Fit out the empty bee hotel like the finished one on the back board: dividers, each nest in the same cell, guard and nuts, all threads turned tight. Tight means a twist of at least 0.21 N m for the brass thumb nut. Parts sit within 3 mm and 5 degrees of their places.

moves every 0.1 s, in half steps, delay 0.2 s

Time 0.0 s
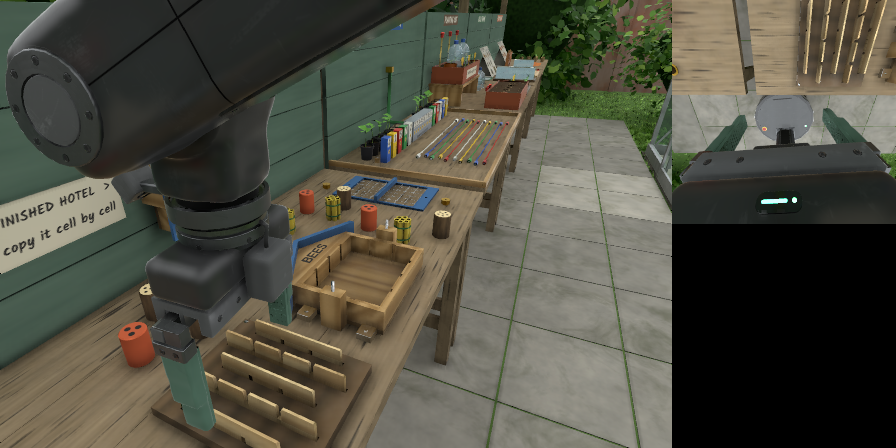C527 R479568314500600500538500593110e546458275

hold
B500498500
B501493499
B503487499
B504480499
B505473498
B506467497
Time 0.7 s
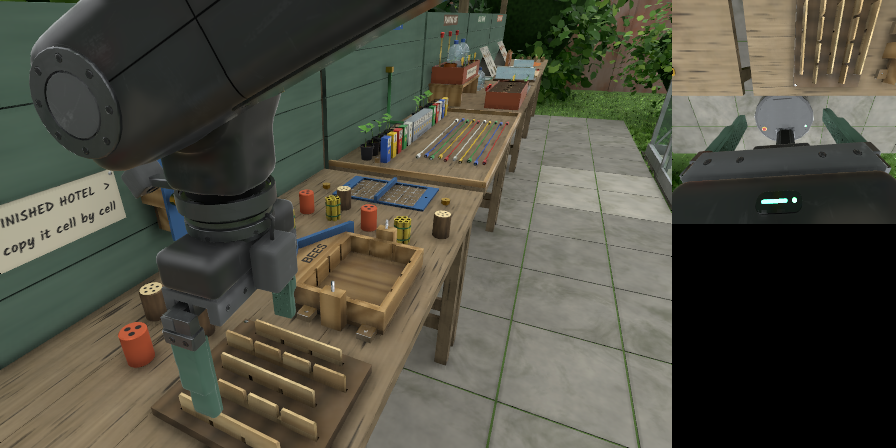C527 R480568319500600500538500593110e547458280

B507462496
R501500501 B508456496
B509451496
B509446496
B510442495
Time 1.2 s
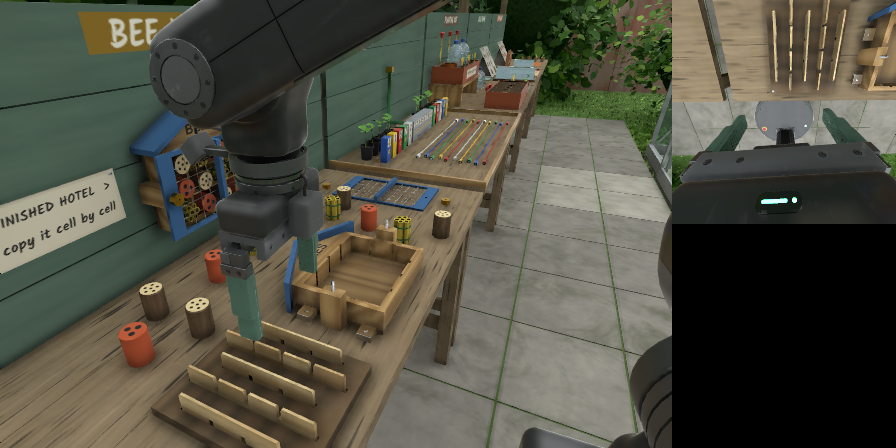C527 R486568342500600500539500592110e552458303

B511439495
B512436495
B512434494
B512432494
B512430494
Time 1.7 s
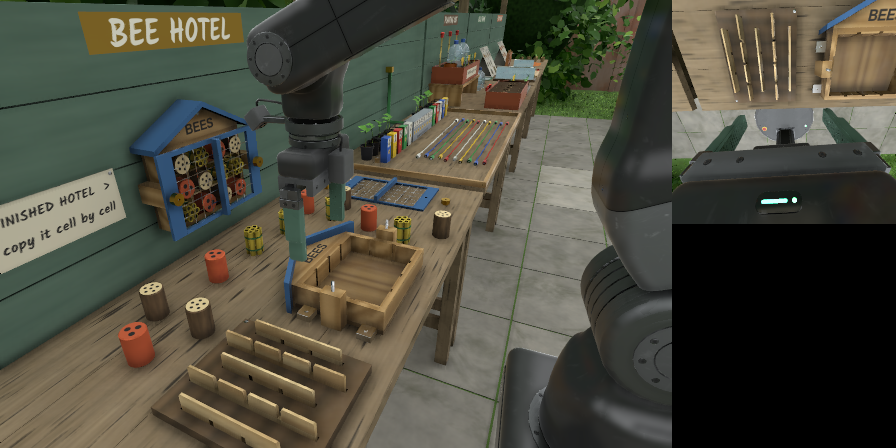C527 R495568378500600500541500591110e560458337

B513429494
B513430494
B512431495
B512432495
B512434494
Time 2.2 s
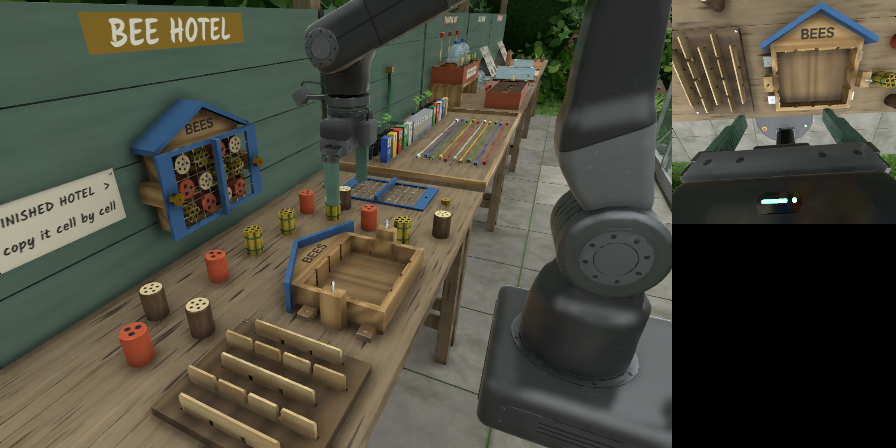C527 R506568419500600500543500590110e570458376

B511437494
B511440495
B510443496
B510448496
B509453496
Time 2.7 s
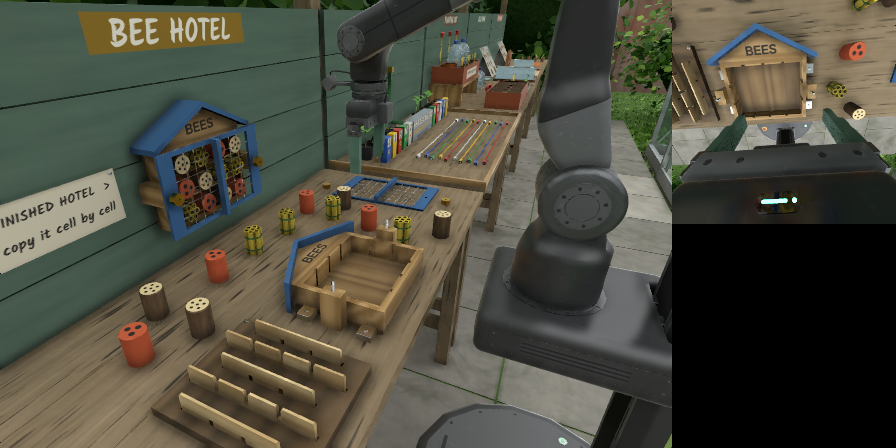C527 R517568458500600500545500589110e580458411

B508458496
B506463497
B505469497
B504475498
B504481498
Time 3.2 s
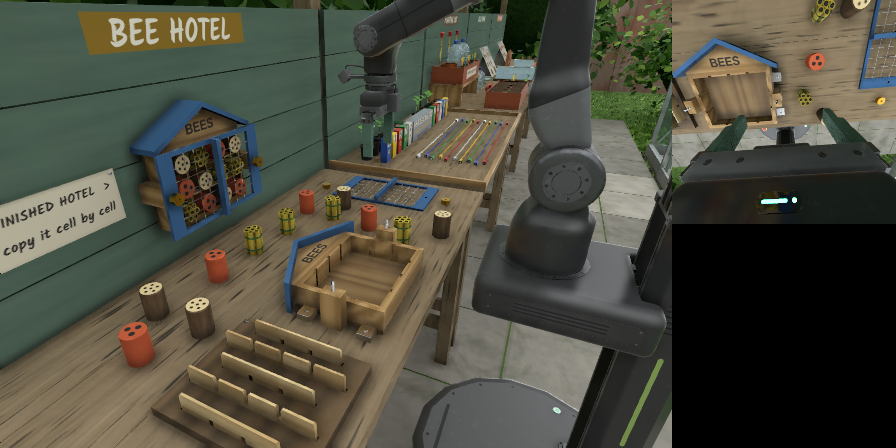C527 R524568478500600500546500589110e587458433

B503488499
B501495500
hold
hold
hold
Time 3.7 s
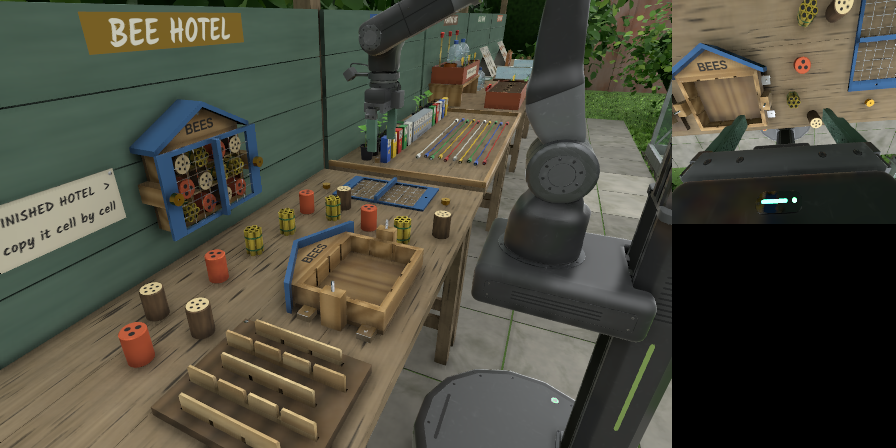C527 R526568483500600500546500589110e589458439

hold
R497502492501506504460
R490506482504512510460
R484512473510518515460
R480516466513524518460
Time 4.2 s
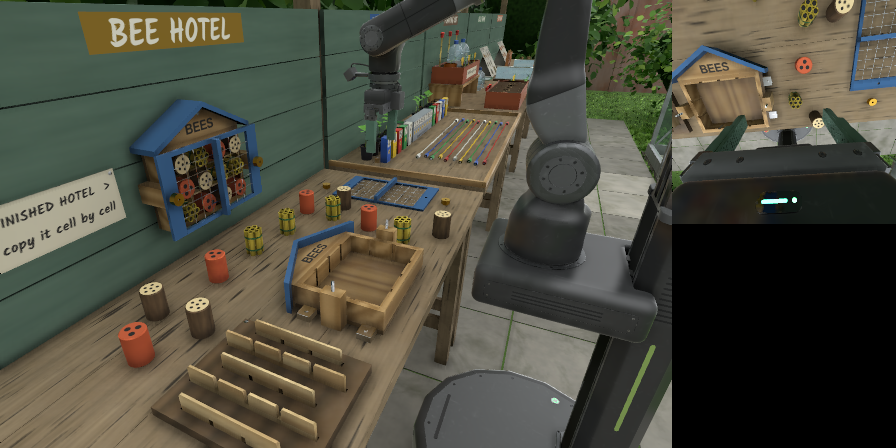C527 R524568481497600502550500586106e590458438

R478516462515528520460
R479516464515528520500
R481516465516528518500
R480514466519528518500
R480514466519526518500
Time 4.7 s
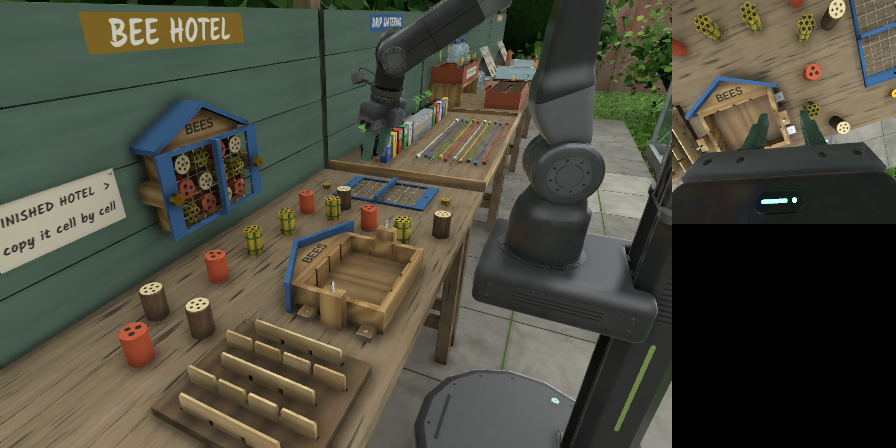C527 R519573472482597519570499571044e594457433

R481516465517526517500
R481516465519528515500
R481514465519528515500
R481512465520528514500
R484514468521528512500
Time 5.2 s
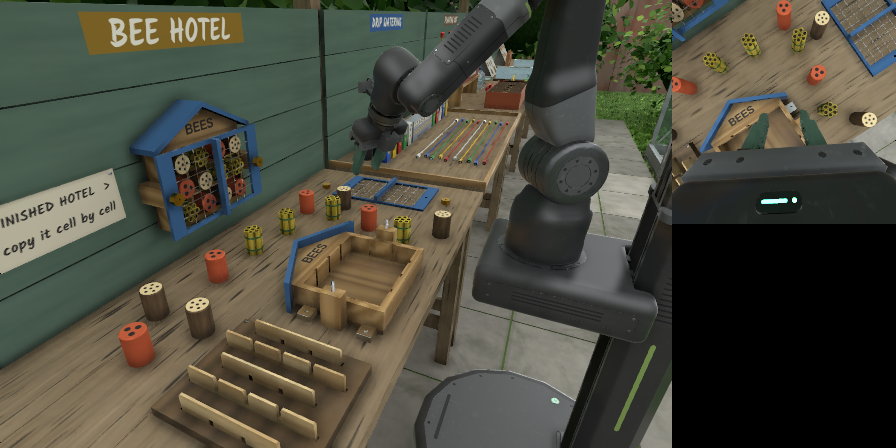C527 R513577462476588541586499551044e588458430

R485512472519524510500
R487510476514520508500
R493506485511516505500
R497504492509510503500
hold
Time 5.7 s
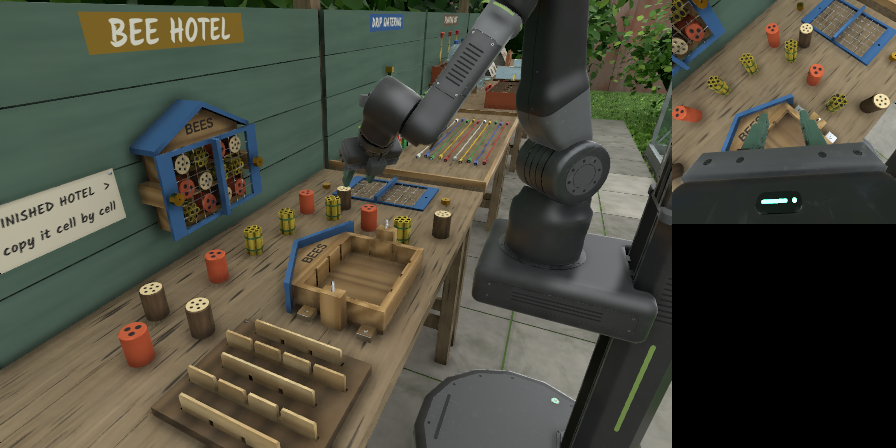C527 R509580454480577561595500531044e574462424

R501500499
hold
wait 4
R503500503
hold
hold
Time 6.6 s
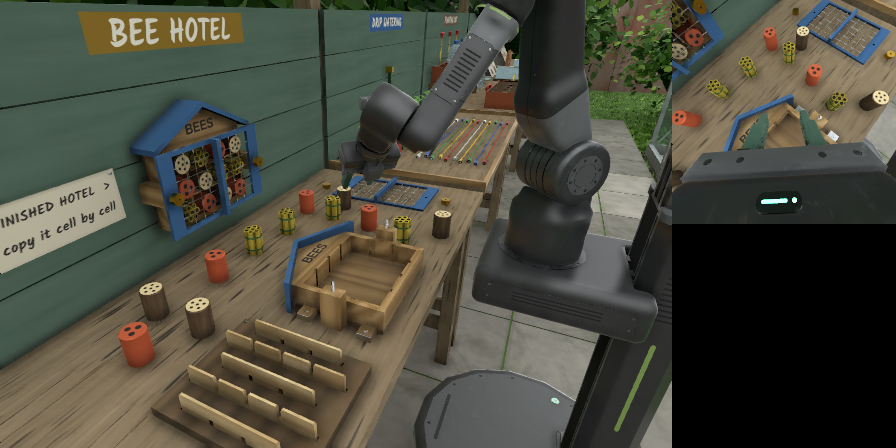C527 R509581454481576562595500530044e573462423

hold
R499492496497498500500
R494486486494494500500
R484494462491488497500
R472506437486484495500
R464520419483480492500
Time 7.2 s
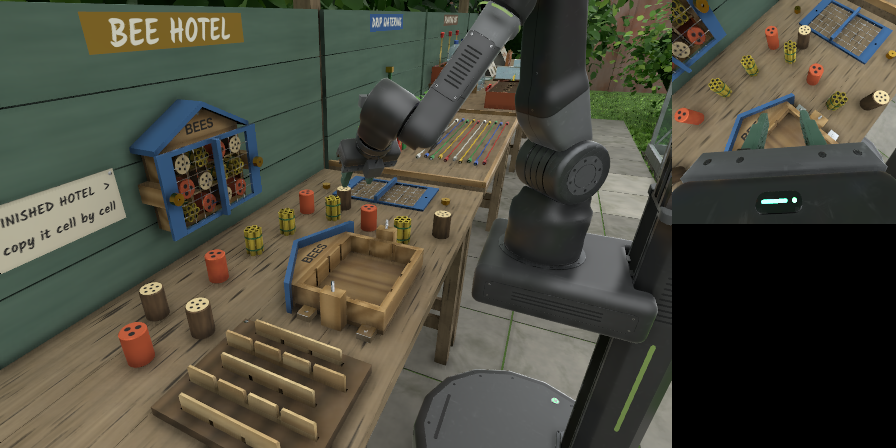C527 R507579450479579558594500534044e575461423

R461530410481476490500
R460536406480476489500
R460536406480476489500
R461536407480476489500
R463536409481476488500
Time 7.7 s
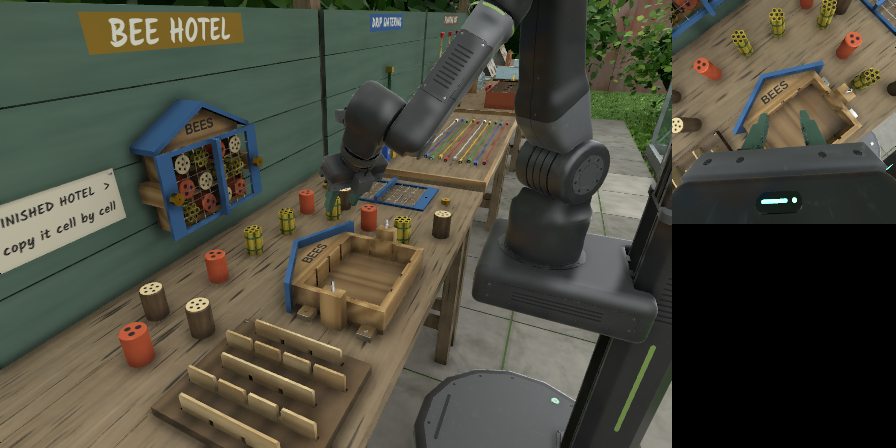C527 R498586428476588540586499552044e568465415

R461536407481474488500
R461536407483474486500
R463536409484476485500
R466536409484476485500
R467534410484476485500
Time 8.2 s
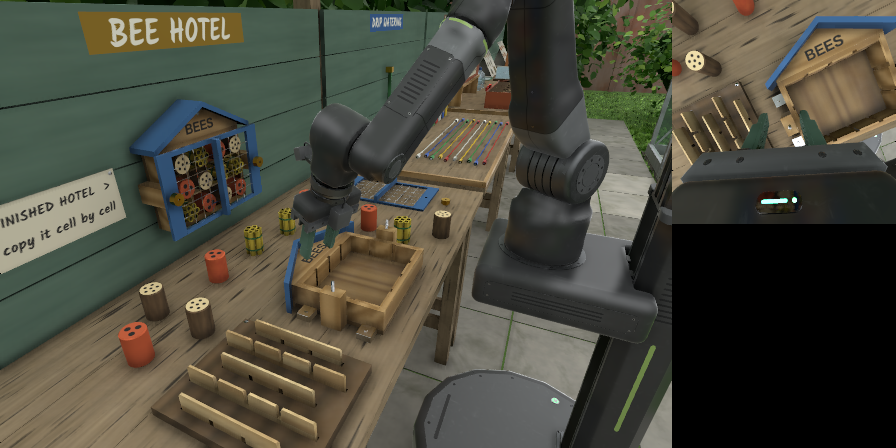C527 R486598399482597518569499572044e556473404

R466534412486476483500
R467534416486476483500
R472536426487478485500
R482540449491482486500
R492542470493486490500
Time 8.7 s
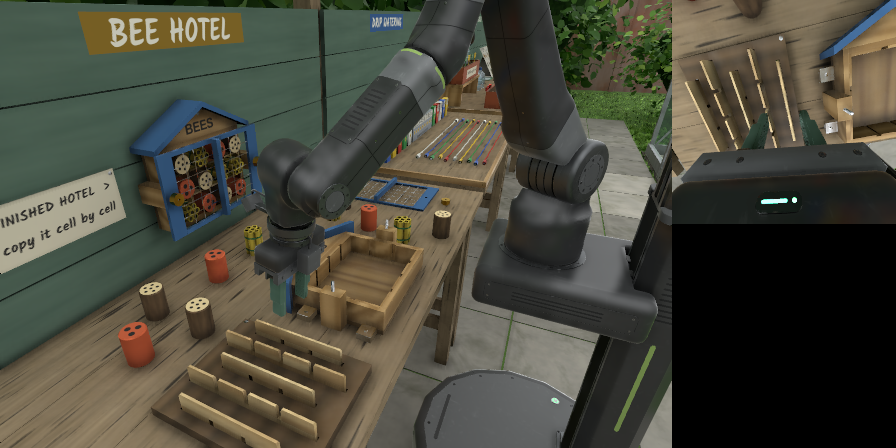C527 R476608375495600503551500586044e543485394

R498534487
R500522497
R501508501500500500500
hold
R501498501
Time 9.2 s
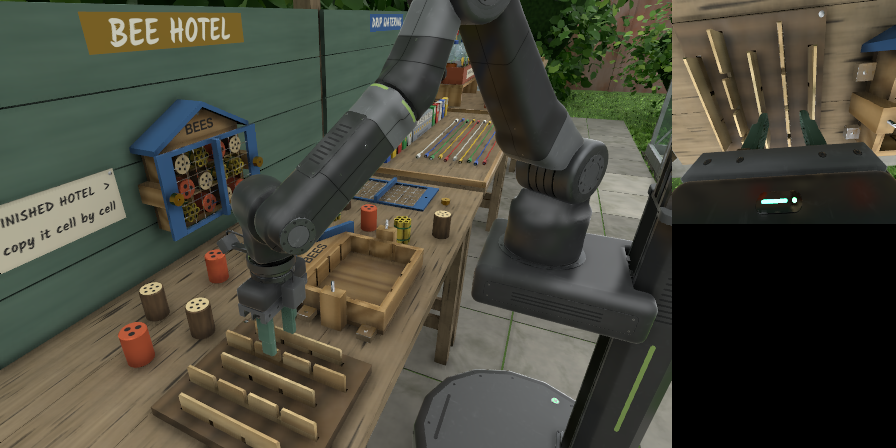C527 R475616371500600500546500589044e537491390

hold
hold
R501508504
R500520508
R500534508
R503540506
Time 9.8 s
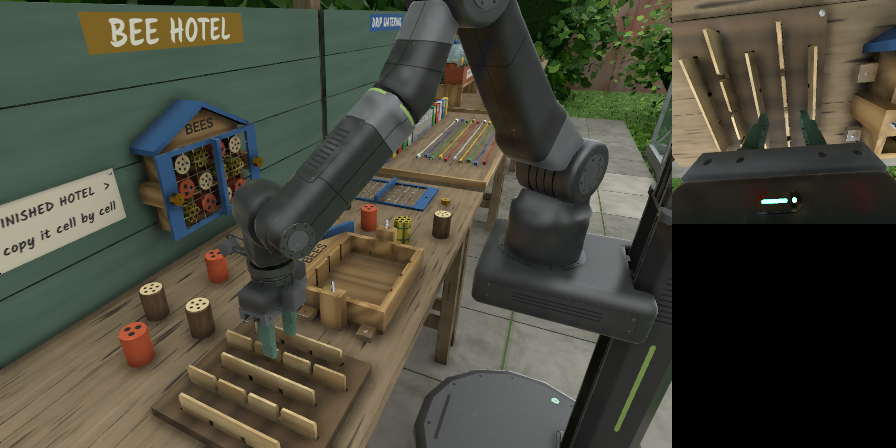C527 R475618372500600500546500589044e536492390

R503534503
R501520501
R501510501
hold
hold
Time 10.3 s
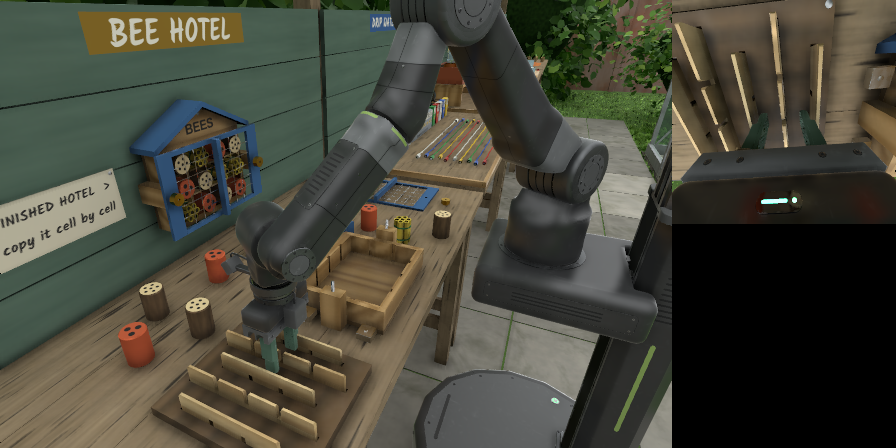C527 R475626373500600500546500589044e533497389

R501498501500500500460
R501498501500500500460
R501498501500500500460
hold
hold
R503498500500500500472
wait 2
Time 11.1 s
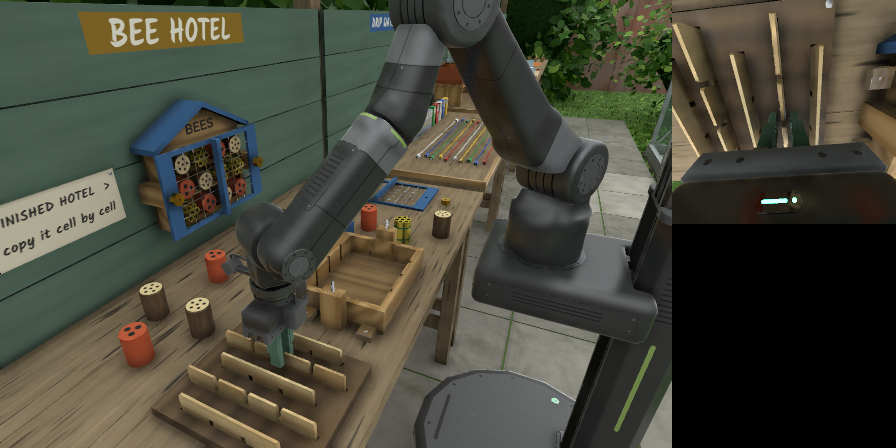C527 R475626373500600500546500589005e533497389

hold
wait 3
R501484501
R501468501500502500500
R501450501500508500500
R503436506500516500500
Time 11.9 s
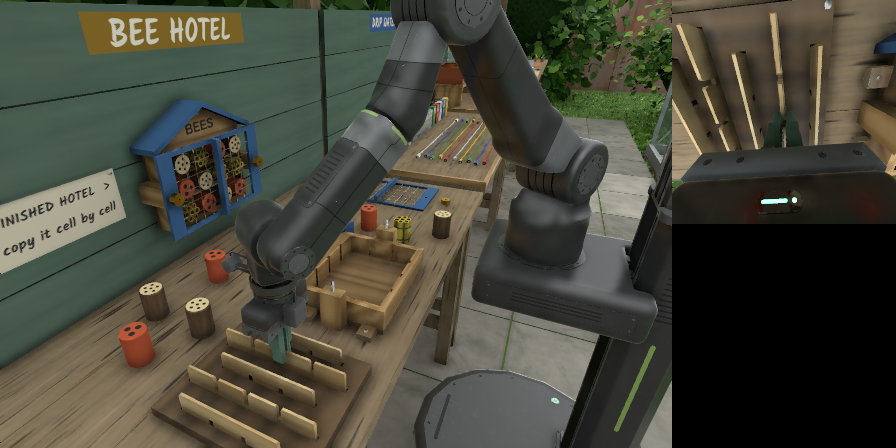C527 R475623373500600500546500589005e534495389

R509428514501526501500
R513432524501532501500
R519442538501536501500
R524452548500536500500
R528462555500536500500
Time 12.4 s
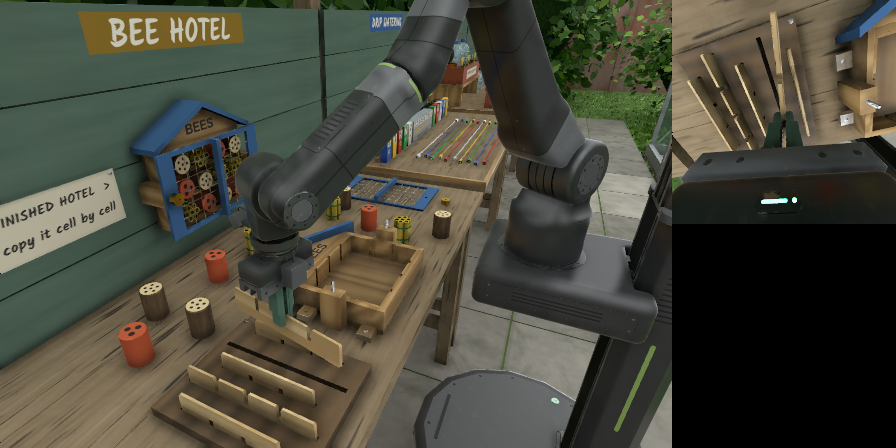C527 R477606378499600501567500574005e543484396

R531470560501536501500
R531480563501536501500
R532484564503536500500
R532488564501536499500
R534490566500536500500
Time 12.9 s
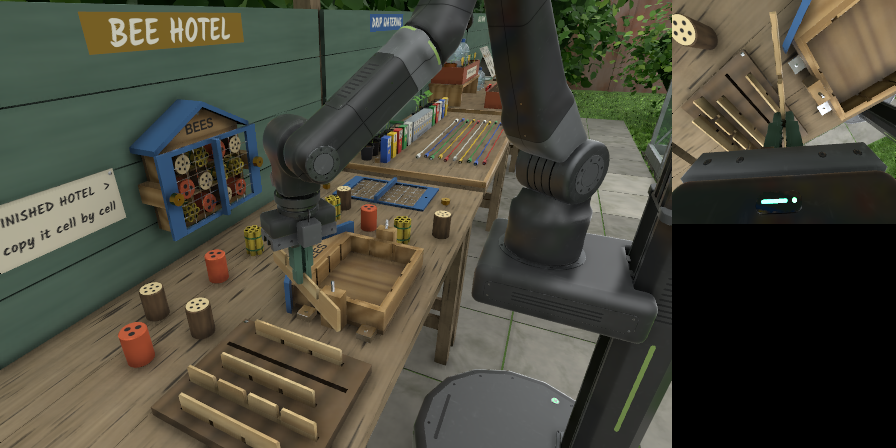C527 R485598394499600502589500547005e551475406

R532492567501536501500
R531492566503536500500
R532490564503536500500
R534490566503536500500
R534492566500536500500
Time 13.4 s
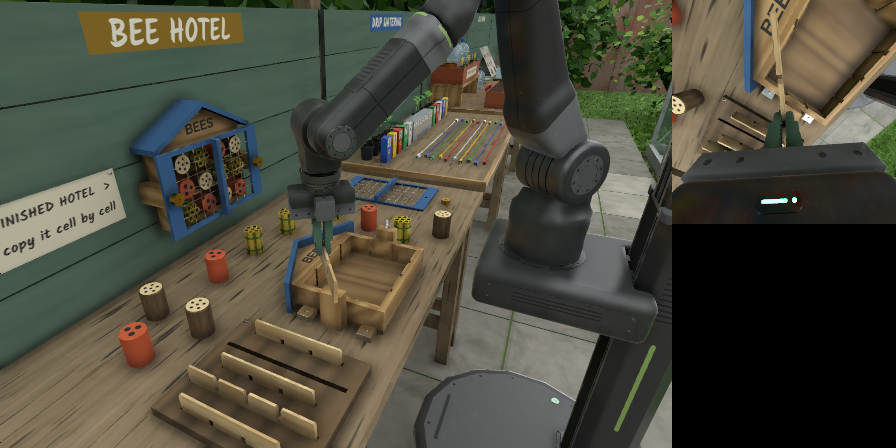C527 R493596412500600503599500513005e556470415

R532494564500534500500
R532500564503536500500
R532512564503536500500
R528530555501536499500
R522544543501534499500
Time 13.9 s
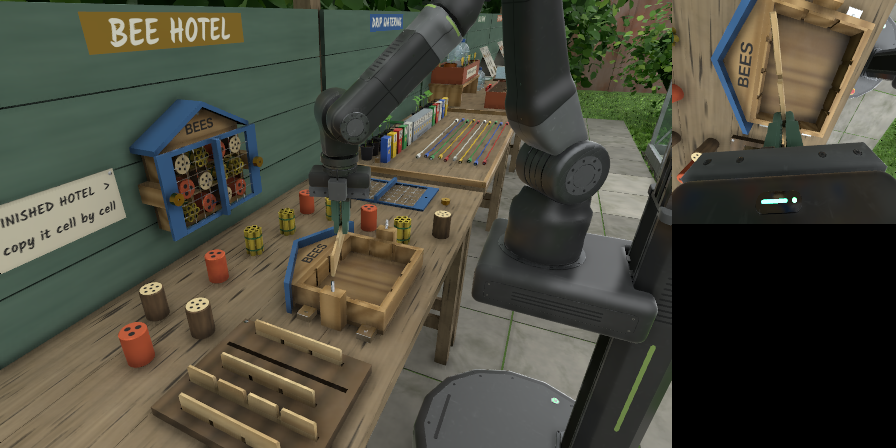C527 R503597432501600503597500475005e561467423

R515550528503530500500
R510548515501526501500
R504538507500516500500
R503526503500506500500
R503512500
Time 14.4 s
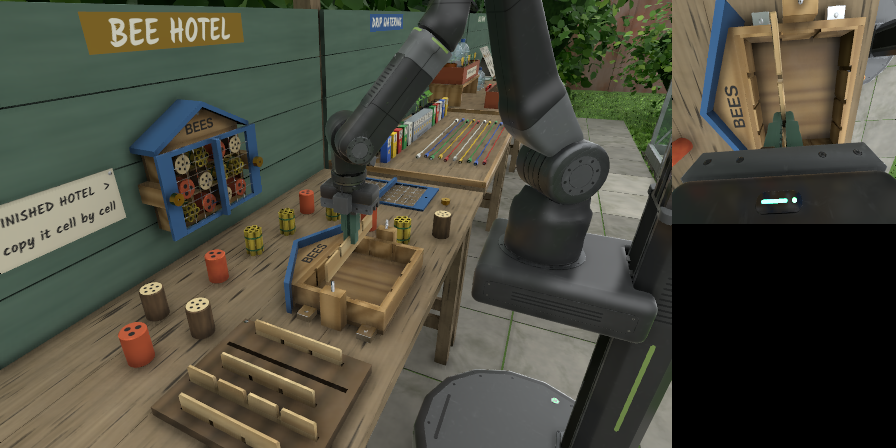C527 R505610437503600504589499454005e551472425

R503502500
hold
hold
hold
R501508501
R500514500
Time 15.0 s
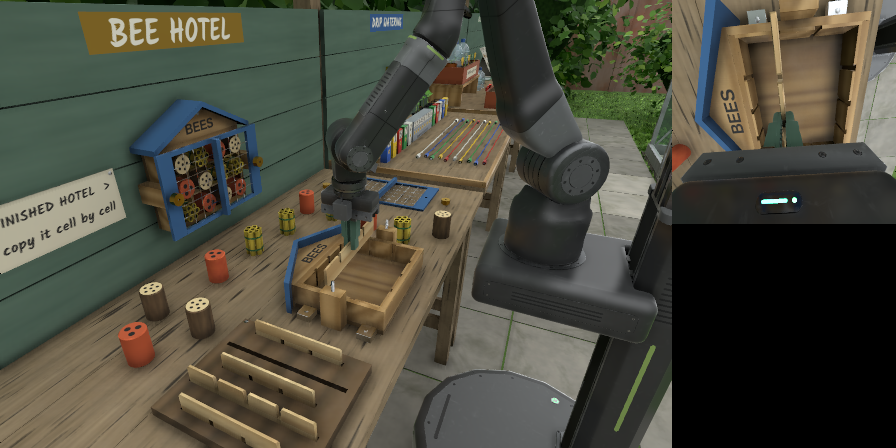C527 R506611437502600504589500454005e550472424

R500512497
R500506497
R500504497499500501500
R500504497
R501506499499500501500
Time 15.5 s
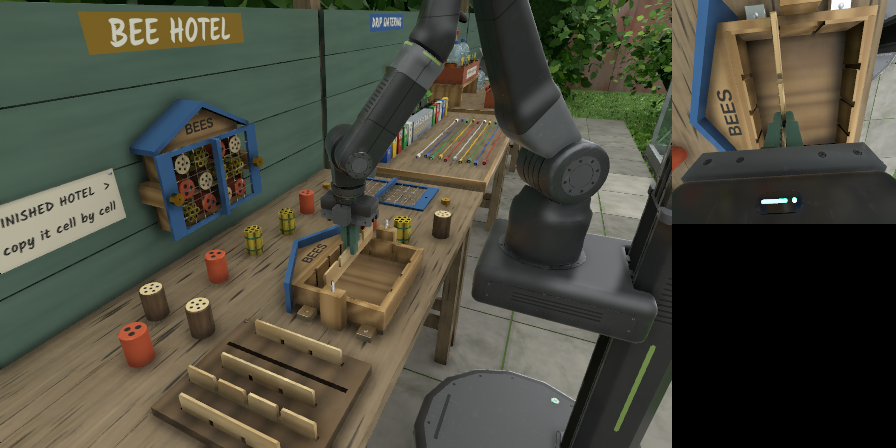C527 R505614436502600504589500454005e547474424

R501510499497500503500
R501518501494500503500
R503528503494500503500
R503536503
R501536501
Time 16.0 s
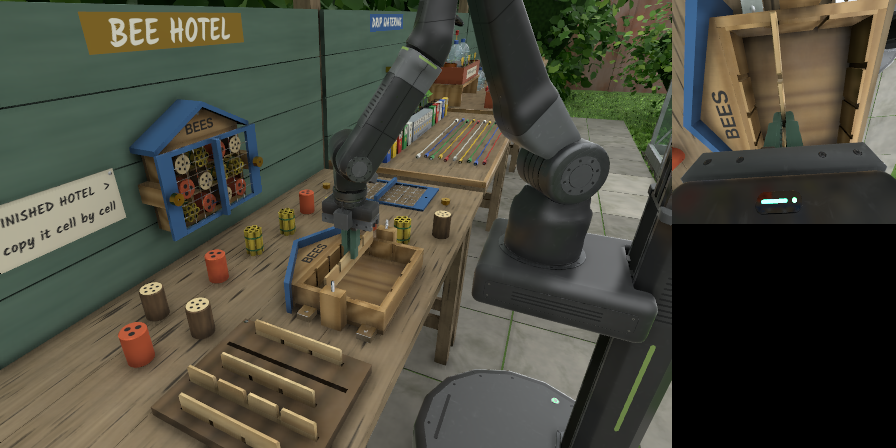C527 R505618437500600500589500454005e544476425

R500528500
R500518500
R503508500
hold
hold
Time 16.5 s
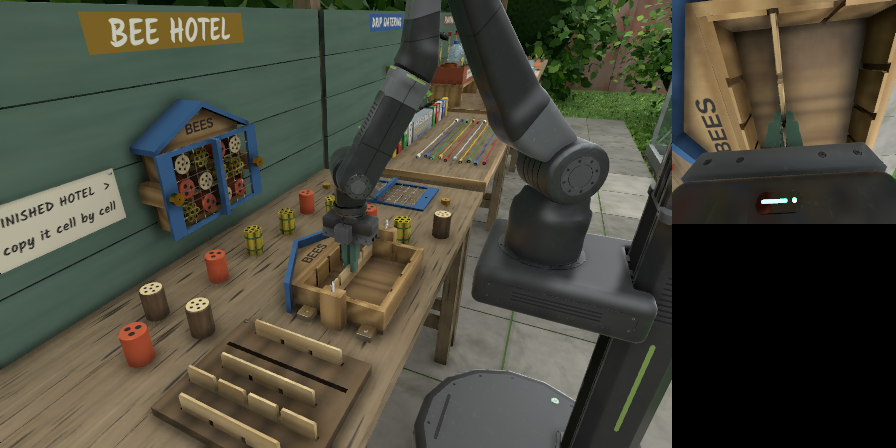C527 R505625437500600500589500454005e538481424

R501500501500500500519
hold
hold
hold
hold
R503498500
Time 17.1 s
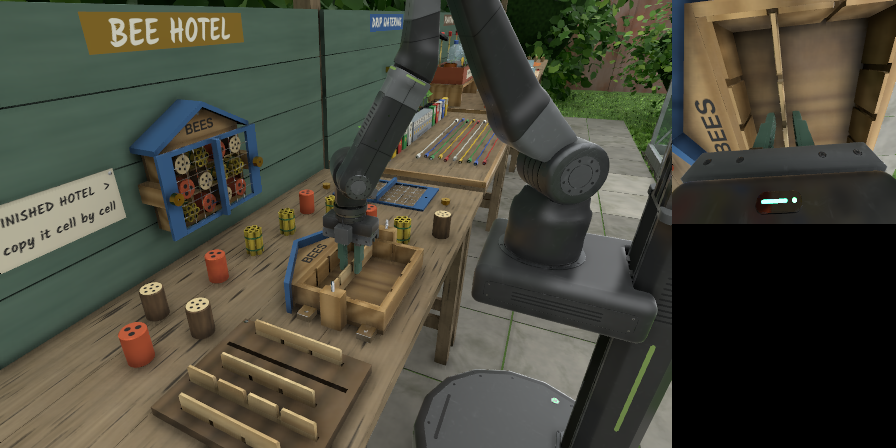C527 R505625437500600500589500454024e538481424

R503488500
R503466500
R500444497500492500520
R498426493500480500500
R491422480500472500500
R484432462500468500500
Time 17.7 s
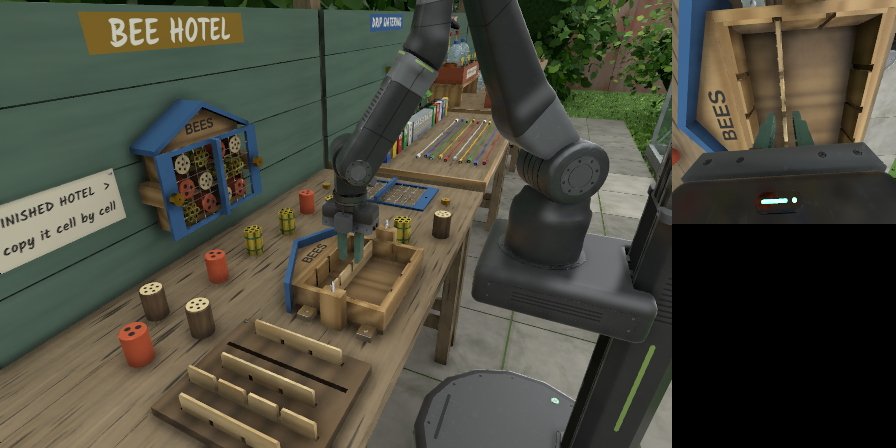C527 R505614436500600500592500460034e547474425

R475450445500464500500
R469468434499464499500
R465484427499464499500
R465496424500464500500
R465504424499464501500
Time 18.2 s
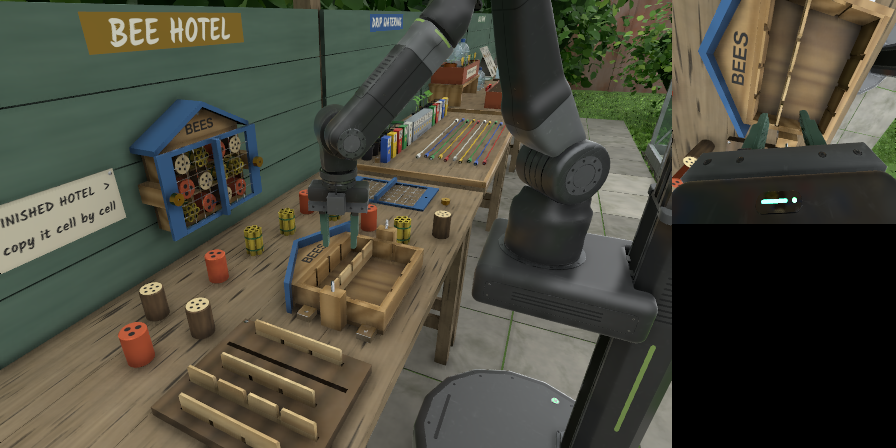C527 R497602421500600500600500493044e554470418

R463506426499464501500
R465506427500464500500
R466506426500464500500
R466508426499464501500
R466508426497464500500
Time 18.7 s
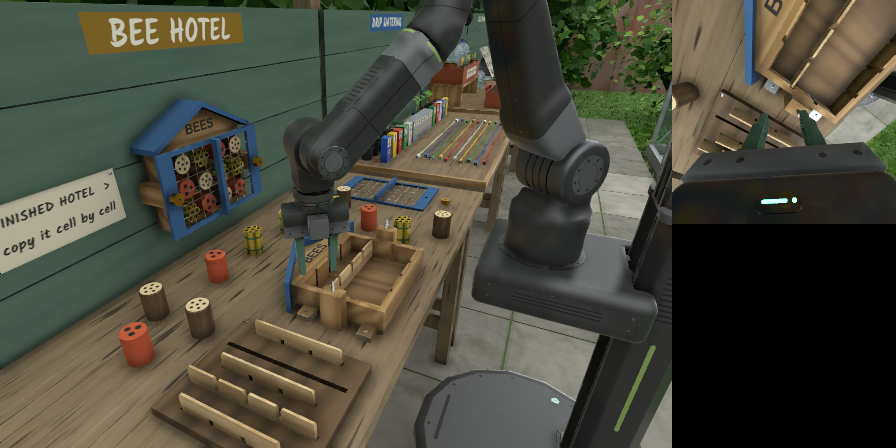C527 R487604399500600501596500527044e548476408

R463506426499464499500
R463506426500464500500
R466506426499464501500
R466506426499464501500
R465506427499464501500
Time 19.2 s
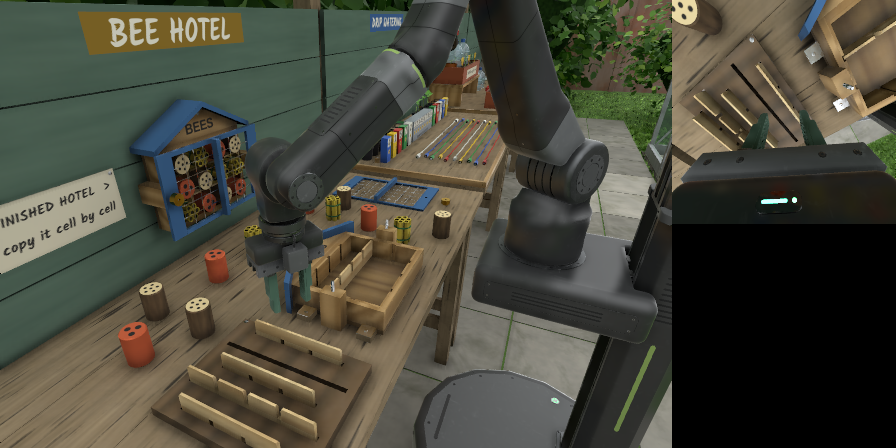C527 R476606376500600500579500562044e542484396

R466506426500464500500
R466508429500466500500
R466512431499468501500
R475520445499470501500
R487530465499476501500
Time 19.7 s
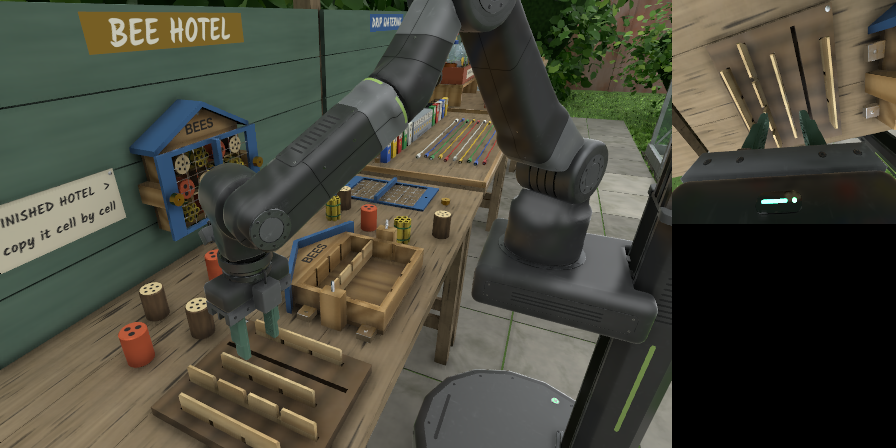C527 R467609358500600500557500582044e536495385

R493532482499484501500
R497526494
R500514500
hold
hold
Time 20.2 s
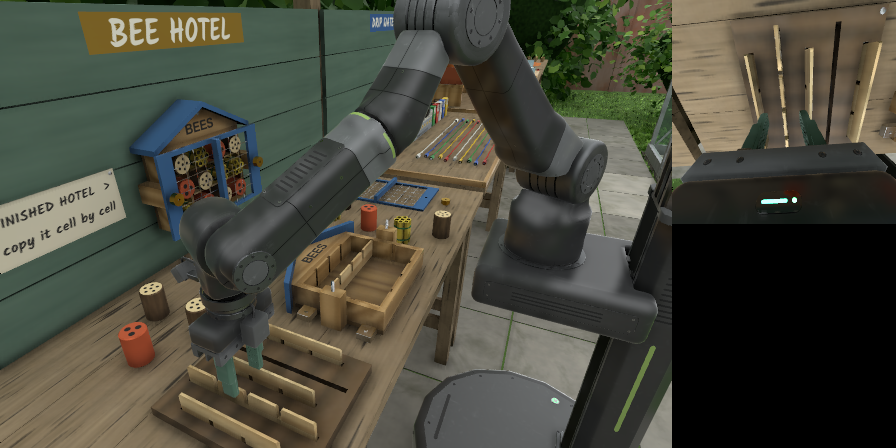C527 R464616353500600500546500589044e533502381

hold
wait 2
R501510501
R501522501
R501534501
R503538500
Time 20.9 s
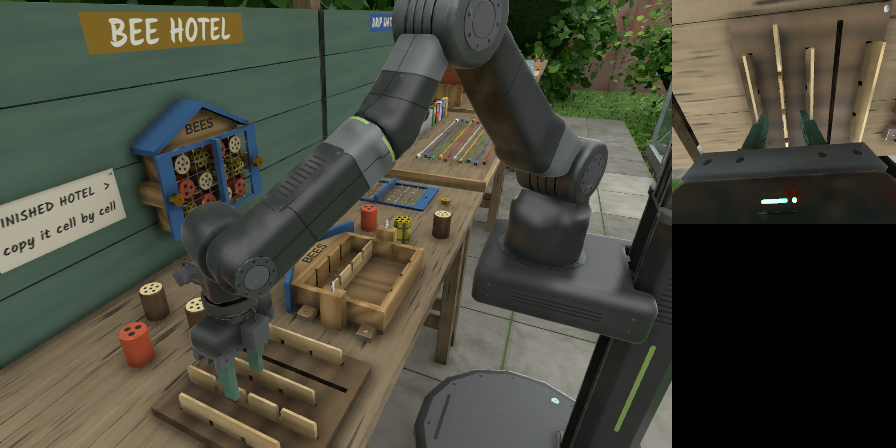C527 R464619353500600500546500589044e532503381

R503532500
R501520501
R501510501
hold
hold
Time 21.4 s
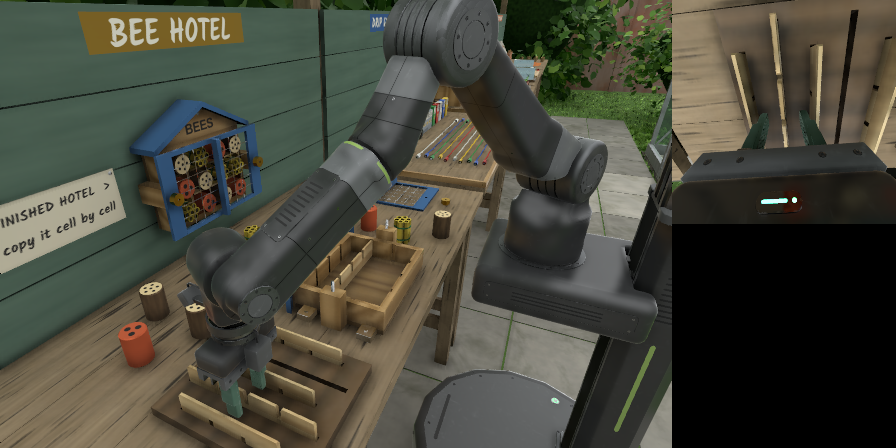C527 R464626353500600500546500589044e530507379

R501496501500500500460
R501498501500500500460
R501498501500500500460
hold
R503498500500500500466
hold
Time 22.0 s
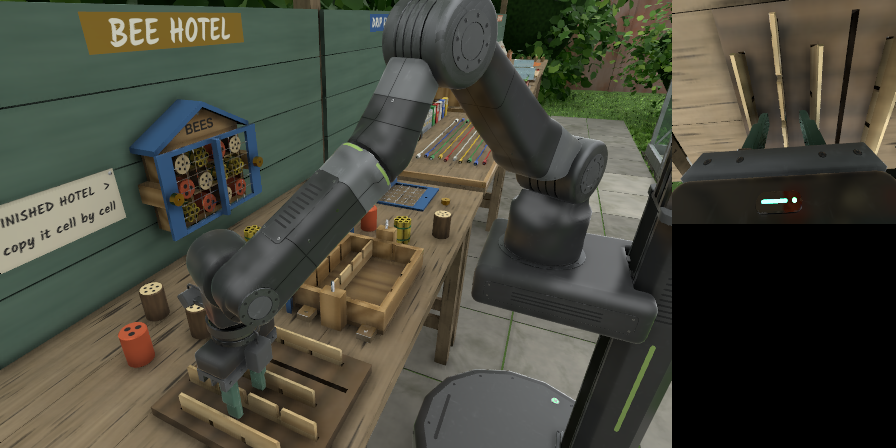C527 R464626353500600500546500589023e530507379

hold
R501498501
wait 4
R501484501
R501468501
R504450504500506500500
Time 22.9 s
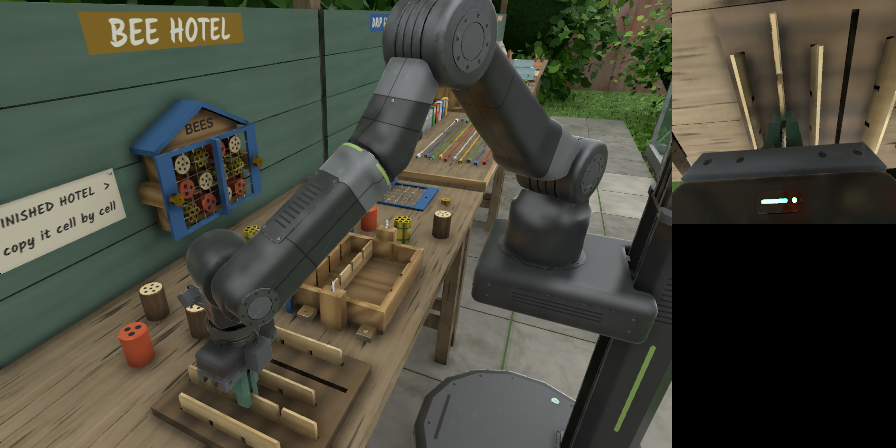C527 R464624353500600500546500589005e530507379

R507436510500514500500
R520434528500522500500
R535440547500530500500
R544450561501536501500
R548462568501538501500
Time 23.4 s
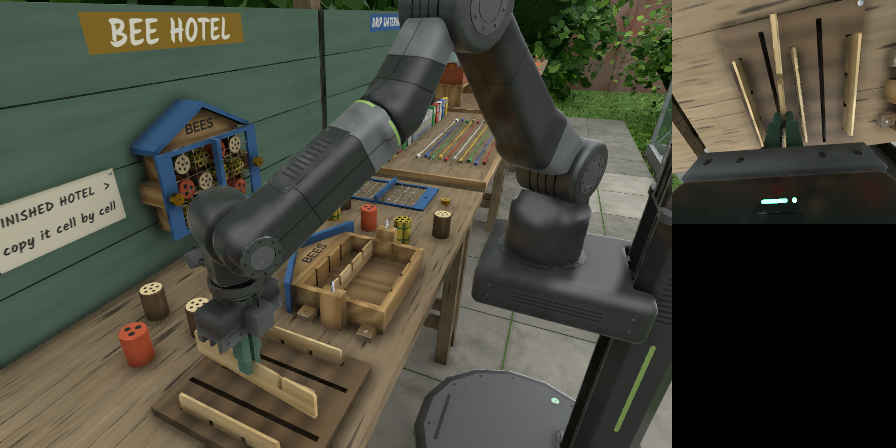C527 R468610358500600500560500580005e537494386

R551472571501536501500
R552476572501536499500
R551478574501536499500
R551480574501536501500
R554480574501538501500
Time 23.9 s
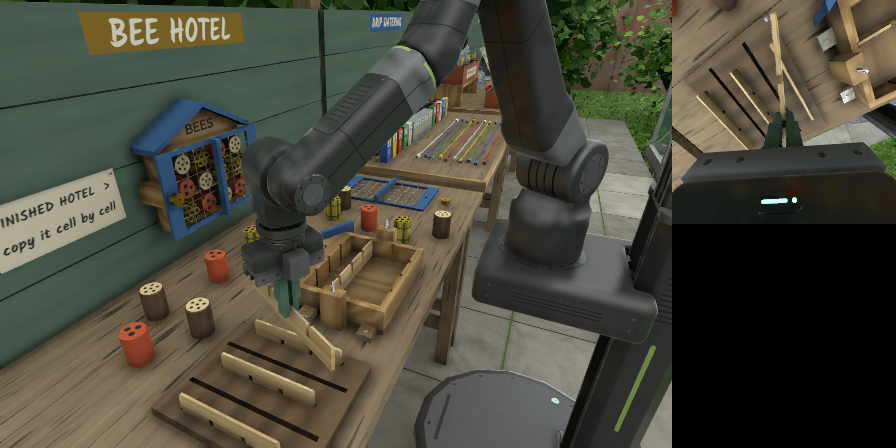C527 R483601380499600501586500551005e547480397

R554478574503538500500
R552478575501536499500
R551480574501536499500
R552480572503536500500
R552480572503536500500
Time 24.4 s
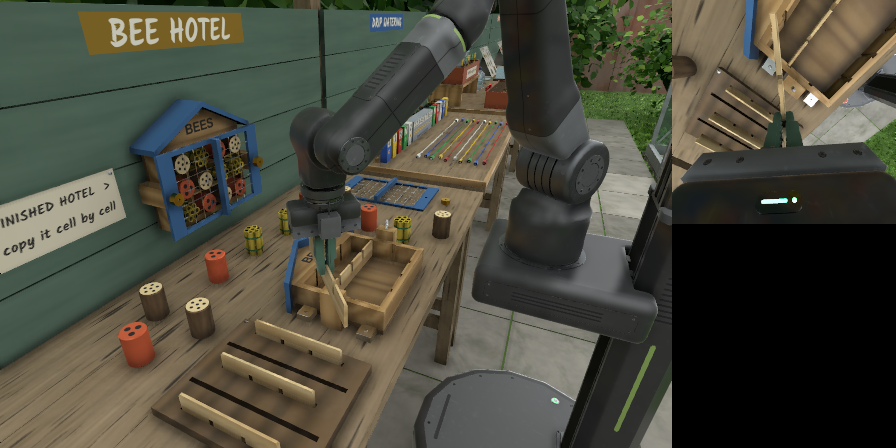C527 R497596400500600502598500518005e558470409

R554480574500536500500
R554484574500536500500
R554494574503536500500
R551508571503536500500
R544532561501536499500
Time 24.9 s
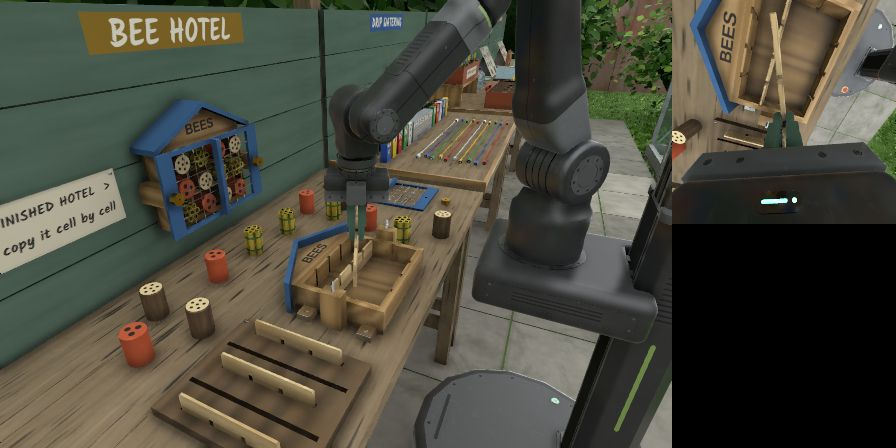C527 R512593421500600503598500483005e570463420

R535554550501536499500
R522564532503532500500
R512562517503526500500
R506546506500514500500
R504528501
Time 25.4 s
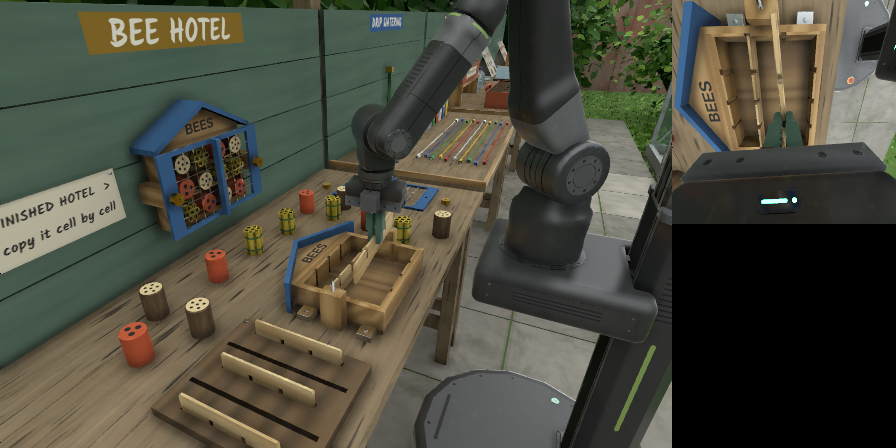C527 R518608430503600504589500455005e561467421

R503512500500502500500
R501504501
hold
hold
hold
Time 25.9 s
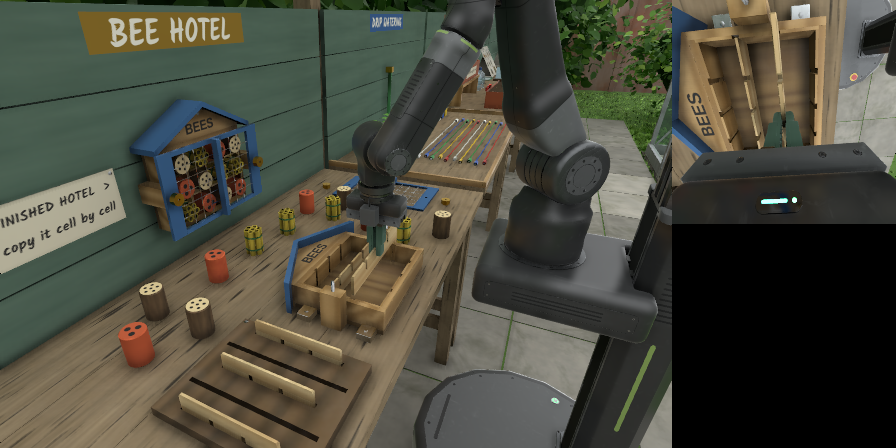C527 R518611430503600504589500454005e556469420

R500506500
R500514500
R501514499
R500508497
R500504497499500501500
R500502497
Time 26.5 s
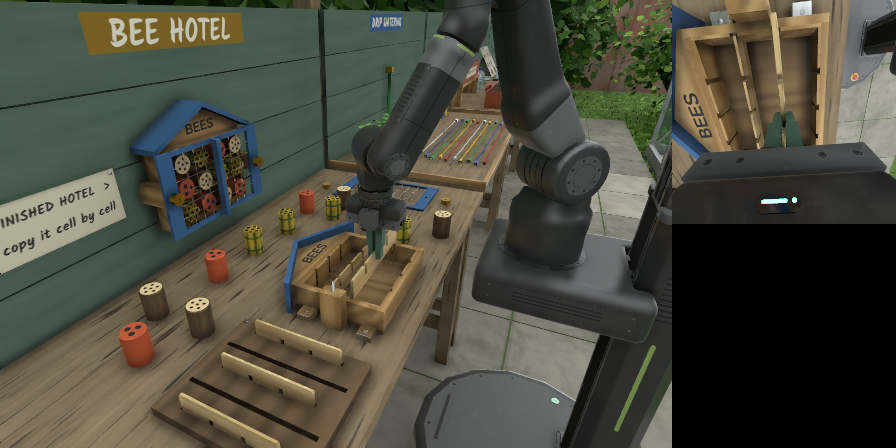C527 R518613430503600504589500454005e554471420

R500506497499498501500
R500512497497498503500
R500520500494500503500
R500528503494500503500
R501536501
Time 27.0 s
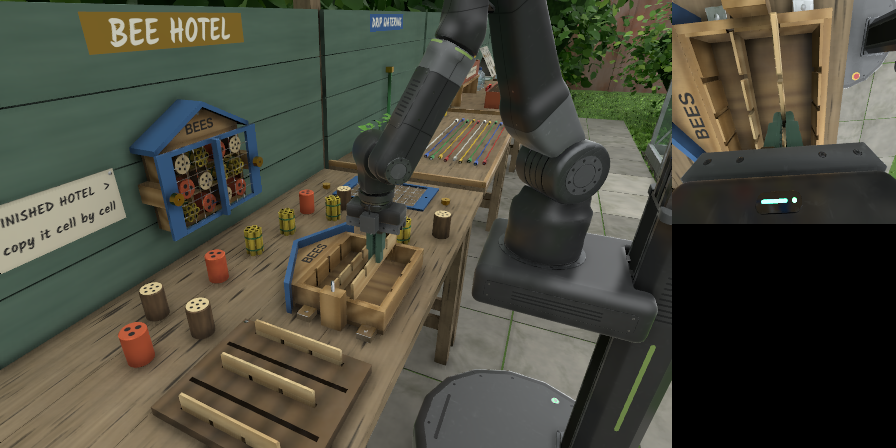C527 R518616430501600502589500454005e551472420

R503536500
R501528501
R501518501499500501500
R501508501
R503502500
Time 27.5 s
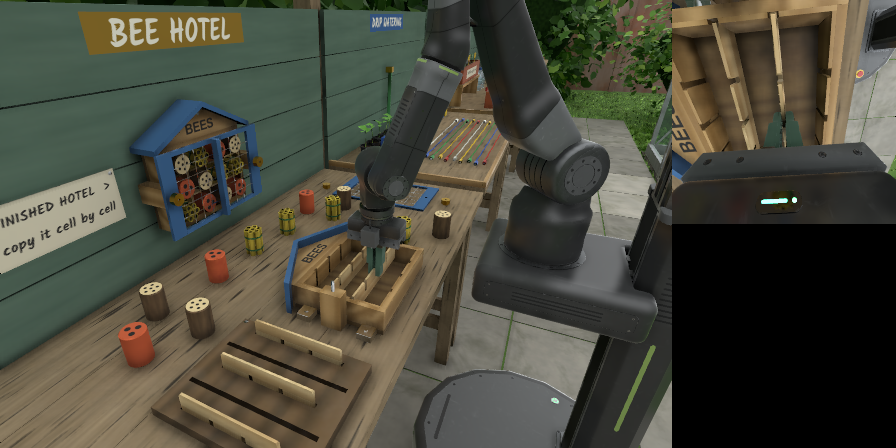C527 R518624430500600500589500454005e543478419

hold
hold
R501500501500500500519
hold
hold
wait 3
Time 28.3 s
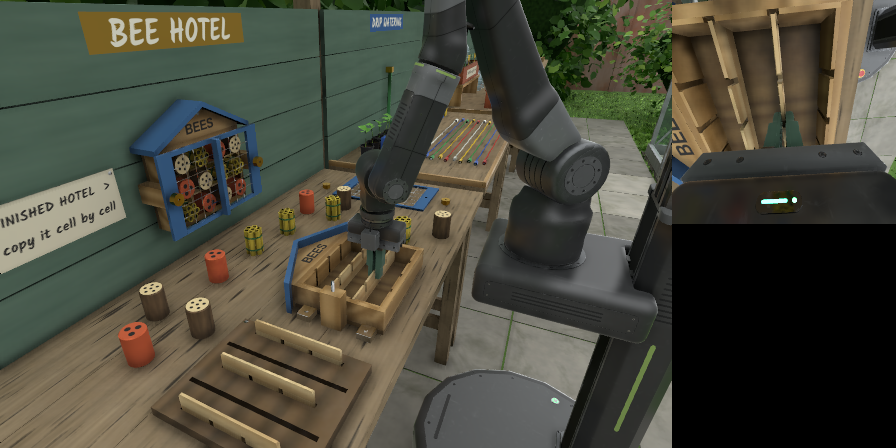C527 R518625430500600500589500454011e542478419

R501496499
R503476500
R500454500500498500520
R497442497500484500500
R493442490500470500500
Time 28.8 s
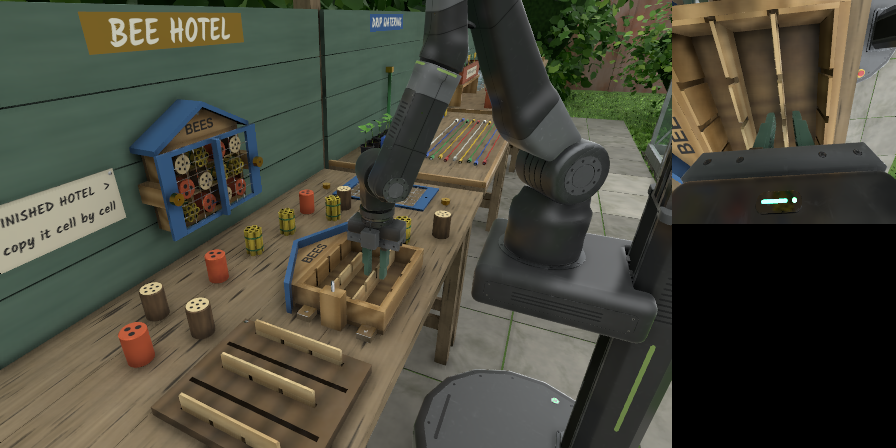C527 R518622430500600500589500454034e547474420

R484446479500462500500
R477454469500462500500
R470464462500462500500
R467472457500462500500
R464480454499462499500
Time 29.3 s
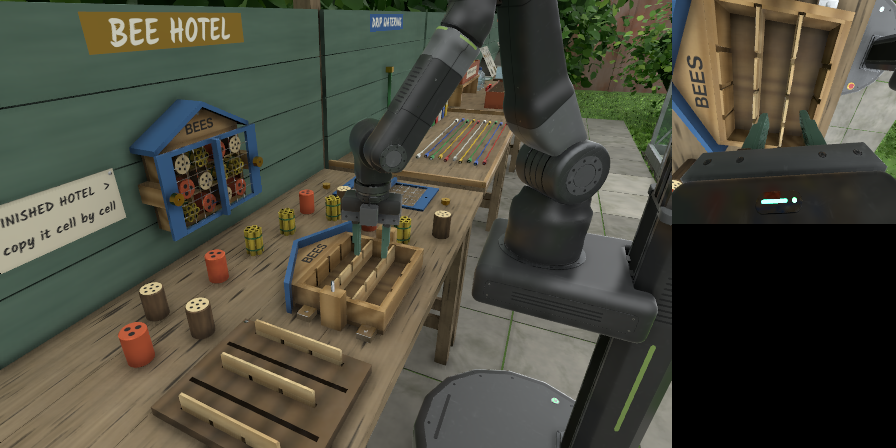C527 R513607423500600500599500487044e559468419

R462486453499464499500
R462490453500464500500
R462494453500462500500
R461496451499462501500
R462496453499462501500
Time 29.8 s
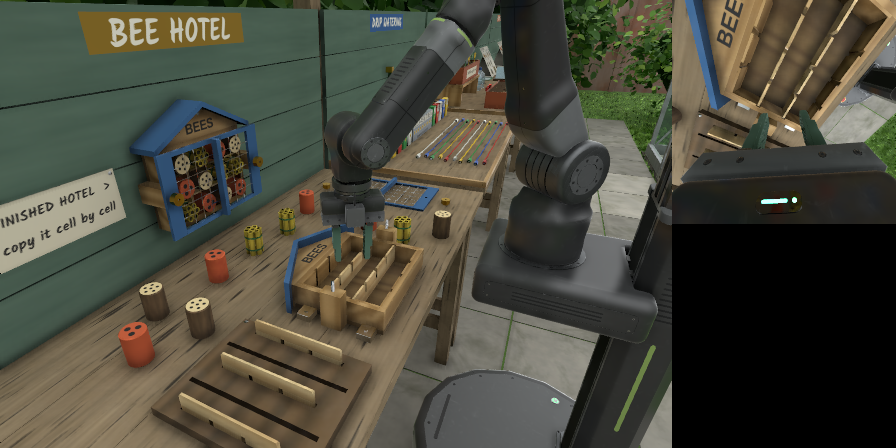C527 R503603411500600500598500519044e557470413

R462496453500464500500
R462496453500464500500
R462496453500462500500
R462496453499462501500
R462502453499462501500
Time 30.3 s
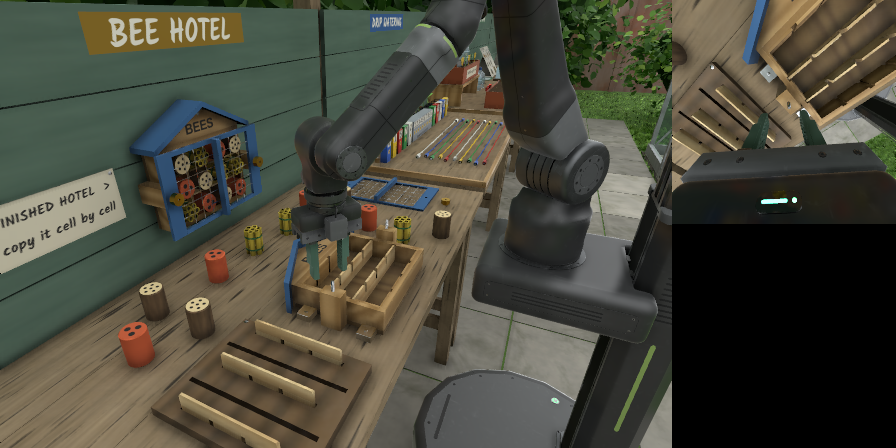C527 R492602398500600500585500553044e552474407

R464512454500464500500
R468526458500464500500
R474538467499464501500
R484542479499466501500
R491542489500472500500
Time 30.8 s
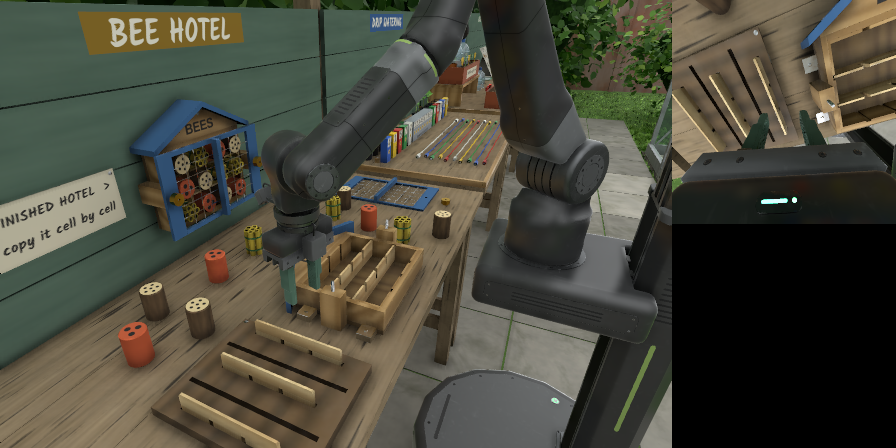C527 R482606385500600500561500579044e544482399

R496534496500484500500
R499526499499494501500
hold
R503502503500500500500
hold
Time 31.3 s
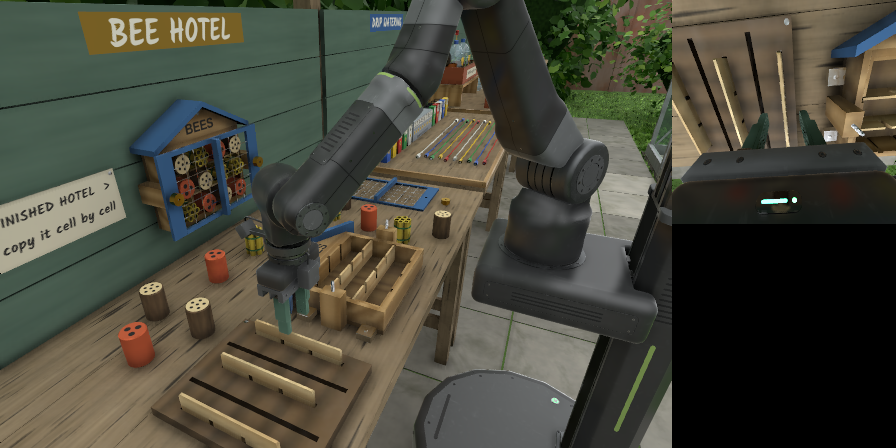C527 R480616383500600500546500589044e539487396

hold
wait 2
R501498499
hold
hold
R501496501
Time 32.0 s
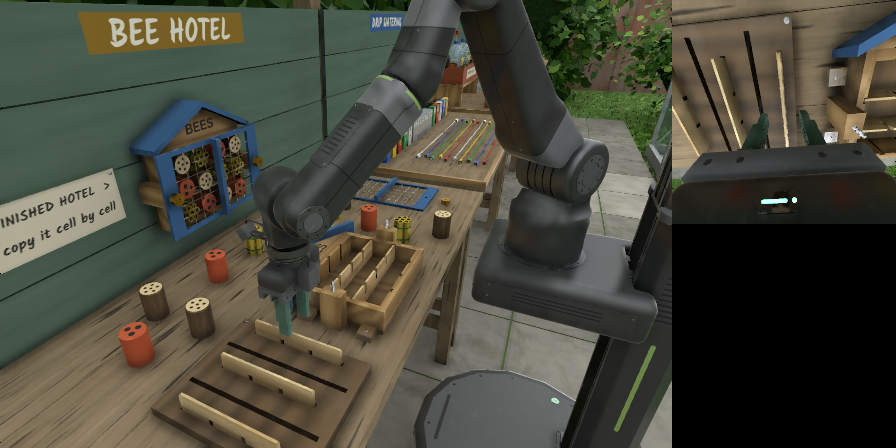C527 R480616382500600500546500589044e539487396

hold
R501498501
R501502501
R501510501
R503520500
R504532501
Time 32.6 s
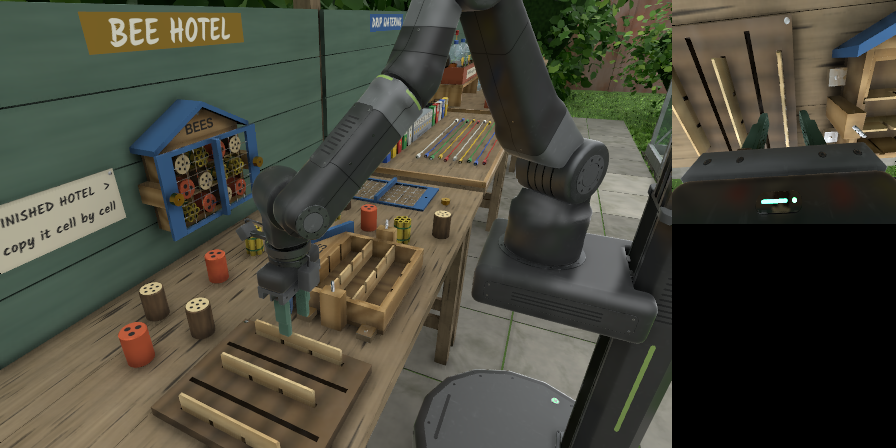C527 R480617382500600500546500589044e538488396

R503540503
R501532501
R501520501
R501508501
hold
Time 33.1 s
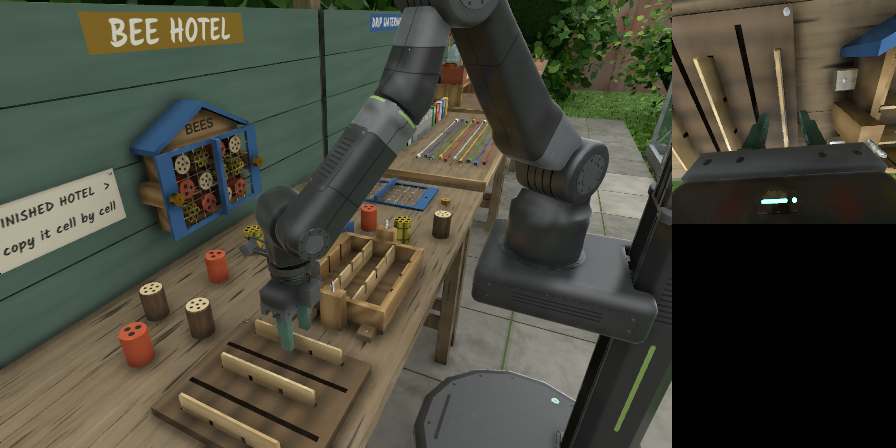C527 R480625383500600500546500589044e534492393

hold
R503498500500500500460
R503498500500500500460
R503498500500500500460
R501498501500500500460
hold
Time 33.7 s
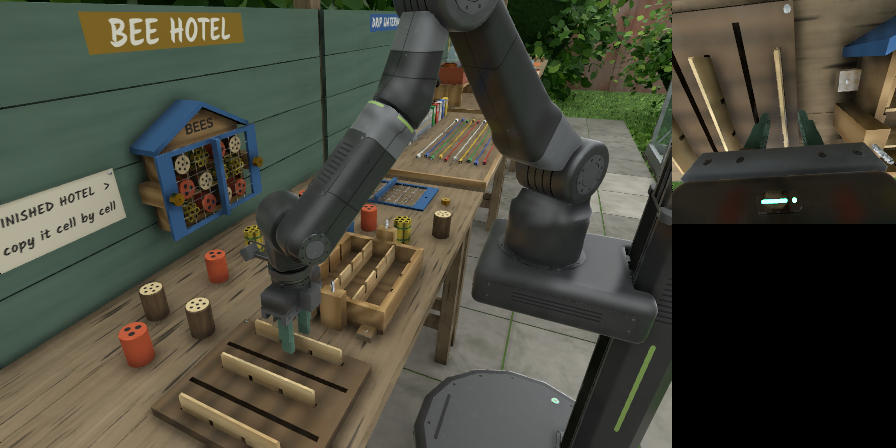C527 R480626383500600500546500589018e534493393

hold
hold
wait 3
R501486501
R501468501
R501440501
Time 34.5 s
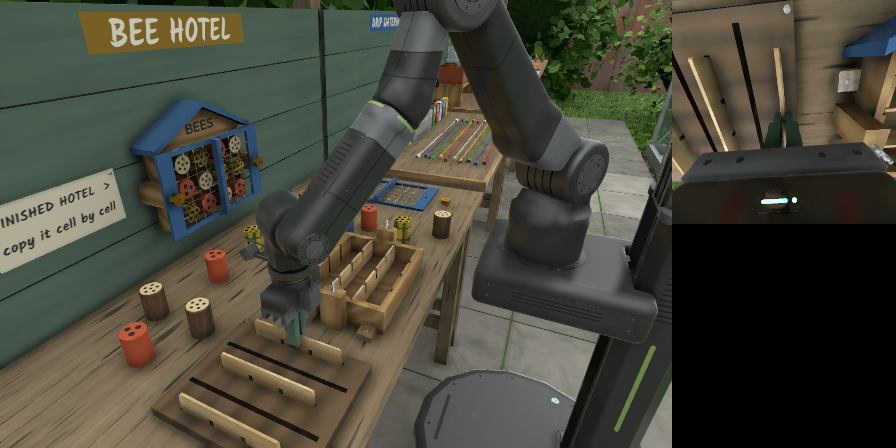C527 R480625383500600500546500589005e535492394

R504418504
R512406517500500503500
R522406532
R534424552501500501500
R544448570
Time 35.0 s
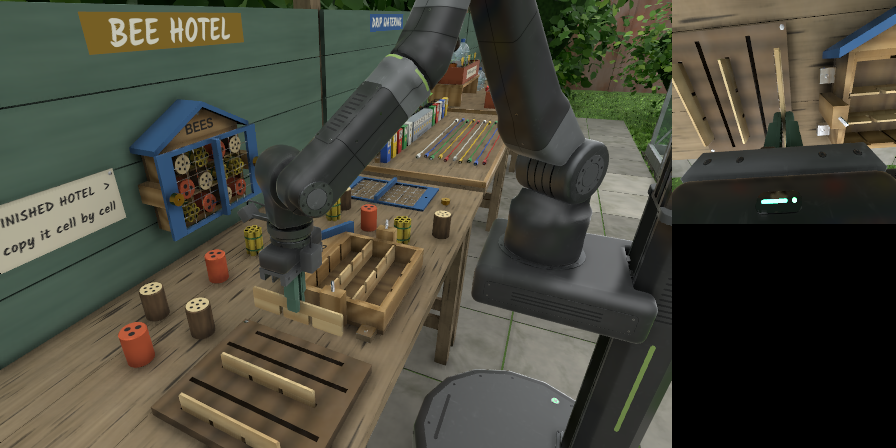C527 R482604386499600500546501589005e547479401

R551474582501500501500
R556492589
R556504592501500501500
R556510592
R557512591503500503500
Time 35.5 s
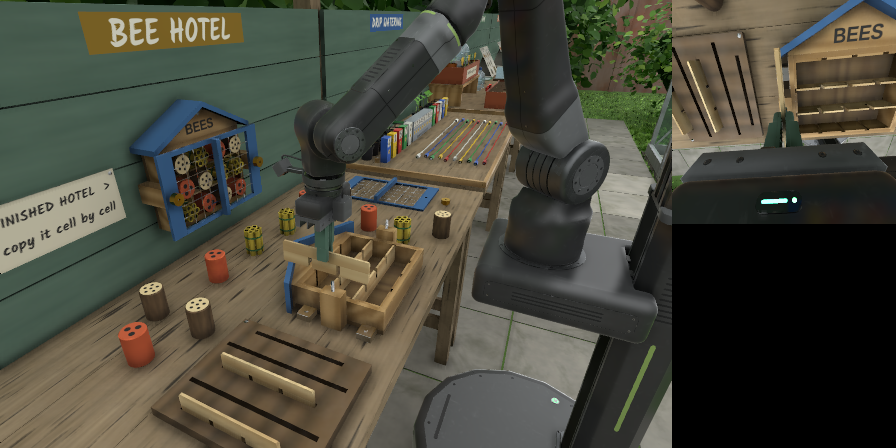C527 R495597409497600501546501589005e558469414

R558512592
R558512592
R557514591501500501500
R553516584
R547518573501500501500
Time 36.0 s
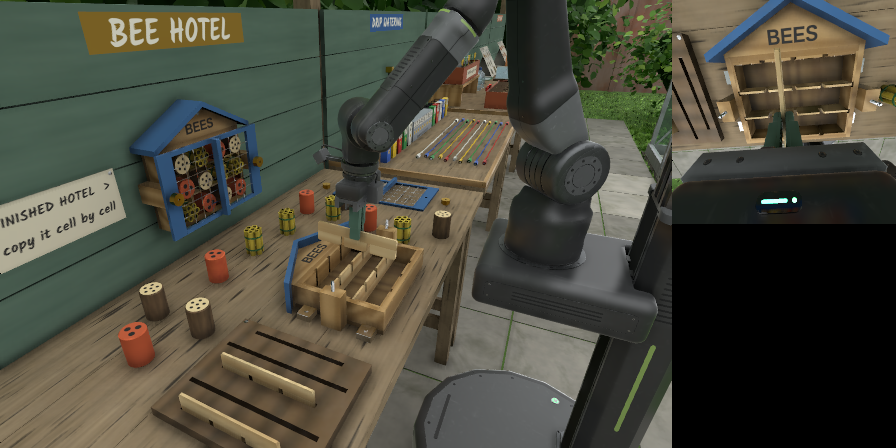C527 R511601434495600502546501589005e564465425

R531526552
R519534529503500500500
R510532513503500500500
R504522504
R503512503
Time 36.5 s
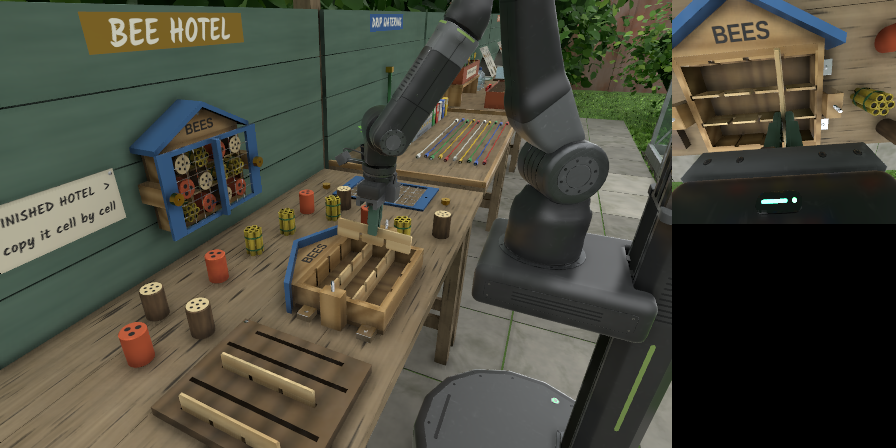C527 R518609446495600503546500589005e559467430

hold
hold
hold
hold
R500508500
R501516499
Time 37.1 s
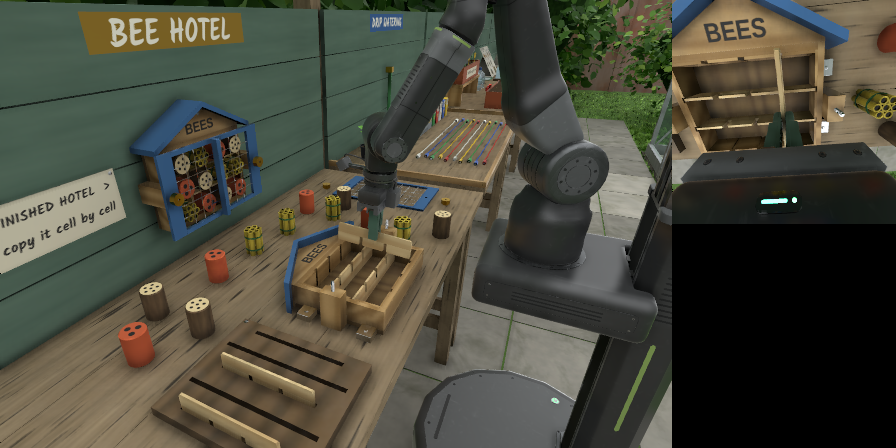C527 R519610446495600503546500589005e557468430

R503514500
R504506499
R504502499
R504504499499500499500
R503506500497500497500
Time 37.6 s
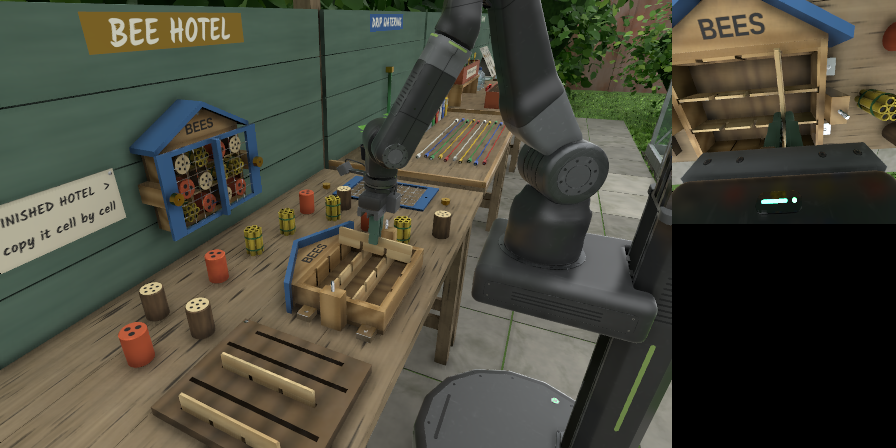C527 R519613446495600503546500589005e554469429

R503510500499500496500
R500520500497500494500
R499528501496500493500
R500534503
R499536501
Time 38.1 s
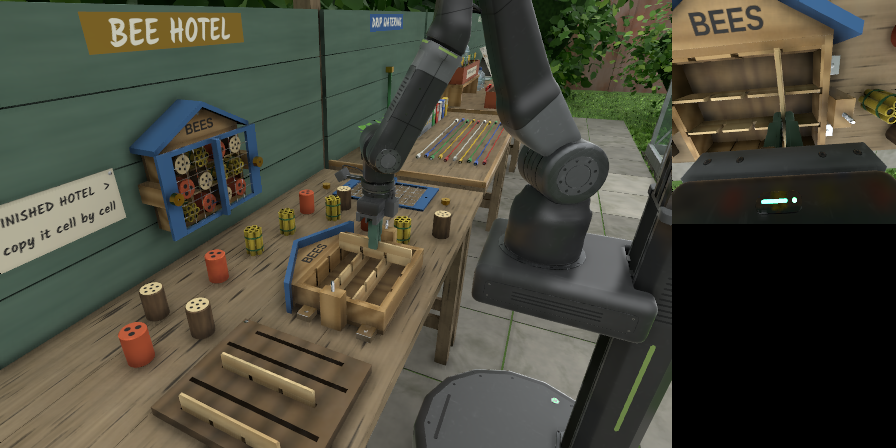C527 R519618446499600500546500589005e548473430

R501530499500500500500
R501520499
hold
hold
R501500501500500500519
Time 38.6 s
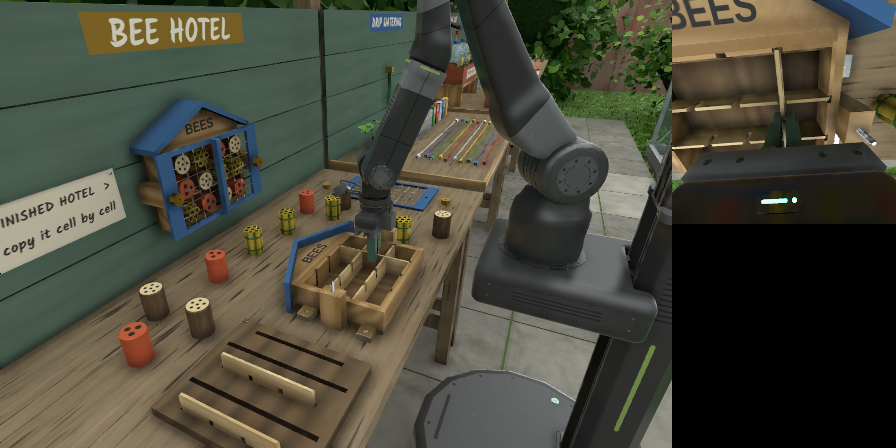C527 R518625446500600500546500589005e541478430

R501500501
hold
hold
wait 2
R503494500
R503476500
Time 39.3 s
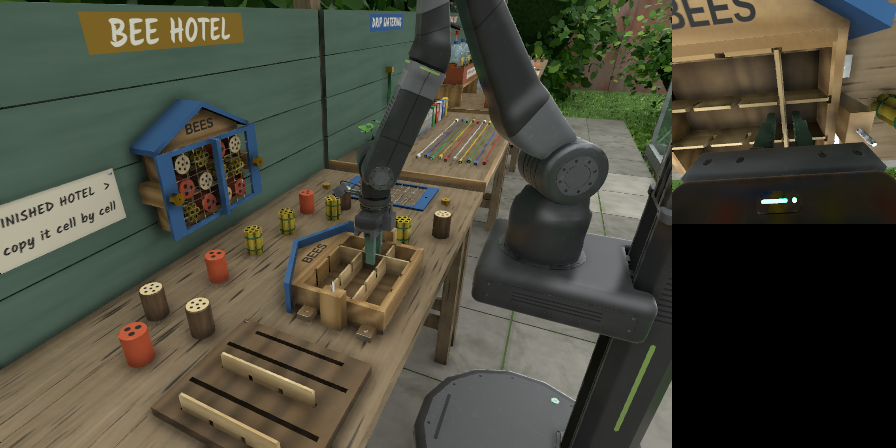C527 R518625446500600500546500589024e541478431

R501454499500500500520
R497436492
R488428480
R474436455
R460450431
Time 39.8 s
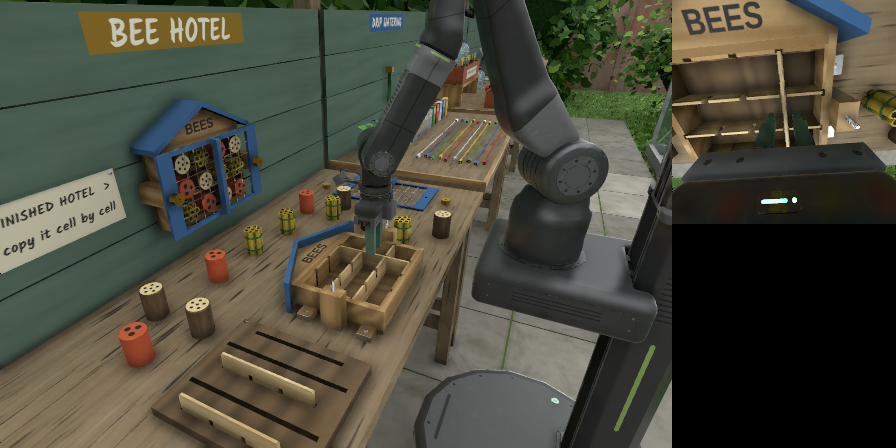C527 R518614445500600500546500589024e554469429

R452468415
R447480411
R446490409
R446494406
R446496406
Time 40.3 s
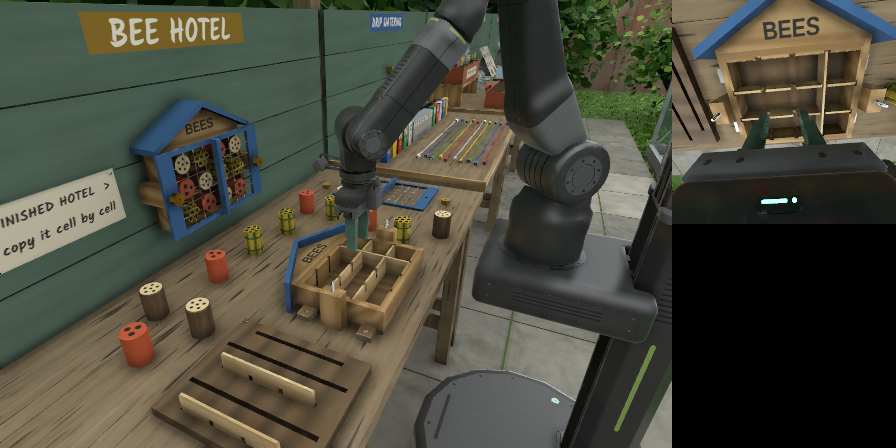C527 R504603422500600501546499589044e557469419

R447496408
R447496408
R446496406
R446494406
R447494408
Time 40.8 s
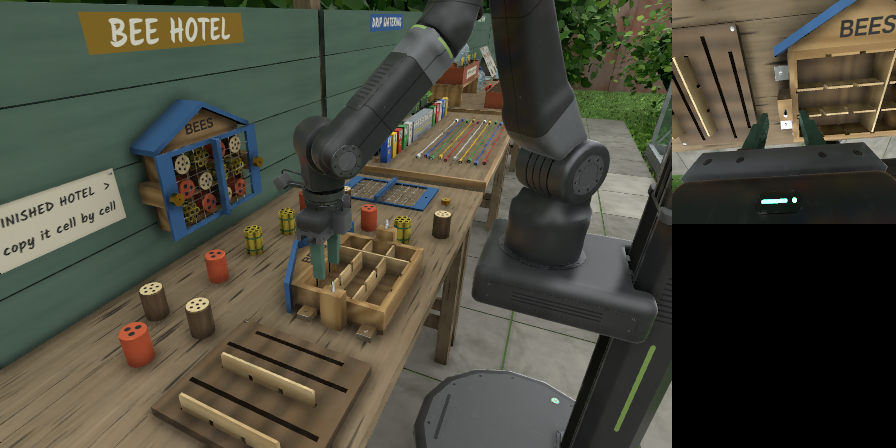C527 R490602398500600501546499589044e550475406

R446496409
R447500411
R453512419
R460530431
R474548452
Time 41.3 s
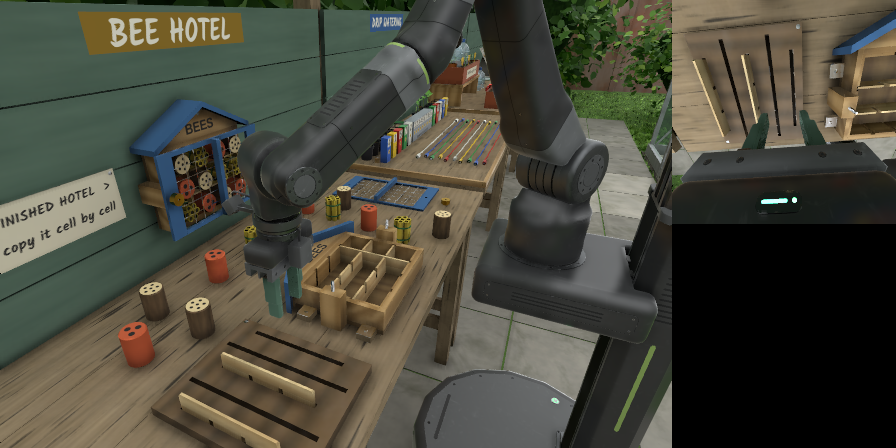C527 R474603370500600501546499589044e542486393

R485556472
R494546489
R500530497
R501514501
hold
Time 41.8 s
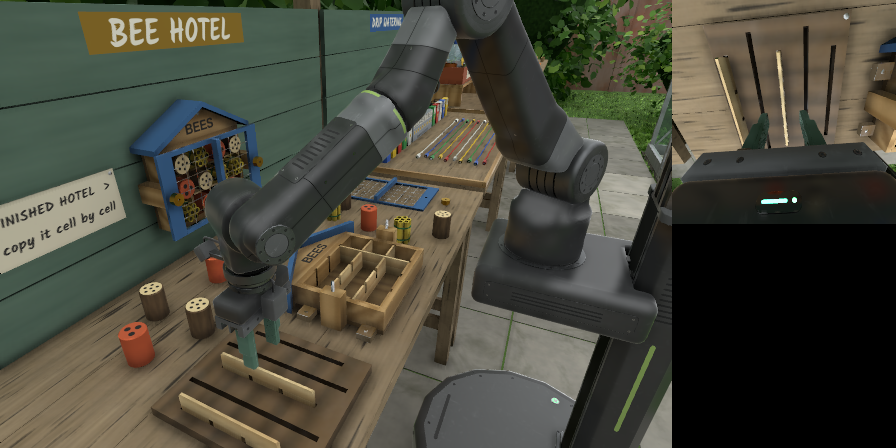C527 R469615362500600500546500589044e535496386

hold
hold
hold
R501508501
R501520501
R503534500
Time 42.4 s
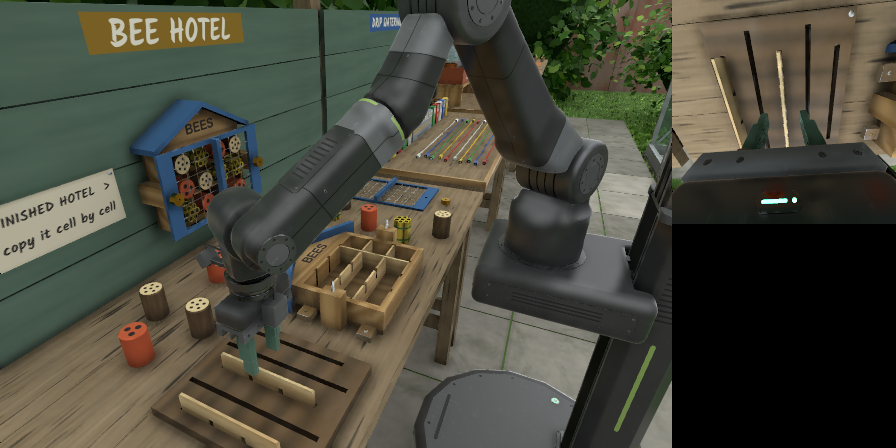C527 R469617363500600500546500589044e535496386

R503540500
R501534501
R501520501
R501508501
hold
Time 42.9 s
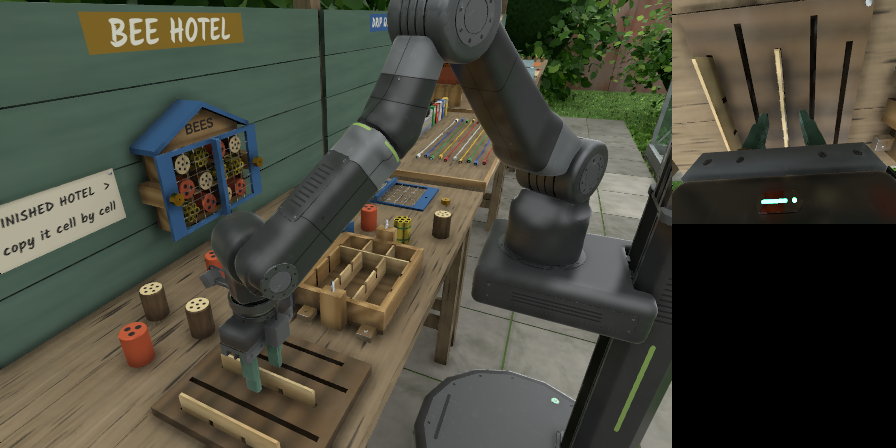C527 R469626363500600500546500589044e532501384

hold
R501498501500500500460
R503498500500500500460
R503498500500500500460
hold
R501498501500500500477
hold
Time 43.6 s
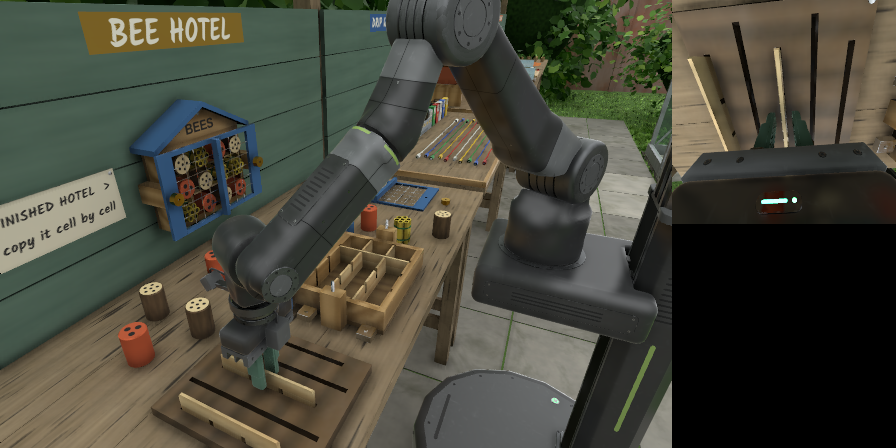C527 R470626362500600500546500589005e531502384

hold
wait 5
R501484501
R501468501
R503444503
R506426508
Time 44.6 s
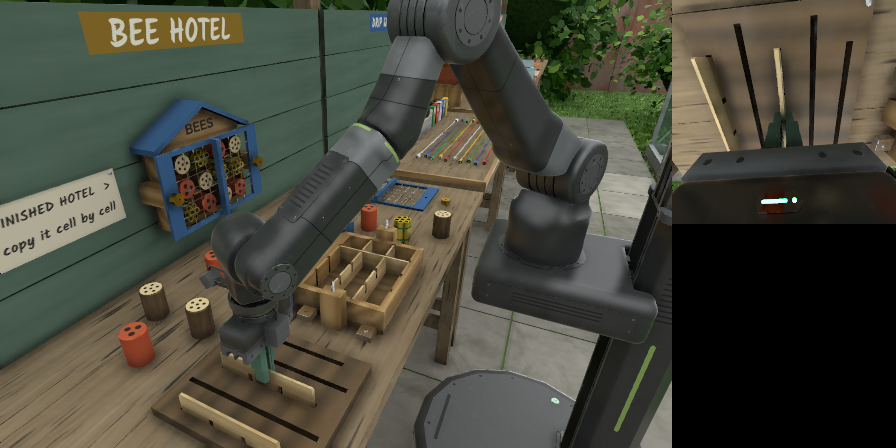C527 R469622363500600500546500589005e533500385

R515418522500500503500
R525420541
R538434561501500501500
R547452575
R551468582501500501500
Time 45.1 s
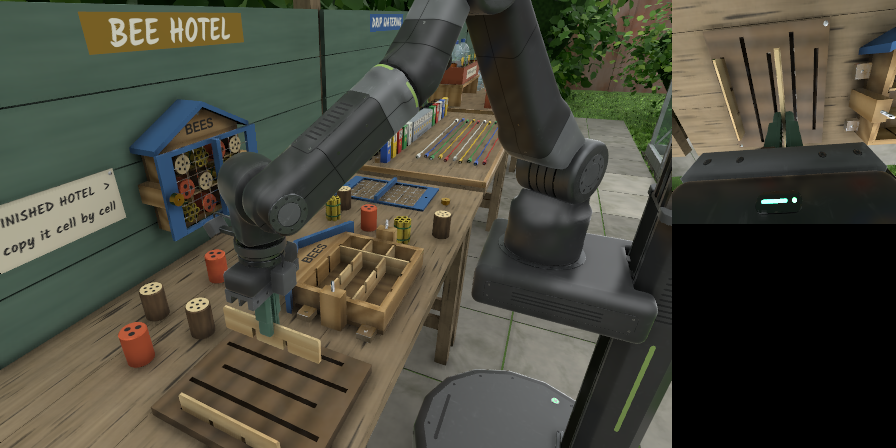C527 R475603371499600500546500589005e543485394

R553478587
R554486588501500501500
R554488588
R554488588501500501500
R556490589
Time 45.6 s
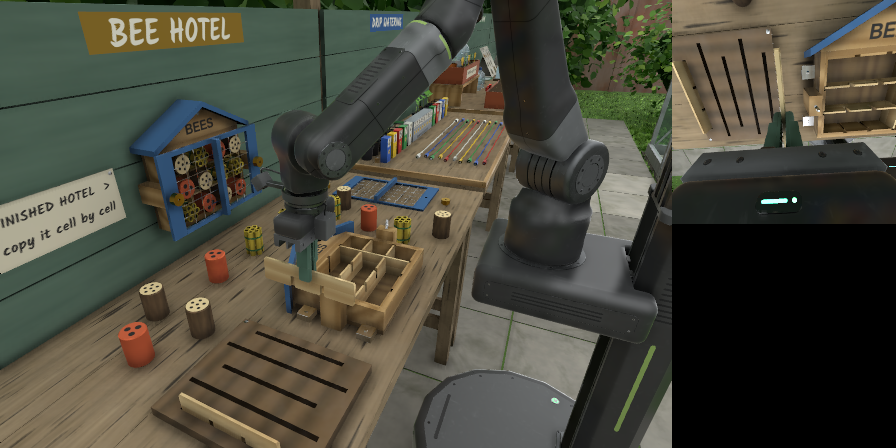C527 R489597395497600501546501589005e554473407

R556490589501500501500
R554490588
R554494588503500500500
R551502585
R545520574501500501500
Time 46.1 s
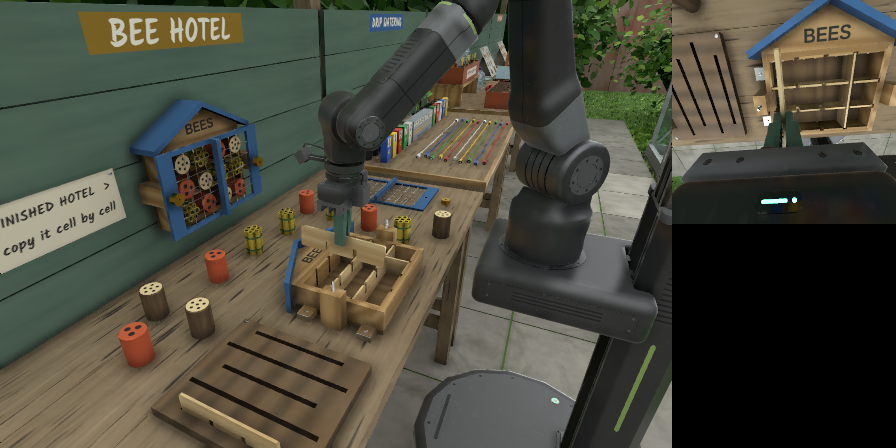C527 R503595419496600502546500589005e565465419

R537540557503500503500
R525554538
R513558521
R506546511
R501530504
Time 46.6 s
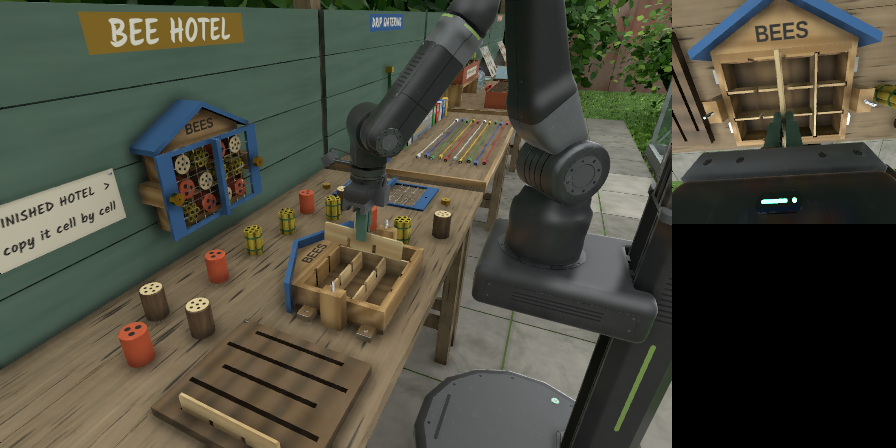C527 R512606433495600503546500589005e559467423

R503514500
R503502500
hold
hold
hold
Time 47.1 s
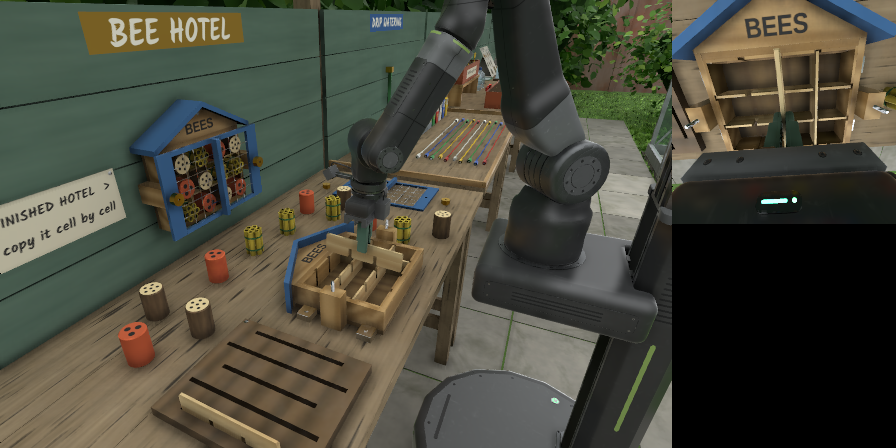C527 R512610434495600503546500589005e555469423

R501508501
R501516501
R503514500
R504506499
R506502497
R506504497499500499500
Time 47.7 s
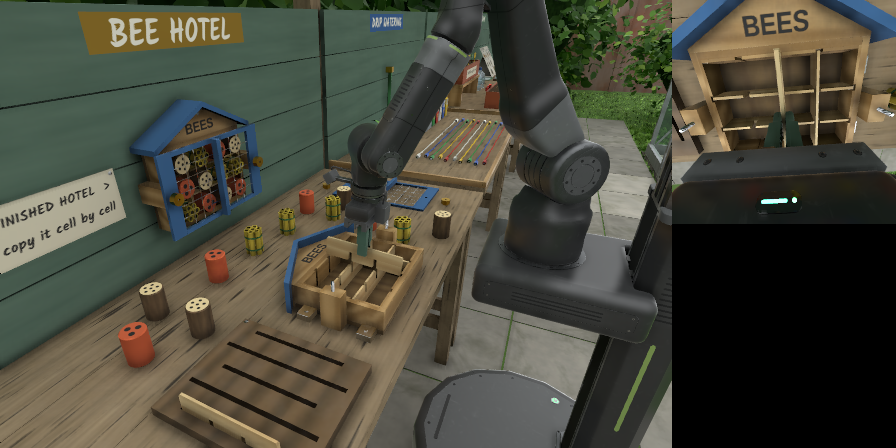C527 R512613434495600503546500589005e553471422

R503506500497500497500
R503510500
R501520501497502494500
R500528503496500493500
R500536503497500494500
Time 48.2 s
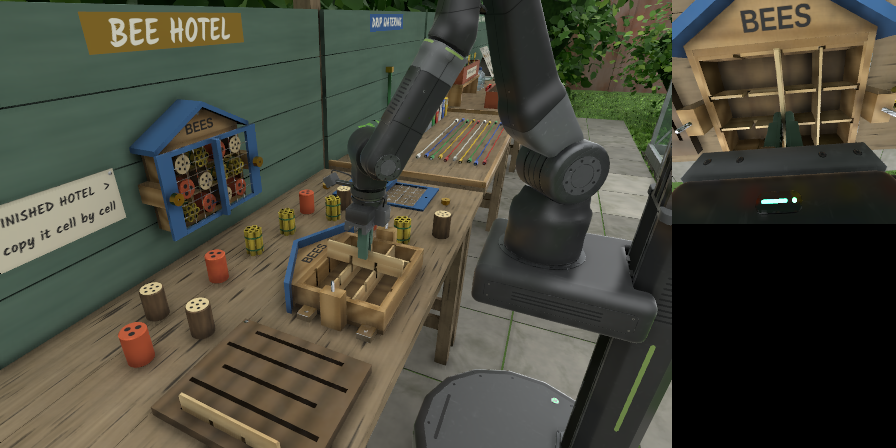C527 R512615433496600502546500589005e549473422

R500536503
R501528501
R501518501
R503508500
hold
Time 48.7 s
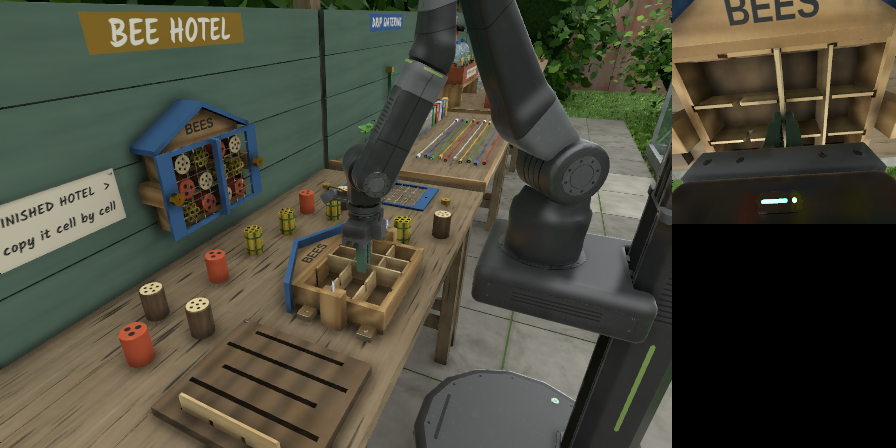C527 R512625434500600500546500589005e541479422

hold
hold
R500500500500500500519
hold
hold
hold
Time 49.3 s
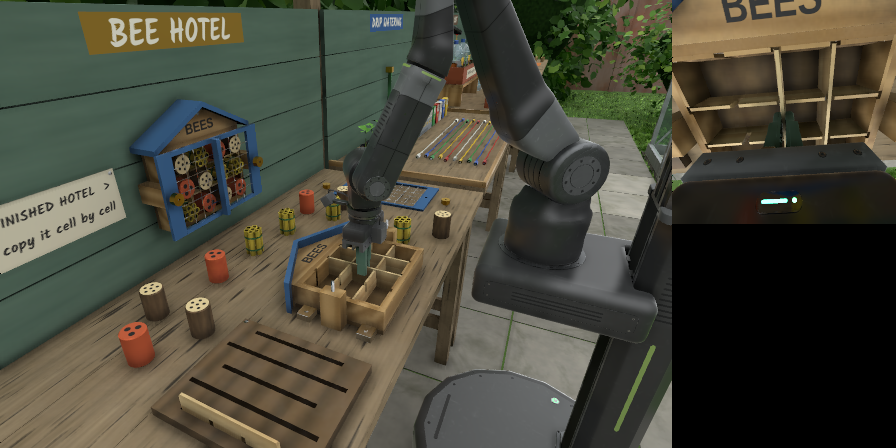C527 R512625433500600500546500589013e540479421

hold
hold
R501486501
R501466501
R500442497500500500520
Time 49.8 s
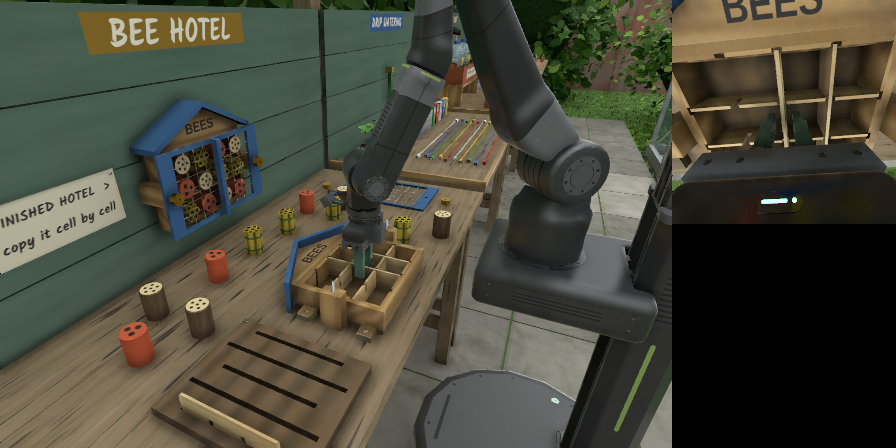C527 R512625433500600500546500589024e541478422

R497424489
R485424472
R471438450
R460458429
R453476416
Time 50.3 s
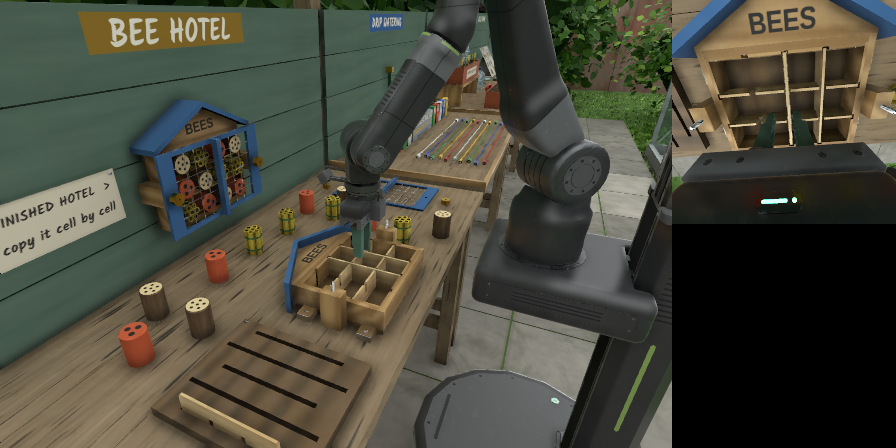C527 R509608429500600500546500589024e556469421

R449490412
R447498411
R449502409
R449502409
R447502411
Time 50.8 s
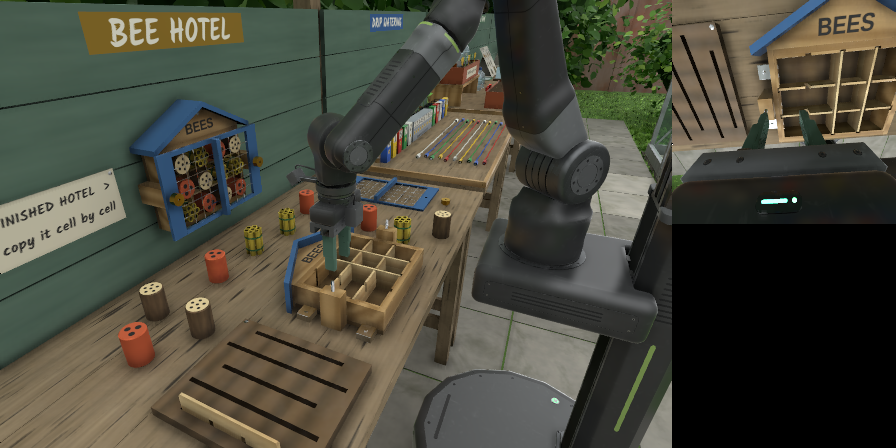C527 R494603403500600501546499589044e552473409

R449504412
R449504412
R449502409
R449502409
R450502410
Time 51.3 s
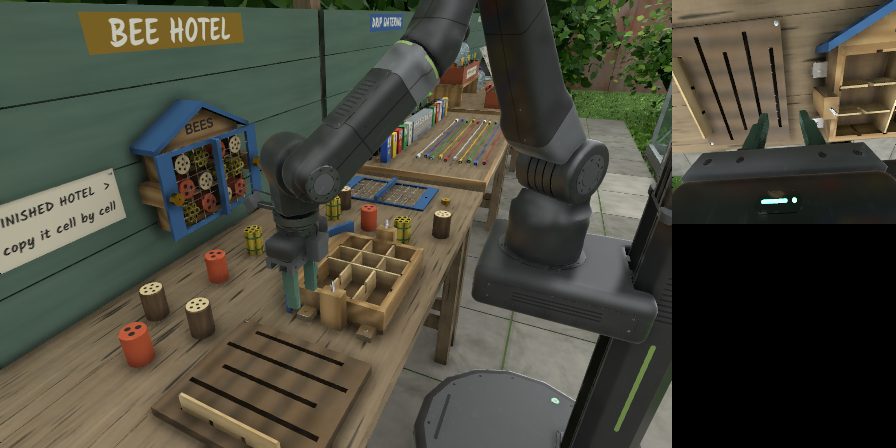C527 R481604380500600501546499589044e544483396

R449502412
R447502411
R452506415
R457514426
R466526443
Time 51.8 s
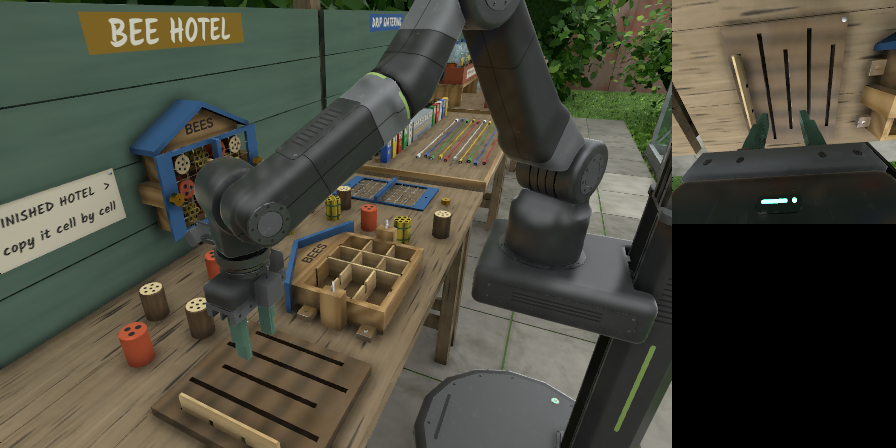C527 R466605354500600501546499589044e536497383

R479538464
R490538482
R498530493
R501518499
hold
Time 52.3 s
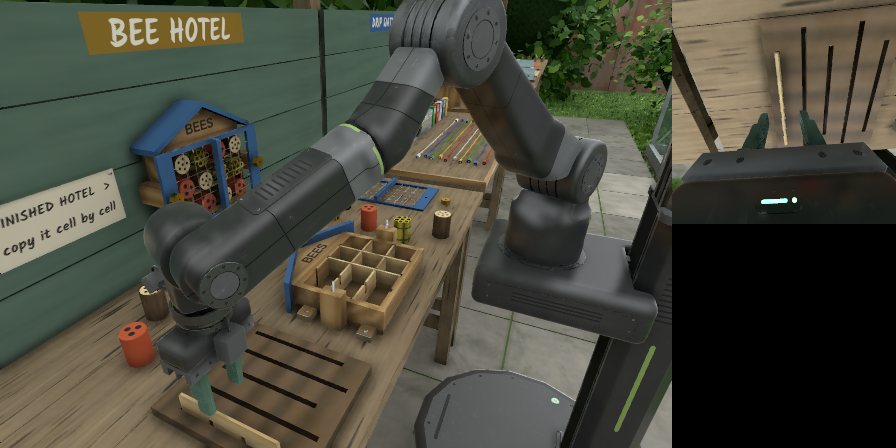C527 R459614343500600500546499589044e531508376

hold
hold
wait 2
R501510501
R501522501
R501534501
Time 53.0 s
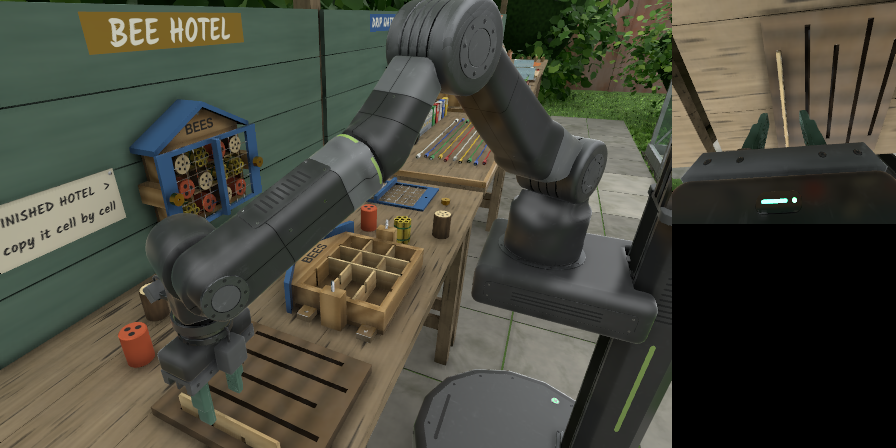C527 R459616343500600500546500589044e531509376

R503540500
R503532500
R501520501
R501508501
hold
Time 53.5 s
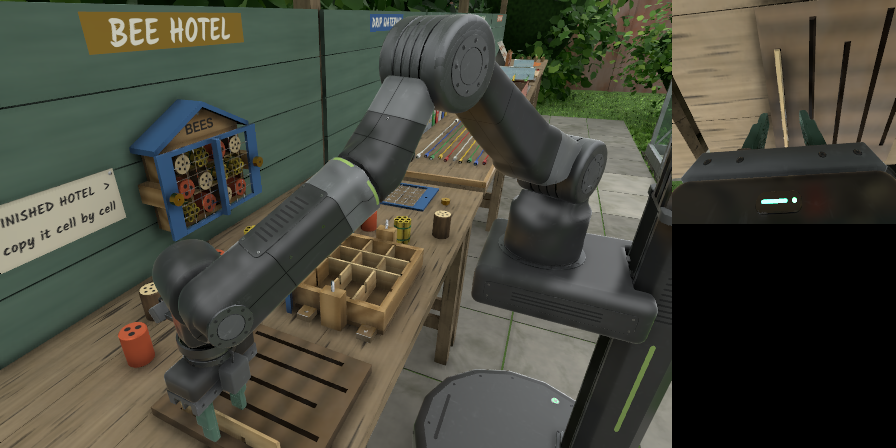C527 R459626343500600500546500589044e528514374

hold
R501498501500500500460
R501498501500500500460
R501498501500500500460
hold
R503498500499500501475
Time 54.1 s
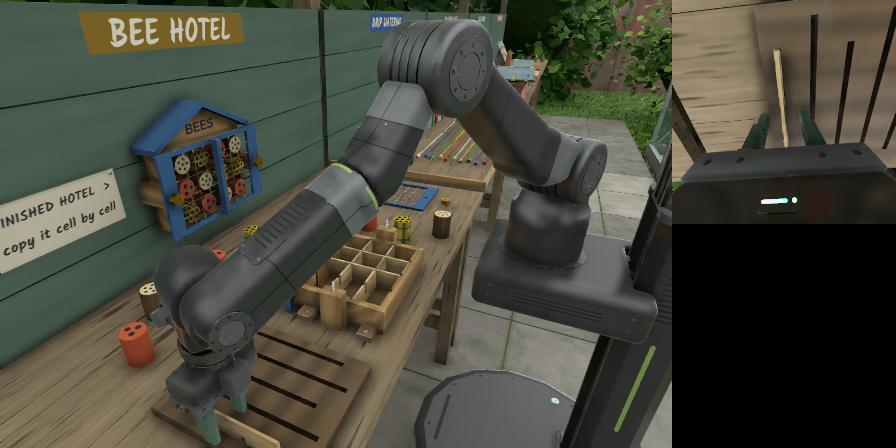C527 R459626343500600500546500589014e528514374

hold
R501498501500500500500
R501498501
hold
hold
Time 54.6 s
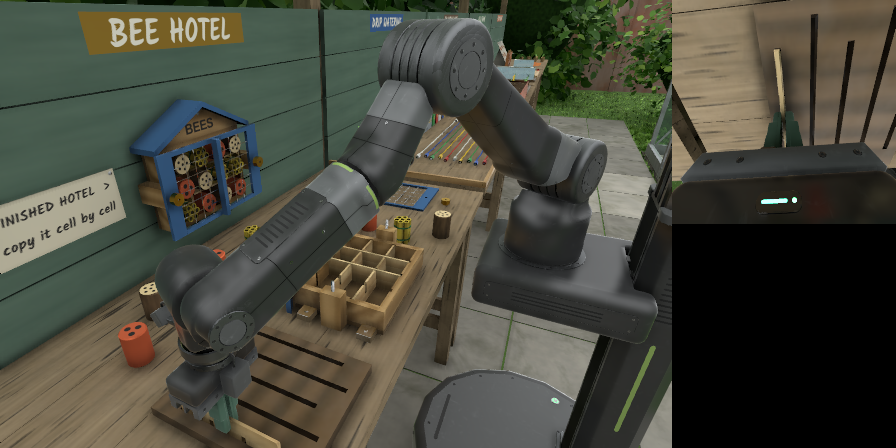C527 R459626343500600500546500589005e528514374

R501484501
R501466501
R503446503
R507434510
R520432531501500501500
R534438554
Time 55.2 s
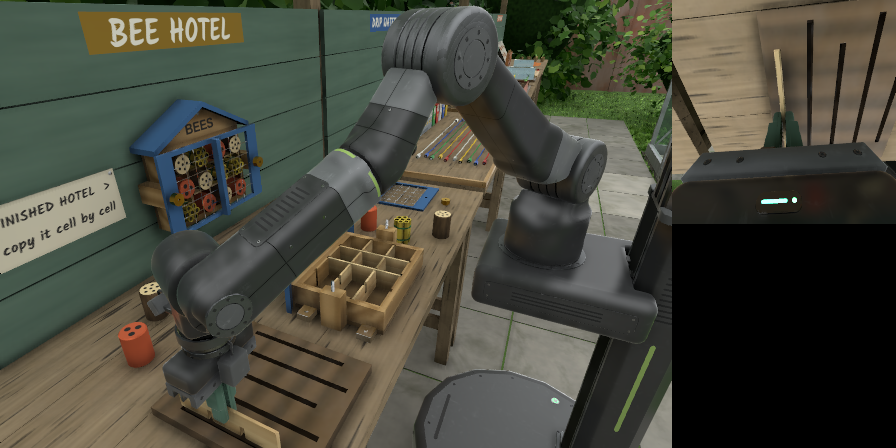C527 R460616344500600500546500589005e531508377

R545450574
R551464585501500501500
R554474591
R556478592501500501500
R557480594501500501500
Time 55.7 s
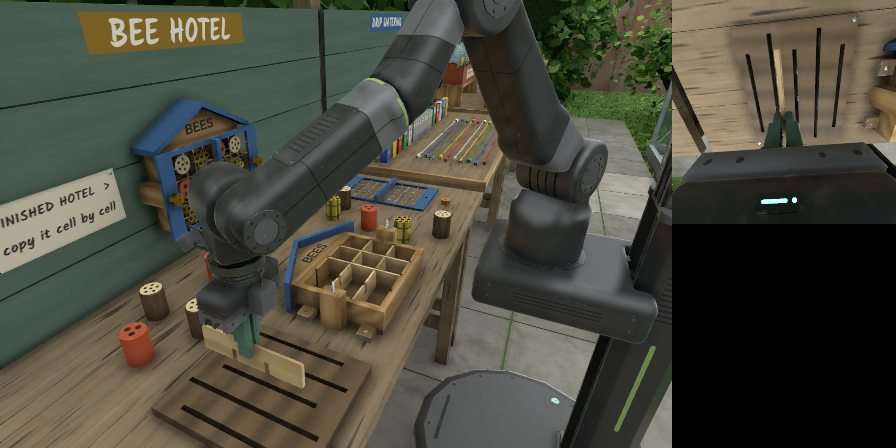C527 R470604361498600500546500589005e541488389

R557480594501500501500
R557482594501500501500
R556482592
R556482592501500501500
R557482594
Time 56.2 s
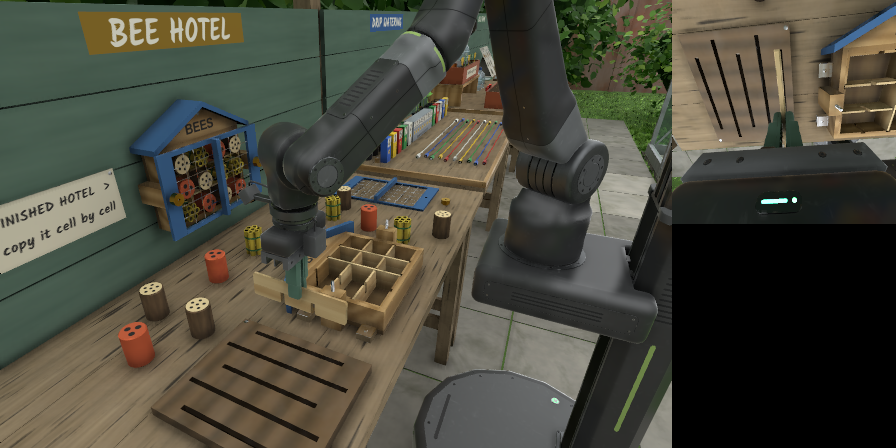C527 R485599387497600501546501589005e552475404

R557484594501500501500
R554490591
R548510580503500500500
R540530566504500501500
R526550545
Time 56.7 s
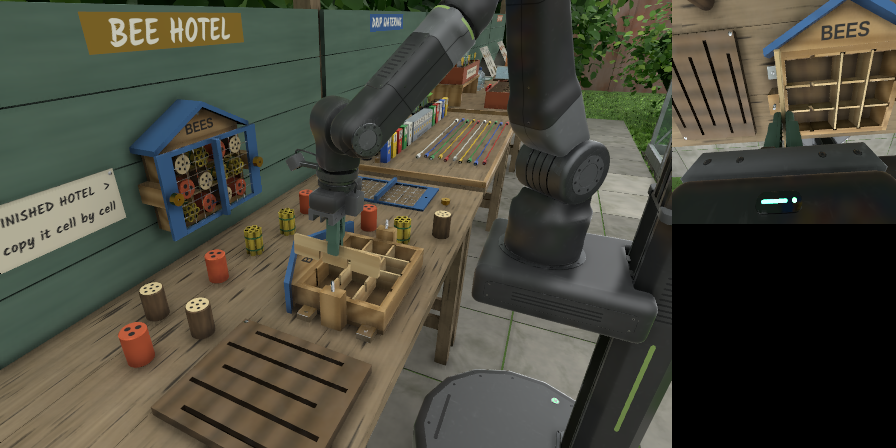C527 R500596412495600501546501589005e562467416

R516560527
R507550513
R503532506
R503514503
hold
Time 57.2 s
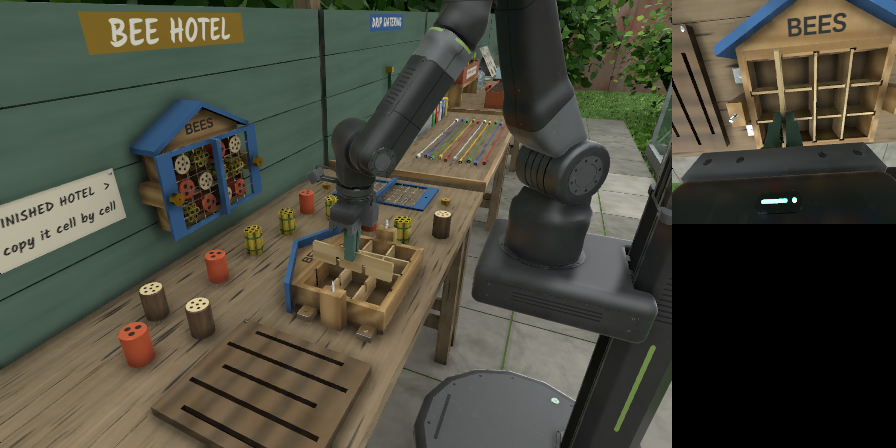C527 R505609421495600503546499589005e554471416

R503498500499500501500
hold
hold
hold
R500508500
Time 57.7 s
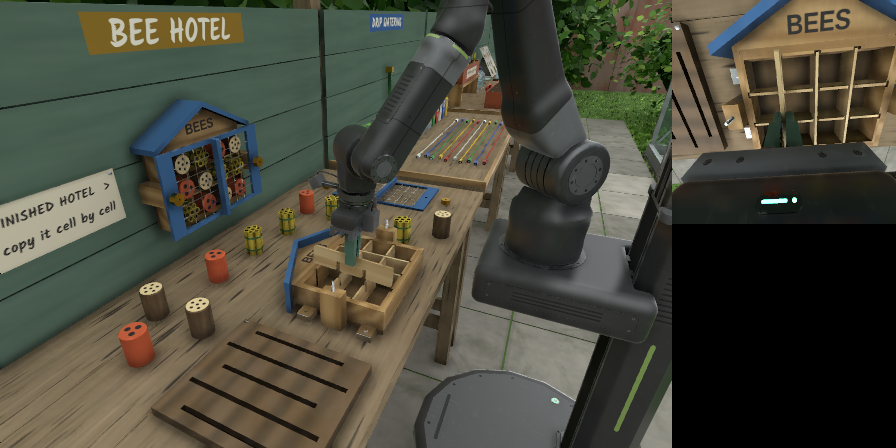C527 R505610421494600503546500589005e553471416

R500516500
R501514499
R504506499
R506502500
R506504500499500499500
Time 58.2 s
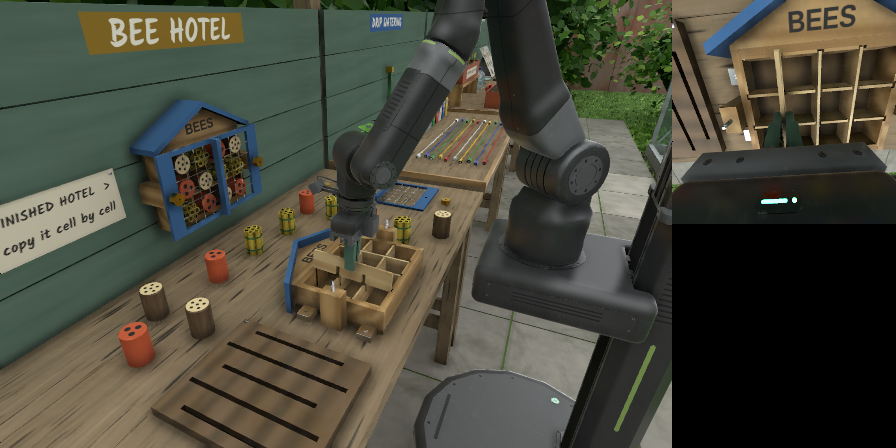C527 R505613420494600503546500589005e551473415

R504506499499500496500
R503512500499500496500
R501520501497500494500
R500528503496500493500
R500534503
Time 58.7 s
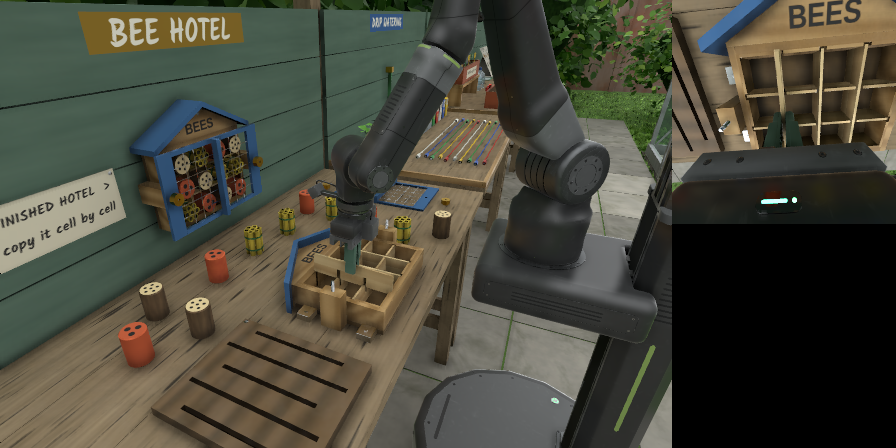C527 R505617420498600501546500589005e548475415

R500536503499500499500
R501530501
R503518500
R503508500
hold
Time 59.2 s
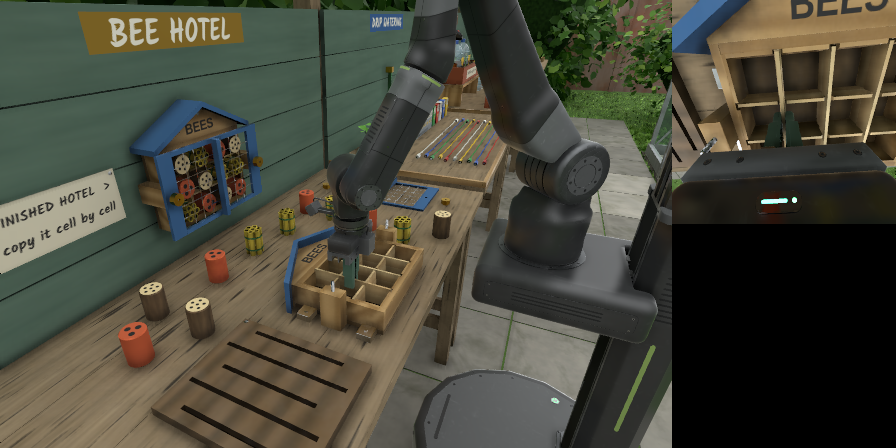C527 R505625421500600500546500589005e540480414

hold
R501500501500500500519
hold
hold
hold
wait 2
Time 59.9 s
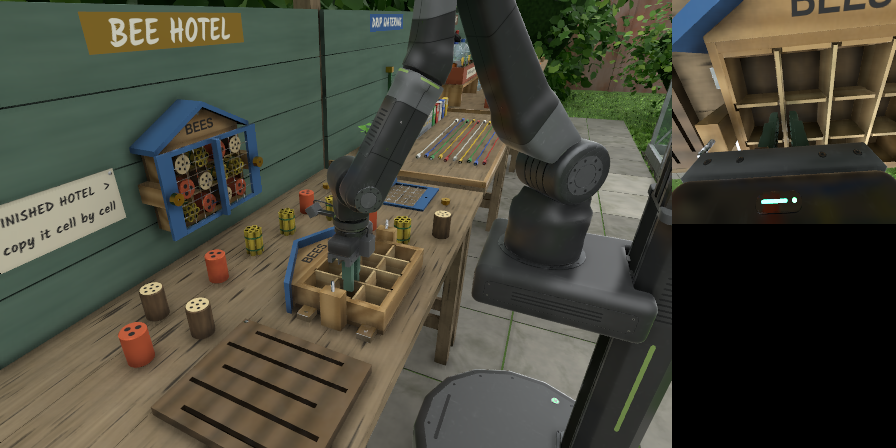C527 R505625421500600500546500589024e540481414

R501488501
R501472501
R500456500501502501540
R496448499501506501540
R479450493500512500540
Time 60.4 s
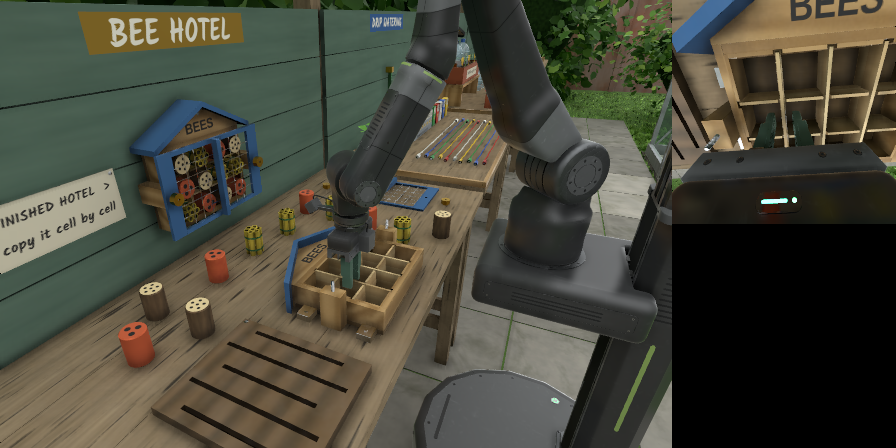C527 R505618420500600500547500588024e544477415

R452456487500518500540
R426466479500524500539
R413476475500526500500
R407486472500528500500
R405490472499528501500
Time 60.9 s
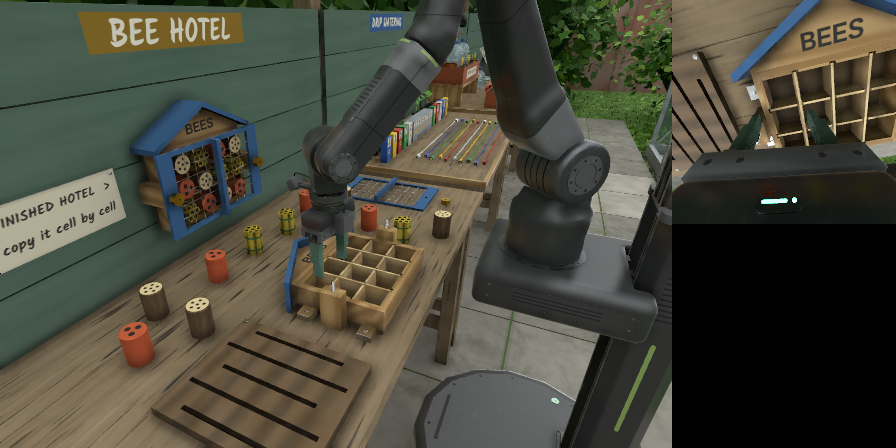C527 R487609415500600501564500577066e545476415

R405492472499528501500
R405492472500528500500
R406492471500528500500
R407492472499528501500
R406492474499528501500
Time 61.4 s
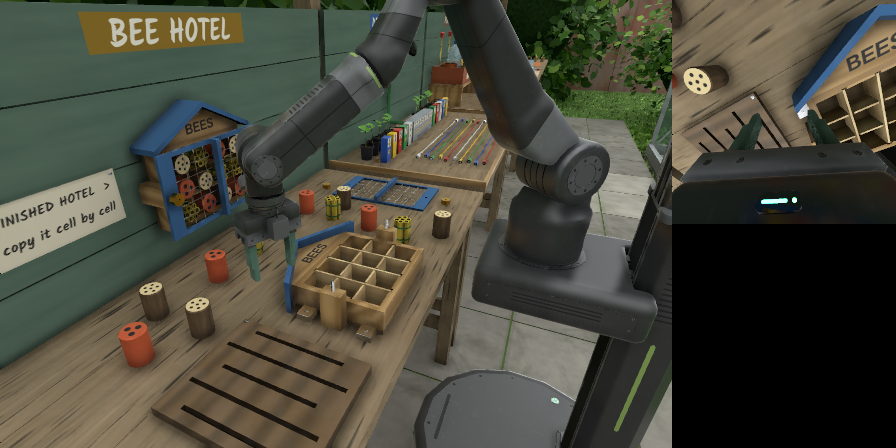C527 R462607408501600500581499559066e532488411

R405492472500528503500
R412496473500526503500
R425500477499522501500
R445512486500518500500
R467524491500514500500
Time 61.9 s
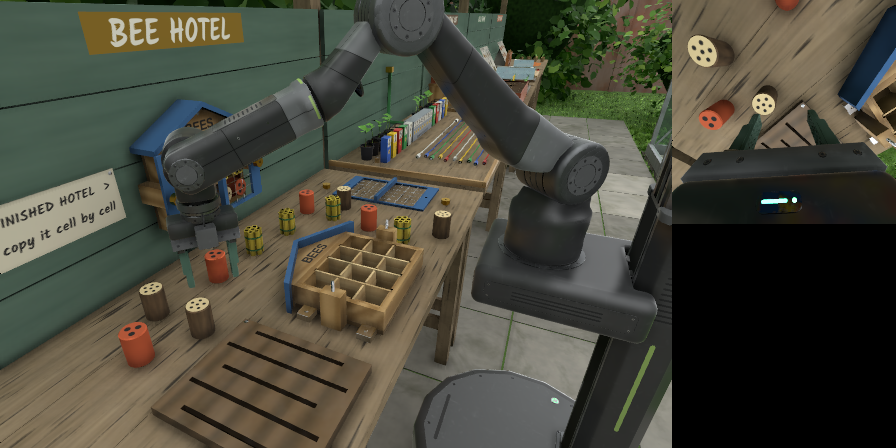C527 R438606400500600500593500537066e519504407

R486526495500508503500
R496520499
R500514500
hold
hold
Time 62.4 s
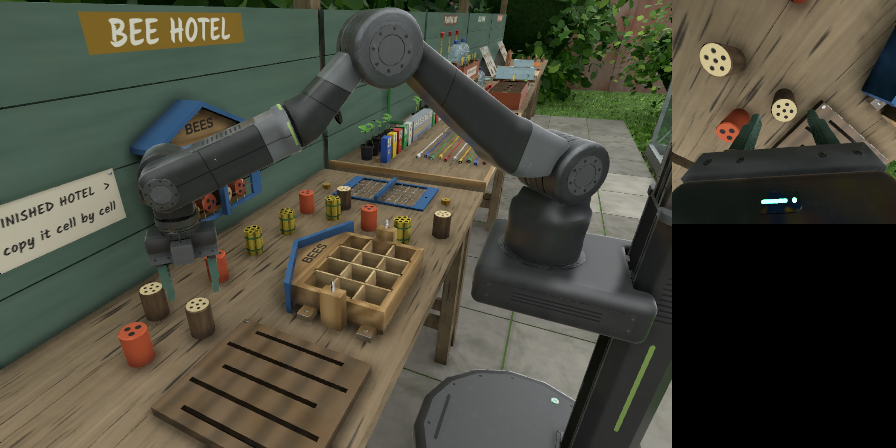C527 R432612399500600500595500530066e515511406

hold
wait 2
R504506501
R504518501
R504530501
R503536500
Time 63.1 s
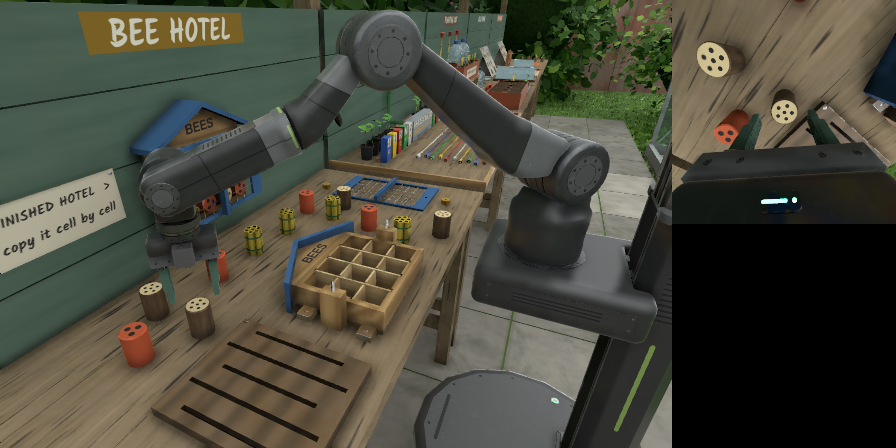C527 R433614399500600500595500531066e514512405

R503530500
R503518500
hold
R501500501
R501498501500500500460
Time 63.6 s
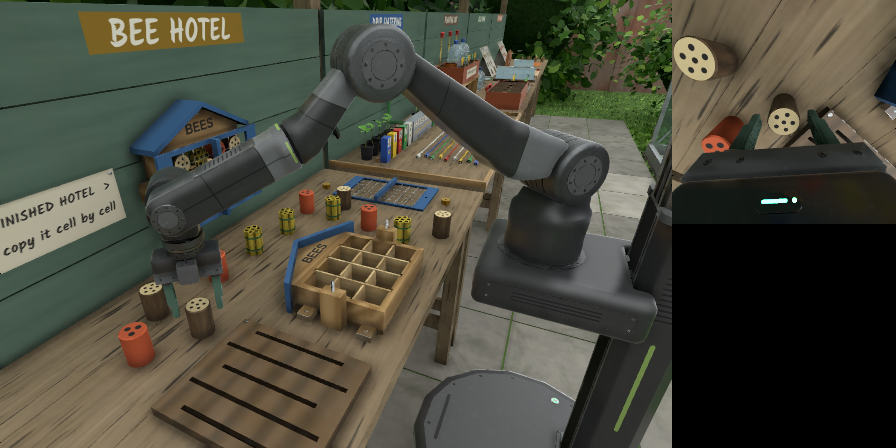C527 R433621399500600500595500531066e513515405

R503498503500500500460
R503498500500500500460
R503498500
hold
R501498501500500500460
R501498501500500500490
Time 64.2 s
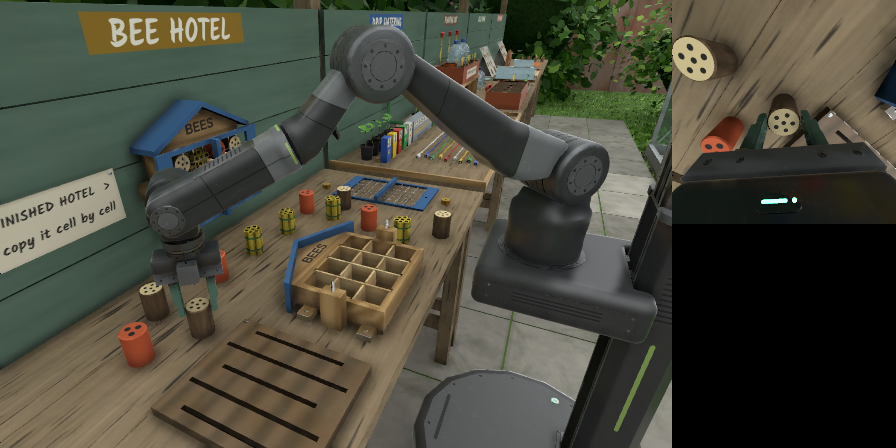C527 R433621399500600500595500531044e513515405

R503498500500500500490
R503498500499500501490
hold
hold
hold
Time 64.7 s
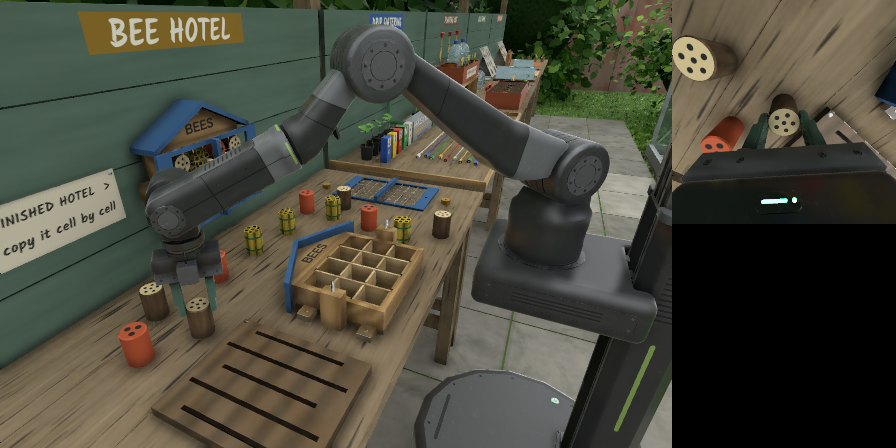C527 R433621399500600500595500531044e513515405

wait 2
R501480501
R504460501
R510446504
R520444508
R546448519
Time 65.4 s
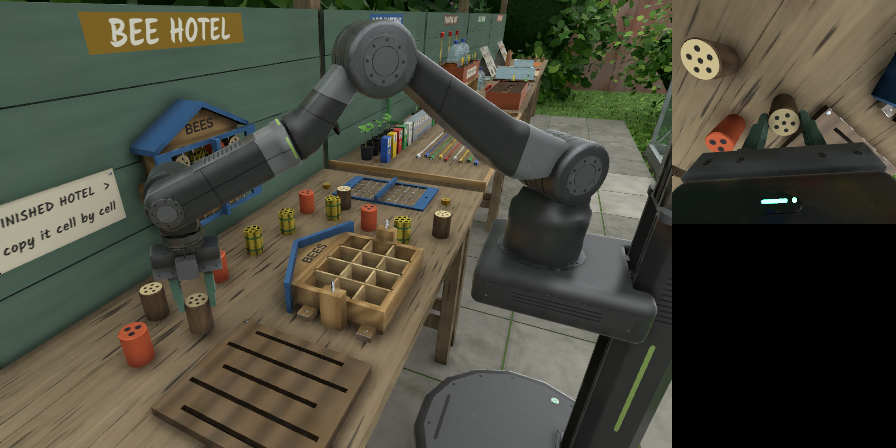C527 R433616399500600500595501531044e515511406

R571452527
R587458534
R596464536
R597466538
R596466536
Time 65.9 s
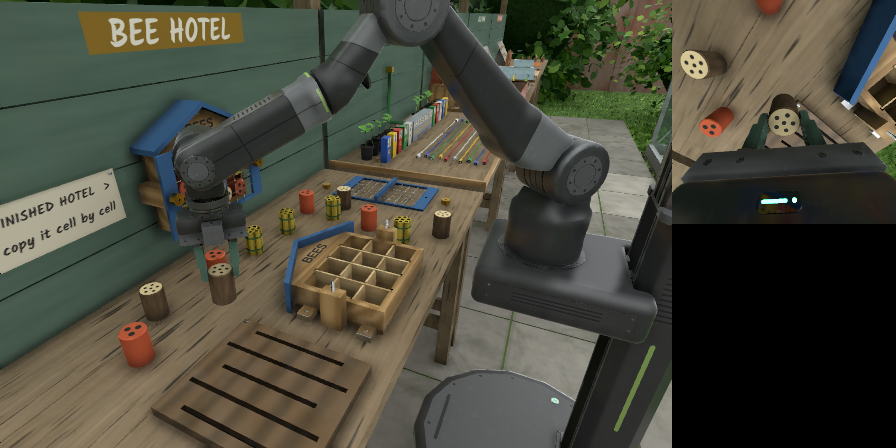C527 R450604406499600500595501531044e529491411

R596468536
R596468536
R587470534
R574478530
R558500523
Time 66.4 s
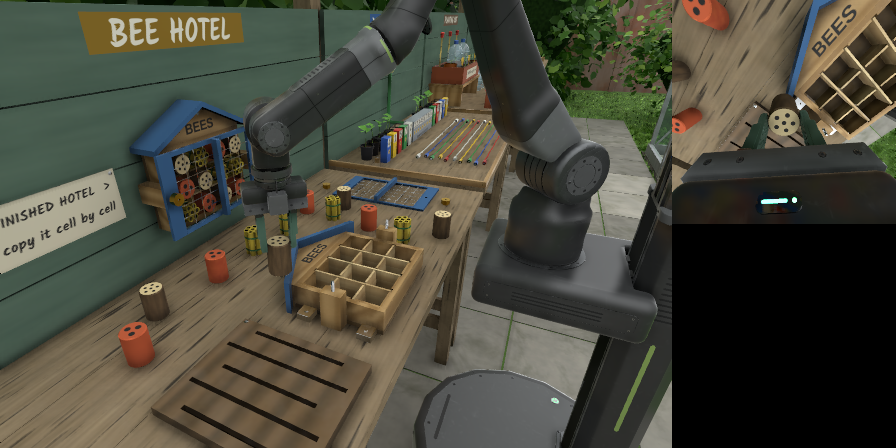C527 R475595416499600500595501531044e548474417

R544524517
R530556512
R520580508
R510584504
R506574503
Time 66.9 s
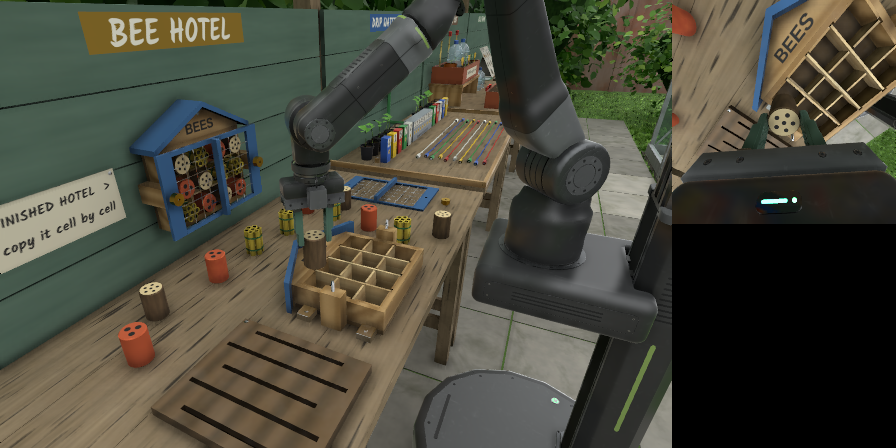C527 R488602421500600500595500531044e547475418

R504554501500500500500
R504532501
R503514500
hold
hold
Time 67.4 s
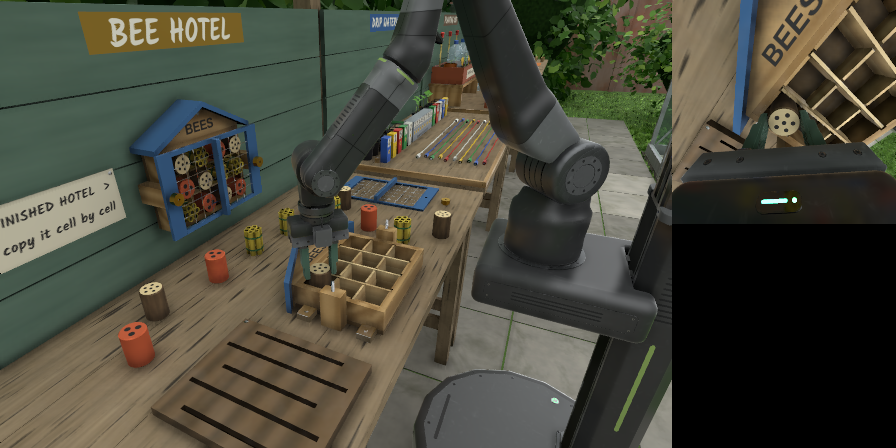C527 R489618421500600500595500531044e538481416

hold
R501500501
R501504501500500500512
hold
hold
hold
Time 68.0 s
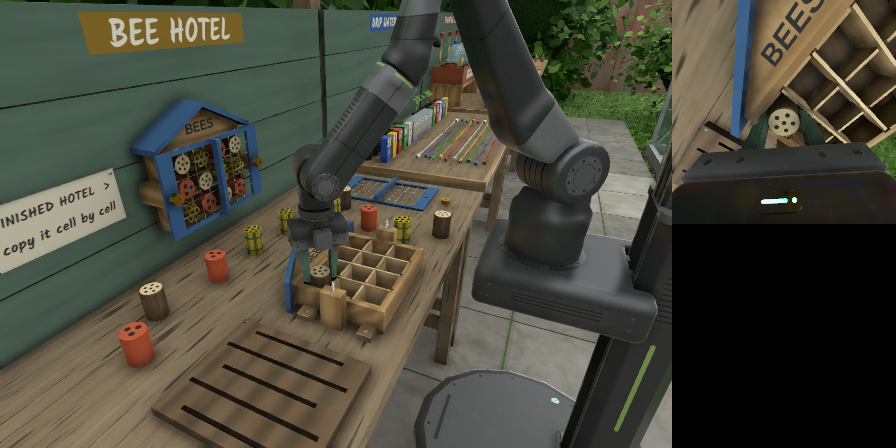C527 R489619421500600500595500531050e538482416

R501496501
R503480500
R501462501500500500510
R500452508501500501500
R498452520503500503500
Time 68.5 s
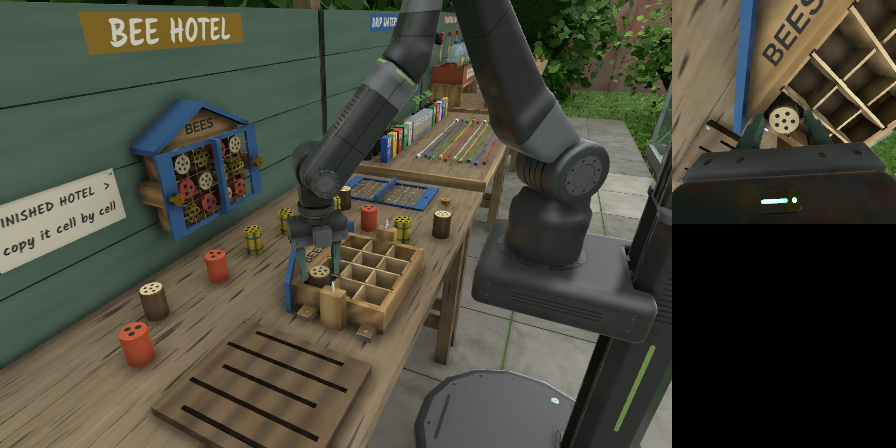C527 R489615421500600500595500531066e540480416

R488462547506500503500
R477474575509500503500
R471488594509500503500
R468498602511500503500
R467504604511500503500
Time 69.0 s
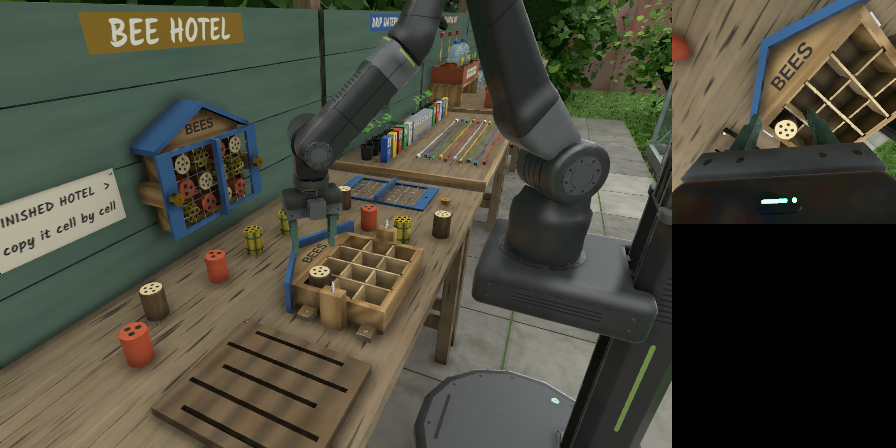C527 R484606436498600506595500531066e543477424

R468508602510500504500
R470508604511500505500
R470508604513500504500
R468508602511500503500
R468510602510500504500
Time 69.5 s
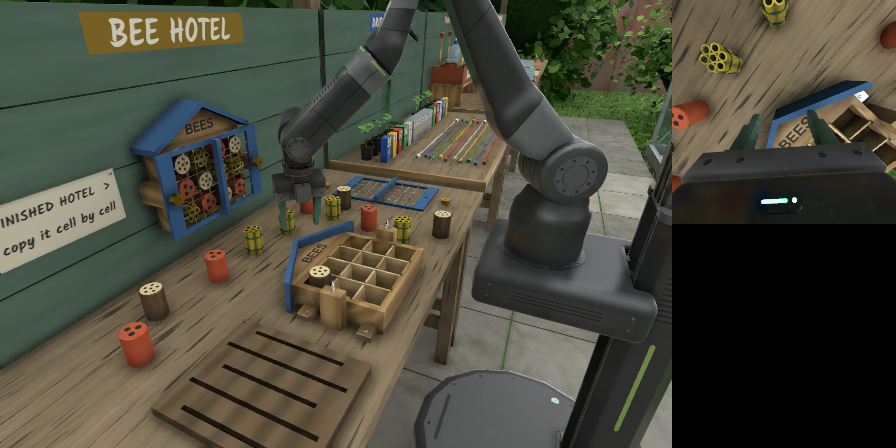C527 R474609465495599516595500531066e536482436

R468508602511500505500
R470506601513500504500
R472508590510500504500
R477506575509500503500
R484502554506500503500
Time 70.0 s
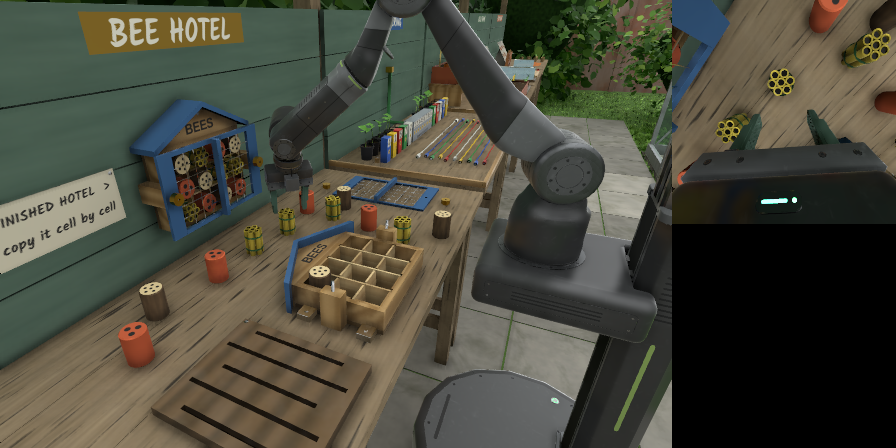C527 R465611492492597525595500531066e529490449

R492502531504500501500
R497500514
R500498503501500501500
hold
hold
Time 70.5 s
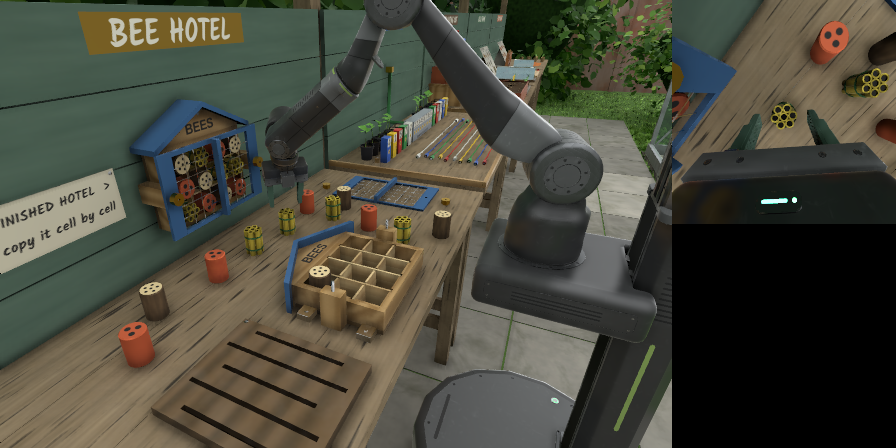C527 R463612501491596528595500530066e527493453

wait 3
R501500499
hold
R501498499
R501498499
hold
hold
R503508500
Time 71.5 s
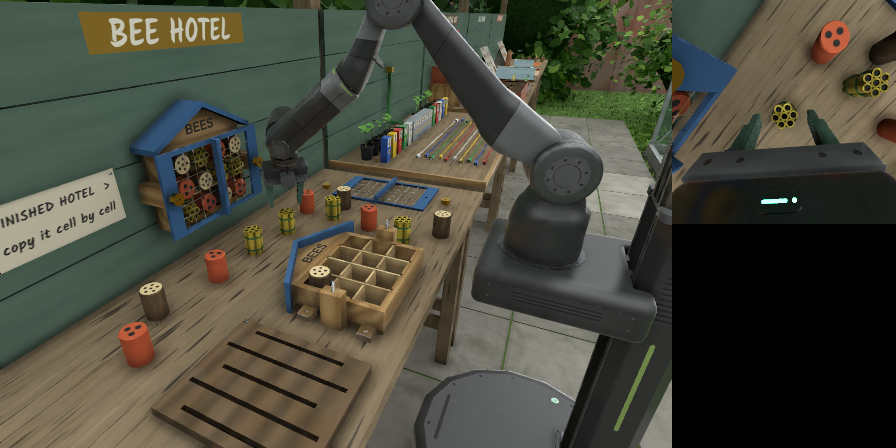C527 R463612500491596528595500530066e527493452

R503518500
R501530499
R500536500
R501530501
R503518500
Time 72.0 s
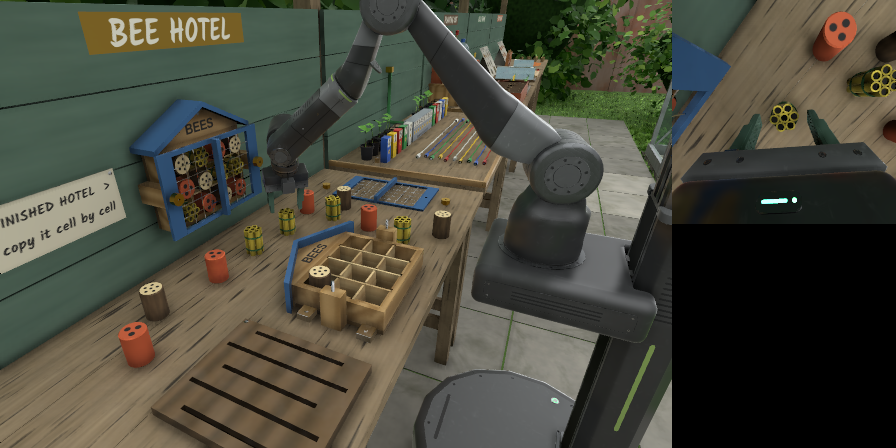C527 R463618500491596528595500530066e524496453

R503506500
hold
R501500499500500500460
R501498499500500500460
R503498500500500500460
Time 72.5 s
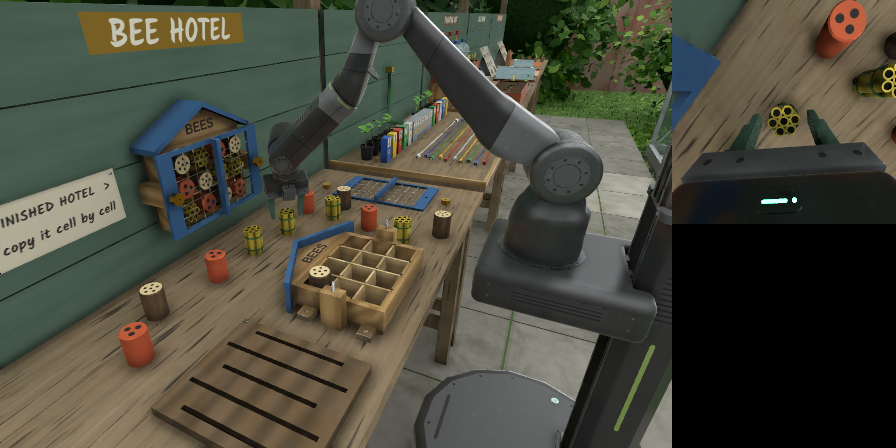C527 R463621500491596528595500530066e523498454

R503498500
R501498499500500500460
R501498499500500500460
R503498500500500500490
R501498501500500500490
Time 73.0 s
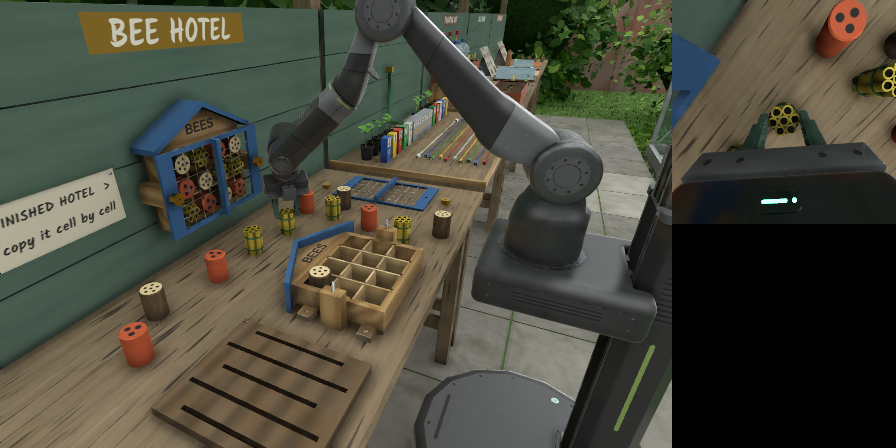C527 R463621500491596528595500531044e523498454

R501498501500500500490
hold
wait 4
R501478499
R503456497
R505442491
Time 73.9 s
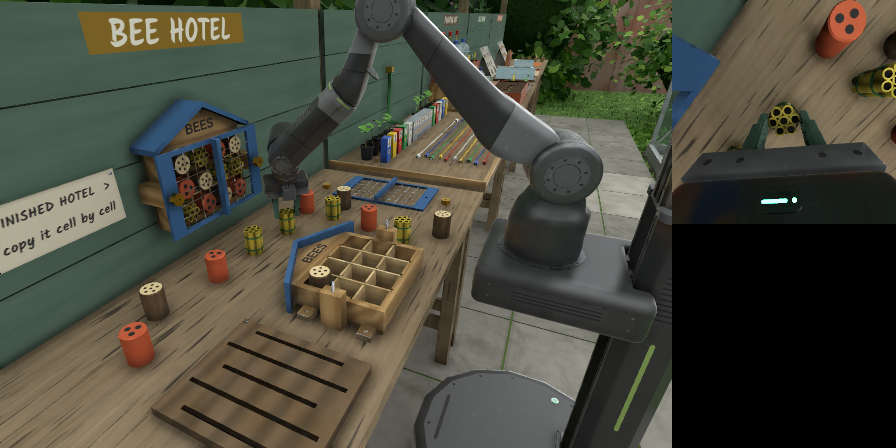C527 R463621500491596528595500530044e524497453

R511438483
R522440460
R534448436
R541460417
R545472410
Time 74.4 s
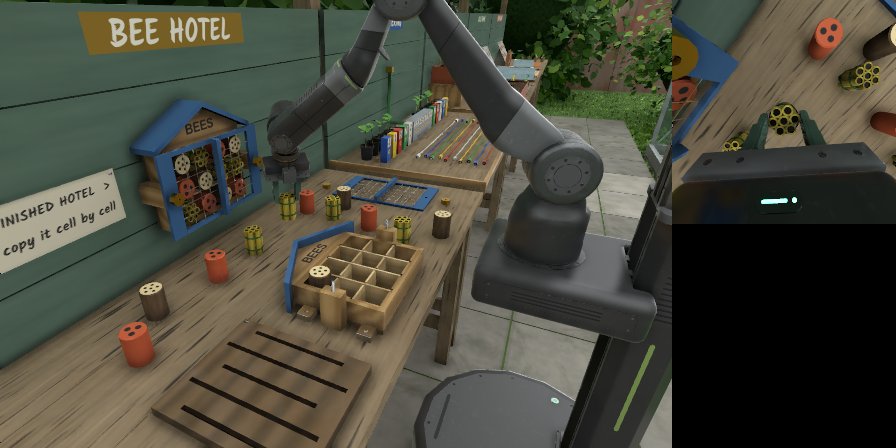C527 R467604492491596528595500531044e533485447

R546480409
R548484410
R549486408
R548486407
R548486407
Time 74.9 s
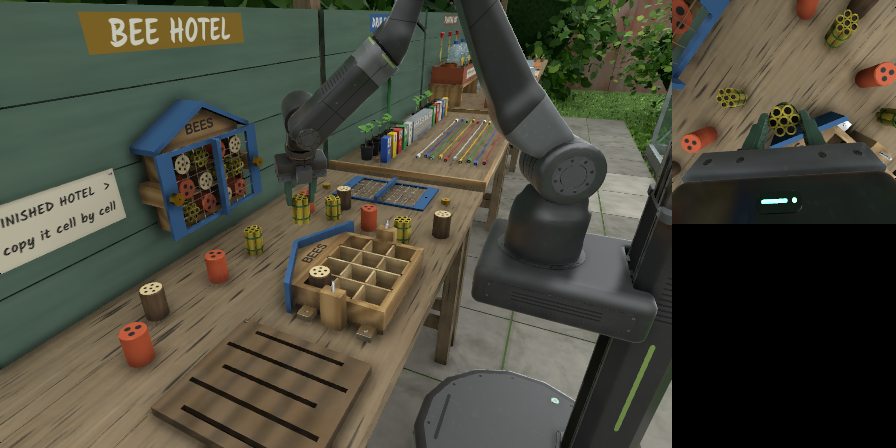C527 R478599469491595528595500530044e545475433

R546486409
R545486413
R542490421
R533502437
R523518456
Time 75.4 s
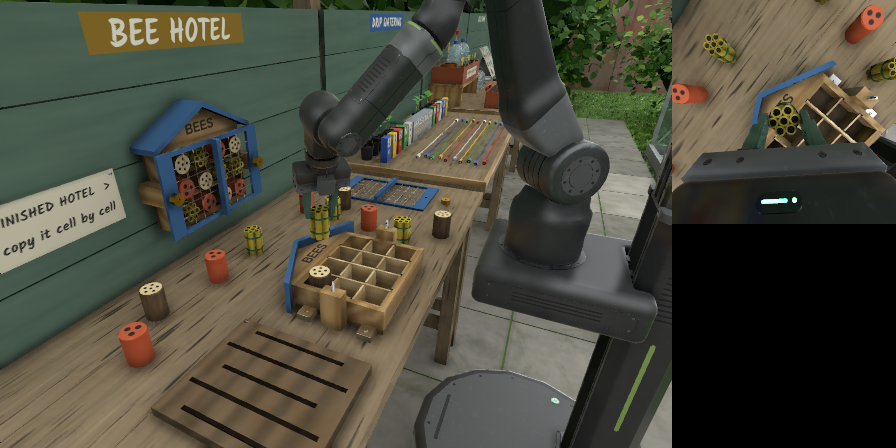C527 R491595444491595529595500531044e556469422

R514546474
R508570486
R504580493
R504574496
R503554500
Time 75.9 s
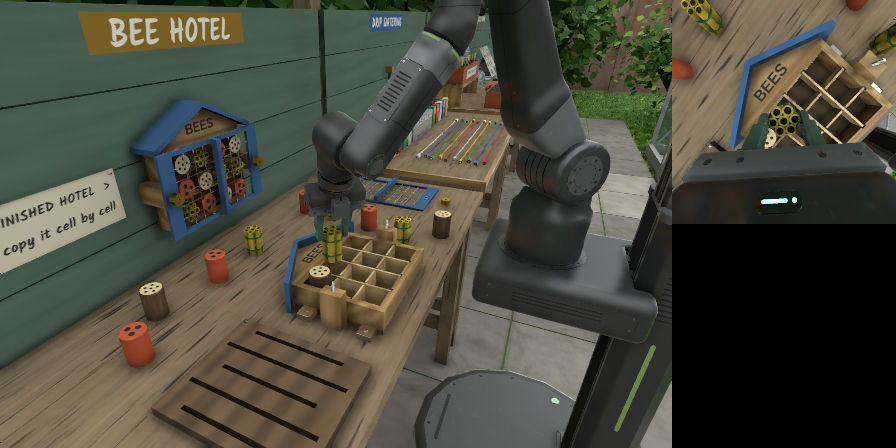C527 R495607435492596528595499530044e547475416

R503532500
R503514500
hold
hold
hold
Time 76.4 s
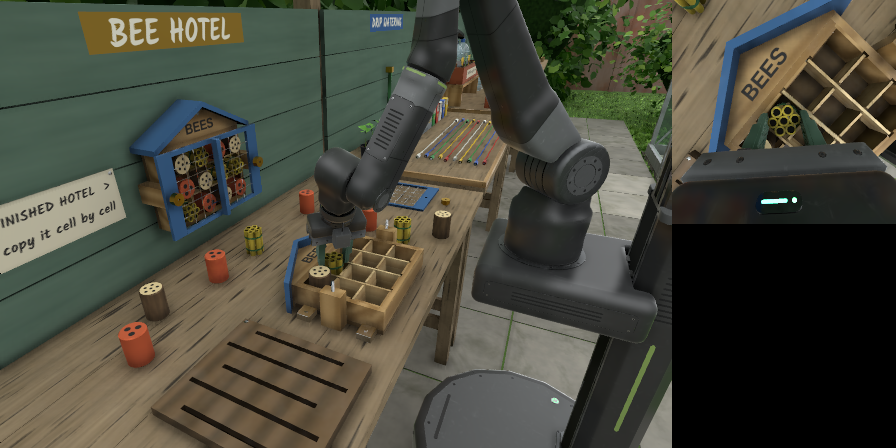C527 R496618434491596528595500531044e540480414

hold
hold
R501498504
hold
hold
R501498501
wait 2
R501502501
R501504501500500500512
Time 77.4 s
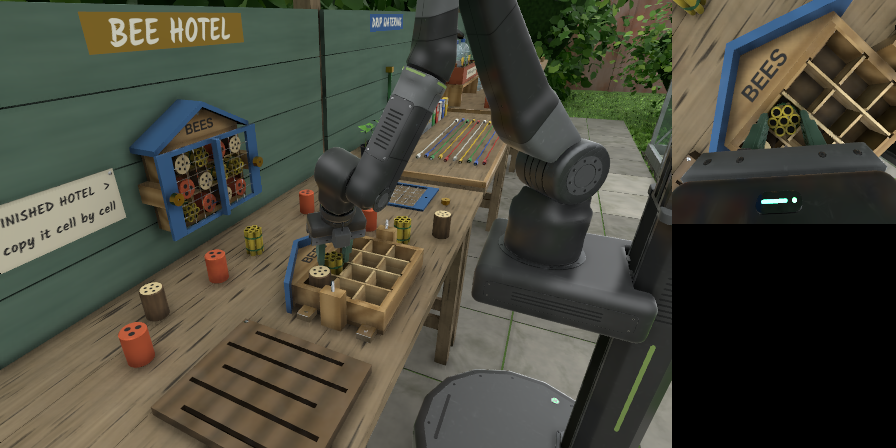C527 R495618434491596528595500530044e540480415

hold
hold
hold
R503496500
R503482500
R501464501500500503510
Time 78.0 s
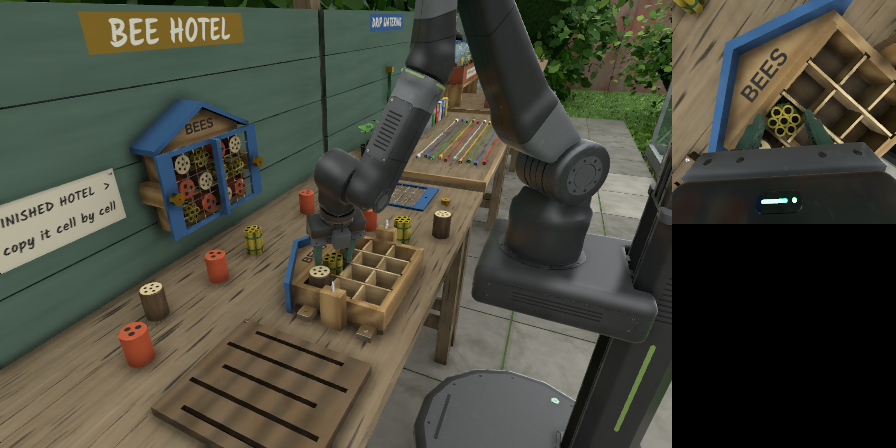C527 R495619435491596528595499530056e540480415

R496454501501500501500
R486452503503500500500
R458462507504500501500
R430474513509500503500
R411490517510500504500
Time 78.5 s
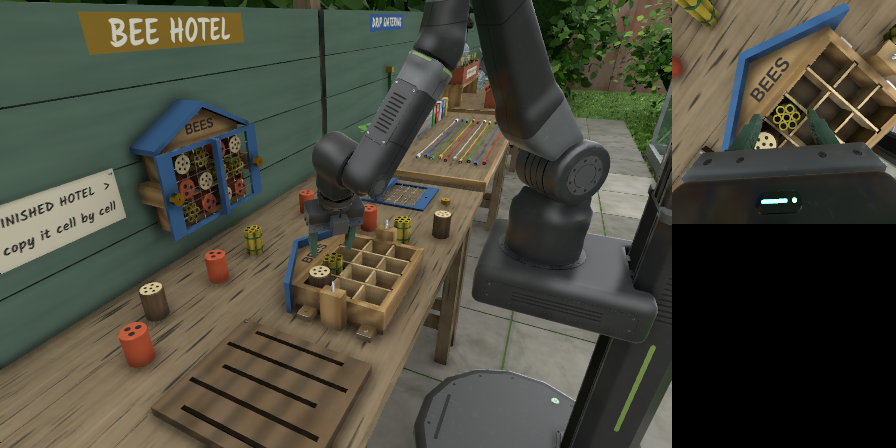C527 R491608435490595530595500530066e546475416

R401500519510500504500
R399506519510500504500
R400508518510500504500
R400508518510500504500
R400510518510500504500
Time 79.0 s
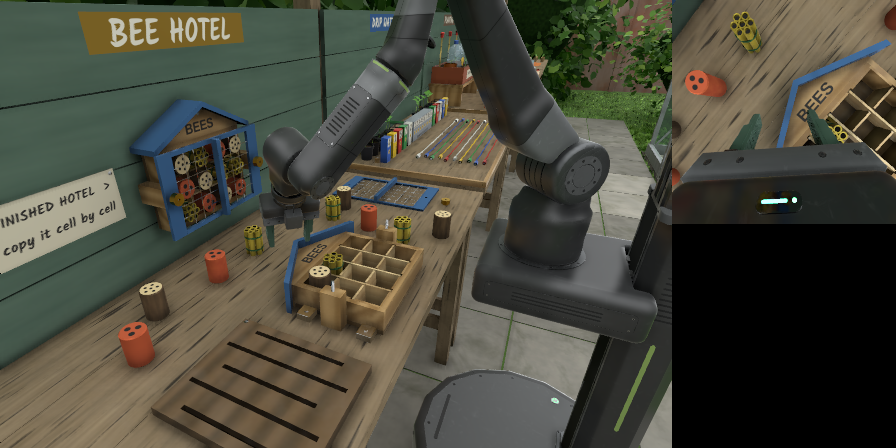C527 R464608440488591539595500530066e532486416

R400510518511500505500
R403508518511500505500
R413506516510500504500
R427506513507498504500
R451504508506498503500
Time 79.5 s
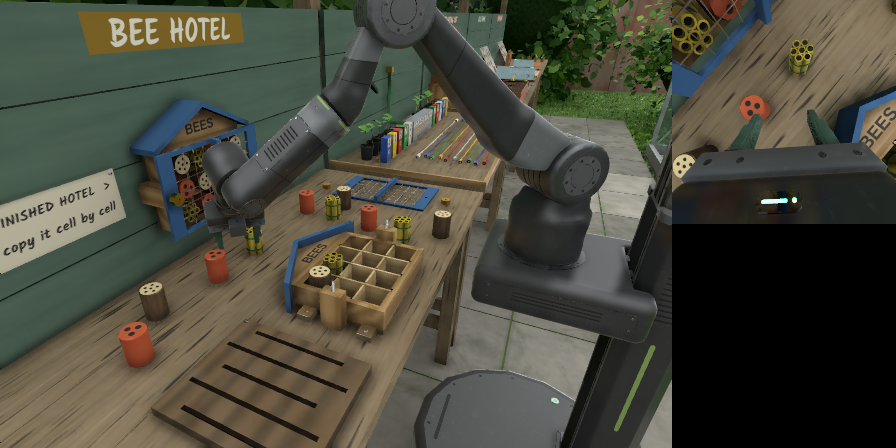C527 R438610444486587547595500530066e517504416

R472500506
R489498503
hold
hold
hold
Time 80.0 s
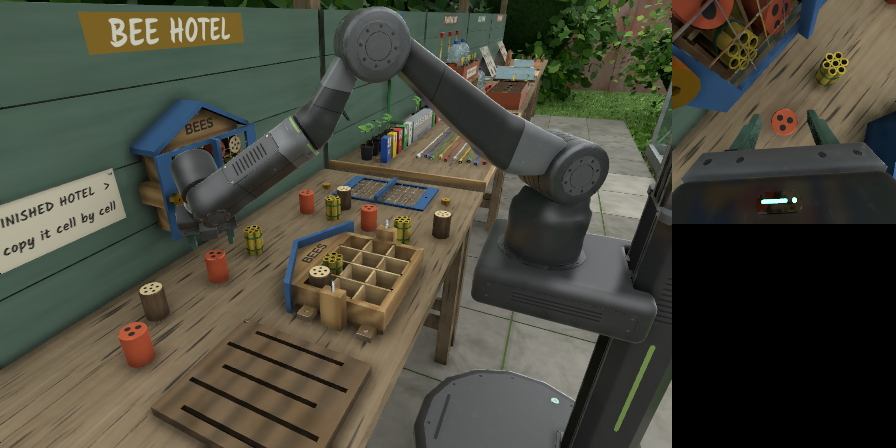C527 R428612445484585550595500530066e513510416

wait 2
R501508499
R501518499
R501530499
R501534499
R503530500
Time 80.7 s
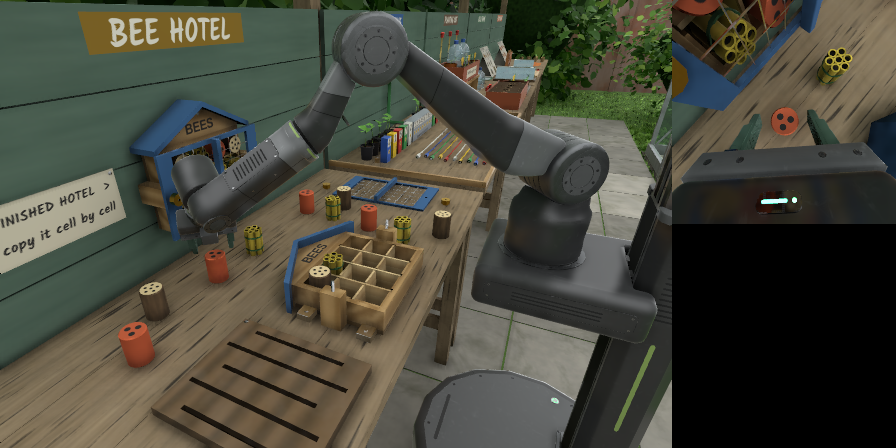C527 R428616445484585550595500530066e512512416

R503518500
R503506500
hold
R501498501500500500460
R501498501500500500460
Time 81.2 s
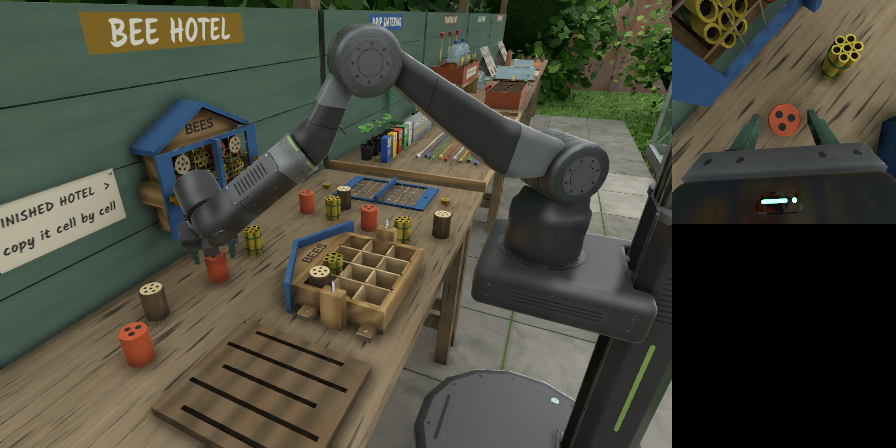C527 R428621445484585550595500530066e510515415

R503498500500500500460
hold
R501498501501500501460
R501498501500500500490
R504498501500500500490
R504498501500500500490
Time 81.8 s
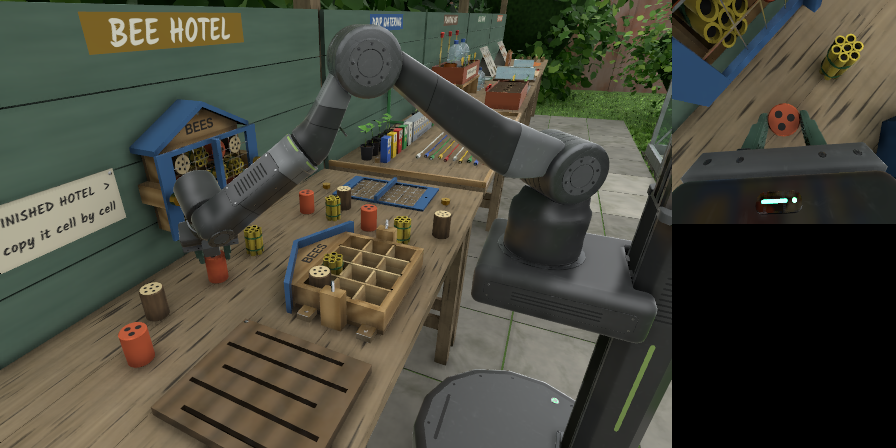C527 R428621445484585550595500530044e510515415

hold
R501498501
hold
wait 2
R501478501
R504456501
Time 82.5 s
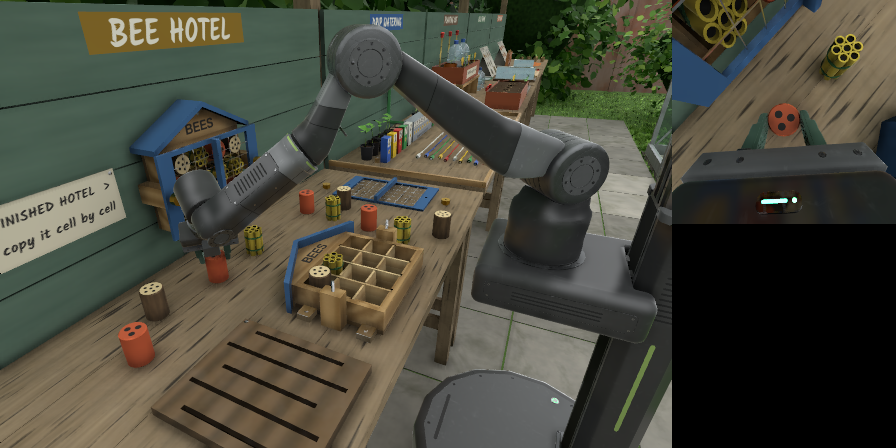C527 R428620445485585550595499530044e510515415

R511438500
R523432500
R550436503
R576446504
R595458502
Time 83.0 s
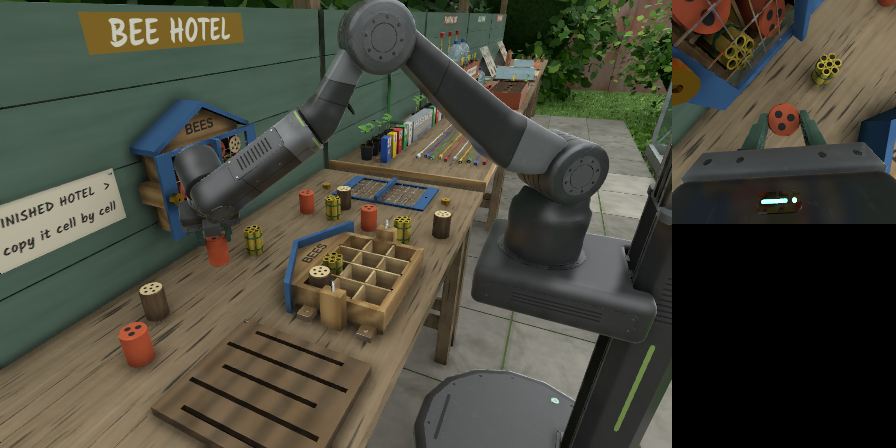C527 R433606445484585550595500531044e518503416

R602470504
R605478506
R606482505
R606484505
R606482505
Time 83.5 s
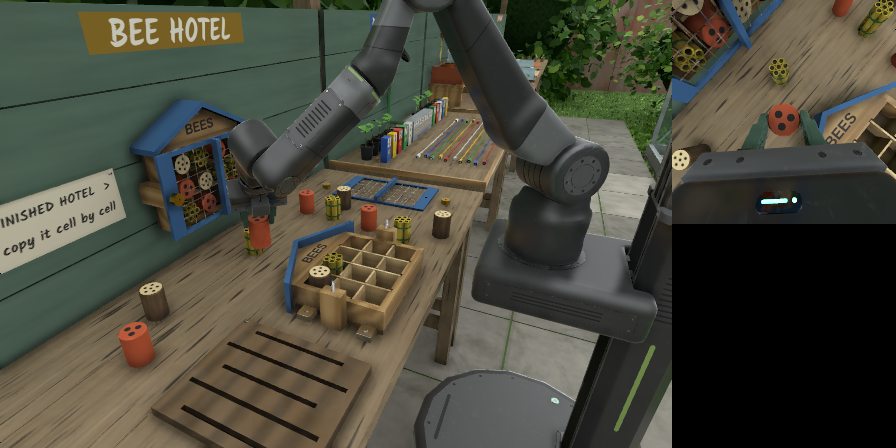C527 R464598446484585550595500531044e535484418

R605482504
R605484504
R601484505
R592488505
R571502504
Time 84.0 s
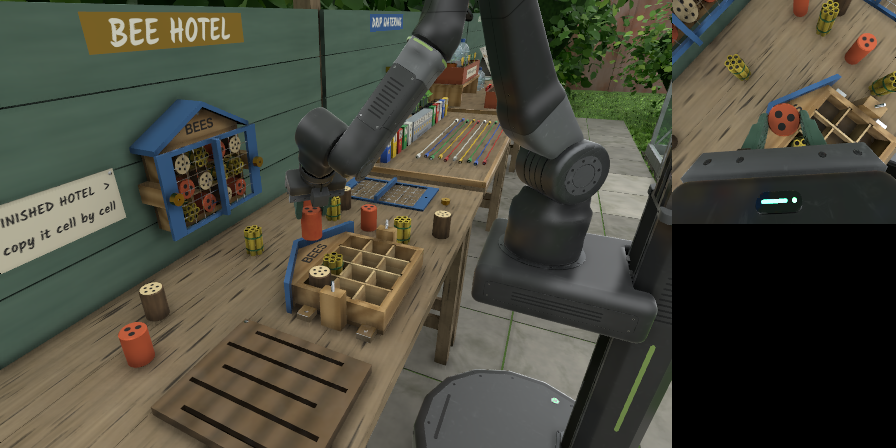C527 R489594447484585550595500531044e553471420

R548520502
R530550501
R518574501
R508582500
R506576500
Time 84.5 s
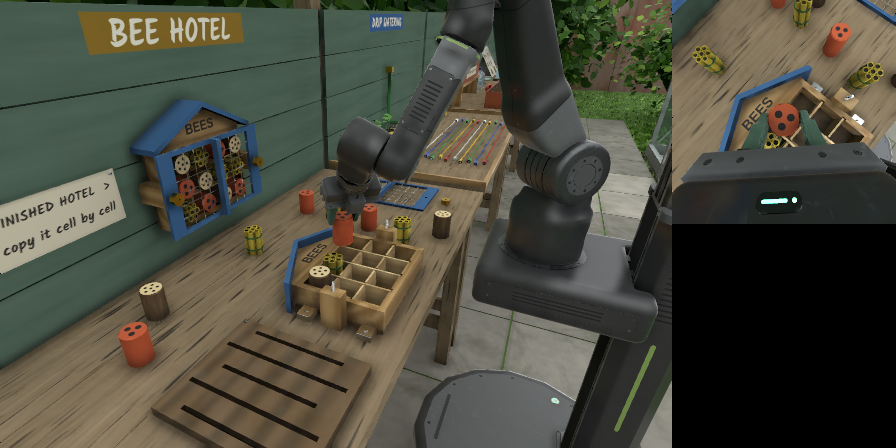C527 R502604448484585550595500530044e550473419

R503554500
R503532500
R503514500
R501502501
hold
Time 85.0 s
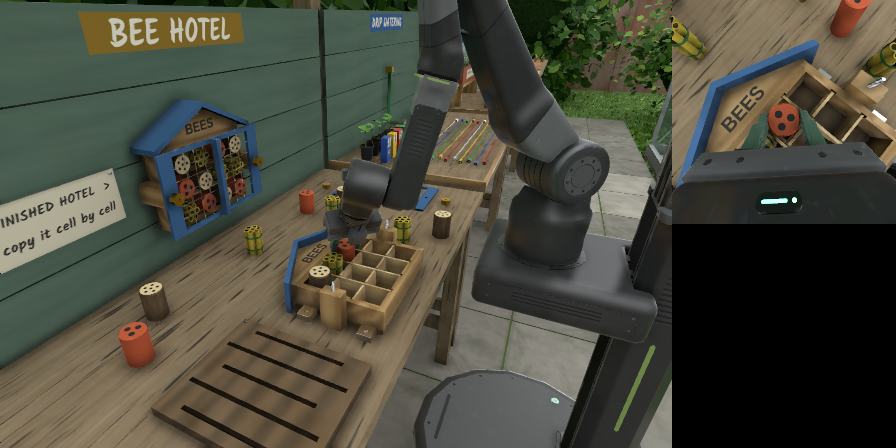C527 R502618448484585550595500530044e538481419

hold
hold
R503500500
R503504500500500500512
hold
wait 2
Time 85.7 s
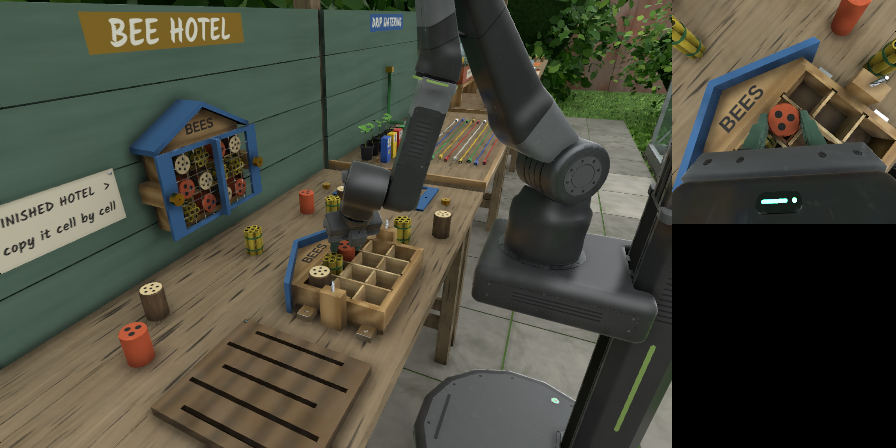C527 R502618448485585550595500530050e537482419

R503496500
R503480500
R501460501499500501510
R502448507
R503448517496500499500
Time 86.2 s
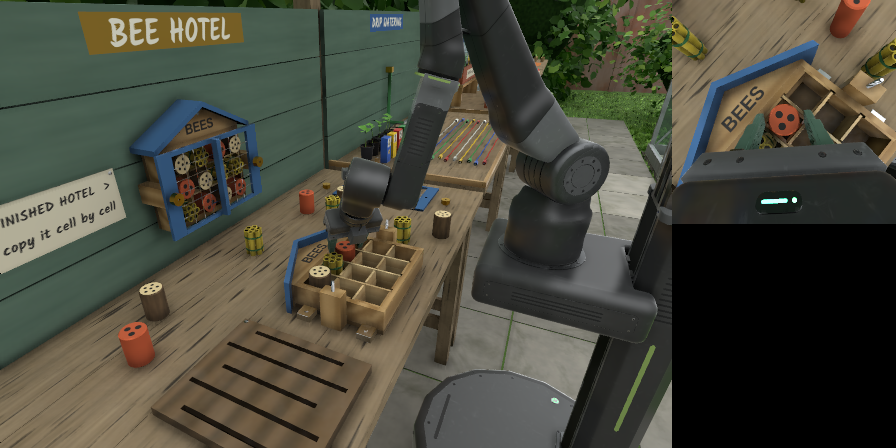C527 R502614448484586549595500530066e541478419

R504460545491500497500
R503474575487500496500
R502490596486500495500
R501500603484500496500
R502506605483500495500
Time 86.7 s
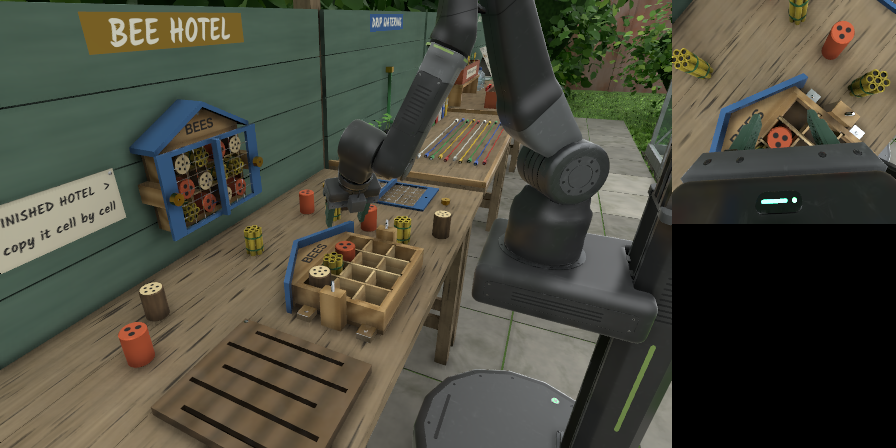C527 R502605463487590541595500531066e551471430

R503508603484500493500
R503510603486500495500
R502510605486500495500
R502510605484500493500
R503510603483500495500
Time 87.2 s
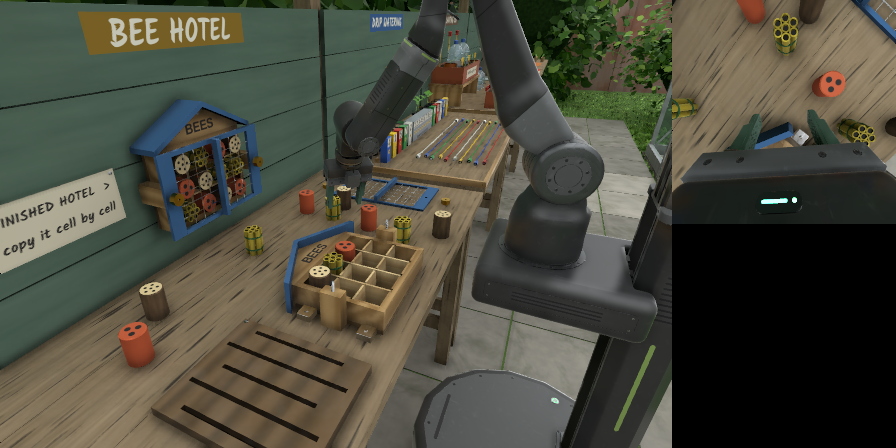C527 R502608492491596526595500530066e549474449

R503510603484500496500
R503508603486500495500
R503508603484500493500
R503508600484500493500
R503508592487498496500
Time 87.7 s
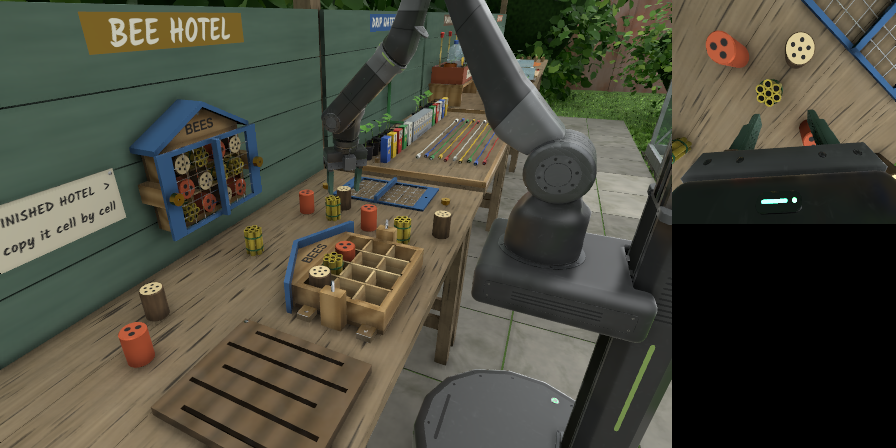C527 R503610521497599510595500530066e546483469

R502506576489500497500
R501504554491500497500
R502502532
R502500513499500499500
hold
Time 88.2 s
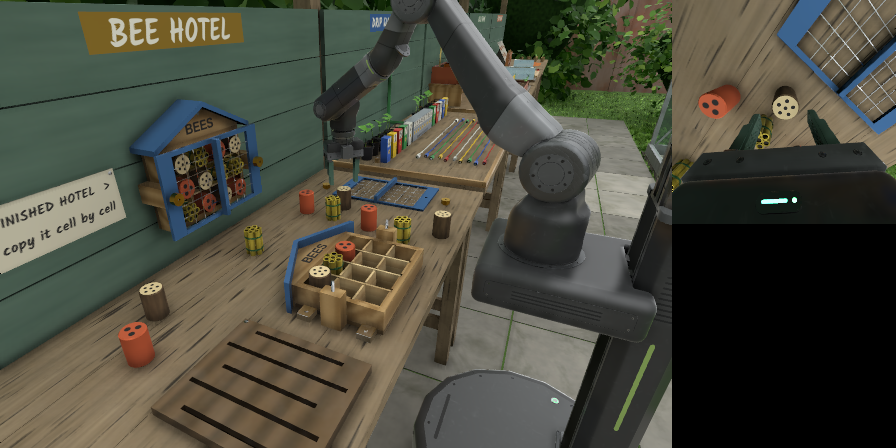C527 R503612540500600500595500530066e544492483

hold
hold
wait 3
R501498496
R500498494
hold
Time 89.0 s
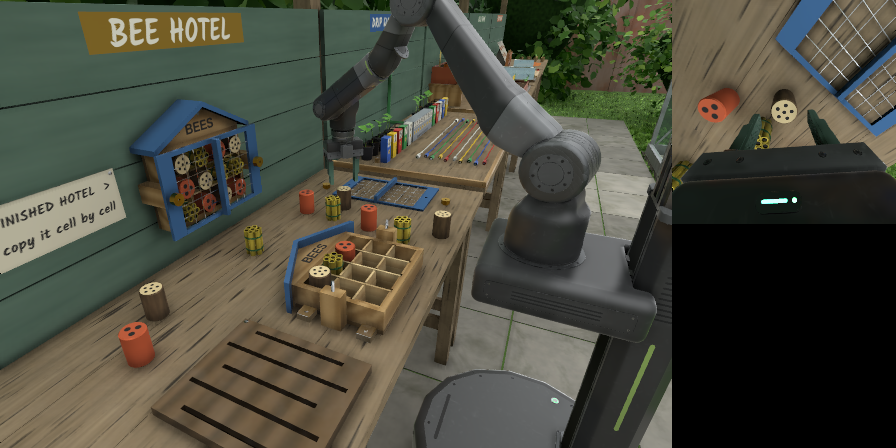C527 R503612540500600500595500530066e544492484

hold
hold
R501508499
R503518497
R503530497
R501536499
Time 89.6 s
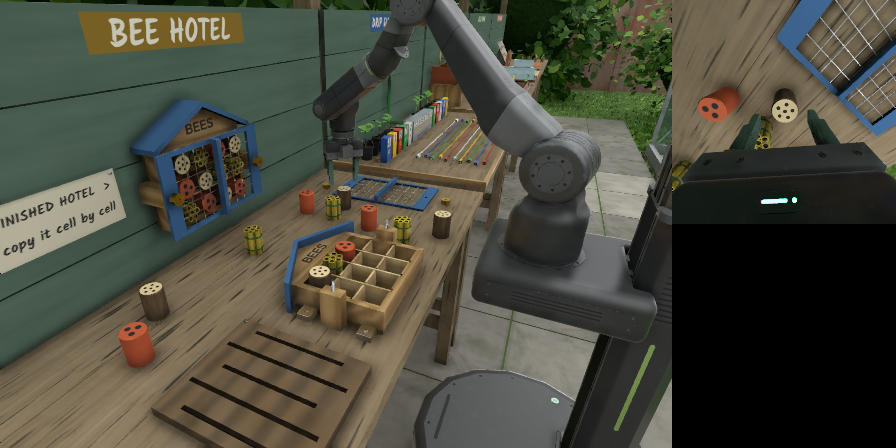C527 R503615539500600500595500530066e543493484

R501530499
R501518499
R501508499
hold
hold
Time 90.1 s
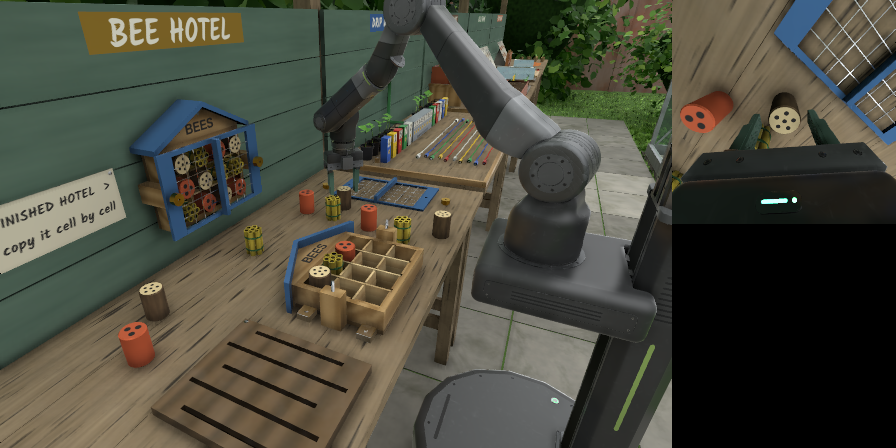C527 R503621539500600500595500530066e541497486

R501498499500500500460
R501498499500500500460
R501498499500500500460
R500498497501500501460
R500498497501500501460
R501498499500500500490
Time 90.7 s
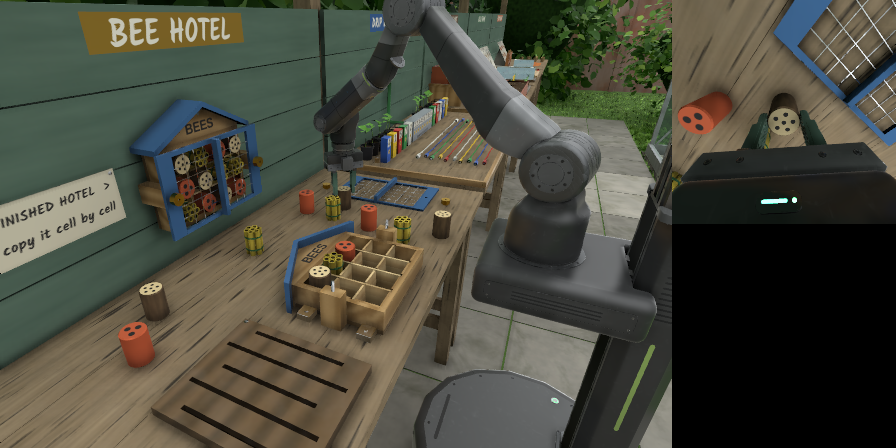C527 R503621539500600500595500530044e541497486

R501498499500500500490
R501498499500500500490
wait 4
R501478499
R500454497
R501432490
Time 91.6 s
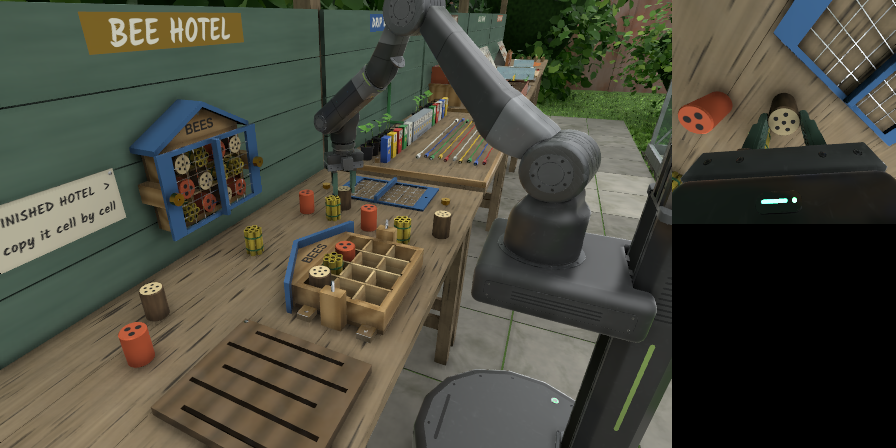C527 R503621539500600500595500530044e542496485

R501420479
R503422456
R507434432
R508454414
R508468405
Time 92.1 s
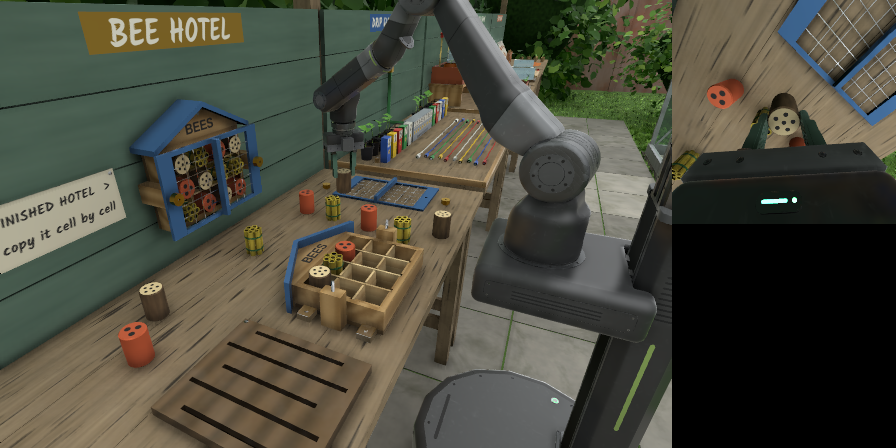C527 R504601530500600500595500530044e549483475

R508480399
R508484397
R508488397
R509488398
R508488399
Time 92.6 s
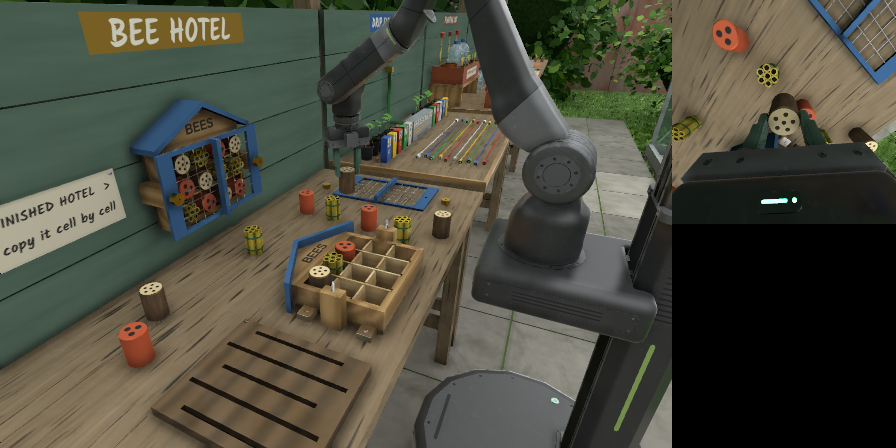C527 R506595506500600500595500530044e556472458

R508488399
R509490398
R509490401
R508490414
R506496428
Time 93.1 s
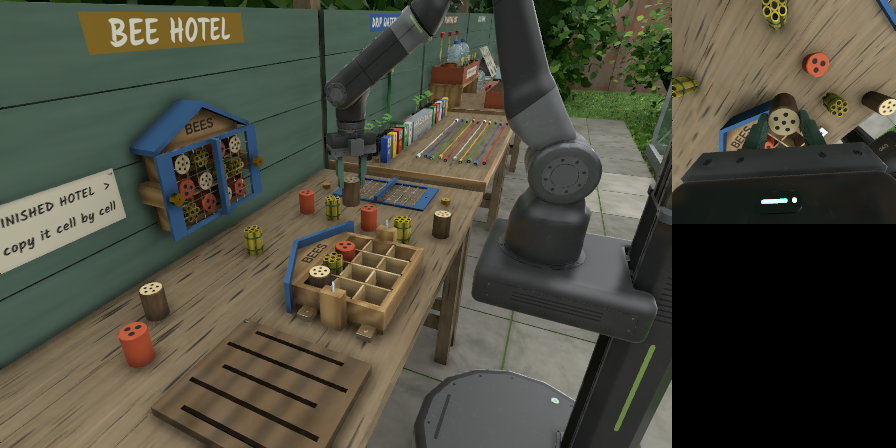C527 R508593475500600500595500530044e563466443

R506516445
R503540459
R502566472
R502582483
R503582491
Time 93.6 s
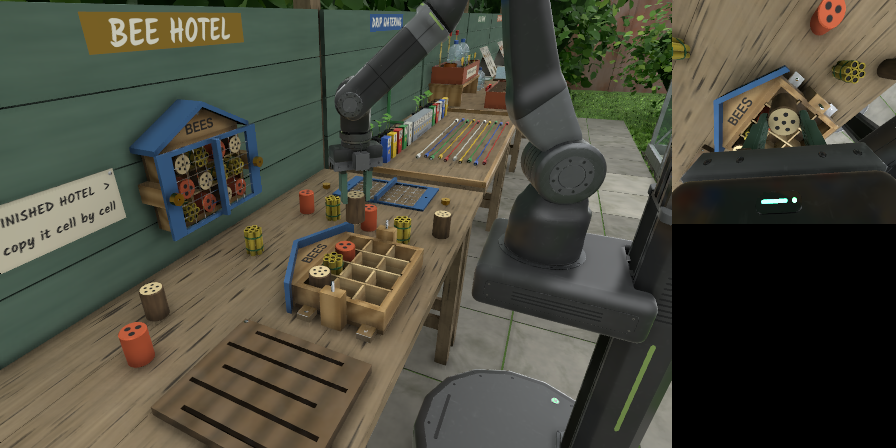C527 R509601461500600500595500530044e559467438

R501572496
R501552499
R503530500
R503512500
hold
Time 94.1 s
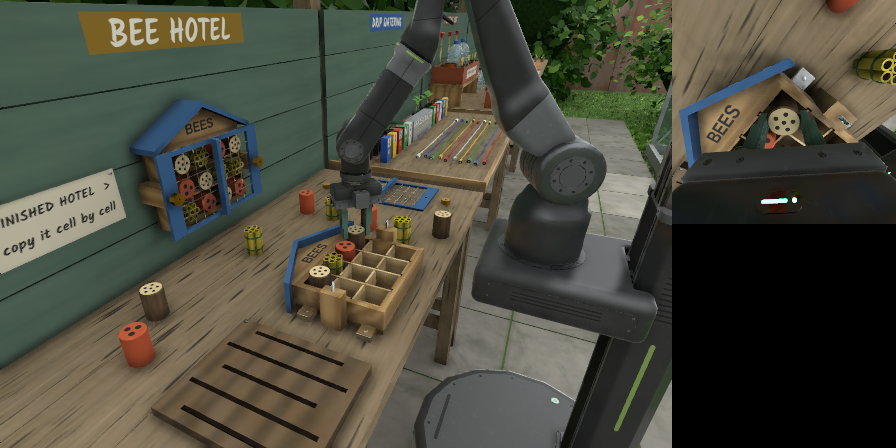C527 R509617459500600500595500530044e544476439

hold
hold
hold
R501498501
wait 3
R503502500
R503504500500500500512
hold
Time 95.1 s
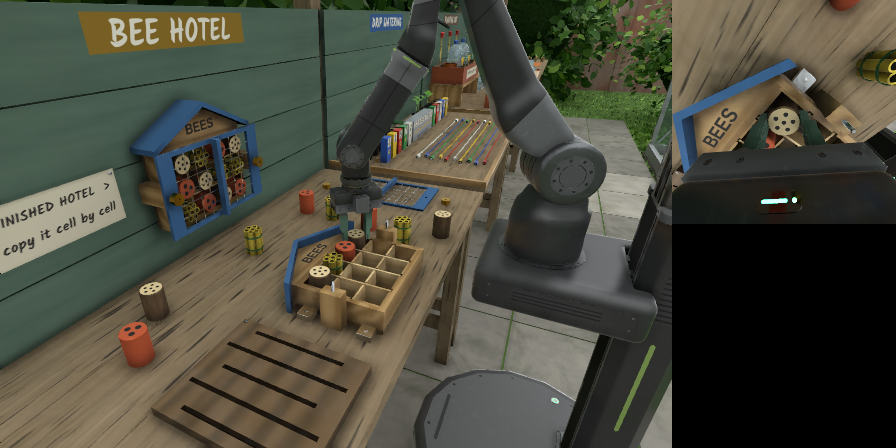C527 R509618459500600500595500530044e543476439

R501500499
hold
R503496500
R503480500
R501464499500500500510
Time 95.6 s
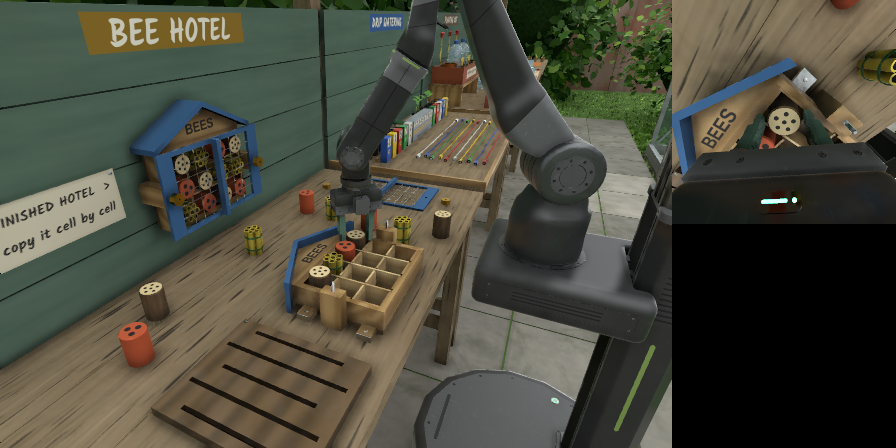C527 R509619459500600500595500530056e543477439

R497454497501498501500
R489452492501496501500
R467460474504494501500
R444472454504490501500
R428484442506488503500
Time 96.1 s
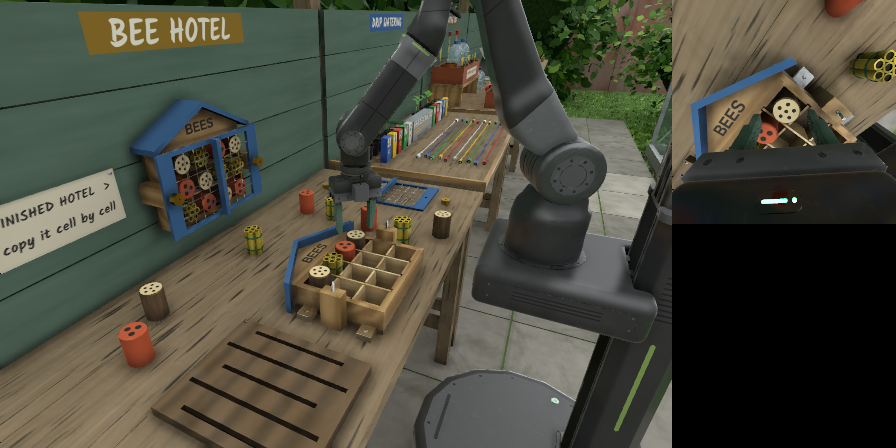C527 R507609458499600501595500532066e551471436

R422494439506488503500
R421502438506488503500
R420504437506488503500
R420504437507488504500
R420506439507488504500
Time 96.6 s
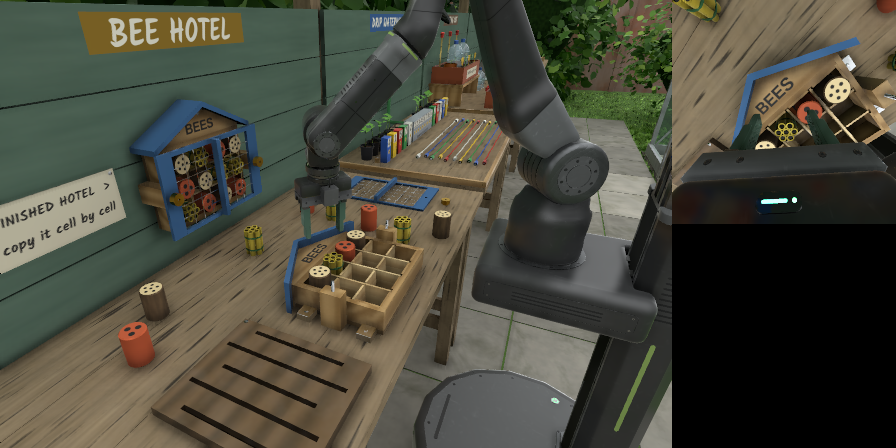C527 R486606442497600507591500543066e543476425

R421506438504488504500
R421504438504488504500
R421504438506488506500
R420504439506488506500
R420504439506488506500
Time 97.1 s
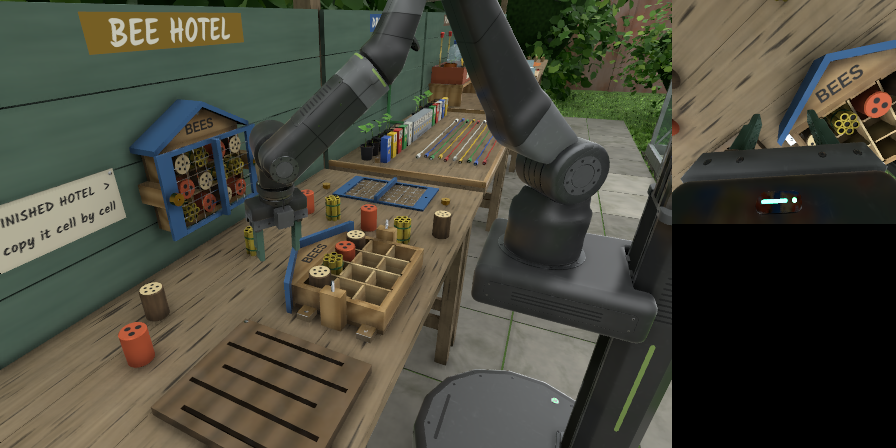C527 R463608424493599512585499553066e532487414

R421504438506488506500
R420504437504488504500
R420504437503486506500
R421504438504486507500
R421504438506488506500
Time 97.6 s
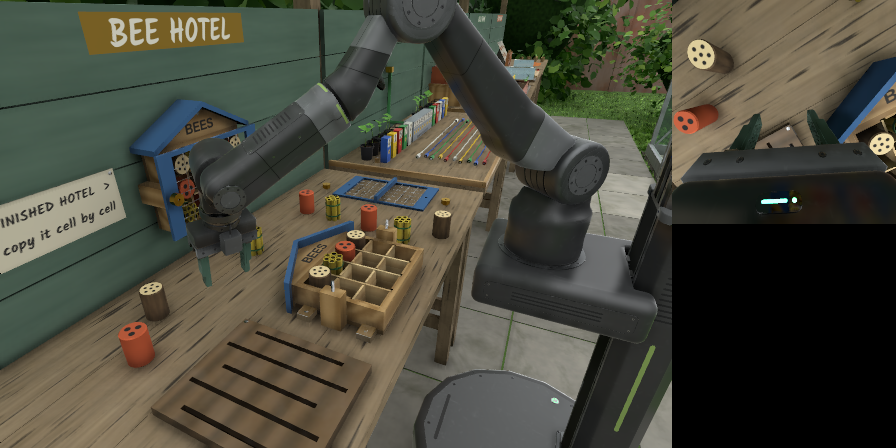C527 R440610406488598516578499562066e522501404

R420504437506488506500
R420504439504488507500
R430502446503490506500
R443502456503492506500
R458500468501492504500
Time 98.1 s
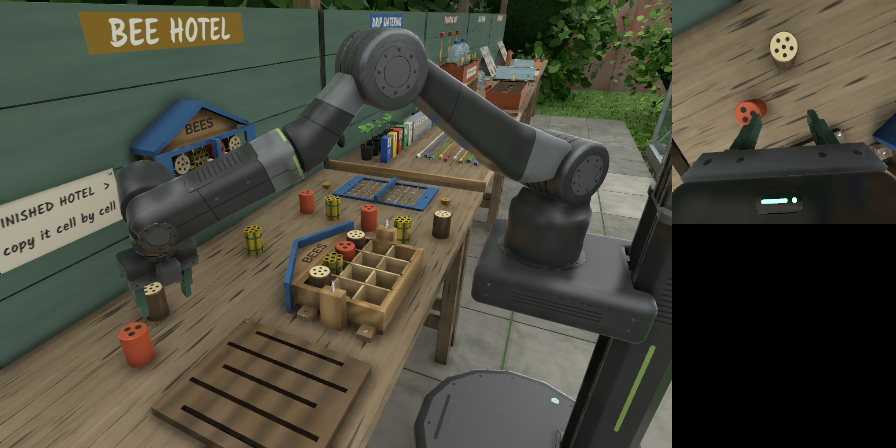C527 R418612389481596520571499571066e512524394

R477498481
R491496492500498503500
hold
hold
hold
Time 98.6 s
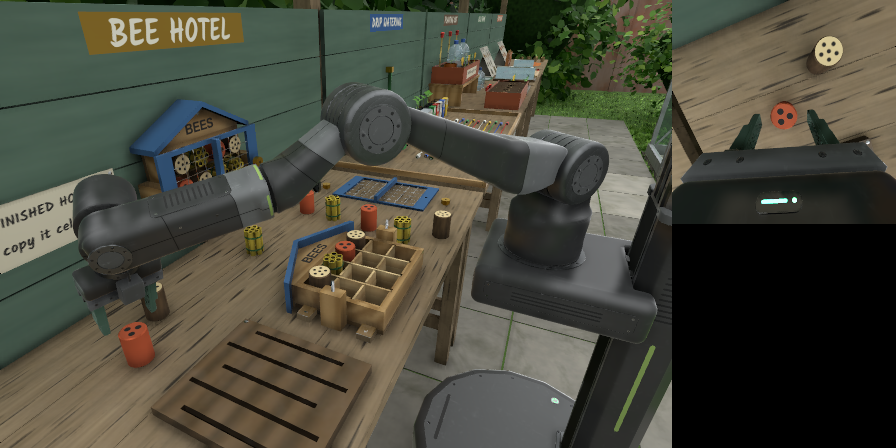C527 R410612382478595520567500574066e510533391

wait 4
R504498501
hold
hold
hold
R503506503
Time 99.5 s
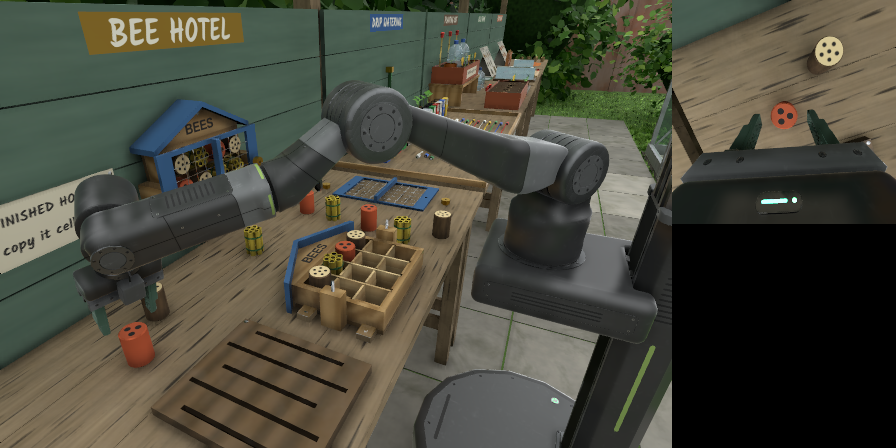C527 R410612382478595520567500574066e510533391

R504518501
R503530500
R503534500
R501528501
R501518501
hold
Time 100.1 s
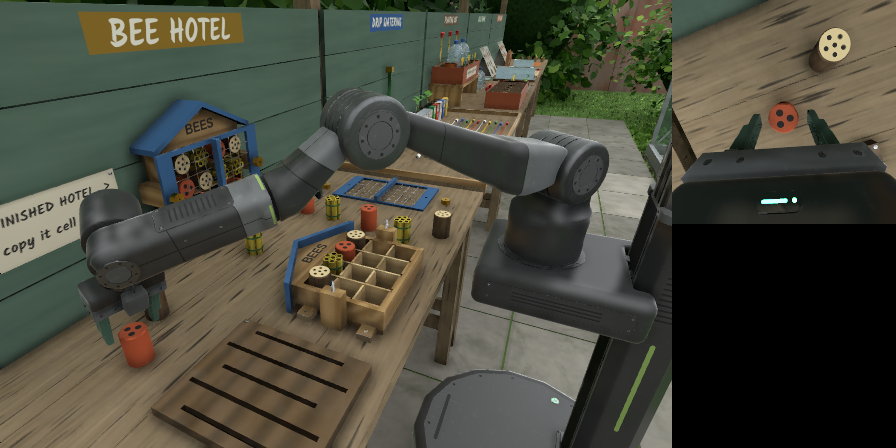C527 R410620383478595520567500574066e509536391

hold
R503498500500500500460
R503498500500500500460
R503498500500500500460
R504496501500500500460
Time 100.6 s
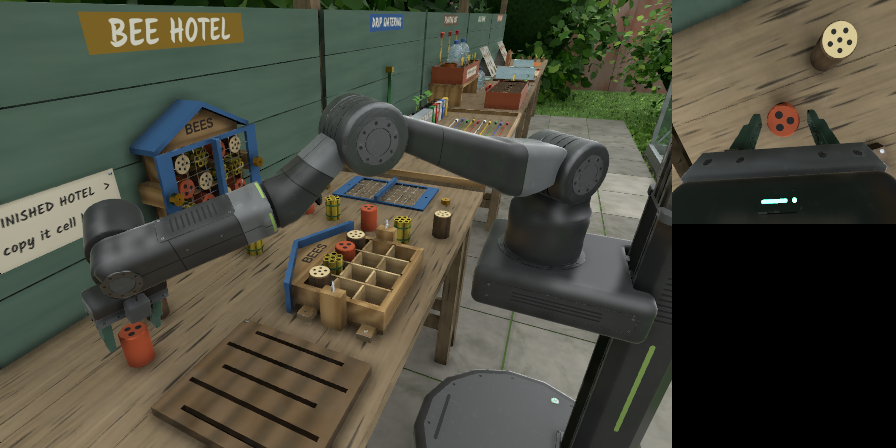C527 R410621382478595520567500574062e509537391

R504498501500500500460
R501498501500500500490
R501498501500500500490
R501498501499500501490
hold
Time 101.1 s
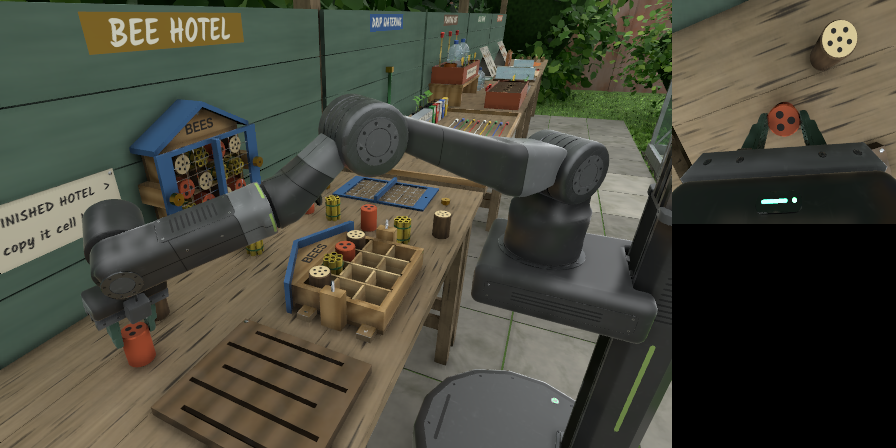C527 R410621382478596520567500574044e509538391

hold
hold
hold
R503480500
R504460501
R509448503500502500500
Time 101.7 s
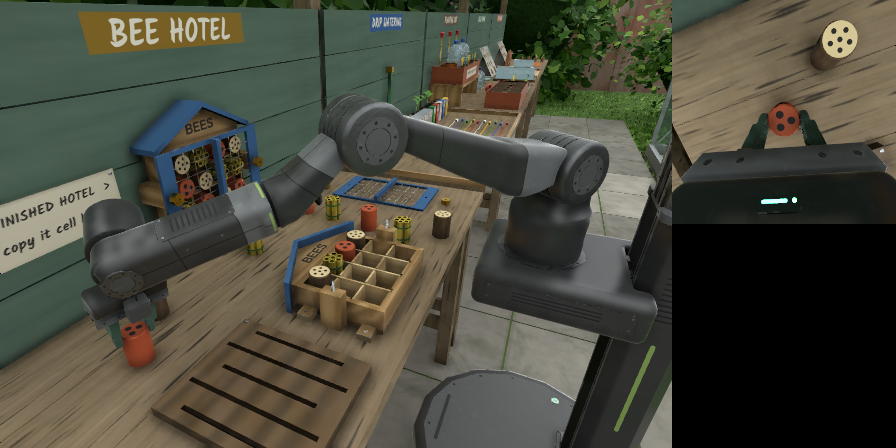C527 R410621383478596520567500574044e509536391

R519448507500506500500
R546454516500510500500
R573460525500512500500
R590468531500514500500
R598476533500516500500
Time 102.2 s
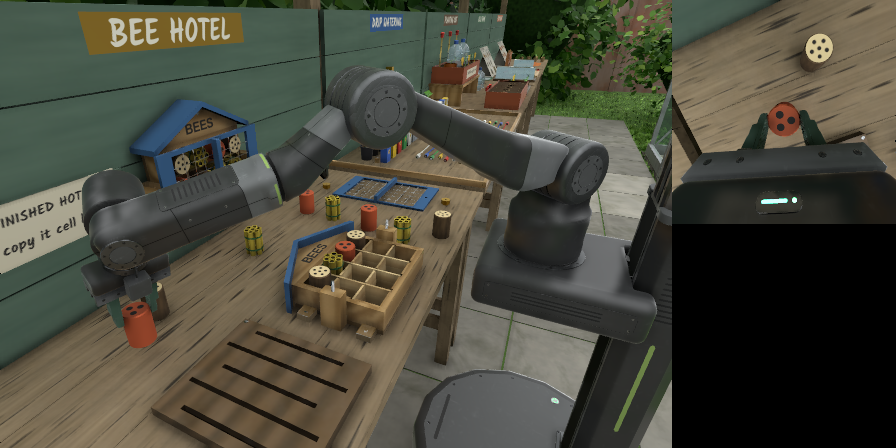C527 R417609385479596521571500570044e515518393

R600482535501516499500
R600484535501516499500
R600484535501516499500
R601482533500516500500
R601482533500516500500
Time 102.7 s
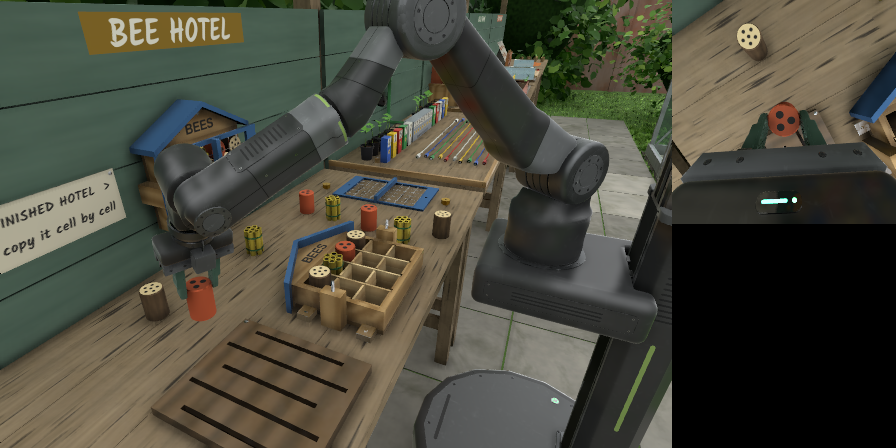C527 R443604394482595524581500559044e530495398

R600482535500516500500
R600484535500516497500
R600484535500516497500
R600484535500516500500
R598482533500516500500
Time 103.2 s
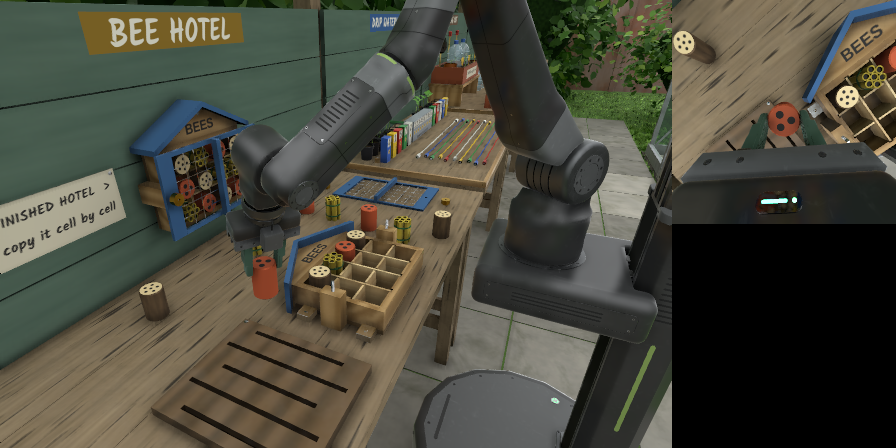C527 R470600404486596526589500546044e545479403

R595484533500516500500
R588488529500514500500
R571496524501512499500
R550512517501508499500
R530542512
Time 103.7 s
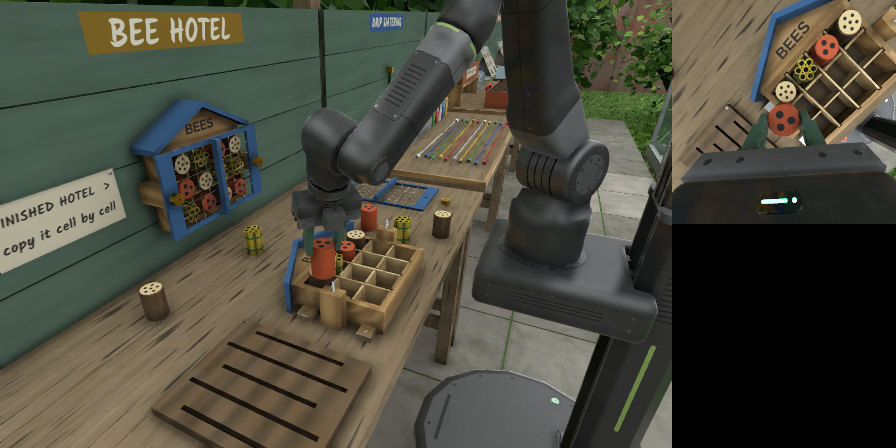C527 R497596413490595528595501532044e560469409

R520566508
R511576505
R506572503
R504554501
R501530501
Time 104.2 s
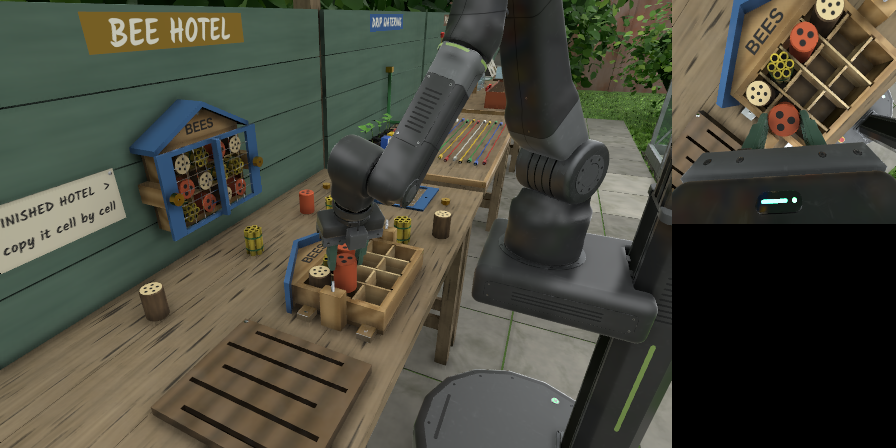C527 R502611415491595529595500531044e549476404

R501512501
hold
hold
hold
hold
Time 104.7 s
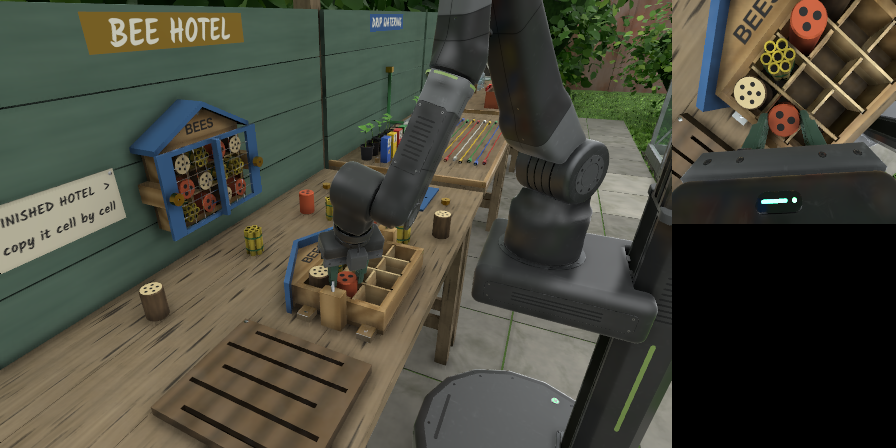C527 R502618415491595529595500531044e546479402

hold
R500498500
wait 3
R501502501
R501506501500502500512
hold
hold
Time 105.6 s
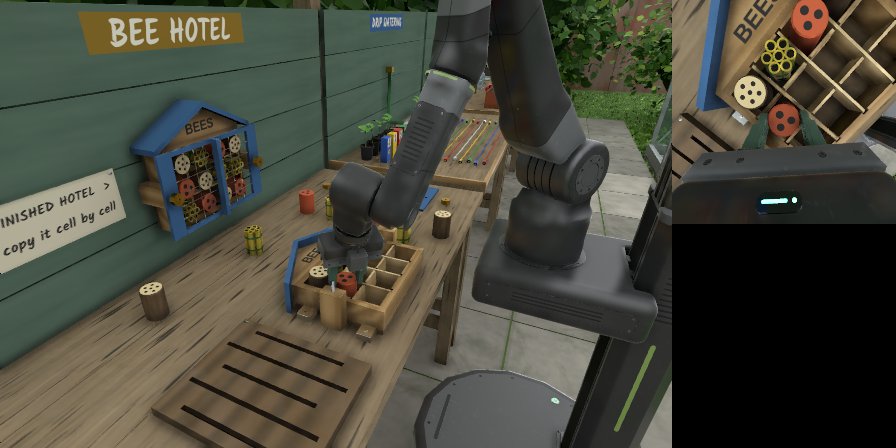C527 R502619415491595529595500530044e545480402

hold
R501496501
R501480501
R501462501499500501510
R499448501
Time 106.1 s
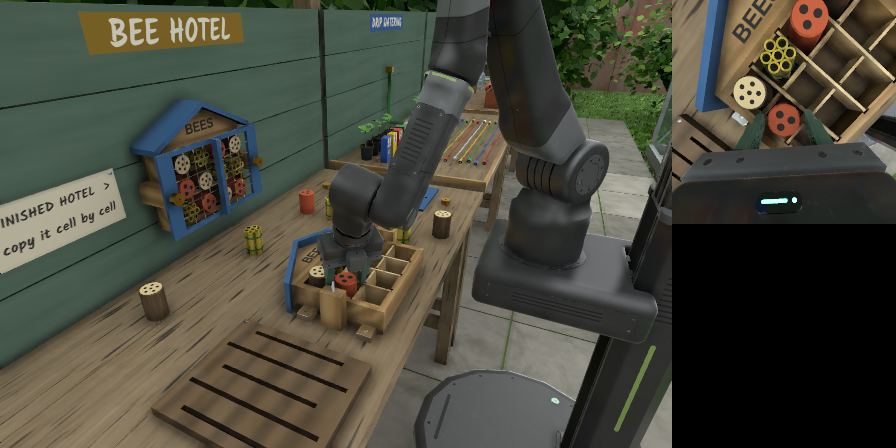C527 R502617415491595529595500530056e546479402

R493446502500498500500
R470454499501496499500
R445468500503494500500
R422484500501494501500
R408494500501494501500
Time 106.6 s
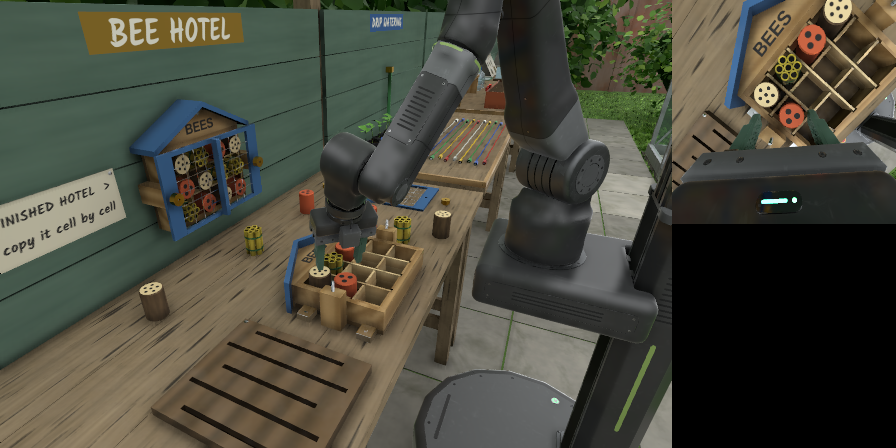C527 R495605414490595529595500533066e552474406

R400500501503492500500
R400506501503492503500
R401508499503492503500
R401508499501492501500
R401508499501492501500
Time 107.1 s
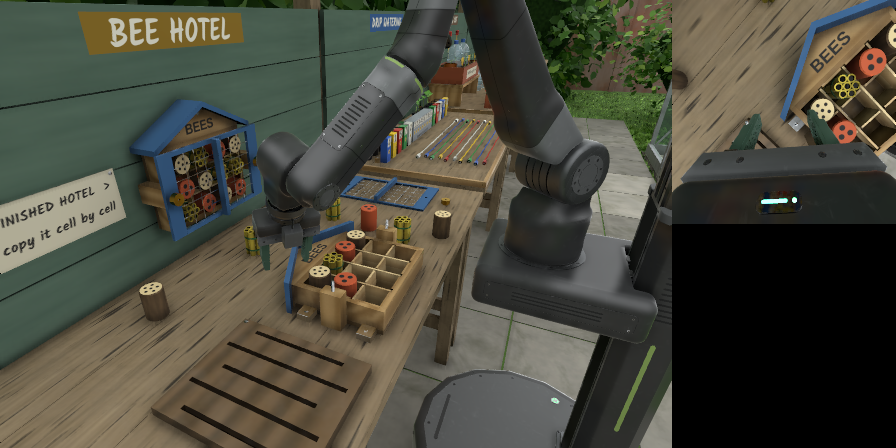C527 R465606414487595530592500540066e538484405

R401508499503492503500
R401508499503492503500
R402508501503492503500
R402508498503492503500
R402508498500492503500
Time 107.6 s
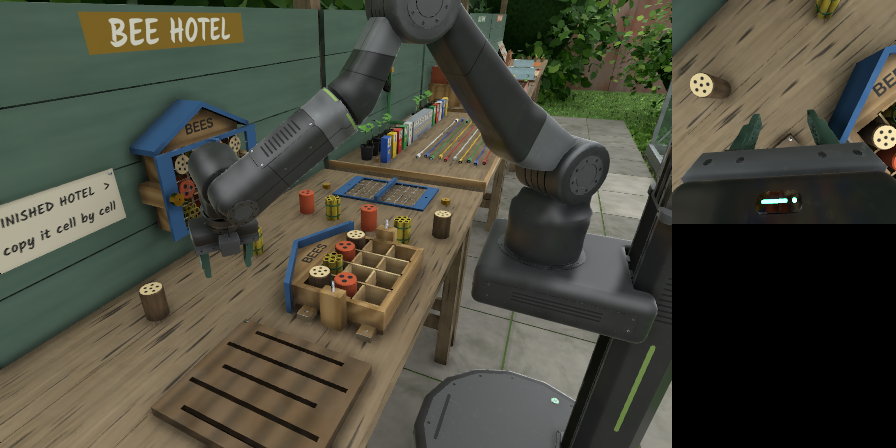C527 R439608414485594531589499546066e523500404

R401508499500492503500
R404508499503492503500
R416506497503492503500
R431504500
R452500501500496503500
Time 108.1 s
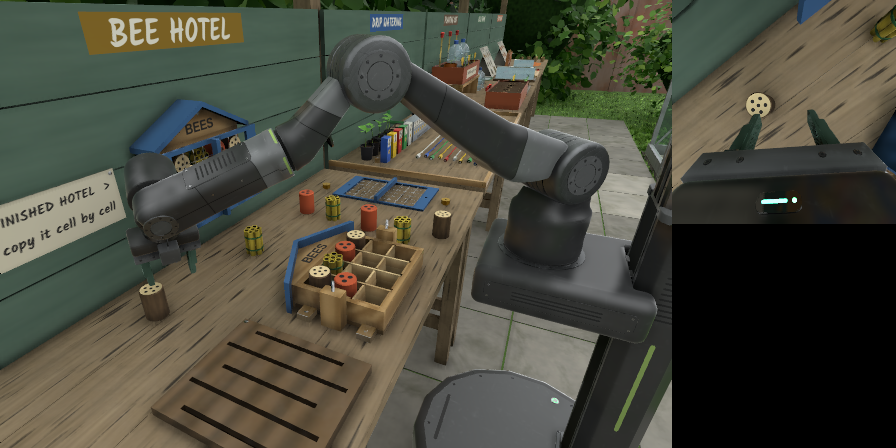C527 R413611413482593531585499552066e509523404

R472500501
R489496500
hold
R503498500
hold
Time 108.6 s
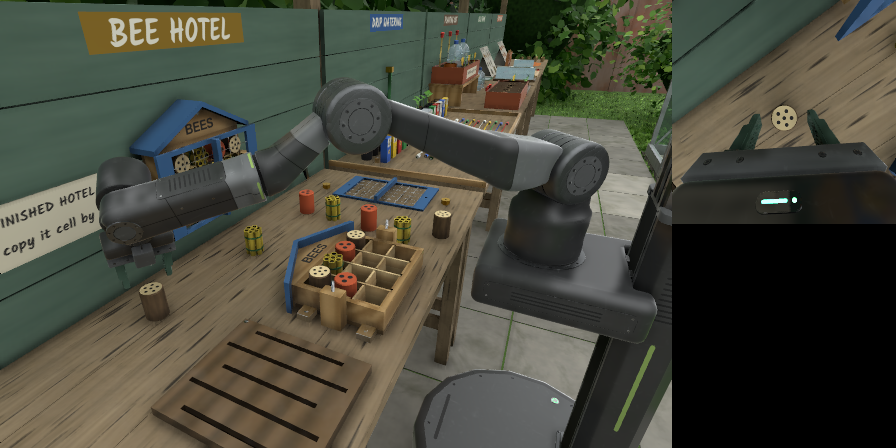C527 R405612413480593531584500554066e505533404

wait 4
R503496500
hold
hold
R504498501
hold
R503498500
R503506500
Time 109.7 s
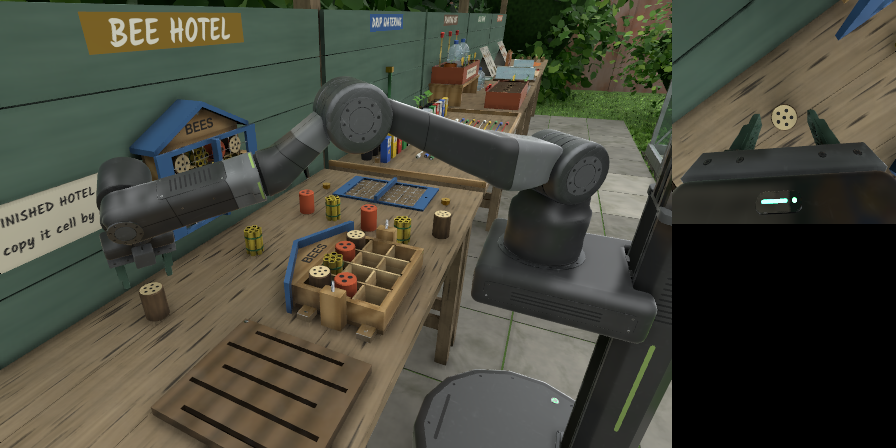C527 R405612413480593531584500554066e505533404

R503516500
R501530501
R501536501
R504530501
R503516500
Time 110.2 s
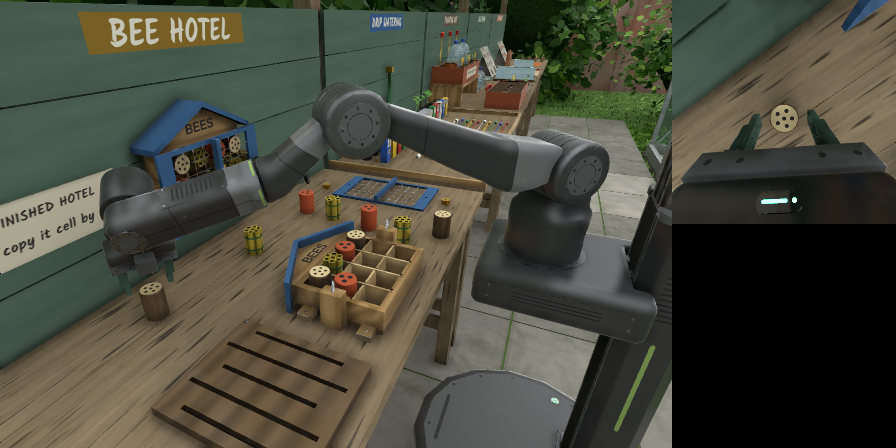C527 R405618413480593531584500554066e504536403

R503506500
hold
hold
R501498501500500500460
R501498501500500500460
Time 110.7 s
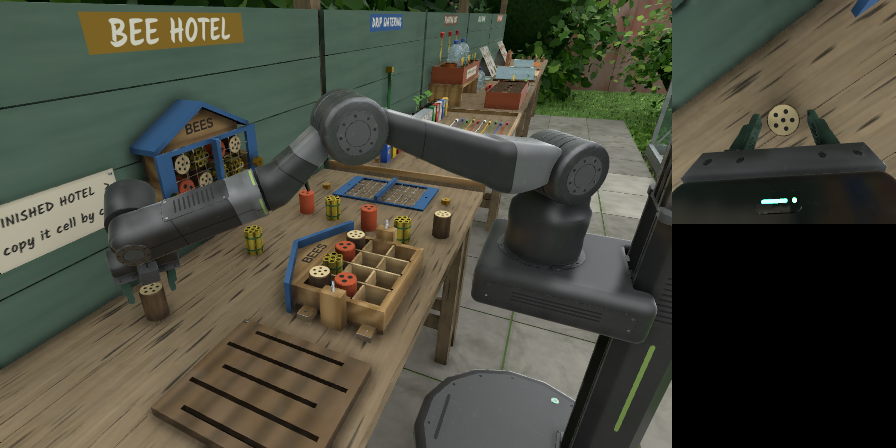C527 R405621413480593531584500554066e504537403

R503498500500500500460
hold
R503498500500500500460
R503498503500500500460
R503498503501500501490
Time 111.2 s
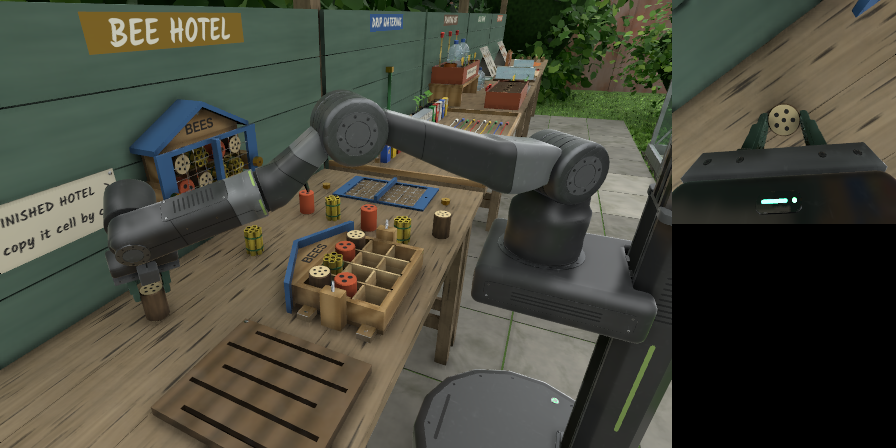C527 R405621413480593531584500554044e504538403

R501498501501500501490
R503498500500500500490
hold
hold
hold
hold
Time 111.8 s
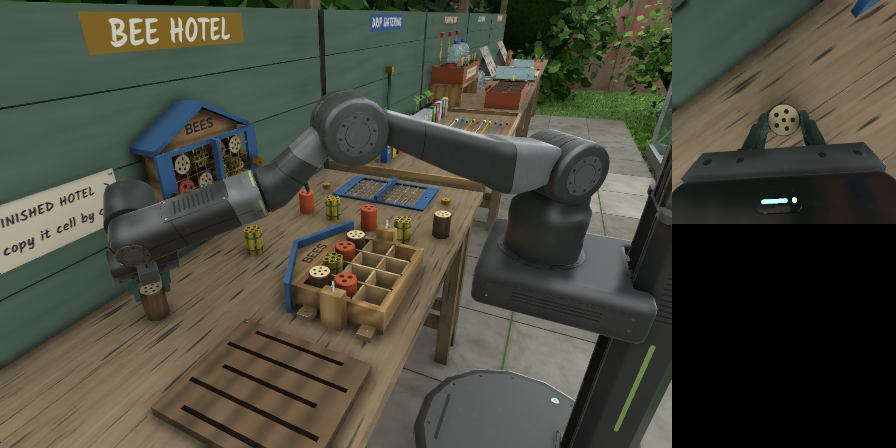C527 R405621413480593532584500554044e504538403

R503480500
R503460500
R509448503
R518448504500502500500
R547454506500504500500
R574460510500506500500
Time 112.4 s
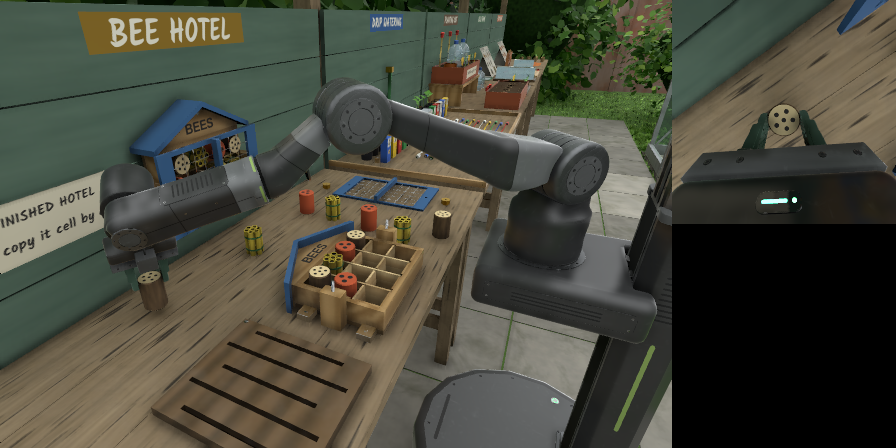C527 R407612413480593532585500553044e506530404

R594466515500506500500
R602474515500508500500
R604478513500508500500
R604480516500508500500
R604482516499508499500
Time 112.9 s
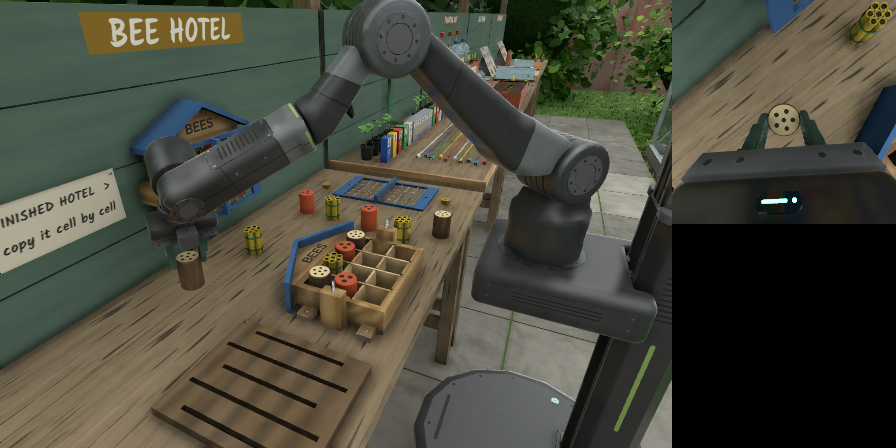C527 R431604416481593533588501548044e521502406

R604482513500508497500
R604480513501508499500
R604480516500508500500
R604480516500506500500
R602480515500506500500
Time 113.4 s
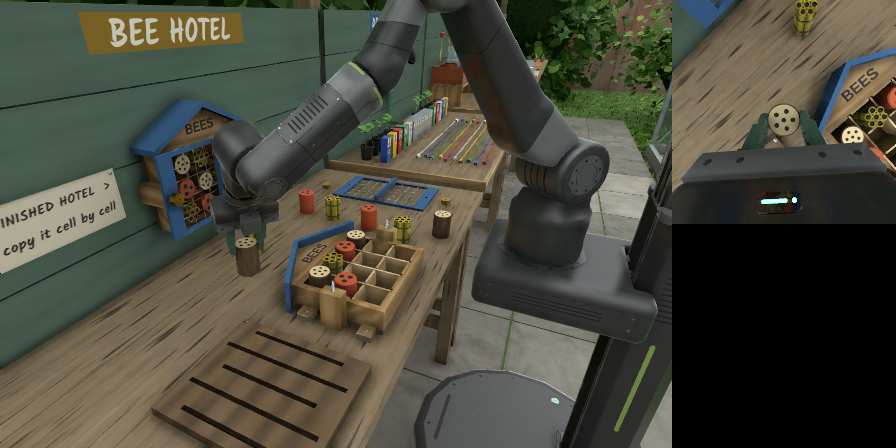C527 R459599420484593534591501541044e537484409

R602482515499508499500
R604482516500508497500
R602480515501508499500
R601480514500508500500
R589484514500506500500
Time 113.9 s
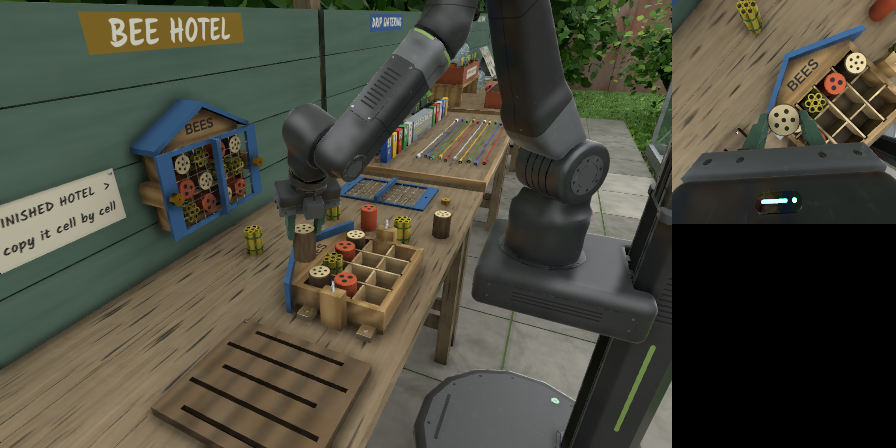C527 R487594425486593535594500535044e555471412

R574492513500506500500
R557512507
R543534505499504499500
R528562505
R518582504
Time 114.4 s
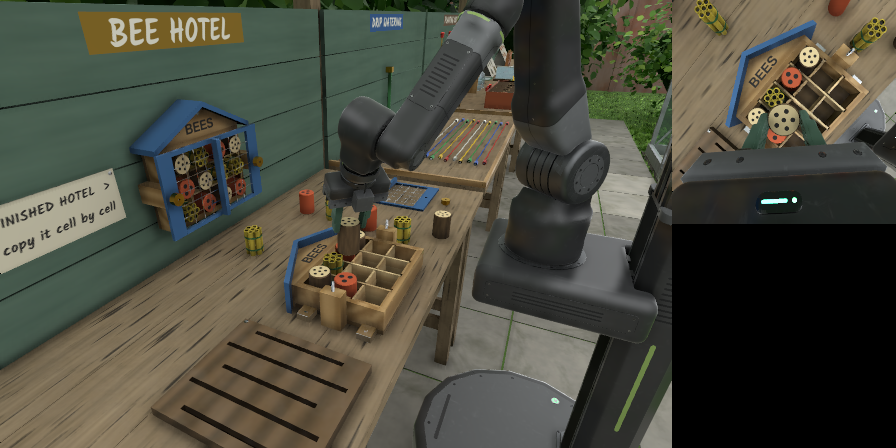C527 R506596427488593535595501531044e564466414

R511584503
R506574503500500500500
R503552503
R501532501
R503514500
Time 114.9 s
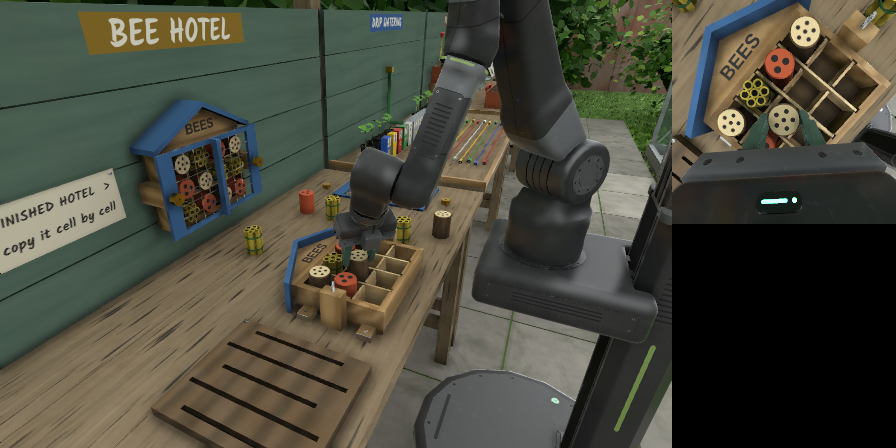C527 R508617428489593536595500530044e547476408

hold
hold
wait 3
R500500503
hold
hold
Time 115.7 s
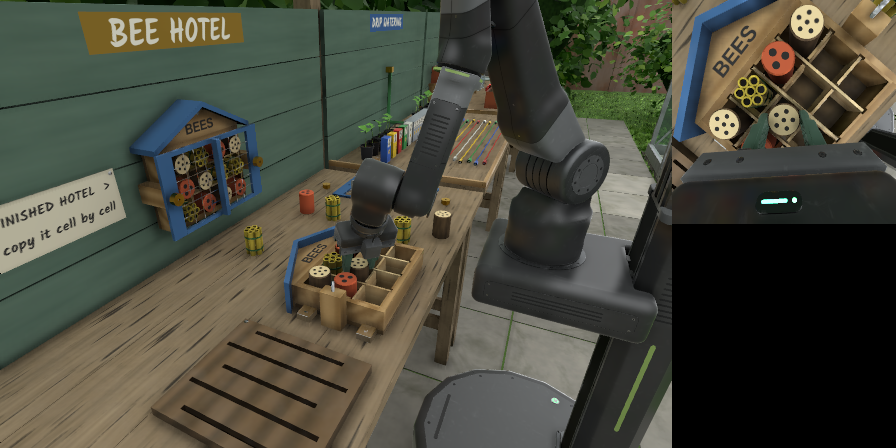C527 R509618428489593535595500530044e545478408

hold
R501500499
R501502499500500500512
hold
hold
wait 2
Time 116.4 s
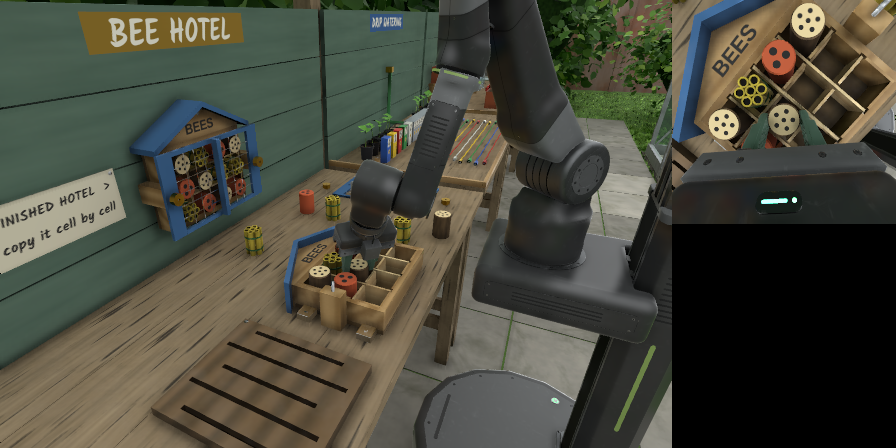C527 R508618427489593535595500530056e545478407

hold
R501496501
R501480501
R501462501500500500510
R500452508497500500500
R499452521496500499500
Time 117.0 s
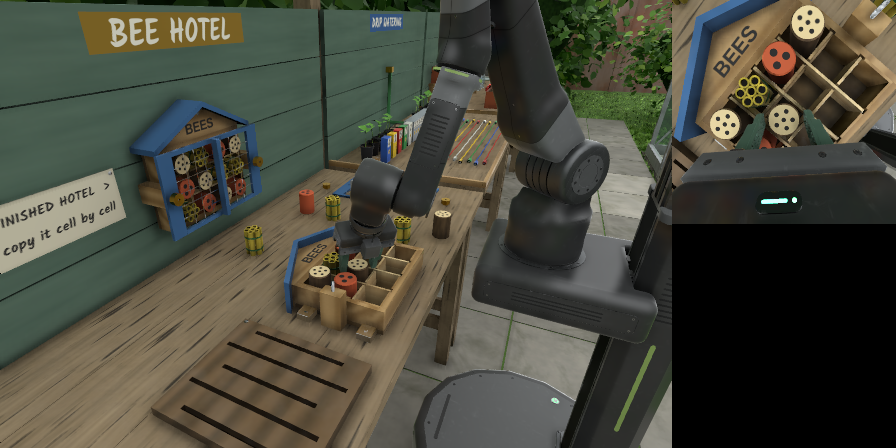C527 R508616427489593535595500530056e549475408

R495462551494500497500
R490476579491500497500
R488490599489500497500
R485500605489500497500
R487506606490500496500
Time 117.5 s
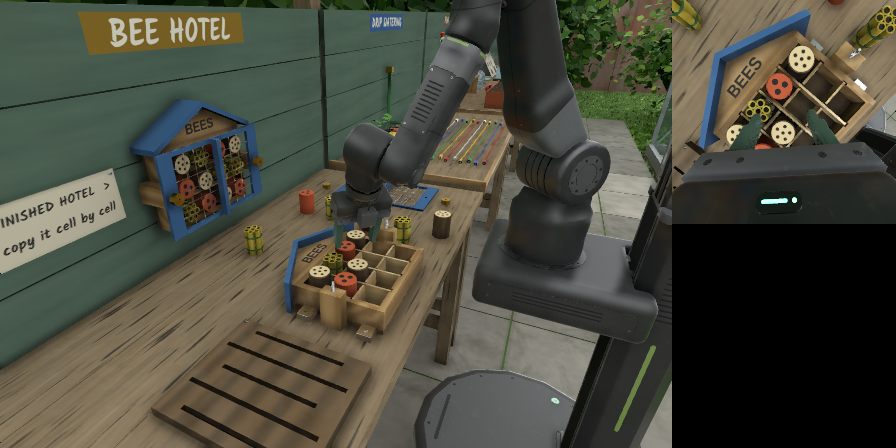C527 R507606441491595529595500530066e555470422

R487508606490500496500
R487508606490500496500
R488508605491500497500
R488510605491500497500
R485508605490500496500
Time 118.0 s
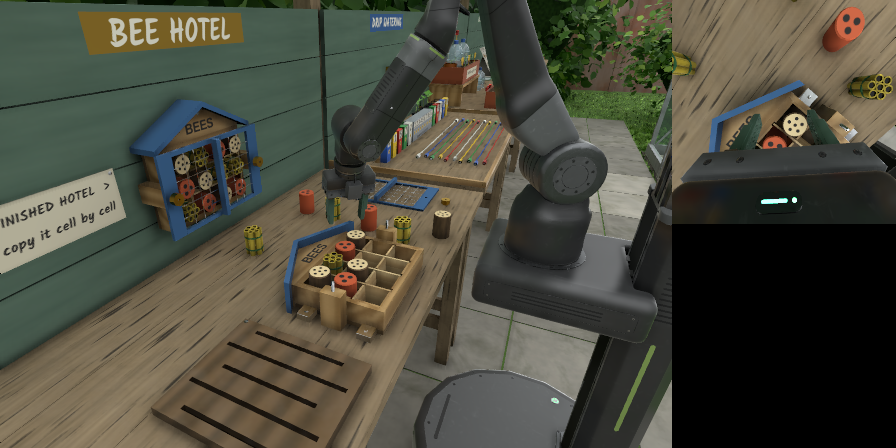C527 R502608470494598519595500530066e549473440

R485508605490500496500
R487508604489500497500
R488508605489500497500
R488508602490500496500
R489506592491500497500
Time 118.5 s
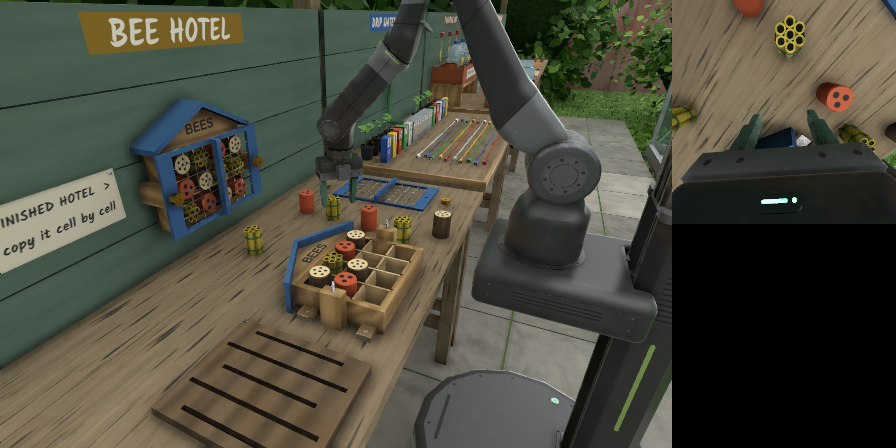C527 R498611499497600508595501530066e543481460

R492506578493500499500
R494504555496500499500
R496502533497500497500
R499498513
hold
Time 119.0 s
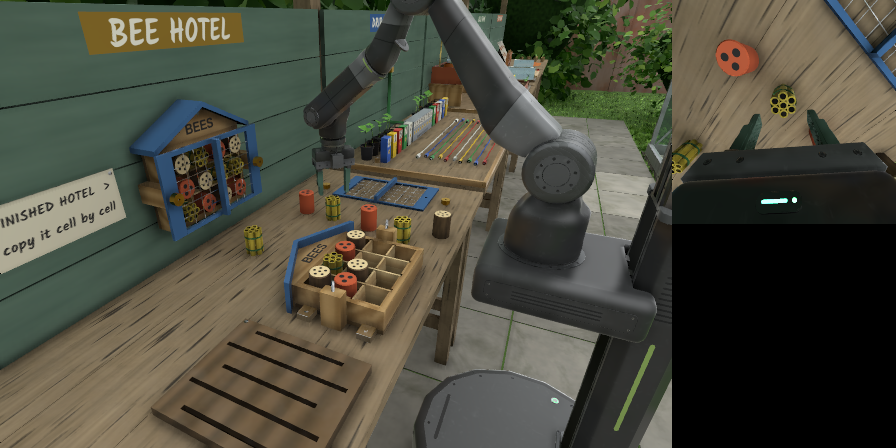C527 R495612520500600500595500530066e540489473

hold
hold
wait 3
R500498497
hold
hold
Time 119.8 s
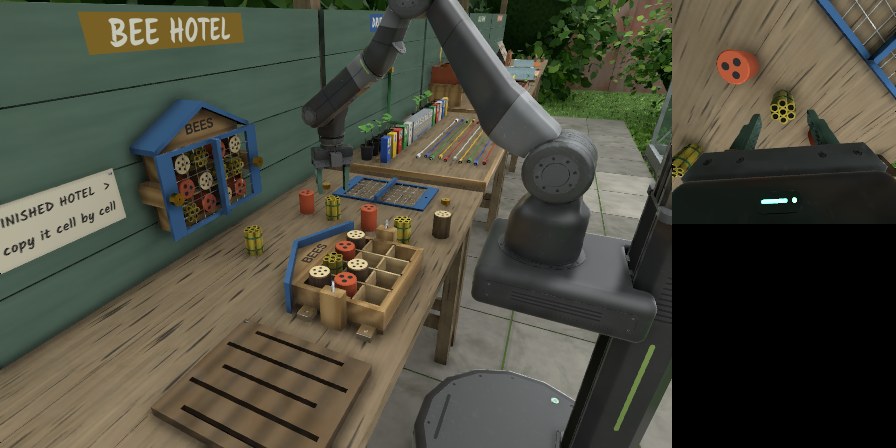C527 R495612521500600500595500530066e540489473

R501500499
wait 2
R501508499
R500518497
R500530497
R501536499
R501530499
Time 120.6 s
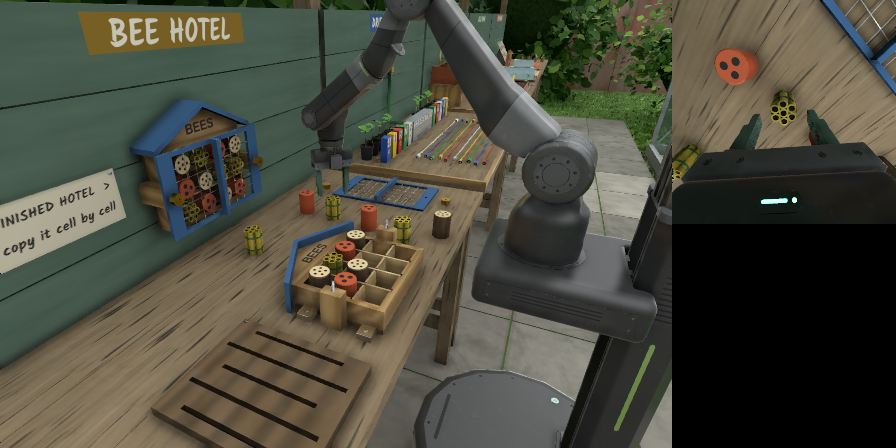C527 R495617521500600500595500530066e538491474

R501518499
hold
hold
R501498499500500500460
R501500499500500500460
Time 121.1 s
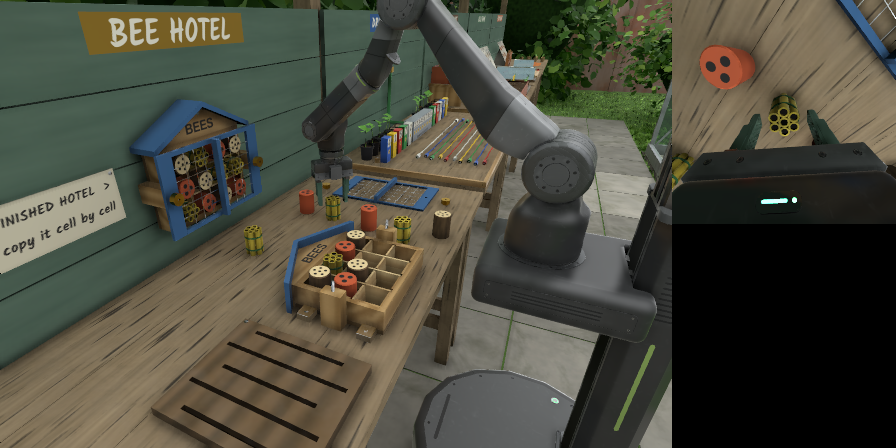C527 R495621521500600500595500530066e536494475

R501500499501500501460
R501498499501500501460
R501498499500500500490
R501498499500500500490
R501498499500500500490
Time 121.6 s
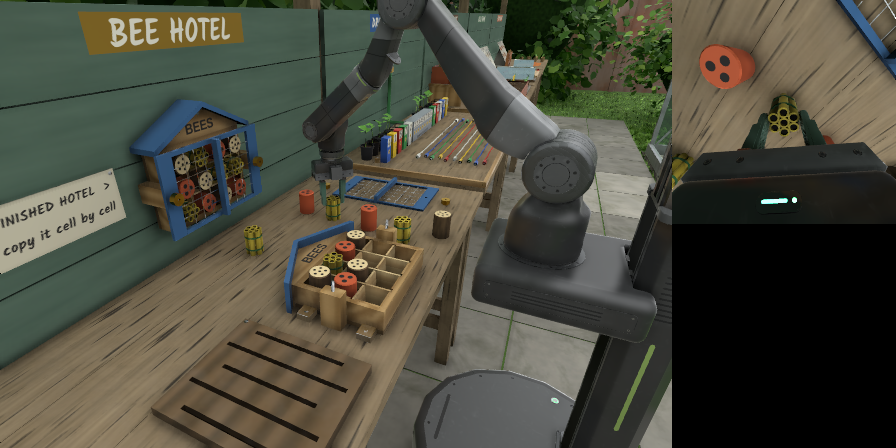C527 R495622521500600500595500530044e536494475

hold
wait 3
R501480499
R501460499
R504446493
R505444483
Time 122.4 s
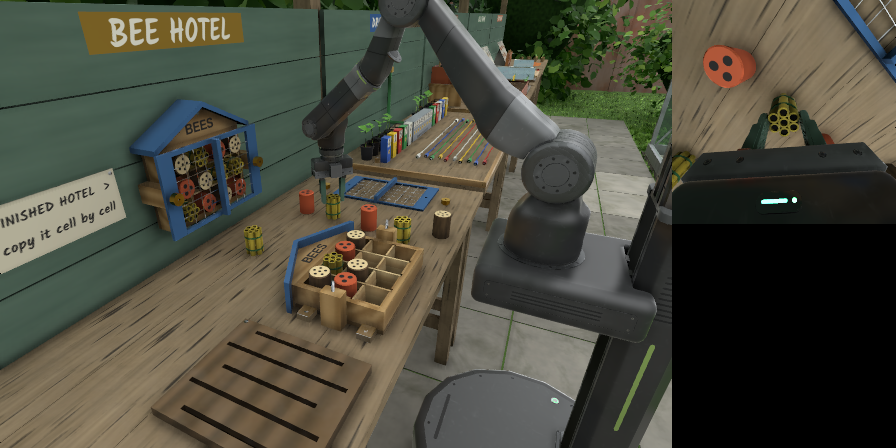C527 R495617521500600500595500530044e538491474

R512446456
R518452429
R522460410
R525468402
R526474400
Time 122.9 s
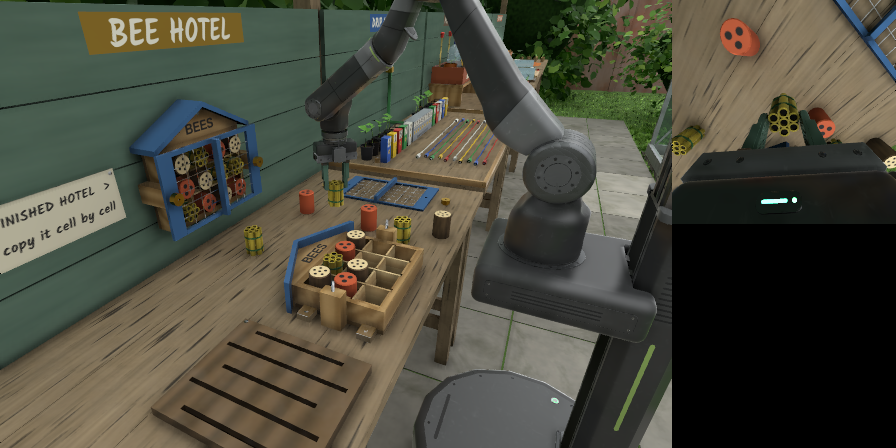C527 R498604507500600501595500530044e547479462

R526476400
R526478400
R526478400
R526478400
R525478402
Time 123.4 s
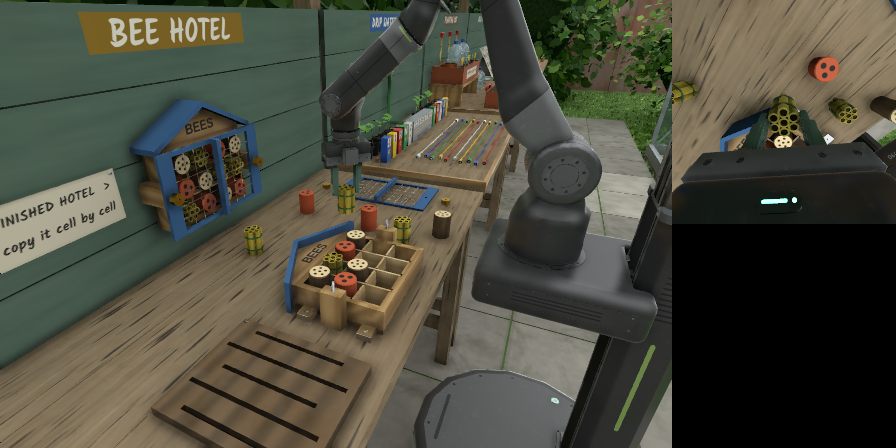C527 R505598479500600501595500530044e557469446

R525478402
R525478402
R524482409
R521490423
R517512439
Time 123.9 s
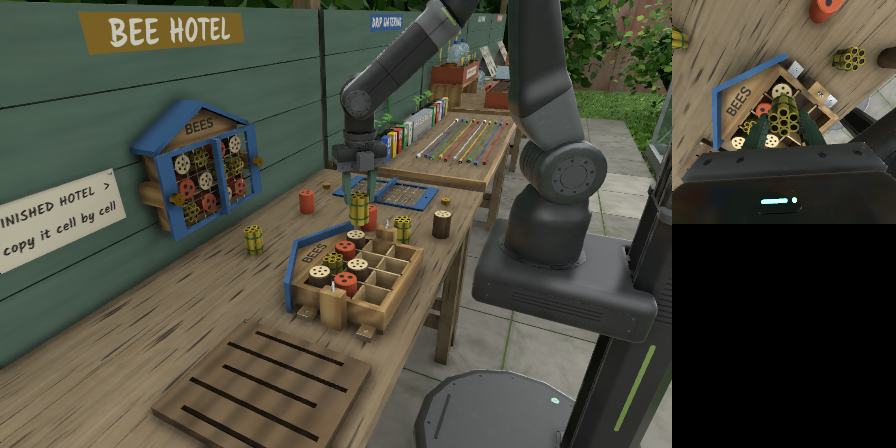C527 R512592452500600501595500530044e569463433

R512536453
R506564467
R507584479
R503586489
R503576494
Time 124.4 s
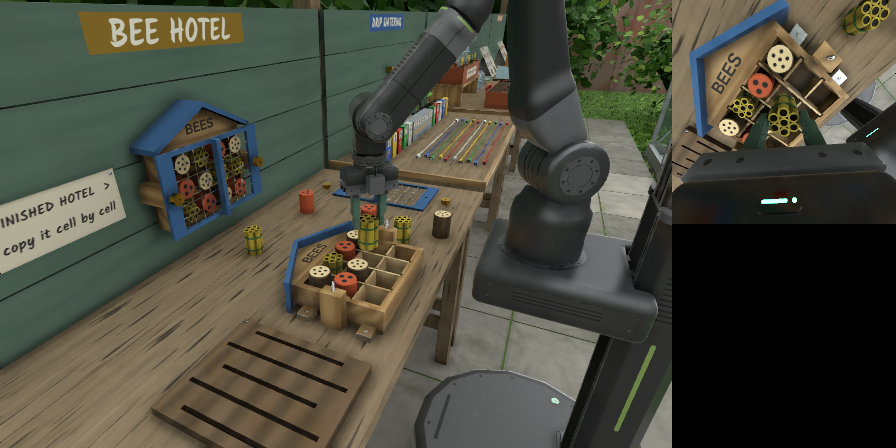C527 R515605440500600500595500530044e560467428

R503554500
R501532501
R501514501
hold
hold
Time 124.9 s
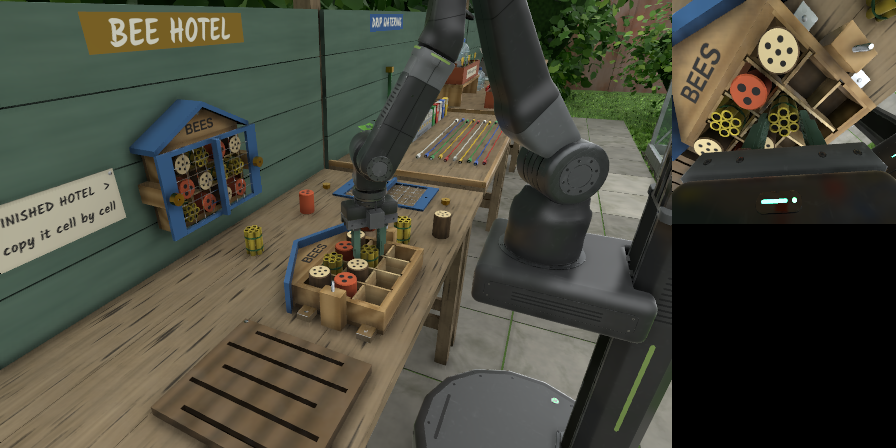C527 R515619440500600500595500530044e547474426

hold
hold
hold
R501498501
R503498503
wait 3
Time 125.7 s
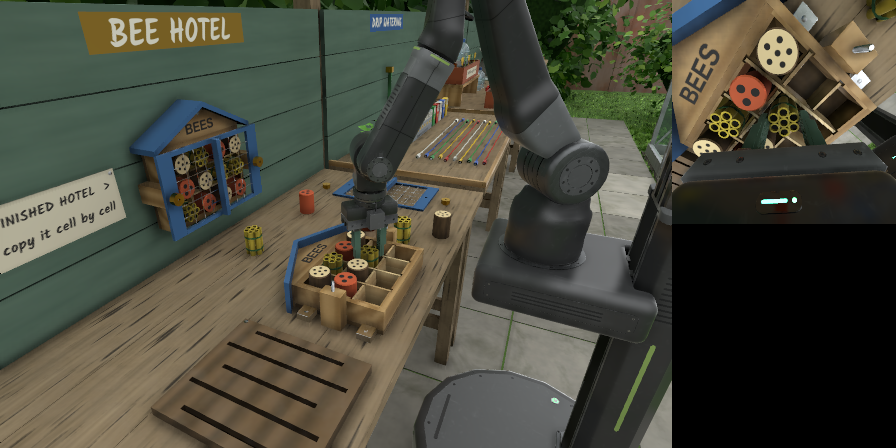C527 R515618440500600500595500530044e547474426

R501502499
R501506499500500500512
hold
hold
hold
hold
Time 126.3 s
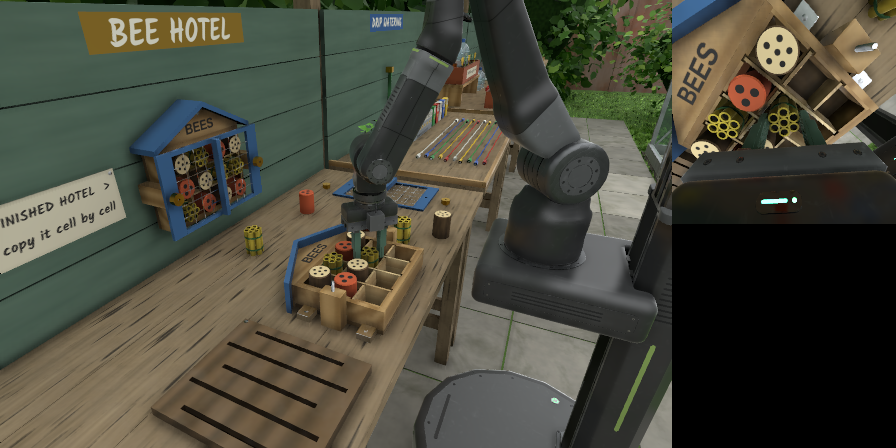C527 R515619440500600500595500530048e546474426

hold
R501496501
R501482501
R501466501500500500510
R504456504
R509452511
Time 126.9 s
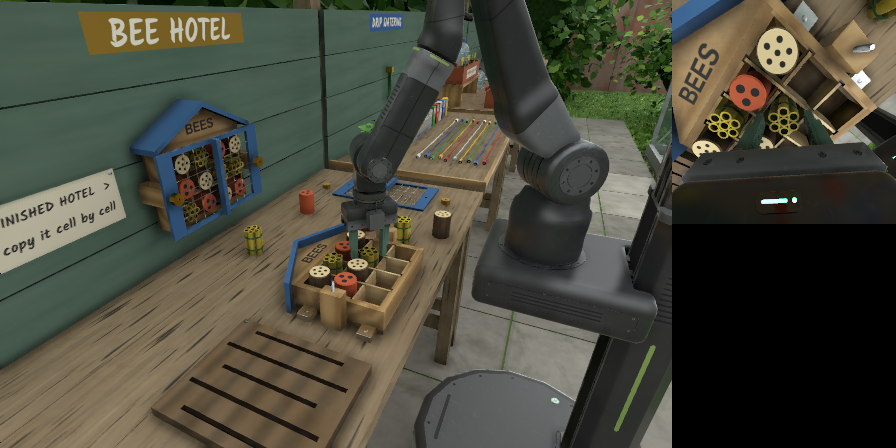C527 R515616440500600500595500530056e550472427

R520456531
R534464554
R544474573
R547482581
R550490584500500500500
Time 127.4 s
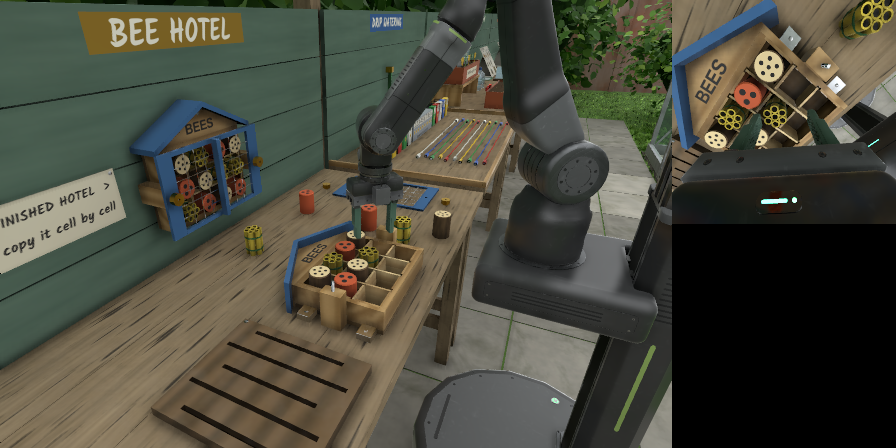C527 R520605449500600500595500530066e563465433

R550494584
R550494584
R550498584
R544508573
R534520557
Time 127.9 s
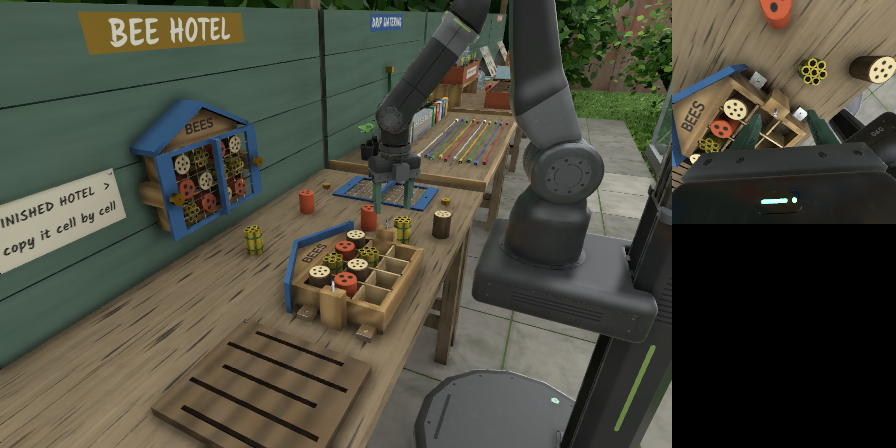C527 R534603472500600499595501530066e569464445

R521532536
R512538520
R506532508
R503522503
R503510500
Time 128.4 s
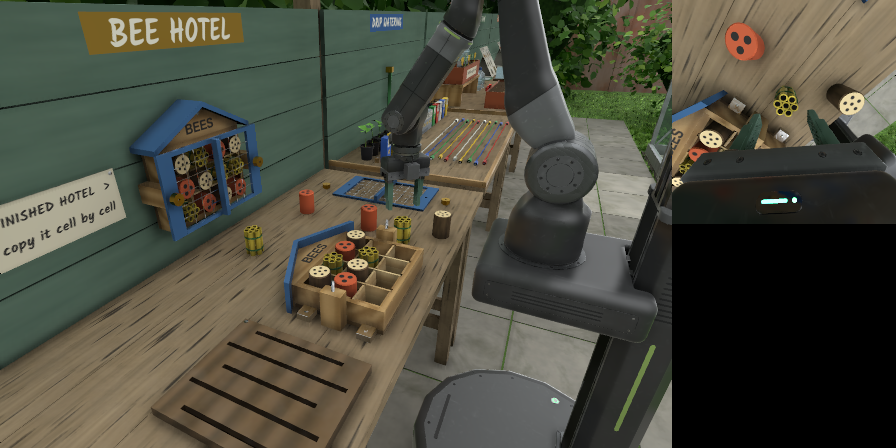C527 R540610483500600500595500530066e563468453

hold
hold
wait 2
R500500500
R500502500
R501508499
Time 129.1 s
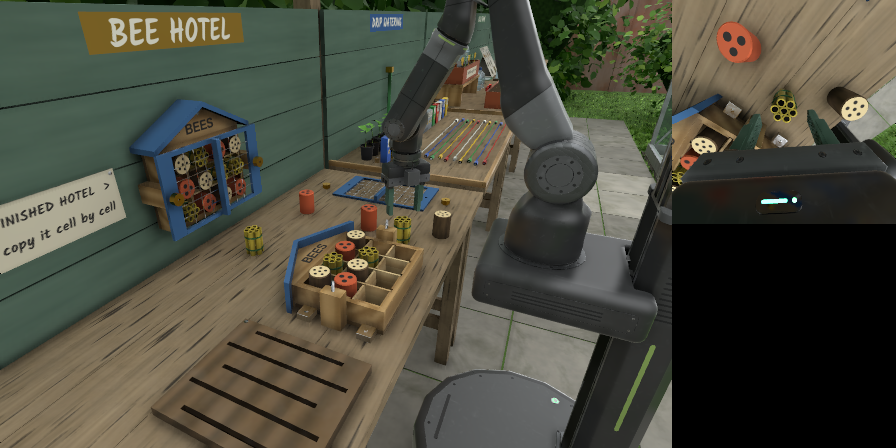C527 R541612484500600500595500530066e562469454

R501518499
R500530500
R500536500
R501530499
R501520499
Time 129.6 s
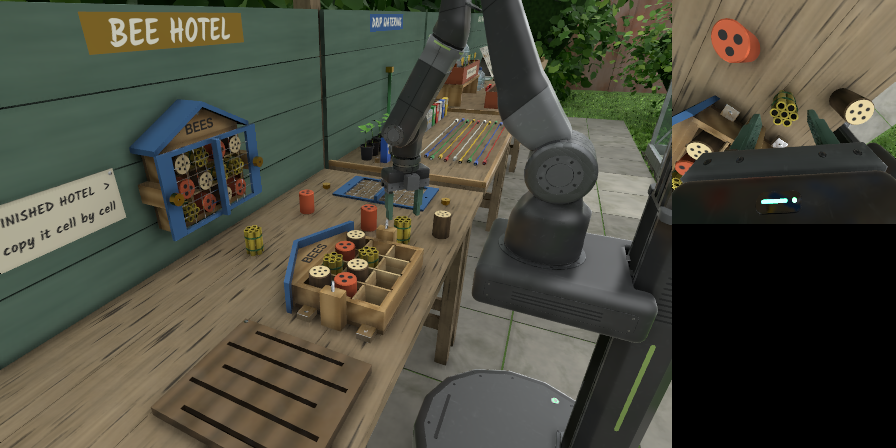C527 R540618484500600500595500530066e555473458

hold
hold
R501498499500500500460
R501500499500500500460
R500500500500500500460
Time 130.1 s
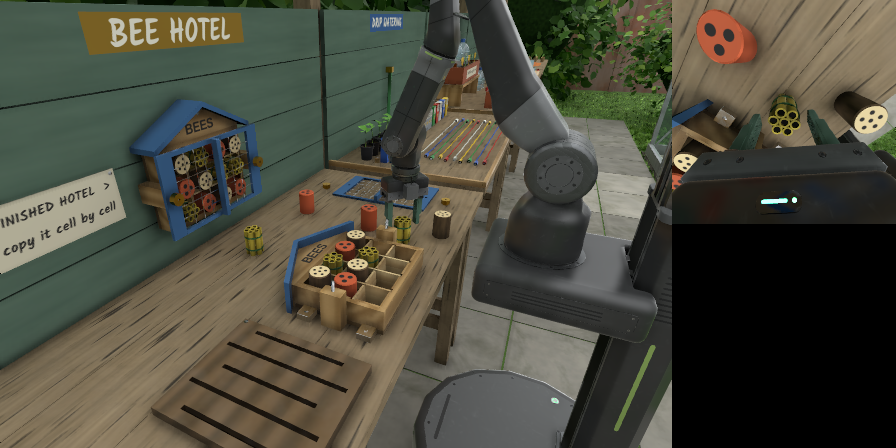C527 R541621483500600500595500530066e553474459

hold
R503498500501500501460
R503498500501500501490
R501498499500500500490
R501500499500500500490
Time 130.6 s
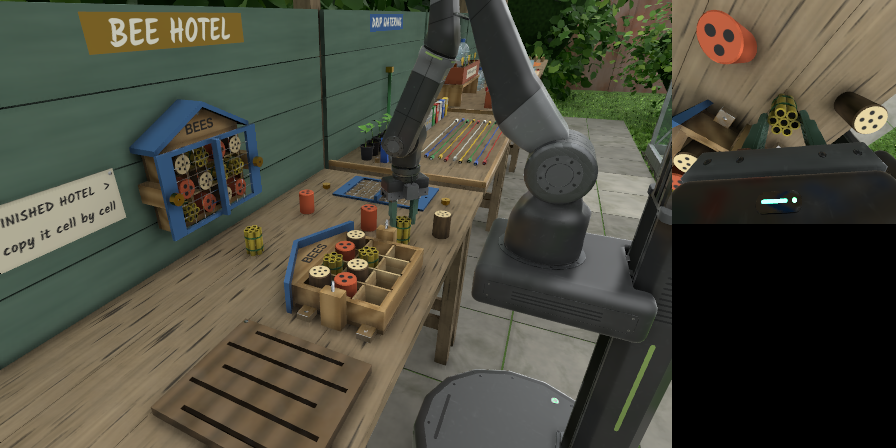C527 R541621484500600500595500530044e553474459

hold
hold
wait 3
R501478499
R501454499
R499426496
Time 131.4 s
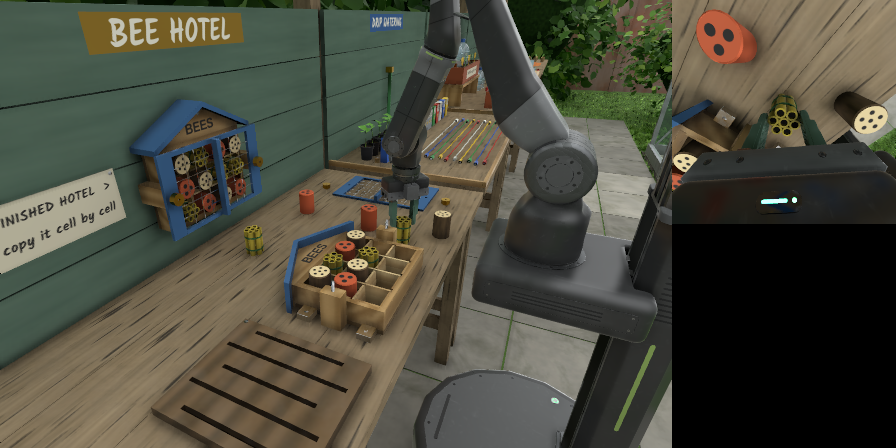C527 R540618484500600500595500530044e554473458

R496406490
R488404478
R479412464
R466432446
R458454432
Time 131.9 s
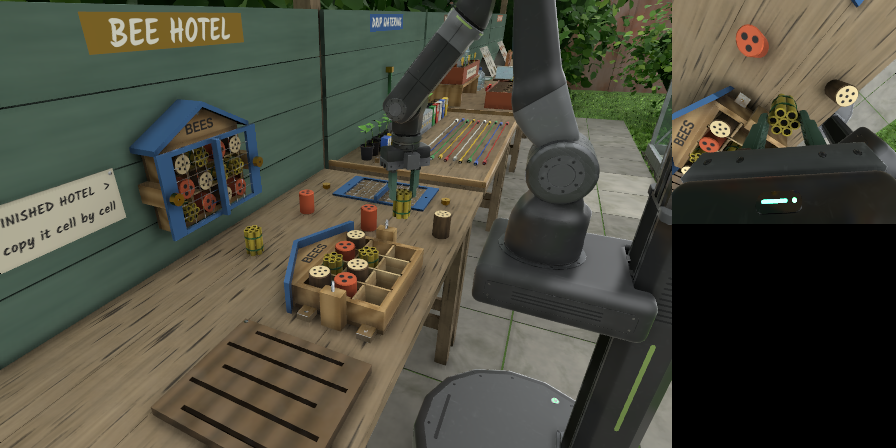C527 R538597479500600501595500530044e577461444

R452480420
R452502418
R456526427
R463548443
R475572462
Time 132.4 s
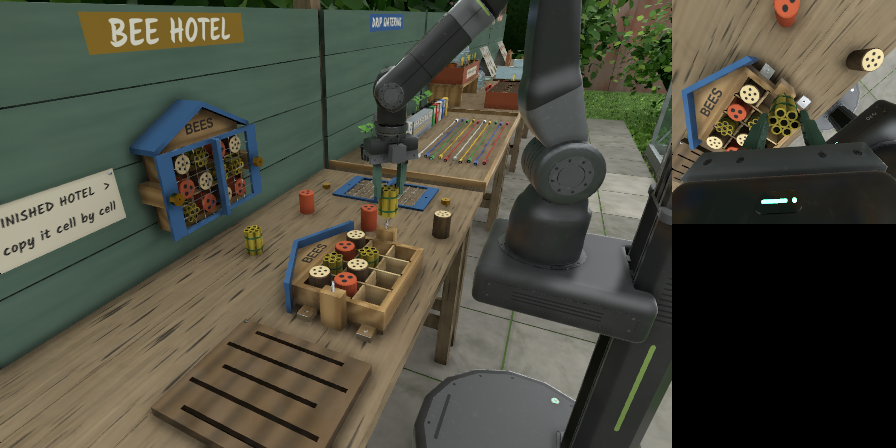C527 R525594457500600501595500530044e577461435

R487586479
R496584493
R501574499
R503554500
R501534501
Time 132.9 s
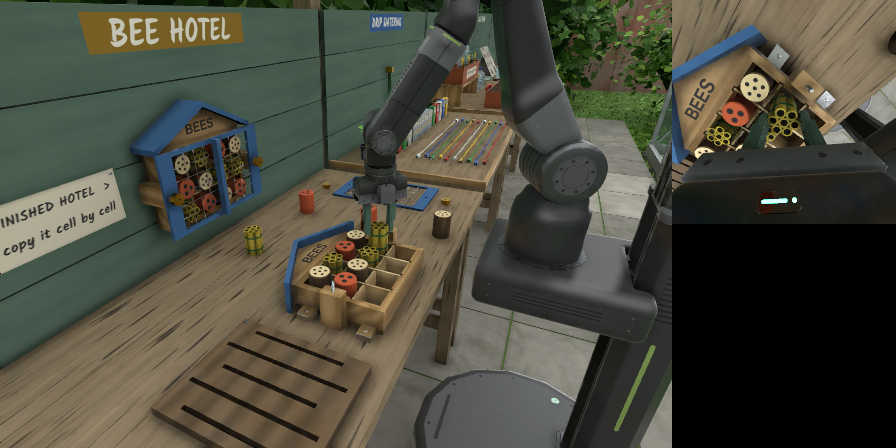C527 R522614453500600500595500530044e553470434

R501514501
hold
hold
R503502500
R501504499500500500512
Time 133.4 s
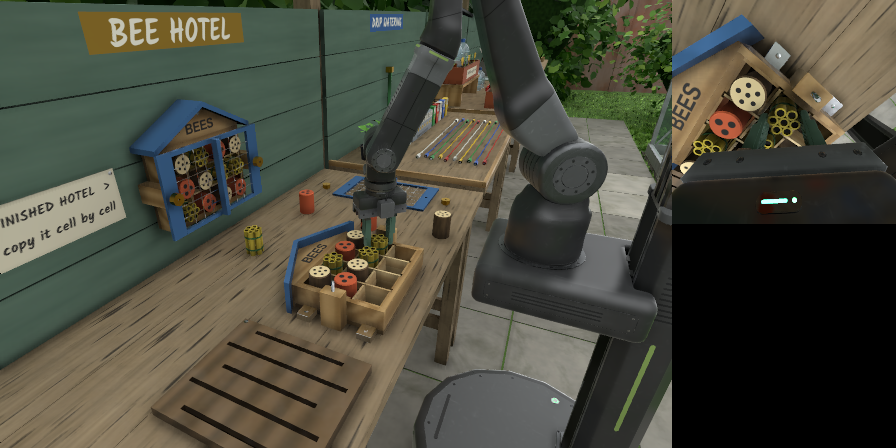C527 R522618453500600500595500530044e548473435

R501502499
hold
hold
hold
hold
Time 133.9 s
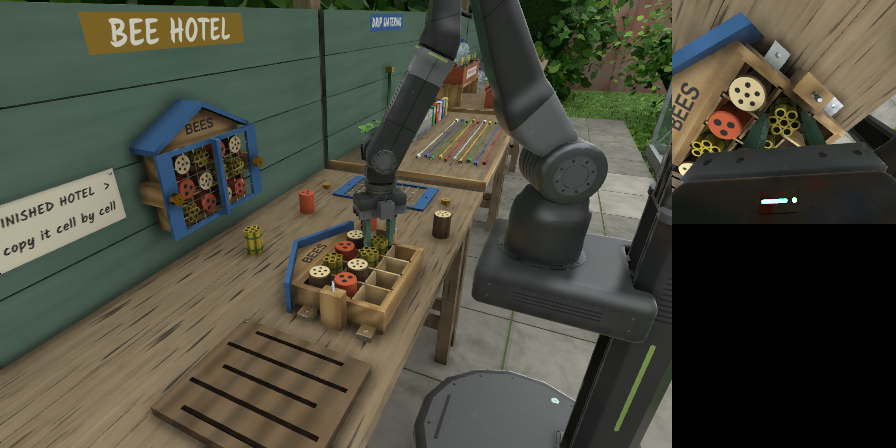C527 R522619453500600500595500530056e548473435

R501496501
R501482501
R500464500500500500510
R496454501501500501500
R486454506504500501500
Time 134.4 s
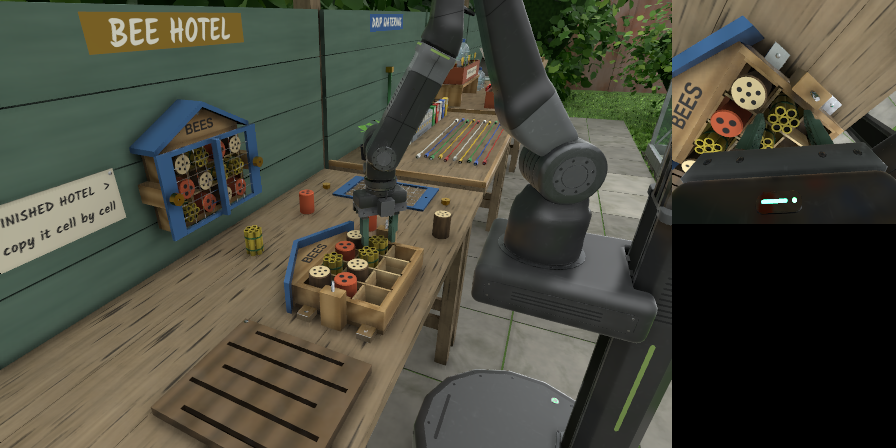C527 R522615453500600500595500530066e552471435

R459462514509500503500
R431474520513500504500
R410488524514500505500
R402500527516500504500
R400506529516500504500
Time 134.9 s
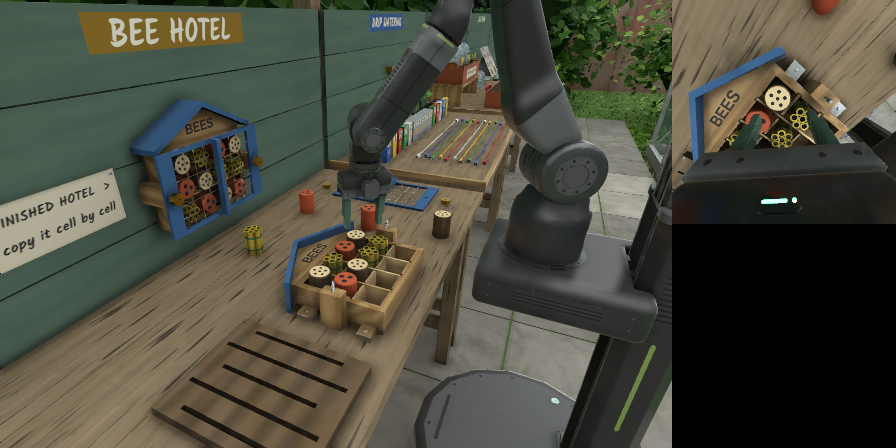C527 R507607457497600509595500530066e554470434

R400508529516500507500
R400508529516500507500
R400508529517500505500
R400508529517500505500
R402508530517500508500
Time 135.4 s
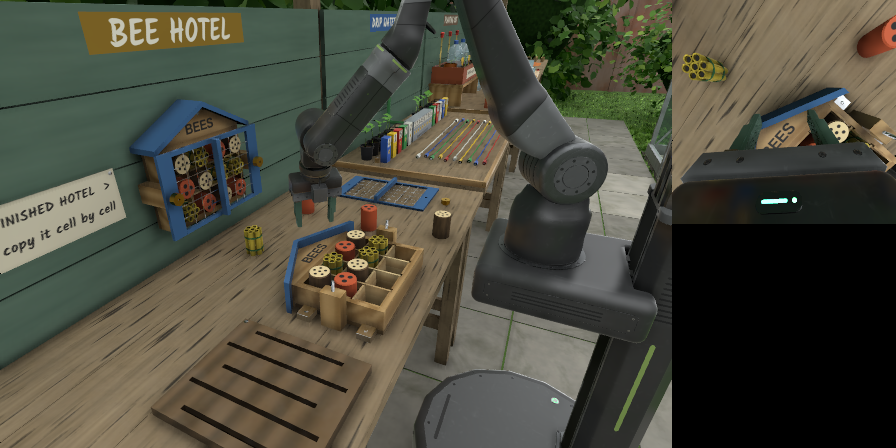C527 R476609466493596526595499530066e538480434

R402506530517498508500
R404506527516498507500
R413506524514500505500
R428504523511500505500
R452502515507500504500
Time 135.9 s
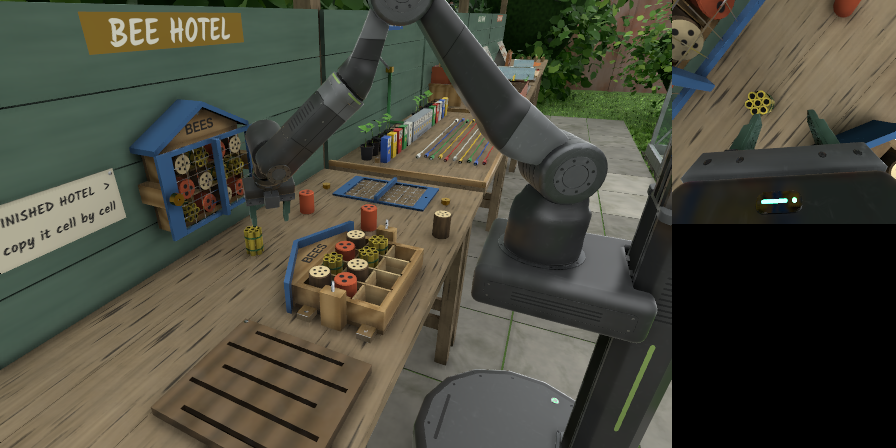C527 R452611472488592538595500530066e523494434

R472500509506500503500
R487500504
R499500501
hold
hold
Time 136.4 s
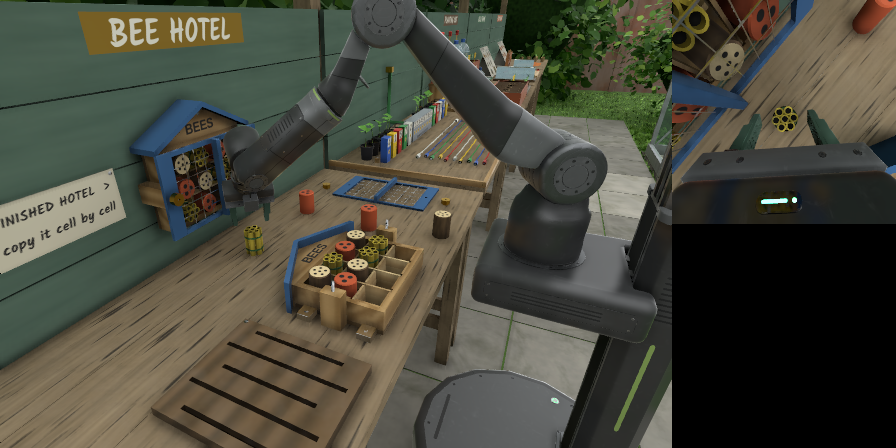C527 R444612475487590542595500530066e519499434

hold
R503506500
R503518500
R503530500
R501536501
R501530501
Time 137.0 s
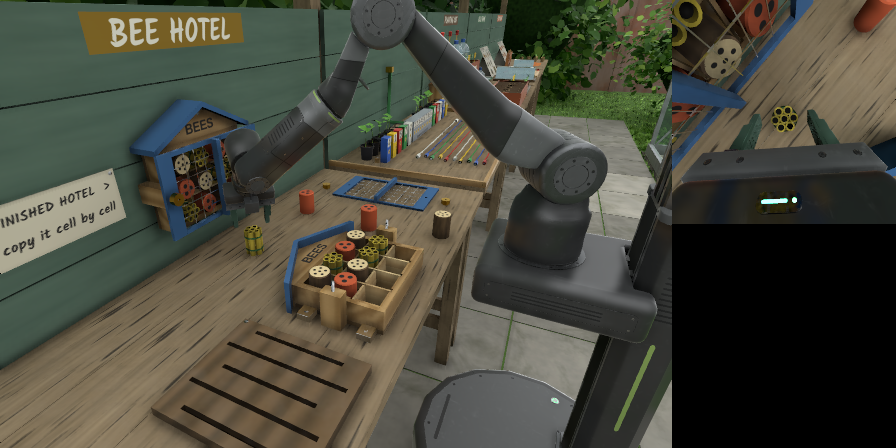C527 R444615474487590542595500530066e518501434

R503518500
R503506500
hold
R501498501500500500460
R503498500500500500460
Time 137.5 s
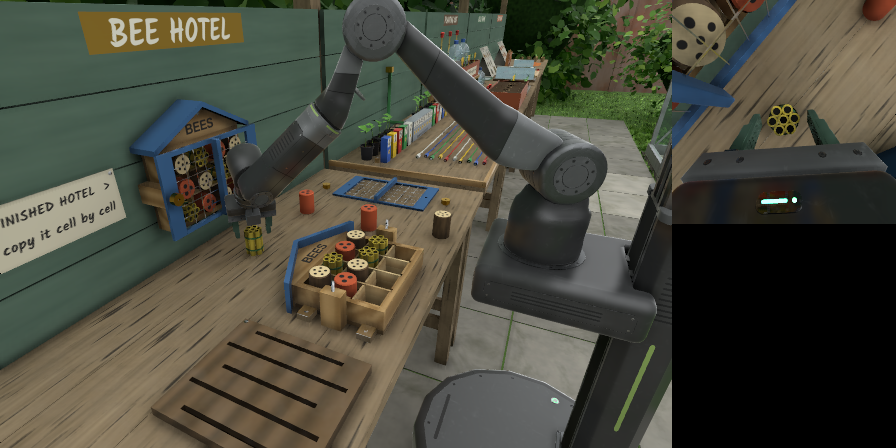C527 R444621475487590542595500530066e516504435

R503498500500500500460
hold
R501498501500500500460
R501498501500500500490
R503498500499500501490
R503498500499500501490
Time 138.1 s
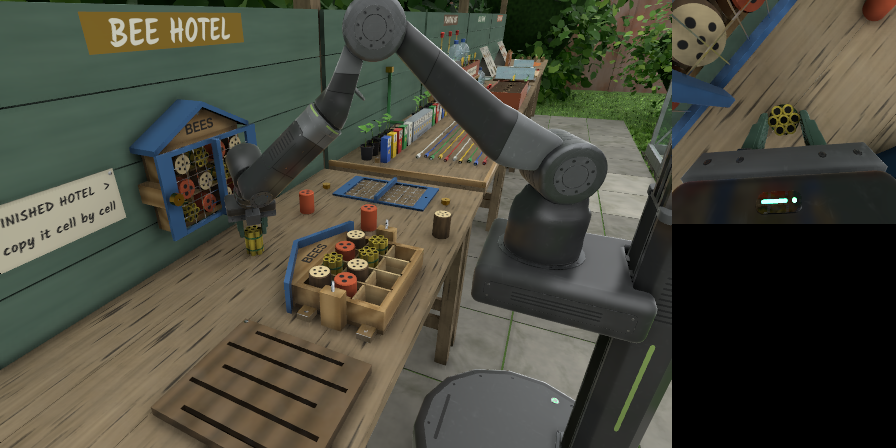C527 R444621475487590542595500530044e516504435

hold
hold
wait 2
R501478501
R503454500
R508434494
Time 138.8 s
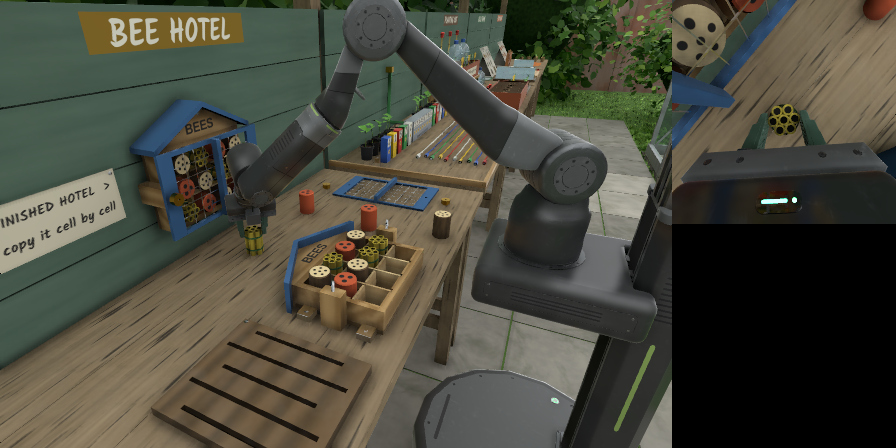C527 R444620475487590542595500530044e516503435

R520428485
R536432468
R556444451
R568460438
R574474432
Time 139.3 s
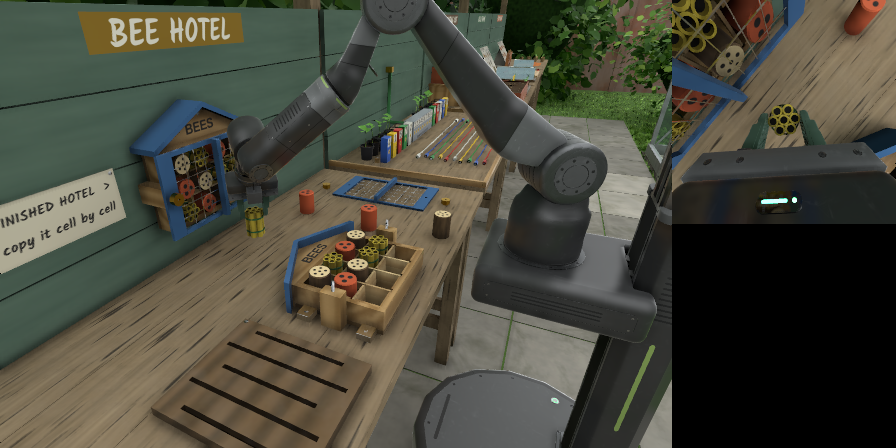C527 R450603469486590542595501530044e528489430

R575484431
R578488431
R578490431
R576490429
R576490429
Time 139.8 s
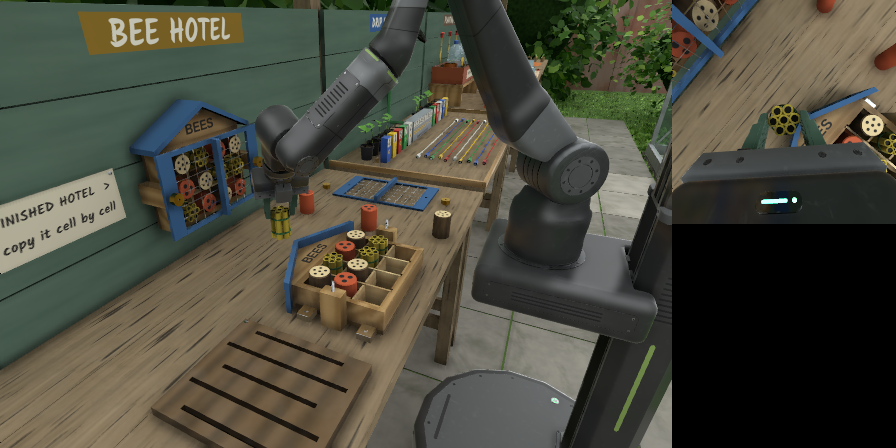C527 R472597448486590542595501530044e542478421

R579490429
R579492429
R576492429
R576490429
R576490429
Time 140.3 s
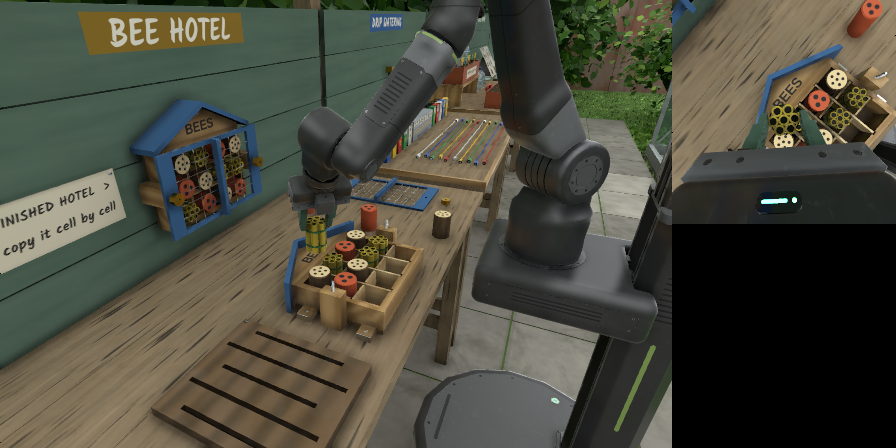C527 R493595428486590542595501530044e556470412

R572492433
R565494441
R550506454
R533526468
R519554480
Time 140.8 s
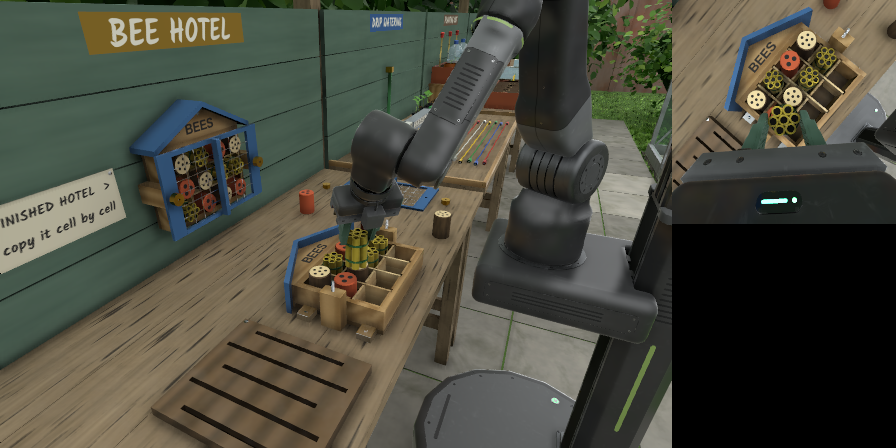C527 R510593412486590542595501530044e568467405

R511576488500500500500
R507582496
R504576499
R503556503
R501534501
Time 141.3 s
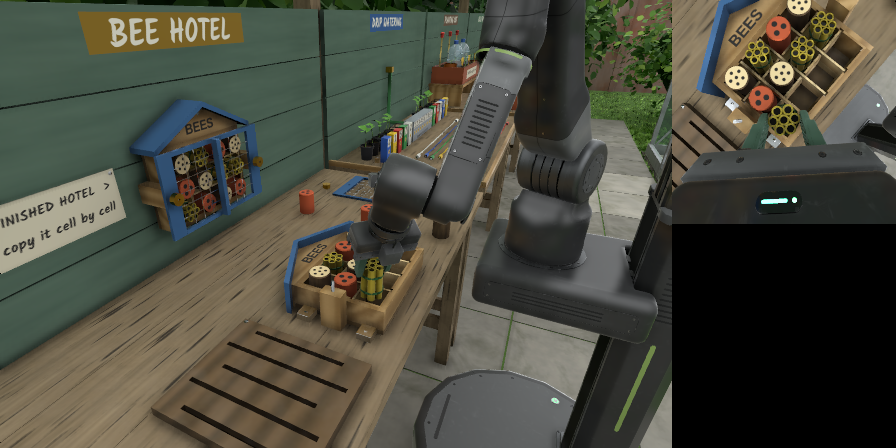C527 R514611408486589543595500530044e556476394

R501514501
R501502501
hold
hold
hold
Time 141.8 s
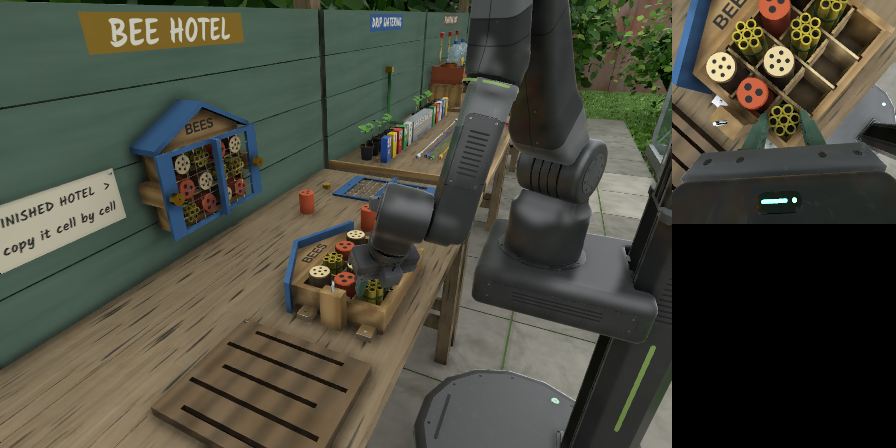C527 R514618408486590542595500530044e552479392

R500502500
R499504501500500500512
hold
hold
hold
R501498501
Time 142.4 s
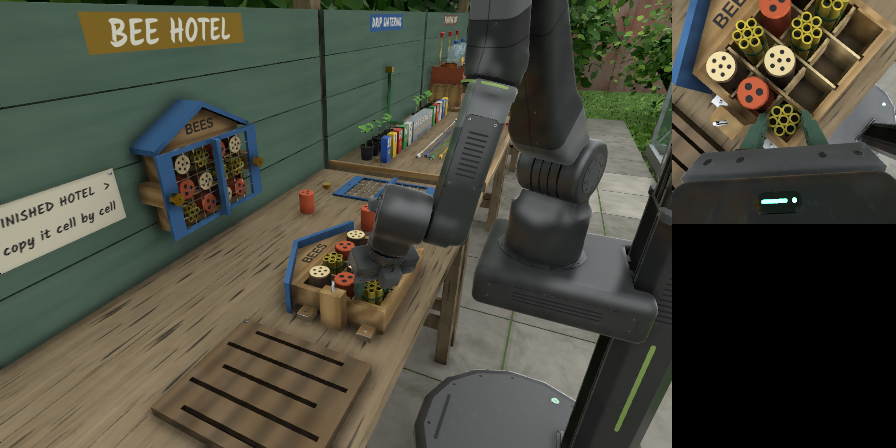C527 R514618408486590542595500530056e552480391

R501482501
R501464501500500500510
R502454507499500499500
R496452516
R488460541496500499500
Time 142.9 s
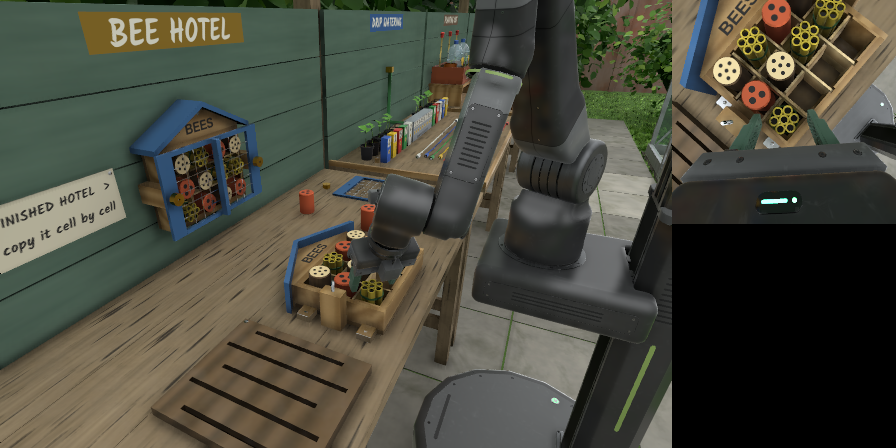C527 R514611409487590542595500530066e557476395

R480472567493500499500
R475486587491500497500
R472496593491500497500
R469500595491500497500
R469504595491500497500
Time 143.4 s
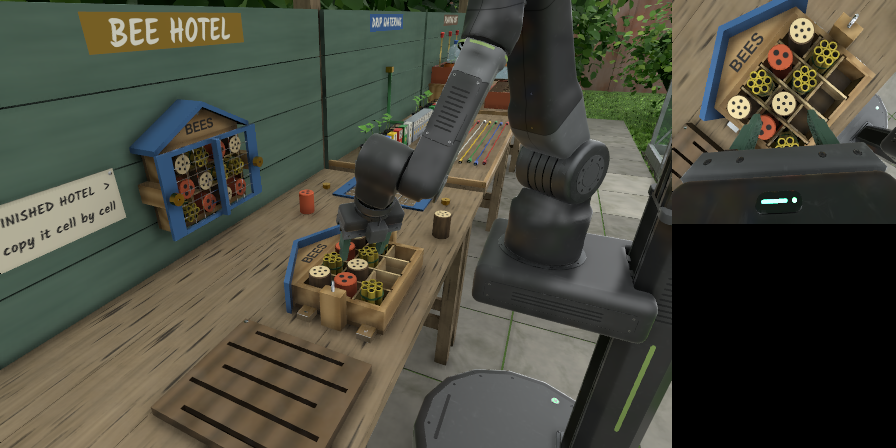C527 R508606427489593536595500530066e557470411

R471506597491500497500
R472506595491500497500
R472506595490500499500
R471506597490500499500
R471504597491500497500
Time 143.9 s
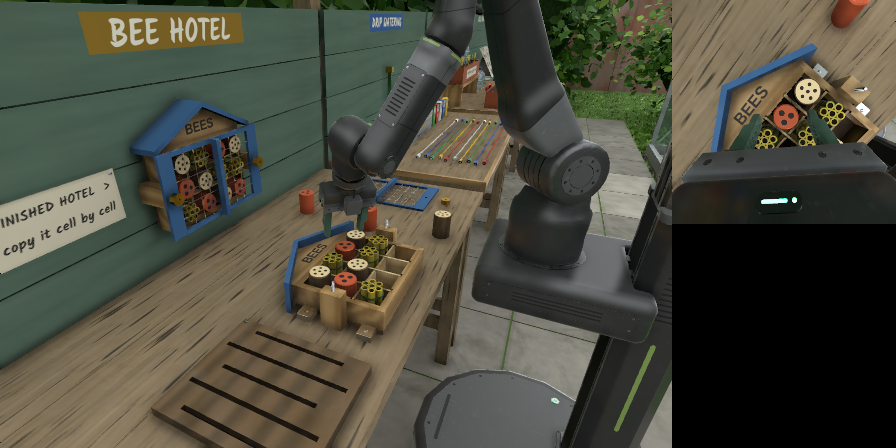C527 R499608456492596526595500530066e550472427

R471504594491500497500
R471506594491500497500
R471506594493500499500
R472504595493500496500
R472504595493500496500
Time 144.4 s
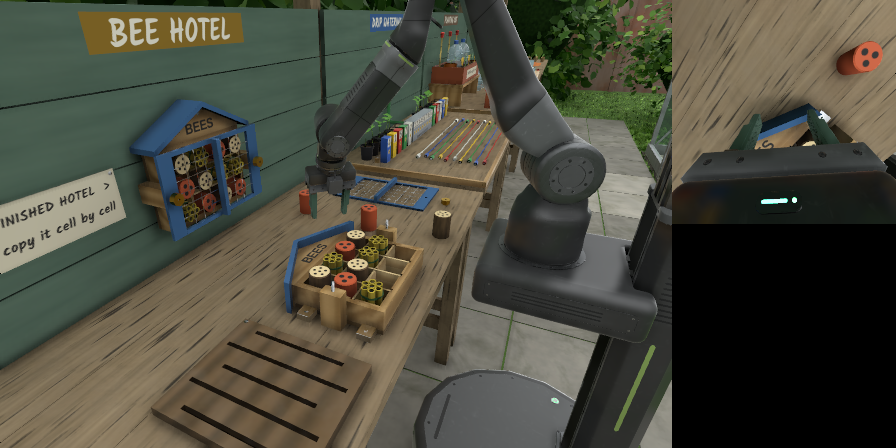C527 R491609480494598518595501530066e543477444

R471504594491500497500
R471504594491500497500
R472504595491500497500
R474506594491500497500
R472504593491500497500
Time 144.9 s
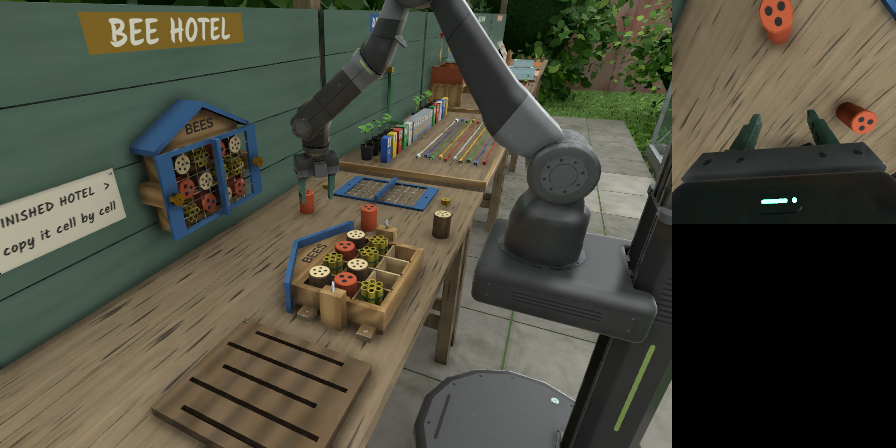C527 R483611506497600509595500530066e536487461

R471504591493500499500
R475504581493500499500
R480504567493500499500
R487500546
R492500528
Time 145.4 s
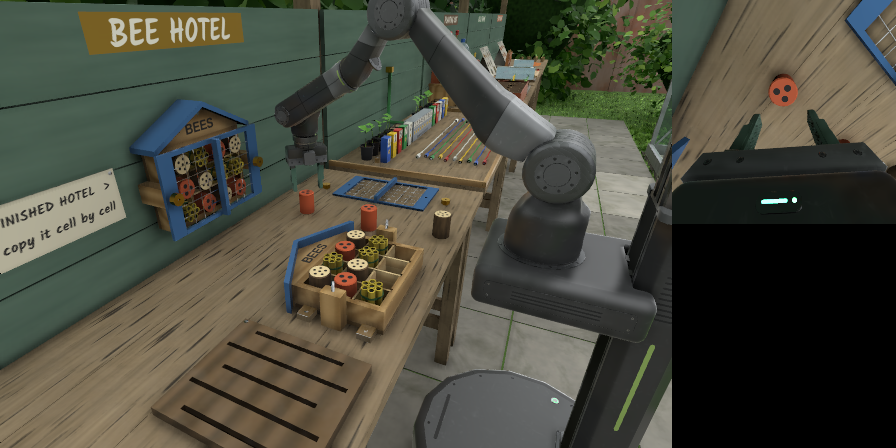C527 R475612530500600501595500530066e531501477

R497498511500500500500
R500498503
hold
hold
hold
hold
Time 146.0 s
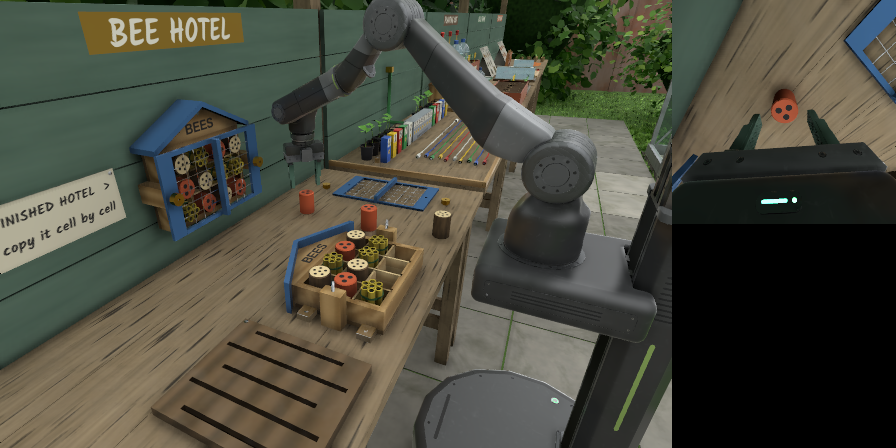C527 R474612534500600500595500530066e530503479

hold
R500498497
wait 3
R503508497
R503518497
R501530499
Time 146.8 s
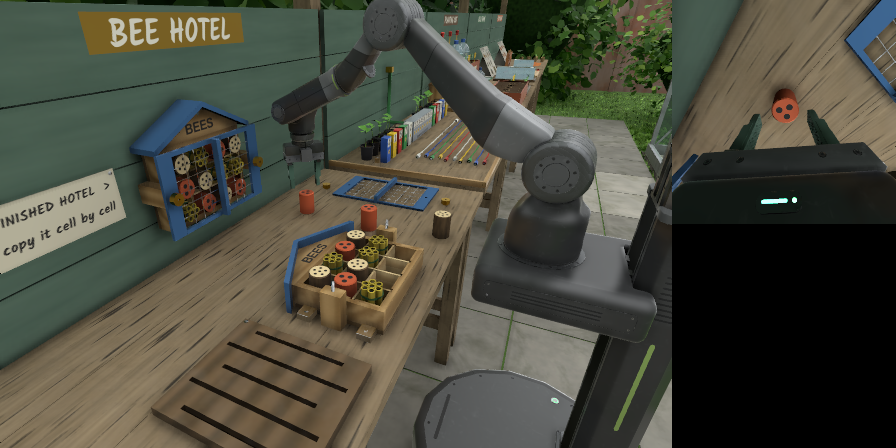C527 R474613533500600500595500530066e530503479

R503536500
R503530500
R501518499
R501508499
hold
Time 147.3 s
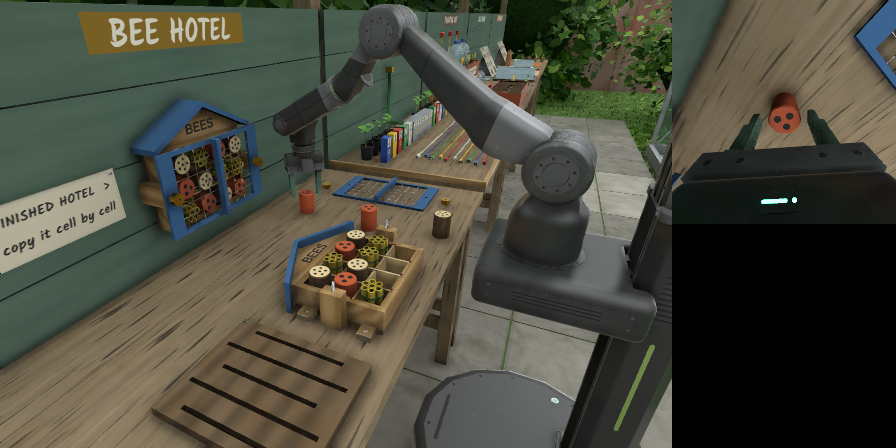C527 R474621533500600500595500530066e527507480

R501498499
R501498499500500500460
R501498499500500500460
R501498499500500500460
hold
R501498499500500500460
R501498499500500500490
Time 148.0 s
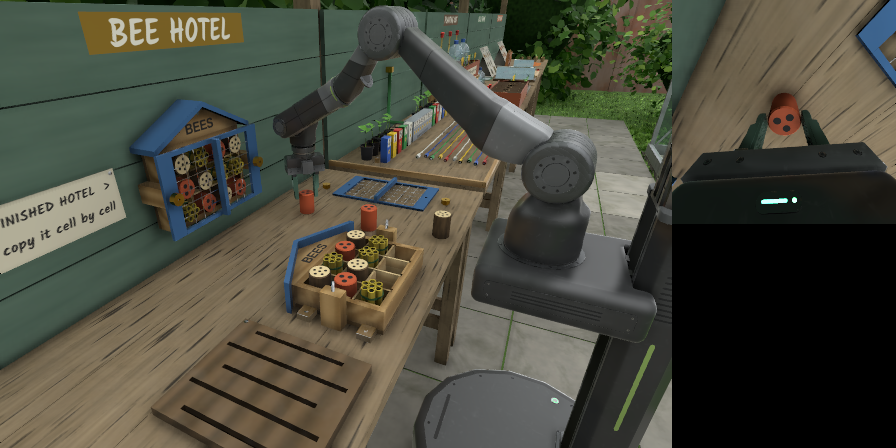C527 R474622533500600500595500530044e527508481

R501498499500500500490
R501498499500500500490
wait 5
R501478499
R501458499
R504444493
R508444480
R519448454
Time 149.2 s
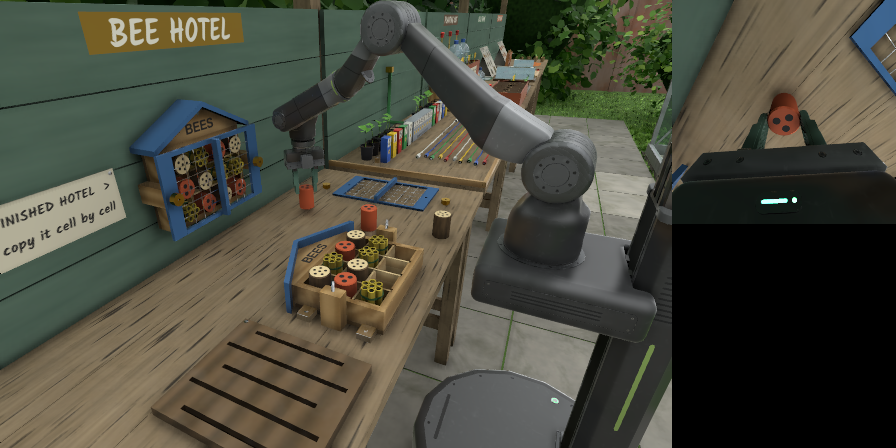C527 R475613532500600500595500530044e530503479

R530454429
R536462410
R539472404
R540480403
R542484402
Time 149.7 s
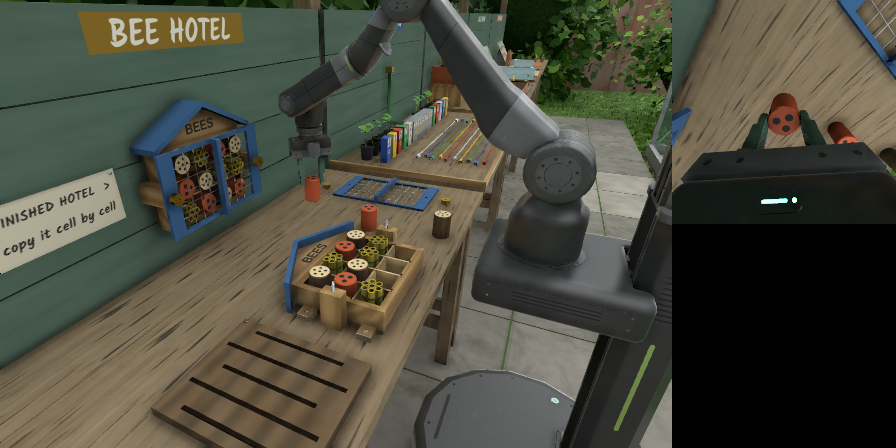C527 R483603511500600500595500530044e538487466

R542484402
R542482402
R542482402
R540484403
R542484404
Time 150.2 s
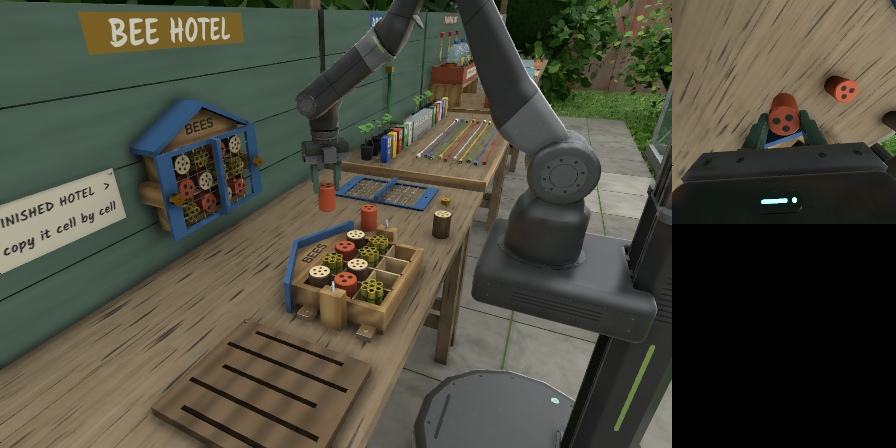C527 R494599486500600500595500530044e548475451

R543484403
R542482402
R540482403
R540484403
R540484403
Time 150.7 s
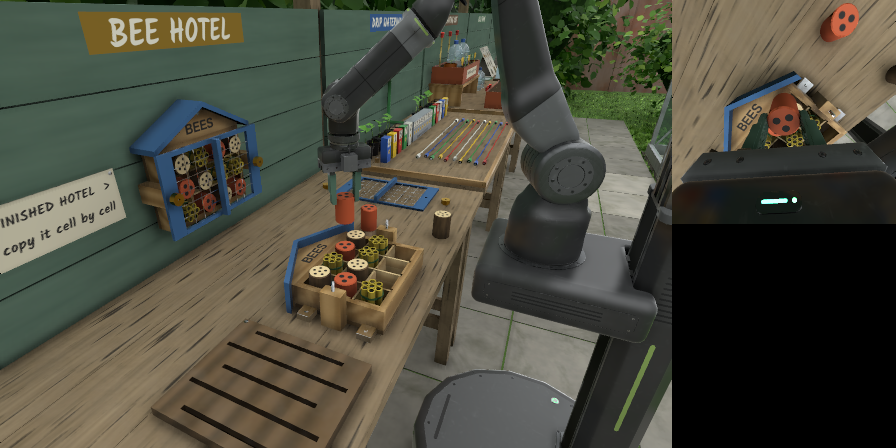C527 R505595460500600500595500530044e561466437

R543484403
R542484404
R538486412
R532492420
R526512436
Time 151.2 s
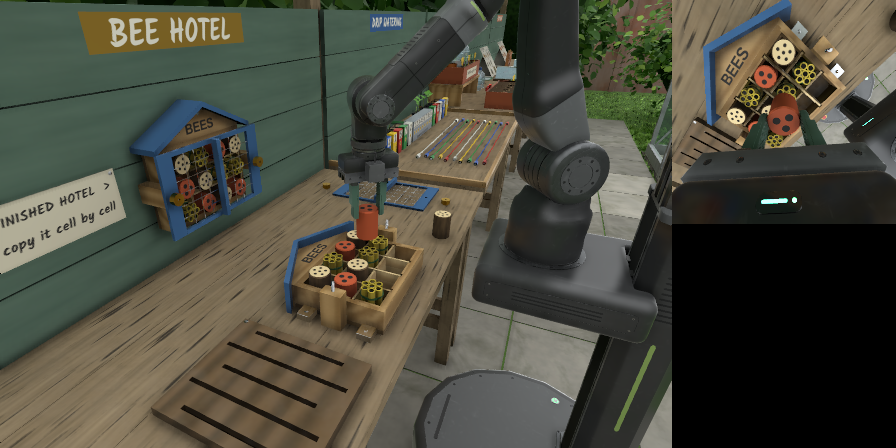C527 R517591431500600501595500530044e574461426

R519536452
R513564466
R509584479
R505588489
R504578496
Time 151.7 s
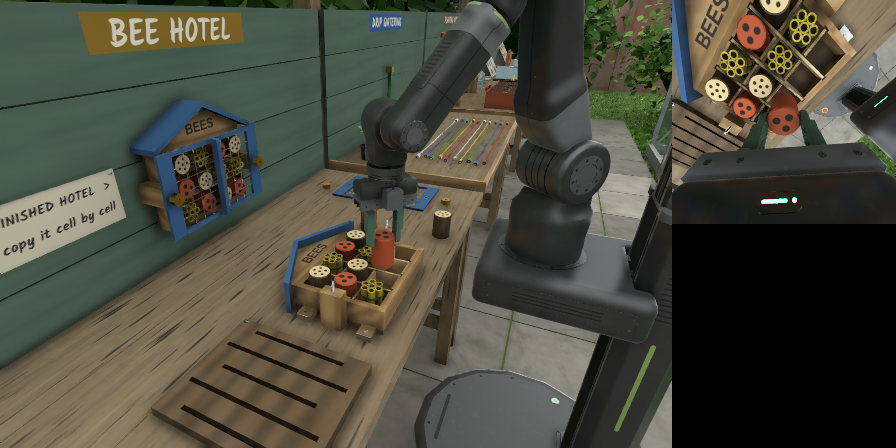C527 R521605421500600500595500530044e566465419

R501554499
R501532501
R501514501
R501502501
hold
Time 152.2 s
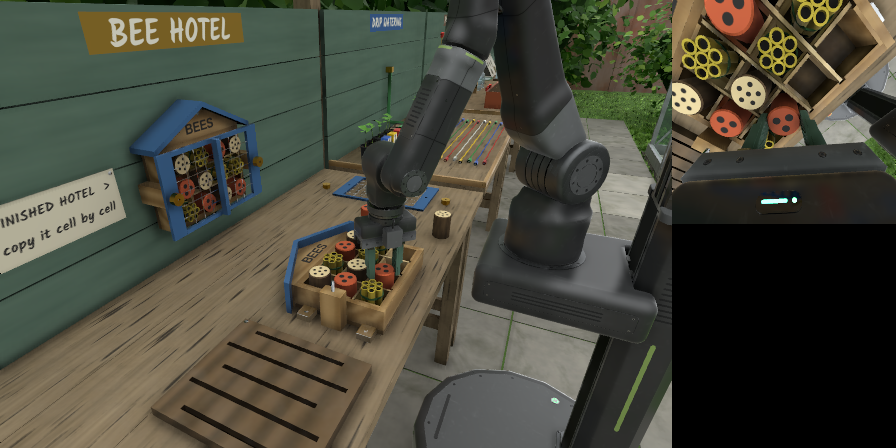C527 R521619420500600500595500530044e552473413

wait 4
R503498503
hold
hold
hold
R501502501
R501504499500500500512
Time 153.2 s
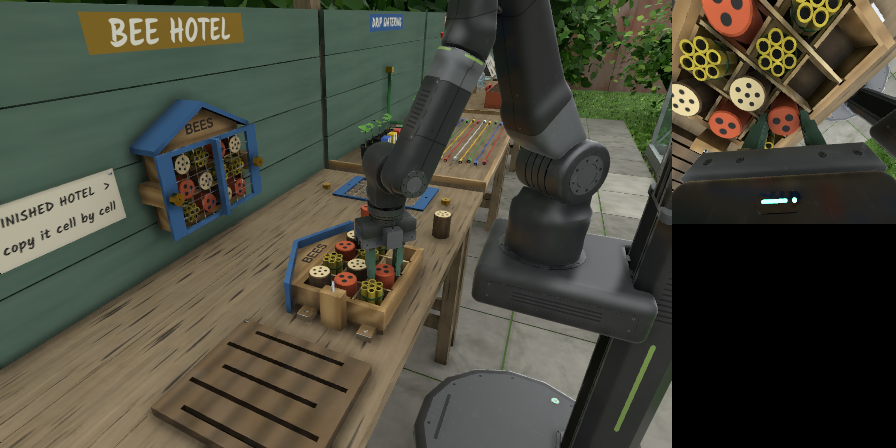C527 R521618420500600500595500530044e552473413

R501502499
hold
R501500501
R501498501
R501482501
R501464501500500500510
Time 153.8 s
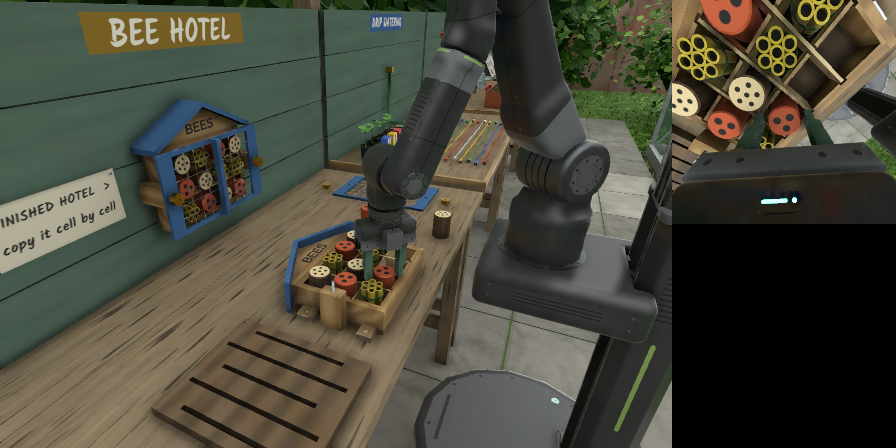C527 R521619420500600500595500530056e551473413

R504452504
R509450511
R522458529
R535470550
R545484568
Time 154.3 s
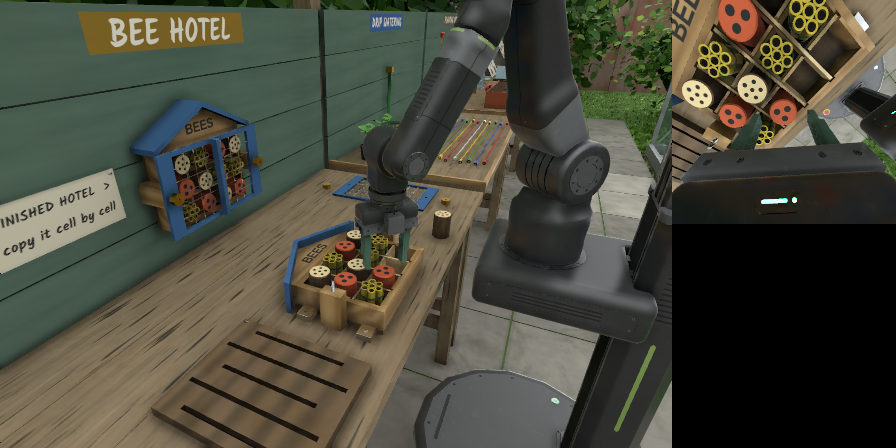C527 R523609422500600500595500530066e564466419

R554496580
R555504584
R555508584
R557510585
R557510585
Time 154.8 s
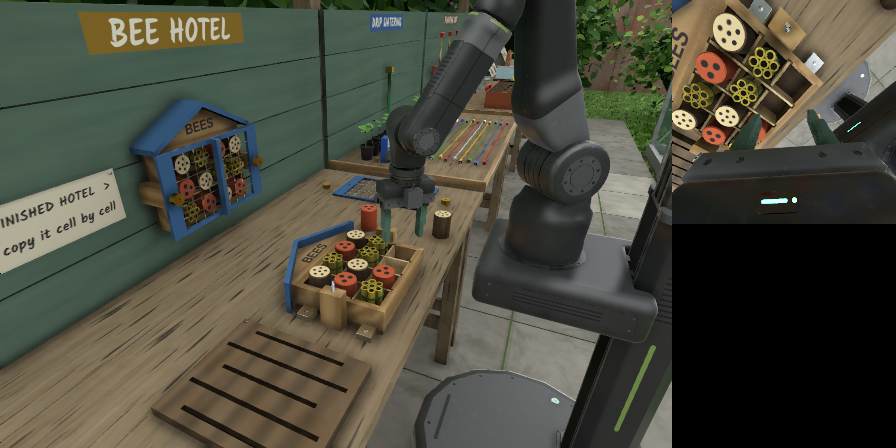C527 R536606442500600500595500530066e570463430

R555510584
R555510584
R555510584
R555512584
R555512584
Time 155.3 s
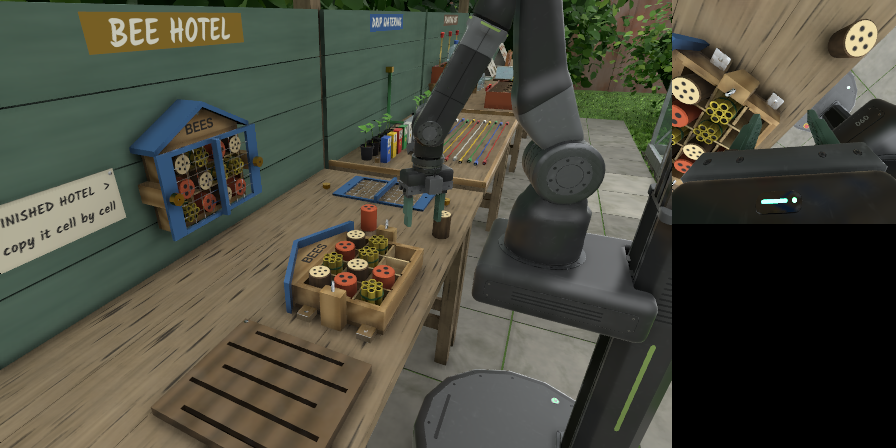C527 R551609465500600499595500530066e571463444

R554510582
R550508573
R539508560
R526506542
R516502527
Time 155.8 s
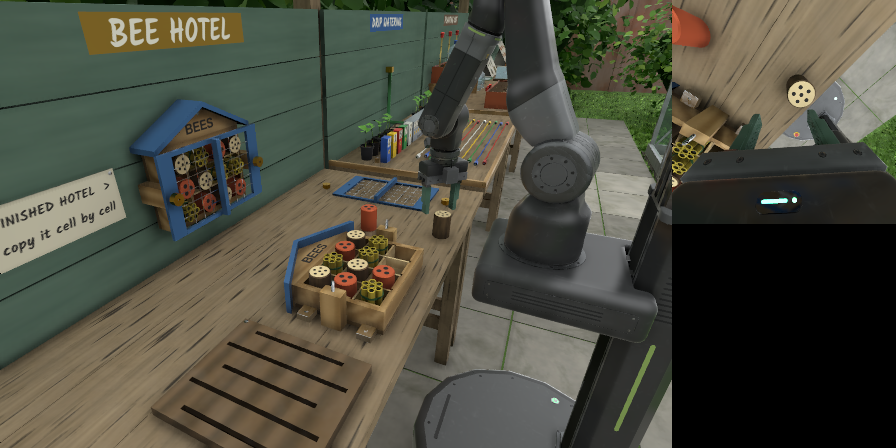C527 R565612486500600499595501530066e573466460

R509500511
hold
hold
hold
hold
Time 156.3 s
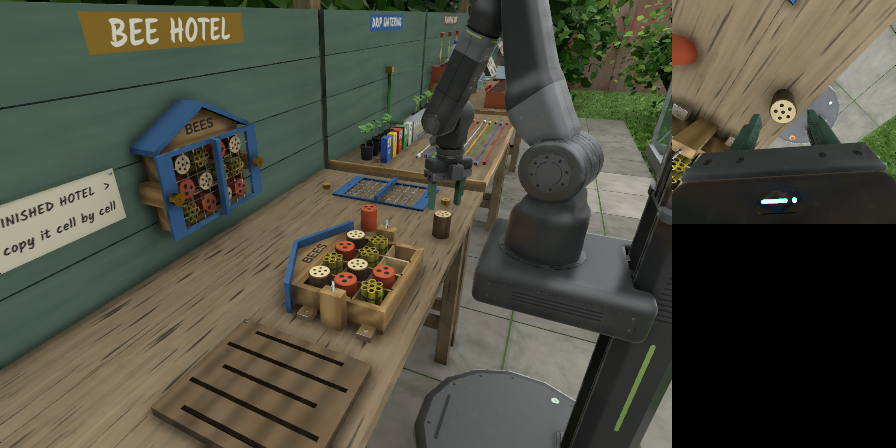C527 R569613491500600500595500530066e574466462

hold
hold
R499500499
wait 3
R500508497
R499520496
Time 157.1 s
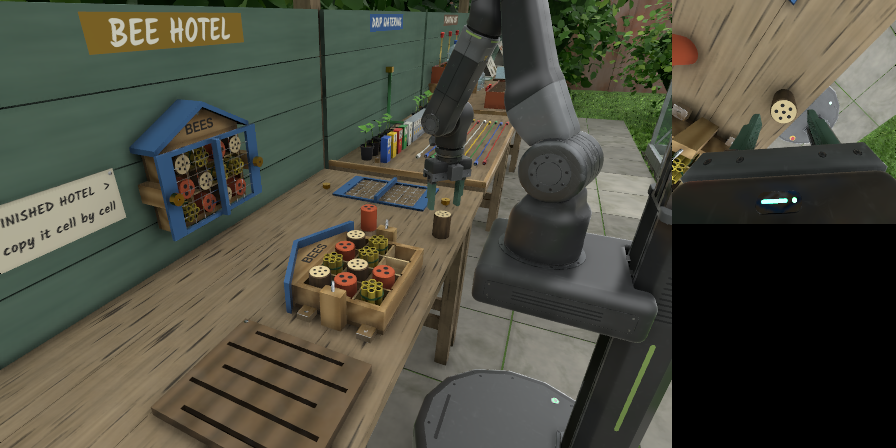C527 R568613491500600500595500530066e574466462

R500530497
R501536499
R500530500
R499520499
hold
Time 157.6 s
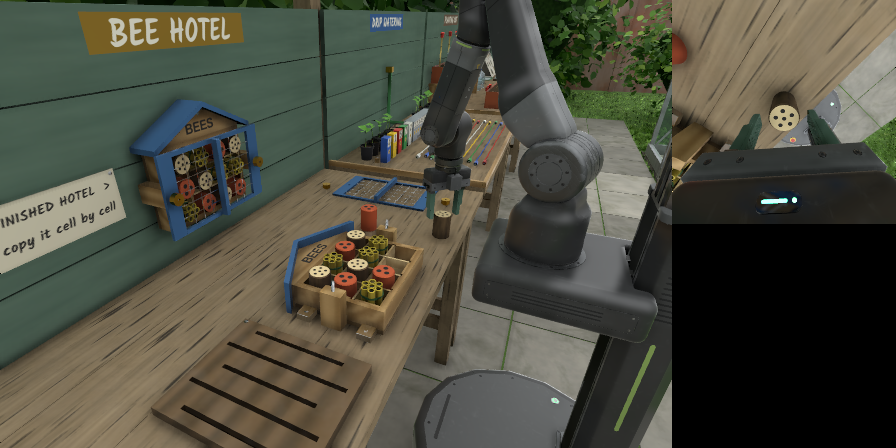C527 R568620491500600500595500530066e566472470

hold
hold
R501500499500500500460
R501500499500500500460
R500500500500500500460
hold
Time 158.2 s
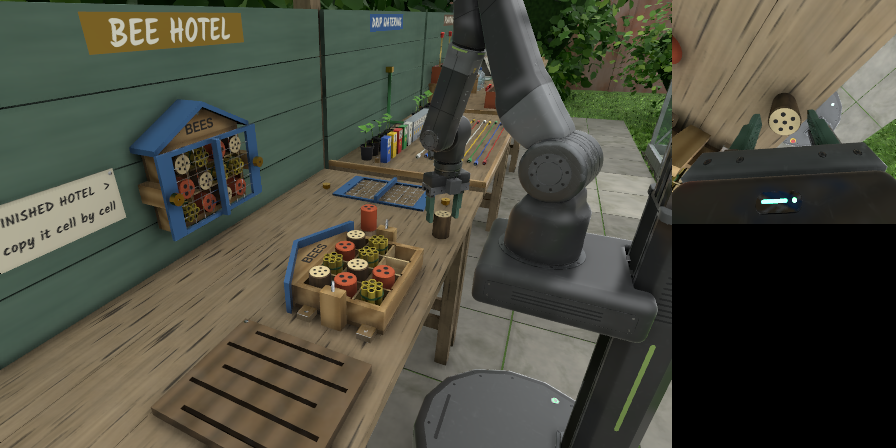C527 R568622490500600500595500530066e565473471

R501498499500500500460
R501498499500500500490
R501500499500500500490
R500500500500500500490
hold
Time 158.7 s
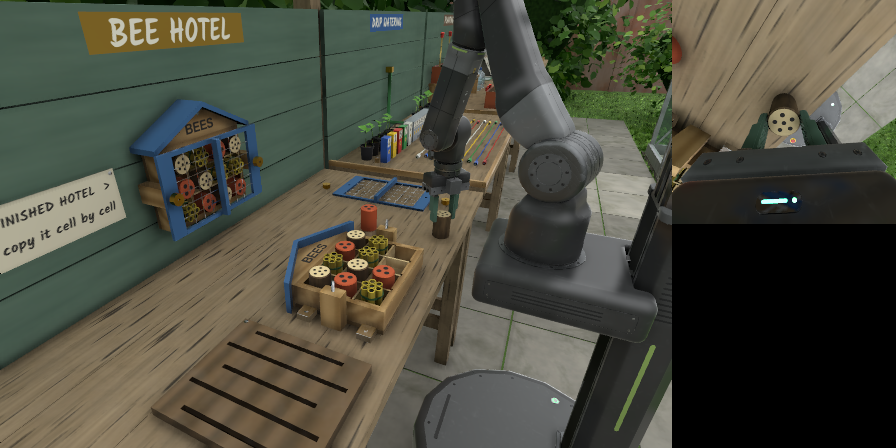C527 R568622490500600500595500530044e565473471

hold
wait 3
R501482499
R500462497
R498452493
R491452486
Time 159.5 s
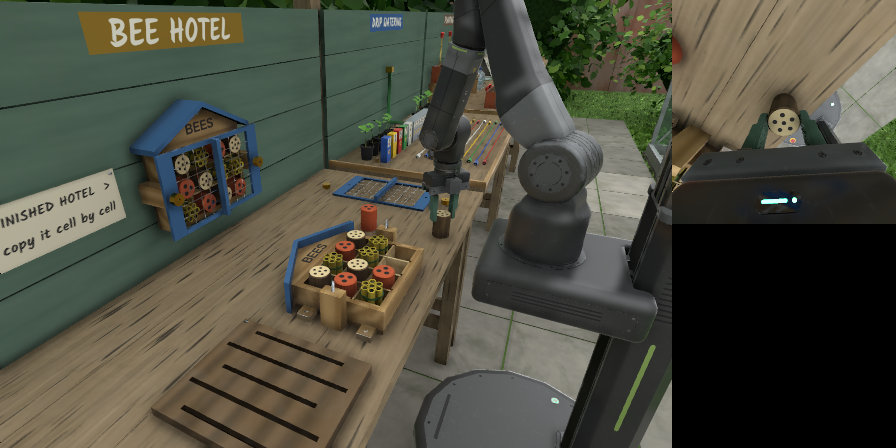C527 R568619491500600500595500530044e569470467

R477456467
R462462444
R450470427
R446474420
R443478418499500501500
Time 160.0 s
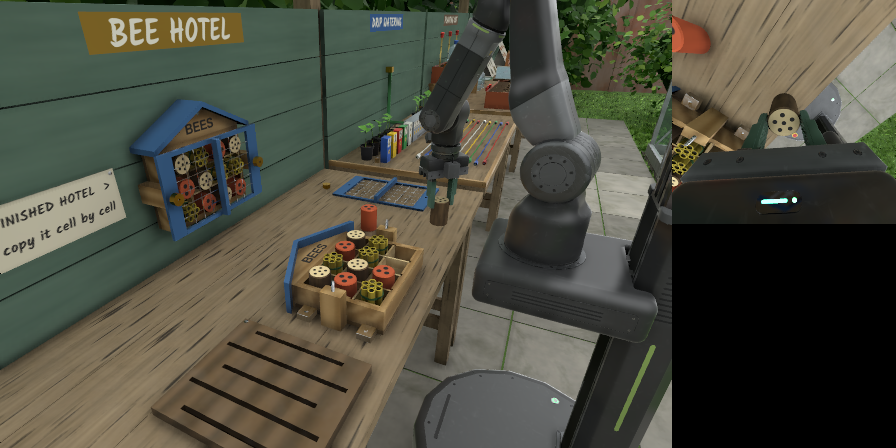C527 R562607481501600500595499530044e577462449

R443480418
R443482418
R443480418
R442480419
R442482419
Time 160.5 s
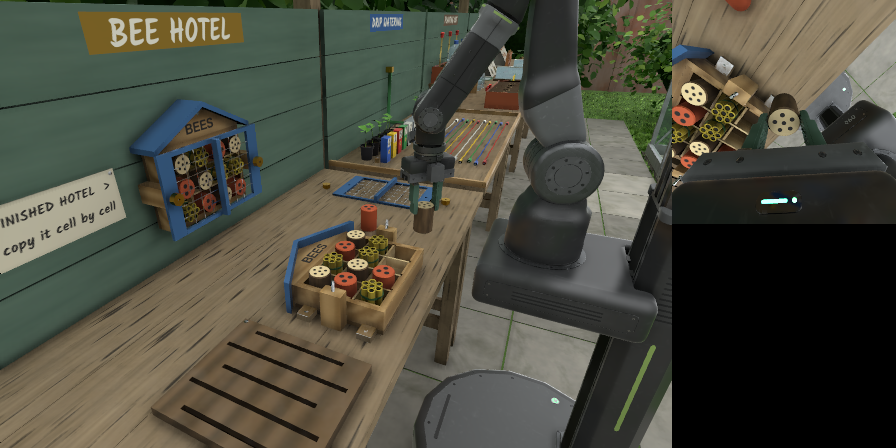C527 R546601459500600501595499530044e580460435

R445482422
R449486429
R461498446
R474516461
R483544475
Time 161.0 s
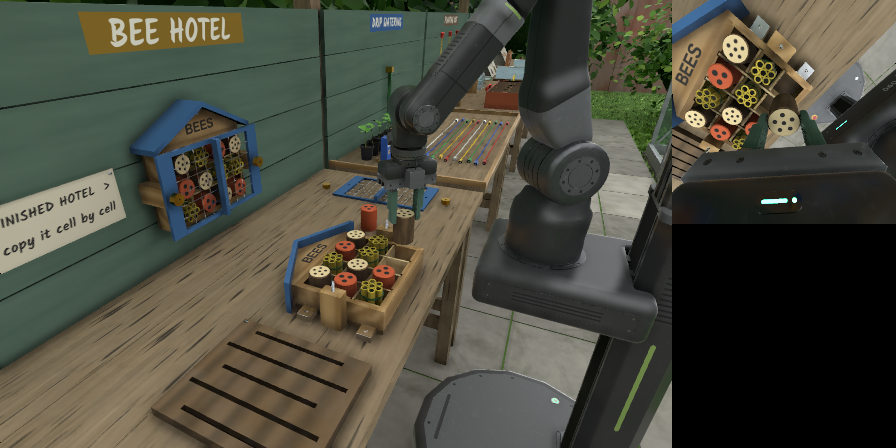C527 R532597438500600500595500530044e579460428

R488568486
R494576494
R500570497
R501550499
R500530500
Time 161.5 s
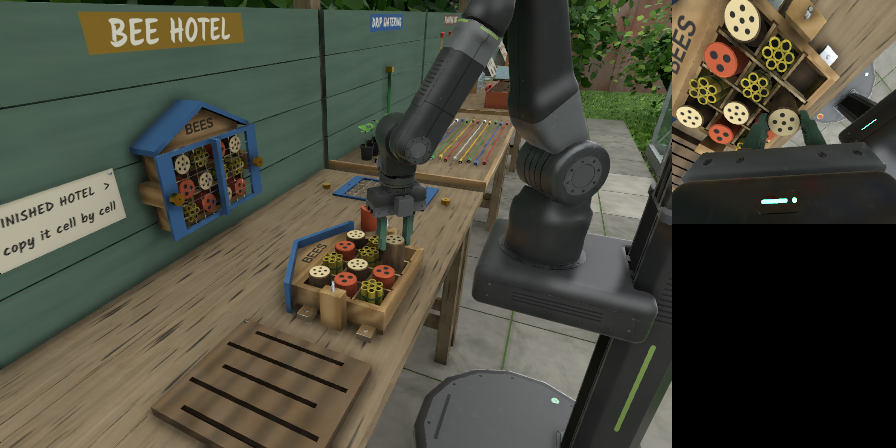C527 R528612433500600500595500530044e557468422

R501514501
hold
hold
hold
hold
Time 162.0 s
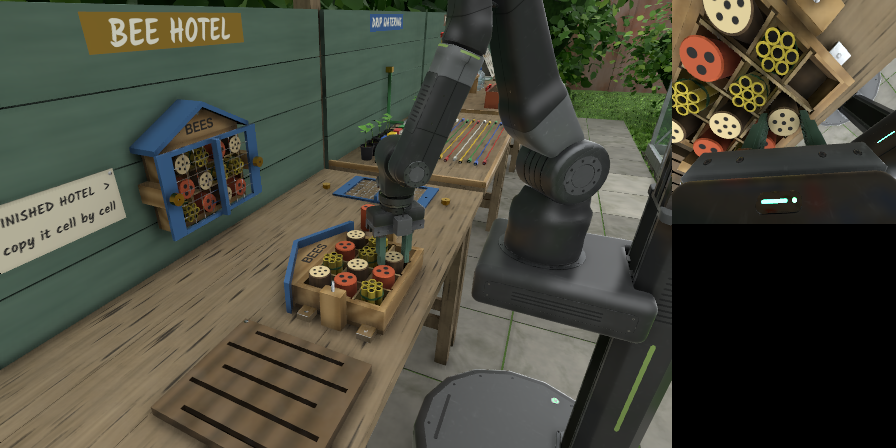C527 R528618433500600500595500530044e552471421

hold
R501498501
hold
hold
R501502501
R503504500500500500512
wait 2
R501500501
hold
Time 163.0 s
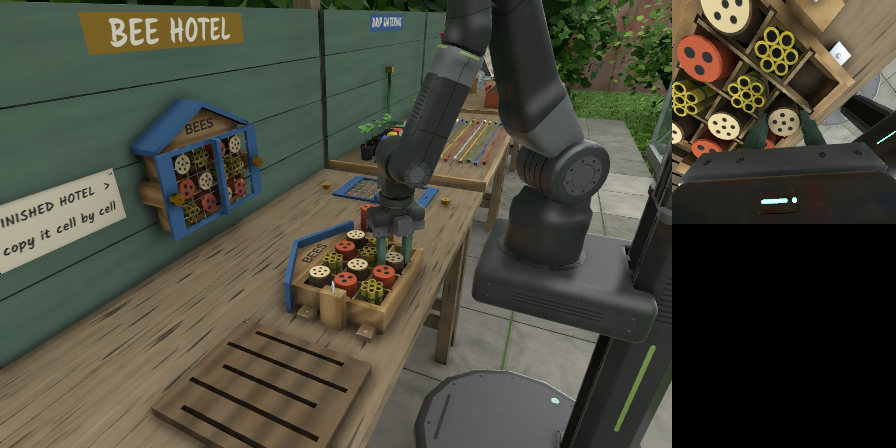C527 R528619433500600500595500530052e551472421

hold
R501496501
R501478501
R501460501500500500510
R500446508
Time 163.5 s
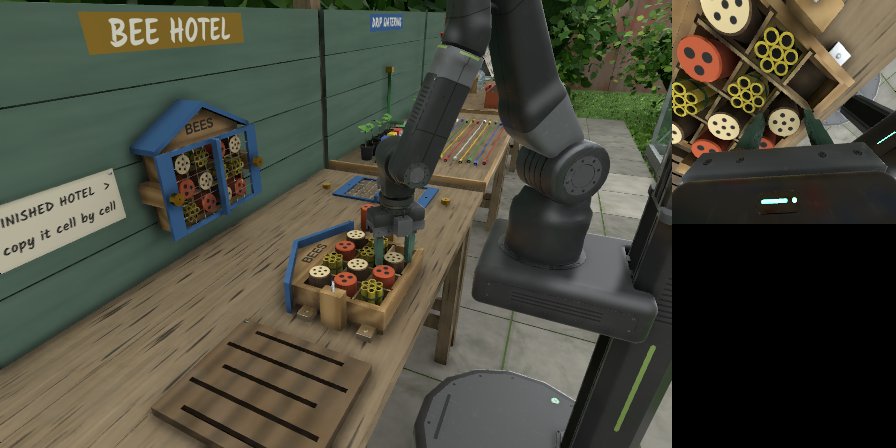C527 R528618433500600500595500530056e553470422

R499442521
R497452550
R493466577
R489480595
R488490602
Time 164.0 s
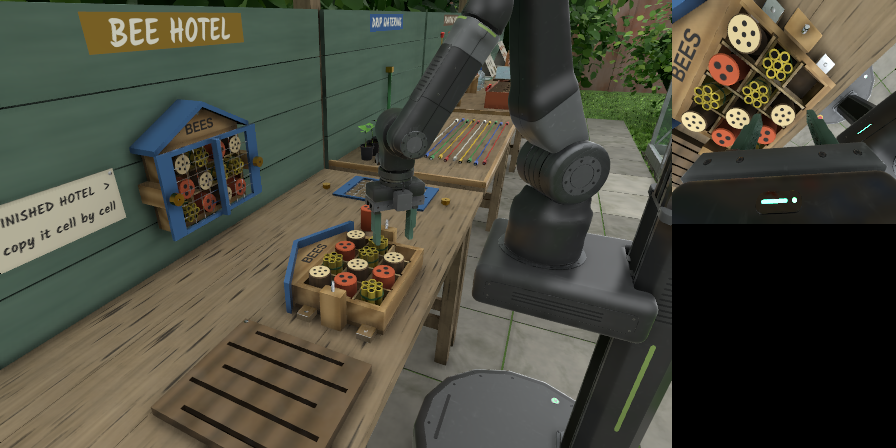C527 R527605441500600500595500530066e567464430

R488498605
R489504606
R489506606
R489506606
R489504606
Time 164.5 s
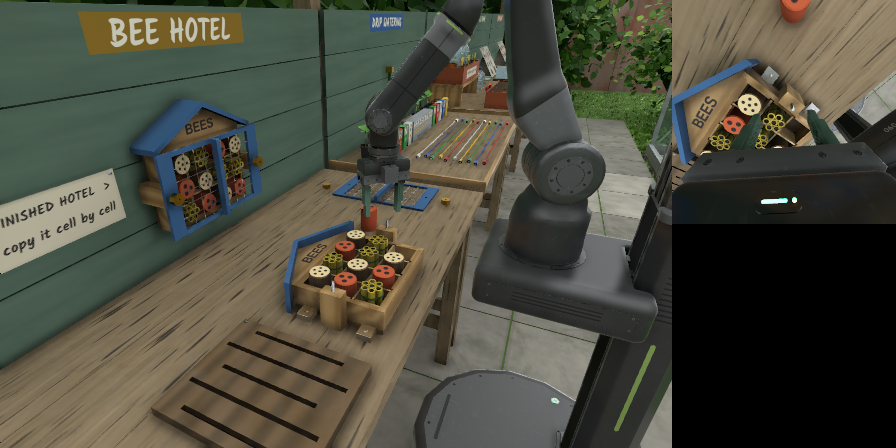C527 R524603469500600499595500530066e563466444

R489506603
R489510595
R490514582
R494524555
R498532531
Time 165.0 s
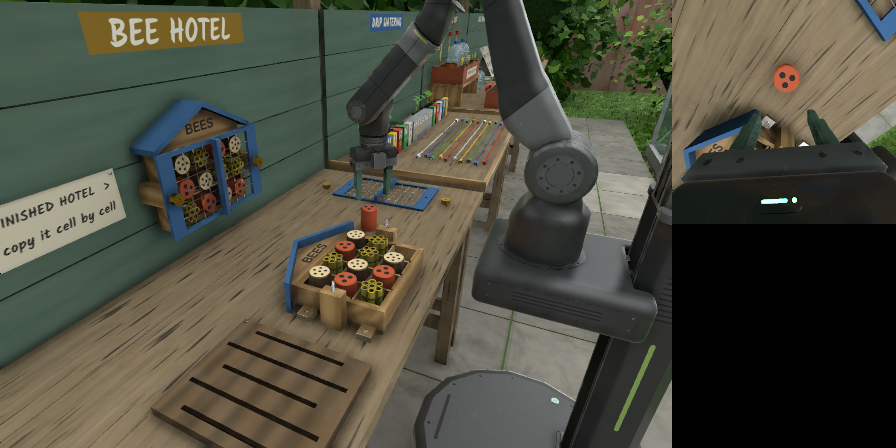C527 R521605497500600499595500530066e557472459

R500530514
R500520503501500501500
R501510499
hold
hold
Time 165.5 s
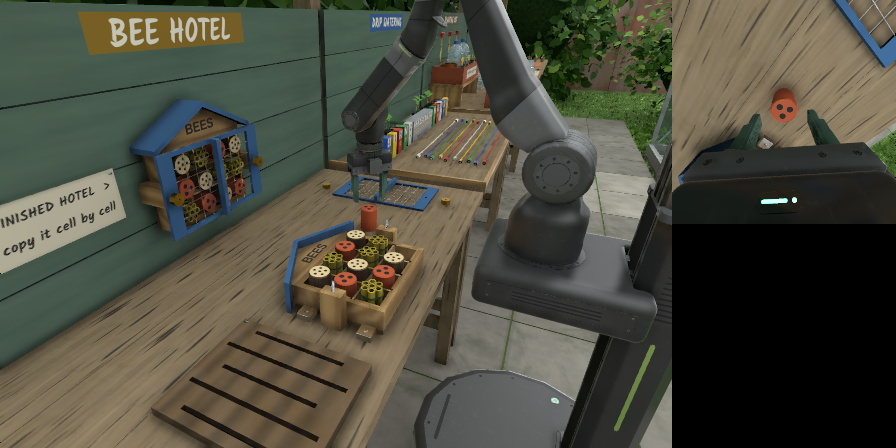C527 R520612503500600500595500530066e552476464

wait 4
R501498496
hold
hold
hold
R501508499
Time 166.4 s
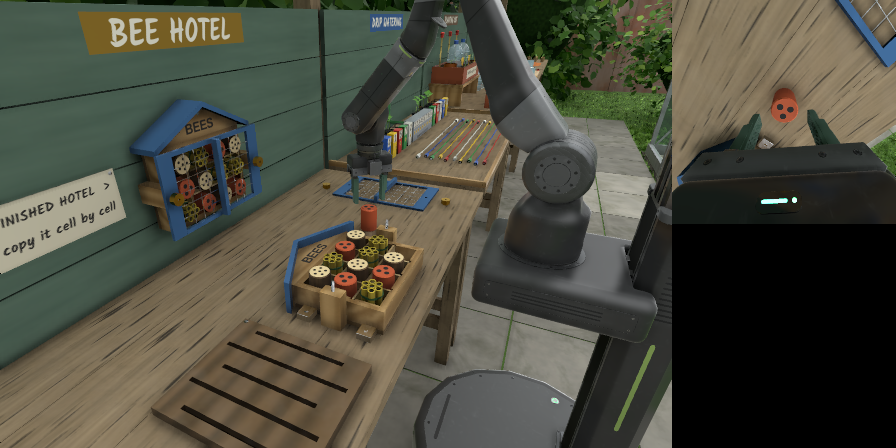C527 R520612503500600500595500530066e552476464

R501518499
R501530499
R501536499
R503530497
R504520499
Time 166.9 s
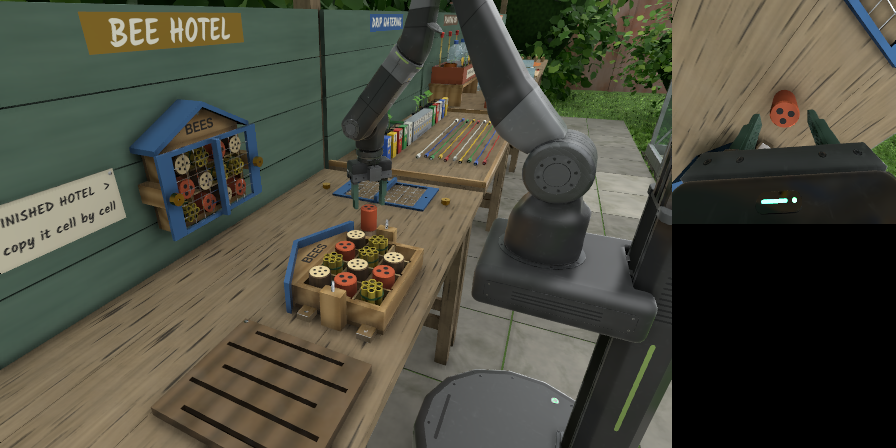C527 R520619503500600500595500530066e548480466

R503508500
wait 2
R501498499500500500460
R501498499500500500460
R501498499500500500460
hold
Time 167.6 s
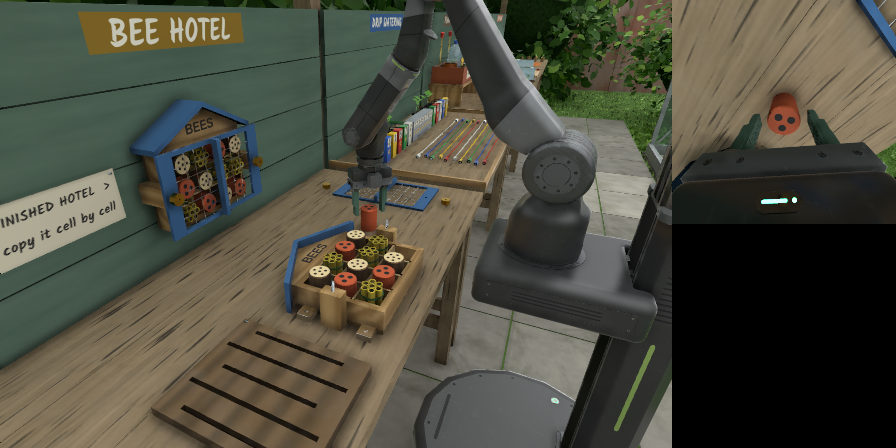C527 R520621503500600500595500530066e547481468

R501500499500500500460
R501500499500500500490
R501500499500500500490
R501500499500500500490
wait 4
R501480499
R500458497
R503432491
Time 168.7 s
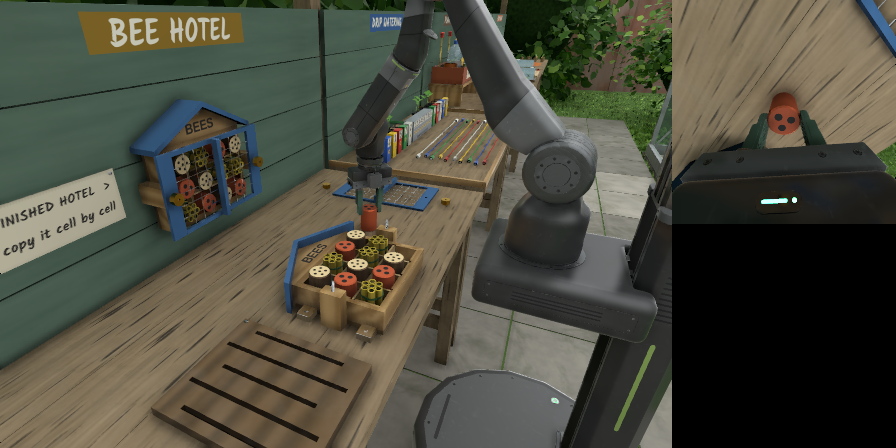C527 R520620503500600500595500530044e548481467

R505414483
R512416462
R517428439
R520444422
R522456413
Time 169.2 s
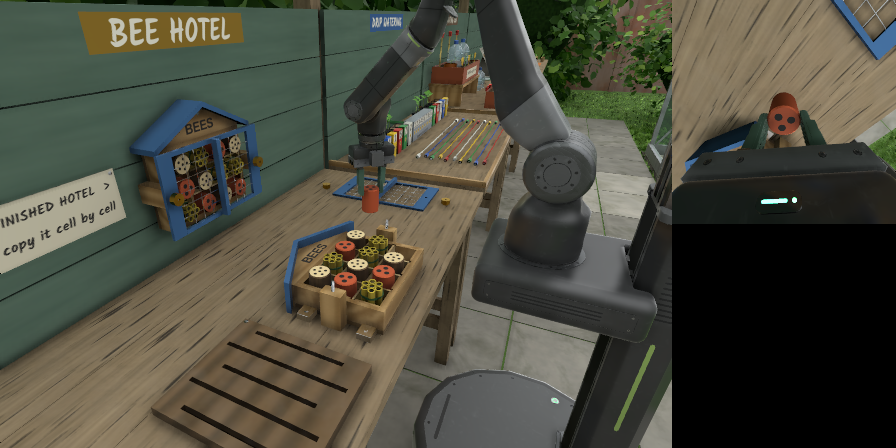C527 R522602497500600500595500530044e562468454

R524466409
R525472408
R525476405
R525480405
R524492409
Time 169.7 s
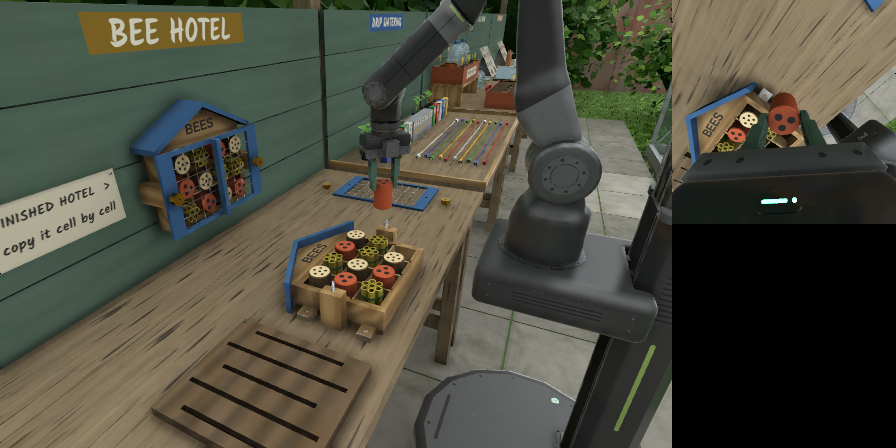C527 R529591470500600500595500530044e578460439

R522508416
R518532429
R514554445
R509574464
R505584480
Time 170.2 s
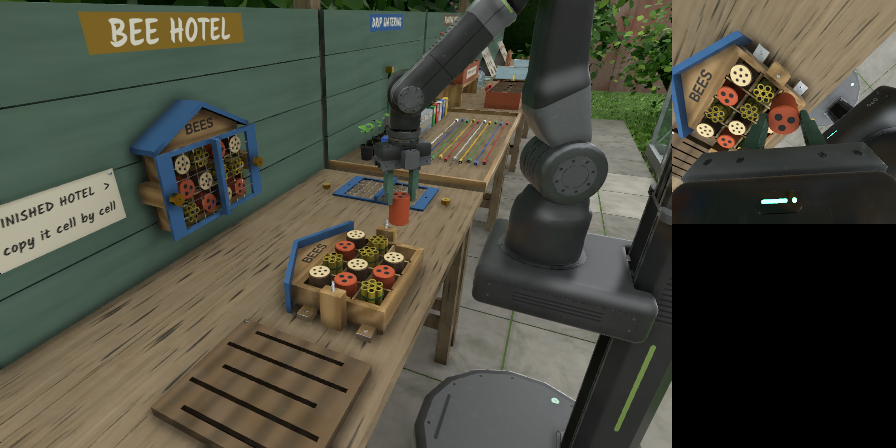C527 R534595450500600500595500530044e581460432

R503582491
R500570497
R501550499
R503530500
R501512501
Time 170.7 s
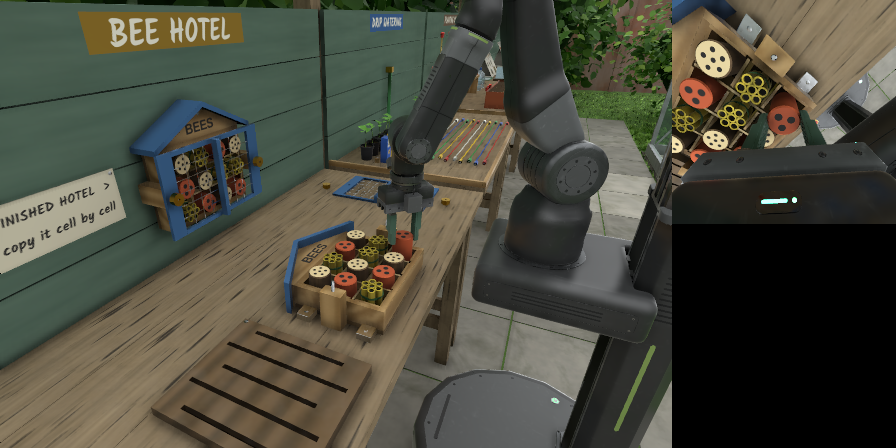C527 R535616446500600500595500530044e555469430

hold
hold
hold
hold
hold
hold
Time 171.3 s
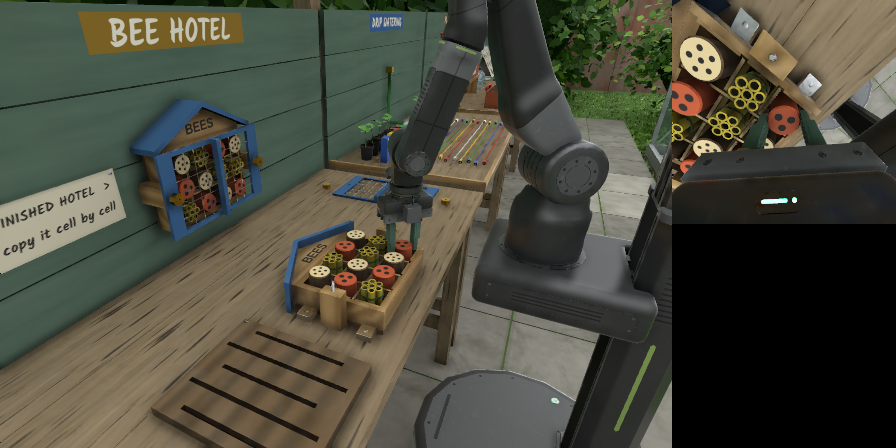C527 R535618446500600500595500530044e553470430

hold
R501502501
R503506500500500500512
hold
R501502499
hold
R500496500
R501476501
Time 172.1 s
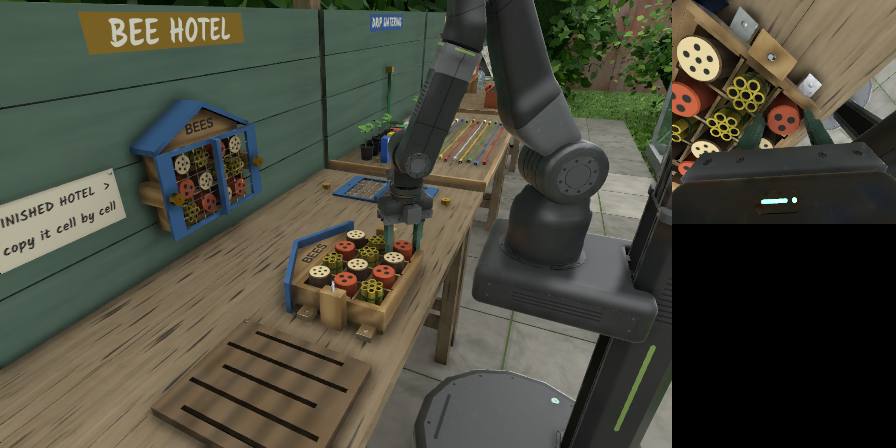C527 R535619446500600500595500530056e551471430

R503456503501500501484
R503442511501506501500
R503438528500512500500
R503450558499514499500
R505470585500516500500
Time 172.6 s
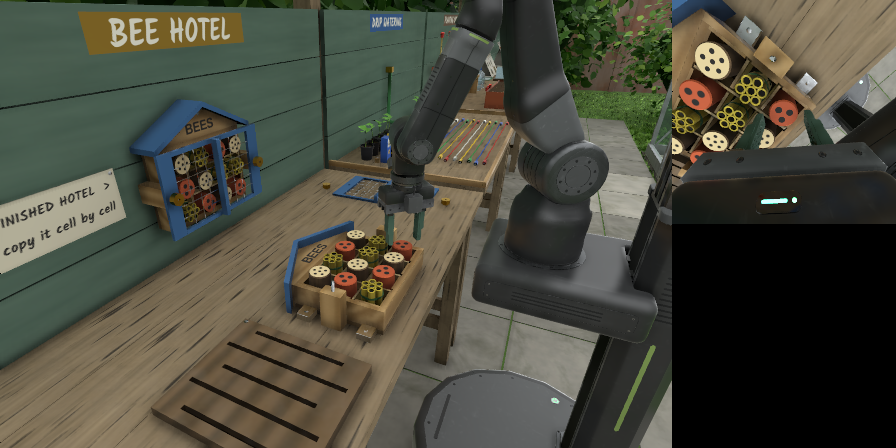C527 R535609448500600500596500527042e567464432

R503488600500518500500
R505502607500518500500
R506510609501518499500
R506514609501520499500
R504514609503520500500
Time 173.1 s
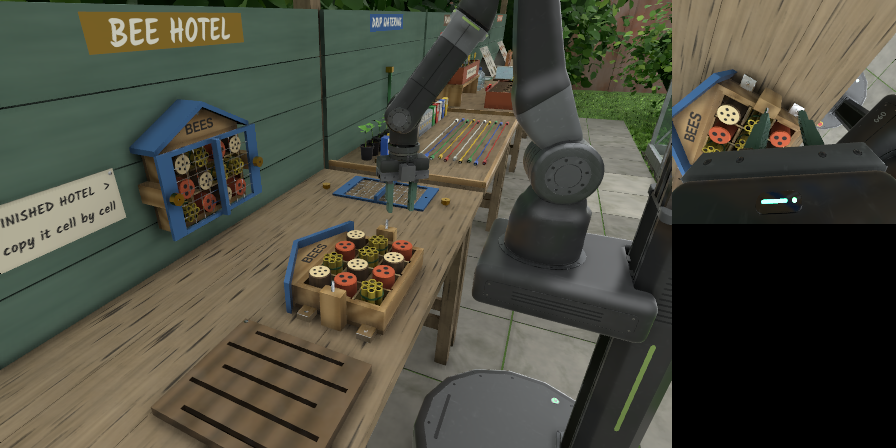C527 R536604475500600499600500510040e568464446

R505514610503518500500
R506514609501518499500
R505516607500520500500
R505516607501520501500
R506514609503518500500
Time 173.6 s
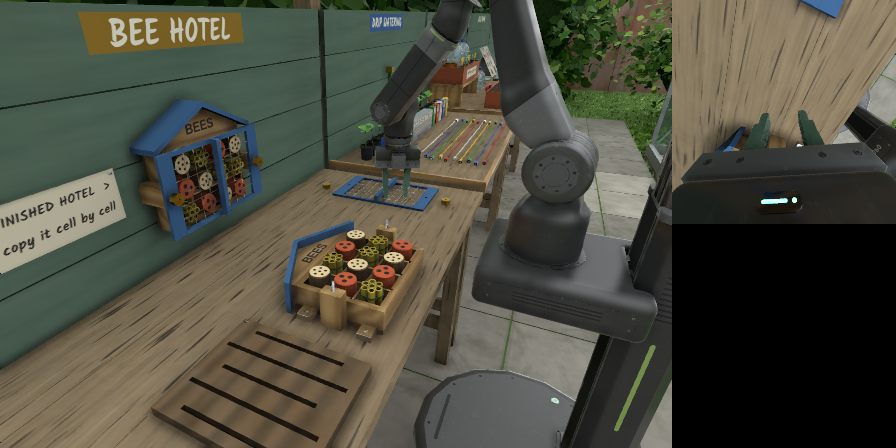C527 R537607503500600499600500493040e563471464

R506512606501518499500
R506514606501518499500
R506514606503518500500
R505512605501520501500
R505512605500520500500
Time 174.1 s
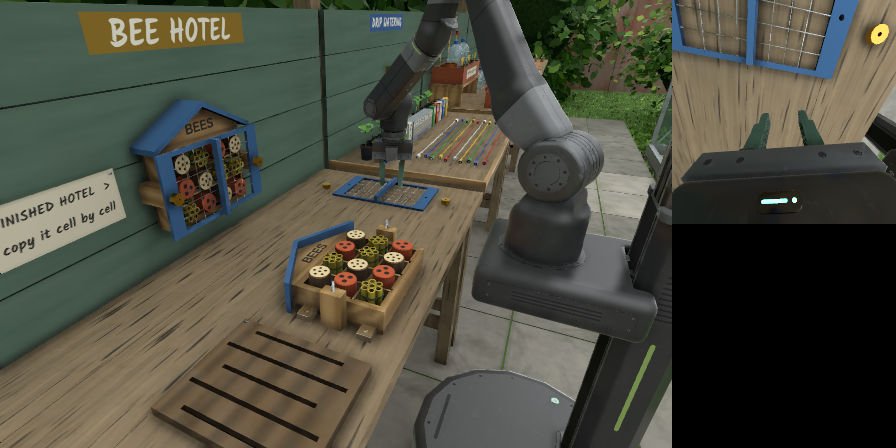C527 R538612533500600499597500475040e561480483

R505512605501518499500
R505512599503516500500
R506512586501516501500
R504518559501512501500
R501524534500508500500
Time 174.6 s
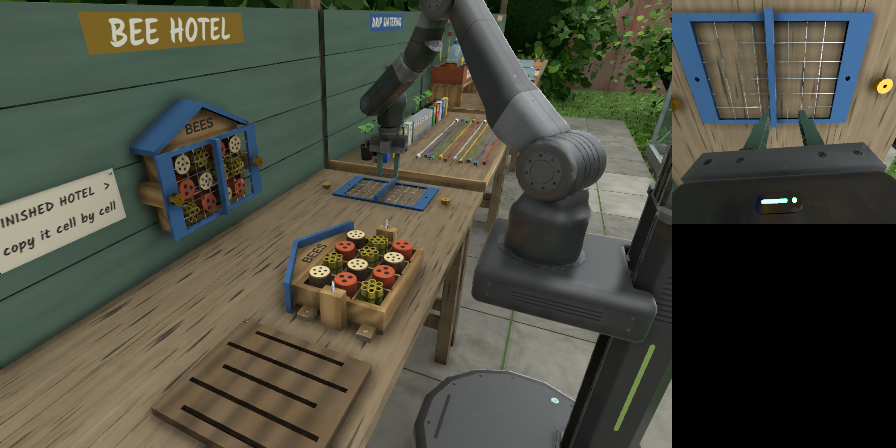C527 R540616564500600499590500457040e561493500

R500520514
R500516503
R500508497503500500500
hold
hold
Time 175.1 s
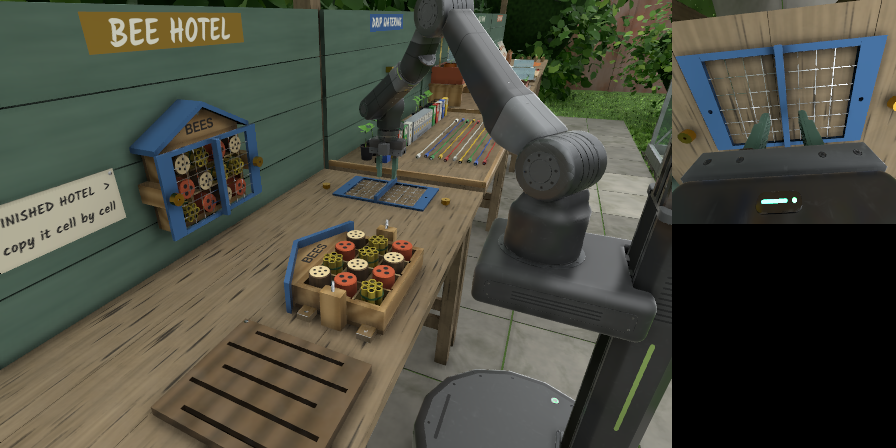C527 R540621569500600500589500454040e560499504

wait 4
R501496496
hold
R500498497
hold
hold
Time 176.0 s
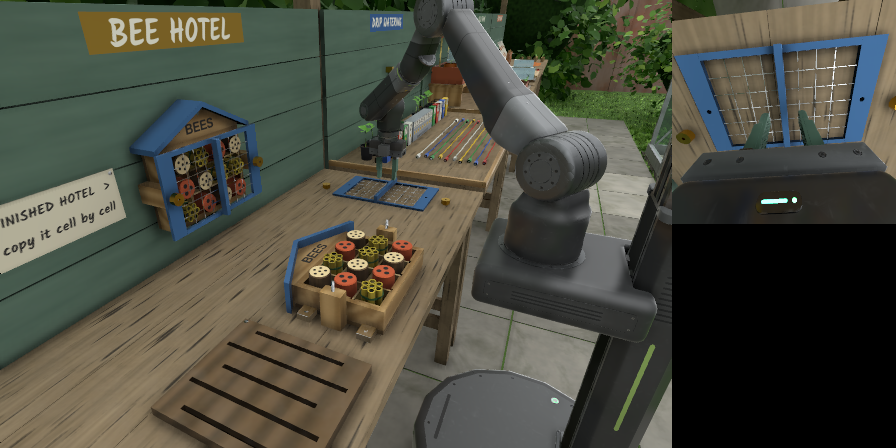C527 R540621568500600500589500454040e560498504

R500510497
R500522497
R501536499
R501540499
R500534497
R500522497
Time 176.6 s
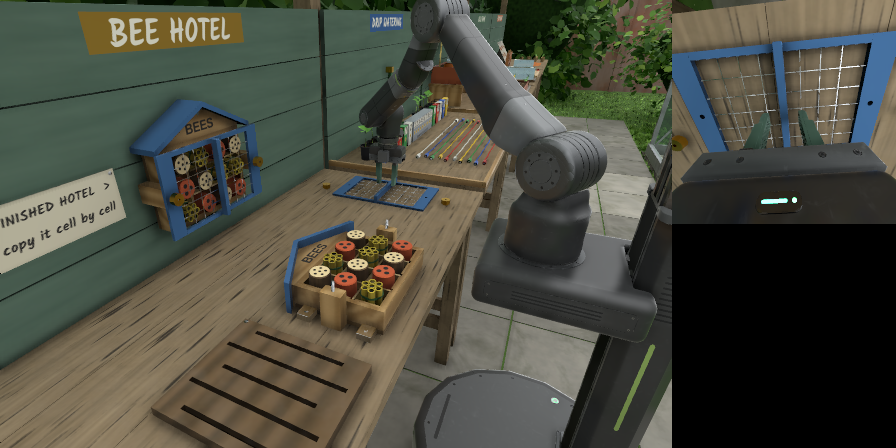C527 R540628568500600500589500454040e558503507

hold
R501502499
R500498500500500500460
hold
hold
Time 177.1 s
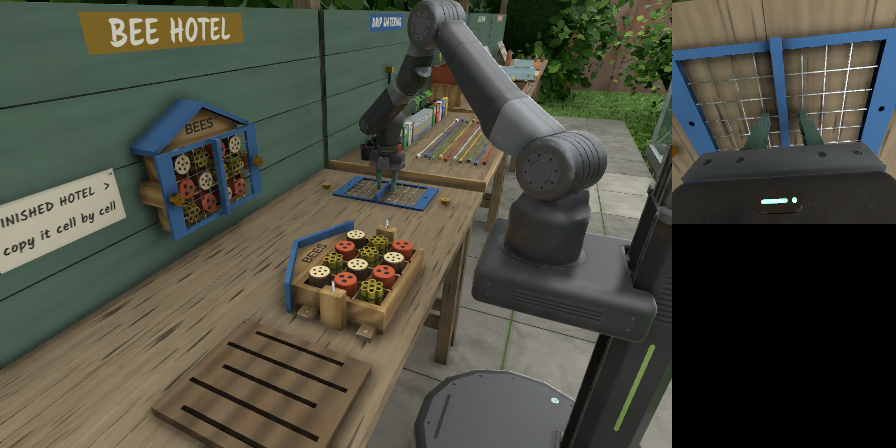C527 R540632568500600500589500454040e558505508

hold
hold
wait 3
R500476497
R501452496500498500500
R500428489500490500500
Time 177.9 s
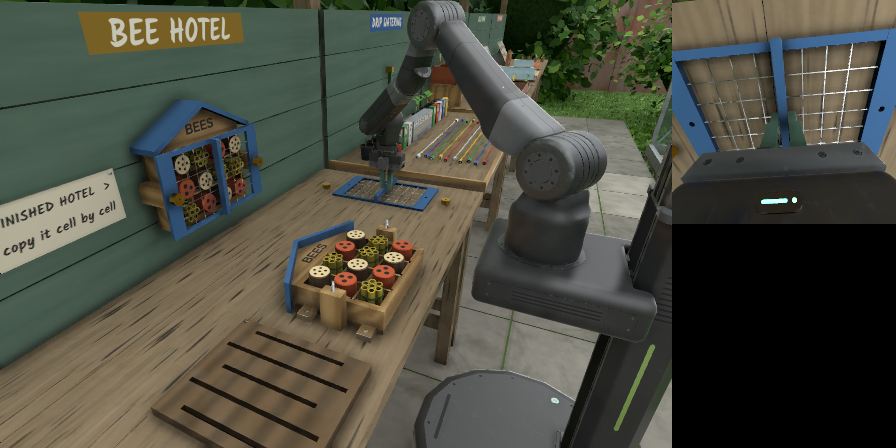C527 R540631568500600500589500454011e558504507

R497416477501482501500
R491420452500474500500
R486436428500470500500
R483454411500470500500
R481468401500470500500
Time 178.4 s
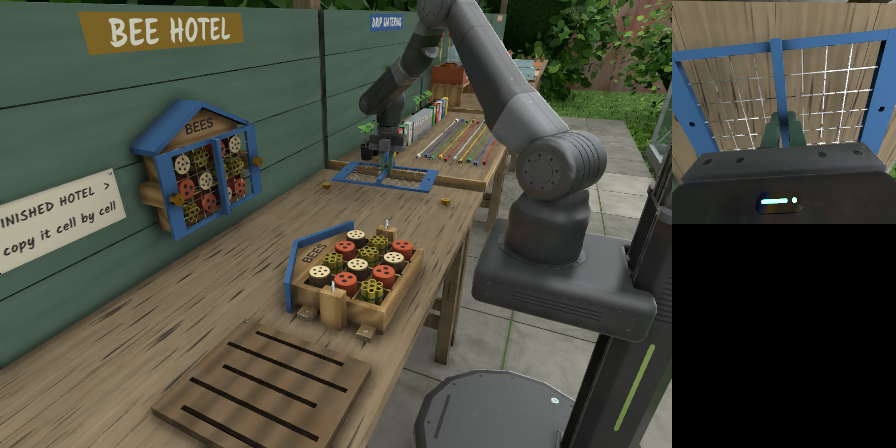C527 R538612561500600500595500469011e562489495

R480480397500468500500
R480486397499468499500
R480488397499468499500
R480488397499468501500
R481488396499470501500
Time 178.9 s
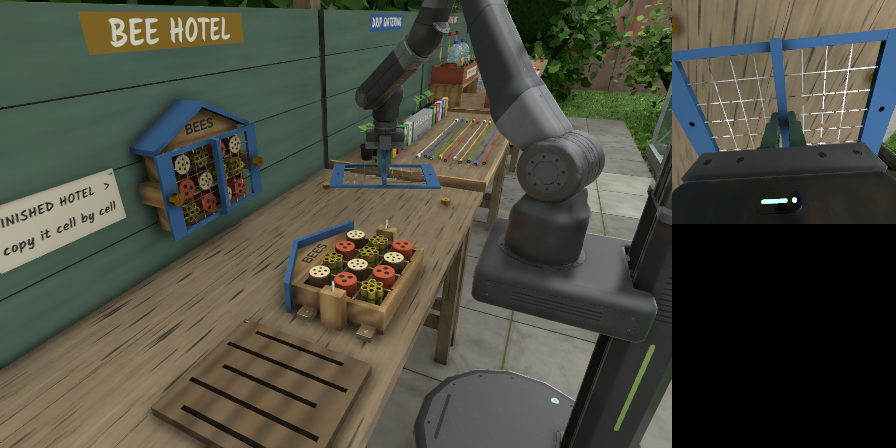C527 R532606534500600500600500499011e561477477

R481488396500470500500
R480488397500468500500
R480488397500468500500
R480488397499468501500
R480488397497468500500
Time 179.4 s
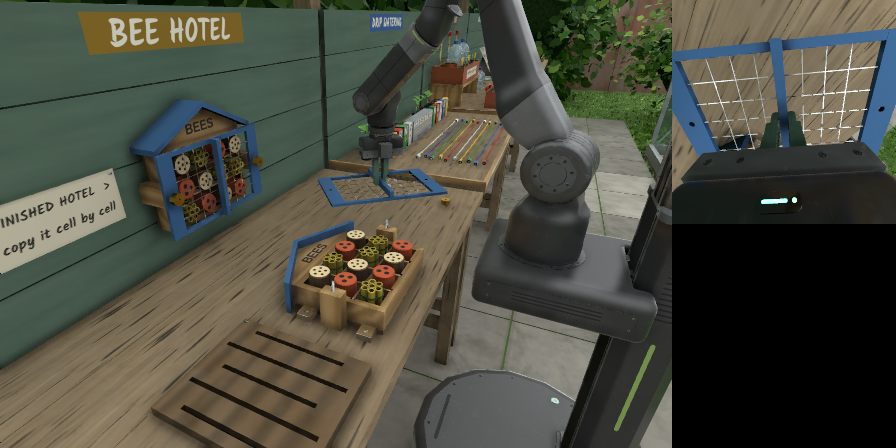C527 R527603506500600501596500529011e562470460

R480488397499470499500
R480488397500470500500
R480488397499468501500
R480488397499468501500
R480490397500468500500
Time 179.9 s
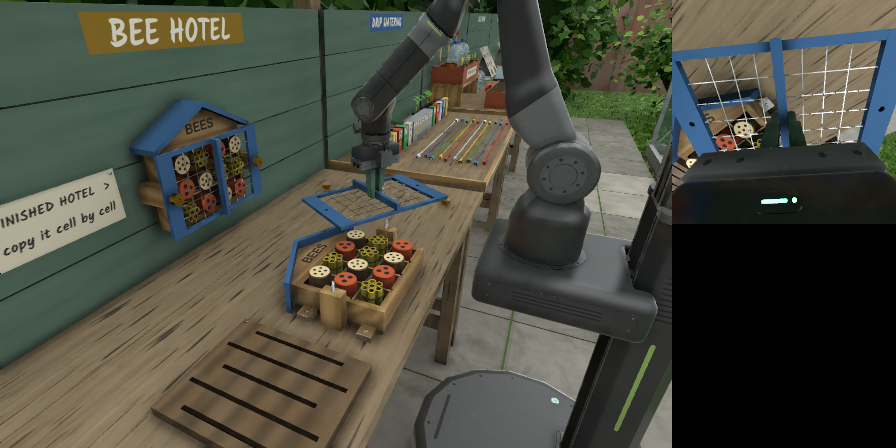C527 R521600477500600501583500556011e564465444

R480488397500468500500
R480488397497468500500
R480490400497470500500
R480494411499472501500
R483502425499476501500
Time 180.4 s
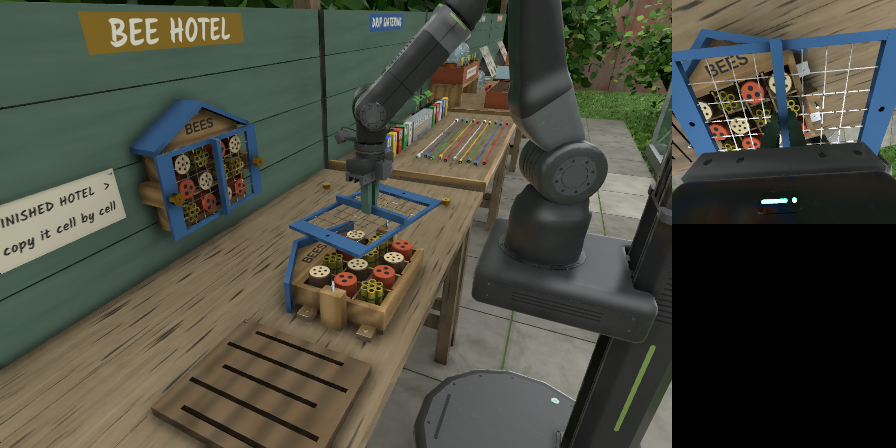C527 R515597446500600501559500580011e567464431

R489516448499482499500
R492526470499488499500
R496526487499494501500
R500520497
R503510500500500500500
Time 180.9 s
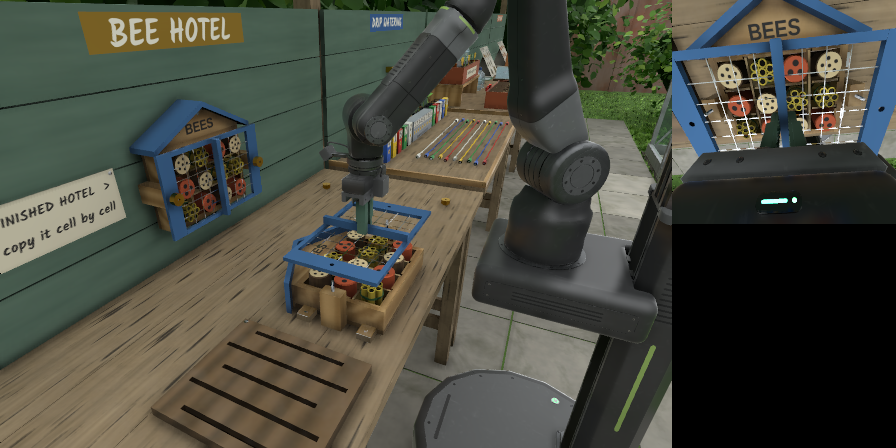C527 R512601433500600500546500589011e562466425

hold
hold
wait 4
R501500504
hold
hold
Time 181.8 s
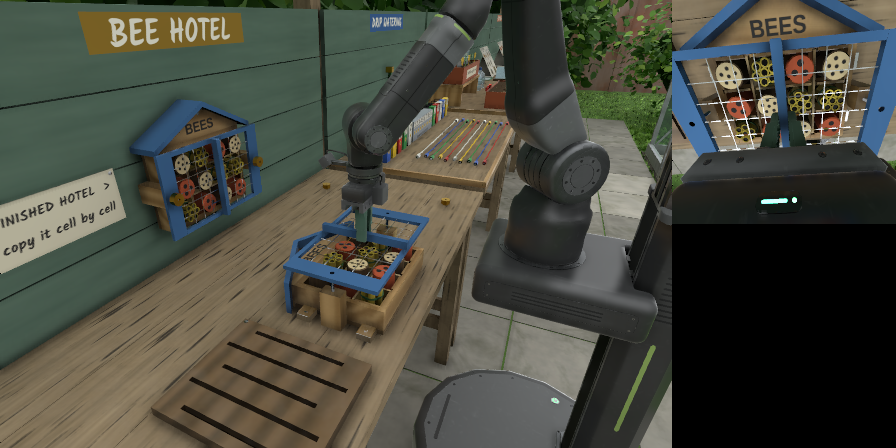C527 R512603433500600500546500589011e561467425

hold
R501504501
R501510501
R501514501
R503516500
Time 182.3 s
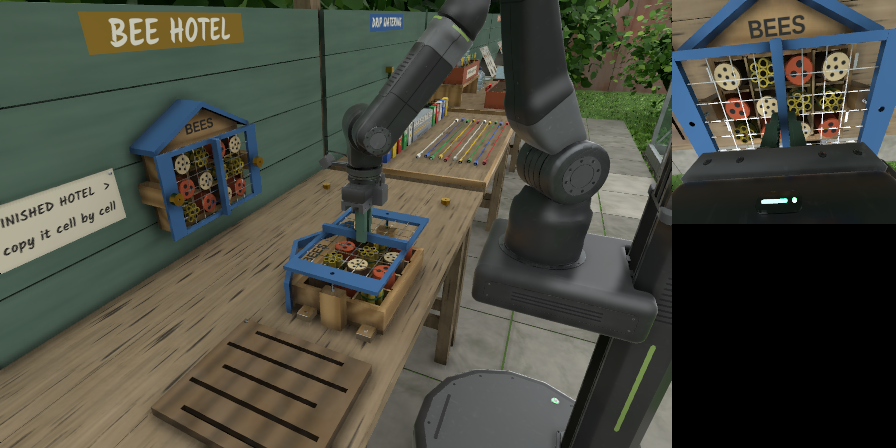C527 R512605434500600500546500589011e559467425

R503520500
R500524500
R501522501
R501516501
R503508500
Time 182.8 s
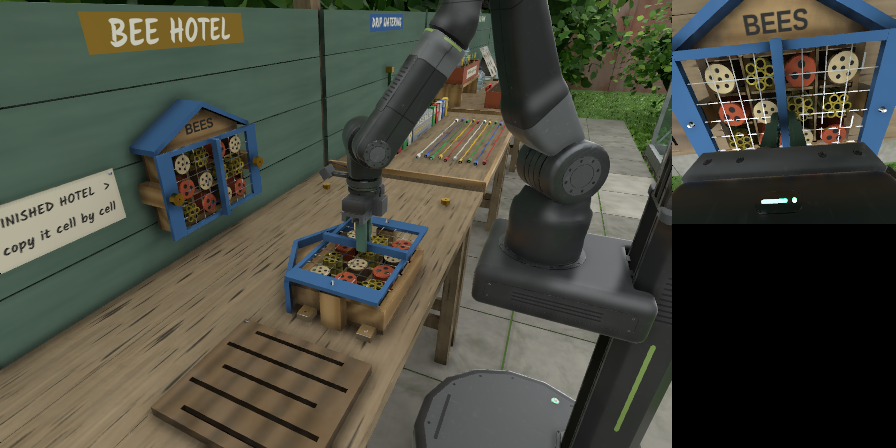C527 R512611434500600500546500589011e554470424

hold
hold
R501502501500500500519
hold
hold
hold
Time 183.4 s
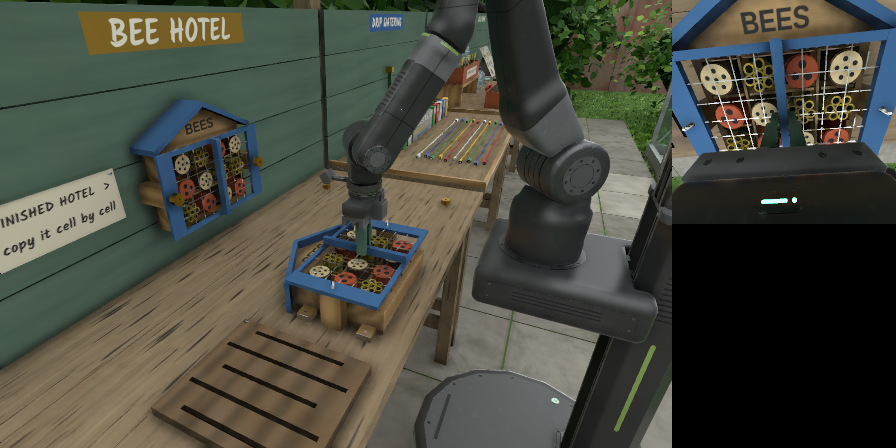C527 R512612434500600500546500589021e553471423

hold
hold
R500488500
R500470500
R506456506500496500520
R513450515500488500500
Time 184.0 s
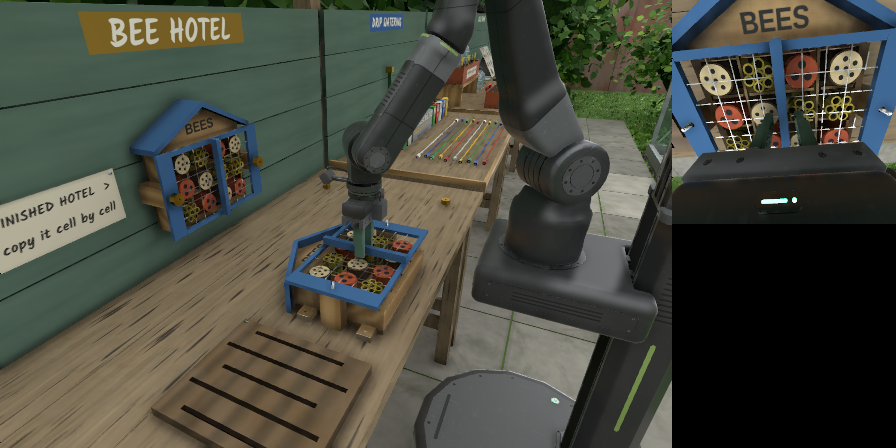C527 R512610434500600500546500589030e555469424

R523454533500482500500
R539468557500476500500
R554486577500472500500
R560500585500470500500
R560510588500470500500
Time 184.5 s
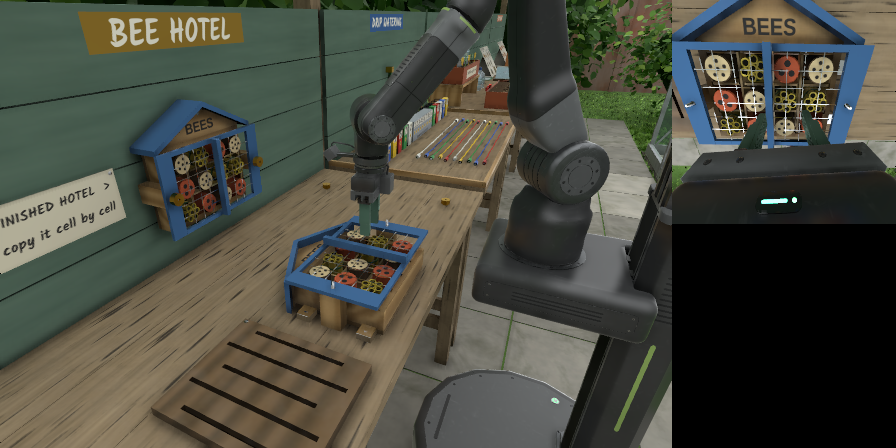C527 R518600443500600500531500595050e568463431

R560516588500470500500
R558516587501470499500
R558516587503468500500
R560516588503468500500
R560518588501470499500
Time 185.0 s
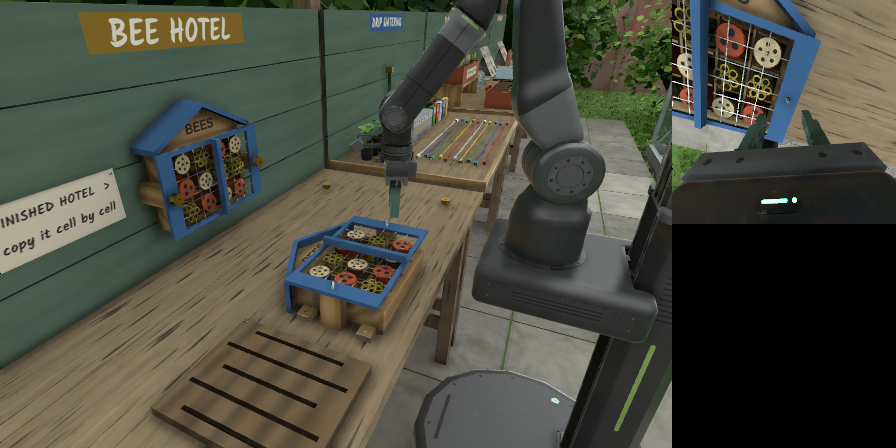C527 R534603467500600499503501600050e570463442

R560518588501470499500
R558516589503468500500
R560516588503468500500
R560518588501470499500
R558518589501470499500
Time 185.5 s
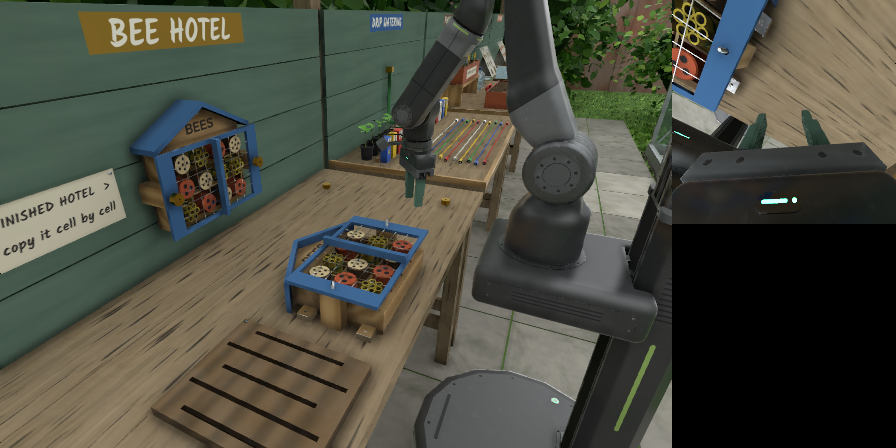C527 R552608494499600500470500595050e571466458

R558516587501468499500
R558516587501468499500
R560518588501470499500
R558518589501470501500
R557516588501468501500
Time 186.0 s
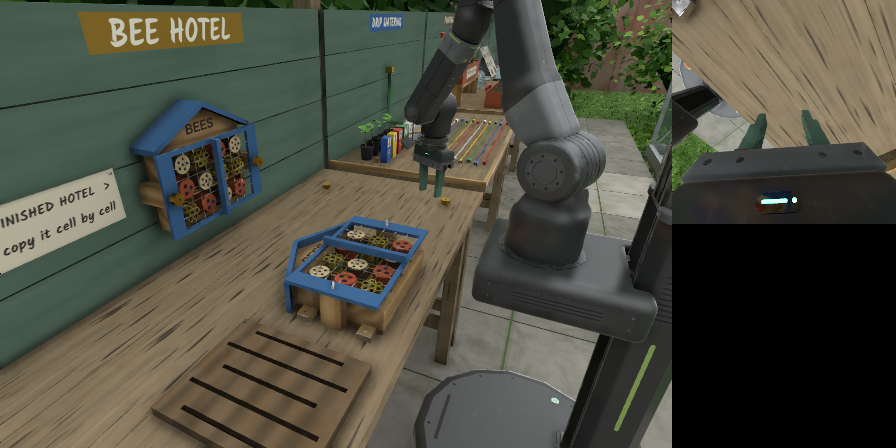C527 R568613518500600499444501583050e576471477

R557518582501470499500
R552520575501472499500
R541526559501476499500
R523534536501482499500
R510534518503488500500
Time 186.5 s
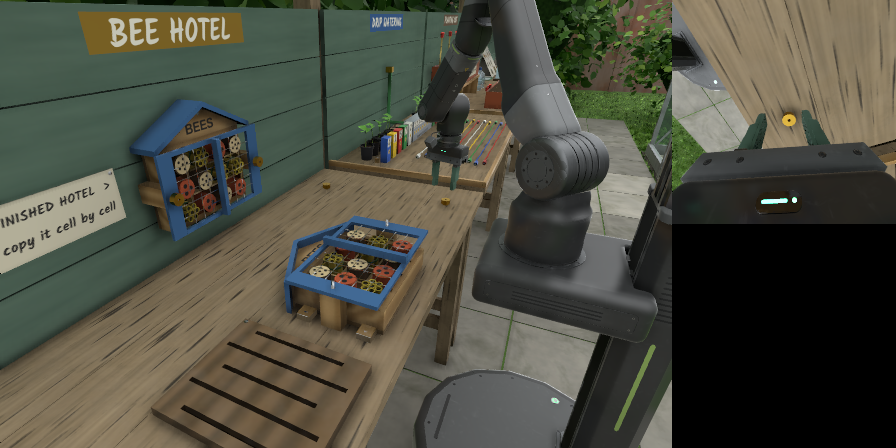C527 R582617538499600499425500566050e582479494

R506526506
R503516500
hold
hold
hold
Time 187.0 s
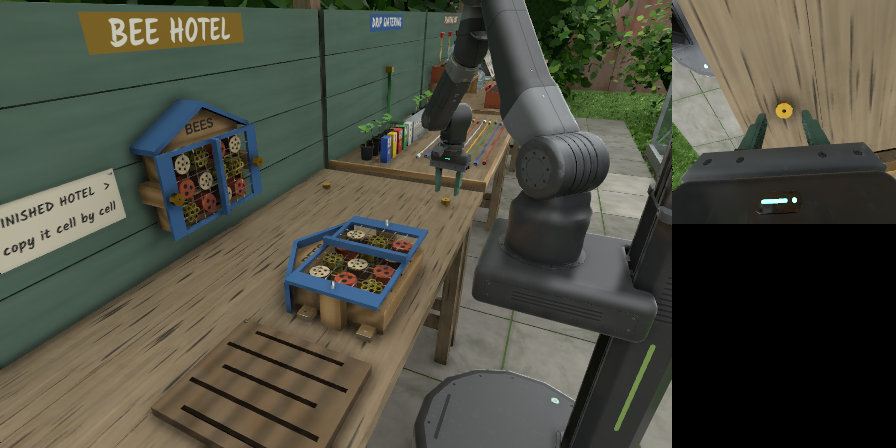C527 R584625542500600500420500560050e582484499

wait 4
R499498496
hold
hold
hold
R499510499500508500500
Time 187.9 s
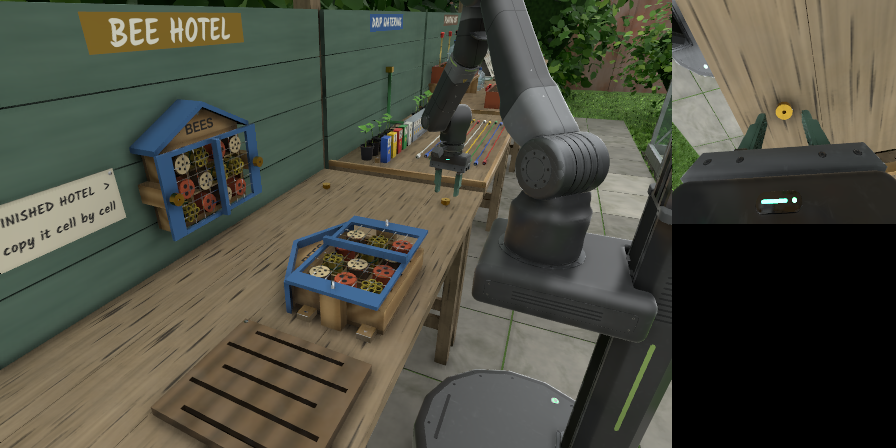C527 R584625542500600500420500560050e582484499

R499522499500516500500
R499530499500516500500
R500534497500514500500
R500528497500510500500
R500516497
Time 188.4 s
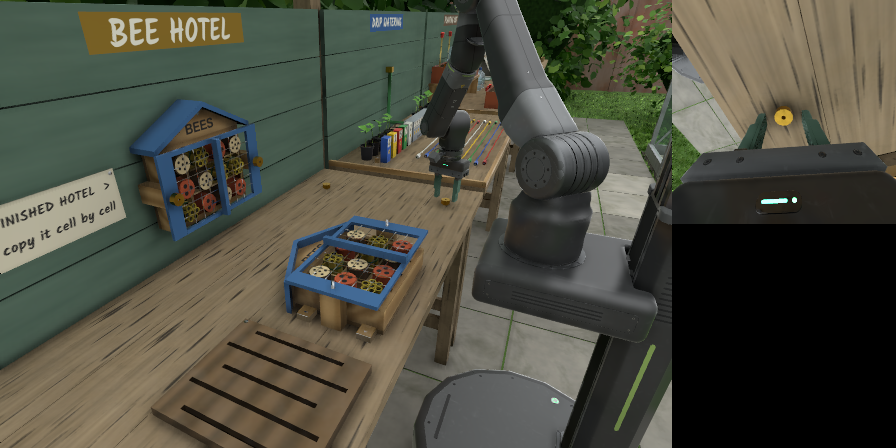C527 R584631542500600500428500569050e580488503

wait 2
R501498499500500500460
R501498499500500500460
R501498499500500500460
hold
R499500499500498500460
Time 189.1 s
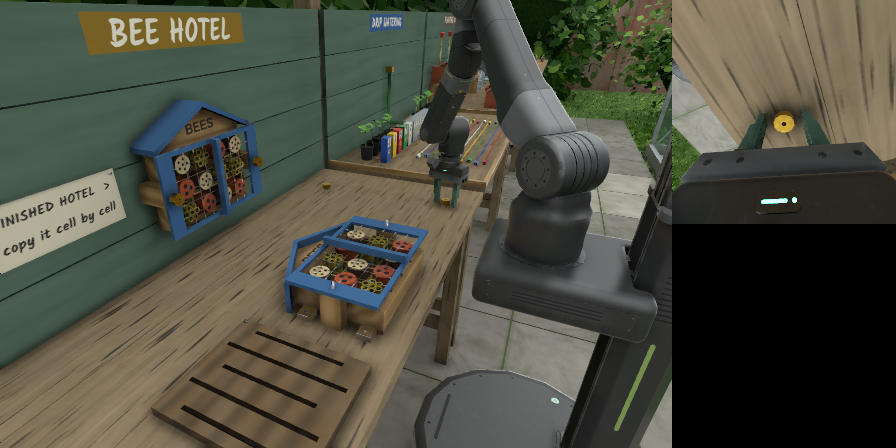C527 R584633542500600500429500570050e579490505

R499500499500498500473
hold
hold
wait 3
R501480499
R500458497
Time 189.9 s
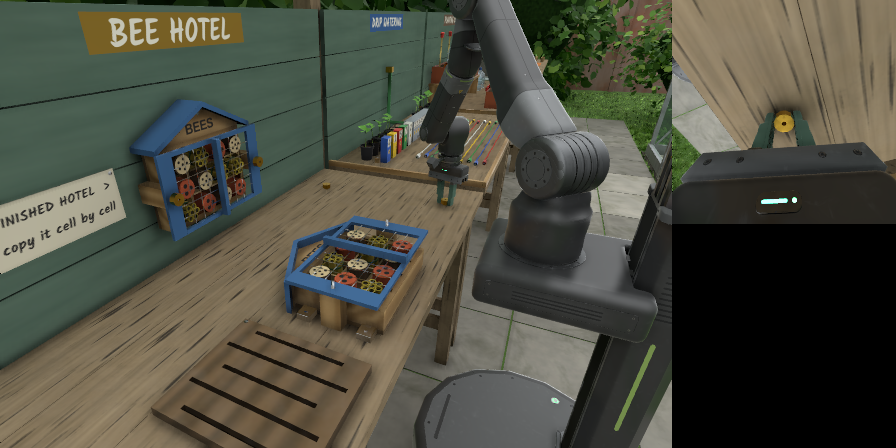C527 R584633542500600499428500570026e579490505

R497446492501492499500
R490444485501482499500
R480450469500472500500
R471460455499466501500
R464470448500464500500
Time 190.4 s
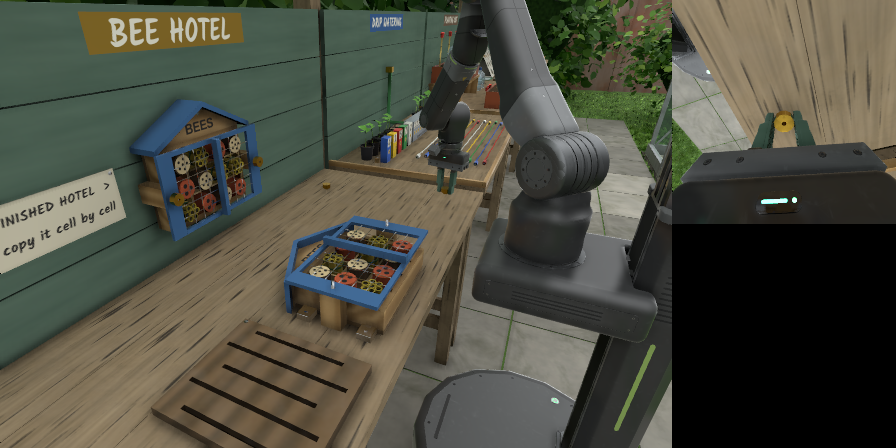C527 R581620538500600500420500560026e581480494

R462476444500462500500
R461480443499462501500
R461482443499464501500
R461484443500464500500
R459486441500462500500
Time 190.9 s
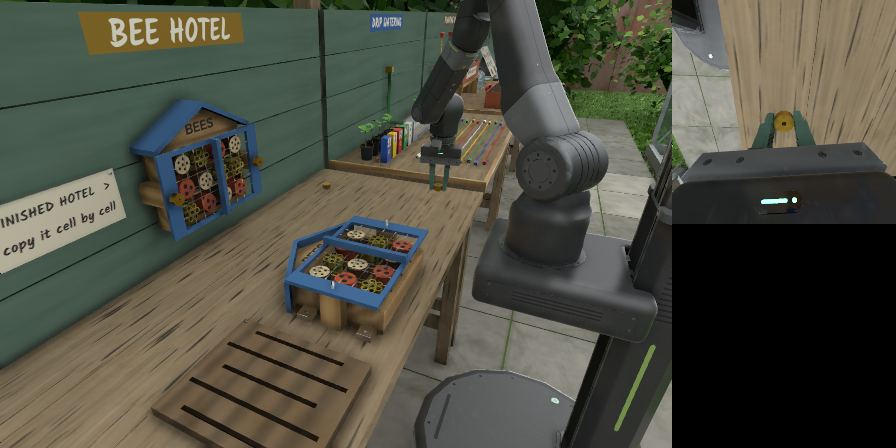C527 R571614524500600500404500528026e576473481

R459486441500462500500
R461486443499464501500
R459486444499464501500
R459486444500464500500
R461486443501464501500
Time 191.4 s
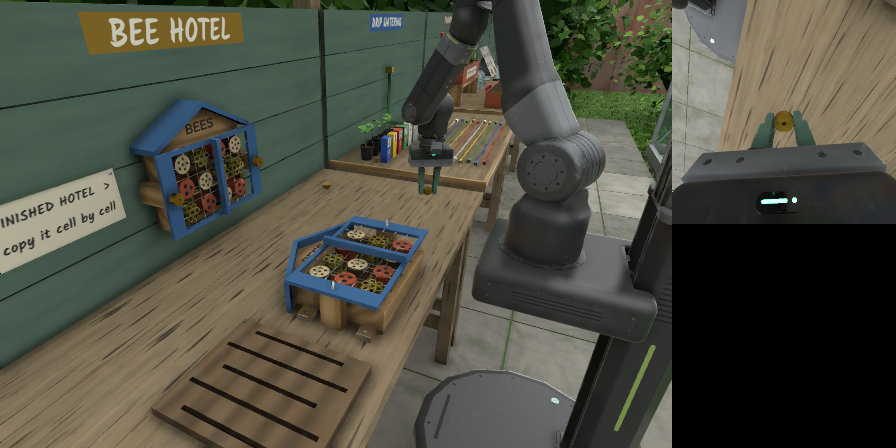C527 R559610508500600500400500493026e572469469

R461486443499462501500
R461486443499462501500
R461486443500464500500
R461486443500464500500
R461486443499464501500
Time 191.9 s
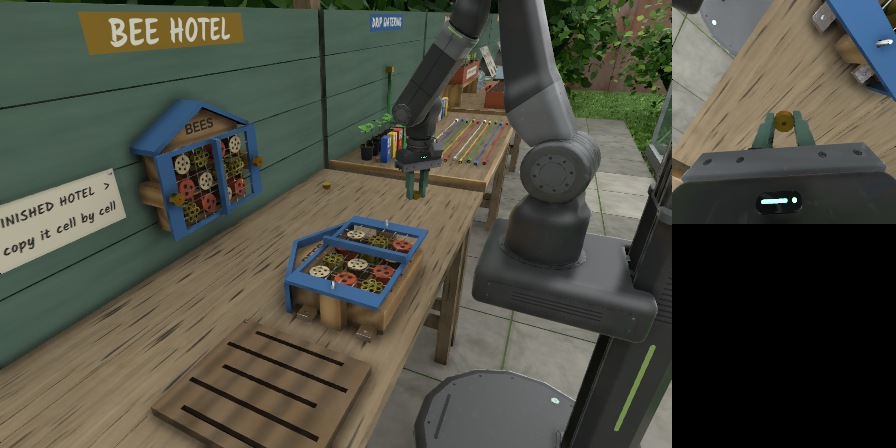C527 R548607492500600501409500458026e570466456

R461486446499464501500
R461484446499464501500
R461486443500462500500
R461486443500462500500
R461488446499464501500
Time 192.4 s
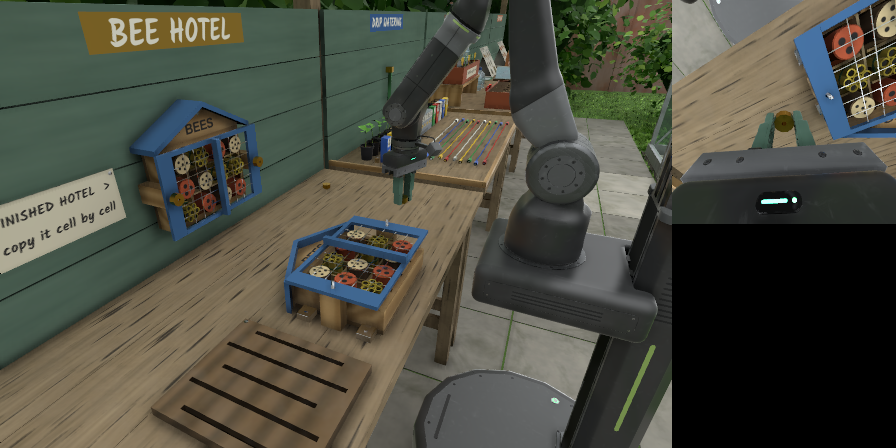C527 R537603477500600501430501429026e570464446

R464490448499466501500
R472502460500474500500
R483514475500482500500
R491520489
R497516497
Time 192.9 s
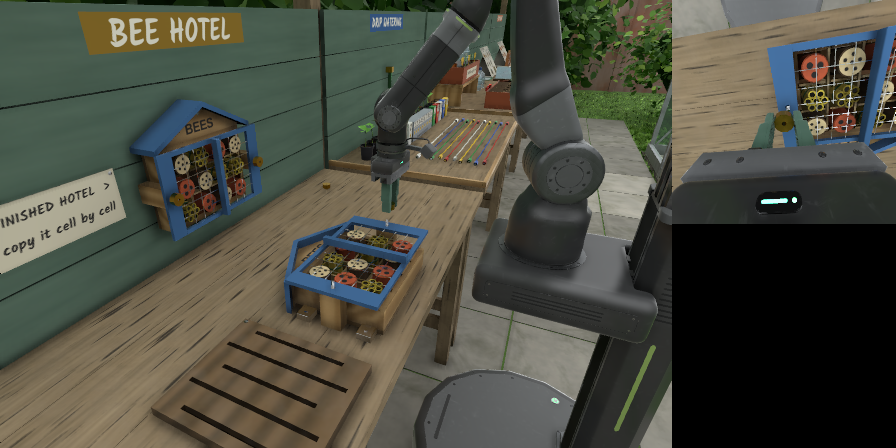C527 R528603465500600501453501412026e567464440

hold
hold
hold
R501500499
hold
hold
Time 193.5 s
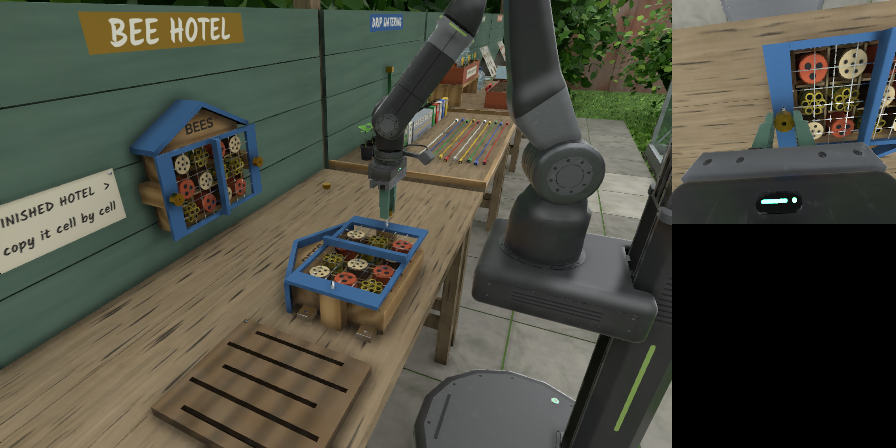C527 R528605464500600500452500412026e565465440

hold
hold
hold
R503500503
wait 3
R501504499
R504510499
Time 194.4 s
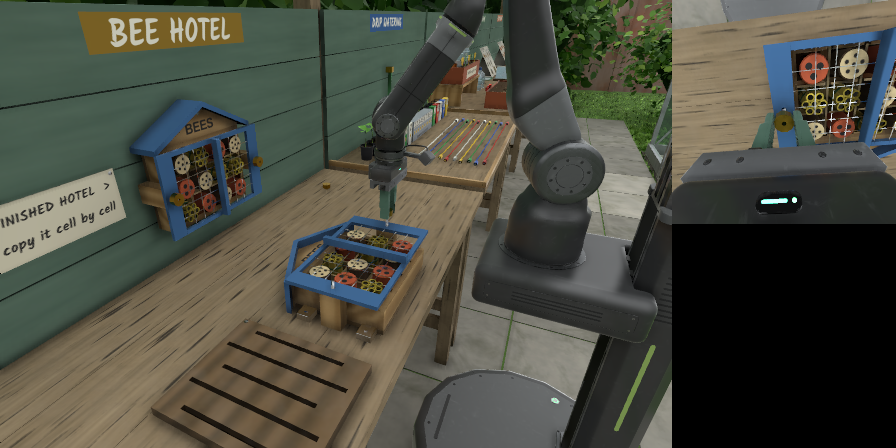C527 R528605465500600500452500412026e564465440

R503516500
R501518499
R501514499
R503510500
R501508501
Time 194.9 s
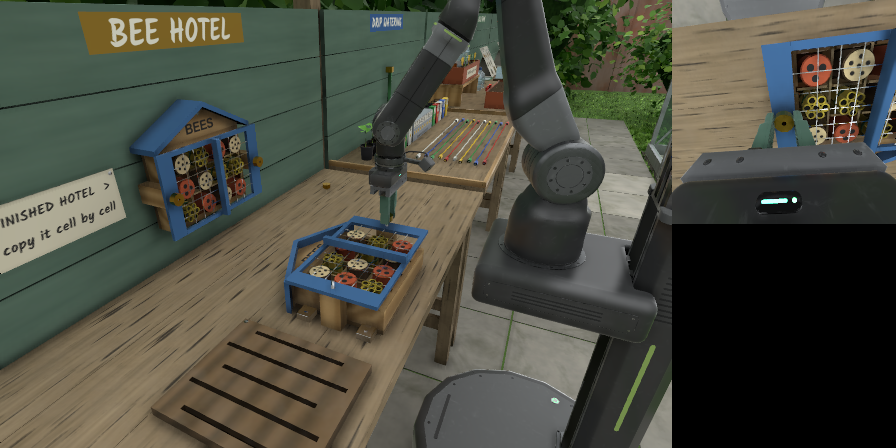C527 R528610464500600500452500412026e560467441

R500504500
hold
hold
R501502499500544500500
R501502499500590500500
R501502499500608500500
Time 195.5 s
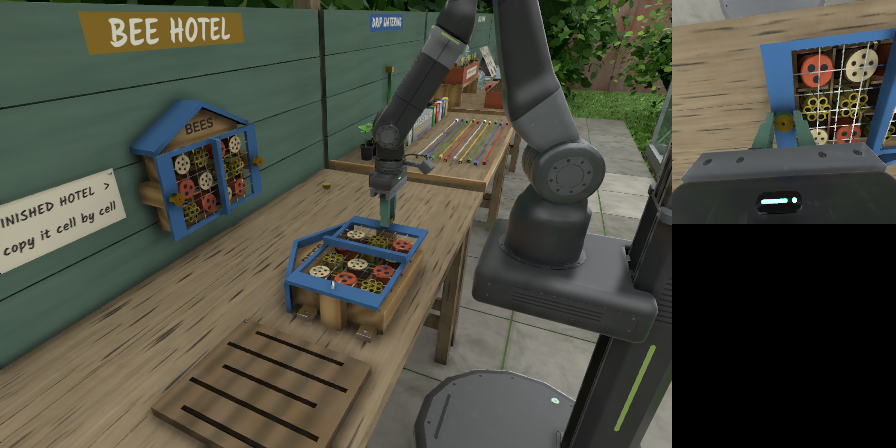C527 R528610464500600500449500414026e559468441

R500502500500610500500
R500502500500608500500
R500502500500608500500
R500502500500610500500
R501502501500610500500
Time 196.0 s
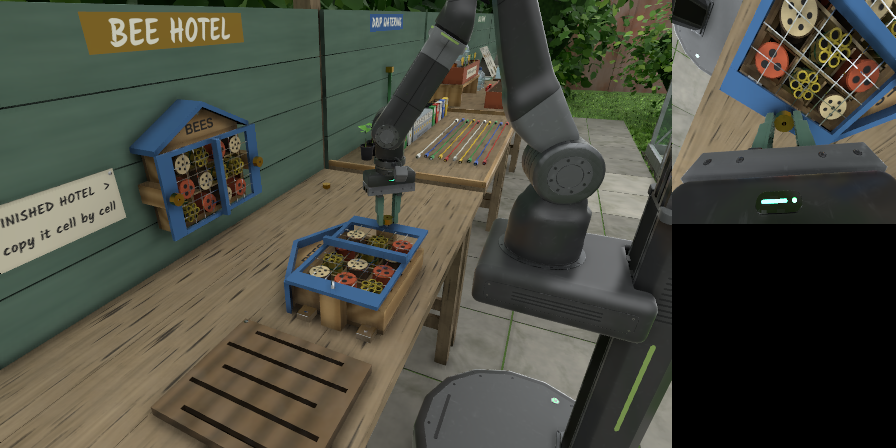C527 R528610464500600500400500507026e559468441

R501502501500610500500
R501502501500610500500
R501502501500608500500
R503502500500608500500
R503502500500610500500
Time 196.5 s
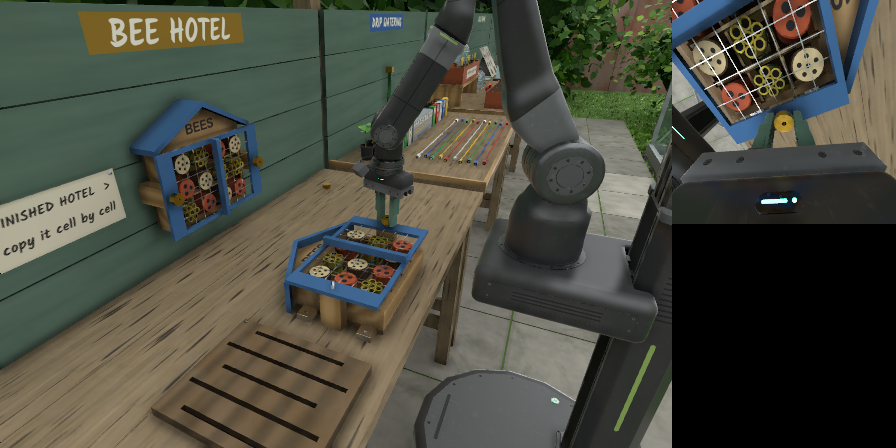C527 R528610464500600500446500584026e559468441

R503502500500610500500
R503502500500610500500
R503502500500610500500
R503502500500608500500
R503502500500608500500
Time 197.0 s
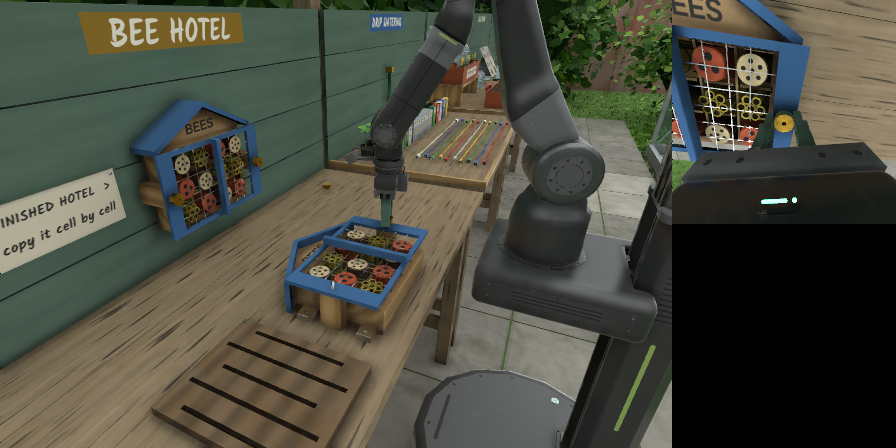C527 R528610465500600500545500589026e559468442

R503502500500610500500
R503502500500610500500
R503502500500610500500
R503502500500610500500
R501502499500608500500
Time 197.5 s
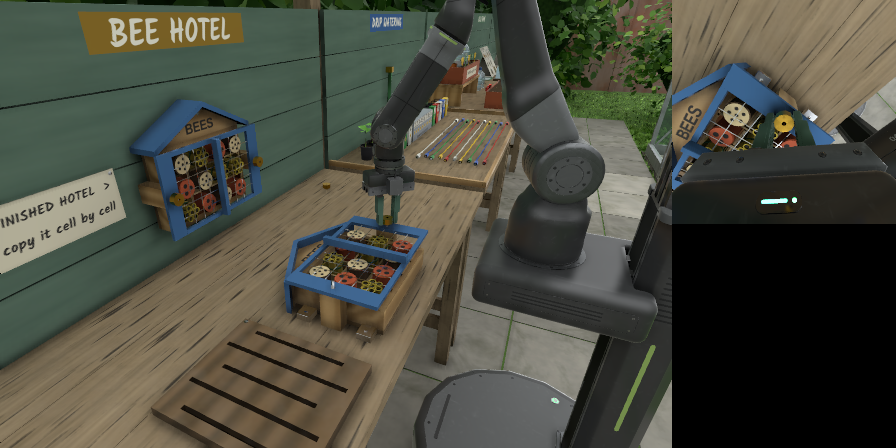C527 R528610465500600500600500498026e559468442

R501502499500608500500
R501502499500610500500
R501502499500610500500
R501500499500610500500
R501502499500602500510
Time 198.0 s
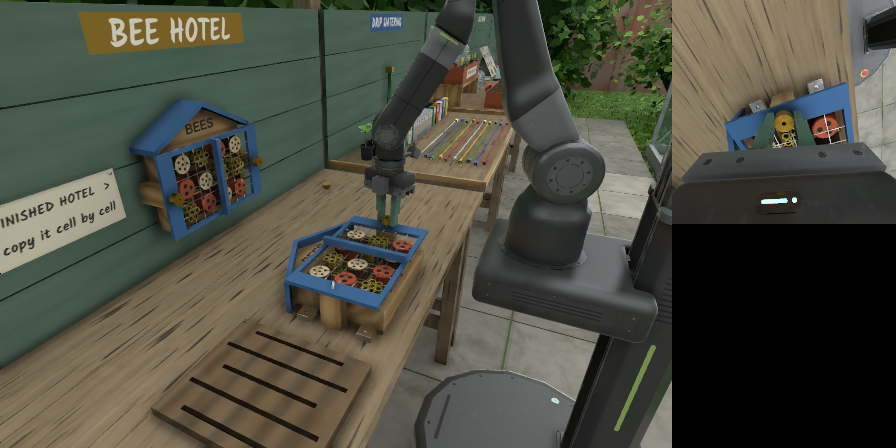C527 R528610465500600500558500419026e559468442

R501502499500562500500
R501502499500522500500
hold
hold
hold
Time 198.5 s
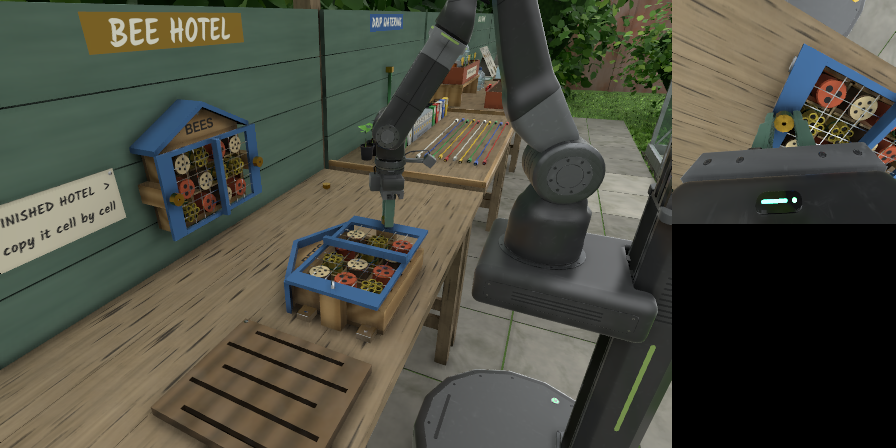C527 R528611465500600500503500400036e559468441

R501498501
hold
hold
hold
R501498499500454500500
R501498499500408500500
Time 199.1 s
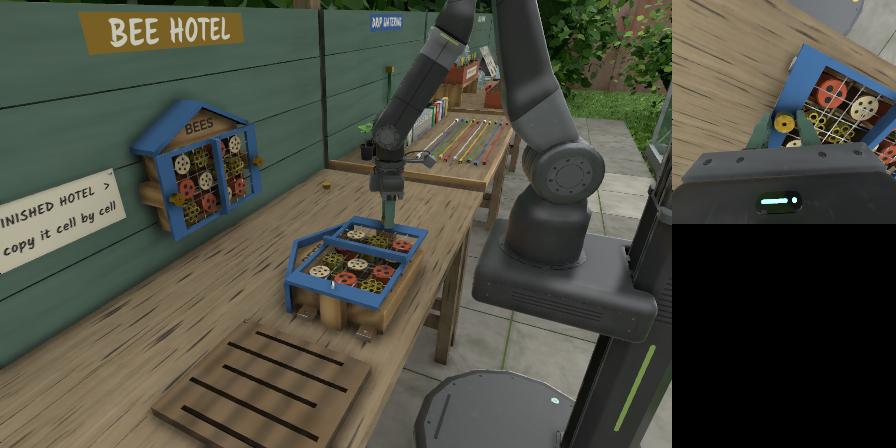C527 R528611465500600500508500400036e559468442

R500500500500394500500
R500500500500394500500
R500500500500392500500
R503500500500392500500
R503500500500392500500
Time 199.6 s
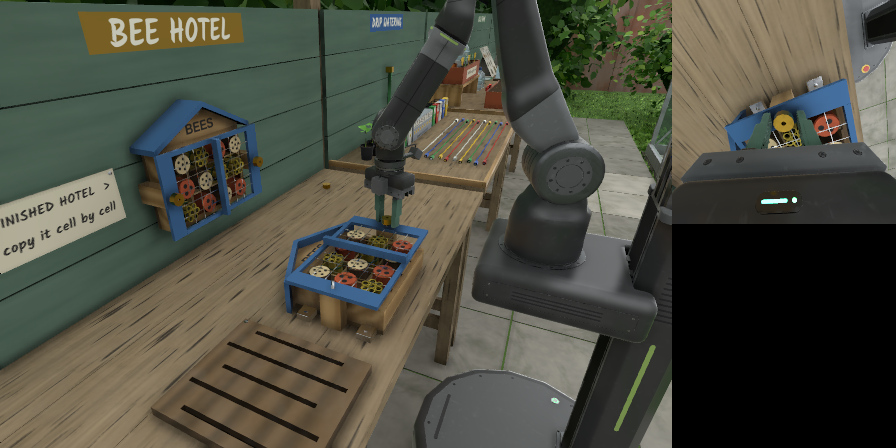C527 R528611465500600500583500445036e559468441

R500498500500392500500
R500498500500392500500
R501500499500392500500
R503500500500392500500
R501500501500394500500
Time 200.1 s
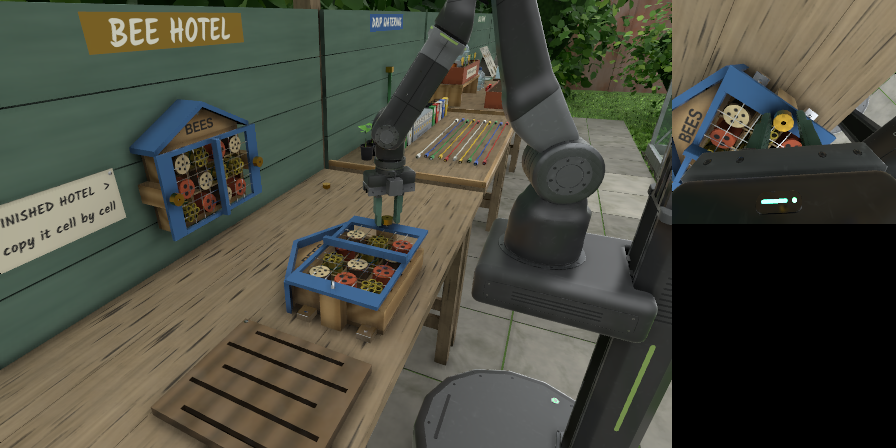C527 R528611465500600500590500543036e559468441

R500498500500394500500
R501498499500392500500
R501500499500392500500
R501500501500392500500
R501500501500392500500
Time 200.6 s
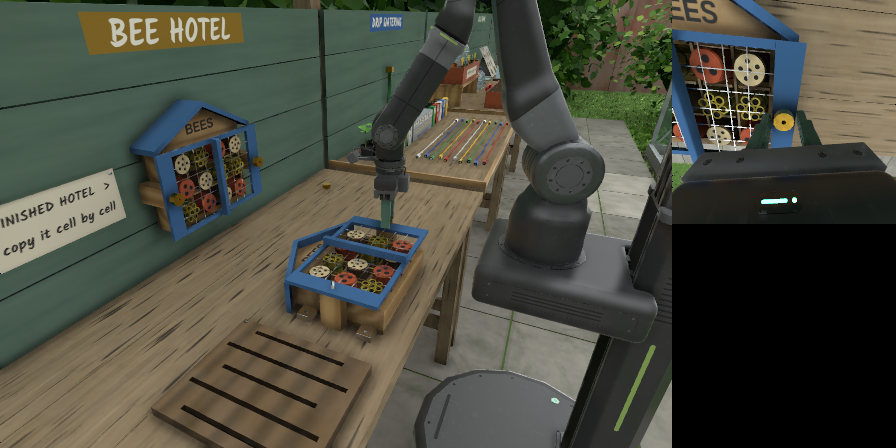C527 R528611465500600500499500600036e559468442

R501498499500392500500
R501498499501392501500
R500500500501392501500
R500500500500394500500
R500500500500394500500
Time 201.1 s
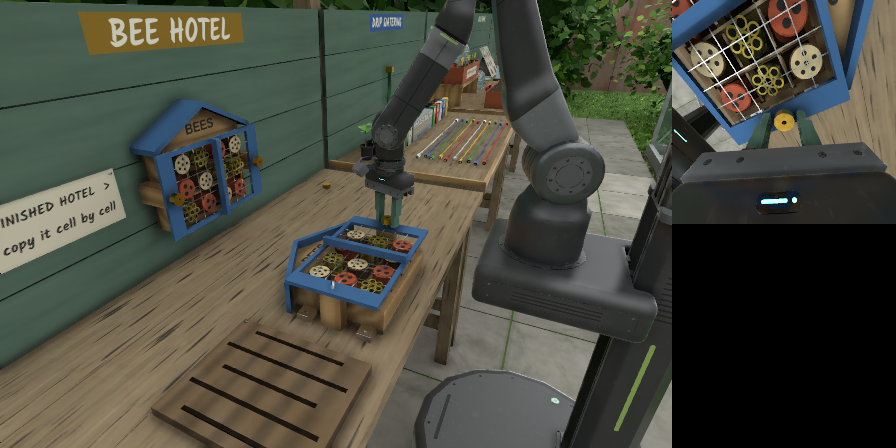C527 R528611465500600500420500559036e559468441

R503498500500392500500
R503498500500392500500
R500500500500392500500
R500500500500392500500
R501500499500392500500
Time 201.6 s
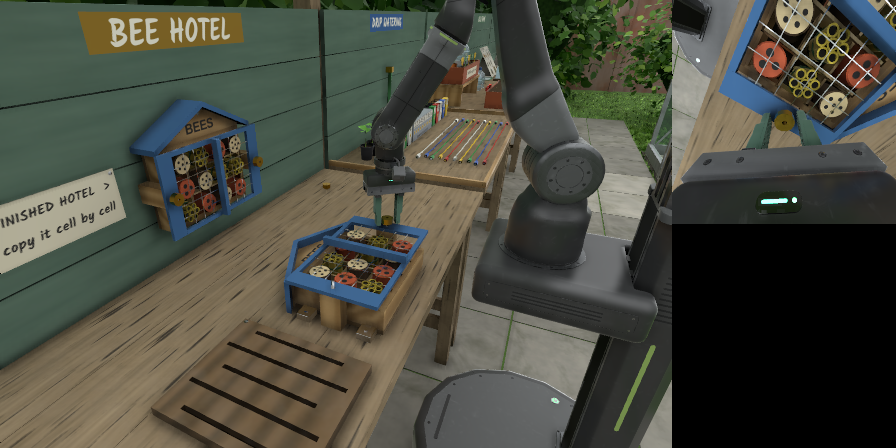C527 R528611465500600500408500462036e558468442

R503498500500400500500
R501498501500438500500
hold
hold
R501500499499500501464
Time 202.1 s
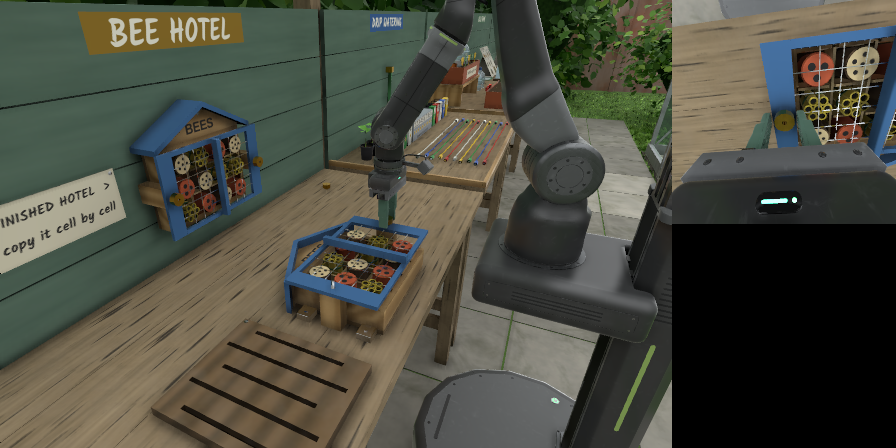C527 R528611465500600500453500412036e558468442

hold
hold
hold
hold
hold
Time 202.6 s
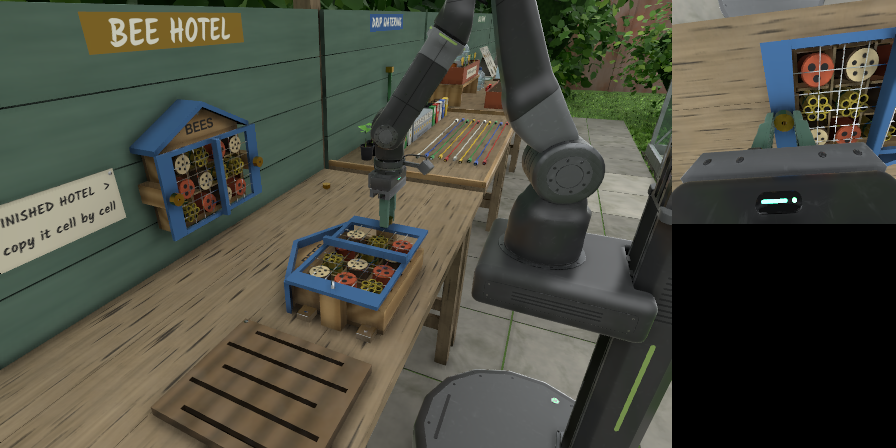C527 R528611465500600499453499412026e559468442

R501500501500546500500
R501500501500592500500
R501500501501606499500
R501498501501608499500
R501498501500608500500
R501498501500608500500
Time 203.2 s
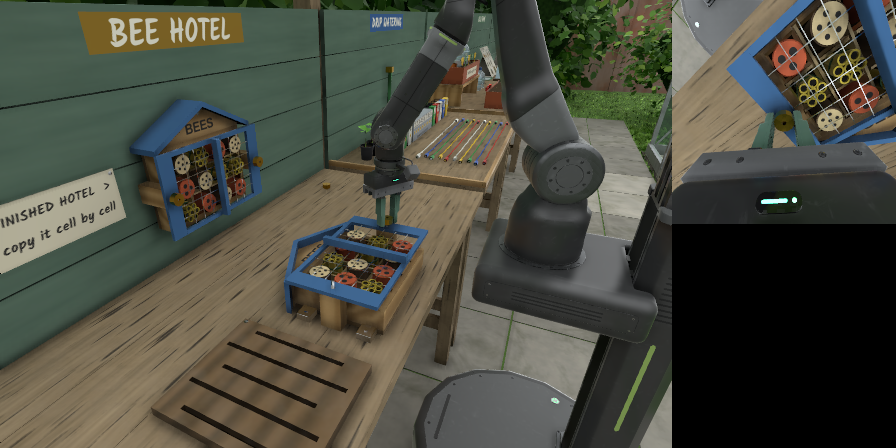C527 R528611465500600500405500468026e559468442

R501498501500608500500
R501498501500608500500
R501498501500606500500
R501498501500606500500
R501498501500608500500
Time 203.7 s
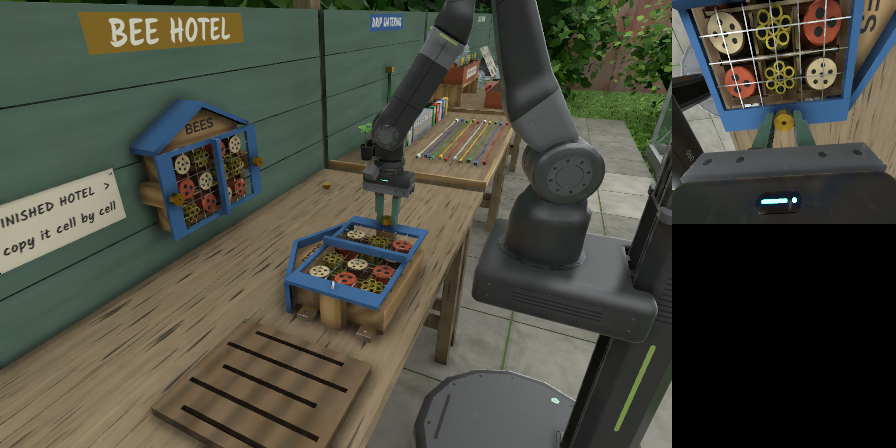C527 R528611465499600500423500564026e559468442

R501498501500608500500
R501498501500608500500
R501498501500608500500
R501498501500608500500
R501498501500608500500
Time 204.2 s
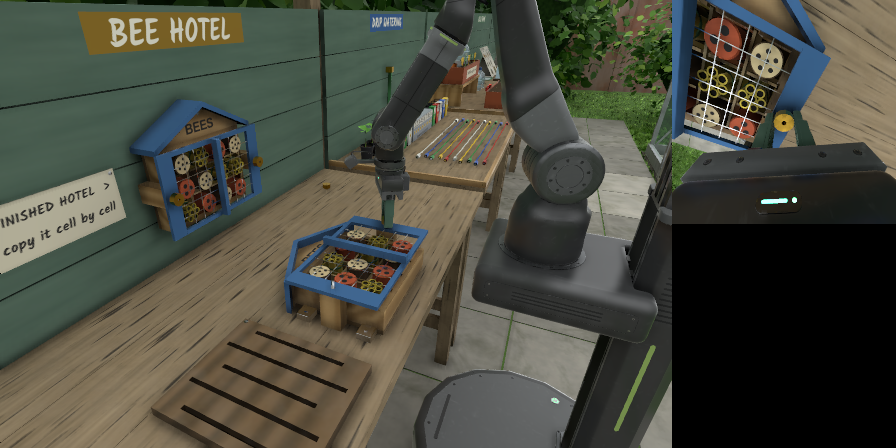C527 R528611465500600500516500599026e558468441

R501498501500608500500
R501498501500608500500
R501498501500608500500
R501498501500606500500
R501498501500606500500
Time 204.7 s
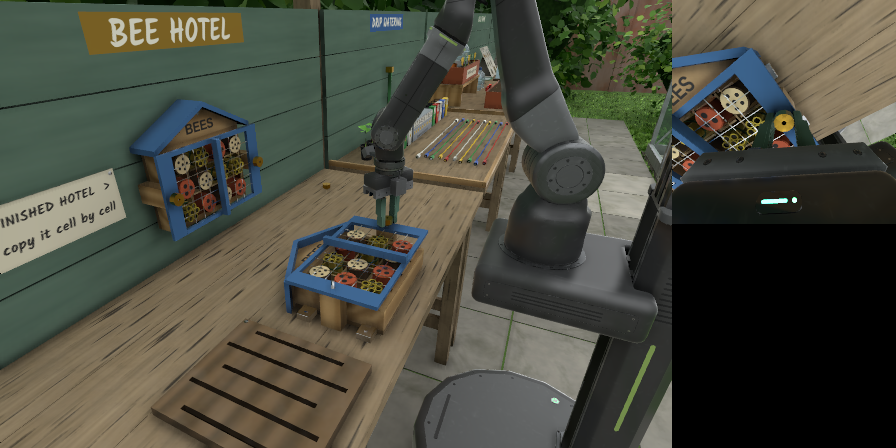C527 R528611465500600500593500537026e558468441

R501498501500608500500
R501498501500608500500
R501498501500608500500
R501498501500608500500
R501498501500608500500
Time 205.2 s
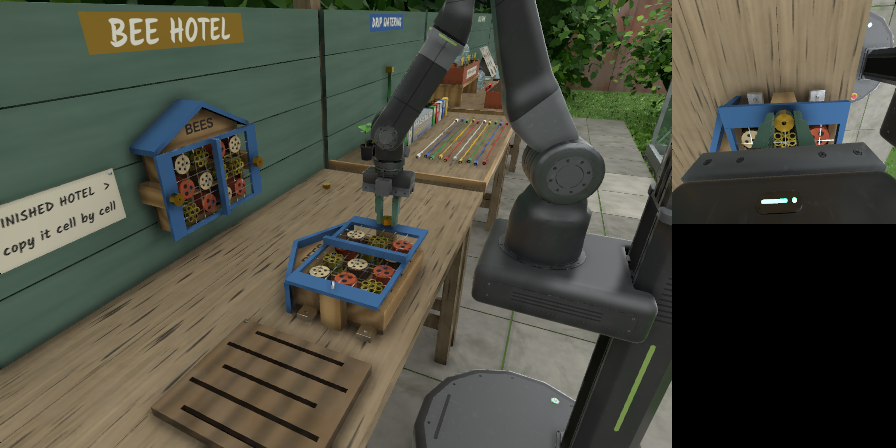C527 R528611465500600500580500440026e558468442

R501498501500608500500
R501498501500600500510
R501498501500562500500
R501498501500522500500
hold
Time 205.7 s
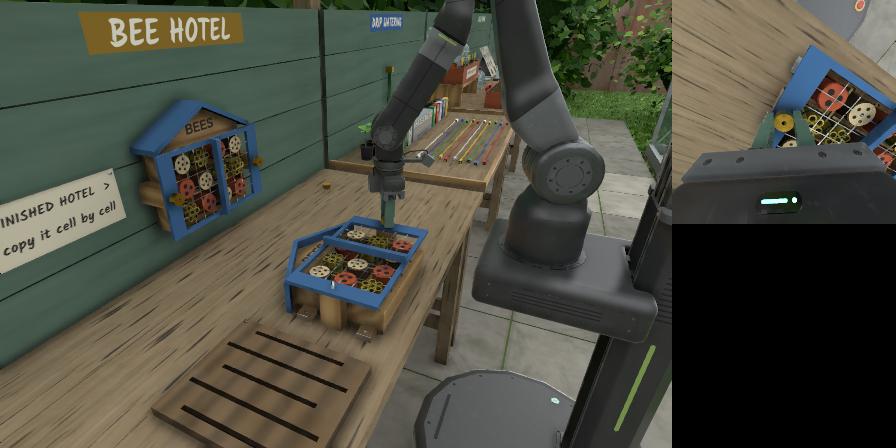C527 R528611465500600500504500400026e558468442

hold
R501498499
hold
hold
hold
R500500500501454501500
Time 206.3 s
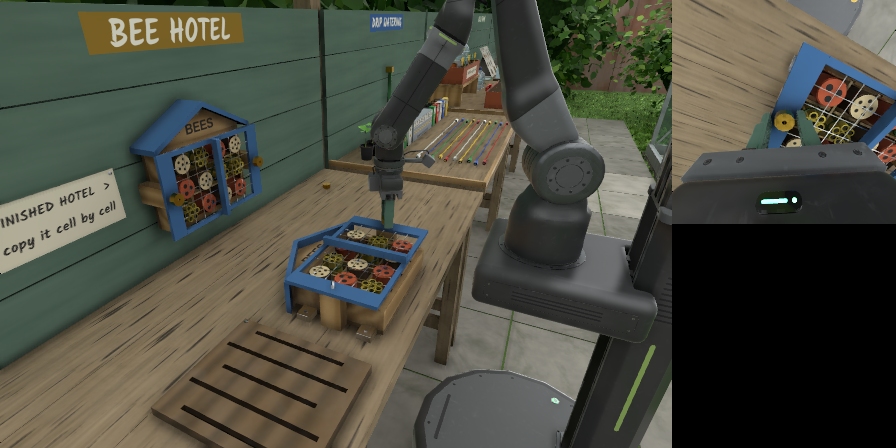C527 R528611465500600500503500400036e558468442

R501500499501408501500
R501500499500394500500
R500498500500392500500
R501498501500392500500
R503500500500392500500
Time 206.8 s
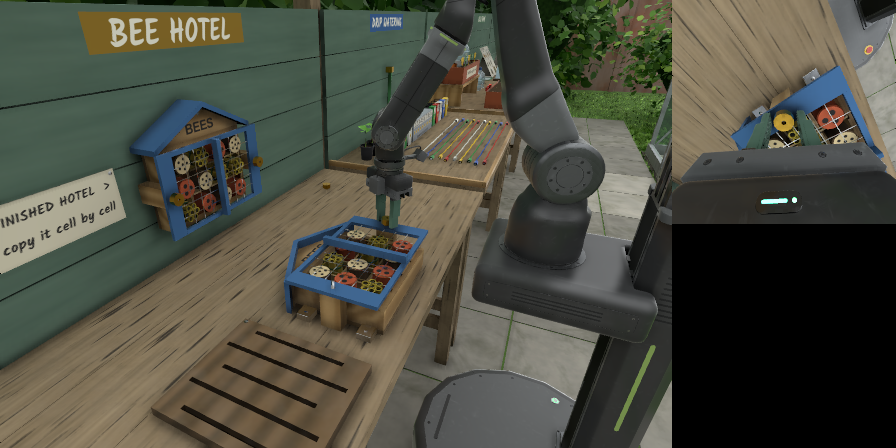C527 R528611465500600500578500437036e558468441

R501500499500392500500
R501498499500392500500
R501498499500394500500
R503500500500394500500
R500500500500392500500
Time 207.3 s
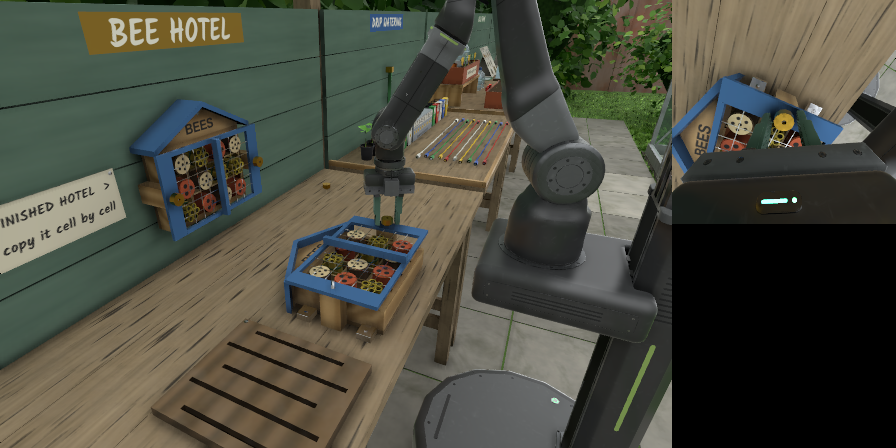C527 R528611465500600500597500524036e559468441

R500500500500392500500
R501498499500392500500
R503498500500392500500
R503500500500392500500
R500500500500392500500
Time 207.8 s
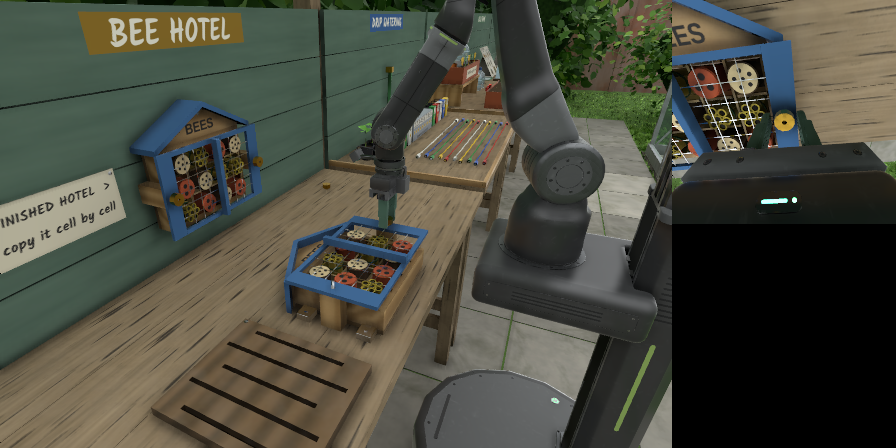C527 R528611464500600500530500596036e559468441

R500498500500392500500
R501498499500394500500
R503500500501394501500
R501500501501392501500
R500500500500392500500
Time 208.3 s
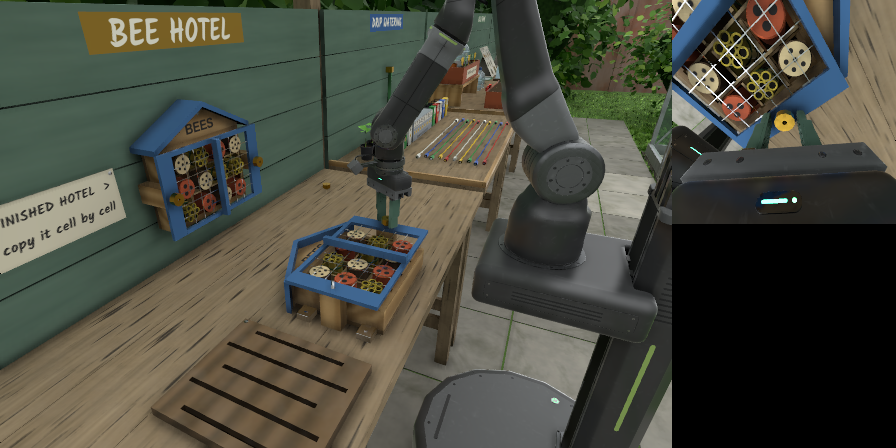C527 R528611464500600500434500575036e559468441

R501498499500392500500
R501498499500392500500
R501500499500392500500
R500500500500392500500
R501498501500394500500
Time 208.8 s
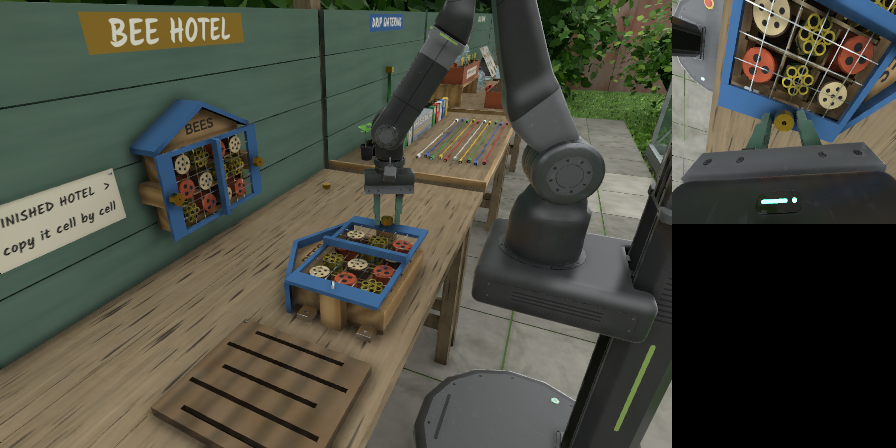C527 R528611464500600500402500481036e558468441

R503498500500394500500
R501500499500400500500
R501500499499438501500
R500500500499478501500
hold
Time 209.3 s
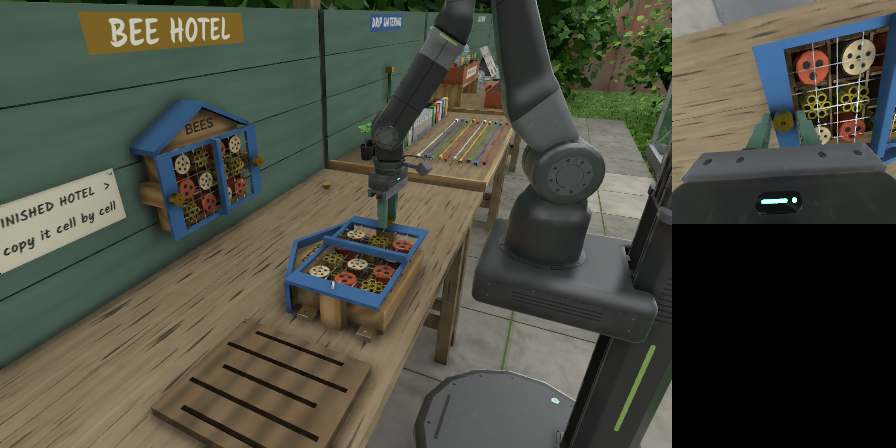C527 R528611464500600500451500413036e558468441

R501498501500500500464
R503498500
hold
hold
hold
hold
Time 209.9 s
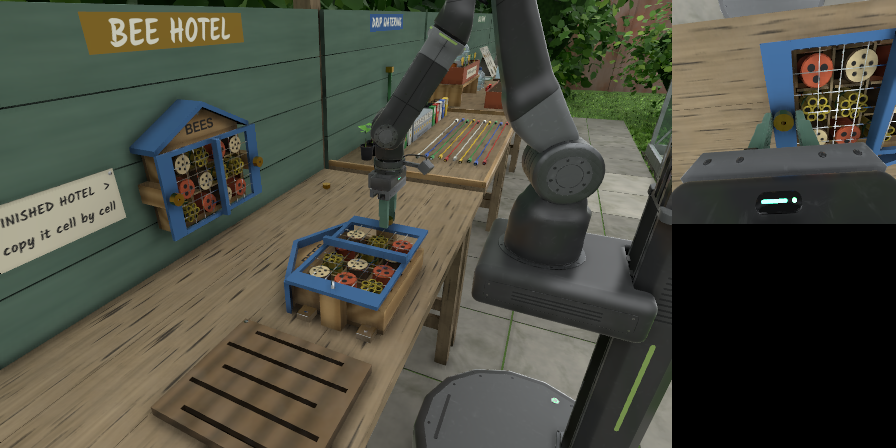C527 R528611465500600500453500412026e559468442

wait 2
R501500499500546500500
R501500499500592500500
R501500499500606500500
R501500499500608500500
R501500499500608500500
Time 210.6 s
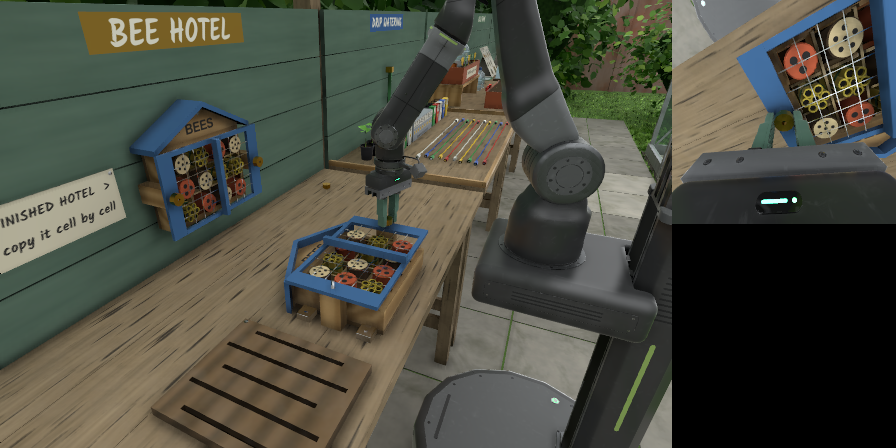C527 R528611464500600500414500449026e559468442

R501500499500608500500
R501500499500608500500
R501500499500608500500
R501500499500608500500
R501500499500608500500
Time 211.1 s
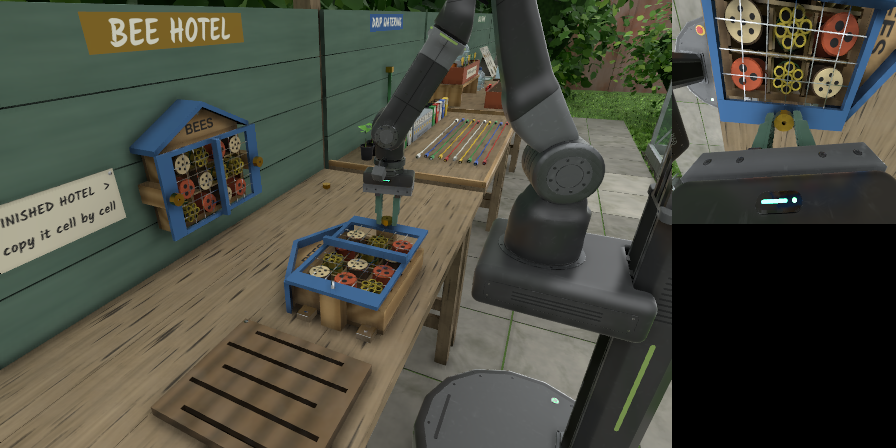C527 R528611464499600500412500548026e559468441

R501500499500608500500
R501498499499608499500
R501498499499608499500
R503498497500606500500
R503498497500608500500
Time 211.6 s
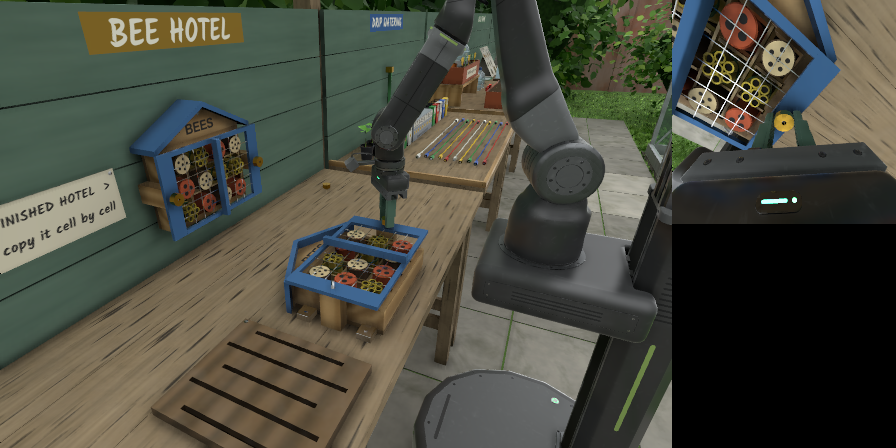C527 R528611465500600500496500600026e558468441

R503498497500608500500
R503498497500608500500
R503498497500608500500
R503498497500608500500
R503498497500608500500
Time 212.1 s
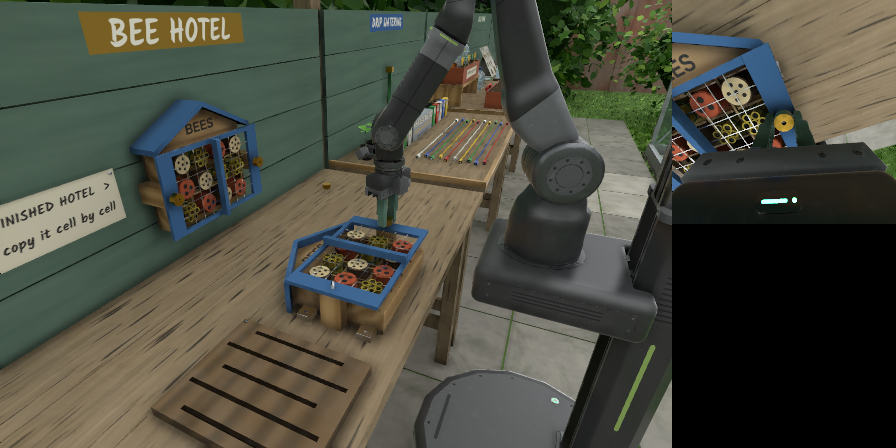C527 R528611465500600500583500556026e558468441

R503498497500608500500
R503498497500608500500
R501498496500608500500
R501498496500608500500
R500498497500608500500
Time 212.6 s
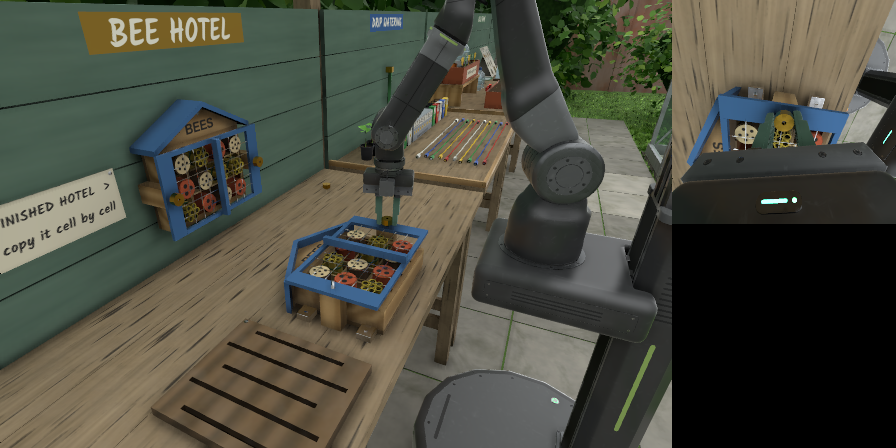C527 R528611465500600500590500457026e558468441

R500498497500608500500
R500498497500608500500
R500498497500600500510
R500498497500562500500
R500498497500522500500
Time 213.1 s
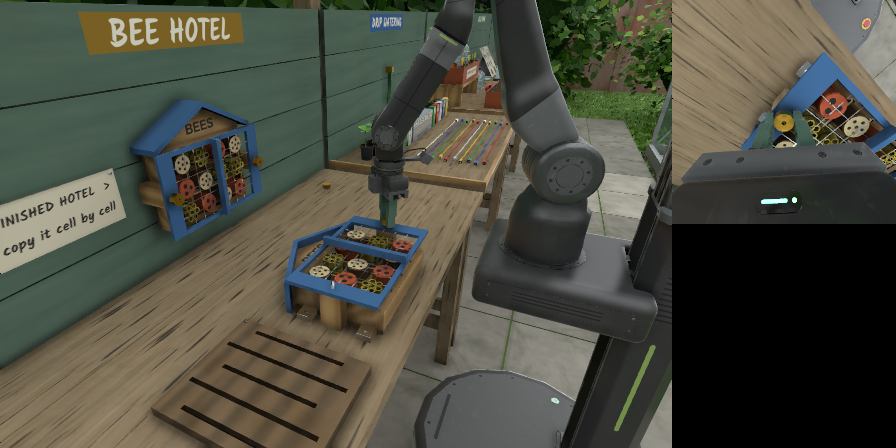C527 R528611465500600500513500401026e558468441

hold
hold
hold
R501498501500454500500
R501498501500408500500
R501500499499394501500
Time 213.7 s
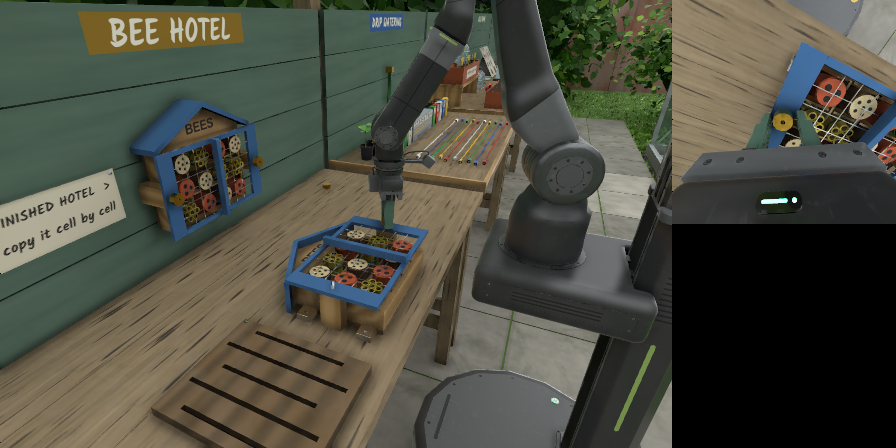C527 R528611464500600500508500400036e558468441

R501500499499392501500
R501500501500392500500
R501498501500392500500
R501498499500392500500
R501500499500392500500
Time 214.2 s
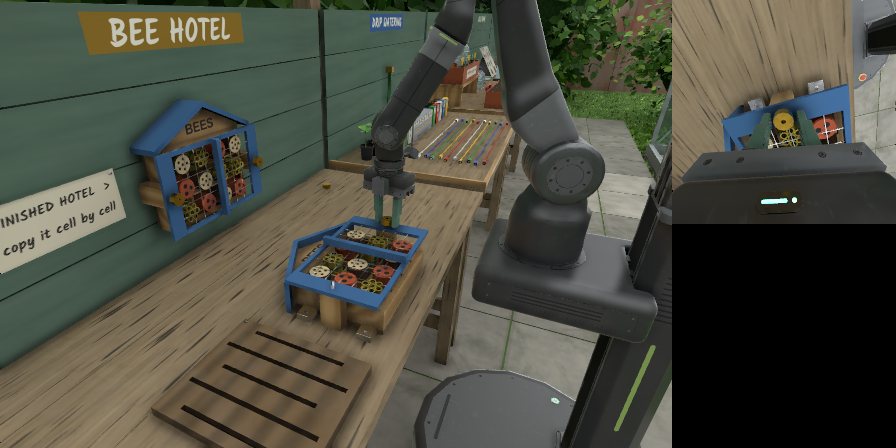C527 R528611464500600500589500454036e558468441

R501500499500392500500
R501500501500394500500
R501498501500394500500
R501498499500392500500
R501500499500392500500
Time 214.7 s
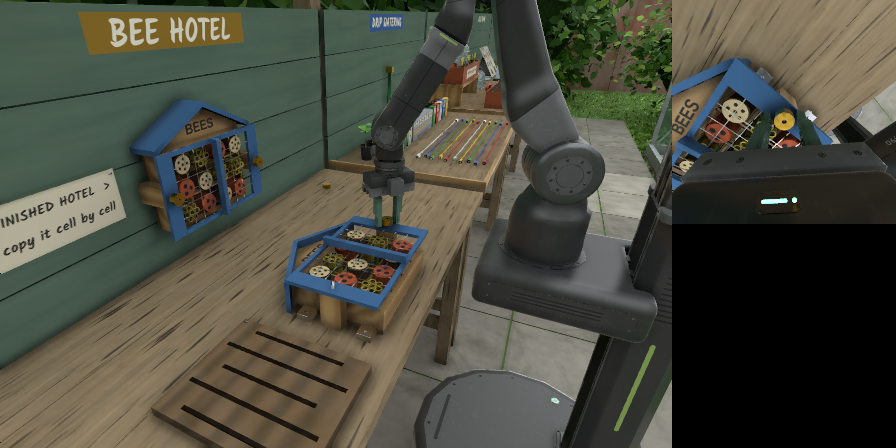C527 R528611464500600500585500552036e558468441

R501500501500392500500
R501500501500392500500
R501498499500392500500
R501498499500392500500
R501500499500394500500
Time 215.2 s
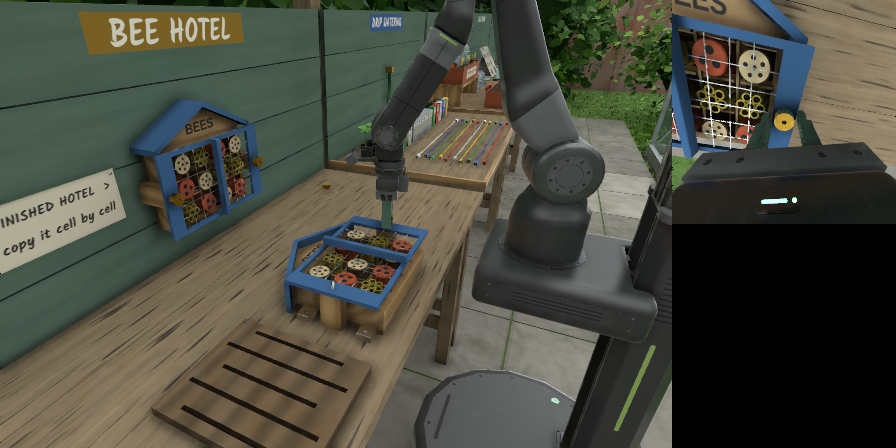C527 R528611464500600500499500600036e558468441

R501500501500394500500
R501500501500392500500
R500498500500392500500
R501498499500392500500
R501500499500392500500
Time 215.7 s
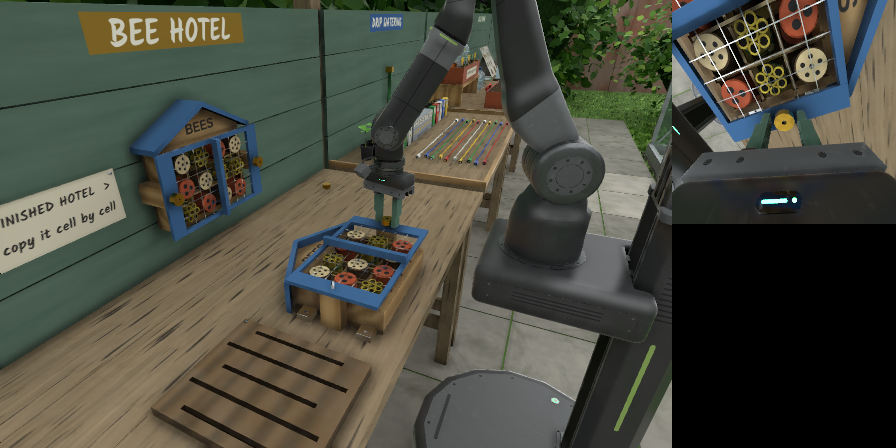C527 R528611465500600500414500551036e558468441

R503500500500392500500
R501498501500392500500
R500498500499394501500
R501500499499394501500
R503500500500400500500
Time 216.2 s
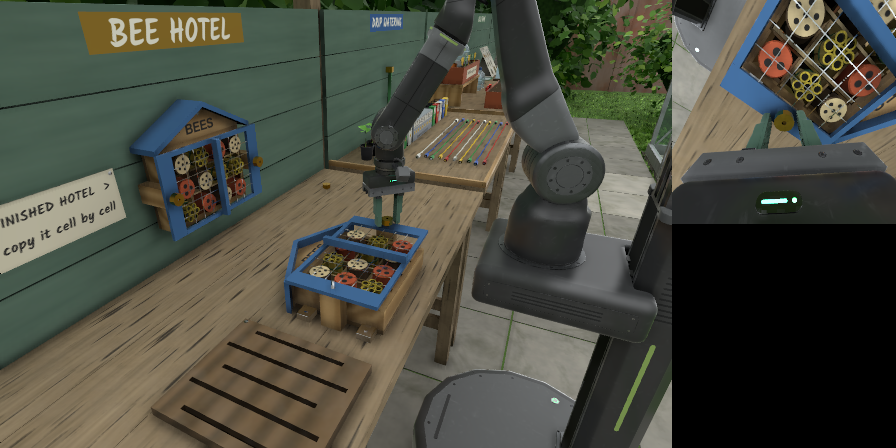C527 R528611464500600500412500453036e559468441

R501498501500438500500
R500498500500478500500
hold
R501500499500500500464
hold
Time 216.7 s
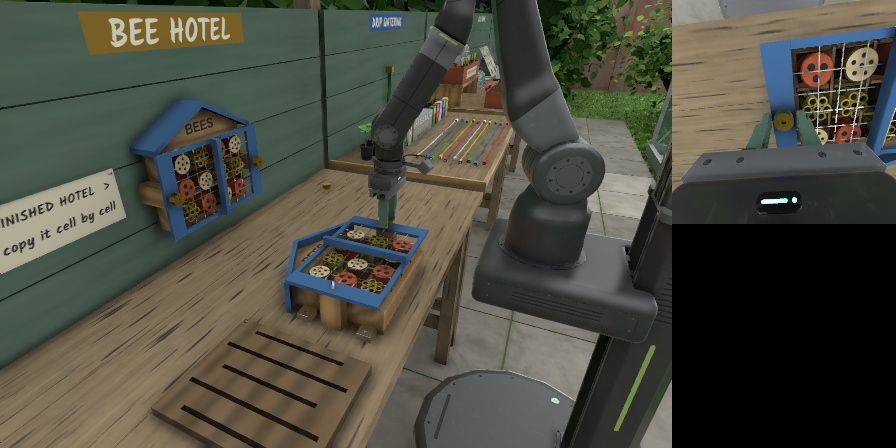C527 R528611464500600500453500412036e559468441

hold
hold
hold
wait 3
R501500499500546500500
R501500499500592500500
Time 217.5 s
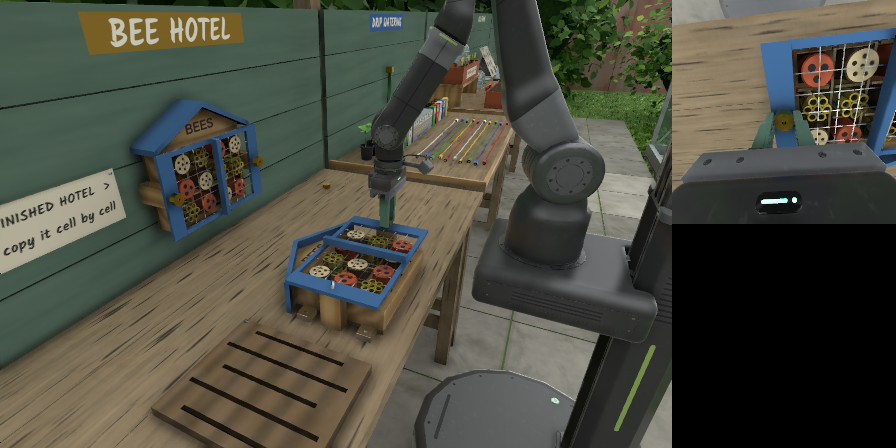C527 R528611465500600500453500412026e558468441

R501500499500608500500
R501500499500608500500
R501500499500608500500
R501498499500608500500
R501498499500608500500
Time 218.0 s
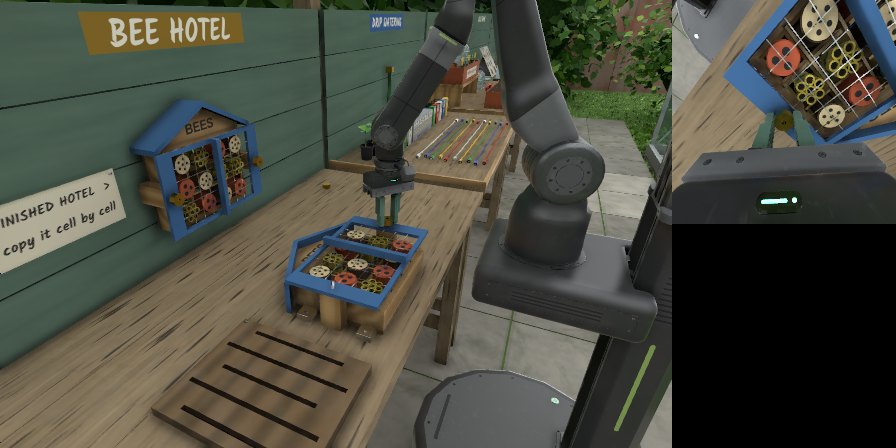C527 R528611464500600500401500488026e558468442

R501498499500608500500
R501498499500606500500
R501498499500606500500
R501498499500608500500
R501498499500608500500
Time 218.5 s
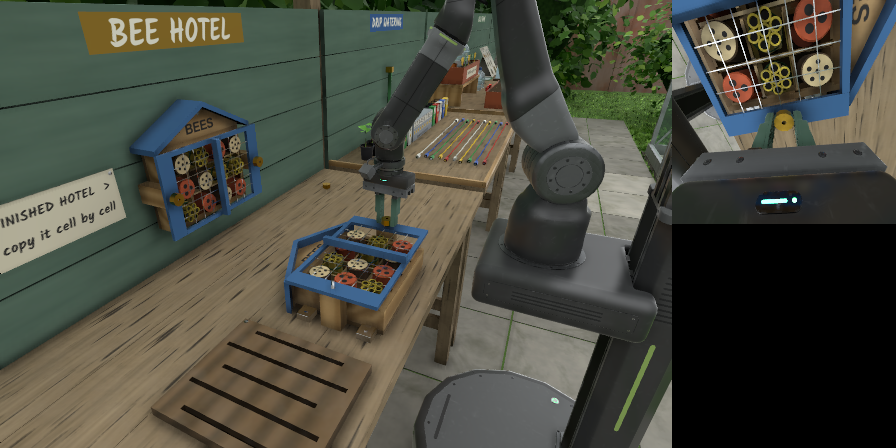C527 R528611465500600500430500572026e559468441

R501498499500608500500
R501498499500608500500
R503498497500608500500
R503498497500608500500
R503498497499608499500
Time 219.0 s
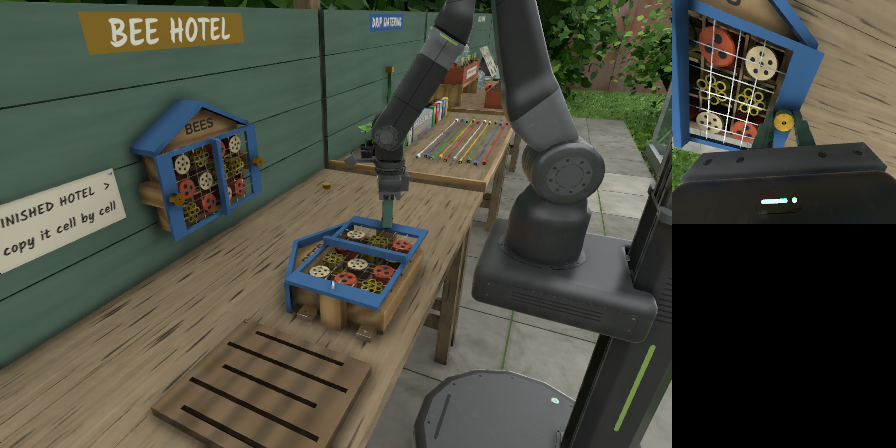C527 R528611465499600500526500597026e558468441

R503498497499608499500
R503498497500608500500
R503498497500608500500
R503498497500608500500
R503498497500606500500
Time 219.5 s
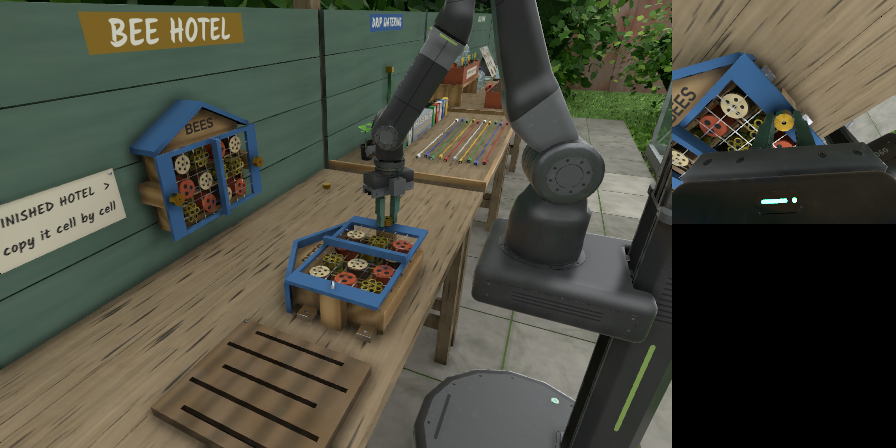C527 R528611465500600500596500528026e558468441

R501498496500606500500
R500498497500608500500
R500498497500608500500
R500498497500608500500
R500498497500608500500
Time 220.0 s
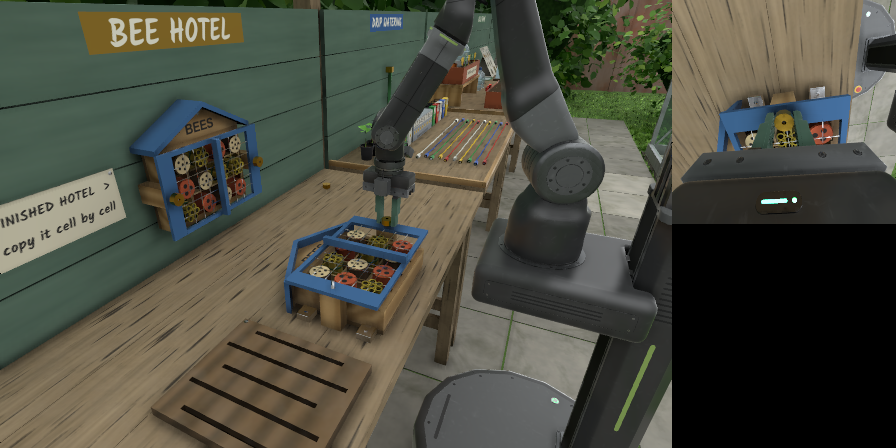C527 R528611465500600500573500432026e558468441

R500498497500600500510
R500498497500562500500
R500498497500522500500
hold
hold
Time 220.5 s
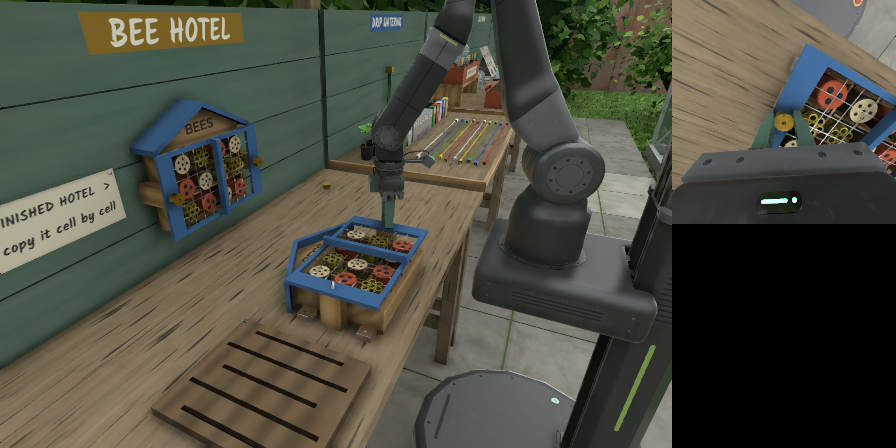C527 R528611465500600500503500400034e558468441

hold
hold
hold
R501498501500456500500
R501498501500412500500
R503500500499398501500
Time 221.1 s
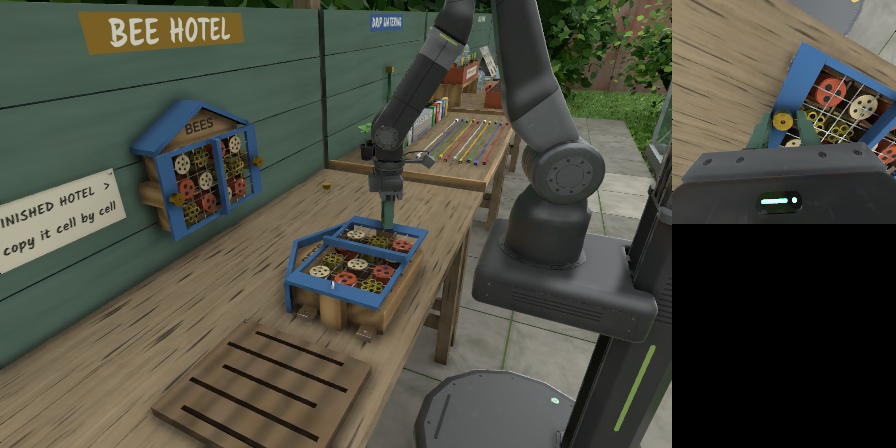C527 R528611464500600500516500401036e558468441

R501500499499398501500
R500498500500398500500
R500498500500398500500
R503500500500398500500
R503500500500396500500
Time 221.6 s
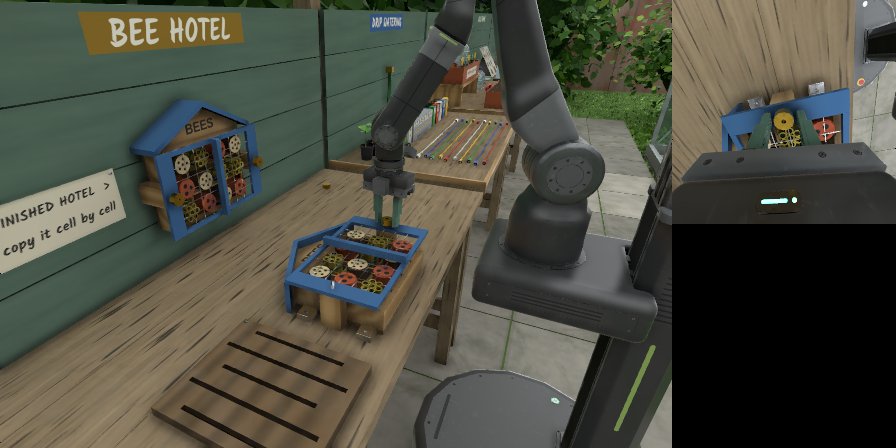C527 R528611464500600500591500458036e559468441

R501500501500396500500
R500498500500398500500
R501498499500398500500
R501500499500398500500
R501500501500398500500
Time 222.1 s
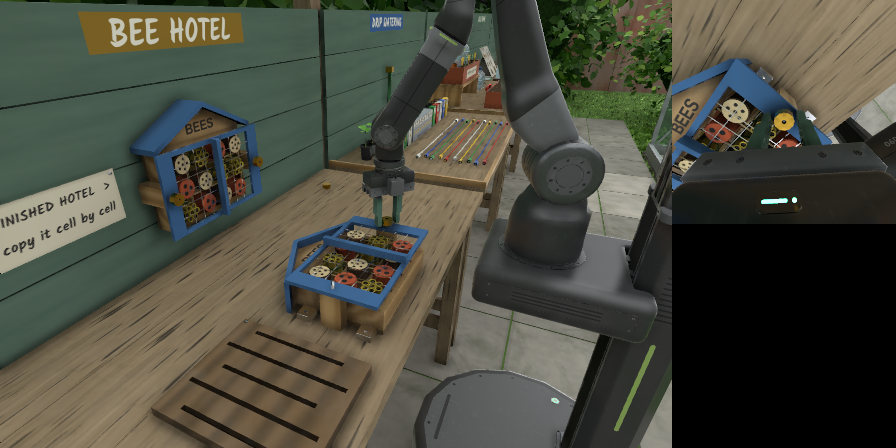C527 R528611464500600500580500561036e559468441

R501500501500398500500
R503498500500396500500
R501498499500396500500
R500500500500398500500
R500500500500398500500
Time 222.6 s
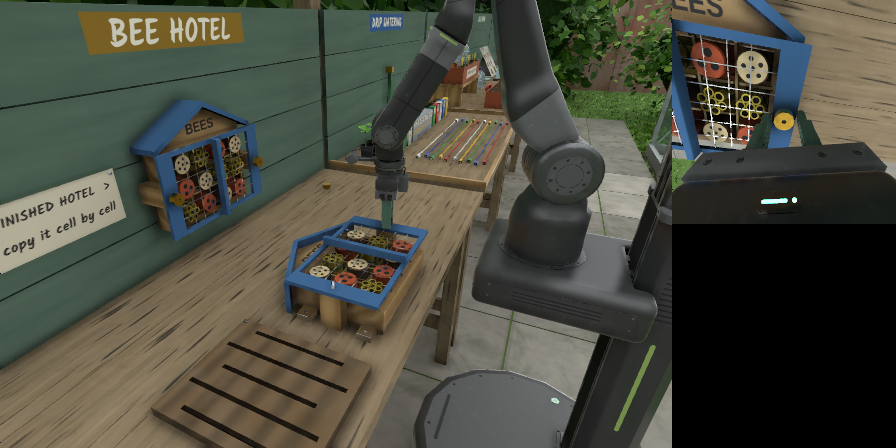C527 R528611464500600500494500600036e559468441

R501498501500398500500
R503498500500398500500
R503500500500398500500
R500500500500396500500
R500500500500396500500
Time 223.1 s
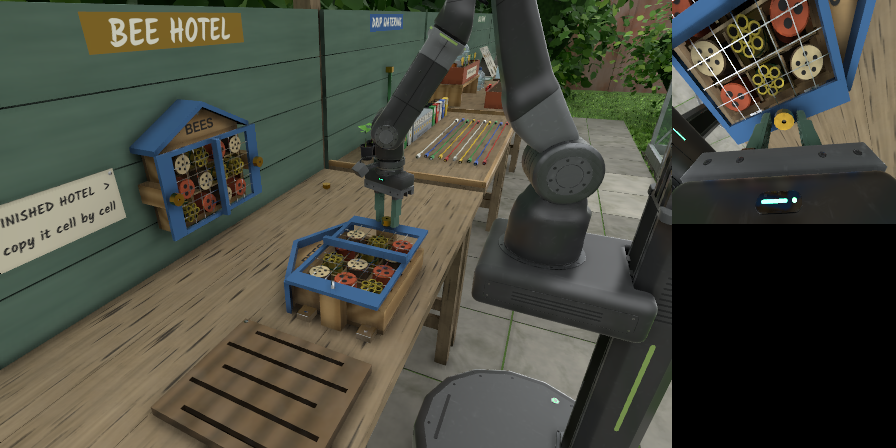C527 R528611465500600500419500559036e558468441

R501498499500404500500
R503498500500442500500
R503500500499480501500
hold
R500498500500500500464
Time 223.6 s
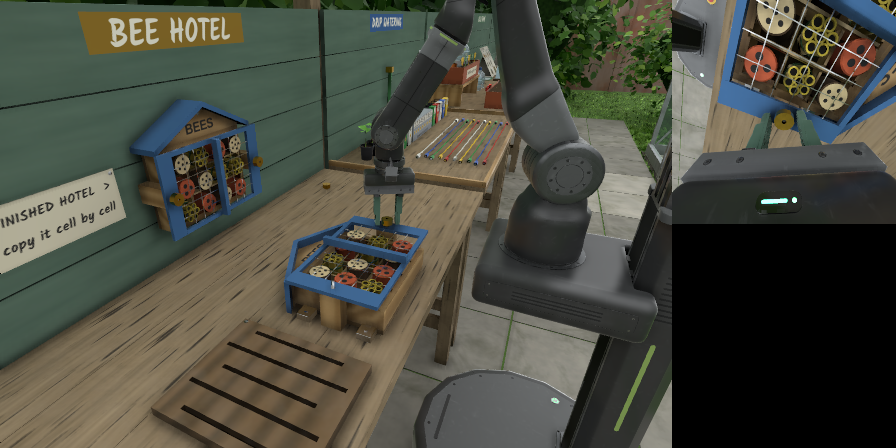C527 R528611465500600500400500497036e559468442

R500498500
hold
hold
hold
hold
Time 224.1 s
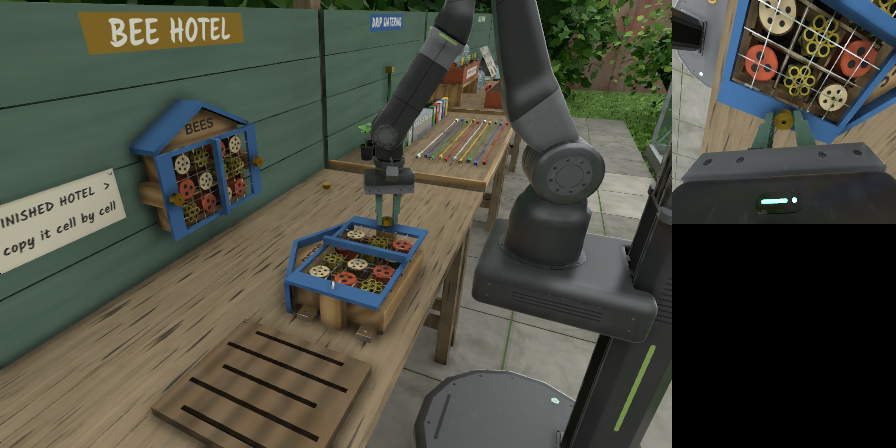C527 R528611465500600500400500496026e559468442

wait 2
R503500500500540500500
R503500500500580500500
R503500500500594500500
R503500500500594500500
R503500500500594500500
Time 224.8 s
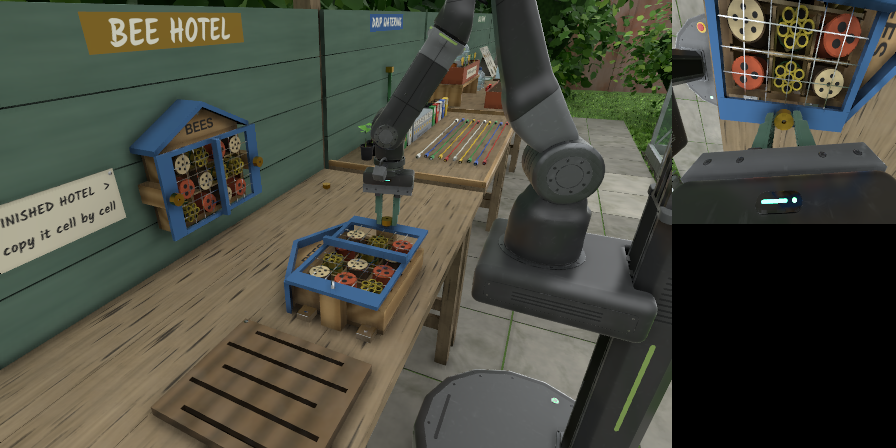C527 R528611465500600500410500543026e559468442

R503500500500594500500
R503500500500594500500
R503500500500594500500
R503500500500594500500
R503500500500590500500
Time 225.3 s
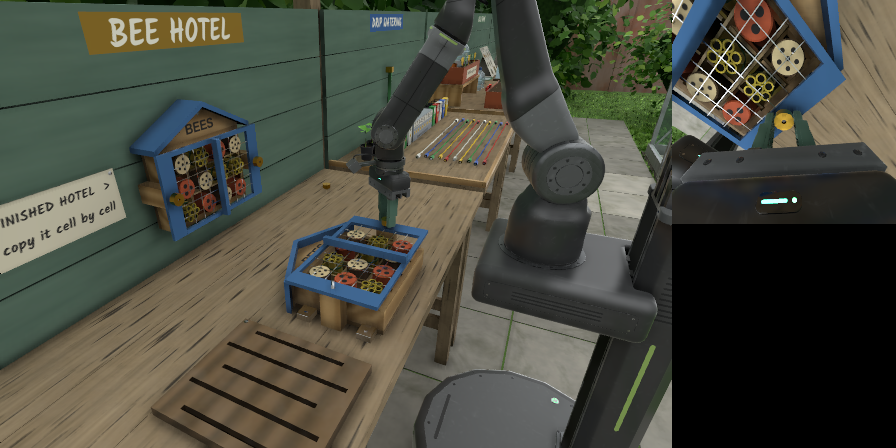C527 R528611465500600500477500597026e559468442

R503500500500578500500
R503500500500564500500
R503498500500558500500
R503498500500558500500
R501500501500558500500
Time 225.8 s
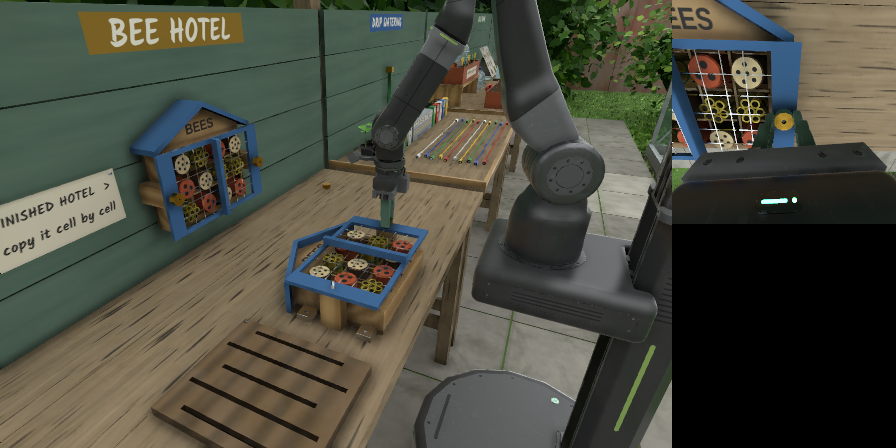C527 R528611465500600500545500589026e559468441

R500500500500554500500
R501498501500536500500
hold
R501498501500504500500
hold
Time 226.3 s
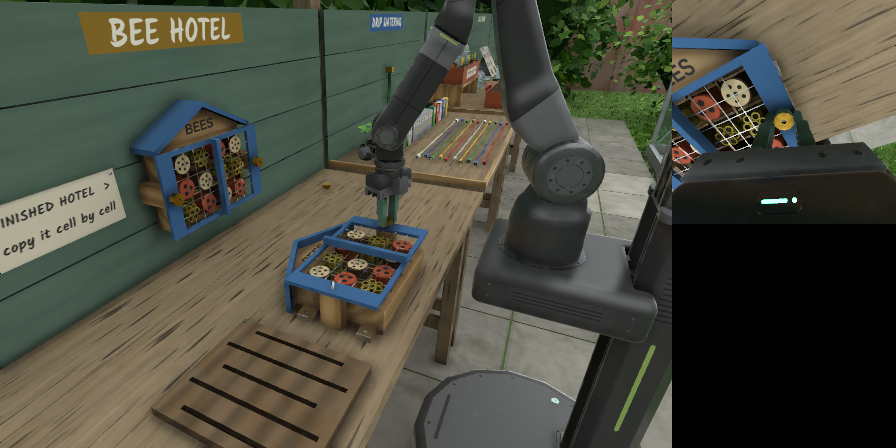C527 R528611465500600500574500567027e559468441

R501498501500502500510
R501498501500502500509
hold
R501498501500500500500
R501500499500494500500
R501500499500472500500
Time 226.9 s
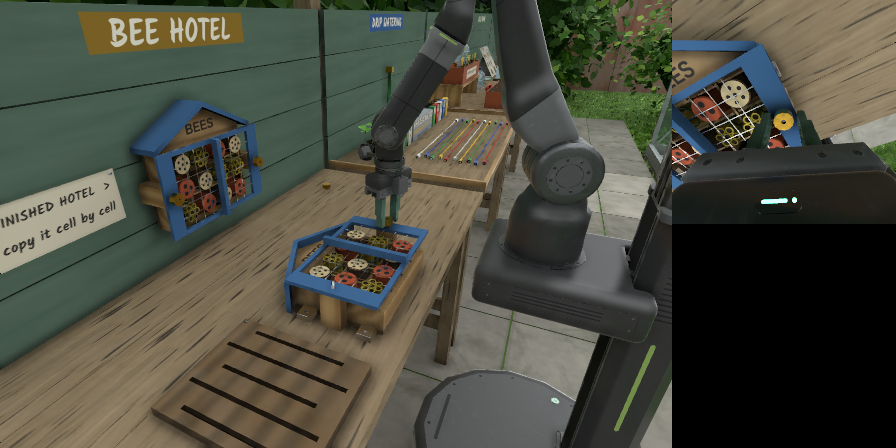C527 R528611465500600500575500567037e559468442

R501500499500452500500
R500500500500464500500
R500498500500486500500
hold
R503500500500500500464
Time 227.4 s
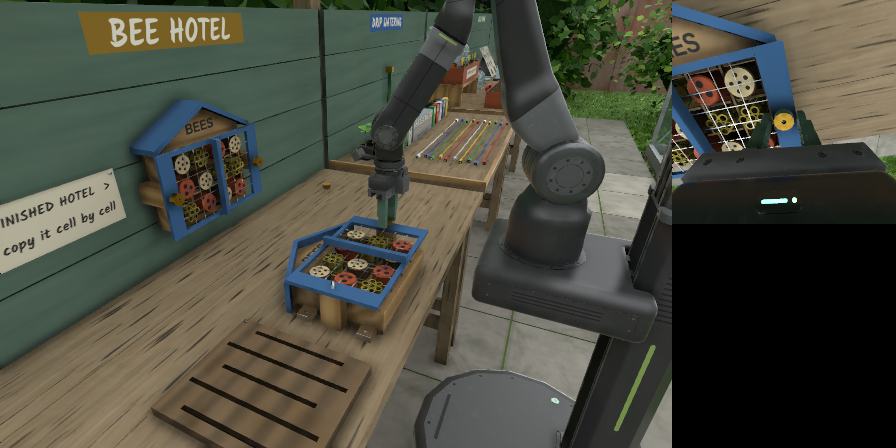C527 R528611465500600500555500584036e558468442

hold
hold
hold
hold
hold
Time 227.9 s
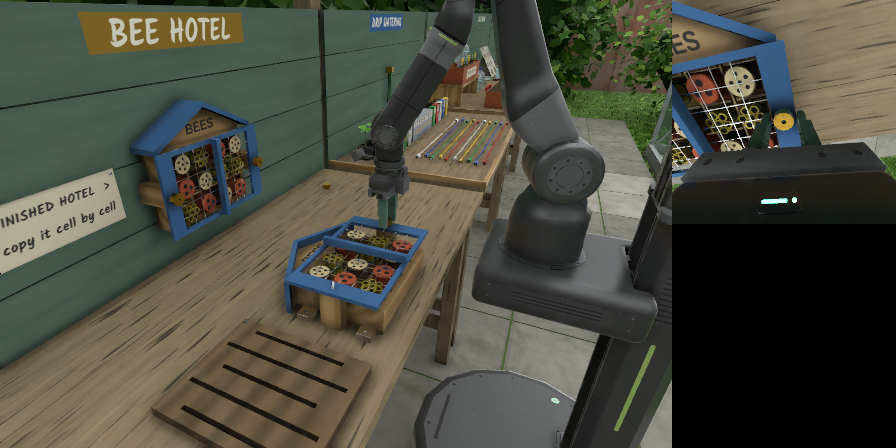C527 R528611465500600500555500584027e558468442

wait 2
R501498501500510500500
R501498501500520500500
R501498501501524501500
R501498501501526501500
R503498500500526500500
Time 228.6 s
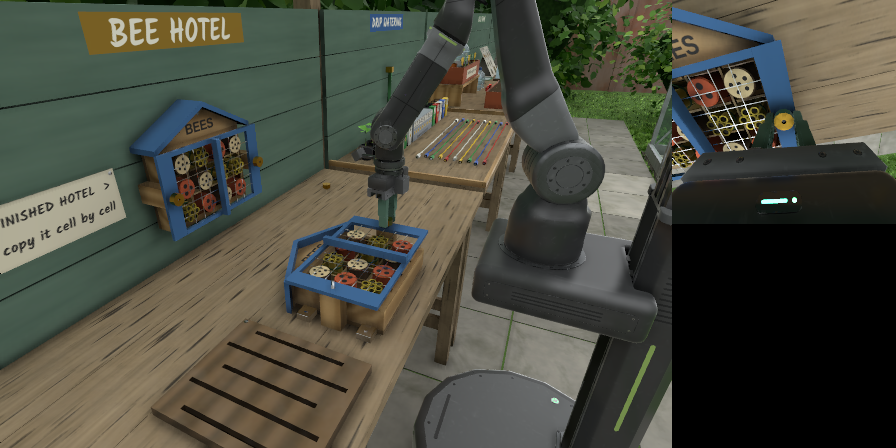C527 R528611465500600500563500578027e558468442

R503498500500524500500
R501498501500516500500
hold
hold
R501498501500502500510
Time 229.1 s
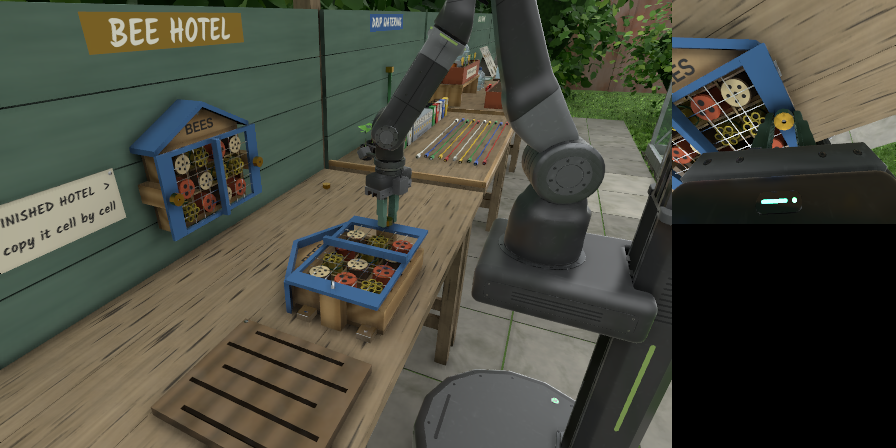C527 R528611465500600500574500567027e558468442

R501498501500502500509
hold
hold
hold
R501500499
R501500499500488500500
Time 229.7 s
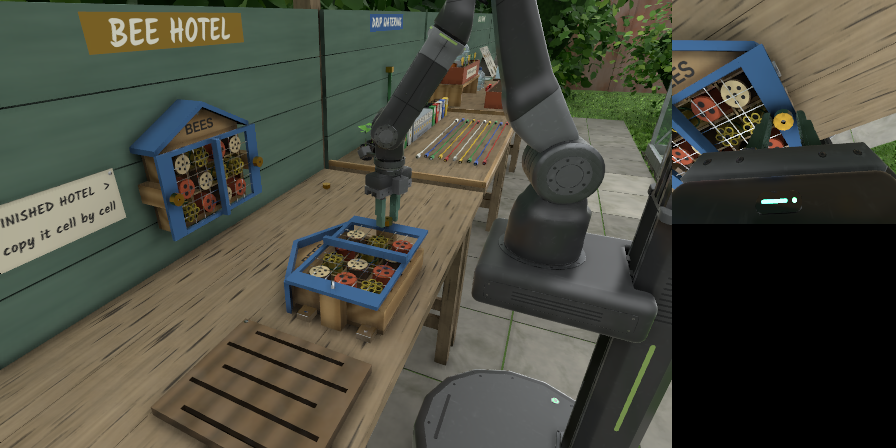C527 R528611465500600500575500567036e559468442

R501500499500466500500
R500500500500464500500
R501500501500480500500
hold
R501498499
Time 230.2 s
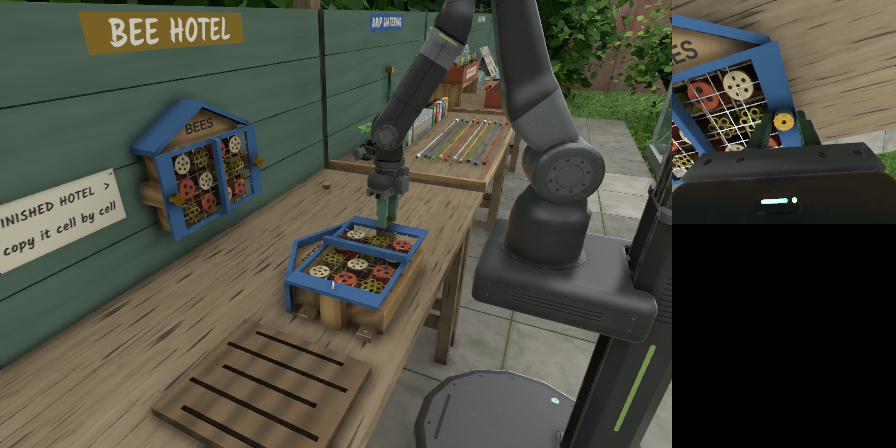C527 R528611465500600500559500580036e558468442

R501498499500500500464
hold
hold
hold
hold
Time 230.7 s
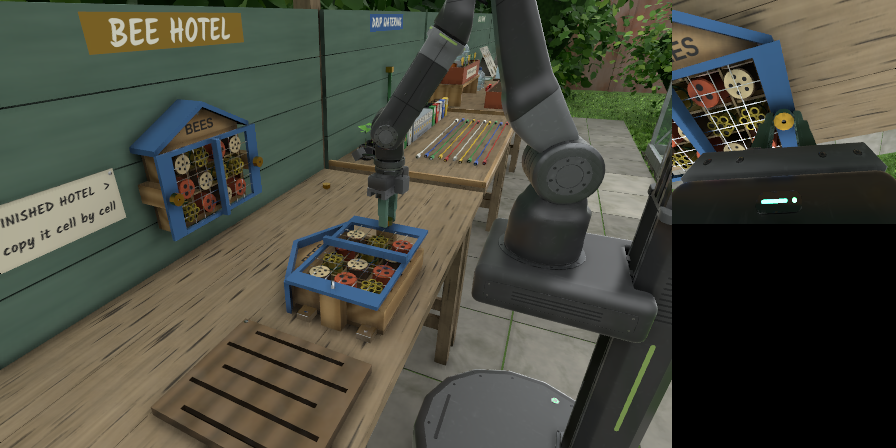C527 R528611465500600500559500581026e558468442

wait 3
R501500501500512500500
R501500501500524500500
R503500500500530500500
R503500500501528501500
R501500501501518501500
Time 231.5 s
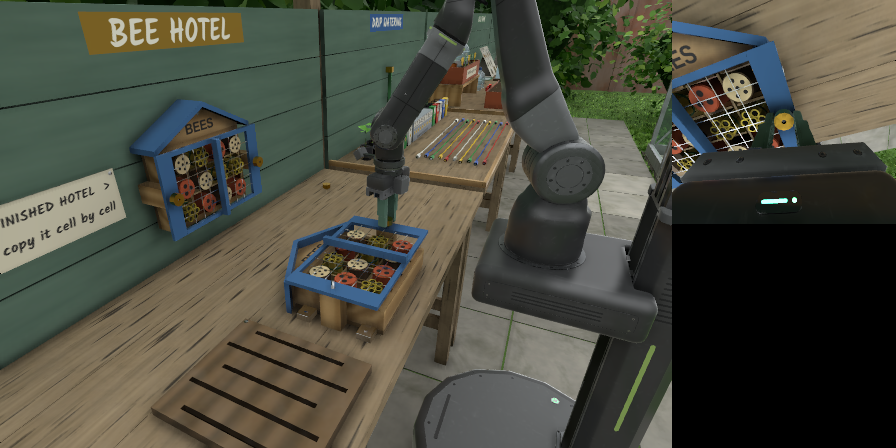C527 R528611465500600500569500573027e558468442

R501500501500508500500
hold
hold
R501500501500502500510
hold
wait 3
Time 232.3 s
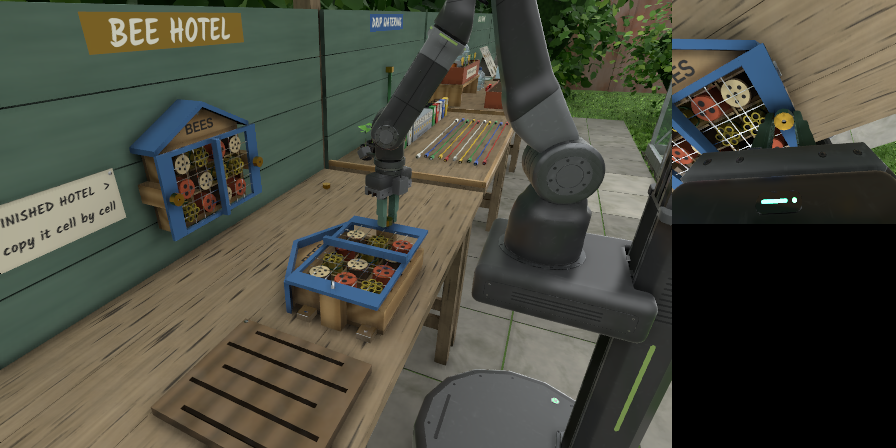C527 R528611465500600500574500567027e559468442

hold
R501488499
R501470499
R499460504500496500513
R496456513500490500500
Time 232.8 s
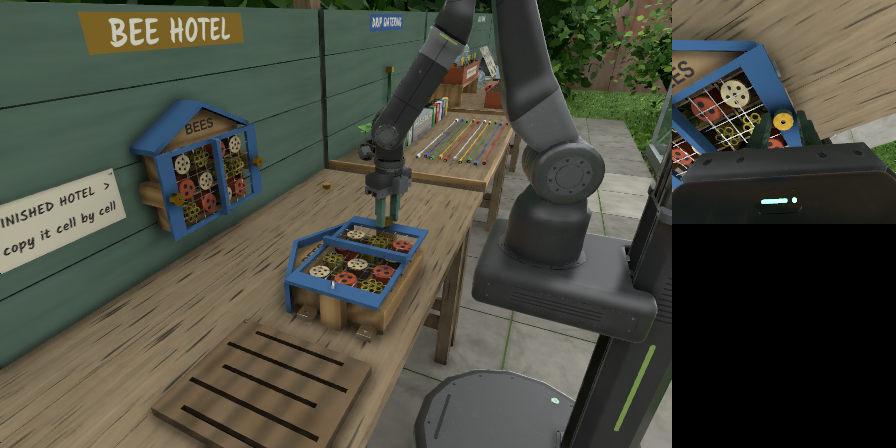C527 R528609465500600500575500567037e562466441

R491466530500480500500
R485482550500470500500
R480496564500464500500
R479502568500464500500
R477506567500464500500
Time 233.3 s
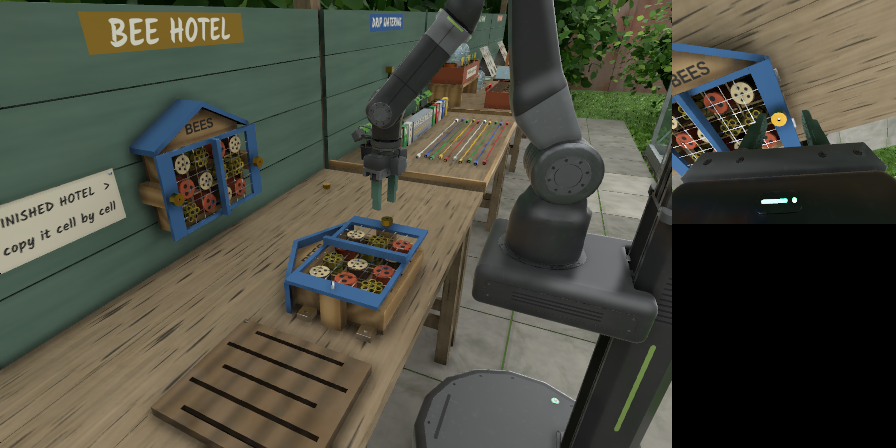C527 R525601473500600500561500579050e566465445

R477510567500462500500
R477510567503462500500
R480510567503464500500
R479508565501464501500
R479510565500464500500
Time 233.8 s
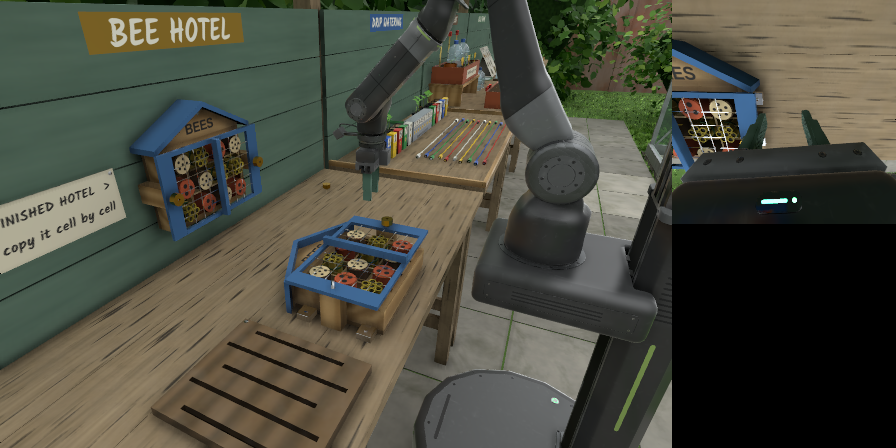C527 R519603492500600500529500596050e558471455

R479510565500464500500
R479510565501464501500
R479508565501462501500
R479508565500462500500
R479510565500464500500
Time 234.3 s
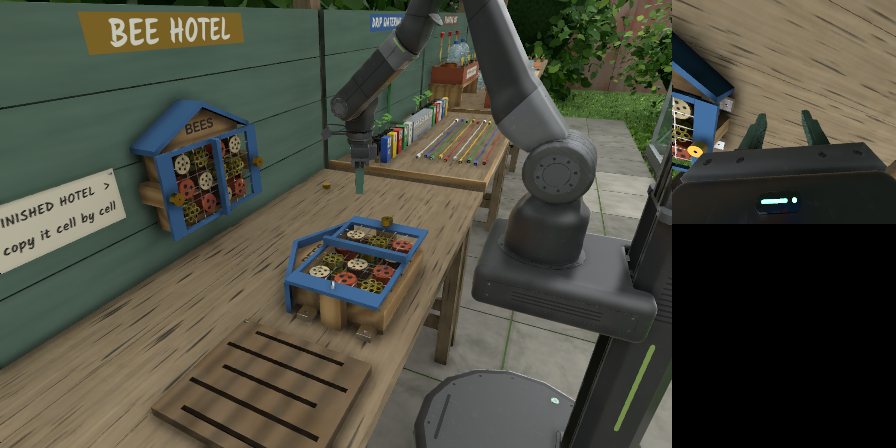C527 R512606512500600500491500600050e552478467

R480510567501464501500
R479508565501464501500
R479508565501464501500
R479510565503464500500
R479510565501464499500
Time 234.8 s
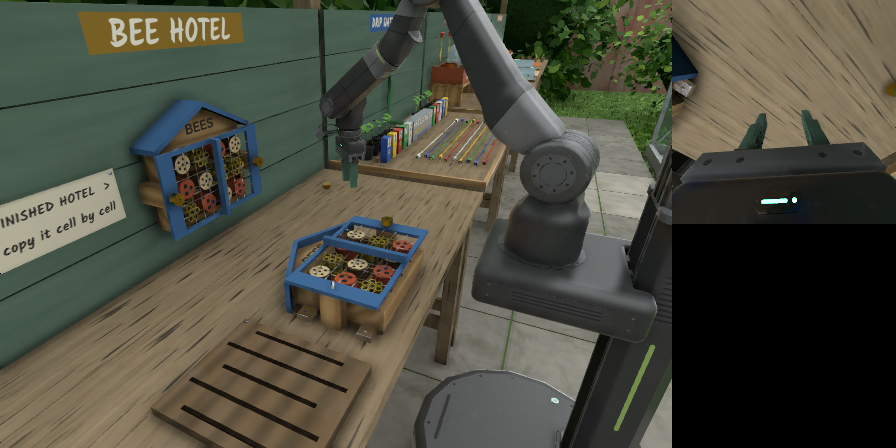C527 R506609529500600499460501592050e547487478

R479508565500462500500
R479508565501462501500
R477510564501464501500
R479510565500464500500
R479508565500464500500
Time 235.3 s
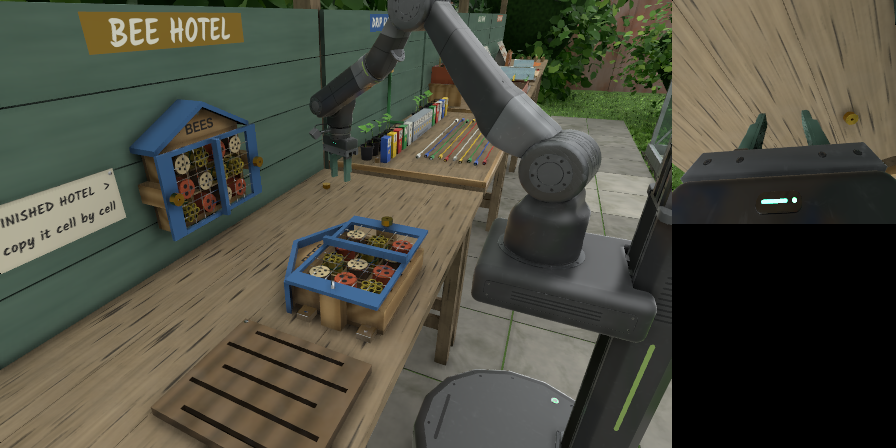C527 R500612548500600500431500572050e542498489

R479508565501464501500
R479508565501464501500
R477510564501464501500
R479512563501464501500
R480514561500464500500
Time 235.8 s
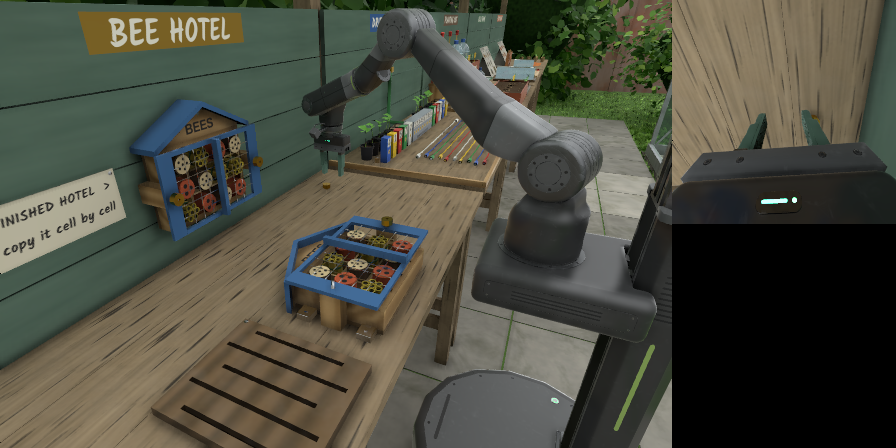C527 R493615569500600500409500541050e538514500

R483522553500466500500
R488532536501472501500
R493532519501480501500
R497524506
R500516500
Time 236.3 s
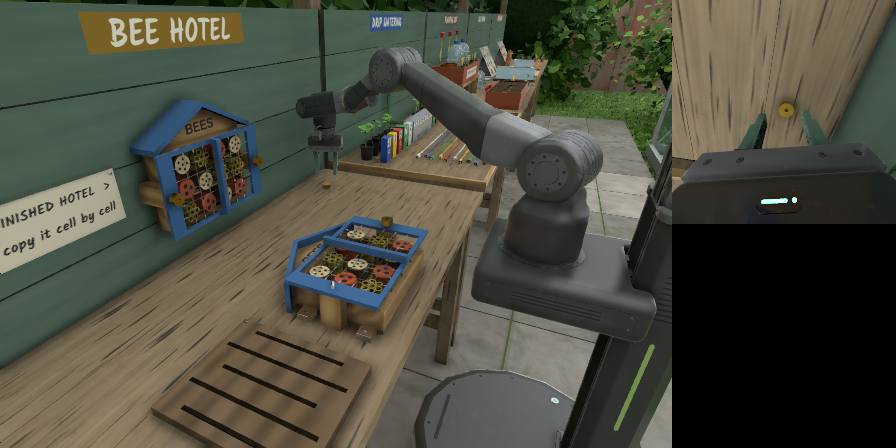C527 R489622581500600499401500514050e535532507

hold
hold
hold
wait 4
R500496494
hold
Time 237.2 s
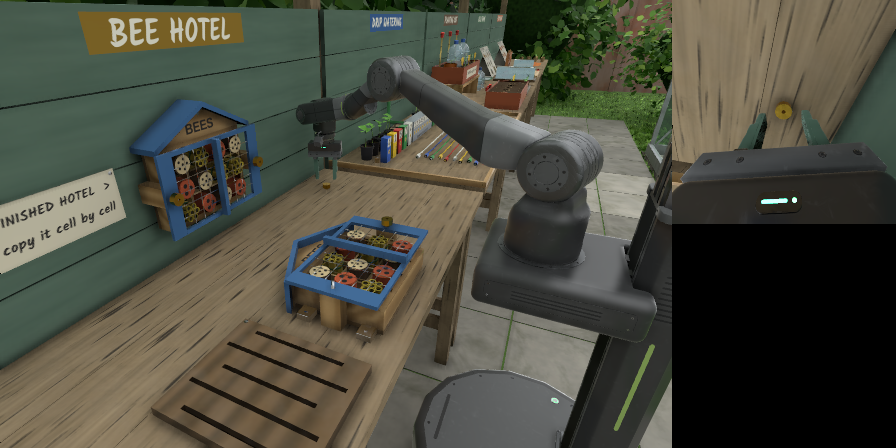C527 R488625581500600500401500512050e535533508

hold
hold
R501508499500490500500
R501518499500480500500
R501528496500476500500
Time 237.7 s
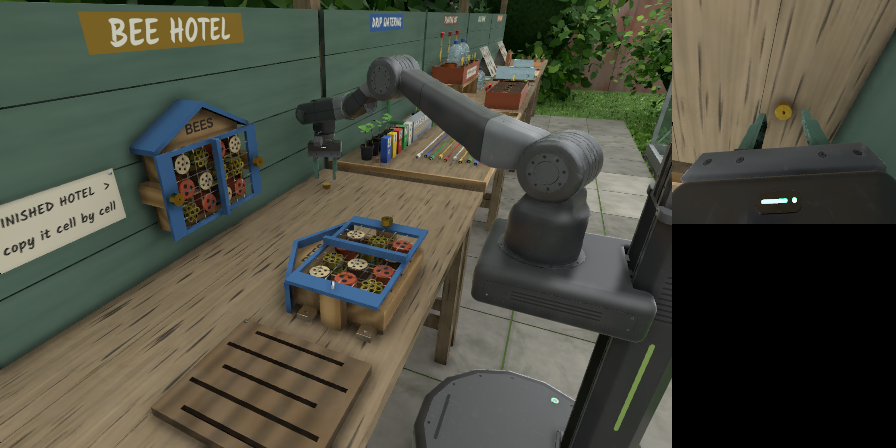C527 R488625581500600500400500509050e534534507

R501532496500478500500
R500528497500486500500
R501518499
R501508499
hold
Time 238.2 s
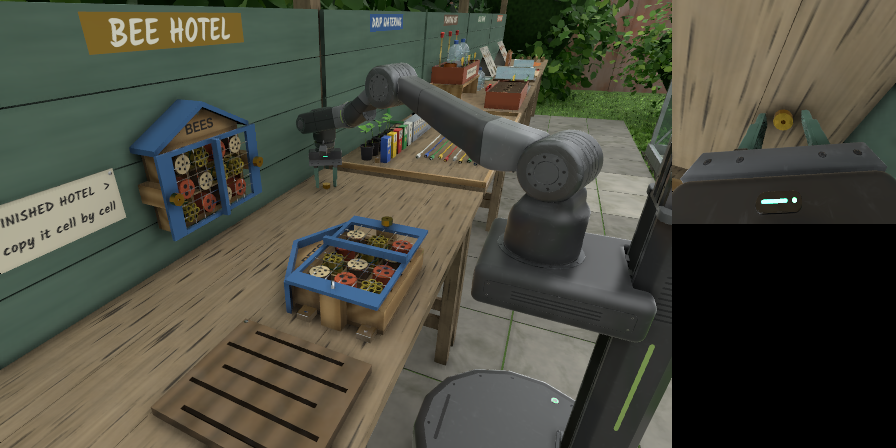C527 R488633581500600499400500494050e534538508

hold
R500496497501500501460
R500498497501500501460
R500498497500500500460
R501498499500500500463
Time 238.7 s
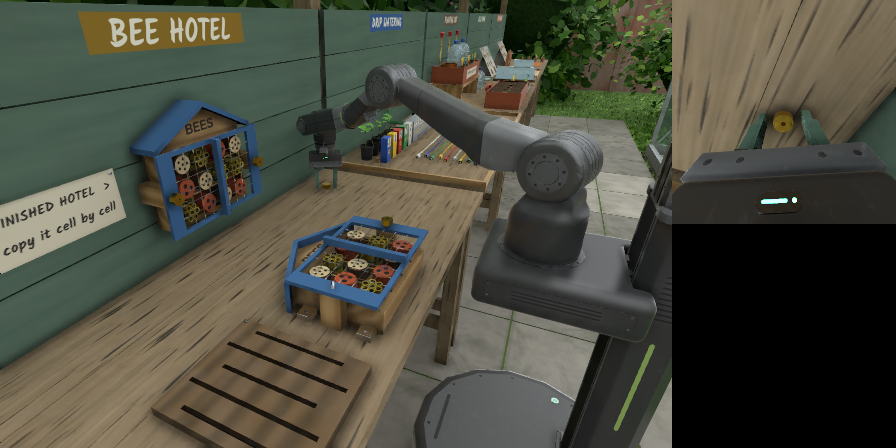C527 R488633581499600500400499494037e534538508

R501498499
hold
hold
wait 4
R500478497
R501456496
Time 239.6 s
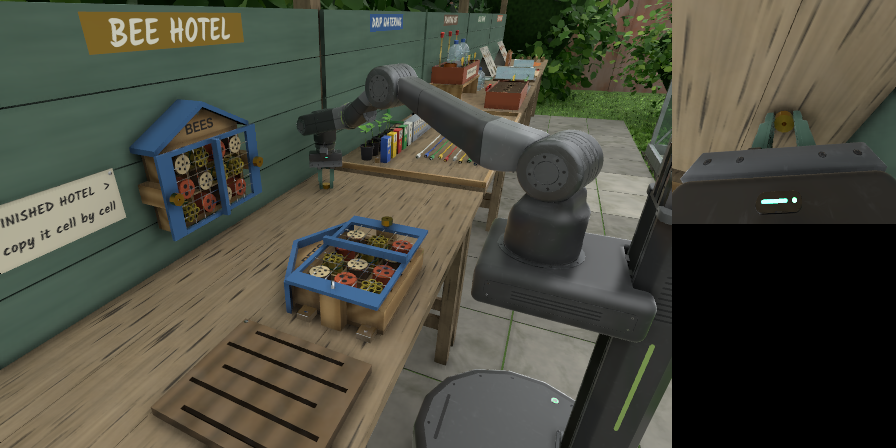C527 R488633581499600500400499494026e534538508

R501444490501496499500
R502444477501490499500
R503448448500484500500
R505454419500478500500
R504466401500474500500
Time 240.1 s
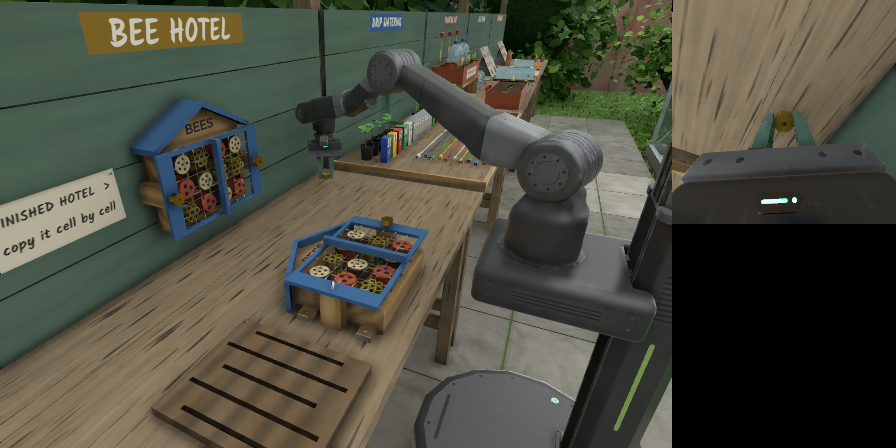C527 R489621575500600500401500487026e535524504

R503476392499472499500
R505482391499472499500
R505484391500472500500
R505486391500472500500
R506486392499474499500
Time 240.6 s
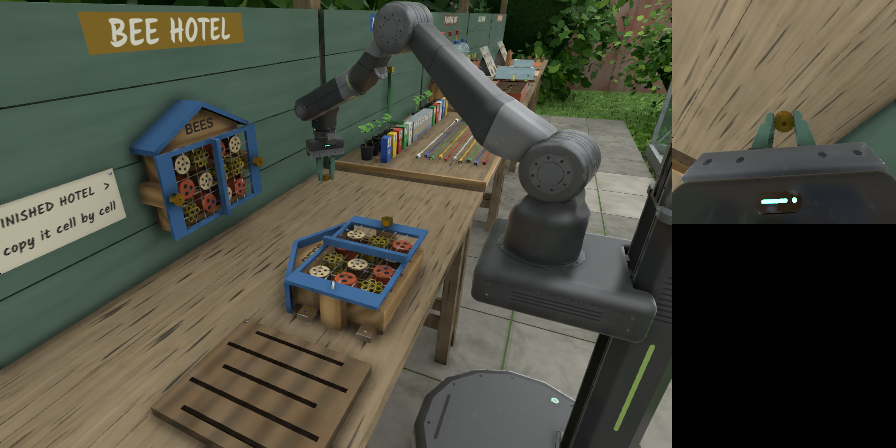C527 R490614547500600500408500462026e537502487

R506484392499474499500
R505484391499472501500
R505486391499472501500
R505486394500474500500
R505486394500474500500
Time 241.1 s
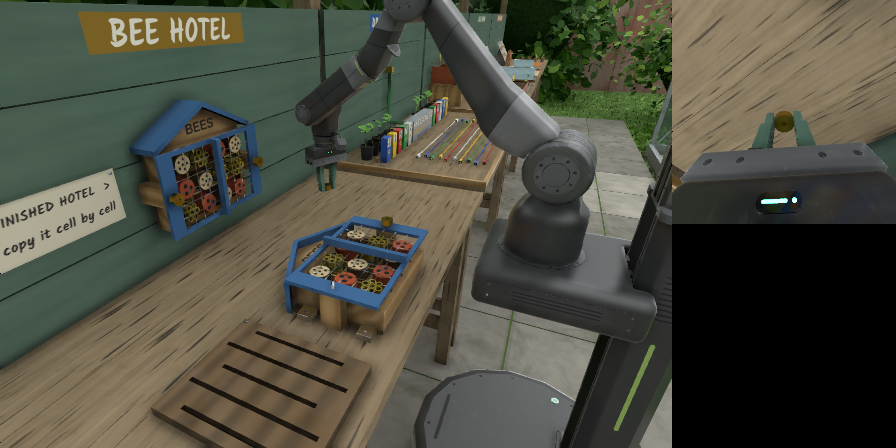C527 R491611517500600500421500439026e539488470

R505486391499472499500
R505486391499472499500
R506486392500472500500
R506486392499474501500
R505486394497474500500
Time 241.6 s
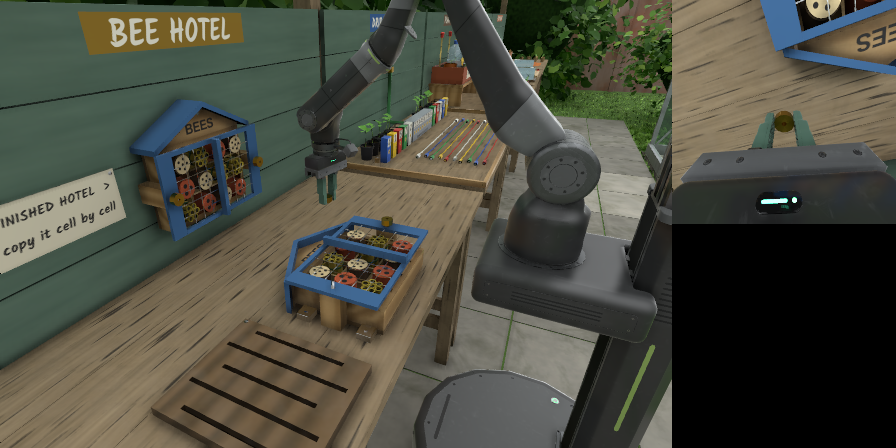C527 R492607487500600501440501420026e543479453

R505486394500472500500
R505486394500472500500
R506486392499472501500
R505486394497472500500
R506486395499474499500
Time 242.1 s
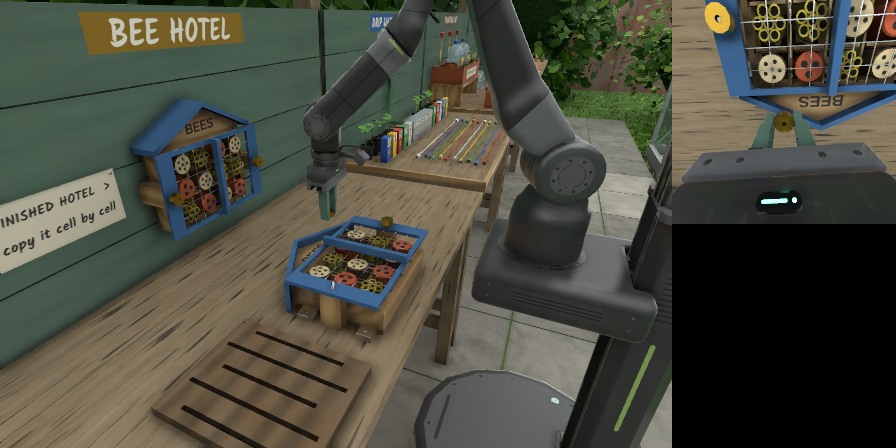C527 R493604457500600501463500407026e548473436

R505486394500474500500
R506486392499472501500
R508486394497472500500
R506486395499474499500
R504486395500474500500
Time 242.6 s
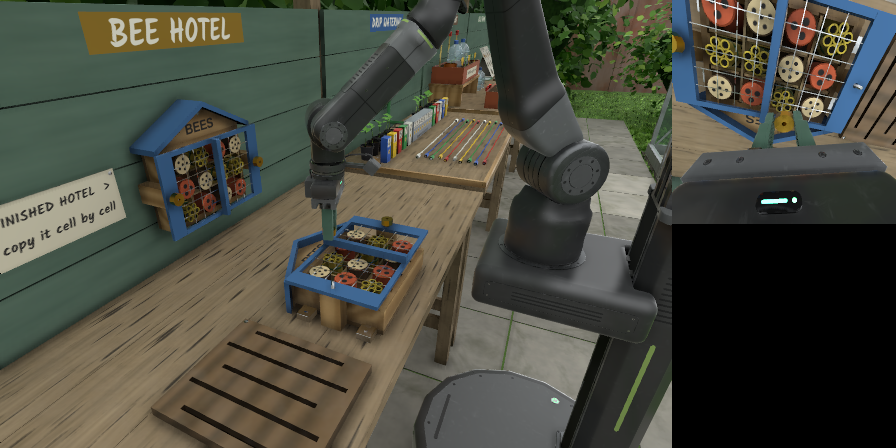C527 R495601428500600500489500401026e553470422

R504492404499476501500
R505498419497478500500
R503514445499482499500
R502526469500488500500
R501526487
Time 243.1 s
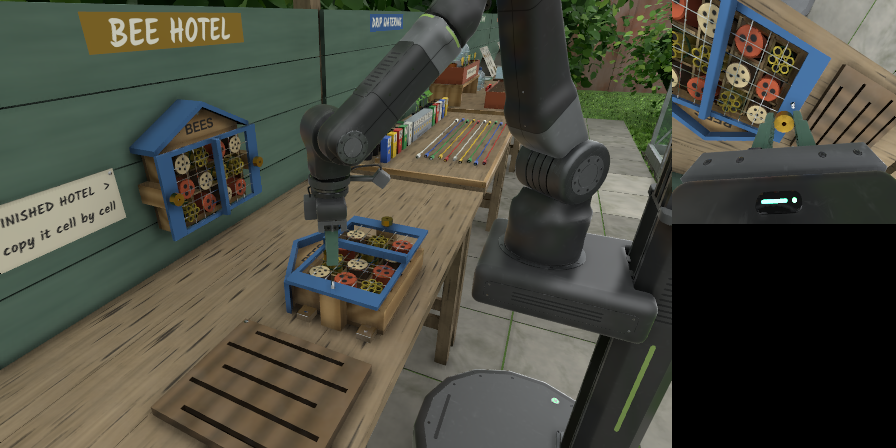C527 R496600404500600500510500401026e555471411

R503520497
R501510501
R501502501
hold
hold
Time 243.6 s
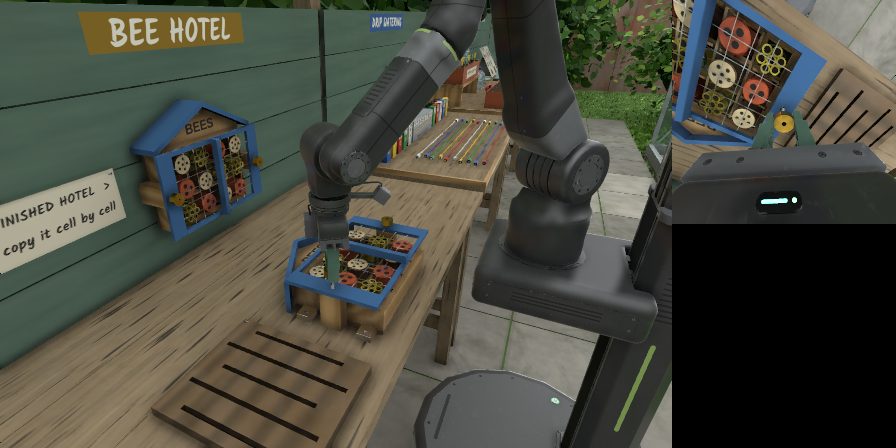C527 R496605402500600500513500401026e552473409

hold
hold
hold
R501500504
R503500506
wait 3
R503502500
R504506501
R504510501
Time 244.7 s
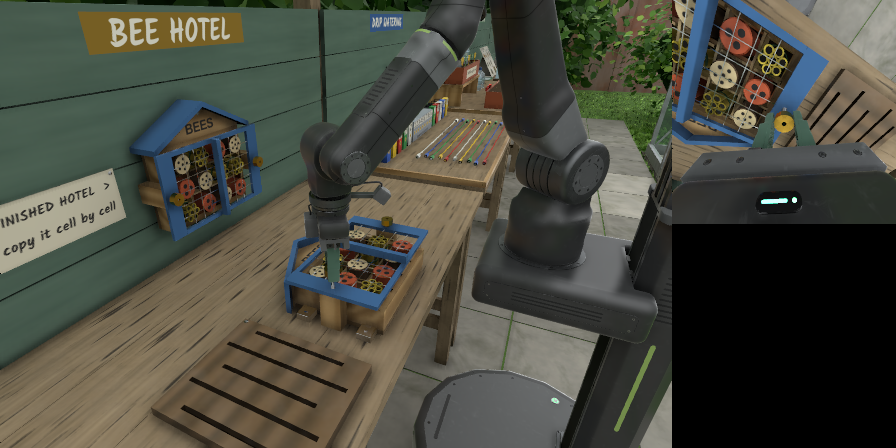C527 R496605402500600500512500401026e552473409

R503512500
R501512501
R501512501
R503510503
R501508501
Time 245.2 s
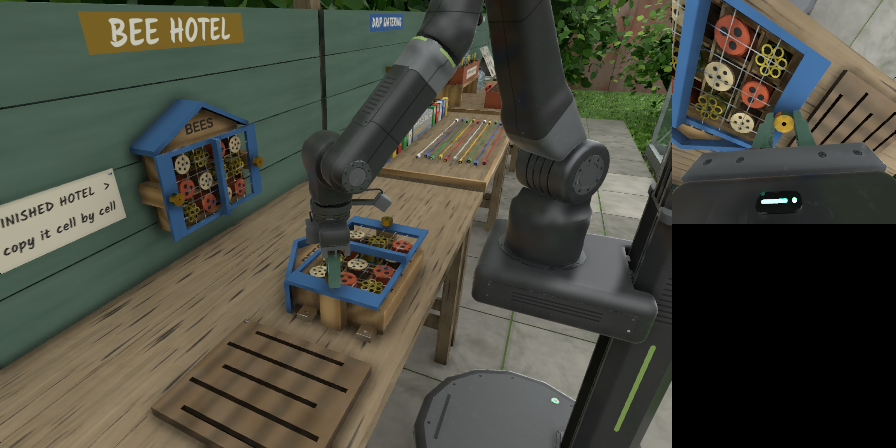C527 R496609402500600500513500401026e550475408

R501506501
R503506503
hold
hold
R503502500500546500500
R503502500500592500500
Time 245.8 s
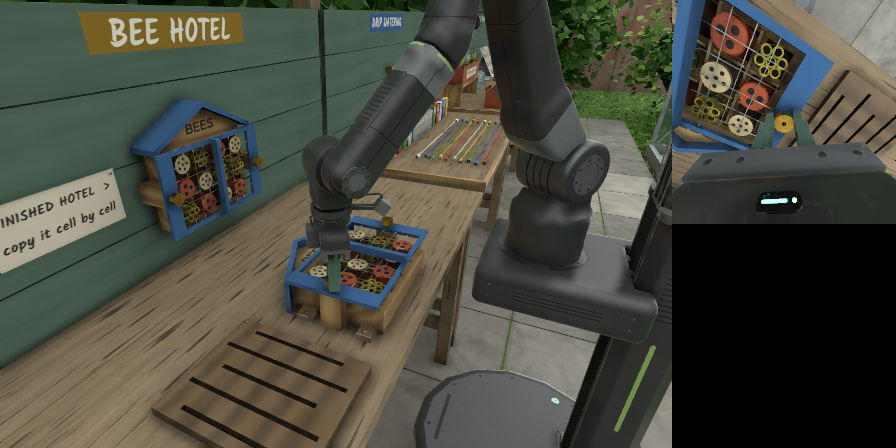C527 R496610402500600500513500401026e549476407

R503502500500606500500
R501502501500608500500
R501502501500610500500
R501502501500610500500
R501502501500608500500
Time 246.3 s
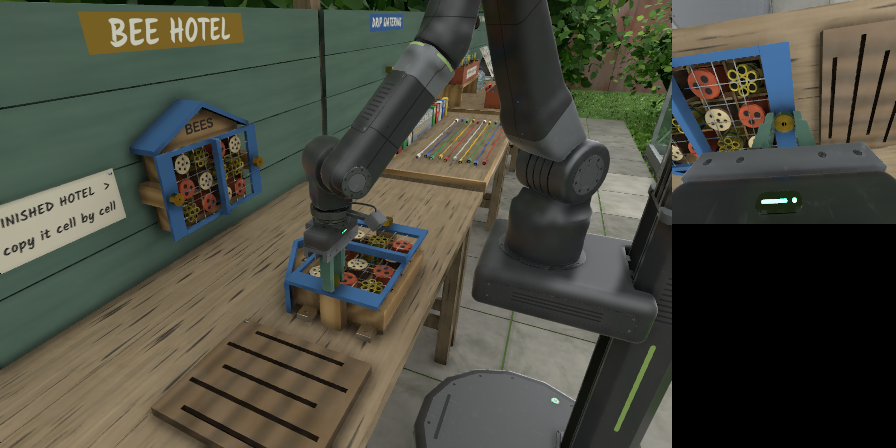C527 R496610402500600500427500432026e549476407

R501502501500608500500
R501502501500610500500
R503502503500610500500
R503502503500608500500
R503502503500608500500
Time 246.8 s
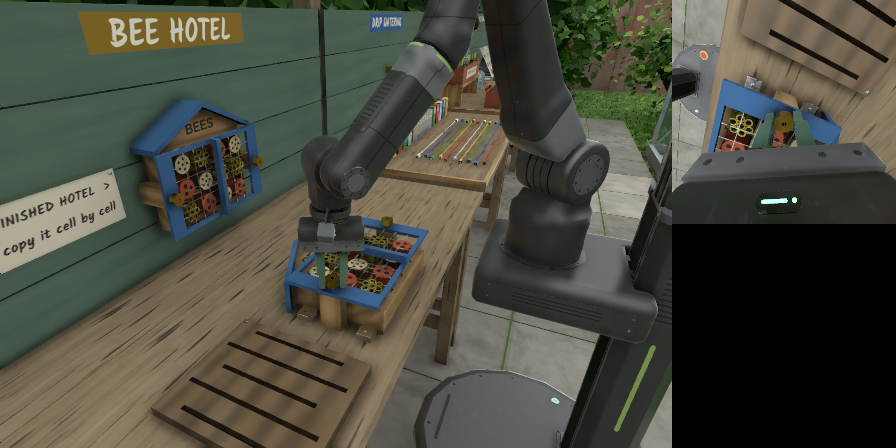C527 R496610402500600500402500518026e549476407

R503502503500610500500
R503502503500610500500
R503502503500610500500
R503502503500610500500
R504502504500608500500
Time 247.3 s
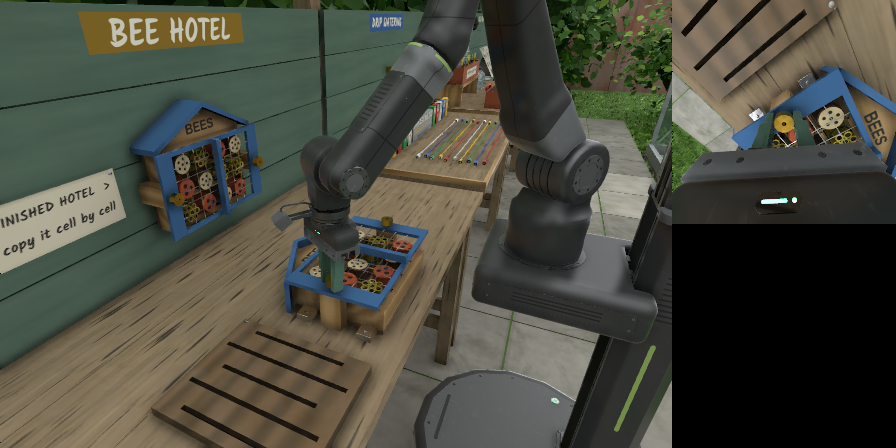C527 R495611402500600500464500593026e548476407

R506502503500608500500
R506502503500610500500
R504502501500610500500
R504502501500610500500
R504502501500610500500
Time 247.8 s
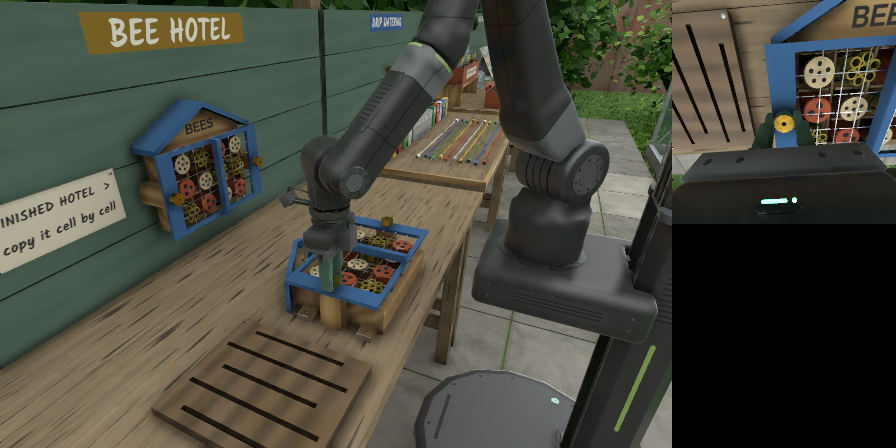C527 R495611403500600500562500579026e548476408

R504502501500608500500
R504502501500608500500
R504502501500610500500
R504502501500610500500
R503502500500608500500
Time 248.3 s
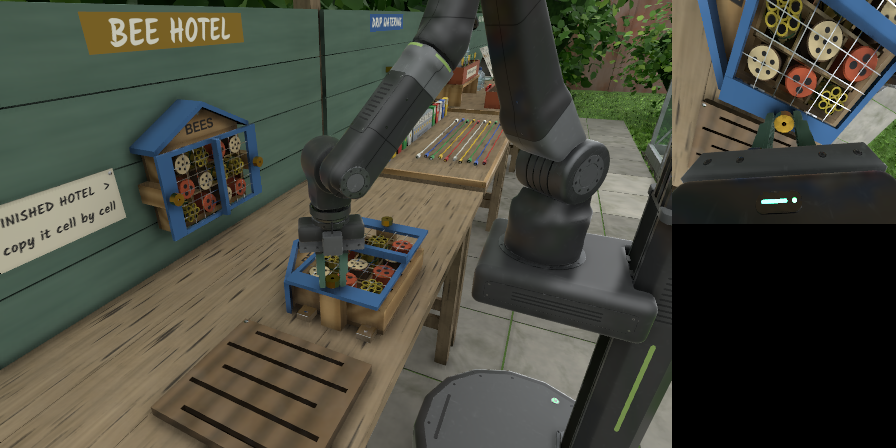C527 R496611403500600500599500488026e548476408

R503502500500602500510
R503502500500564500500
R503502500500522500500
hold
hold
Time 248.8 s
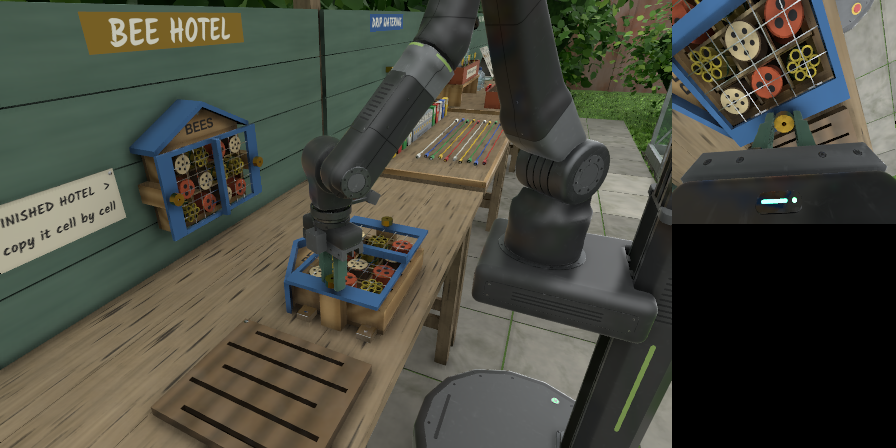C527 R496611403500600500561500421034e549476407

hold
hold
hold
R501498501500456500500
R501498501500410500500
R501498501500394500500
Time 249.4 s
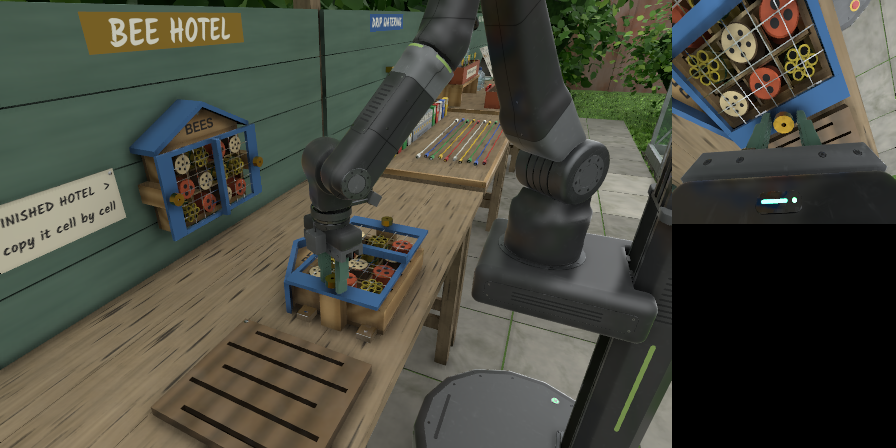C527 R496611403500600500571500430036e548476407

R501498501500392500500
R501498501500392500500
R501500501500392500500
R501500501500392500500
R503498500500392500500
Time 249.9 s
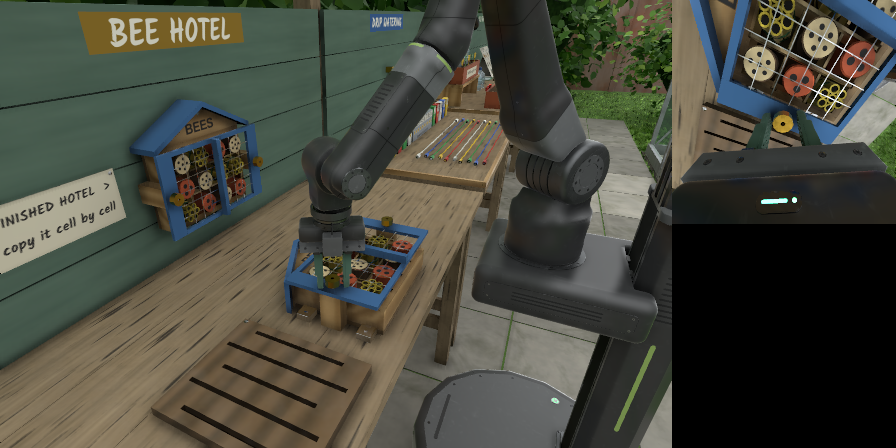C527 R496611403500600500597500524036e548476407

R503498500499392499500
R500498500499392499500
R499500501500394500500
R501500501500394500500
R503498500500392500500
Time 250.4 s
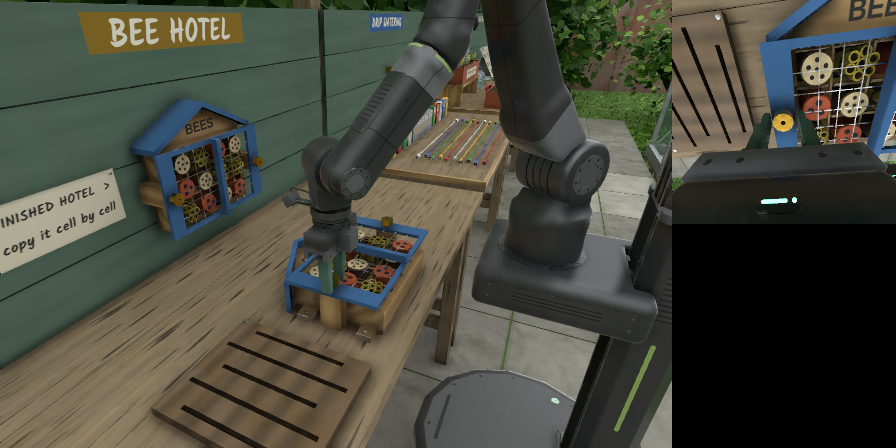C527 R496611403500600500530500596036e548476407

R501498501500392500500
R501498501500392500500
R501500501500392500500
R501500501500392500500
R503498500500392500500
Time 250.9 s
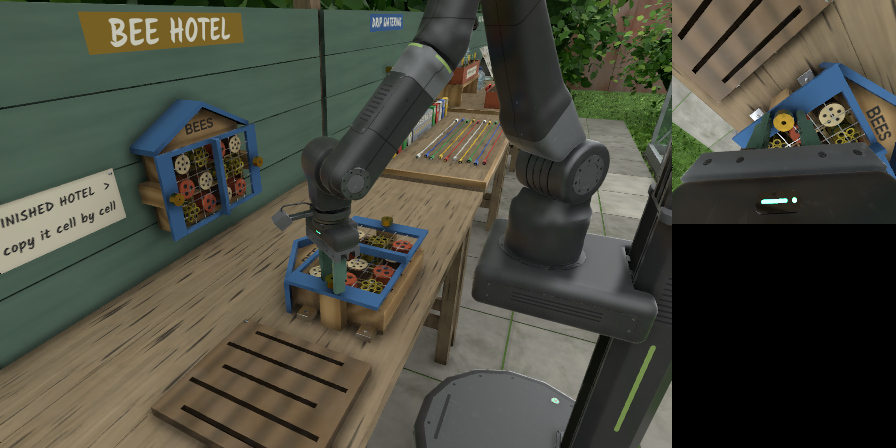C527 R496611403500600500433500574036e548476407

R503498500500394500500
R501498501500394500500
R501500501500392500500
R501500501500392500500
R501498501500392500500
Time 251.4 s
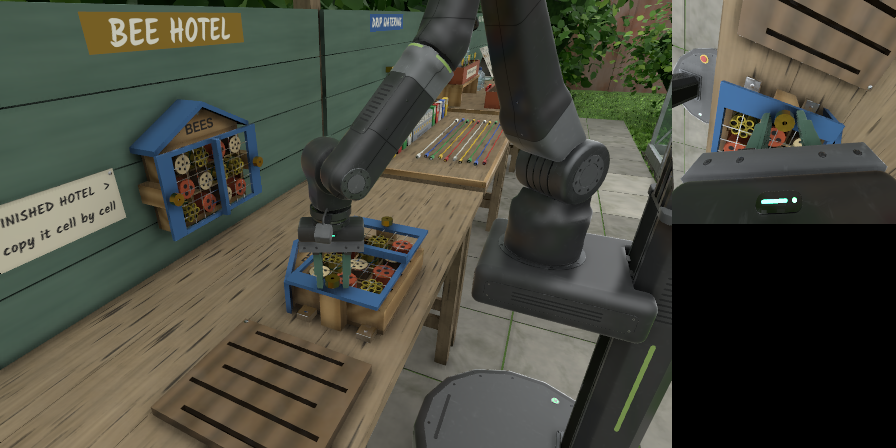C527 R496611403500600500402500482036e548476407

R501498501499392501500
R501498501499392501500
R501498501500392500500
R500498500500394500500
R501500501500400500500
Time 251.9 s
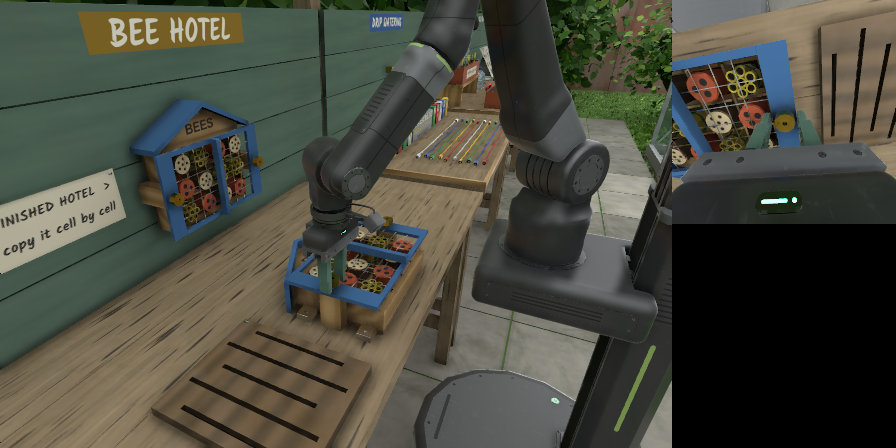C527 R496611403500600500466500406036e548476407

R501500501500438500500
R503498500500478500500
R503498500
R501498501500502500464
hold
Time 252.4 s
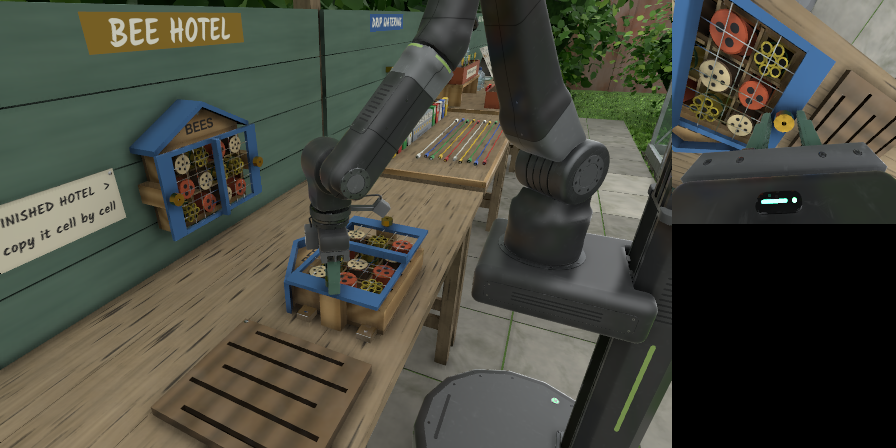C527 R496611402500600500513500401036e548476407

hold
hold
hold
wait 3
R501500501500544500500
R501500501500590500500
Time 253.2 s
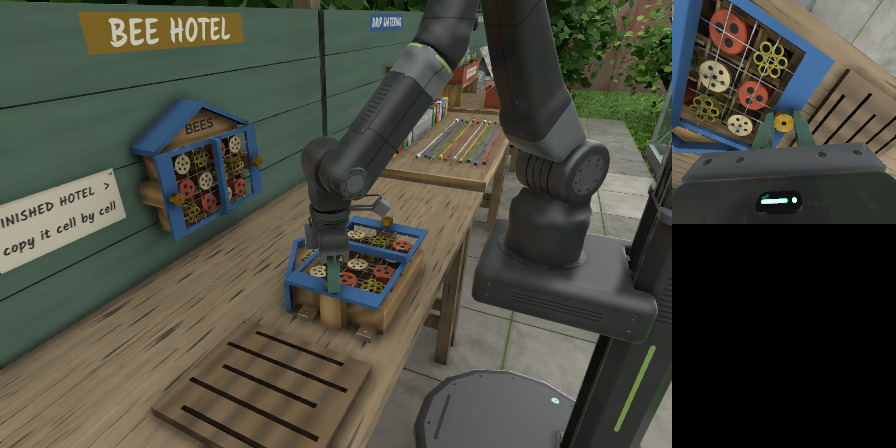C527 R496611402500600500512500401026e548476407

R501500501500606500500
R501500501500608500500
R501500501500608500500
R501500501500608500500
R501500501500608500500
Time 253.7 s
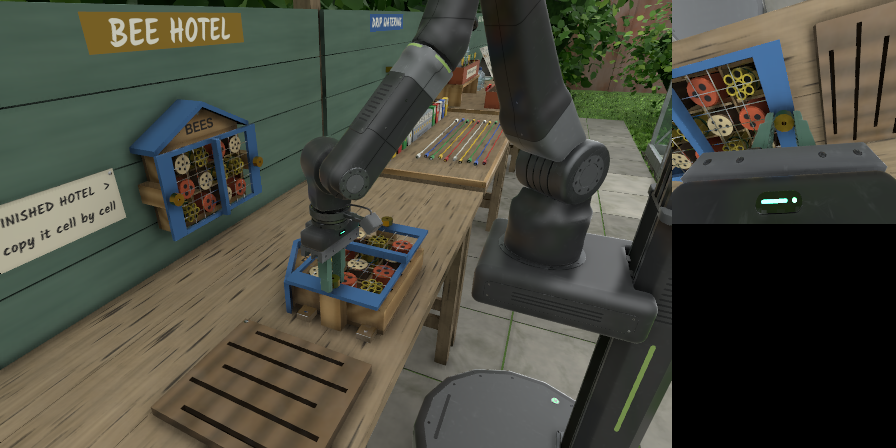C527 R496611402500600500426500432026e548476407

R501500501500608500500
R501500501500608500500
R501498501500608500500
R501498501500608500500
R501498501500608500500
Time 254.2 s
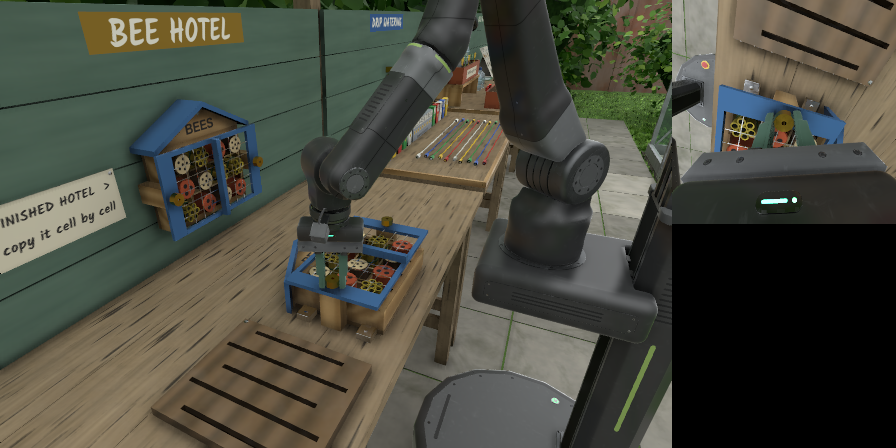C527 R496611402500600500404500528026e548476407

R501498501500608500500
R501498501500608500500
R501498501500606500500
R501498501500606500500
R501498501500608500500
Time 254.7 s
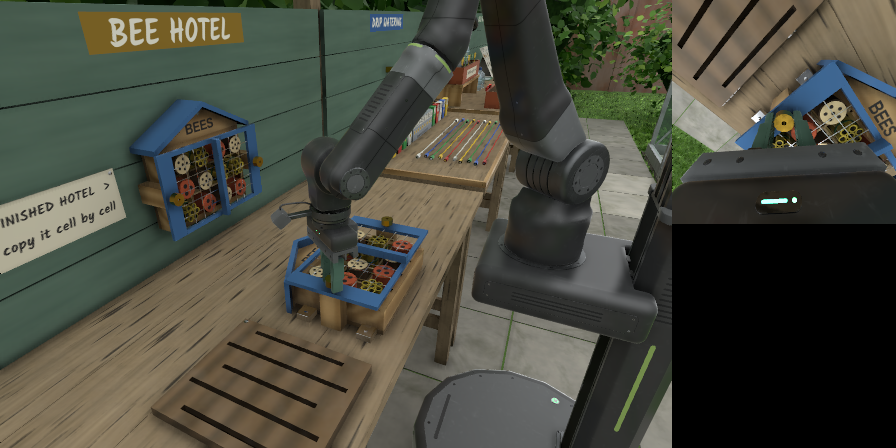C527 R496611402500600500484500599026e548476407

R501498501500608500500
R501498501500608500500
R501498501500608500500
R501498501500608500500
R501498501500608500500
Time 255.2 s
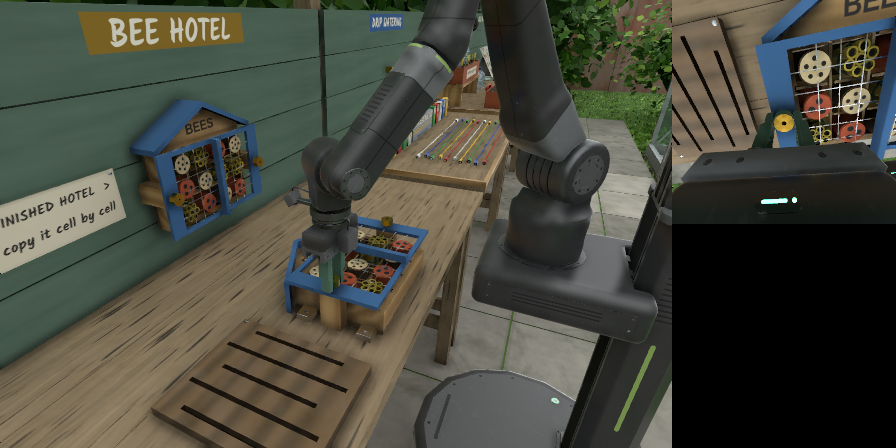C527 R496611402500600500570500572026e548476407

R501498501500608500500
R501498501500608500500
R501498501500608500500
R501498501500608500500
R501498501500608500500
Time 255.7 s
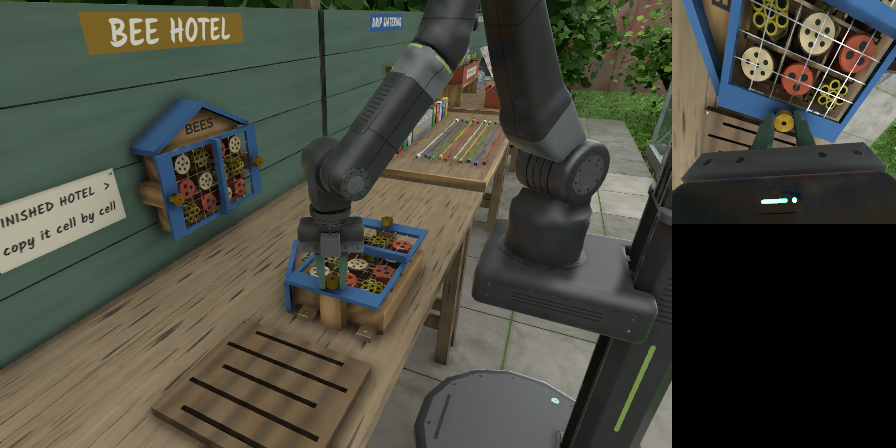C527 R496611402500600500594500467026e548476407

R501498501500600500510
R501498501500562500500
hold
hold
R503498500500500500500
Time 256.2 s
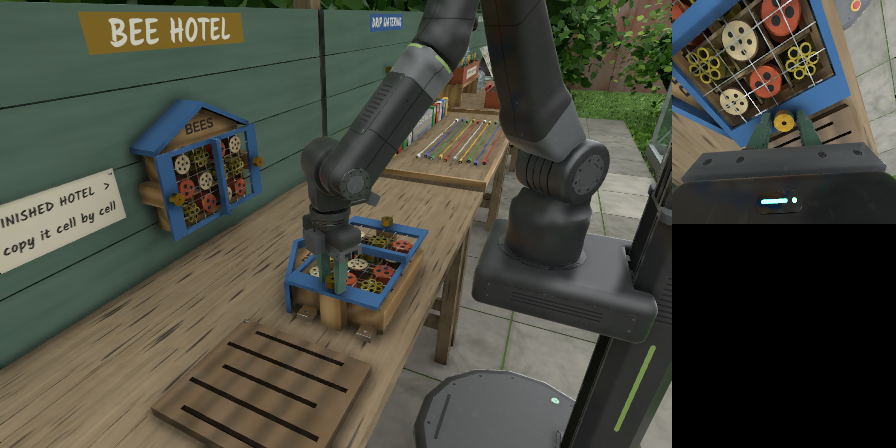C527 R496611402500600500561500420036e548476407

hold
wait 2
R503500503500454500500
R503500503500408500500
R501498501500394500500
R501498501500394500500
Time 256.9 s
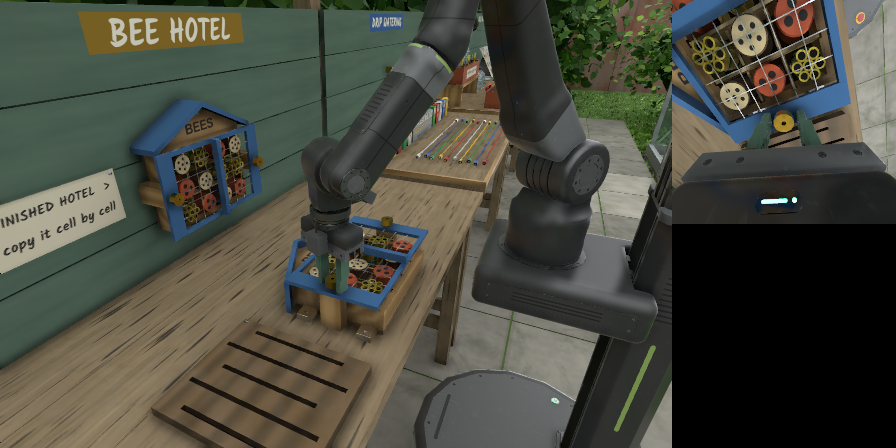C527 R496611403500600500584500445036e548476407

R501498501500392500500
R501498501500392500500
R501498501500392500500
R503500500499392499500
R503500500499392499500
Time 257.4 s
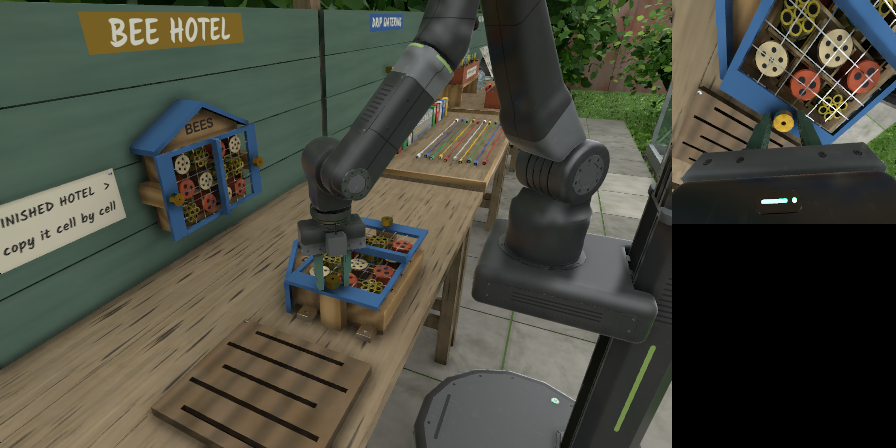C527 R496611403500600500590500543036e548476407

R501498501500392500500
R501498501500392500500
R501498501500394500500
R501500501500394500500
R501500501500392500500
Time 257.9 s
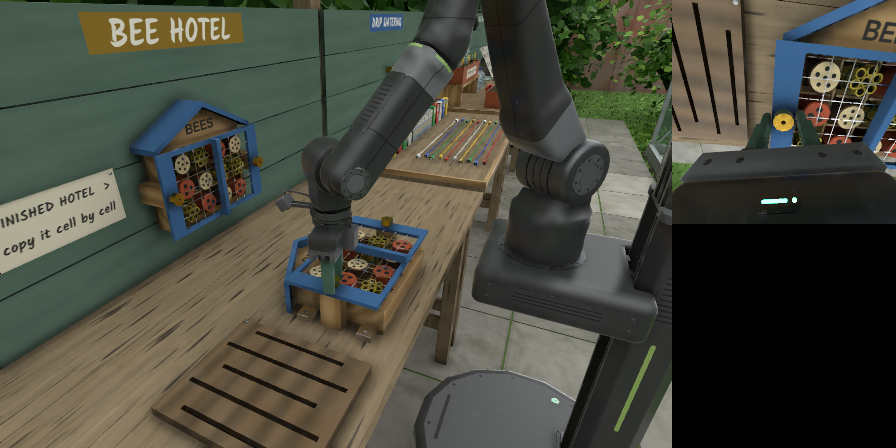C527 R496611403500600500499500600036e548476407

R501498501500392500500
R501498501500392500500
R503498500500392500500
R503498500500392500500
R501498501500392500500
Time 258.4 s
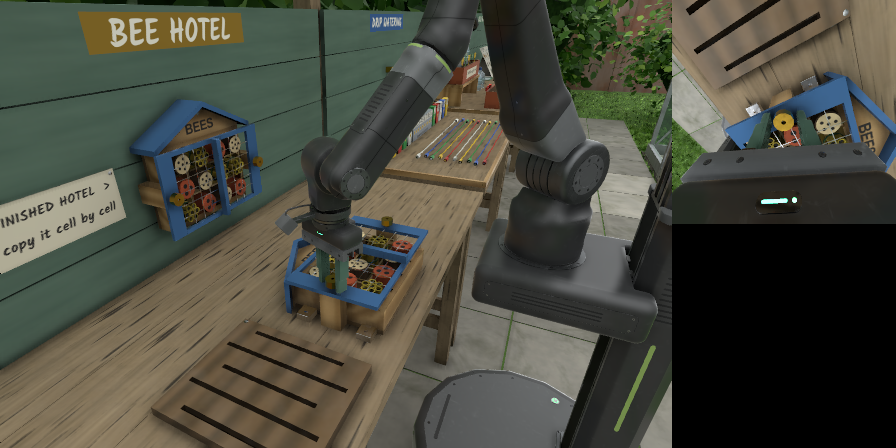C527 R496611403500600500419500559036e548476407

R501500501500394500500
R501500501500394500500
R501498501500392500500
R501498501500392500500
R501498501499392501500
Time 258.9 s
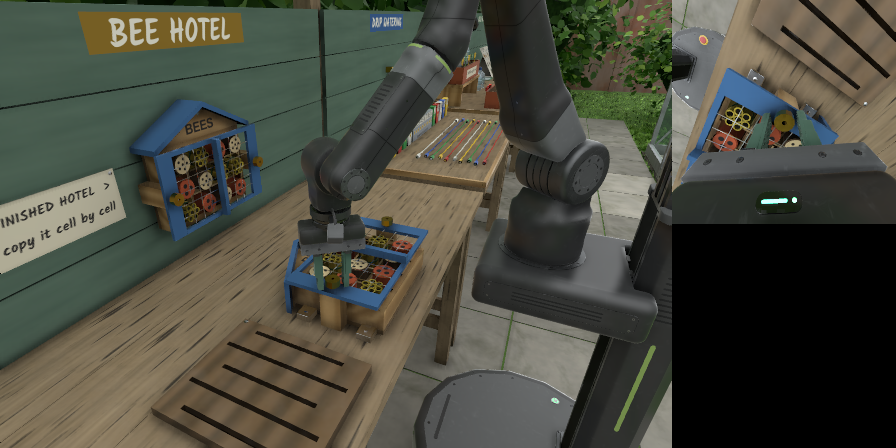C527 R496611403500600500412500453036e548476407

R503498500500392500500
R501498501500392500500
R500500500500392500500
R501500501500400500500
R503498500500438500500
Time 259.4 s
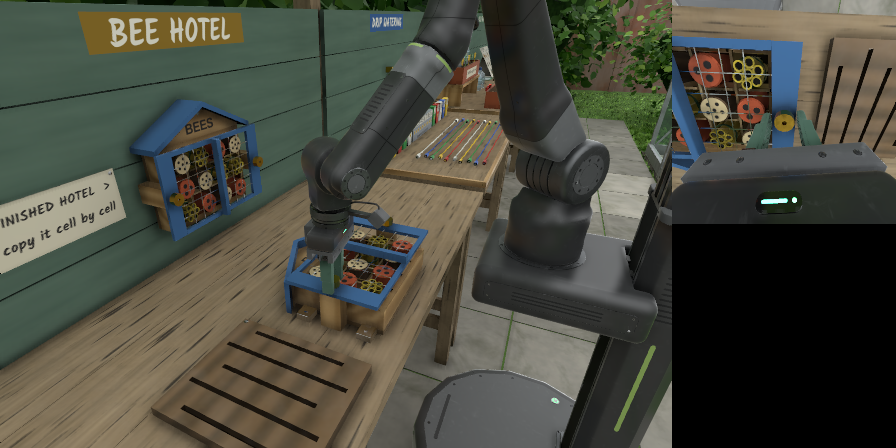C527 R496611403500600500485500401036e548476407

hold
hold
R501500501500500500464
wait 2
R501498501
hold
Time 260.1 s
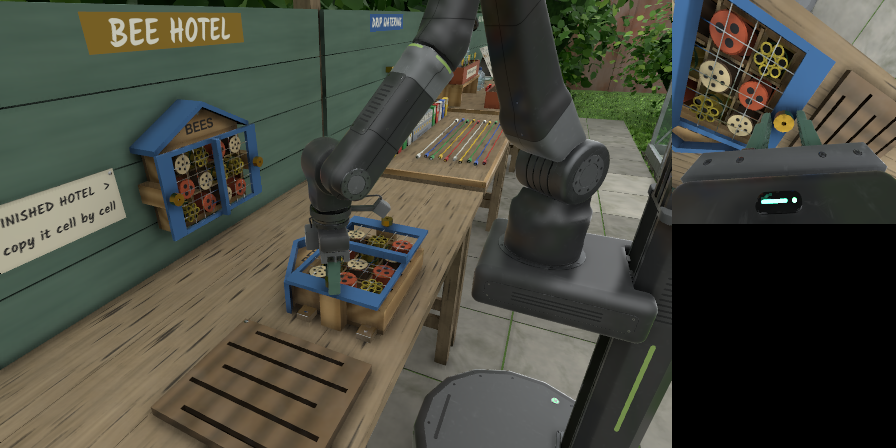C527 R496611402500600500513500401036e548476407

hold
hold
hold
R501498501499546501500
R501498501499592501500
R501498501500606500500
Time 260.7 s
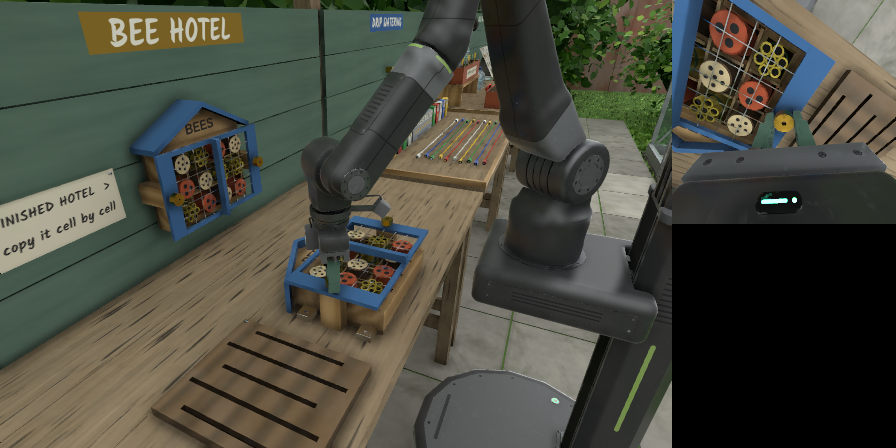C527 R496611402500600500499500400026e548476407

R501498501500608500500
R501498501500608500500
R501498501500608500500
R501498501500608500500
R501498501500608500500
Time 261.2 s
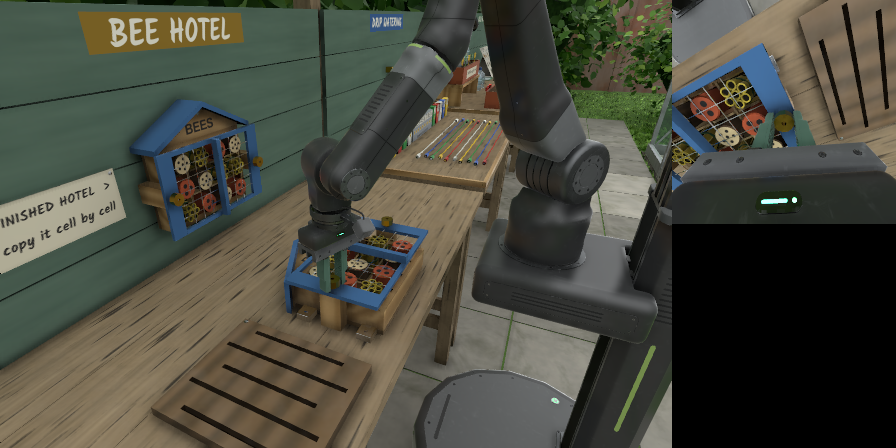C527 R496611402500600500409500458026e548476407

R503498503500608500500
R503498503500608500500
R503498503500606500500
R503498503500606500500
R503498503500608500500
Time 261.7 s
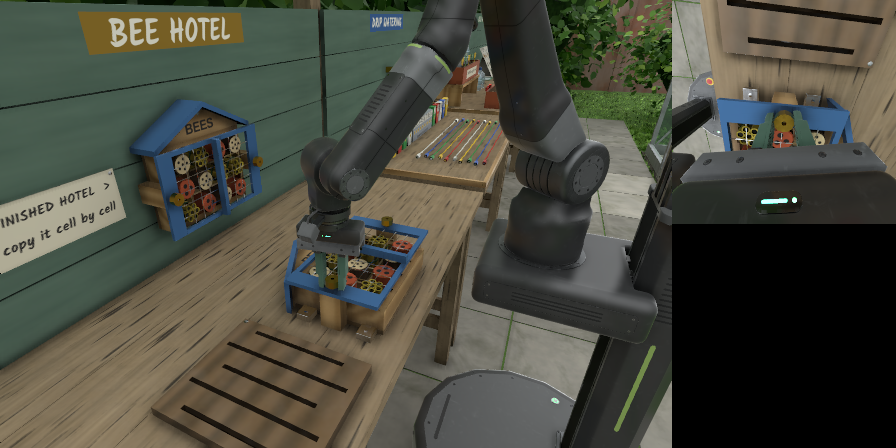C527 R496611402500600500412500547026e548476407

R503498503500608500500
R503498503500608500500
R503498503500608500500
R503498503500608500500
R504496501500608500500
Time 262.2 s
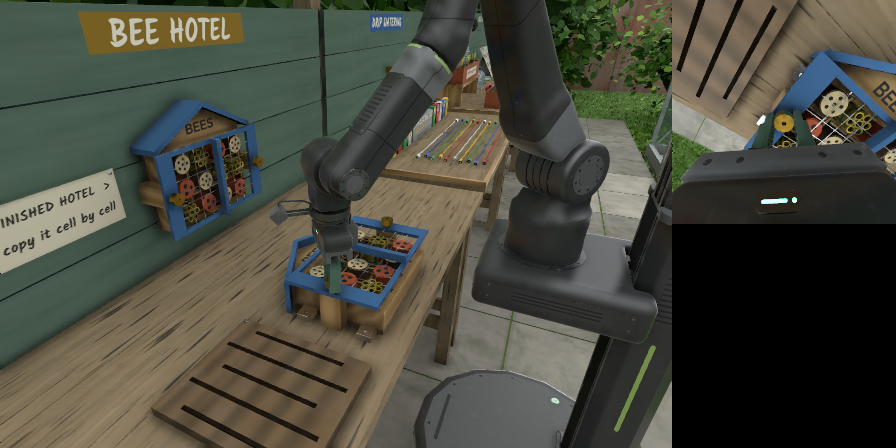C527 R496611402500600500495500600026e548476407

R504496501500608500500
R504496501500608500500
R504496501500608500500
R503496500500608500500
R503496500500608500500
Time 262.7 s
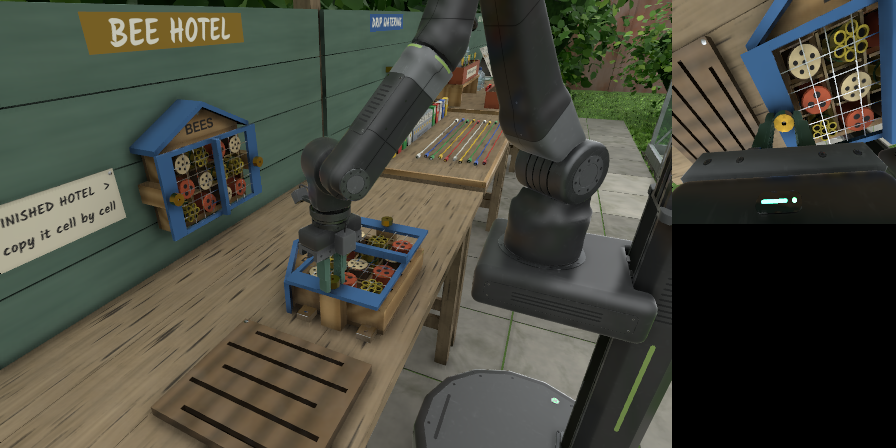C527 R496611402500600500583500556026e548476407

R503496500500606500500
R501496501500606500500
R501496501500608500500
R501496501500608500500
R501496501500600500510
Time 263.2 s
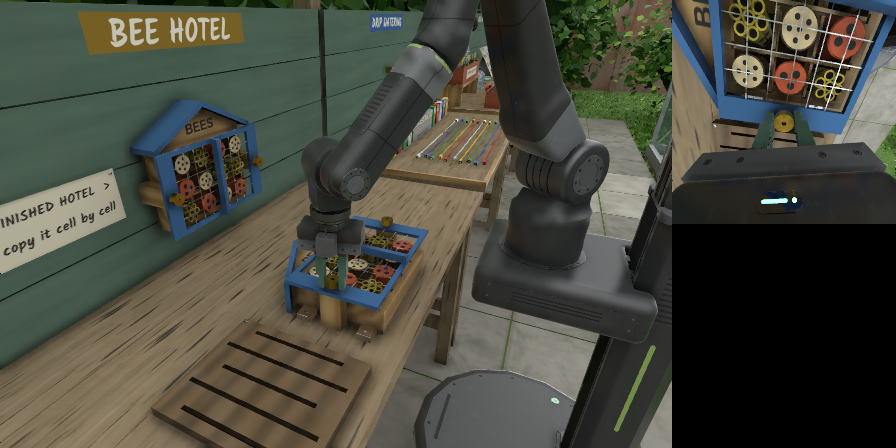C527 R496611403500600500591500458026e548476407

R501496501500562500500
R501496501500522500500
hold
hold
hold
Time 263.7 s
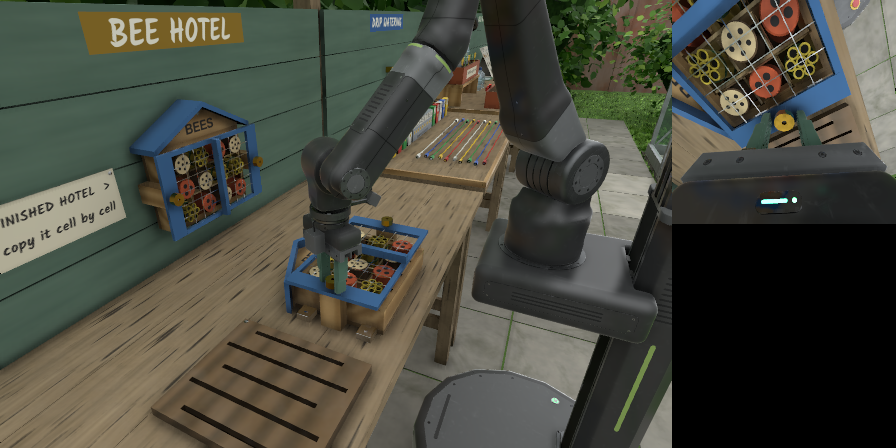C527 R496611403500600500560500420036e548476407

R503500500500454500500
R503500500500408500500
R501498501500394500500
R501498501500394500500
R501498501500392500500
R503498500500392500500
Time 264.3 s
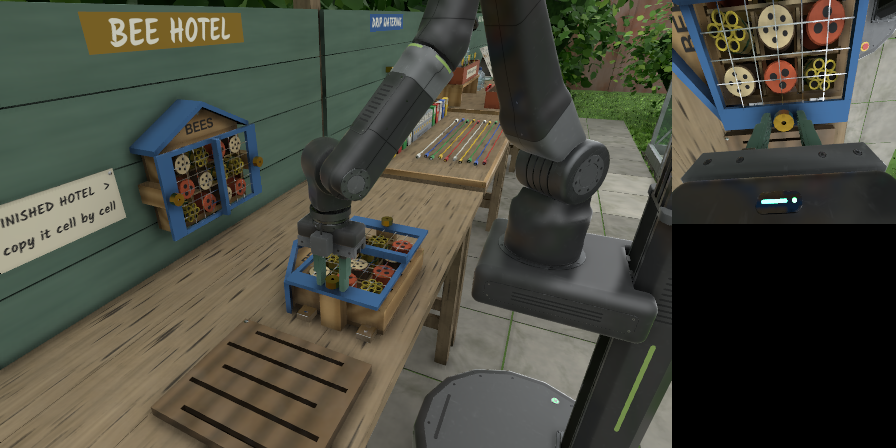C527 R496611402500600500596500473036e548476407

R501498501500392500500
R501500501500392500500
R501500501500392500500
R503498500500392500500
R501498501500392500500
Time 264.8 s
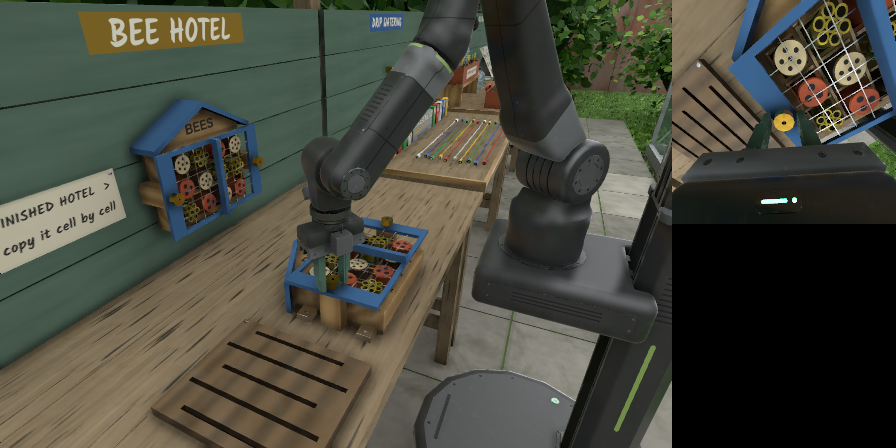C527 R496611402500600500573500569036e548476407

R501498501500394500500
R501500501500394500500
R501498501500392500500
R501498501500392500500
R501498501500392500500
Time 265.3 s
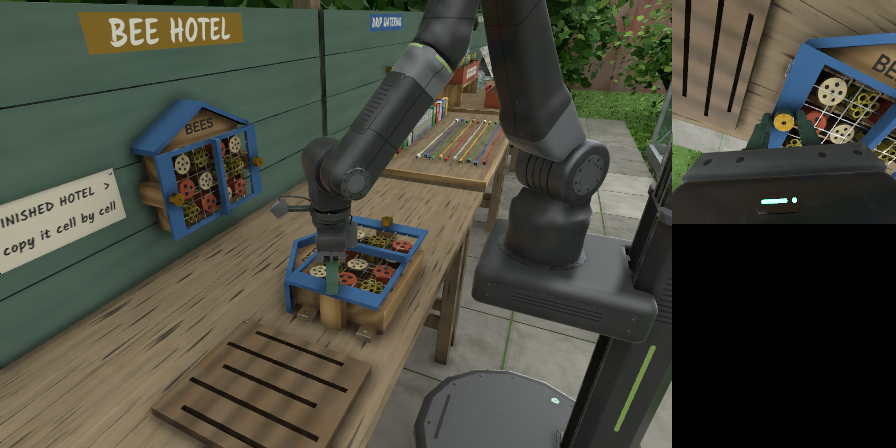C527 R496611402500600500469500595036e548476407

R503500500500392500500
R503500500500392500500
R501498501500392500500
R501498501500394500500
R501498501500394500500
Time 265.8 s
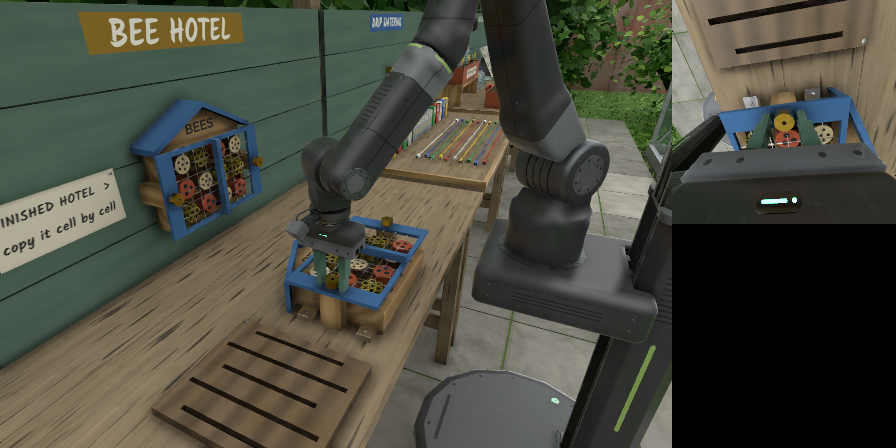C527 R496611402500600500405500532036e548476407

R501498501500392500500
R501498501500392500500
R501500501499392501500
R503500500499392501500
R504498501500392500500
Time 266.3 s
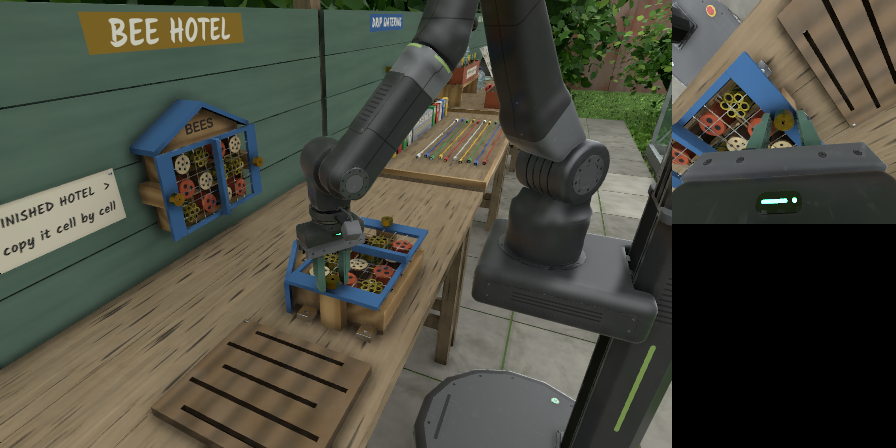C527 R496611402500600500431500428036e548476407

R501498501500392500500
R501498501500400500500
R501498501500438500500
hold
hold
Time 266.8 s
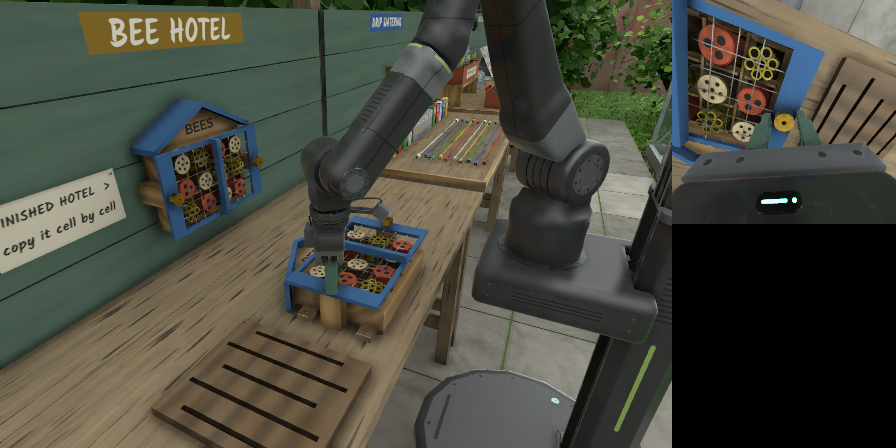C527 R496611402500600500512500401036e548476407

R501500501499500501464
hold
hold
hold
hold
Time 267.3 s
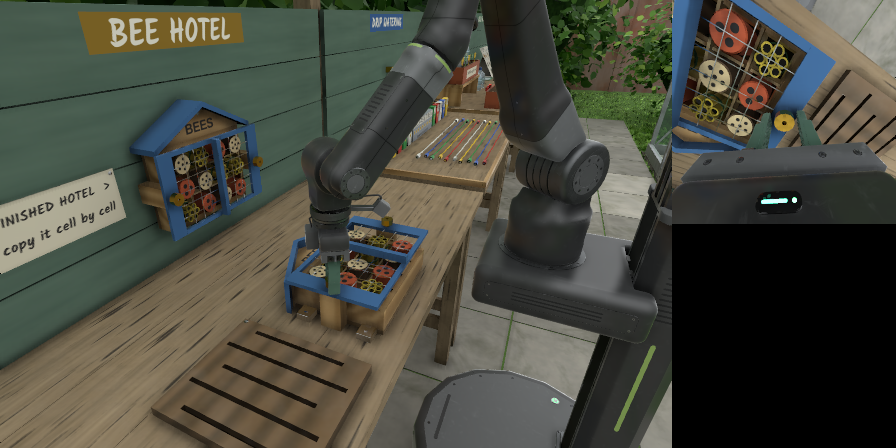C527 R496611402500600500513500401027e548476407

hold
R501498501500546500500
R501498501500592500500
R501498501500606500500
R501498501500608500500
R501498501500608500500
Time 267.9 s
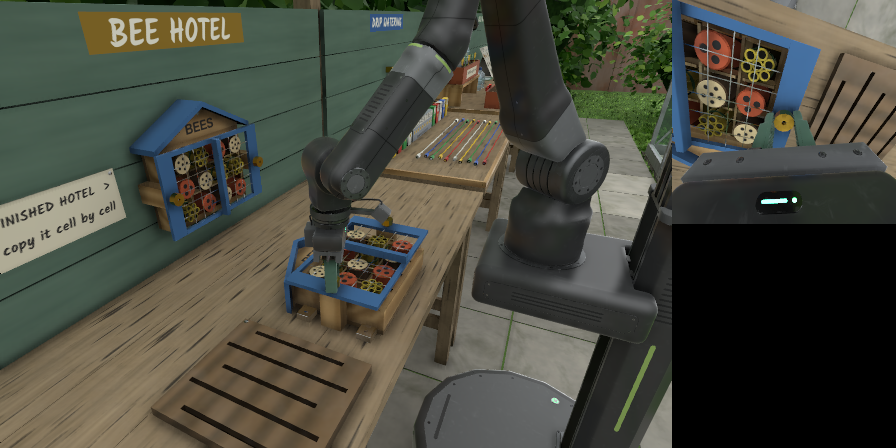C527 R496611402500600500469500405026e548476407

R501498501500608500500
R501498501500608500500
R503498503500608500500
R503498503500608500500
R503498503500608500500
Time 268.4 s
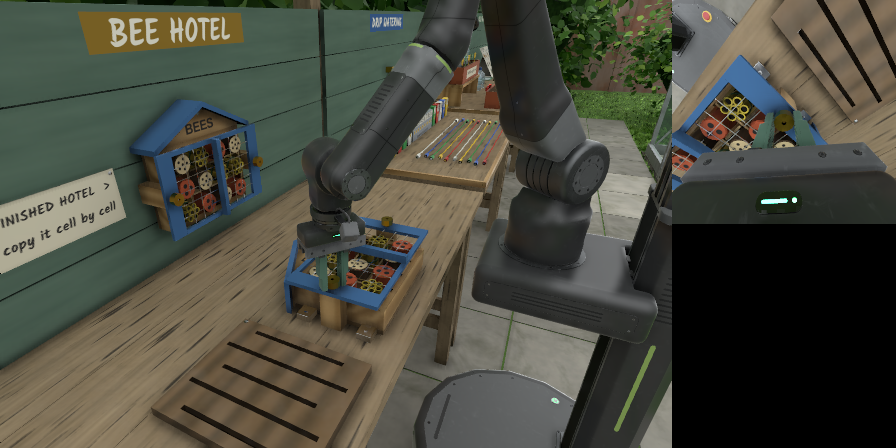C527 R496611402499600500403499478026e548476407

R503498503499608499500
R503498503499608499500
R503498503500608500500
R503498503500608500500
R503498503500608500500
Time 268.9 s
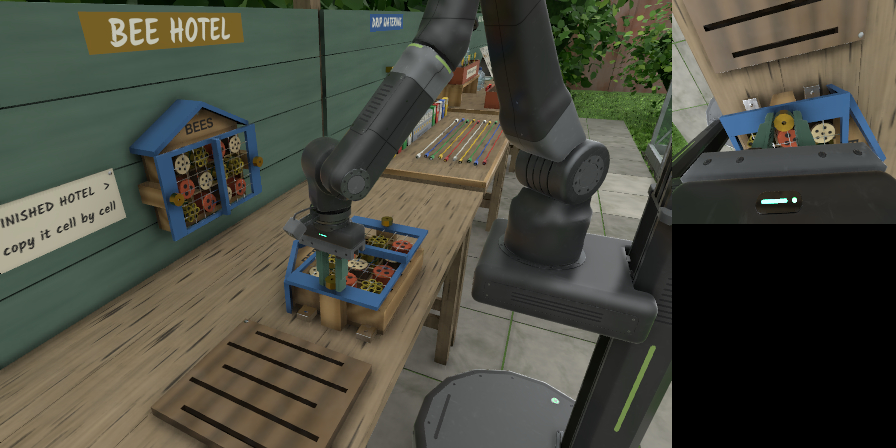C527 R496611402500600500431500572026e548476407

R503498503500606500500
R503498503500606500500
R503498503500608500500
R503496503500608500500
R501496501500608500500
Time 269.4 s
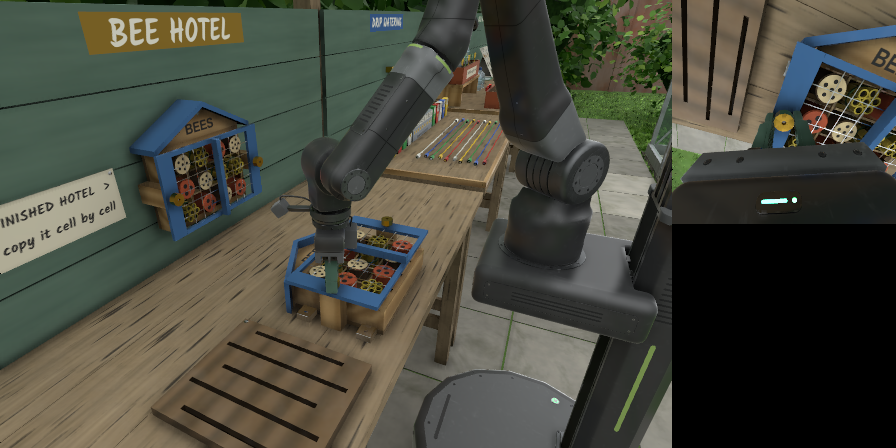C527 R496611402500600500525500597026e548476407

R503496500500608500500
R501496501500608500500
R501496501499608501500
R501496501499608501500
R501496501500608500500
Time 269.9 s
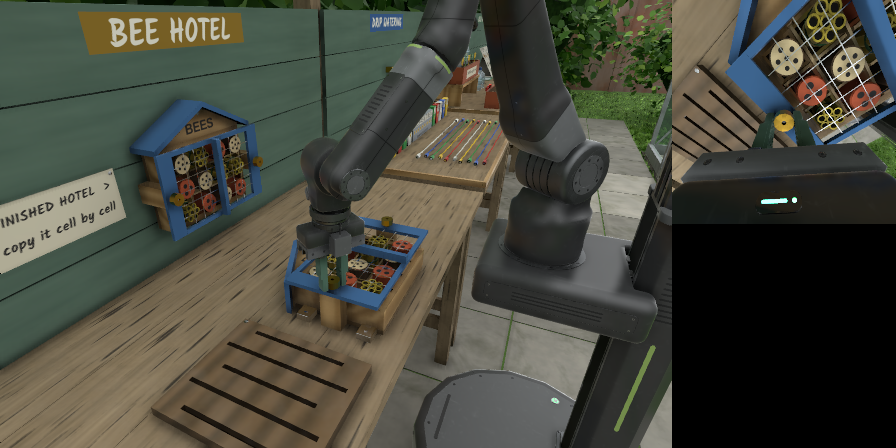C527 R496611402500600500598500518026e548476407

R501496501500608500500
R501496501500608500500
R501496501500600500510
R501496501500562500500
hold
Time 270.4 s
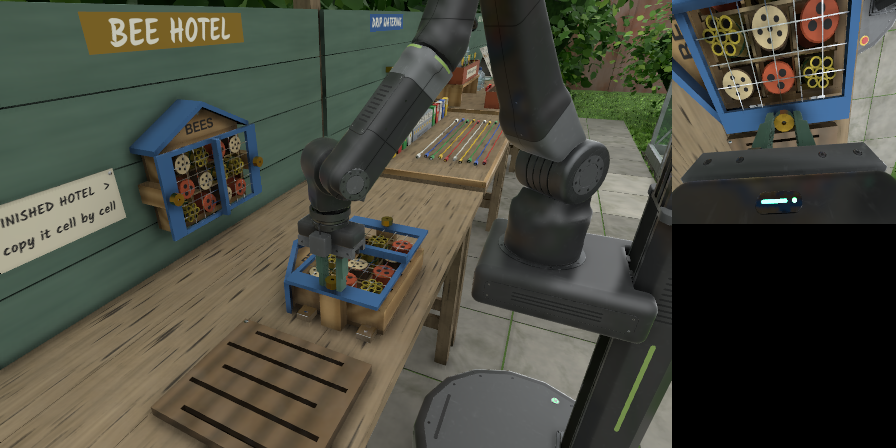C527 R496611402500600500574500433026e548476407

hold
R503496500500500500500
R503500500
hold
hold
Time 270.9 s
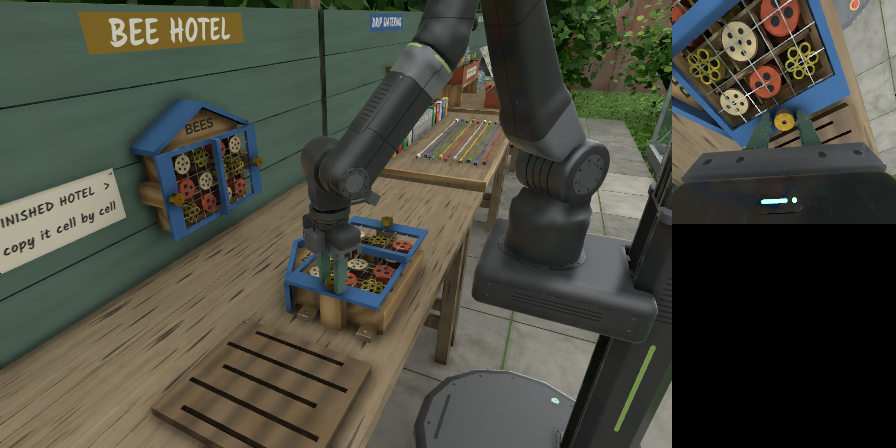C527 R496611402500600500561500420036e548476407

hold
R503498503500458500500
R501498501500418500500
R501498501500404500500
R501498501500402500500
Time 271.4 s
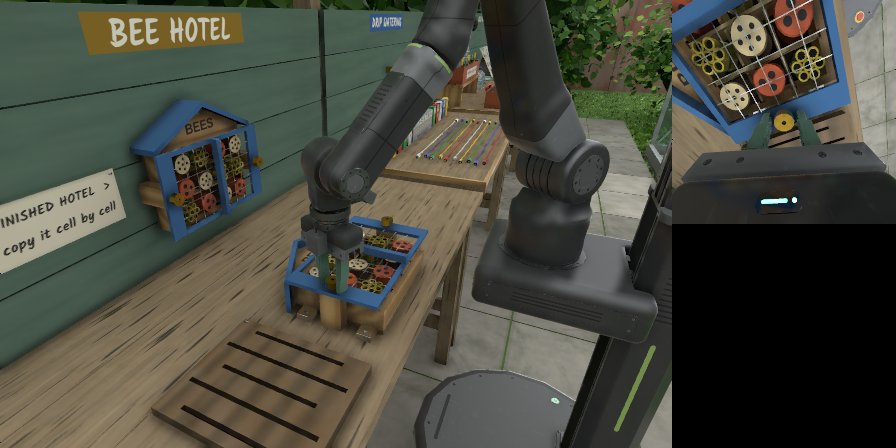C527 R496611403500600500582500443036e548476407

R503498500499402501500
R503500500499402501500
R501500501500402500500
R501498501500402500500
R501498501500402500500
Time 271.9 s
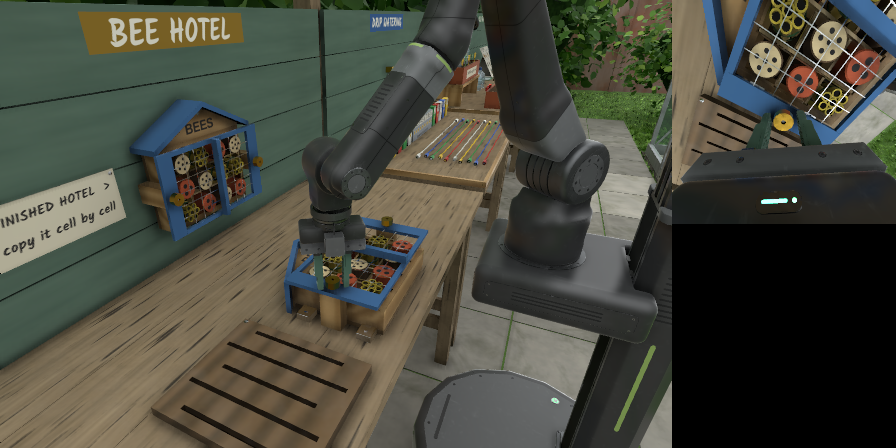C527 R496611402500600500595500532036e548476407

R501498501500402500500
R501500501500404500500
R501498501500404500500
R501498501500402500500
R501498501500408500500
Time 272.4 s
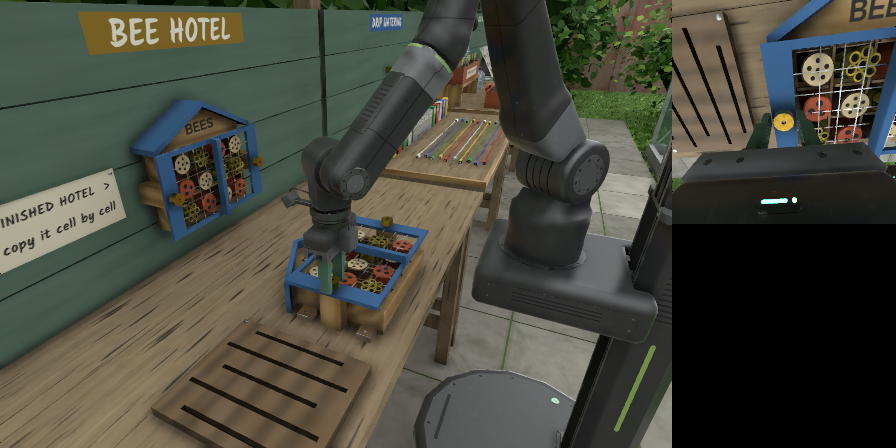C527 R496611403500600500531500595036e548476407

R503500500500444500500
R503500500500480500500
hold
R501498501500502500464
hold
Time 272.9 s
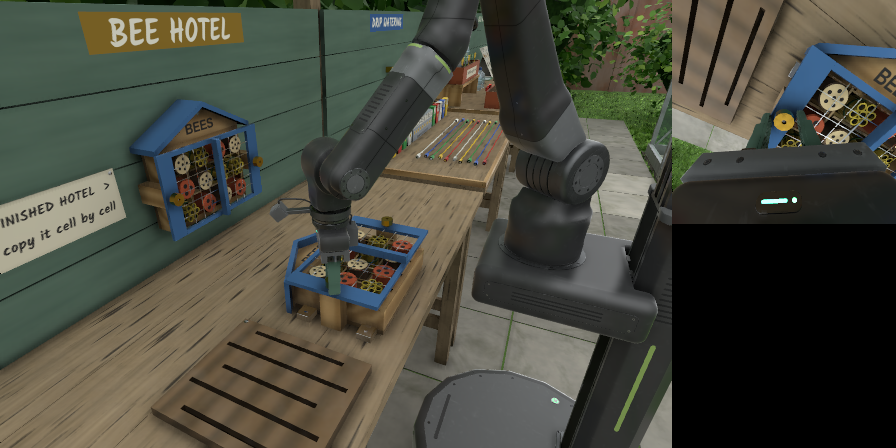C527 R496611402500600500487500599036e548476407

hold
hold
hold
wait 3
R501498501500538500500
R501498501500576500500
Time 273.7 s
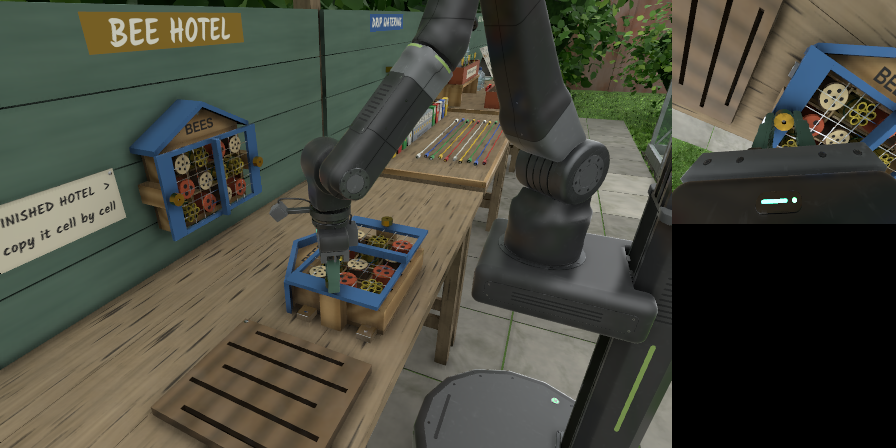C527 R496611402500600500488500599026e548476407

R501498501500588500500
R501498501500588500500
R501498501501588501500
R501498501501588501500
R501498501500590500500
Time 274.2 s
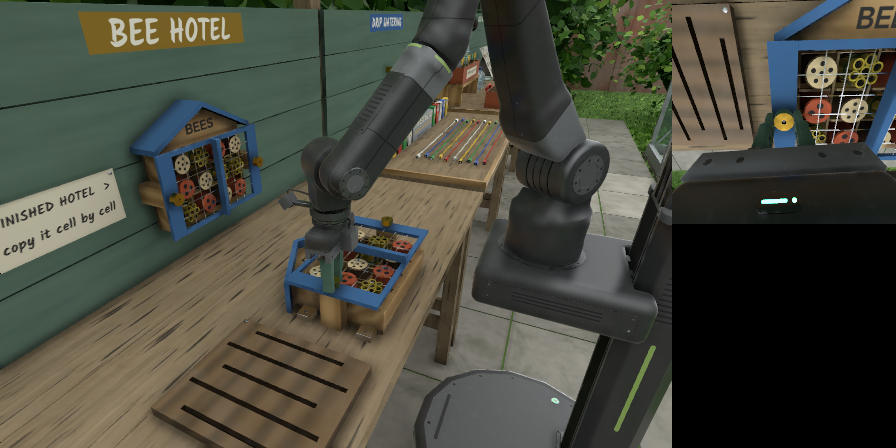C527 R496611402500600500555500584026e548476407

R501498501500590500500
R501498501500588500500
R503498503500586500500
R503498503500576500500
R503498503500564500500
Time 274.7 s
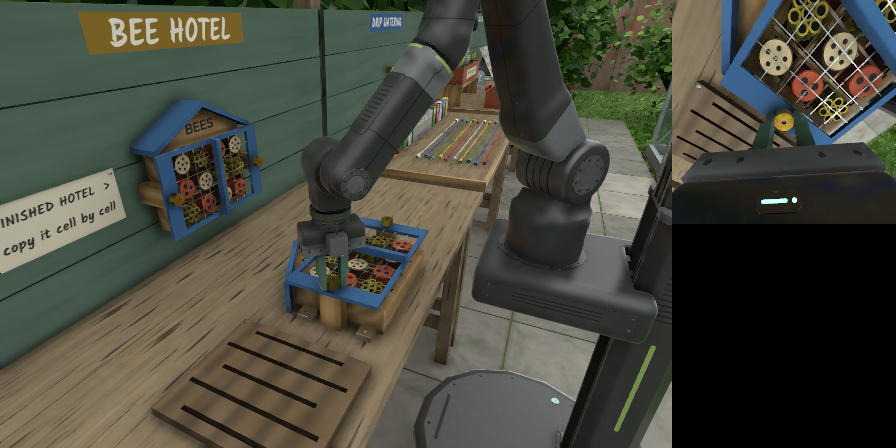C527 R496611402500600500599500514026e548476407

R503498503500558500500
R503498503500556500500
R503498503500556500500
R503498503500554500500
R503498503500534500500
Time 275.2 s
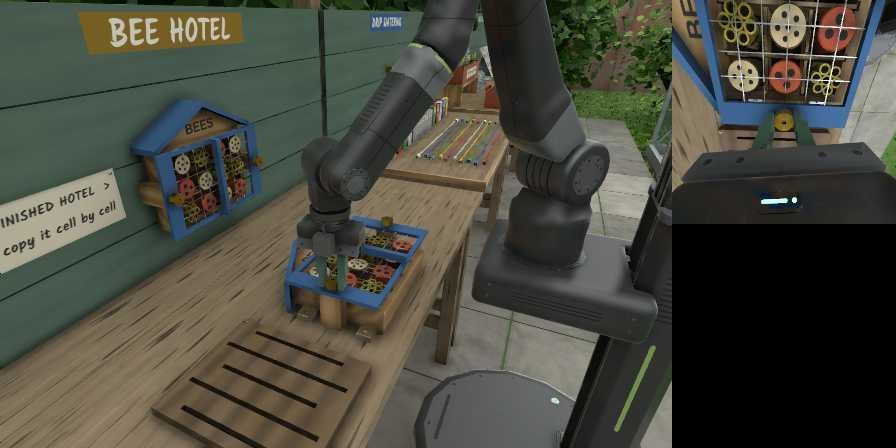C527 R496611402500600500590500456026e548476407

hold
hold
R503498503500510500500
R503498503500518500500
R503498503500520500500
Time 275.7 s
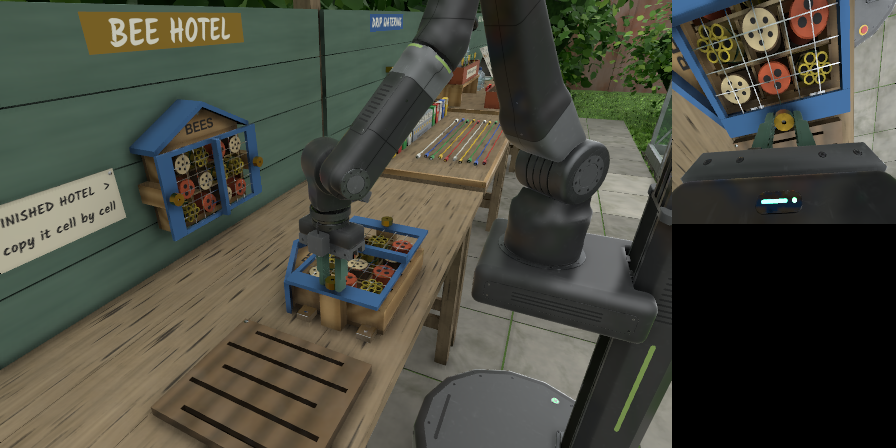C527 R496611402500600500579500439026e548476407

R501498501500520500500
R501498501500514500500
hold
hold
R501498501500502500511
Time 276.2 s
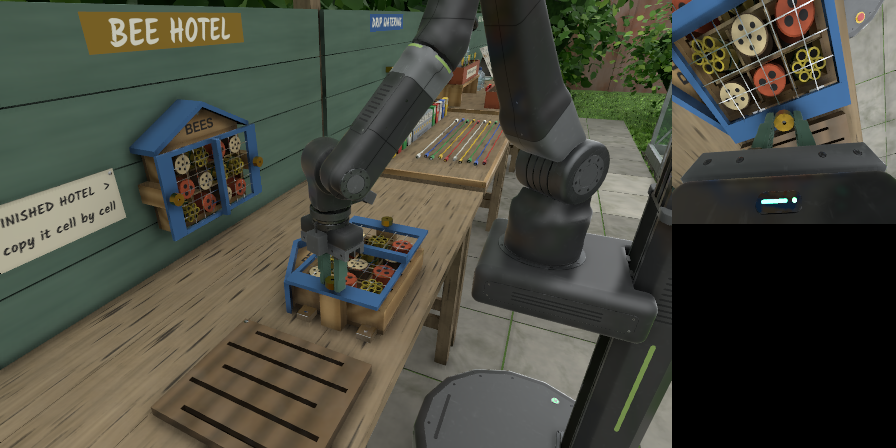C527 R496611403500600500571500429026e548476407

hold
hold
hold
hold
hold
R503490500
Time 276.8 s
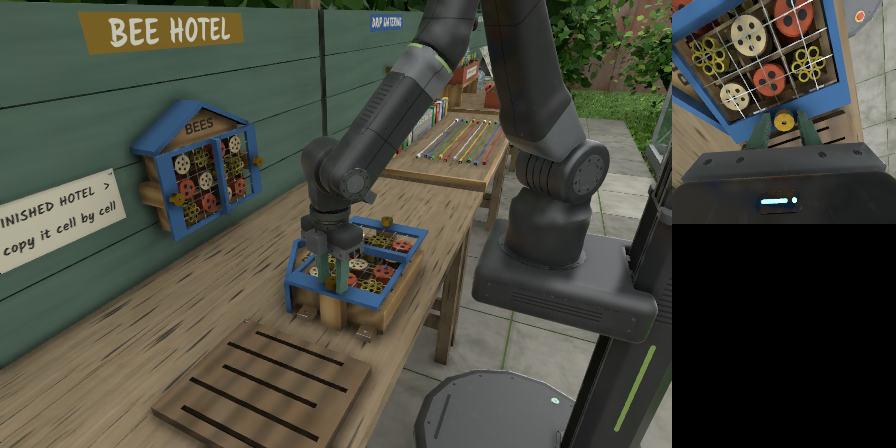C527 R496611403500600500570500429037e548476407

R503474500
R503452500500500500540
R507432498500500500540
R518420493500500500540
R534422485500500500540
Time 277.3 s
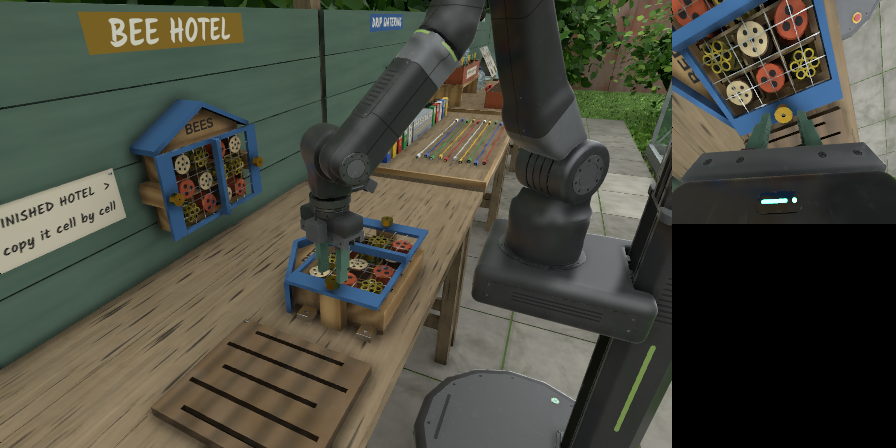C527 R497599402500600500570500429054e555471410

R541434481500500500540
R541448481500500500533
R534464485
R522476491
R511488497
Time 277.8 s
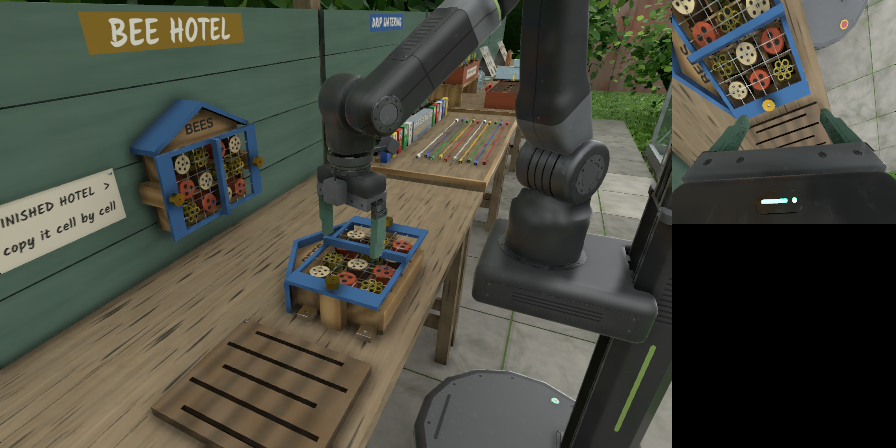C527 R506584397500600500570500429110e572464414

R504496499
hold
hold
hold
hold
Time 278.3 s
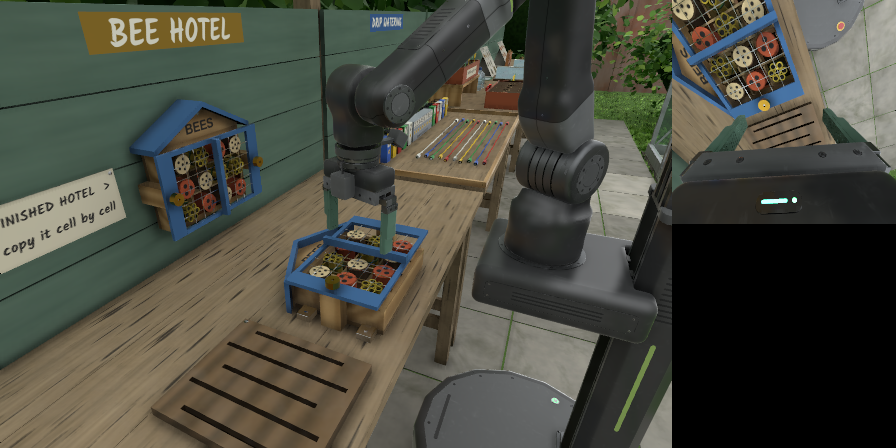C527 R507583397500600500570500429110e574463415

hold
hold
hold
hold
hold
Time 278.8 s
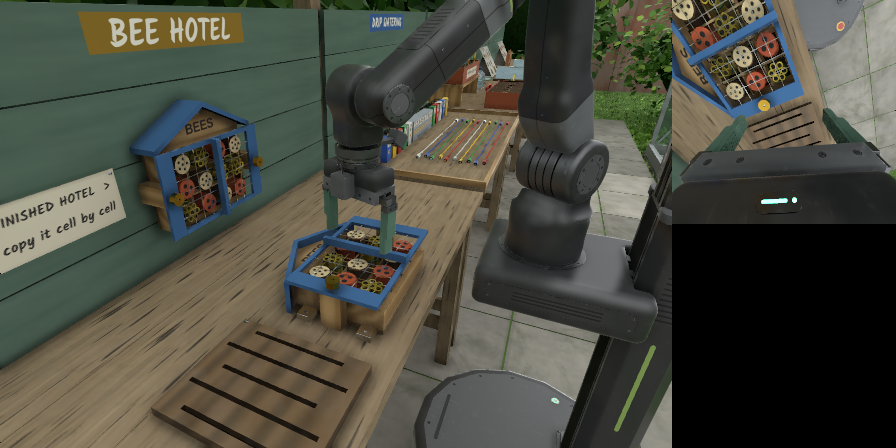C527 R507583397500600500570500429110e574463415

hold
hold
hold
hold
hold
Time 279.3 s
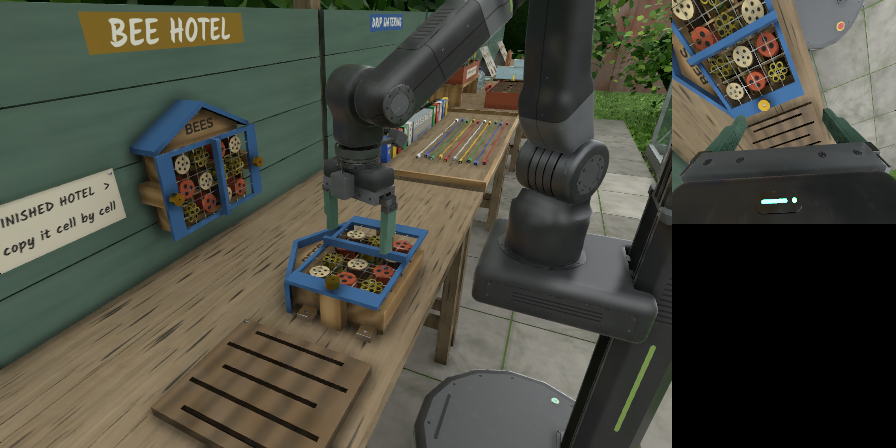C527 R507583397500600500570500429110e574463415

done
